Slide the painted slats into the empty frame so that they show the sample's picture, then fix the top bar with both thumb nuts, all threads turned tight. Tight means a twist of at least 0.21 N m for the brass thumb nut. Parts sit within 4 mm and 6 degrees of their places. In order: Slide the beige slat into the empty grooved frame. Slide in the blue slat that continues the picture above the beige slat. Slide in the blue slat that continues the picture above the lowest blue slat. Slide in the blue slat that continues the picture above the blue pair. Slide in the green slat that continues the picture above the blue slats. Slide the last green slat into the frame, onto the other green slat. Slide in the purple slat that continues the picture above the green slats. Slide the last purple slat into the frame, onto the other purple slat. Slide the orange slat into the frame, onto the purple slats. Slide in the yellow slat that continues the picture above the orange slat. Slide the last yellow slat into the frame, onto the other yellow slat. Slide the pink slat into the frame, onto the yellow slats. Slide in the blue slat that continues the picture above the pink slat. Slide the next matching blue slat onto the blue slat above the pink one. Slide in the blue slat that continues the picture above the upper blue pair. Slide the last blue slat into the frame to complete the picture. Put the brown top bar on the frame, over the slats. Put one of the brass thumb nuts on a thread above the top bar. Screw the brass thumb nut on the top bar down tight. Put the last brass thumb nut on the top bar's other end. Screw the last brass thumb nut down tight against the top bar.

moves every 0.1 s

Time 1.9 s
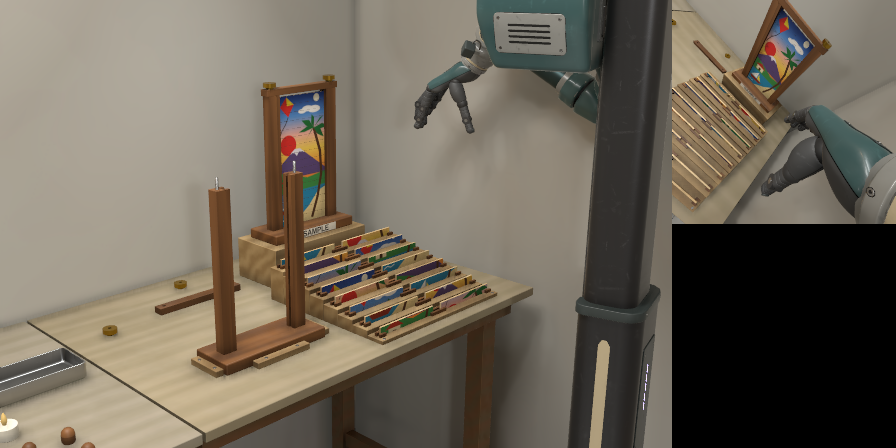C517 R556583709500600501415500552096t515488623i521606624m504606625r487607622l472604602e635570652

R500499499
hold
Ri501500500r500489501l500498501
Ri502500500m501500500r500458494l502476507
R500500498i502500500m502500500r502437467l506446496
Rm502500500r503451448l507440468
Rl505463455
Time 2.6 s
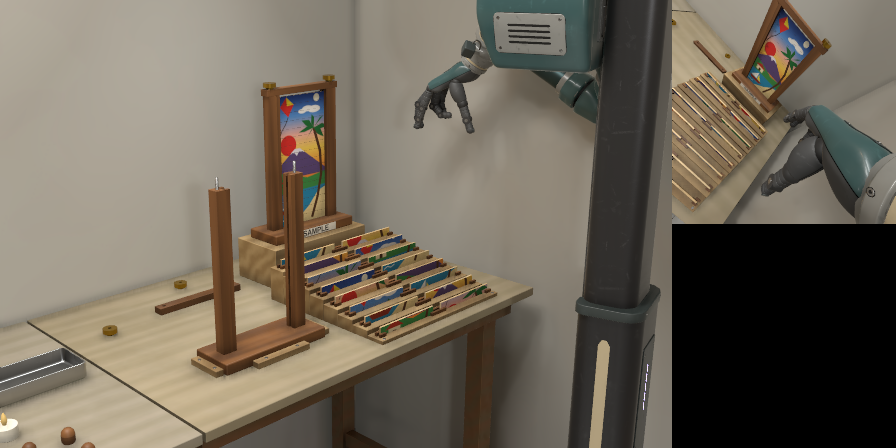C517 R556583709500600501415500552096t515488623i523605624m506606625r489542589l477548596e635570652

Rl501490466
Rl500500486
Rr500500498l500502495
Rr500501496l500501497 B499503499
B497511498
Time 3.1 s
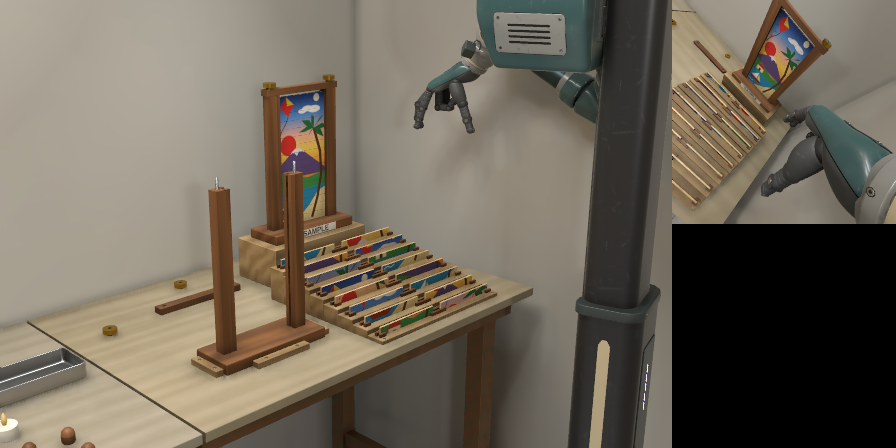C517 R556583708500600500415500552096t515488623i523606624m506606625r490540569l479539561e635570651

Rr500500498 B494523496
Rr500500499 B491535494
B489545492
B487553490
B485558489
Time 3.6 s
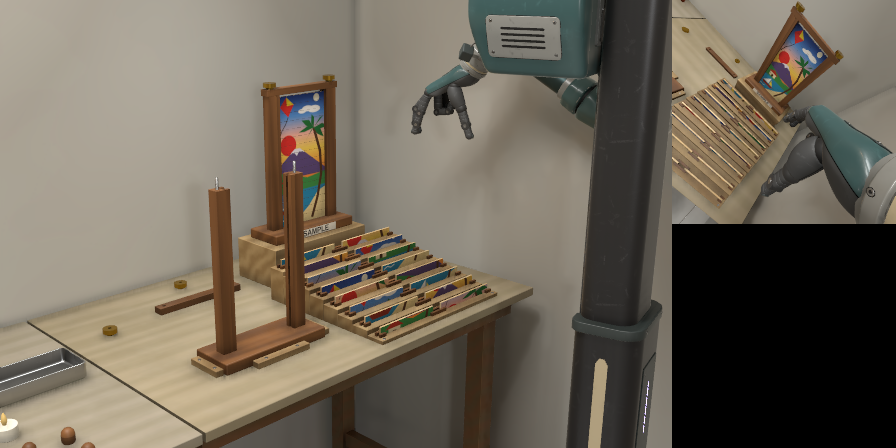C517 R553583690500600501416500554096t515488623i523606624m506606625r490541566l478539560e631571631

B484562488
B484564488
B484565488
B485562489
B486558489
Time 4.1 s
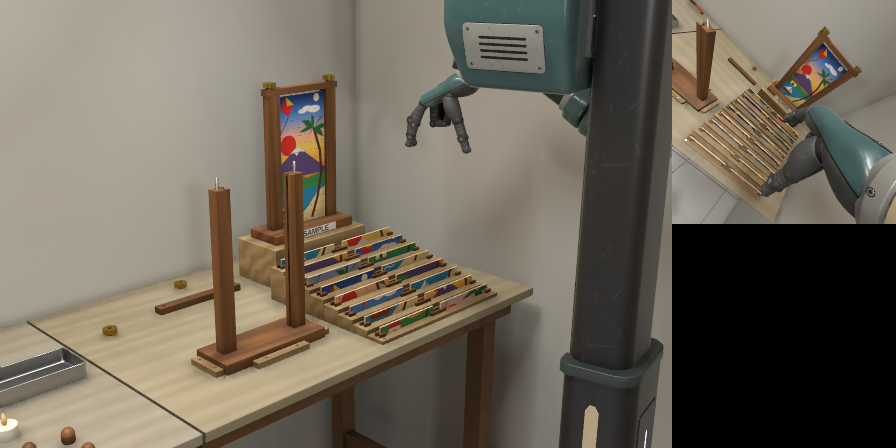C517 R547583658500600501418500558096t515488623i523606624m506606625r490541566l478539560e623570596

B487551490
B489544492
B491534494
B494523496
B497511498
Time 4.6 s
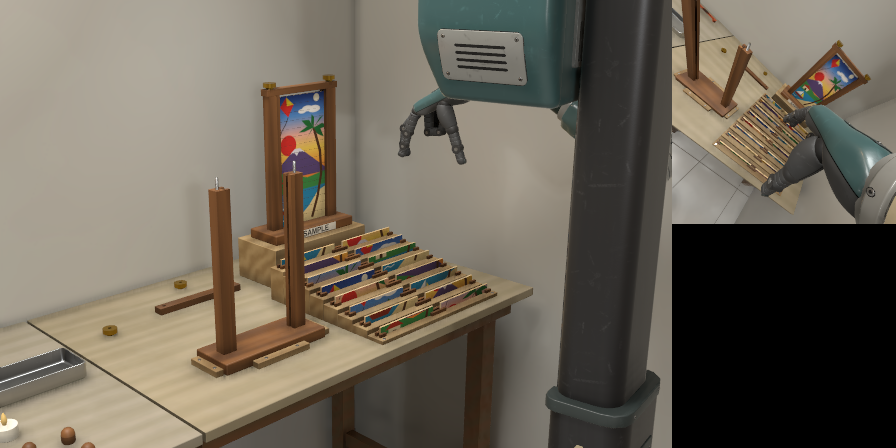C517 R543583638500600501420500560096t515488623i523606624m506606625r490541566l478539560e616570574

hold
hold
hold
hold
hold
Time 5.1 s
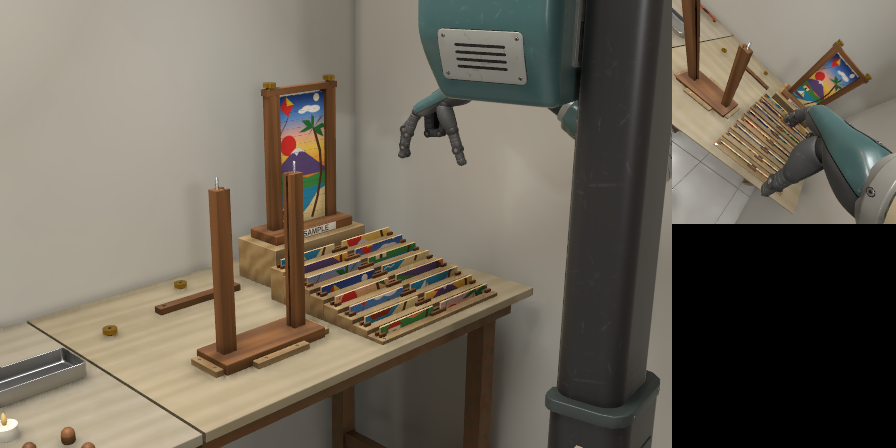C517 R543583638500600500420500560096t515488623i523606624m506606625r490541566l478539560e616570573

hold
hold
hold
hold
R498498499
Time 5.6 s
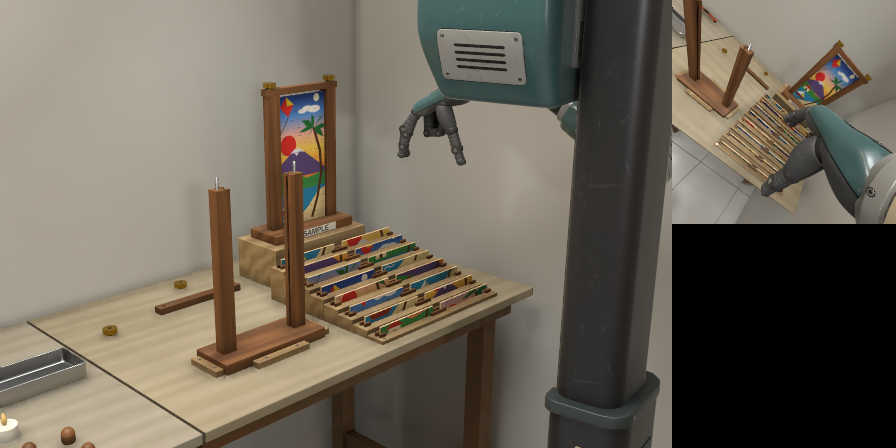C517 R543583638500600500420500560096t515488623i523606624m506606625r490541566l478539560e616570573

R494496499501499500500
R488494500502498500500
R483491500503497501500e497496514
R478488501504496501500e497494519
R474485501505495501500e495493523
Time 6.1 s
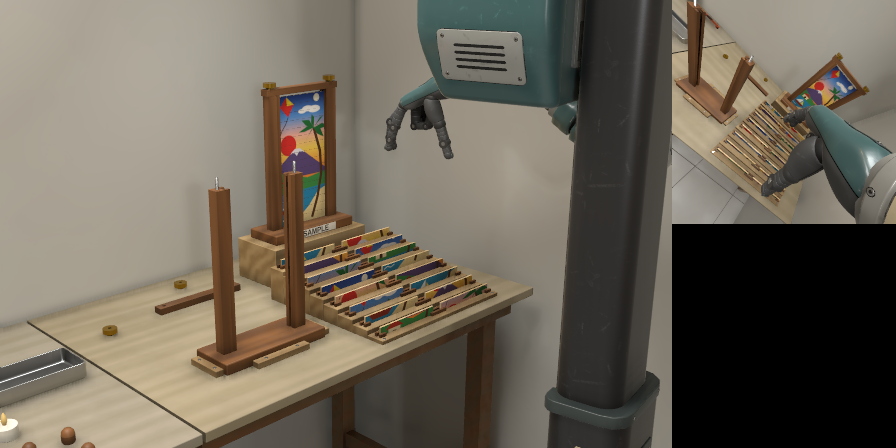C517 R536579638500600505418497557096t515488623i523606624m506606625r490541566l478539560e614569579

R470482501506495501500e493491527
R467480499507494501500e492488530
R466479498508493501500e492485532
R467478498508493501500e492482534
R469477497509494500500e492478535
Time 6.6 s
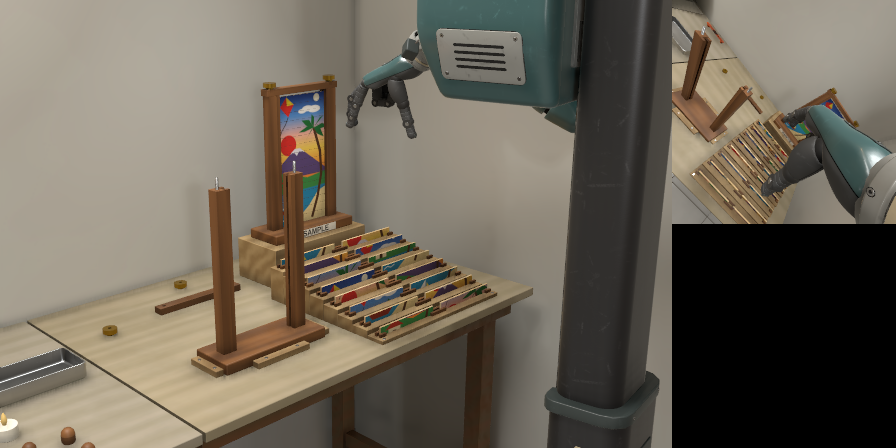C517 R518569640498598517412490546096t515488623i523606624m506606625r490541566l478539560e609562596

R471477497510494500500e493473536
R473477497511494499500e495469535
R478479498511495499500e496465533
R483480499511496498500e500460531
R489482502512497498500e503456528
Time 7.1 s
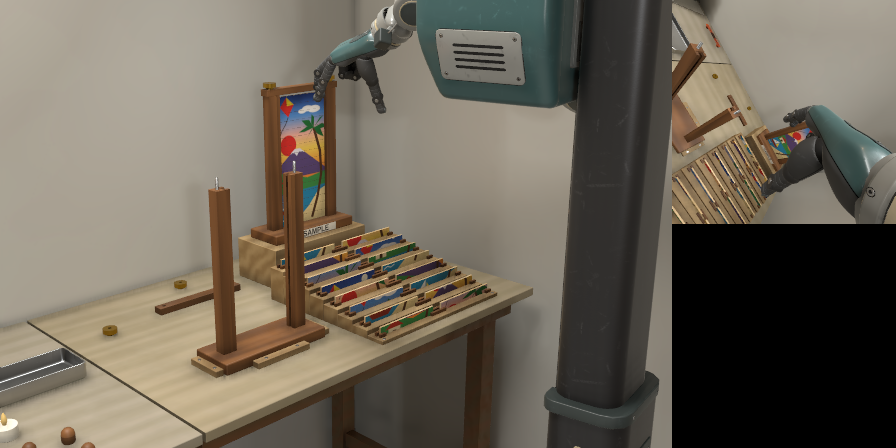C517 R505557640498593536408485535096t515488623i523606624m506606625r490541566l478539560e606545615

R495483506512498498500e506451525
R502485509511499498500e510449520
R508485513509500497500e514447515
R514486517508502498500e518447508
R520486521506503499500e524447501
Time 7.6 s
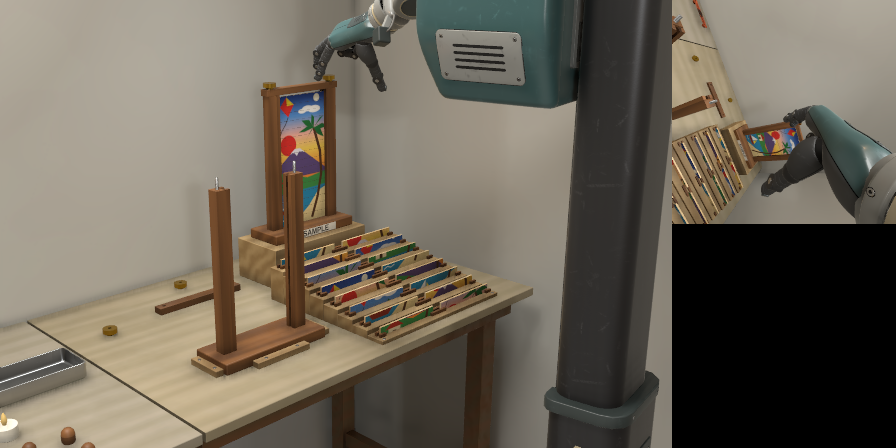C517 R507549648503584554407483532096t515488623i523606624m506606625r490541566l478539560e611519624

R527486522504504500500e527448495
R533487523502505500500e531453488
R538487523500507502500e533459482
R542489522499508503500e534464477
R545491520498510505500e536474472
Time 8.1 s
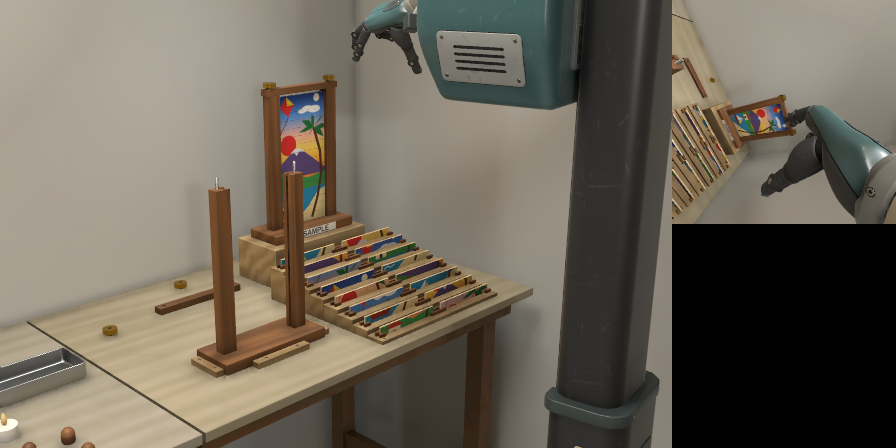C517 R526542661507583556411480541096t515488623i523606624m506606625r490541566l478539560e626496617

R548493517496511507500e534481468
R548497512495512509500e535489465
R547499509494512510500e530494465
R544501505494512511500e528502465
R541504502494511511500e524506466
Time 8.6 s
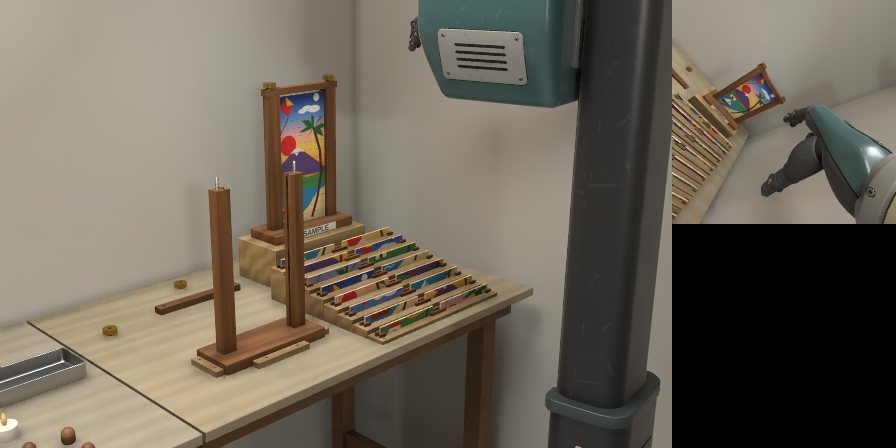C517 R551541668503588546426471561096t515488623i523606624m506606625r490541566l478539560e643491599

R536506499494510511500e522509467
R532508498494510512500e518511470
R526509496494509512500e516511472
R521509495494508511500e511512477
R517509494495506509500e510514479
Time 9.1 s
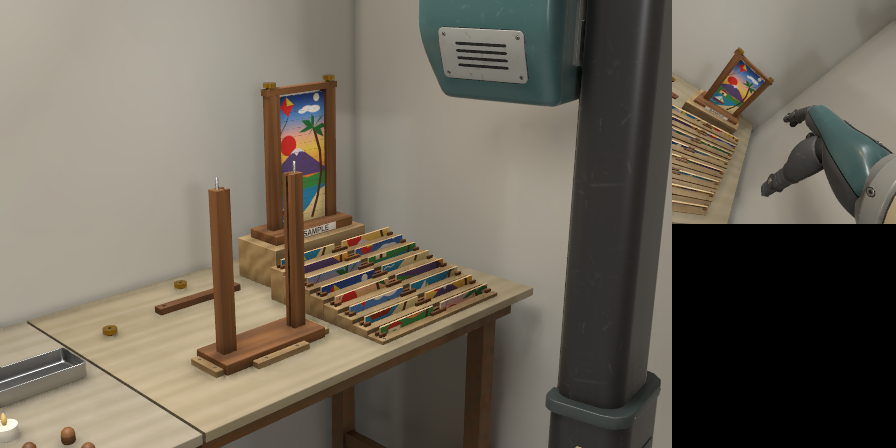C517 R567546666490592537445464576096t515488623i523606624m506606625r490541566l478539560e653497583

R513507495496505508500e507512483
R509506495497504507500e505507488
R505505496498503505500e503506491
R502503497499502503500e501504495
hold
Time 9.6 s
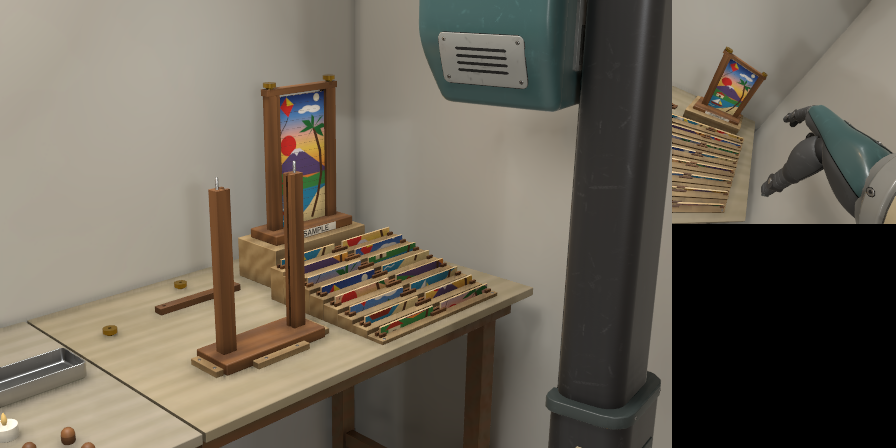C517 R572549664482593533455462581096t515488623i523606624m506606625r490541566l478539560e656502577

hold
R499500499
hold
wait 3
R498500498
hold
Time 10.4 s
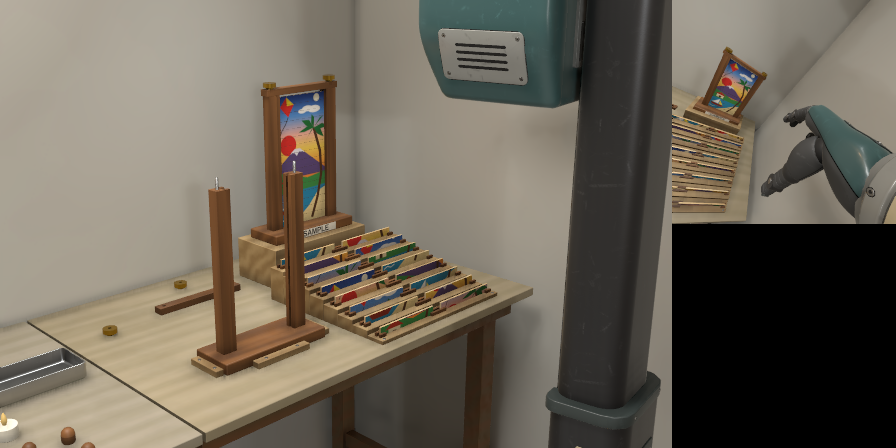C517 R572549664482593533455462581096t515488623i523606624m506606625r490541566l478539560e656502576

hold
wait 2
R499502499
R499505499e499506501
R498508500e500510501
R499512499e500512501
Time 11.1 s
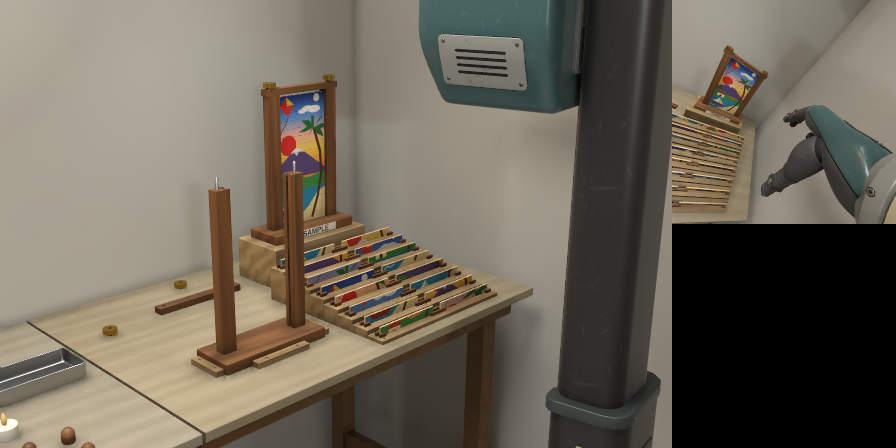C517 R572552664482593533455462581096t515488623i523606624m506606625r490541566l478539560e656504576

R499516499e500514501
R499518499e499519501
R498521499e500521501
R499524499e500522501
R499527499e500524501
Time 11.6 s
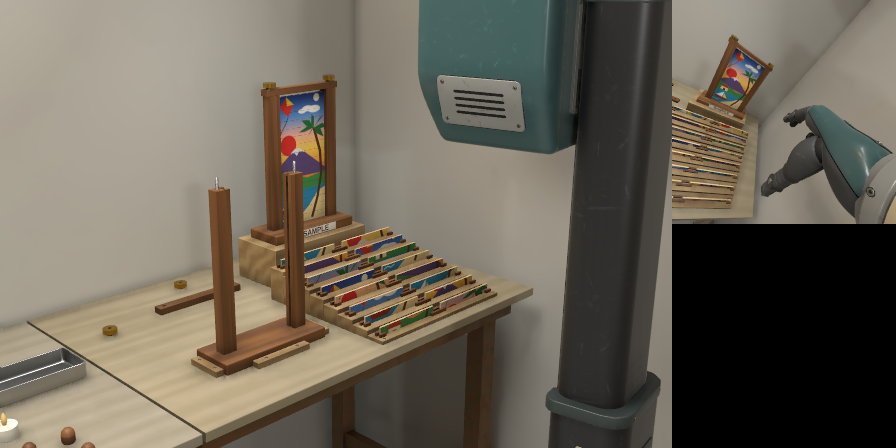C517 R572564664482593533455462581096t515488623i523606624m506606625r490541566l478539560e656515576

R499527499e500524501
R499525499e500523501
R499523499e500523501
R499523499e500523501
R499523499e500522501
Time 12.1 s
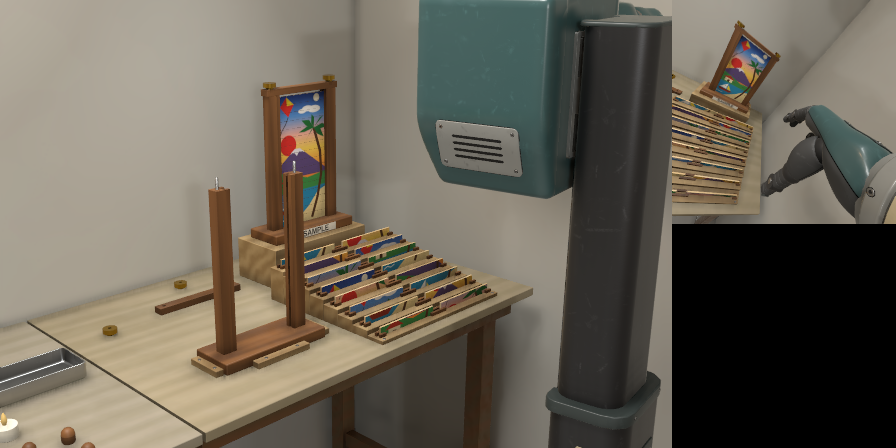C517 R572577664482593533455462581096t515488623i523606624m506606625r490541566l478539560e656528577

R499523499e500522501
R499522499e500522501
R499522499e500522501
R499523499e500522501
R499523499e500523501
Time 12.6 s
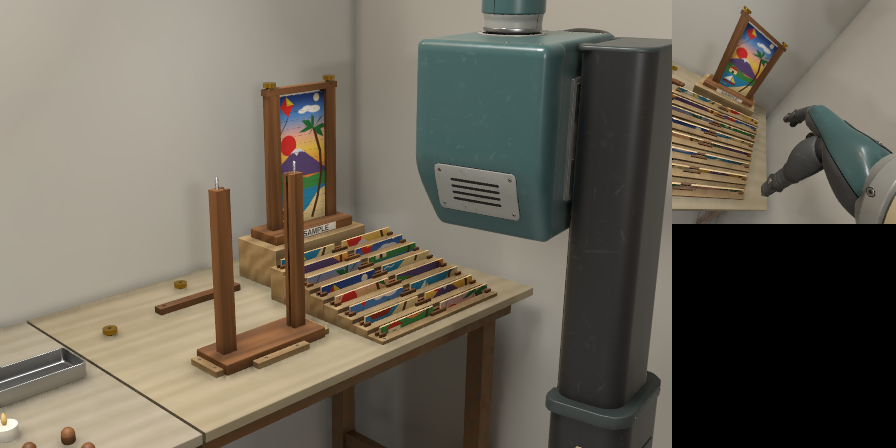C517 R572589664482593533455462581096t515488623i523606624m506606625r490541566l478539560e656540577

R499523499e500523501
R499524499e500523501
R499524499e500523501
R499522499e500522501
R499522499e500522501
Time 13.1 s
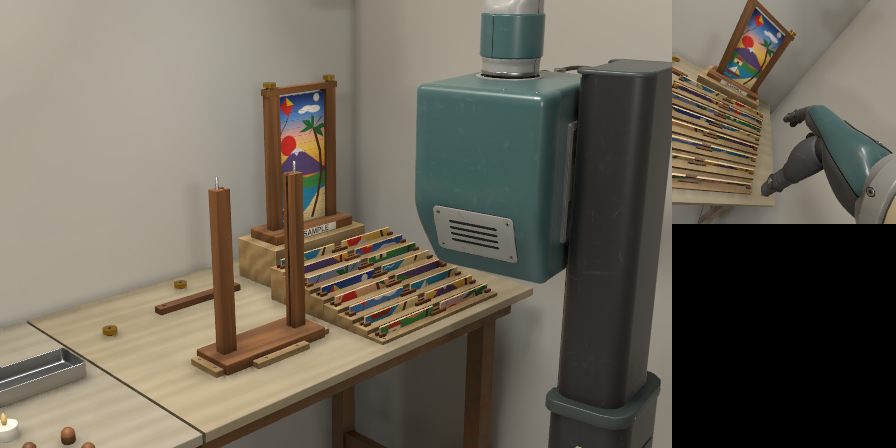C517 R572602664482593533455462581096t515488623i523606624m506606625r490541566l478539560e656553577

R499523499e500522501
R499523499e500523501
R499523499e500523501
R499522499e500523501
R499522500e500522501
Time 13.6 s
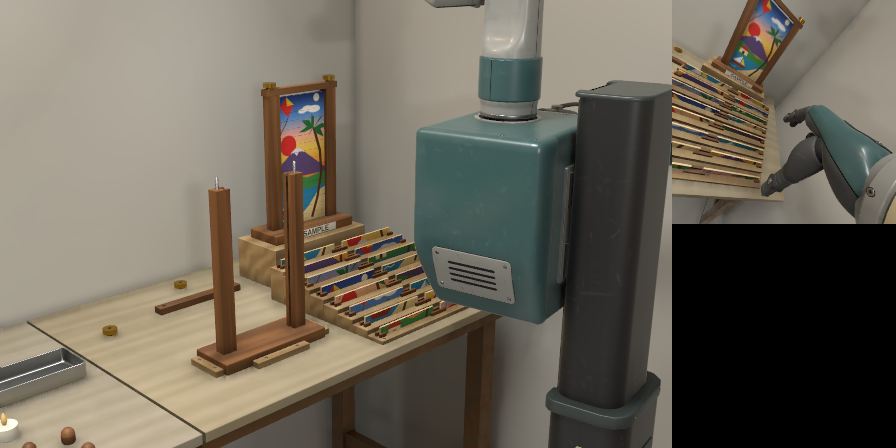C517 R572614663482593533455462581096t515488623i523606624m506606625r490541566l478539560e656565576

R499523500e500523501
R499524499e500523501
R499523499e500522501
R499523499e500523501
R499523499e500523501
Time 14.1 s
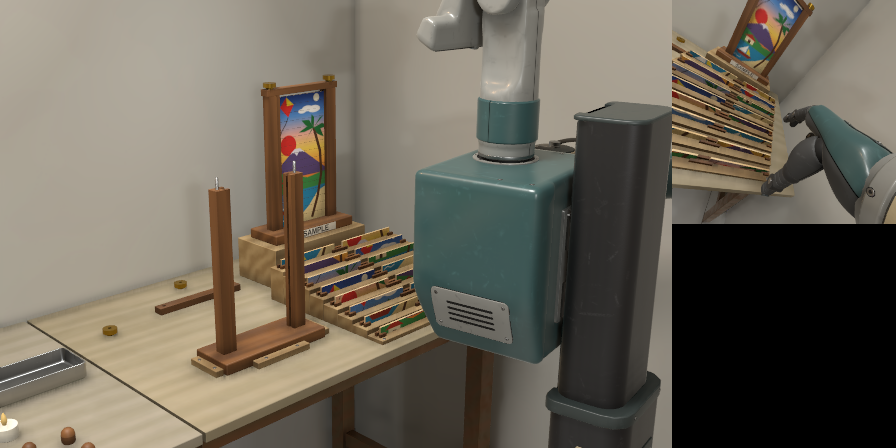C517 R572627664482593533455462581096t515488623i523606624m506606625r490541566l478539560e656578577

R499523499e500523501
R499523499e500522501
R499522499e500522501
R499521499e500522501
R499520500e500522501
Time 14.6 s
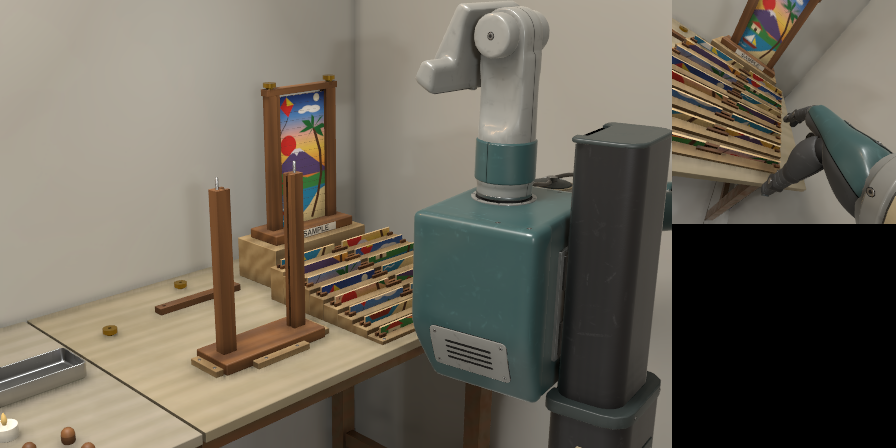C517 R572639663482593533455462581096t515488623i523606624m506606625r490541566l478539560e656590577

R499517500e500520501
R499514499e500515500
R499510499e500511500
R500507499e500507500
Re500502500
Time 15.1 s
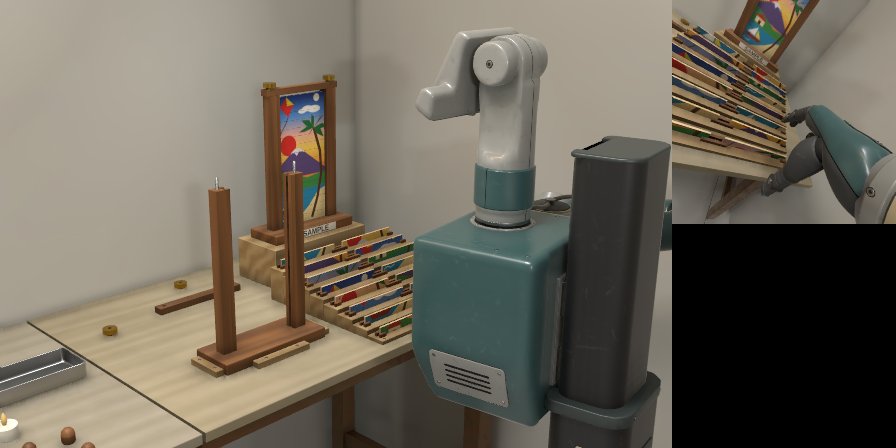C517 R572645663482593533455462581096t515488623i523606624m506606625r490541566l478539560e656598576

hold
hold
hold
hold
R492498505498499499500t500504501i500493501m500496500
R484496512497497498500t500509501i500488501m500491500
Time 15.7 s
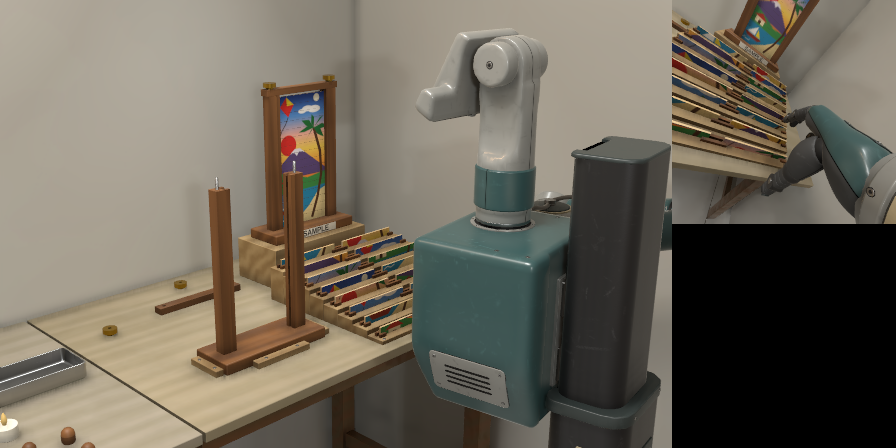C517 R571644664482593532454463581096t515489623i523603625m506605625r490541566l478539560e655597578

R474494521495495496500t500511501i501486501m500488500
R466493527494494495500t500513500i501488500m500488500e477492547
R459492531493493495500t500512500i500489500m500488500e468499553
R456492534493492494500t500512500i500489500m500488500
R454493536493492494500t500513500i500489500m500488500
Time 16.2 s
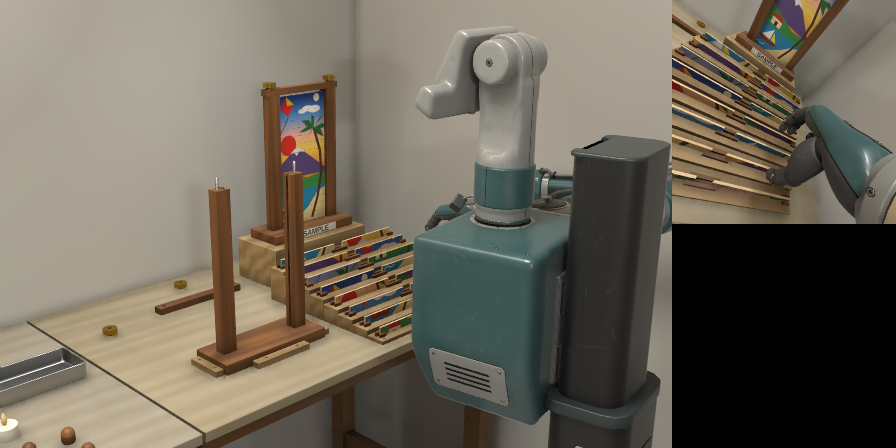C517 R553641679487597519442477578061t515508624i524582626m506586625r490541566l478539560e641593603

R454496535493492495500t500512500i500488500m500488500
R459500531493493495500t500510500i500487500m500488500
R466505526494494495500t500509500i500494500m500488500
R478510516497496497500t500509500i500494500m500495500
R489513507t500503500m500495500
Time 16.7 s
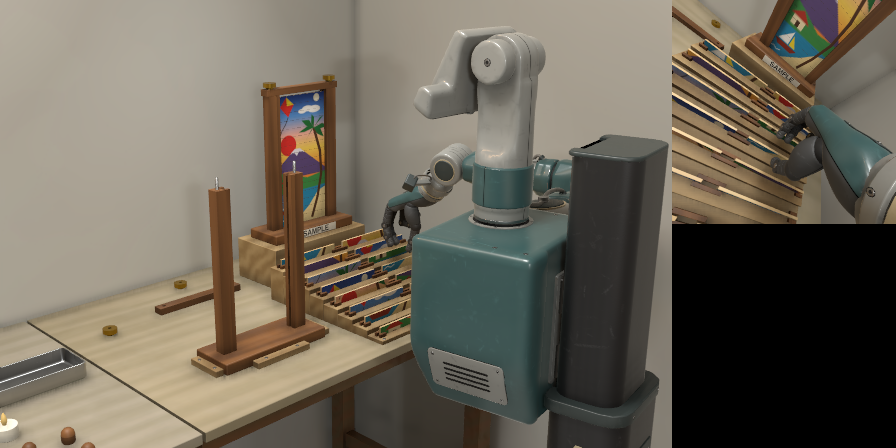C517 R533643694494600505432492573029t515524624i524568626m506568625r490541566l478539560e618596623

R498509501t500503500m500497500
Ri500498499m500498499l501500499
Rt500508498i499496498m500496498r500500498l501500498
Rt500504500i500497500m500496500r500499500l501500500
Rt500504500i500497501
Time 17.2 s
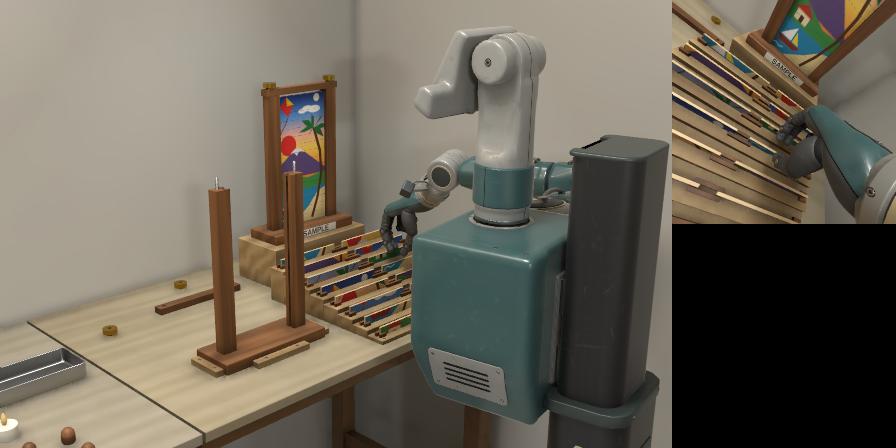C517 R533645695494600506432492573017t515531624i523562625m506563624r490540565l479539559e617596623

Rm500497501r500500501l500500501
Rt500501500i500499500m500499500
Rt500508498i499496498m500496498r500501498l500500499
Rt499500500i500499500m500499500r499500500l500500499
Rt500504499i500497499m500498499r500500499
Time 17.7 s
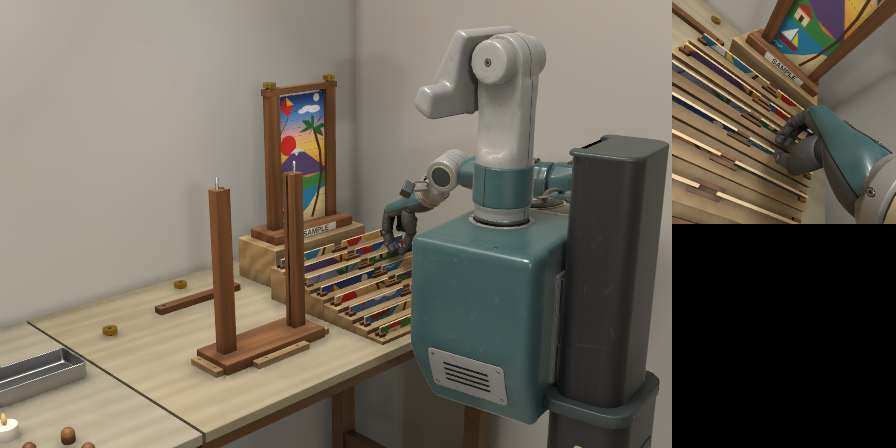C517 R533645695494600506432492573009t515535623i523559625m506559625r490540566l479539559e617596623

Rt501507498i500496499m500496499r500500497l500500497
Rt500499501i500502501m500501501r500500501l500500501
Rt500498501i500502501m500501501r500500501l500500501
Rt499495502i500504501m500503501r500500502
hold
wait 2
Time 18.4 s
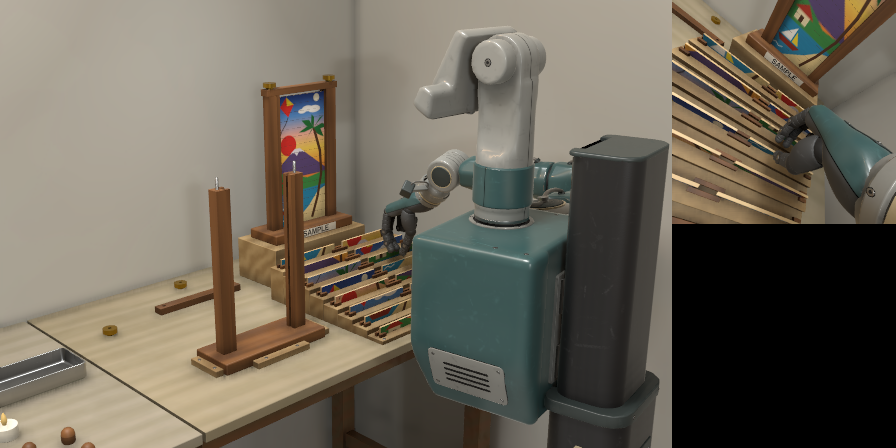C517 R533645695494600506432491573011t515534625i523560625m506560625r490540566l478539559e618596623

R501499499
hold
hold
hold
R500503498
R500508498501500500500
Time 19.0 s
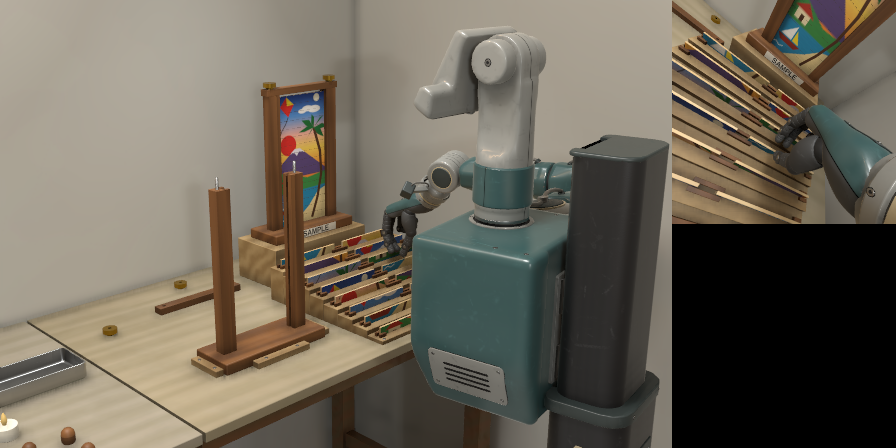C517 R533646695494600506432491573011t515534625i523560625m506560625r490540566l478539559e618596623

R500511498
R500511498
R500510498
R500508499
R500504499
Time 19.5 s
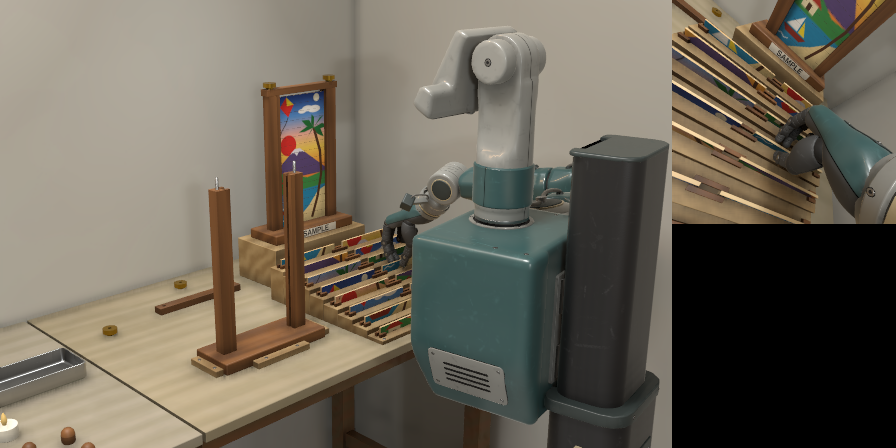C517 R533652695494600507432491573011t515534625i523560625m506560625r490540566l478539559e617597623

hold
hold
Rt500504500i500497500m500498500
Rt500506500i500495500m500496500
Rt500506500i500495500m500496500
Rt500506500i500494500m500495500
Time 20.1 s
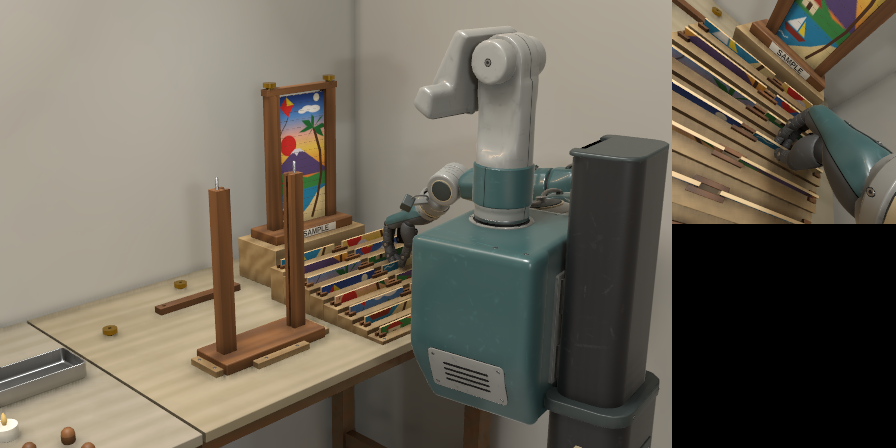C517 R533652695494600507432491573002t515539625i523556626m506556625r490540566l478539559e617597623

Rt500502500i500494500m500495500
Rt501504498i500498499m500499499
Rt501511496i499497498m500498498r500500499l500500499
Rt502517494i498495497m500496497r500500497l501500497
Ri498493497m500494497
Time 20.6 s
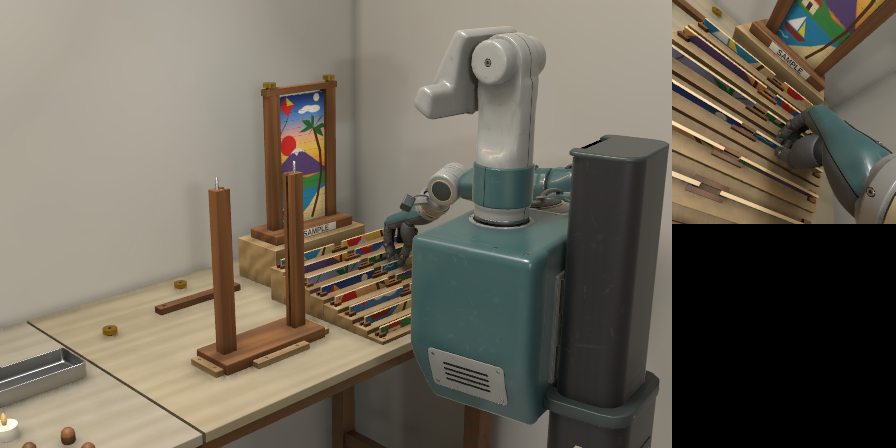C517 R533652695494600507432491573000t515541624i523555626m506556625r490540564l479539557e617597623

Ri498492497r500500497l501501497
R500494498r500500497
R500487498l500500498
R500479498r500500497l500500498
R498472497500500501500
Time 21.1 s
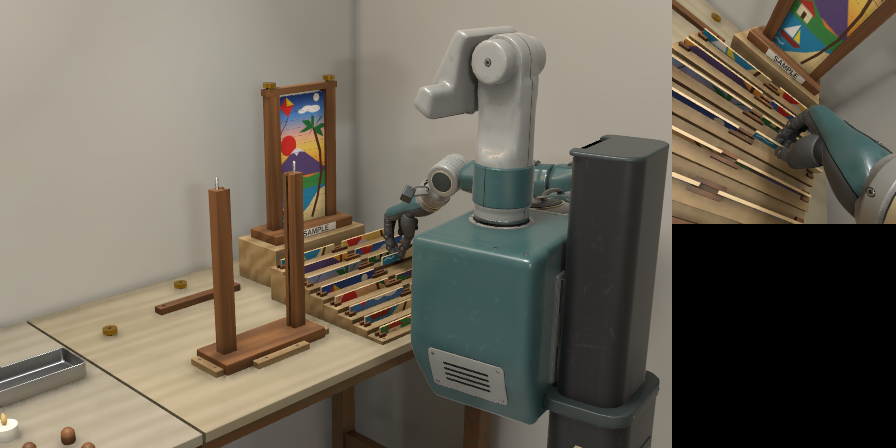C517 R533646695494600507432491573000t515541624i523555626m507556625r490540560l479540554e618596623

R494462493r500501497l500501498
R490455487
R484452480499500500500
R478454474m499493497r499501499l500501499
R476455472
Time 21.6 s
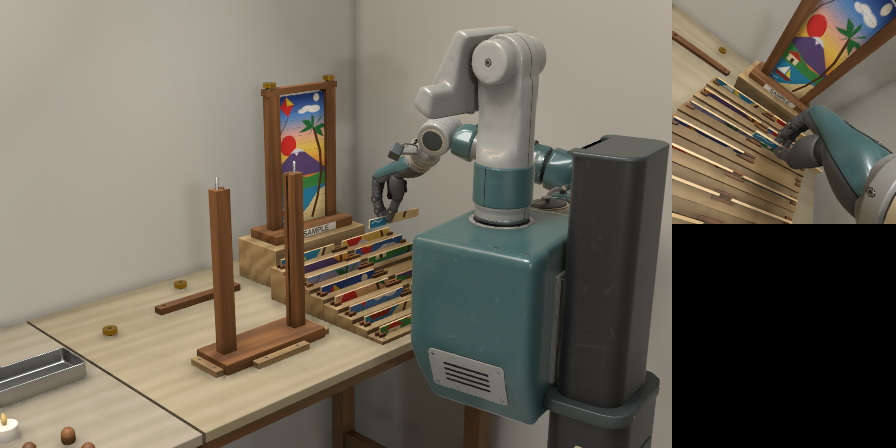C517 R525623685493600506432491573000t515541624i523555626m507556625r490541557l478541552e616594624

R476456471499500501500
R476456471r500501499l500500499
R476456471
R475456471499500500500
R475456470e475485508
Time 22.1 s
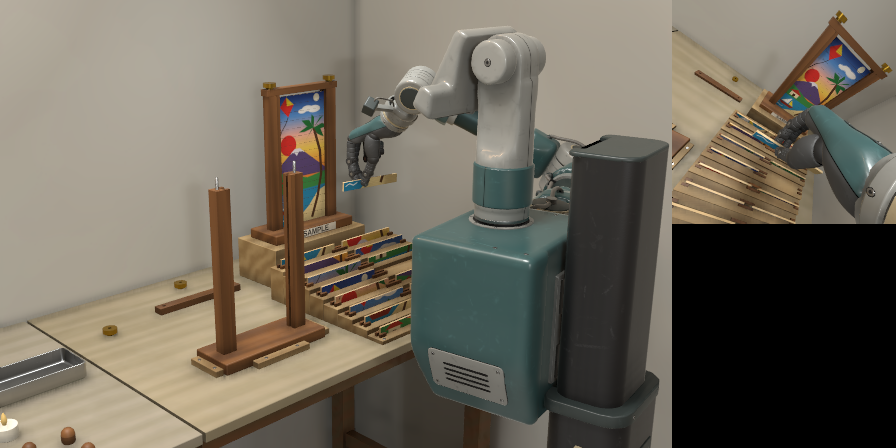C517 R511600671491600504432491573000t515541624i523555626m506555625r490542556l478542551e605591629

R476456471
R476456471499500501500
R474459469
R472463467
R469470463499500500500
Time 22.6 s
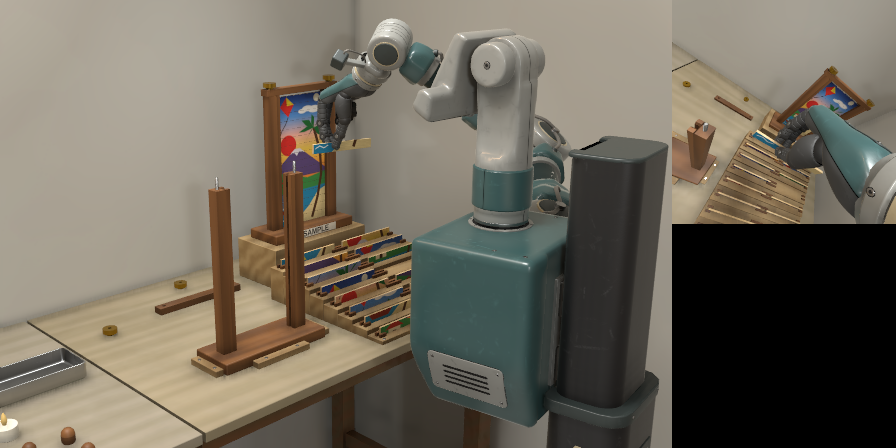C517 R497578654490599503432491573000t515541624i523555626m506555625r490542556l478542551e588581632

R466477460499500501500
R465485458e468483498
R464493456
R463498456499500501500
R463501456
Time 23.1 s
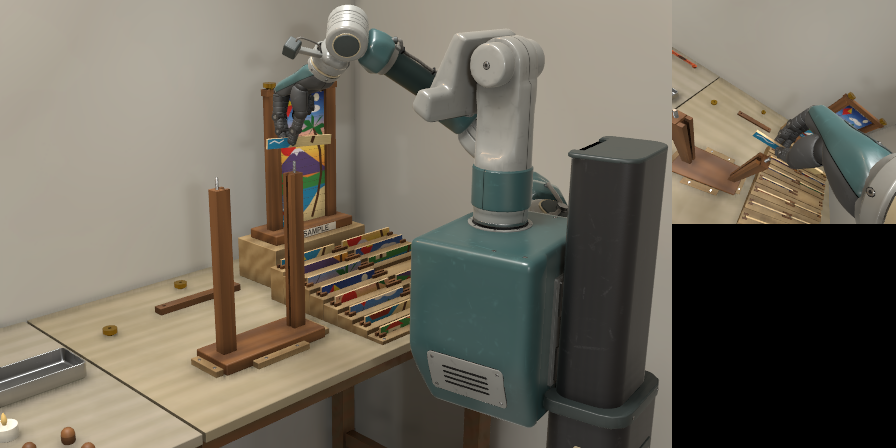C517 R477573632489599501433492573000t515541624i523555626m506555625r490542556l478542551e569572631

R464502457499499501500
R465502458e466490491
R472506466499500501500
R480510474
R490515486
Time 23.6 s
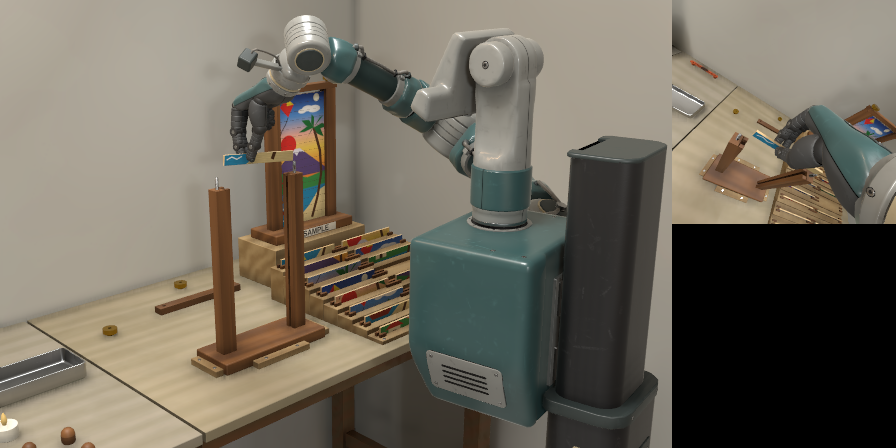C517 R462577615488599500432492573000t515541624i523555626m506555625r490542556l478542551e553569628

R496515494
R500510498
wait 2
R500499499
hold
R499501498501499500500
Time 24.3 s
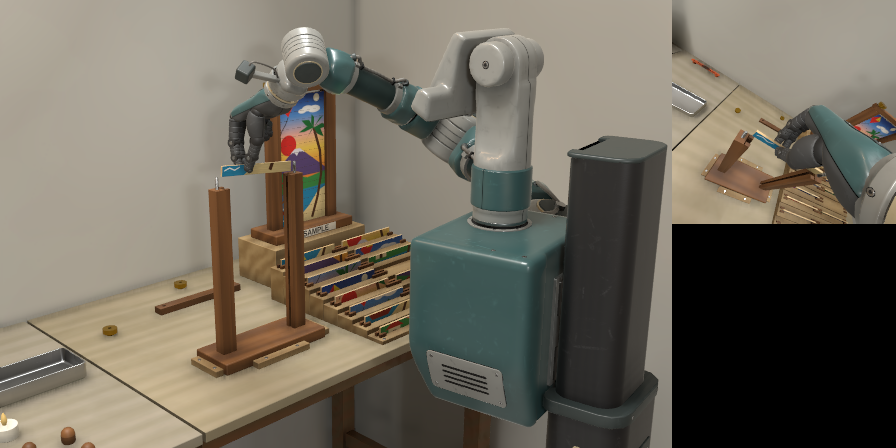C517 R462580615488599500432492573000t515541624i523555626m506555625r490542556l478542551e552571628

R499503496502499500500
R499505496
R500507498
R502508500501500499500
R503507500
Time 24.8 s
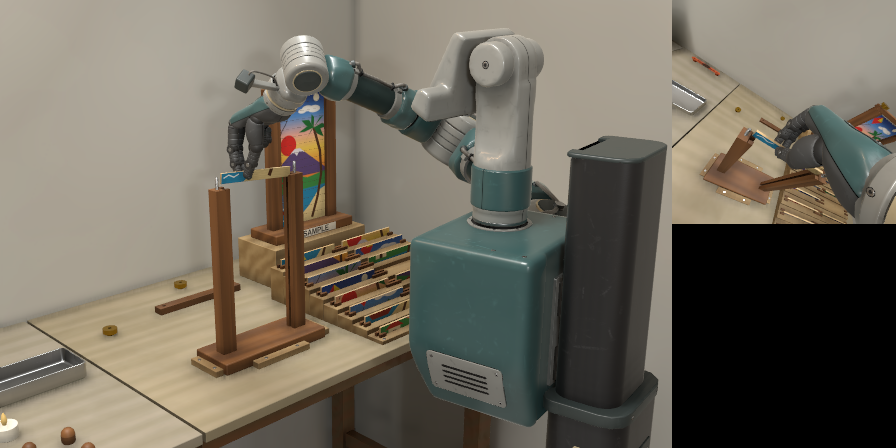C517 R462584614488599502432490572000t515541624i523555626m506555625r490542556l478542551e552572629

R501507499502500498500
R500508498503500497500
R499511498503500496500
R499514498503500497500
R500521498502500498500e501506502
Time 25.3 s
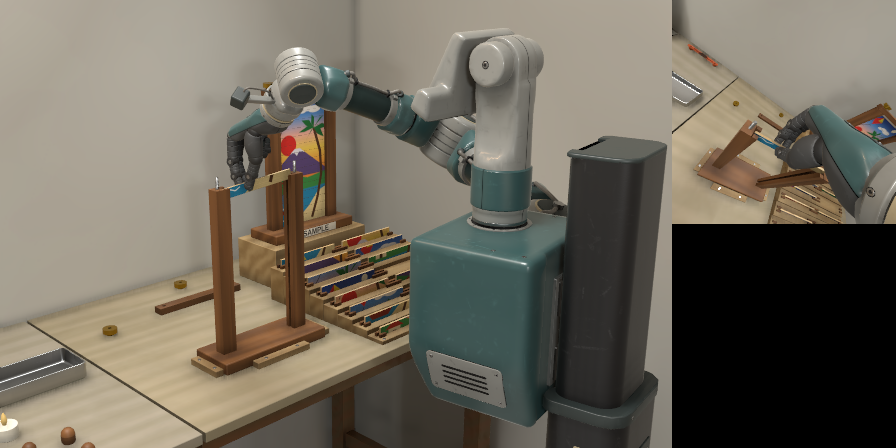C517 R461589614493600506431491572000t515541624i523555626m506555625r490542556l478542551e551574629

R501528498e505510504
R501537498
R501545499t501513495i499492497r500501500
R500548499
R500548498
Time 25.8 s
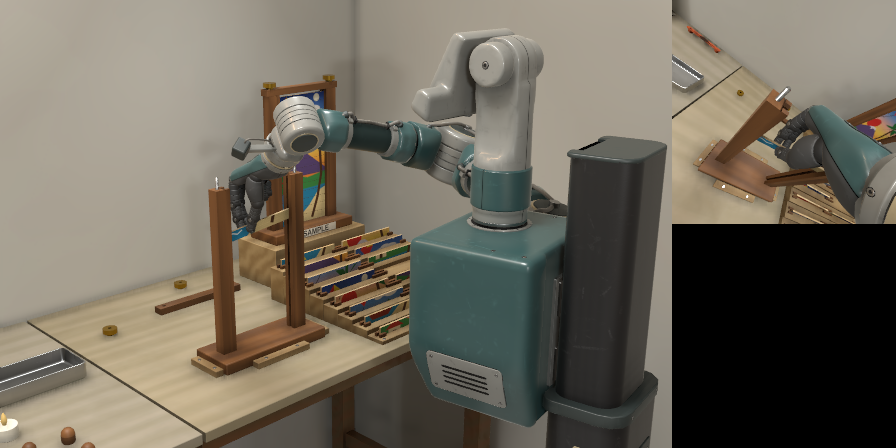C517 R462610614494600507431491572000t515541624i524555626m506555625r490543556l478542551e553583631

R501548497e505521504
R501548498e505519503
R501548498
R501549498
R500548498
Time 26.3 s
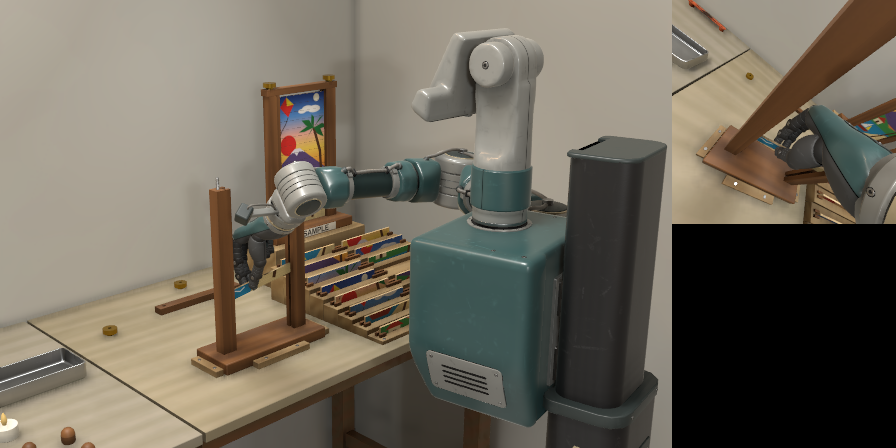C517 R462636614494600507431491572000t515541624i524555626m506555625r490543556l478542551e555595633

R500546498
R501540497e500517499
R501532497
R500522498
R500515498
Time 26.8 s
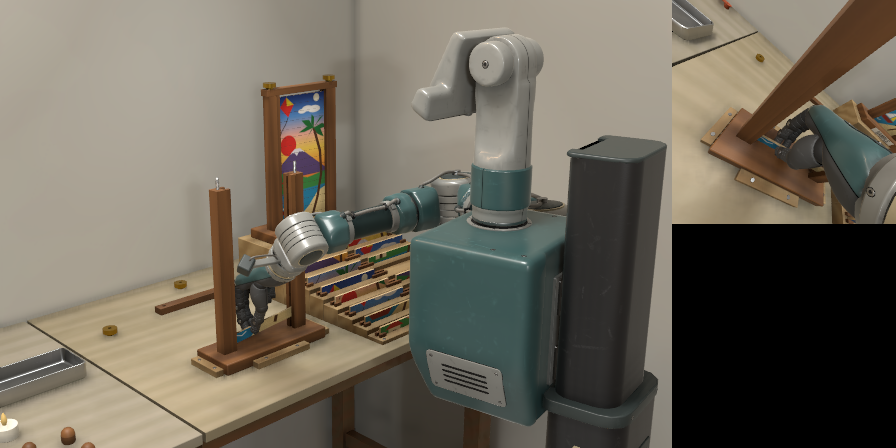C517 R462655614494600507431491572000t515541624i524555626m506556625r490543556l478542551e555603632

R500507498
R500502498
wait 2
Rt500506498i499496498m500496498
Rt501500500i500499500m500499500
Rt500499500i500501500m500501500
Rt500498500i500501500m500502500
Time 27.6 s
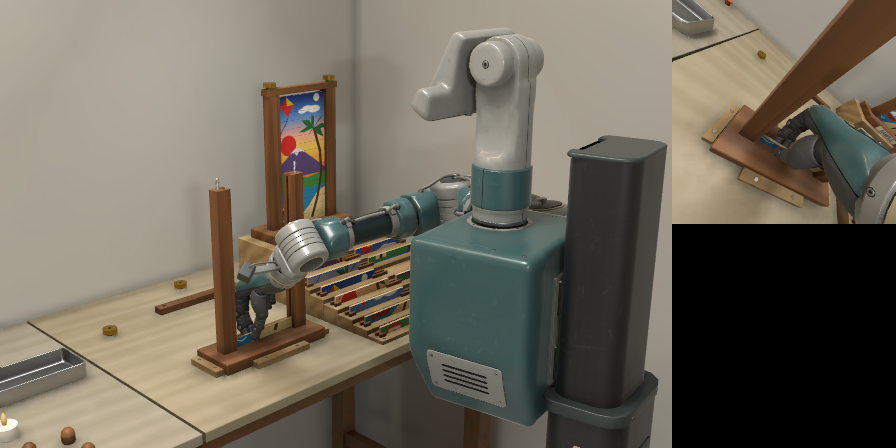C517 R462657614494600507431491572002t515540624i524557626m507557626r490543556l478542551e555605632

Rt500498500i500502500
Rt500497500i500502500m500502500
Rt500495500i499504500m500503500r500498503l500499503
Ri500502499r500497504
Rt500497500m500500499r500498506l501498506
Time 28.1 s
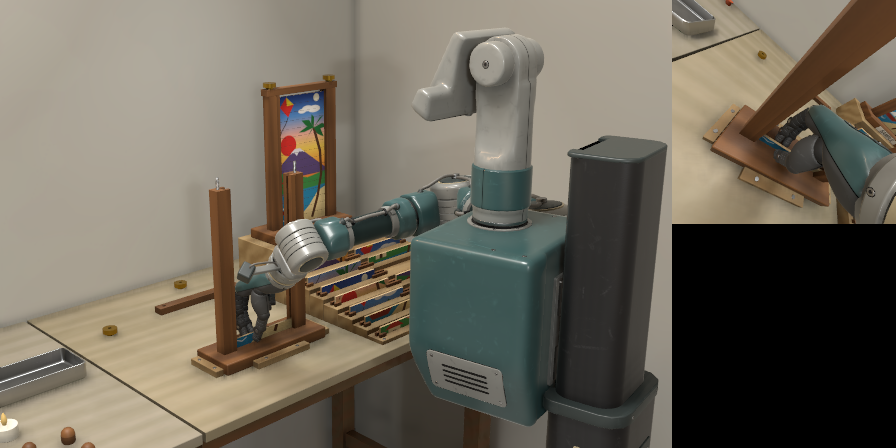C517 R462657614494600507431491572011t515535624i524561626m507561626r490541559l478541553e555605632

Rl501500504
R500495499
R500486499r500500502l500500502
R505479496r500500502
R513476491r500500502
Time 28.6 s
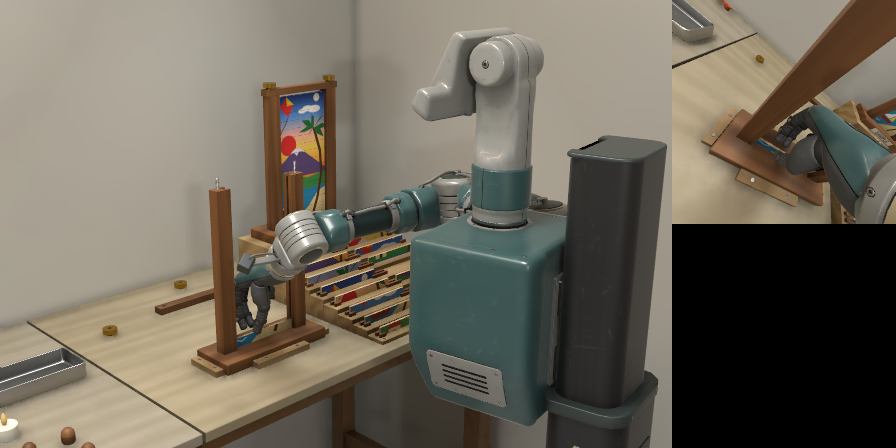C517 R462652613494600507431491572011t515534624i524561625m507560625r490540564l478540558e556603632

R524478484r500500502l500500501e512489503
R538483479e521491504
R547489487e534493505
R550494505500501500500l501499501
R549497522
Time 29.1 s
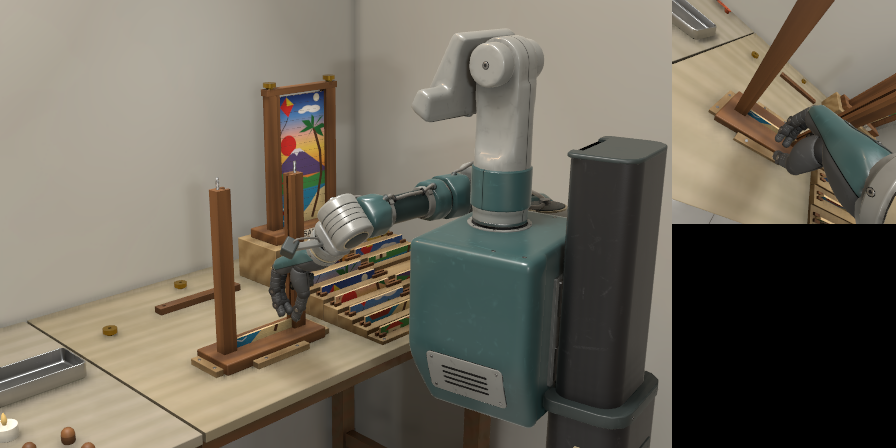C517 R482645608493599508431490572011t515534624i524561625m507560625r490540566l478540559e571598635

R546499532
R543500535
R542500537
R541500537
R541500537
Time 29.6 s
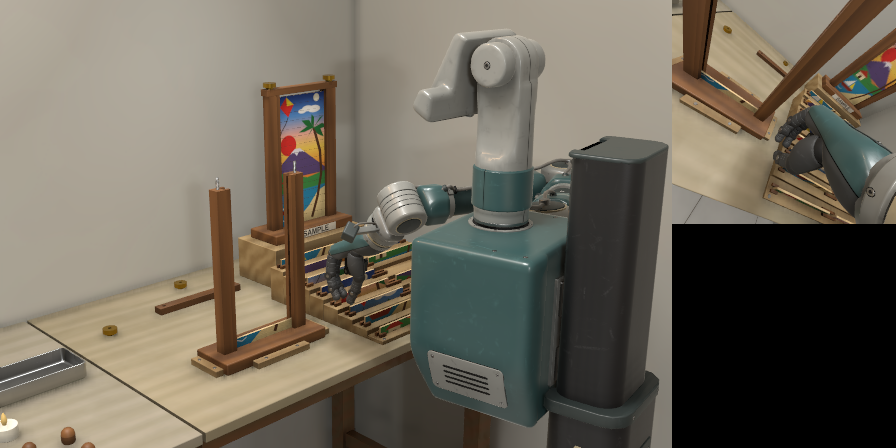C517 R506645628494600507432490572011t515534624i524561625m507560625r490540566l479539560e606598629

R539503535
R536507532
R527511524
R516515513
R507513505
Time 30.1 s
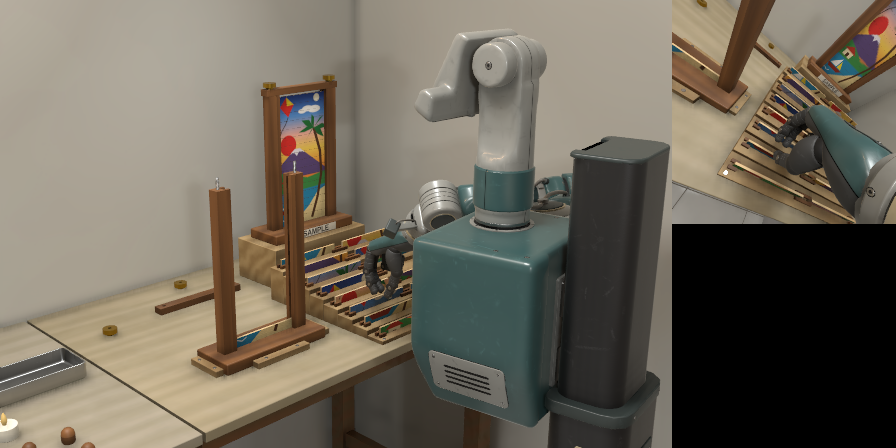C517 R522649642494600507432490572011t515534624i524561625m507560625r490540566l479539560e625596619

hold
hold
hold
R499505499500501501500
R498511500
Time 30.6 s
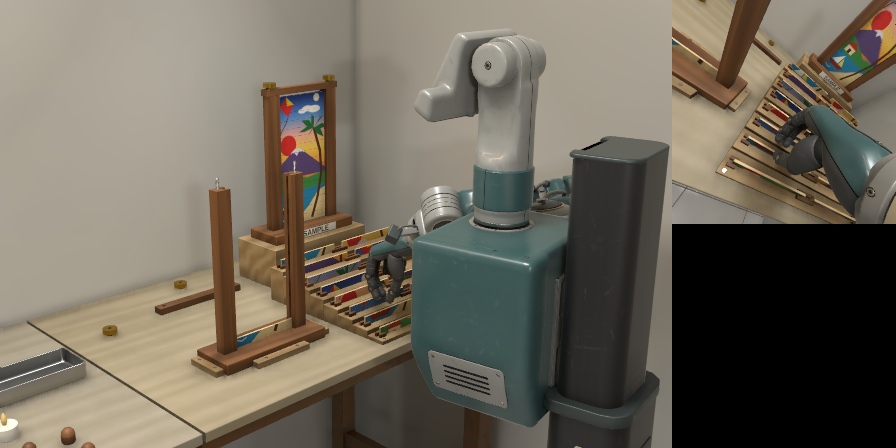C517 R523652643493600507432490573011t515534624i524561625m507560625r490540566l479539560e625596618

R498514500
R499513499
R499511498
R499509498
R500505499
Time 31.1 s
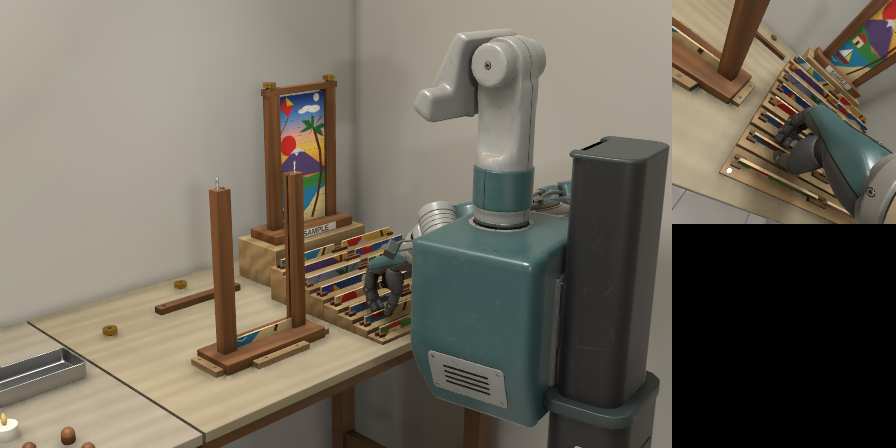C517 R522659643493600507432490573011t515534624i524561625m507560625r490540566l479539560e623597620

hold
hold
Rt500502500i500498500m500498500
Rt500505500i500496500m500496500
Rm500496500
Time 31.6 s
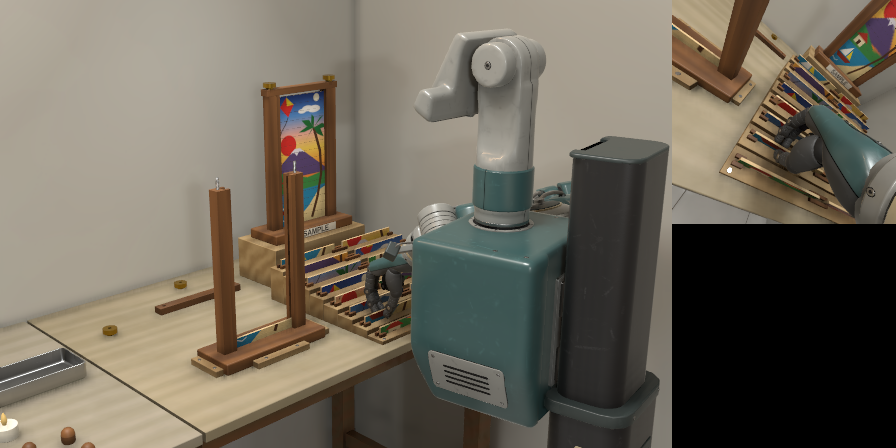C517 R522659643493600507432490573006t515537624i524558625m507557625r490540566l479539560e623597620

Rt500505500i499496500m500496500
Rt500504500i499496500m500495500
Rt500499500i500496500m499500500
R500500499t500502499i500498500m499499499
Rt501508497i499499499m500497498r500500499l500500499
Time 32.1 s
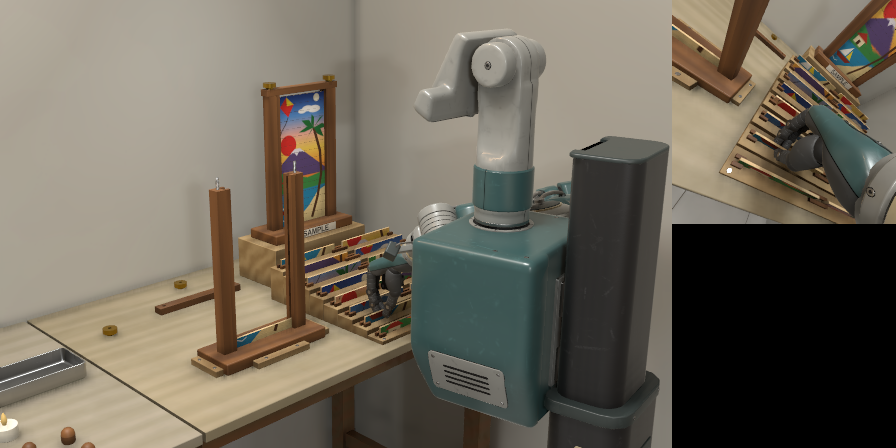C517 R522659643493599507432490573002t515538625i524554626m506555625r490540566l479539560e623597620

Rt501514495i499497498m500494497r500500497l500500497
Rt501517494i499494497m500493497l501500497
Rt501515495r500500497
Rm499492497r500500497l501501497
Ri498494498
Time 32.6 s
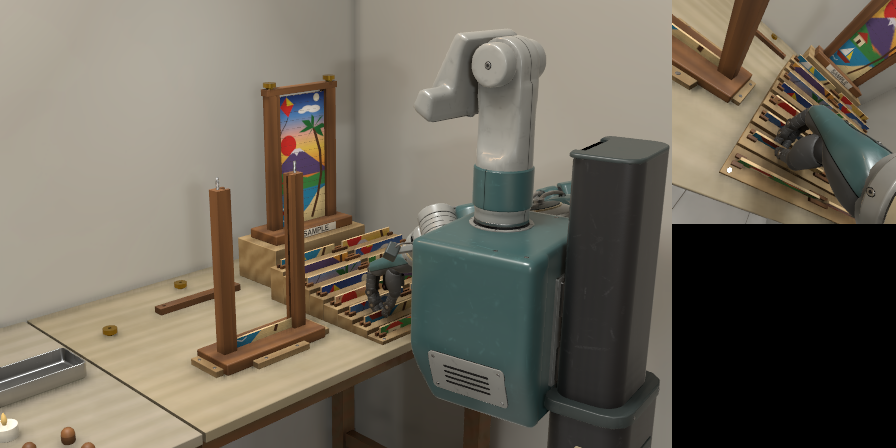C517 R522659643493600507432490573000t515540624i524555625m507555625r490540561l479540555e623597620

Rr500500497l500500498
Rt502514495r500500497l500500498
R500498499
R500494499
R500488499r500501498l500501498
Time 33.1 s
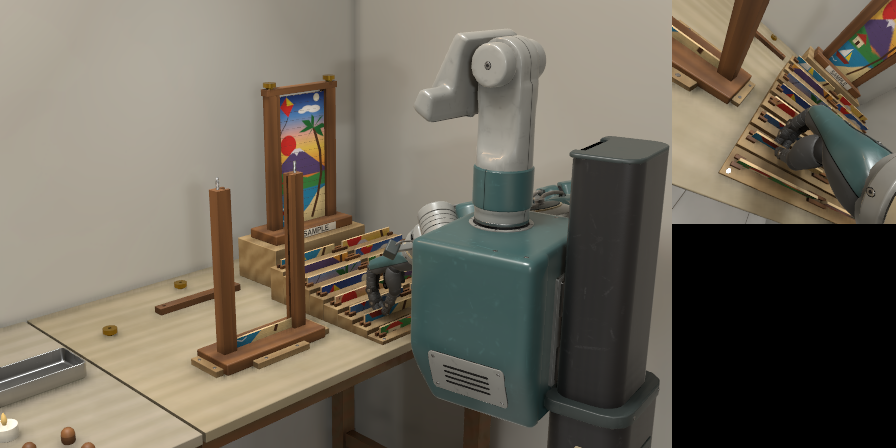C517 R522658643493600507432490573000t515540624i523555625m506555625r490540558l479540553e624597619

R500480499
R499473499
R497463499r499501499l500501499
R495454499499500501500
R492448499
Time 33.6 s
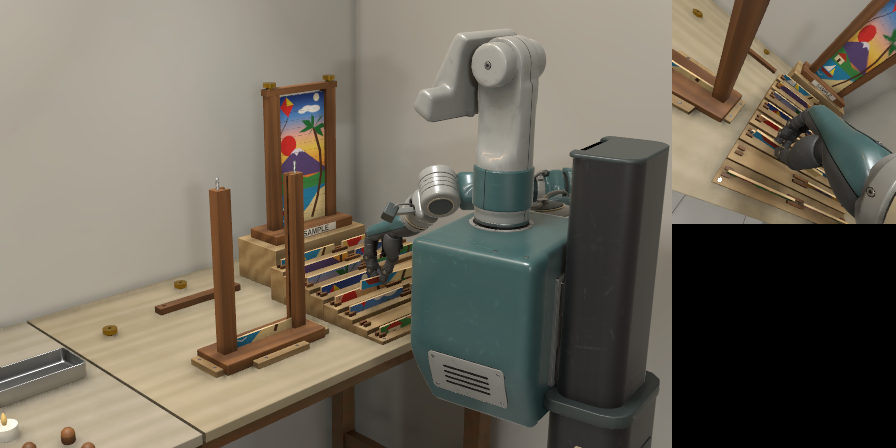C517 R520639643492599506433490573000t515540624i523555625m506554625r490541556l478542551e624595619

R490446499r500502500
R488445499
R487445499499500500500
R487445499499500501500
R488445499
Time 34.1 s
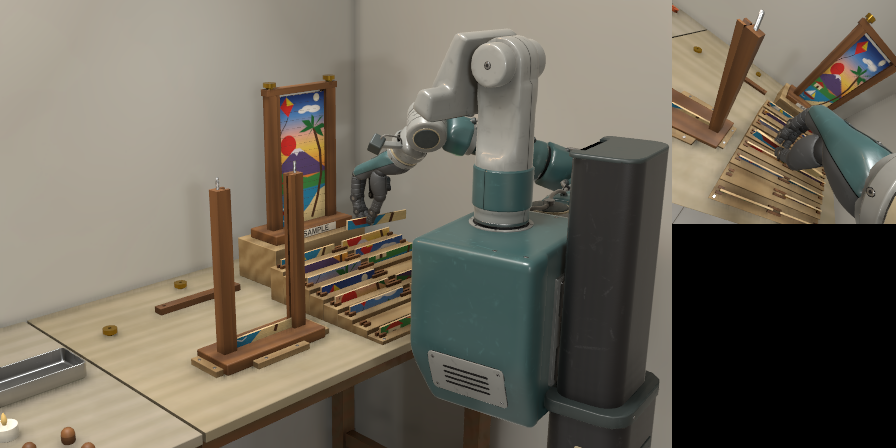C517 R514610644491599505433490573000t515540624i523555625m506554625r490543556l478542551e614594625

R488445499e476482510
R487445499499500500500e473478510
R485444497499500501500e469478509
R481449494e465479508
R473455488500500501500e462476506
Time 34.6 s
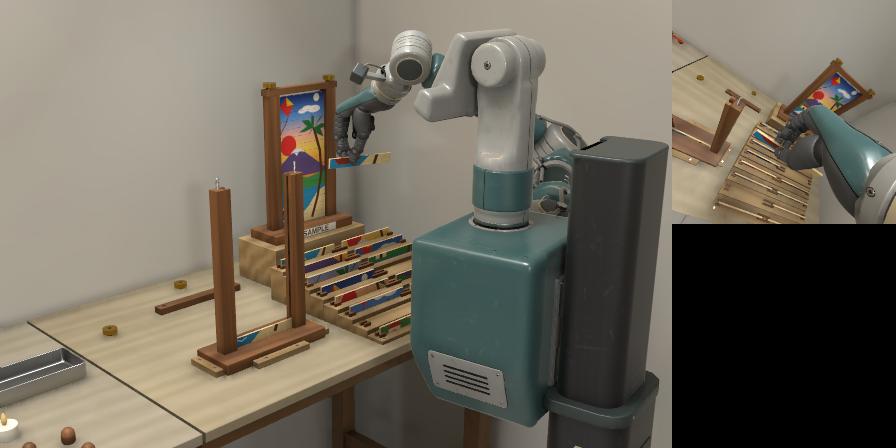C517 R505581642490599503433491573000t515540624i523555625m506554625r490543556l478542551e597583631

R465464481
R459477474500500501500
R455489470499500501500
R454497469
R454501468500500501500
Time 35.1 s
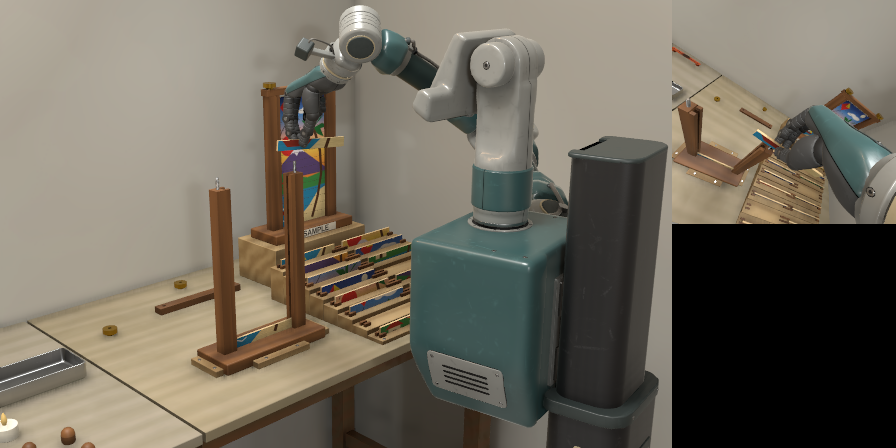C517 R482573628489599502433491573000t515540624i523555625m506554625r490543556l478542551e573572631

R455502467e460489493
R457502468499500501500e462489491
R463503473499500502500
R471508479
R483513488
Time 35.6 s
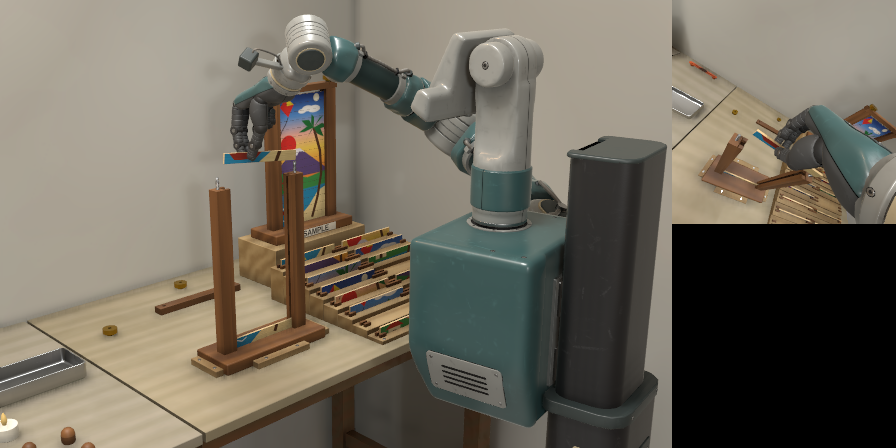C517 R462576615487599501433491573000t515540624i523555625m506554625r490543556l478542551e554568627

R493514494
R498509497
R500503498
hold
hold
R501501498500498500500t501514495m499492496r500500499
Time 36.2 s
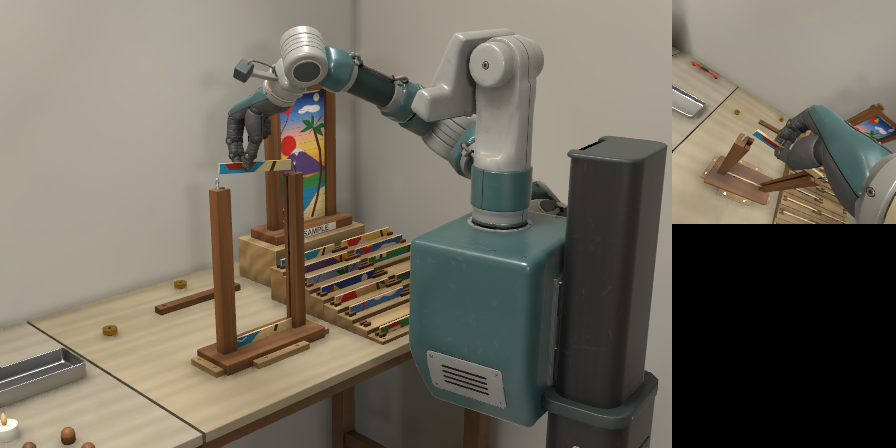C517 R461579614487599501433490573000t515540624i523555625m506554625r490543556l478542551e552570628

R501503498501496500500
R502504497501495500500
R502504497501496500500
R501506498501497500500
R500508498
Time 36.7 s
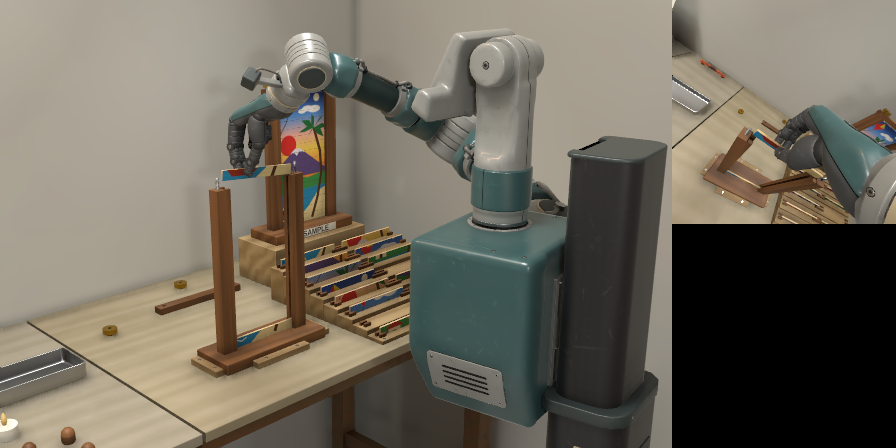C517 R462582614487599501428489568000t515540624i523555625m506554625r490543556l478542550e554572629

R501508499
R502506500501500499500
R502506500502500498500
R500508499503500497500
R499511498503500497500
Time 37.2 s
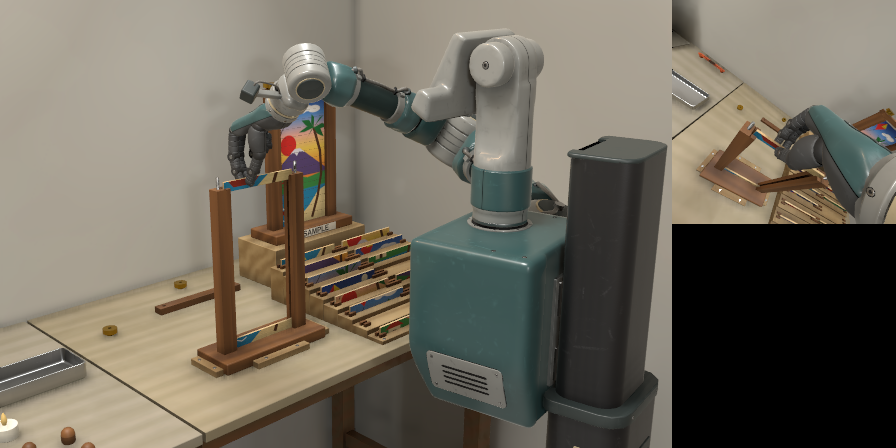C517 R462587614490599504427490568000t515540624i523555625m506554625r490543556l478542550e554573629

R499514498503500497500
R500520498e502505502
R501527498t500513495
R501534498
R501541498
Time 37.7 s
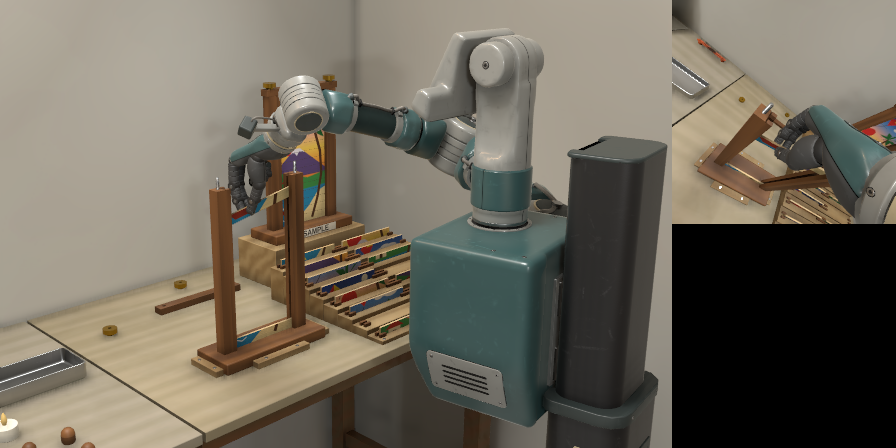C517 R462601614492599507427490567000t515540624i523555625m506554625r490543556l478542550e555578630

R500545498
R501546498
R501546498e506520504
R501546498e505519503
R501546498e503521502
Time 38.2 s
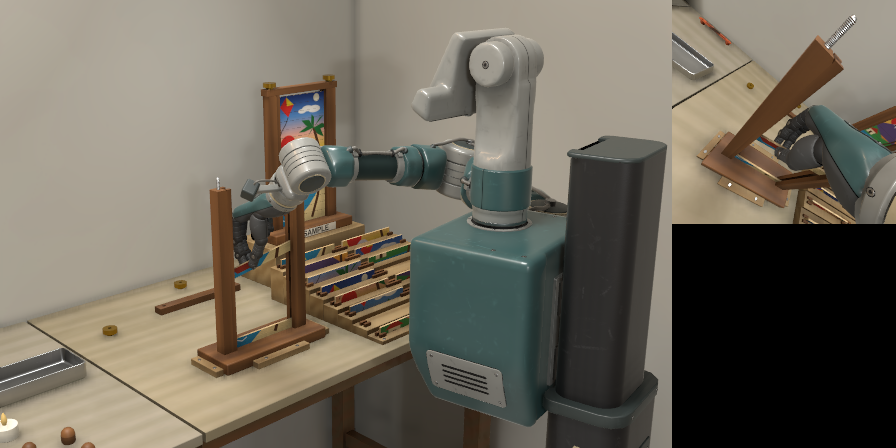C517 R462626614492599507427490567000t515540624i523555625m506554625r490543556l478542550e557589633

R501546498
R501545498
R500542498
R500536498e499515499
R501529497e499510499
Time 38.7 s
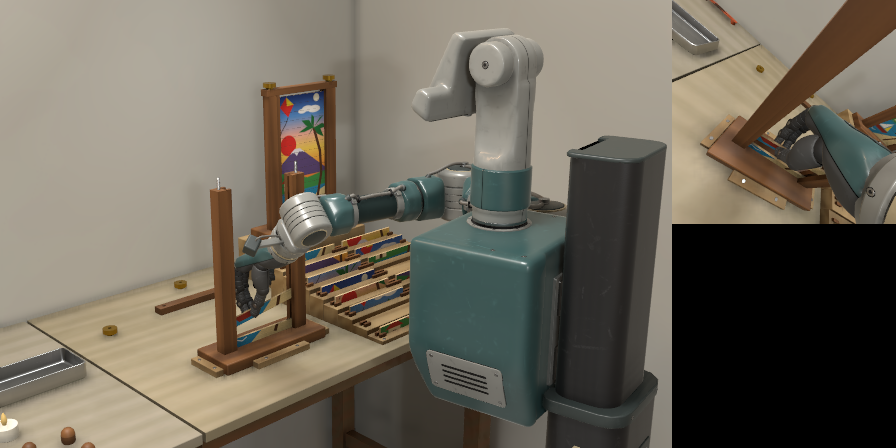C517 R462648614492599507427489567000t515540624i523555625m506554625r490543556l478542550e558599633

R501521497
R501515497
R501507498
R501502497
Rt499511496m500491495
hold
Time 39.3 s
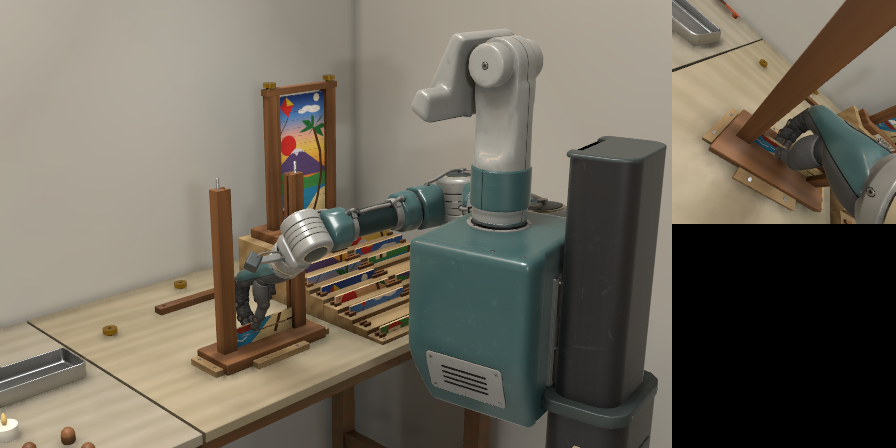C517 R462653614492599507427489568000t515541624i523556625m506555625r490543556l478542550e558602633

R500500497500500499500t500508497i499494498m500493496
Rt500503499i500498499m499497499
Rt500499500i500501500m499500500
R501499498t500499500i500501500m499501500
Rt500498500i500501500m500501500
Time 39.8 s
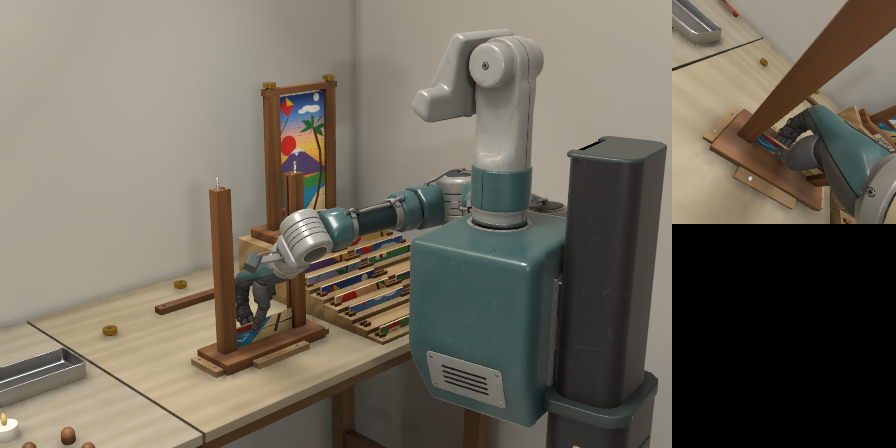C517 R462653614493599507427490568003t515540624i524558626m505557626r490543556l478542550e557602633

R500499498t500497500i500502500m500502500
Rt500496500i499503499m500503499
hold
hold
Rt500498500i500499500r500499502l500499501
R500498499m501500500r500498506l500498505
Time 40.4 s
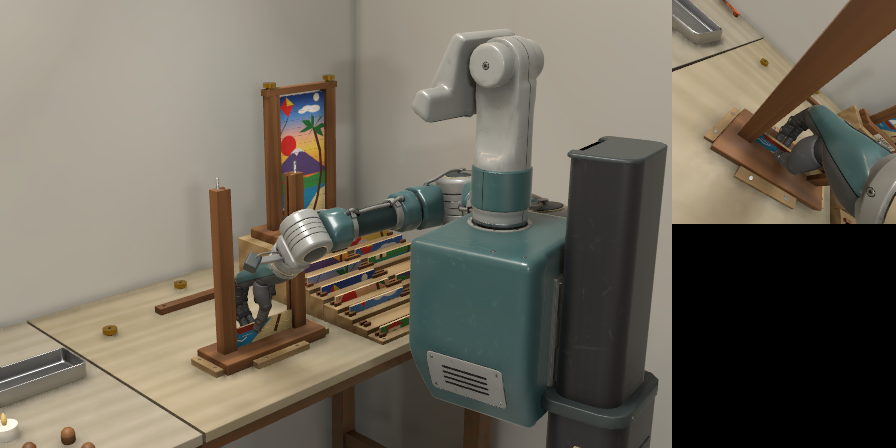C517 R462653614493600507427490568010t515536624i523561625m505560625r490543556l478541551e557602633

R500491499i501499500r500499505l500499504
R501482499t500499500r500499503l501499506
R507476495501501500500r500498503
R515475489r500498503l501499504
R528479483500501500500r500499503l500500502
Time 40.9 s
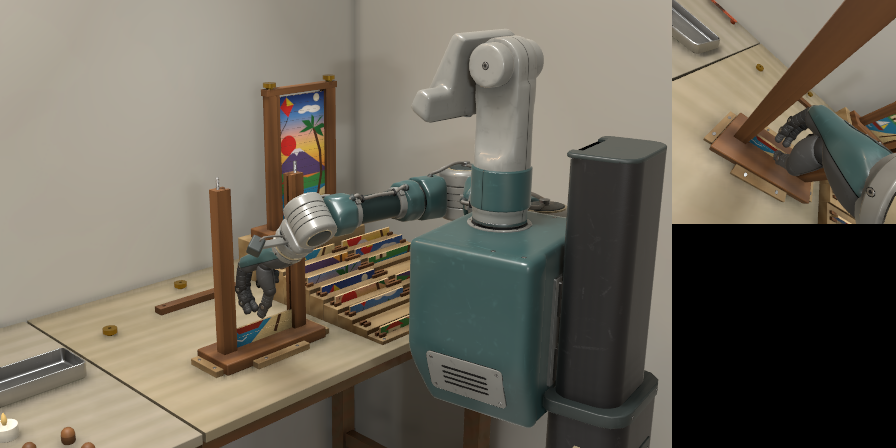C517 R465644612493599508428489568011t515534624i524560625m506560625r490539563l479539558e559599633

R540484482e525490504
R547489493500501500500r500501501
R549493508r500501501
R547497522500501499500r500501501
R544499530
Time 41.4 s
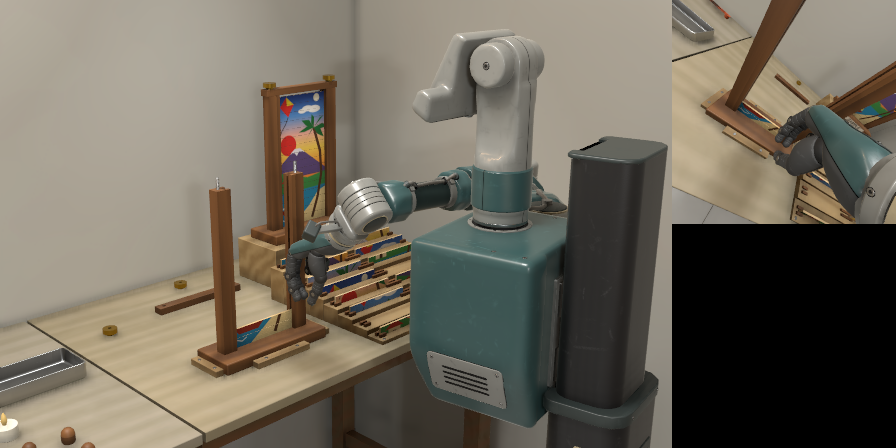C517 R488639612492599508429489569011t515534624i524560625m506560625r490540565l478539559e581596635

R539499536499501499500
R534499541
R524497545500501500500
R515496549
R505495552500501500500
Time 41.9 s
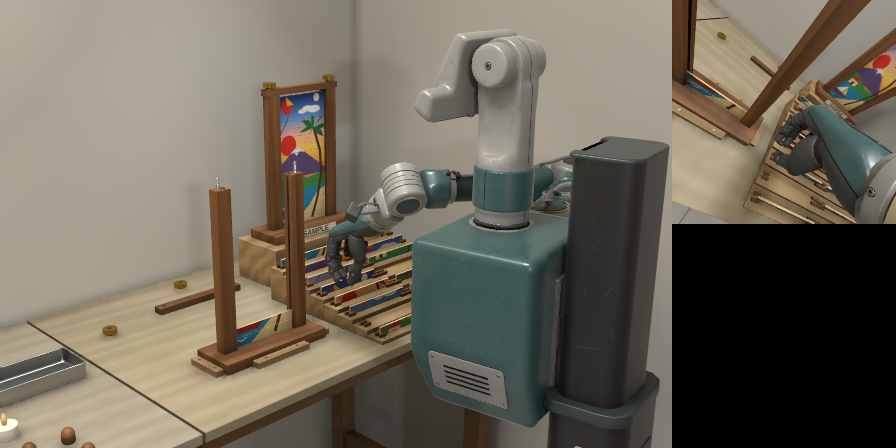C517 R504638635493599507430490570011t515534624i524560625m506560625r490540566l479539559e607596628

R498494553500502500500e504497499
R492493553
R488493551
R482493549501501500500
R475493546
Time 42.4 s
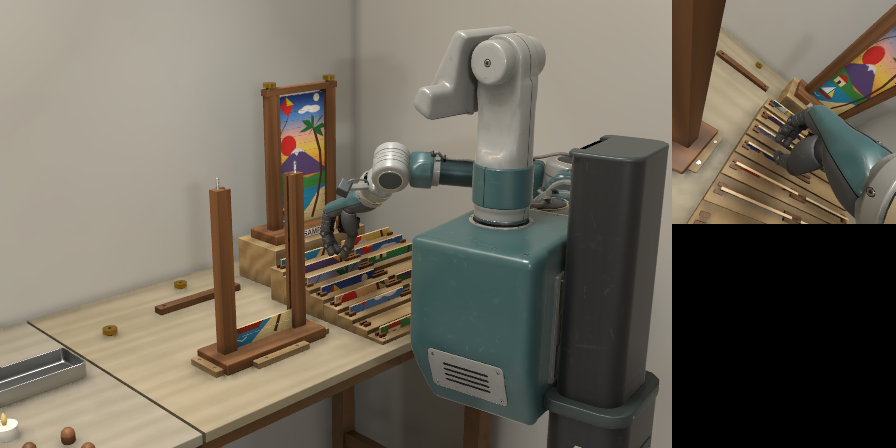C517 R500635664494600507431491572011t515534624i524560625m506560625r490540566l479539559e602596630

R468494542501501501500
R463496538501501501500
R464500533501501500500
R469505527501501500500
R480510516
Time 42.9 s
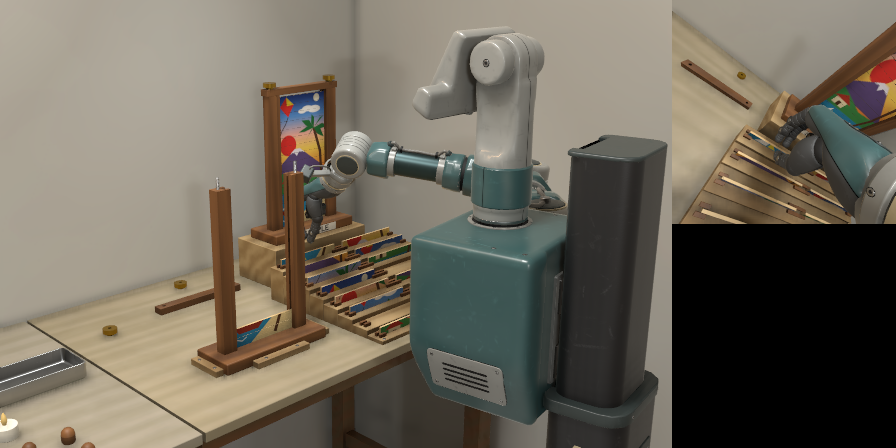C517 R483635684494600507432491573011t515534624i524560625m506560625r490540566l479539559e581597635

R490513507e488497501
R496509501e495494501
hold
hold
hold
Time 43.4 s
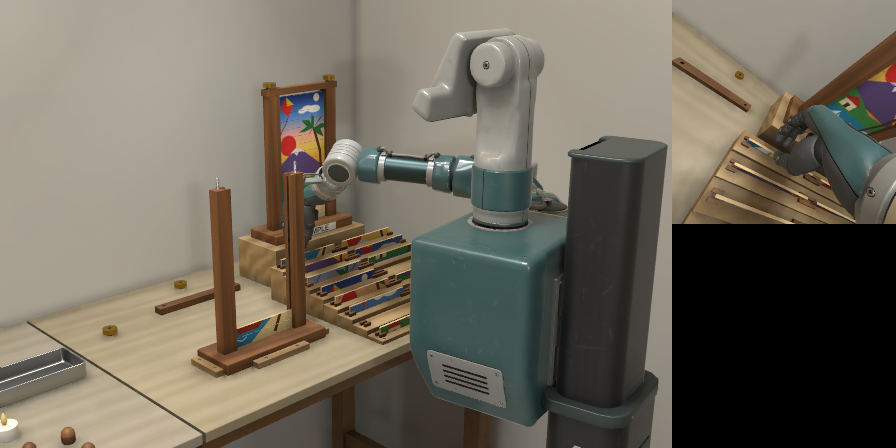C517 R480638687493600507432490573011t515534624i524560625m506560625r490540566l479539559e578596635

R501504498
R501509498
R501511498
R501511498
R501510498
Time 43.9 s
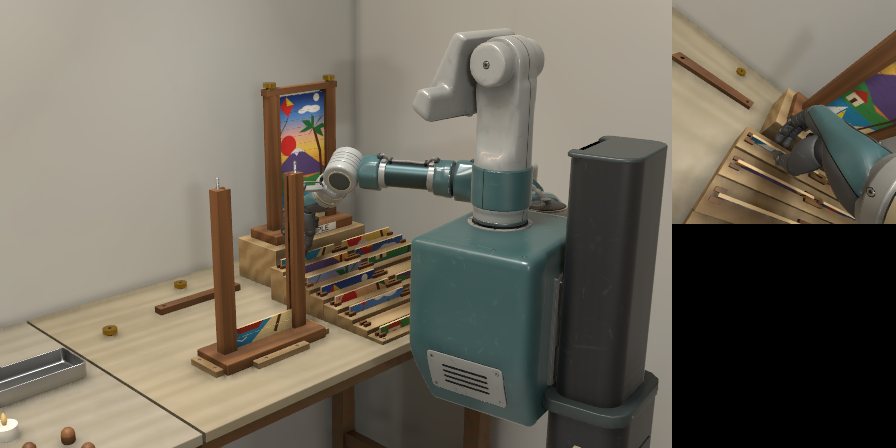C517 R480643686493600507432490573011t515534624i524560625m506560625r490540566l479539559e578597635

R500508499
R500504499
hold
hold
Rt500501500i500498500m500497500
Rt500503500i500496500m500495500
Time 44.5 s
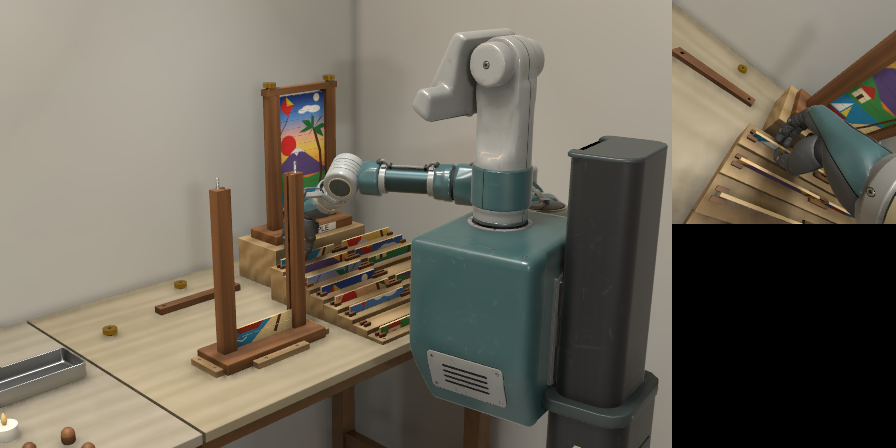C517 R480645686493599507432490573011t515534624i524560625m506560625r490540566l479539559e578598635

Rm500495500
Rt500503500i500496500m500495500
Rt500503500i500496500m500495500
Ri500496500
Rt500498500i500496500m500500499
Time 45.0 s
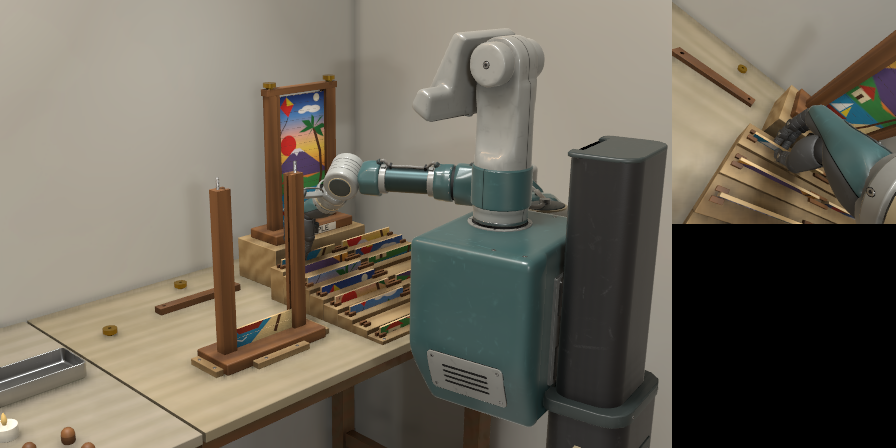C517 R480645686493599508432490573002t515537624i524554625m507554626r490540566l479539559e578598635

Rt501505498i499499499m499497498
Rt501511496i498497498m499494497r500500497l500500498
Rt502515495i498496498m499493497l501500497
Ri499495498r500500497
Rt502512496r500500497l501501497
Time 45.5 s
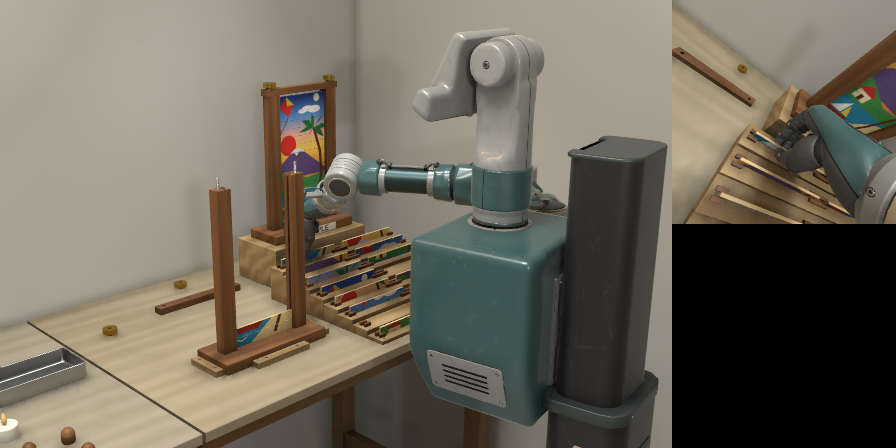C517 R480645686493600507432490573000t515539623i523553625m506553625r490540563l479539557e578598635

Rm500493496r500500497
Rt501512496r500500497l500500498
Rr500500497l500500498
R500498498
R500494498m499493497r500501498l500501498
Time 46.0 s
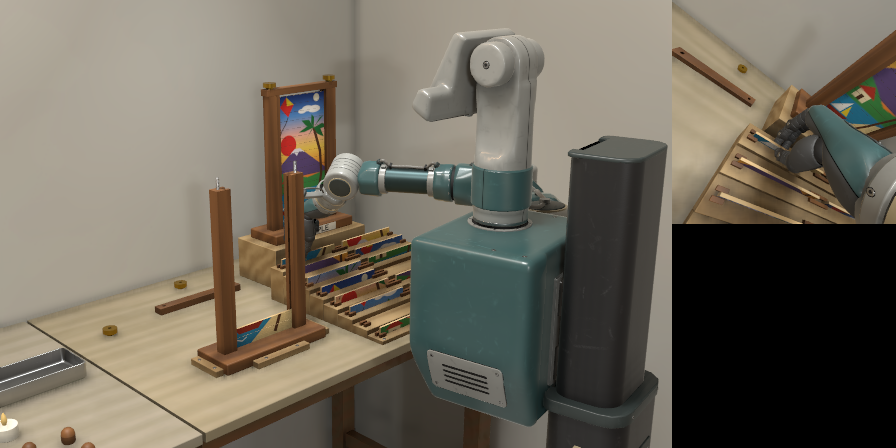C517 R480645686493600507432490573000t515539624i524553625m507553625r491540558l479540553e578598635

R500488498
R501481499
R501475498r499501499l500501499
R501466496
R501458492499500501500
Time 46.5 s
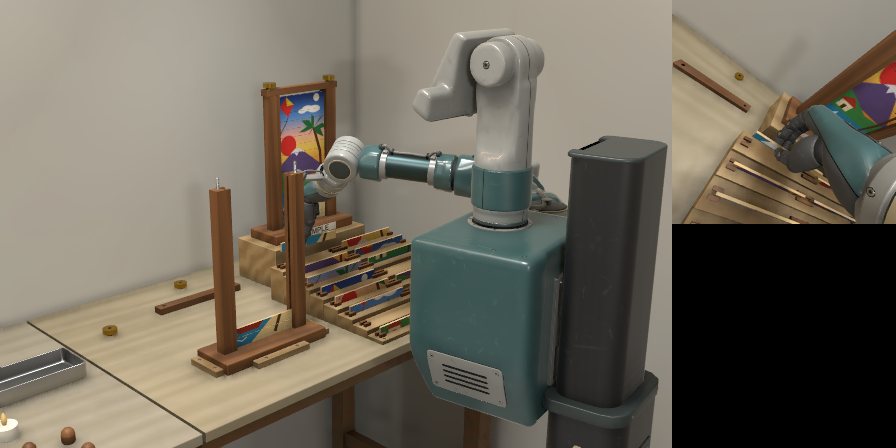C517 R481634686493600507432490573000t515539624i524553625m506553625r490542557l478542551e578595635

R503451487r500501499
R505449484e503483499
R506449481499500500500e504481498
R505450479499500501500e503482498
R505451478
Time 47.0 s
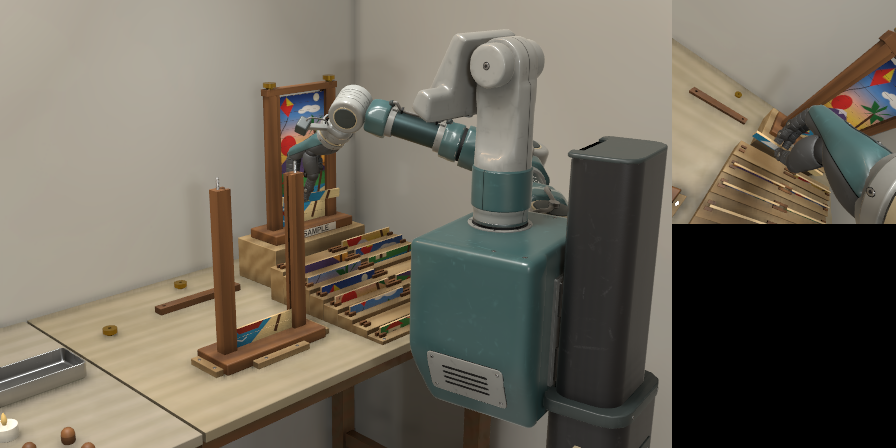C517 R483608678491599506432490573000t515539624i524553625m506553625r490542556l478542551e580586634

R505450479499500500500
R505450478
R504451477499500501500
R501454472
R497459466499499501500e491480496
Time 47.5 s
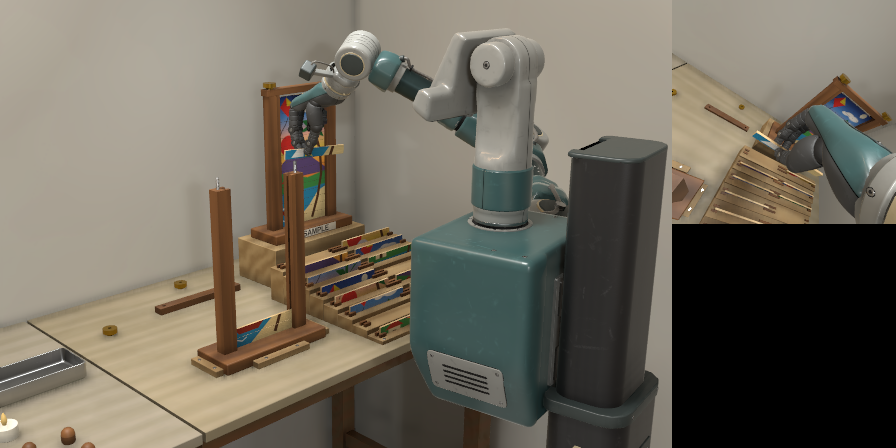C517 R485583666490599504433490573000t515539624i524553625m506553625r490542556l478542551e578577633

R490469459e489480495
R485479454499500500500
R480490452499500500500
R478496451499500501500
R477500451
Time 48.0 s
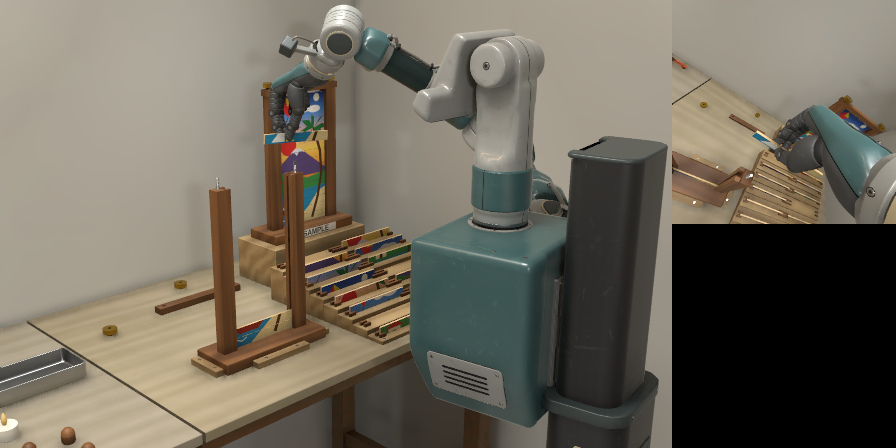C517 R476573642488599502432490573000t515539624i524553625m506553625r490542556l478542551e569570631

R477501451499500500500
R477501452499500501500e477491494
R478502454499500501500e477491493
R482505462t500511496r500501500e480494494
R486509471499499500500e485498496
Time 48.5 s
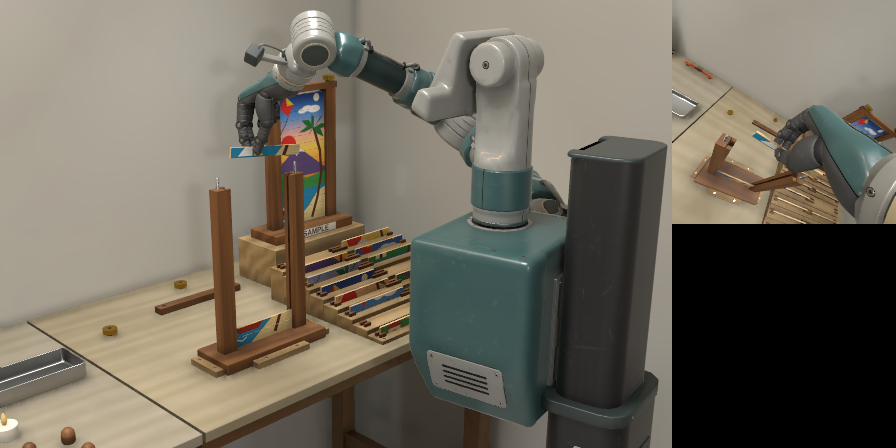C517 R464574618487599501433490573000t515539624i524553625m506553625r490543556l478542551e557565627

R492513483
R496513492
R499508497
R500502498
hold
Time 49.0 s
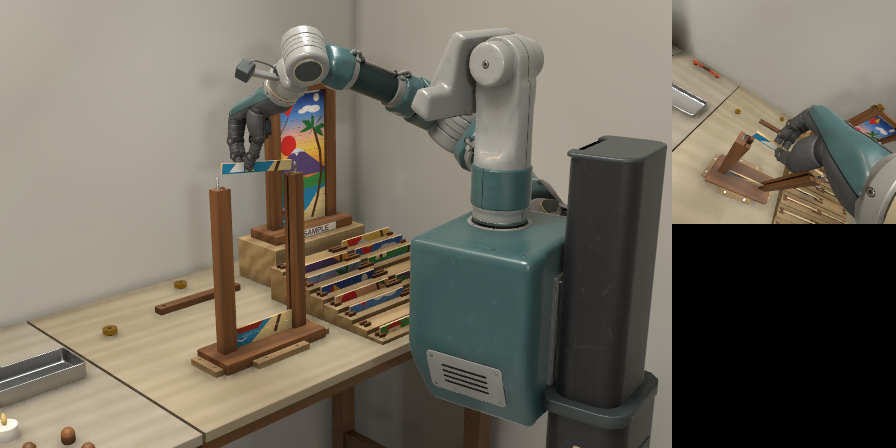C517 R462579614487599500432491573000t515539624i524553625m506553625r490543556l478542551e555566627

hold
R500503498501499501500
R500507498503498502500
R500508498
R500508498
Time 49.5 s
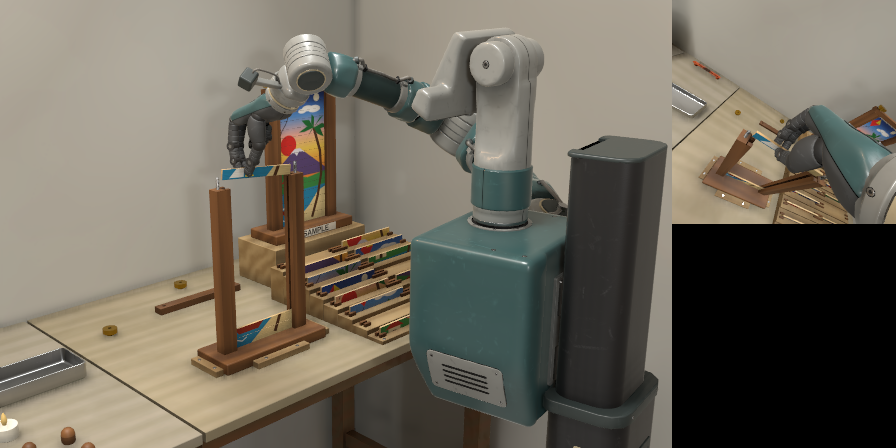C517 R461582614485599503431488571000t515539624i524553625m506553625r490543556l478542551e556568628

R501508499
R502507500501499499500
R502507500502500498500
R500508499503500497500
R499511497504500497500
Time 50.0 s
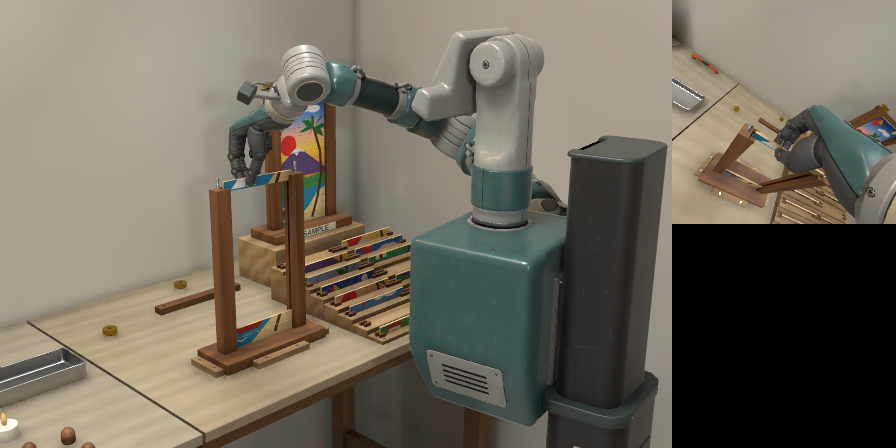C517 R462587614488599506430488571000t515539624i524553625m506553625r490543556l478542551e556569628

R499514497503500497500
R500521497502500498500
R500529498
R501538499e505515505
R501545498
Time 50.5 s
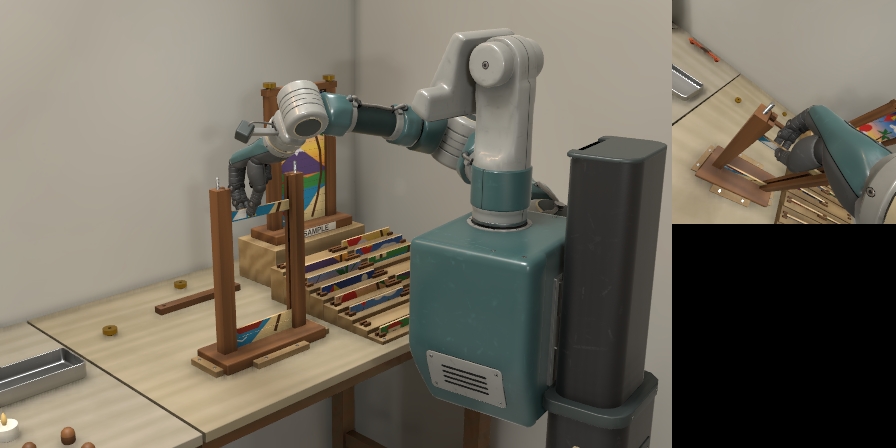C517 R462602614491599508430488570000t515539624i524553625m506553625r490543556l478542551e556574630

R501549498
R500550498
R500549498e502521504
R501549497e501521503
R501549497e501523503
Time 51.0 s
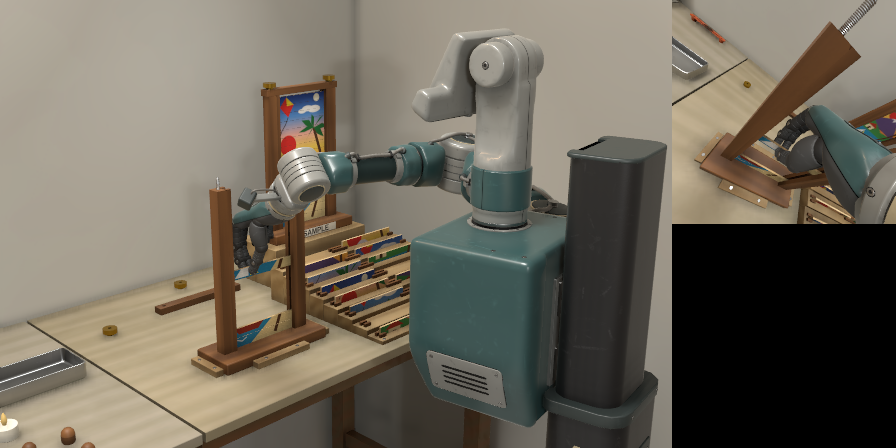C517 R461629614491599509430487570000t515539623i524554625m506553625r490543556l478542551e557586632

R501548498e500523502
R501541498e500518501
R501533498
R501523498
R500515498
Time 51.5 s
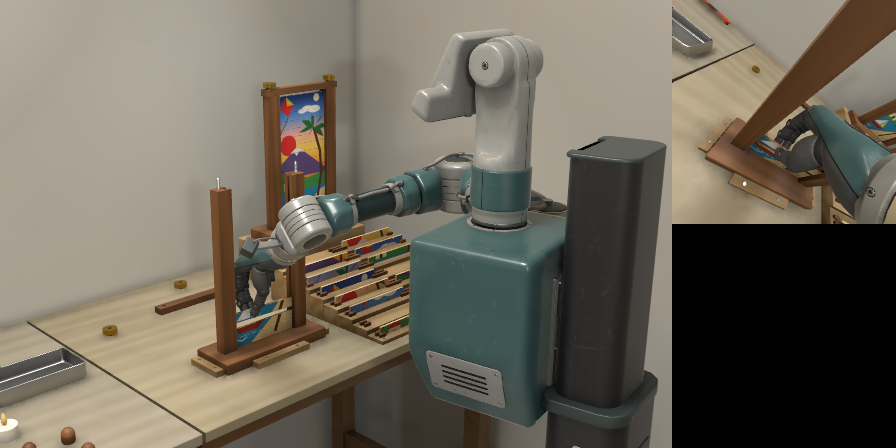C517 R461647614491599509430487570000t515539623i524554625m506553626r490543556l478542551e556595633

R501508498
R501503498t499510496
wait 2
Rt500505499i499497499m500496498
Rt501500500i500499500m500499500
Rt500499500i500501500m500501500
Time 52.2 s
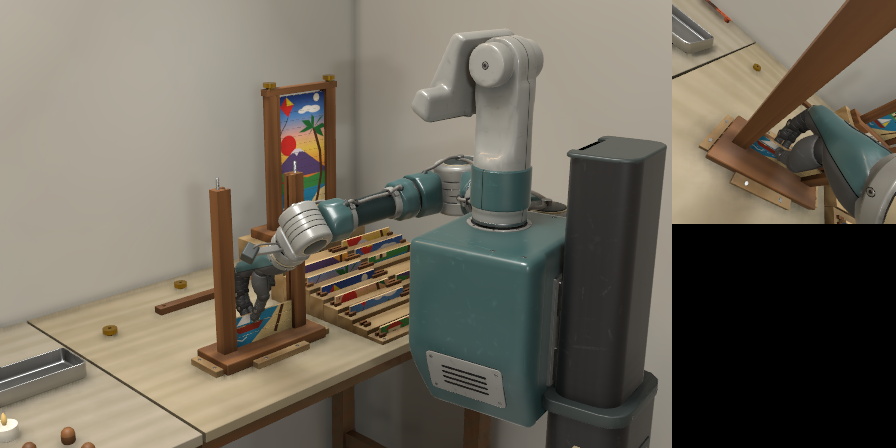C517 R461648614491599509430487570001t515539623i524555626m507555626r490543556l478542551e556596633

Rt500498500i500501500m500501500
Rt500498500i500502500m500502500
Rt500497500i500502499m500502499
Rt500499500i500502499
hold
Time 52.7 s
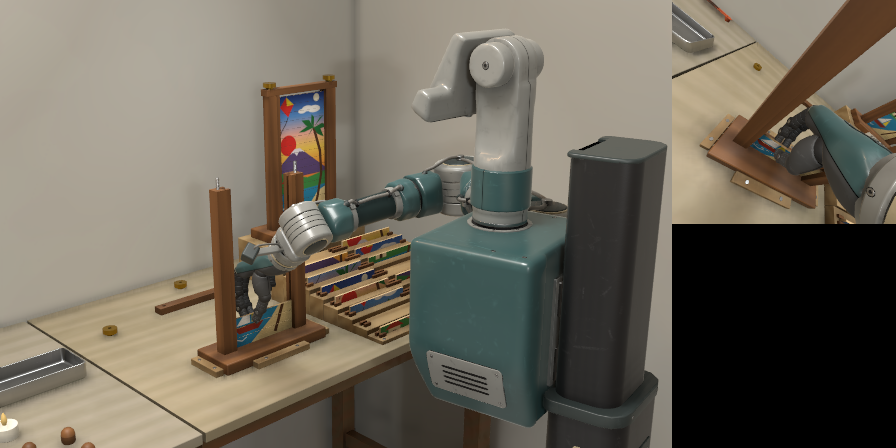C517 R462649614491599509430488570007t515536623i524558625m507558626r490543556l478542551e556596633

R500494499t500501500
R500487499t500499500m500503500r500498503l500498502
R504481496t500498501i500501501m500502500r500497504l501498503
R511479491500500499500r500498506l501498506
R523483485t500498501r500500504
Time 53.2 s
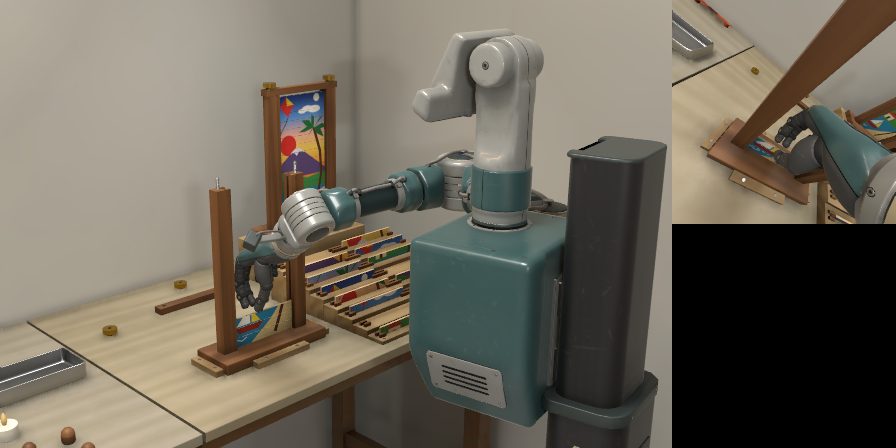C517 R464642612491599508430488570010t515535624i524560626m507560625r490540560l479539555e557593633

R537493481r500500503e521495503
R547499487500501500500r500500502l500500502e535497505
R550501502r500500502l500500502
R549501518r500500502
R545501528r500500502
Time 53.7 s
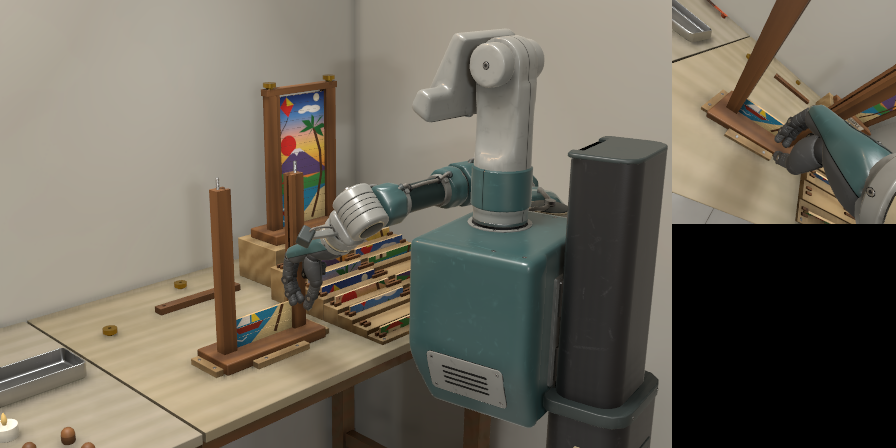C517 R487640611491599509431488571011t514534625i524560626m507560625r490541565l479539559e578593635

R542501533499501499500
R540500535
R539500536
R537500538
R535501541
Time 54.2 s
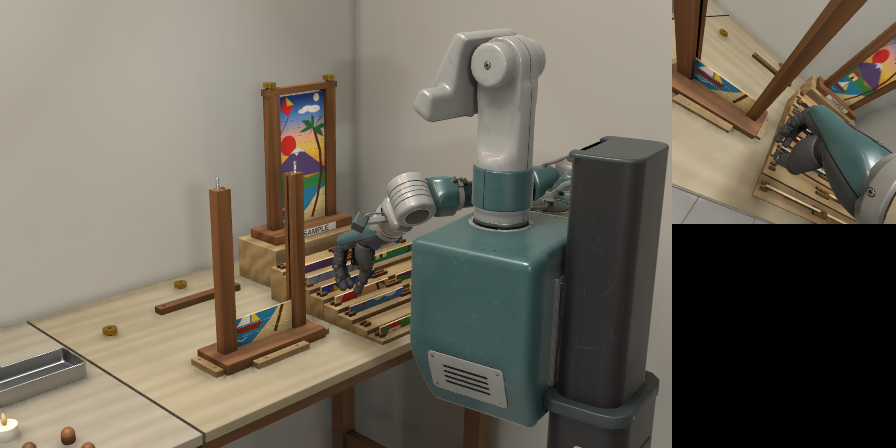C517 R509641631492599508431489572011t514534625i524560626m507560625r490540566l479539559e611595627

R533501542
R533501542500501500500
R532500543
R532500543
R532501543e519502485
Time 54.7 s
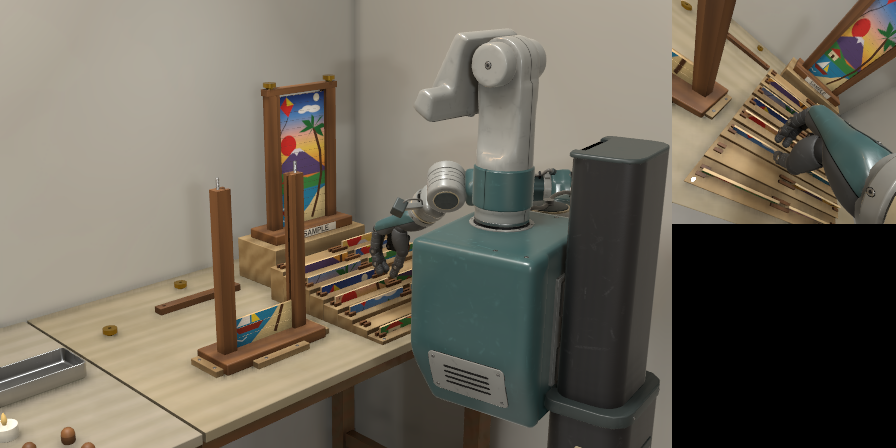C517 R527642654492599507432489572011t514534625i524560626m507560625r490540566l479539559e628596616

R532501543500501499500
R532501543
R530503540
R527508535
R520513526
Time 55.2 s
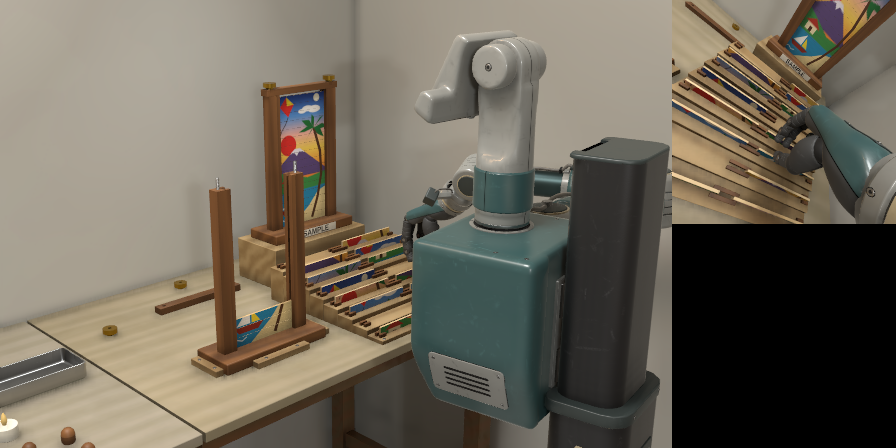C517 R543644676493600507432490573011t514534625i524560626m507560625r490540566l479539559e633596612

R512515514
R505512505
hold
hold
hold
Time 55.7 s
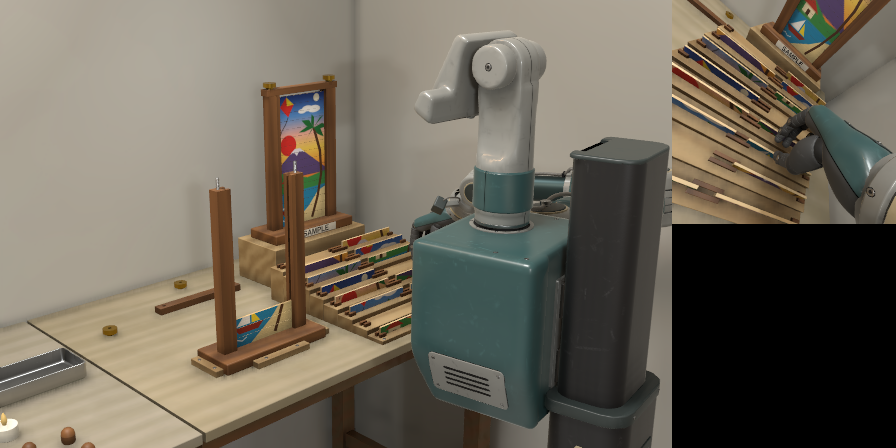C517 R547649680494600507432490573011t514534625i524560626m507560625r490540566l479539559e633596611

R500505499
R500510499
R500513499
R501513499
R501512499
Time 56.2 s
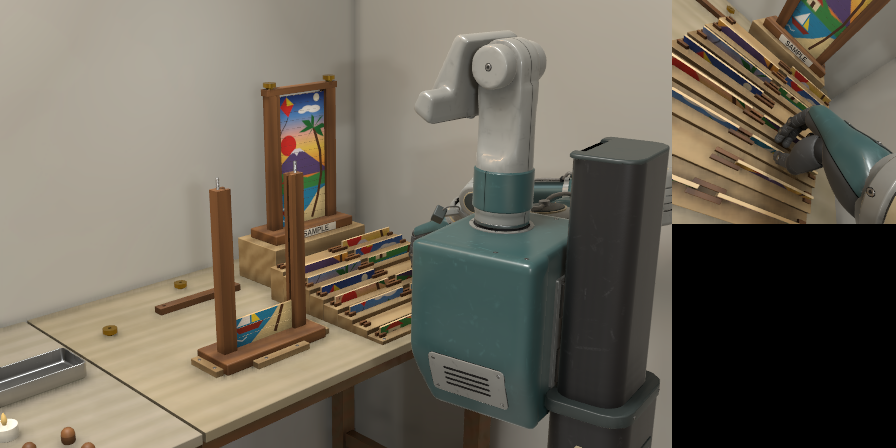C517 R547654681494600507432490573011t514534625i524560626m507560625r490540566l479539559e633596612

R500509498
R499505498
hold
hold
Rt501504500i500496500m500497500
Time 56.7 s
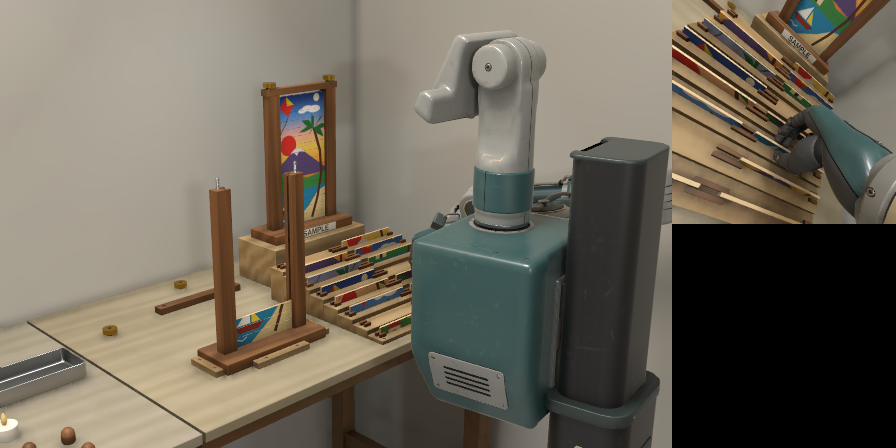C517 R547657681494600508432490573011t515534625i524560626m507560625r490540566l479539559e633596612

Rt501506500i500494500m500495500
Rt500506500i500493500m500495500
Rt500505500i499494500m500495500
Rt500502499i499497499m500499499
Rt501507497i499496498m499497498r500500499
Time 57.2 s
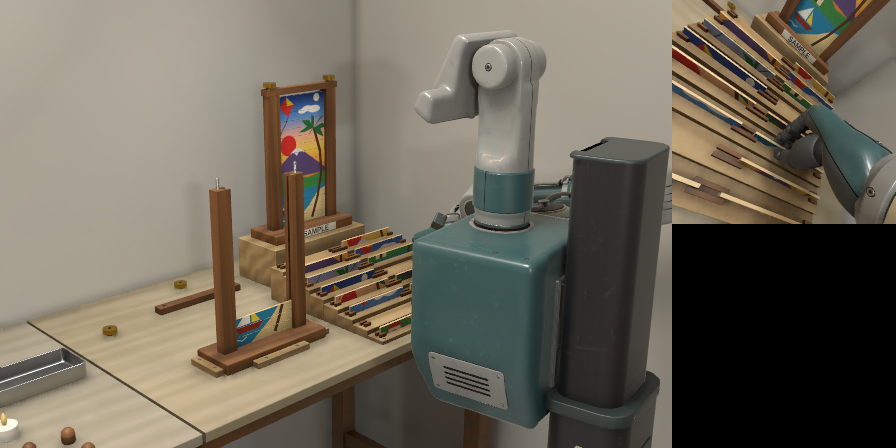C517 R547657680494600508432490573001t515538625i524553626m507555625r490540566l479539559e633596612

Rt501513495i498494497m499495497r500500497l500500497
Rt502517494i499494497m499494498l501500497
Ri499495497m500495498r500500497
R501498498i499495497m500496498r500500497l501501498
R501494499i498495497l500500498
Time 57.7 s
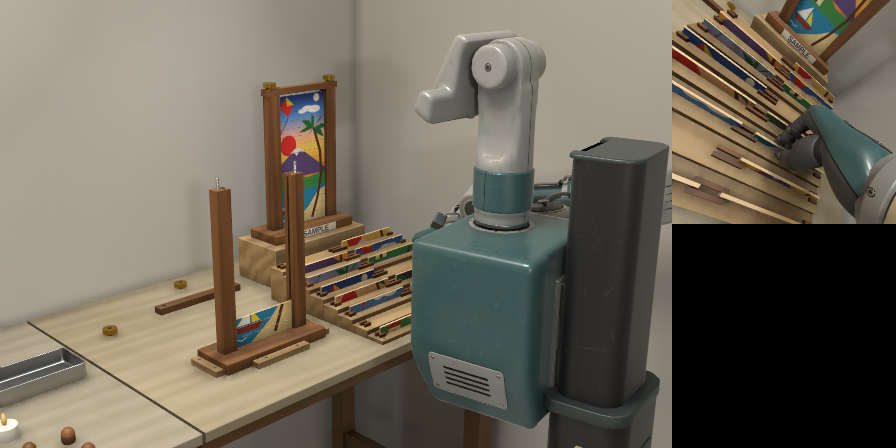C517 R547657681494600507432490573000t515538625i524552626m506553625r490540561l479540556e633596612

R500488499i498495497r500500497l500500498
R500481498t502515494i499495497l500500498
R498475497i499495497r500501497l500501498
R495466495
R490458492499500501500
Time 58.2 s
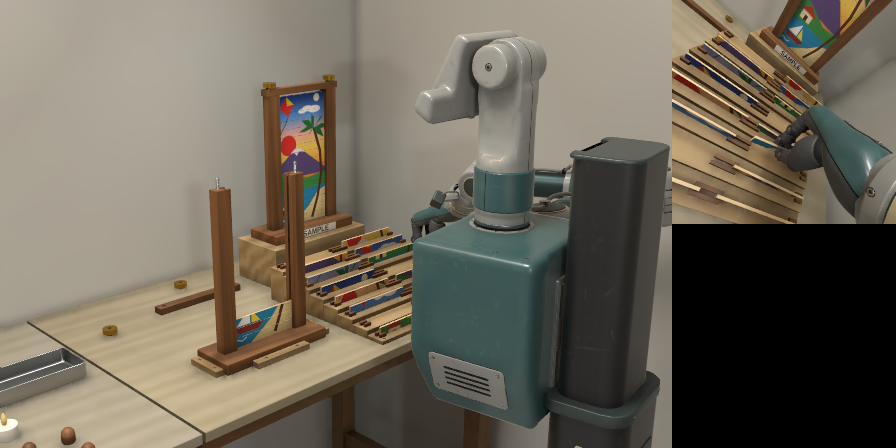C517 R545643679493599507432490573000t514538624i523551626m506554625r490541558l479540553e633595612

R484454486i499497498r499501498l500501498
R478454482
R474456479499500500500
R473457479499500501500
R473457478
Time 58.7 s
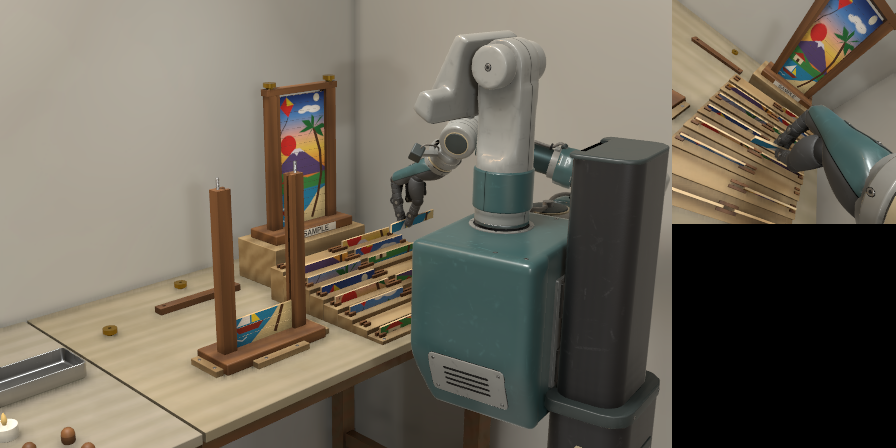C517 R533620670491599506432490573000t514538624i523551626m506554625r490542556l478541551e628595616

R474457478
R473457478499500500500
R473457478
R473457478499500501500e470489515
R474457478
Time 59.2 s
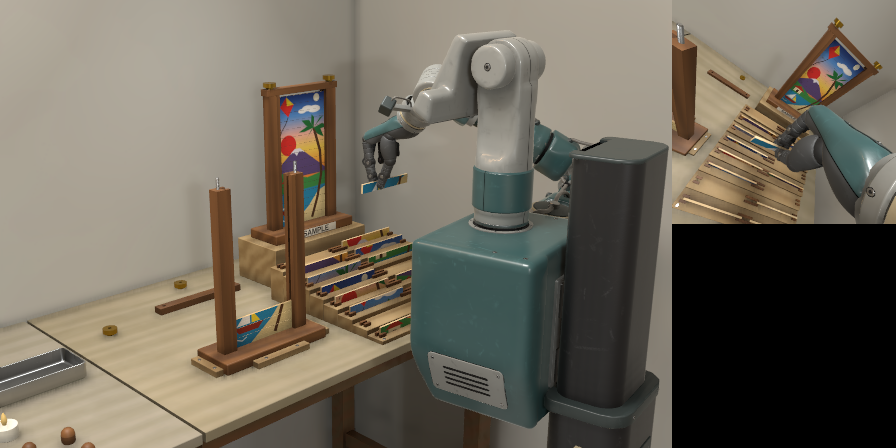C517 R518597659490599504433490573000t514538624i523551626m506554625r490542556l478541551e613592626

R474457478
R473459477
R470461476499500501500
R468465473
R464473470
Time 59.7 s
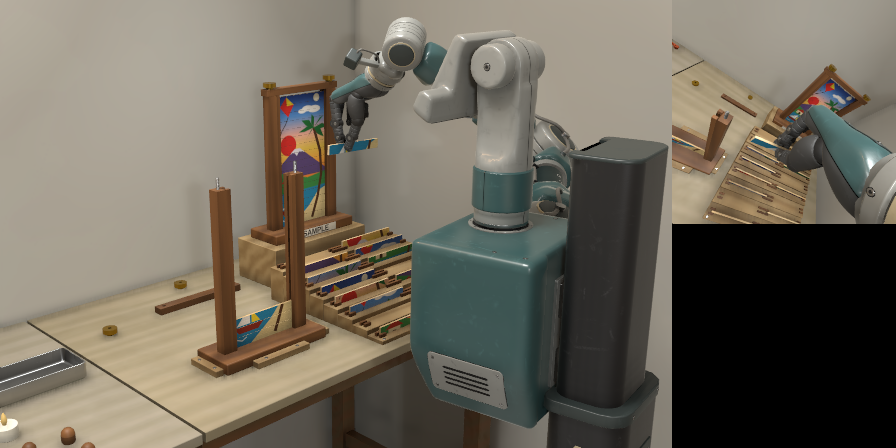C517 R502577646489599503433491573000t514538624i523551626m506554625r490542556l478541551e592582632

R461480468500500501500t504515495i500497498m499494497r500501500e462482502
R460489466e464482499
R460495465499500501500
R459499465
R458501465
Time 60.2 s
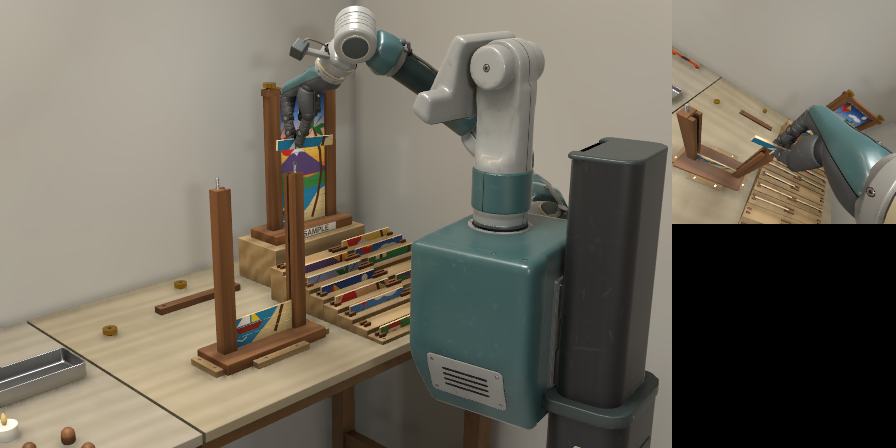C517 R480573629488599502433491574000t514538624i523551626m506554625r490543556l478541551e570573632

R459502465500500501500
R461502466500500502500
R468505472e472494492
R476509479499500501500
R486512487
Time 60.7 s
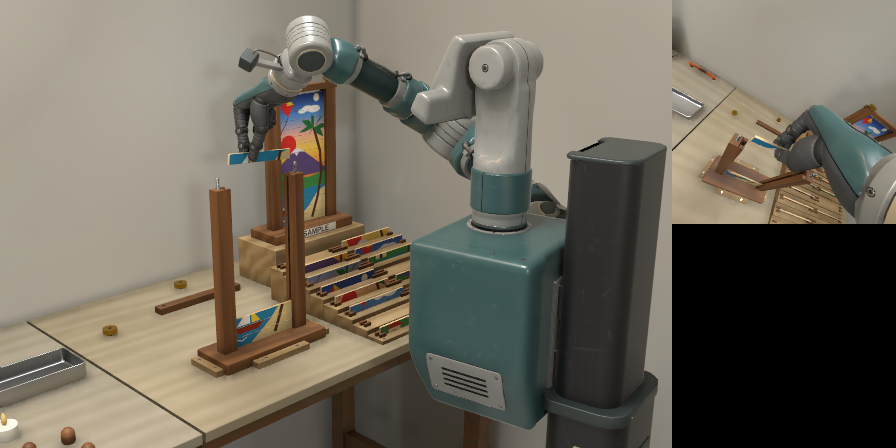C517 R462576615487599501433490574000t514538624i523551626m506554625r490543556l478541551e553570627

R494514494
R499509497
R500503498
hold
hold
R500501499500503500500
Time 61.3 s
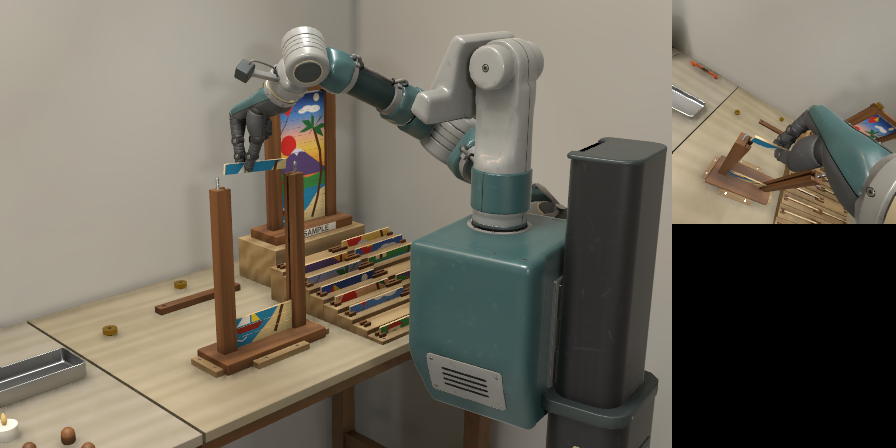C517 R461579614486599500433490574000t514538624i523551626m506554625r490543556l478541551e552572628

R500502498500506500500
R499503498500508499500
R499504498500507499500
R500506498500504500500
R501507498500502500500
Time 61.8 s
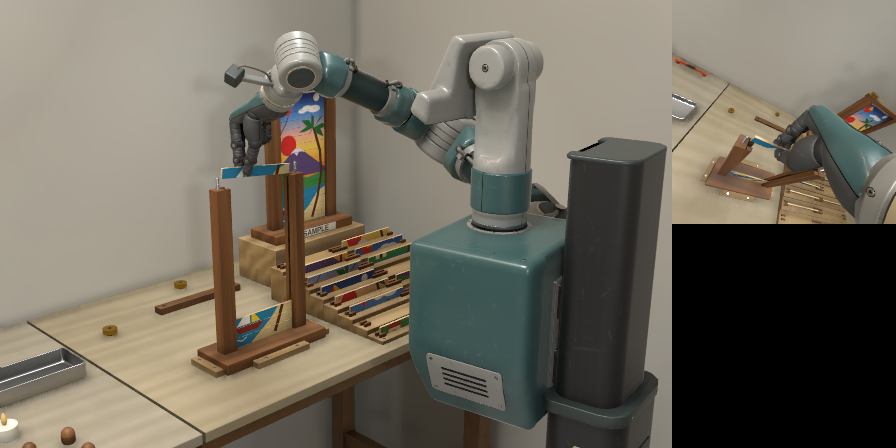C517 R461582614487599501441491580000t514538624i523551626m506554625r490543556l478541551e549571627

R501507500501501499500
R502507501
R501507500502500498500
R500508498503500497500
R499511497504500497500
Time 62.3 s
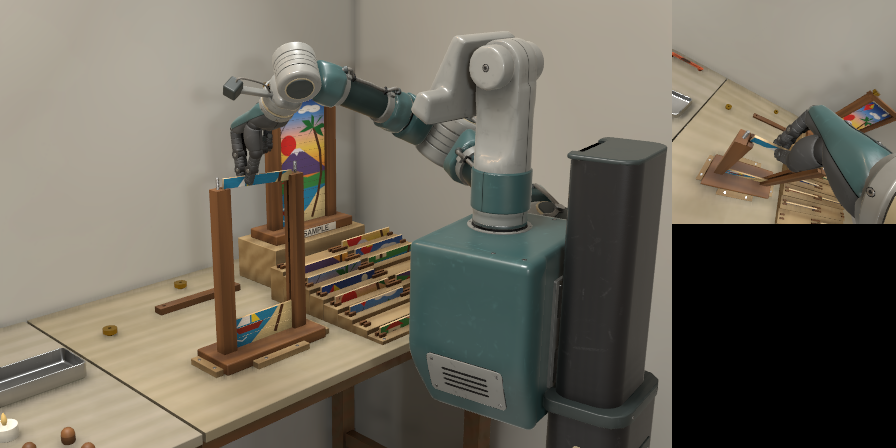C517 R461586615490599504442491581000t515538624i523551626m506554625r490543556l478541551e549573627

R499514497503499497500
R500520497
R500527498501500499500e503510504
R501535498e505513505
R501542498
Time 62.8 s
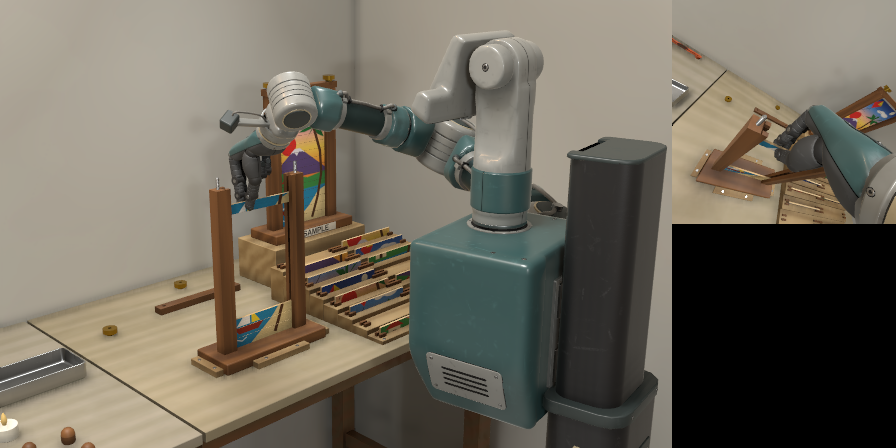C517 R461599614493599508441490580000t515538624i523551626m506554625r490543556l478541551e549577629

R501546498
R500547498
R500546498
R501546498e503521503
R501545498e505518503
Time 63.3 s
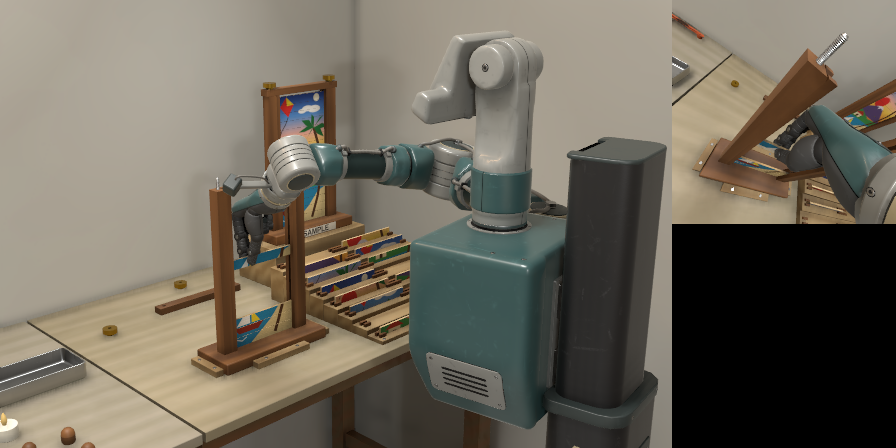C517 R461624614493599508441490580000t515538624i524551626m506554625r490543556l478541551e551589631

R501543498
R501536498
R501529498t502516495i499497498
R500521498
R501514498
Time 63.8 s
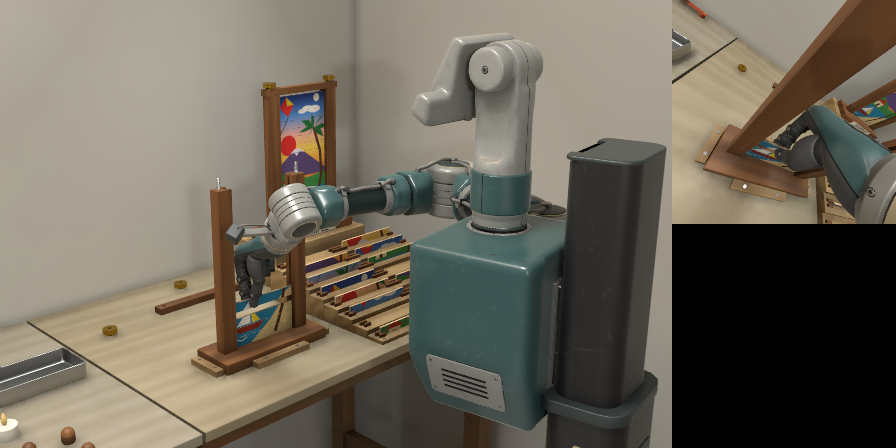C517 R461642614493599508441490580000t514539624i523552626m506554625r490543556l478541551e552598632

R501507498t503514495i499496498
hold
hold
hold
Rt501507498i500499500m500496499
Rt500500501i500501500m500499500
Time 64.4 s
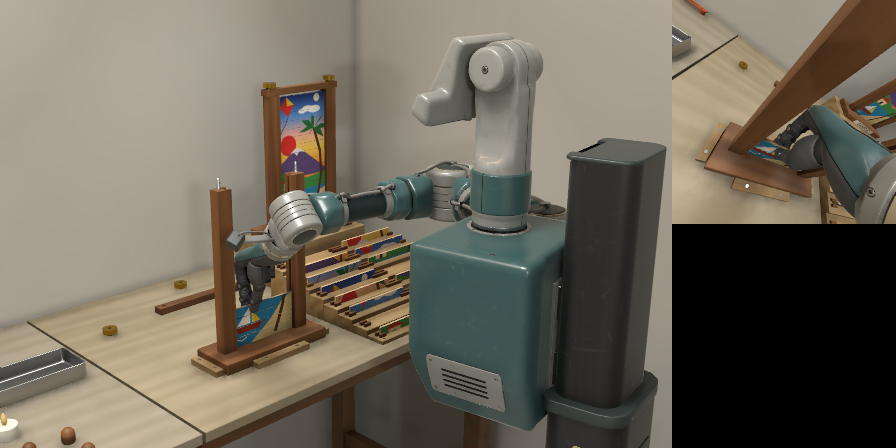C517 R461644614493599508441489580000t514539625i524553626m506555626r490543556l478541551e552599632

Rt500499500m500501500
Rt500498499i499501500m500501499
Rt500498499i500502500m500502499
Rt500497500i500507502m500503500
Rt500496500i500506499m500505500r500499502l500500502
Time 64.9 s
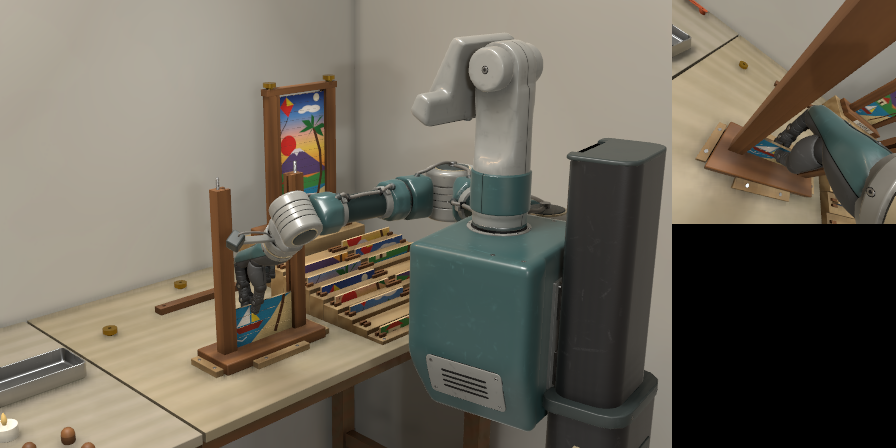C517 R461644614493599508441490580007t514536624i523556627m506559625r490543556l478541551e552599632

Rt501497500i500510498r500498506l500499503
Ri501508499m500501500l501498506
Ri501502500m500499500
R499494500r500500502l500500503
R500487500r500500502l500500502
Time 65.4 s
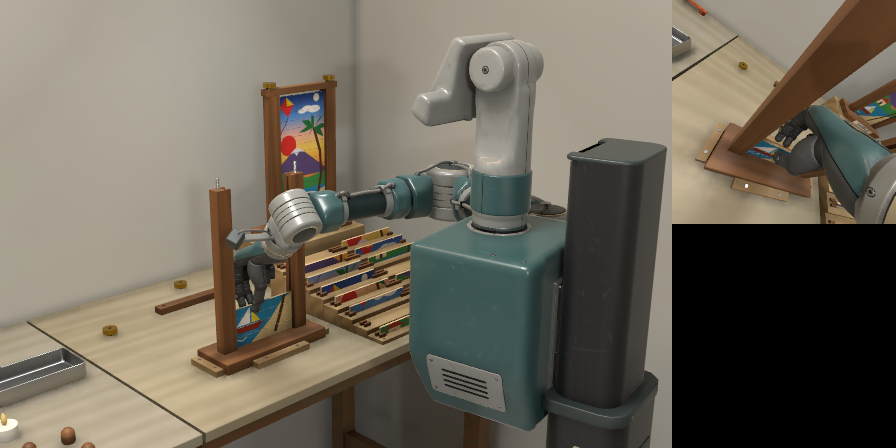C517 R461643614493599508441490580012t515533624i524561626m506560625r490541563l478540557e552599632

R504481496r500500502l500500502
R511479491500499499500r500500502
R523483485r500500502e514489504
R537492480500499500500
R546498486500499500500
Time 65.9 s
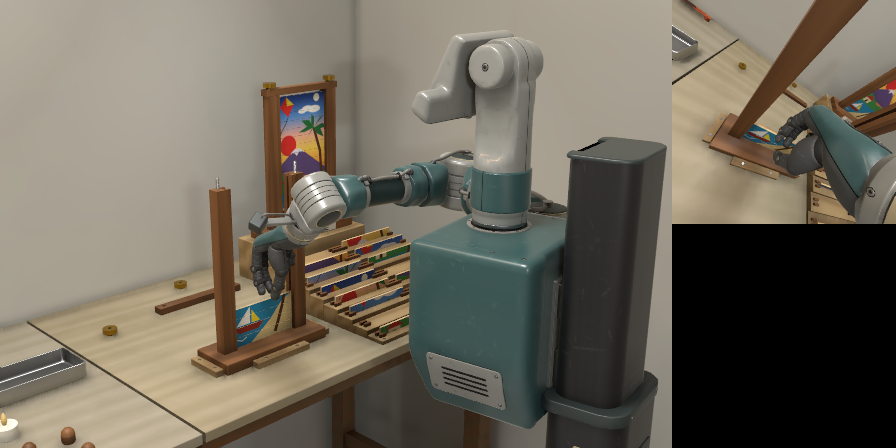C517 R473635608493599508440490579012t515533624i524561626m506560625r490540566l478539559e557594633

R549501501500498499500
R548500516
R545500527500499500500
R541500533500499500500e570501495
R539500536500498499500e567499489
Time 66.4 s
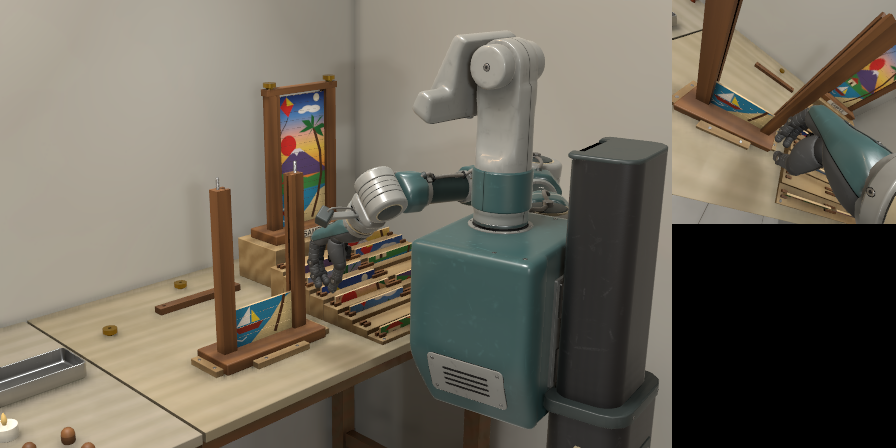C517 R497636620493599508438490578012t515533624i524561626m506560625r490541566l478539559e588596634

R534500539e560499485
R529500543500499500500
R523499547500499500500
R518500550500499500500
R514500551501499500500
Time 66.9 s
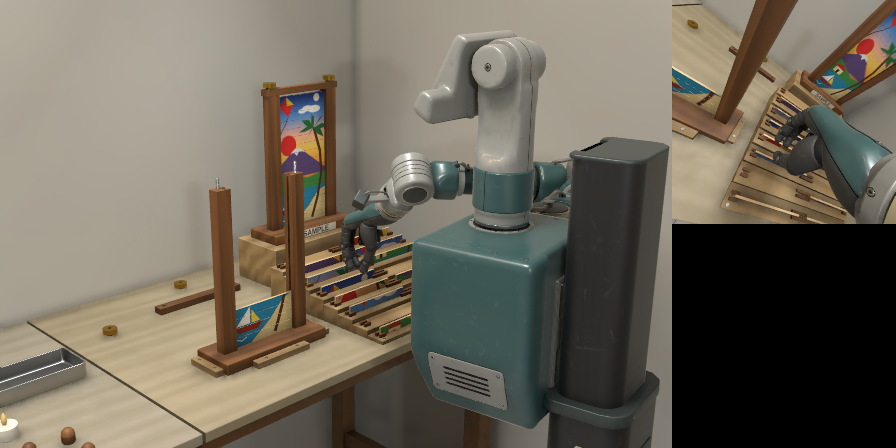C517 R511636645494600507436490576012t515533624i524561626m506560625r490541566l478539559e612596626

R513500551501499500500
R513500551
R513499552500499500500
R513499551
R513500551501499501500
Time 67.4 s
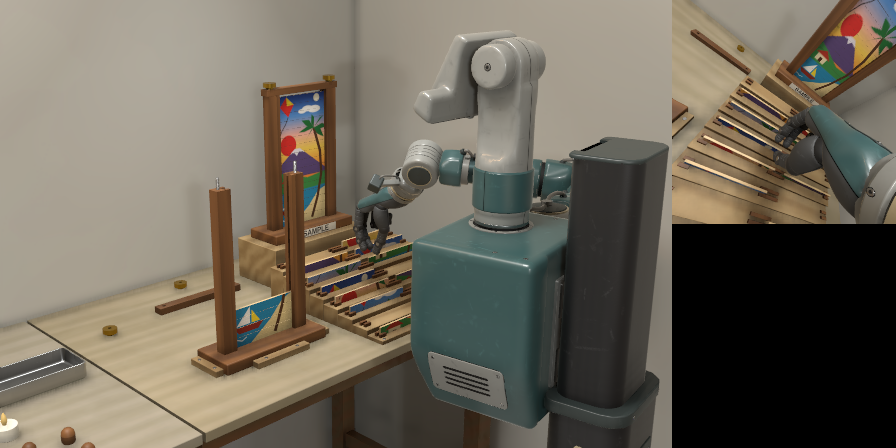C517 R518636673494600507434491575012t515533624i524561626m506560625r490541566l478539559e616596624

R513500551501498501500
R513500551
R512503548501499500500
R511508542
R508511530e489500506
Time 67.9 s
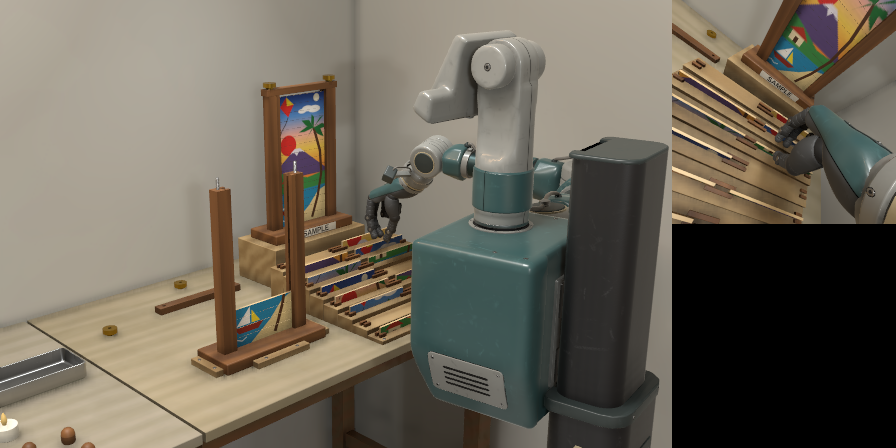C517 R525639699493600507433491573012t515533624i524561626m506560625r490541566l478539559e610597627

R505513517501500500500e493500504
R502510506e496501503
R501505501e499501501
hold
hold
hold
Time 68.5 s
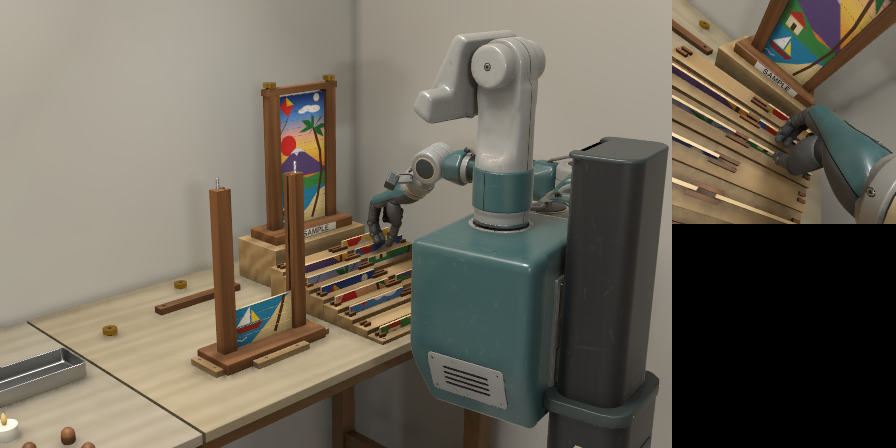C517 R526643702493600508433490573012t515533624i524561626m506560625r490541566l478539559e609597628

R501505498
R501510498500499500500
R501512498
R501511498
R500510498
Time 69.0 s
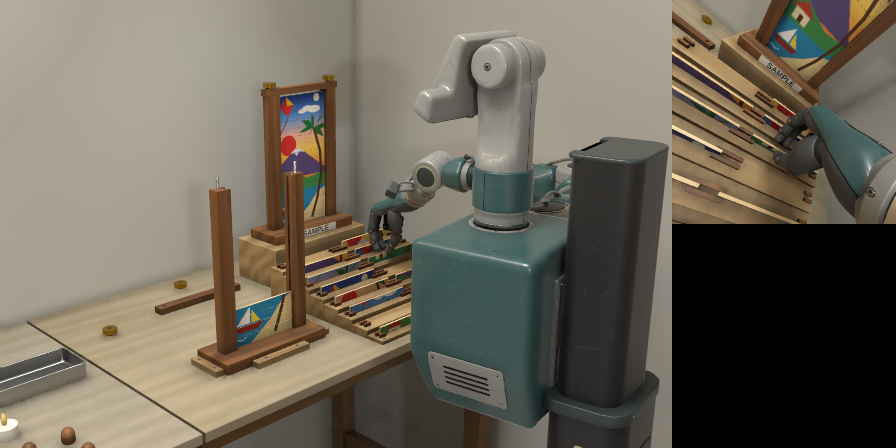C517 R526647702493600507432490573012t515533624i524561626m506560625r490541566l478539559e609598628

R500508498
R500504498
hold
hold
R500499499t500502500i500496499m500498500
Rt500504500i500494499m500496500
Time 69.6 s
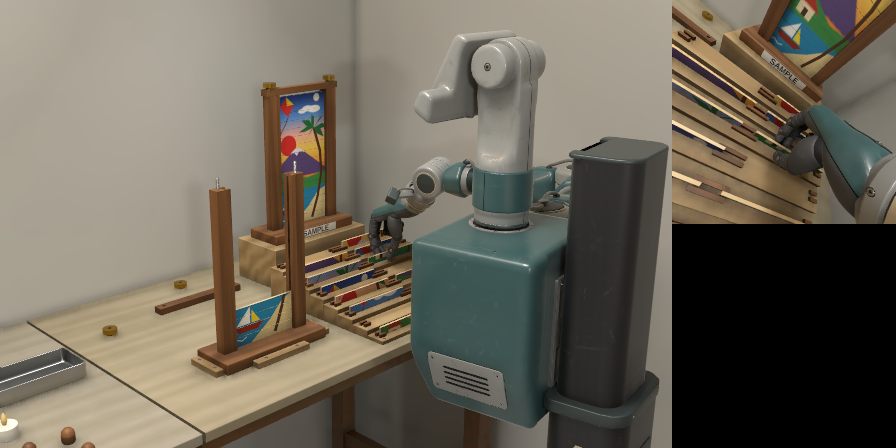C517 R526650702493600507432490573011t515534624i524560626m506560625r490541566l478539559e609598628

Rt500504500i500494500m500496500
Rt500504500i500496500m500495500
Rt500504500i500495500m500496500
Rt500501500i500499500m500495500
Rt500503499i499498499m500499499
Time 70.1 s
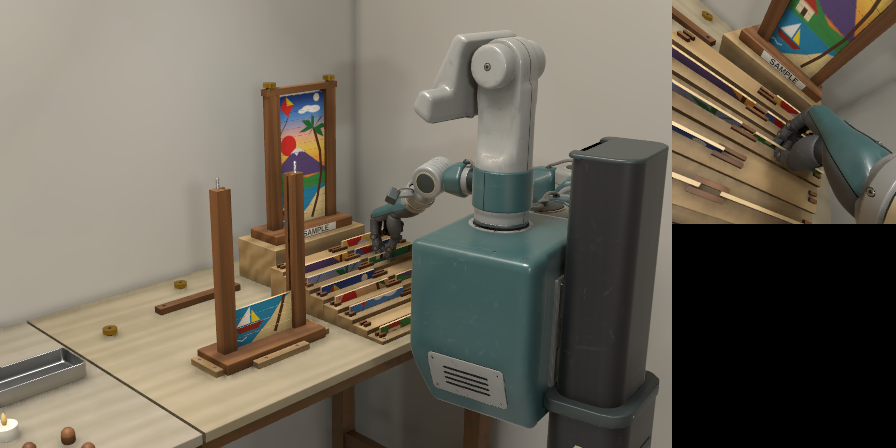C517 R526650702493600507432490573001t515537625i525554626m506554626r490541566l478539559e609598628

Rt501509497i498496498m500497498r500500498l501500499
Rt502514495i498494498m500495497r500500497l501500497
Rt502514495i498493497m500494497
Rt501514495i498492497r500500497l501500497
Rr500500497
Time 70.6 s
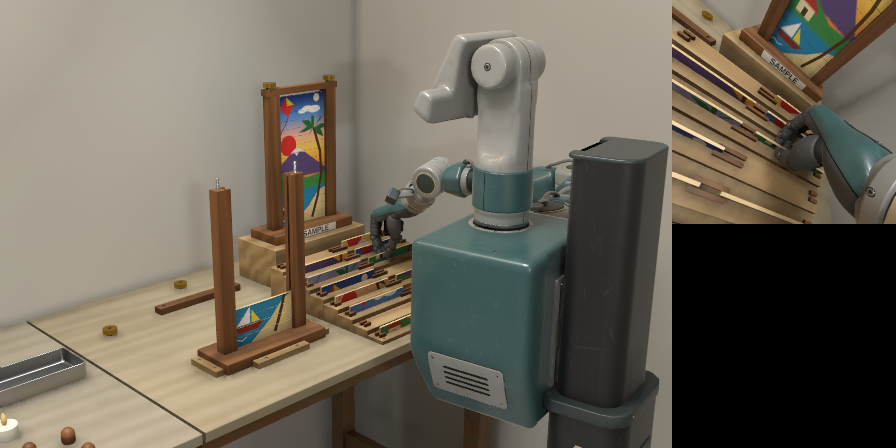C517 R526650702493600507432490573000t515539624i523553625m507554625r490540562l479539556e609598628

Rm499494497l500500498
Rr500500497l500500498
hold
R500498498r500501497l500501498
R500493498
R500487499
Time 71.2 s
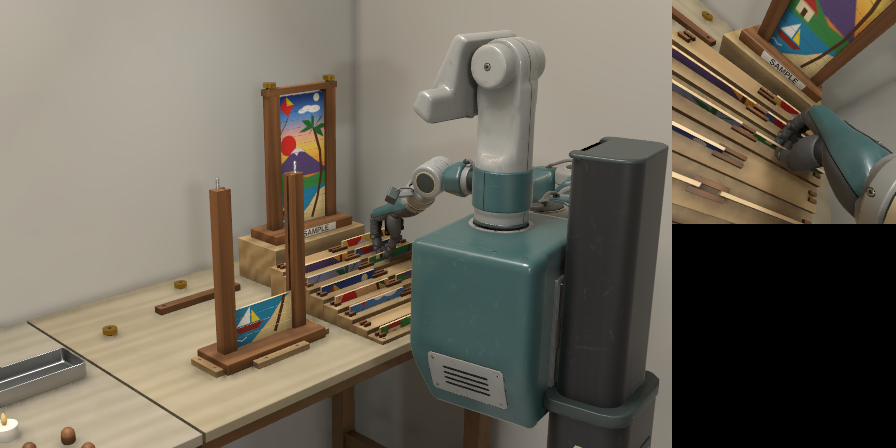C517 R526649702493600507432490573000t515539624i523553625m506554625r490541558l479540552e609598628

R500480498r500501499l500501499
R499473497
R495463492499500500500
R491455486i499493497r499501499
R485454478
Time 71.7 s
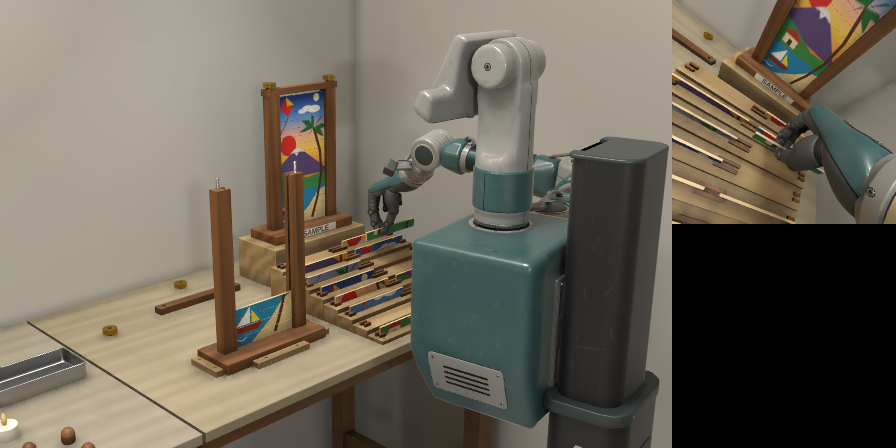C517 R524633699493600506432491573000t515539624i523553625m506554625r490542557l478541551e609596628

R481455472500500501500
R479456469499500501500
R479457468e488489504
R478457468e487488504
R478457468499500501500e484488505
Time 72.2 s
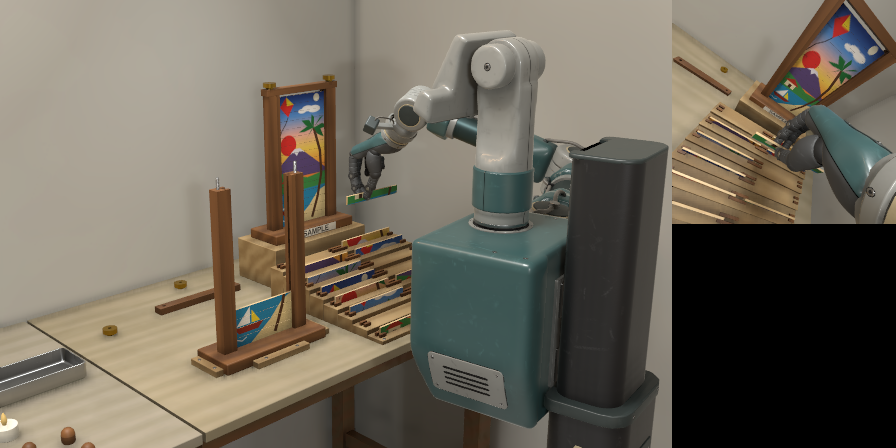C517 R513610684492600506432490573000t515539624i524553625m506554625r490542556l478541551e604591629

R479458468e482488505
R479457468e479486505
R478457468e478484504
R478458468499499501500
R477460466
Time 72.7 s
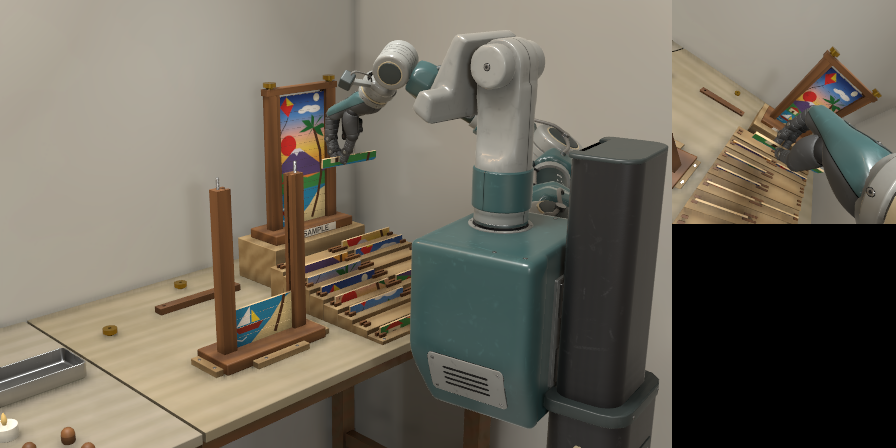C517 R501587667490599504432490573000t515539624i524553625m506554625r490542556l478541551e593583632

R475464464
R472471460499500500500
R470477457499500501500
R469486455e474484497
R469493454499500501500e474485496
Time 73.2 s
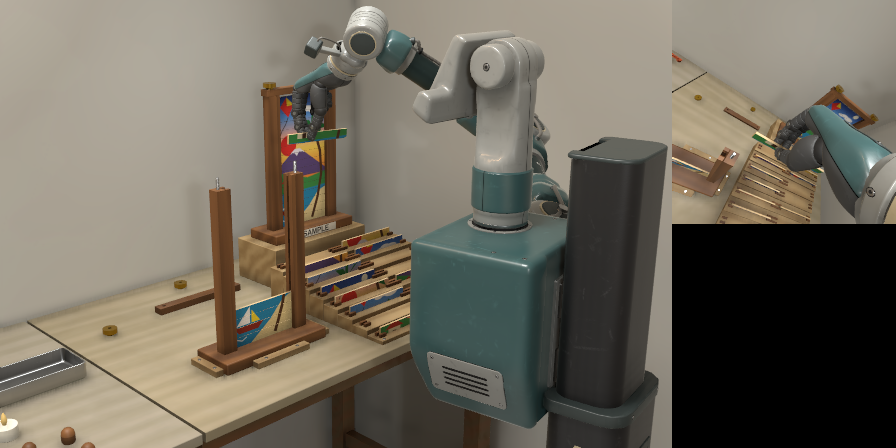C517 R486574646489599503432490573000t515539624i524553625m506554625r490542556l478541551e577573632

R468498454e472488496
R467501454499500501500
R467502454
R469502455
R474504461499500501500
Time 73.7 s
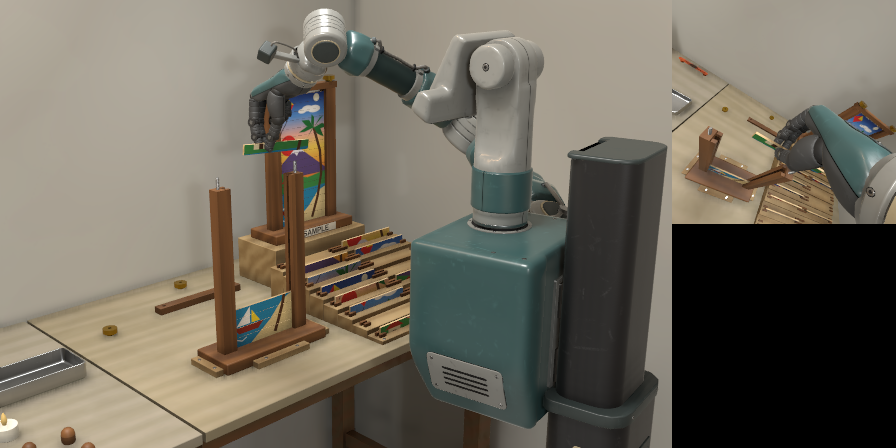C517 R468574623488599501432490573000t515539624i524553625m506554625r490542556l478541551e560567628

R479508470e480496494
R488512482
R494513491
R499509497
R500503499
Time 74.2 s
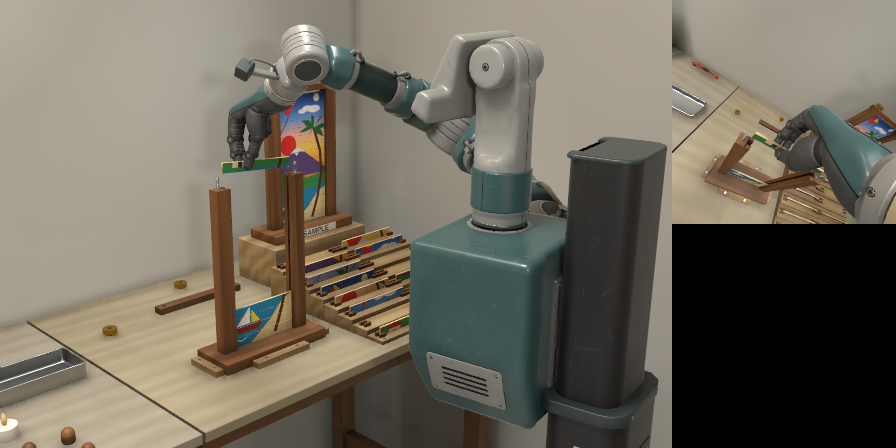C517 R461579614487599501432491573000t515539624i524553625m506554625r490542556l478541551e554567627

hold
hold
R500504498499501499500
R499508498498502498500
R499510499
R500509499
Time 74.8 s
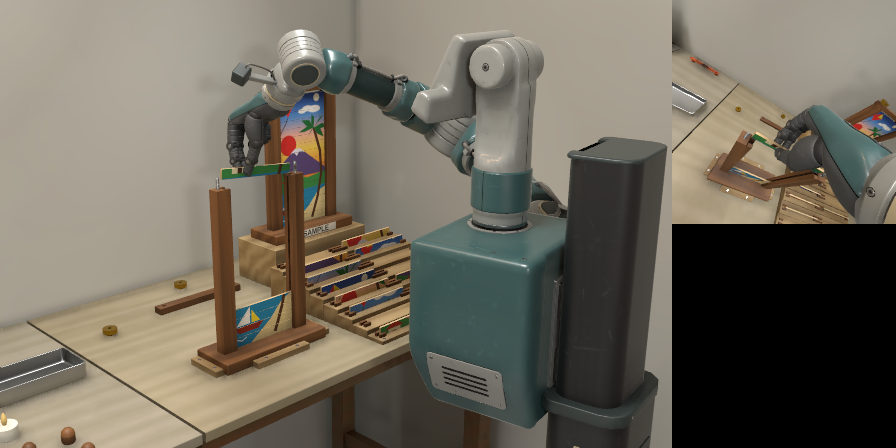C517 R461582614488599499434493574000t515539624i524553625m506554625r490542556l478541551e553569627

R502508500501500500500
R503506500501500499500
R502507499502500498500
R500508498503500497500
R499511498504500497500
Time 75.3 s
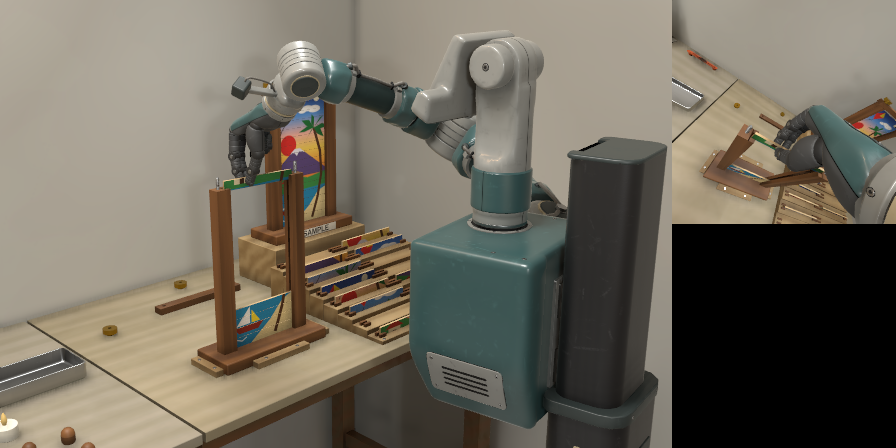C517 R462586614491600502433493574000t515539624i524553625m506554625r490542556l478541551e553570628

R499514498503500497500
R500519498
R500524498501500499500
R501532498e503512504
R501539498e505515505
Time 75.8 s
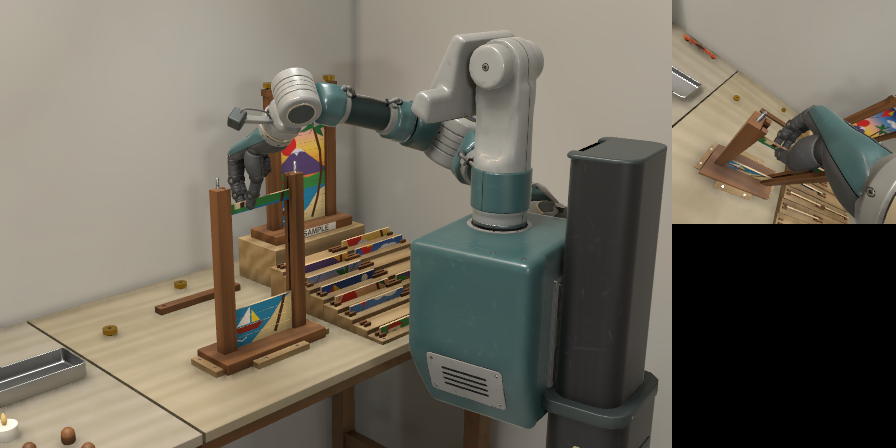C517 R462598614494600505433493574000t515539624i524553625m506554625r490542556l478541551e553574629

R500542498e505519506
R500543498e504521506
R501544498e503521505
R501544498e503519504
R501542498
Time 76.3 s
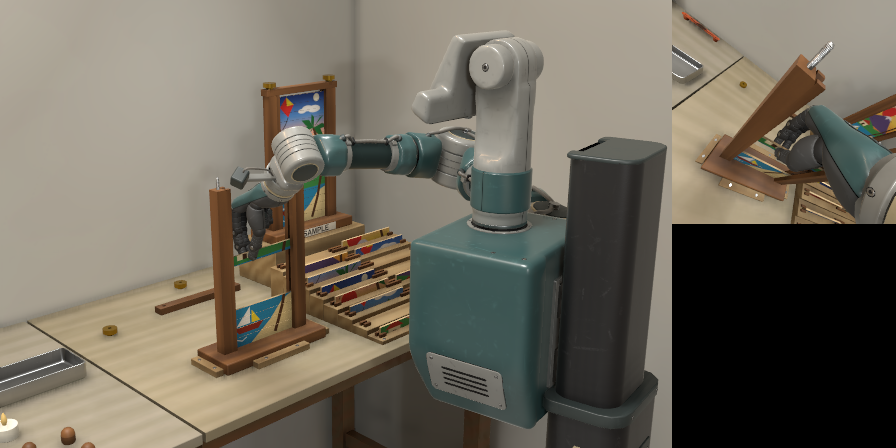C517 R462622614494600505433493574000t515539624i524553625m506554625r490542556l478541551e555584632

R501539498
R500532498
R500525498t502512496i499493498m500493497
R501518498
R501513498
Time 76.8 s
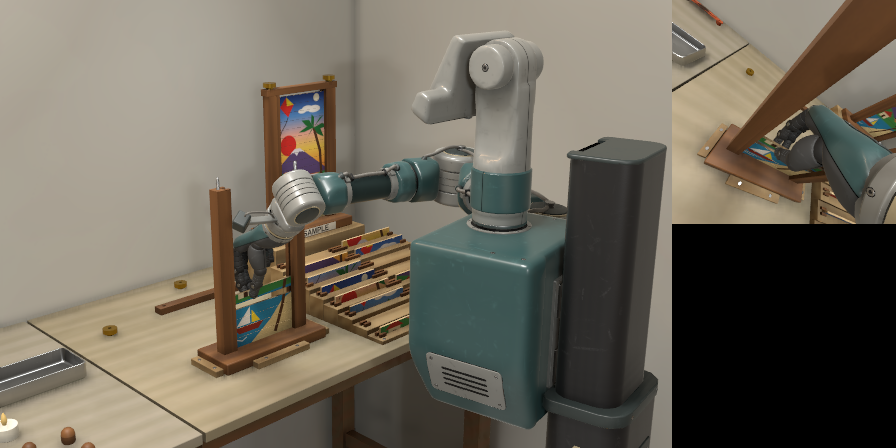C517 R462638614494600505433492574000t515540624i525554626m507554625r490542556l478541551e555592632

R501507498m499492496
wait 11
Rt501509497i498495498m499494497
Rt500503499i499498499m500498499
Rt500499500i500501500m500501500
Ri500501500m500501500
Rt500498500i500501500m500501500
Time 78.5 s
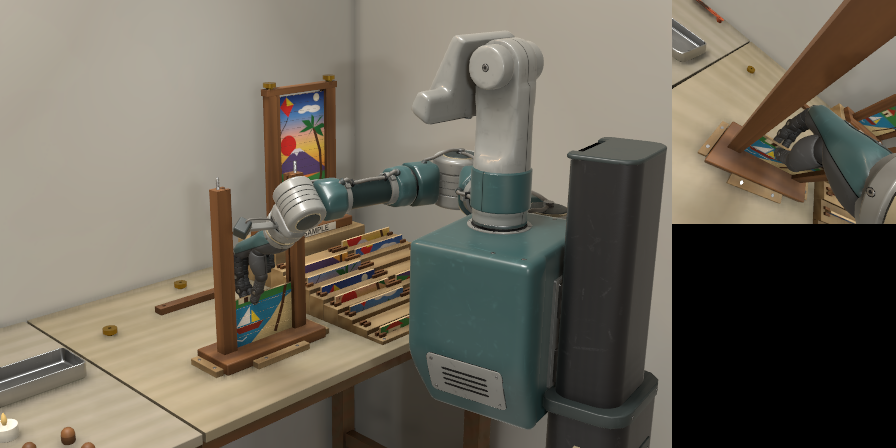C517 R462640614494600505433492574003t515539624i525556626m507557626r490542556l478541551e555593632

Rt500497500i500502500m500502500
Rt500496500i500504499m500504499
hold
Ri500504500m500502500r500499502l500499502
Ri499502500r501497503l500499504
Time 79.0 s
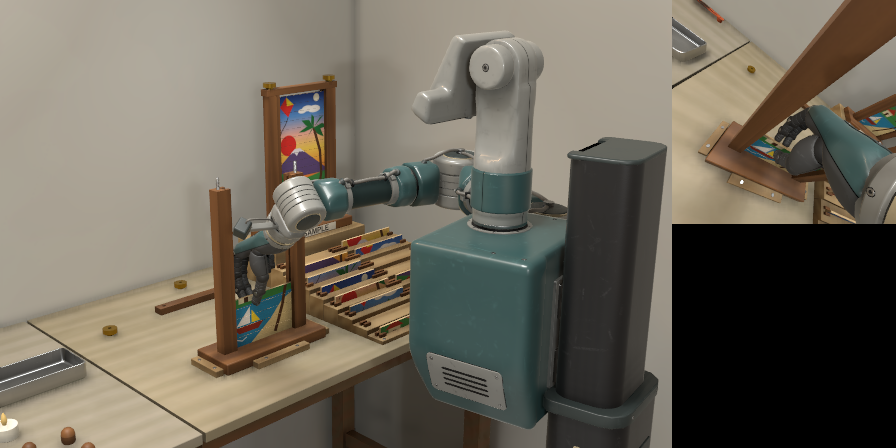C517 R462640614494600505433493574011t515535624i525561625m507561625r490542557l478541552e555593632

R500498499t500499500i499500500r500499506l500499503
R500491499r500499504l501499505
R501483498
R507480493r500500502l501499504
R516482487r500500502l500500502e508489501
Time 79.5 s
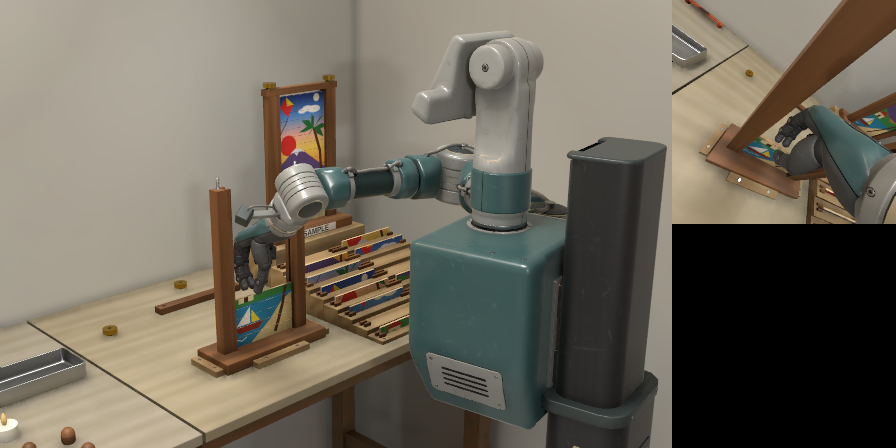C517 R464633612494600505433492574011t515534624i524560625m507561625r490540563l479539559e555591632

R528490479r500500502e514491502
R538500475501500500500r500500502
R546507482r500500502
R550509494
R549511510500499499500
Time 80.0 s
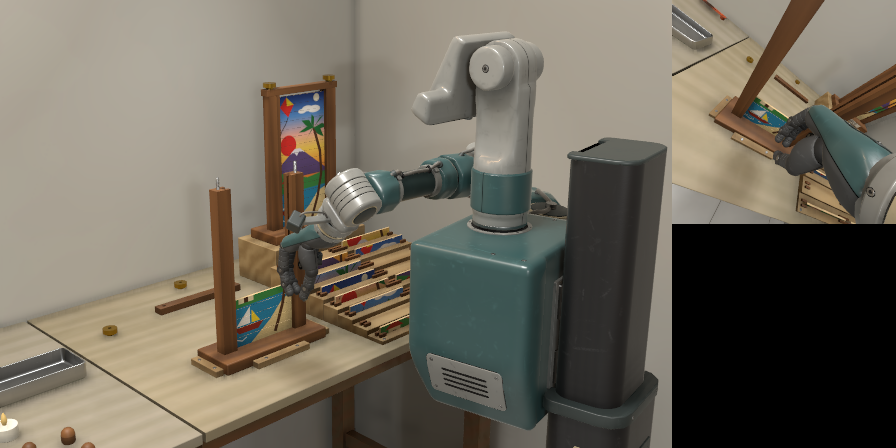C517 R486635605494600506433491574012t515534624i524560625m507561625r490540566l478539559e569590634

R546512522
R543512528e568509494
R542512529500500500500e568507487
R542512529e568506481
R542511529501499500500
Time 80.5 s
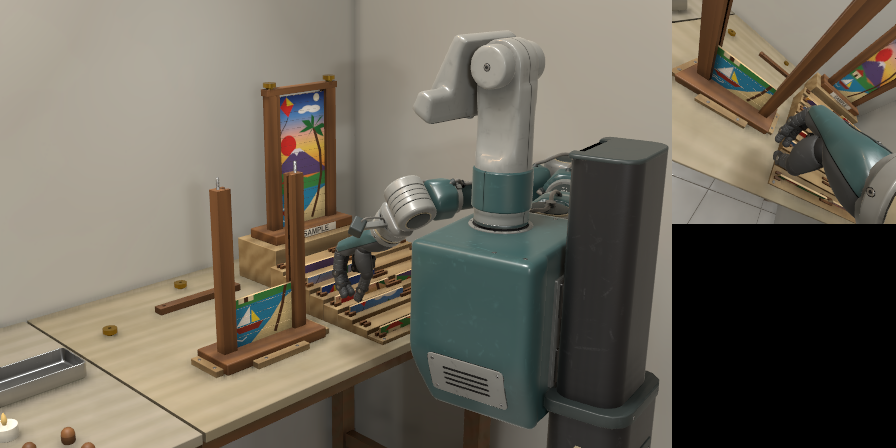C517 R509641621494600506432491573012t515534624i524560625m507561625r490540566l478539559e604595630

R542511529
R541513528
R536516525
R529518520
R519518513
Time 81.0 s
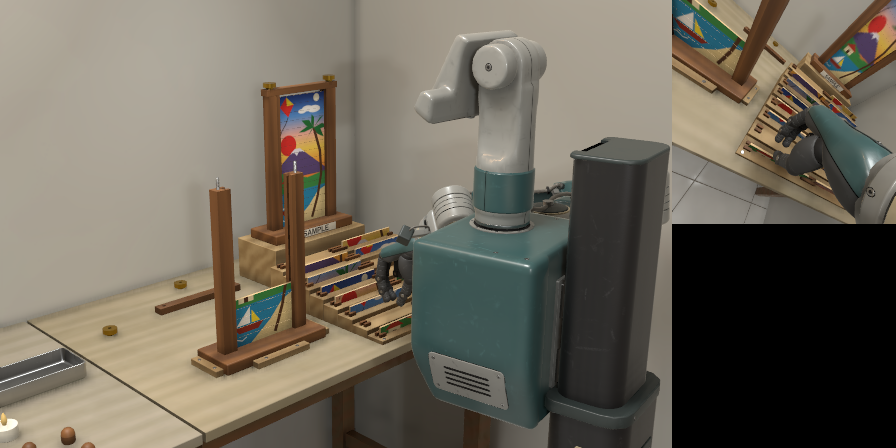C517 R528650635494600507432491573012t515534624i524560625m507561625r490540566l478539559e630597615

R509515506501500501500
R503510501
hold
hold
hold
R499504499
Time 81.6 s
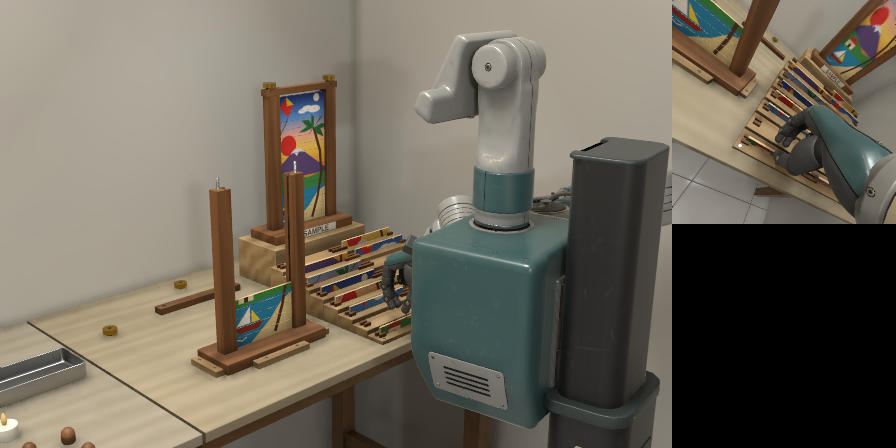C517 R529654636493599508432490572012t515534624i524560625m507561625r490540566l478539559e632596613

R498510500499500500500
R498513500
R499513500
R499511499
R500509499
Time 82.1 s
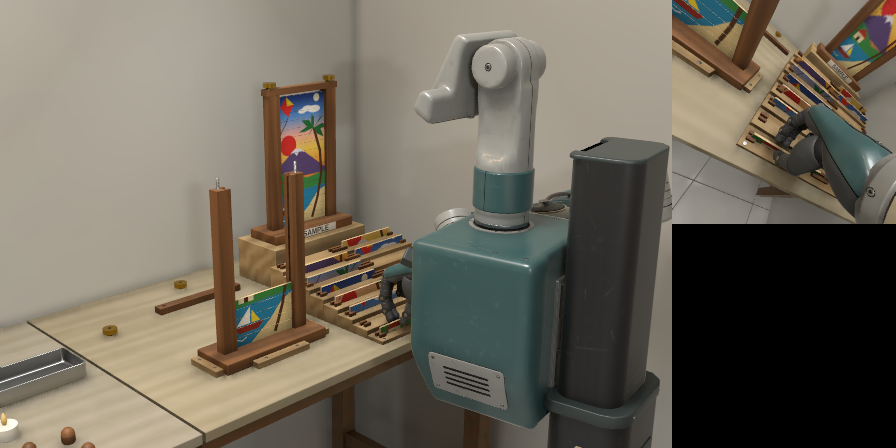C517 R529660636494600507432491572012t515534624i524560625m507561625r490540566l478539559e630597614

R500505499
hold
hold
Rt500502500i500498500m500497500
Rt500504500i500495500m500495500
Rm500495500
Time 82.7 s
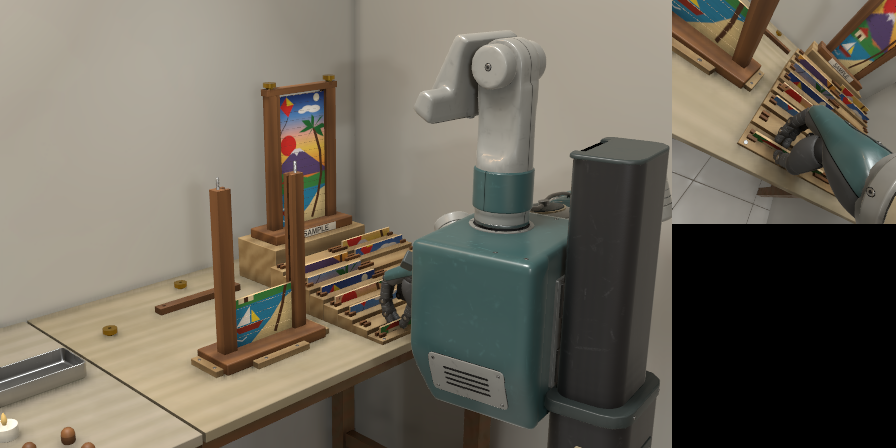C517 R529661636494600507432491572008t515536624i524558625m507558625r490540566l478539559e630597614

Rt500504500i500495500m500494500
Rt500503500i500495500m500494500
Rt500499500i500497500m500499499
Rt500505498i499498499m499498498r500500499
Rt501511496i498497498m499496497r500500497l501500497
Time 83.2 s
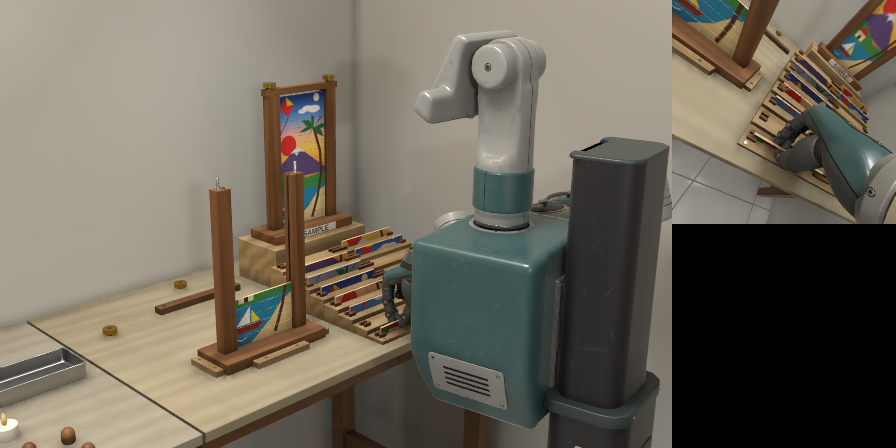C517 R529661636493600507432491572002t515537624i524553626m507554625r490540566l478539559e630597614

Rt501515495i498495497m499494497
Rt501513496r500500497
Ri499494498m499493497r500500497l501500498
Rl501500498
Rr500500497l500500498
R500499499l500500498
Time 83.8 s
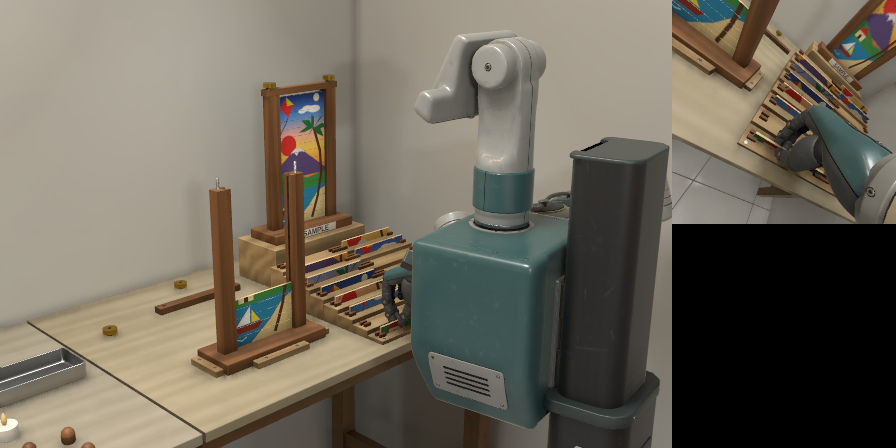C517 R529661636494600507432491572000t515539624i523554625m506554625r490540560l479540554e630597614

R500494499r500501497l500500498
R500488499
R500482498r500501498l500501498
R499476499
R497466500
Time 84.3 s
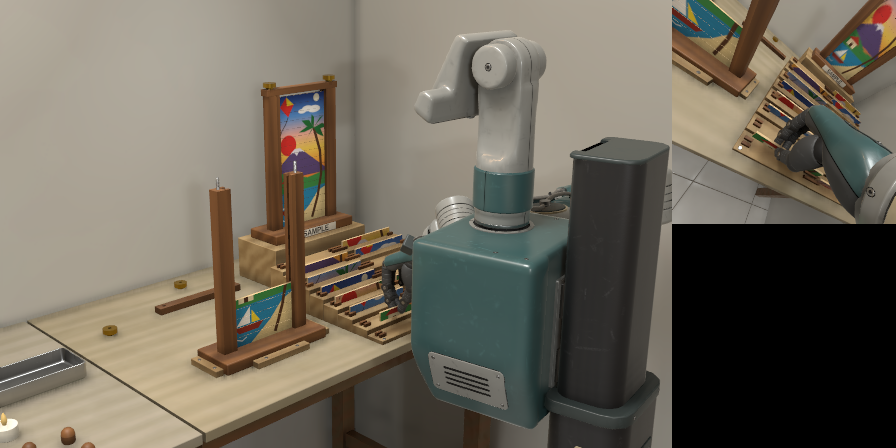C517 R529652636493600507432491573000t515539624i523554625m506553625r490541557l478541552e631596613

R495457500r500501499l500501499
R492451501499500500500
R489449502499500501500
R487448502r499502499
R486448502
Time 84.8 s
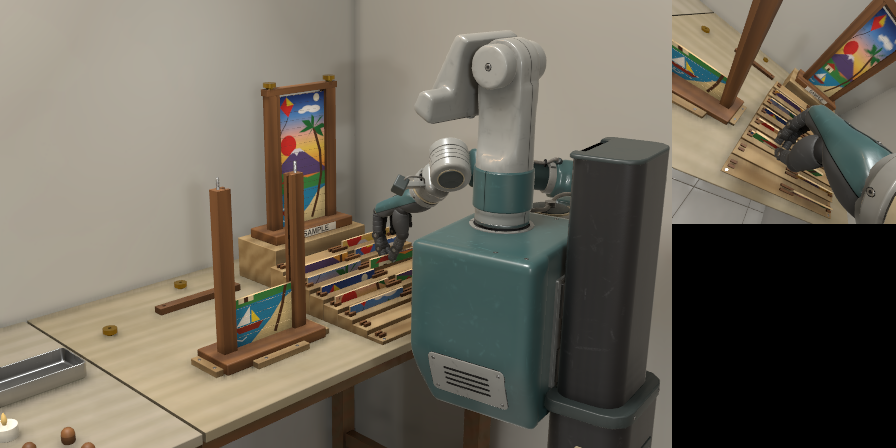C517 R523626637492600505432491573000t515539624i523554625m505553625r490542556l478541551e627596617

R485448502
R485448502499500501500
R486448502e474488514
R486448502e474484513
R486448502
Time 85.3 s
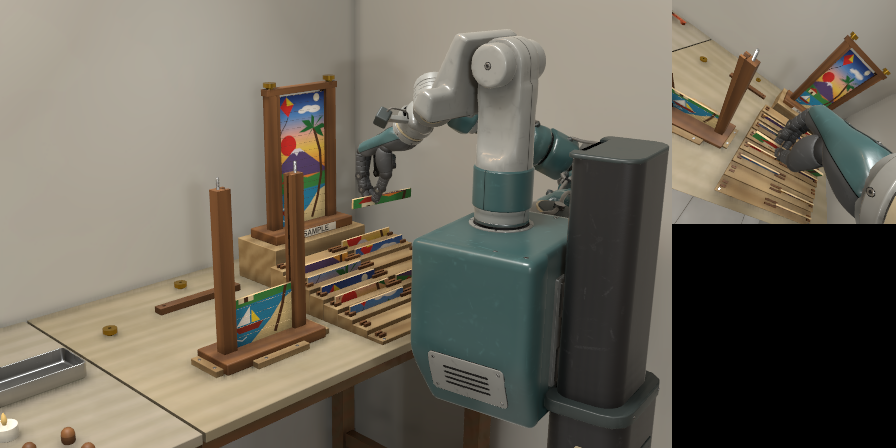C517 R516598639491599504432491573000t515539624i523554625m505553625r490543556l478542551e612590626

R485448501500500501500
R480451497499500501500
R474455493
R465464487500500501500
R459474482e459476503
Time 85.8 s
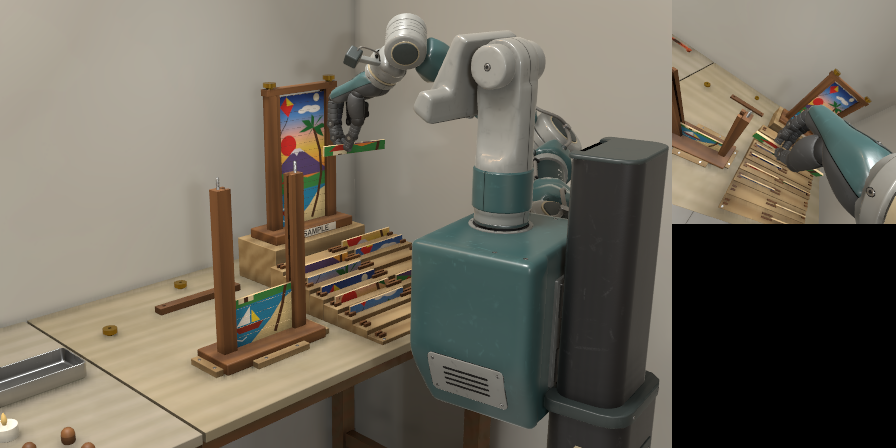C517 R501575636489599503432491573000t515539624i523554625m505553625r490543556l478542551e592578631

R456486477500500501500e460478500
R455495473499500501500
R454500472
R454501473500500501500
R454502473500500502500
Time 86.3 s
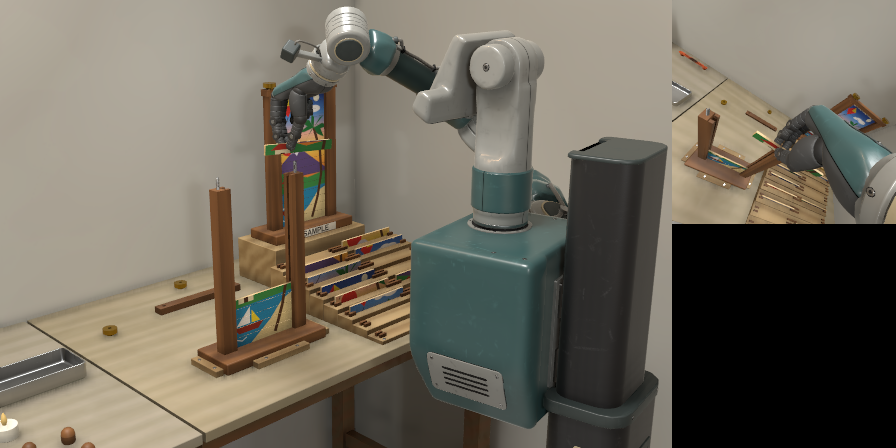C517 R477573623488599502432491573000t515539624i523554625m505553625r490543556l478542551e569569630

R457502474e462490491
R464506478499500501500
R474509483
R486513490
R494513495
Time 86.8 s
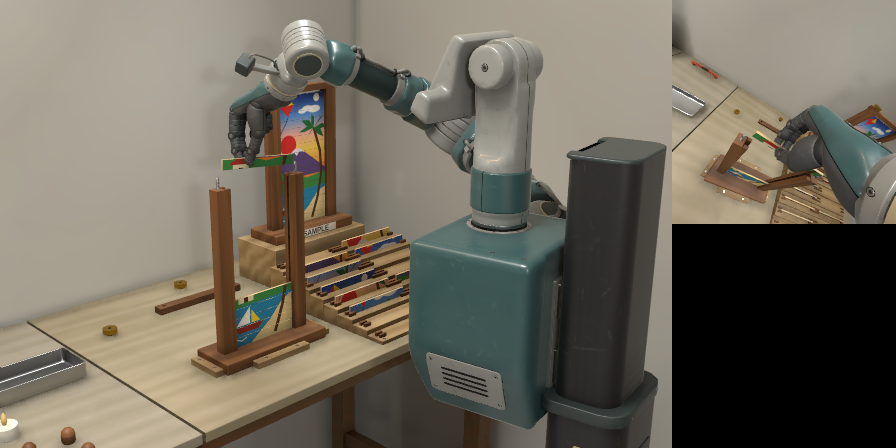C517 R462578614487599500432491573000t515539624i523554625m505553625r490543556l478542551e554567627

R499508497
R500503498t500512495m500494497
hold
hold
R500502498500498502500
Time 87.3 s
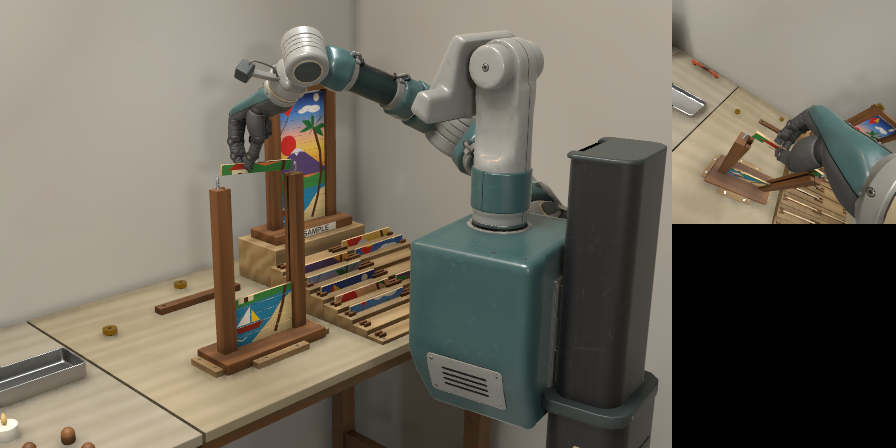C517 R461580614487599500432491573000t515539623i523554625m506553625r490543556l478542551e554568627

R500505498500496503500
R501507498500496502500
R501508498
R501508499
R501507500501500499500
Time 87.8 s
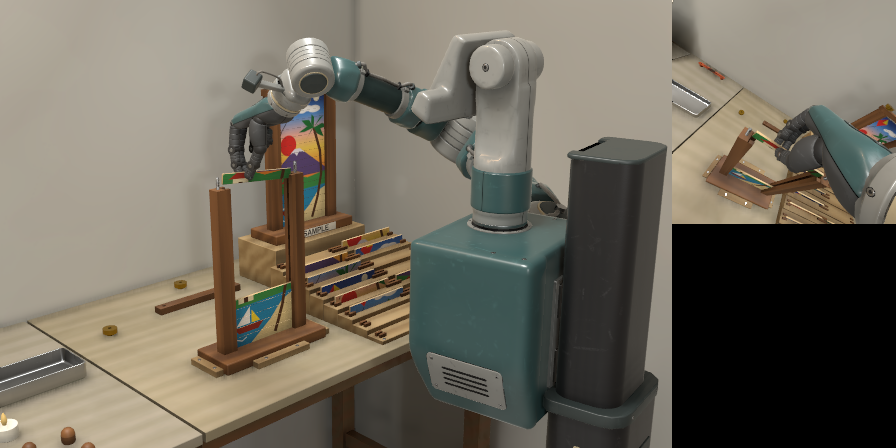C517 R462584614484599500429489570000t515539623i523554625m506553625r490543556l478542551e556571629

R501507500502500498500
R500508498503500497500
R499511497504500497500
R499514497503500497500
R500521498502500498500e501506502
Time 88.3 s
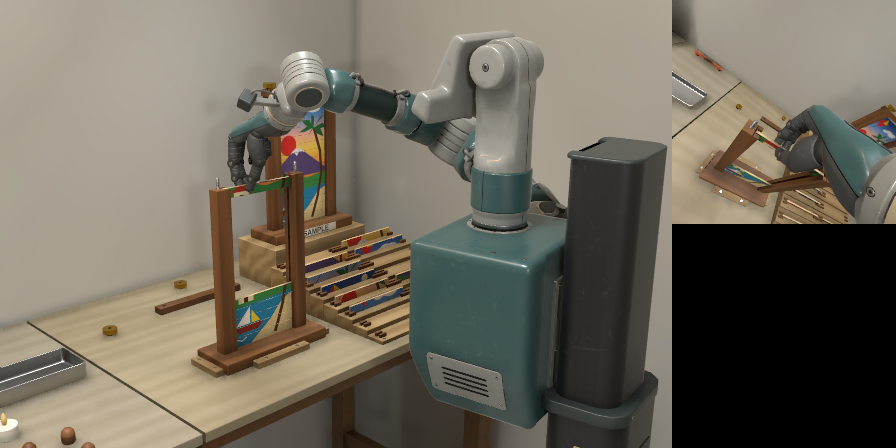C517 R461590614489599505429489569000t515539623i523554625m506553625r490543556l478542551e555573629

R500527498e505509504
R501536499
R501542498
R500547498
R500547498
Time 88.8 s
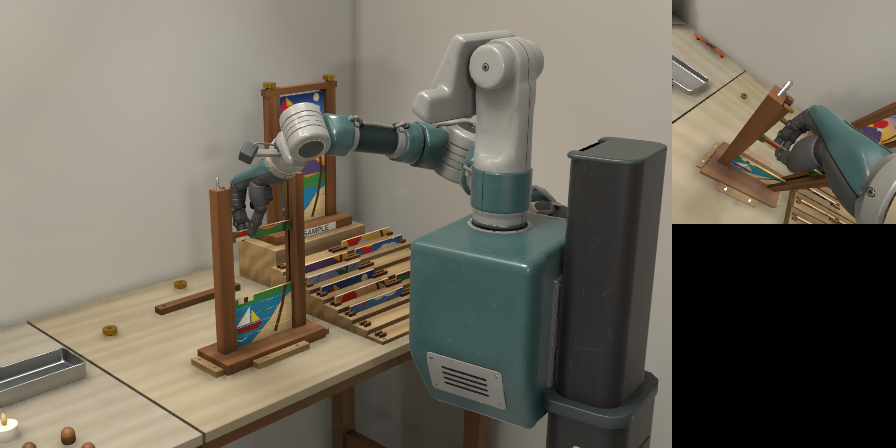C517 R461612614490599506429489569000t515539623i523554625m506553625r490543556l478542551e557581632

R501547498e504521504
R501544498e504518503
R501537498e503514502
R501530498e501512501
R500521498e501510501
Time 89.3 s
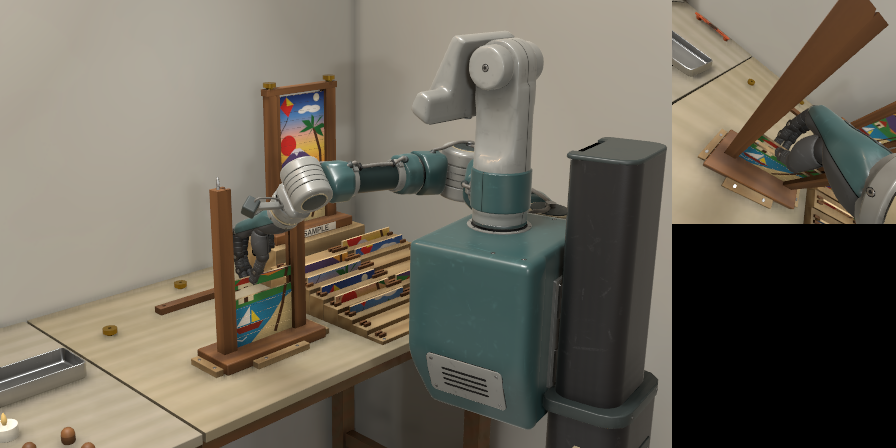C517 R462632614490599506429489569000t515540623i523554625m506554625r490543556l478542551e558590633

R500515498t500511496i499493497e499508500
R501508498e500505500
Re500504500
hold
hold
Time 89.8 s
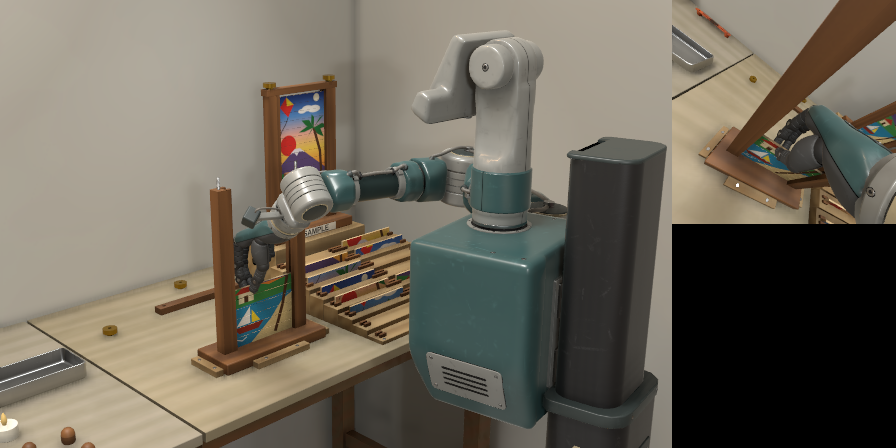C517 R462635614490599506429489569000t515539623i524554625m506554625r490543556l478542551e558592633

Rt500508497i498494498m500495498
Rt500503499i499498499m500498499
Rt500499500i500501500m500501500
Rt500499500m500501500
Rt500498500i500501500m500502500
Rt500497500i500502500m500502500
Ri500502499m500502499
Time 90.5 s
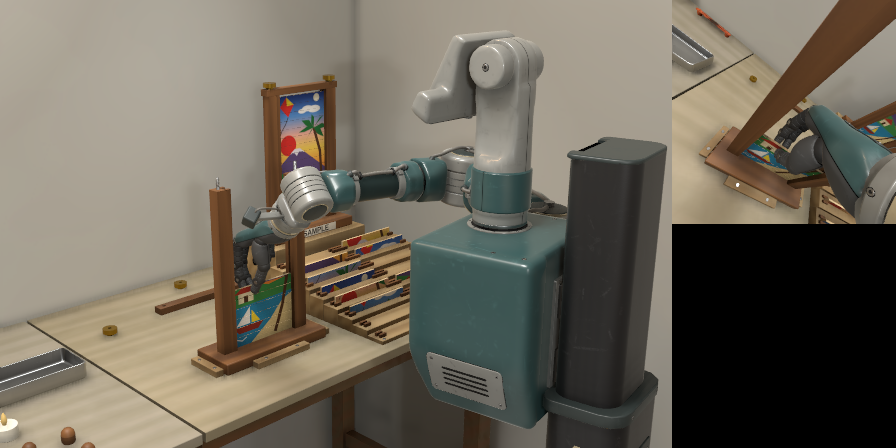C517 R462635614490599506429489569006t515536623i524557626m506557626r490543556l478542551e558592633

Rt500499500i500502500
R500498499i500501500
R500490499i500502500m500502500r500498504l500499503
R501482498500501499500t500499501
R508480493t500498501i500501500r500498507l501498506
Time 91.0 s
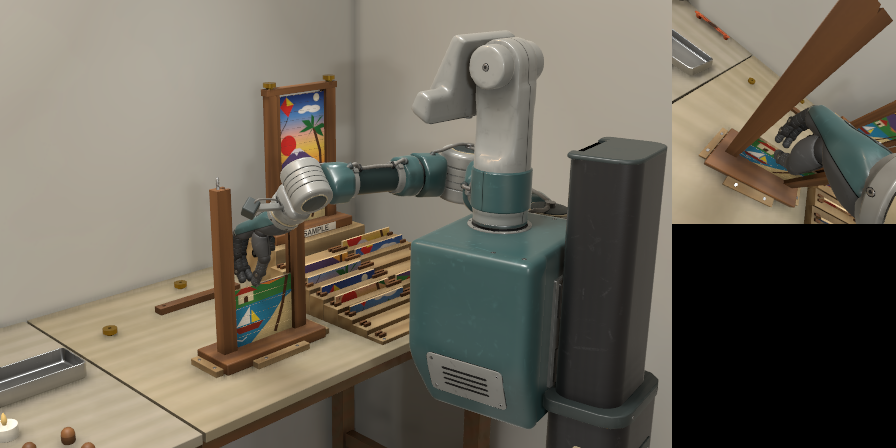C517 R462630614491599506429489570009t515535624i524560625m506559625r490541559l478540554e558591633

R518483487
R533491482r500500504l500500503e521493503
R545500483r500500502l500500502
R550505496501501499500r500500502
R549507513r500500502
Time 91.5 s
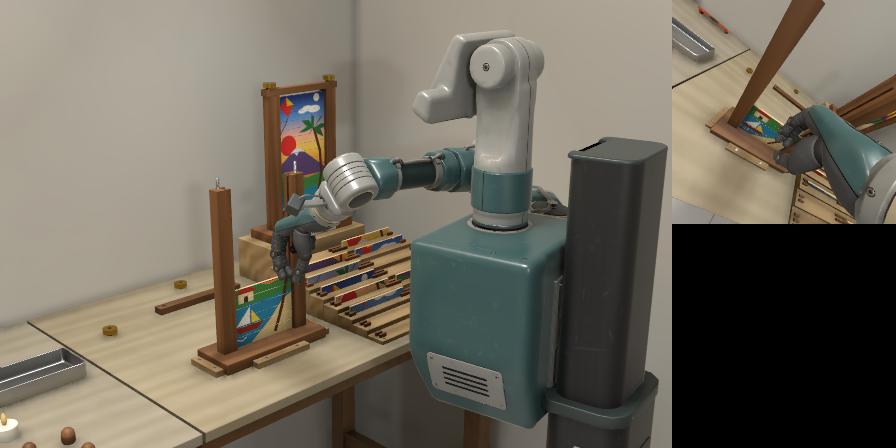C517 R482628609491599507430489570011t515534624i524560625m506560625r490540565l478539559e571589634

R547507526l501500501
R544506532
R541505535499501499500
R538505538
R535506541
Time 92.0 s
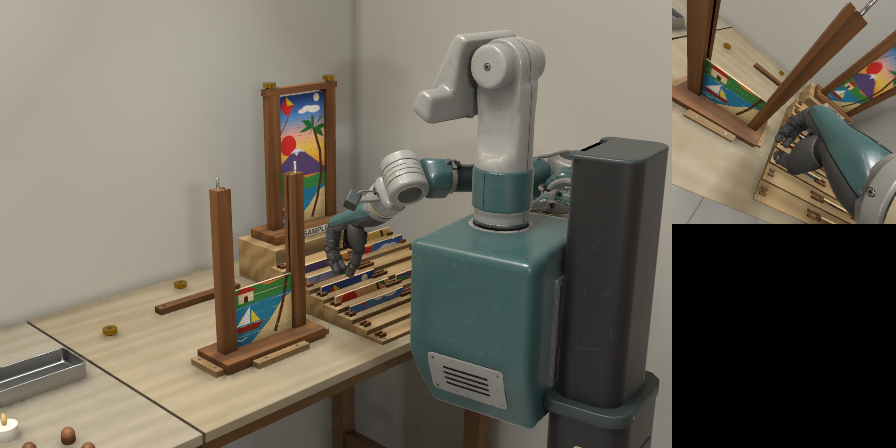C517 R505632628492600506430490571011t515534624i524560625m506560625r490541566l479539559e604594630

R532506543
R529507545501501499500
R527506547
R526507548
R526506548
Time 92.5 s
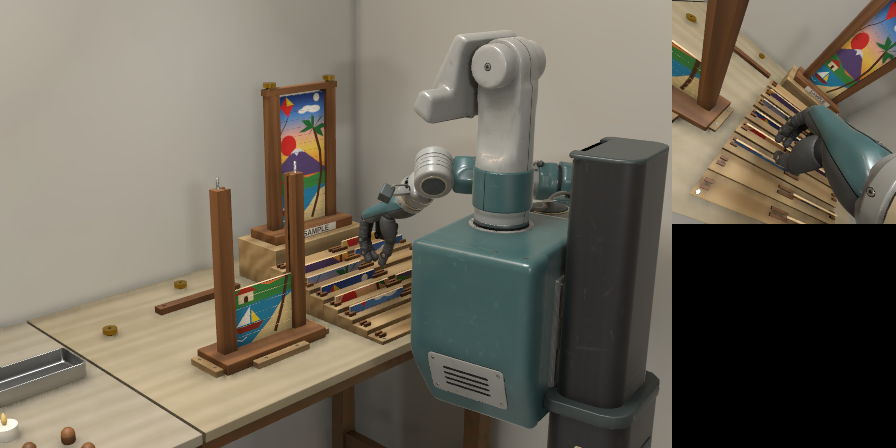C517 R521636653493600506431491572011t515534624i524560625m506560625r490541566l479539559e622596621

R526506548500501500500
R526506548
R525507547
R525508547501501500500
R523511542
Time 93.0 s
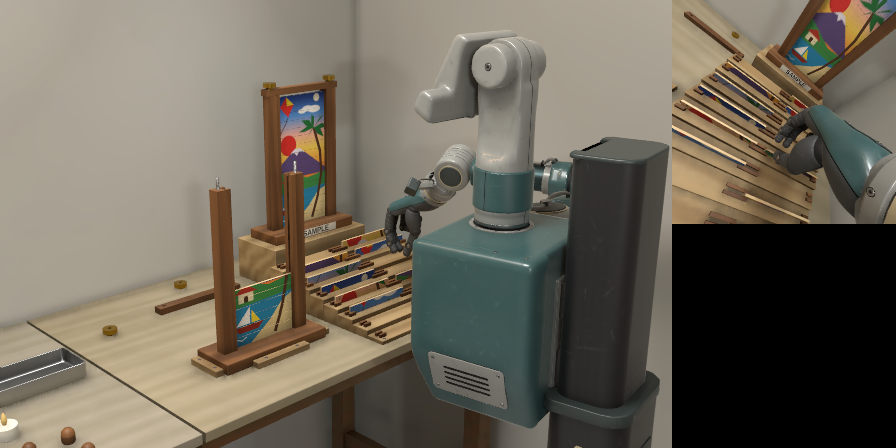C517 R535640679494600506432491573011t515534624i524560625m506560625r490541566l479539559e626596617

R519514535
R512516522
R506515510
R502509502
hold
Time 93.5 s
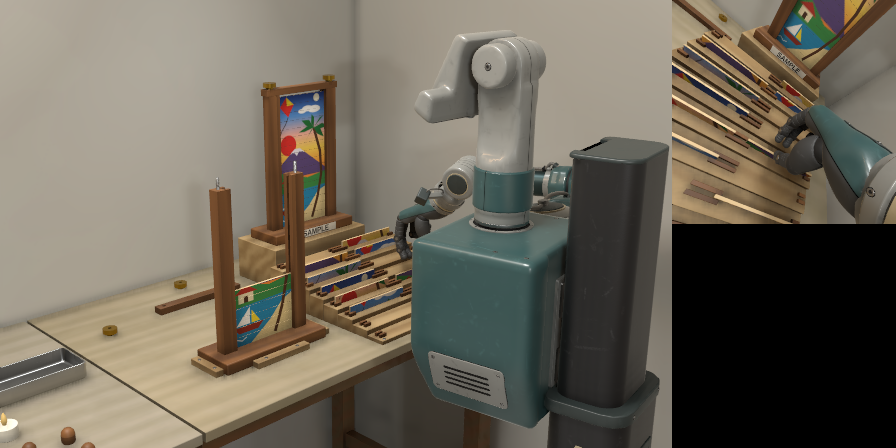C517 R539647688494600506432491572011t515534624i524560625m506560625r490541566l479539559e625596618

hold
hold
R501504498
R501509498
R501512498
R501512497
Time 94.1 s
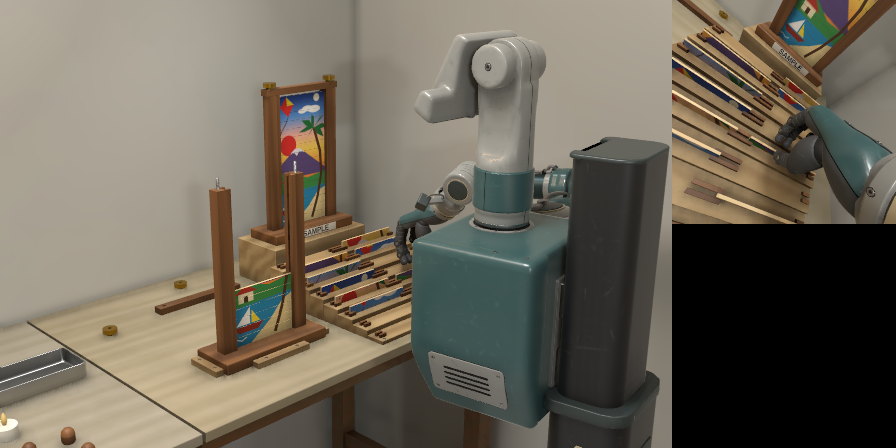C517 R540650688494600507432491573011t515534624i524560625m506560625r490541566l479539559e625596618

R501511498501501500500
R501508498
R500504499
hold
hold
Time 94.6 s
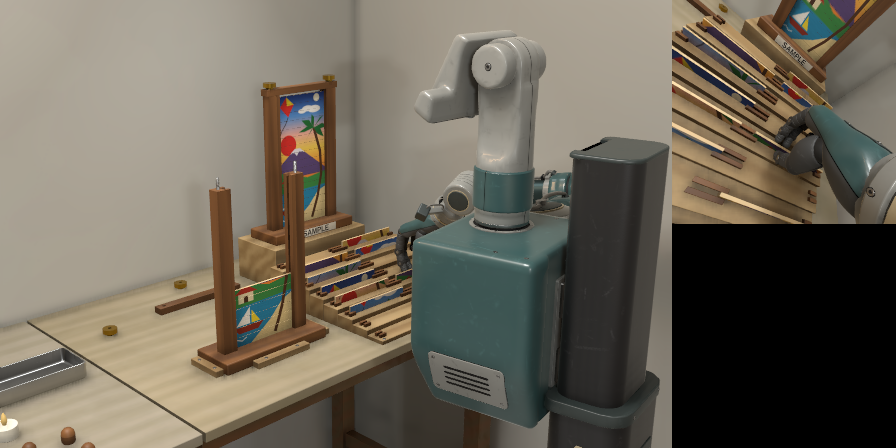C517 R540654688494600508432490573011t515534624i524560625m506560625r490541566l479539559e625596618

Rt500503500i500498500m500498500
Rt500505500i500495500m500496500
Rt500505500m500496500
Rt500505500i500495500m500496500
Rt500505500i500495500m500496500
Rt500502500i500499500m500499500
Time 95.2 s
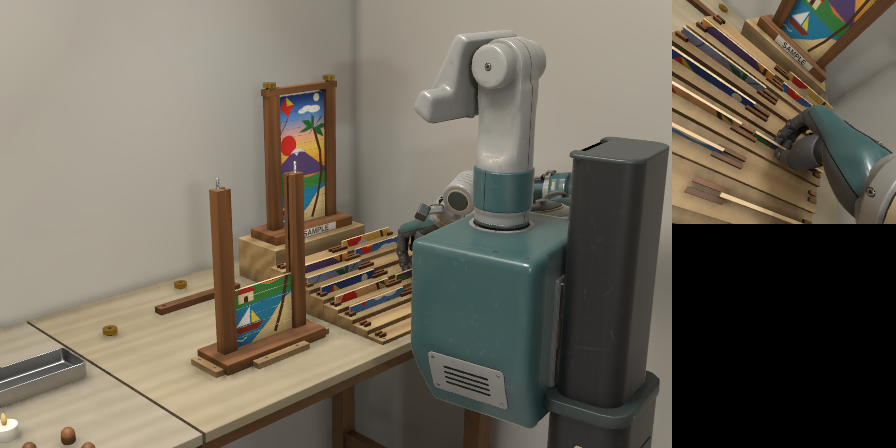C517 R540654688494600508432490573001t515539625i524555626m506555626r490541566l479539559e625596618

Rt501507497i499497498m500498498r500500499l500500499
Rt502513495i498495497m500496497r500500497l500500497
Rt502515494i498493497m500494497
R500499498r500500497l501500497
Rm499493497r500500497
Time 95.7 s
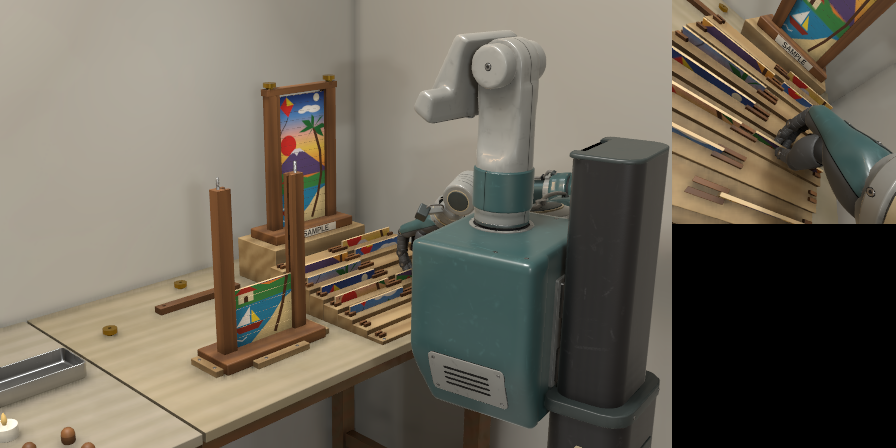C517 R540654688494600507432490573000t515541624i524555625m507555625r490540563l479539556e625596618

Rl501501498
Rr500500497l500501498
R500498499
R500494499r500501497l500500498
R500487499
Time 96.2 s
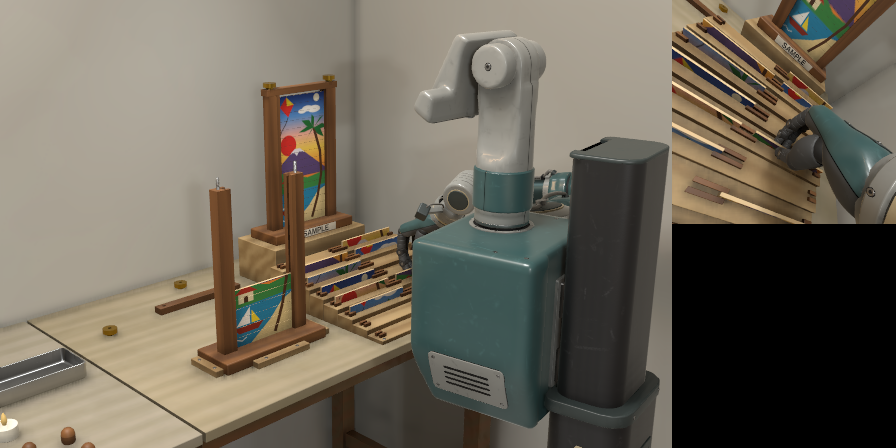C517 R540654688494600507432490573000t515540624i524554625m506555625r490541559l479540553e626596618

R500479498r500501498l500501498
R498472497
R493462493499499500500
R488455488499499501500r500501499l500501499
R482452482
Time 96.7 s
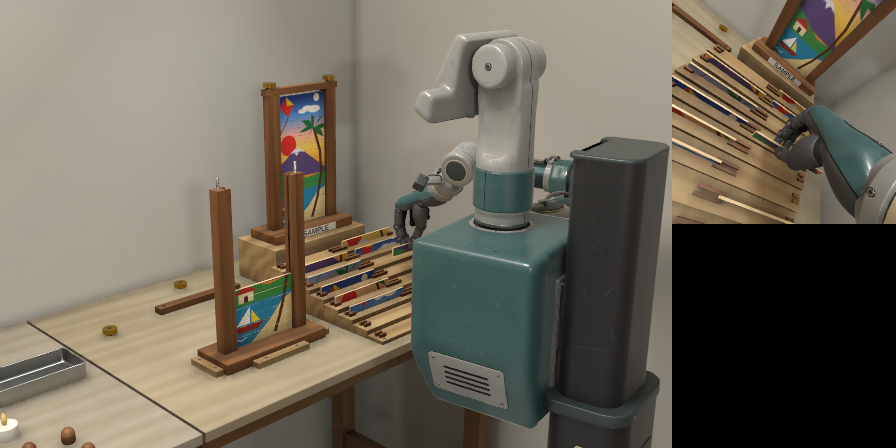C517 R537637685493600507432490573000t515540624i524554625m506555625r490542557l478541551e626595618

R478453477
R475454475499500500500
R473455474
R473456474499500501500
R474456474
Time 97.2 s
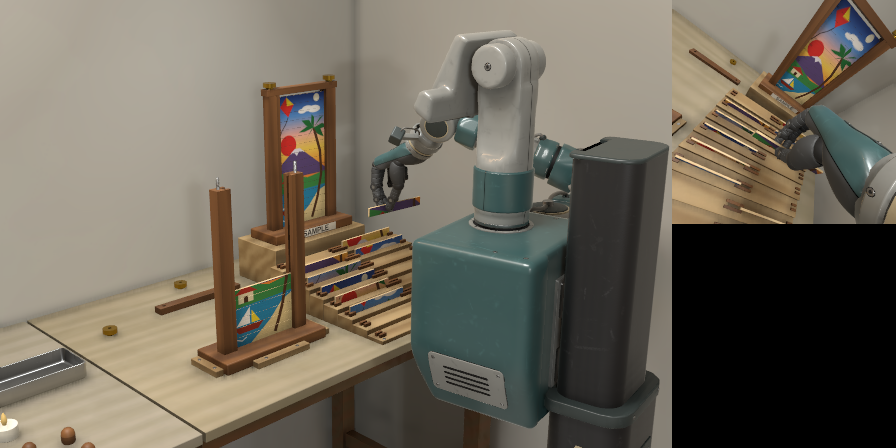C517 R524613673491599505432490573000t515540624i524554625m506555625r490542556l478542551e617595624

R475455474e474491512
R474455474499500501500
R474455474
R473456474
R472457472
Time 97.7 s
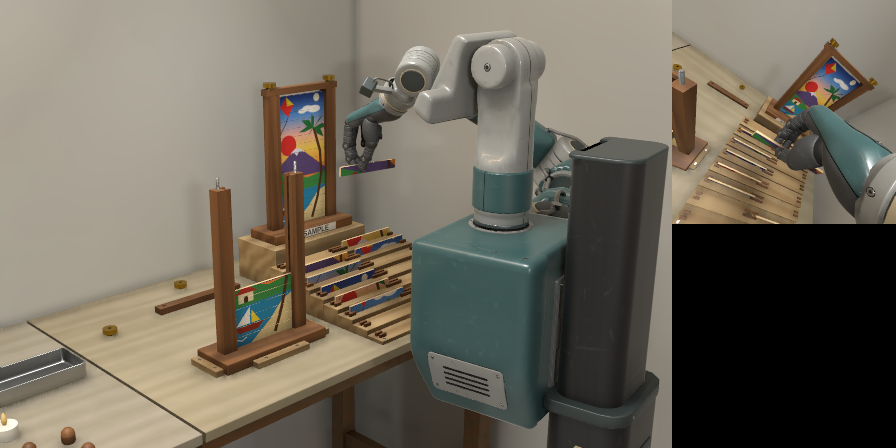C517 R510589660490599504432490573000t515540624i524554625m506555625r490542556l478542551e600588631

R471460470499500501500
R468467467e464479504
R464474464e462480502
R461484462500500501500e463483500
R460492460499500501500e463485498
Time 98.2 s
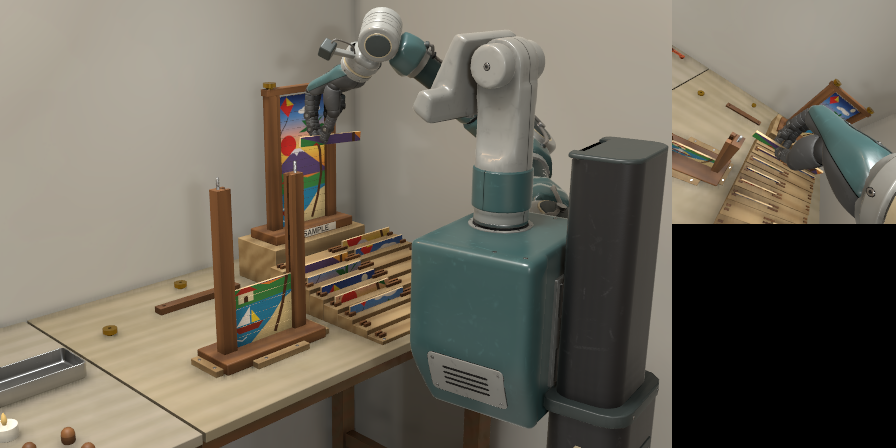C517 R491574642489599503433490573000t515540624i524554625m506555625r490542556l478542551e579577633

R460497460499500501500
R460500459
R460502460499500501500
R461502461
R467505467
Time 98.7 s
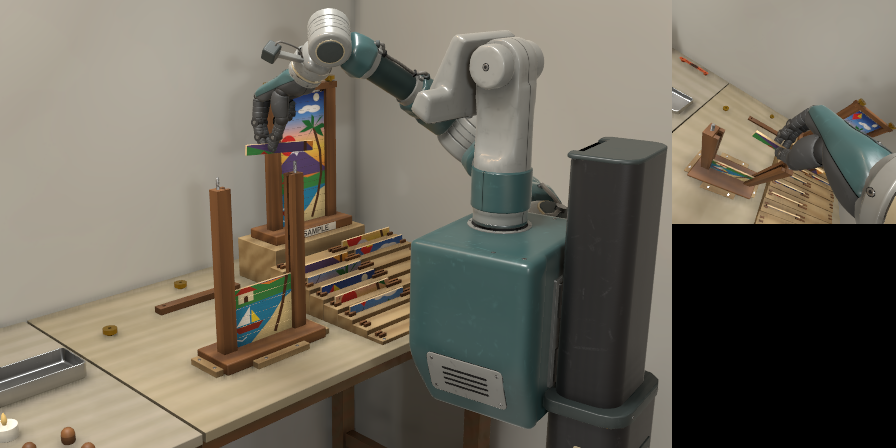C517 R469574622487599501433491573000t515540624i524554625m506555625r490542556l478542551e558571629

R475508474500500501500e478496493
R485512484
R494513492
R498510497
hold
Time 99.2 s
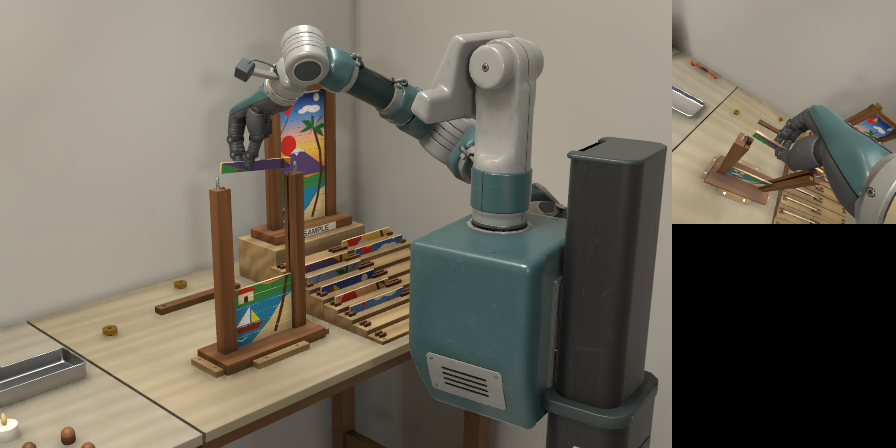C517 R462579614487599501433490574000t515540624i524554625m506555625r490542556l478542551e551572628

hold
hold
R501503497500499501500
R501507496499498501500
R501508497
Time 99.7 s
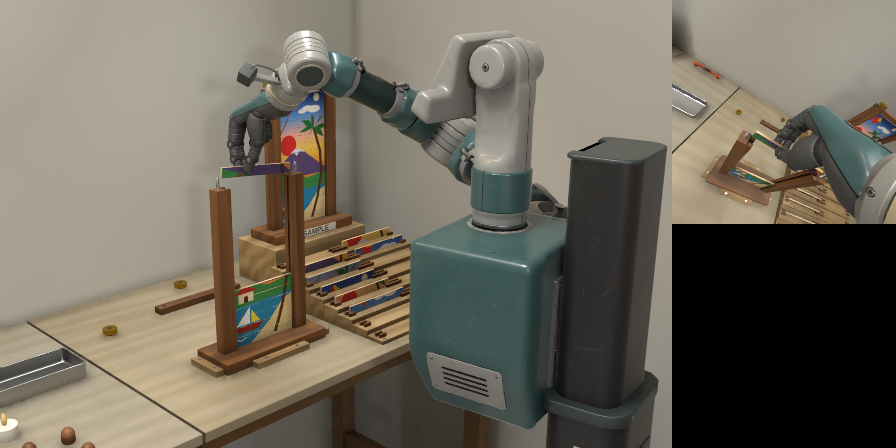C517 R462581614486599500432490572000t515540624i524554625m506555625r490542556l478542551e552573628

R500508498500499500500
R501508500
R502507501501500499500
R502507500502500498500t501513495r499501499
R500508498503500497500
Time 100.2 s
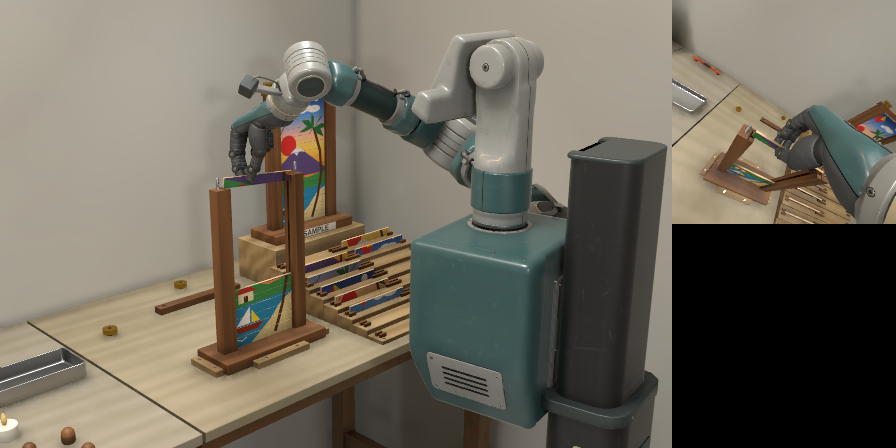C517 R462586614487599502431490572000t515540624i524554625m506555625r490543556l478542551e553575629

R499511497504500496500
R499514497503500497500
R500519497502500498500
R500525498
R500533498
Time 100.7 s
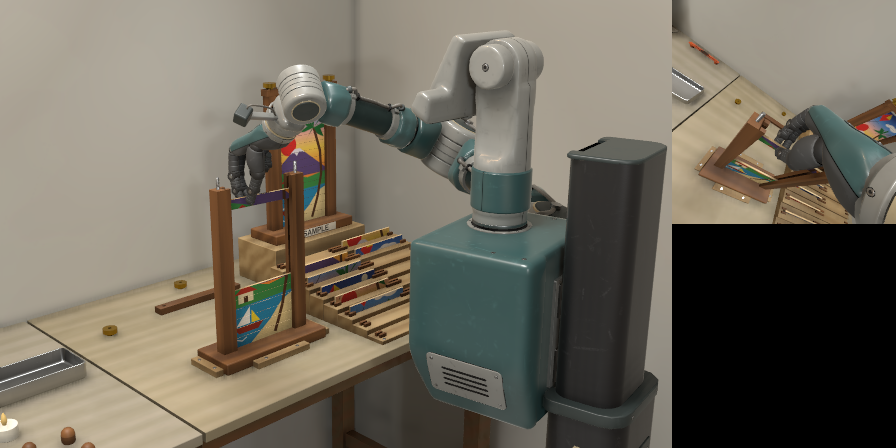C517 R462596614492599506431490572000t515540624i524554625m506555625r489543556l478542550e552578630

R501539498e508518506
R501542498e507519505
R501543498e506519504
R500543498
R500540498
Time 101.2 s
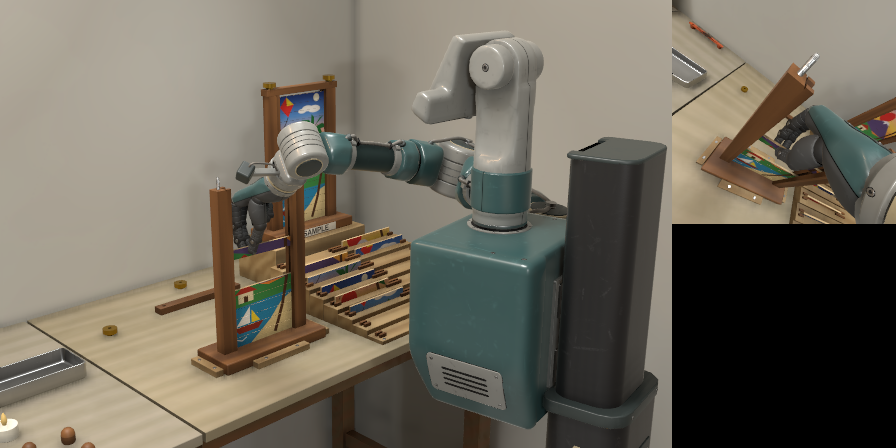C517 R462619614492599506431490572000t515540624i524555625m506555625r489543556l478542550e555588632

R501533498
R501525498
R501518498
R500513498
R500507498
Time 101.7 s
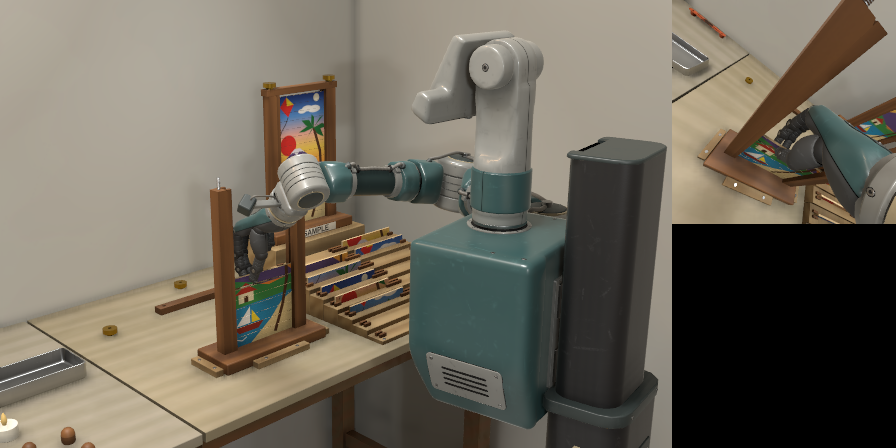C517 R462630614492599506431490572000t515540624i524555625m506555625r489543556l478542550e556595633

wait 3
Rt500506498i499496499m500497499
Rt500499500i500499500m500499500
Ri500501500m500501500
Rt500499500i500502500m500502500
Rt500498500
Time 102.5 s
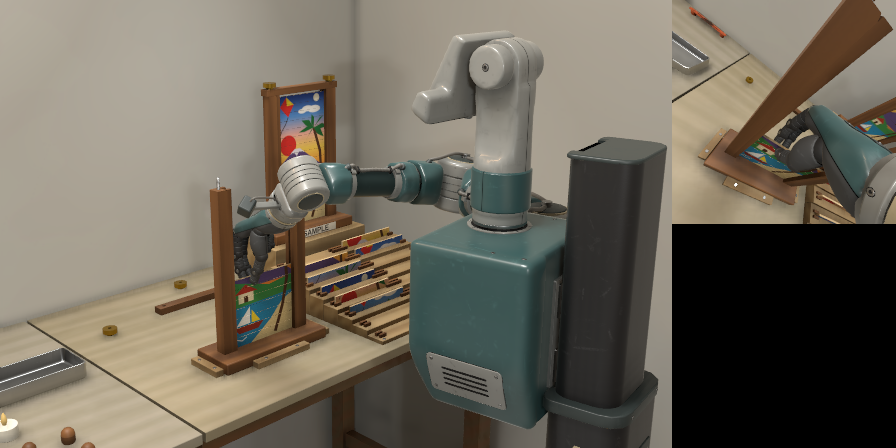C517 R462631614492599506431490572003t514539624i524557626m506557625r489543556l478542550e556595633

Rt500497500i500502500m500502500
Rt500497500i500503499m500503499
hold
Rt500498500i500501500m500501500r500499502l500499501
Rr500498504l500499503
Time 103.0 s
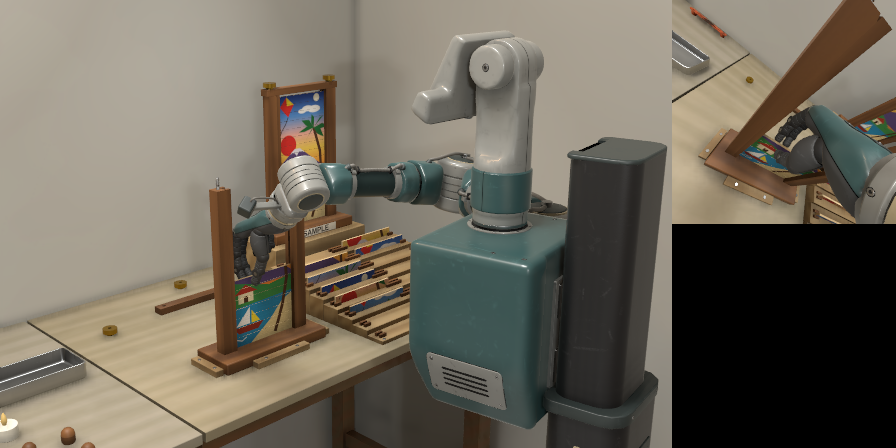C517 R462631614492599506431490572010t514535624i524560625m506560625r490543556l478542551e556595633

R500495499t501498500r500499503l501498506
R500487499r500499506l501499504
R505480496e502489500
R513479490r500500504l500500502e507486501
R525486485r500500502e513493502
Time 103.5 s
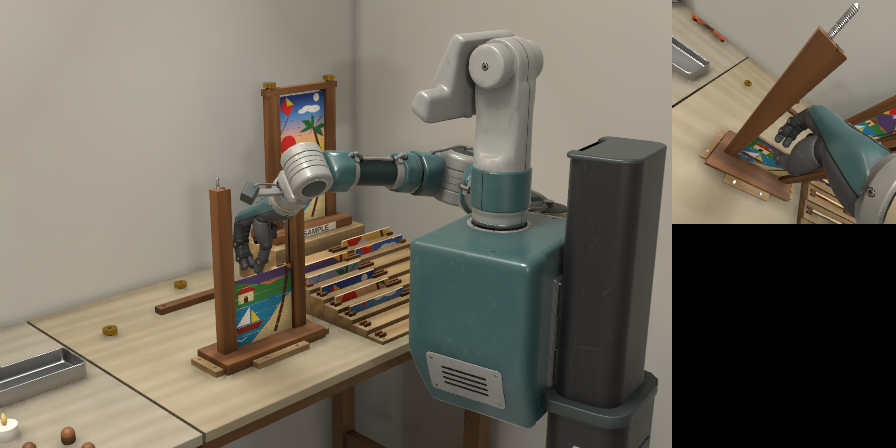C517 R464624612491599506431490572011t515534624i524560626m506560625r490541563l478540556e557591633

R538496482501500499500r500500502l500500502e522499504
R547503490e536501505
R550505505500501499500r500500501
R549505520l501500501
R545505529
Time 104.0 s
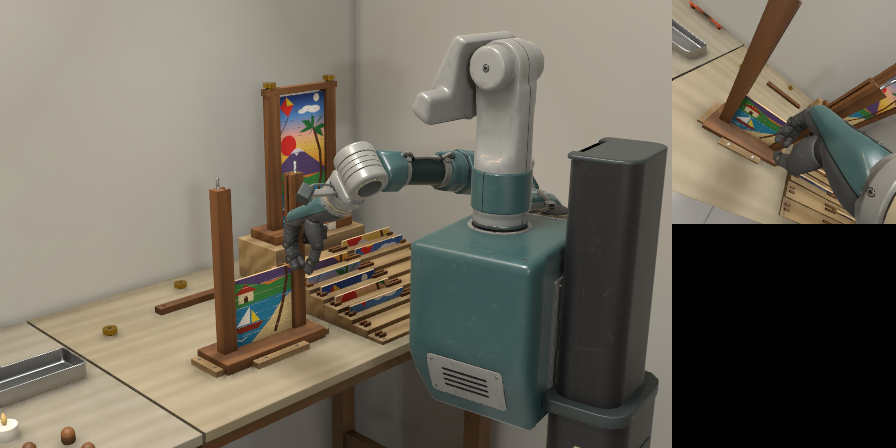C517 R488624612492599507431490572011t515534624i524560626m506560625r490541565l478540558e578592635

R540505535l501499501
R534505540
R526506544
R517506549
R507506552
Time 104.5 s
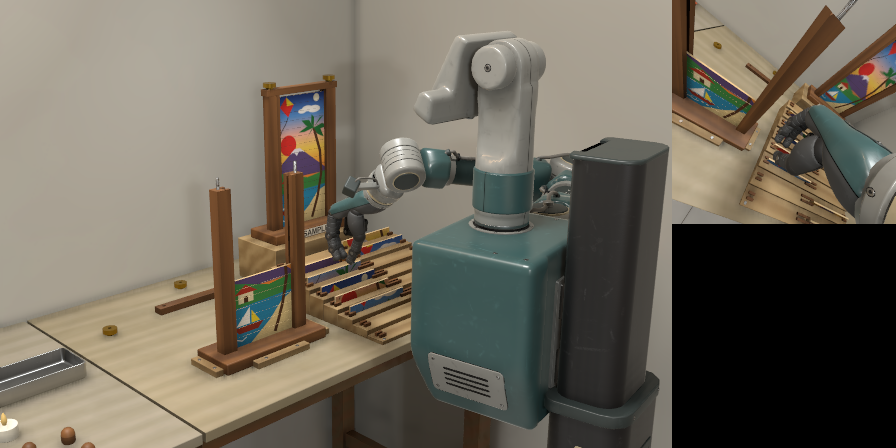C517 R504628635493600506431491572011t515534624i524560626m506560625r490541566l479539559e605596629

R500505554501501500500
R494506553e498500502
R489506552e489499505
R482506550e480501508
R474506546e470502510
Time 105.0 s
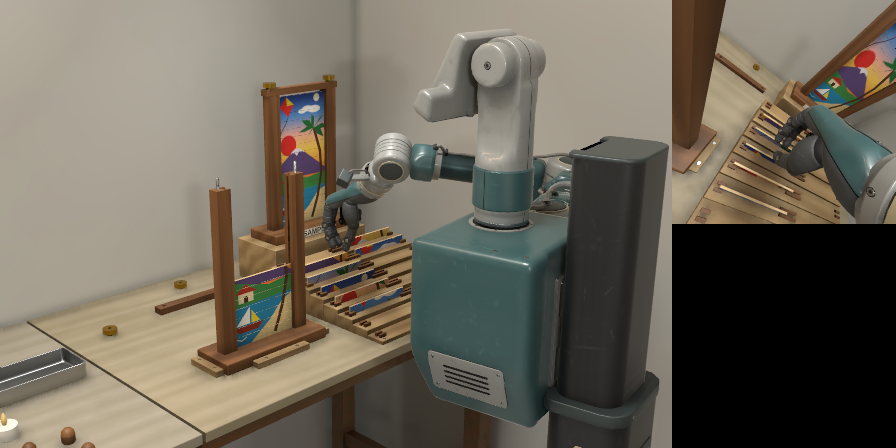C517 R501631664494600506432491572011t515534624i524560626m506560625r490541566l479539559e602596630

R469508539e465503510
R469512531501501500500e465504508
R476515520
R486517509
R494513502
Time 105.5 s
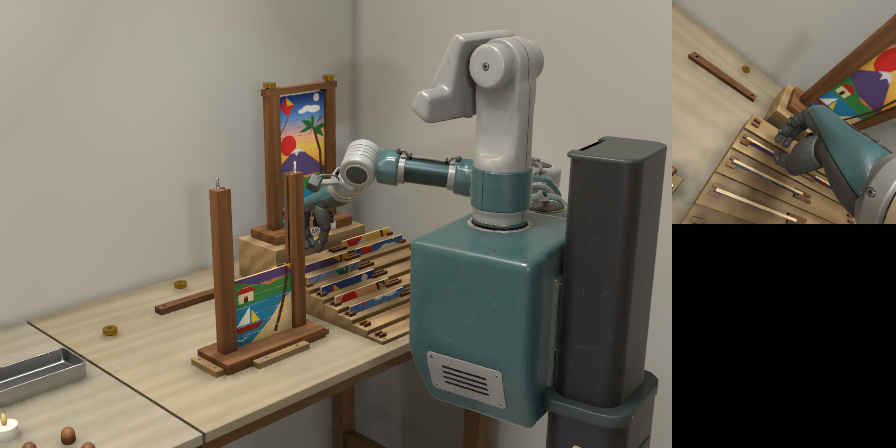C517 R488638679494600507432491573011t515534624i524560626m506560625r490541566l479539559e588598634

hold
R499500498
hold
hold
R499505499
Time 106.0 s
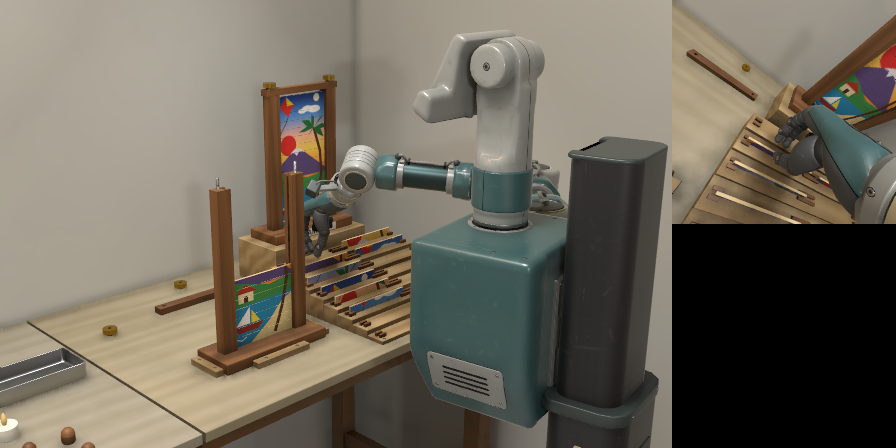C517 R488640679494600507432491573011t515534624i524560626m506560625r490541566l479539559e587599634

R499510498
R499512498501499500500
R499511498
R500510499
R500509499
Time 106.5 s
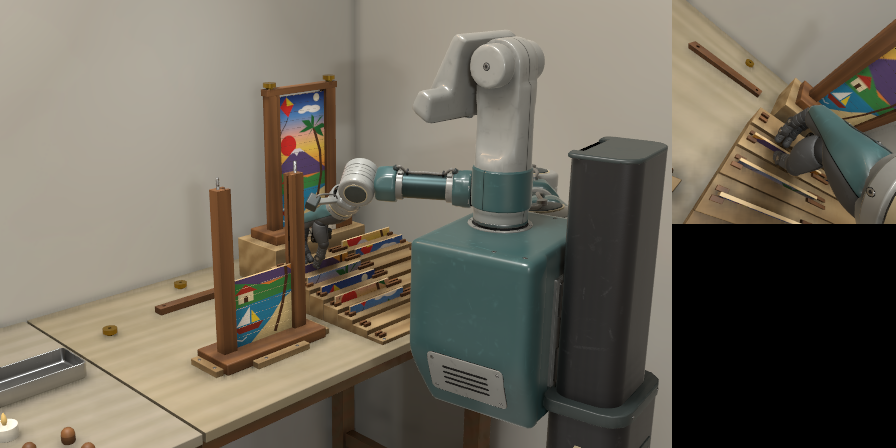C517 R487647679494600508432490572011t515534624i524560626m506560625r490541566l479539559e587601634

R500505499
hold
hold
Rt500502500i500497500m500497500
Rt500504500i500494500m500495500
Rt500504500m500495500
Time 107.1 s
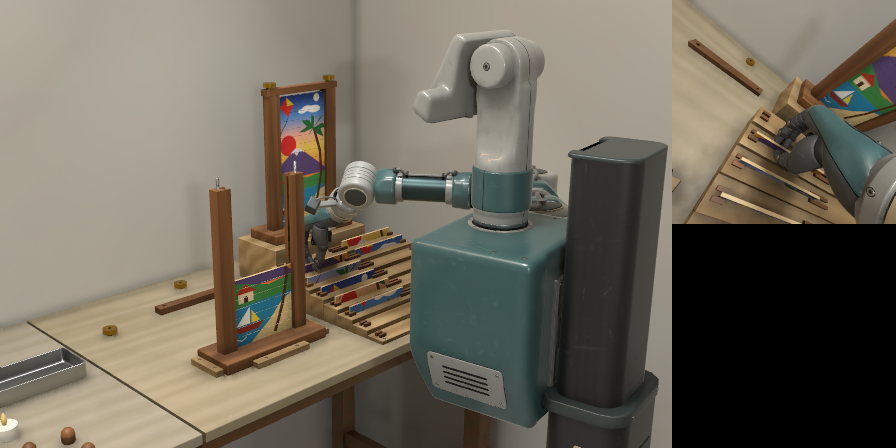C517 R487648679494599508432490572005t515536624i524556626m506556625r490541566l479539559e587601634

Rt500504500i500494500m500495500
Rt500504500i500495500m500495500
Rt500502499i499498499m500499499
Rt501507498i498496498m499498498r500500499l500500499
Rt501513495i498494496m499495496r500500497l500500497
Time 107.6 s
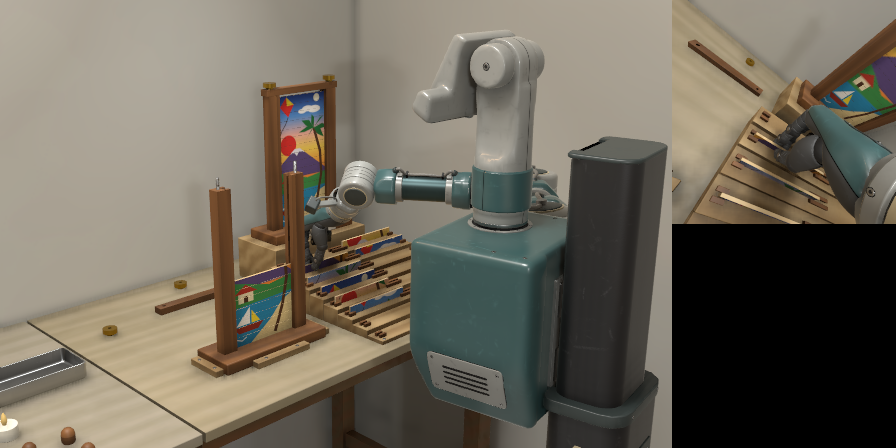C517 R487648679494599508432490572000t515537624i523552626m506553625r490541565l479539559e587601634

Rt502514495l501500497
Rt502515495i498492497m500493498r500500497
Ri498491497r500500497l501501498
Rl500500498
Rr500500497l500500498
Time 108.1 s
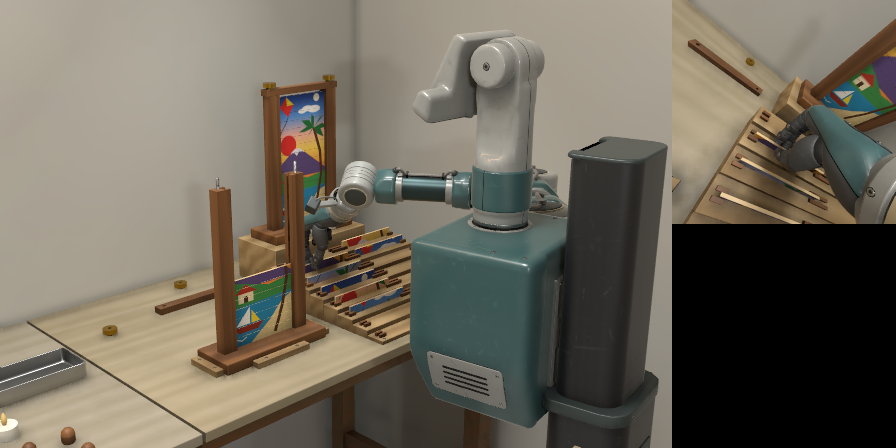C517 R487648679494599508432490572000t515538624i524552626m506553625r490540561l479540555e587601634

R500498498l500500498
R500494498r500501497l500501498
R500488498
R501481498
R501475498t501515495i498492497r500501498l500501499
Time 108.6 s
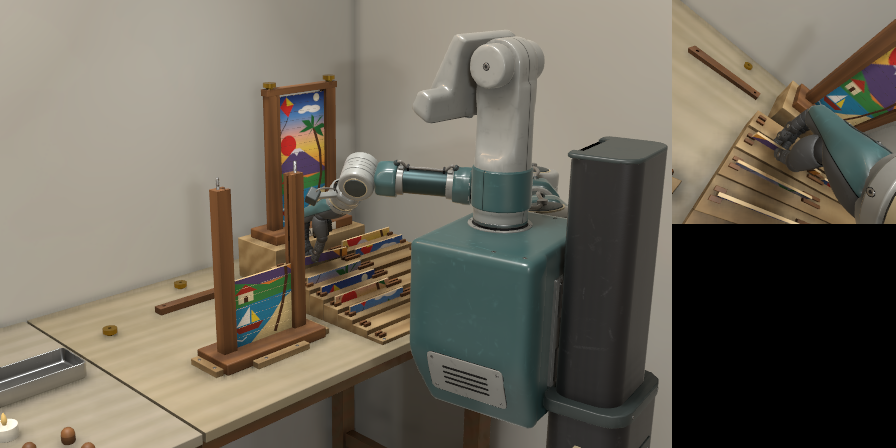C517 R487642679494599508432490572000t515538624i524552626m507553625r490541557l478541552e587600634

R500467497499500501500
R500458494e500487501
R502452490e499484500
R503449486499500500500e498484500
R503448484499500501500e497485500
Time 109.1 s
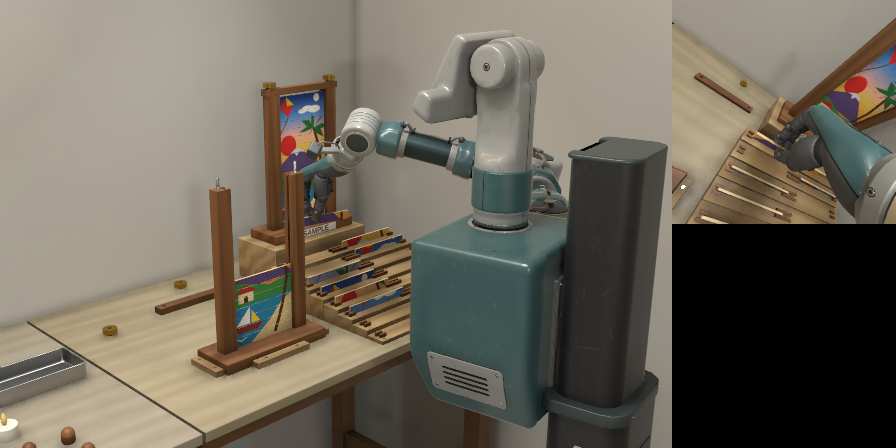C517 R488619674492600506432490573000t515538624i525552626m507553626r490542556l478541551e587594634

R502448483e495486500
R502448483e493485500
R502449483499500500500e493482499
R502449483499500501500
R502449481499500501500
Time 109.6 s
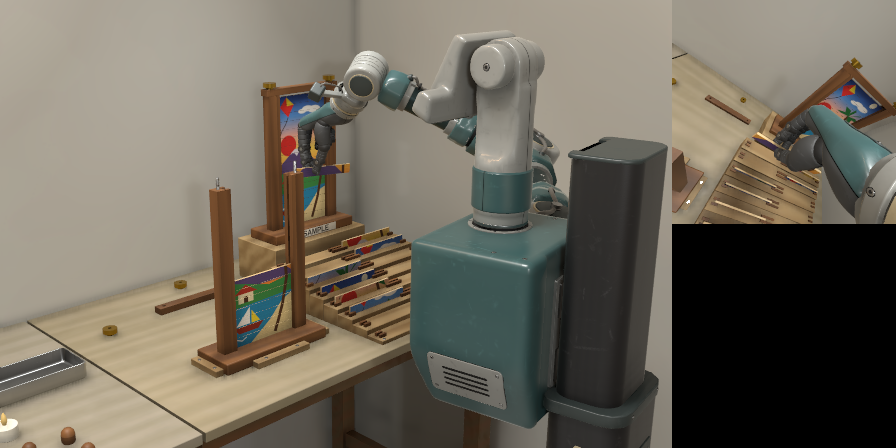C517 R489591666490599505432490573000t515538624i525552626m507553626r490542556l478541551e584585634

R499452476
R494457471499500500500
R487466464499500501500
R481476458499500501500
R477488454e479486496
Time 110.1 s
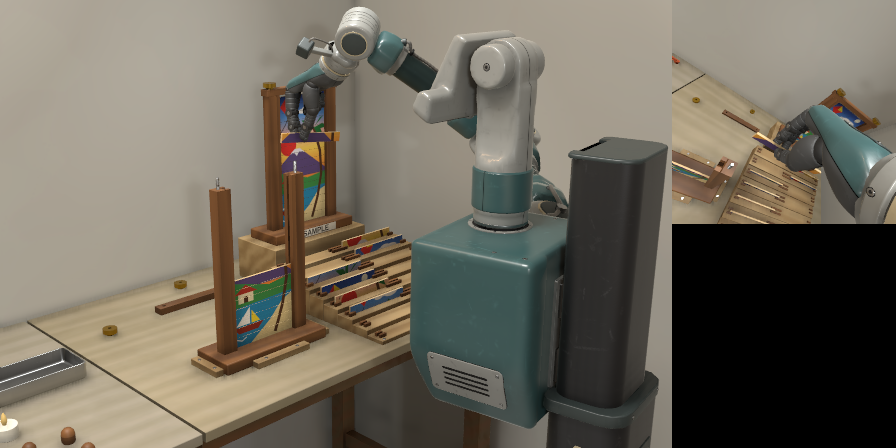C517 R483573648488599503432490573000t515538624i525552626m507553626r490542556l478541551e574576632

R474496453499500501500
R473500453
R473501454499500501500
R473501454
R475501456499500500500e473491492
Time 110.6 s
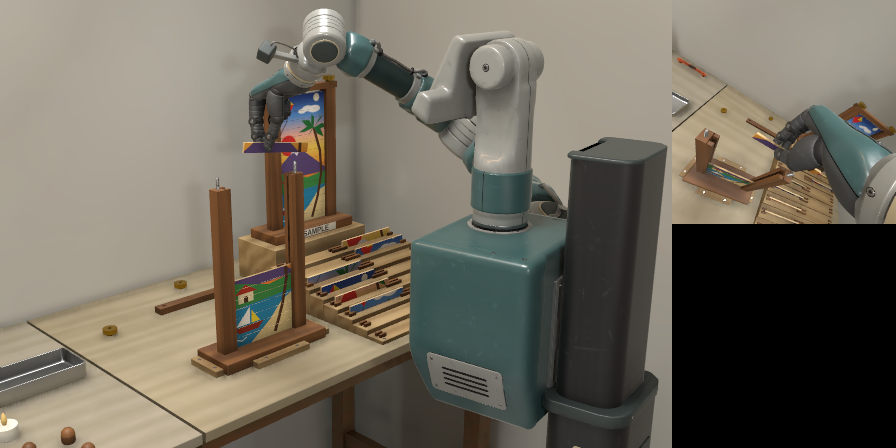C517 R468573624487599502432490573000t515538624i525552626m507553626r490542556l478541551e560570629

R479505464499500500500e479493493
R485509472499500501500
R491513483
R496513492
R499508497
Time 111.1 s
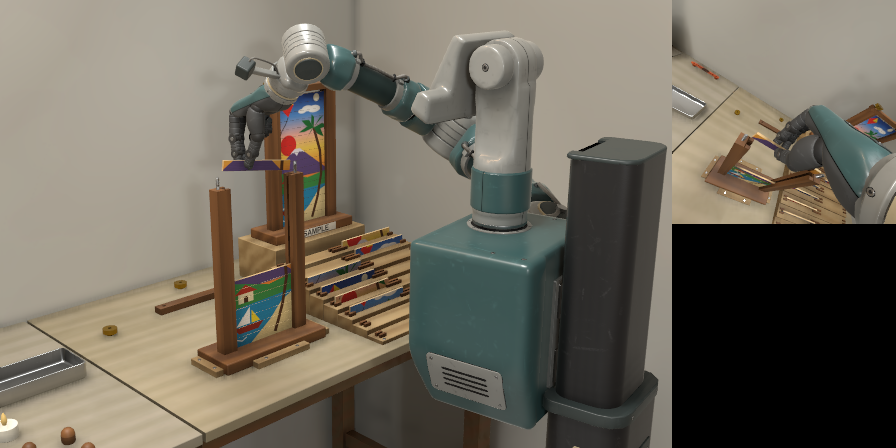C517 R462579614486599501433490573000t515538624i525552626m507553626r490542556l478541551e553570627

R500503498t502515495r500501499l500501499
hold
hold
R500501499501500499500
R499503499503501498500
R498504498503502497500
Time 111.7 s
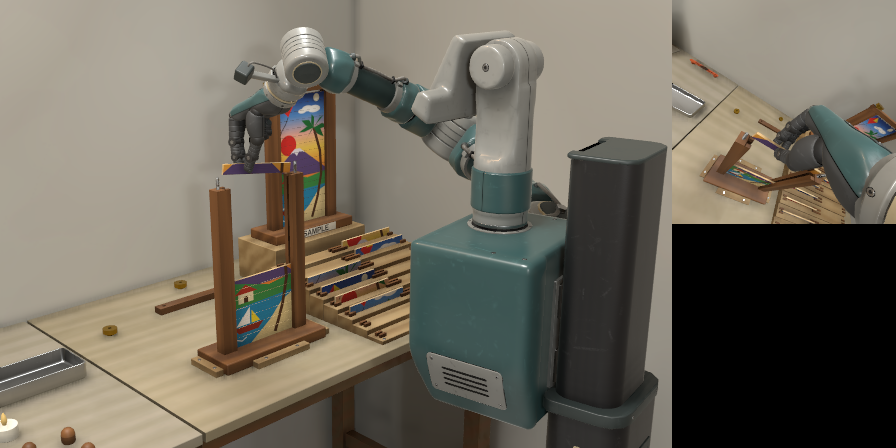C517 R461580614488599502433490574000t515539624i525552626m507553626r490543555l478542551e552570627

R498504497503502497500
R499505498
R501507499501501499500
R502508501501500499500
R502507501502500499500
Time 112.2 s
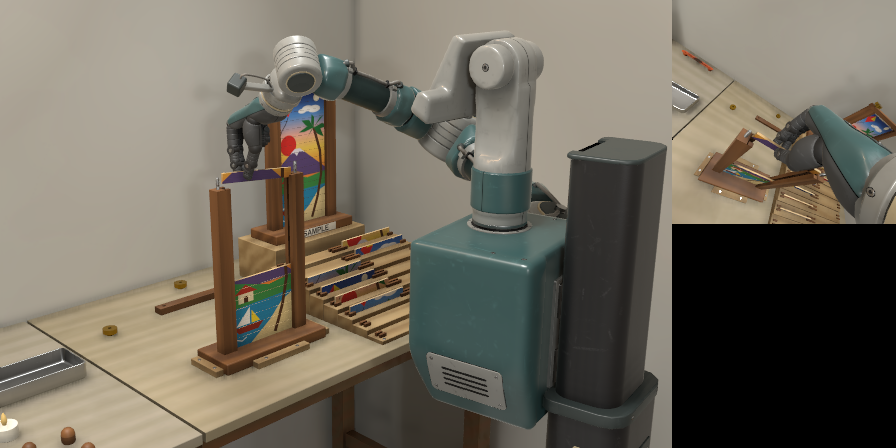C517 R461584614491599506434490575000t515539624i525552626m507553626r490543555l478542551e551570627

R502507499502500498500
R500508498503500497500
R499511498503500497500
R499515498503500497500
R500522498502500498500
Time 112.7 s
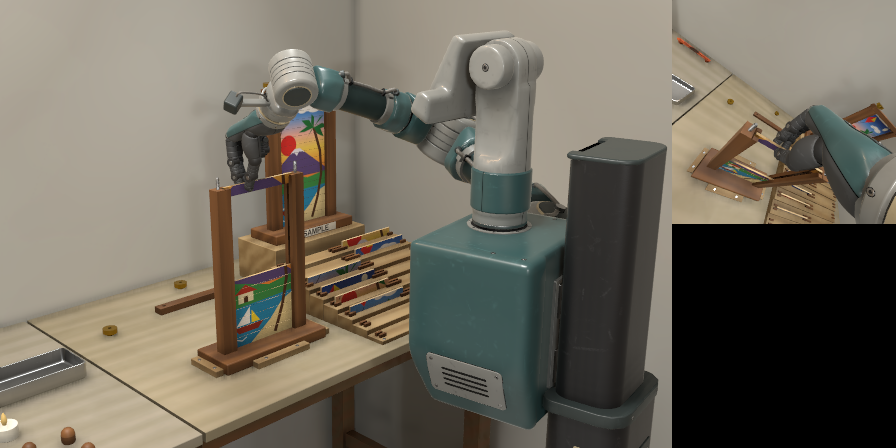C517 R461589614496599510434490574000t516539624i525552626m507553626r490543555l478542551e549572627

R501528498e502511504
R501537498e505515506
R501544498e504520506
R500547498e504522506
R500546499
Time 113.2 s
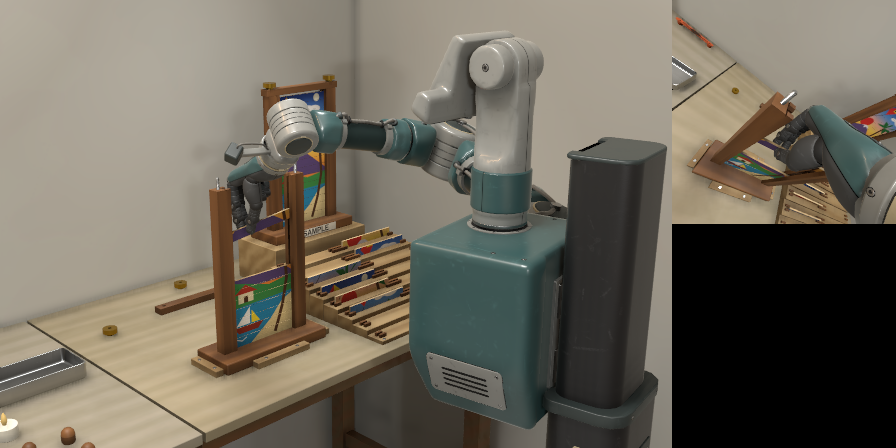C517 R461610614497599511434490574000t516539624i525552626m507553626r490543555l478542551e551580630

R501539498
R501531498
R501522498
R501516498
R501508498
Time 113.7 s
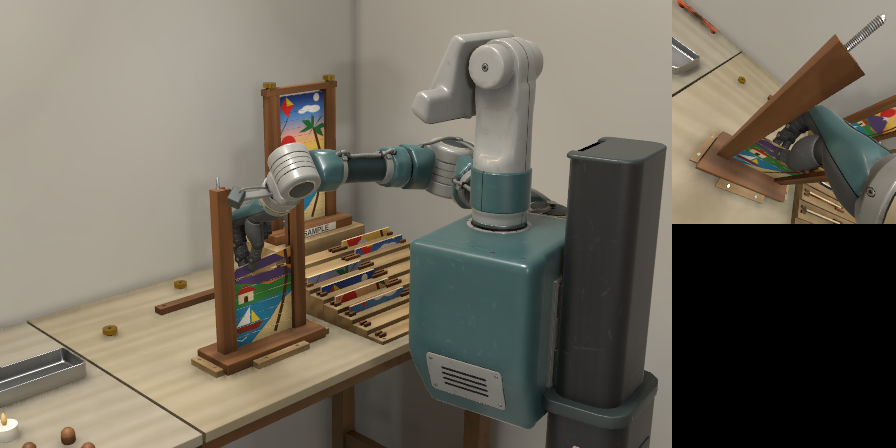C517 R461625614497599511434489574000t516539624i525552626m507553626r490543555l478542551e552588631

hold
hold
Ri497491496m499492495
hold
R500500499
hold
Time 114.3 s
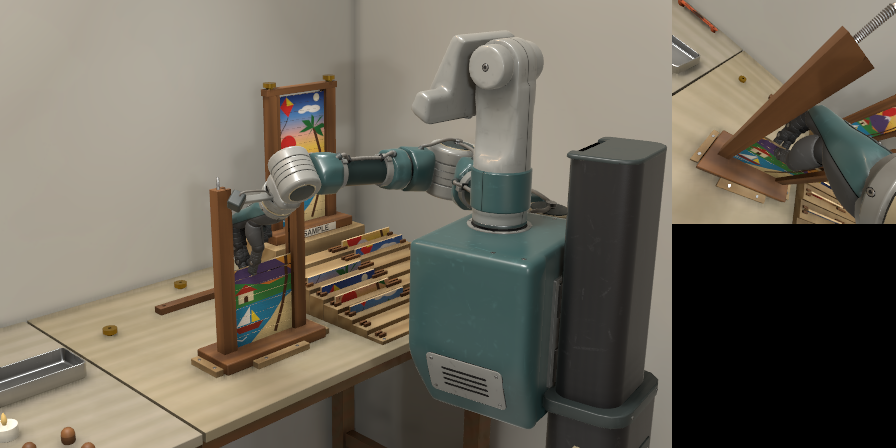C517 R461626614497599511434489574000t516539624i524552626m506553626r490543555l478542551e552588631

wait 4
Rt502513495i498492497m499493496
Rt501506498i499497499m500497498
Rt500499500i500501500m501500500
Rt500499500m500501500
Rt500498500i500501500m500501500
Rt500498500i500502500m499502500
Rt500496500i500504500m500504500
Ri499506500m500505500r500499504l501498503
Rt500498500l501497505
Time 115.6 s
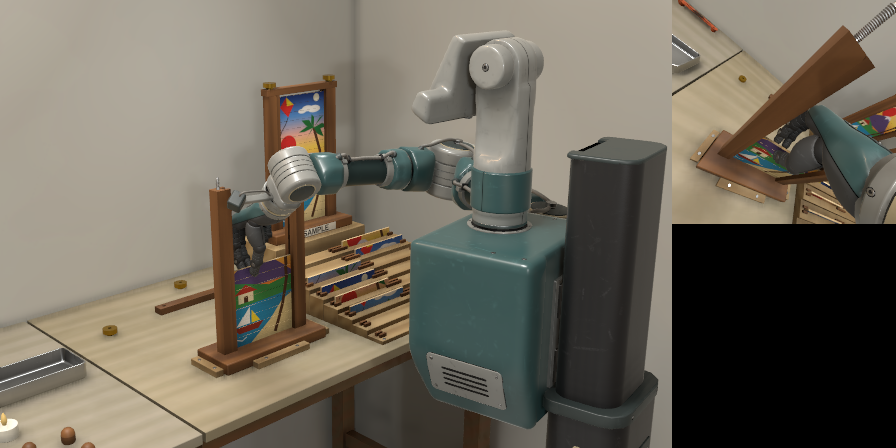C517 R461626614497599511434490574010t515534624i524558626m507559626r490542556l478542551e552588631

Ri499502500r500498507l501498506
Rr500499503
R500493499r500500502l500500504
R500485498r500500502l500500502
R506480494l500500502
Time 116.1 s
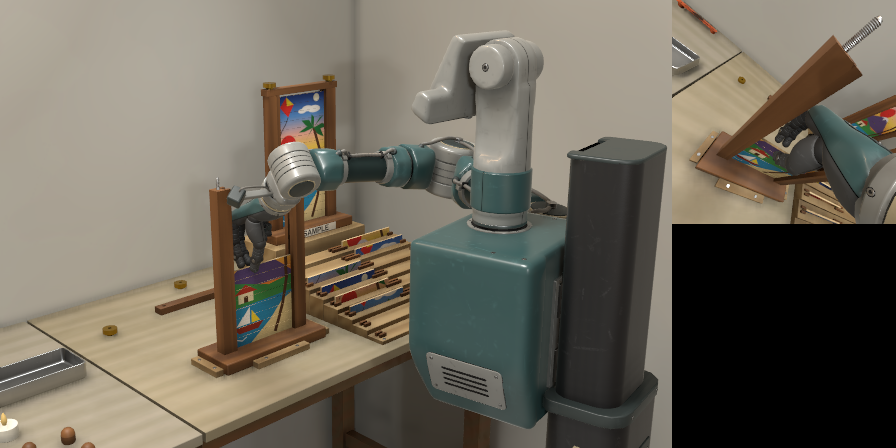C517 R461623614497599511434489574012t515533624i523560626m507561626r490541563l478539558e552587631

R515481488r500500502e508489501
R529490483r500500502e518492504
R541501480
R547509491499500500500
R548512507499499500500
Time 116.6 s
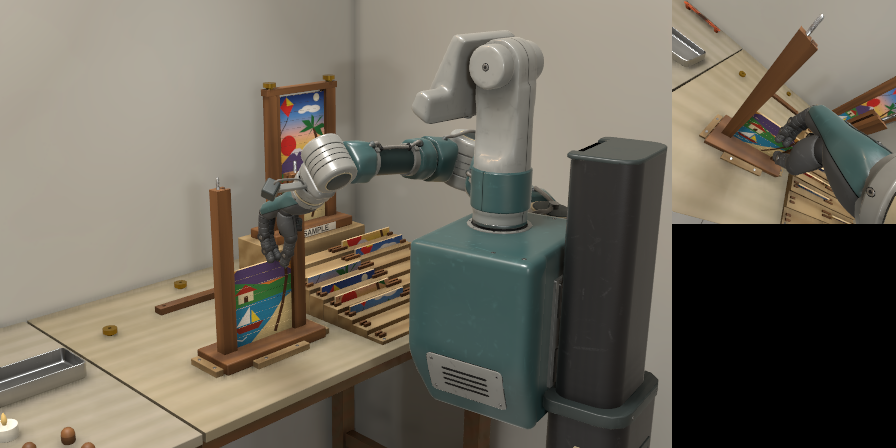C517 R477620608496599511433489574012t515533624i523560626m507561626r490541565l478540559e562585633

R547513522r500500501
R543513531
R540513535499500500500
R539513536
R539512536
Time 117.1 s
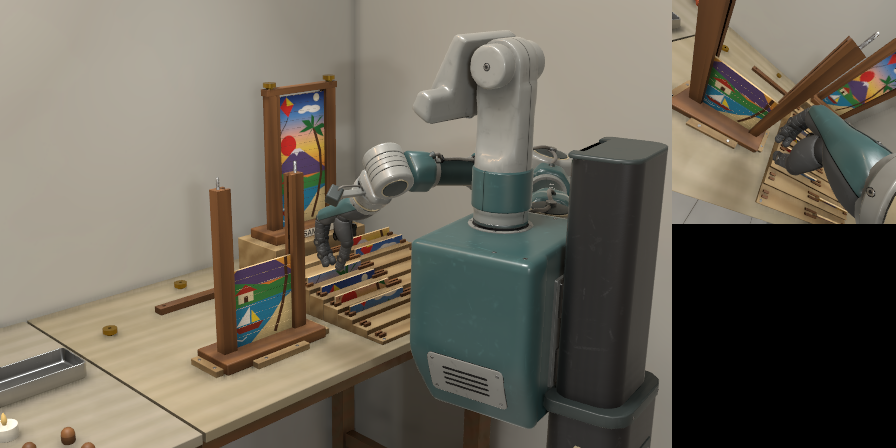C517 R501628624496599510433490574012t515533624i523560626m507561626r490541566l478540559e596593632

R539512535500499501500
R539513536
R539513536
R539512536499500500500
R539512536
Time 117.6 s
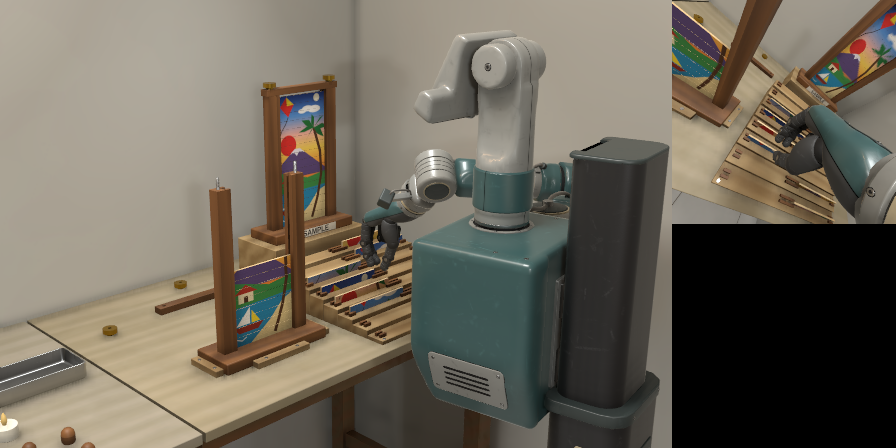C517 R522635644495599509432490573012t515533624i523560626m507561626r490541566l478540559e624596619

R539512536500500501500e534502474
R539512536500500501500e529503476
R539512536e523502479
R539513536e518500483
R535516533500500501500e513500486
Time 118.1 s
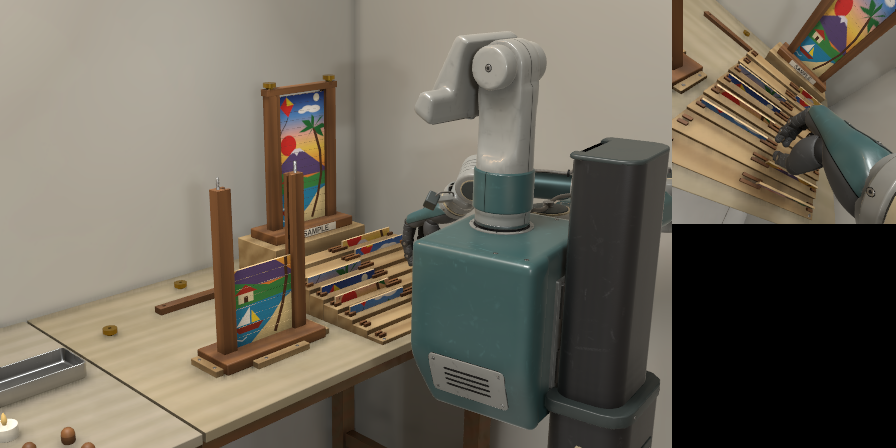C517 R543642664494599508432490573012t515533624i523560626m507561626r490541566l478540559e638596607

R530519528e510499490
R521520519e505499495
R512517510500500500500e502499498
R504512503e500500501
Re500501500
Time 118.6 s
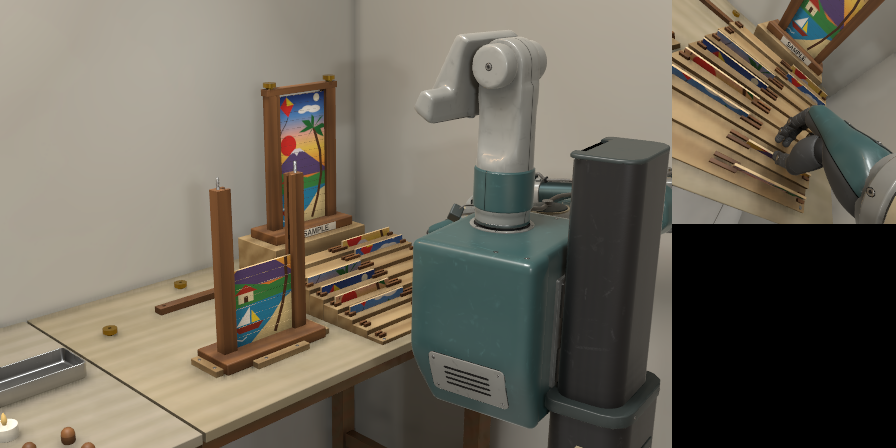C517 R553651673493599507432490573012t515533624i523560626m507561626r490541566l478540559e640596604

hold
hold
R501504499
R501510499
R501513499
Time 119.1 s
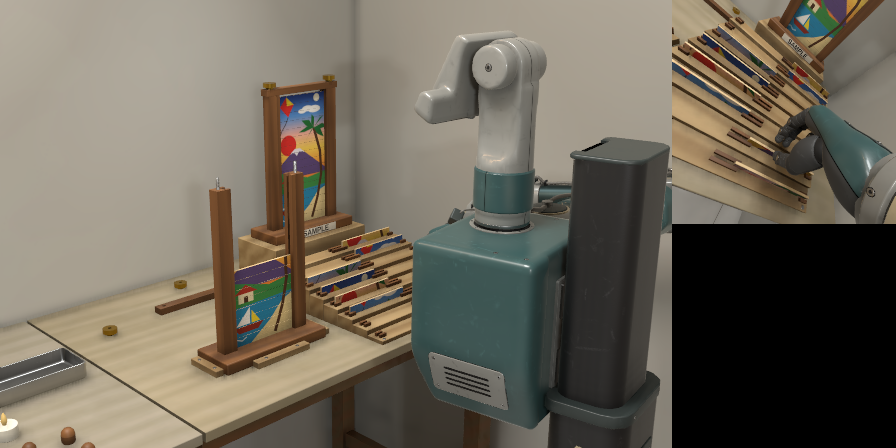C517 R554653673493599508432490573012t515533624i523560626m507561626r490541566l478540559e640596604

R500512499
R500511499
R500509499
R500505498
hold
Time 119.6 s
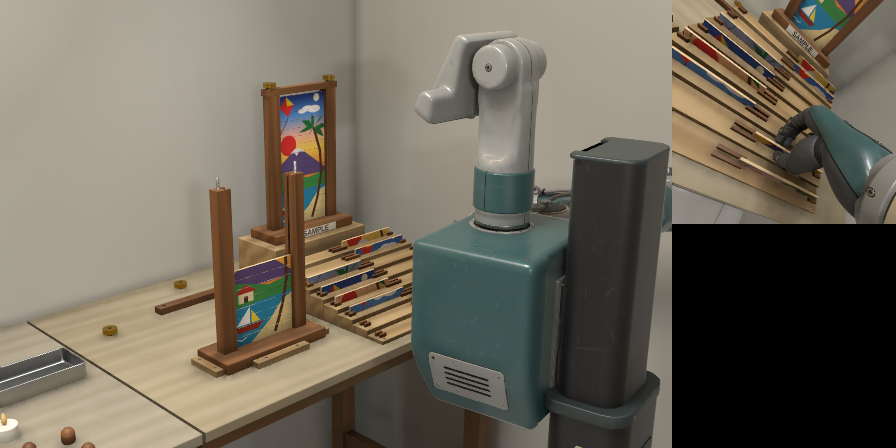C517 R554659673493599508432490573012t515533624i523560626m507561626r490541566l478540559e639596605

R500499499
Rt500503500i500496500m500496500
Rt500505500i500493500m500494500
Rt500505500i500493499m500494499
Rt500505500i500494499m500493499
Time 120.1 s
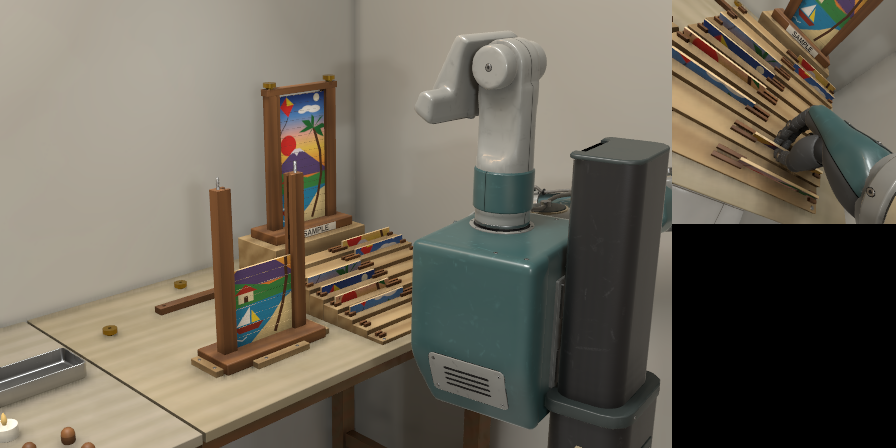C517 R554659673493599508432490573002t515537625i524554626m507555626r490541566l478540559e639596605

Rt500502500i500498500m500497500
Rt500506498i499496499m499498499r500500499
Rt501512495i498494497m499496497r500500497l500500498
Rt501515494i498492497m499494496l501500497
Rr500500497
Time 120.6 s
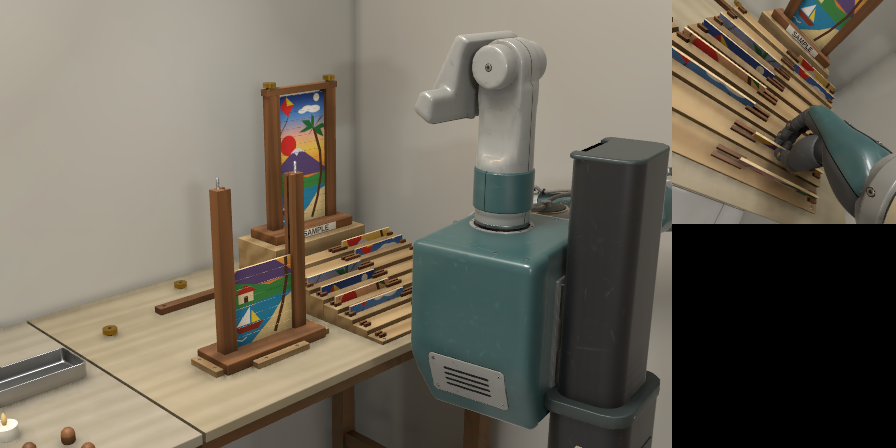C517 R554659673493599508432490573000t515539624i523553626m506553625r490541563l479540557e639596605

Rm500493497r500500497l501501498
R500494499i498492497l500500498
R500488499r500500497l500500498
R499481498
R498475497r499500497l500501498
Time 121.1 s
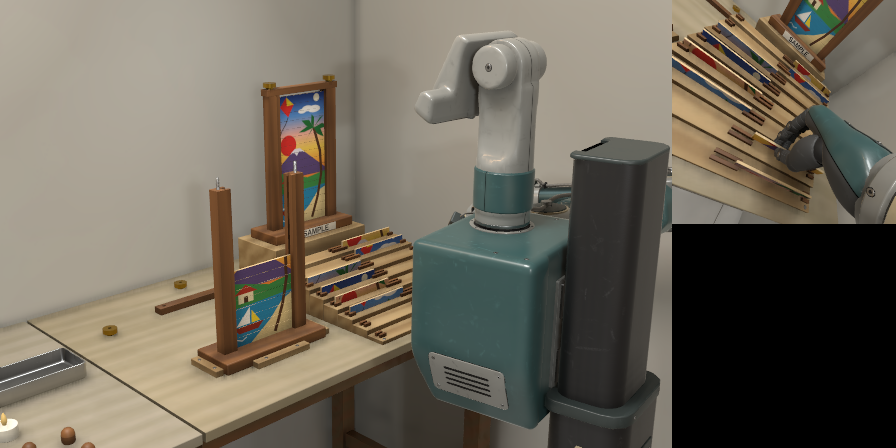C517 R554653673493599508432490573000t515539624i523553626m507553625r491540560l479540554e640596605

R494465495499500500500
R489457493
R481454488r500501498l500501498e494503508
R475454484e490504512
R473455482499499501500
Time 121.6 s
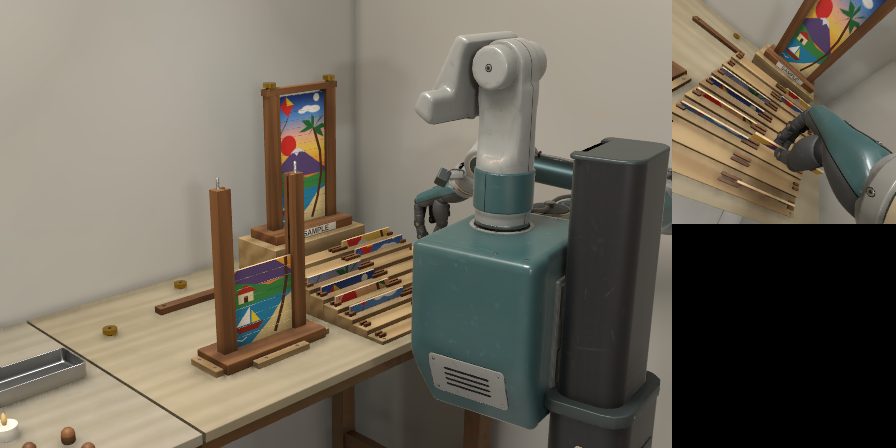C517 R545630668493600507432490573000t515539624i523553626m507553625r490541557l478542551e638597607

R472456481t502514495r500502499
R471457481
R471457481499500500500
R471457481
R471456481499500501500
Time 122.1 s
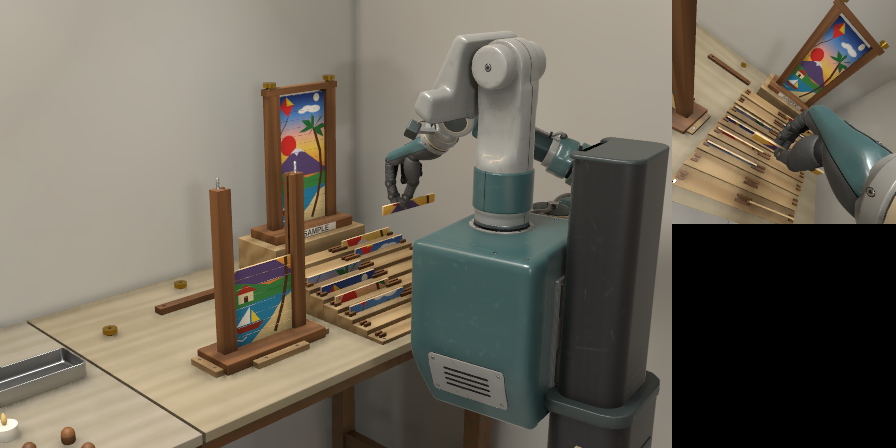C517 R529607658491600505432491573000t515539624i523553626m507553625r490543556l478542551e625595618

R471456480
R472456481e463487520
R471456481e463484518
R471457480500500501500e461480515
R468460478499500501500e460478512
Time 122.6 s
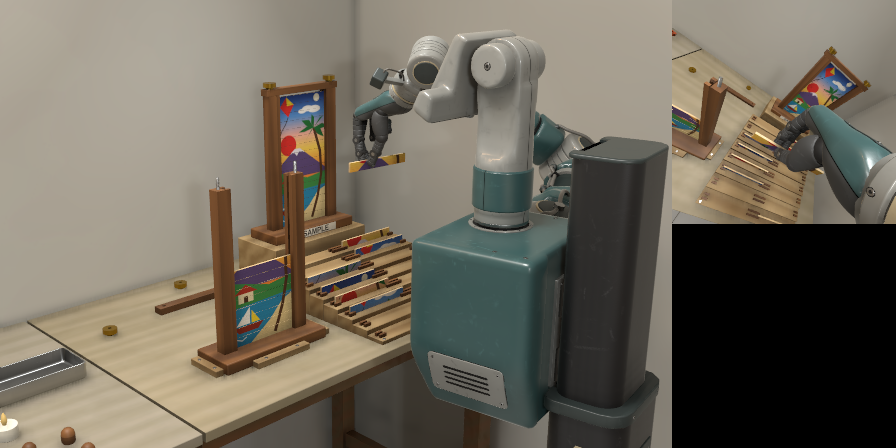C517 R513584648490599503432490573000t515539624i523553626m507553625r490543556l478542551e605587629

R466465476e457479510
R462472474e456480507
R458480471500500501500e457481504
R456488469499500501500e459482501
R456495468499500501500e459485499
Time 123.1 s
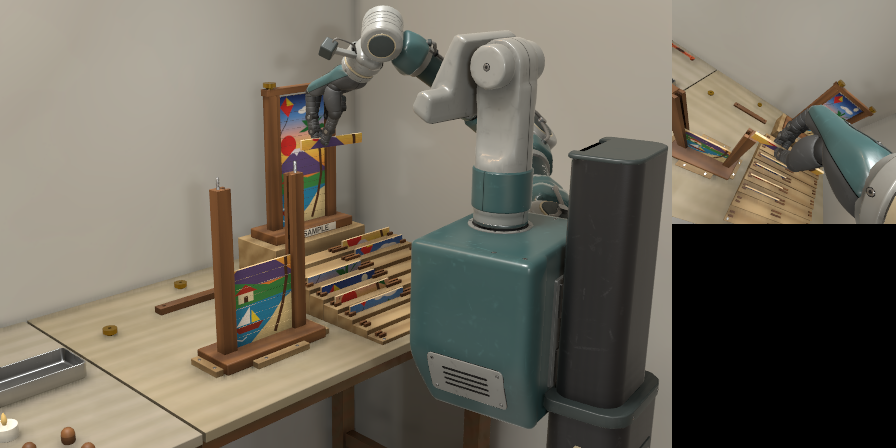C517 R491573634489599502432491573000t515539624i523553626m507553625r490543556l478542551e581576632

R455499469
R455500469500500501500
R456501468499500502500
R458502469
R465506474
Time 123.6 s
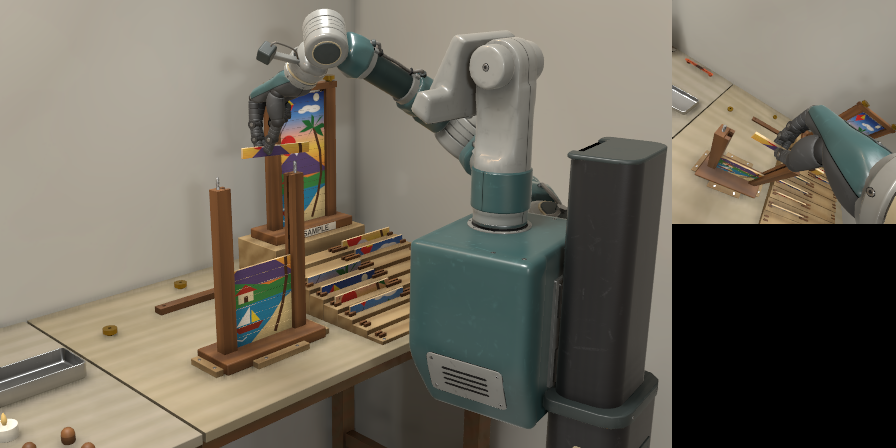C517 R468574618487599501432491573000t515539624i523553626m507553625r490543556l478542551e558570629

R473509480
R485513488
R493513494e499504501
R499509498
hold
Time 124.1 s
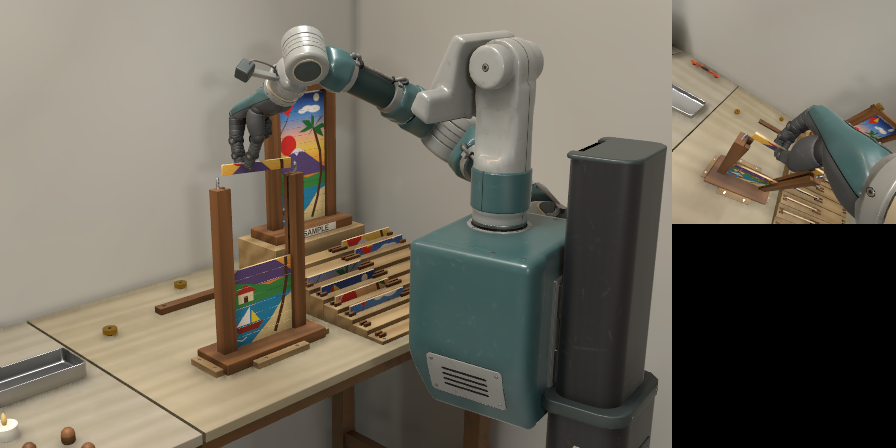C517 R462579614487599501432491573000t515539624i523553626m507553625r490543556l478542551e552571628

R500500498
hold
hold
hold
R501502498500500502500
R501506498500500503500
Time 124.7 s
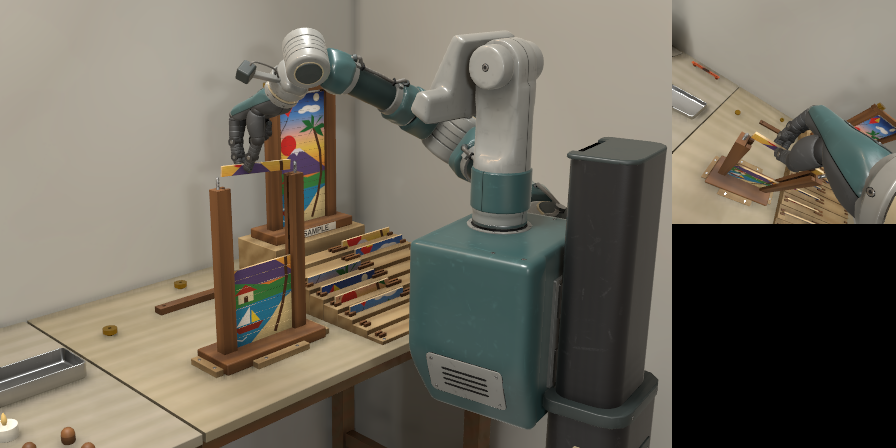C517 R461580614485599501432490573000t515539624i523553626m507553625r490543556l478542551e552571628

R501508499
R500508499
R501507499
R502507500501500499500
R502507500502500498500
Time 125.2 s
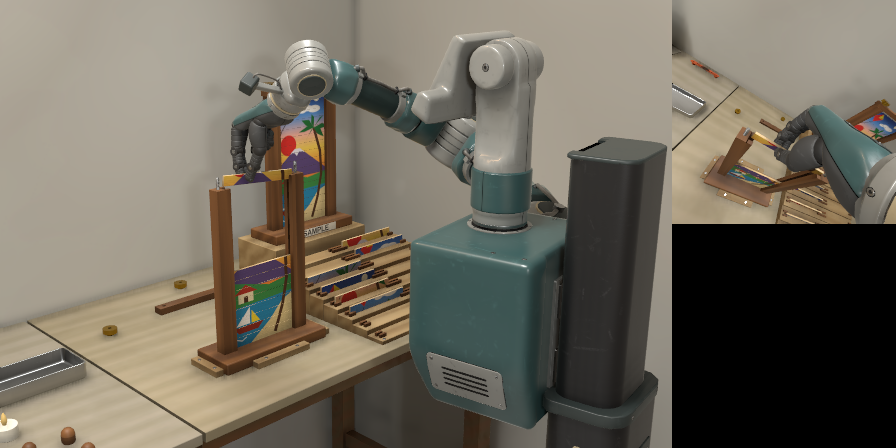C517 R462585615485599501433489573000t516539624i523553626m507553625r490543556l478542551e554574629

R500508498503500497500
R499511497504500497500
R499514498503500497500
R500519498502500498500
R500525498
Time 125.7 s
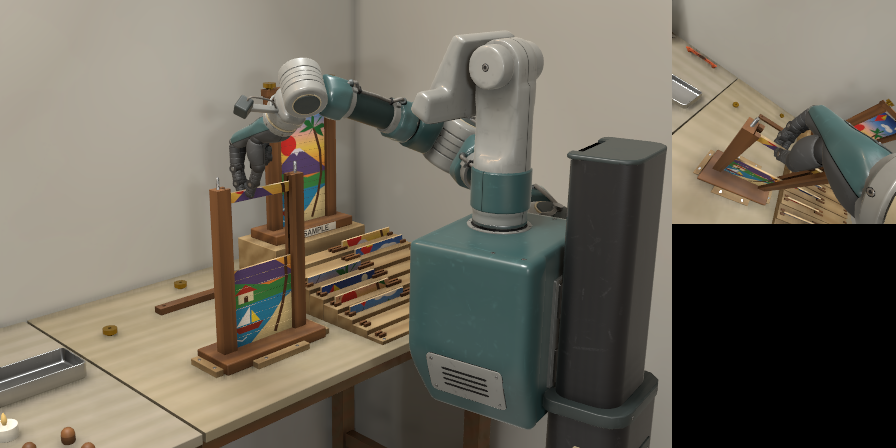C517 R462593615490599506432488572000t516539624i523553626m507553625r490543556l478542551e553576629

R500534498
R500539498e506516505
R501542498
R501540498
R500534498
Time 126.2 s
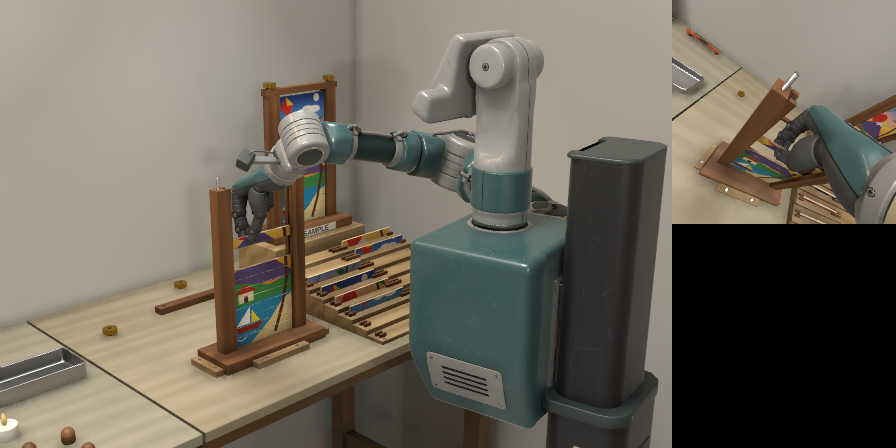C517 R462614615490599506432488573000t516539624i523553626m507553625r490543556l478542551e555585632

R500526498
R501518498
R501513498
R501507498
hold
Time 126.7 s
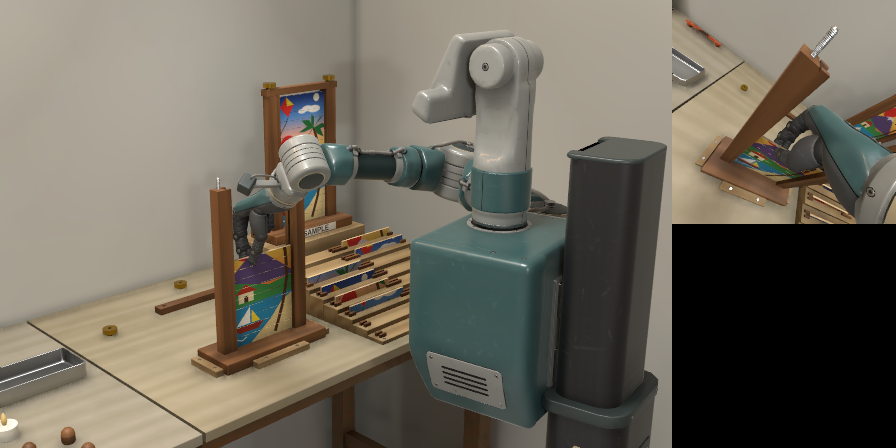C517 R462621614490599506432488573000t516539624i523553626m507553625r490543556l478542551e556590633

hold
Rt501510497i499494498m499494497
Rt500503499i500498499m499498499
Rt500499500i500501500m500501500
R500500499t500499500m500501500
Rt500498500i499502500m500502500
Rt500498500i499502500m500502500
Rt500496500i500506500m500506500r500499501l500499501
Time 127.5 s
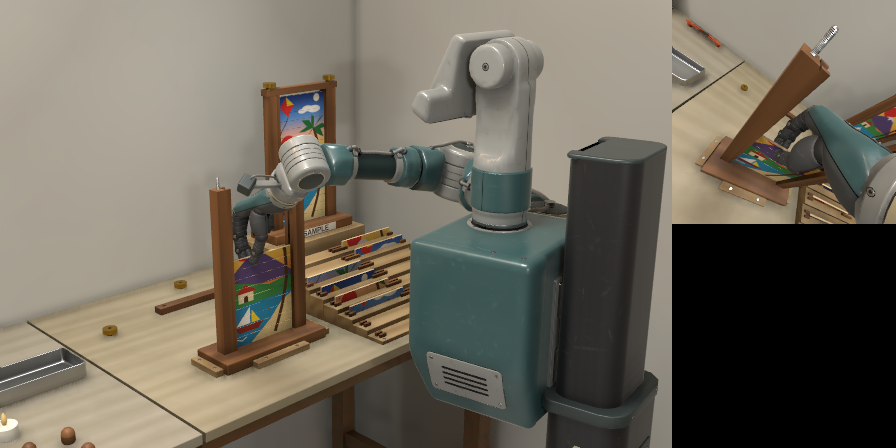C517 R462621614490599506432488572005t515536624i523556626m507556626r490543556l478542551e556590633

Rt500497500m500504500r500499502l500500503
Ri501503499r500498506l500499504
Rr500499504
R500498499m499500500r500497504l501497504
R500491499r500498503l501498503
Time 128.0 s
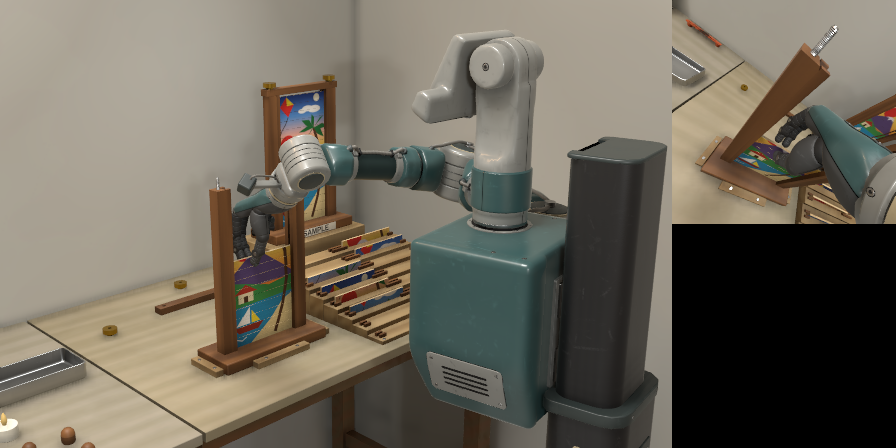C517 R462621614490599506432488572012t515534624i524560625m507560626r490540561l478540556e556590633

R501483497r500499503l501499503
R508480493
R517482487501500499500r500501501e507487500
R530490482r500501501l500500501
R542500481r500501501
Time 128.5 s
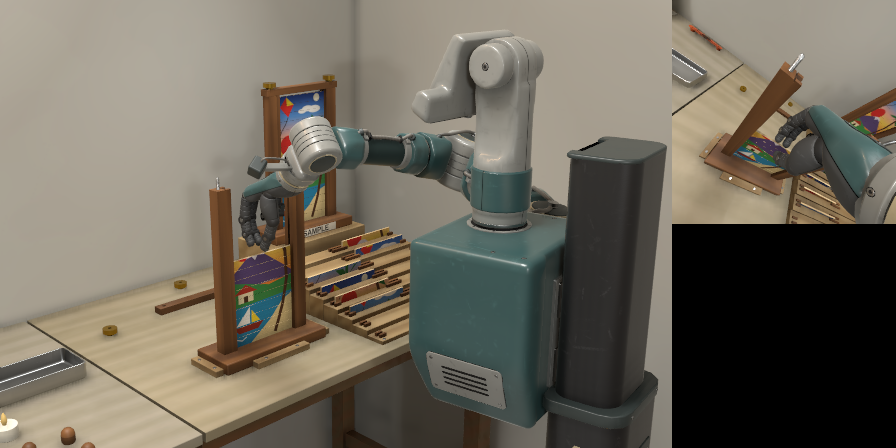C517 R469613610490599507432488572012t515533624i524560625m506560626r490540565l479539559e559585633

R548506494r500501501
R549507510
R547507523
R543506530500500499500
R539507535
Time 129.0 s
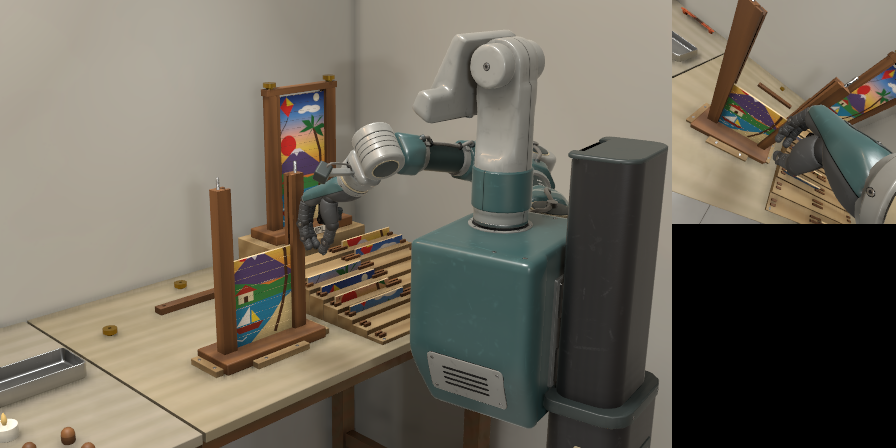C517 R494617616490599507432488572012t515533624i524560625m506560626r490540566l479539560e586590634

R534507539500500499500
R527507544
R519506548500500499500
R512507550
R506507552
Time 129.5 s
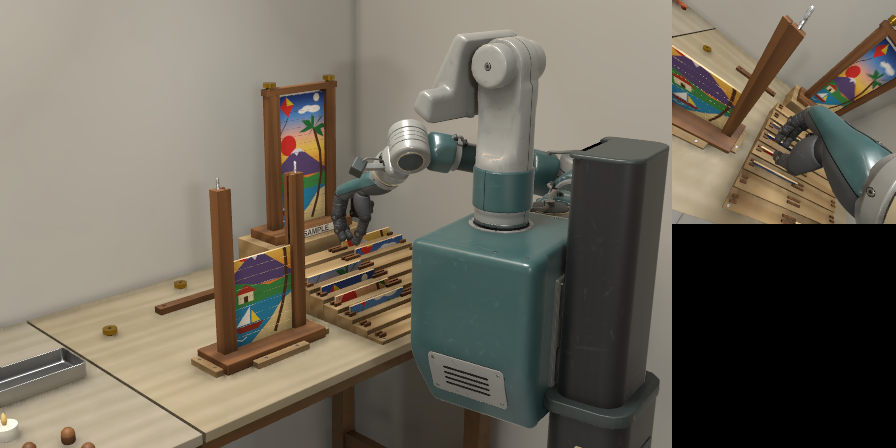C517 R507621641492599507432490572012t515533624i524560625m506560626r490540566l479539560e608594628

R503507553
R503507553
R503507552
R503507552
R502507552
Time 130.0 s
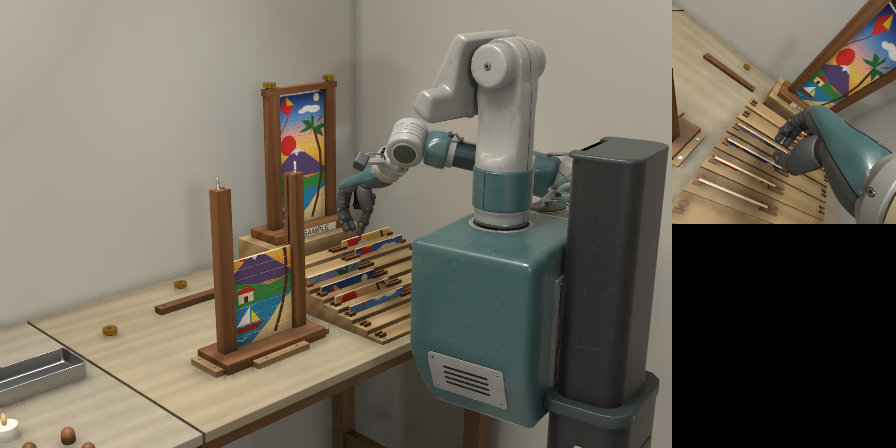C517 R509625670492600506432490572012t515533624i524560625m506560626r490540566l479539560e608596628

R502507552501501500500
R502507552
R502506552501500500500
R502507553
R502508551
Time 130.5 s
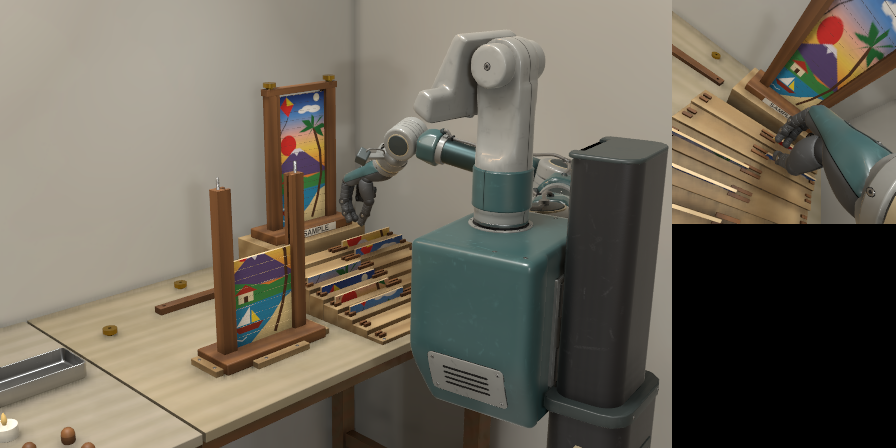C517 R511629699493600507432490573012t515533624i524560625m506560626r490540566l479539560e598598632

R501512545501500499500
R501514537e472495506
R500516523
R500512511
R499509502
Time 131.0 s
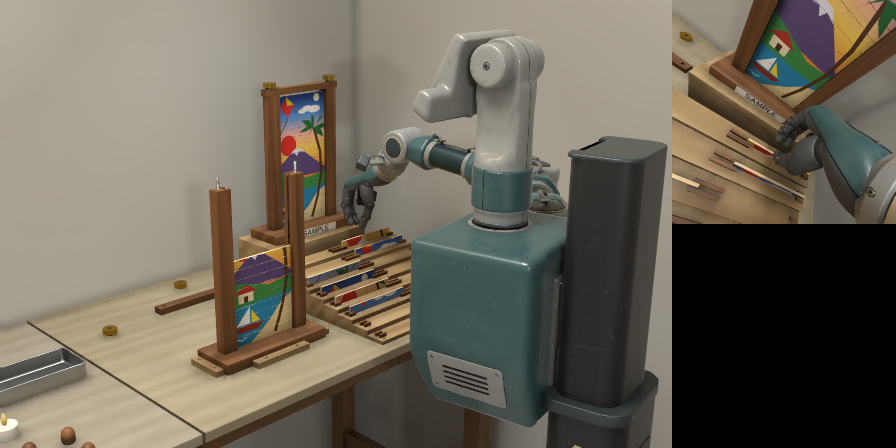C517 R512637716494600507432491572012t515533624i524560625m506560626r490540566l479539560e586598634

hold
hold
hold
R500504498
R501509498
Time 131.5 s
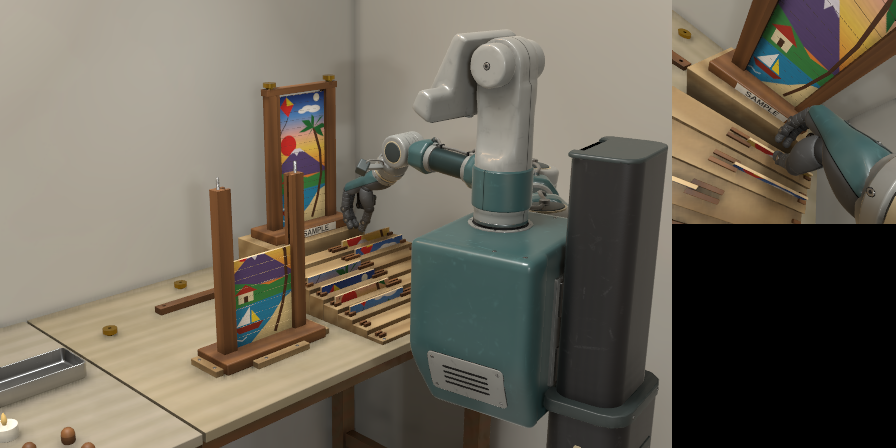C517 R512640716494600507432491572012t515533624i524560625m506560626r490540566l479539560e586598634

R501512498500501501500
R501511497
R500510497
R500508498
hold
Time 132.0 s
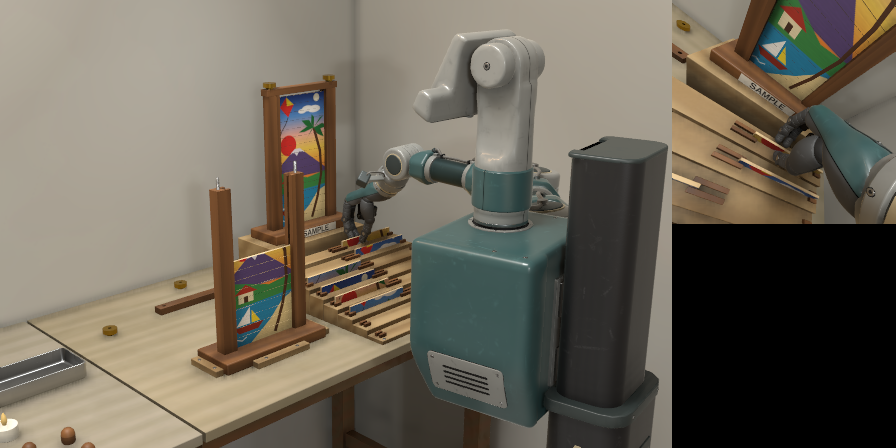C517 R512645716493600507432490573012t515533624i524560625m506560626r490540566l479539560e587600634

R500501498
hold
Rt500505500i500496500m500494499
hold
Ri500496500m500495500
Rt500504500i500495500m500496500
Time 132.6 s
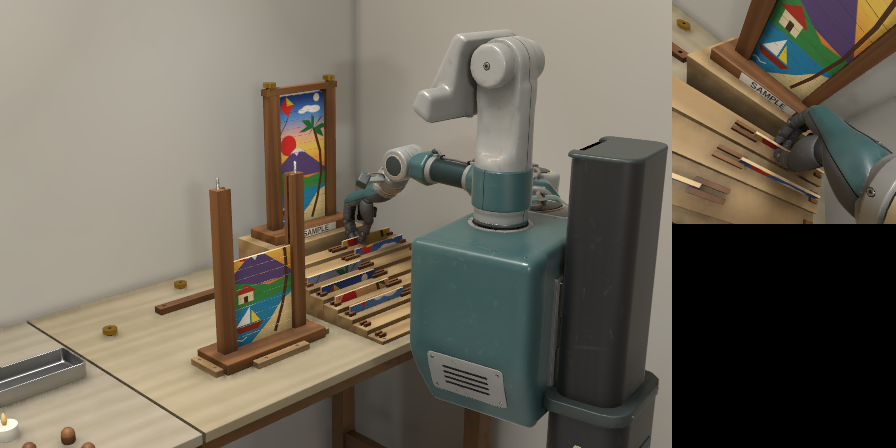C517 R512646716493600507432490573003t515537624i524556625m506555625r490540566l479539560e587601634

Rt500499500m500501500
Ri500495500
Rt500506498i499499499m500497498
Rt501512497i498496498m500493498r500500497l501501498
Rt501516495i498494497m500492497
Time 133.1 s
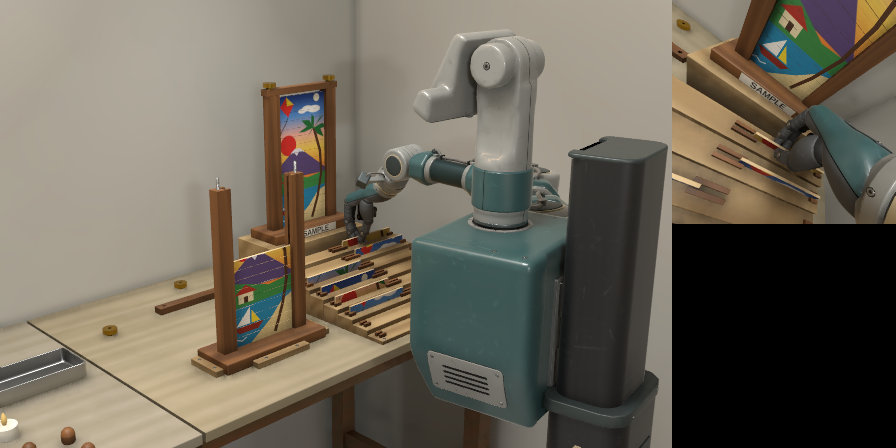C517 R512645716493600507432490573000t515539624i524554625m506554625r490541565l479539559e587601634

Rt501514495r500500497l501500497
Ri499493497m499492496r500500497l500500497
hold
Rr500500497l500500498
Rt501514495r500500497l500501498
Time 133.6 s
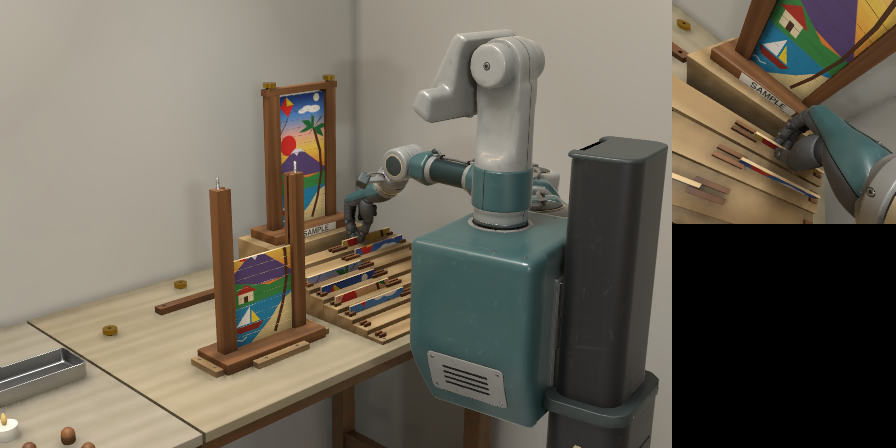C517 R512645716493600507432490573000t515539624i524553625m506553625r490540560l479539555e587601634

hold
R500496499r500501498l500501498
R500490499
R500483498
R499476497i498494498r499501499l500501499
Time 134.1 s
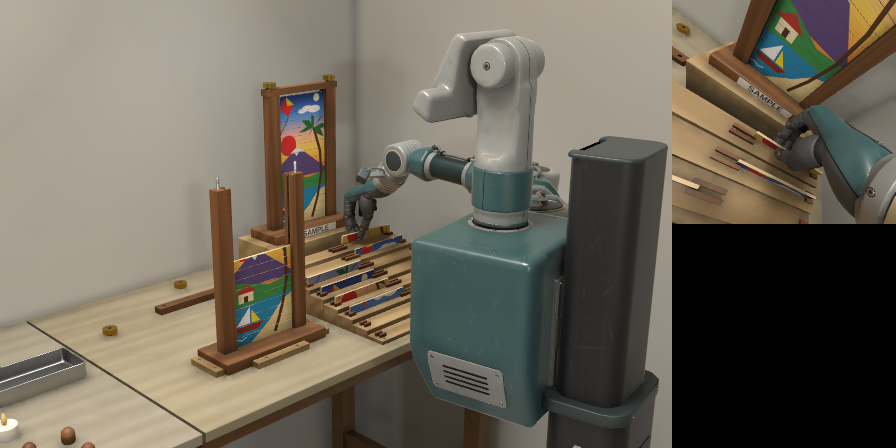C517 R512642716493600507432490573000t515539624i524553625m506553625r491541557l479541552e587600634

R498467493
R495458486499500500500
R491454478r500501499l500500499
R487455470499500501500e505485498
R485458464e503485500
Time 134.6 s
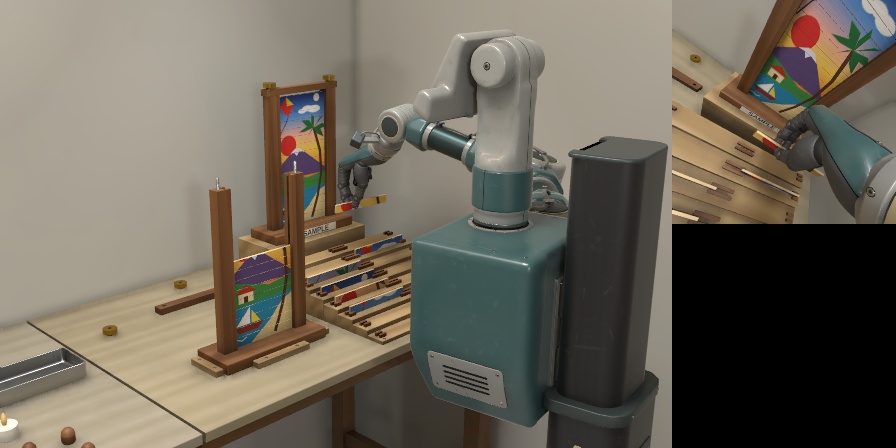C517 R508621708492599506433490573000t515539624i523554625m506553625r490543556l478542551e589593634

R484459462e501487499
R483460462499499500500
R483460462499499501500
R484459462499500501500
R484459462
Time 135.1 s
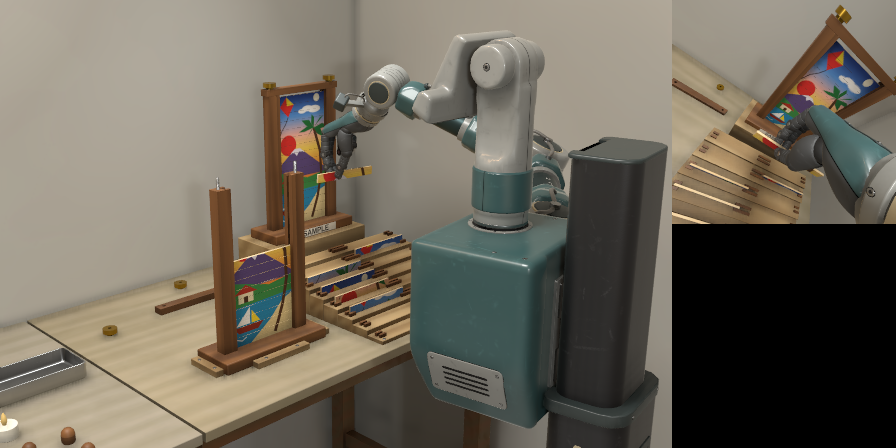C517 R499600688491599505433490573000t515539624i523554625m506553625r490543556l478541551e588587633

R483459461499500500500
R483460462
R482462460499500501500e485481498
R481465458
R480470455499499501500
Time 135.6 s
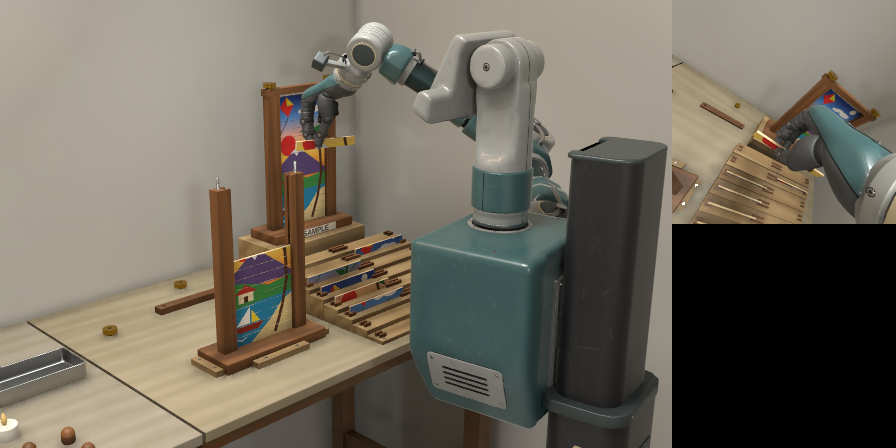C517 R489580668489599504433490573000t515539624i523554625m506553625r490543556l478541551e580577633

R478478453
R476486450499500500500
R475492449499500500500e480488496
R475497448499500501500e481489496
R476500448499500501500e479492496
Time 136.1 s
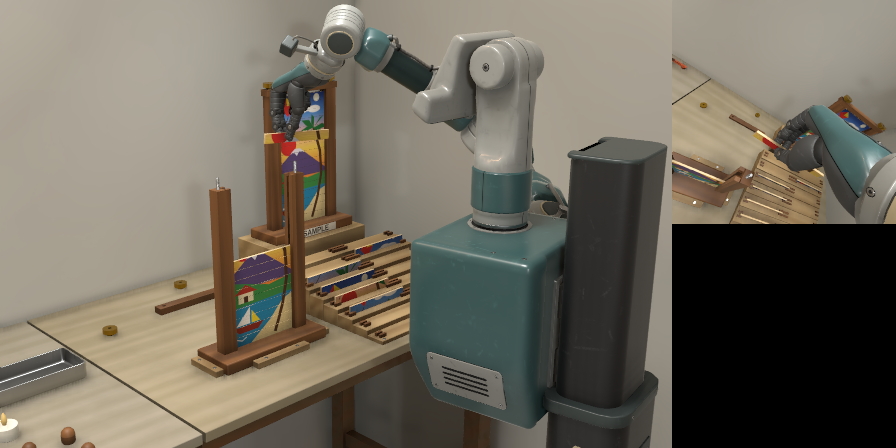C517 R476573642488599502433490573000t515539624i523554625m506553625r490543556l478541551e569571631

R476501449e476493495
R475502449499500500500e473492493
R477503454499500501500e475491492
R481506462i499495498m499491496
R488510474
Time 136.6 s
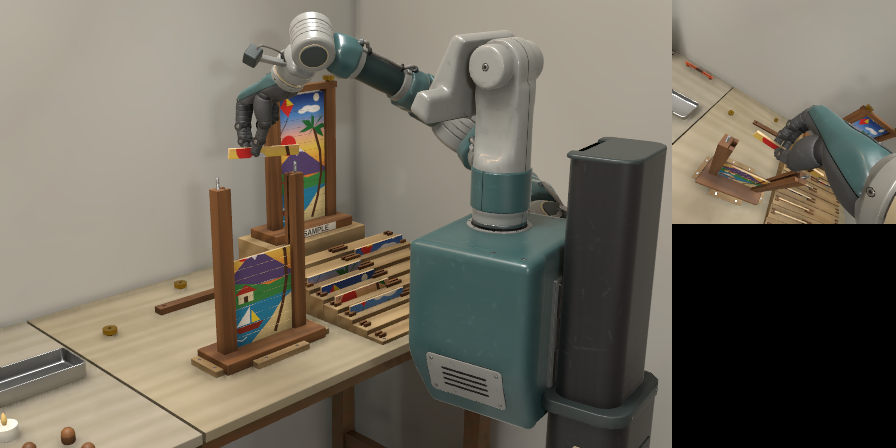C517 R464575618487599501433490573000t515539624i524554625m506553625r490543556l478541551e556566627

R493514486499499500500
R497512494
R500506498
hold
hold
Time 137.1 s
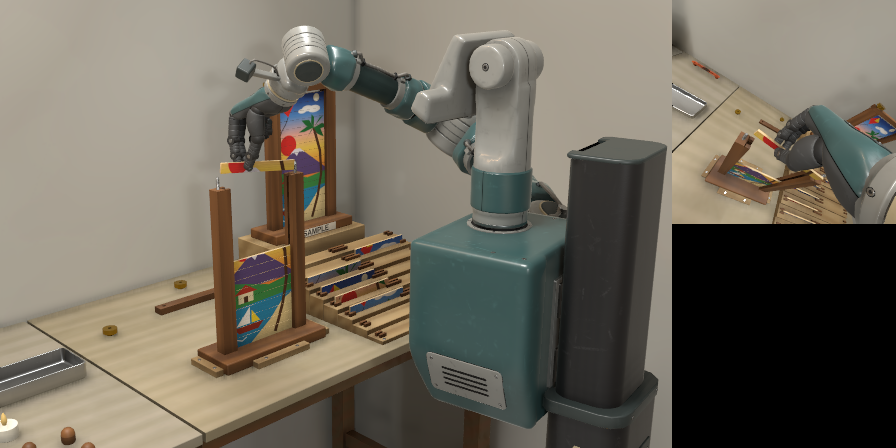C517 R462579614487599500432491573000t515539624i524554625m506552625r490543556l478541551e554568627

hold
R499501498500498500500
R499503498500495500500
R500504498500494499500
R500504498500494499500
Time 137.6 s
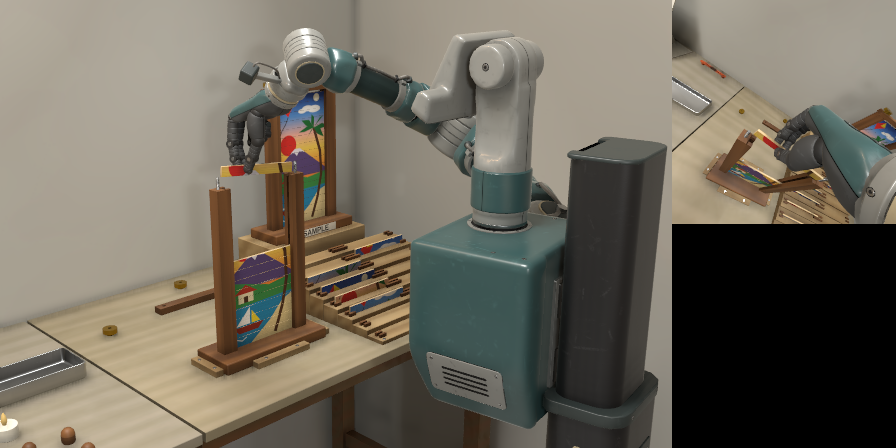C517 R461581614488599499427491568000t515539624i524554625m506552625r490543556l478541551e555569628

R500506498
R500508498
R501508500501500500500
R502507501502500499500t500514495
R502506500502500498500
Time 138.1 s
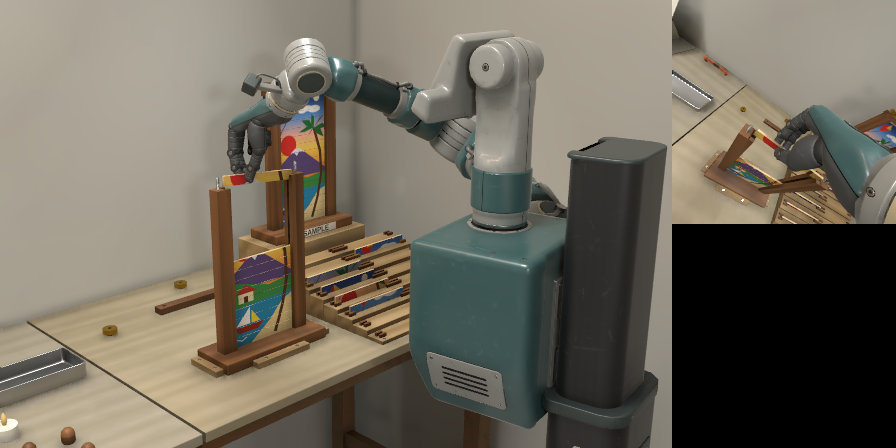C517 R462585615489599500426491567000t515539624i524554625m506552625r490543556l478541551e556571629

R501507498503500497500
R500511497503500497500
R499515498503500497500
R499522498
R500530498501500499500e503511504
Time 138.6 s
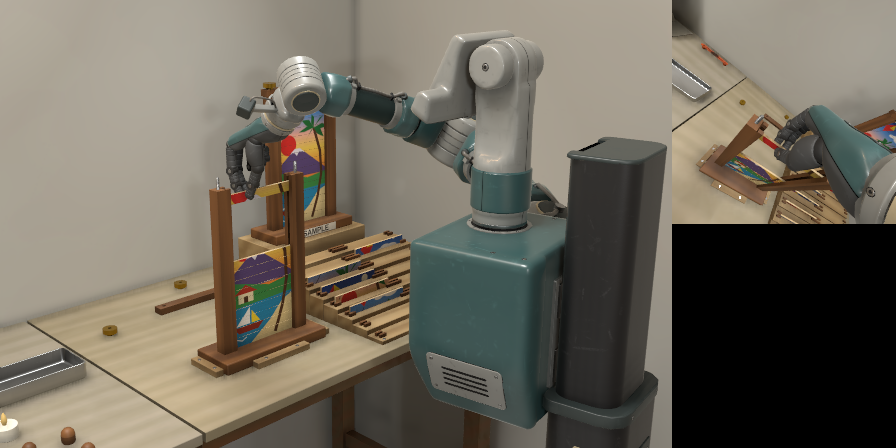C517 R461594614493600505425492566000t515539624i524554625m506552625r490543556l478541551e554573629

R501538498e505515505
R501544498e506519506
R501541498
R501533498
R501524498
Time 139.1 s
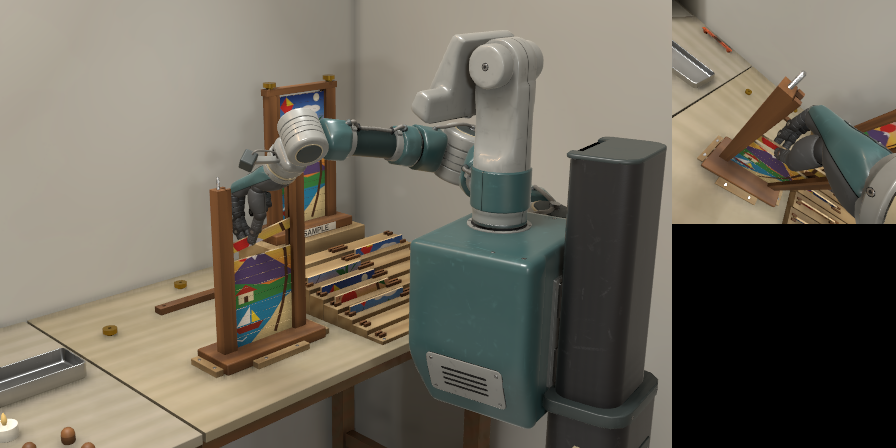C517 R462614614494600505425492566000t515539624i524554625m506552625r490543556l478541551e557582632

R501517498
R501509498
hold
hold
hold
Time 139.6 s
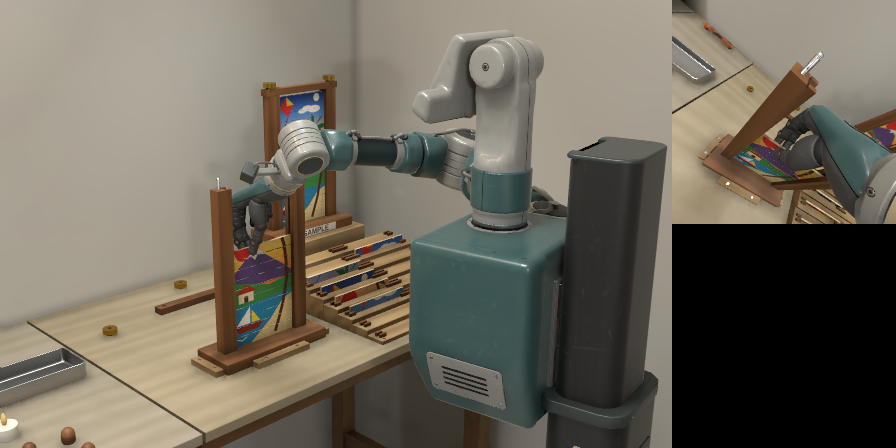C517 R462617614493600505425492566000t515539624i524554625m506553625r490543556l478541551e557584632

Rt499510497i499496499m500493496
Rt500503499i500499500m500498499
Rt500499500i500501500m500501500
Rt500499500
Rt500498500i500502500m500501500
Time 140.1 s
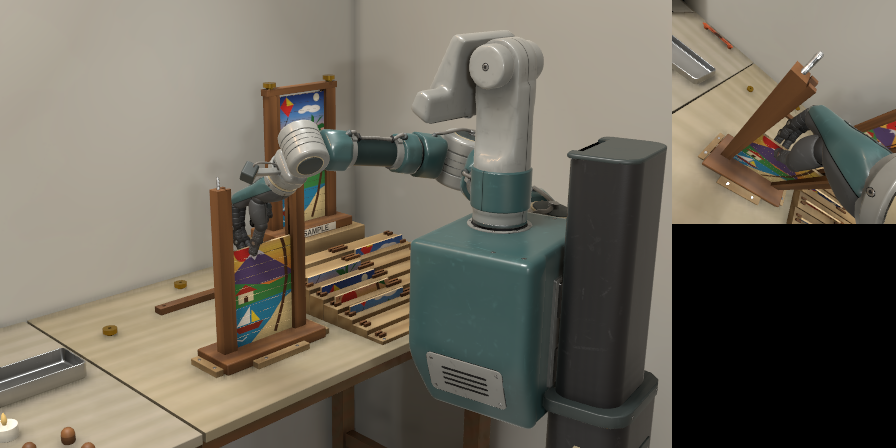C517 R462617614493600505426492566003t515538624i524556626m506555626r490543556l478541551e557584632

Rt500497500i500502500m500502500
Rt500496500i500504500m499504500
Rm499504499
Rr500499502l500499501
Rm501502500r500499504l500499504
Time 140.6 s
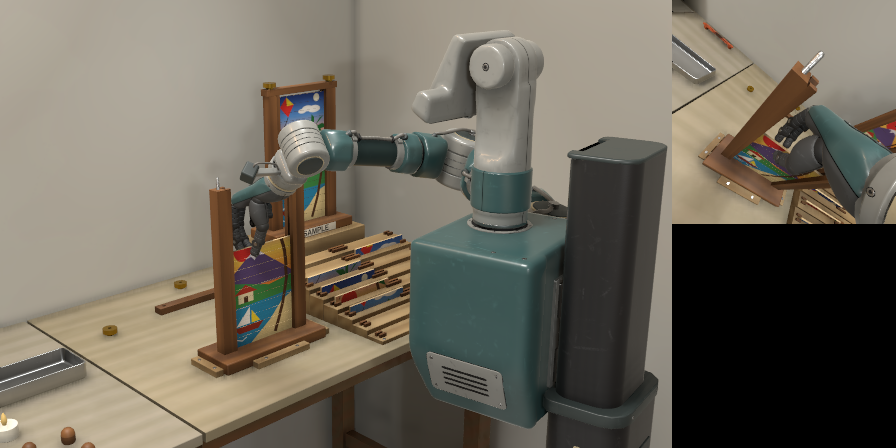C517 R462617614493600505425492566011t515534624i524560626m505559625r490542557l478541551e557584632

R500498499l500499503
R500490499r500499506l501499505
R501482498l501500503
R509481492501501500500r500499505l500501503
R520487485r500500502l500500502
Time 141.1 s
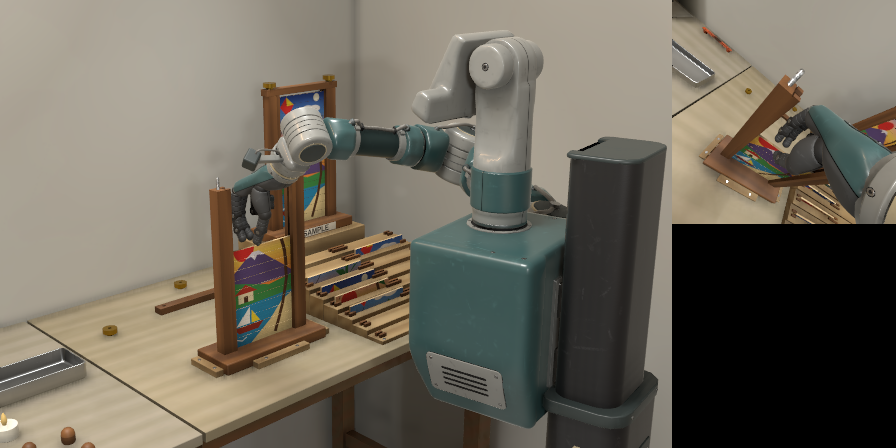C517 R464611612493600506426491567012t515534624i524561626m506560625r490540565l478540557e557582632

R534498481501501500500r500500502e520497503
R544509483500502499500e530501505
R548517497500502499500l501500501e542509506
R548520513500502500500e553514504
R546521525500502500500l500499501
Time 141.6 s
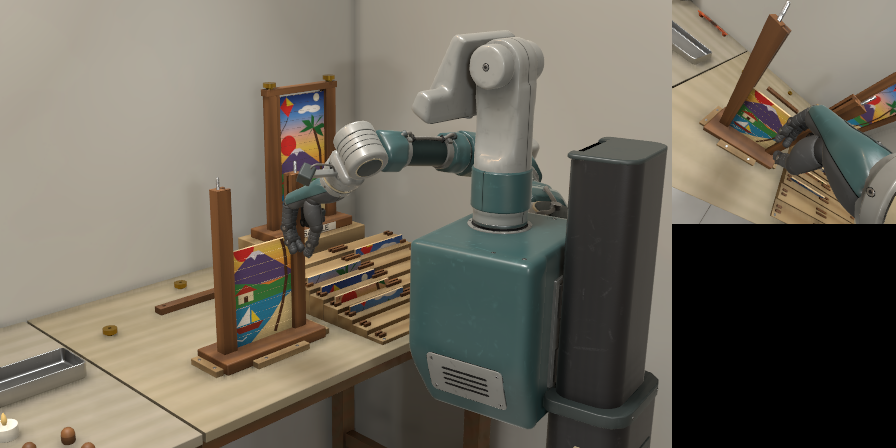C517 R487617612493600506428490569012t515534624i524561626m506560625r490541566l479540559e576584634

R542520530
R537521534500501499500
R533521537500502500500
R526522542500502500500l501500500
R520522546501502500500
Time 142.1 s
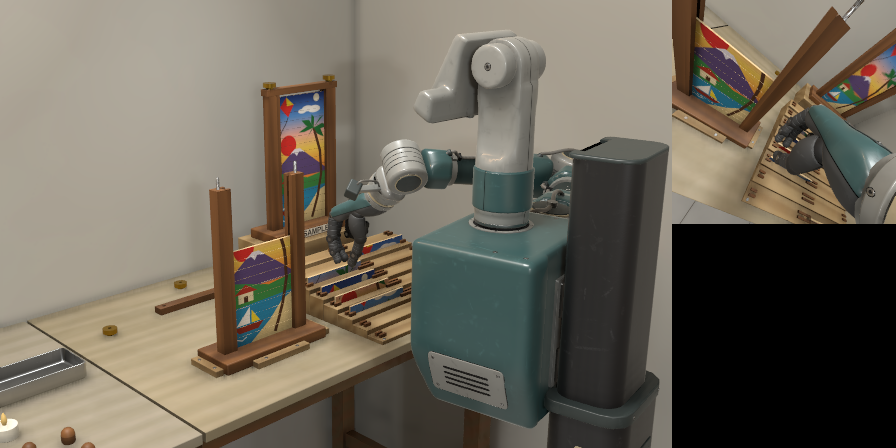C517 R505629632494600507430491571012t515534624i524561626m506560625r490540566l479539560e605593629

R512523548
R506524548500502500500
R503525543
R502525535501501501500
R502523522501501501500
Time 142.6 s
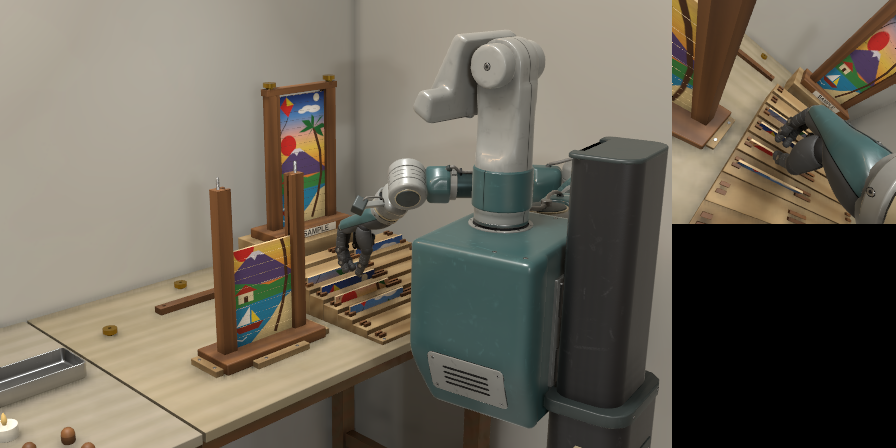C517 R508643655494600507432491573012t515534624i524561626m506560625r490540566l479539560e611597627

R501518510
R500510503
hold
hold
hold
R499504499
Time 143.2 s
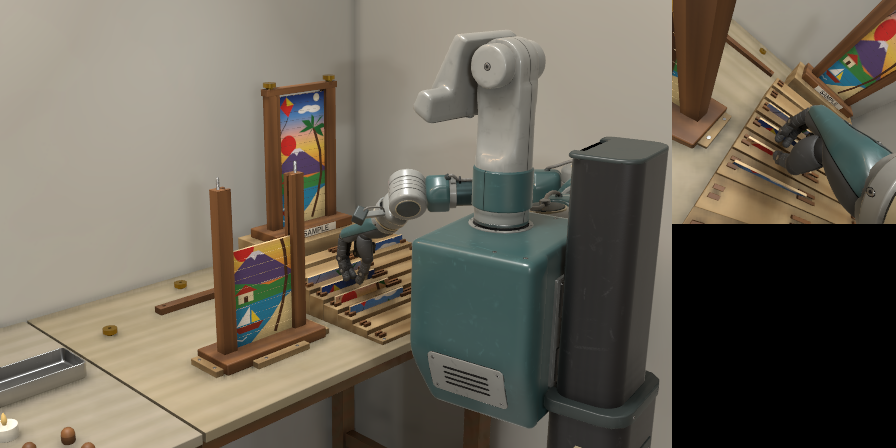C517 R509647657494600507432490573012t515534624i524561626m506560625r490540566l479539560e611597627

R499510499
R499513500
R499512499
R499510499
R500509499
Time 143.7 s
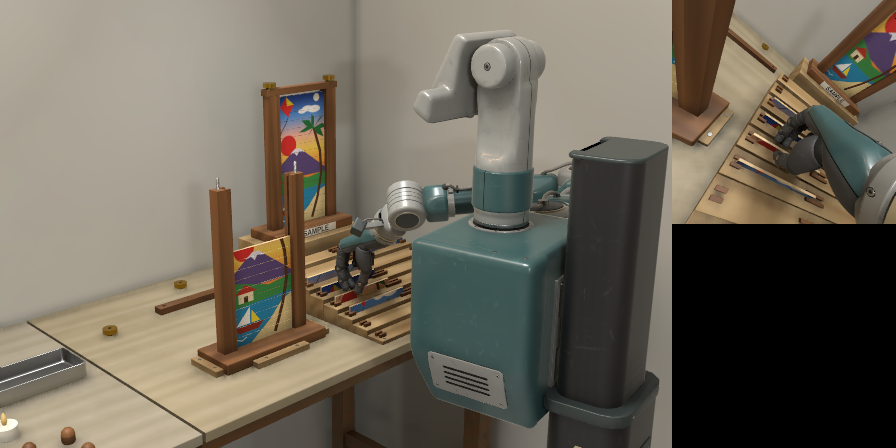C517 R508653658494600507432490573012t515534624i524561626m506560625r490540566l479539560e610598627

R500505499
hold
hold
Rt500503500i500496500m500497500
Rt500505500i500493500m500495500
Ri500493500m500495500
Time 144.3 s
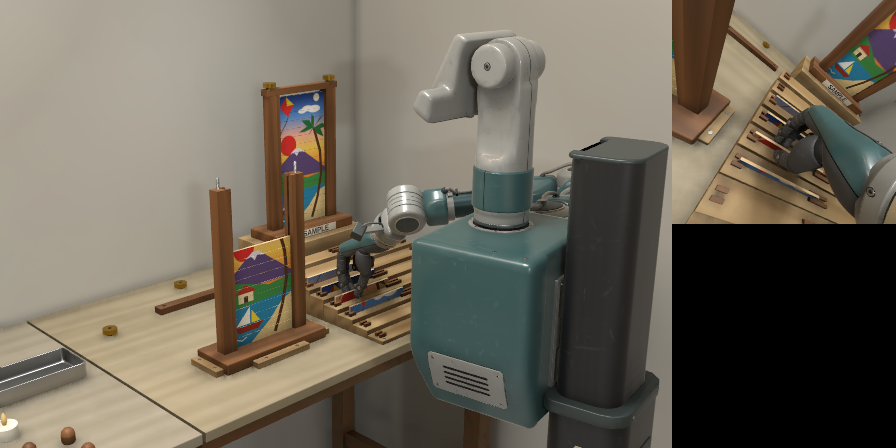C517 R508654658494600507432490573006t515536624i524557626m506558626r490540566l479539560e610599627

Rt500505500i500493499m500494500
Rt500503500i500496499m500494500
R500500498t500505498i499496498m500498498r500500499
Rt501511496i498494498m500497497r500500497l500500498
Rt502516494i497493497m499495496
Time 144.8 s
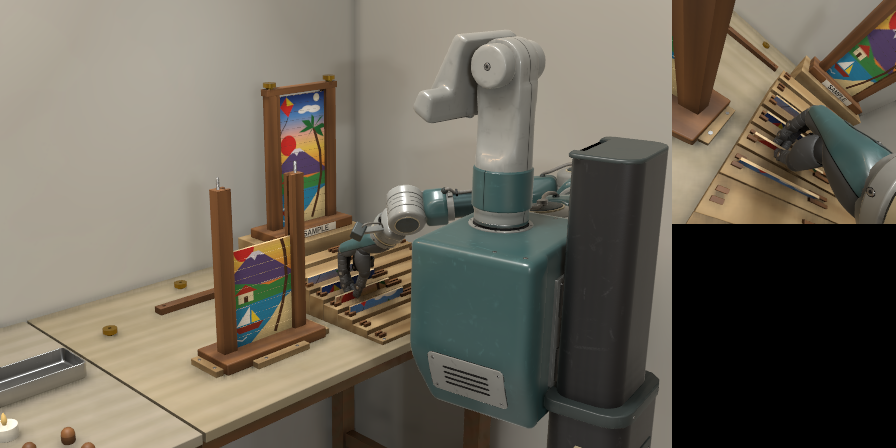C517 R508654658494600507432490573000t515538624i524553626m507554625r490540565l479539559e610599627

Rt502514494r500500497l501500497
R500498499t501514495i498491497m499494497r500500497
R500494499r500500497l501501497
R500488499r500500497
R500481499
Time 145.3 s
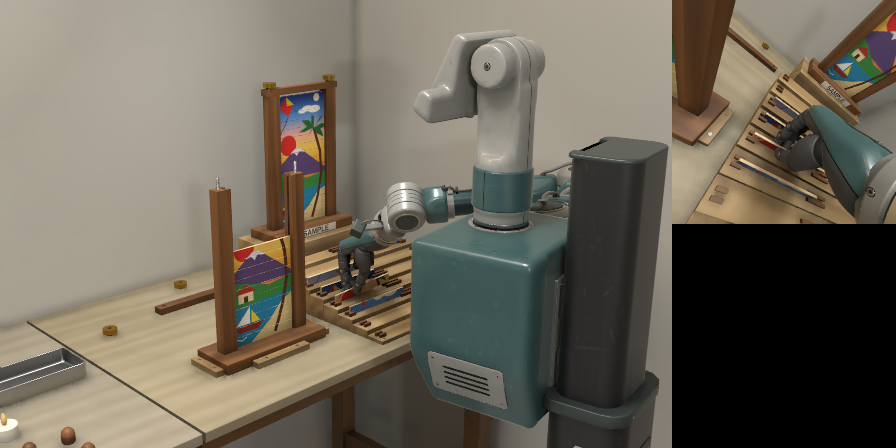C517 R508652658494600507432490573000t515539624i524553626m506554625r490540560l479540555e610598627

R500475498r500501497l500500498
R499466498
R498456497499500501500
R496450496t502515495r499501498l500501498
R495447495
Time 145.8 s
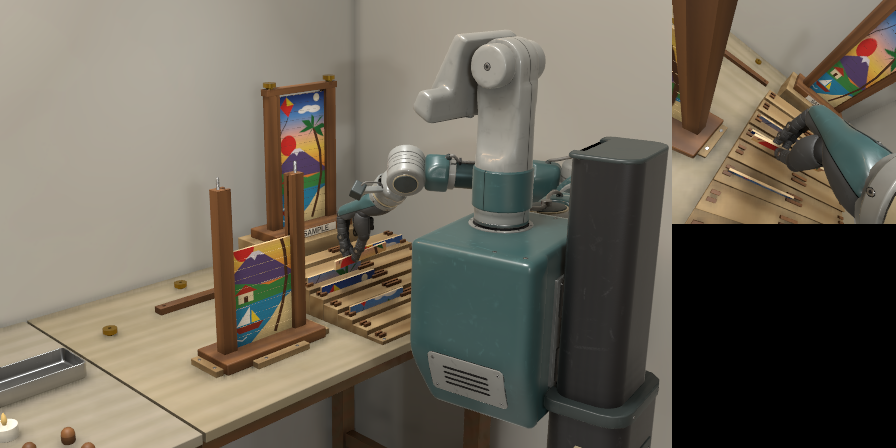C517 R507633657492600506433490573000t515539624i524552626m506554625r490541557l479540552e610596627

R493446493
R493446493499500501500r500501499l500501499e487484504
R493446493e487481504
R494446493
R494447493500500500500
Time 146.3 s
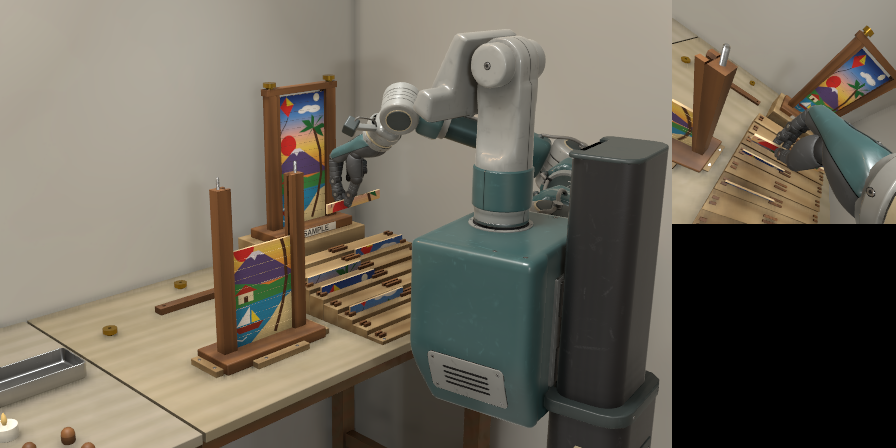C517 R504604654491599505433490573000t515539624i524552626m506554625r490542556l478542551e602588630

R492446493499500501500
R490447490
R486450485499500501500e474478502
R478459477e472475500
R471468471500500501500
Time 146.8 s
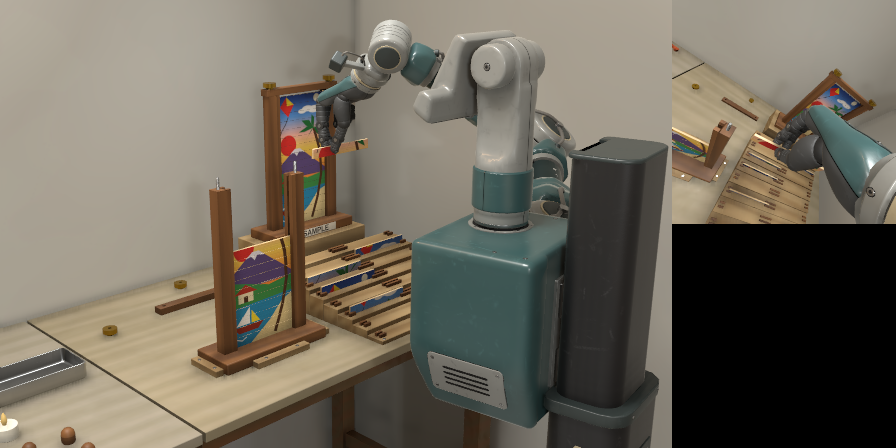C517 R496578647489599503433491573000t515539624i524552626m506554625r490543556l478542551e588577632

R465481466500500501500
R463492463499500501500
R462499462
R462501461499500501500
R462501461e465488493
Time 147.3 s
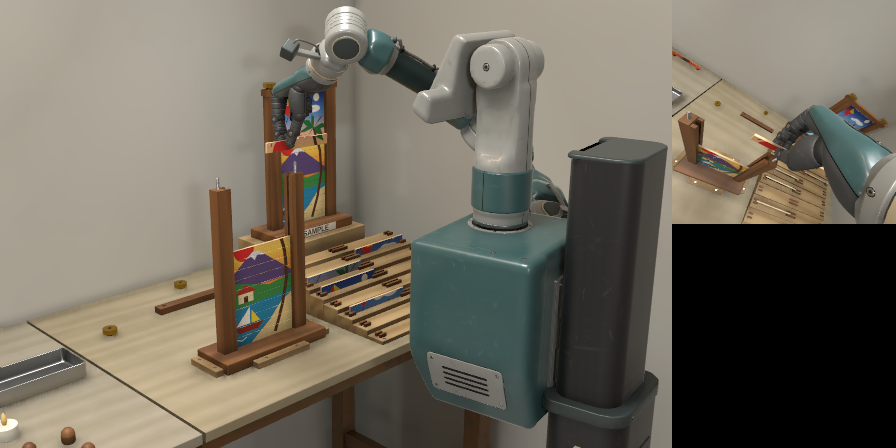C517 R476573628488599501433491573000t515539624i524552626m506554625r490543556l478542551e568569630

R464502463499500501500e467489491
R471505469
R478509477500500501500
R487512487
R494514493t503515495r500501500
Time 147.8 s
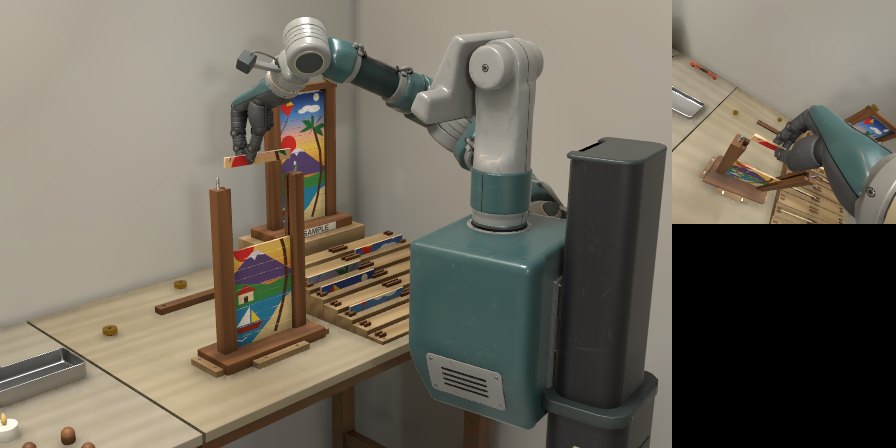C517 R462577615487599501433490573000t515539624i524552626m506554625r490543556l478542551e554566627

R499509497
hold
hold
R500501498499502501500
R500503499498503502500
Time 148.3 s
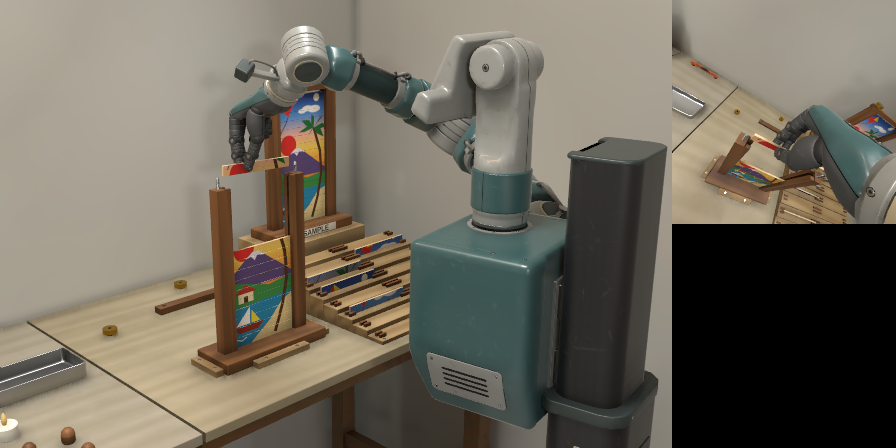C517 R461579614486599500434490574000t515539624i524552626m506554625r490543556l478542551e554567627

R501504499498503502500
R501504499498503501500
R500506498
R500508498500501500500
R501508499
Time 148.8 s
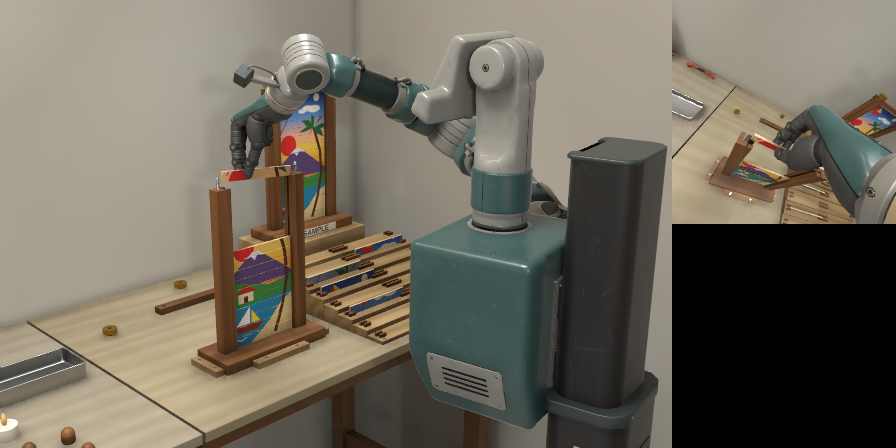C517 R461583614484599498437491577000t515539624i524552626m506554625r490543556l478542551e555569628

R503507500501500499500
R502507500502500498500t503515494i497491496m500495498
R500507499503500497500
R499510498504500497500
R499515497503500497500
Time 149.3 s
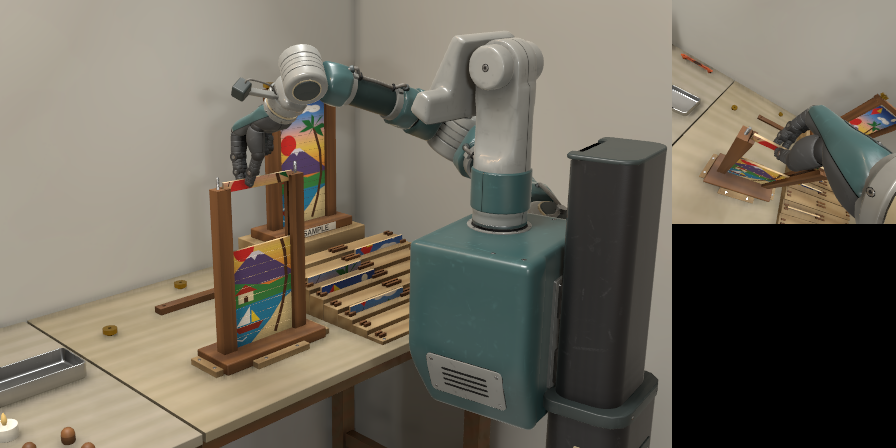C517 R462587615488599502437490577000t515539624i524553626m506554625r490543556l478542551e554570628

R500521497502500498500e500505502
R500525498e504508504
R501532498
R500537498
R500534499
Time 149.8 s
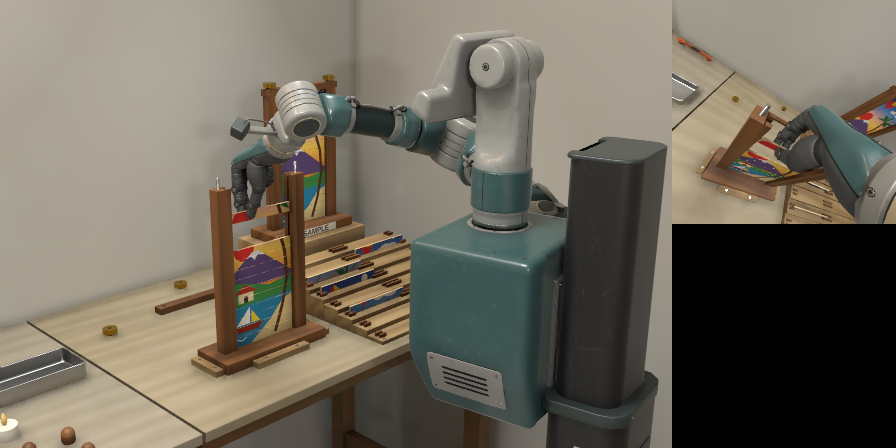C517 R462603614490599504437490577000t515539624i524553626m506554625r490543556l478542551e555576630

R501527498
R501519498
R500513498500500499500
R500507498
hold
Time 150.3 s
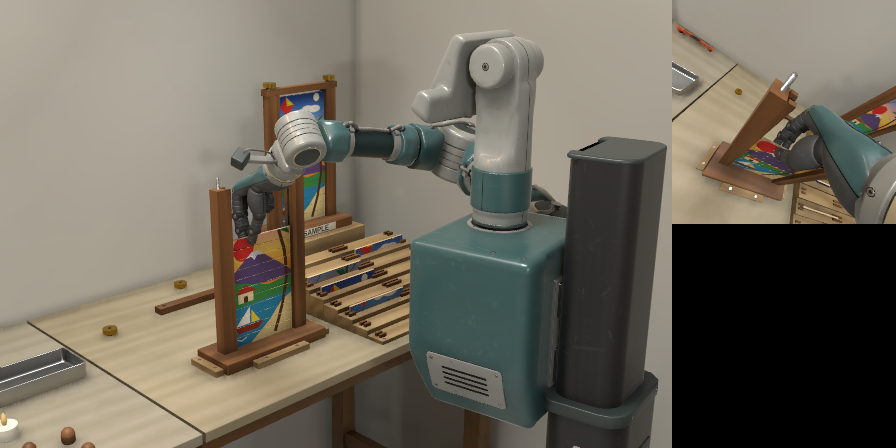C517 R462612614491599504437491577000t515539624i524553626m506554625r490543556l478542551e555581631

hold
hold
Rt501507498i499495499m500497499
Rt499500500i500499500m500499500
Rt500499500i500501500m500501500
Rt500499500i500504500m500502500
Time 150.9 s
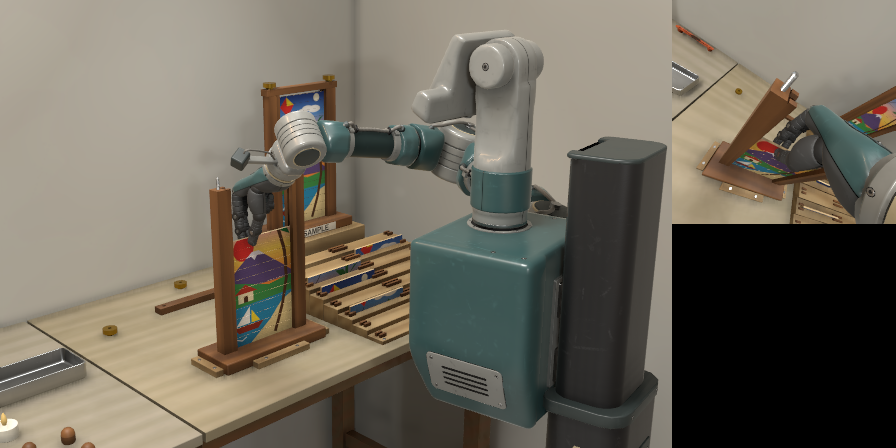C517 R462612614491599504437491577002t515538624i524554626m506556626r490543556l478542551e555581631

Rt500498500m500502500
Rt500497500m500503500
Rt500496500i500504499m500503499r500498503l500499503
Rt500498500r500497504
Rr500498507l501498506
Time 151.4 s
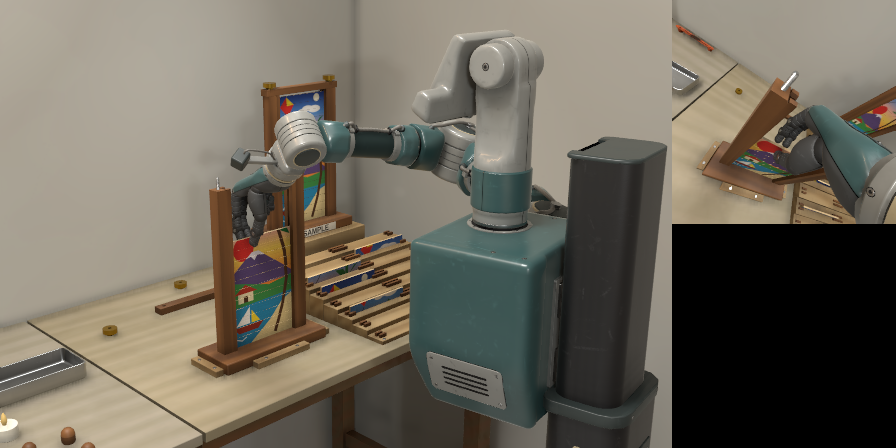C517 R462612614491599504437491577010t515534624i524560625m506560625r490541559l478541553e555581631

Rl500499503
R501495499t500499500r500499503
R500487499r500500502l500500502
R504481496501500500500r500500502e504489499
R511481490r500500502
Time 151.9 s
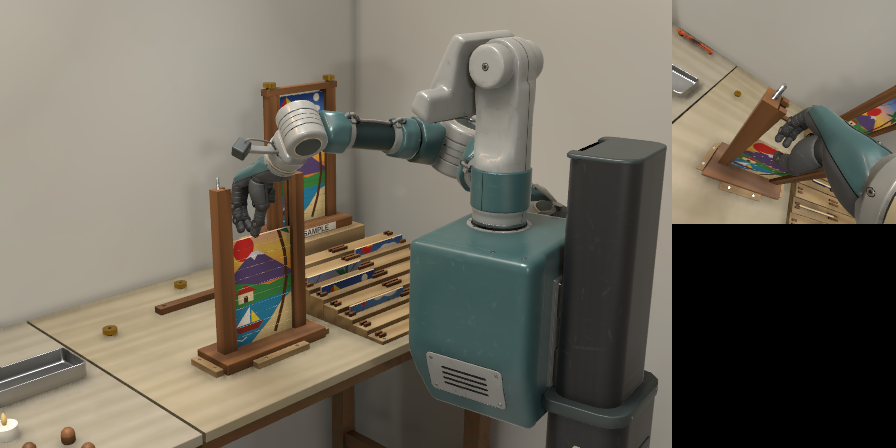C517 R463607613490599504437490577012t515533624i524560625m506560625r490540565l478539558e555578631

R523488482l501500502
R535499475r500500501
R543509478501499499500
R548515490
R547518506500499499500e550514507
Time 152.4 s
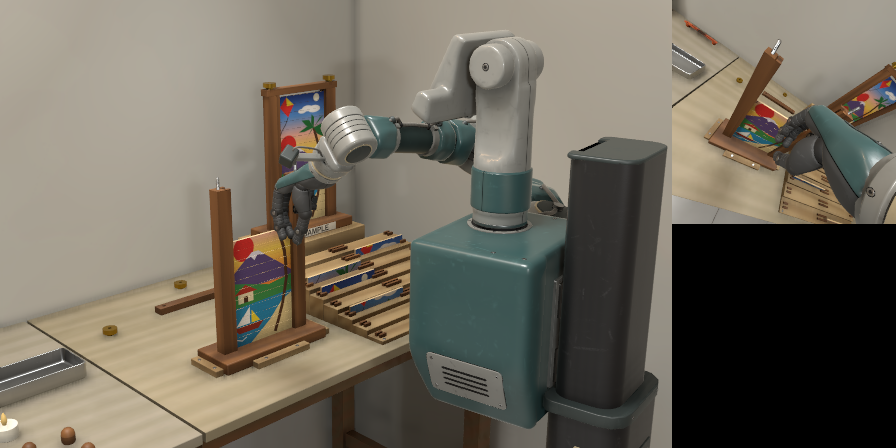C517 R483610606491599506436490576012t515533624i524560625m506560625r490540566l479539559e567579633

R544519520e557516503
R541519528500499499500e562519499
R540519530
R539519530
R539519531500499499500
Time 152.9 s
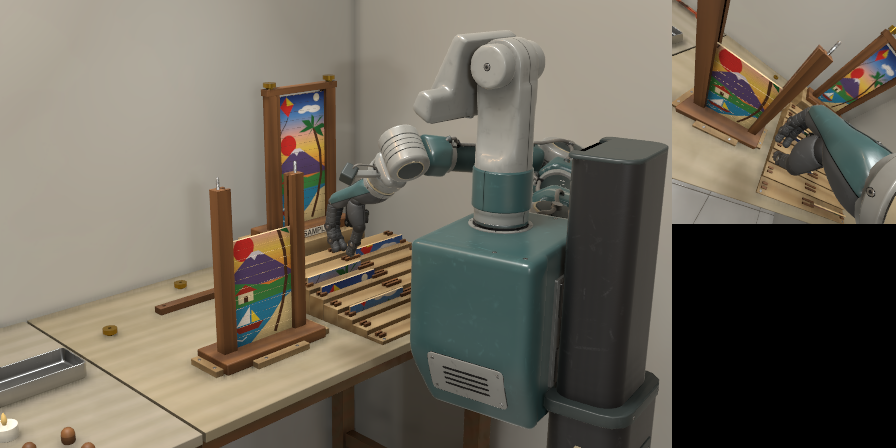C517 R505620621491599505435490575012t515533624i524560625m506560625r490540566l479539559e599589631

R539518531
R539518531
R539519531501500500500
R538519531501499500500
R538519531
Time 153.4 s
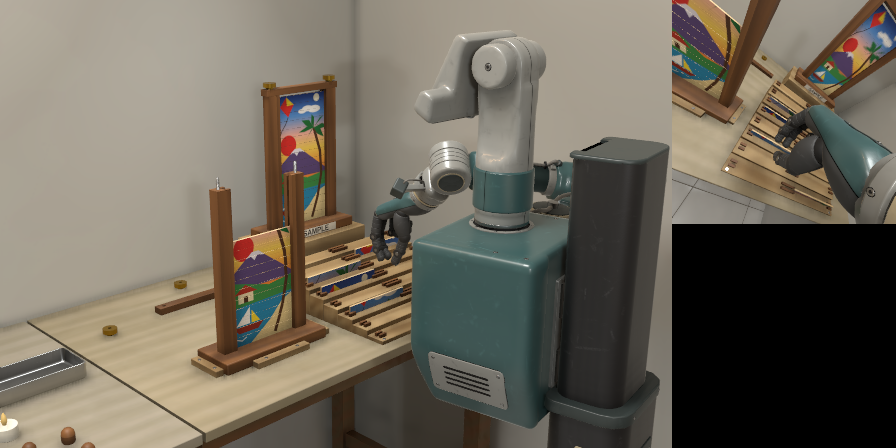C517 R526631639492600506433490574012t515533624i524560625m506560625r490540566l479539559e627596617

R539519531e535508467
R539518531501500500500e531509468
R539518531
R538519531501499500500
R539520531
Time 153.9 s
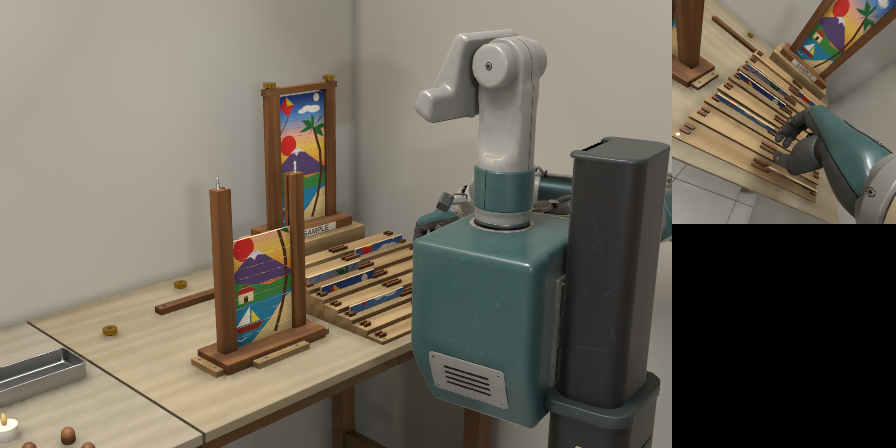C517 R548641656493599507432490573012t515533624i524560625m506560625r490540566l479539559e642599602

R535520529
R530523524500500499500e509502488
R521523517
R512520510
R505513503501500500500
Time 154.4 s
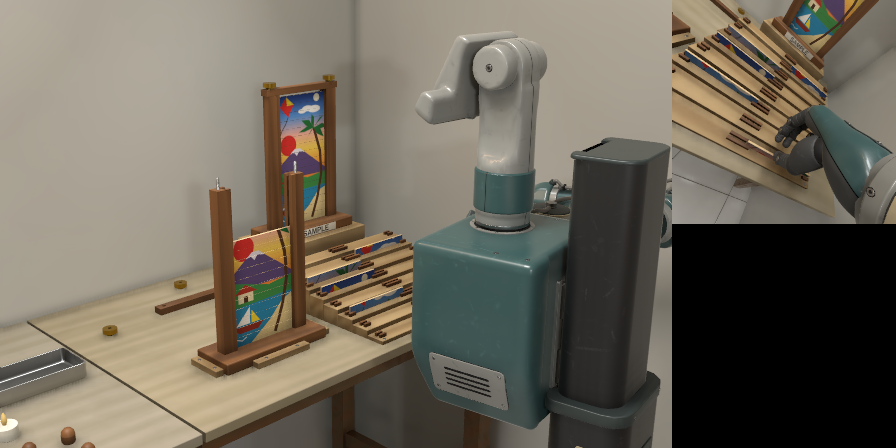C517 R560653666493600507432491573012t515533624i524560625m506560625r490540566l479539559e646599596

R501505500
hold
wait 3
R499500500
hold
hold
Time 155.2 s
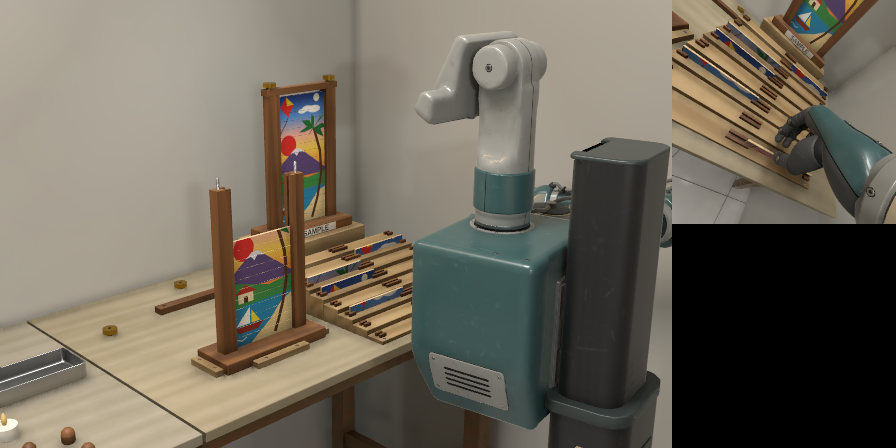C517 R560654666493600507432490573012t515533624i524560625m506560625r490540566l479539559e646599596

R499499499
hold
R499500499
R500505498
R501510498
R501512498
R501513498
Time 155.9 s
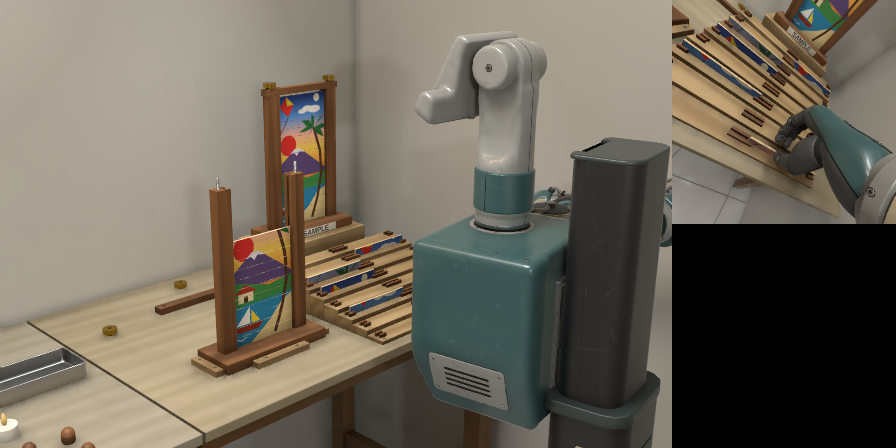C517 R560657666493599507432490573012t515533624i524560625m506560625r490540566l479539559e646599597

R500512498
R500509499
R500505499
hold
hold
Rt500503500i500497500m500498500
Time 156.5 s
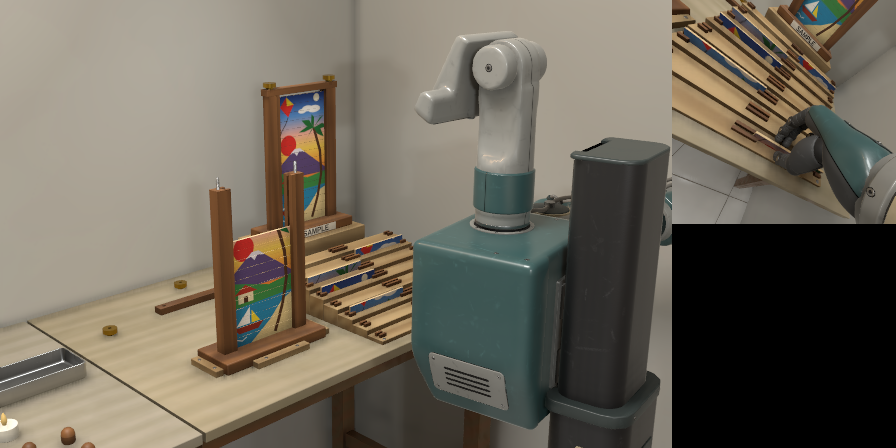C517 R561661666493600507432490573012t515533624i524560625m506560625r490540566l479539559e645598597

Rt500505500i500495500m500496500
Rt500505500i500495500m500496500
Rt500505500i500495500m500495500
Rt500505500i500495500m500495500
Rt500501500m499500500
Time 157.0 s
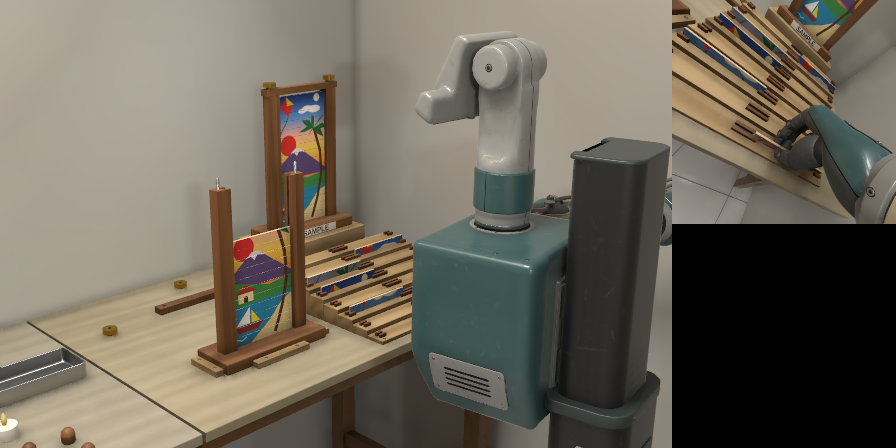C517 R561661666493599508432490573001t515538625i524554626m507555626r490540566l479539559e646598597

Rt501506498i499497499m499498499r500500499
Rt502512495i498496497m500496497r500500497l500500497
Rt502516494i498494497m500494497
Rt502514495i498493497r500500497
Ri498492497m499493497r500500497l501501498
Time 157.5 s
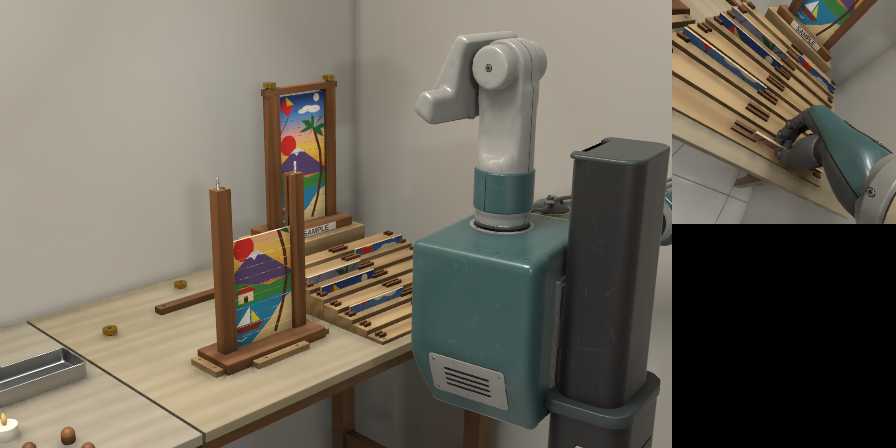C517 R561661666493600507432490573000t515540624i524554625m506555625r490540563l479540557e646598597

Rr500500497l501501498
Rr500500497l500501498
R499498499
R499494499t501514495r500501497l500500498
R499488499
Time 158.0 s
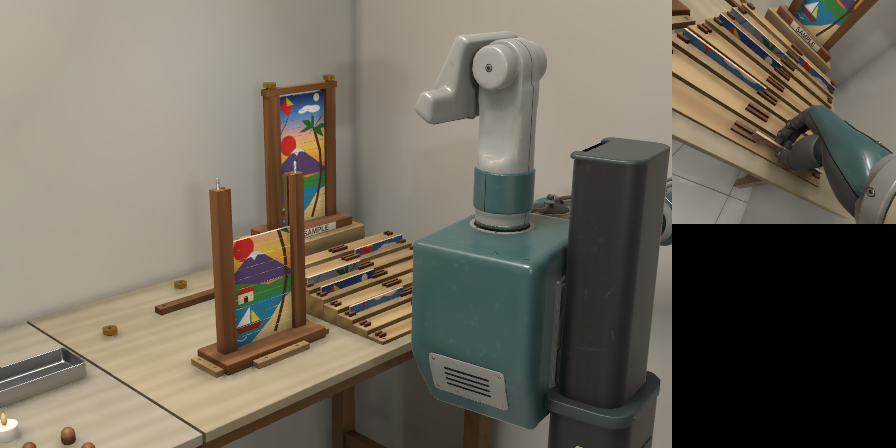C517 R560660666493600507432490573000t515540624i524554625m506554625r490540559l479541554e646598597

R499481499l500501498e501502498
R498474498499500500500r499501498l500501498e501503498
R493464496e499503501
R487456493
R479453489r500502499
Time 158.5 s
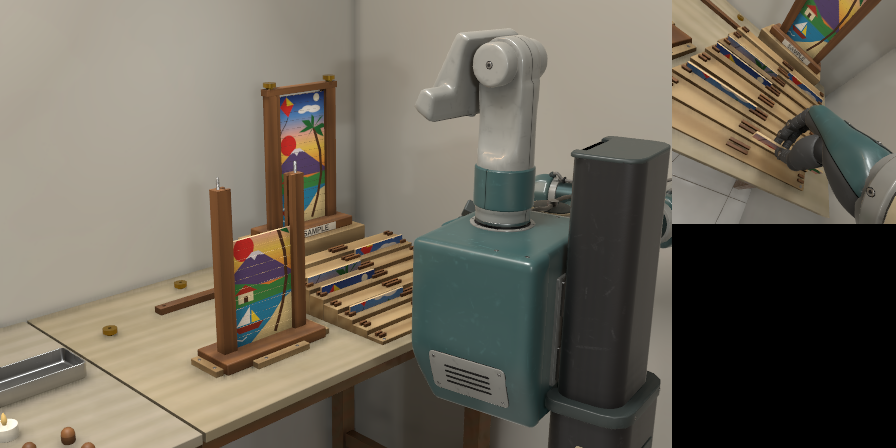C517 R558644665493600507432490573000t514540624i524554625m506554625r490542556l478542551e646599597

R473454486499500501500
R470455484
R470455484
R469455484499499500500
R469456484
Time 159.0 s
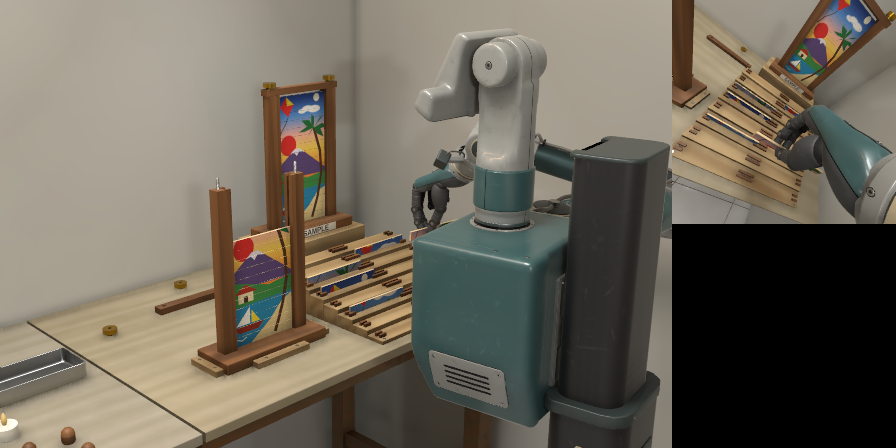C517 R542620657492600505432490573000t514540624i524554625m506554625r490543555l478542551e637597608

R469456484499500501500
R469455483
R469455483
R469455484
R469456484499500501500
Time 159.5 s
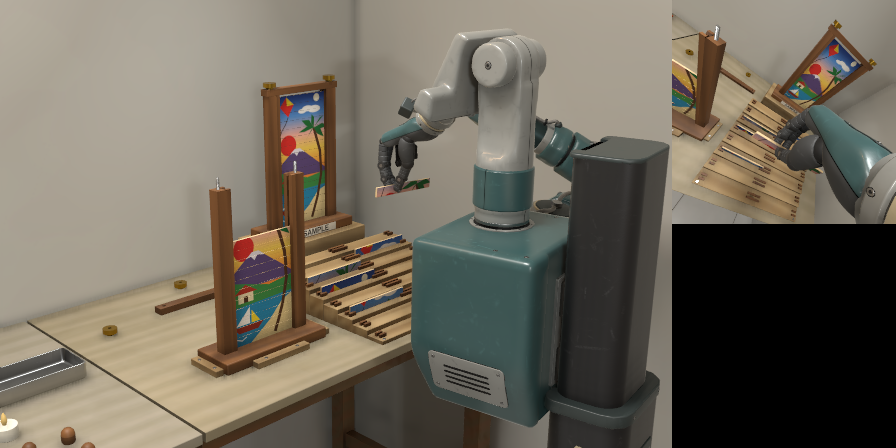C517 R526596649491599504432490573000t514540624i524554625m506554625r490543555l478542551e618592623

R469456483
R467459481e458476515
R463463479500500501500e456473511
R459470476
R455479475499500501500
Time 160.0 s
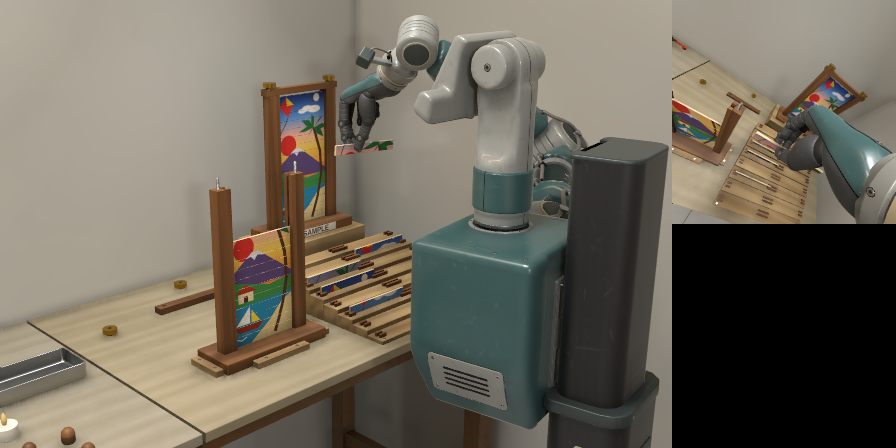C517 R506576639489599503432490573000t514540624i524554625m506554625r490543555l478542551e594580631

R453489473
R452495472
R452499472500500501500
R452501471e459488496
R453502472499500502500e460488493
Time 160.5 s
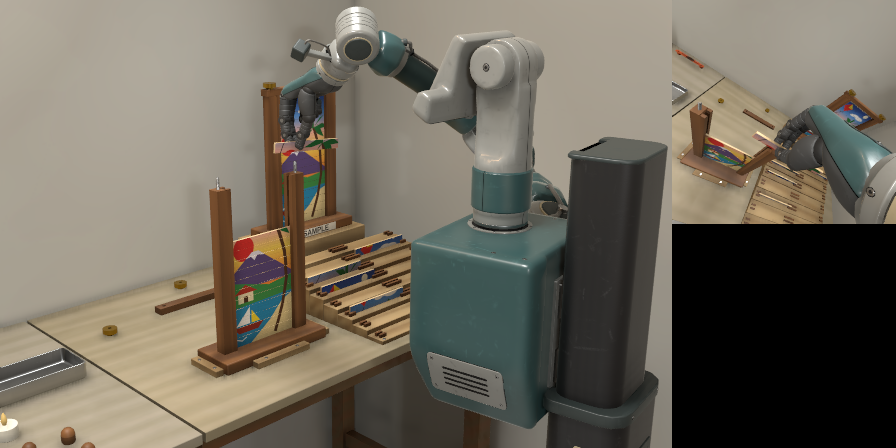C517 R480573625488599501432491573000t514540624i524554625m506554625r490543555l478542551e569571631

R454501473
R462505477
R471510481
R484513489500500501500
R493513494
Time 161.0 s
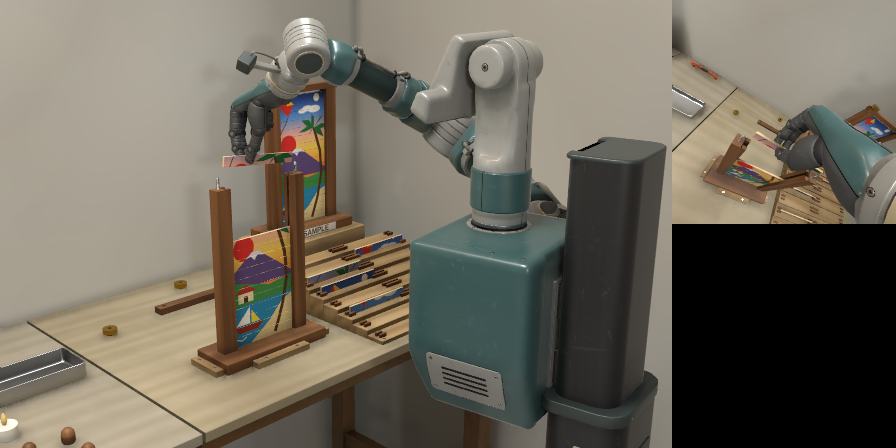C517 R462577615487599501433491573000t514540624i524554625m506554625r490543555l478542551e553569627

R499509497
hold
hold
hold
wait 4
R501503498501501500500
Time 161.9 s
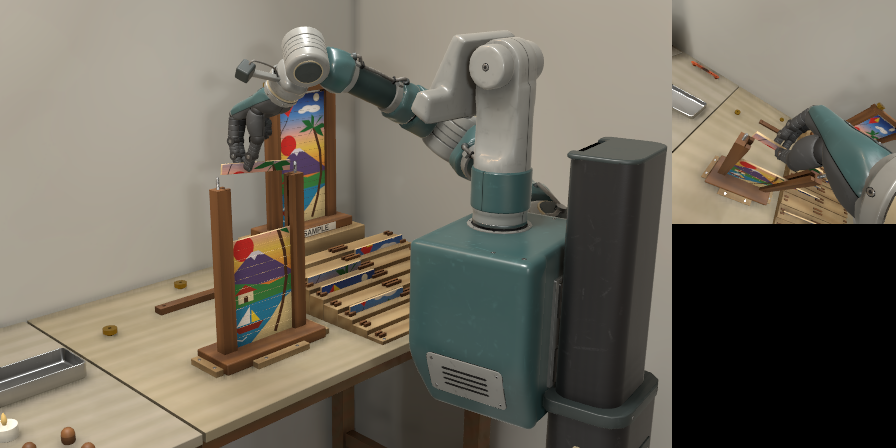C517 R461580614486599501433490573000t514540624i524554625m506554625r490543555l478542551e553570628

R502506497502501500500
R501508497502501500500
R501508498t500513495
R501508500501500499500
R502507501
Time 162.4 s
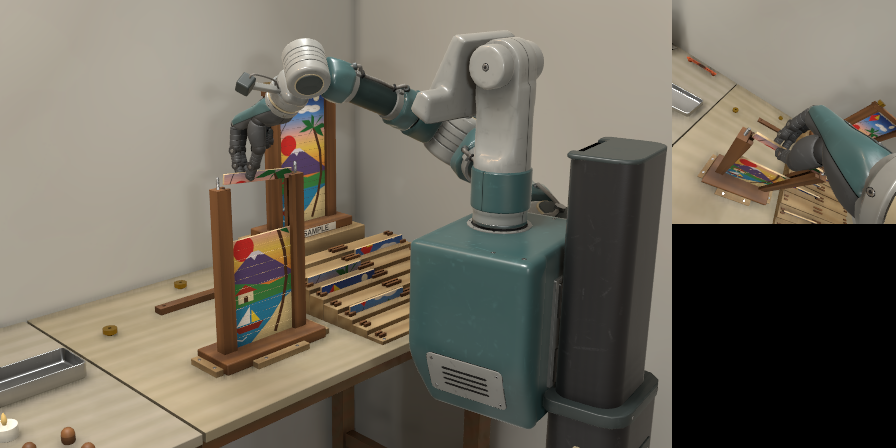C517 R462584614487599503433489574000t514540624i524554625m506554625r490543555l478542551e553572628

R501507499502500498500
R501507498503500497500
R500510497503500497500
R500514498503500497500
R500519498e500504501
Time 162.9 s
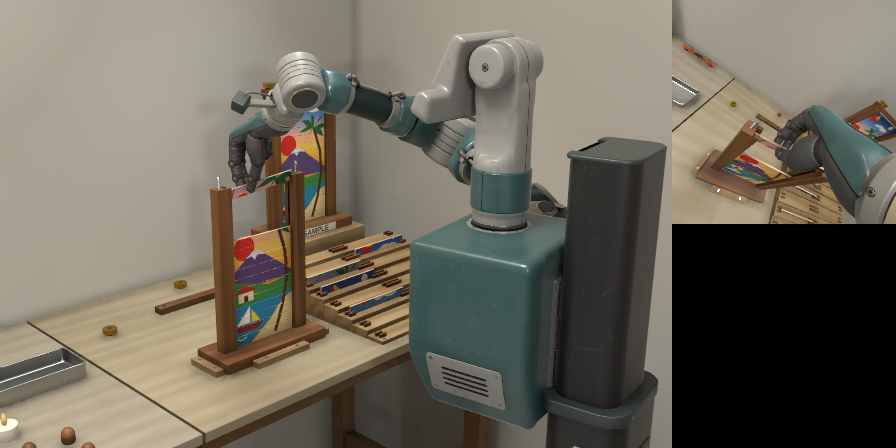C517 R462590614492599508433489573000t514540624i524554625m506554625r490543555l478542551e552573628

R500522498501500499500
R501527499
R501530499
R500526498
R500520497
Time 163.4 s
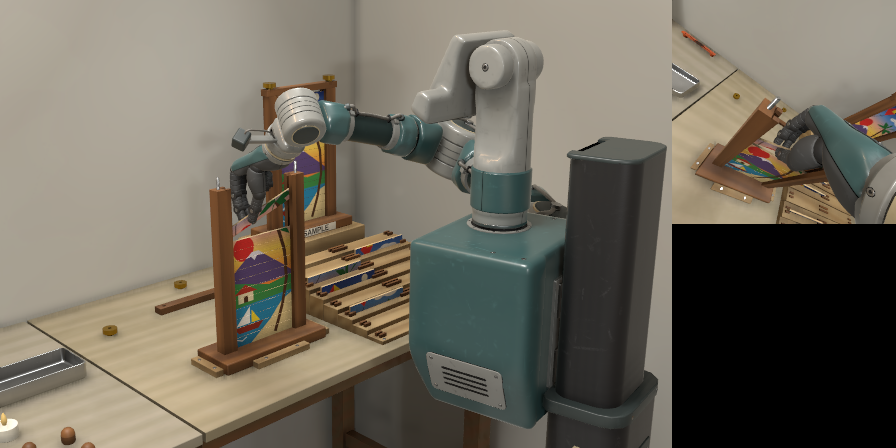C517 R462604614493599508433489573000t514540624i524554625m506554625r490543555l478542551e553579630

R501515498
R501511498
R501509499
R500507499t502512496m500492496
hold
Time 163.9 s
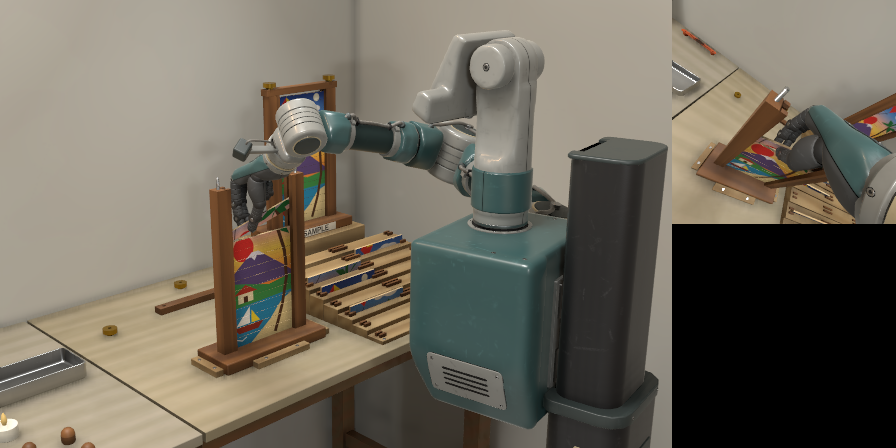C517 R462607614492599508433488573000t514540624i524554625m506555625r490543555l478542551e554581631

hold
hold
hold
hold
hold
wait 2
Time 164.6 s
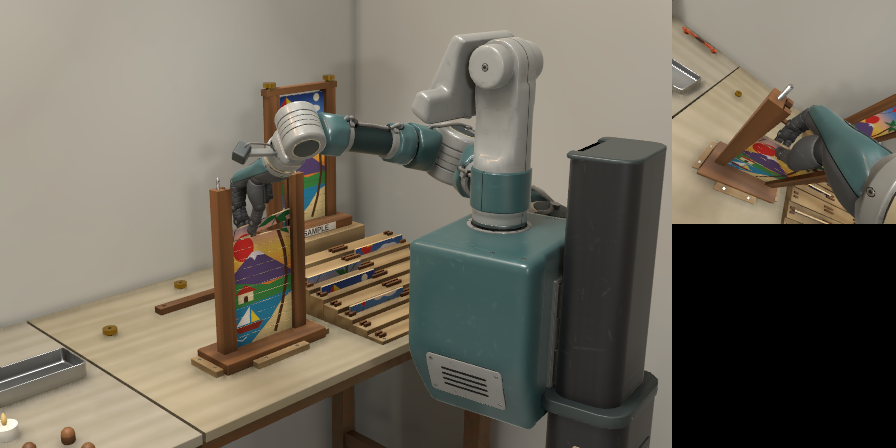C517 R462608614492599508433489573000t514540624i524554625m507555625r490543555l478542551e554582631

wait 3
Rt501509497i499494498m499494497
Rt500503499i500498499m500498499
Rt500499500i500501500m500501500
Rt500499500m500501500
Rt500498500i499502500m500502500
Rt500498500i500502500m500502500
Rt500496500i500504500m500503500
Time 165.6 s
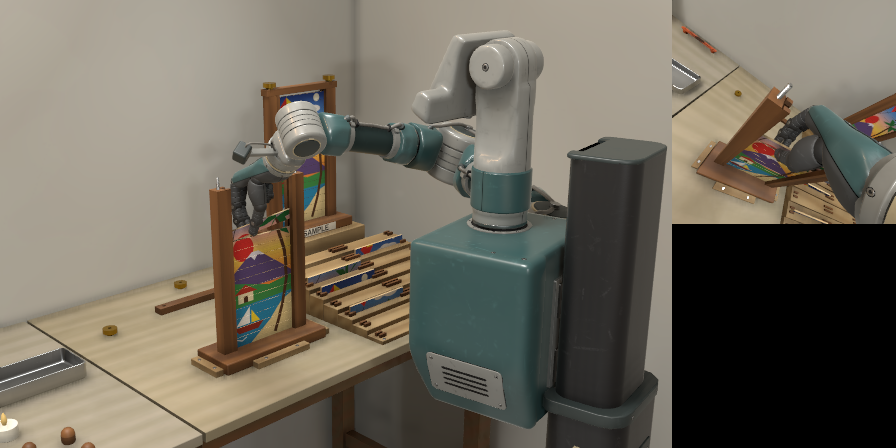C517 R462608614492599508433489573005t514538624i524557626m507558626r490543555l478542551e554582631

Rr500499502l500499501
Rr500498504l500498504
Rr500498507l500499503
R500498498t501499500r500500505l501499505
R500492499r500500503
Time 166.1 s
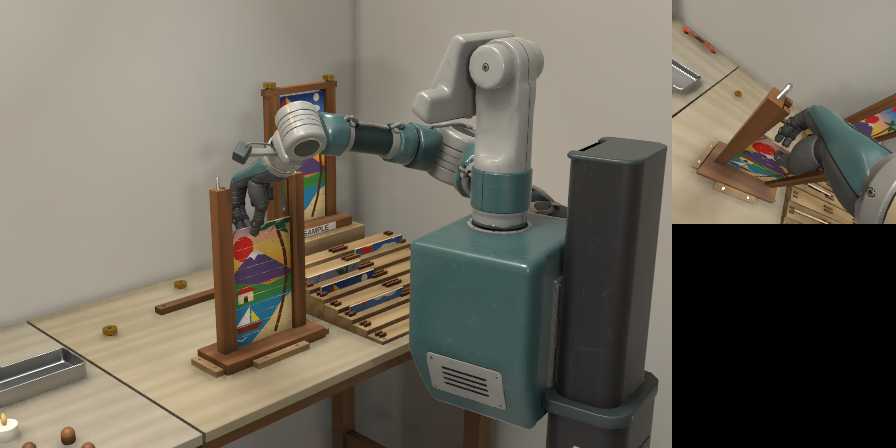C517 R462608614492599508433489573011t515534624i524560626m507560626r490541562l478540555e554582631

R502484498r500500502l501499504
R508481493r500500502l500500502e504489499
R516484488r500500502l500500502
R528495483
R539507481500500499500r500499501
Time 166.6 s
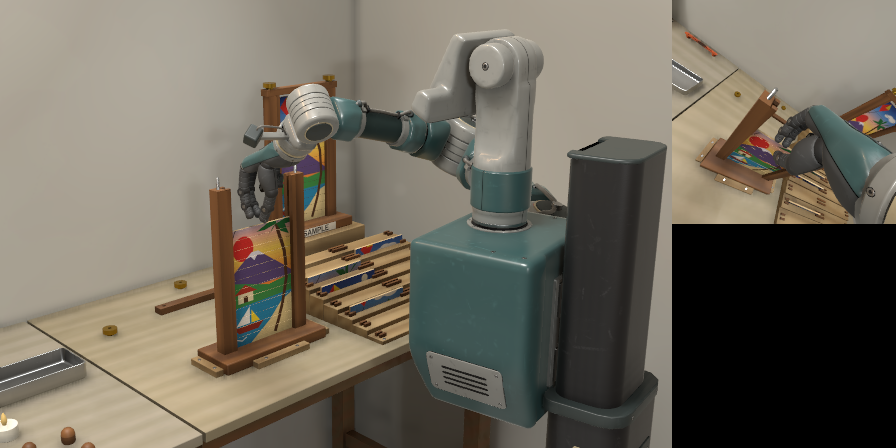C517 R469601610492599508433488573011t515534624i524560626m507560626r490541565l479539559e557578631

R545515492r500499501
R546517506
R544519519e555515505
R540519527
R537518531499499499500
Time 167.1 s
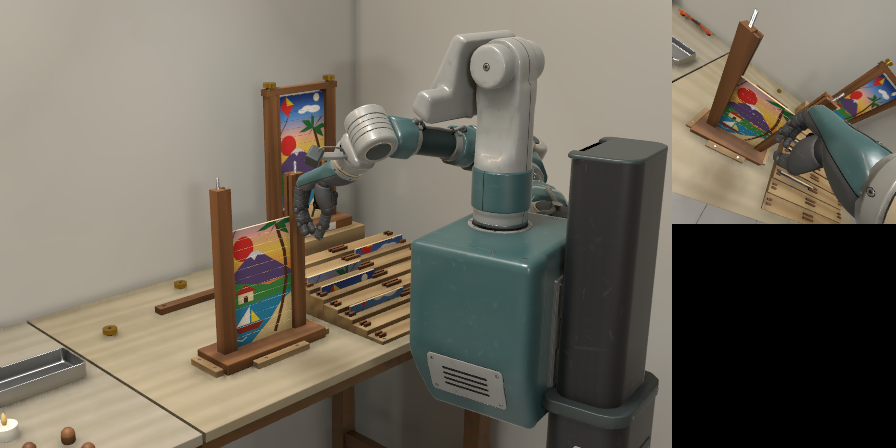C517 R492610615493599508433489573011t515534624i524560626m507560626r490540566l479539560e582585634

R533519534
R525520538
R515521542
R504521545
R495521546500500500500
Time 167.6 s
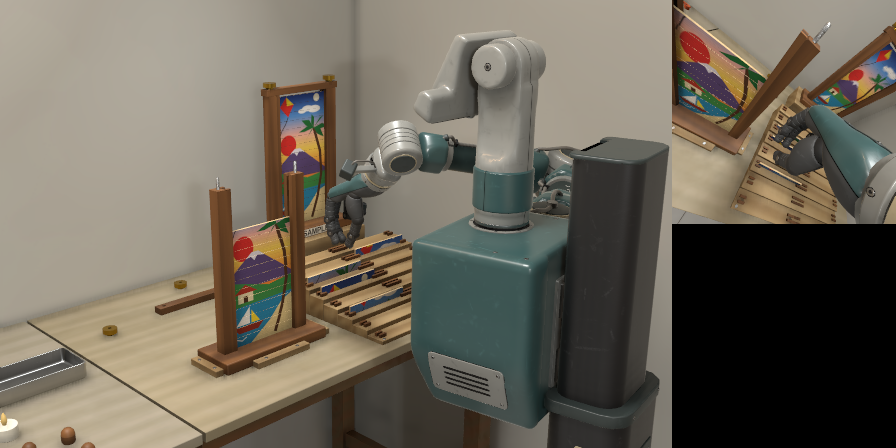C517 R503621637494600507432490573011t515534624i524560626m507560626r490540566l479539560e603593630

R489520546
R487520546
R487520546
R487521544e489502504
R489522538
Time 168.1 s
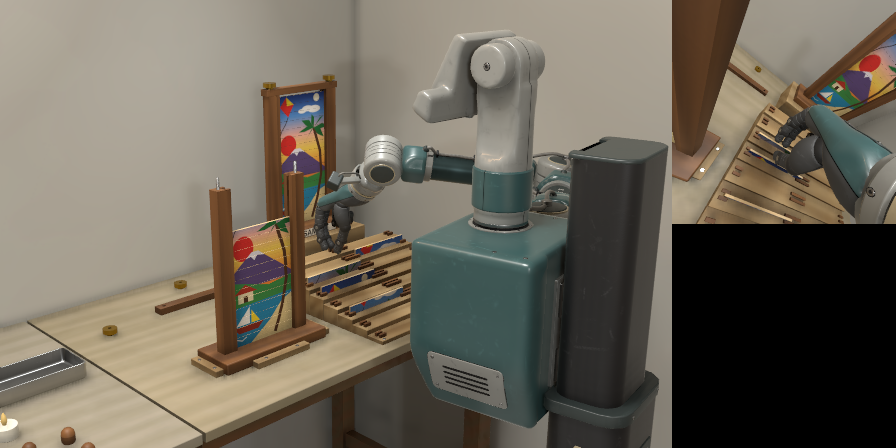C517 R497633662494600507432491573011t515534624i524560626m507560626r490540566l479539560e599596631

R491523530500500501500
R494521518
R496516508
R498508501
R500503499
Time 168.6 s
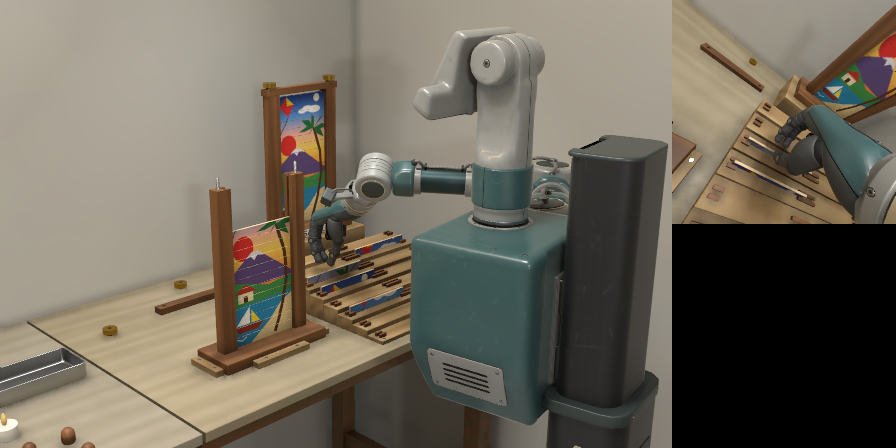C517 R495643672494600507432491573011t515534624i524560626m507560626r490540566l479539560e596598632

hold
hold
R499504499
R499509499
R499511499
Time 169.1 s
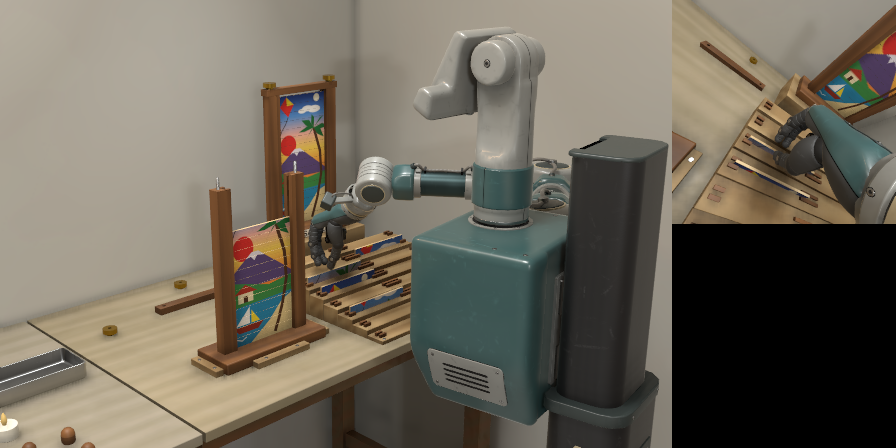C517 R494645672494600507432491573011t515534624i524560626m507560626r490540566l479539560e596599632

R500511499501500500500
R500510498
R500508498
R500505499
R500502499
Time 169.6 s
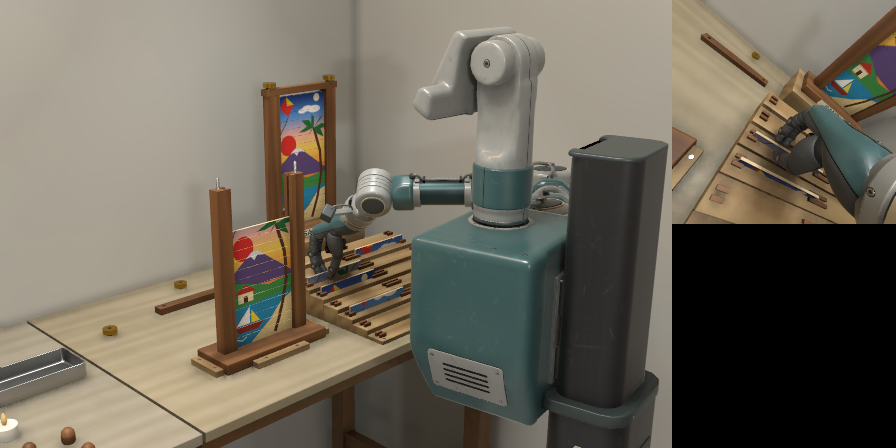C517 R494650672494599508432490573011t515534624i524560626m507560626r490540566l479539560e595600632

hold
Rt500502501i500496500m499496500
Rt500504501i500494500m499494500
Rt500505500i500494500m500494500
Rt500507499i499493499m500494499
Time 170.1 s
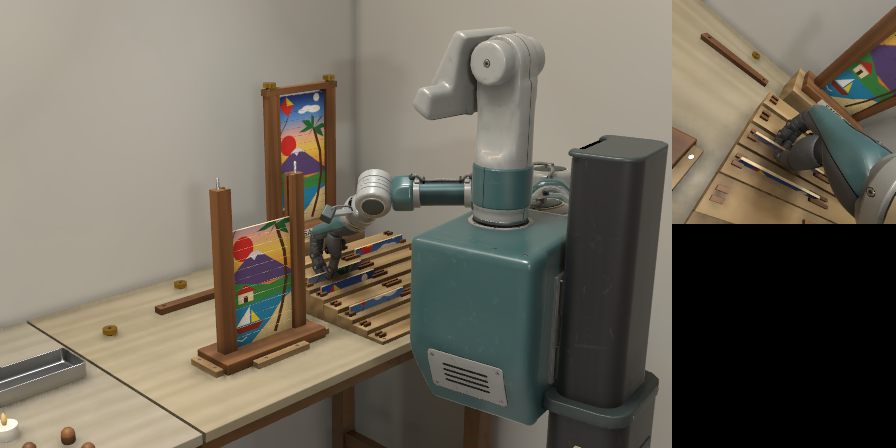C517 R494650672494599508432490573002t515537625i524554626m506554626r490540566l479539560e595600632

Rt500504499i499498499m500498499
Rt501509497i499497498m500496497r500500499l500500499
Rt501514495i498495498m499494497r500500497l501500497
Rt501515494i498493497m499493496
Rt501514495r500500497l501500497
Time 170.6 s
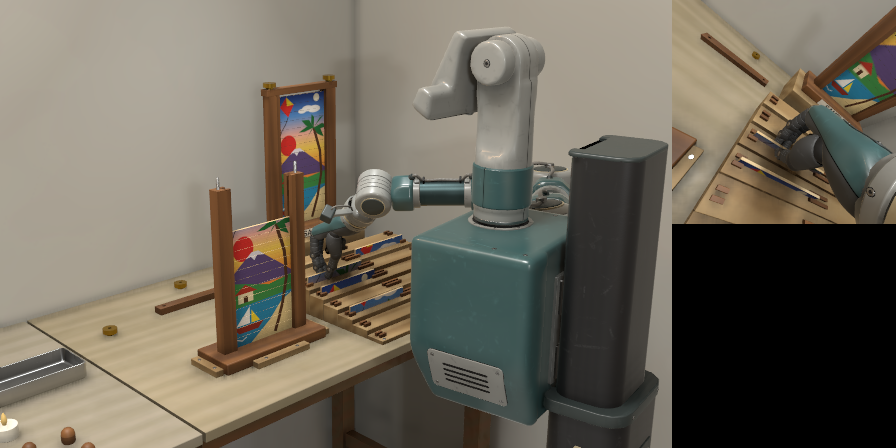C517 R494650672494599508432490573000t515540624i523554625m506554625r490540563l479539557e595600632

R500498499i499492497m500492496r500500497
R500493499l500500498
R500487499i499493498r500500497l500500498
R500479498
R500472498r500501497l500501498
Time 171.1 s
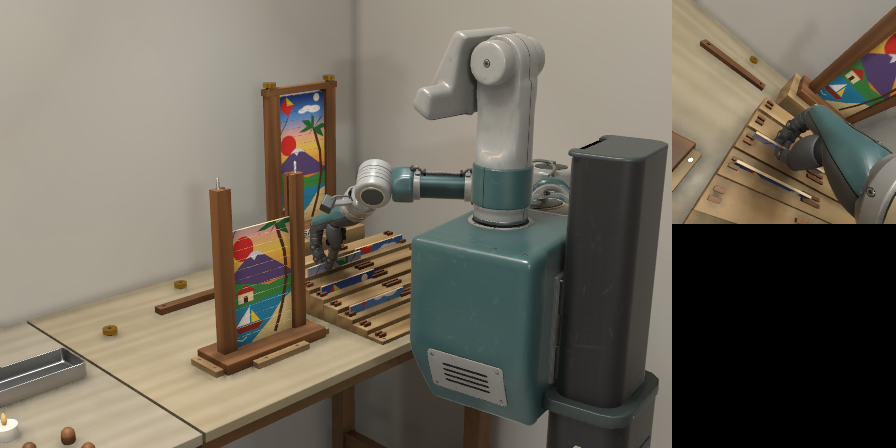C517 R494644672493599508432490573000t515539624i524553626m507554625r490540559l479539554e596599632

R500461496499500500500
R500452494
R500446490499500501500r499501499l500501499
R499444487e496483500
R499443486499500501500e493482501
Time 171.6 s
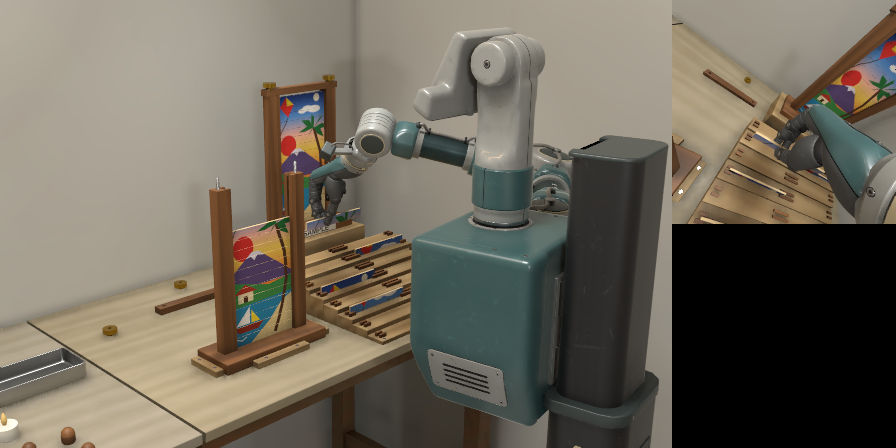C517 R494617668492599506432490573000t515539624i524553626m507554625r490541557l478541552e594593633

R499443485t502514495r500501499l500501499e490483501
R500445485e488483501
R499444485499500501500e487480500
R498444484
R496446481
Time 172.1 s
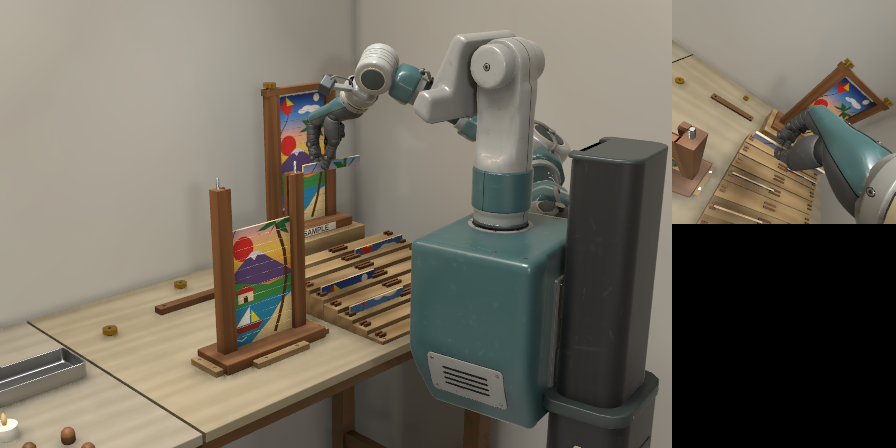C517 R493588660490599504432490573000t515539624i524553626m507554625r490542556l478542551e588583633

R489453473499500501500
R482461465
R475474458499500501500
R470487454e472484496
R468496453499500501500e472487496
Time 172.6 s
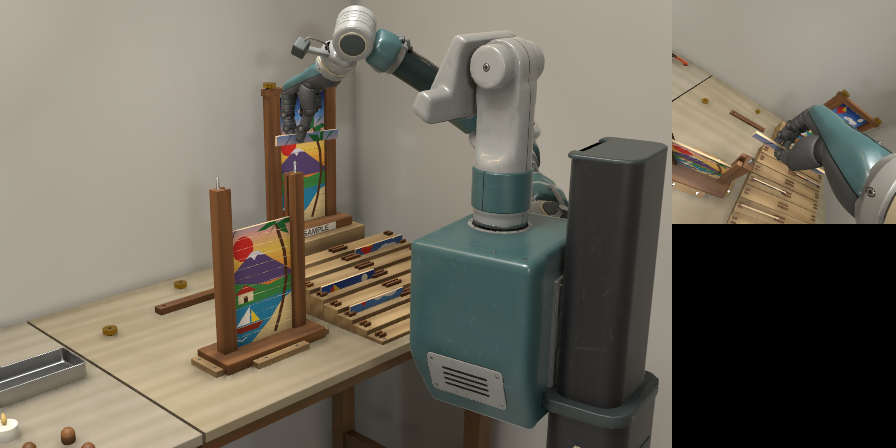C517 R481573640489599502433490573000t515539624i524553626m507554625r490542556l478542551e574573631

R467500453e470489495
R467501453499500501500e468489493
R468502455499500501500
R473504461
R479508469499500501500
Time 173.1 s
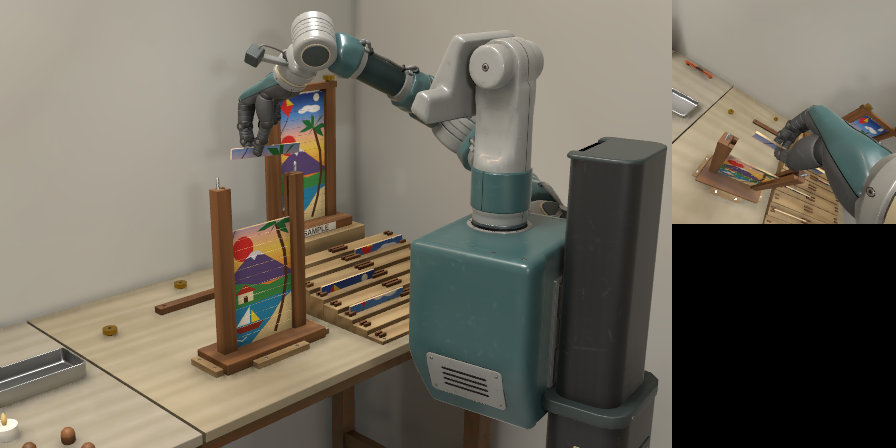C517 R464575618487599501433491573000t515539624i524553626m507554625r490542556l478542551e557567628

R488512481
R495514491
R499510497
hold
hold
hold
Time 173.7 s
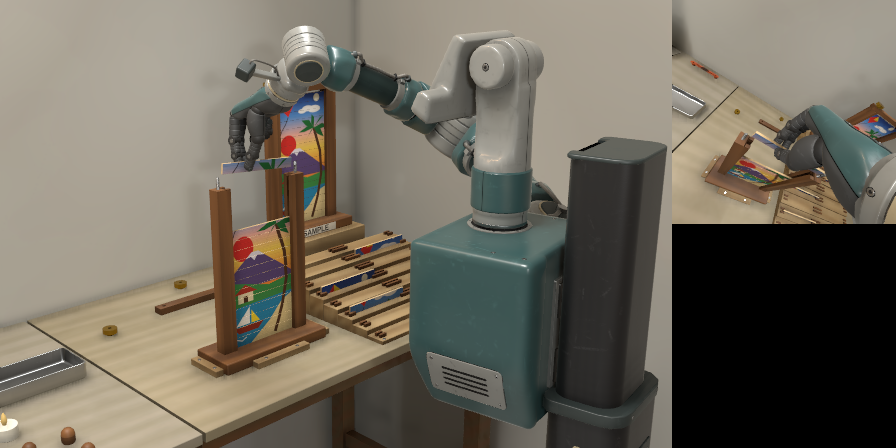C517 R462579614486599500433491574000t515539624i524553626m507554625r490542556l478542551e554569627

R500502498500499500500
R500504498
R500505499499499500500
R500505499
R500506498
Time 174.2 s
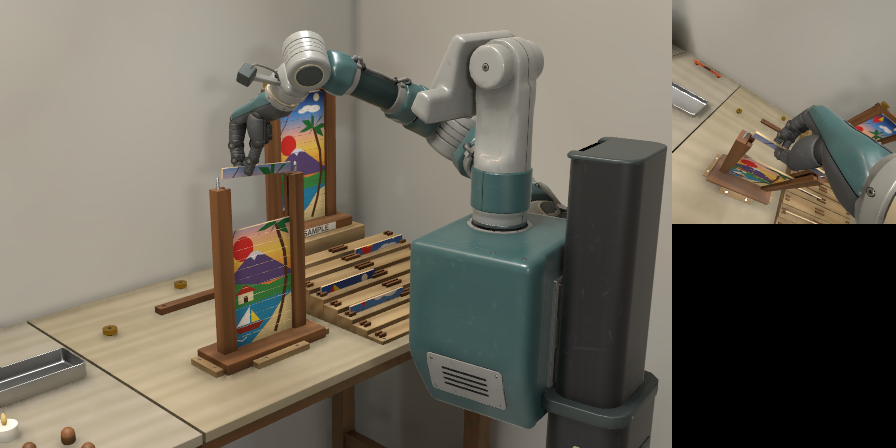C517 R462582614486599499432491573000t515539624i524553626m507554625r490542556l478542551e554570628

R500508498
R501508499500500499500
R502507501501500498500
R502506500502500498500
R500507498503500497500
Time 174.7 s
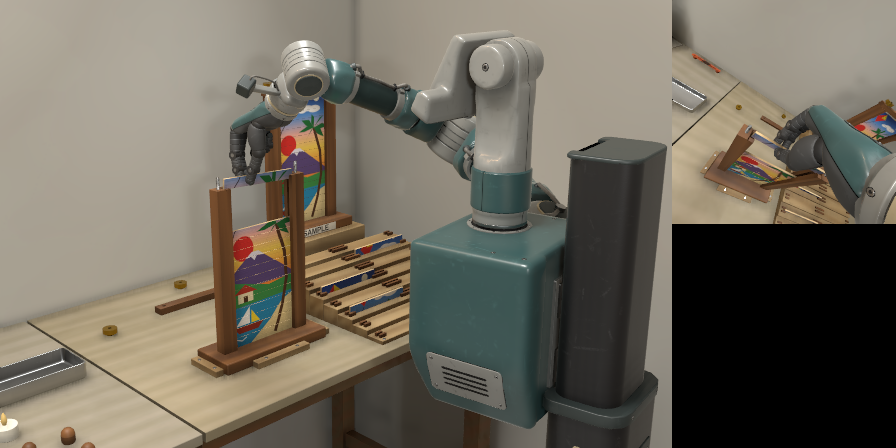C517 R462586615489599501432492573000t516539624i524553626m507554625r490542556l478542551e554572629

R499511497504500497500
R499515498503500497500
R500520498502500498500e501505502
R500524498
R501525498
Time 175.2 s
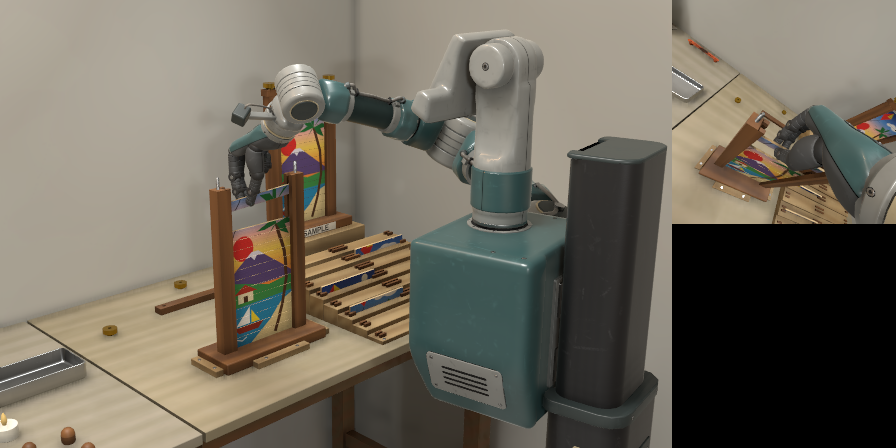C517 R462596614493600505431492572000t516539624i524553626m507554625r490542556l478542551e554574629

R501524498
R501519498
R500514498
R500507498
hold
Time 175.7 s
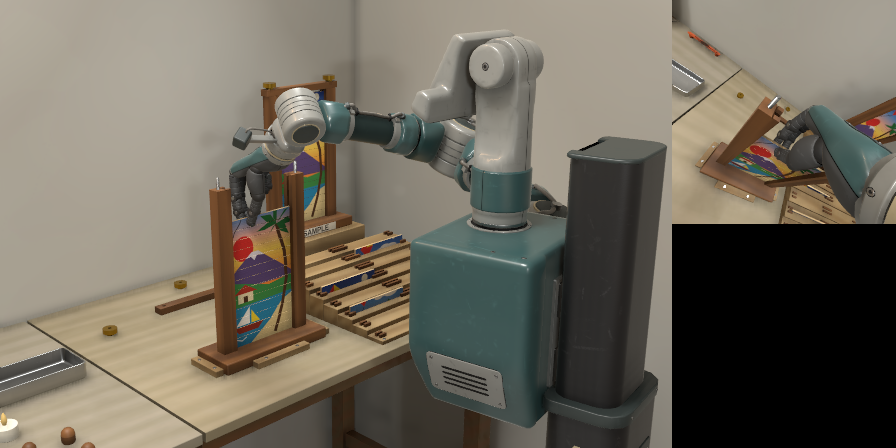C517 R462604614493600505431492572000t516539624i524554626m507554625r490542556l478542551e554578630

hold
Rt501510497i499495498m499495498r500501500
Rt500503499i499498499m500498499
Rt500499500i500501500m500501500r500499500
Rt500499500i500501500m500501500r500499500
Rt500498500i500502500m500502500
Rt500498500i500502500m500502500
Rt500496500i500505500m500505500r500500501l500499501
Rt500497500m500504500r500498503l500500503
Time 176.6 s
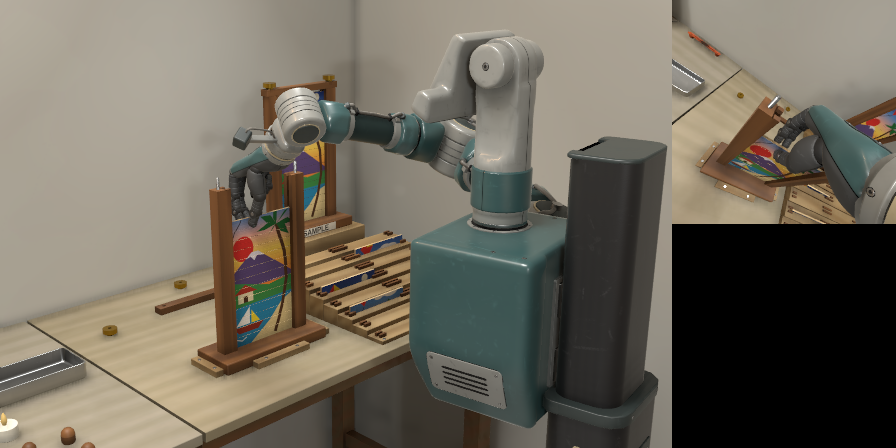C517 R462604614493600505431492572009t515535625i524559626m507559626r490542557l478541552e554578630

Rr500499506l500499504
Rl501497504
R501498499r500500503l501498504
R501491499i499500500r500500502l501499504
R501484498r500500502l500500502
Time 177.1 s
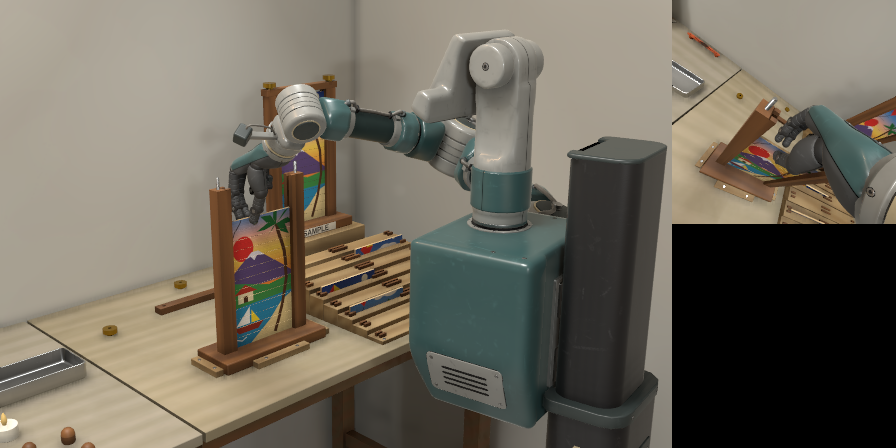C517 R462602614493600505431492572012t515534624i524560626m507560626r490540563l479539558e555578630

R507482493r500500502l500500502
R516486488501500499500r500500502e509491500
R528498482r500500502e517496503
R537512480e524504506
R542522489500501500500
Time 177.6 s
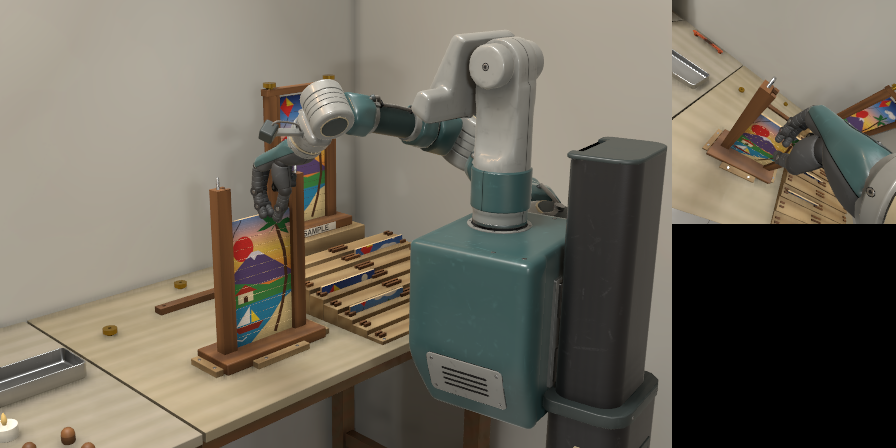C517 R475601607493600506431491572012t515534624i523560626m507560626r490540566l478539560e560575631

R543526502
R540528515
R537528523500500499500
R535528526501500499500
R534528527
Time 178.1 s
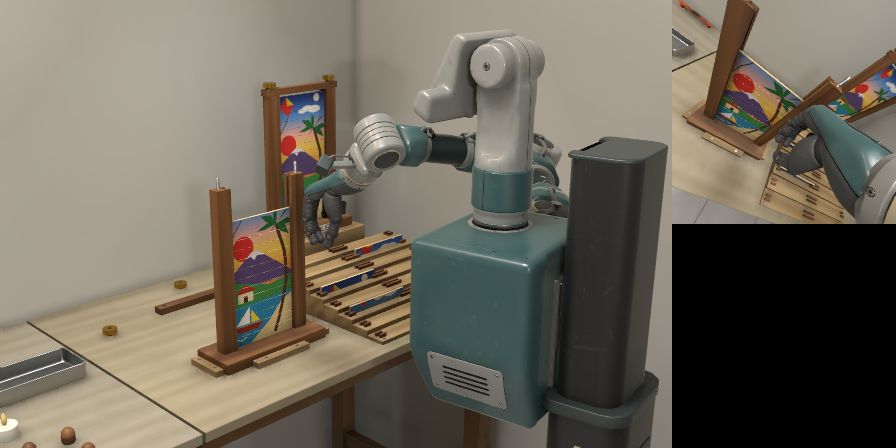C517 R495616618493600506432491573012t515534624i523560626m507560626r490540566l478539560e585586634

R532528529
R530529531
R526530533
R522530535
R518530537
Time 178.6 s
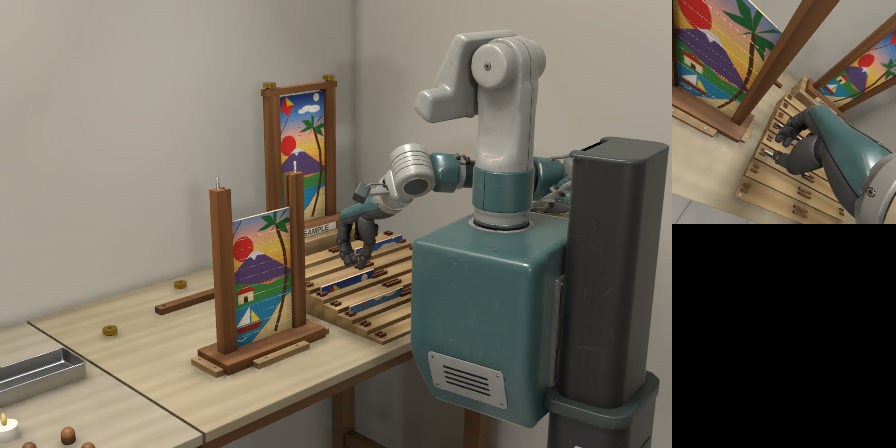C517 R510632636494600507432491573012t515534624i523560626m507560626r490540566l478539560e610595627

R515531537
R512531531
R509529524
R506524514501501501500
R503518506
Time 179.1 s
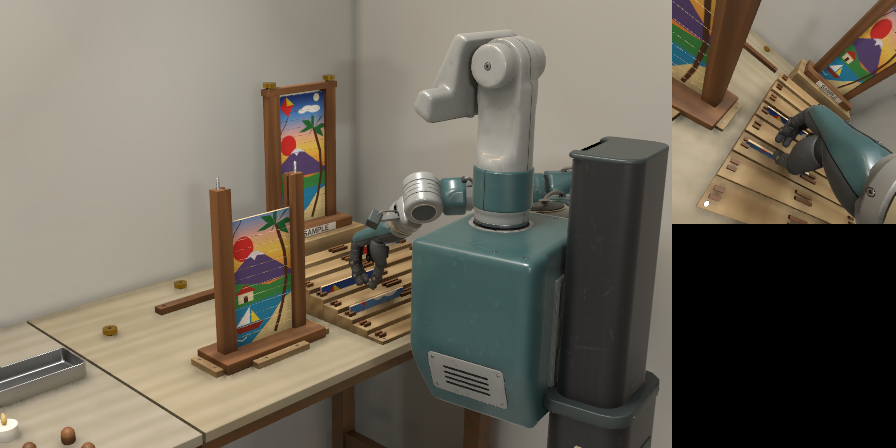C517 R515648650494600507432491573012t515534624i523560626m507560626r490540566l478539560e618597623

R501509501
hold
hold
R500505499
R500510499
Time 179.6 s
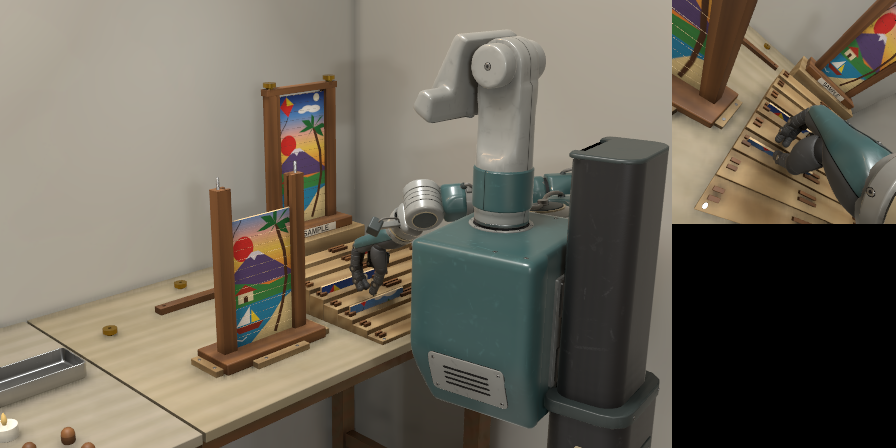C517 R515651650494600507432490573012t515534624i523560626m507560626r490540566l478539560e618597623

R499513499500499500500
R499513499
R500512499
R500509499
hold
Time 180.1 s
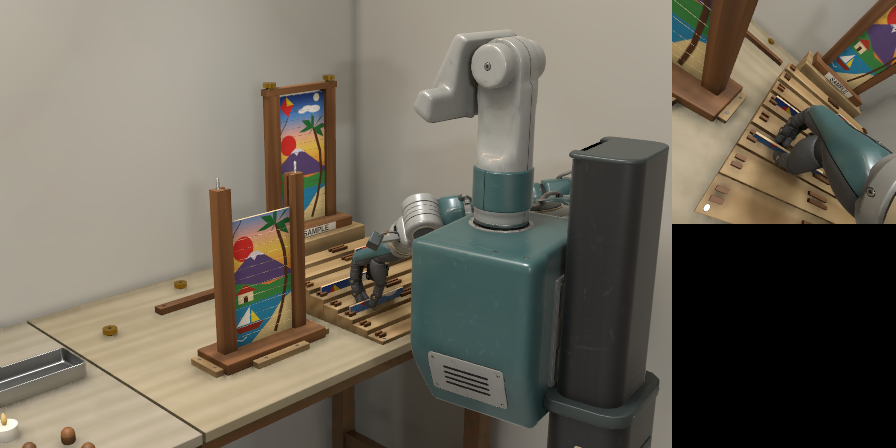C517 R515657650494600507432490572012t515534624i523560626m507560626r490540566l478539560e617598624

hold
hold
Rt500505500i500494500m499494500
hold
Rt500505500i500493500m500494500
Rt500505500i500494500m500494500
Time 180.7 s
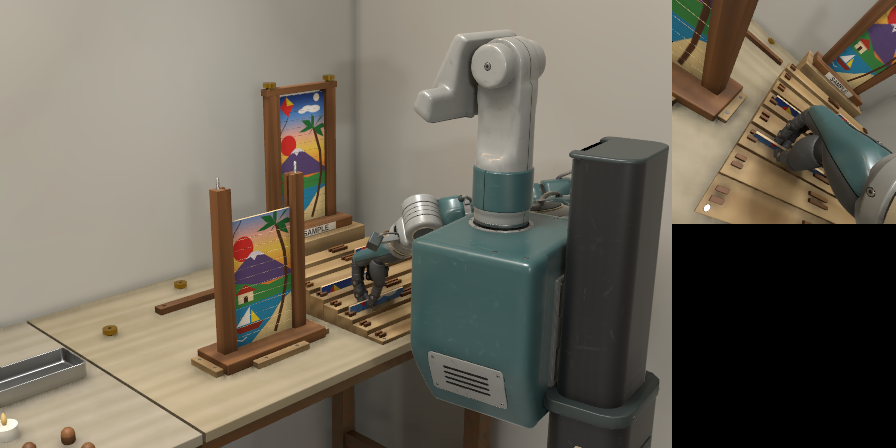C517 R515657651494600507432490572002t515538625i524554626m506555626r490540566l478539560e617598624

Rt500503499i500497499m500498499
Rt500509496i499496497m500497497r500500498l500500498
Rt501515494i498494497m499495496r500500497l501500497
Rr500500497
Ri498493497m499493497r500500497l501501497
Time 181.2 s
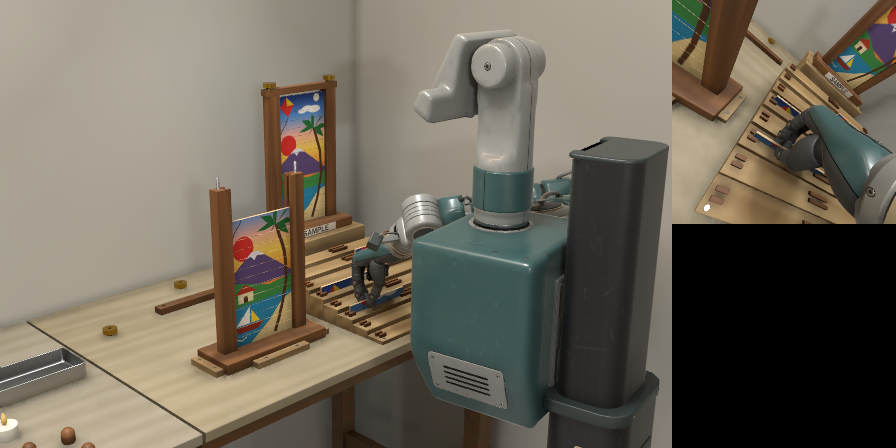C517 R515657651494600507432490572000t515539624i523554626m506554625r490540563l479539557e617598624

R500497499t502513495r500500497
R500492499i499493497r500500497l500500498
R500484499m500494497r500500497l500500498
R500478498
R499469498r500501497l500501498
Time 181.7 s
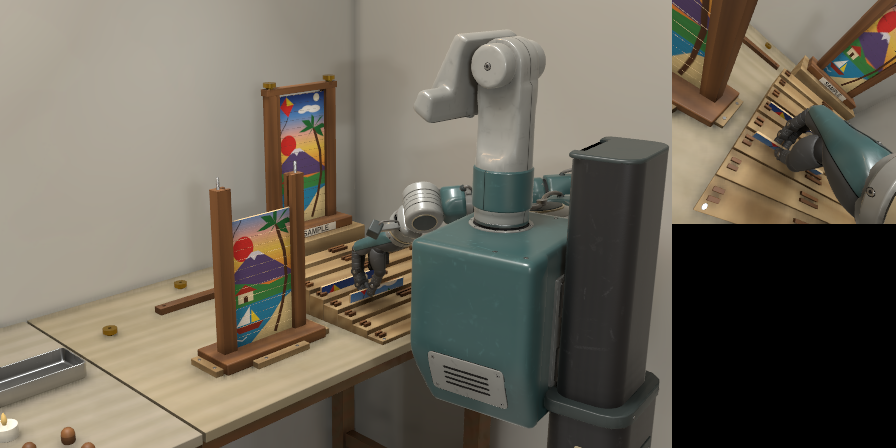C517 R515650650494600507432490572000t515539624i524553625m506554625r490540559l479540553e618598623

R497459498500500501500
R495452498
R493448497499500500500r499501499l500501499
R492446497499500500500
R491445497
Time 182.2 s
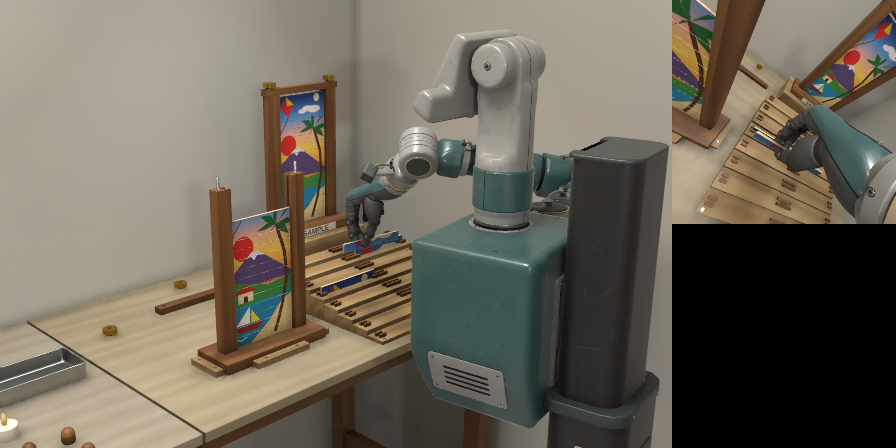C517 R512623650492600506432490573000t515539624i524553625m506554625r490542557l478542551e614595625

R491445496499500501500r500501499
R490445496e481483507
R490445496e480479507
R490445496500500501500
R489447494
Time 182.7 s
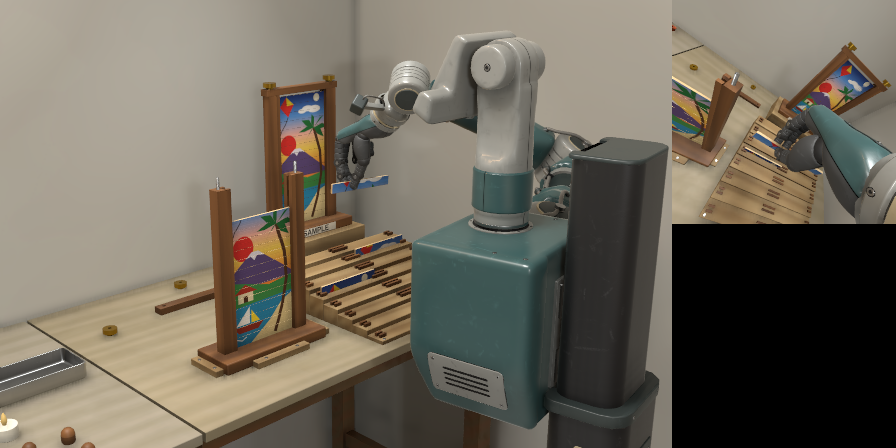C517 R506594648490599505432490573000t515539624i524553625m506554625r490542556l478542551e603587630

R486447493499500501500
R480452487
R472461479499500501500
R465473472e462478501
R460485468500500501500e463480499
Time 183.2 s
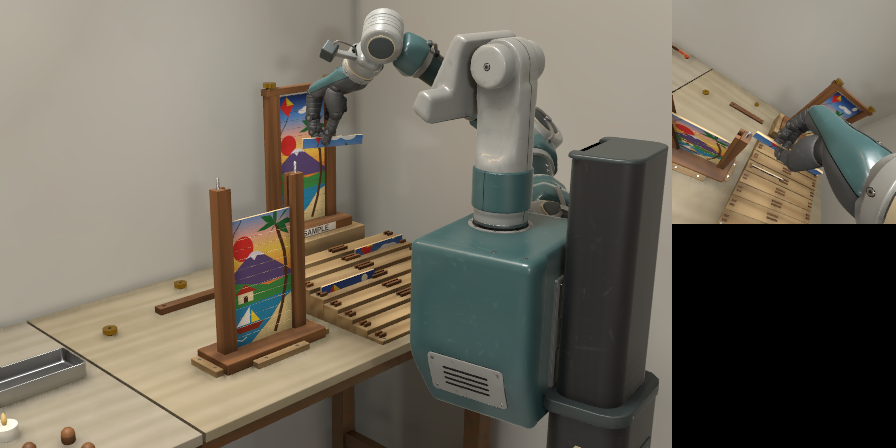C517 R492574638489599503432491573000t515539624i524553625m506554625r490542556l478542551e584575632

R458494465500500501500e463483497
R458500464499500501500
R459501465499500501500
R459501465
R463503468499500501500
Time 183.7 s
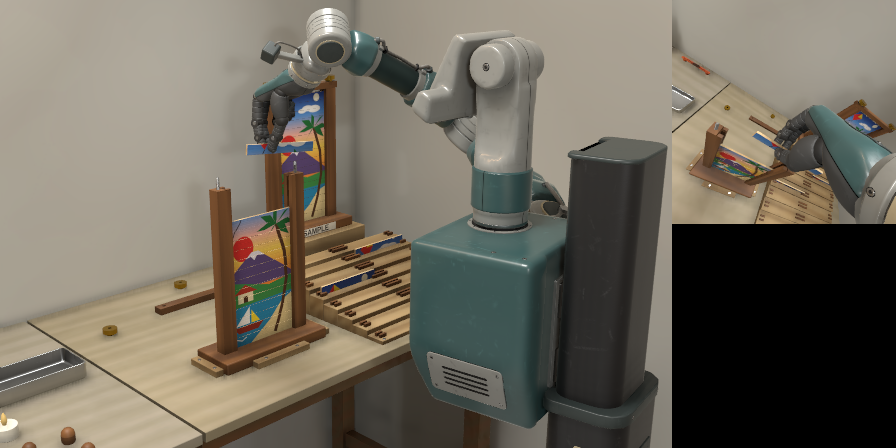C517 R469573620488599501432491573000t515539624i524553625m506554625r490542556l478542551e562568629

R471507474
R481511482e485499496
R491514490500500501500
R497511495
R500506498
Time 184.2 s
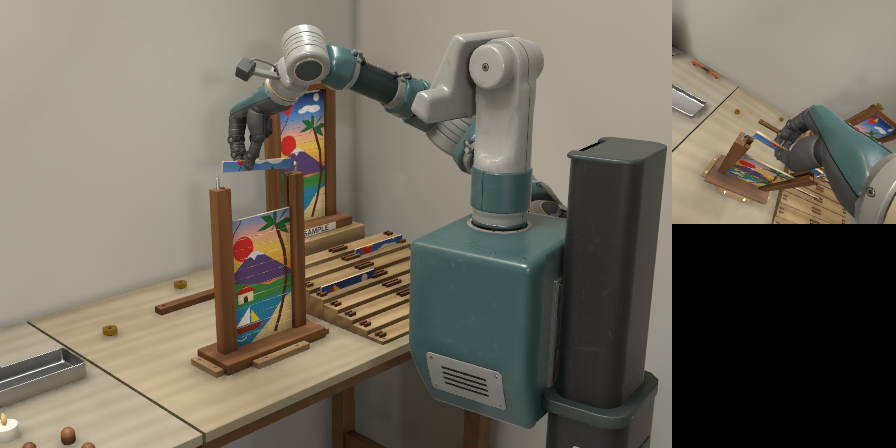C517 R462579614487599501432491573000t515539624i524553625m506554625r490542556l478542551e554568627

hold
hold
hold
R499503498501499501500
R499506498502499501500
R499508498
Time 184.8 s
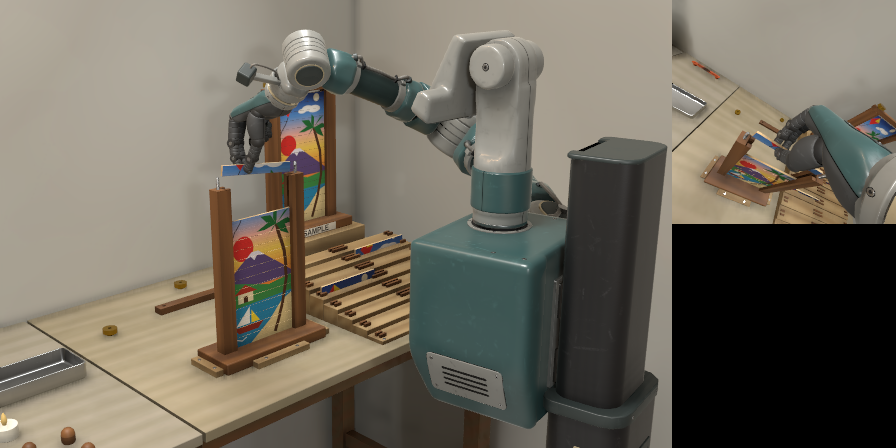C517 R461581614486599502432489572000t515539624i524553625m506554625r490542556l478542551e554569628

R500508498
R501508499501499499500
R503507500
R502507499502500498500
R500508498503500497500
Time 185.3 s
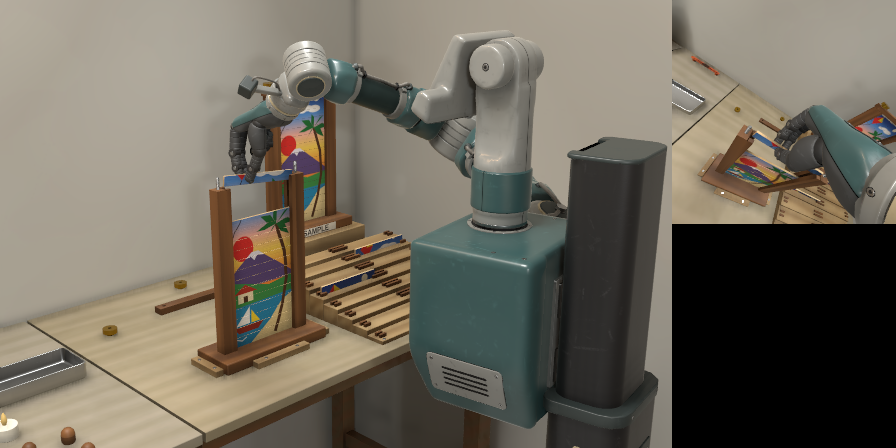C517 R462585614487599503431489572000t516539624i524553625m506554625r490542556l478542551e555570628

R499511497503500497500
R499514497503500497500
R499516498
R500517498501500499500
R501517498
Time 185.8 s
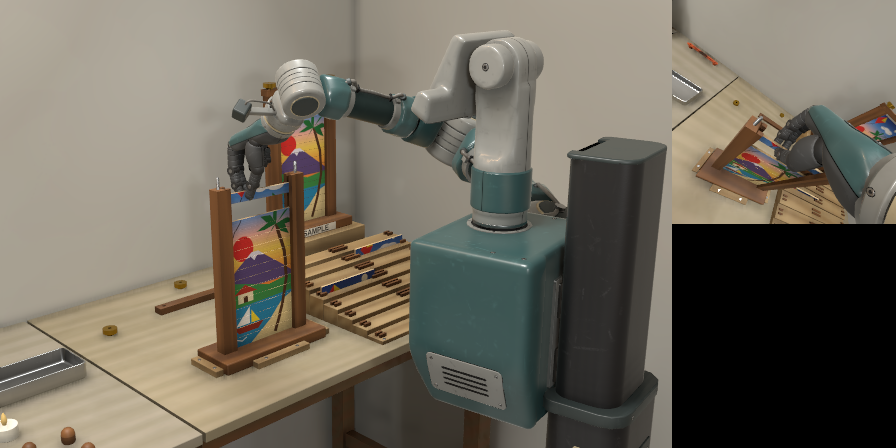C517 R462593614492599507431489571000t515539624i524553625m506554625r490542556l478542551e554573629

R500515498
R500512498
R501509499e502502501
R501505499
R500501498501500500500
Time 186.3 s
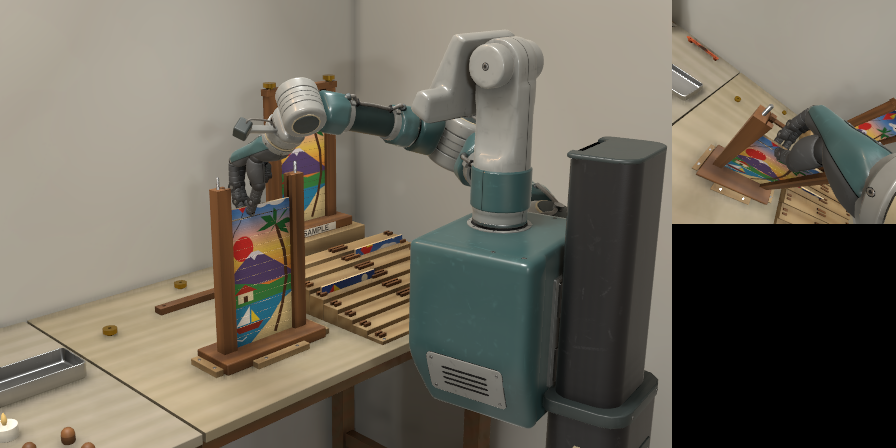C517 R462599614492599508431489571000t515539624i524553625m506554625r490542556l478542551e554575630

Rt503513495r500501500
R500499498
Rt502510496i498495498m500495497
Rt500503499i499498499m500498499r500499500
Rt500499500i500501500m500501500
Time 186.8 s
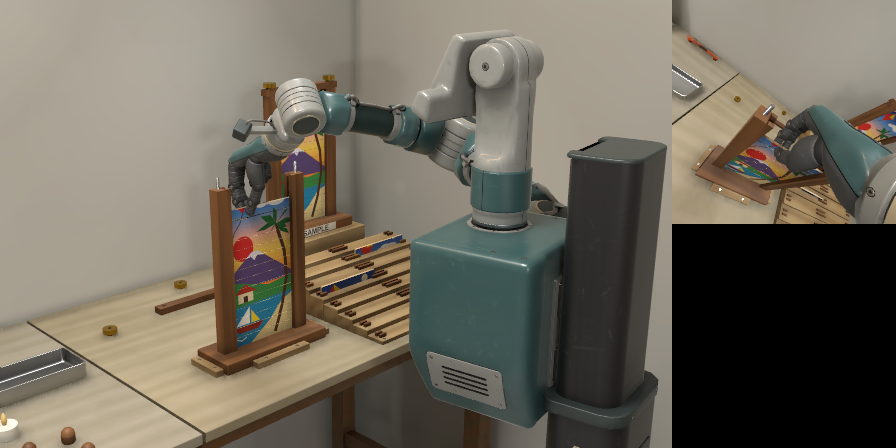C517 R462599614492599508431489571000t516539624i523554625m506554625r490543556l478542551e554575630

Rt500499500m500501500
Rt500498500i500502500m500502500
Rt500498500i500502500m500502500
Rt500497500i500503500m500503500
Rt500498500i500504500m500504500r500499502l500499502
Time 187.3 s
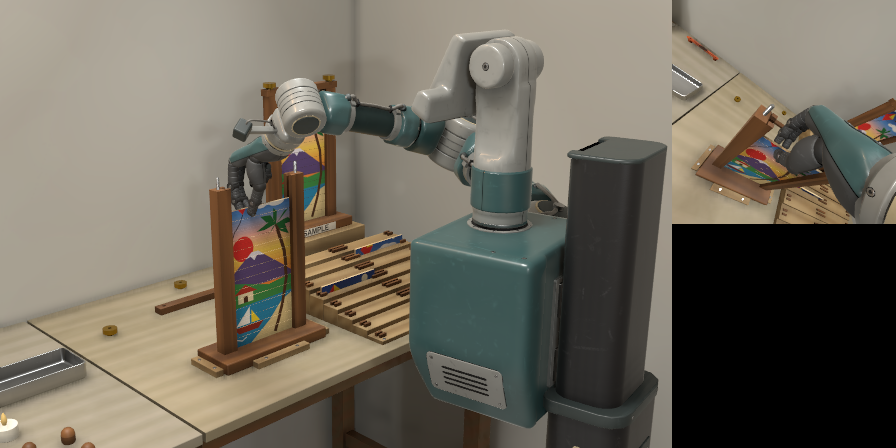C517 R462599614492599508431489571006t515536624i524557625m506557625r490542556l478542551e554575630

Rr500499506l500499503
Rt500499500
R500498499l501498504
R500491499r500500502
R502484497r500500502l501499503
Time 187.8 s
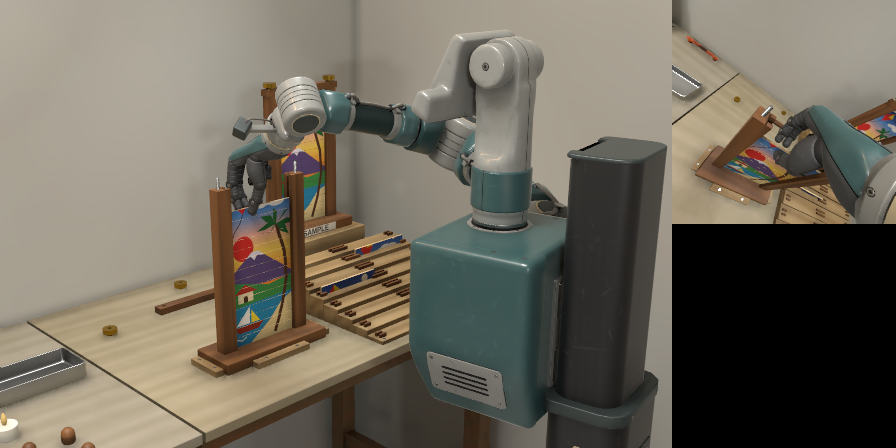C517 R462598614492599508431489571011t515534624i524560625m506560625r490541562l479539556e554574629

R508481492r500500502
R517484488r500500502l500500502
R531494483
R542505482r500499501e528502506
R548513494r500499501l500500501e539507507
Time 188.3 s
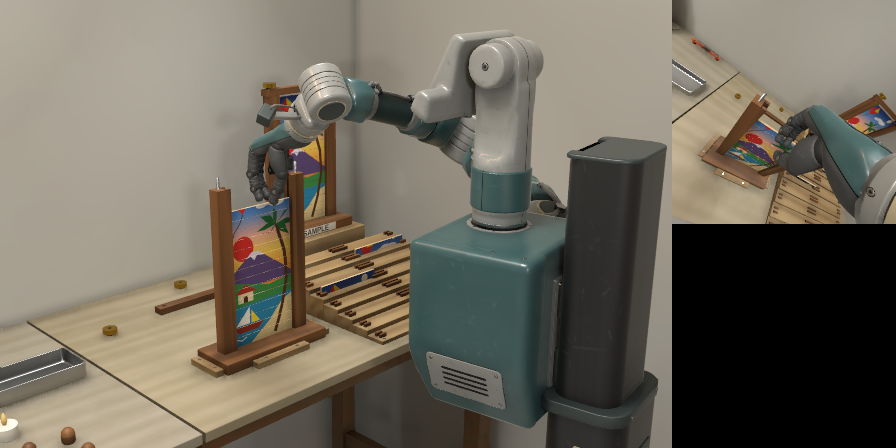C517 R474593608492599508431488571011t515534624i524560625m506560625r490541565l479539559e561572630

R548515509500501499500
R545517522
R541516528499500499500
R538516533
R535516536
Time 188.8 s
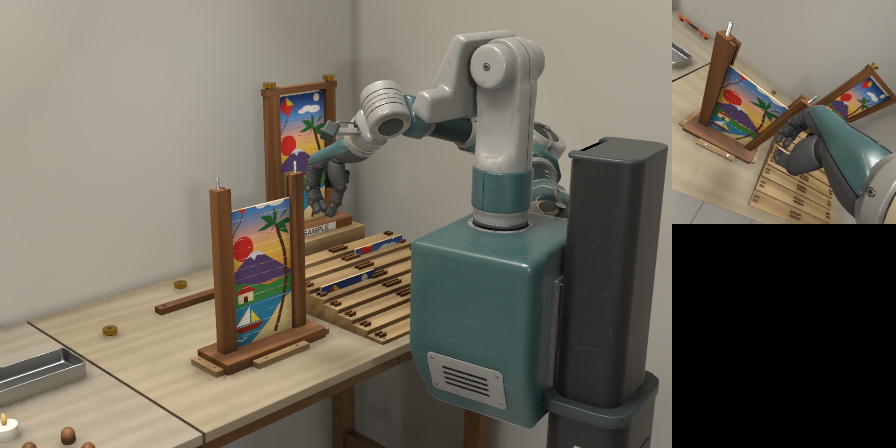C517 R497602620492599508431489572011t515534624i524560625m506560625r490540566l478539560e589583633

R529517540
R523517543
R516517546
R511517548
R508518549
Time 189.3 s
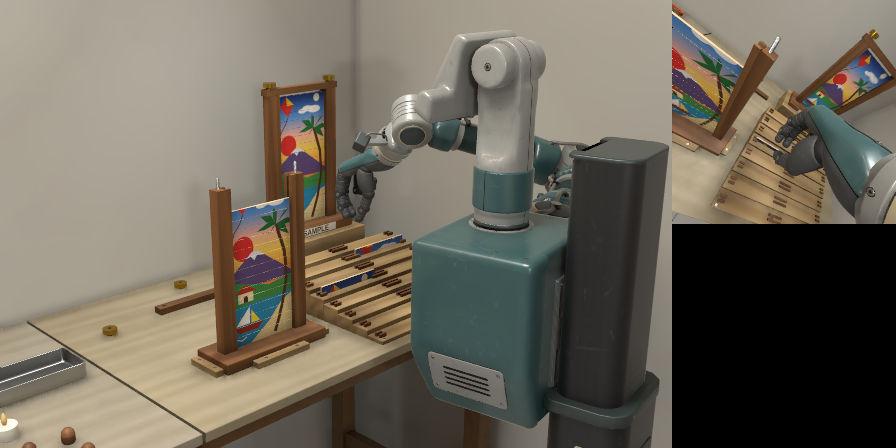C517 R509611644493599508431490572011t515534624i524560625m506560625r490540566l478539560e608591628

R508518550
R507517550500501500500
R507516550
R506517549
R506517549e496500501
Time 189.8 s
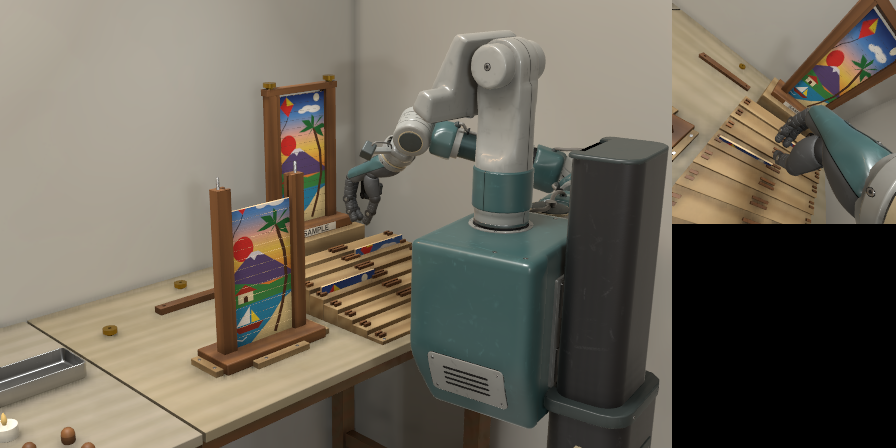C517 R513621672494600507432491572011t515534624i524560625m506560625r490540566l478539560e610594627

R506517549e492498502
R506516549
R506517550
R506518548
R505520542
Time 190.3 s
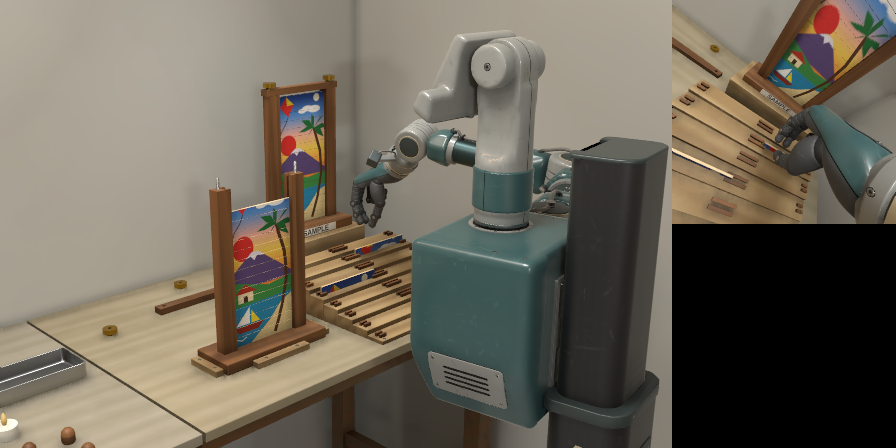C517 R517631699494600507432491572011t515534624i524560625m506560625r490540566l478539560e603595630

R504521533
R502520520
R500516509
R500508502
R499502499
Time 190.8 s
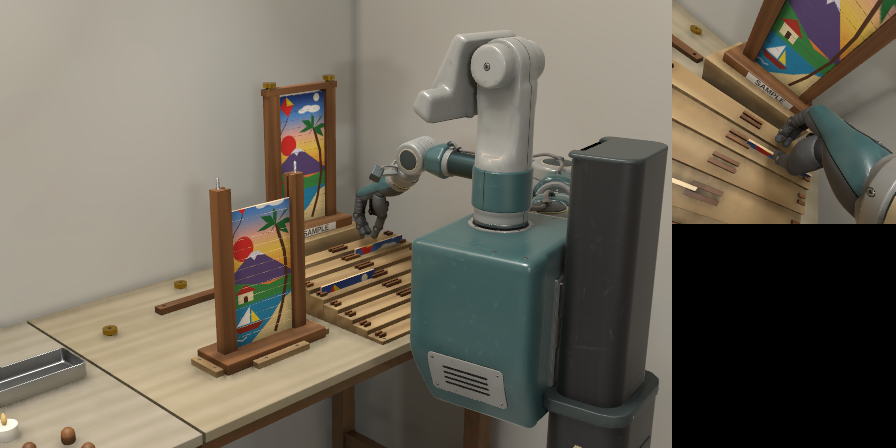C517 R518641710494600507432490572011t515534624i524560625m506560625r490540566l478539560e598597632

hold
hold
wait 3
R500498498
hold
hold
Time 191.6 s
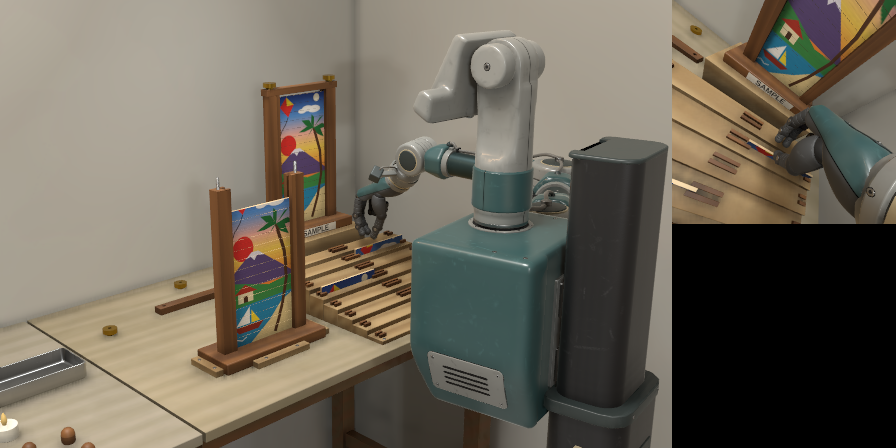C517 R518640709494599508432490572011t515534624i524560625m506560625r490540566l478539560e598597632

hold
R501504498
R502509498
R503511498499501500500
R502511498
R502510498
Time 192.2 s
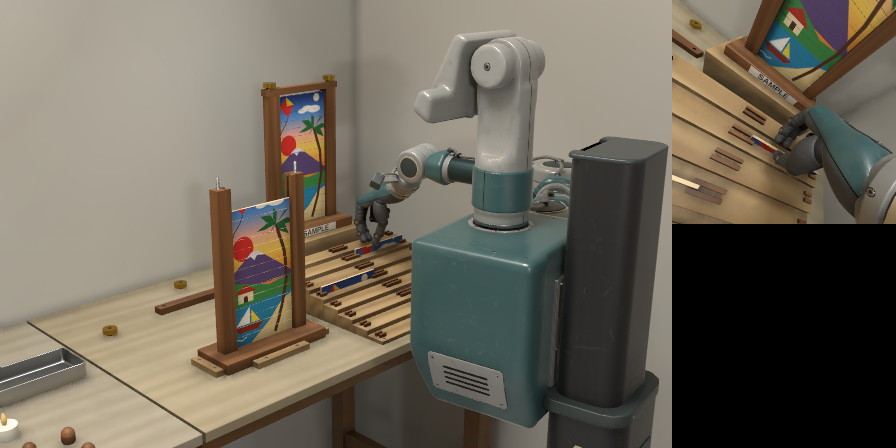C517 R519645709494600507432491573011t515534624i524560625m506560625r490540566l478539560e599598631

R501508498
R500504498
hold
hold
Rt500501500i500497500m500497500
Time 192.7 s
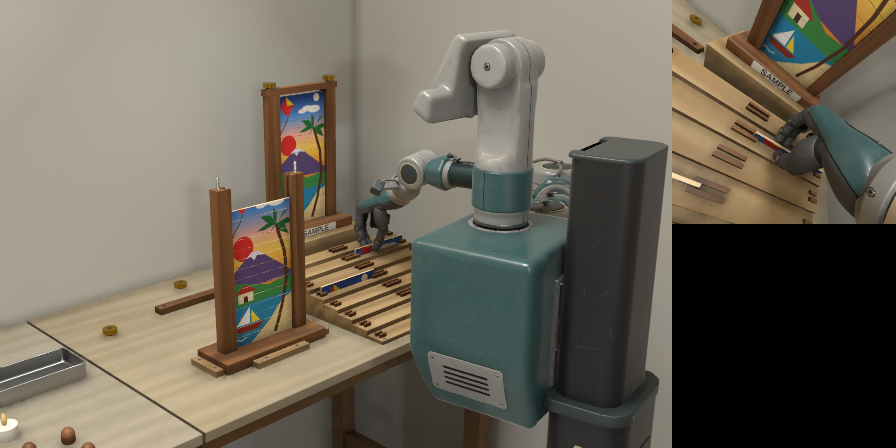C517 R519648709494600507432491573011t515534624i524560625m506560625r490540566l478539560e599599631

Rt500503500i500495500m500495500
Ri500495500m500495500
Rt500503501i500495500m500495500
Rt500503501i500495500m500495500
Rt500504500m500499500
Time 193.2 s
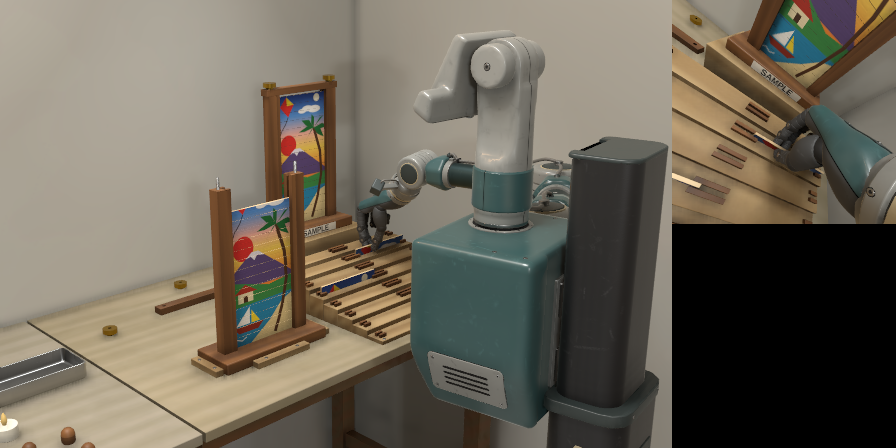C517 R519647709494600507432491573002t515537625i524553626m506554626r490540566l478539560e599599631

Rt500504499i499498499m500498499
Rt500509496i499496498m499496497r500501498l500501498
Rt501514495i498493497m499493496r500500497l501500497
Rt501514494m499493496r500500497l501501497
Ri498492497m500493497r500500497l501501497
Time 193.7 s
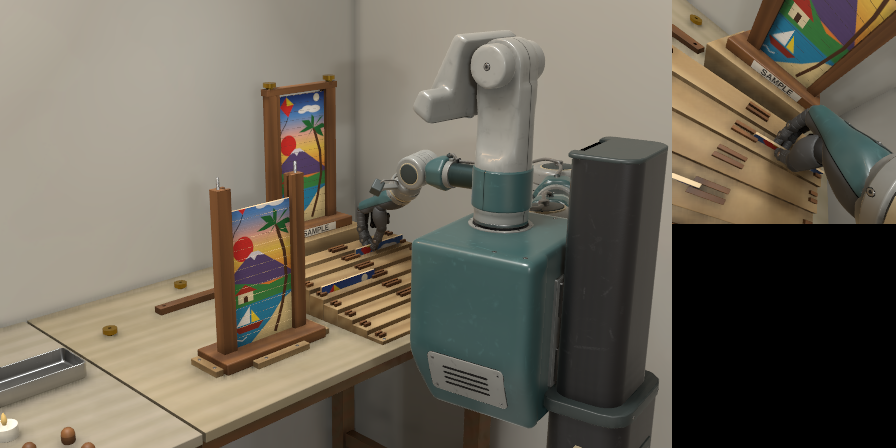C517 R519648709494600507432491573000t515539624i524553626m506553625r490540563l479540557e599599631

Rr500500497
Rt502513496r500500497l500500498
Rr500500497l500500498
hold
Rr500501497l500501498
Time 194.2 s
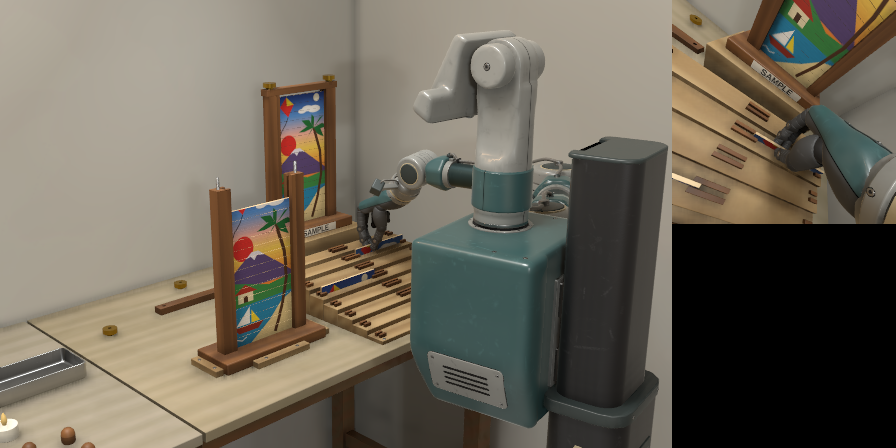C517 R519648709494600507432491573000t515539624i524553626m507553625r490540559l479540553e599599631

R500494499
R500487498
R500479498r499501499l500501499
R499472496
R496463491
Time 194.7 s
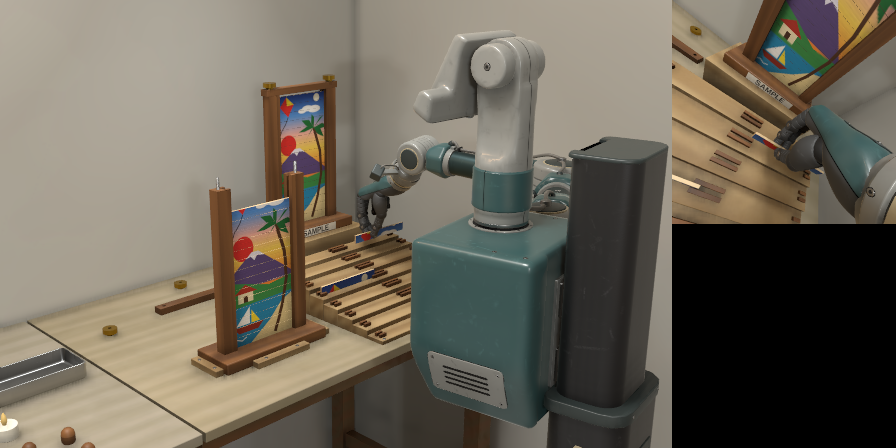C517 R519638708494600507432491573000t515539624i524553626m507553625r490542556l478542551e599597631

R492456485500500501500t501514495r500502499e499488500
R487453476e499485500
R483455469499500501500
R481457466
R481458465499499500500
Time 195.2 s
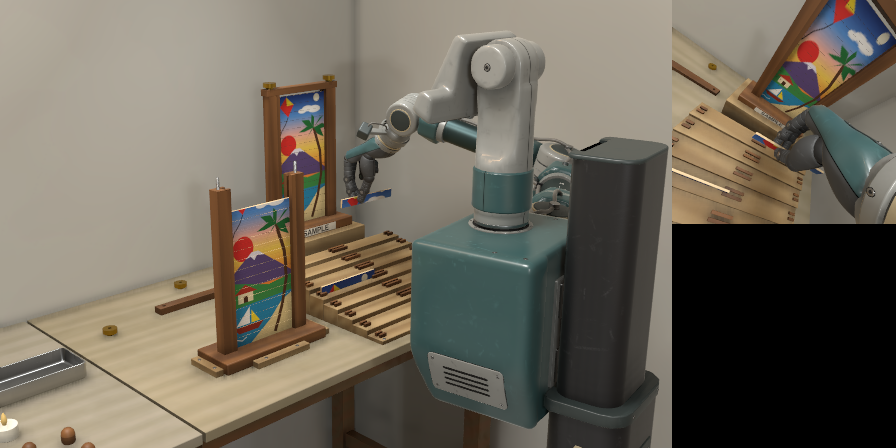C517 R510615695492599506433490573000t515539624i524553626m507553625r490543556l478542551e599591631

R481459465499499500500
R481458465
R481458465499500501500
R481458464
R481459465
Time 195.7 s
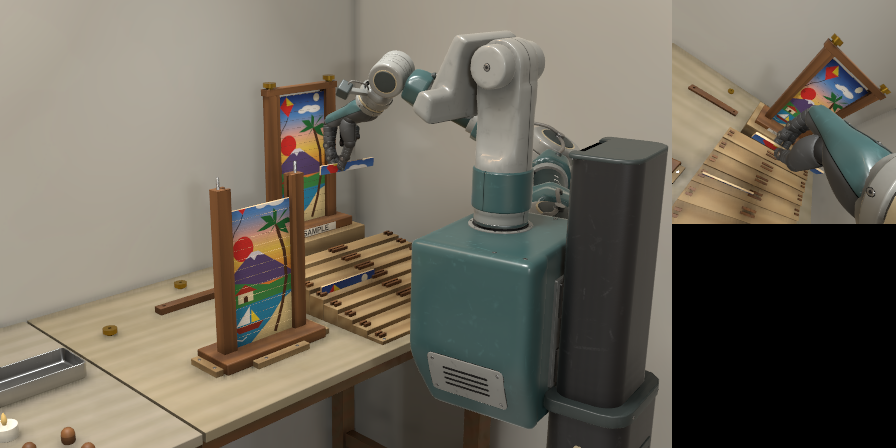C517 R500593676490599505432490573000t515539624i524553626m507553625r490543556l478542551e593585632

R480459465499500500500e480480500
R479462463499500501500e480479499
R478465460499500501500e478482499
R476472456e477483498
R473480454499500500500e477484497
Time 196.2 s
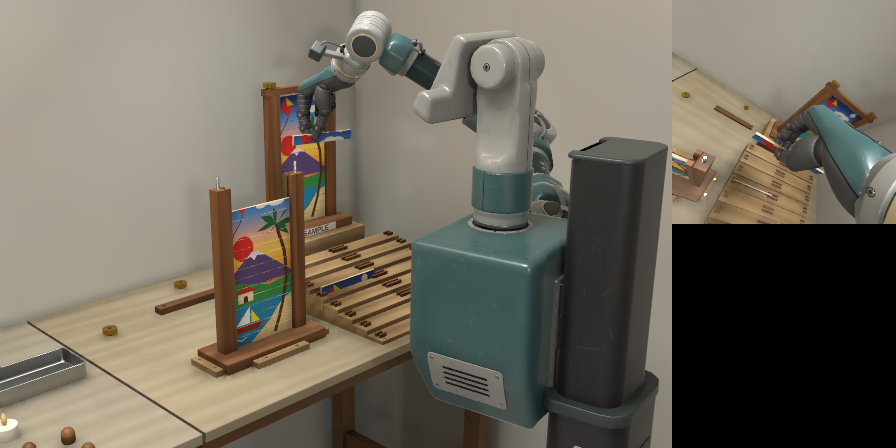C517 R488575656489599503433490573000t515539624i524553626m507553625r490543556l478542551e581574632

R472488452499500501500e477487497
R472494451e477489497
R472499451499500501500e475490496
R471501451e473490495
R471501451e471489493
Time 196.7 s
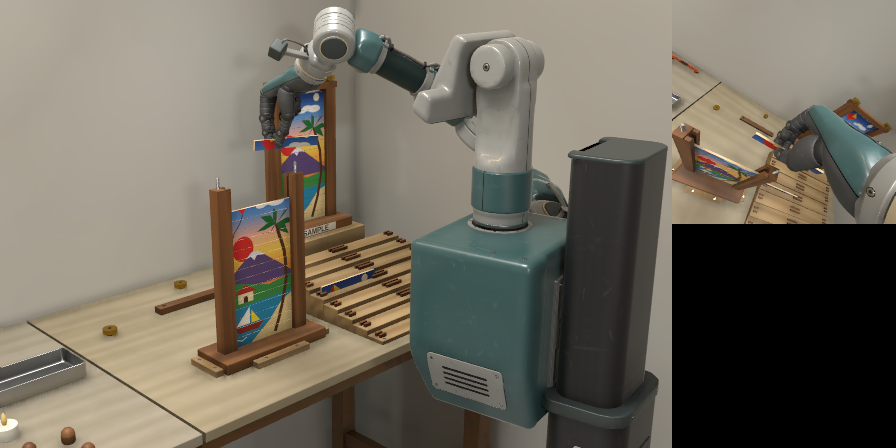C517 R472573630487599502433490573000t515539624i524553626m507553625r490543556l478542551e567567629

R472501453499499501500
R477505460
R482509469
R489513481
R494514491
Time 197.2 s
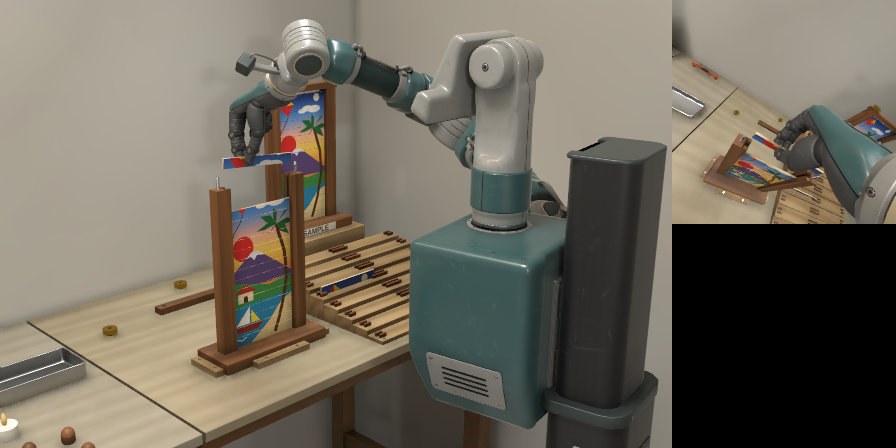C517 R462578614487599501432490573000t515539624i524553626m507553625r490543556l478542551e555565626

R499509497
hold
hold
Rt502514495m499493496
hold
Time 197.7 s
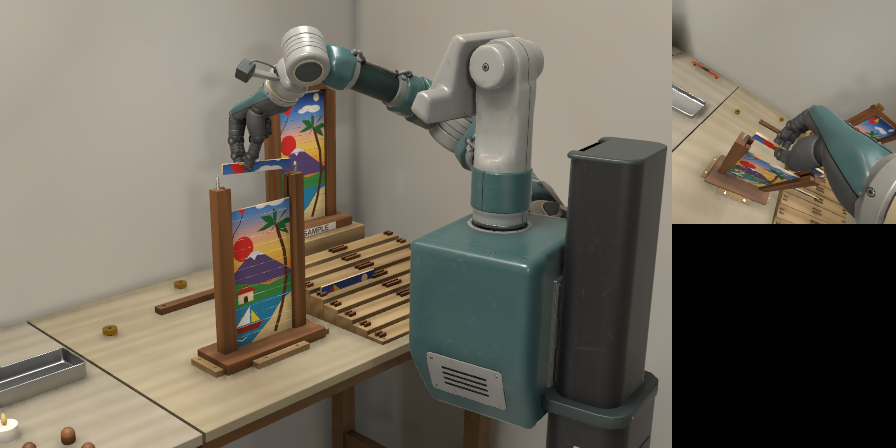C517 R462579614487599501432490573000t515539624i524553626m506553625r490543556l478542551e555566627

R499503499499501500500
R499506498498501499500
R499508498
R500508498
R502508500
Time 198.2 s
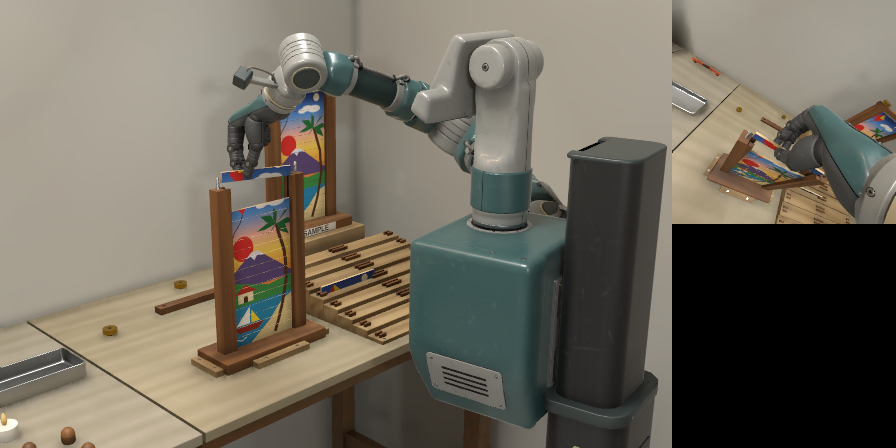C517 R461583614488599499433492574000t515539624i524553626m506553625r490543556l478542551e555567627

R503507501501500499500
R501507500502500497500
R499508498503500497500
R499511497504501497500e497499499
R500513497503500497500e498499499
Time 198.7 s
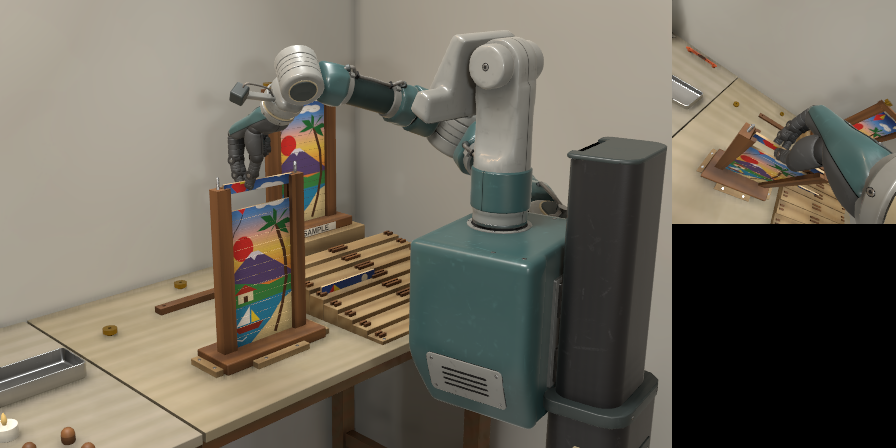C517 R461588614492600503433492574000t515539624i524553625m506553625r490543556l478542551e554568627

R500513497502500498500
R500512498
R500511499
R500509499
R500505498
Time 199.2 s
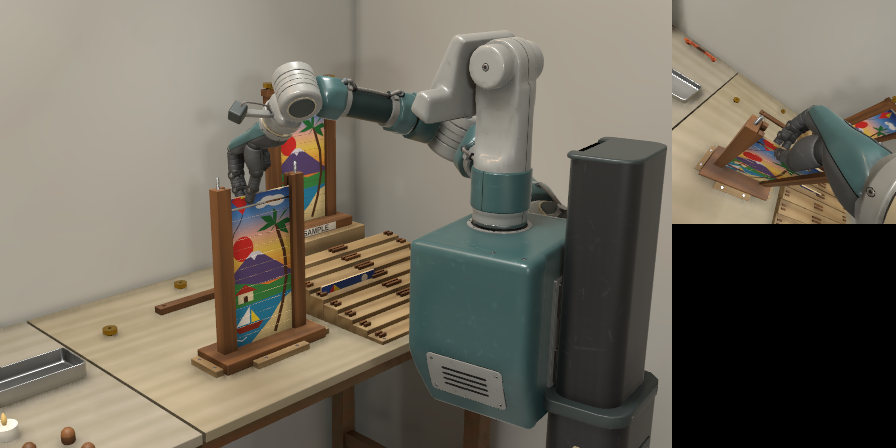C517 R461594614493600504433492574000t515539624i524553625m506553625r490543556l478542551e554570628

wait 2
Rt502510497i498494498m500495498
Rt501504499i499498499m500498499
Rt500499500i500501500m500501500
Rt500499500
Rt500498500i500502500m500502500
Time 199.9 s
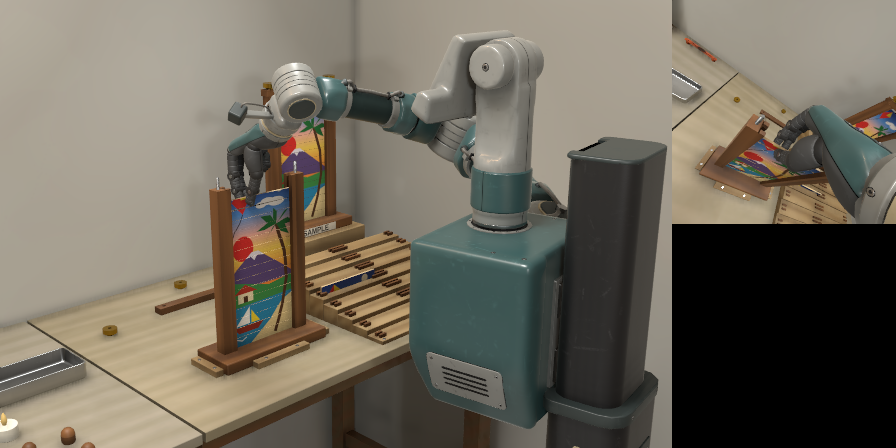C517 R461594614493600504433492574003t515537625i524554626m506555625r490543556l478542551e554570628

Rt500498500i500502500m500502500
Rt500496500i500506500m500505500r500499501l500499501
Rt500498500r500499502l500500503
Rr500498506l500499504
Ri500501500r500499504
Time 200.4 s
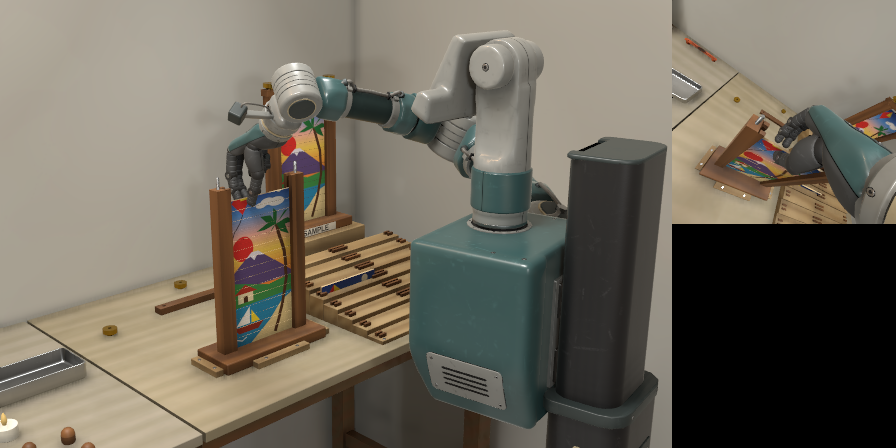C517 R461594614493600504433492574011t515534625i524560626m506560625r490542559l478541554e554570628

R501498499r500497504l501497504
R501492499r500498504l501498503
R501484498l501499503
R507482493501500499500
R516486487r500501501
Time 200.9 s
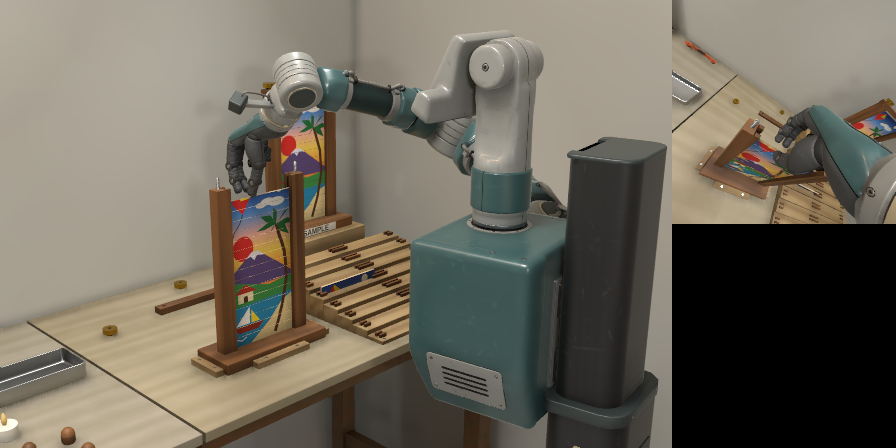C517 R463589613494600505433492574011t515534625i524560626m506560625r490539565l479539559e554568627

R529499481r500501501l500500501
R539512480r500501501e527505508
R544520490e536511510
R544524503500500500500e543518511
R541527516e548524510
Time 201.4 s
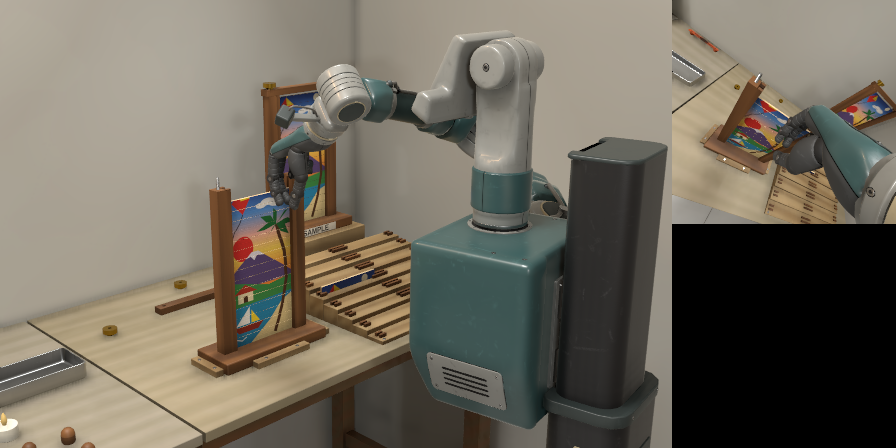C517 R482596608493600506433491574011t515534625i524560626m506560625r490540566l479539560e569572631

R537527524e551526507
R535527527e552527503
R534527528e552525498
R529528531501499500500
R523529535
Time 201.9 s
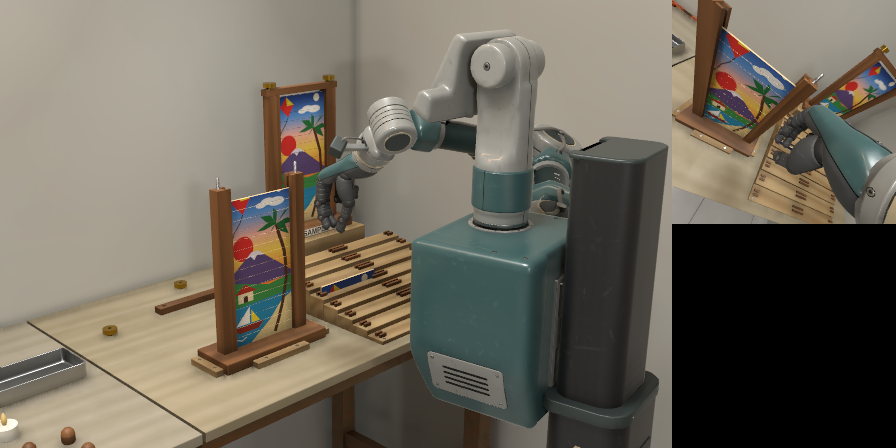C517 R500610623493600506432491573011t515534625i524560626m506560625r490540566l479539560e596585631

R514529539
R507529542
R500529543
R496529543
R494529542
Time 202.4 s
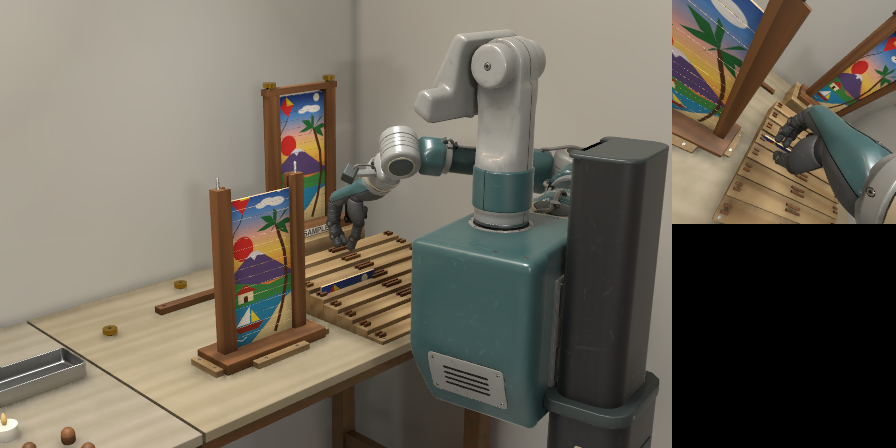C517 R504627646494600506432492573011t515534625i524560626m506560625r490540566l479539560e606592629

R494529541
R495529535
R496529527
R497524516501500501500
R499518507
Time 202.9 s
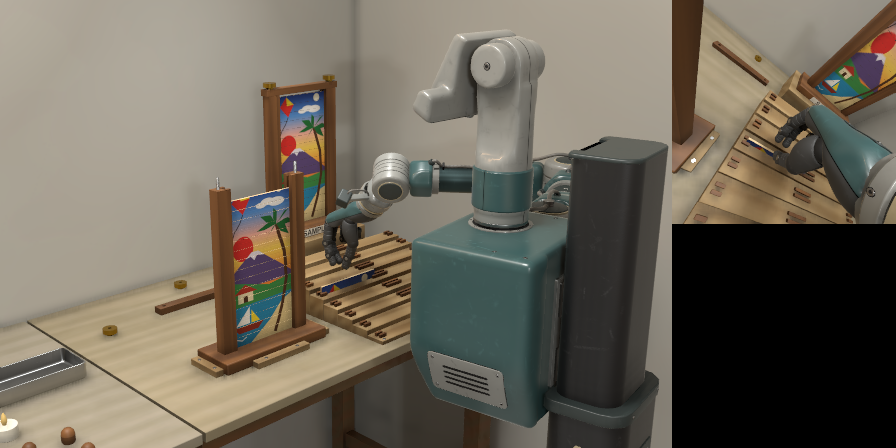C517 R502642664494600506432491573011t515534625i524560626m506560625r490540566l479539560e604596630

R500508501
R500502499
hold
hold
R499504500e500498501
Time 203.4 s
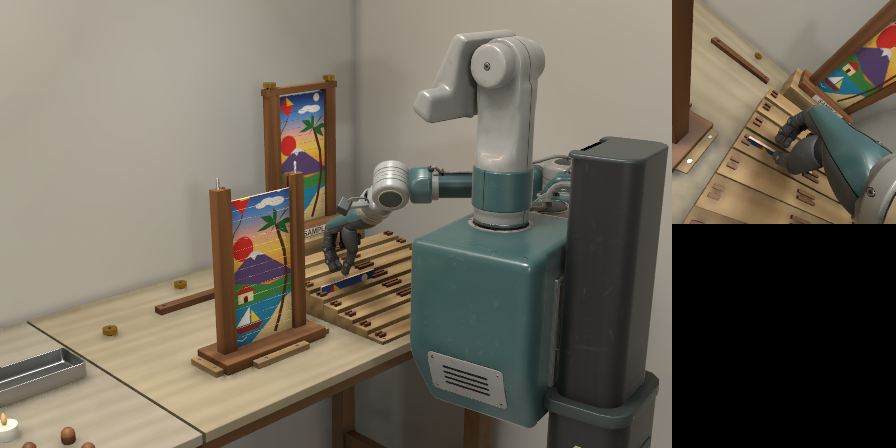C517 R502645664494600507432491573011t515534625i524560626m506560625r490540566l479539560e604596630

R499510500e498499502
R498513500501500500500e498501501
R499513499
R499510498
R500509498
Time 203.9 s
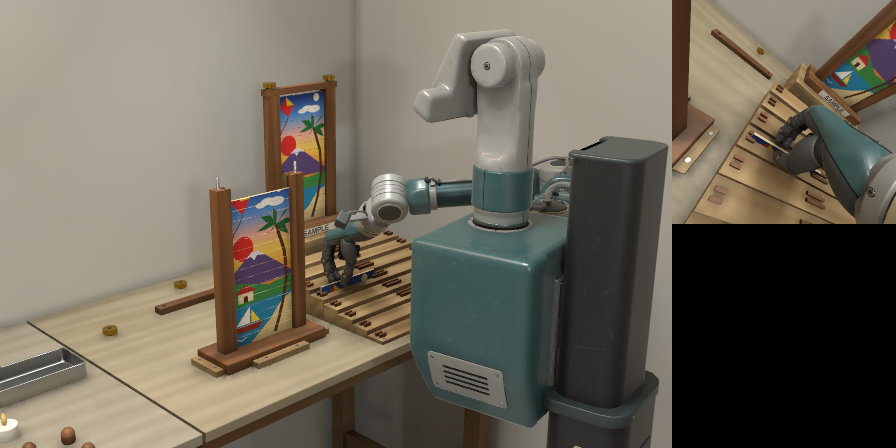C517 R501651665494600507432490573011t515534625i524560626m506560625r490540566l479539560e603597630

hold
R500501499
hold
Rt500506500i500494500m500495500
hold
Rt500506500i500494500m500494500
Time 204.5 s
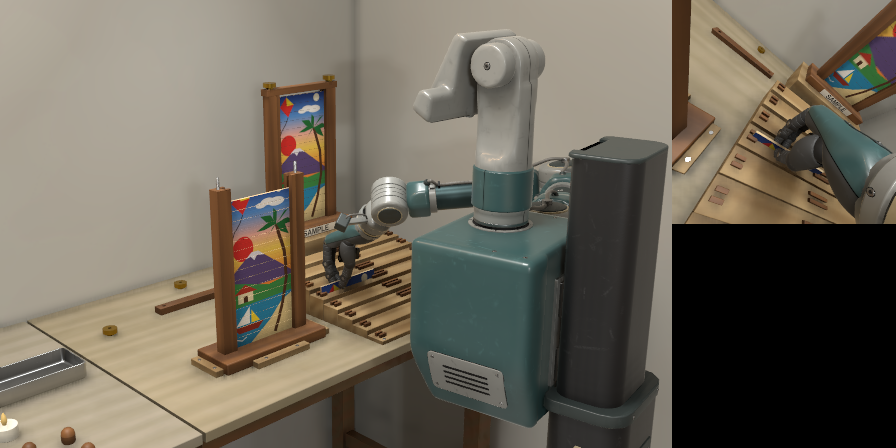C517 R501652665494600508432490573003t515538625i524555626m506556626r490540566l479539560e603597630

Rt500506500i500494500m500494500
Rt500505498i499497499m500498499
Rt501510495i498495497m499497497r500500498l500501498
Rt502516493i498494496m499495496r500500497l501500497
Rr500500497l501501497
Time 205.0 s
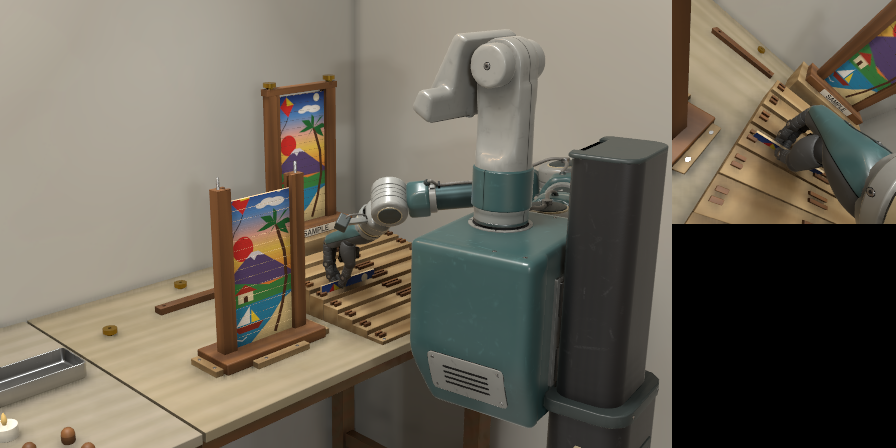C517 R501652665494600507432490573000t515540624i524554625m506554625r490540563l479539557e603597630

Rt502514495r500500497l501501497
R500496499m500494497r500500497
R500491499i498493498r500500497l500500498
R500485499
R500479498r500501497l500500498
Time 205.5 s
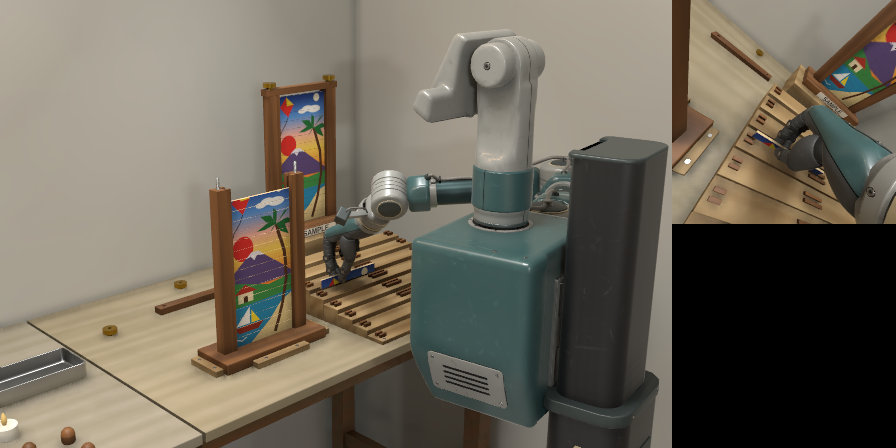C517 R501648665494600508432490573000t515540624i523554626m507554625r490540559l479540554e603597630

R500471498500500501500
R500461497
R499453495499500501500r499501498l500501498
R497449492
R496447491e492487502
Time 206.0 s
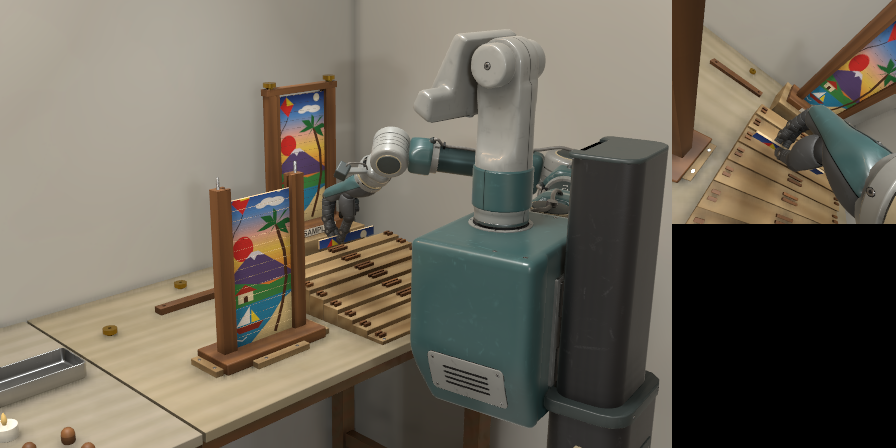C517 R500625663492599506432490573000t515540624i523554626m507554625r490542556l478541551e603593630

R496447490499500500500e490484502
R497447490
R496447489499500501500
R496447490
R496447489
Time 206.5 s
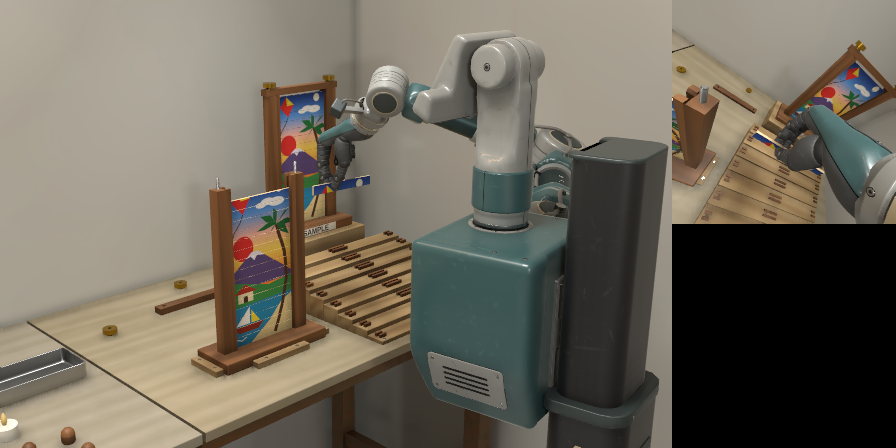C517 R498597658491599505433490573000t515540624i523554626m507554625r490542556l478541551e596585631

R494448487499500501500e482480501
R491450483e479478500
R485456477e477477499
R478465470499500501500e473478498
R471476464e470482498
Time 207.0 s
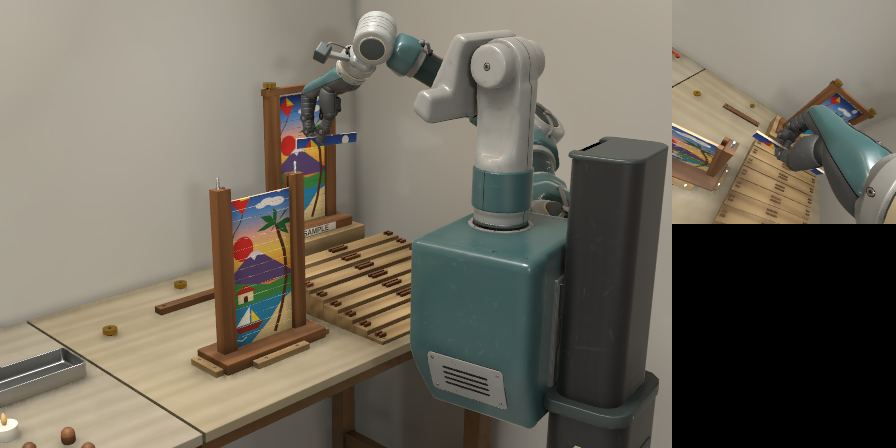C517 R490575646489599503433490573000t515540624i523554626m507554625r490542556l478541551e584573631

R468489460e470485497
R466497458500500501500e470486496
R466500458499500501500
R466501459499500501500
R467501460499500501500
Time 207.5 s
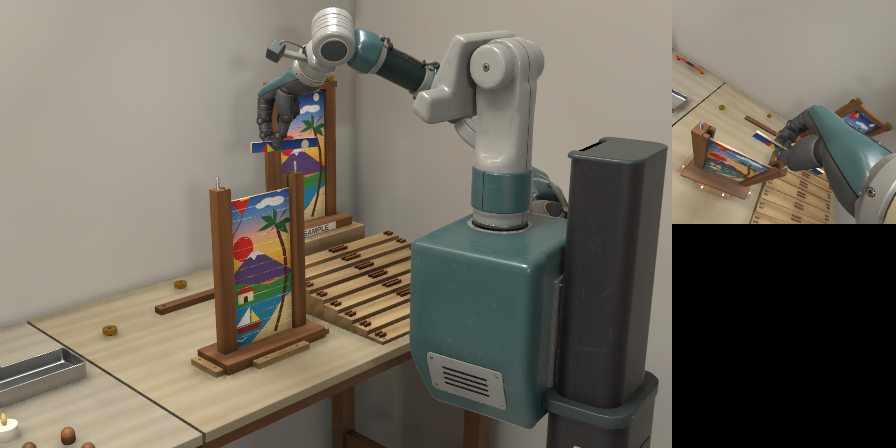C517 R471573625487599501433490573000t515540624i523554626m507554625r490542556l478541551e567566629

R470503464499500501500
R476507471e478495494
R484511480
R492513489
R497512496
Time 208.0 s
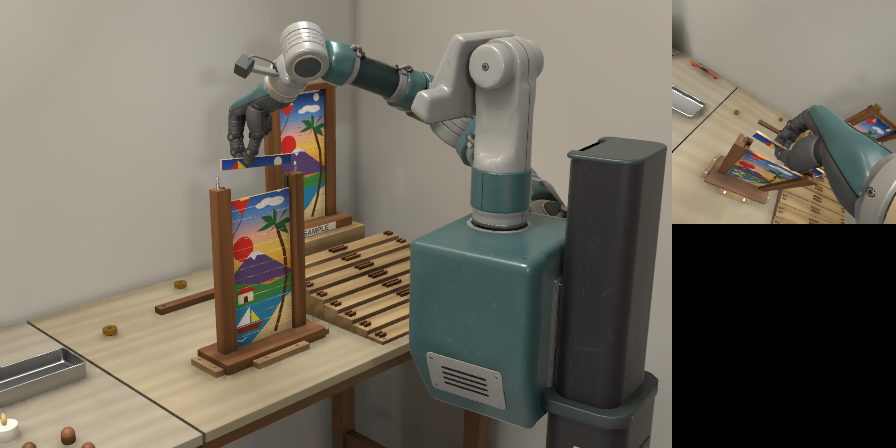C517 R461578614487599501433491574000t515540624i523554626m507554625r490542556l478541551e556564626

hold
hold
hold
R501503497501498503500
R502507497501497505500
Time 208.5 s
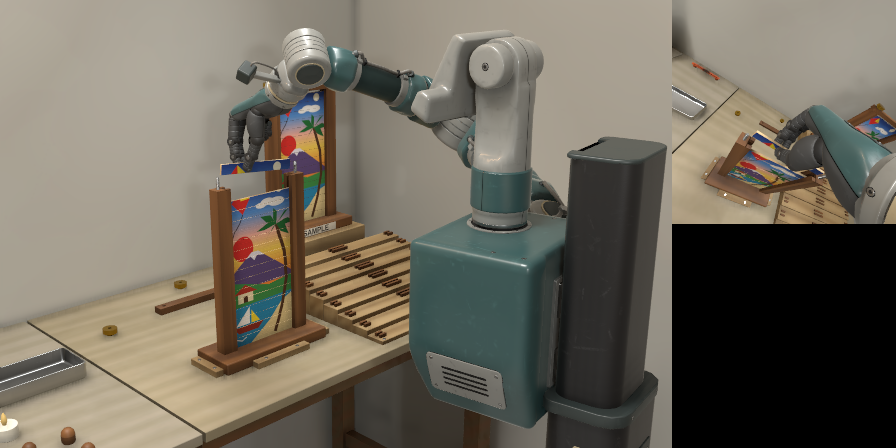C517 R461580614484599501432488572000t515540624i523554626m507554625r490542556l478541551e556565627

R502509498
R501509498
R501509498501500499500
R502507500
R501506500502500498500
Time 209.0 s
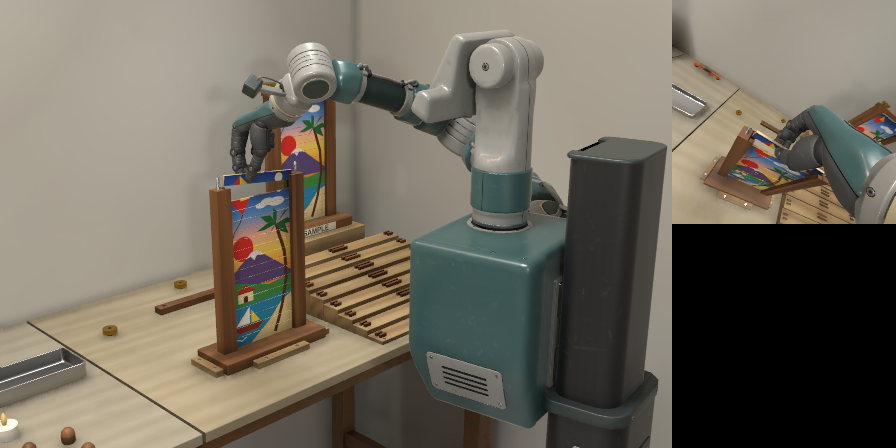C517 R462585614483599502431487572000t515540624i523554626m507554625r490542556l478541551e559568628

R500507499503500497500
R499508497503500497500
R500509497503500498500
R500508498502500498500
R500507498502500498500t501513496r500501500
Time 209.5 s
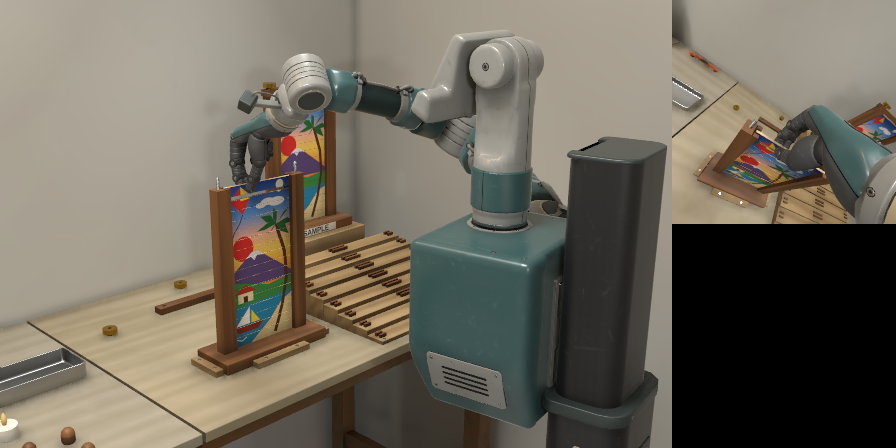C517 R462589614488599507431487571000t515540624i523554626m507554625r490542556l478541551e557569628

hold
R500501498
hold
hold
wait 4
R501500498t500507498i500496499m499497499
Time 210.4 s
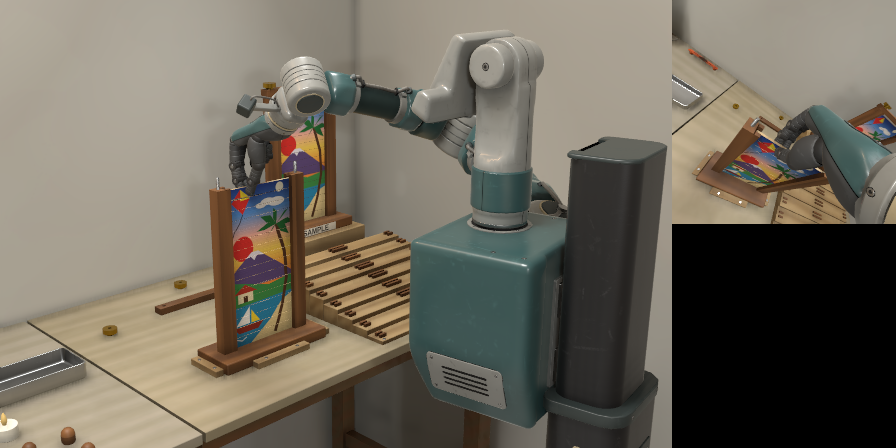C517 R462590614488599507431487571000t515540624i523554626m507554625r490543556l478541551e556569628

Rt501500500i500499500m500499500
Rt500499500i500501500m500501500
Rt500498500i499501500m500502500
Rt500498499i499502499m500502499
Rt500497500i500503500m500502500
Rt500496500i500505499m500504500r500500503l500500502
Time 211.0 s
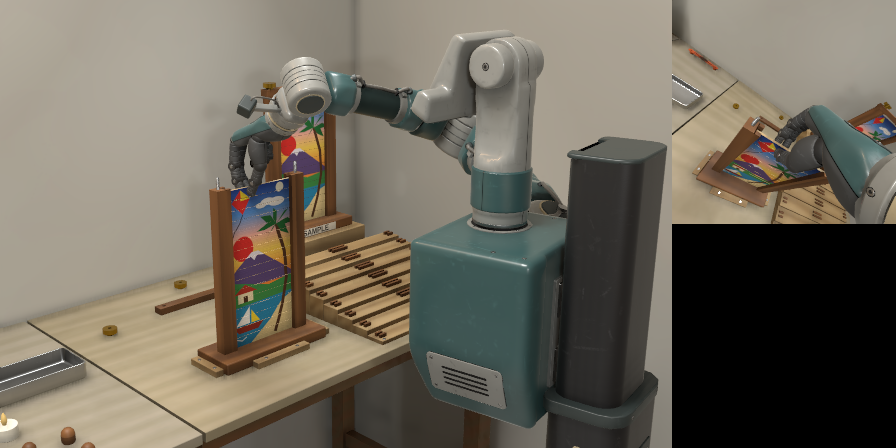C517 R462590614488599507431487571006t515537624i523557626m506557625r490543556l478541551e557569628

Ri500503500m500503500r500499504l500499503
Ri500501500r500497504l501498506
Rr500498505
R500496499500500499500r500499505l500500503
R500490499499500498500r500501503l500500502
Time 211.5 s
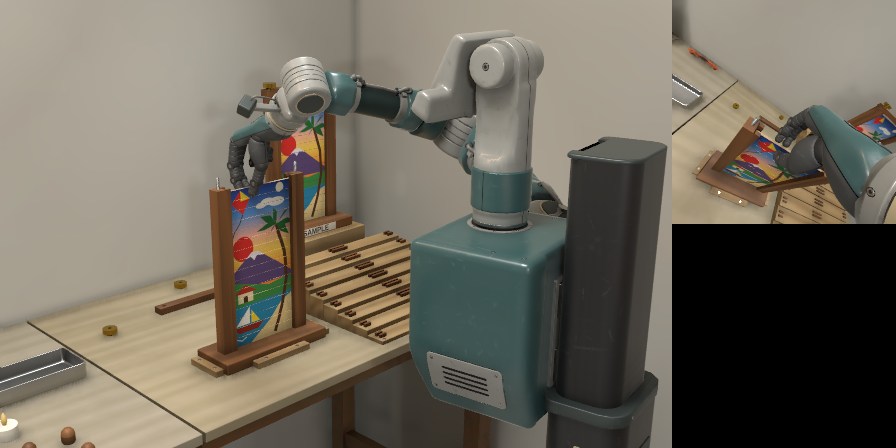C517 R462590614489599507431487571011t515534624i523560626m506560625r490540563l479539557e556569628

R499482499498500497500t500494500i500505500m500505500r500500502l500500502e497489495
R499475499497501496500t500489500i500511500m500511500r500500502
R500470500497501496500t500487500i500513500m500513500
R500468500497500496500
R500472500498500496500
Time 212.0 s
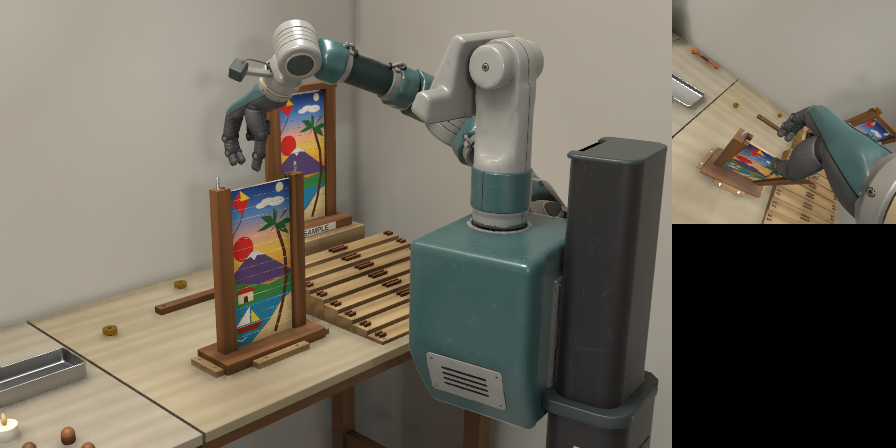C517 R462577614496600502431496572037t515521624i523573626m507573625r490540566l478539559e553562624

R500478499498500496500
R500487499498500497500
R500494499
hold
hold
hold
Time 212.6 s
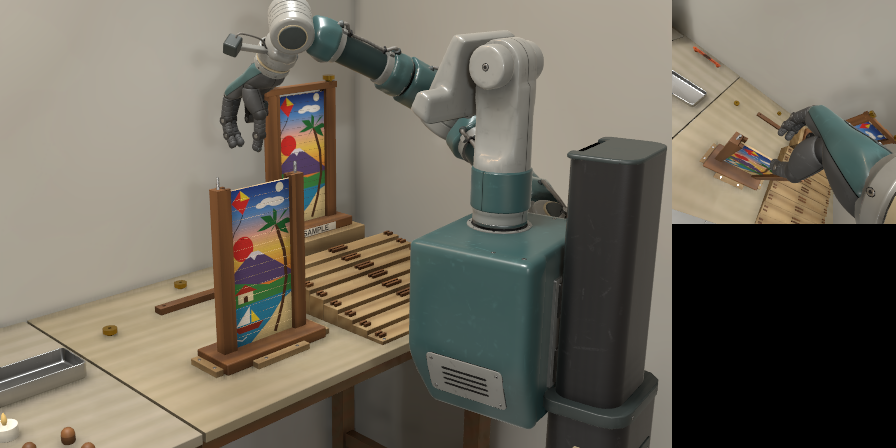C517 R462571615500600499430501572039t515520624i523574626m507574625r490540566l478539559e550559622

B505495502
B513486505
B523477508
B531469511
B538462514
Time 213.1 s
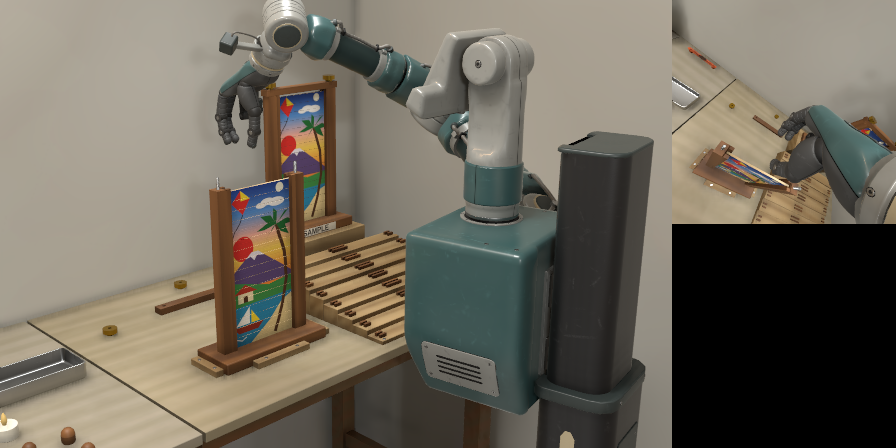C517 R458571624500600499429500570039t515520624i523574626m507574625r490540566l478539559e546559634

B543457516
B545455517
B545455517
B543456516
B540460514
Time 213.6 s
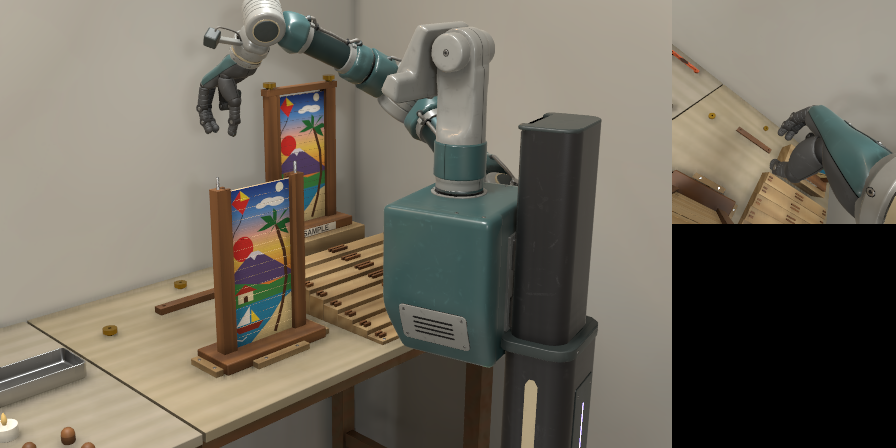C517 R446571651500600499425500566039t515520624i523574626m507574625r490540566l478539559e533559665

B534466512
B527473510
B518482507
R501498497501500500500 B508492504
hold
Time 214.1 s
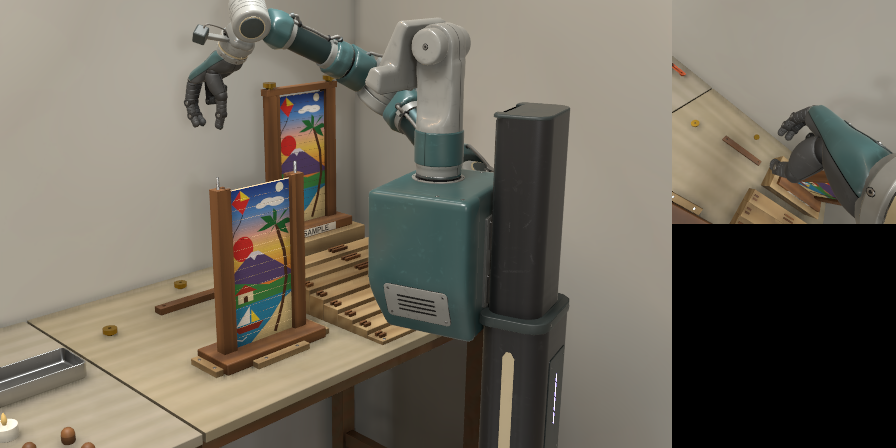C517 R439571665500600499423500563039t515520624i523574626m507574625r490540566l478539559e525558682

hold
hold
hold
hold
hold
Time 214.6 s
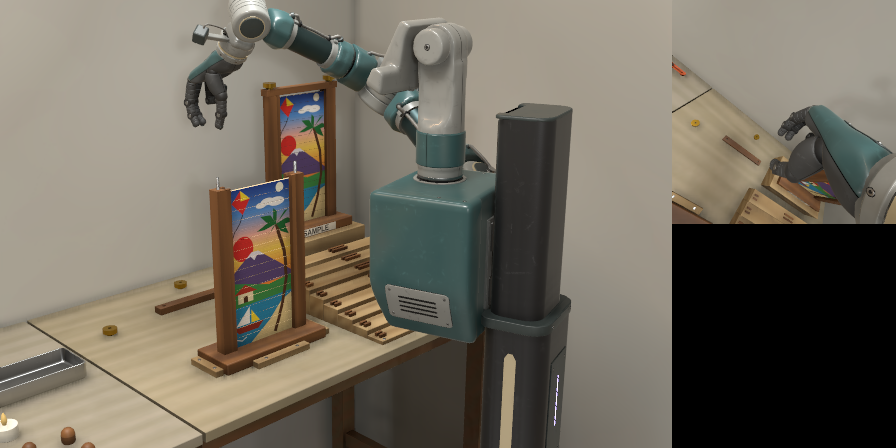C517 R439571664500600500423500563039t515520624i523574626m507574625r490540566l478539559e526558681

hold
hold
Re504494499
R500500499e510485496
Re514479493
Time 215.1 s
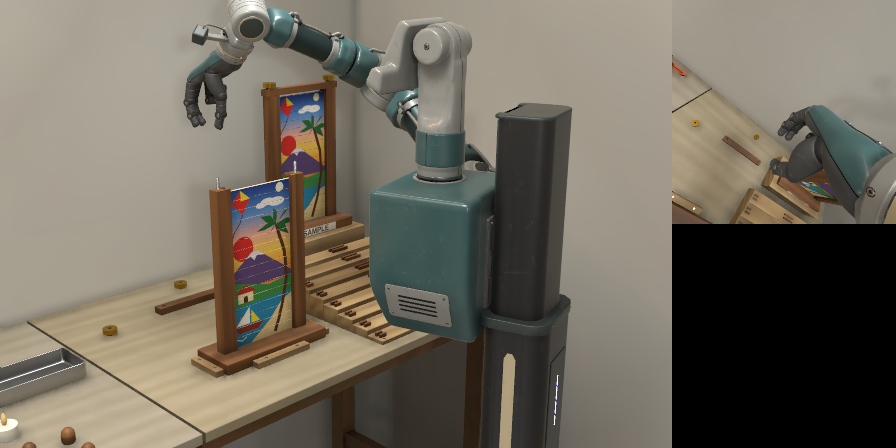C517 R439571664500600500423500563039t515520624i523574626m507574625r490540566l478539559e528555681

Re514478492
R501499498e513478490
Re512479489
Re512479488
Re511479486
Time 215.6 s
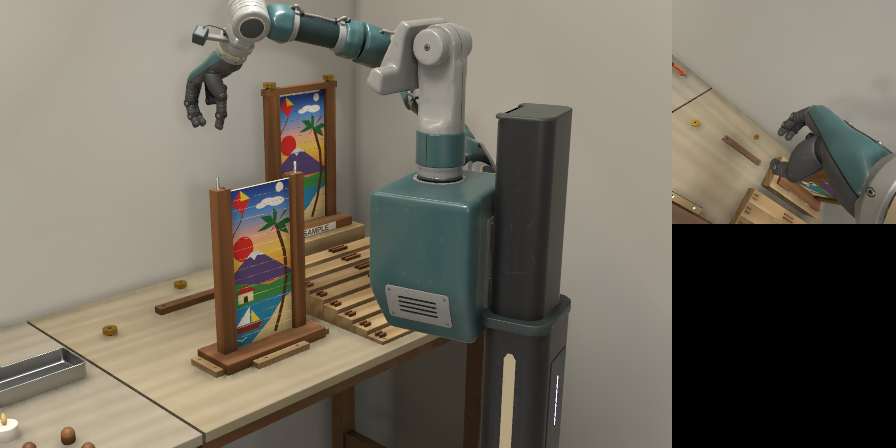C517 R439571664500600500423500563039t515520624i523574626m507574625r490540566l478539559e535543675

R501500499500500500500e510479485
Re506486489
hold
hold
hold
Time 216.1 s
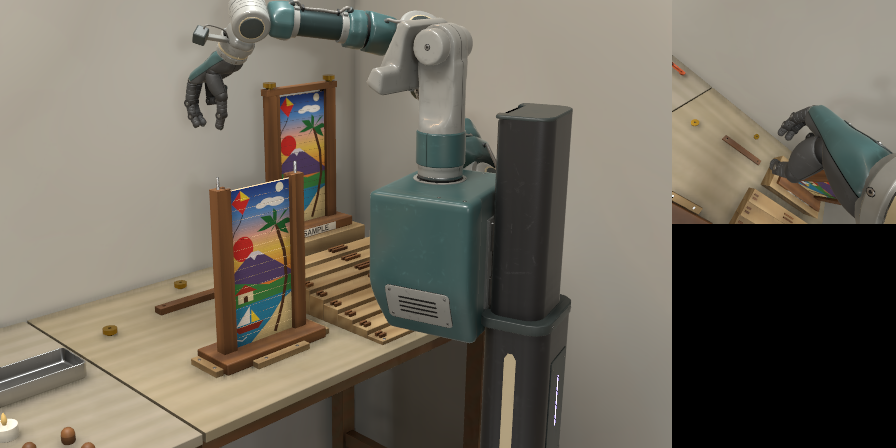C517 R439571665500600500423500563039t515520624i523574626m507574625r490540566l478539559e538537670

hold
R498507500500501500500
R495517502
R492530506500502500500
R490539508500503500500e492510507
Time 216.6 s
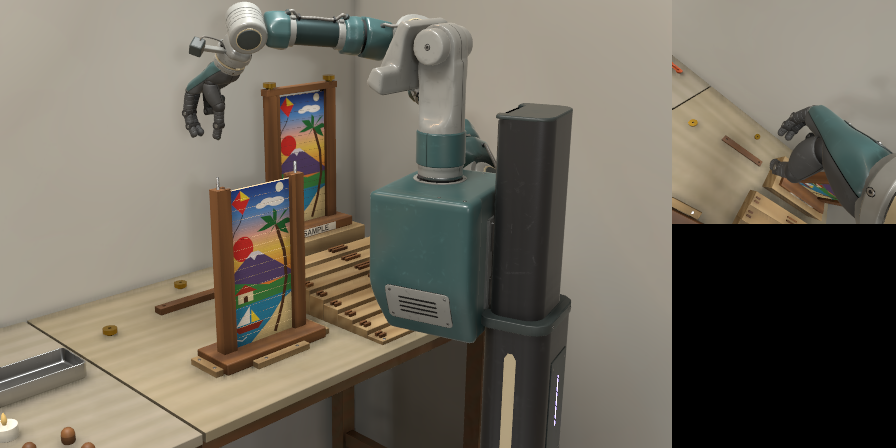C517 R437578666500600500424500565039t515520624i523574626m507574625r490540566l478539559e536540672

R489546509500504500500e490511506
R489550509501504500500e488514507
R489553509501503500500e486517508
R489553508500503500500e485518508
R490553507500503501500e484524511
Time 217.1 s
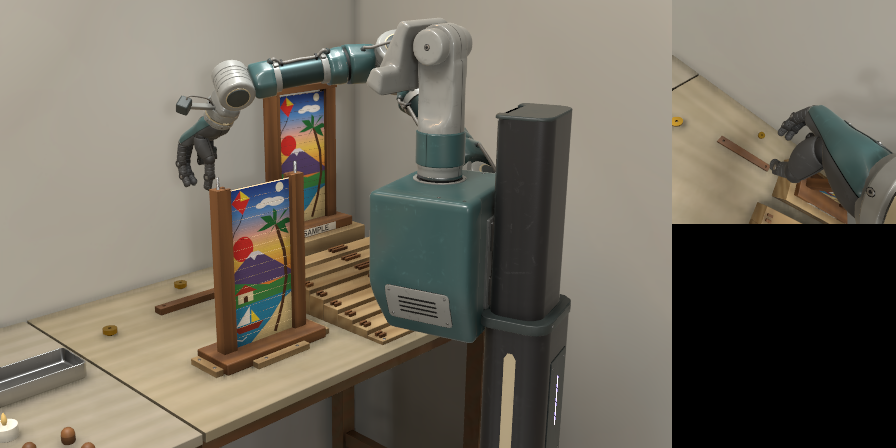C517 R431605672501600500428501569039t515520624i523574626m507574625r490540566l478539559e529547676

R491553507500503501500e483530513
R492553508500503500500
R492552506500503500500
R494550503501503501500e485531509
R497547502
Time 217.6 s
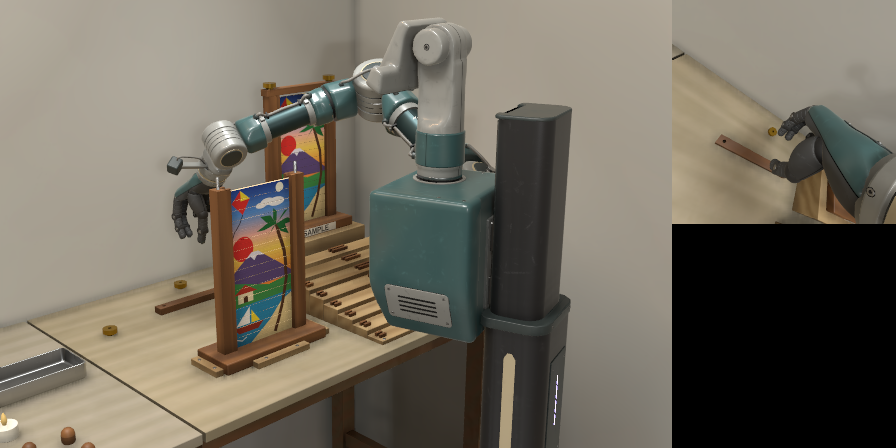C517 R426633676500600500432500573039t515520624i523574626m507574625r490540566l478539559e520562681

R499544502
R500539500500500500500
R500530498
R500520499
R501510499
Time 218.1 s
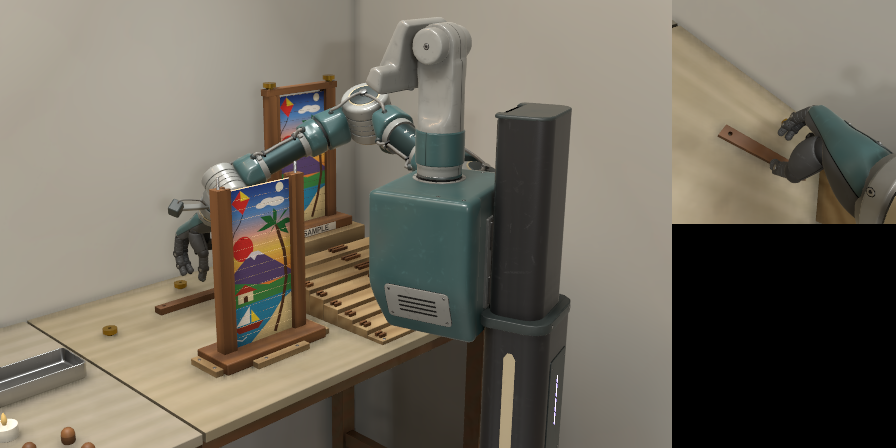C517 R425652677500600500432500573039t515520624i523574626m507574625r490540566l478539559e516572683

hold
hold
hold
R499505498
R499511497500499501500
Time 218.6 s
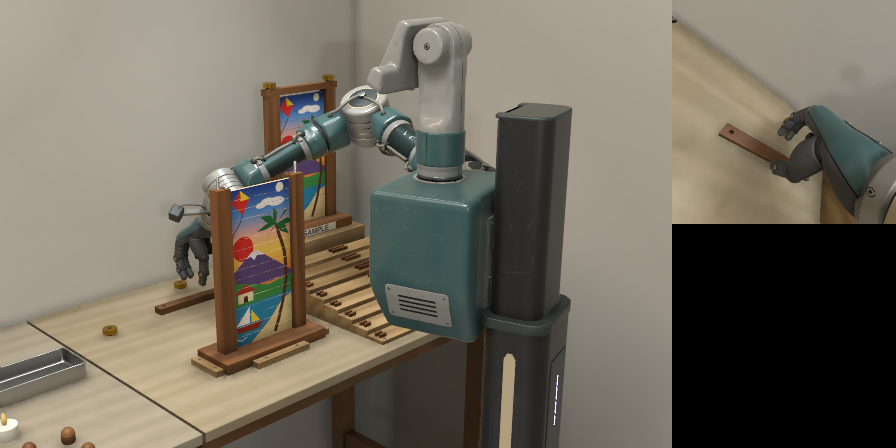C517 R425654676500600500432500573039t515520624i523574626m507574625r490540566l478539559e516573683

R499516496
R499516496500498501500
R499515496
R500512498
R500510499
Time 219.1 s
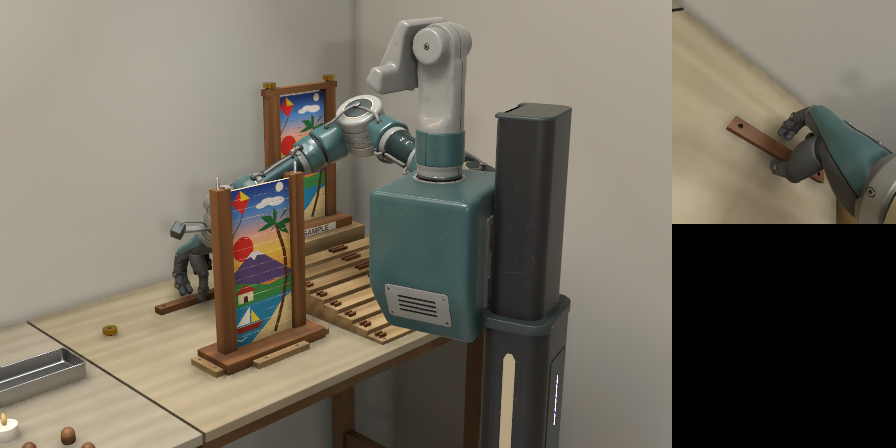C517 R425662675499600500430499572039t515520624i523574626m507574625r490540566l478539559e514578683

R500508499
R500505499
hold
hold
Rt500504500i500497500m500498500
Rt500506500i500495500m500496500
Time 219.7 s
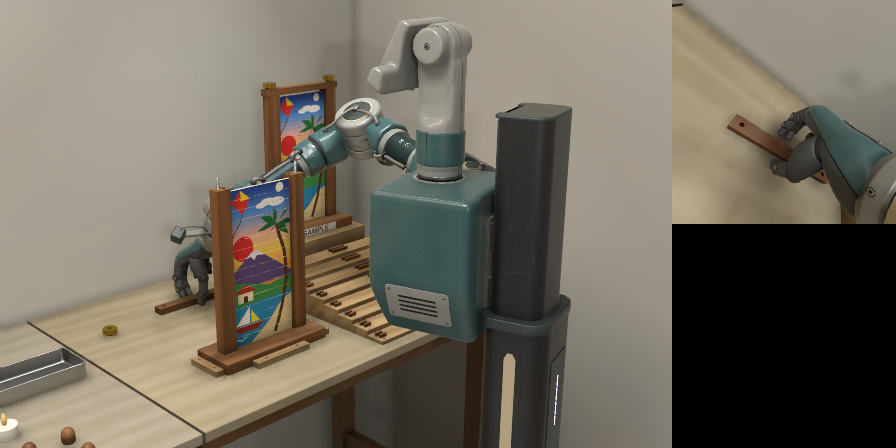C517 R425664676499600500431499572038t515520624i523574626m506574625r490540566l478539559e513580683

Ri500494500m500496500
Rt500505500i500494500m500496500
Rt500504500i500494499m500496500
Rt500504500i500493499m500496500
Rt500504500i500494500m500496500
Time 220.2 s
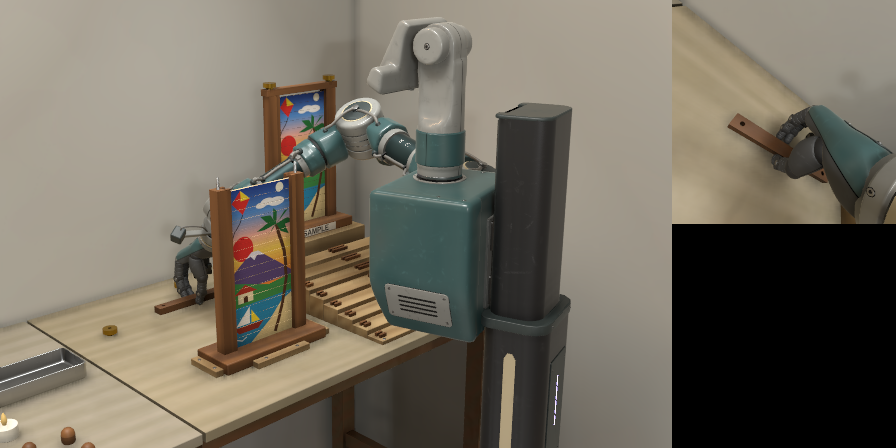C517 R425664676499600500431499572023t515528624i523565625m506567625r490540566l478539559e513580683

Rt500504500i500496500m500496500
Rt500500499i500501500m500496500
Rm500496501
Rm500495500
Rt500505500i500498500m500500499
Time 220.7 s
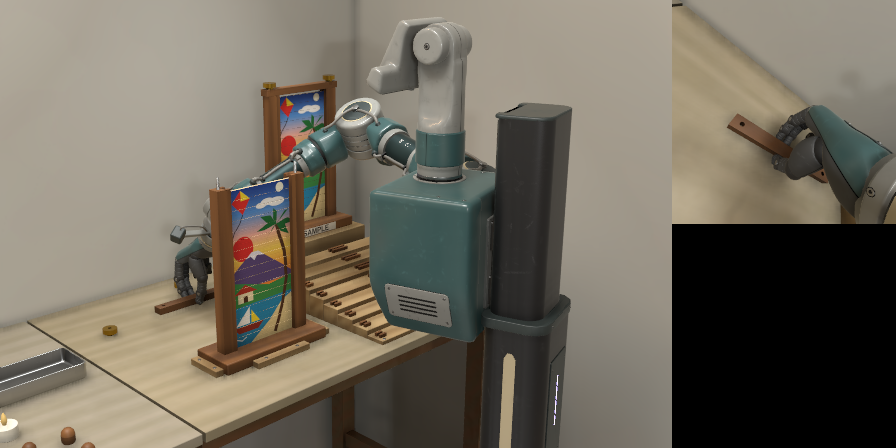C517 R424664676499600500430499572021t515527624i524564625m507562626r490540566l478539559e513580683

Rt501511498i500494499m500498498r500500498l501500498
R501500498t501516496i499493498m499496498r500500497
Rm499494498r500500497l501500497
Ri499493498r500500497
R501500499m500493497r500500497l500500498
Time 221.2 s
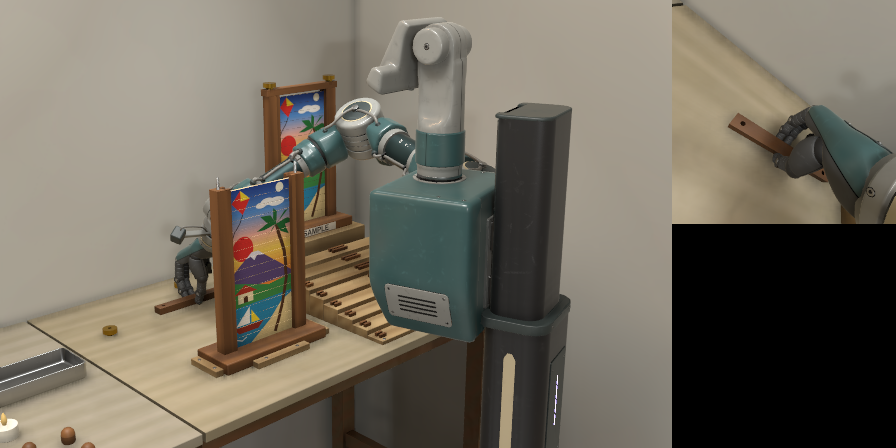C517 R425664675499600500430499572017t515530624i524563625m506563625r490540563l479540556e513580683

Rr500500497l500500498
hold
R500499499r500501497l500501498
R500495499
R500488499r500501497l500501498
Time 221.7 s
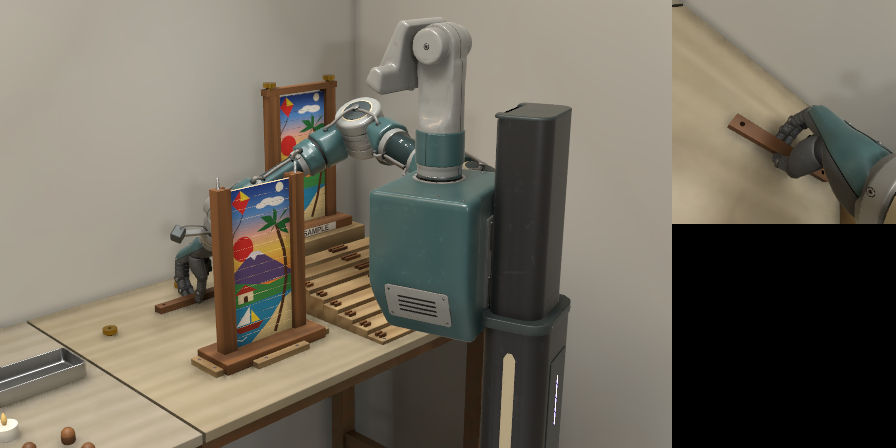C517 R425663676499600500430499572017t515530624i524562625m506563625r490541558l479541553e514579683

R501478499
R501469499
R500458498r500501499l500501499e509480499
R500449497e509475497
R502444495e510474496
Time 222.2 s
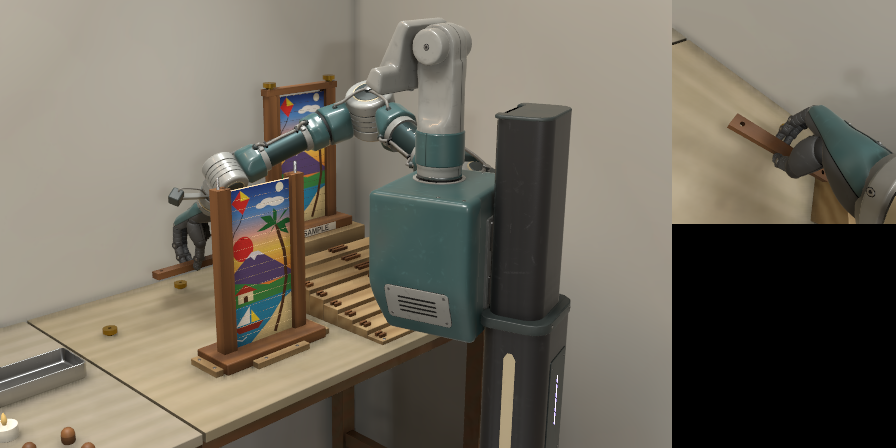C517 R425642675499600500431499572017t515530624i524562625m506563625r490542556l478542551e518570683

R505444492t502513497r499502499e512475496
R508445488e512476495
R510445485e512476494
R512446482500500499500e511476493
R513448480e510477492
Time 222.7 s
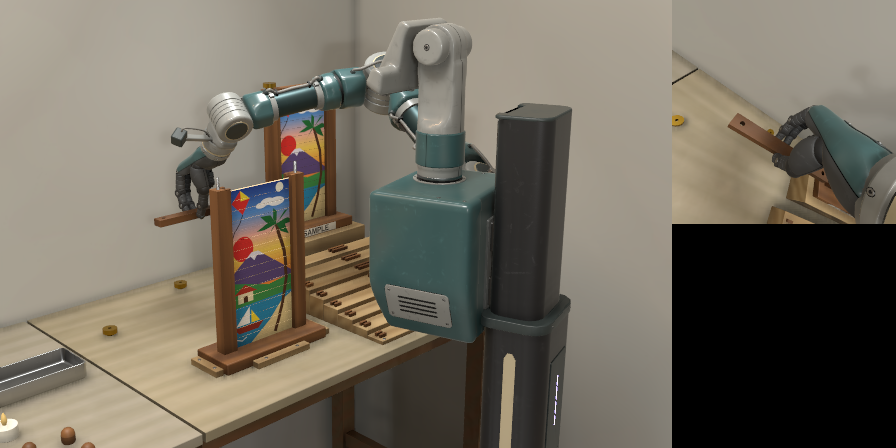C517 R430613668499600500431500572017t515530624i524562625m506562625r490543556l478542551e525557680

R513448479e510478491
R514448478e509479490
R515450476e509479489
R517453473e509479487
R520457468501500499500
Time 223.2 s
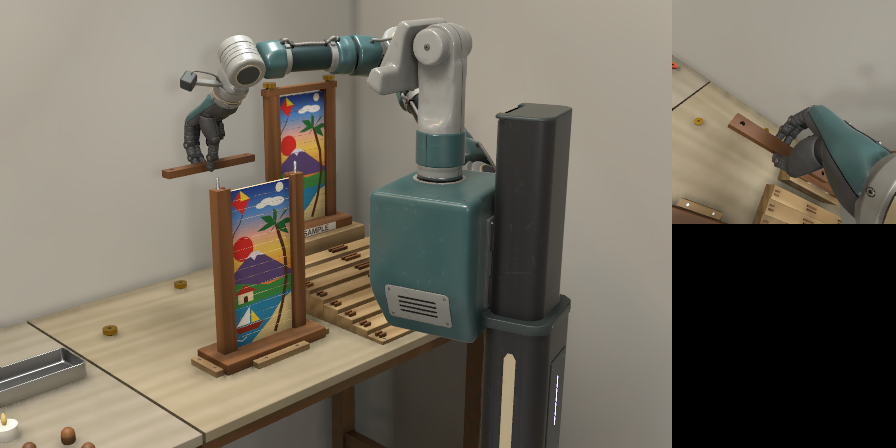C517 R438587655499600500431500572017t515530624i524562625m506562625r490543556l478542551e531545674

R524462464
R527471459
R529479456e510482486
R531488454e509482485
R531495453e507484485
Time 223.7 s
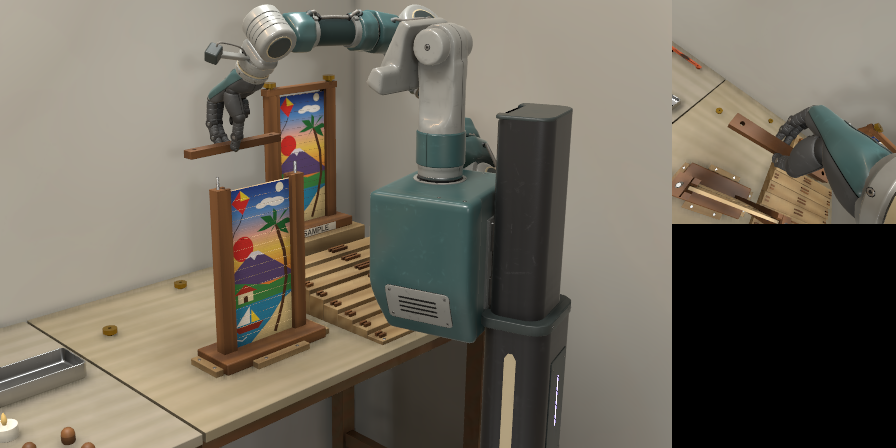C517 R453575633499600500431499572017t515530624i524562625m506562625r490543556l478542551e536534667

R530501456500500499500
R526503460
R519506471
R511508482
R505506492
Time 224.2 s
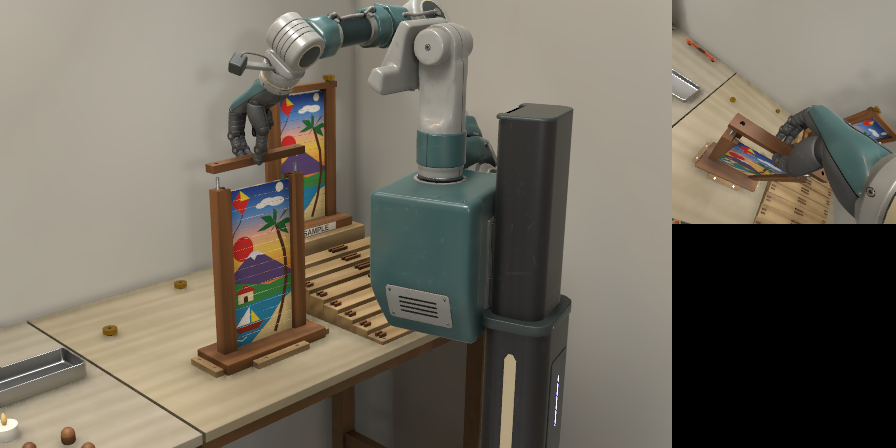C517 R463578617500600500430500572017t515530624i524562625m506562625r490543556l478542551e537529661

hold
hold
R500500498
hold
R500502496500500501500
R500503494500500503500
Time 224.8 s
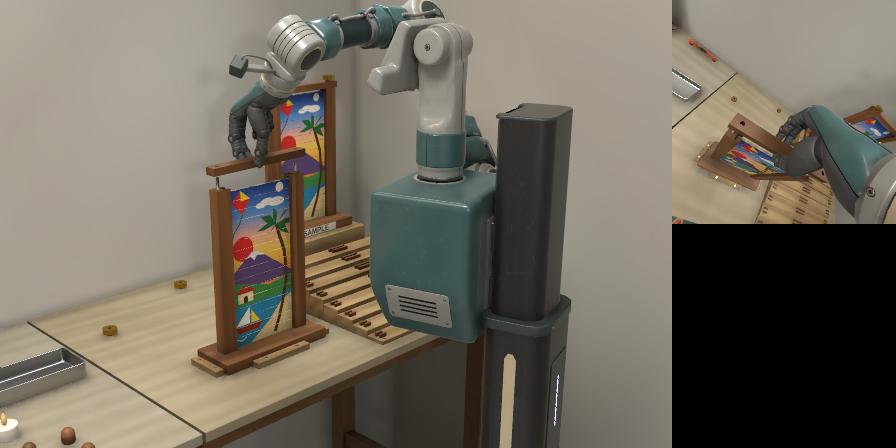C517 R463579617499600500430499572017t515530624i524562625m506562625r490543556l478542551e537529661

R501503495
R501502497
R500503499
R500504499
R500504499
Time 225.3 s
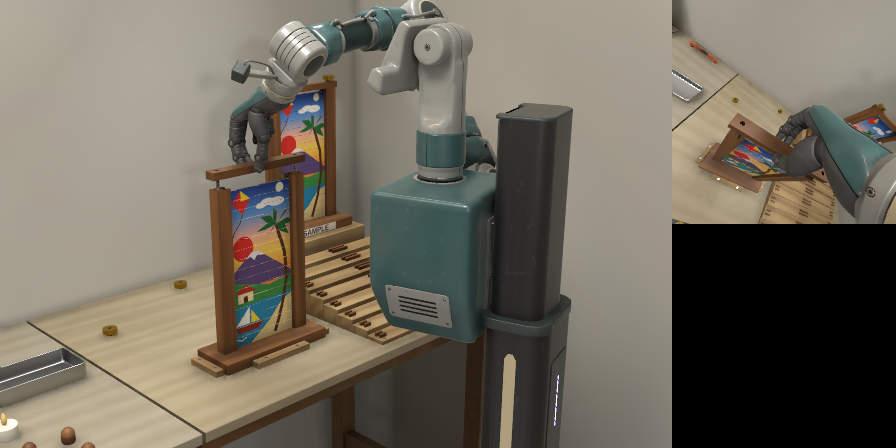C517 R463580616497600500430498572017t515530624i524562625m506562625r490543556l478542551e537529661

R501504498
hold
hold
hold
R500503499
R500507499
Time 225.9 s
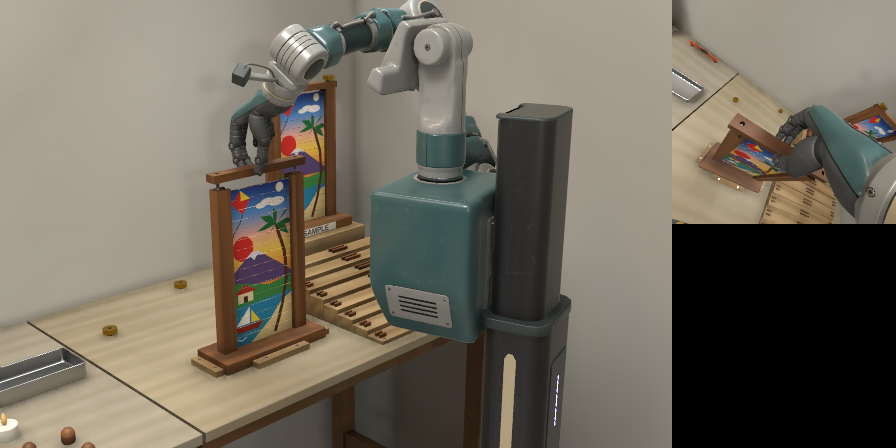C517 R463582616497600500430498572017t515530624i524562625m506562625r490543556l478542551e536530661

R500510499i498492498m500494498e500500500
R501509498t501510497i499494498m500496499
R501504498t500504499i500498499m500499499
Rt500499500i501501500m500501500
R500501499i500501500m500501500
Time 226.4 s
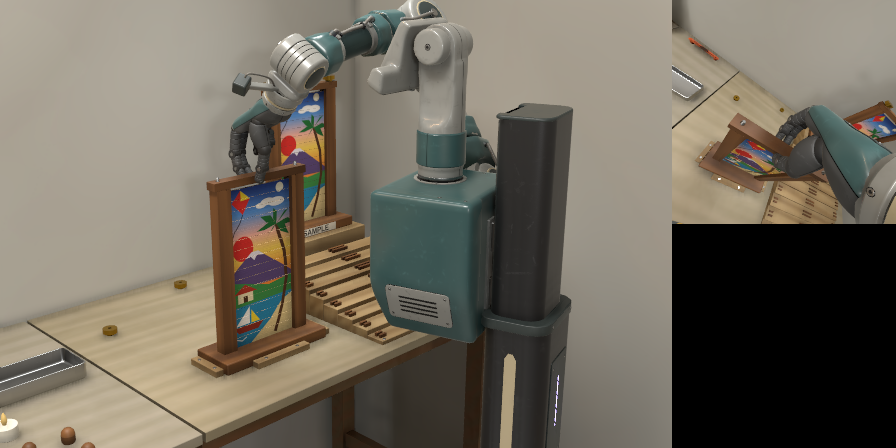C517 R463585616497600500430498572020t515529624i524563625m507564625r490543556l478542551e536530661

Rt500498500i500502500m500502500
Rt500498500i500503500m500502500
Rt500494500i500506500m500506500r500499501l500499501
Rt500492500i500509500m500508500r500499502l500500503
Rm500507500r500498506l500499504
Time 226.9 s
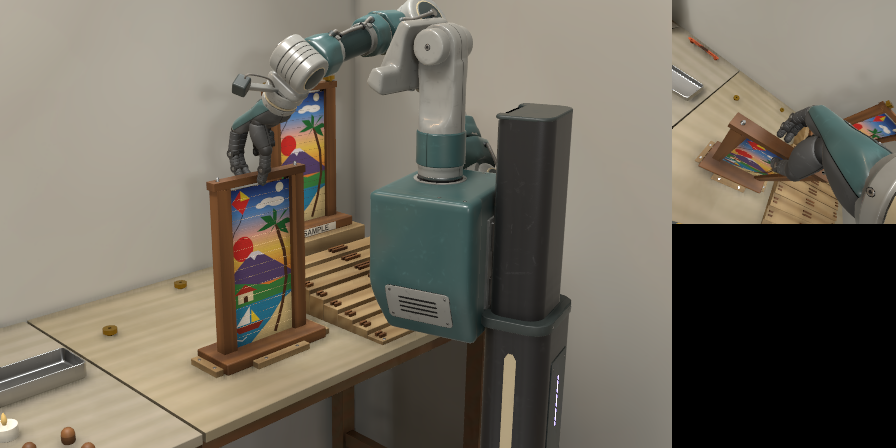C517 R463585616497600500430498572035t515521624i524572625m507571625r490542558l478541553e536530661

Rr500499504
Rr501497504l501497504
Rr500498504l501498503
Rr500499503l501499503
Rr500500502
hold
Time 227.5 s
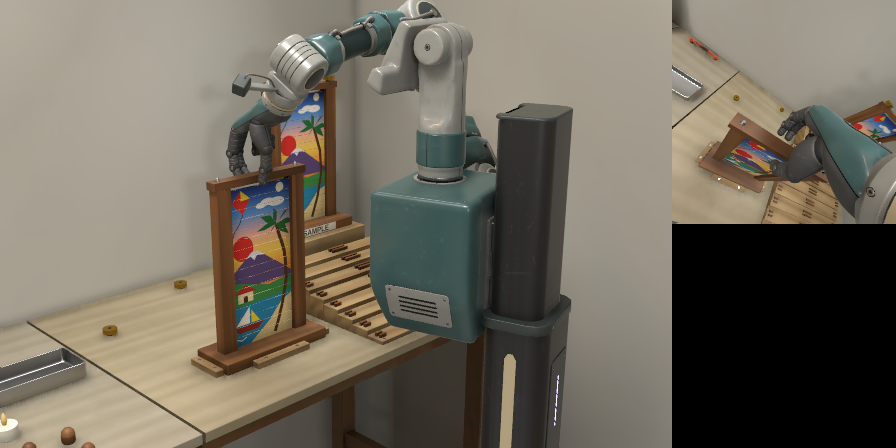C517 R463585616497600500430498572039t515519624i524574625m507574625r490539565l479539559e536530661

Rr500501501l500500501
Rr500501501
R501498498500499500500
R500491498500498500500r500500501
R500482499500497500500
R500474499500495500500
R497470499500493500500t500501500
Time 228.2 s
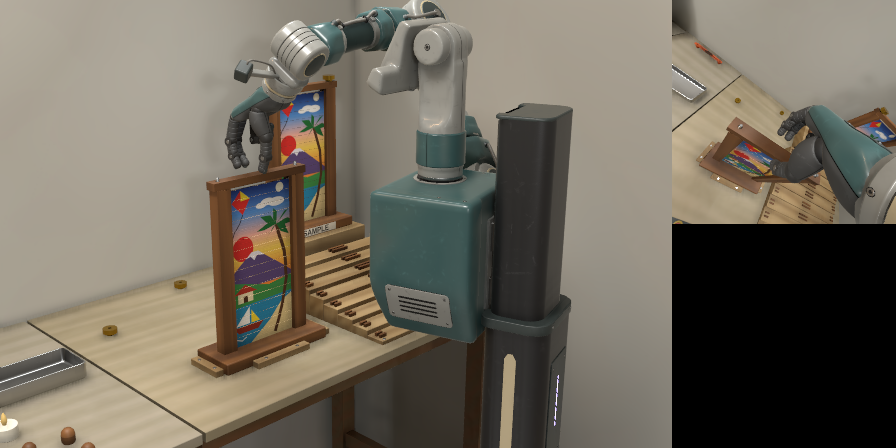C517 R463579616497600500427498568039t515519624i524574625m507574625r490540566l478539560e538530662

R484477503501492500500t500506499i499498500m499498500r500500499l501500499
R469487508501491500500t500501500i499500500m500501500r500501500l501500500e488506502
R456497512500490500500i500499500m500500501e480510503
R450501514500489500500e474514504
R448507515500488500500e471517504
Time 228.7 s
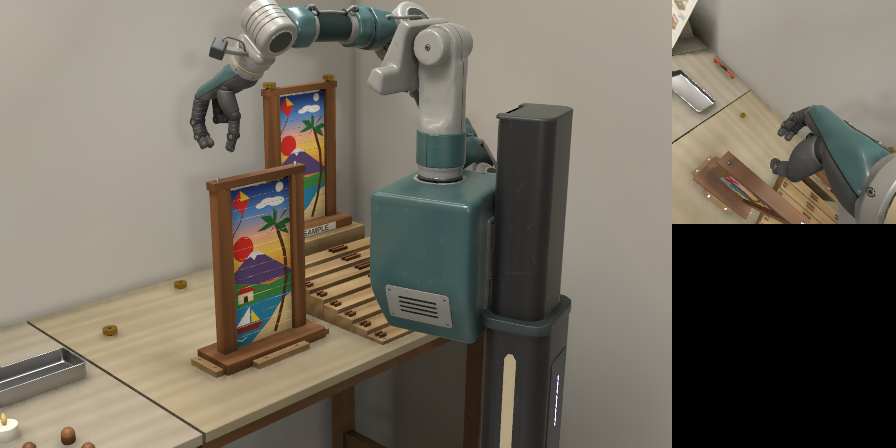C517 R446572622498600500416499555037t515521624i524573625m506573626r490541566l479539560e530534663

R448511515500488500500e470519504
R450517514500488500500r500499500e470521504
R452523512500488501500m500500499e471523504
R455531511500487501500e473526505
R459536510500487501500
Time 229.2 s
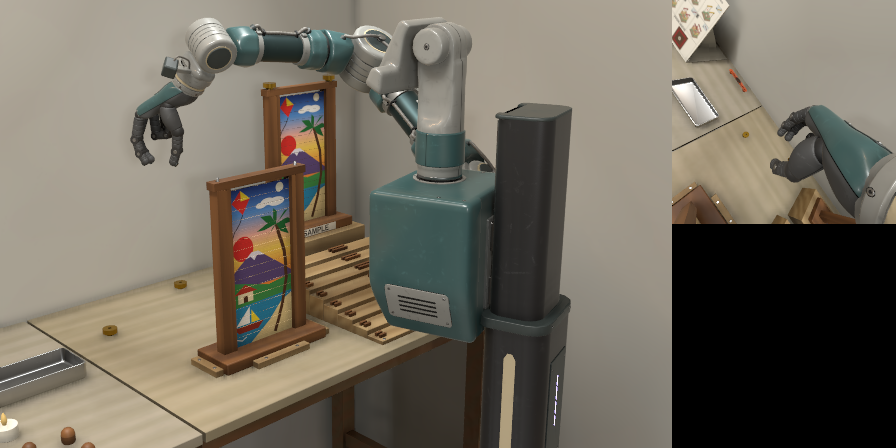C517 R420582630500600500406500534037t515521624i524573625m506573625r490540566l479539560e514545664

R465542508500488501500
R470546505500488501500
R474549504500488500500e481531505
R476550503500489500500e482531503
R478551503500489501500e483533503
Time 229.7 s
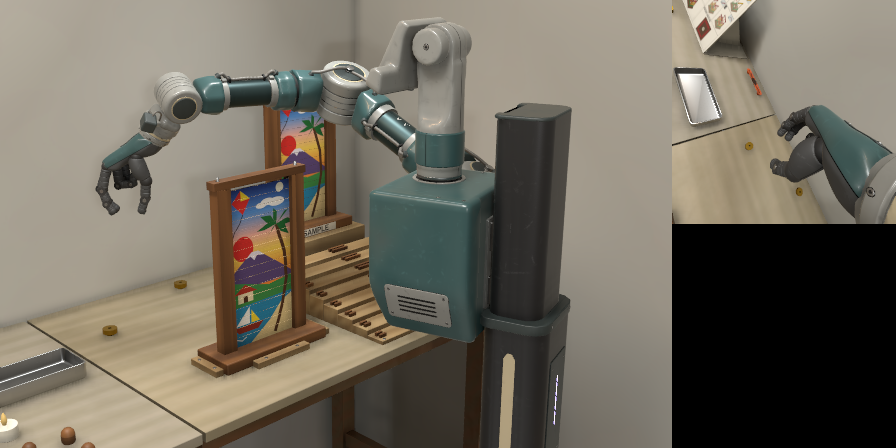C517 R403607634500600500401500513037t515521624i524573625m506573625r490540566l479539560e503561667

R479552503500489501500e483535502
R480552503500489500500e483535499
R481551502500490500500
R486549501500493501500
R491546501500496501500
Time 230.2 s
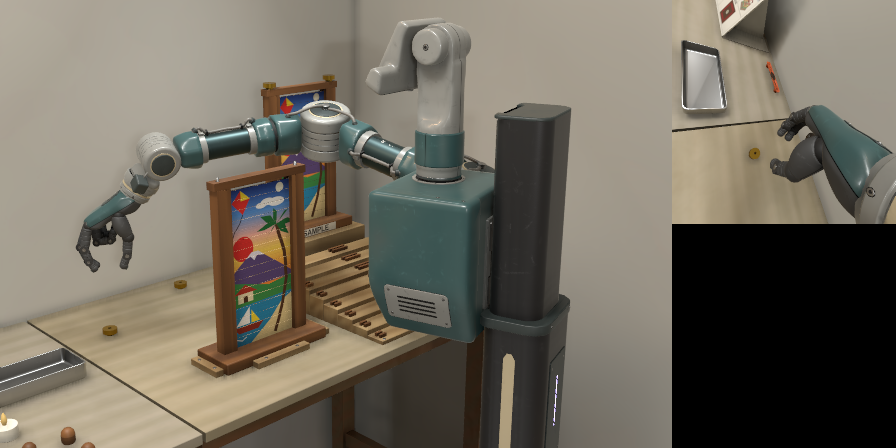C517 R393634637501600500400501495037t515521624i524573625m506573625r490540566l479539560e495579666

R496543500
R498540499e496520498
R500531499e497514498
R501520498e496511498
R501510499500500500500e498508499
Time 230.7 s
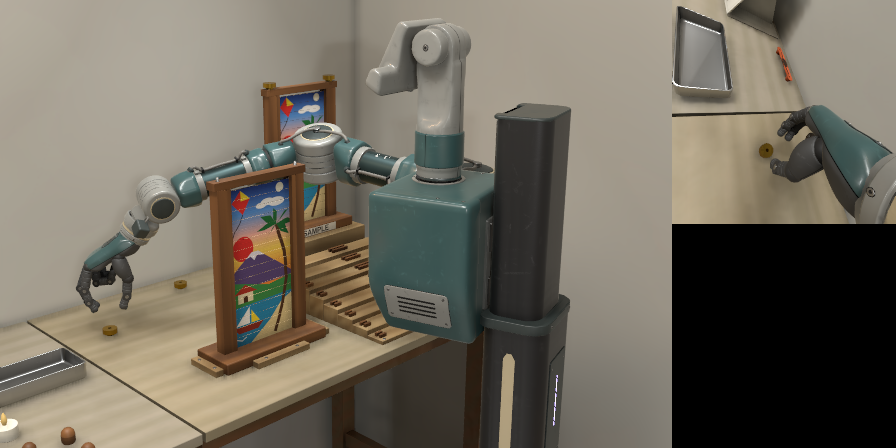C517 R392653637500600500400500493037t515521624i524573625m506573625r490540566l479539560e492589666

Re499503499
R501500499
hold
R500501499
R500507498
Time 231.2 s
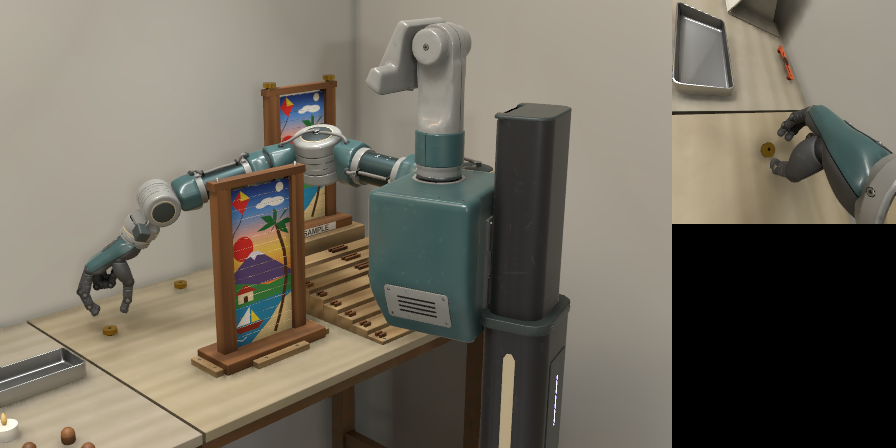C517 R391654637500600500400500493037t515521624i524573625m506573625r490540566l479539560e492589666

R501513496500500501500
R501517495
R501518496499500501500
R500516497
R500512499
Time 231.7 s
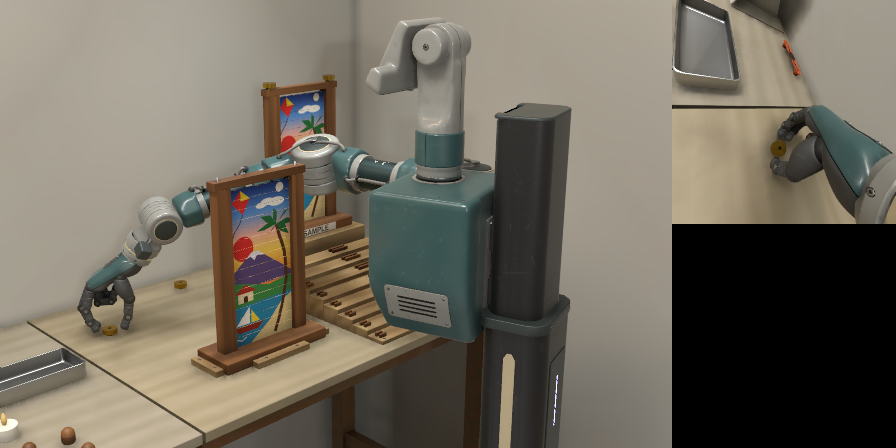C517 R391663636499600499400499493037t515521624i524573625m506573625r490540566l479539560e492594665

R500506498
R501502498
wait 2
Rt501503500i500497500m500498500
Rt501505500i500495500m500496500
Ri500495500m500496500
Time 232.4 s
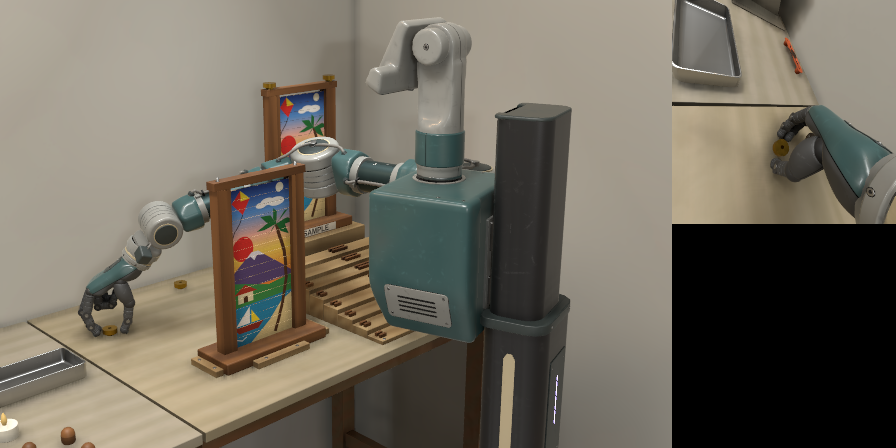C517 R391664636499600499400499493033t515522624i524570625m506571625r490540566l479539560e491595665

Rt500505500i500495500m500496500
Rt500504500i500495500m500496500
Rt500505500i500495500m500496500
Rt500505500i500495500m500496500
Rt500506500i500495500m500496500
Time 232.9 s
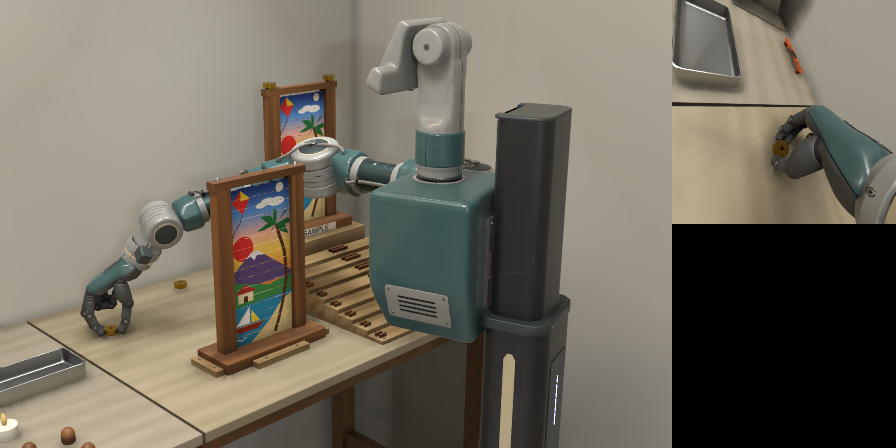C517 R391664635499600499400499493023t515526625i524563626m506565625r490540566l479539560e491595665

Rt500503499i500499500m499500500
Rt501509498i499497499m500498499r500501499l500500499
Rt501514496i499495498m500496498r500500497l500500497
Rt502516495i499493497m500494497
Rm500494498r500500497l501500497
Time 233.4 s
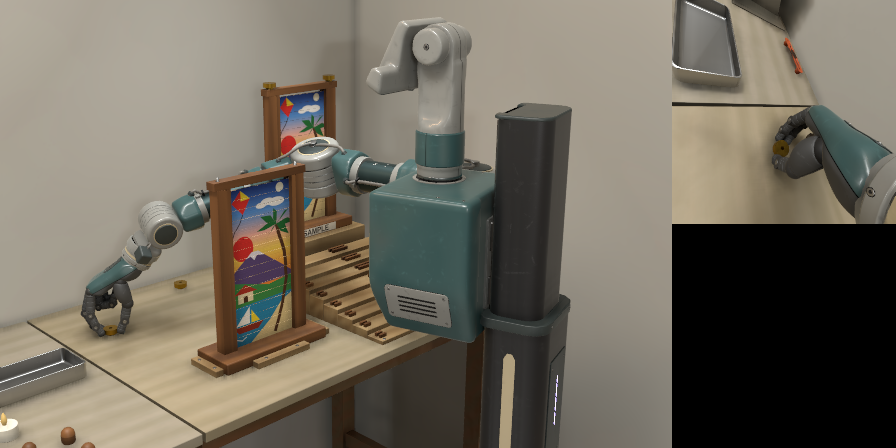C517 R391664635499600499400499493020t515528624i524562625m506565625r490540564l479539557e491595665

Rt502515496i498492498m500493498r500500497l501501497
Rr500500497
Rr500500497l500500498
Rr500500497l500500498
R501500499
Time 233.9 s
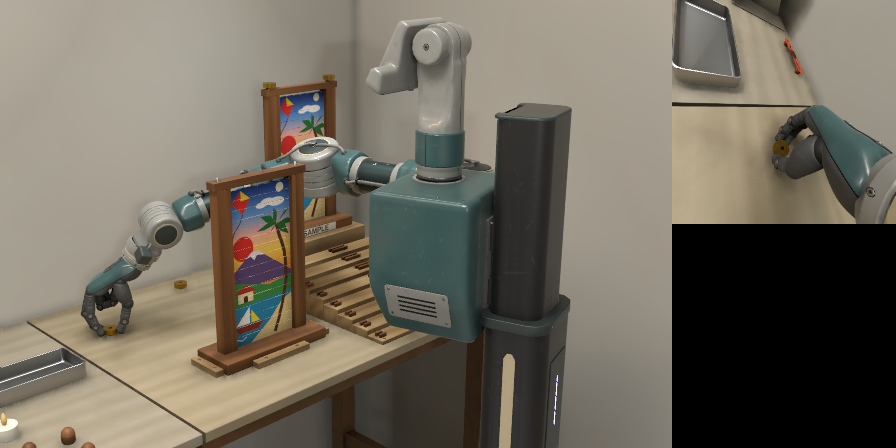C517 R391664635499600499400499493020t515528624i524562626m506564625r491540559l479540553e491595665

R501495499
R501489499r499501498l500501499
R500478499e501487500
R500469499
R500458499r500502499l500501499
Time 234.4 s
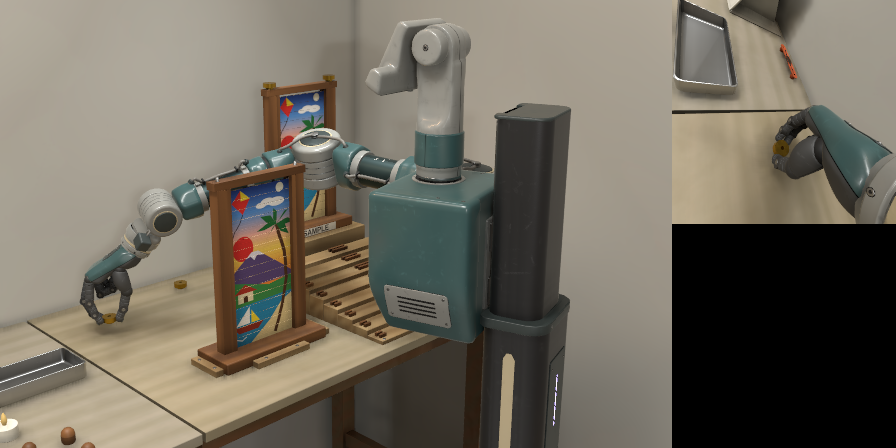C517 R391656636499600499400499493020t515528624i524562626m506564625r490541557l479541552e492590666

R502450498501500500500
R504444497e506473501
R507444495e507471500
R511444493e509472501
R514446491e510474501
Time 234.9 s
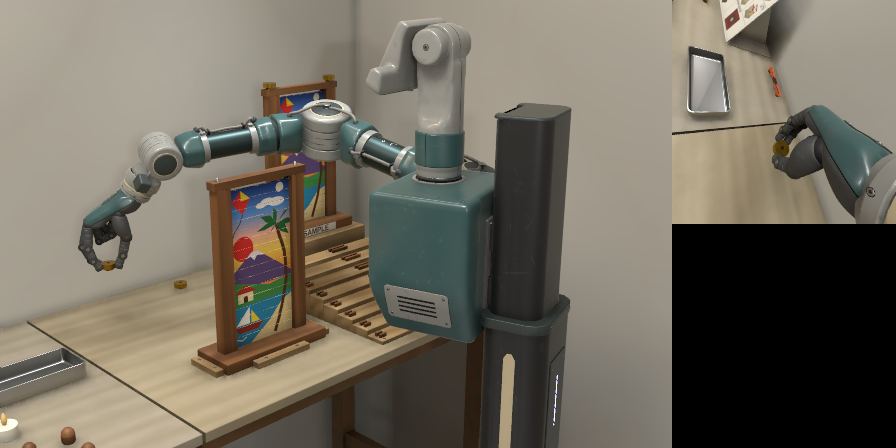C517 R394628634499600500400499493020t515528624i524562626m506564625r490542556l478541551e496576667

R517446490e512473501
R519448488e513473500
R521447488e513474499
R521448488e513475498
R523449487500499500500e513475497
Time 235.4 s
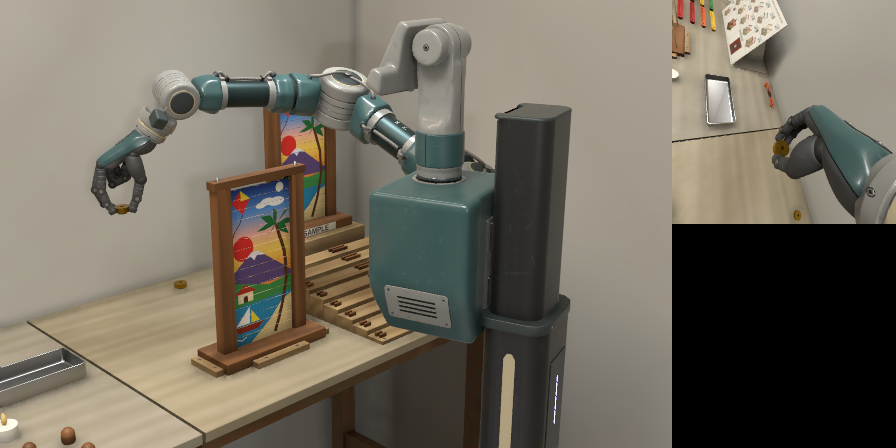C517 R404599629498600499400498493020t515528624i524562626m506564625r490542556l478541551e503561667

R525452484
R531456482
R536462480501500499500
R541470477
R545478474e524481503
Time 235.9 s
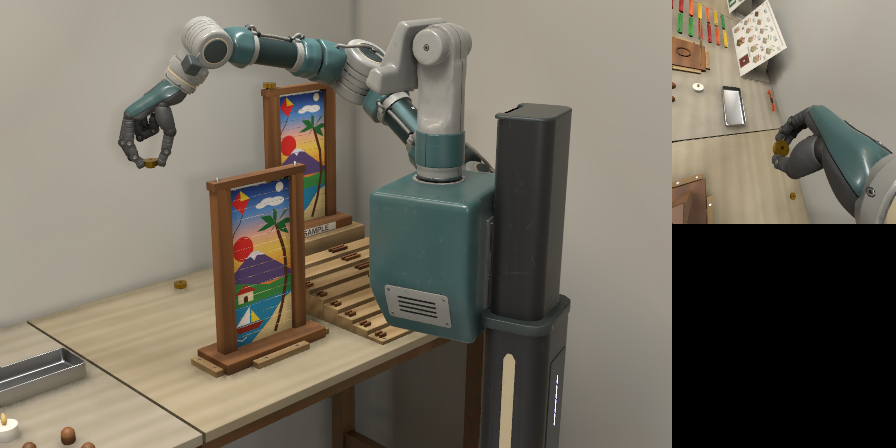C517 R422578619498600500400498492020t515528624i524562626m506564625r490542556l478541551e513549667

R548487473500500500500e526483504
R549494473e525486505
R546500474e521490504
R540503477e517492503
R529506483
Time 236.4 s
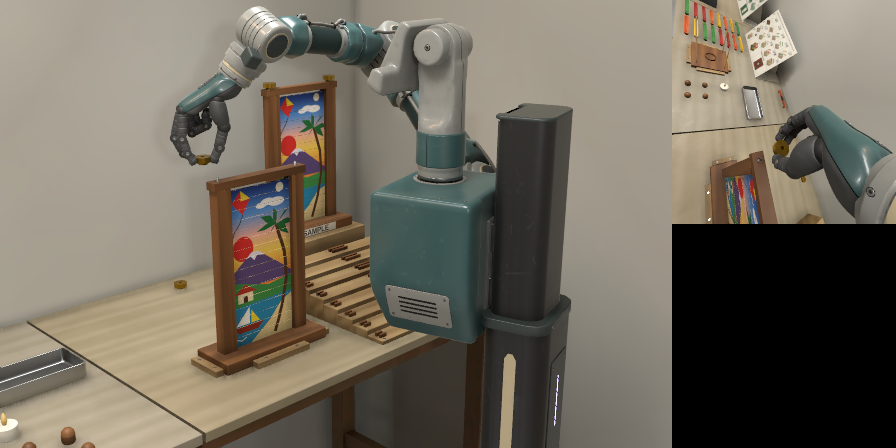C517 R446575606497600500400497493020t515528624i524562626m506564625r490542556l478541551e526541669

R518508489
R508506495
Rt501514497i499491497r500501499
hold
hold
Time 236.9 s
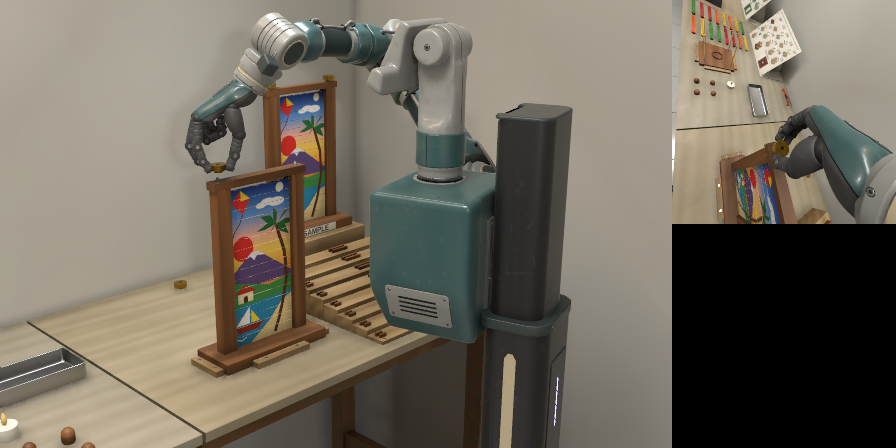C517 R451577603498600500400498492020t514528625i524562625m506564625r490543556l478542551e528541670

R500502498
R499504497
R499505498
R500504499
R500503499
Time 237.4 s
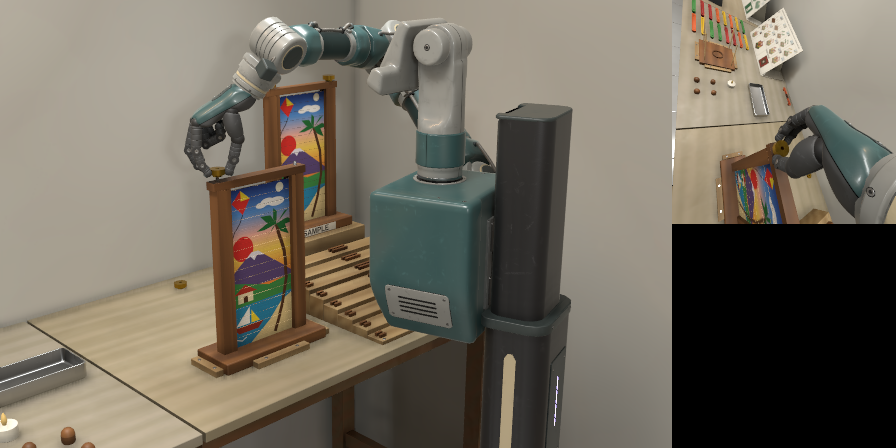C517 R450579603498600500400498492020t514528625i524561625m506564625r490543556l478542551e527542670

R500503499
R500504498
R500503499
R501502499t503515496m499493497
hold
hold
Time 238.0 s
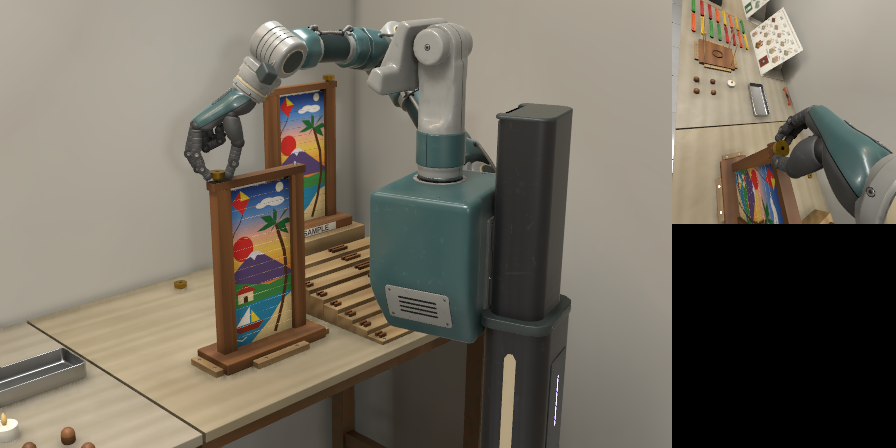C517 R450580603498600500400498492020t514528625i524561625m506564625r490543556l478542551e527542670

R500501499501508500500
R500500498501518500500
R500500498500531500500e501474473
R499500498500543500500
R499500498500549500500
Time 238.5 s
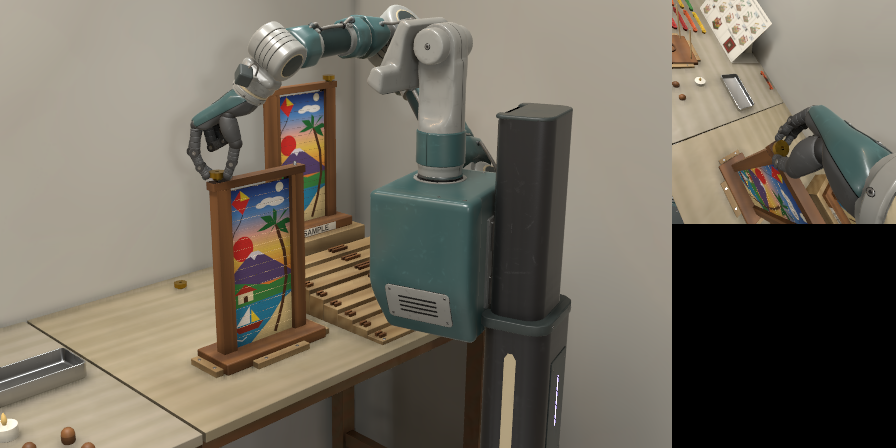C517 R450580603498600500406498534020t514528625i524561625m506564625r490543556l478542551e526532659

R499500499500551500500e490475449
R499500499500551500500
R499500499501550500500
R499500499500550500500e481494453
R499499499500549500500e477502463
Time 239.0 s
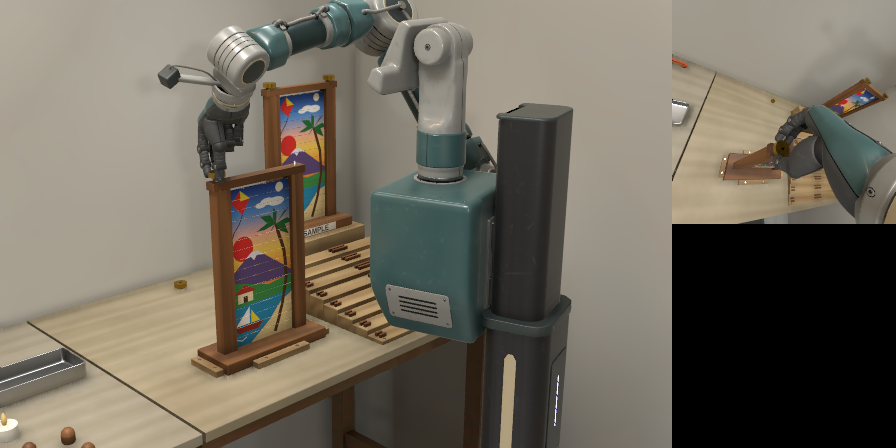C517 R450580603498600500471500596020t514528625i524561625m506564625r490543556l478542551e519524634

R499499499500543500500e469514481
R499500499500535500500e468520496
R500499499500520499500
R501499498500507499500
hold
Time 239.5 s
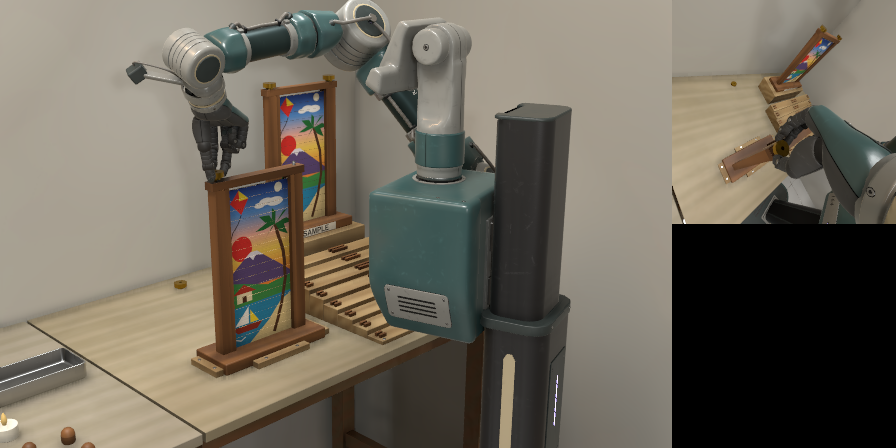C517 R449581603498600500522500598020t514528624i524561625m506564625r490543556l478542551e508529629

Rt505515496
hold
Rt503511497i498494498m500495498
Rt501504499i499498499m500498499
Rt499500500i500501500m500501500
Rt500499500m500501500
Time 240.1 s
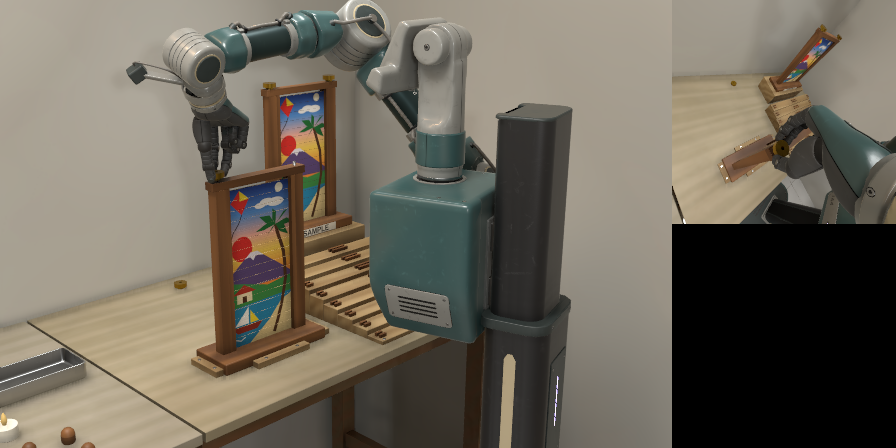C517 R449580603498600500521500598023t513527625i524563626m506566625r490543556l478542551e508529629

Rt500498500i500501500m500502500
Rt500497500i500502500m500502500
Rt500495500i500507500m500505500r500499501l500499501
Rt501497500r500499502l501497503
Rt501499500m501502500r500498506l500498505
Rr500499504
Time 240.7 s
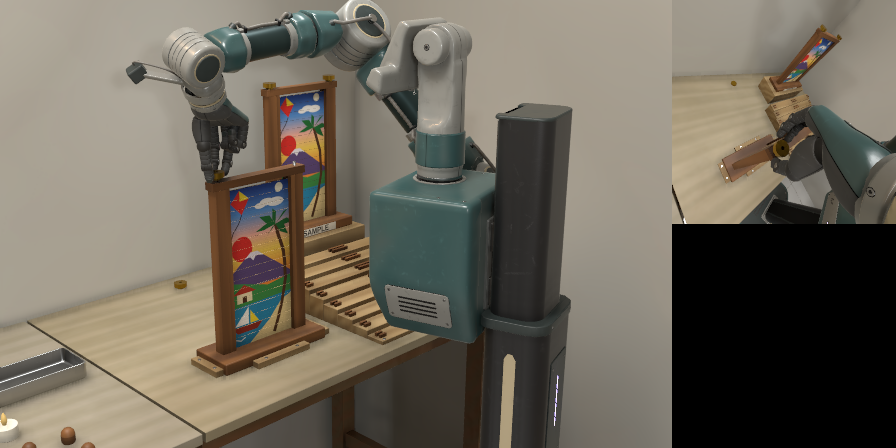C517 R449580603498600500521500598033t514522625i524570626m506571625r490541559l479539554e508529629

Rl500500502
Rr500498503l501500502
Rr500498503
Rt501500500r500499503
Rl500500502
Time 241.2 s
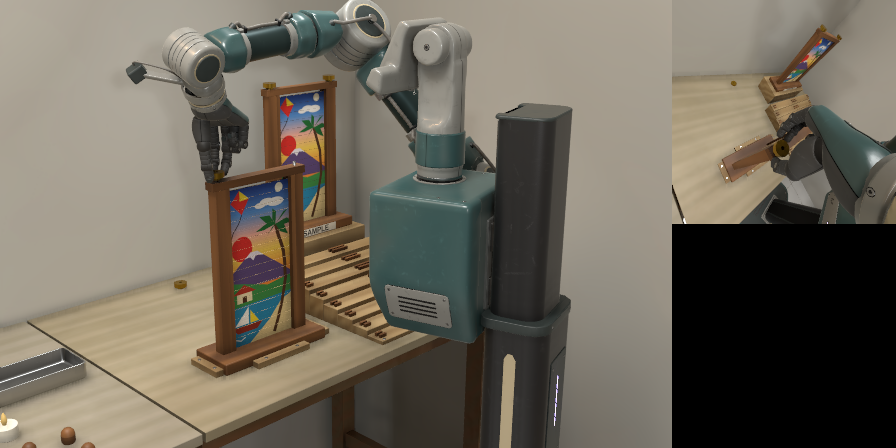C517 R449580603498600500521500598033t514523625i524571626m507571625r490539564l479539557e508529629

R501500499500498500500r500500502e498503505
R501500499500488500500r500501501l500500502e500503512
R501499499500476500500r500501501e511496513
R502498499500464500500e525487514
R503498499500454500500
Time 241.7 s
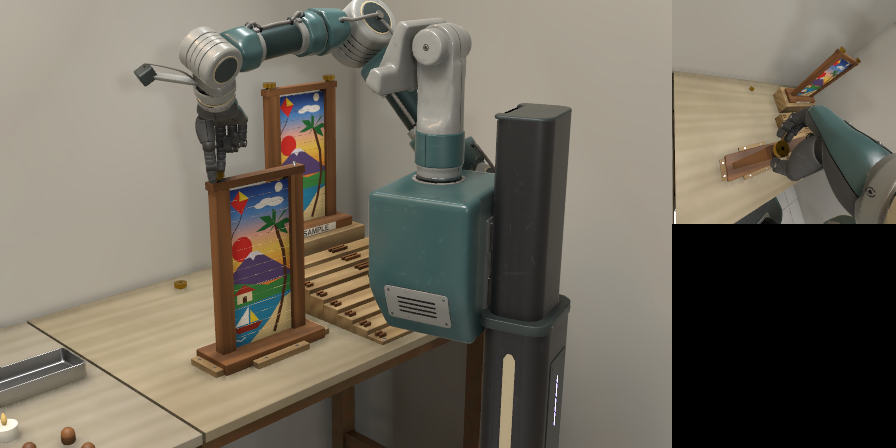C517 R449580603499600500489500599033t515523625i524571626m507571625r491540566l479539560e513527634

R502499499500449500500e522501539
R501500500500448500500
R501500499500448501500
R501500498500448501500
R501500498500449500500
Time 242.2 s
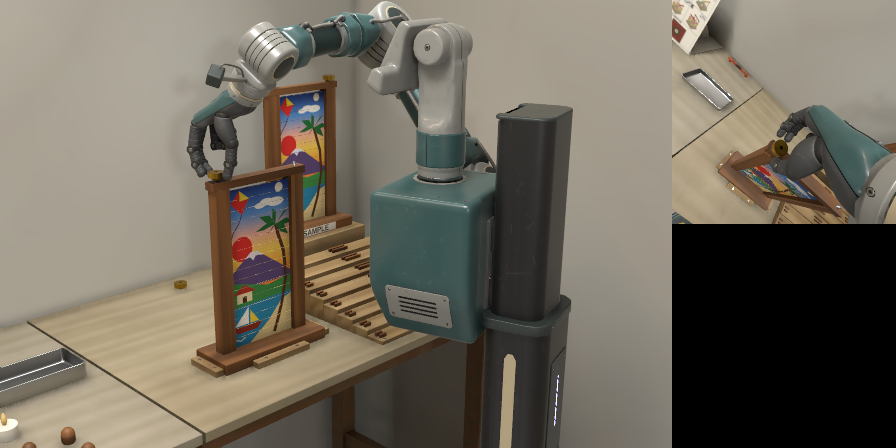C517 R450580603498600500413498548033t515523625i524571626m507571625r490540566l479539560e522534658

R501500499500449500500
R501500499500448500500
R501500499500448500500
R500500498500448500500e490541524
R499500498500448499500
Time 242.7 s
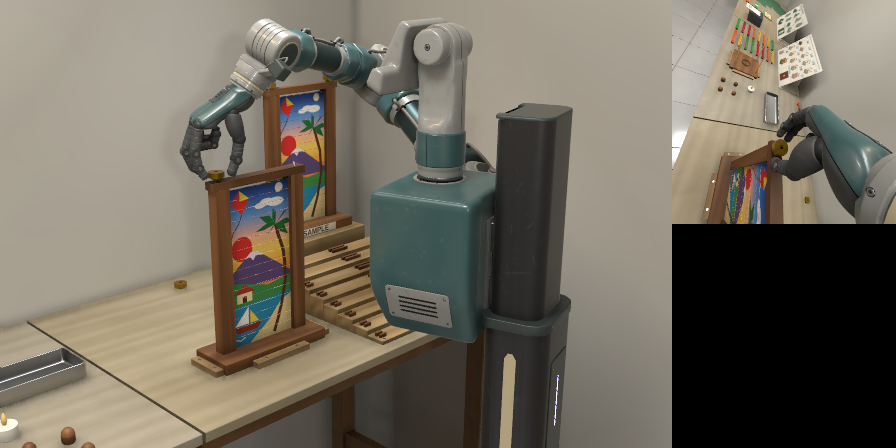C517 R450580603498600501410498457033t515523625i524571626m507571625r490540566l479539560e521555677

R500499499500448499500
R500500499500448499500
R500500499500448500500e468527489
R500500498500448500500
R500499498500448500500e465512474
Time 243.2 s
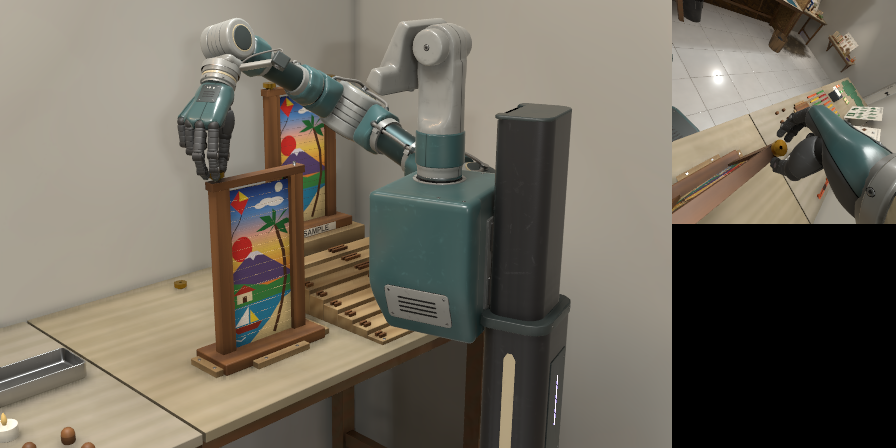C517 R450580603498600500483500402033t515523625i524571626m507571625r490540566l479539560e505571674

R500499499501449499500e468503469
R500499499501457499500
R500500498501468500500
R501500498501482500500
R501500499
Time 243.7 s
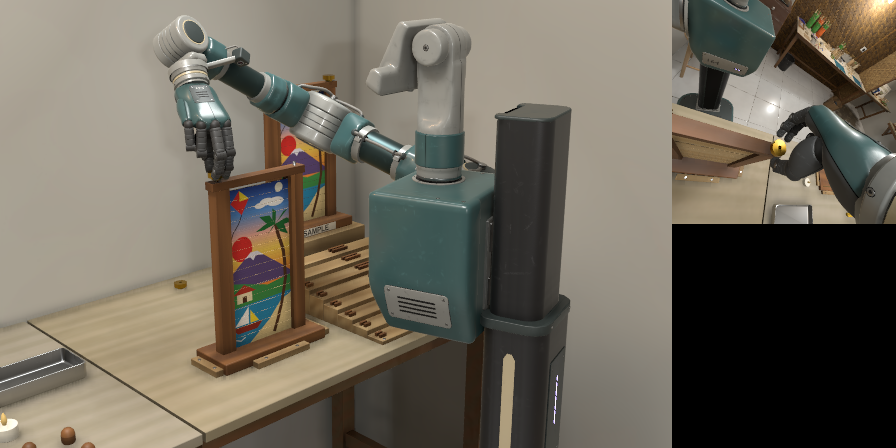C517 R450580603498600499548500412033t515523625i524571626m507571625r490540566l479539560e493572661

hold
hold
Rt500504500i499496500m500497500
Rt500506500i499494500m500495500
Ri500494500m500495500
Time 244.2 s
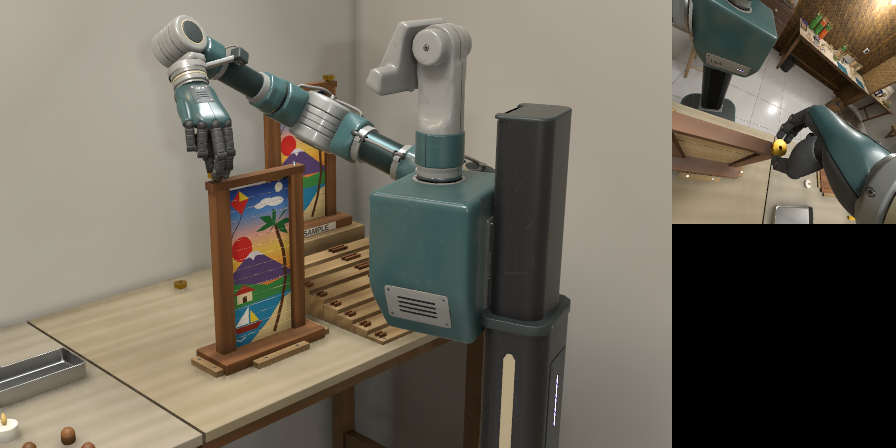C517 R450580603498600500548501412025t515527625i523566626m507567625r490540566l479539560e493572661

Rt500504500i500496500m500495500
Rt500505498i500497499m500499499l500500499
Rt501511497i499495498m500497498r500500497l500500497
R500500499500501500500t501513496i499494498m499495498l501500497
R501500499500508500500t501513496r500500497
R502501499500517500500t501513497i499492498m500494498r500500497l501501498e512498515
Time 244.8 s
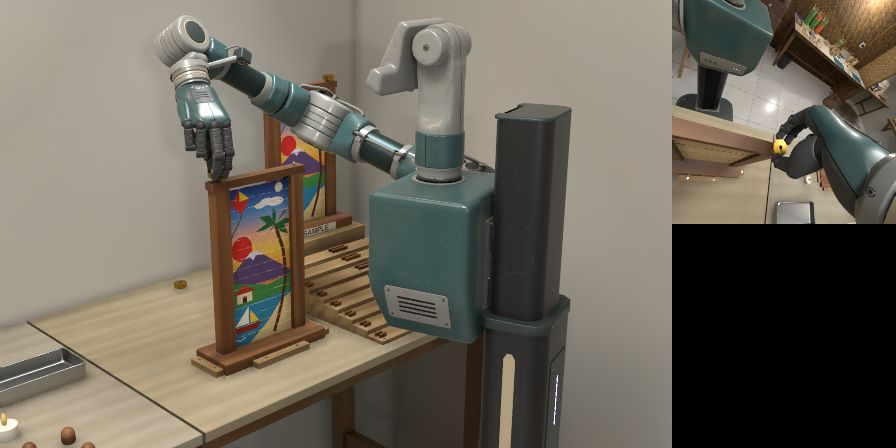C517 R450580604498600500541501409021t515530624i524565625m506565625r491540562l479539557e493572662

R502501499500532500500m500494498l501500498
R502500498500546500500r499500497l500500498
R502501498500553500500t503513496r499500497l500500498e539489532
R501501498499554501500
R501501498499554501500i499494498r500501498l500501498
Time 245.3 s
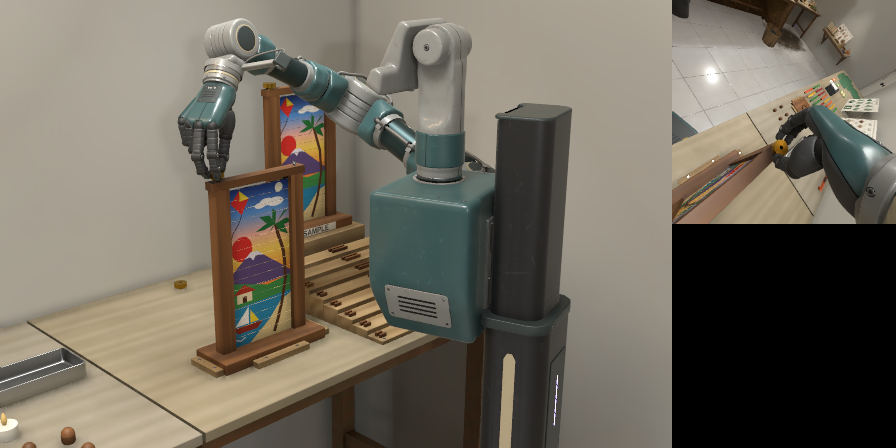C517 R450580604498600500458500409020t513530624i524564625m506565625r490540559l479540553e510567676

R501501498499554500500e536470510
R501501498500555500500
R501501498500555500500t504513497i498493498r500501499l500501499
R500501498500554501500
R500501498500554501500e511456469
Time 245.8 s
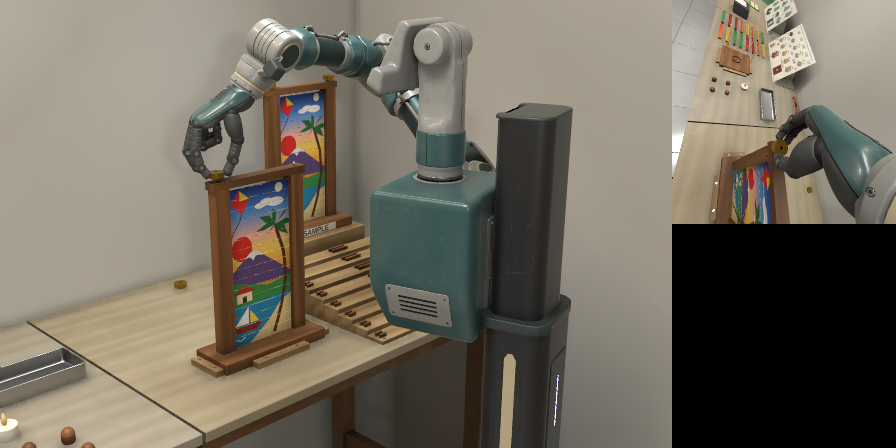C517 R450580603498600499401498485020t514530624i524565625m506565625r490541557l478541552e524548674

R500501498500555500500t504512497r500501499l500501499
R499501499501555500500e498460453
R499501499501555500500
R500500499501554500500
R499500500501554500500e485479446
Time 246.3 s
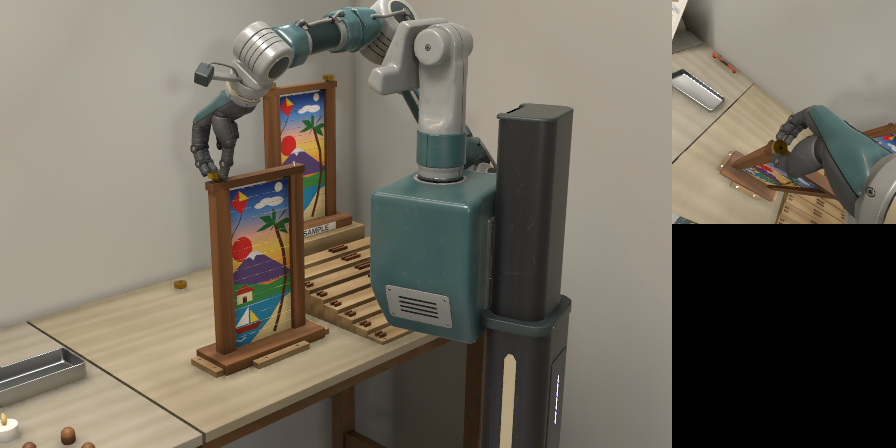C517 R450580603498600499433499575020t515529624i523565625m506565625r490542556l478542551e522529650

R499500500501553500500
R500500499501546500500
R500500499500536500500t502510498i499494499m500496499r500501500
R500500499500519500500t501503499i500498499m500499499
R501501499501502500500t500499500i500501500m500501500r500499500
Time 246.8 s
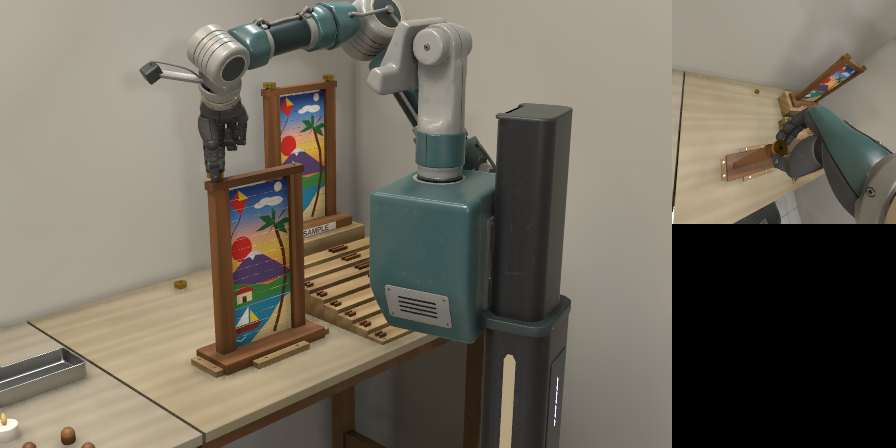C517 R449580603498600500489500599022t515528624i524565625m506566625r490543556l478542551e515526632

R501501499501486499500t501499500i500502500m500501500r500499500e506499507
R501500499500475499500t501499500i500502500m500502500
R502500499500461500500t500498500i500503500m500503500
R502500500500450500500t500497500i500503500m500503500e517509547
R502500500500445500500
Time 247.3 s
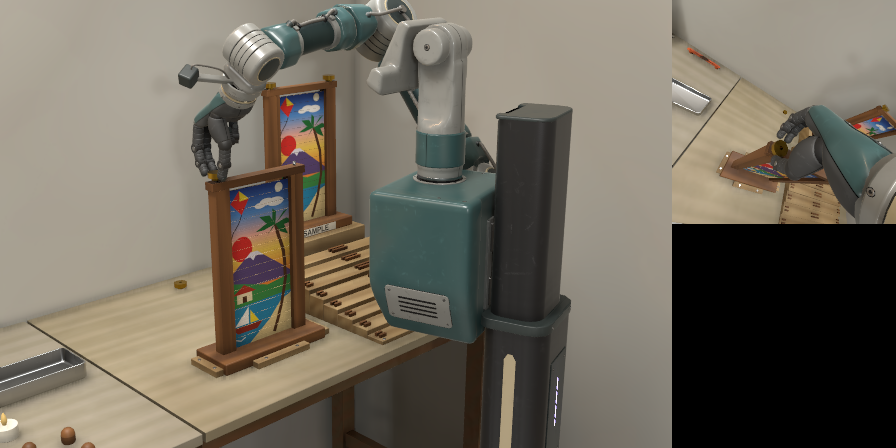C517 R450580603499600500431499572029t516525624i524569625m506569625r490542556l478542551e521527645

R502500499500444500500t500498500i500502500r500498503l500499501e514525555
R501500498500444500500r500499506l501498505
R501500498500444501500t499499500m500501500r500499505l501498507e506539550
R501500498500443501500
R501500498500443500500r500500502l500500503
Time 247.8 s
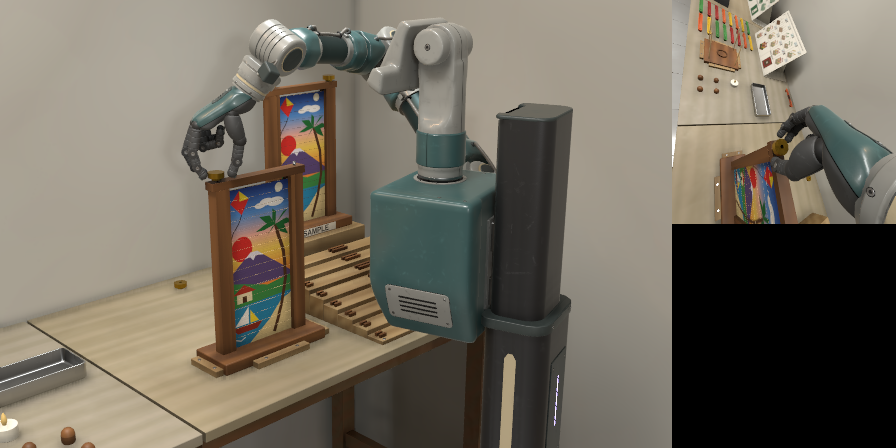C517 R450580603498600501402499478032t515523624i524570625m506570625r490540562l479540557e525545671

R500500499500444500500r500500502l500500502e485546526
R500500499499444500500
R500499499499444499500r500500502
R499500499500444499500r500500502l500499501e465533493
R500500499500443500500
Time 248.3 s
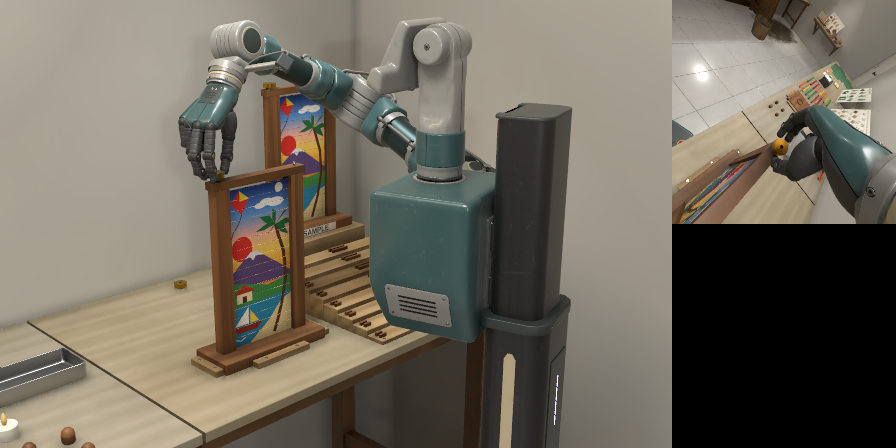C517 R450580604498600501468500405032t515523624i524570625m506570625r491540565l478539560e512566677

R501499498500445500500t500503500i500498500m500498500
R500499498500455499500t500505500i500496500m500496500e467511474
R500500498501467499500t500505500i500496500
R501500499501482499500t500505500i500496500m500496500
Rt500501500i500501500m500501500
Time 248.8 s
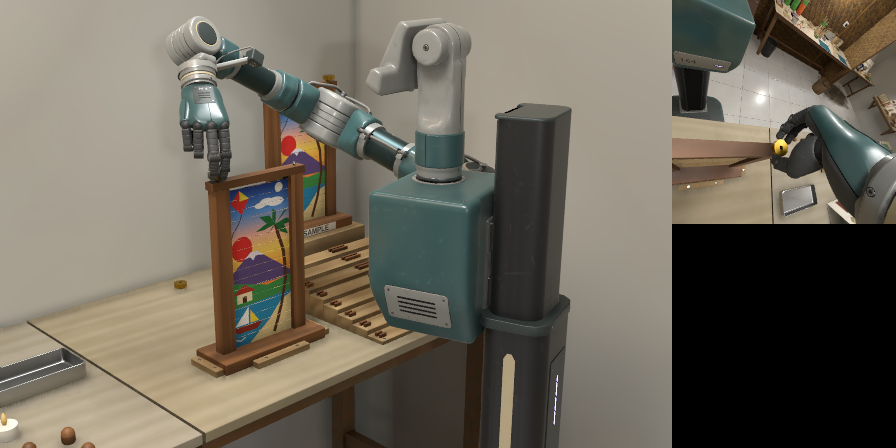C517 R450580604498600500528500404024t515528625i524566625m506566625r490540565l478539560e497571667

R501500499500499500500t500505498i500498499m500499499l501500499
Rt501510497i499495499m500496499r500500497l501500497
Rt501513496i499494498m500493498
R500499498501502500500t501508498i499497499m500496499r500500497l501500497
R500499498500508500500i500497499m500496498r500500497l501500497
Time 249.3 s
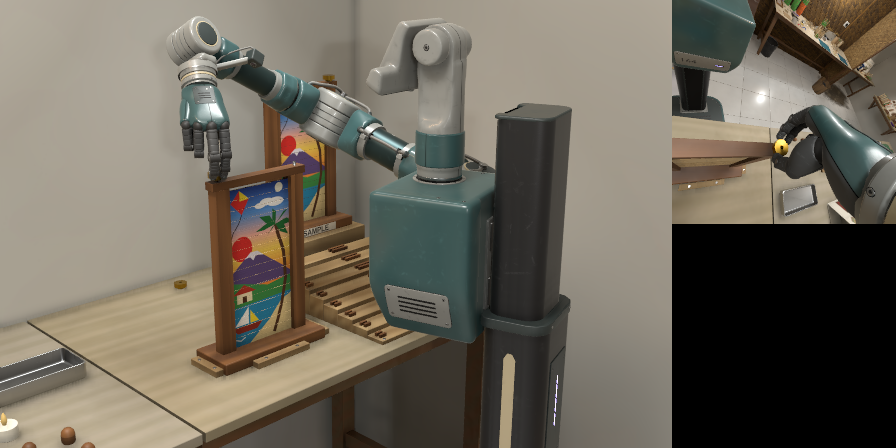C517 R450580604498600500526501404022t516529624i523565625m506566625r491540562l479539556e497571667

R501500498500517500500m500496499
R501500498500531500500r499500497l500500498e522494520
R501500498500543500500t500508498r499500497l500500498
R501500498500549500500e536483523
R500500498499550500500t501509498m500495498r500501498l500501498
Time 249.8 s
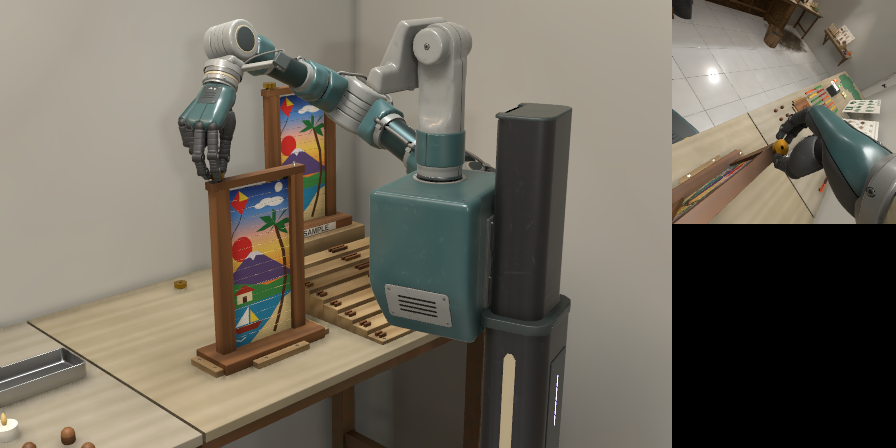C517 R450580604499600501459500409021t515529624i524565625m506566625r490540558l479539553e510567676

R500500498499550501500t501510498i499496499m500494498
R500500498500550501500t502512497i499495499l500501499e531467501
R500500498500550500500t501510497i499496499r500501499l500501499
R500500498499551500500t501508498m500495498
R500501498499551500500t501507498i499497499r500502499l500501499e514459475
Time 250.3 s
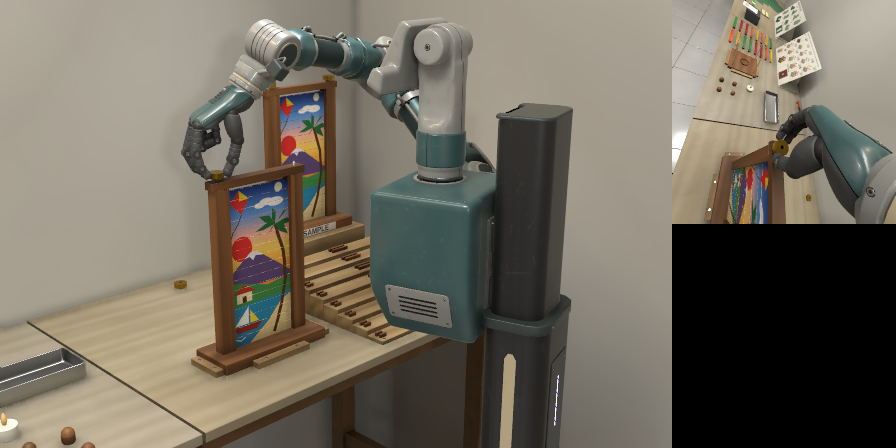C517 R450580603498600500403498477021t515530624i524565625m506566625r490541556l478541551e524549675

R500500498500551500500
R500500499500550500500
R499500499500550500500e496466456
R500500500500551500500
R500500499501551500500
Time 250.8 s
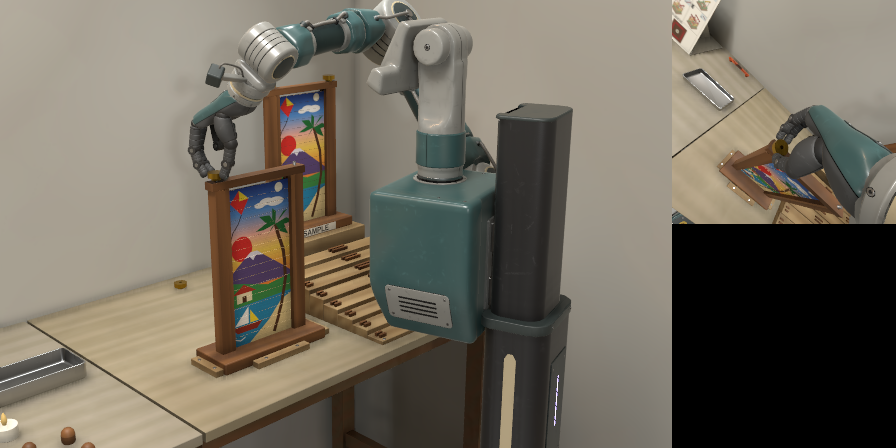C517 R450580603498600499423499564022t515529624i524565625m506566624r490543556l478541551e524530654

R500500499501550500500e486482450
R500499499500549500500
R501499499500543500500
R500500499500534500500t500506499i500498500m500497499
R501499500501518500500t500502500i500499500m500499500
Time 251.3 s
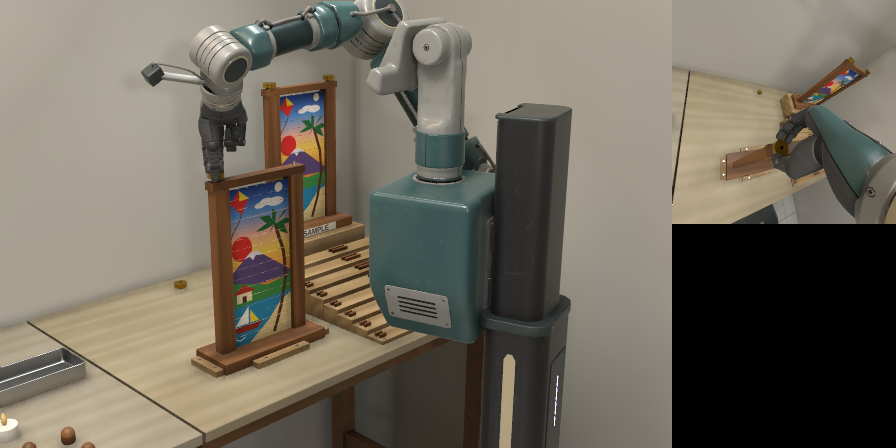C517 R449580603498600500488500599022t515529624i524565625m507566625r490543556l478541551e516525632

R501499500500502500500t500499500i500501500m500501500
R501500499500486500500t501499500i500502500m500501500e507499509
R501500499500474500500t500498500i500502500m500502500
R502500499500461500500i500502500m500502500
R502500499500450500500i500501500e517509547
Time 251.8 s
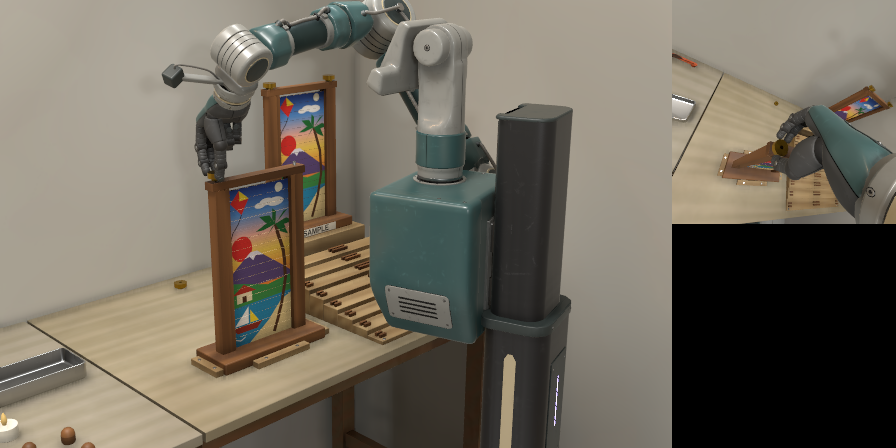C517 R450580603499600500447499585027t515526624i524568625m507569625r490543556l478541551e520526639

R502500500500445500500t500498500i500501500m500501500r500500503l500499504
R502500499500444500500t500498500i500502500m500501500r500499504l500499503e514525556
R501501498500444500500t500498500r500498507l501498505
R501500498500443501500r500499504l500500503e505539551
R501500498500443501500t500499500r499501503l500500503
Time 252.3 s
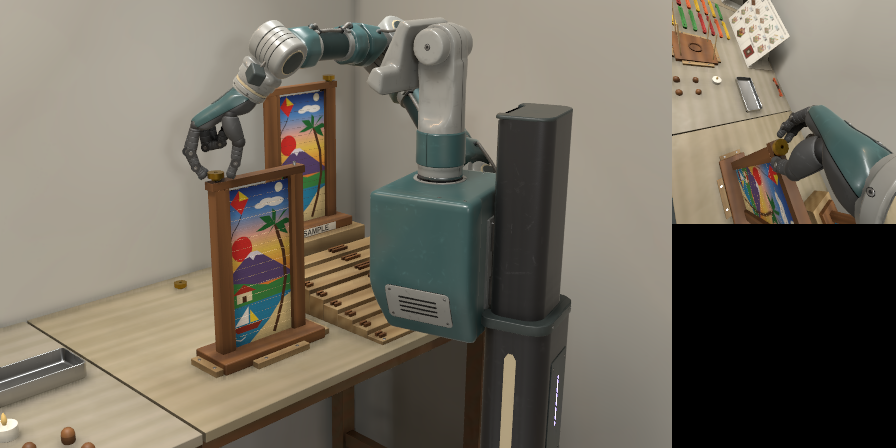C517 R450580603498600501400498498031t515524624i524570625m507570625r490541563l478540556e526539667

R501500499499444500500r500500502l500500502
R500500499499444499500r500500502e485546525
R499500499500444500500l501500501
R500499498500443500500r500499501l501500501
R500499498500443500500r500499501e463535494
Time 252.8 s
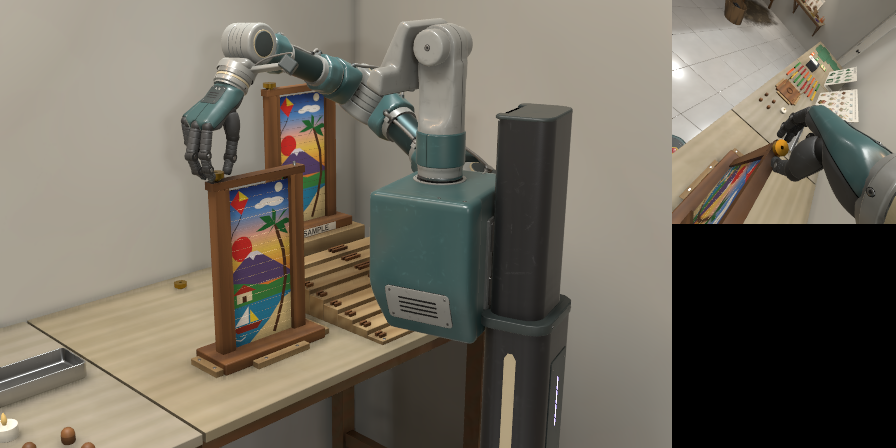C517 R450580604498600501450500413031t515523624i524570625m507570625r490541565l479540558e516562678

R500500499500444499500r500499501l500499501
R500500498500446499500t500502500i500499500m500498500e461518476
R500500498500454499500t500505500i500497500m500496500
R500499498500466500500
R501500499501482499500t500504500i500497500m500496500
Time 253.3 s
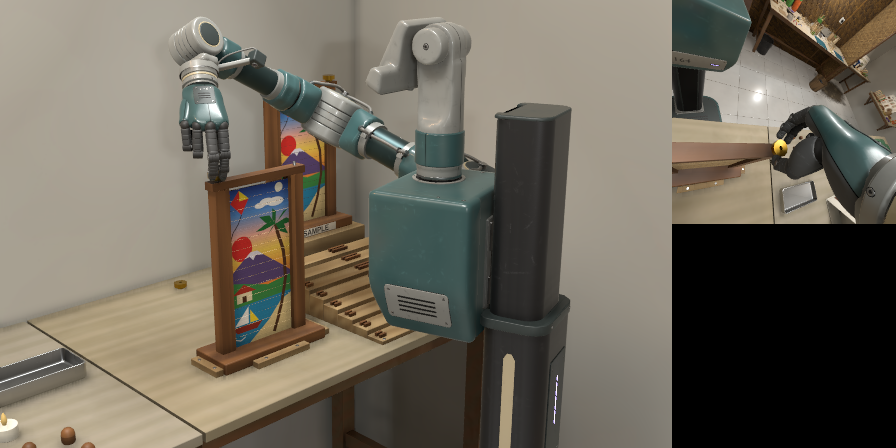C517 R450580604497600499527500404025t515527624i524567625m507566625r490540566l479539559e498571668

R501500499501494499500t500499500i500497501m500497501
Ri500497501m500501501
Rt500503499i500501500m500499499
R501500498500502500500t501510498i499499499m500497498r500500498l500501499
R501500498500508500500t501514497i499497498m500494498r500500497l501500497
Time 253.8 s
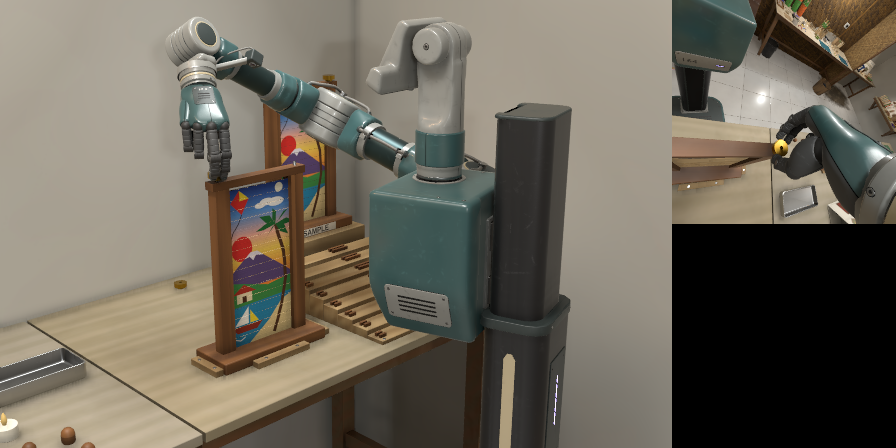C517 R450581604498600500527500404022t515528624i523565625m507566625r490540565l478539559e497571667

R501500498500517500500t500508498i500498499m500496499r500500497l501501497e512496511
R501500498500531500500t501508498i500498499r500500497
R501500498500543500500m499495498r500500497l501500498
R501500498500549500500t501509498i499497500r500500497l500500498e536483523
R501500497500551500500t501511498m499494498r500500497l500500498
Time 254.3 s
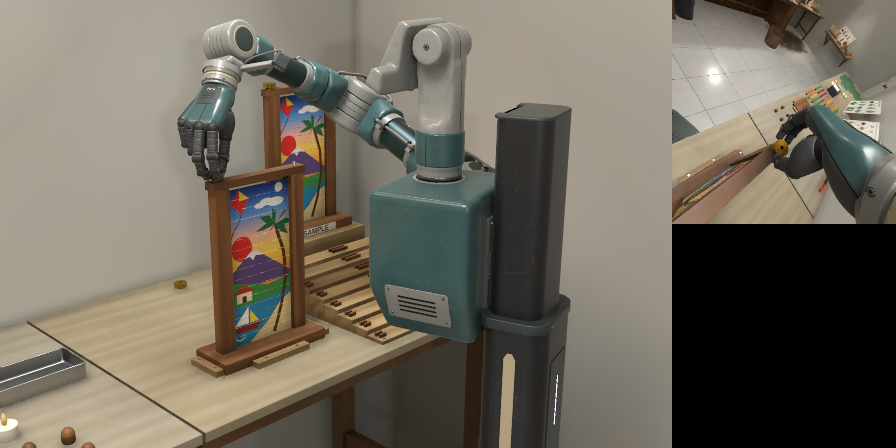C517 R450580604499600501460500408021t515529624i523565625m506566625r490540560l479540555e510566676

R501500497499551501500t502512497i499496499m500494498r500501497l500500498
R501500498499550501500t502513497m500493498l500501498e532468501
R500500498500550501500t502514496i500494498m500492497r500501498l500501498
R500500497500551500500
R500500497500551500500m500491497r499501499l500501499
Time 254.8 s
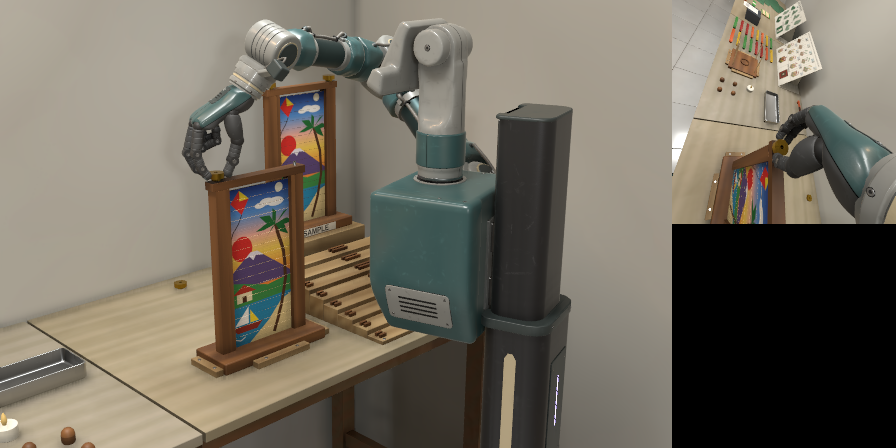C517 R450580603499600499403499477020t515530624i524565625m506566625r491541557l479541552e525549674

R500500498500551500500e508458467
R499500499501551500500
R499500499501551500500r500502499
R500500499501551500500e493470450
R500500499501551500500
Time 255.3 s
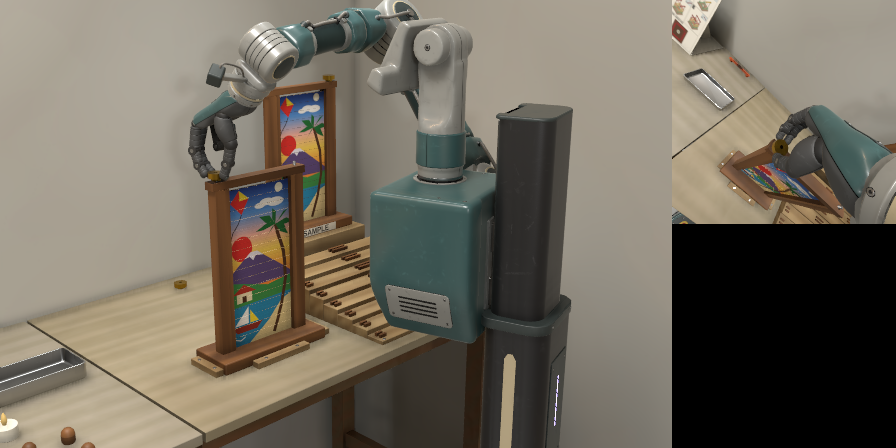C517 R450580603498600499423499564020t515530624i524565625m506565625r490543556l478542551e525530653

R500500499501551500500t501511497i499496499m500493498
R500499499501549500500t500509498i499497499m500494498e483488452
R500499499501543500500t501510497i499496499
R500500499501534500500t501509498i499497499m500495498
R501499499500518500500t500503500i500499500m500498500
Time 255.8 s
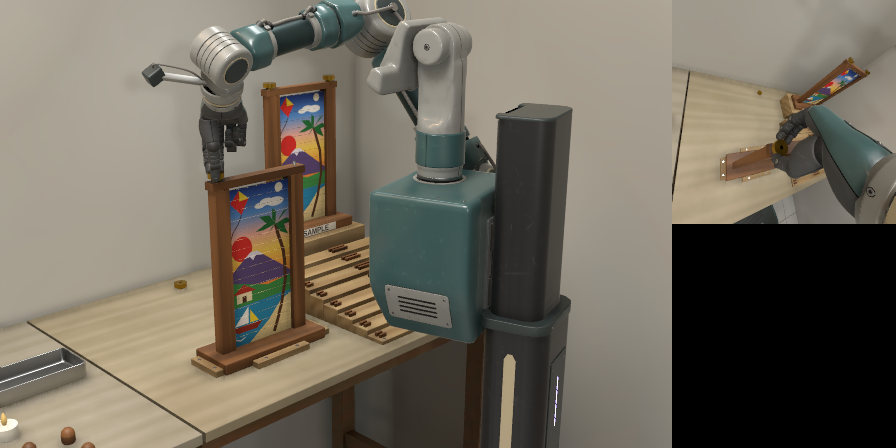C517 R449580603498600500488500599021t515529624i524565625m507566625r490543556l478542551e517524631

R501499499500502500500t500499500i500501500m500501500
R501500500500487500500t500499500i500501500
R501500499500474500500t500498500i500502500m500502500e511500519
R501500499500460500500t500498500i500503500m500502500
R502500499500450500500t500497500m500503500
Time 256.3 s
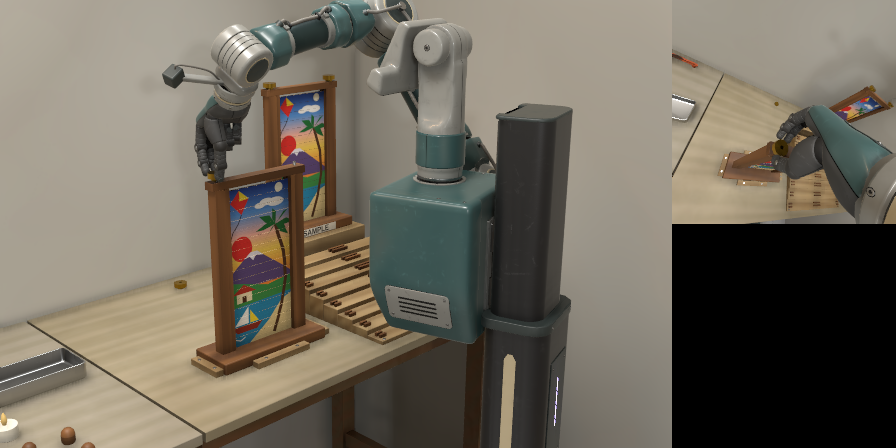C517 R450580603498600500447499585027t515526625i524568625m507568626r490543556l478542551e520525639

R502500500500445500500i500501500e516516554
R501500499500444500500t500498500i500501500r500498503l500499501
R501500498500444500500l501498505
R501501498500444500500t500499500r500498507l500499504e505540551
R501501499500443500500r500500504l500499503
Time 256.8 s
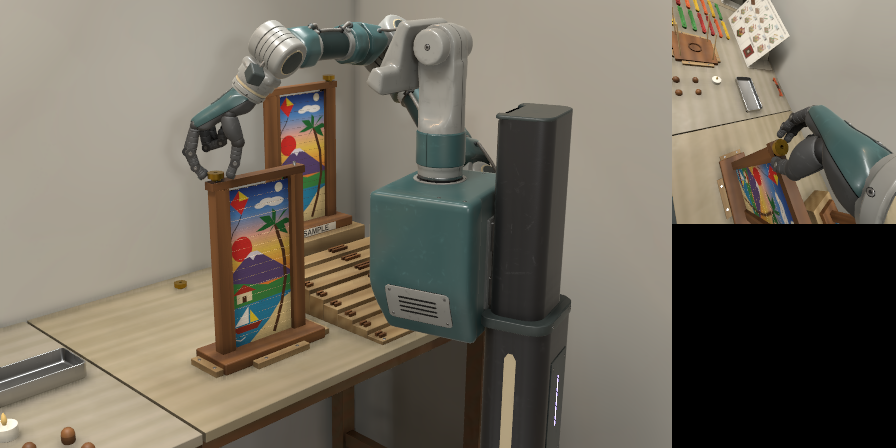C517 R450580603499600501400499498031t515524624i524569625m507570626r490541561l478540555e526539666

R501500498500443500500i500501501r500500503l500500502e493546537
R500500499499444500500r500500502
R500500499499444500500r500500502l501500502
R500500499500444500500r500500502e469540505
R500500498500443499500r500500502l500500502
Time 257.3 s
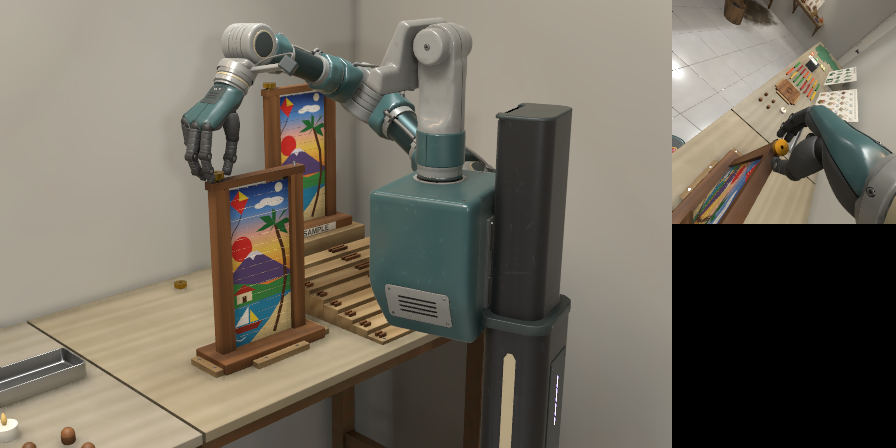C517 R450580604498600501450500413032t515524624i524570626m507570626r490541565l479540558e516562678

R500499498500443499500e460527483
R500500499500445499500t500503500i500495500m500497500r500499501l500499501
R500500498500455500500t500505500i500493500m500494500
R500500498500467499500t500505500e477505479
R501499499501482499500t500501500m500499500
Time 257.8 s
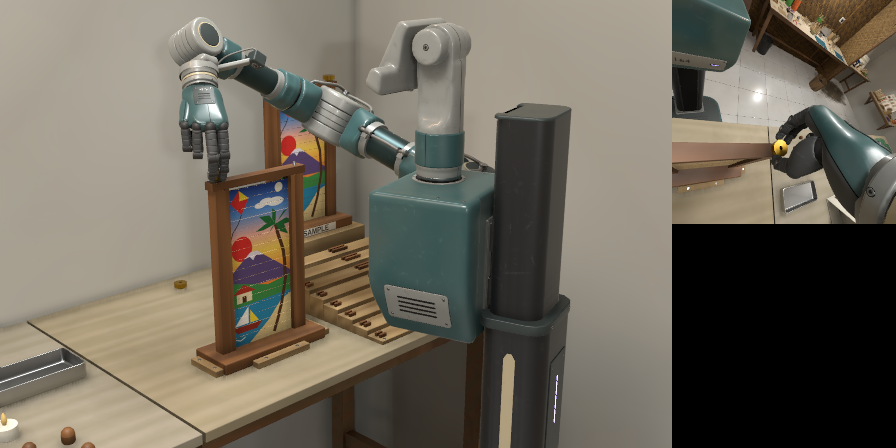C517 R450581604498600500527500404023t515527625i524565626m507565626r490540566l478539559e499571668

Rt500505499i499497499m500499499r500500499
R501500499500499500500t501510497i499494498m500496498r500500497l501501498
Rt501513497i499494498m499494498
Rt501509497i499495498m500495498r500500497l501501497
R501500498501501500500t500508498i499494498m500495498r500500497
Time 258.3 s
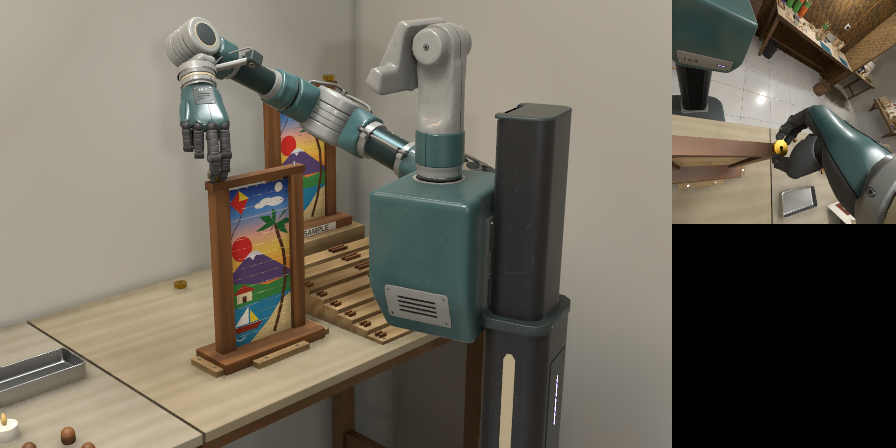C517 R450581604498600500529500404021t515528624i524564625m506565625r490540562l479540557e498571667

R501500498501508500500r500500497l500500498
R501499498500517500500t500509498r500500497l500500498
R501500498500531500500t501510498r500500497l500500498
R501500498500544500500e532489524
R501500498499550500500t502511498r500501498l500501498
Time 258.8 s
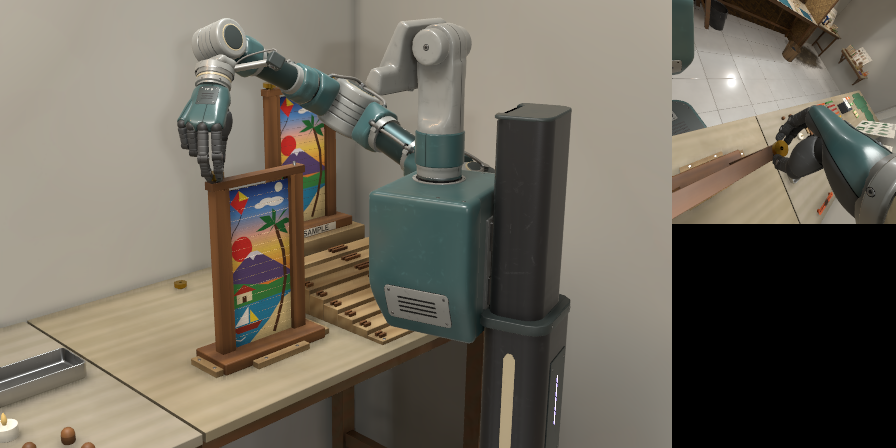C517 R450581604498600501477500403021t514528624i524563625m506565625r490540559l479540554e506568674

R501500498499551500500t503512497m500494498l500501498e538477517
R501500498499551500500t504513497i499494499m499493498
R501500498500551501500r499501499l500501499
R501501498500551501500l500501499e527461491
R501501498500551500500t503510497m500493498r500501499
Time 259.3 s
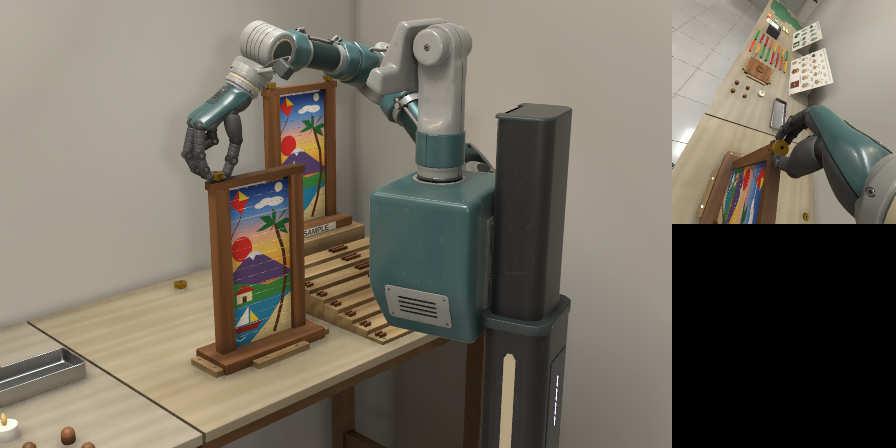C517 R450580603498600500408498460020t514530624i524564626m506566625r490542557l478542551e523552676

R500501498500552500500t502509498m500494498r500501499
R500501499500552500500t502508498i499494498e507458464
R500500499501551500500t502507498m500495498r500501499
R500500499501551500500
R500500499501552500500e491470448
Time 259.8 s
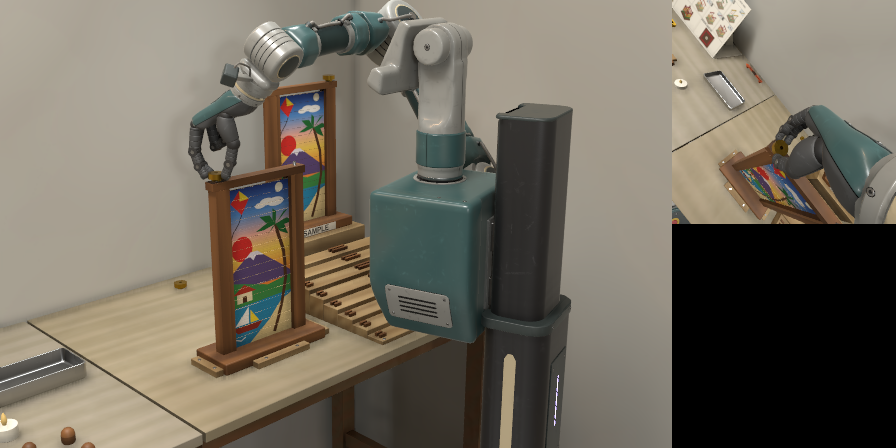C517 R450580603498600499413499550021t515528624i524563625m506565625r490543556l478542551e526532658

R500500499501552500500t502510498
R500500499501551500500
R500499500500550500500t501509498m500496499e483491452
R500499500500544500500i499495499
R500499499501534500500t501506498i499496499m500497499
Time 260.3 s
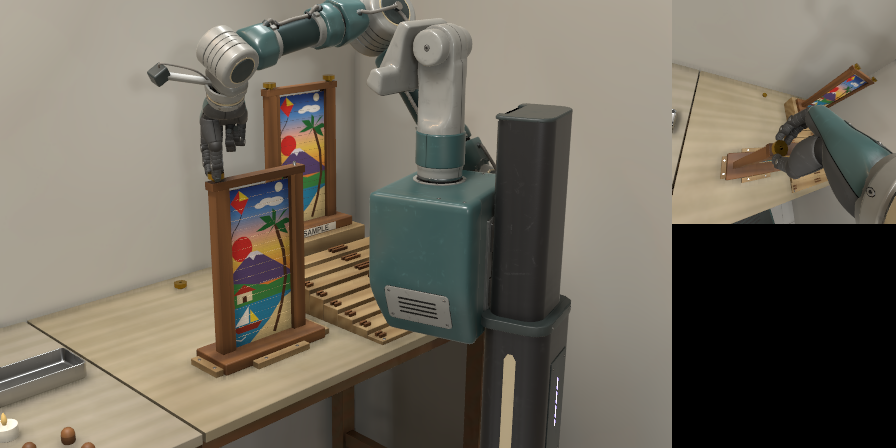C517 R450580603498600500483500599021t515528624i524563626m506565625r490543556l478542551e519524633

R501500499501518500500t501502500i500499500m500499500e487504489
R501500499500502500500t501500500i500501500m500500499
R501500499500486500500t501499500i500501500m500501500
R501500499500474500500t501498500i500502500m500502500
R501500499500461500500t500497500i500502500m500503500e514503533
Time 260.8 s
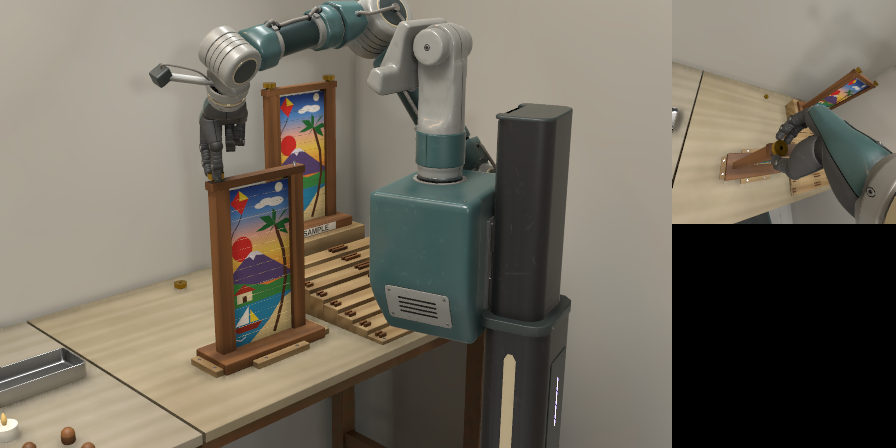C517 R450580603498600500467499594025t515526624i524566626m506567625r490543556l478542551e518525635

R501500499500450499500t500496500i500504500m500504500
R502500499500445500500i500505500m500502500r500499501l500499501e517515553
R502500499500444500500t500499500m500501500r500499502l500500503
R502500498500444500500r500500505l500499503
R501500498500444500500r500499504l501498506e506538551
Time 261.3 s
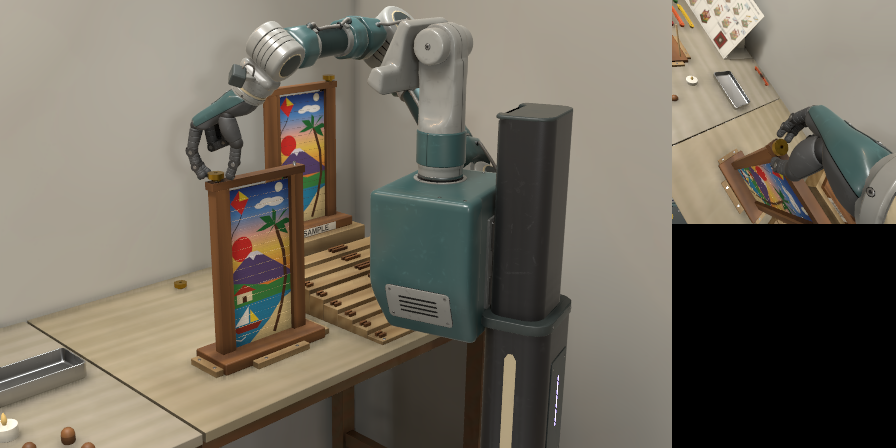C517 R450580603499600500403499522032t515523624i524571626m506570625r490542559l478541554e525535661

R501500499500444501500r500498507l501499503
R501500499500444501500m500501500r500499505l500500503
R500500499500444500500r500500504l500500502e486546528
R499500499500444499500
R500500498499444499500
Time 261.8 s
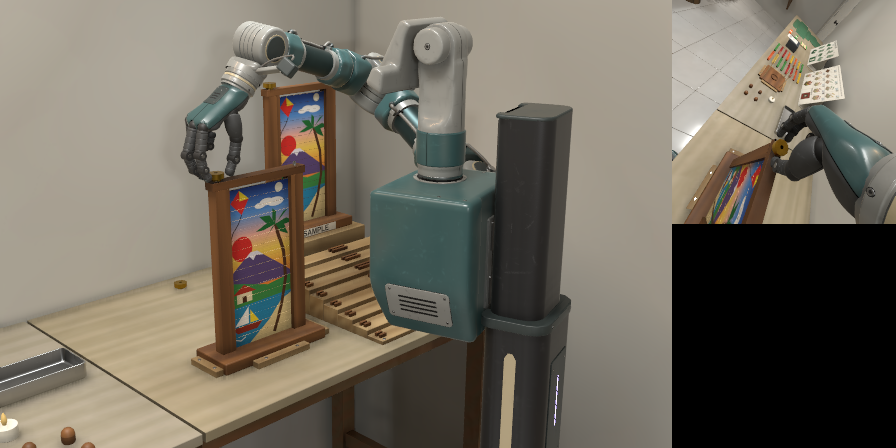C517 R450581604498600501430500428032t515523624i524571626m506571625r490541566l478540559e520557678

R500500498499444500500l501500501e466536496
R500499499500444500500
R500499499500446500500t500503500i500496500m500498500l500499501
R500500498500455499500t500505500i500493500m500495500e467512476
R500500498501467499500i500493499
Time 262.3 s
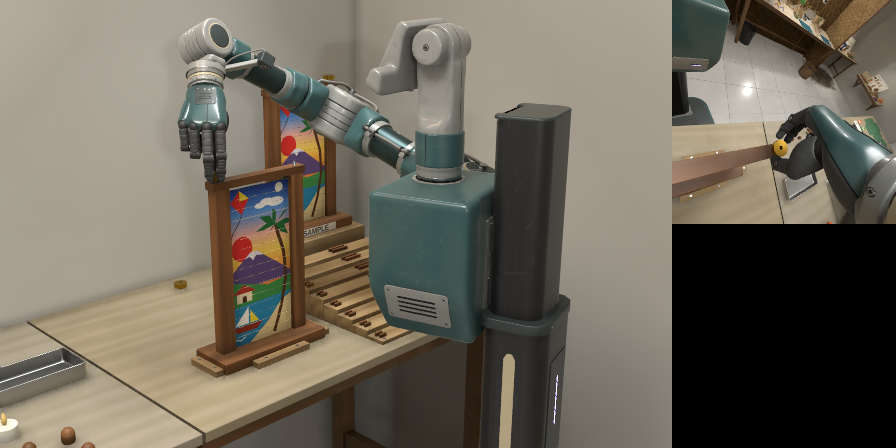C517 R450581604498600500514500401025t515527624i524566626m506567625r490541566l478539560e502571671

R501500499501482500500t500504500m500495500
R501500499t500503499i499498499m500500499
Rt500508498i499496499m500498499r500500498l501501498
Rt500511497i499494499m500496498r500500497
Rt500508498i499495499m500496499l501500497
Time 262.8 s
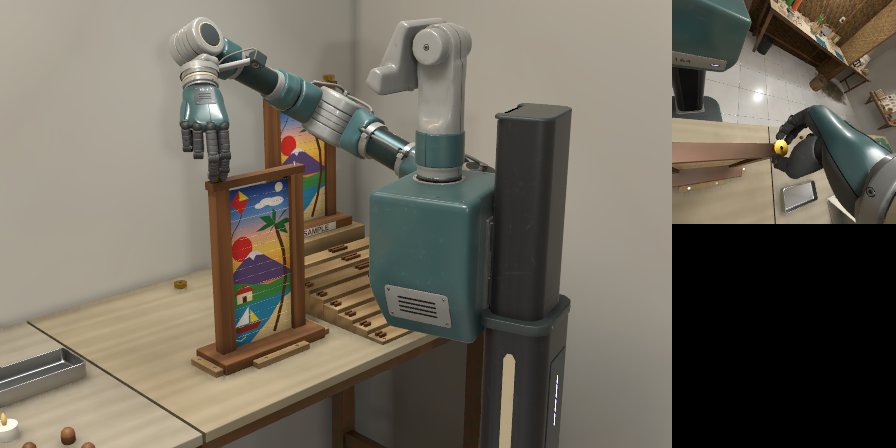C517 R450581604498600500524500403021t516529624i524564625m506566625r490541564l479540558e499571668

R501500498500507500500t500508498i499494499m500496499r500500497l501500497
R501500498500517500500r500500497
R501500498500532500500t500509498l500500498e522493519
R501500498500543500500t502509498r499500497l500500498
R501500498500549500500e536482521
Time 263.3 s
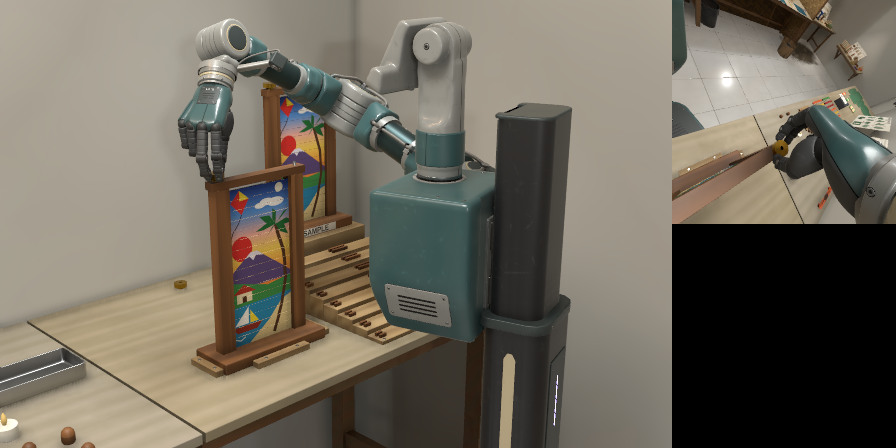C517 R450581604498600501473500404021t514529624i524563626m506566625r490540560l479539554e507568675

R500501498499550500500t503510497m500495498r500501497l500501498
R500501498499550500500t503511497i499494498l500501498e534470507
R500500498500550500500t503512497m500494498r500501498
R501500498500550501500i499493498r500501498l500501499
R501501498500550501500t503512497l500501499
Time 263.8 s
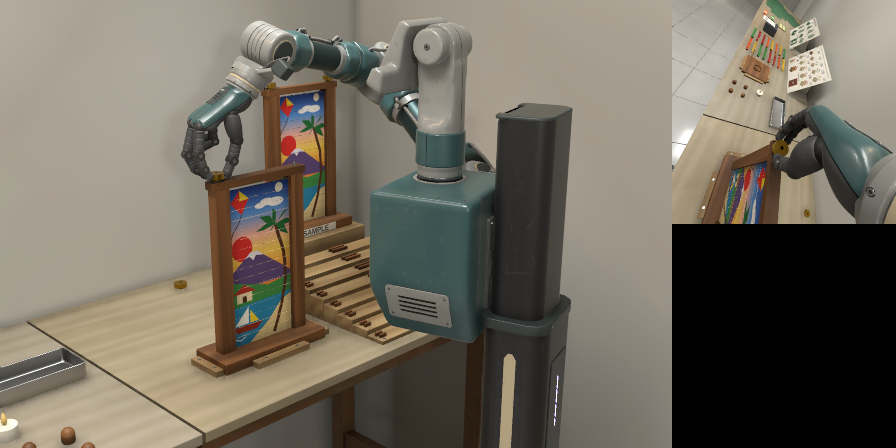C517 R450580603498600499407498463020t514529624i524563625m506566625r490542556l478541552e523552676

R500500499500551500500r499501499e513458472
R500500499501551500500r499501499
R500500499501551500500
R500500499501550500500e495466454
R500500499501550500500
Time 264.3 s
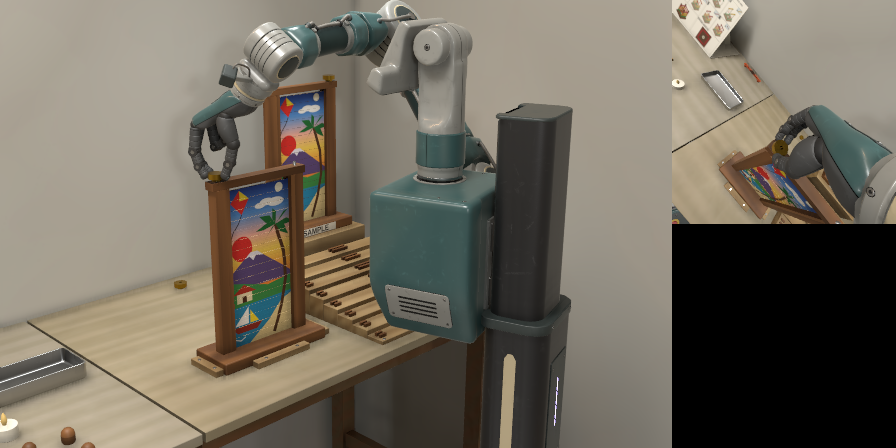C517 R450580603498600499414499551020t515529624i524563626m506565625r490543556l478542551e526532658

R500500499501551500500t502508499i499495499m500496499
R500500499500551500500i499495498e485484450
R500500499500549500500t502508498m500497499
R500500499500543500500t502508498
R500500499500534500500t501505498i499497499m500498499
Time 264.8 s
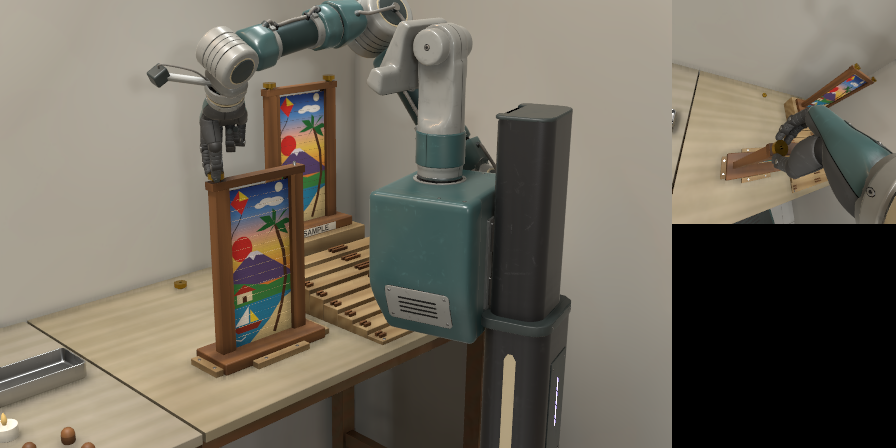C517 R449580603498600500483500599021t515529624i524563625m506566625r490543556l478542551e518525634

Rt500502500i500499500m500499500
R501499499501501500500t500499500i500501500m500501500
R501499499500487500500t501499500i500501500m500501500
R501500499500475500500t501498500i500502500m500502500
R501500499500461500500t500497500i500502500m500502500
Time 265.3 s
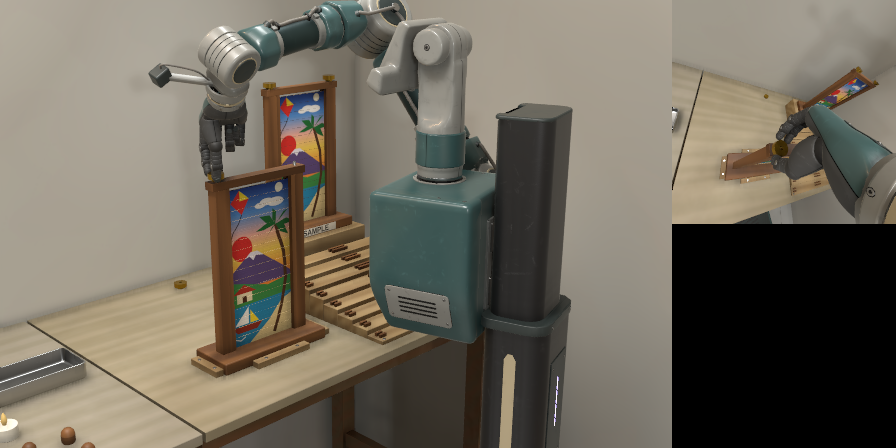C517 R449580603498600500467499594026t516526624i524566625m506568625r490543556l478542551e518525635

R502500499500450500500t500496500i500504500m500504500
R502500499500445500500i500504500m500502500r500499502l500499502
R502501499501444500500r500499503l501497503e514524554
R501501499501445500500r500498507l501498505
R501500498500445500500l500499503e507537550
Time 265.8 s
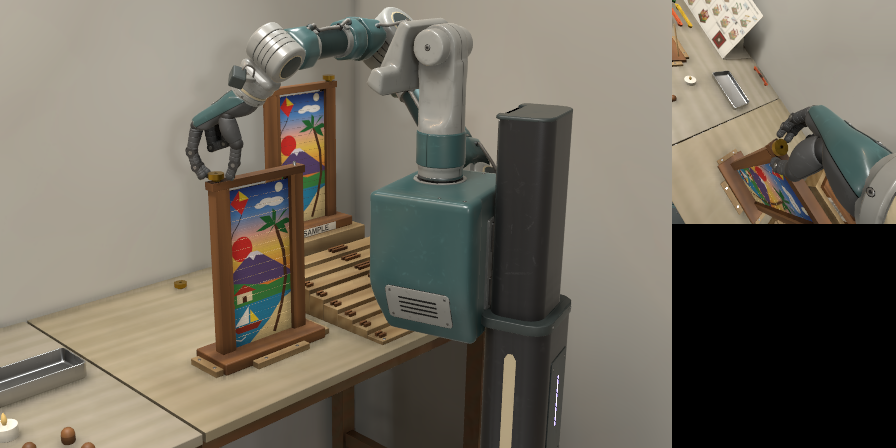C517 R450581603499600501403498523032t515523624i524570625m506570625r490540561l479539555e524535661

R501500498499444500500r500500503l500500502
R501500499499444500500r500500502l500500502
R500500499500444500500r500500502l501499502e488545528
R500500499500444500500r500500502l501500502
R500499498500444500500r500500502l501500502
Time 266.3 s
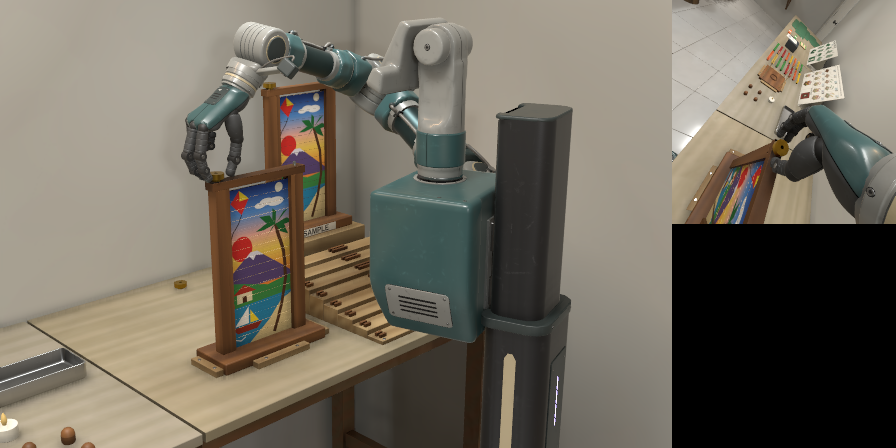C517 R450581604498600501430499429032t515523624i524570625m506570625r490540565l479539558e520557678

R500500499500444499500
R500500499500444499500r500500501e463527486
R500500498500446499500t500503500i499497500m500498500
R500499498500455500500t500505500i499495500m500495500
R500500498500467499500i500495500
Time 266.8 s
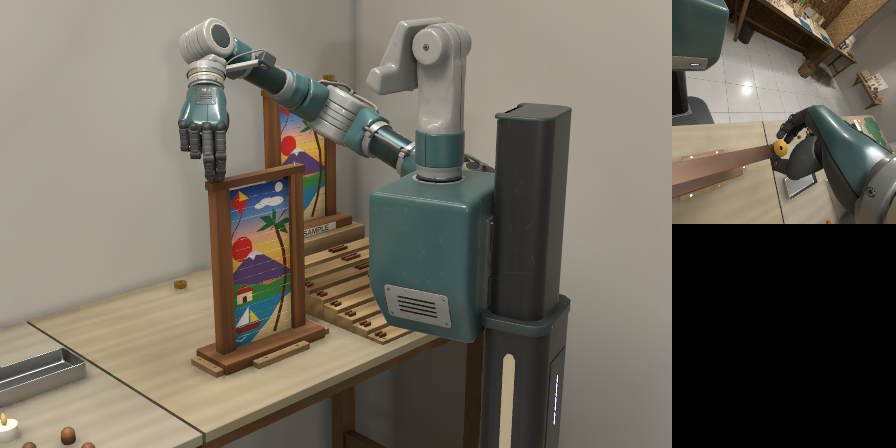C517 R450581604497600500513500401025t515526624i523566625m506567625r490540566l479539559e501571671

R501500499501482499500t500504500i500496500m500495500
Rt499500500i500499500m500499500
Rt500506498i499498499m500498499r500500499l500501499
R501500499500500500500t500511497i499495498m500496498r500500497l500500498
Rt501514496i499494498m500494497l501500497
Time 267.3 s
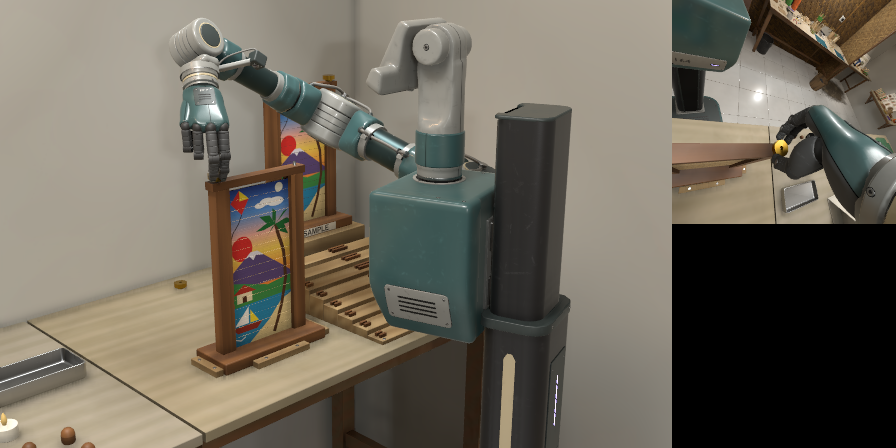C517 R450581604498600500524500403021t515529624i523564625m506566625r490540564l479539558e498572668

R500499498500501500500t501512497r500500497l501501497
R500499498500508500500t500508498i500496499m500495498r500500497l501501497e506496505
R501499498500517500500r500500497
R501500498500531500500r500500497l500500498
R501500498500543500500t501508498r500501497l500500498e531488522
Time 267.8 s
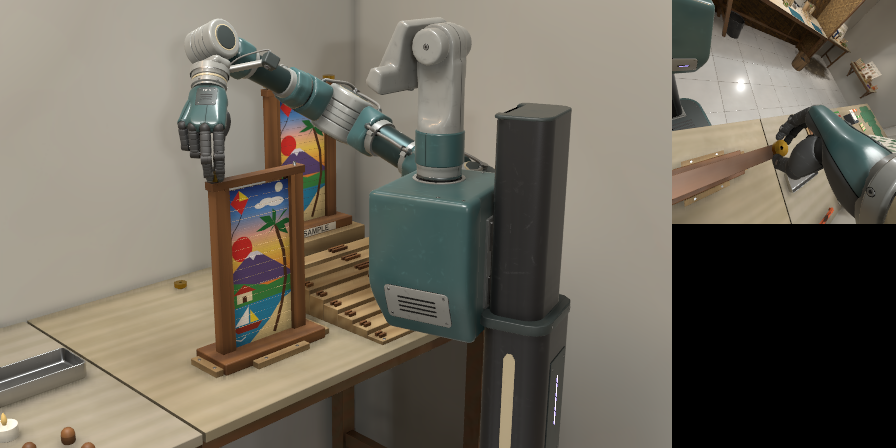C517 R450581604499600500490500401021t514528624i524564625m506566625r490540560l479540554e503570672

R501500498500548500500
R501500498499549500500t502509498i499496499m499494498r500501498l500501498
R501500498499550501500t503511498r500501498e533471508
R501500498500550501500t503512497i499495499m500493498
R501500498500549500500r500501499l500501499
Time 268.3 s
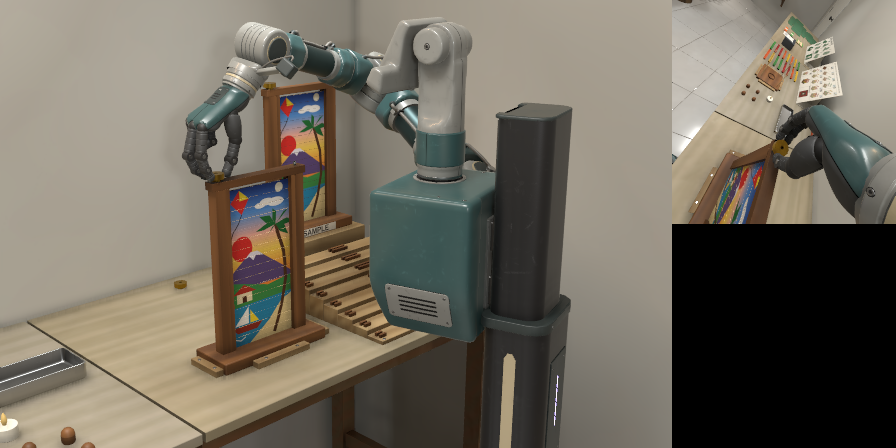C517 R450581603498600500416499447021t514530624i524564625m506566625r490542557l478541551e521557678

R500500498500549500500i499494498m500492497r499501499e518460481
R500500498500550500500t503511497
R500500498501550500500
R500500499501550500500e500462460
R500500500501550500500
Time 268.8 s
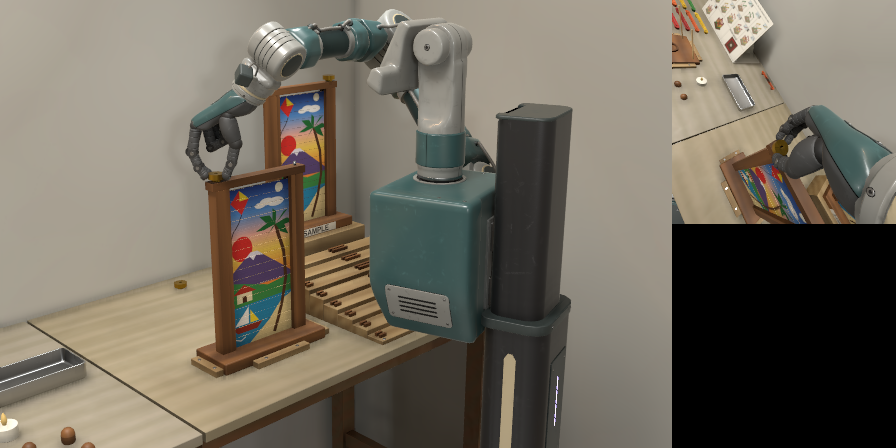C517 R450581603498600499406499533020t515529624i524564625m506566625r489543556l478542551e526536663

R500500499501550500500e492470451
R500500499501550500500
R500499499501550500500
R500499499500549500500e483490453
R500499499500543500500
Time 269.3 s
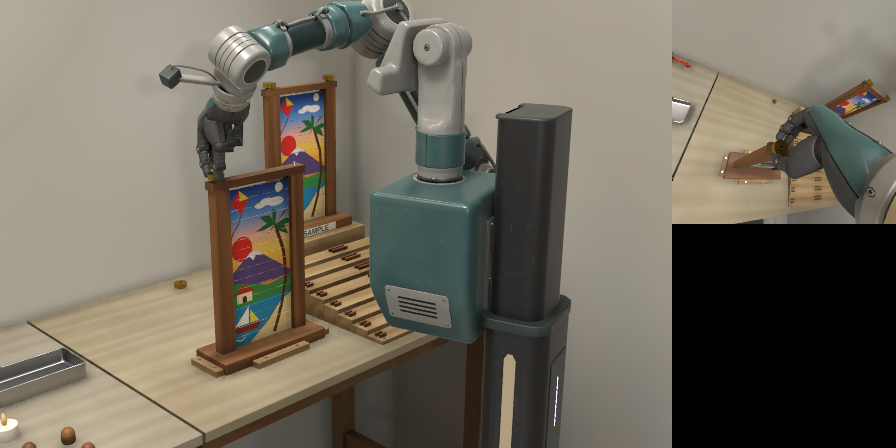C517 R450581603498600499468500595020t516529624i524564625m506565625r489543556l478542551e519525638

R500499499501534500500t501509498i499495499m500495499
R500499500501518500500t500503500i500498500m500498500
R501499499500502500500t500499500i500501500m500501500
R501500499500486500500t501499500i500502500
R501500499500475500500t501499499i500502499m500502499e510499519
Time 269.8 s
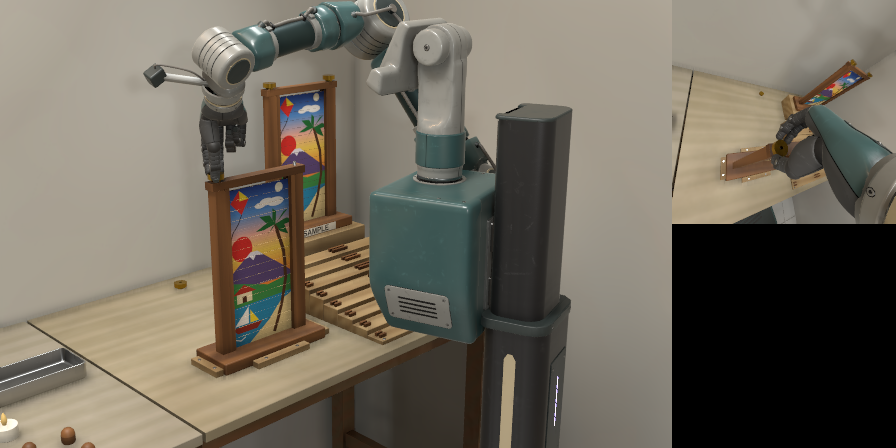C517 R449581603498600500477499597024t516527624i524566625m506567625r489543556l478542551e516525633

R501500499500464500500t500498500i500502500m500502500
R502500499500455500500t500497500i500503500m500503500
R502501500500451500500r500499502l500499501e516514547
R501500499500450500500t500498500i500502500r500499504l500499504
R501500498500450500500t499499500l500499503
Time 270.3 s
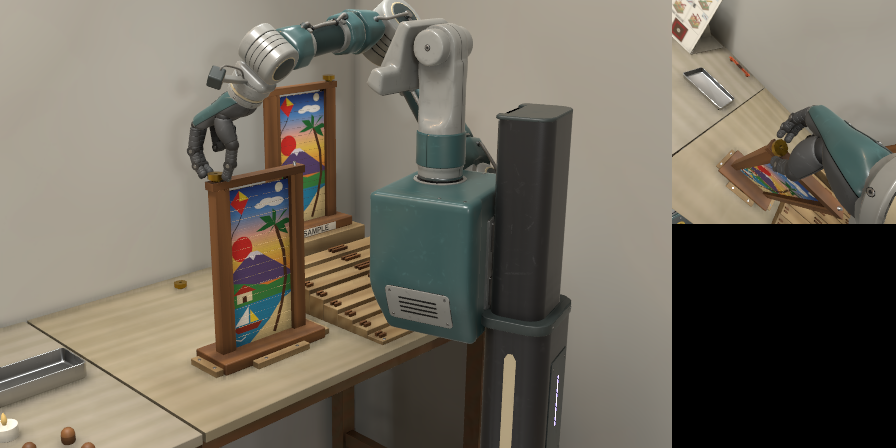C517 R450581603499600500412499548030t516524624i524569625m506570625r490542559l478541553e524530654

R501500498500451500500i500501500r500499506l501499505e507531547
R501500499500451500500
R501500498500451500500m500501500r500499505l500500503
R501500498500451500500r500500502l500500502e494540531
R500500499500450500500r500500502
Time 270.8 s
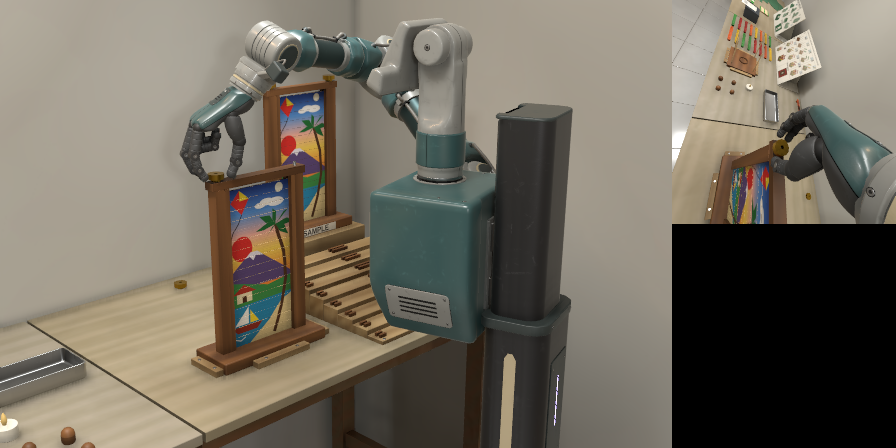C517 R450581603498600501408499460031t515524624i524570625m506571625r490540565l478540558e524549674

R500500499500450500500
R500500499500450500500l501500501e475538508
R500500499500450500500
R501500498500450499500l501499501e468526490
R500500498500451499500
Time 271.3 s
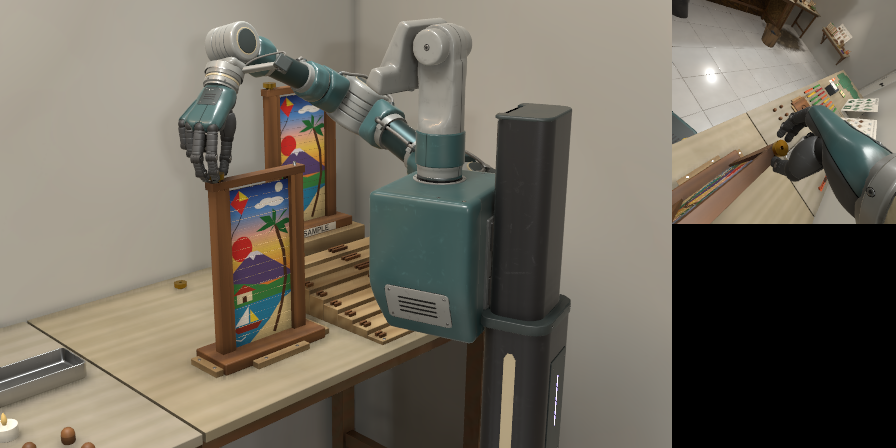C517 R450581604498600500475500403032t515524624i524570625m506571625r490540566l479539560e510567676

R500499499501452500500t500502500i500499500m500498500
R500500499501459500500t500504500i500497500m500496500e470509476
R500500499501468500500t500504500m500496500
R501500499501482500500t500504500i500497500m500496500
Rt500499500i500497500m500496500
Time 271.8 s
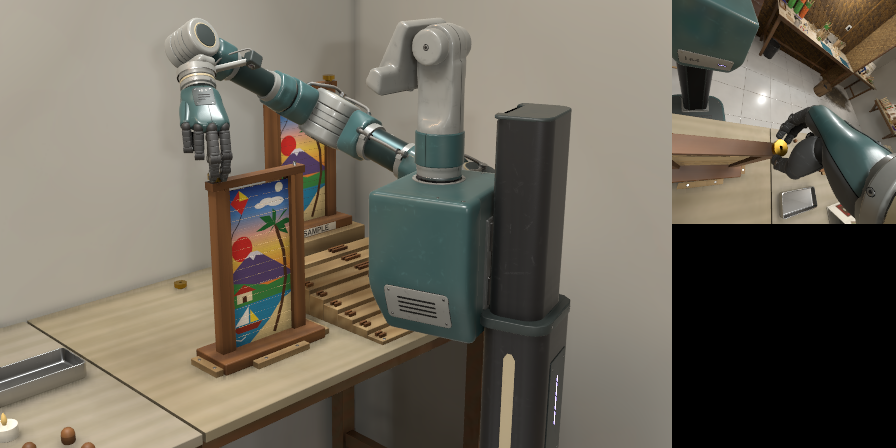C517 R450581604498600500531500405024t515527624i524566625m506566625r490540566l479539560e497572666

Ri500496500
Rt500504499i499500500m500499499r500500499l500500499
R500500499500501500500t501510498i499498499m500497498r500500497l500500498
R500500499500508500500t501511498l501500497
R501500498500517500500t500509498i500496499m500495499r500500497
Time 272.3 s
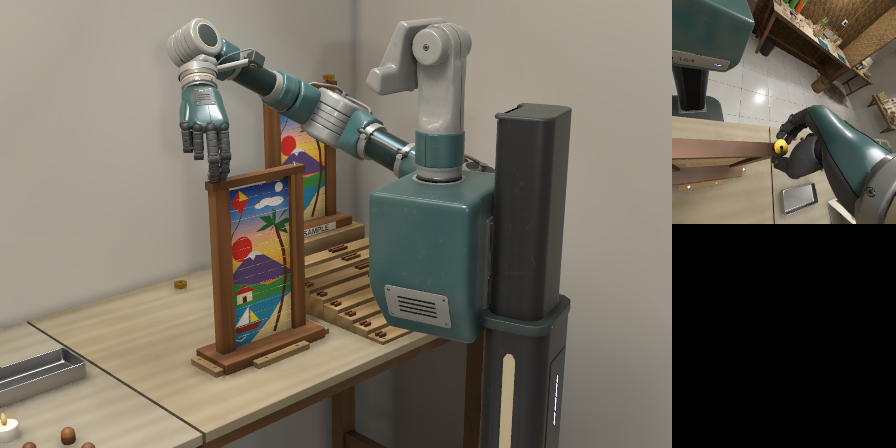C517 R450581604498600500523500403022t516529624i524565625m506566625r490540564l479539557e498572667

R501500498500532500500r500500497l501501497e522494520
R501500497500544500500r500500497
R501500498500550500500r500500497l500500498e537482523
R501500498499551500500t501510498m500494498r500501497l500500498
R501500498499551501500t502511497i499496499m500493497l500500498
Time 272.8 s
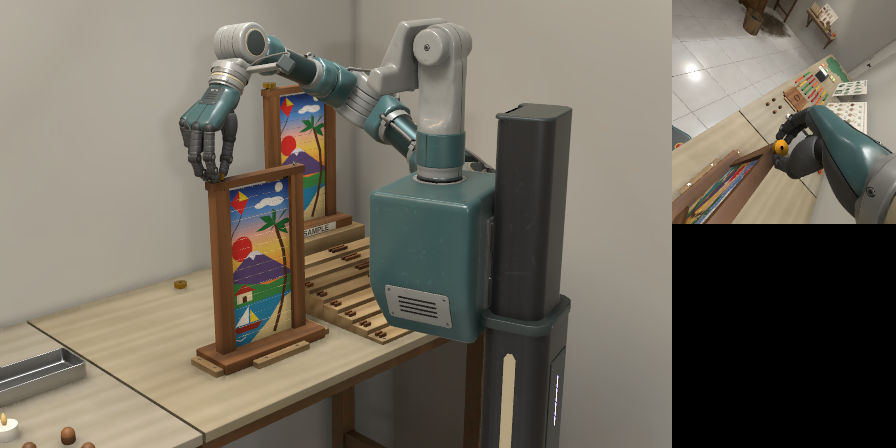C517 R450581604499600500444499417021t514529624i524564625m506566625r490541559l479540554e514564677

R500501498500551501500t502513497i499495499m500492497r500501497l500501498e532466501
R500501498500551500500
R501500498500551500500t502512497r500501498l500501499
R500500498500551500500l500501499e514458474
R500500498500552500500
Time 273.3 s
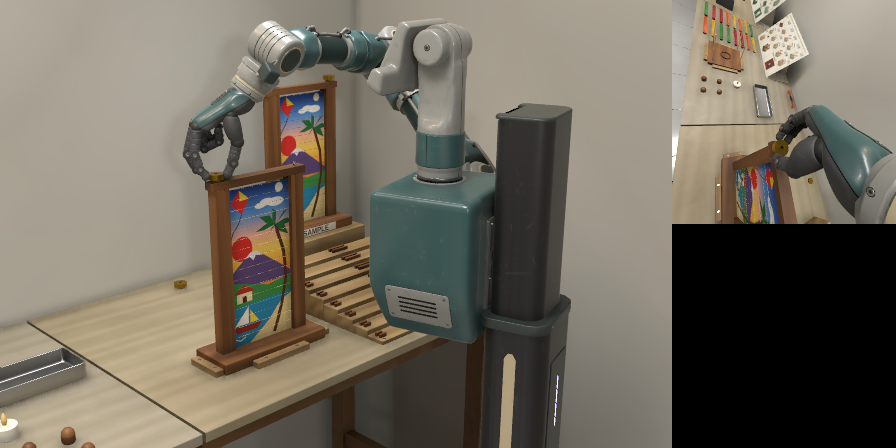C517 R450581603499600499400499495021t515529624i524564625m506566625r490542556l478541551e526544672

R500500499501552500500r500501499l500501499
R500500499501552500500e496464453
R500500499501552500500
R500500499501551500500t501507498i499497499m499494498
R500500500501551500500e485483449
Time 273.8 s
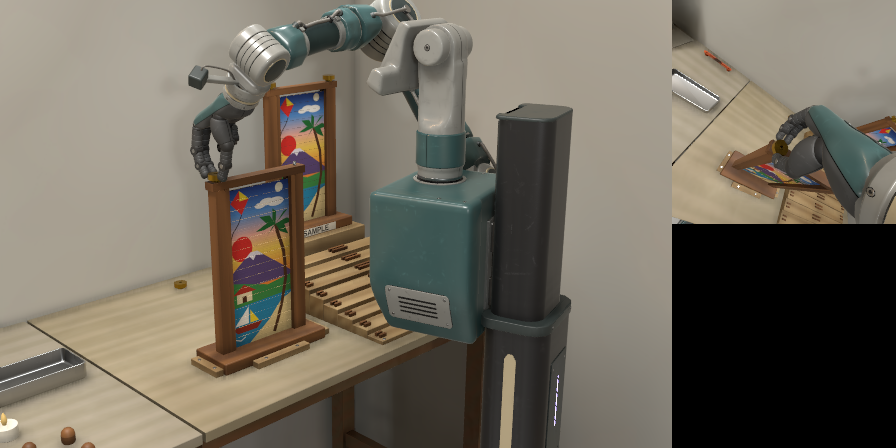C517 R450581603498600500438499578021t516529624i524565625m506565625r490543556l478542551e523527648

R500500500500550500500
R500499499500544500500t500509498m500496498
R501499499500534500500t500507499i500498500m500497499
R501500499501518500500t500502500i500499500m500499500
R501500499501502500500t501499500i500501500m499500500
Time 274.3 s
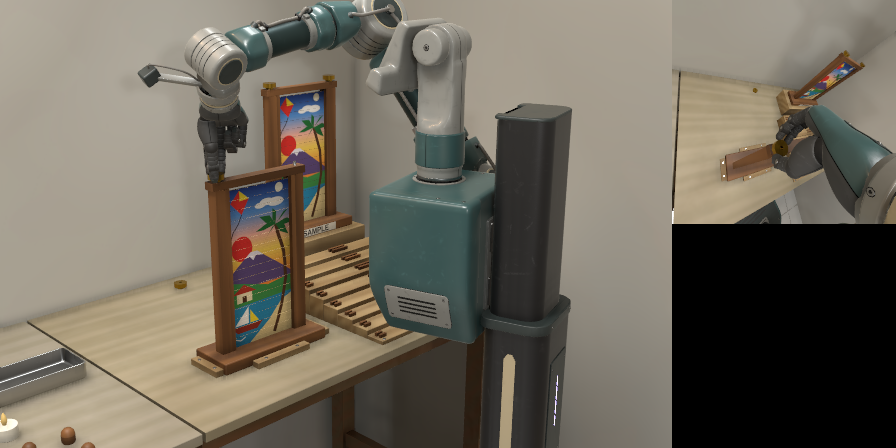C517 R449581603498600500492500600023t515528624i524565625m506566625r490543556l478542551e516525630

R501500499500487500500t501498500m500501500e506498508
R502500499500474500500t501498500i500502500m500502500
R502500499500461500500t500497500i500503500m500502500
R501500499500452500500m500502500e517508544
R501500500500448500500m500502500r500500501l500500501
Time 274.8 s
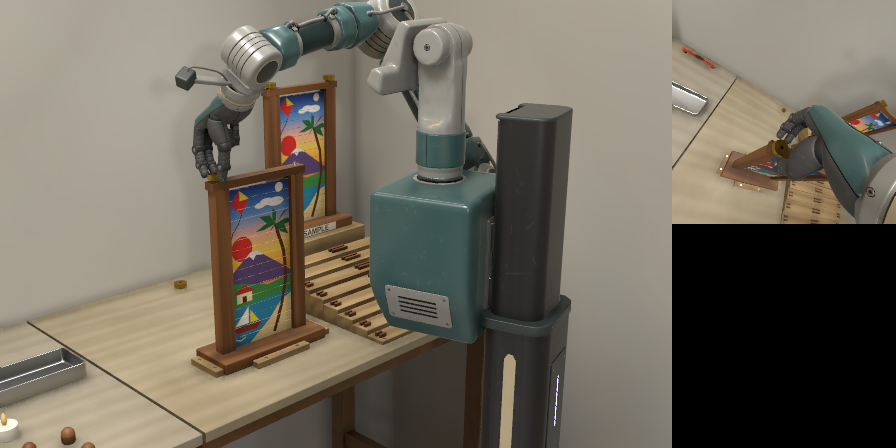C517 R450581603499600500434499575029t516524624i524568625m505569625r490543556l478542551e522526643

R502500499500447500500i500501500r500500503l500498504e514522553
R501500499500446500500t499499500i500501500m501501500r500499504l500499503
R501500498500446500500i500501500r500498507l500499504e507535551
R501500498500446500500i500501500r500499504l500500503
R501500498500446500500r499501503l500500503
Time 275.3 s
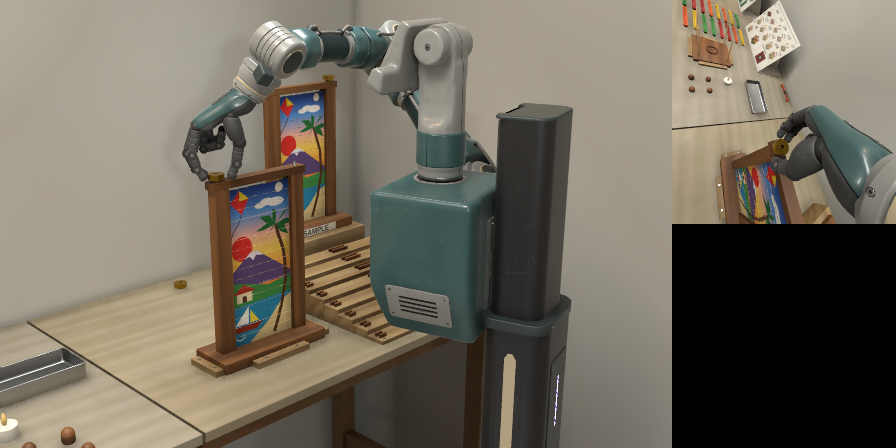C517 R450581603499600501401499486031t515523624i524570625m506570625r490541563l478540556e526541669

R500500499499446500500r500500502l501500502e489545531
R500500499499448500500r500499503
R500500498499457500500l501500501
R500500498499468500500
R500500498500482500500l500499501
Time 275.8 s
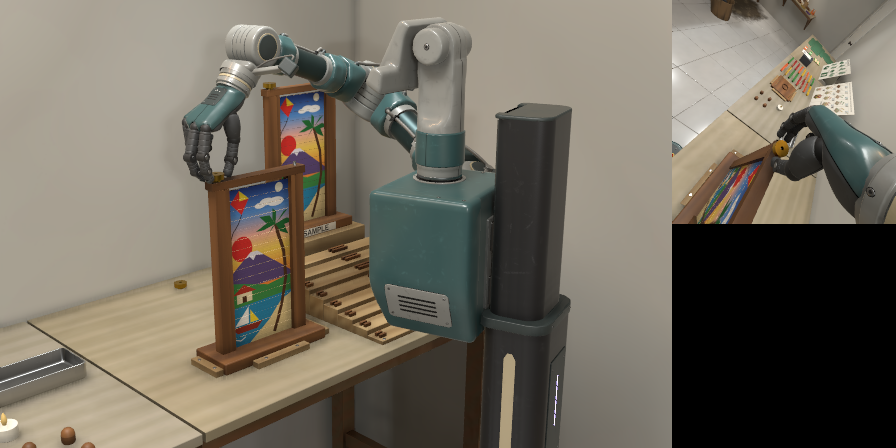C517 R450581603498600500438498422032t515523624i524570625m506570625r490540566l479540558e518561679

hold
R501499499
Rl500500501
R500500499
R500501499500501500500
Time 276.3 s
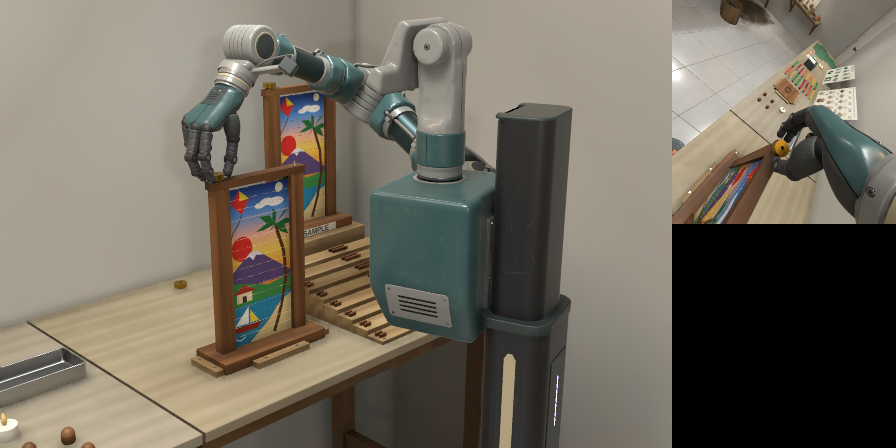C517 R450581604498600500439499421032t515523624i524570625m506570625r490540566l478540559e517562679

R500501499500503500500t500503500i500498500m500497500
Rt500505500i500496500m500495500
R500500499t500505500i500496500m500495500
Rt500505500i500496500m500499500
Rt500502500i500496500
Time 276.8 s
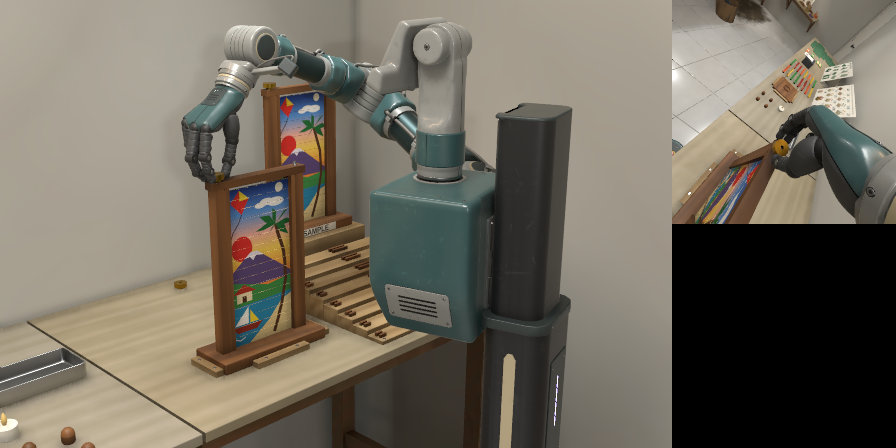C517 R450581604498600500437499422023t515528625i524565625m507567626r490540566l478540559e517562679

Rt500499499i500496500
Rt500506498i499498499m500496498
Rt501519494i498493497m499490496r500500498l501500498
Rt502524493i498490497m499488496r500500497
Rr500500497l501500497
R500500498500501500500t502522492i499489497m500489496r500500497
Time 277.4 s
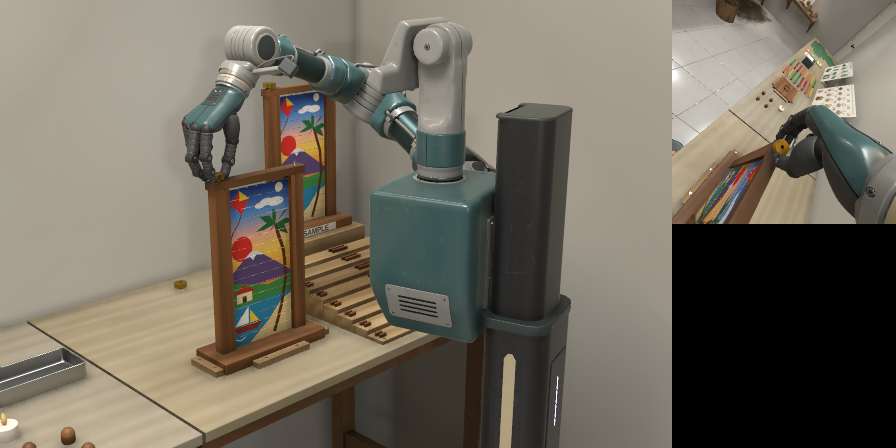C517 R450581604498600500437499422019t515530624i524564625m506565625r490540563l479540557e517562679

R500500499500505500500t502523492m500488495r500500497l501500498e505495500
R500500499500510500500r500500497l500500498e508491500
R500501499500517500500t503525491i498488496m500487495r500500497l500500498
R500501499500523500500t503526490l500500498
R501500499500526500500r500501497l500501498
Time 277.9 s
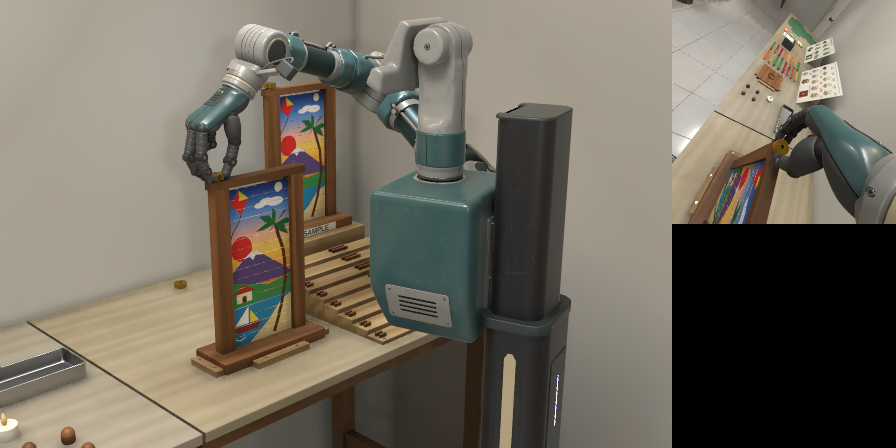C517 R450581604498600500418498443019t515531624i525564625m507566625r490540559l479540554e521557678

R501501498500526500500t504529488i497486495m499485494l500501498
R500501499500526500500l500501498e511477490
R500500499501526500500t504530488m499484493r499501499
R501500499501526500500l500501499
R501501498500526500500
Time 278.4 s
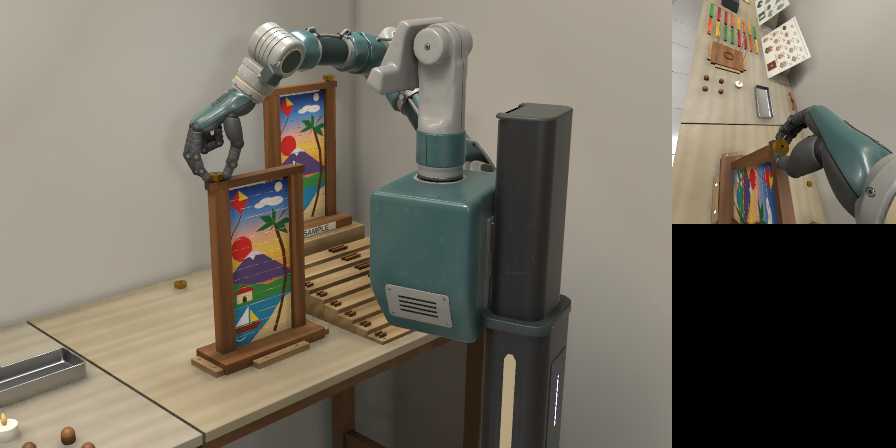C517 R450581604498600500401498487019t514531624i524564625m507566625r490541557l478542551e526545673

R501500499500526500500r500502499
R501500499500526500500
R500500499500526500500e501479477
R500500499500526500500
R501500499500527500500t506529488
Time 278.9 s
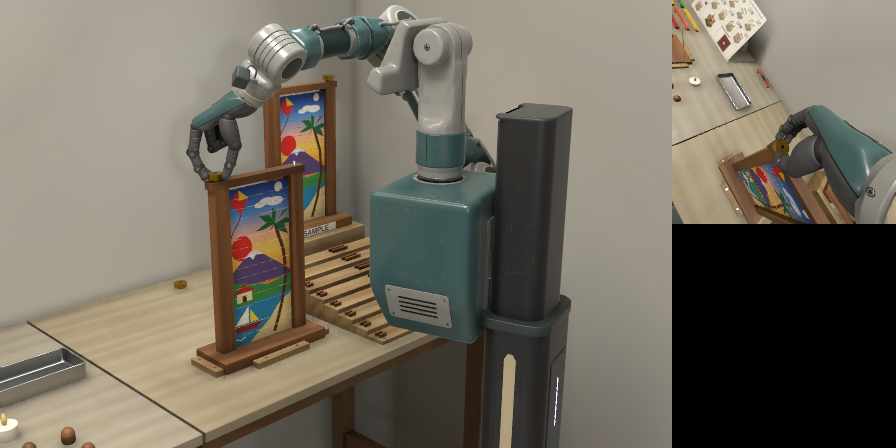C517 R450581603498600499406498534019t512531624i524563625m507566625r490543556l478542551e527534662

R501500499501526500500
R501500499501523499500
R501501499500520499500t509529488i497486495
R500500500500518500500e497491481
R501500500500516500500
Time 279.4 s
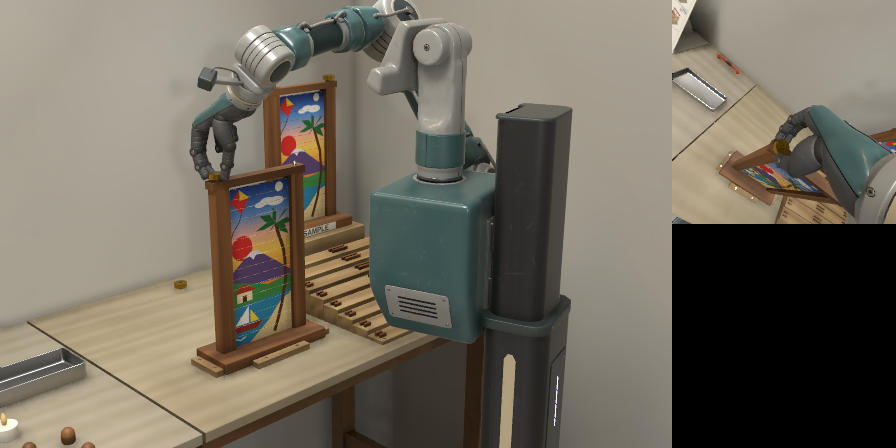C517 R450581603498600500426498567019t511531624i524563625m507566625r490543556l478542551e524528650

R501500500500513500500
R501500499500510500500t511530488
R501500500500509500500
R501501500500508500500t513530487
R501501499500508500500
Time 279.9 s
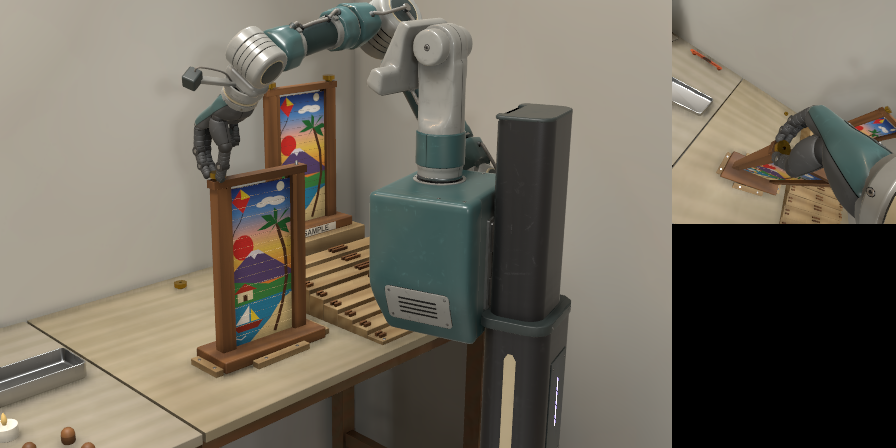C517 R450581603498600500438498579015t519533624i523560624m507566625r490543556l478542551e523526645

R501501499500507499500t506530487i498489496m498483493
R502501499500504499500t496525489i499491497
Rt494514494i499491497m500494499
Ri499489496
Rt492486507i501503502m501509507r500497510l501497509
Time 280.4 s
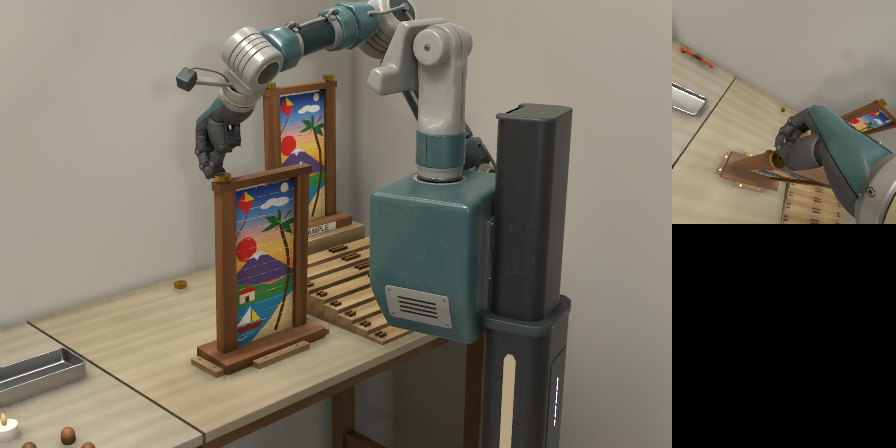C517 R450581603498600500443499582000t522550619i523558624m506549620r490543556l478542551e522526643

Rt493490506i501500502m501505506
Rt494493505i500498501m500502504
Rt497501501i500495500m500496500
Ri500494500m500496500
Rt499501500i500495500
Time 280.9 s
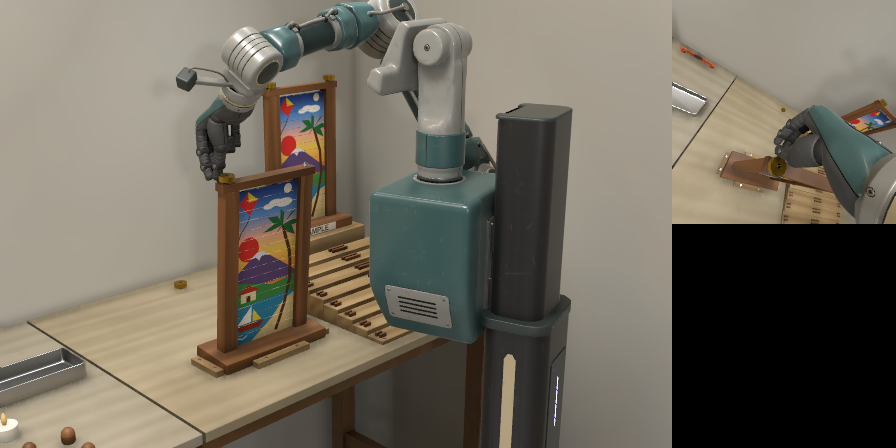C517 R450581603498600500442499582000t516543624i524555626m506552626r490540566l479539560e522526643

Rt499502499i499497499m500498499
R500499499t501516494i498492497m499492496r500500498l500501498
R499500500t500513495i498494497m499493496r500500497l501500497
R499500500t500503499i500499499m500498499r500500497l501500497
Rr500500497l501500497
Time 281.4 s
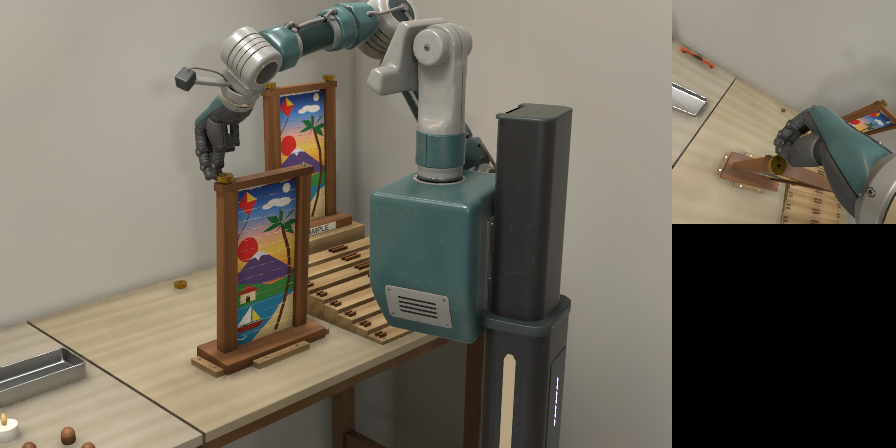C517 R449581604498600500442499582000t516544624i524554625m506551625r490540563l479539557e522526643

Rr500500497
R499500499r500501498l500501498
R497500501
R496500503m499498499
R496500503
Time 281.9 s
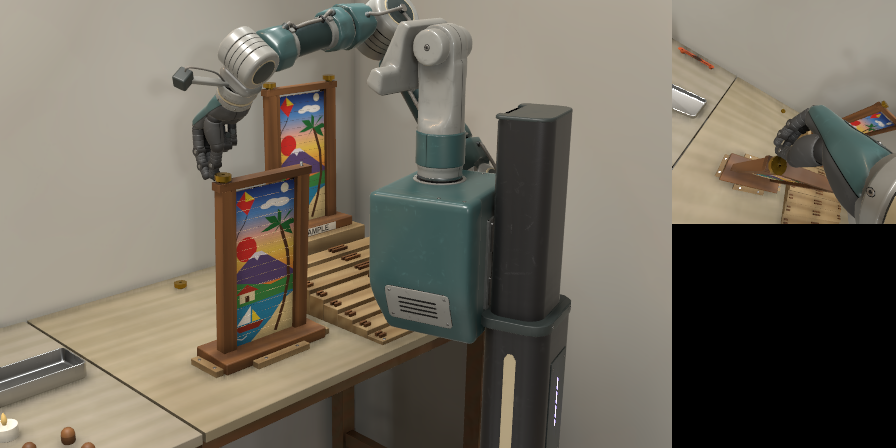C517 R448581605498600500442499582000t516544624i524554625m506551625r490541560l479540554e521526644

R496500502
R497500502
R497500501
R497500502
R497500502
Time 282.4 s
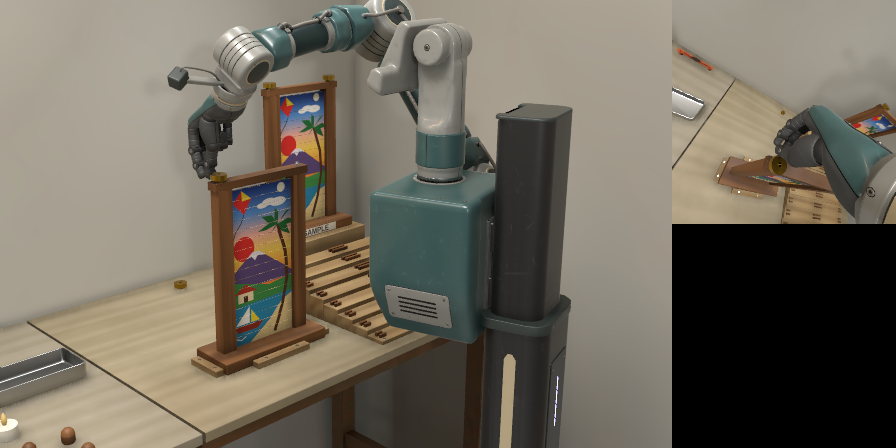C517 R446581607498600500442499582000t516544624i524554625m506551625r490541560l479540554e520527644

R497499502
R498499501
hold
R500500498
hold
hold
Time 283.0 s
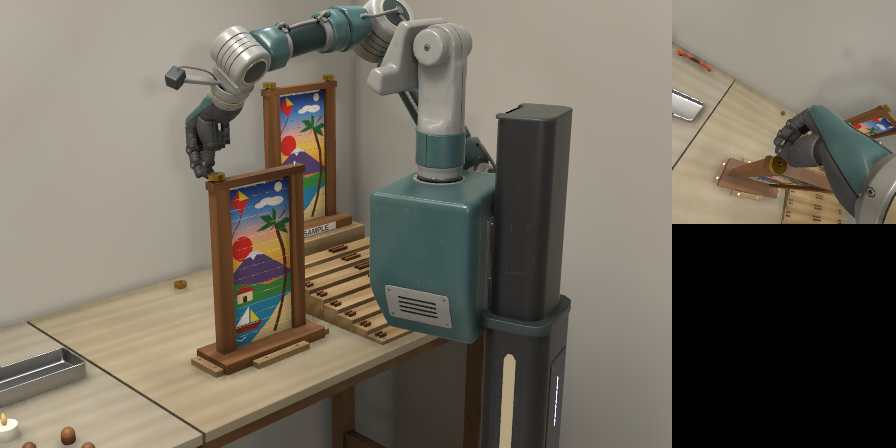C517 R445581608498600500442499582000t516544624i524554625m506551625r490541560l479540554e520528645

R501496498
R501492498
R500489499
R500490499
R500490499
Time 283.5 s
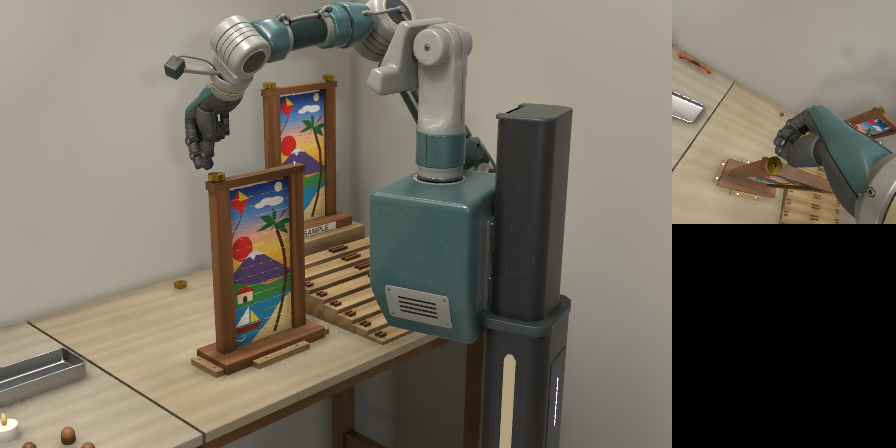C517 R445577608498600500442499582000t516544624i524554625m506551625r490541560l479540554e521527644

R501491499i499498500
R501494498t499497500i500502500m501503500r500500502l500500502
Rt499487501i500510501m501512501r500499503l501499502
Rt499482501i500515500m500514500r500498503l501498503
R500500499t500483500i500514500m500515500r500499503l500499503
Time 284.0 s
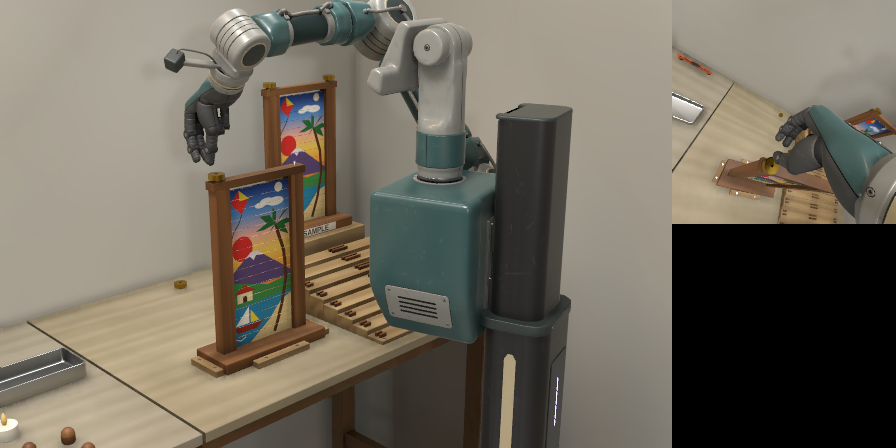C517 R445575607498600500442499582019t515530625i524565626m506563625r490539563l479539557e521527644

hold
Ri500503500
Rr500501501l500500501
Rr500501501
hold
hold
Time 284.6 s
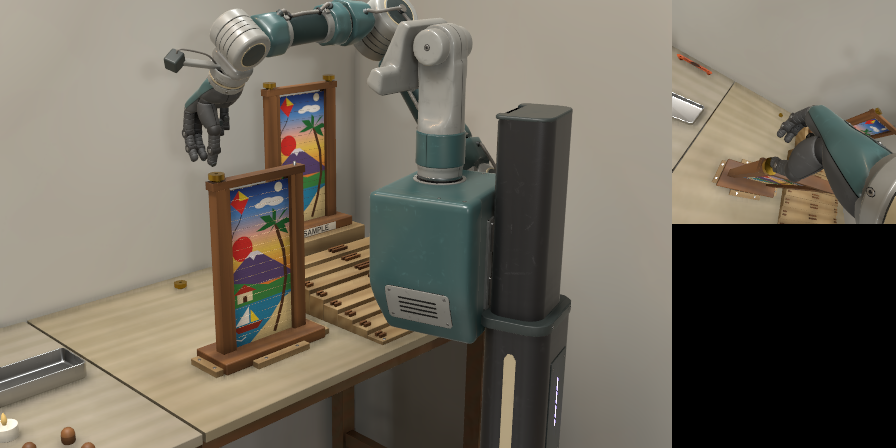C517 R445575608498600500442499582032t515523624i524570625m506570625r490540566l479539560e521527644

R503501496500493500500
R506503494500486500500e507502511
R507504493500483499500e508503514
R507503493500483499500
R506503493500483499500
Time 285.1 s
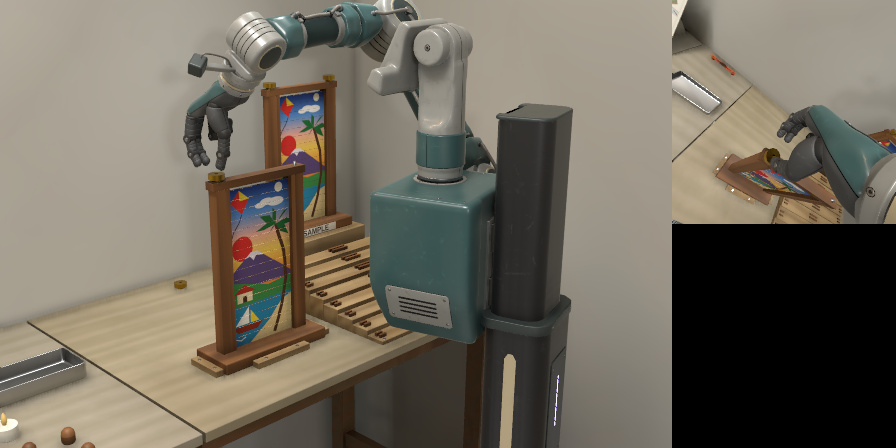C517 R448576605499600500424500564032t515523624i524570625m506570625r490540566l479539560e524528649

R506504493500483500500
R506505494500485500500
R505506495500489499500
R503508496500494499500
R501510497
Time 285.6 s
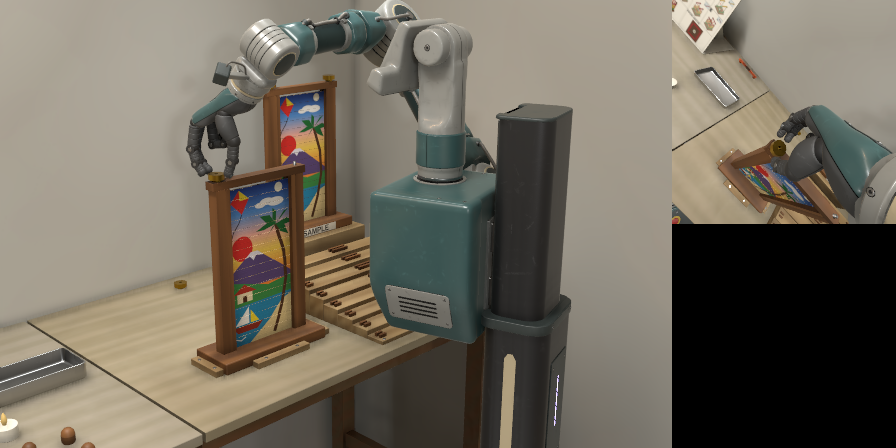C517 R450580603500600500412500548032t515523624i524570625m506570625r490540566l479539560e525531656

R500507499
hold
hold
R501499498t500502500i500497500m500497500
Rt500504500i500495500m500495500
Rt500504500i500495500m500495500
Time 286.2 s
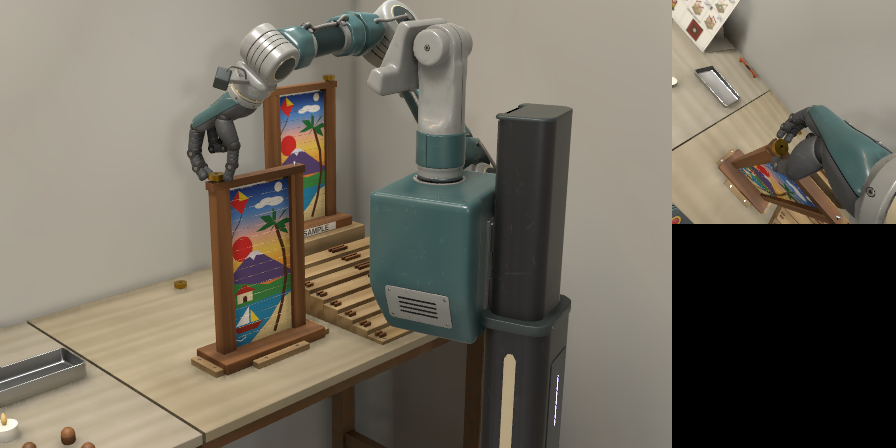C517 R450581603500600500412500548028t515525624i524568625m506567625r490540566l479539560e524532656

Rt500504500i500495500m500495500
Rt500503500i500495500m500499500
Rt499500500i500499500m500499500
Rt501512497i499494498m500494497r500500499l500501499
Rt502523493i498489496m499488495r500500497l501500497
Rl501501497
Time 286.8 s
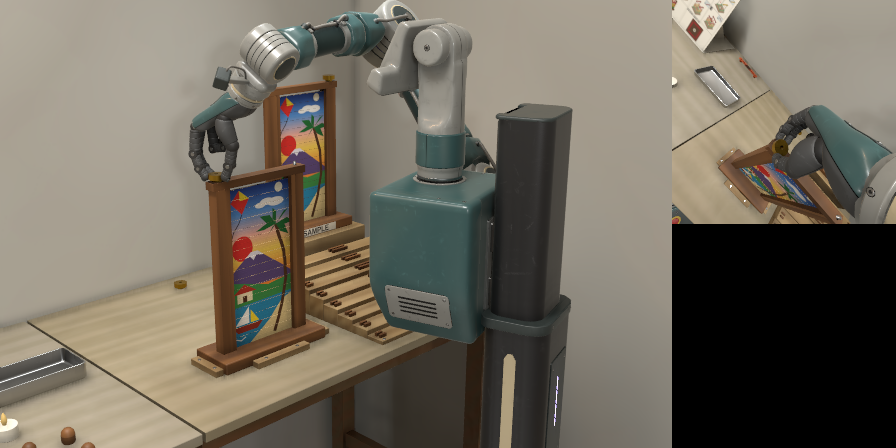C517 R450581603500600500412500548019t515529624i524564625m506564625r490540564l479539558e524532656

Ri498488497m499488496r500500497
Rt502521493r500500497l501500498
Rl500500498
Ri498488496r500500497l500500498
hold
Rr500501497l500501498
hold
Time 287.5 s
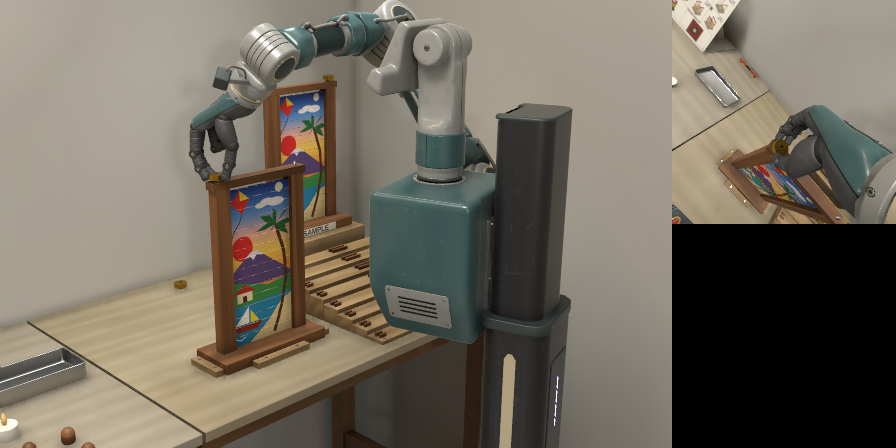C517 R450581603500600500412500548019t515529624i524563626m505564625r491541558l479540553e524532656

hold
Ri498489496r499501498l500501498
hold
R501500499500504500500
R500500499500508500500r500502499
R500500498500511500500t502523492i498488496m500488495e499492487
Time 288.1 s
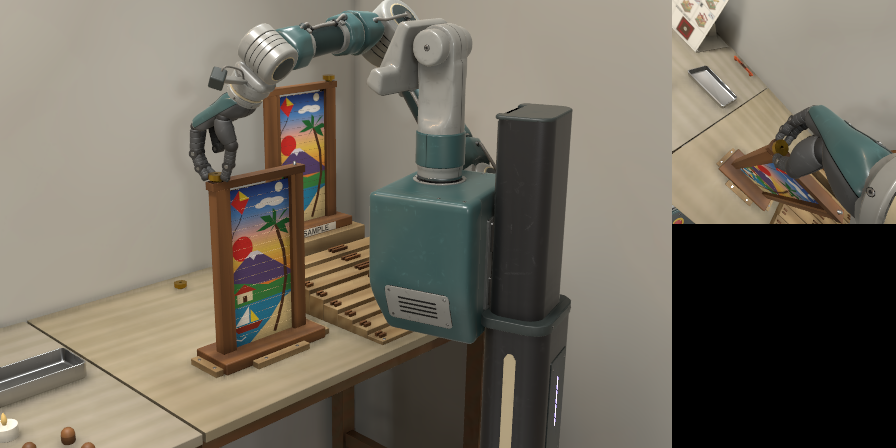C517 R450581603500600500416500554019t514529624i524563625m505564625r490543556l478541551e524531655

R501500498501514500500t504526490i498486495m500487494
R501500499501515500500t505529488i498485494m500485493
R500500499500514500500t507530487i497485494m500484492
R500499499500513500500t508530488
R501499499501511500500m499483493
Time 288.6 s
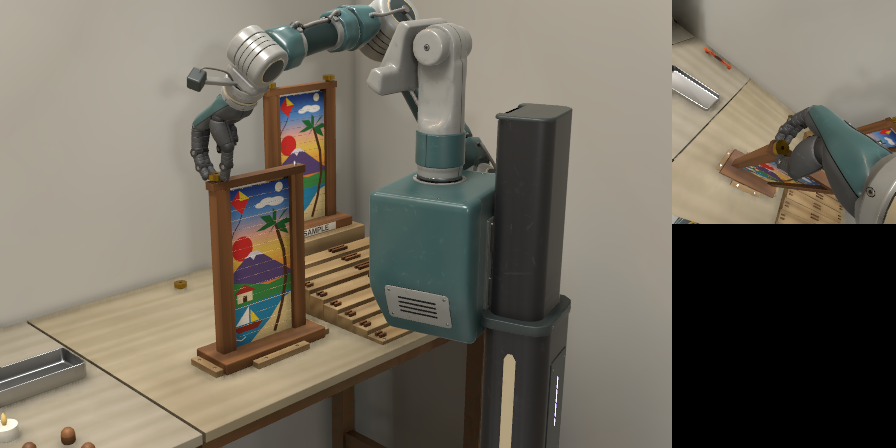C517 R450581603500600500432500573018t510530624i524562625m507565625r490543556l478541551e523527647

R501499499500509500500
R501500499500508500500t512530487i497486495m498482492
R501500500500508500500
R501500499500507500500t515530488
R501500499500505500500
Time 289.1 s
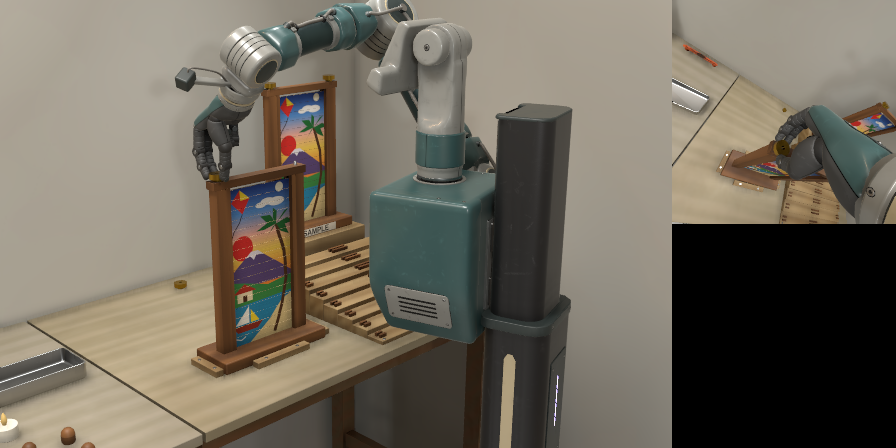C517 R450581603500600500441500581018t509530623i524561625m506565626r490543556l478541551e521526644

hold
Rt515531487
hold
R501499499500500500500t512524492i498489496m500486494
R501499499500497500500t504508498i499496499m500495498
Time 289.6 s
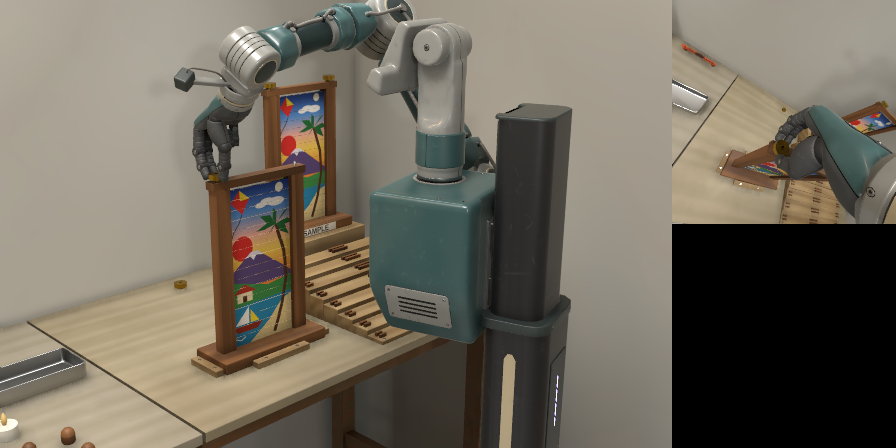C517 R450581603500600500441500581019t510530623i525562625m506565626r490543556l478541551e521526643

R501499499500493500500t499500500i500501500m500501500
R501499499500490500500t499499500
R501500499500490500500t500499500i500502500m500502500
R501499499500491500500t500498500i500502500m500502500
R501498499500492500500t501494500i499506500m500505500r500499501l500499501
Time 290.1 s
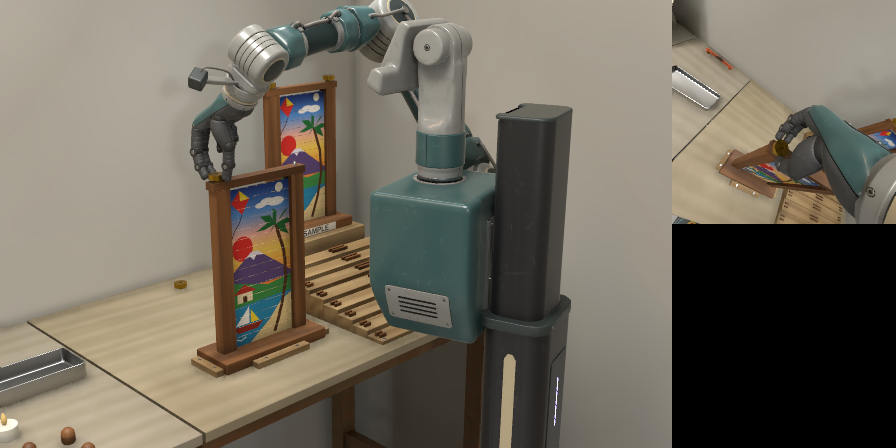C517 R450581603500600500428500570025t509526624i525565625m506568626r490543556l478541551e522528648

R500496499500495500500t503495500i499507500r500499502l501497503
R500493499500497500500t504497500i499505500r500498506l501498505e504498501
R500490498t504499500m500500499r500499504
R501488498r500499507
R501492498r500499505l500500502
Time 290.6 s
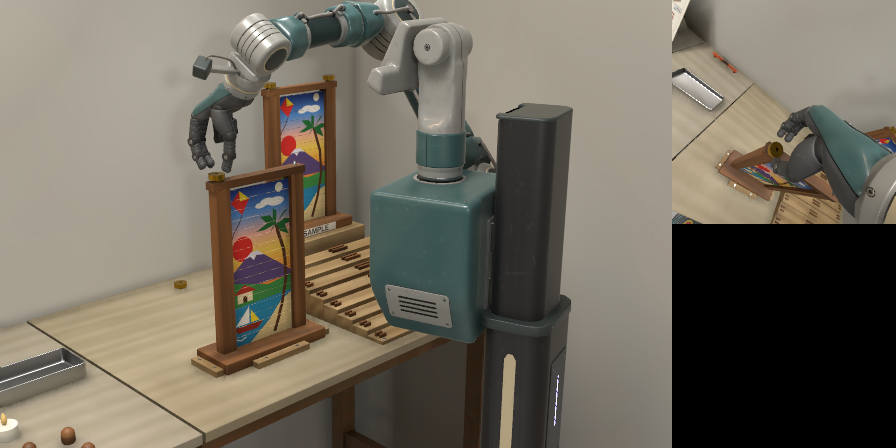C517 R450576603500600500425500567034t514522624i524571625m506571625r490541563l479539556e524527649

Rr500499503
Rr500500502l500500502
hold
R500498499t501498500i500502500m500502500l500500502
R499492500500501500500
R498487504500502500500
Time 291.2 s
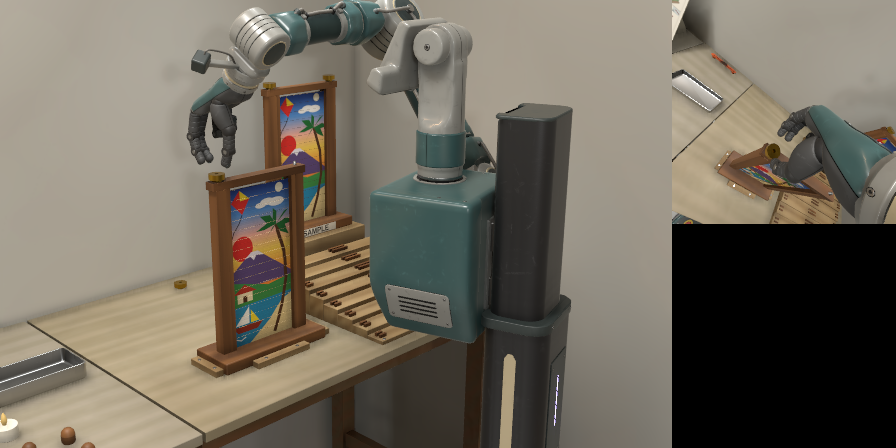C517 R450574604500600500426500568037t515521624i524573625m506573625r490540566l478539559e524527648

R495489516500504500500
R491494531500506500500
R487499543500507500500
R485501548501506500500e504509518
R485503549501507500500e504509516
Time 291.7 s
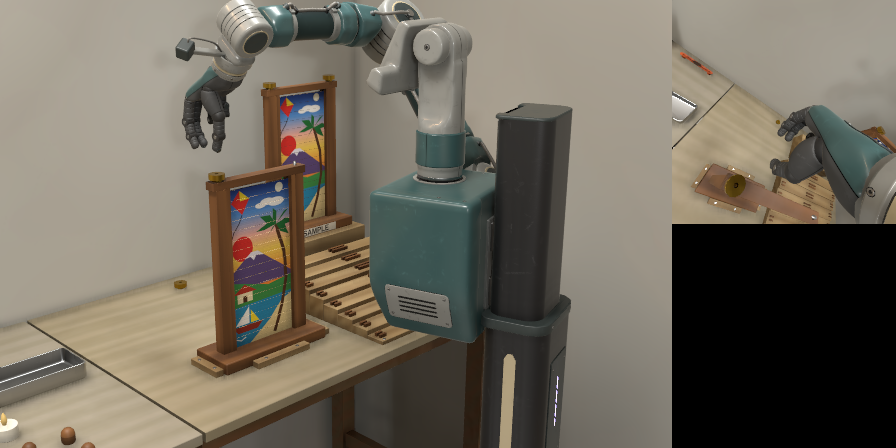C517 R443572624501600500434500575038t515520624i524573625m506573625r490540566l478539559e526530655

R485504548500507501500e501511516
R484508548500507501500e499512516
R484512547501507500500
R484518545501508500500
R484522543501508500500
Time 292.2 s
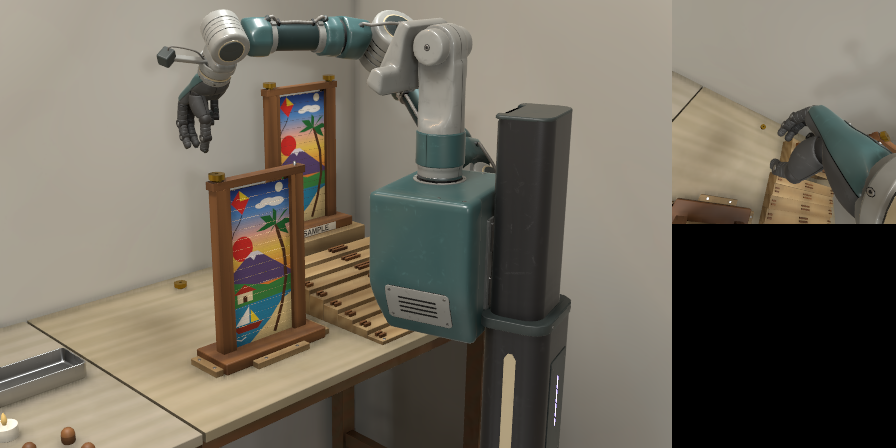C517 R435579650501600500445501583038t515520624i524573625m506573625r490540566l478539559e525537663

R484526541500508501500
R485530538500508501500
R486534535501507501500e489516509
R486537533501507500500e488517507
R486539530501507500500e486519507
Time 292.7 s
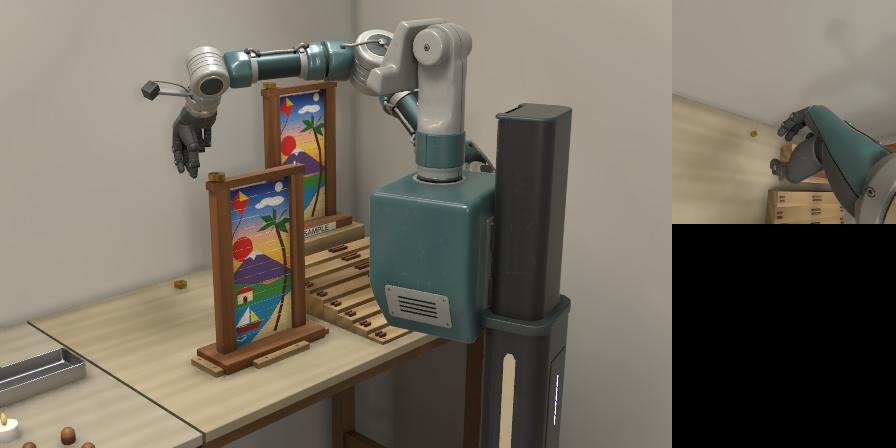C517 R427597671501600500457501590038t515520624i524573625m506573625r490540566l478539559e519546669

R486541529500507500500e484522507
R486541529500507501500e484523506
R487541529501507501500e483524505
R487541528501507501500e482525504
R486541527500507500500e480528502
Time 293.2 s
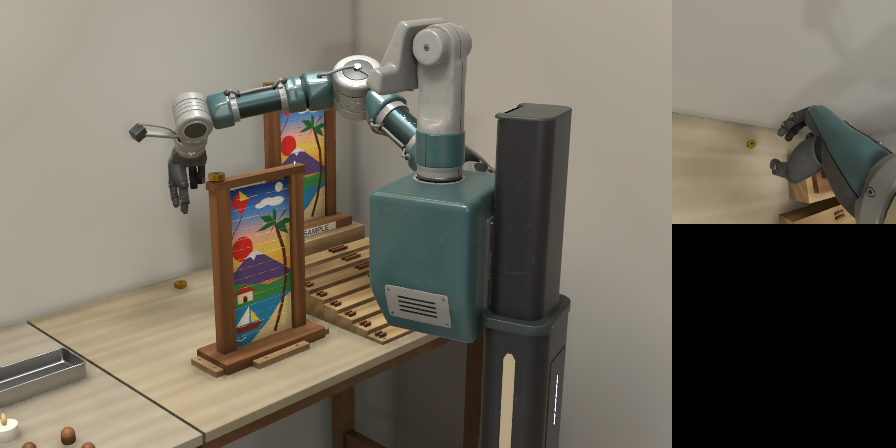C517 R419619687500600500469500595038t515520624i524573625m506573625r490540566l478539559e511558672

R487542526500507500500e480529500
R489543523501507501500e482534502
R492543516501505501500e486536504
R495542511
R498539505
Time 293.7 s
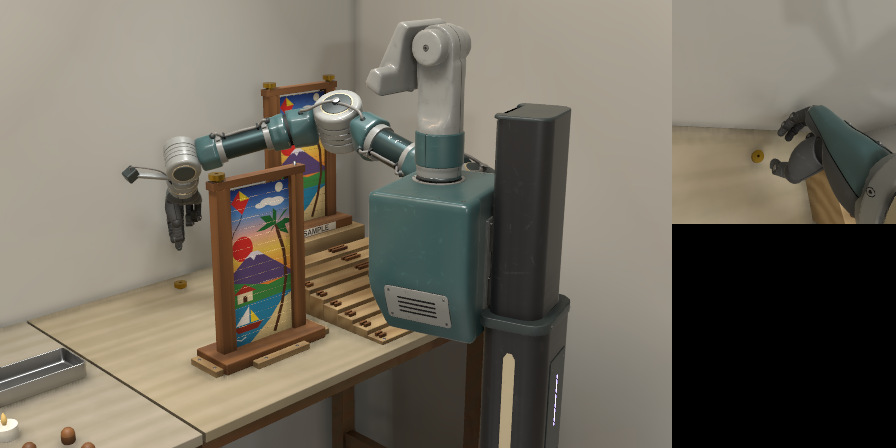C517 R414643697500600500477500597038t515520624i524573625m506573625r490540566l478539559e503574673

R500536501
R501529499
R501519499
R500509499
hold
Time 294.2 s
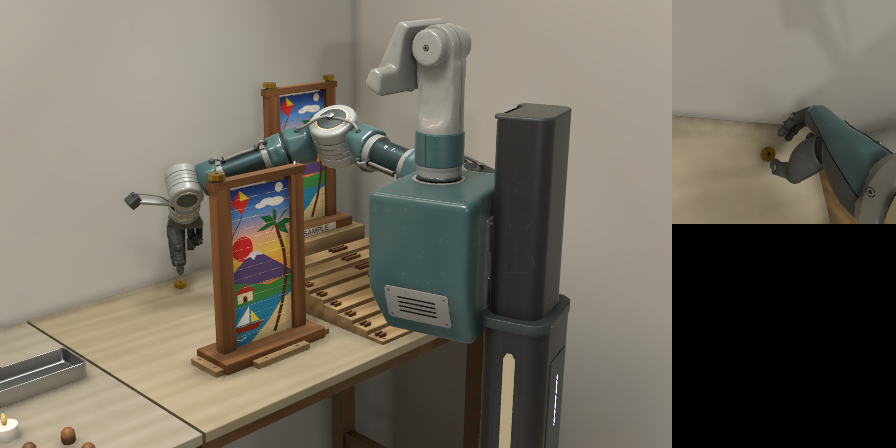C517 R414654698500600500477500597038t515520624i524573625m506573625r490540566l478539559e501582674

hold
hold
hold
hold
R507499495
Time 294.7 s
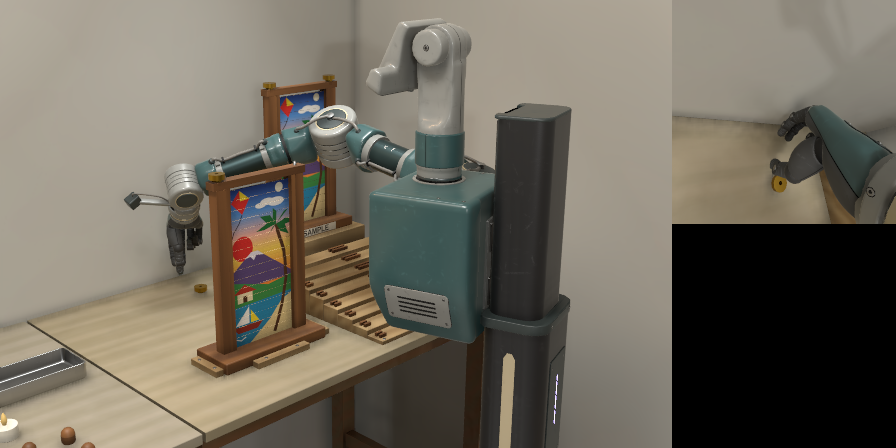C517 R414654697500600500477500597038t515520624i524573625m506573625r490540566l478539559e501582674

R513499492e508492505
R520499489
R522499487
R519499489e513500511
R513498491e509505509
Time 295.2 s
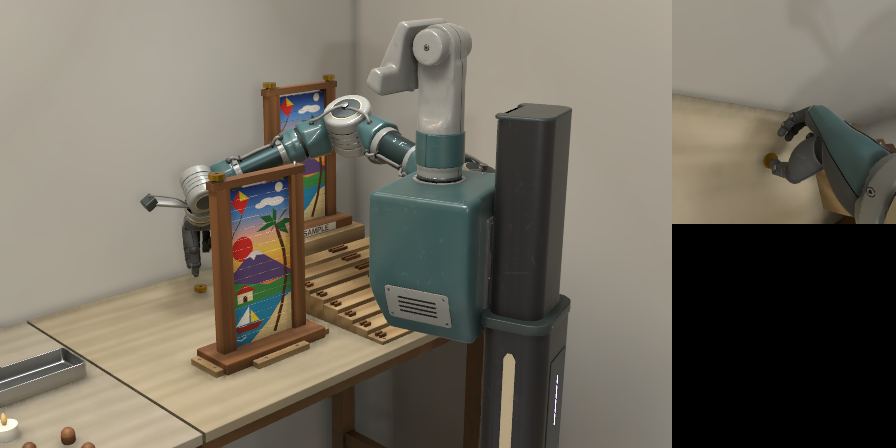C517 R424654692500600500477500597038t515520624i524573625m506573625r490540566l478539559e508577678

R507500494
hold
hold
hold
R502506498
R503513496500501501500
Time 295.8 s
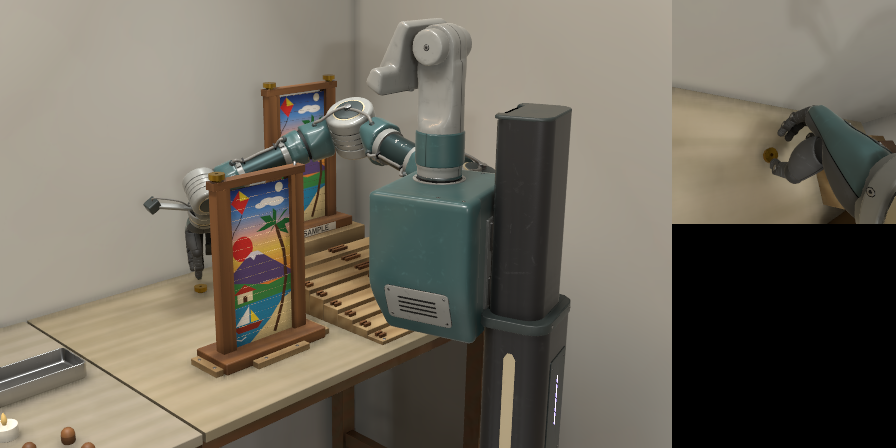C517 R425656691500600500477500597038t515520624i524573625m506573625r490540566l478539559e509579680

R504518496
R504518496
R503516497
R501512498
R500506498
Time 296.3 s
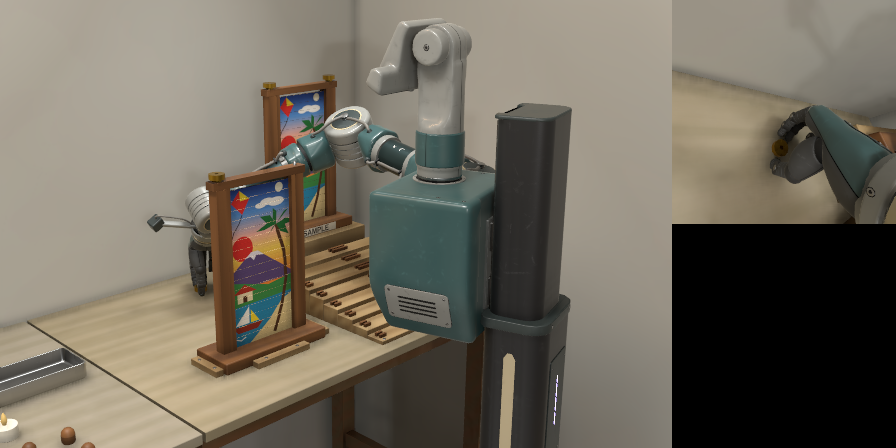C517 R426664690499600500478500598037t515520624i524573625m506573625r490540566l478539559e508583680

hold
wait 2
Rt500504500i500496500m500496500
hold
Ri500496500m500496500
Rt500503500i500495500m500496500
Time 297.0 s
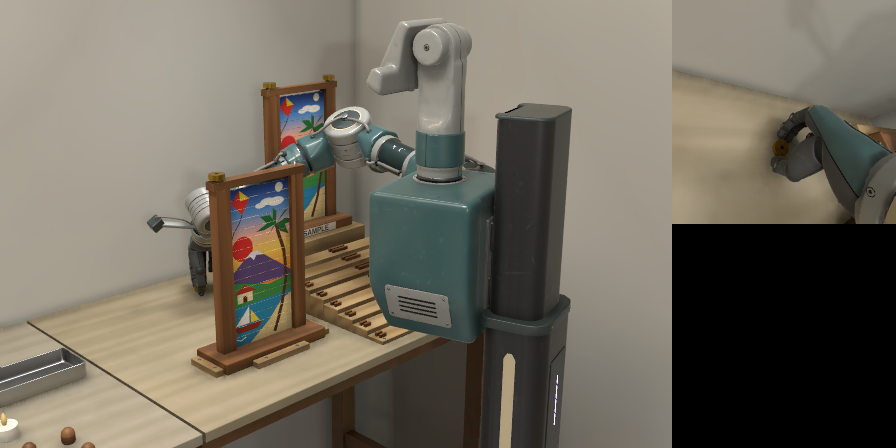C517 R426664690499600500478500598031t515524624i524570625m506569625r490540566l478539559e508583680

Rm500496500
R501500499499500500500t500503500i500495500m500496500
Ri500495500m500496500
Rt500503500i500495500m500496500
Rt499498500i500494500m500501500
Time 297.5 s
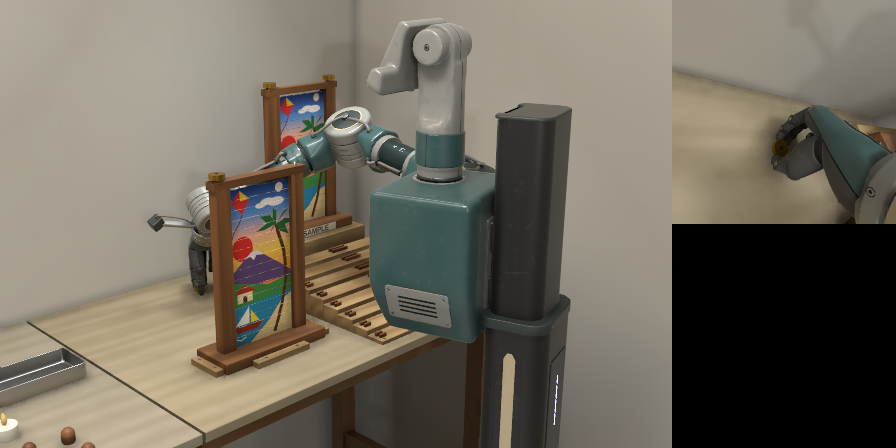C517 R426664690499600499478500598023t516526624i524565626m506564625r490540566l478539559e508583680

Ri500494500
Rt500503499i500498499m500498499
Rt501511498i499497498m500495498r500500498l501500499
Rt502516497i499495498m500492498r500500497l501500497
Ri499494498
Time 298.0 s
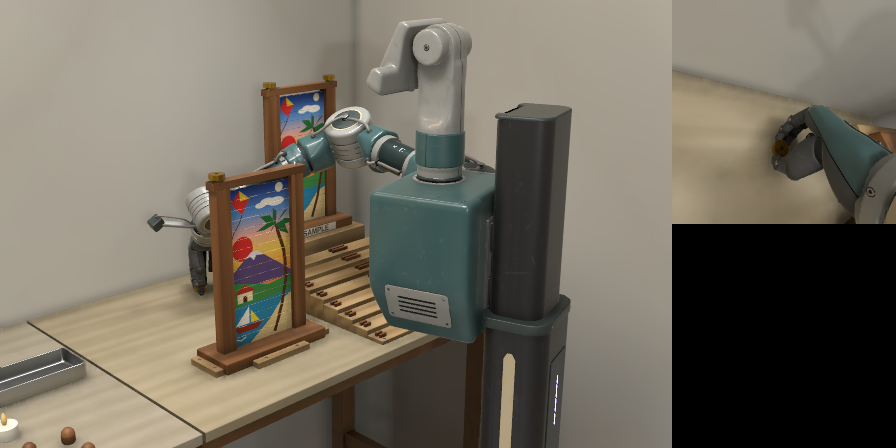C517 R426664690499600499478500598021t515527624i524563625m506563625r490540565l479539558e508584680

Ri499493498r500500497l501500497
Rr500500497
Rr500500497l501501498
Rr500500497l500500498
hold
R500498499500499500500r500501497l500500498
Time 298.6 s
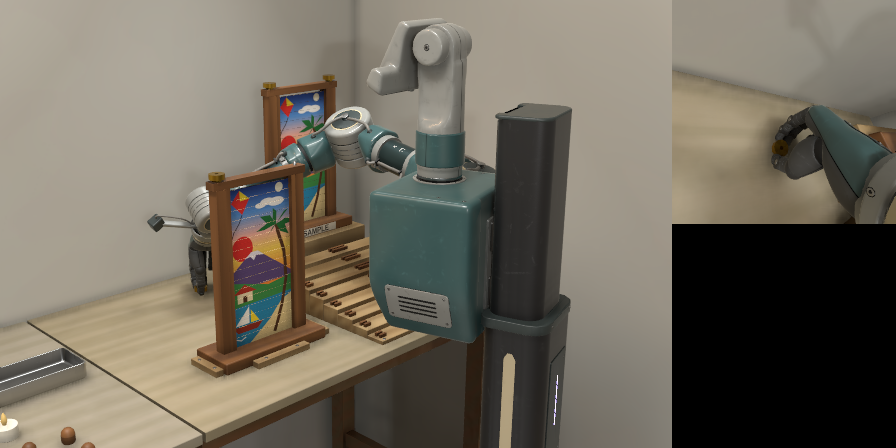C517 R426664690499600499478501598020t516528624i524563625m506563625r491540560l479539554e508583680

R500493499500498500500
R500484499500496501500
R500475499501494501500m500493497r499501498l500501499e509486503
R501465499501491500500e513481504
R501455498500488500500e516478505
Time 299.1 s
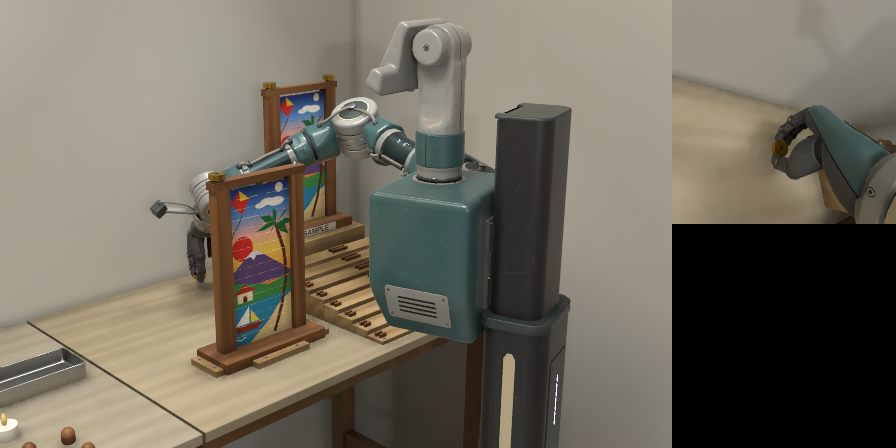C517 R426654690499600500469500595020t516528624i524563625m507563625r490542557l479540552e512578682

R502448497500486500500m499493497r500502499l500501499e521477506
R504446494500484500500e523476505
R508446491500484500500
R512447487500484500500
R515449483500484500500
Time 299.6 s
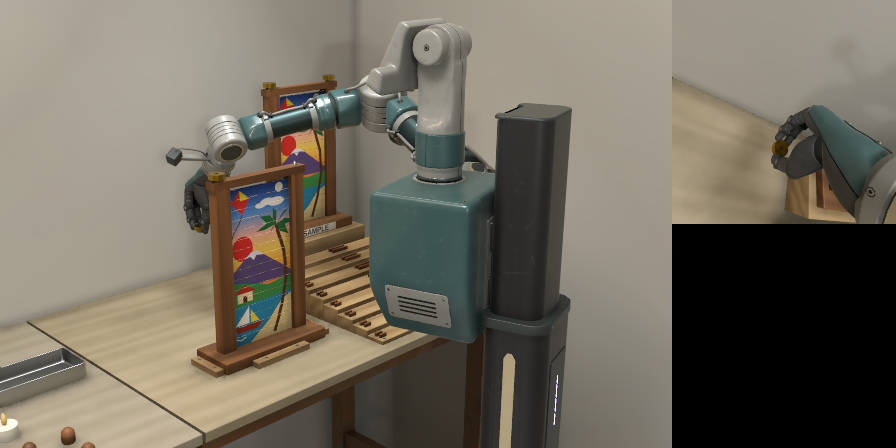C517 R430627686499600500443500582020t516527624i524562625m506563625r490543556l478541551e525566685

R518451480500484500500e527482503
R519452479500485500500e526482501
R520452478500485500500e525485501
R520453478500484500500
R521453477500484500500
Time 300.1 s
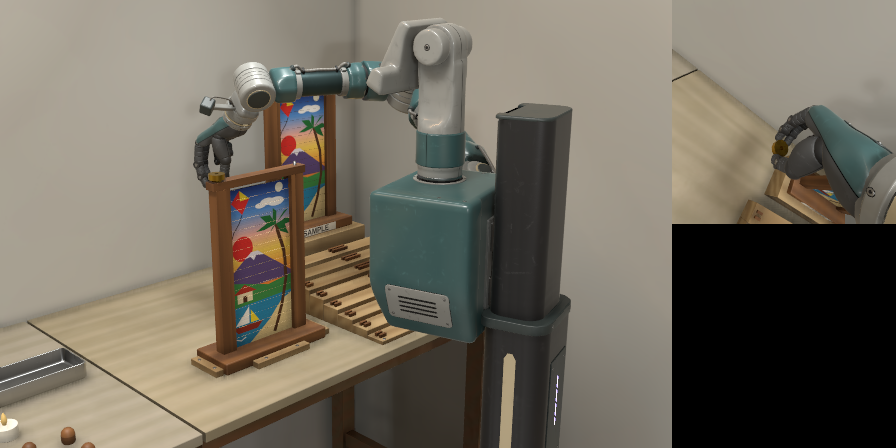C517 R440601676498600500422499563020t516527624i524562625m506563625r490543556l478541551e539557686

R522455476500484499500
R524457473500484499500e520490498
R527462470500483500500e521492499
R531467467500483500500e521495500
R534475465500483500500e520498501
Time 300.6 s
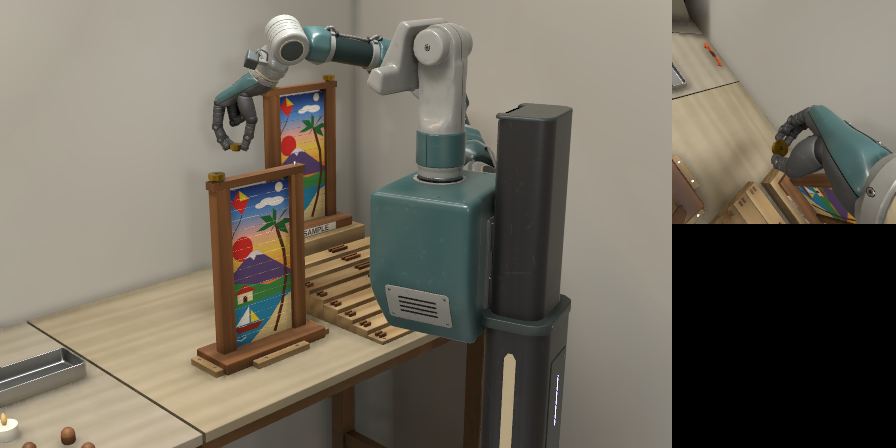C517 R453580661498600500407498536020t516527624i524562625m506563625r490543556l478541551e550553685

R535482462500482500500e520501502
R537489460500483499500e519503503
R538495459500484499500e518504503
R536500461500485499500e517505503
R533502464500486500500e515505502
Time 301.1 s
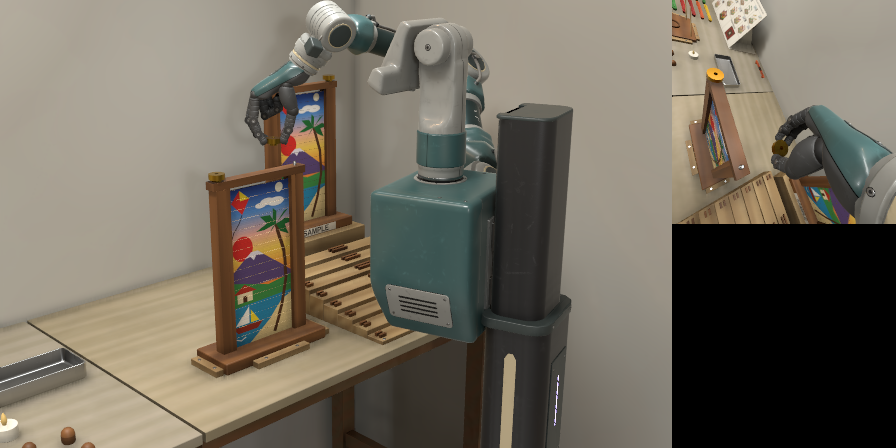C517 R473574641498600501400498506020t516527624i524562625m506563625r490543556l478541551e560553686

R526505471499489499500e511505502
R518508480499493499500
R509507489
R503504495500499500500
Rt500513496
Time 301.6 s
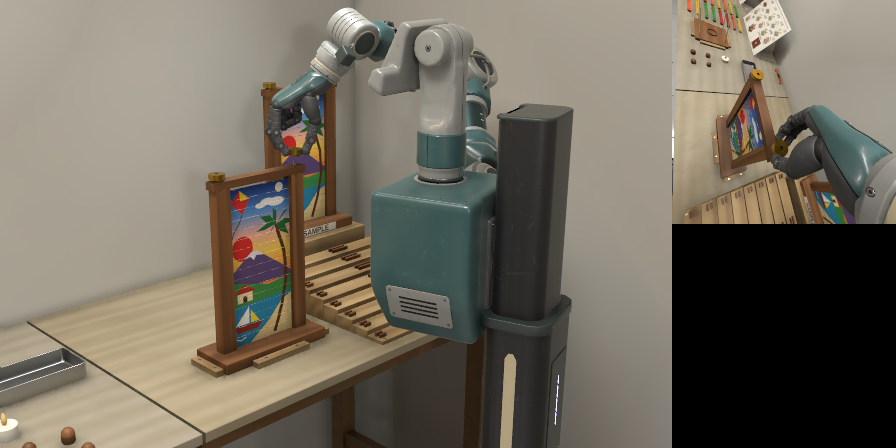C517 R481577632498600500400498494020t516527624i524562625m506563625r490543556l478541551e564555687

hold
hold
R500502500
R500504502
R500505501
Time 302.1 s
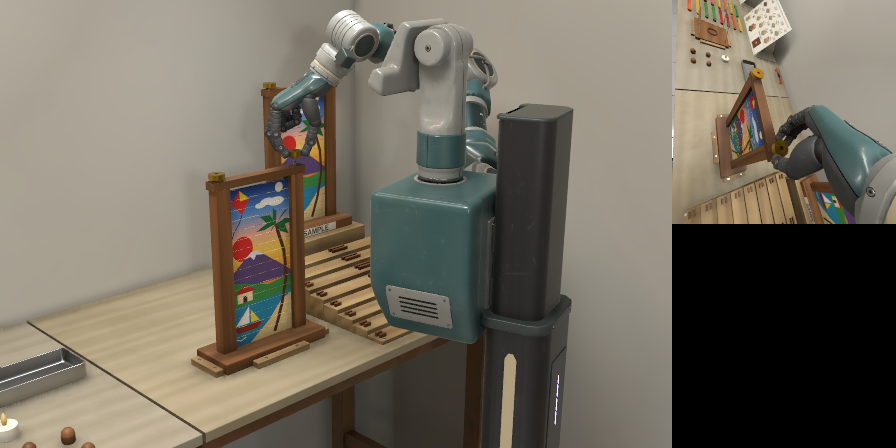C517 R481578633498600500400498494020t516528624i524562625m506563625r490543556l478541551e564556687

R500504500
R500503499
R500503499
R500504498
R500504498
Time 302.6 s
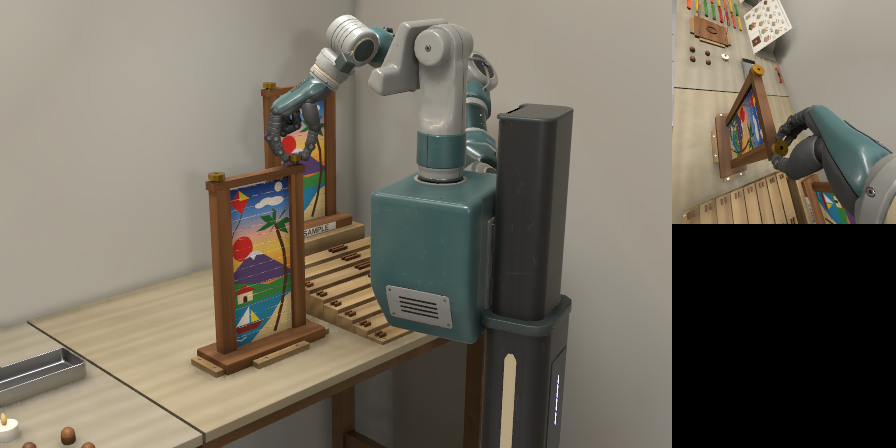C517 R481581633498600500400498494020t516528624i524562625m506563625r490543556l478541551e564557688

R500502499
hold
hold
R500501499500508500500
R500500499500518500500
R500499498500532499500e496475486
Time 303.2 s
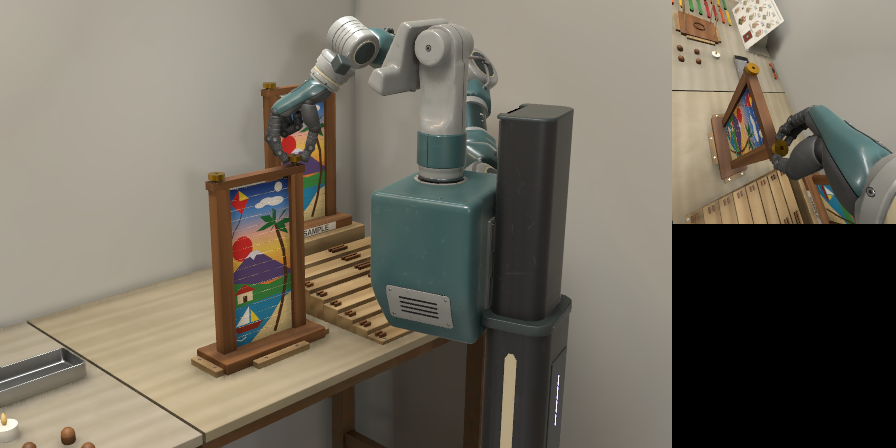C517 R481581633498600500400498506020t515527624i524562625m506562625r490543556l478541551e564555687

R500499499500545500500
R500499499501551500500
R500499499501552500500e481458465
R500499499500552500500
R500499499500552501500
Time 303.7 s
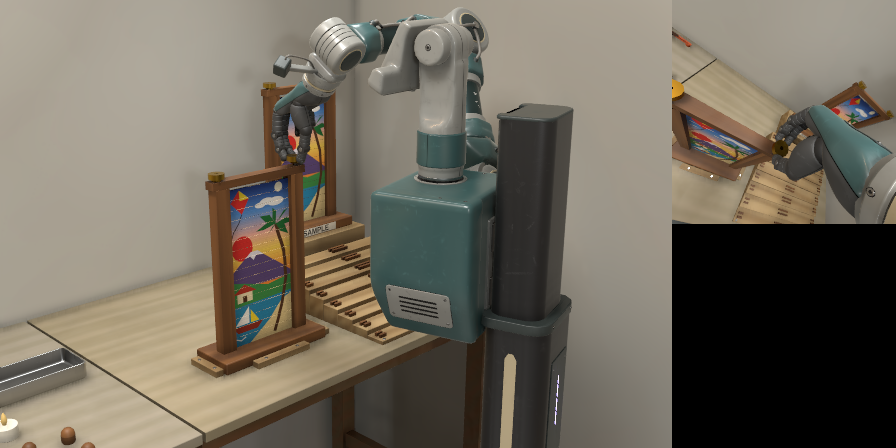C517 R480580633499600499442500582020t515527624i524562625m506562625r490543556l478541551e555534671

R500499500501552500500e475470460
R500499499501551500500
R501499498500545500500
R501499499500535500500
R500499499500520500500
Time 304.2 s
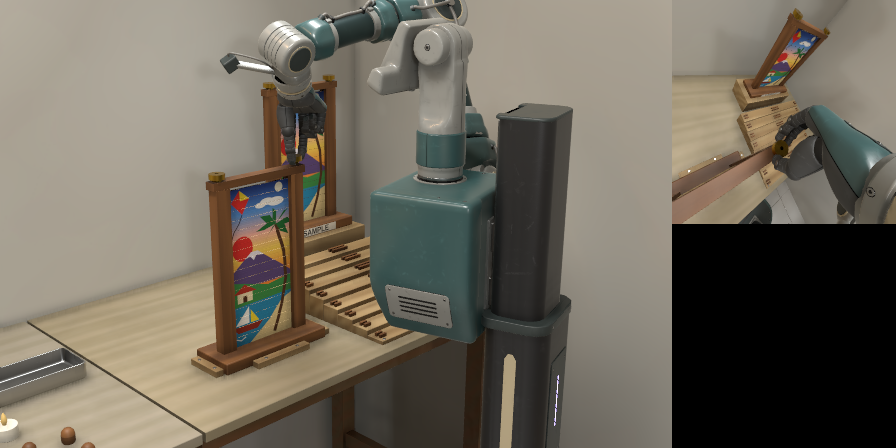C517 R480581633498600500522500597020t514527624i524562625m506563625r490543556l478541551e543523654

hold
R501499499500501500500
Rt503514497
Rt502510498i499496499m500494498
Rt500504499i499499499m500498499
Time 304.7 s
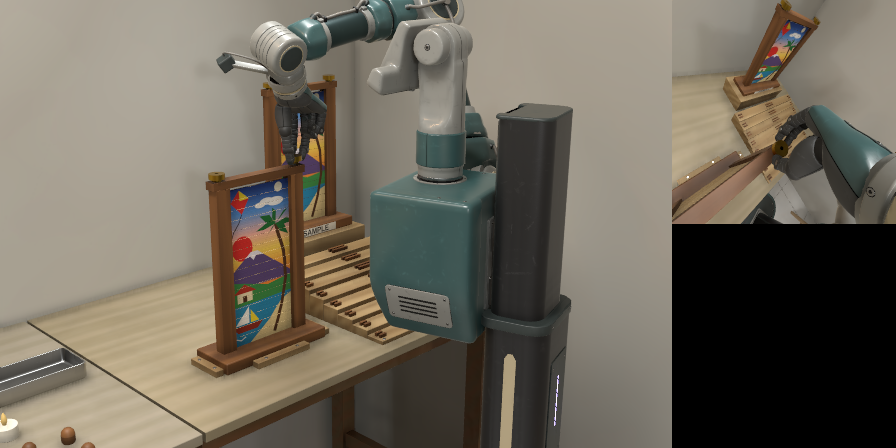C517 R480581633499600500528500596020t515527624i524562625m506563625r490543556l478541551e542523653

Rt499500500i500501500m500501500
Rt500499500i500501500m500502500
Rt500499500i500502500m500502500
Rt500498500i500503500m500502500
Rt500497499i500504500m500503500
R500500498
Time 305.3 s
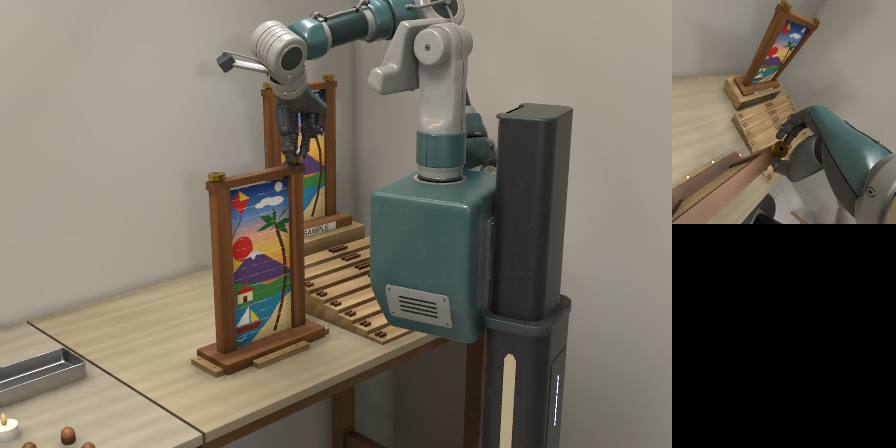C517 R480580633499600500528500596029t514523624i524567625m506567625r490543556l478541551e542523653

Rt500499500i500504500m500504500r500499502l500499502
Rt501501501r500498506l500498505
Rr500499504
Rr500497504
Rr500498504l501500502
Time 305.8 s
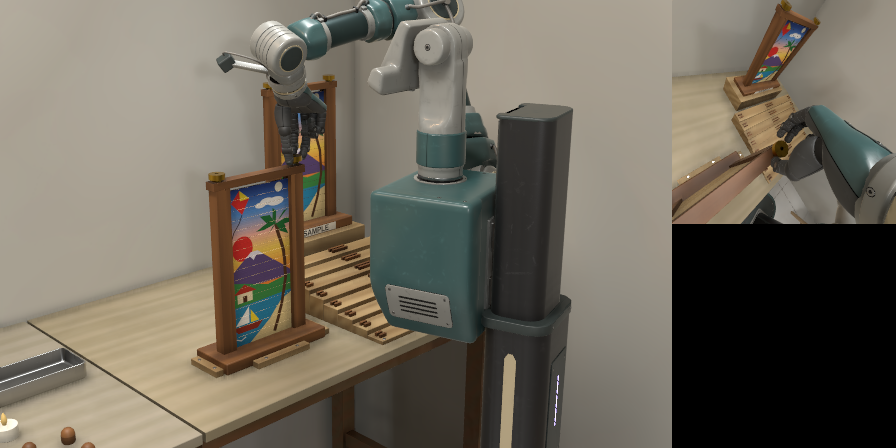C517 R480580633499600500528500596032t515523624i524570625m506570625r490540562l478539556e542523653

hold
Rl501500502
R501500499500498500500r500500502l500500502
R501499498500488500500
R500498497500476500500r500501501l500500502e512505512
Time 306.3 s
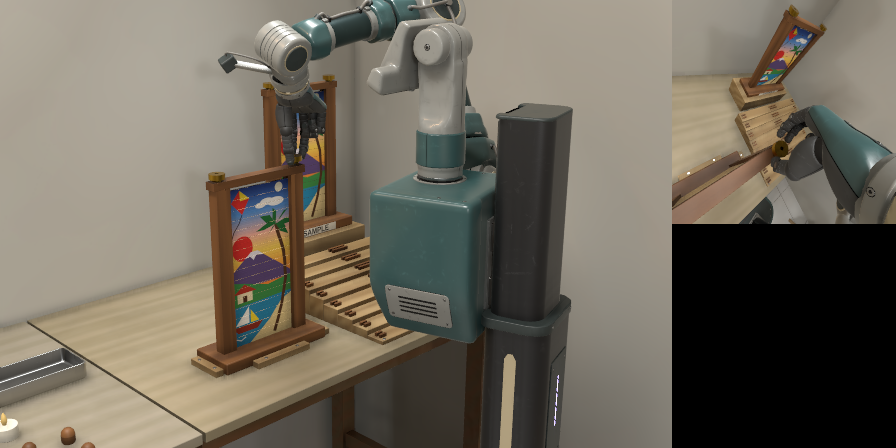C517 R480580633499600500517500599032t515524624i524570625m506570625r490540565l478539558e543523654

R501498497500463500500
R501499497500453500500
R501500498500448500500e527525539
R501500499500447500500
R501500498500447500500
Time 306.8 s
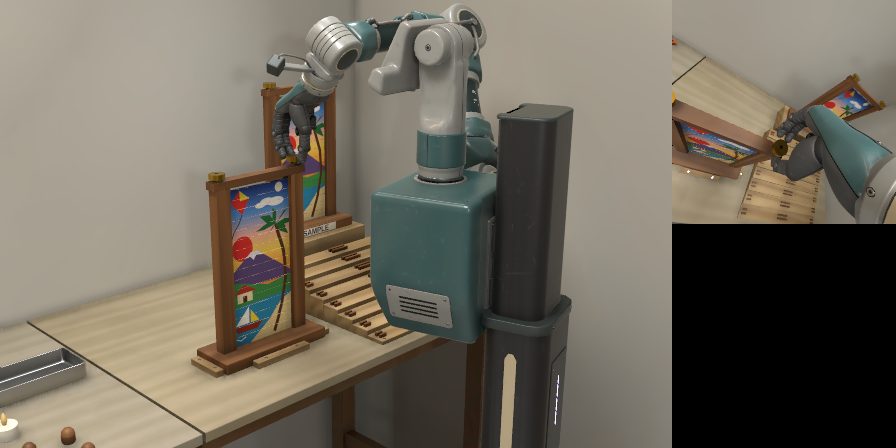C517 R481580633499600500434500575032t515524624i524570625m506570625r490540566l479539560e555534671

R501500498500447501500e525543539
R501500498500447500500
R501499499500447500500
R500499499500447500500e511540524
R500500499499447500500
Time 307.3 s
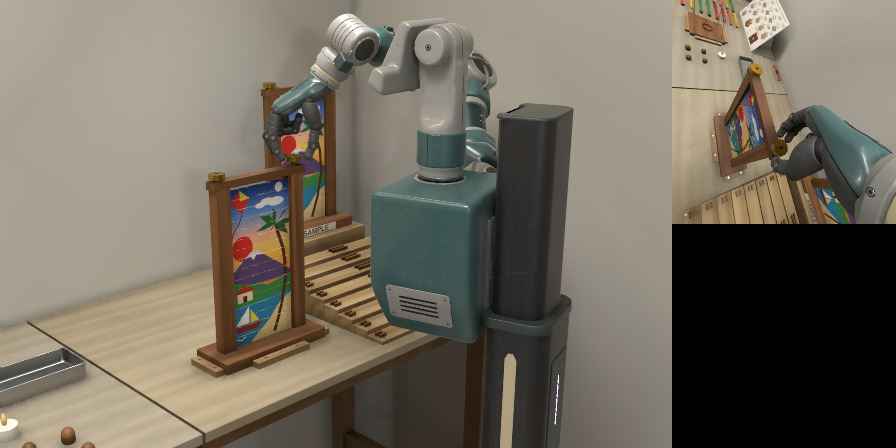C517 R481580633499600501401499488032t515524624i524570625m506570625r490540566l479539560e563556687

R500499498499447500500
R500499499499447500500e485523510
R500499499500446499500
R500500499500446499500e469512504
R499500499499447500500
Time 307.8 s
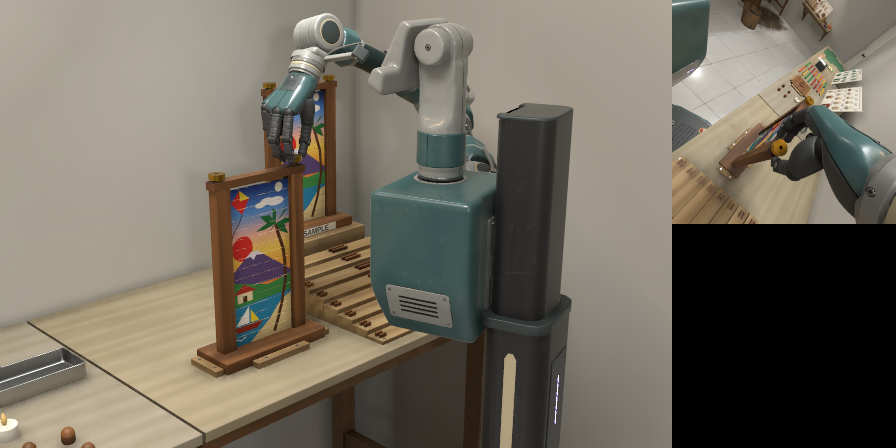C517 R481580634498600501455500411032t515524624i524570625m506570625r490540566l479539560e554566692

R499499499500447500500e458506497
R500499498500446499500
R500500498501448499500e453502489
R499500498501457499500
R500499498501468499500
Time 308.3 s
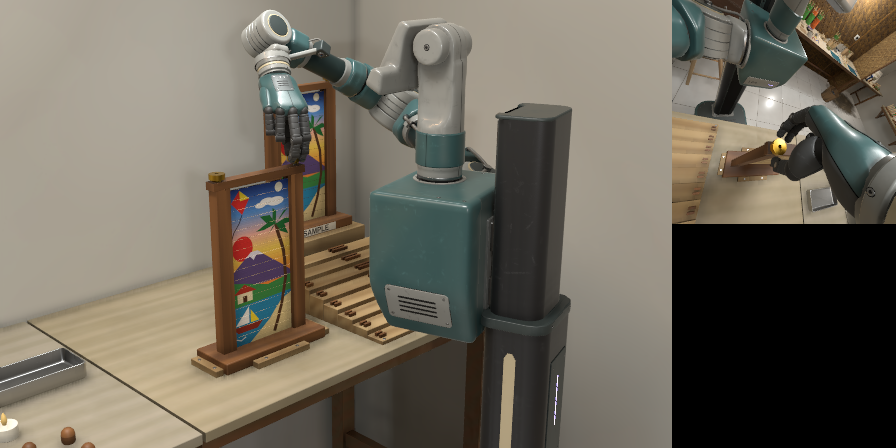C517 R480580633498600500540501408032t515524624i524570625m506570625r490540566l479539560e531569689

R501500499500482499500
R501500499
R501500499501499500500
hold
Rt500503500i500498500m500498500
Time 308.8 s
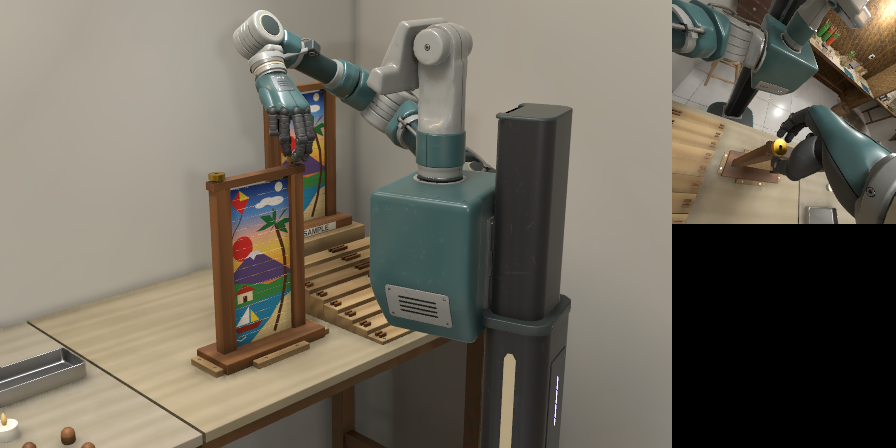C517 R480580634498600500549501413031t515524624i524570625m506570625r490540566l479539560e527569687

Rt500505500i500496500m500496500
Rt500505500i500496500m500496500
Rt500504500i500496500m500496500
Rt500502500i499499500m500499500
Rt501507498i499497499m500498499r500500499l500500499
Rt501512496i499495498m500495497r500500497l501500497
Rt501513496i499494498m500494497
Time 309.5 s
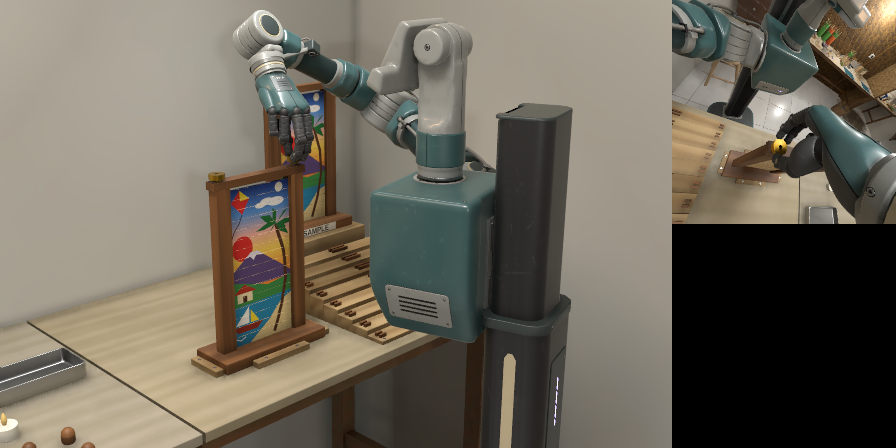C517 R480580634498600500549501413022t515530624i524566625m506566625r490540564l479539558e527569687

R501500498500501500500i499493499m500493498r500500497l501501497
R501500498500508500500r500500497e509498503
R502500498500517500500l500500498
R502501497500532500500i499493498r500500497l500500498
R502501497500545500500e542499512
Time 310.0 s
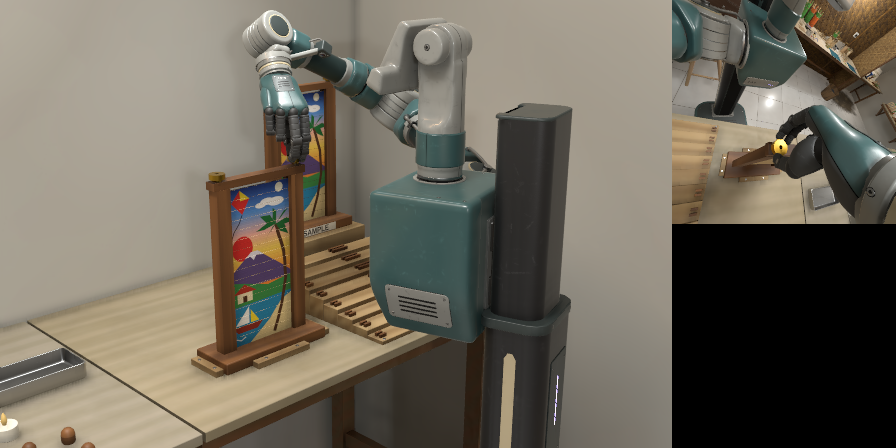C517 R481580633499600500525501403020t514529624i524565625m506565625r490540560l479540554e534569689

R501500498500551500500t502513496i499495498m500495498r500501497l500501498
R501500497500552501500
R501501497500553501500e546495504
R501500497499553501500r499501498l500501498
R501500497500552501500
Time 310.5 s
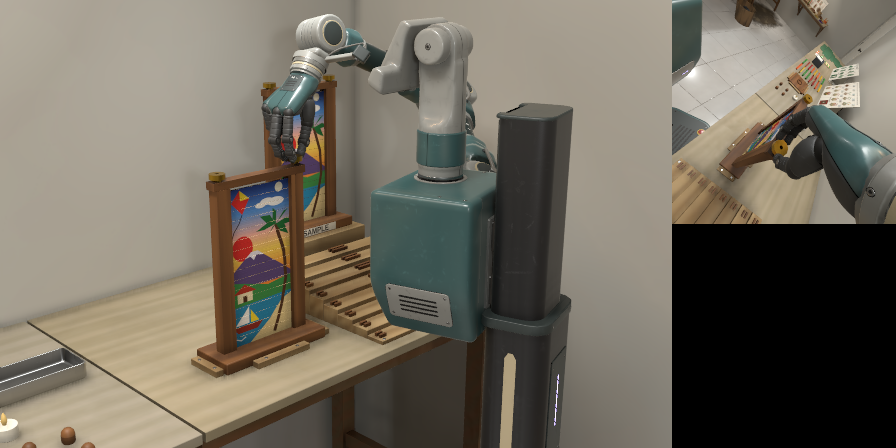C517 R481580633499600500435500424020t513529624i524564625m506565625r490541557l478541552e557566692

R500501498500552500500e527485493
R500501498500553500500t504513497r500501499
R500500497500553501500
R500500497501553500500e501467482
R499500498501553500500
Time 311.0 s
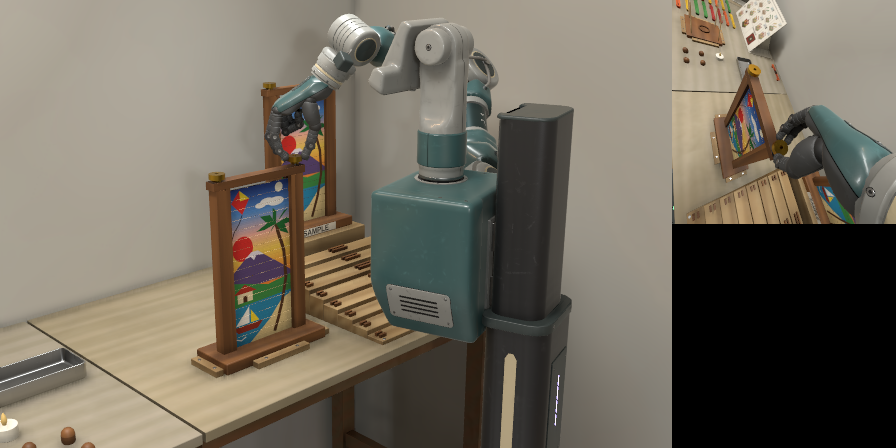C517 R481580633499600499400499509020t513530624i524565625m506566625r490542555l478542551e564553686

R499500498501553500500
R499500499501553500500e482456466
R499500499501553500500
R500500499501553499500e476461458
R500500499501553499500t505513496r500501500
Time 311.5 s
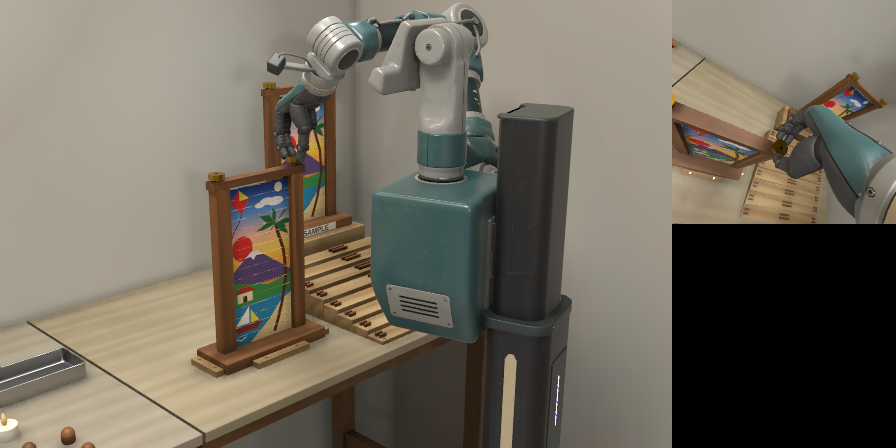C517 R481580633498600499451500587020t514530624i524565625m506565625r490543555l478542551e554532668

R500500499501552499500
R500500499501545499500
R500500499501535499500t503509498i499496499m500496499e483487474
R500500499501519500500t500503500i500498500m500499500
R501500499501502500500t499499500i500501500m500501500
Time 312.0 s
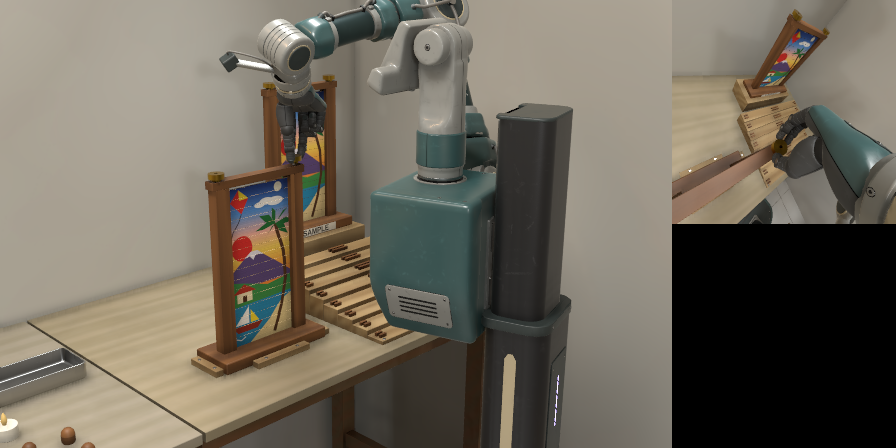C517 R480580633498600500519500598021t515529624i524566625m506566625r490543556l478542551e544523653

R501500499500487500500t500499500m500501500
R501500498500475499500t500499500i500502500m500502500
R501500498500463499500t500499500i500503500m500503500
R501500499500454500500t500499500i500502500m500502500e524521535
R501500499500449500500
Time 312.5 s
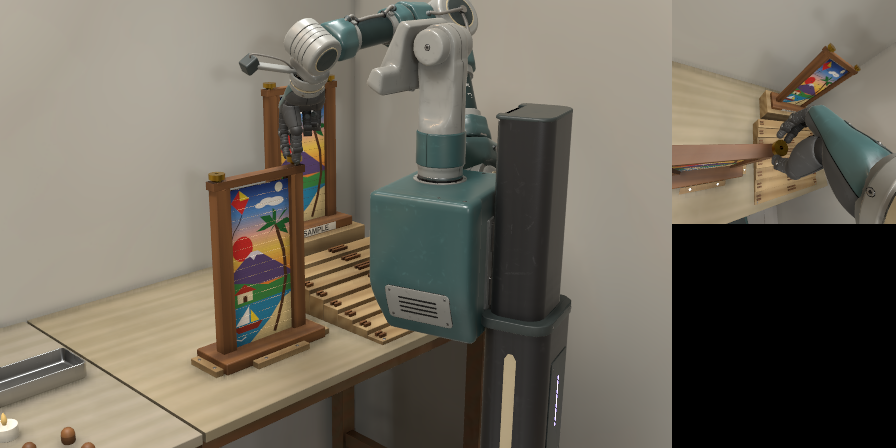C517 R481580633499600499467500594027t515526624i524569625m506569625r490543556l478542551e551529664

R501500498501449500500t500499500r500499500
R500500498500449500500e525539539
R500500498500449500500t500498500m500501500r500500503l500499501
R501499498500448501500t500498500i500501500r500499504l501498505
R501500498499448500500t500498500l500499504e515543528
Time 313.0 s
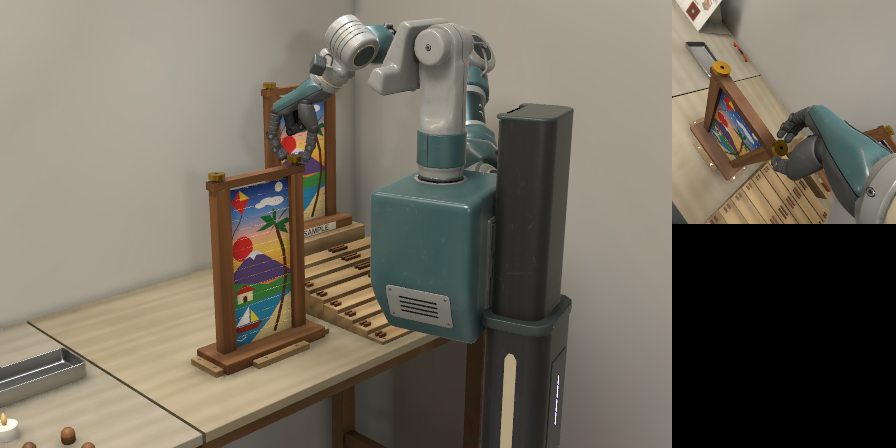C517 R481580633499600501404499528030t515525624i524569625m506570625r490542558l478541553e562549683

R501500498499449500500r500498506l500499503
R501499498500449500500l501498503
R500500499500449500500i500501500r500499505l501498503e493527513
R500500499499448500500r500500502
R500499499499448500500r500500502l500500501
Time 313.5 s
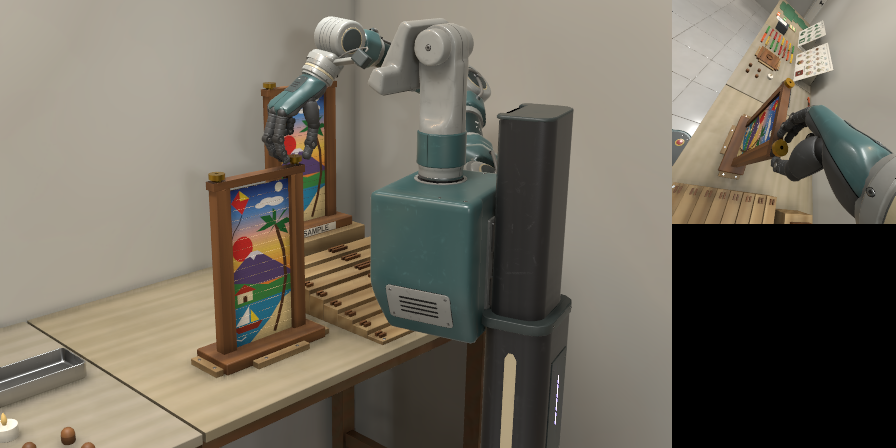C517 R481580633498600501421499439031t515524624i524570625m506570625r490540565l479538558e560564692

R500500499500448500500l500501501e469511503
R500500499500449499500
R500499498500449499500l500501501e459505497
R500500499500448500500
R500500499501450500500t500503500i500499500m500498500e455502490
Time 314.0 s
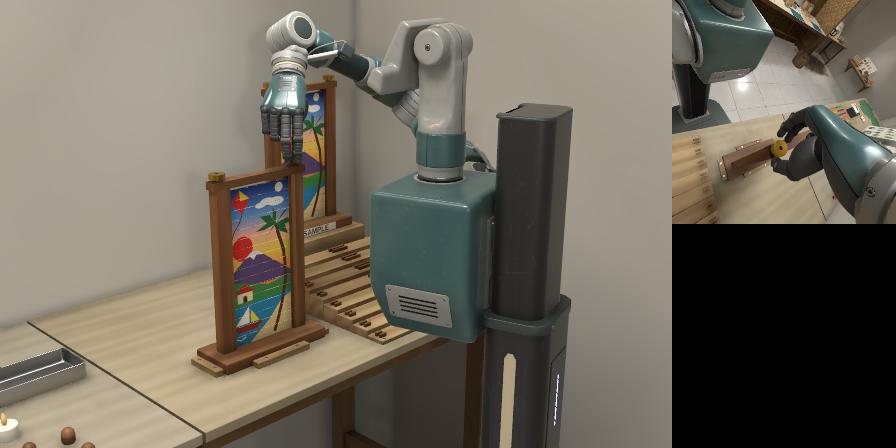C517 R481580633498600500503500400032t515524624i524570625m506570625r490540566l479539559e540568691

R500500499501458499500t500505500i500497500m500496500
R500499498501468499500
R500500498501482500500t500504500i500497500m500496500
R500500498501494500500t500499500i500497500m500496500
R501500499i500497500m501500500
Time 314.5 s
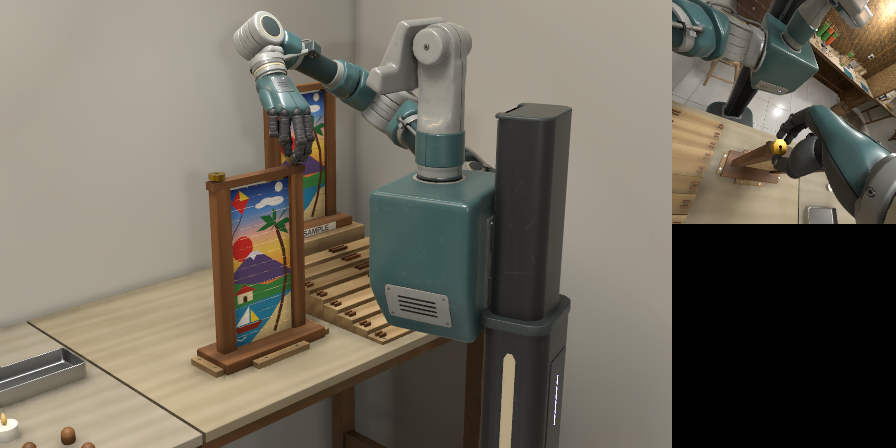C517 R480580633498600500549501413024t515527625i524567625m506565625r490540566l479539559e527569687

Rt500501500i500499501
Rt501507499i499499500m500498499r500500499
Rt501511497i499497499m499495498r500500497l500500497
R501500498500504500500t500507498i499498499m499496499l501500497e505498501
R501500498500511500500t500507498i500497499m500495499r500500497e513497504
R501499498500524500500t501509498i500496499r500500497l501501498
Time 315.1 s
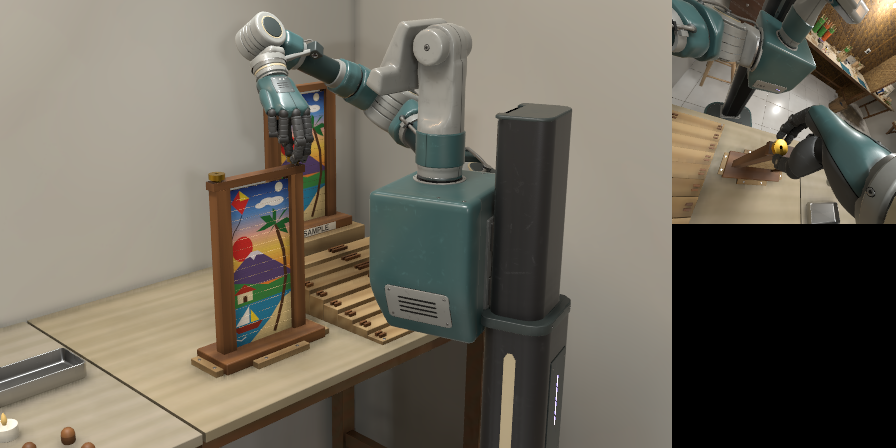C517 R481580633499600500542501409022t515528624i523566625m506566625r490540563l479539557e530568688

R501500498500540500500i500497499r500500497l500500498
R502500498500549500500m500495498r500500497l500500498e546499512
R502499498500552501500t501510498r500500497l500500498
R501500497500553501500t502512497i499496499m500493497l500501498
R500500497500553501500t503513497r500501498l500501498e543494501
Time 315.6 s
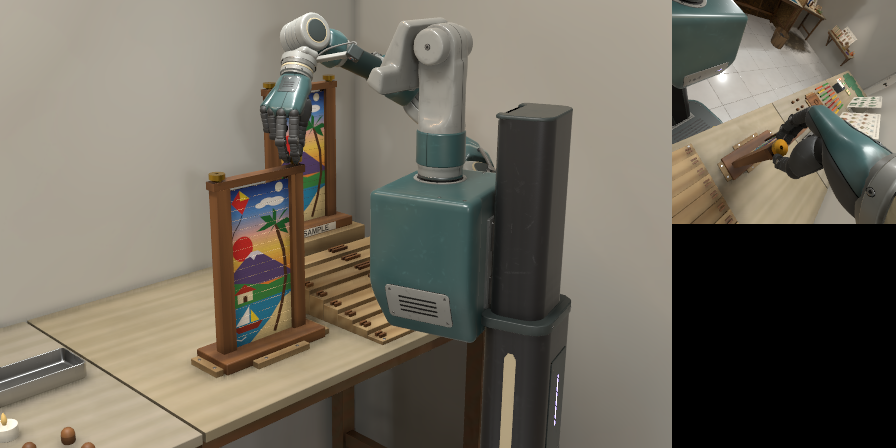C517 R481580633499600501460500409022t514529624i524565625m507566625r491540559l479540553e551567692

R500500498500552501500t503514496m499492497l500501498
R501499497500552501500r499501498
R500500497500553500500r499501499l500501499e523482492
R500500498500553500500
R500499498500553501500i499496499r500502499
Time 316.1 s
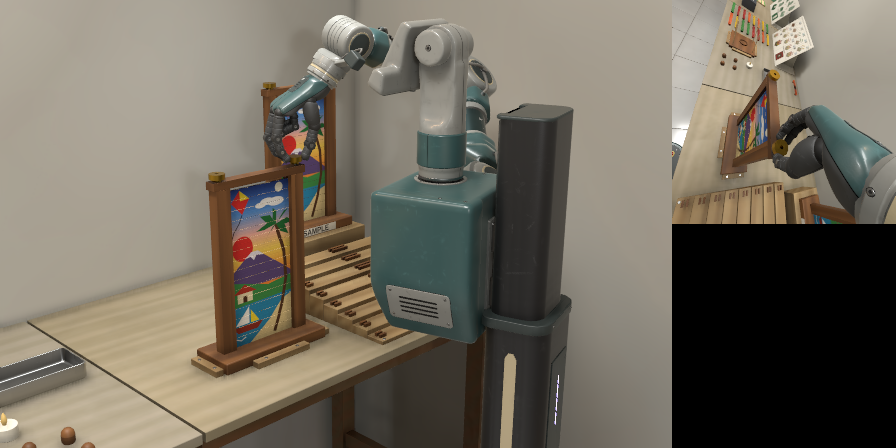C517 R481580633499600500402499481021t514529624i523565625m506565625r490541557l478542551e564558689

R500500498501553501500e498464480
R500500498501553500500
R499499498501553500500e484455468
R499499499501553500500
R500499499501553500500e477459459
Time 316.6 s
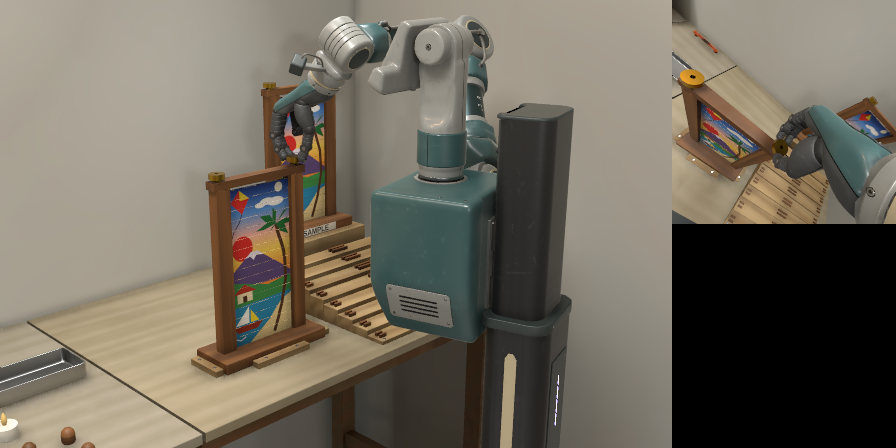C517 R481580633498600499428499569021t514529624i523565625m506565625r490543556l478542551e558537674

R500499499501553499500
R500499499501553499500
R500499499501549499500e475478462
R500499499501541500500
R500499499501527500500t501506499i500498500m500496499
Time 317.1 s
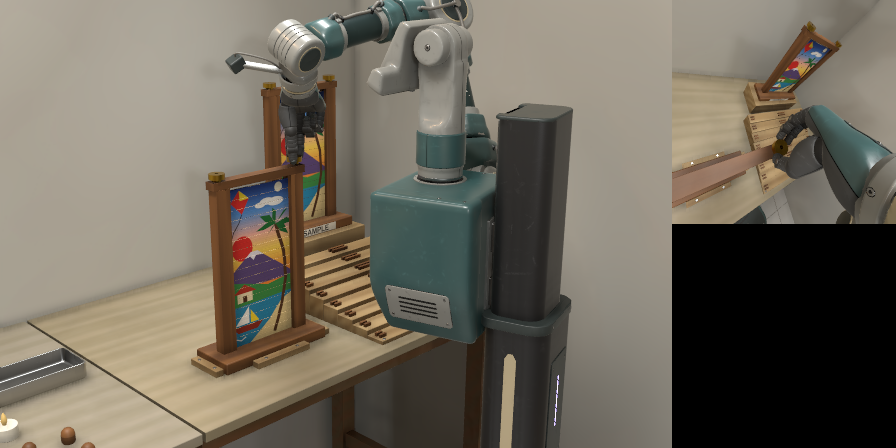C517 R480580633498600500509500600021t515529624i523565625m506565625r490543556l478542551e545524655

Rt500499500i500499500m500499500
R501500499500494499500i500501500m500501500
R501500498500481499500t500499500i500502500m500502500
R501500498500469500500t500499500i500503500m500503500
R501500499500457500500t500498500i500503500m500503500e523516530
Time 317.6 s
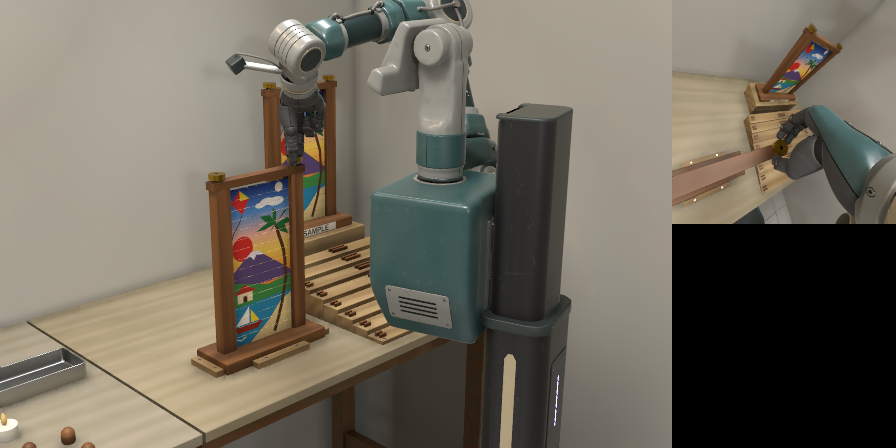C517 R480580632499600500493500600026t514527624i523567625m506568625r490543556l478542551e547525658

R501500499500451500500i500501500
R501499498500449500500t500498500i500501500r500499502l500499501
R501500498500449500500r500500503e525537541
R501500498500449500500t500498500i500501500r500499503l501498505
R501500498500449501500r500497504l500500504
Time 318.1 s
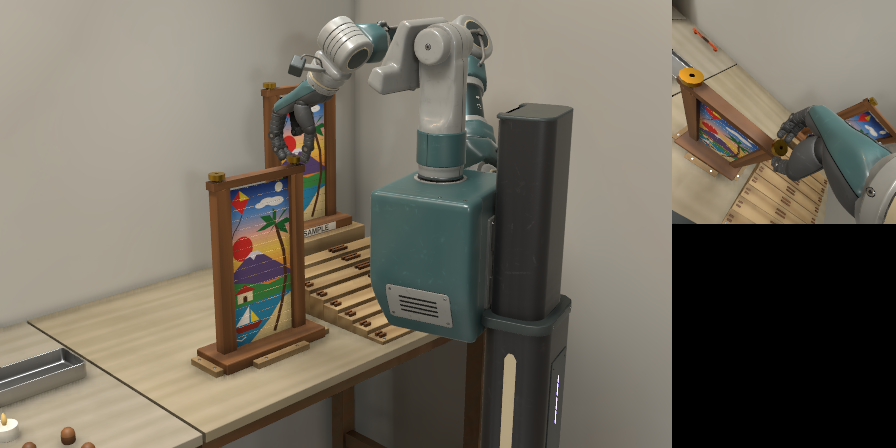C517 R481580633499600500416500554030t514524624i523569625m506570625r490542559l478540553e560542678

R501500498500448501500t501499500m501501500r500497504l500499503e518544530
R501500498500448500500r500498504l500500502
R500499498500449500500r500500502
R500500499499449500500r500500502l500500502
R500500499499448499500e490524511
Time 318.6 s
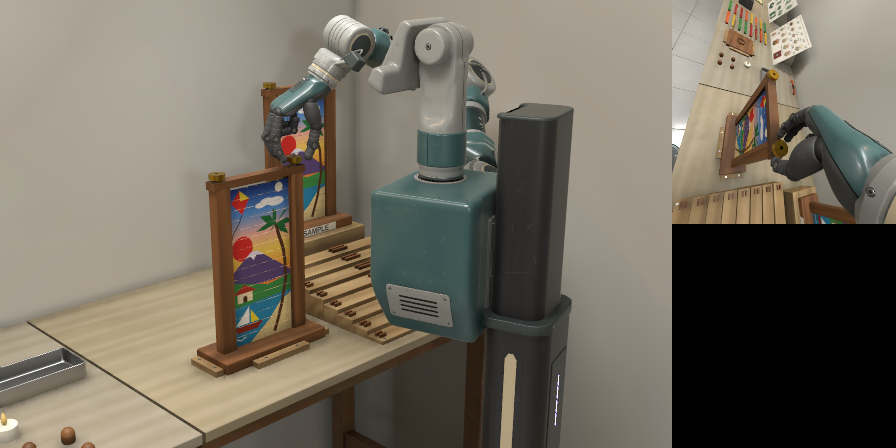C517 R481580633498600501407499464032t515523624i523570625m507571625r490539564l478540557e563561690

R500500499500448499500r500500502l500500502
R500499498500448500500r500501502l501499502
R500500499500449500500e467509502
R500500499500449500500
R500499498500448500500
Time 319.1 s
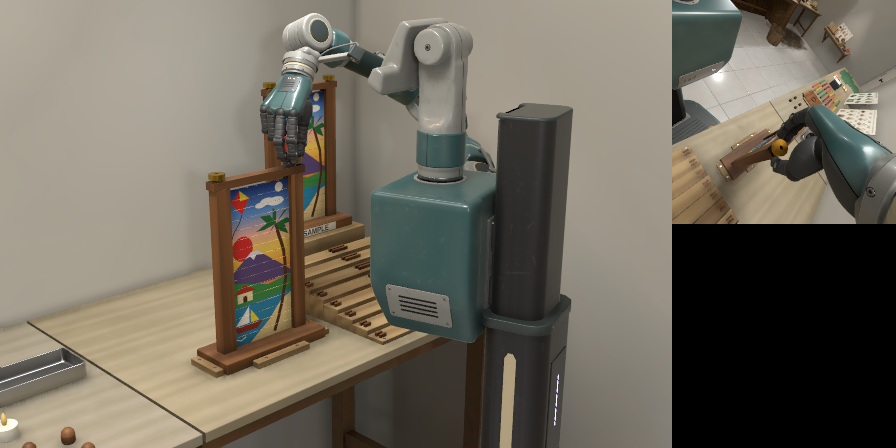C517 R481580633498600501474500403032t515523624i523570625m507571625r490540566l479539560e548567692

R500500499500448499500e454503491
R500500499501454499500t500505500i500496500m500495500
R500500498501463499500
R500500498501475500500i500496500m500495500
R500500499500489500500t499500500i500501500m500499500
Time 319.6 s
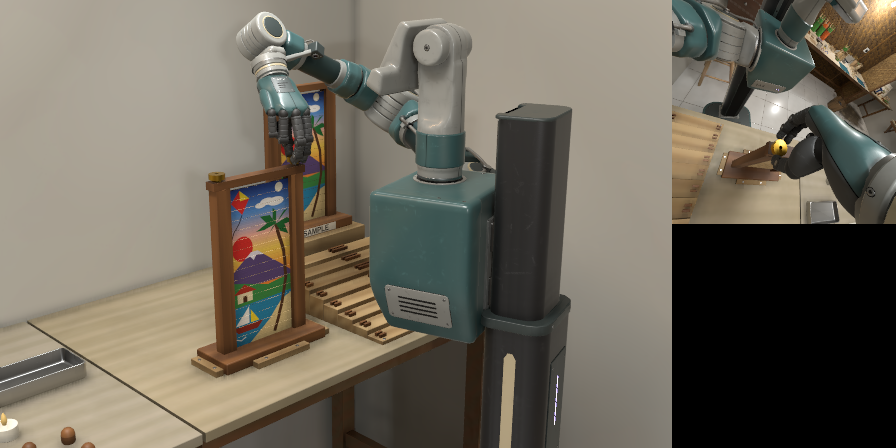C517 R480581633498600500547501412024t515527624i523566625m507566625r490540566l479539560e528569687

Rt500505499i500498500m500498499r500500499l500500499
R501500499501500499500t501510497i500495499m499496498r500500497l500500497
Rt501511497m499495498l501500497
Rr500500497
R501499498500504500500t501511497i499495498m500494498r500500497l501501497e507497502
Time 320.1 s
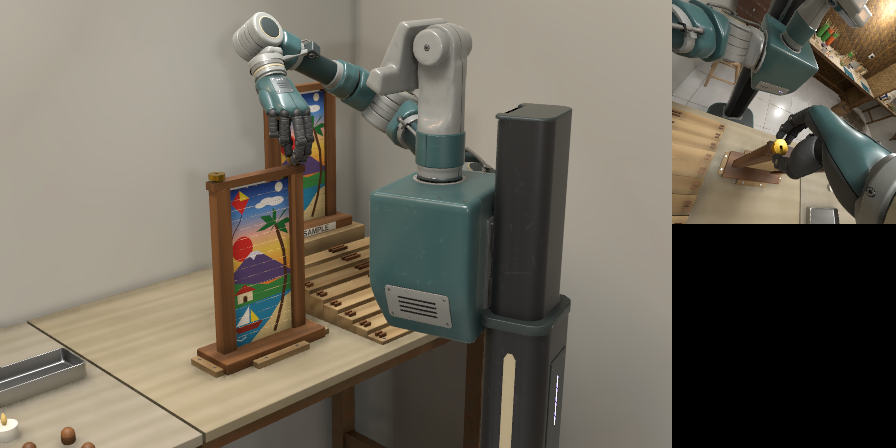C517 R480581633499600500549500413021t515529624i524566625m506565625r490540563l479539557e527569687

R501499498500512500500t501508499i499496499m500495499r500500497
R501499498500525501500t501508498r500500497l500500498
R501500498500539501500r500500497l500500498
R502500498500549500500t501509498l500500498e546498511
R501500498500552500500
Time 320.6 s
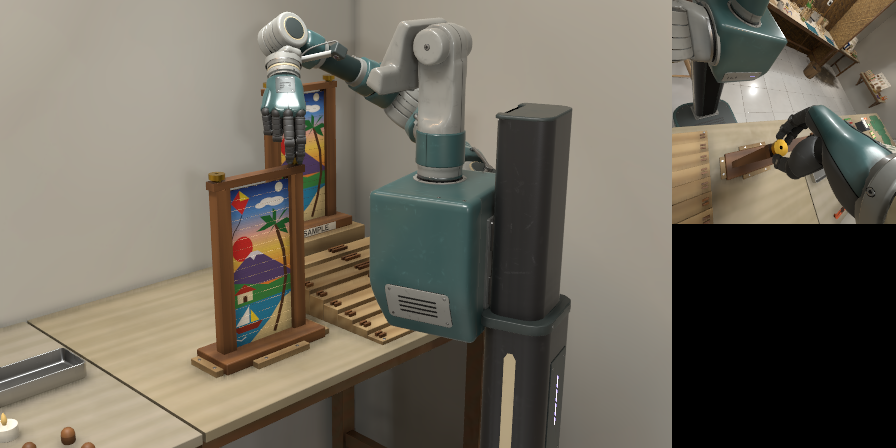C517 R481581633499600500497500400021t514528624i524565625m506565625r491540559l479540553e542568691

R501500498500552500500t502511497i499495499m500495498r499501498l500501498
R501500498500552501500t503513497m500494498e543495502
R501500498500553501500i499494498r500501499
R501500497500553501500r500502499l500501499e531486494
R500500497500553500500
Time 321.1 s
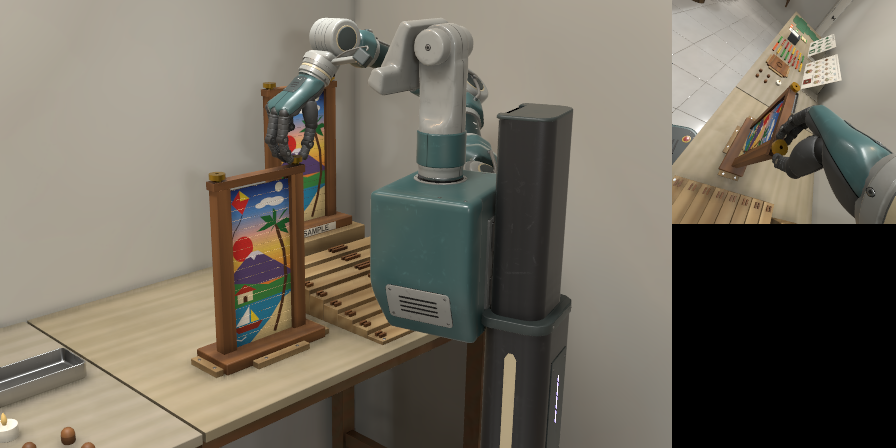C517 R481580633499600500416499445021t515529624i524565625m506565625r490541557l478541551e562563691

R500500498500553500500
R500500498501553500500e505470484
R500500498501553500500
R500500498501553500500e491458473
R499500499501553500500
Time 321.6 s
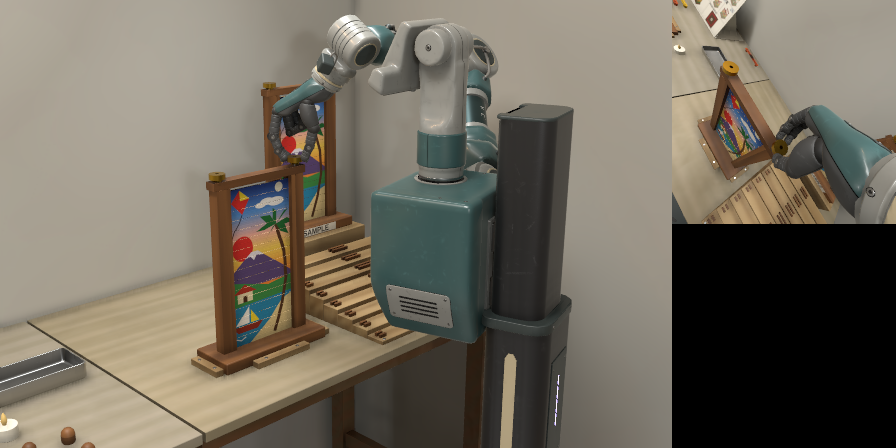C517 R481580633499600499407499538021t515529624i524565625m506565625r490542556l478542551e562546681

R499500498501553500500
R500500498501553500500e477459459
R500499499501553500500
R500499499501553499500
R499500499501549499500e475478462
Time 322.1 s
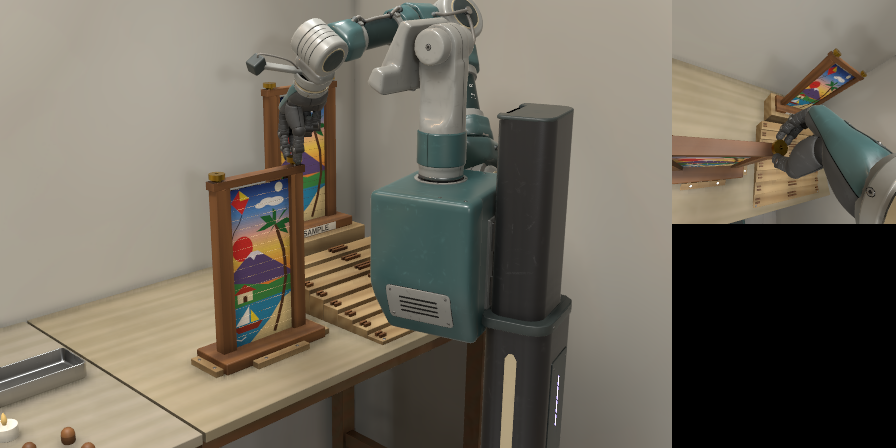C517 R481580633498600499478501598021t515529624i524565625m506565625r490542556l478542551e550527661

R500500499501541499500
R500499499501527499500t501506499i500497500m500497499
Rt501500500i500499500m500499500
R501500499501495500500t500499500i500501500m500501500
R501500498500481500500t500499500i500502500m500502500
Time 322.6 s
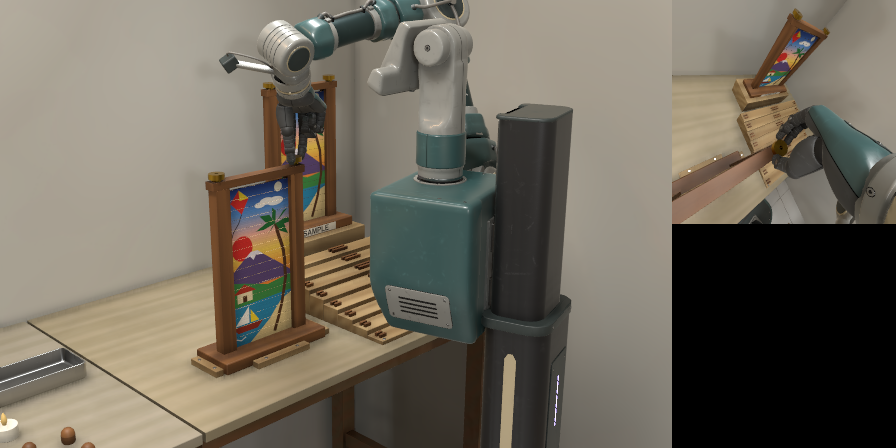C517 R480580633498600500515500599023t515527624i524565625m506565626r490542556l478542551e545523653

R501500498500468500500t500498500i500503500m500503500
R501500499500458500500t500498500i500503500m500503500e522516531
R501500499500451500500t500497500
R501499498500449500500
R501500498500449500500m500501500r500499502l500499502e525537540
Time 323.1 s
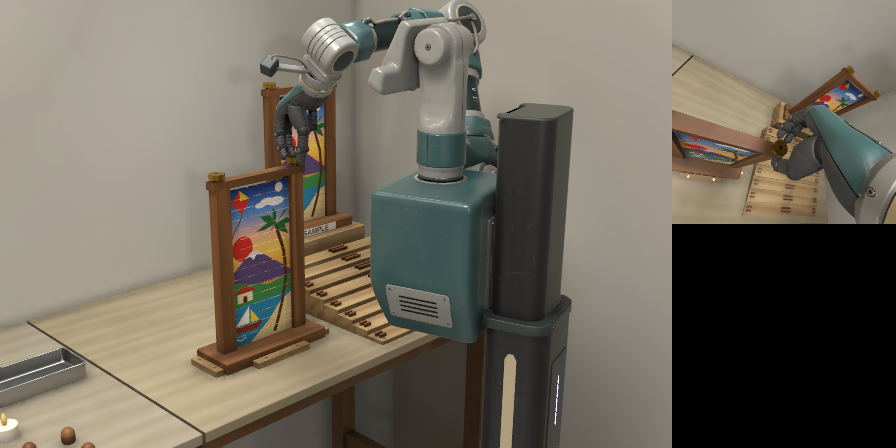C517 R481580633499600499442500581030t515524624i524569625m506569626r490542556l478542551e555534670

R501500498501449500500i500501500m500501500r500499504l500499503
R501500497500449500500l501498506
R500500498500449500500r500499506l500500504e517544530
R500500499500448500500l500500502
R501499498500448500500r500500504l500500502
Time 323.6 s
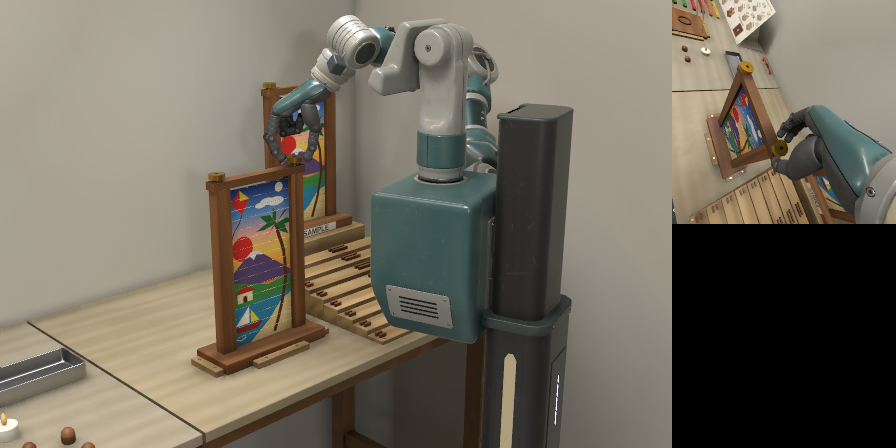C517 R481580633499600501400499500031t515524624i524570625m506570626r490540563l478540556e564555687

R501499499499449500500r500500502e498529515
R500500499499449500500r500500502
R500500499499449500500l500500501
R500500499500448499500e472513505
R500500499500448499500l501500501
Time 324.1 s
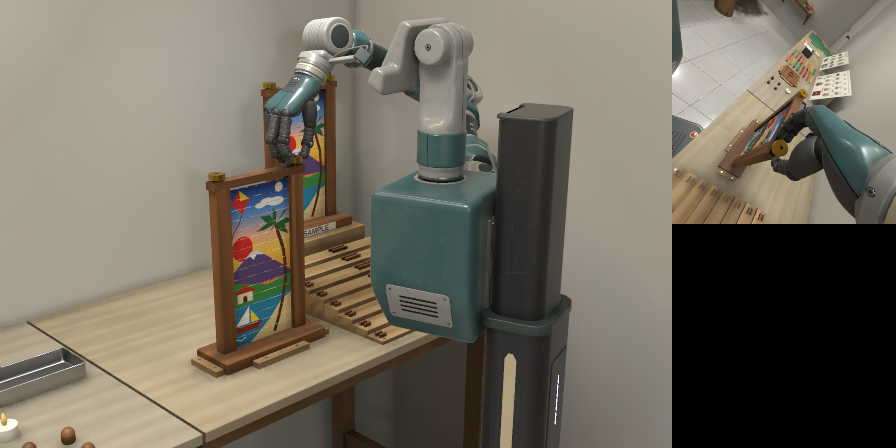C517 R481580633499600501441500420031t515524624i524570625m506570626r490540566l478540558e556566692

R500500498500448500500
R500500498500448500500e457504495
R500500499500448499500l500499501
R500500499501454499500t500505500i500496500m500495500
R499500499501463500500e466500489
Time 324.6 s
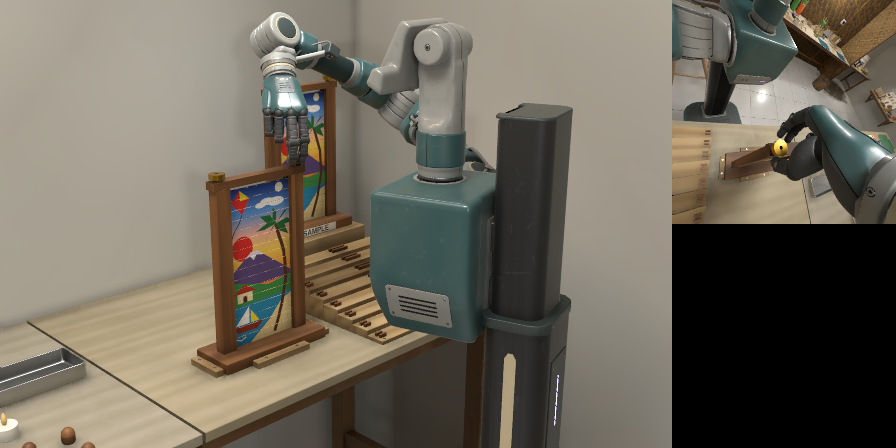C517 R481581633498600500528500404029t515525624i524569625m506569626r490540566l479539560e534569689

R500499498501475500500t500505500i500496500m500494500
R501499498501489499500t500501500i499500500m500499500
Rt501506498i499498499m500498498r500500499l500501499
R501500499t501512497i499496499m500496498r500500497l501500497
R501500498500500500500t501514496i500494498m500494497l501500497
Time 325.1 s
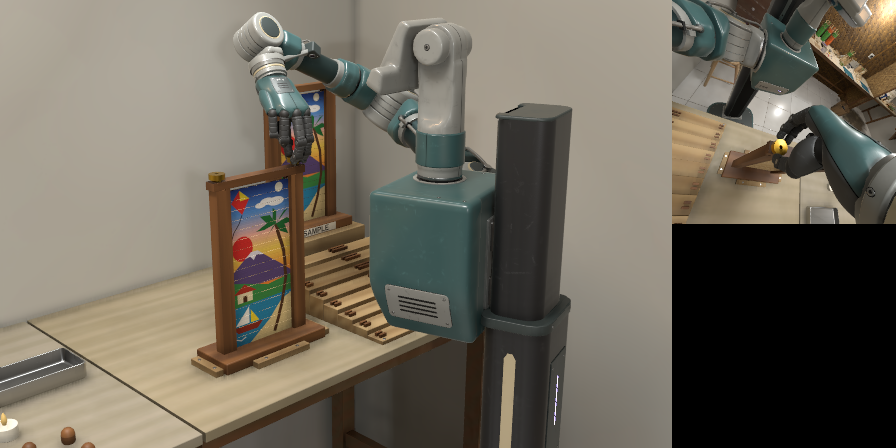C517 R480581633499600500549501413021t515529624i523566625m506565625r490540565l479539559e528568687

R501499498500504500500t501512497r500500497l501500497
R501499498500511500500t501512497i499493499m500493498r500500497l501500497
R501500498500525500500i499494499r500500497
R501500498500540500500r500500497l500500498e538498511
R502500498500550500500
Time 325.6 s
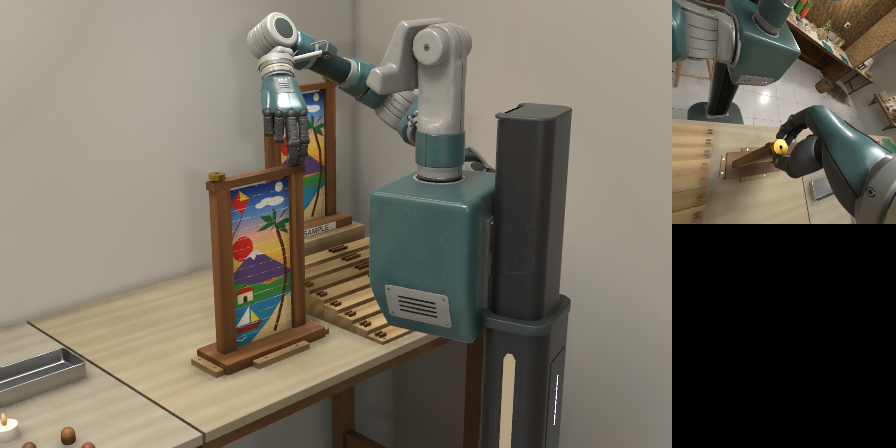C517 R481581633499600500515500401020t514529624i524565625m506564625r491540560l479539554e537568690

R501500498500553500500r500501497l500501498
R501500498500554501500e547496505
R501500498500554501500
R501500497500554501500t503512497i499496499m500494498r499501499l500501499e538490497
R500500497500554500500r499501499
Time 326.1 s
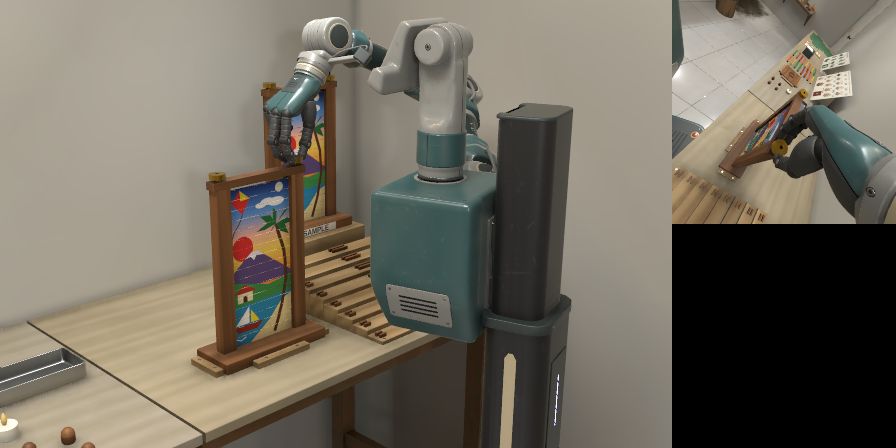C517 R481581633499600500426499432020t514529624i524565625m506565625r490541557l479540552e560565692

R500500497500554500500t503511497
R500500498500554500500r500501499l500501499e513474487
R500500498501554500500
R500500498501554500500
R499500498501555500500e489457471
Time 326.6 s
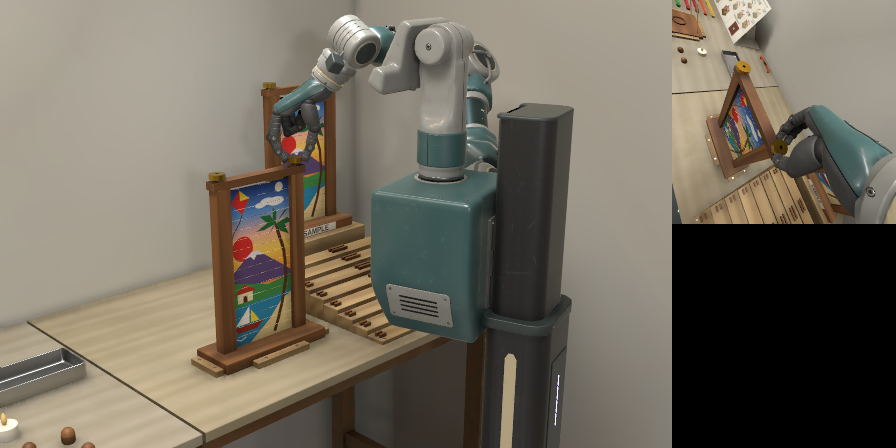C517 R481580633499600499403499524020t514529624i523565625m506565625r490542556l478542551e563550684

R499500498501555500500
R499499498502555500500
R499500499501554500500e475460457
R499500499501554500500
R500499499501554499500
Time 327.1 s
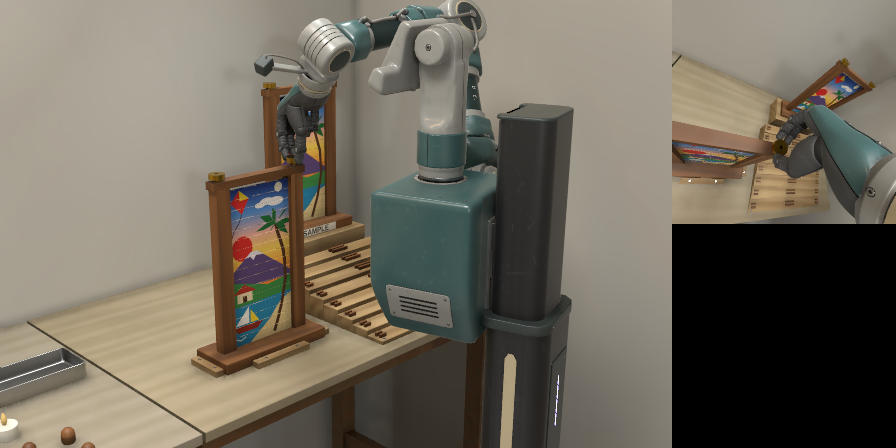C517 R481580633498600499466500594020t514529624i523565625m506565625r490542556l478542551e552528663

R500500499501550499500e474479462
R500500499501542499500
R500499499501528500500t501506498i500498499m500497499
R500500499501511500500t499500500i500499500m500499500
R501500499500494500500t500499500i500501500m500501500
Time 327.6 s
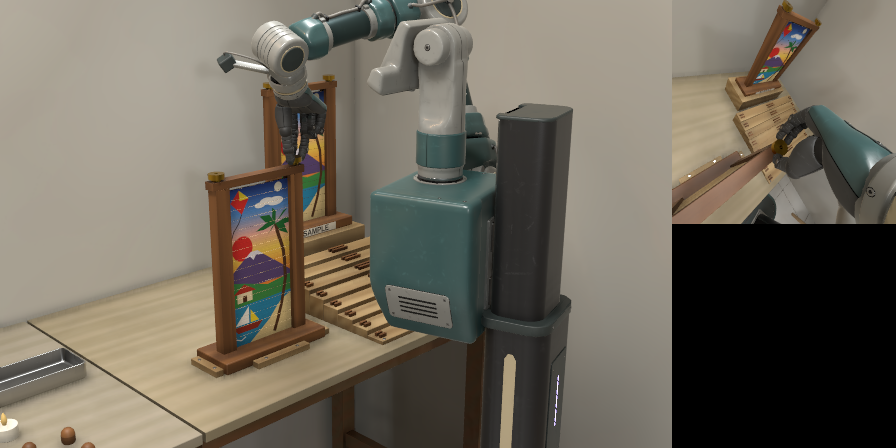C517 R480581633498600500527500596022t514528624i524565625m506565625r490542556l478542551e543522651

R501499498500481499500t501499500i500502500m500502500
R500499499500469499500t501498500i500503500m500503500
R500500498500457500500t500498500i500503500m500503500e522515530
R502500498500450500500t499497500m500503500
R502500498500447500500
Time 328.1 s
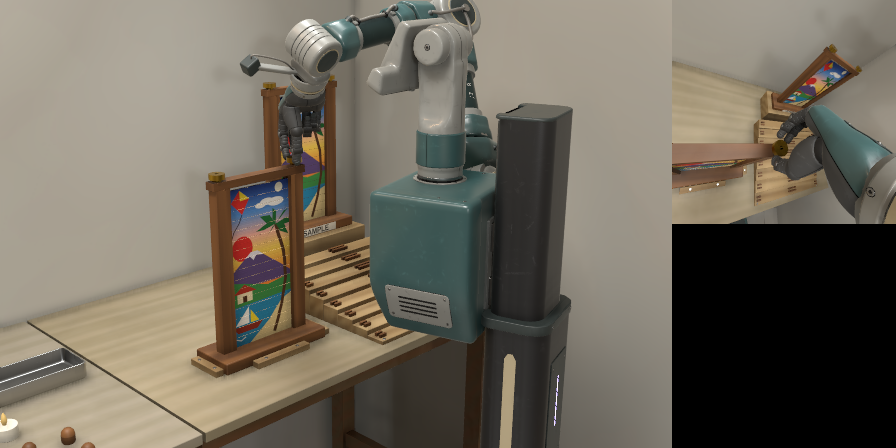C517 R481580633499600500465500594029t515525624i524569625m506569626r490542556l478542551e552528664

R501500498500447500500t500498500i500501500r500500503l500498504e527536542
R500500498500448500500m500501500r500499504l500499503
R501499498500448501500r500498507l501498506
R501500498500447500500r500499505e519545533
R501500499500447500500r500499504l500500503
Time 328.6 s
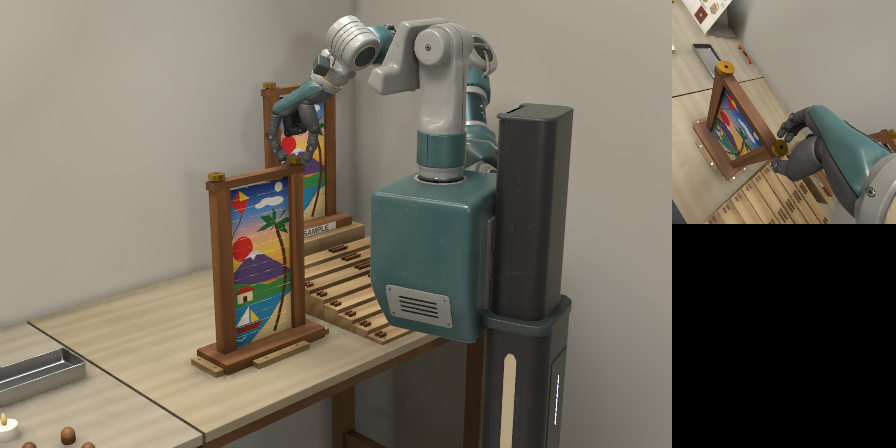C517 R481580633499600500403499524032t514523624i524570625m506571626r490540563l479539557e563549683

R500500498500447500500r500500502l500500502
R500500499499448500500r500500502l500500502e499532517
R500500499499447500500
R500499498499447500500
R500500499500447499500e473515506
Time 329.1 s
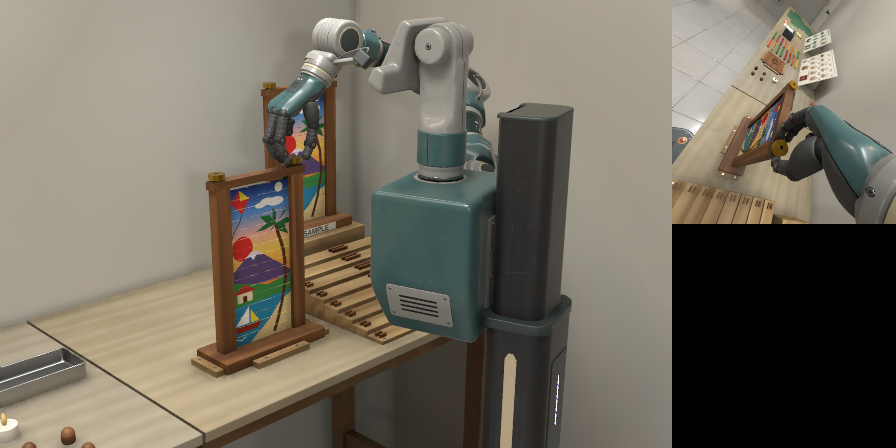C517 R481580633498600500425499434032t514523624i524570625m506571626r490540566l479539559e560565692

R500500499500447499500
R500500498500447500500e461507499
R500500498500447500500
R500500499500447499500e453502491
R500500499501452499500t501505500i500496500m500494500
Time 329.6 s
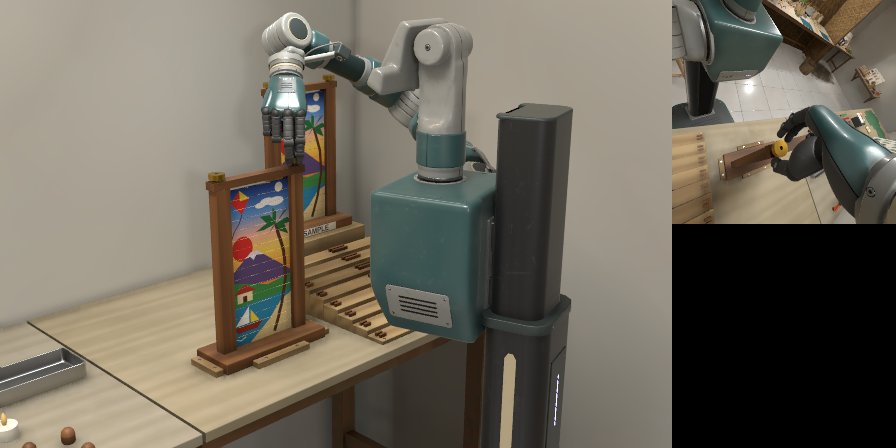C517 R481581633498600500512500401032t514523624i524570625m506571626r490540566l479539559e539568690

R500499498501462499500
R500499498501475499500i500496500m500494500
Rt500501500m500499499
R501500499501497500500t500504499m500498499r500500499
Rt500509498i499497499m500496498r500500497l500500497
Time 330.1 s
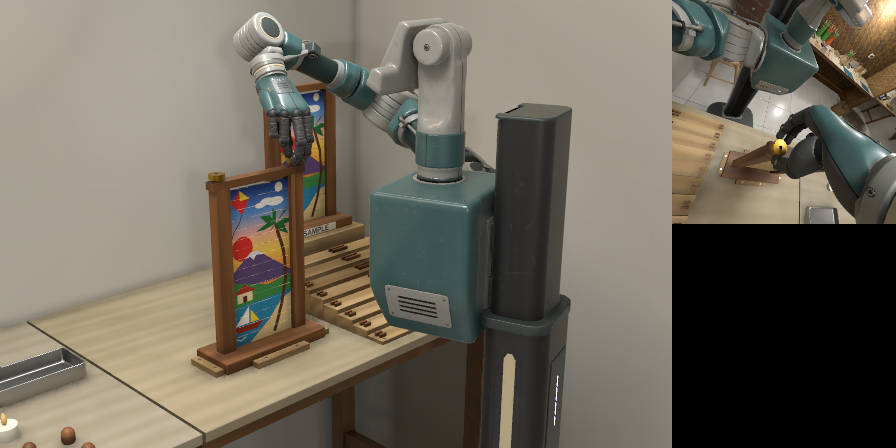C517 R480581633498600500549501413023t516527624i524566625m506566625r490540566l479539559e528569687

Rt500512497i499495499m500494498l501500497
R501500498500505499500m500493498r500500497
R501500498500512500500t500508498i500496499m500494498r500500497l501501498e512498504
R501499498500525500500l501500498
R501499498500540500500t501509498r500500497l500500498
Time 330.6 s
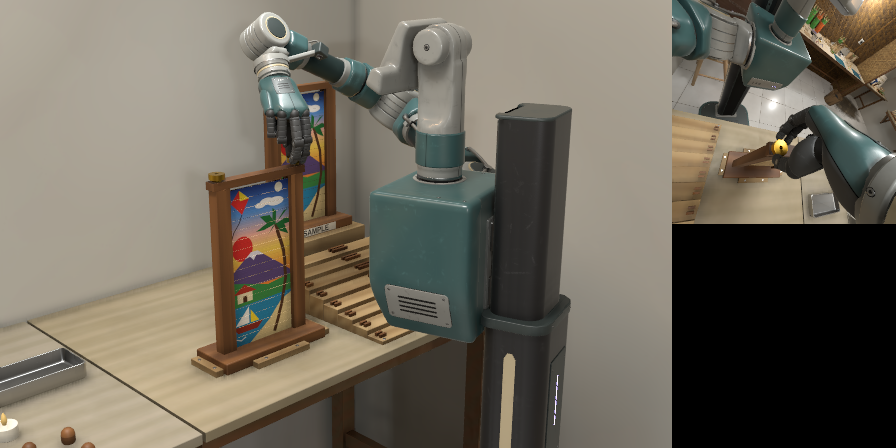C517 R481581633499600500532501405021t515528624i524564625m506565625r490540561l479540555e533568689

R501500498500550500500l500500498e547497511
R501500498500553501500t502511497r500501497l500500498
R501500498500554501500t502512497i499496499m500494498l500501498
R501500498499554501500t502514497m500493498r500501498l500501498e543495501
R501500497500554501500
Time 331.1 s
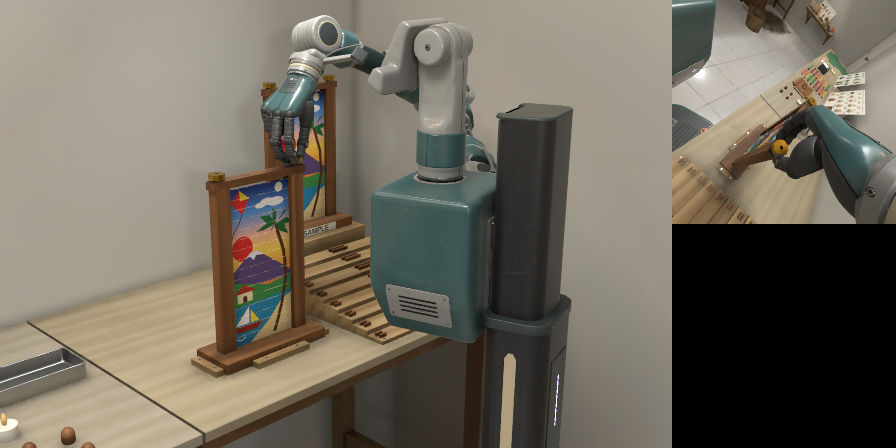C517 R481581633499600500441500419021t514529624i524564625m506565625r490541557l479541552e556566692

R501500497500554500500r499501499l500501499
R500500498500554500500t503512497m500492497e521480490
R500500498500554500500
R500500497501554501500t504510497m500493497r500502499
R500500498501554501500i499496499e496462477
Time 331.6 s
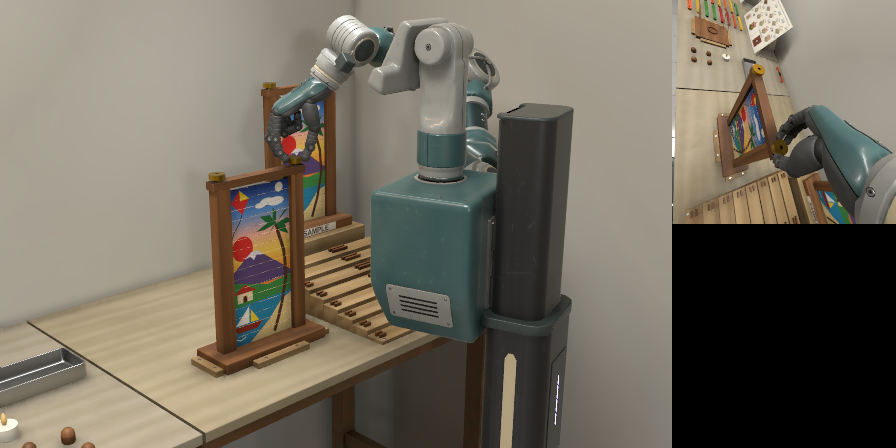C517 R481580633499600499400499504021t514529624i524565625m506565625r490542556l478542551e565554686

R500500499501554500500t503509497
R500500498501555500500t503511497e477460469
R499500498501555500500t502512497i499495499m500493498
R499499499501554500500t502513497
R500499499501554499500
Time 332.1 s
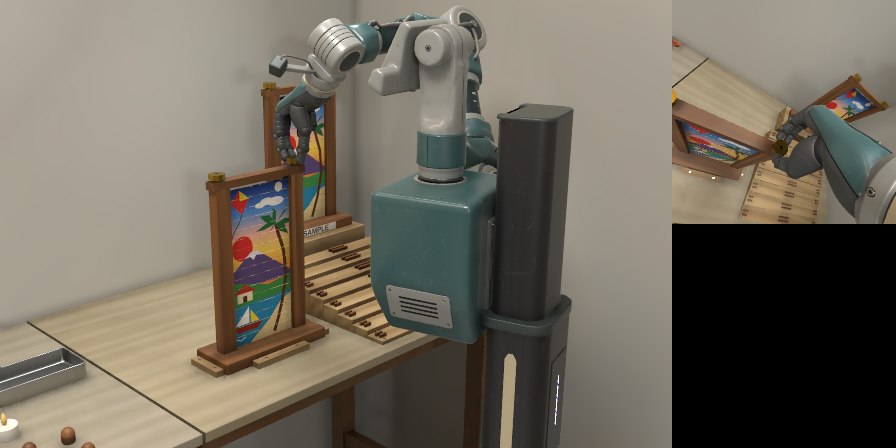C517 R481581633498600499449500586021t515529624i523564625m506565625r490543556l478542551e553533669

R500500499501554499500e474469456
R500500499501550499500
R500499499501542499500t503512497
R500500499500528500500t501506499i500498500m500496499
R500500499500510500500t499500500i500499500m500499500
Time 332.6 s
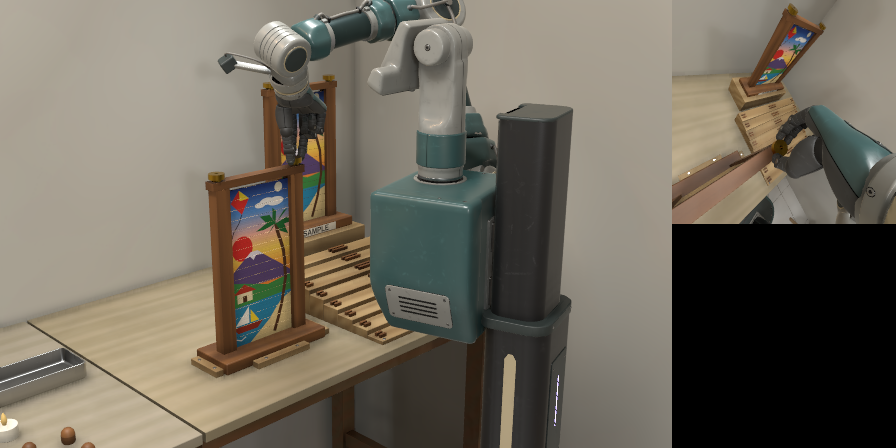C517 R480581633498600500526501597021t515529624i524565625m507565626r490543556l478542551e542523653

R501500498500494500500t500499500i500501500m500501500e504499501
R501500498501481499500t501499500i500502500m500502500
R501500498501468499500t501499500i500503500m500502500
R501500499500457500500t500498500i500503500m500503500
R501500499500450500500t500497500i500503500m500503500e527524538
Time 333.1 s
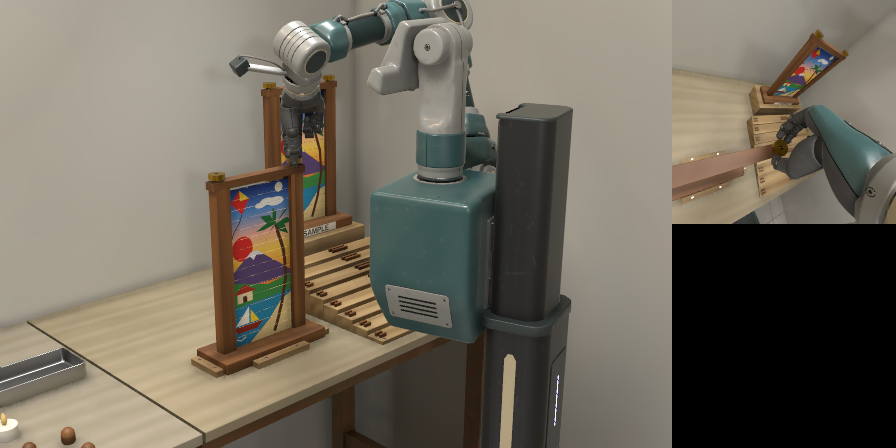C517 R480581633499600500484500599027t515526625i524568625m507568626r490543556l478542551e548527661

R501499498500448500500r500499502l500499502
R501499497500447500500t500498500r500498506l500499503e527535541
R500500498500447500500r500499504l501497504
R501500498500448500500m500500499r500498506l501499505
R501500498500448500500l500500503e520545532
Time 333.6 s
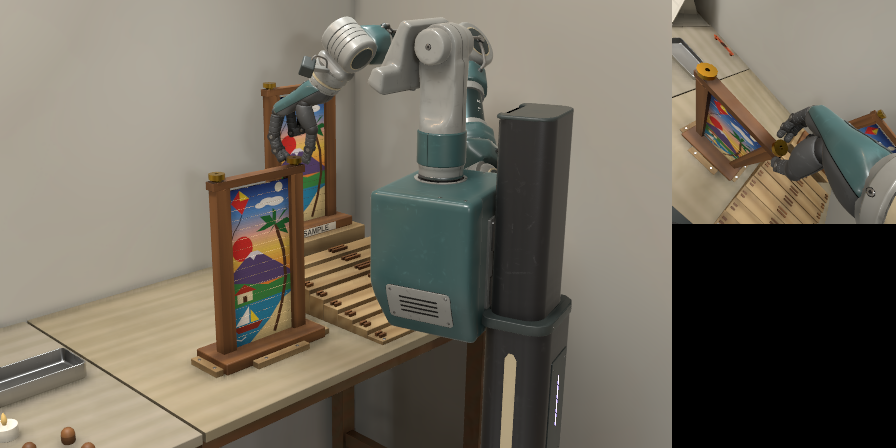C517 R481581633499600500410499543031t515523625i524570626m507570626r490541561l479539556e560545681

R501500498500447500500l500500503
R500500499499447500500r500500502
R500500499499447500500r500500502e500532516
R500500499499447500500l500500501
R500499498499447500500
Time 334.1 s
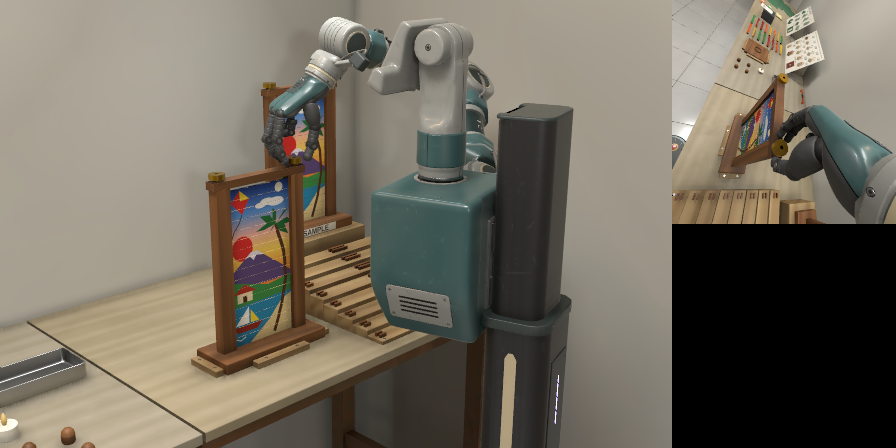C517 R481581633498600501414499450032t515523625i524570626m507570625r490540566l478539559e562563691

R500500499500448499500e473514506
R500500499500447499500
R500500498500447500500
R500500499500447500500e456506495
R500500499500447499500
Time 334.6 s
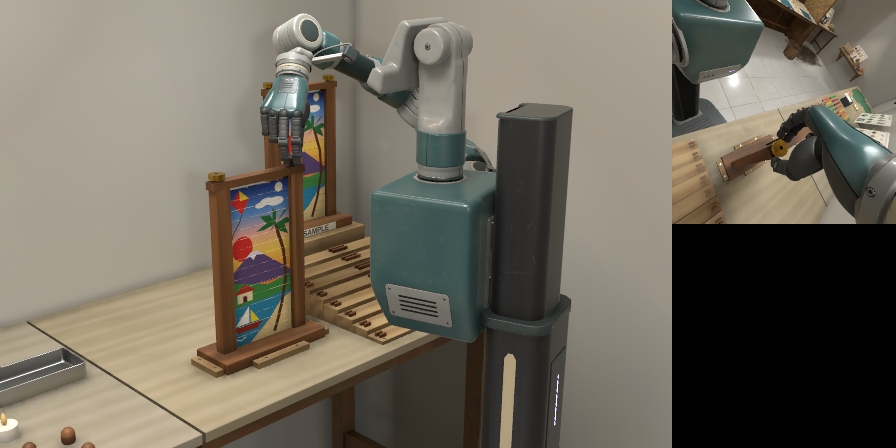C517 R481581633498600500492500400032t515523625i524570626m507570625r490540566l478539559e543569692

R500499498501452499500t500506500i500494500m500496500e457500488
R499500498501462499500
R501500499501475499500i500495500m500496500
R501500499t500502499i500499499m499500500
R501500499501497500500t500507498i499496499m500499499r500500499
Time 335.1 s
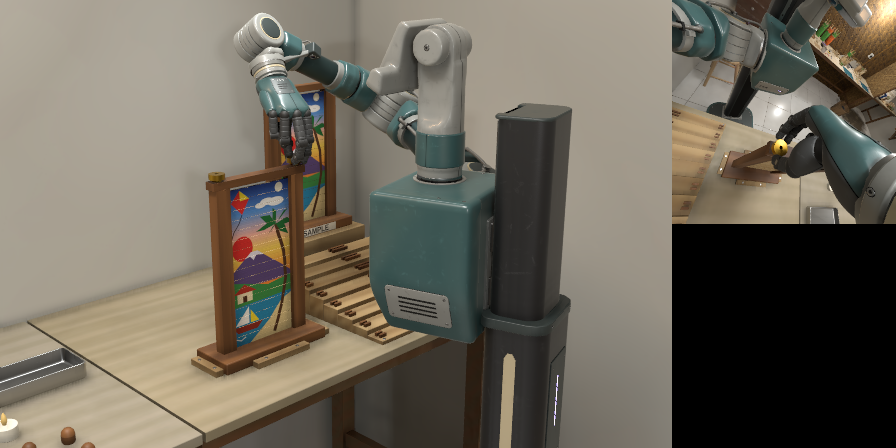C517 R481581633499600500549500413024t515527625i524566626m506566625r490540566l478539559e528569687

Rt501512497i499494498m500496498r500500497l501500497
R500499498500500500500t501512497i499493498m500495498
R500499498500505500500t501509498i499495499m500497499r500500497
R501499498500512500500r500500497l501501498
R501499498500524500500l501501498e523498508
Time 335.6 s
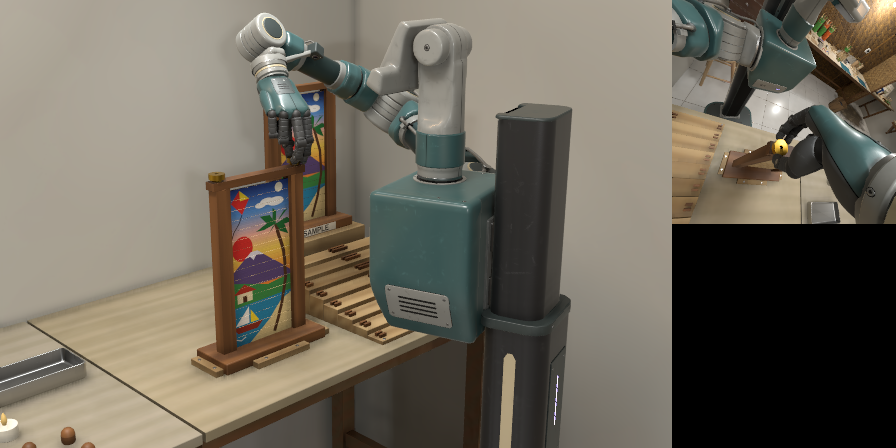C517 R481581633499600500542501409022t515529624i524565625m506566624r490540562l479539556e529569688

R501500498500539500500r500500497l500501498
R501500498500549500500e546497511
R501500498500552501500t502509498r500501497l500500498
R500500497500553501500t502510497i499494498m500496499l500501498
R500499497500553501500t502512497m500495499r500501498l500501498e543494502
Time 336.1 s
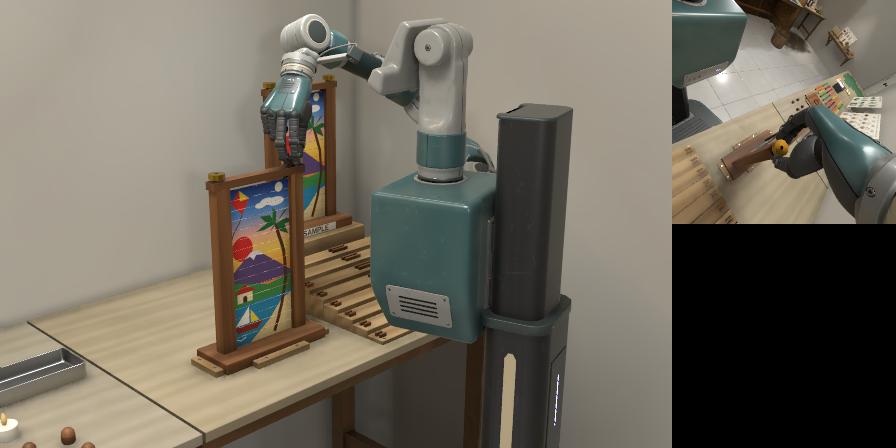C517 R481581633499600501460500409021t514529624i524564625m506566624r490541558l479541553e551567692

R500500498500552500500t502513496i499493498
R500500498500552500500t502509498i499496499m500497499r499501499l500501499
R500500498499553501500i499495499e523484492
R500500498500553501500t502509498r500501499
R500500498500552500500t502511497m499496499r500501499e506469484
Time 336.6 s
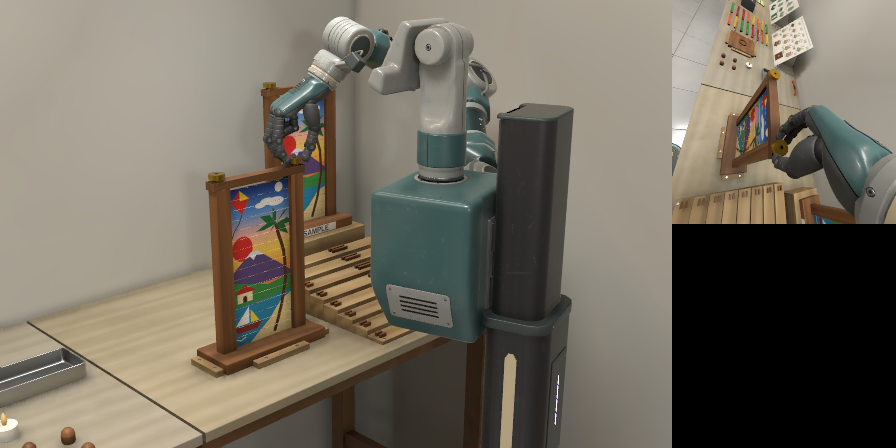C517 R481581633499600500402499481021t515529624i524565625m507566625r490542557l478542551e564559689

R500500498500552500500t502512497i499493498m499495498
R500499499500553500500t502513496
R500500499500553500500e484457468
R500499499501553500500t501510497i499494498m500496499
R500499499501553500500t501508498i499495498m500498499
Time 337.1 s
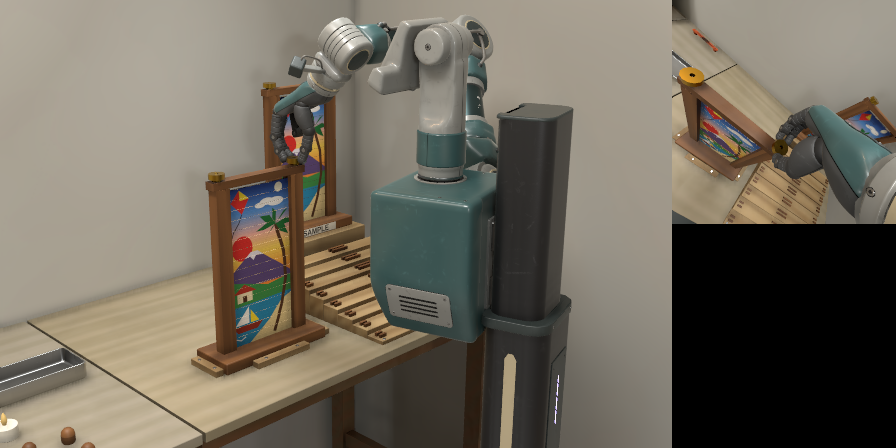C517 R481581633499600500428499570021t515529624i524565625m506565624r490543556l478542551e558537674

R499500499500553500500e475466459
R500499499500553500500i499495499
R501499499501548500500
R500499499501540500500
R500499499500526500500t501505499i500498499m500498500
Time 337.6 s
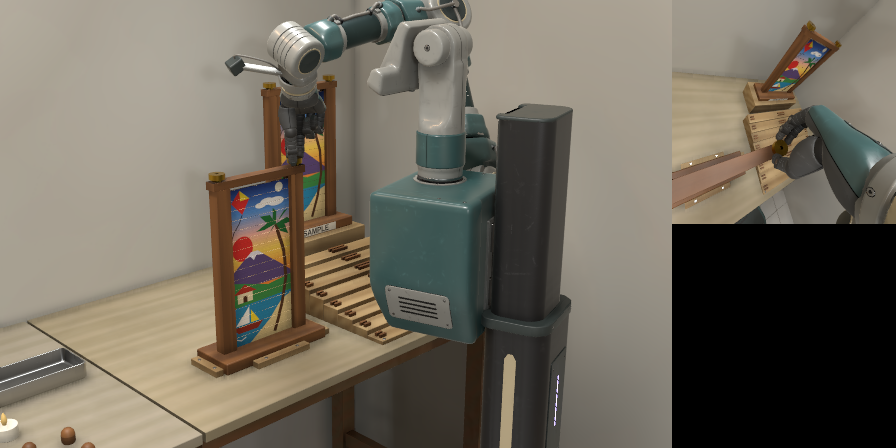C517 R480581633499600500509500600021t515528624i524564625m506566624r490543556l478542551e545524655

R501500499500510500500t501500500i500500499m500499500
R501500499500494500500t500499500i500501500m500501500
R501499499500481500500t500499500i500502500m500502500e510504510
R501500498500469500500t500499500i500503500m500503500
R501500498500459500500t500498500i500503500m500503500
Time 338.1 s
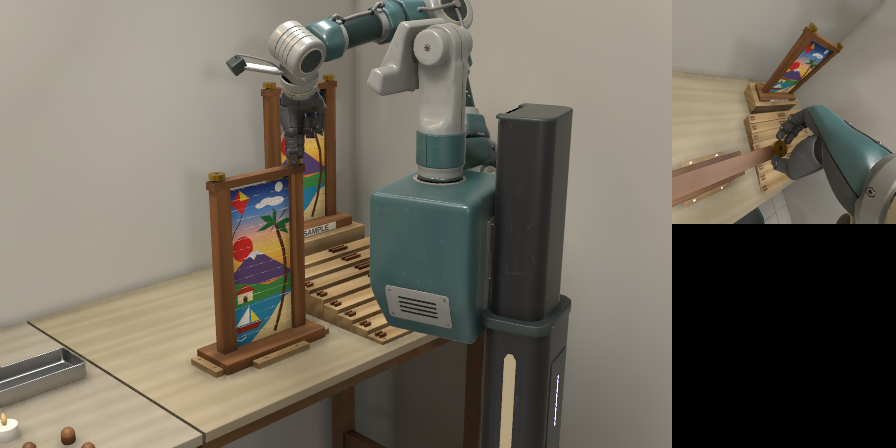C517 R481581633499600500493500600026t515526624i524567625m506568625r490543556l478542551e547525658

R500500498500453500500t500498500i500503500m500501500r500500501l500500501e524523536
R500500498500452500500t500498500m500501500r500500503l501498503
R501500498500452500500i500502500r500499503l501497504
R501500498500451500500t500499500r500498506l500499504e524539538
R501500498500451501500l500500503
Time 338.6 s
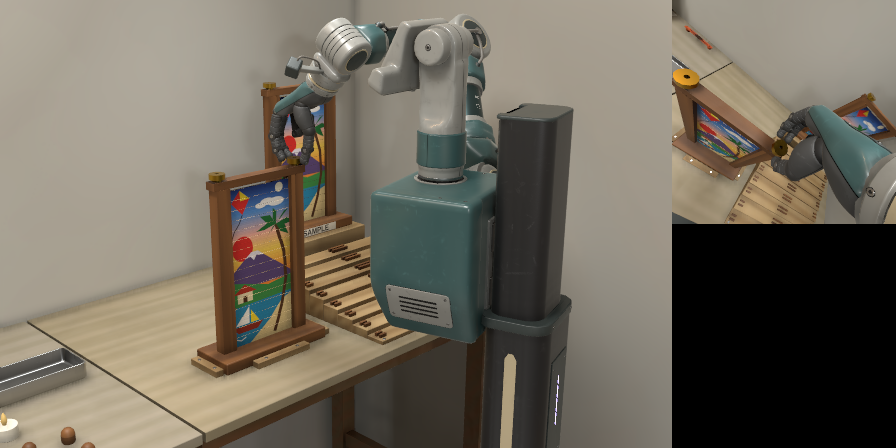C517 R481581633499600500419500558031t515524624i524570625m506570625r490541560l478540555e559541677

R501499498500451501500m501501500r500500504l500500503
R500499499500451500500r500500502e514540525
R500500499500452500500r500500502l500500502
R501500498500452500500r500500502
R501500498499451500500l501500501
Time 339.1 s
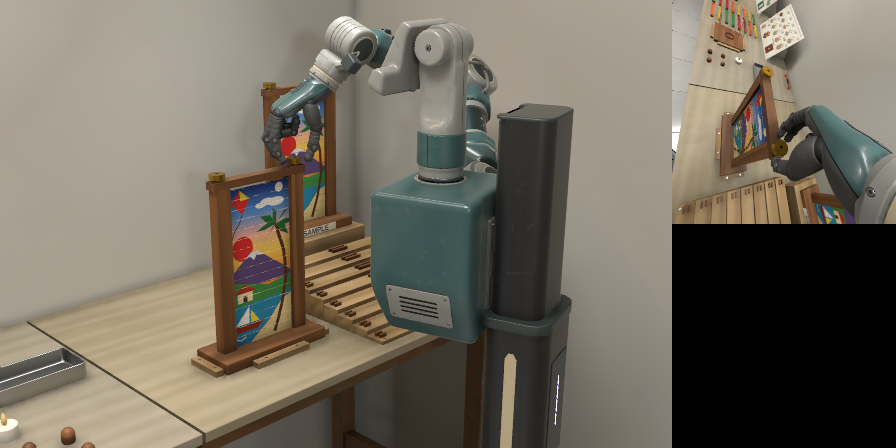C517 R481581633499600501404499473032t515524624i524570625m507570625r490541565l478540559e564560690

R500500499499451499500r500500501e487519509
R500500499500451500500l501499501
R500499498500455500500
R500500499500463500500
R500500499500476500500e484503500
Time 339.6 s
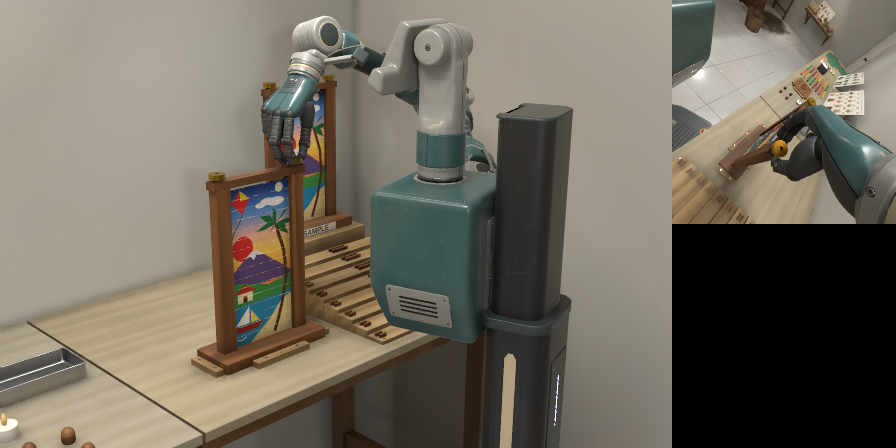C517 R481581633498600500454499411032t515524624i524570625m507570625r490540566l479539560e553568693

R501500499500489500500
R501499498
hold
hold
R500501499500503500500
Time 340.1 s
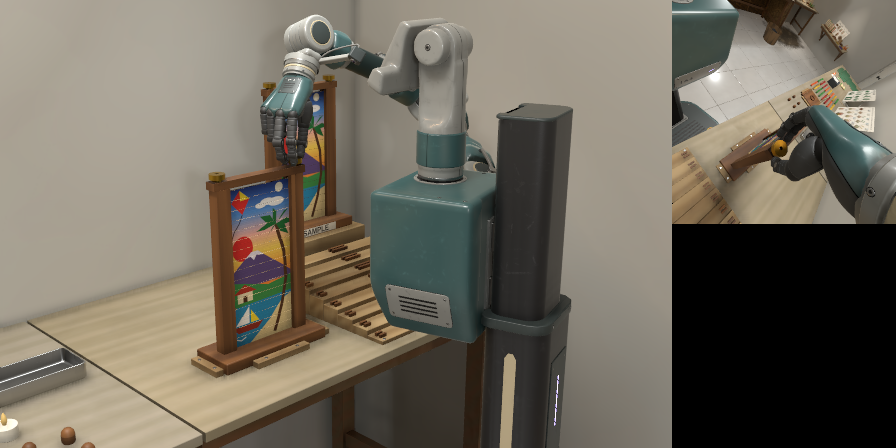C517 R481581633498600500462499407032t515524624i524570625m507570625r490540566l479539560e551567692

R500501499500506500500t500502500i500498500m500498500
Rt500505500i500496500m500496500
hold
Rt500504500i500496500m500496500
Rt500499500i500496500m500496500
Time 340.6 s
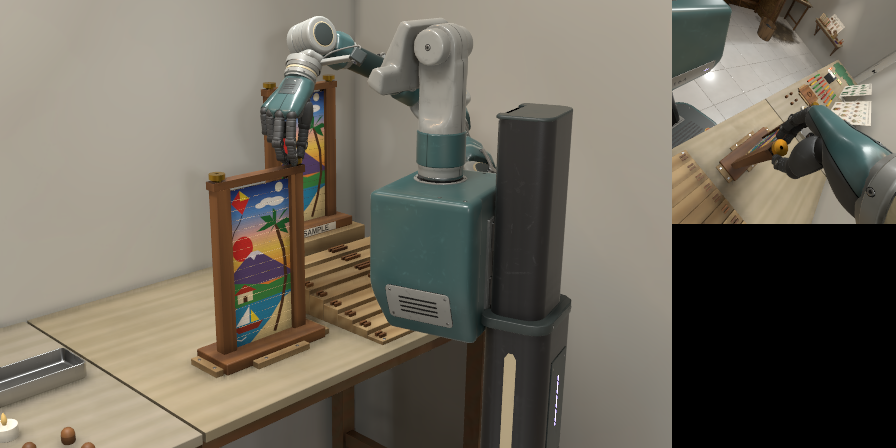C517 R481581633498600500458499409024t515527624i524566625m507566625r490540566l479539560e552567693

Ri500496500
Ri499496500m500501500
Rt501513497i499496499m499496499r500500499l500500499
Rt502525493i498491497m499490496r500500497l500500497
Rt502525492i498489496m499489496
R500500498500501500500t502521493r500500497l501500497
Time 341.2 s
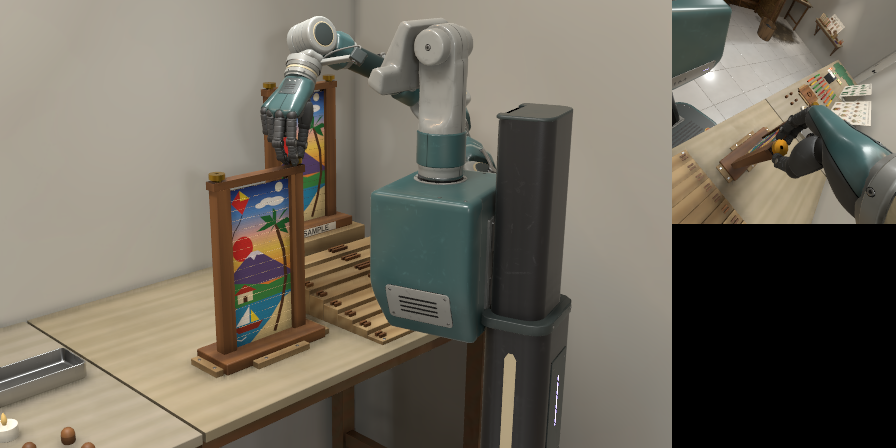C517 R481581633498600500458499409019t515530624i524564625m506564625r490540564l479539557e552567693

R500500498500505500500t502521493i498488496m500489496r500500497l501501497
R500500499501511500500t502522493r500500497
R500500499501518500500m500490496r500500497l500500498
R500501498500523500500r500500497l500500498
R501501499500525500500e519496499
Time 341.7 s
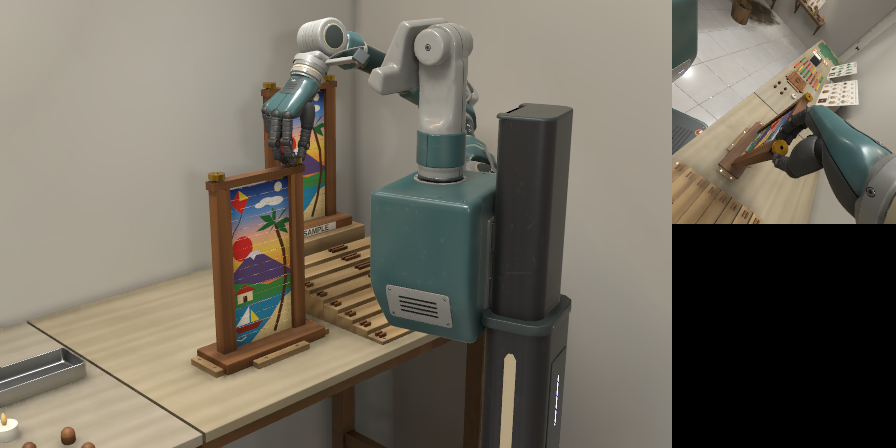C517 R481581633499600500437499422019t515529624i524563625m506564625r490540559l479540554e557567693

R500500499500526500500r500501498l500501498
R500500499500526500500t503525491i498487496m499488495
R501500498500526500500t503523492i498488496m500489496r500501498
R501500498500526500500t503522493i498489497l500501499e512490495
R501500498500526500500r499501499
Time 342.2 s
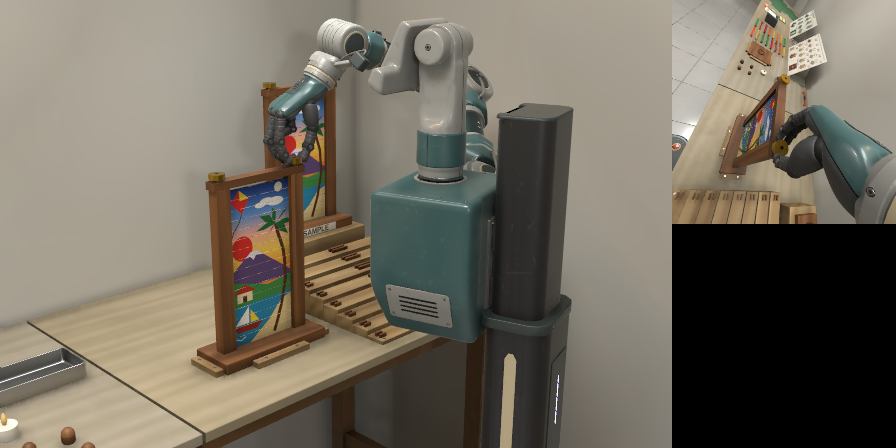C517 R481581633499600500408499460019t514529624i524563625m506564625r490541557l479541551e563562691

R501500498501526500500
R501501499501526500500t503523492i498488496m499488495r499502499
R501500499500526500500t504526490i498486495m499486494
R501500499500526500500t505529488i498485494m499485493e501483491
R501500499500526500500t506530488i497484494m499484493
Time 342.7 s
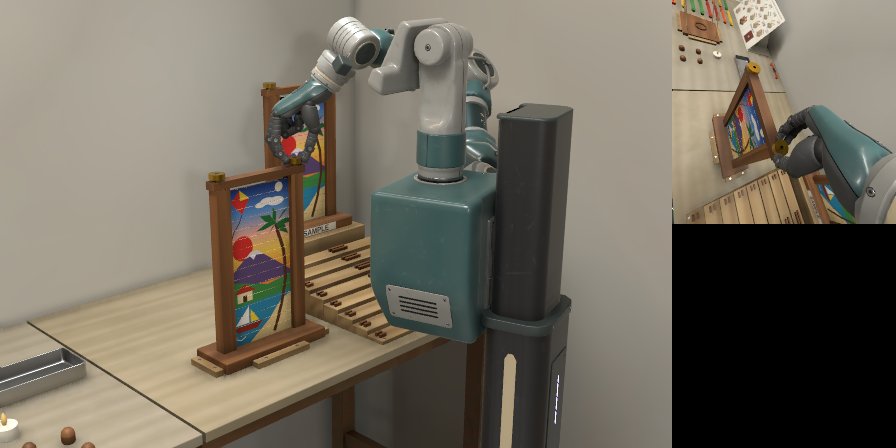C517 R481581633499600500400499506019t513530624i524563625m506564625r490543556l478542551e564555687

R501500498501526500500t505527490i497486495m499486494
R500500498501526500500t506530488i497485494m499484493
R500500498500526500500e494478485
R501500499500523500500t508530488
R501500499500520500500i497486495
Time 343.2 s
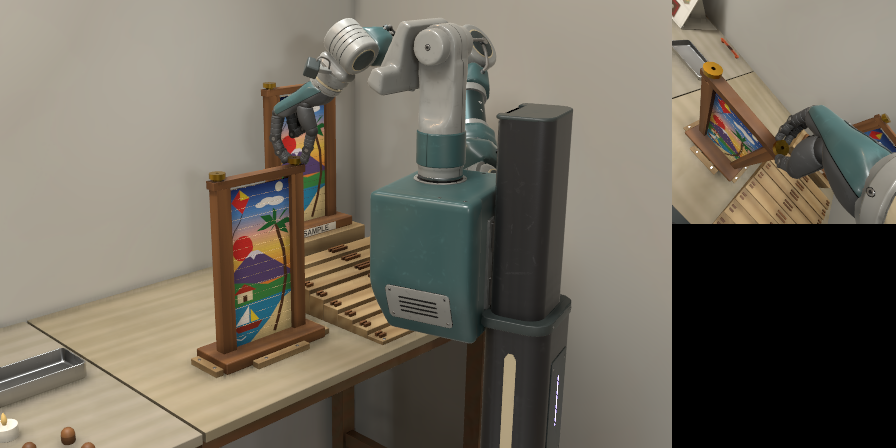C517 R481581633498600500413499550018t510530624i524562625m506565625r490543556l478542551e561543679

R501500499500518500500t510530488
R501500499500516500500
R501500499501513500500t512530488
R501500499501510500500
R501500498500509500500
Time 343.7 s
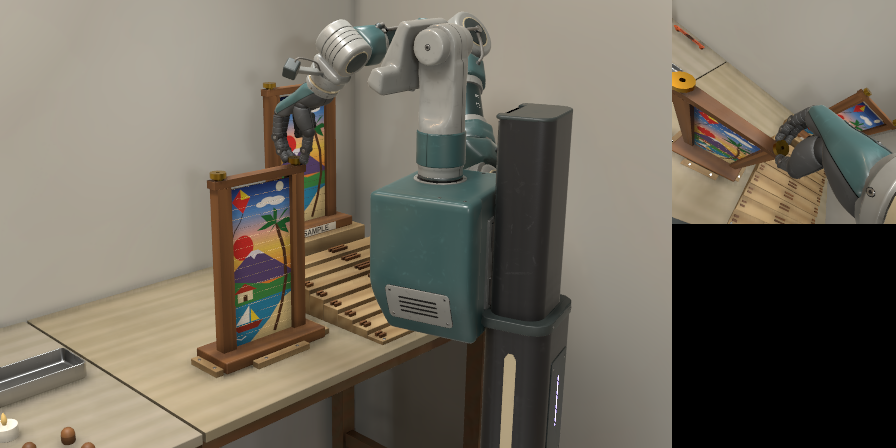C517 R481581633498600500429498570018t510530624i524562625m506565625r490543556l478542551e558538674

R501500498500508500500t513531487m499483492
R501500498500508499500
R501500499500507499500
R500500499500505500500t514530487i497485494
hold
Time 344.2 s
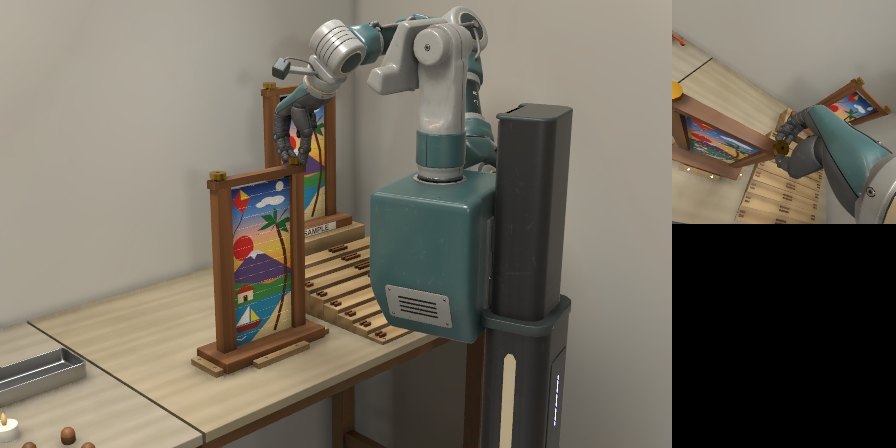C517 R481581633499600500438499578018t510531624i524562625m506565625r490543556l478542551e556535672

Rt515531487
hold
R501500499500500500500t512524491i497489496m500487494
R501500499500497500500t504508498i499496499m500495498
R501500499500494500500t499500500i500501500m500501500e506504504
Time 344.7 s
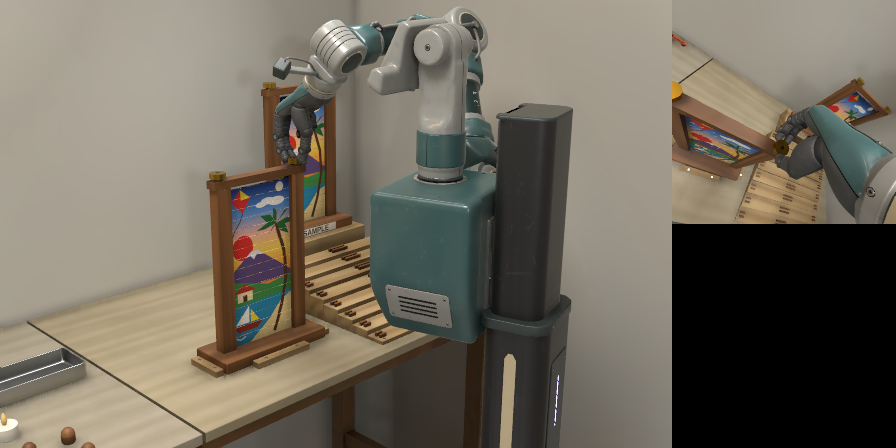C517 R481581633498600500436499577019t511530624i525562625m506565625r490543556l478542551e556536673

R501500498500491500500t499499500i500501500
R501500498500489500500t500499500i500502500m500502500
R501499499500490500500t500498500i500502500m500502500
R501498498500492500500t501493500i499505500m500505500r500499501l500499501
R500495498500495500500t503494500i499506500m500504500r500499502l501498503
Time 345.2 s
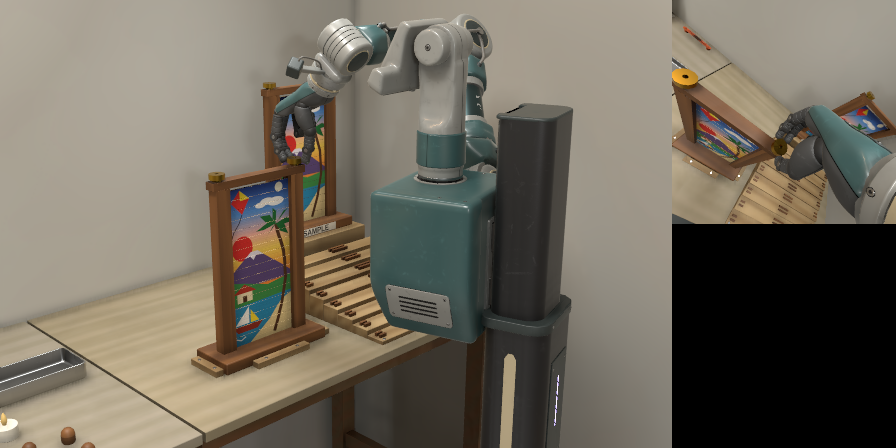C517 R481581633499600500424499565027t510526624i525567625m506569625r490543556l478541551e559539676

R500493498500497500500t504496500i498505500m500502500r500498506l501498505
R500489498i499502500r500499504
R500488498t502500500r500499506
R500491498i500499500r500499505l500500502
Rr500499503
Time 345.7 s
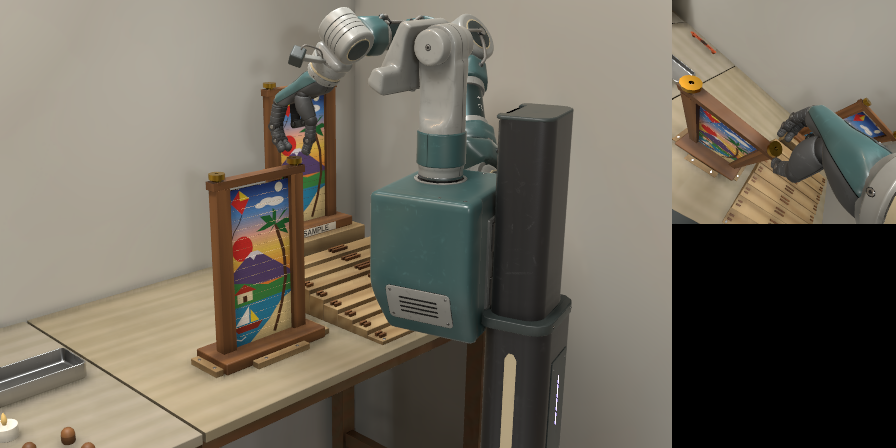C517 R481576633499600500422499563034t514522624i524571625m506571625r490540564l479539557e559539676

Rr500500502l500500502
hold
Rt500497500i500504500m500503500l501500502
R500494498t500491500i500509500m500509500
R501487497t501486500i500514500m500514500
R506481493
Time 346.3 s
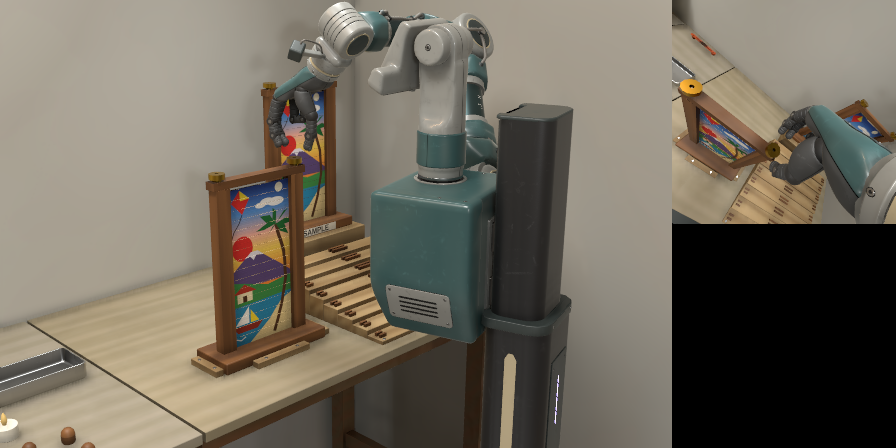C517 R481574633499600500422499563051t515514624i524580625m506580625r490540566l479539559e559538675

R511478488e508491491
R518478480
R523480475501500500500e505491491
R523483475e499495494
R519486479
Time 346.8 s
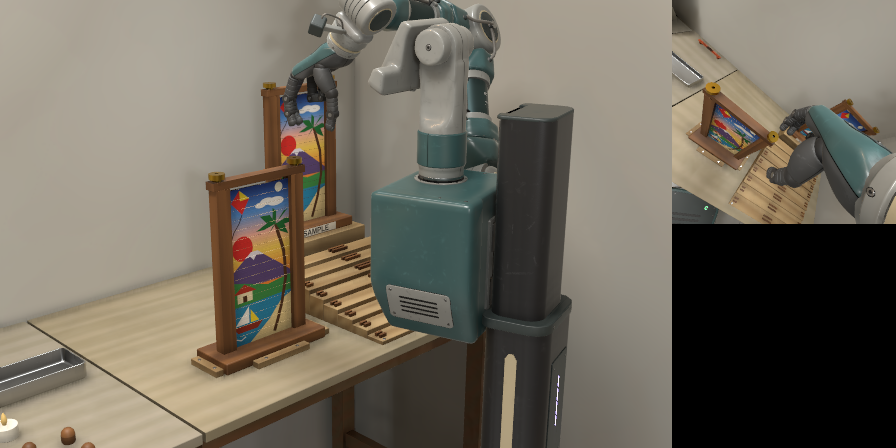C517 R491563623498600500422498563063t515508624i524586625m506586625r490540566l479539559e561533670

R514489485
R510492489
R505496493
hold
hold
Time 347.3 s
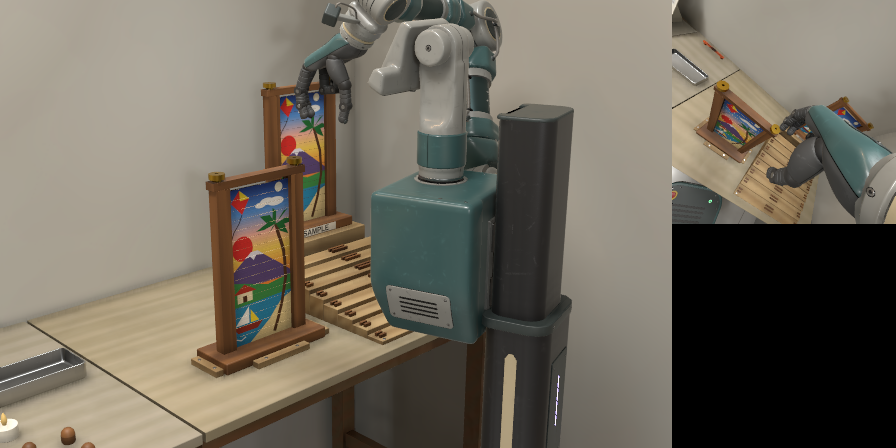C517 R495560618498600500422499563063t515508624i524586625m506586625r490540566l479539559e562531667

hold
hold
hold
hold
hold
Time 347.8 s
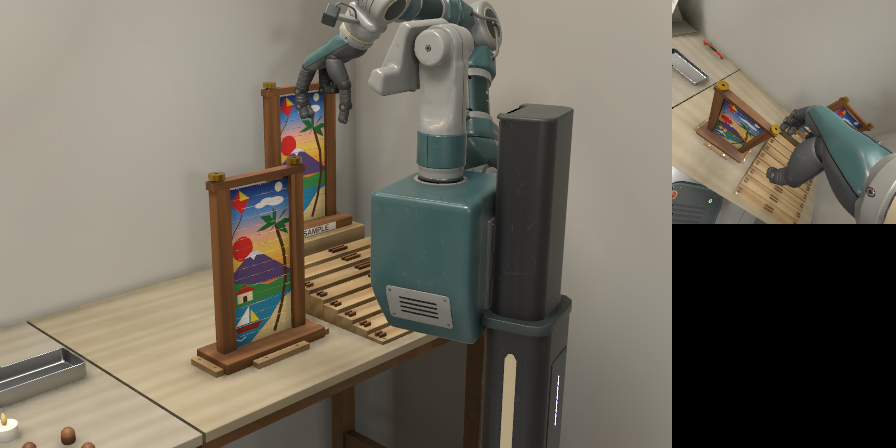C517 R495560618499600500422499563063t515508624i524586625m506586625r490540566l479539559e562531667

hold
hold
hold
hold
hold
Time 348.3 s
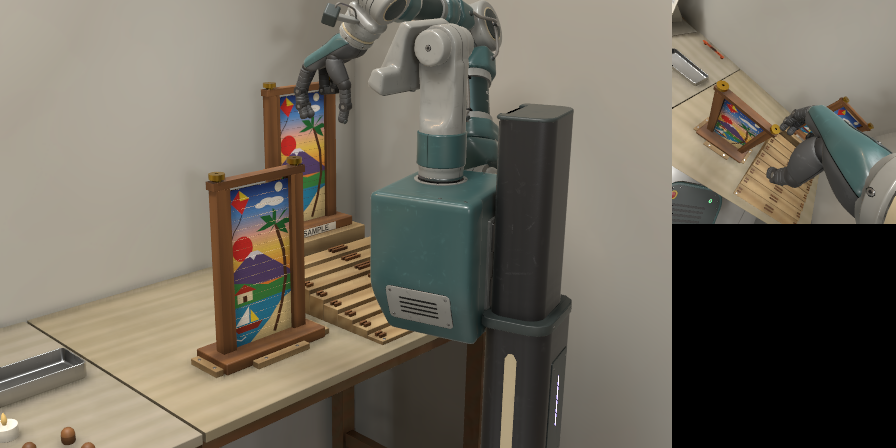C517 R495560618499600500422499563063t515508624i524586625m506586625r490540566l479539559e562531667

done
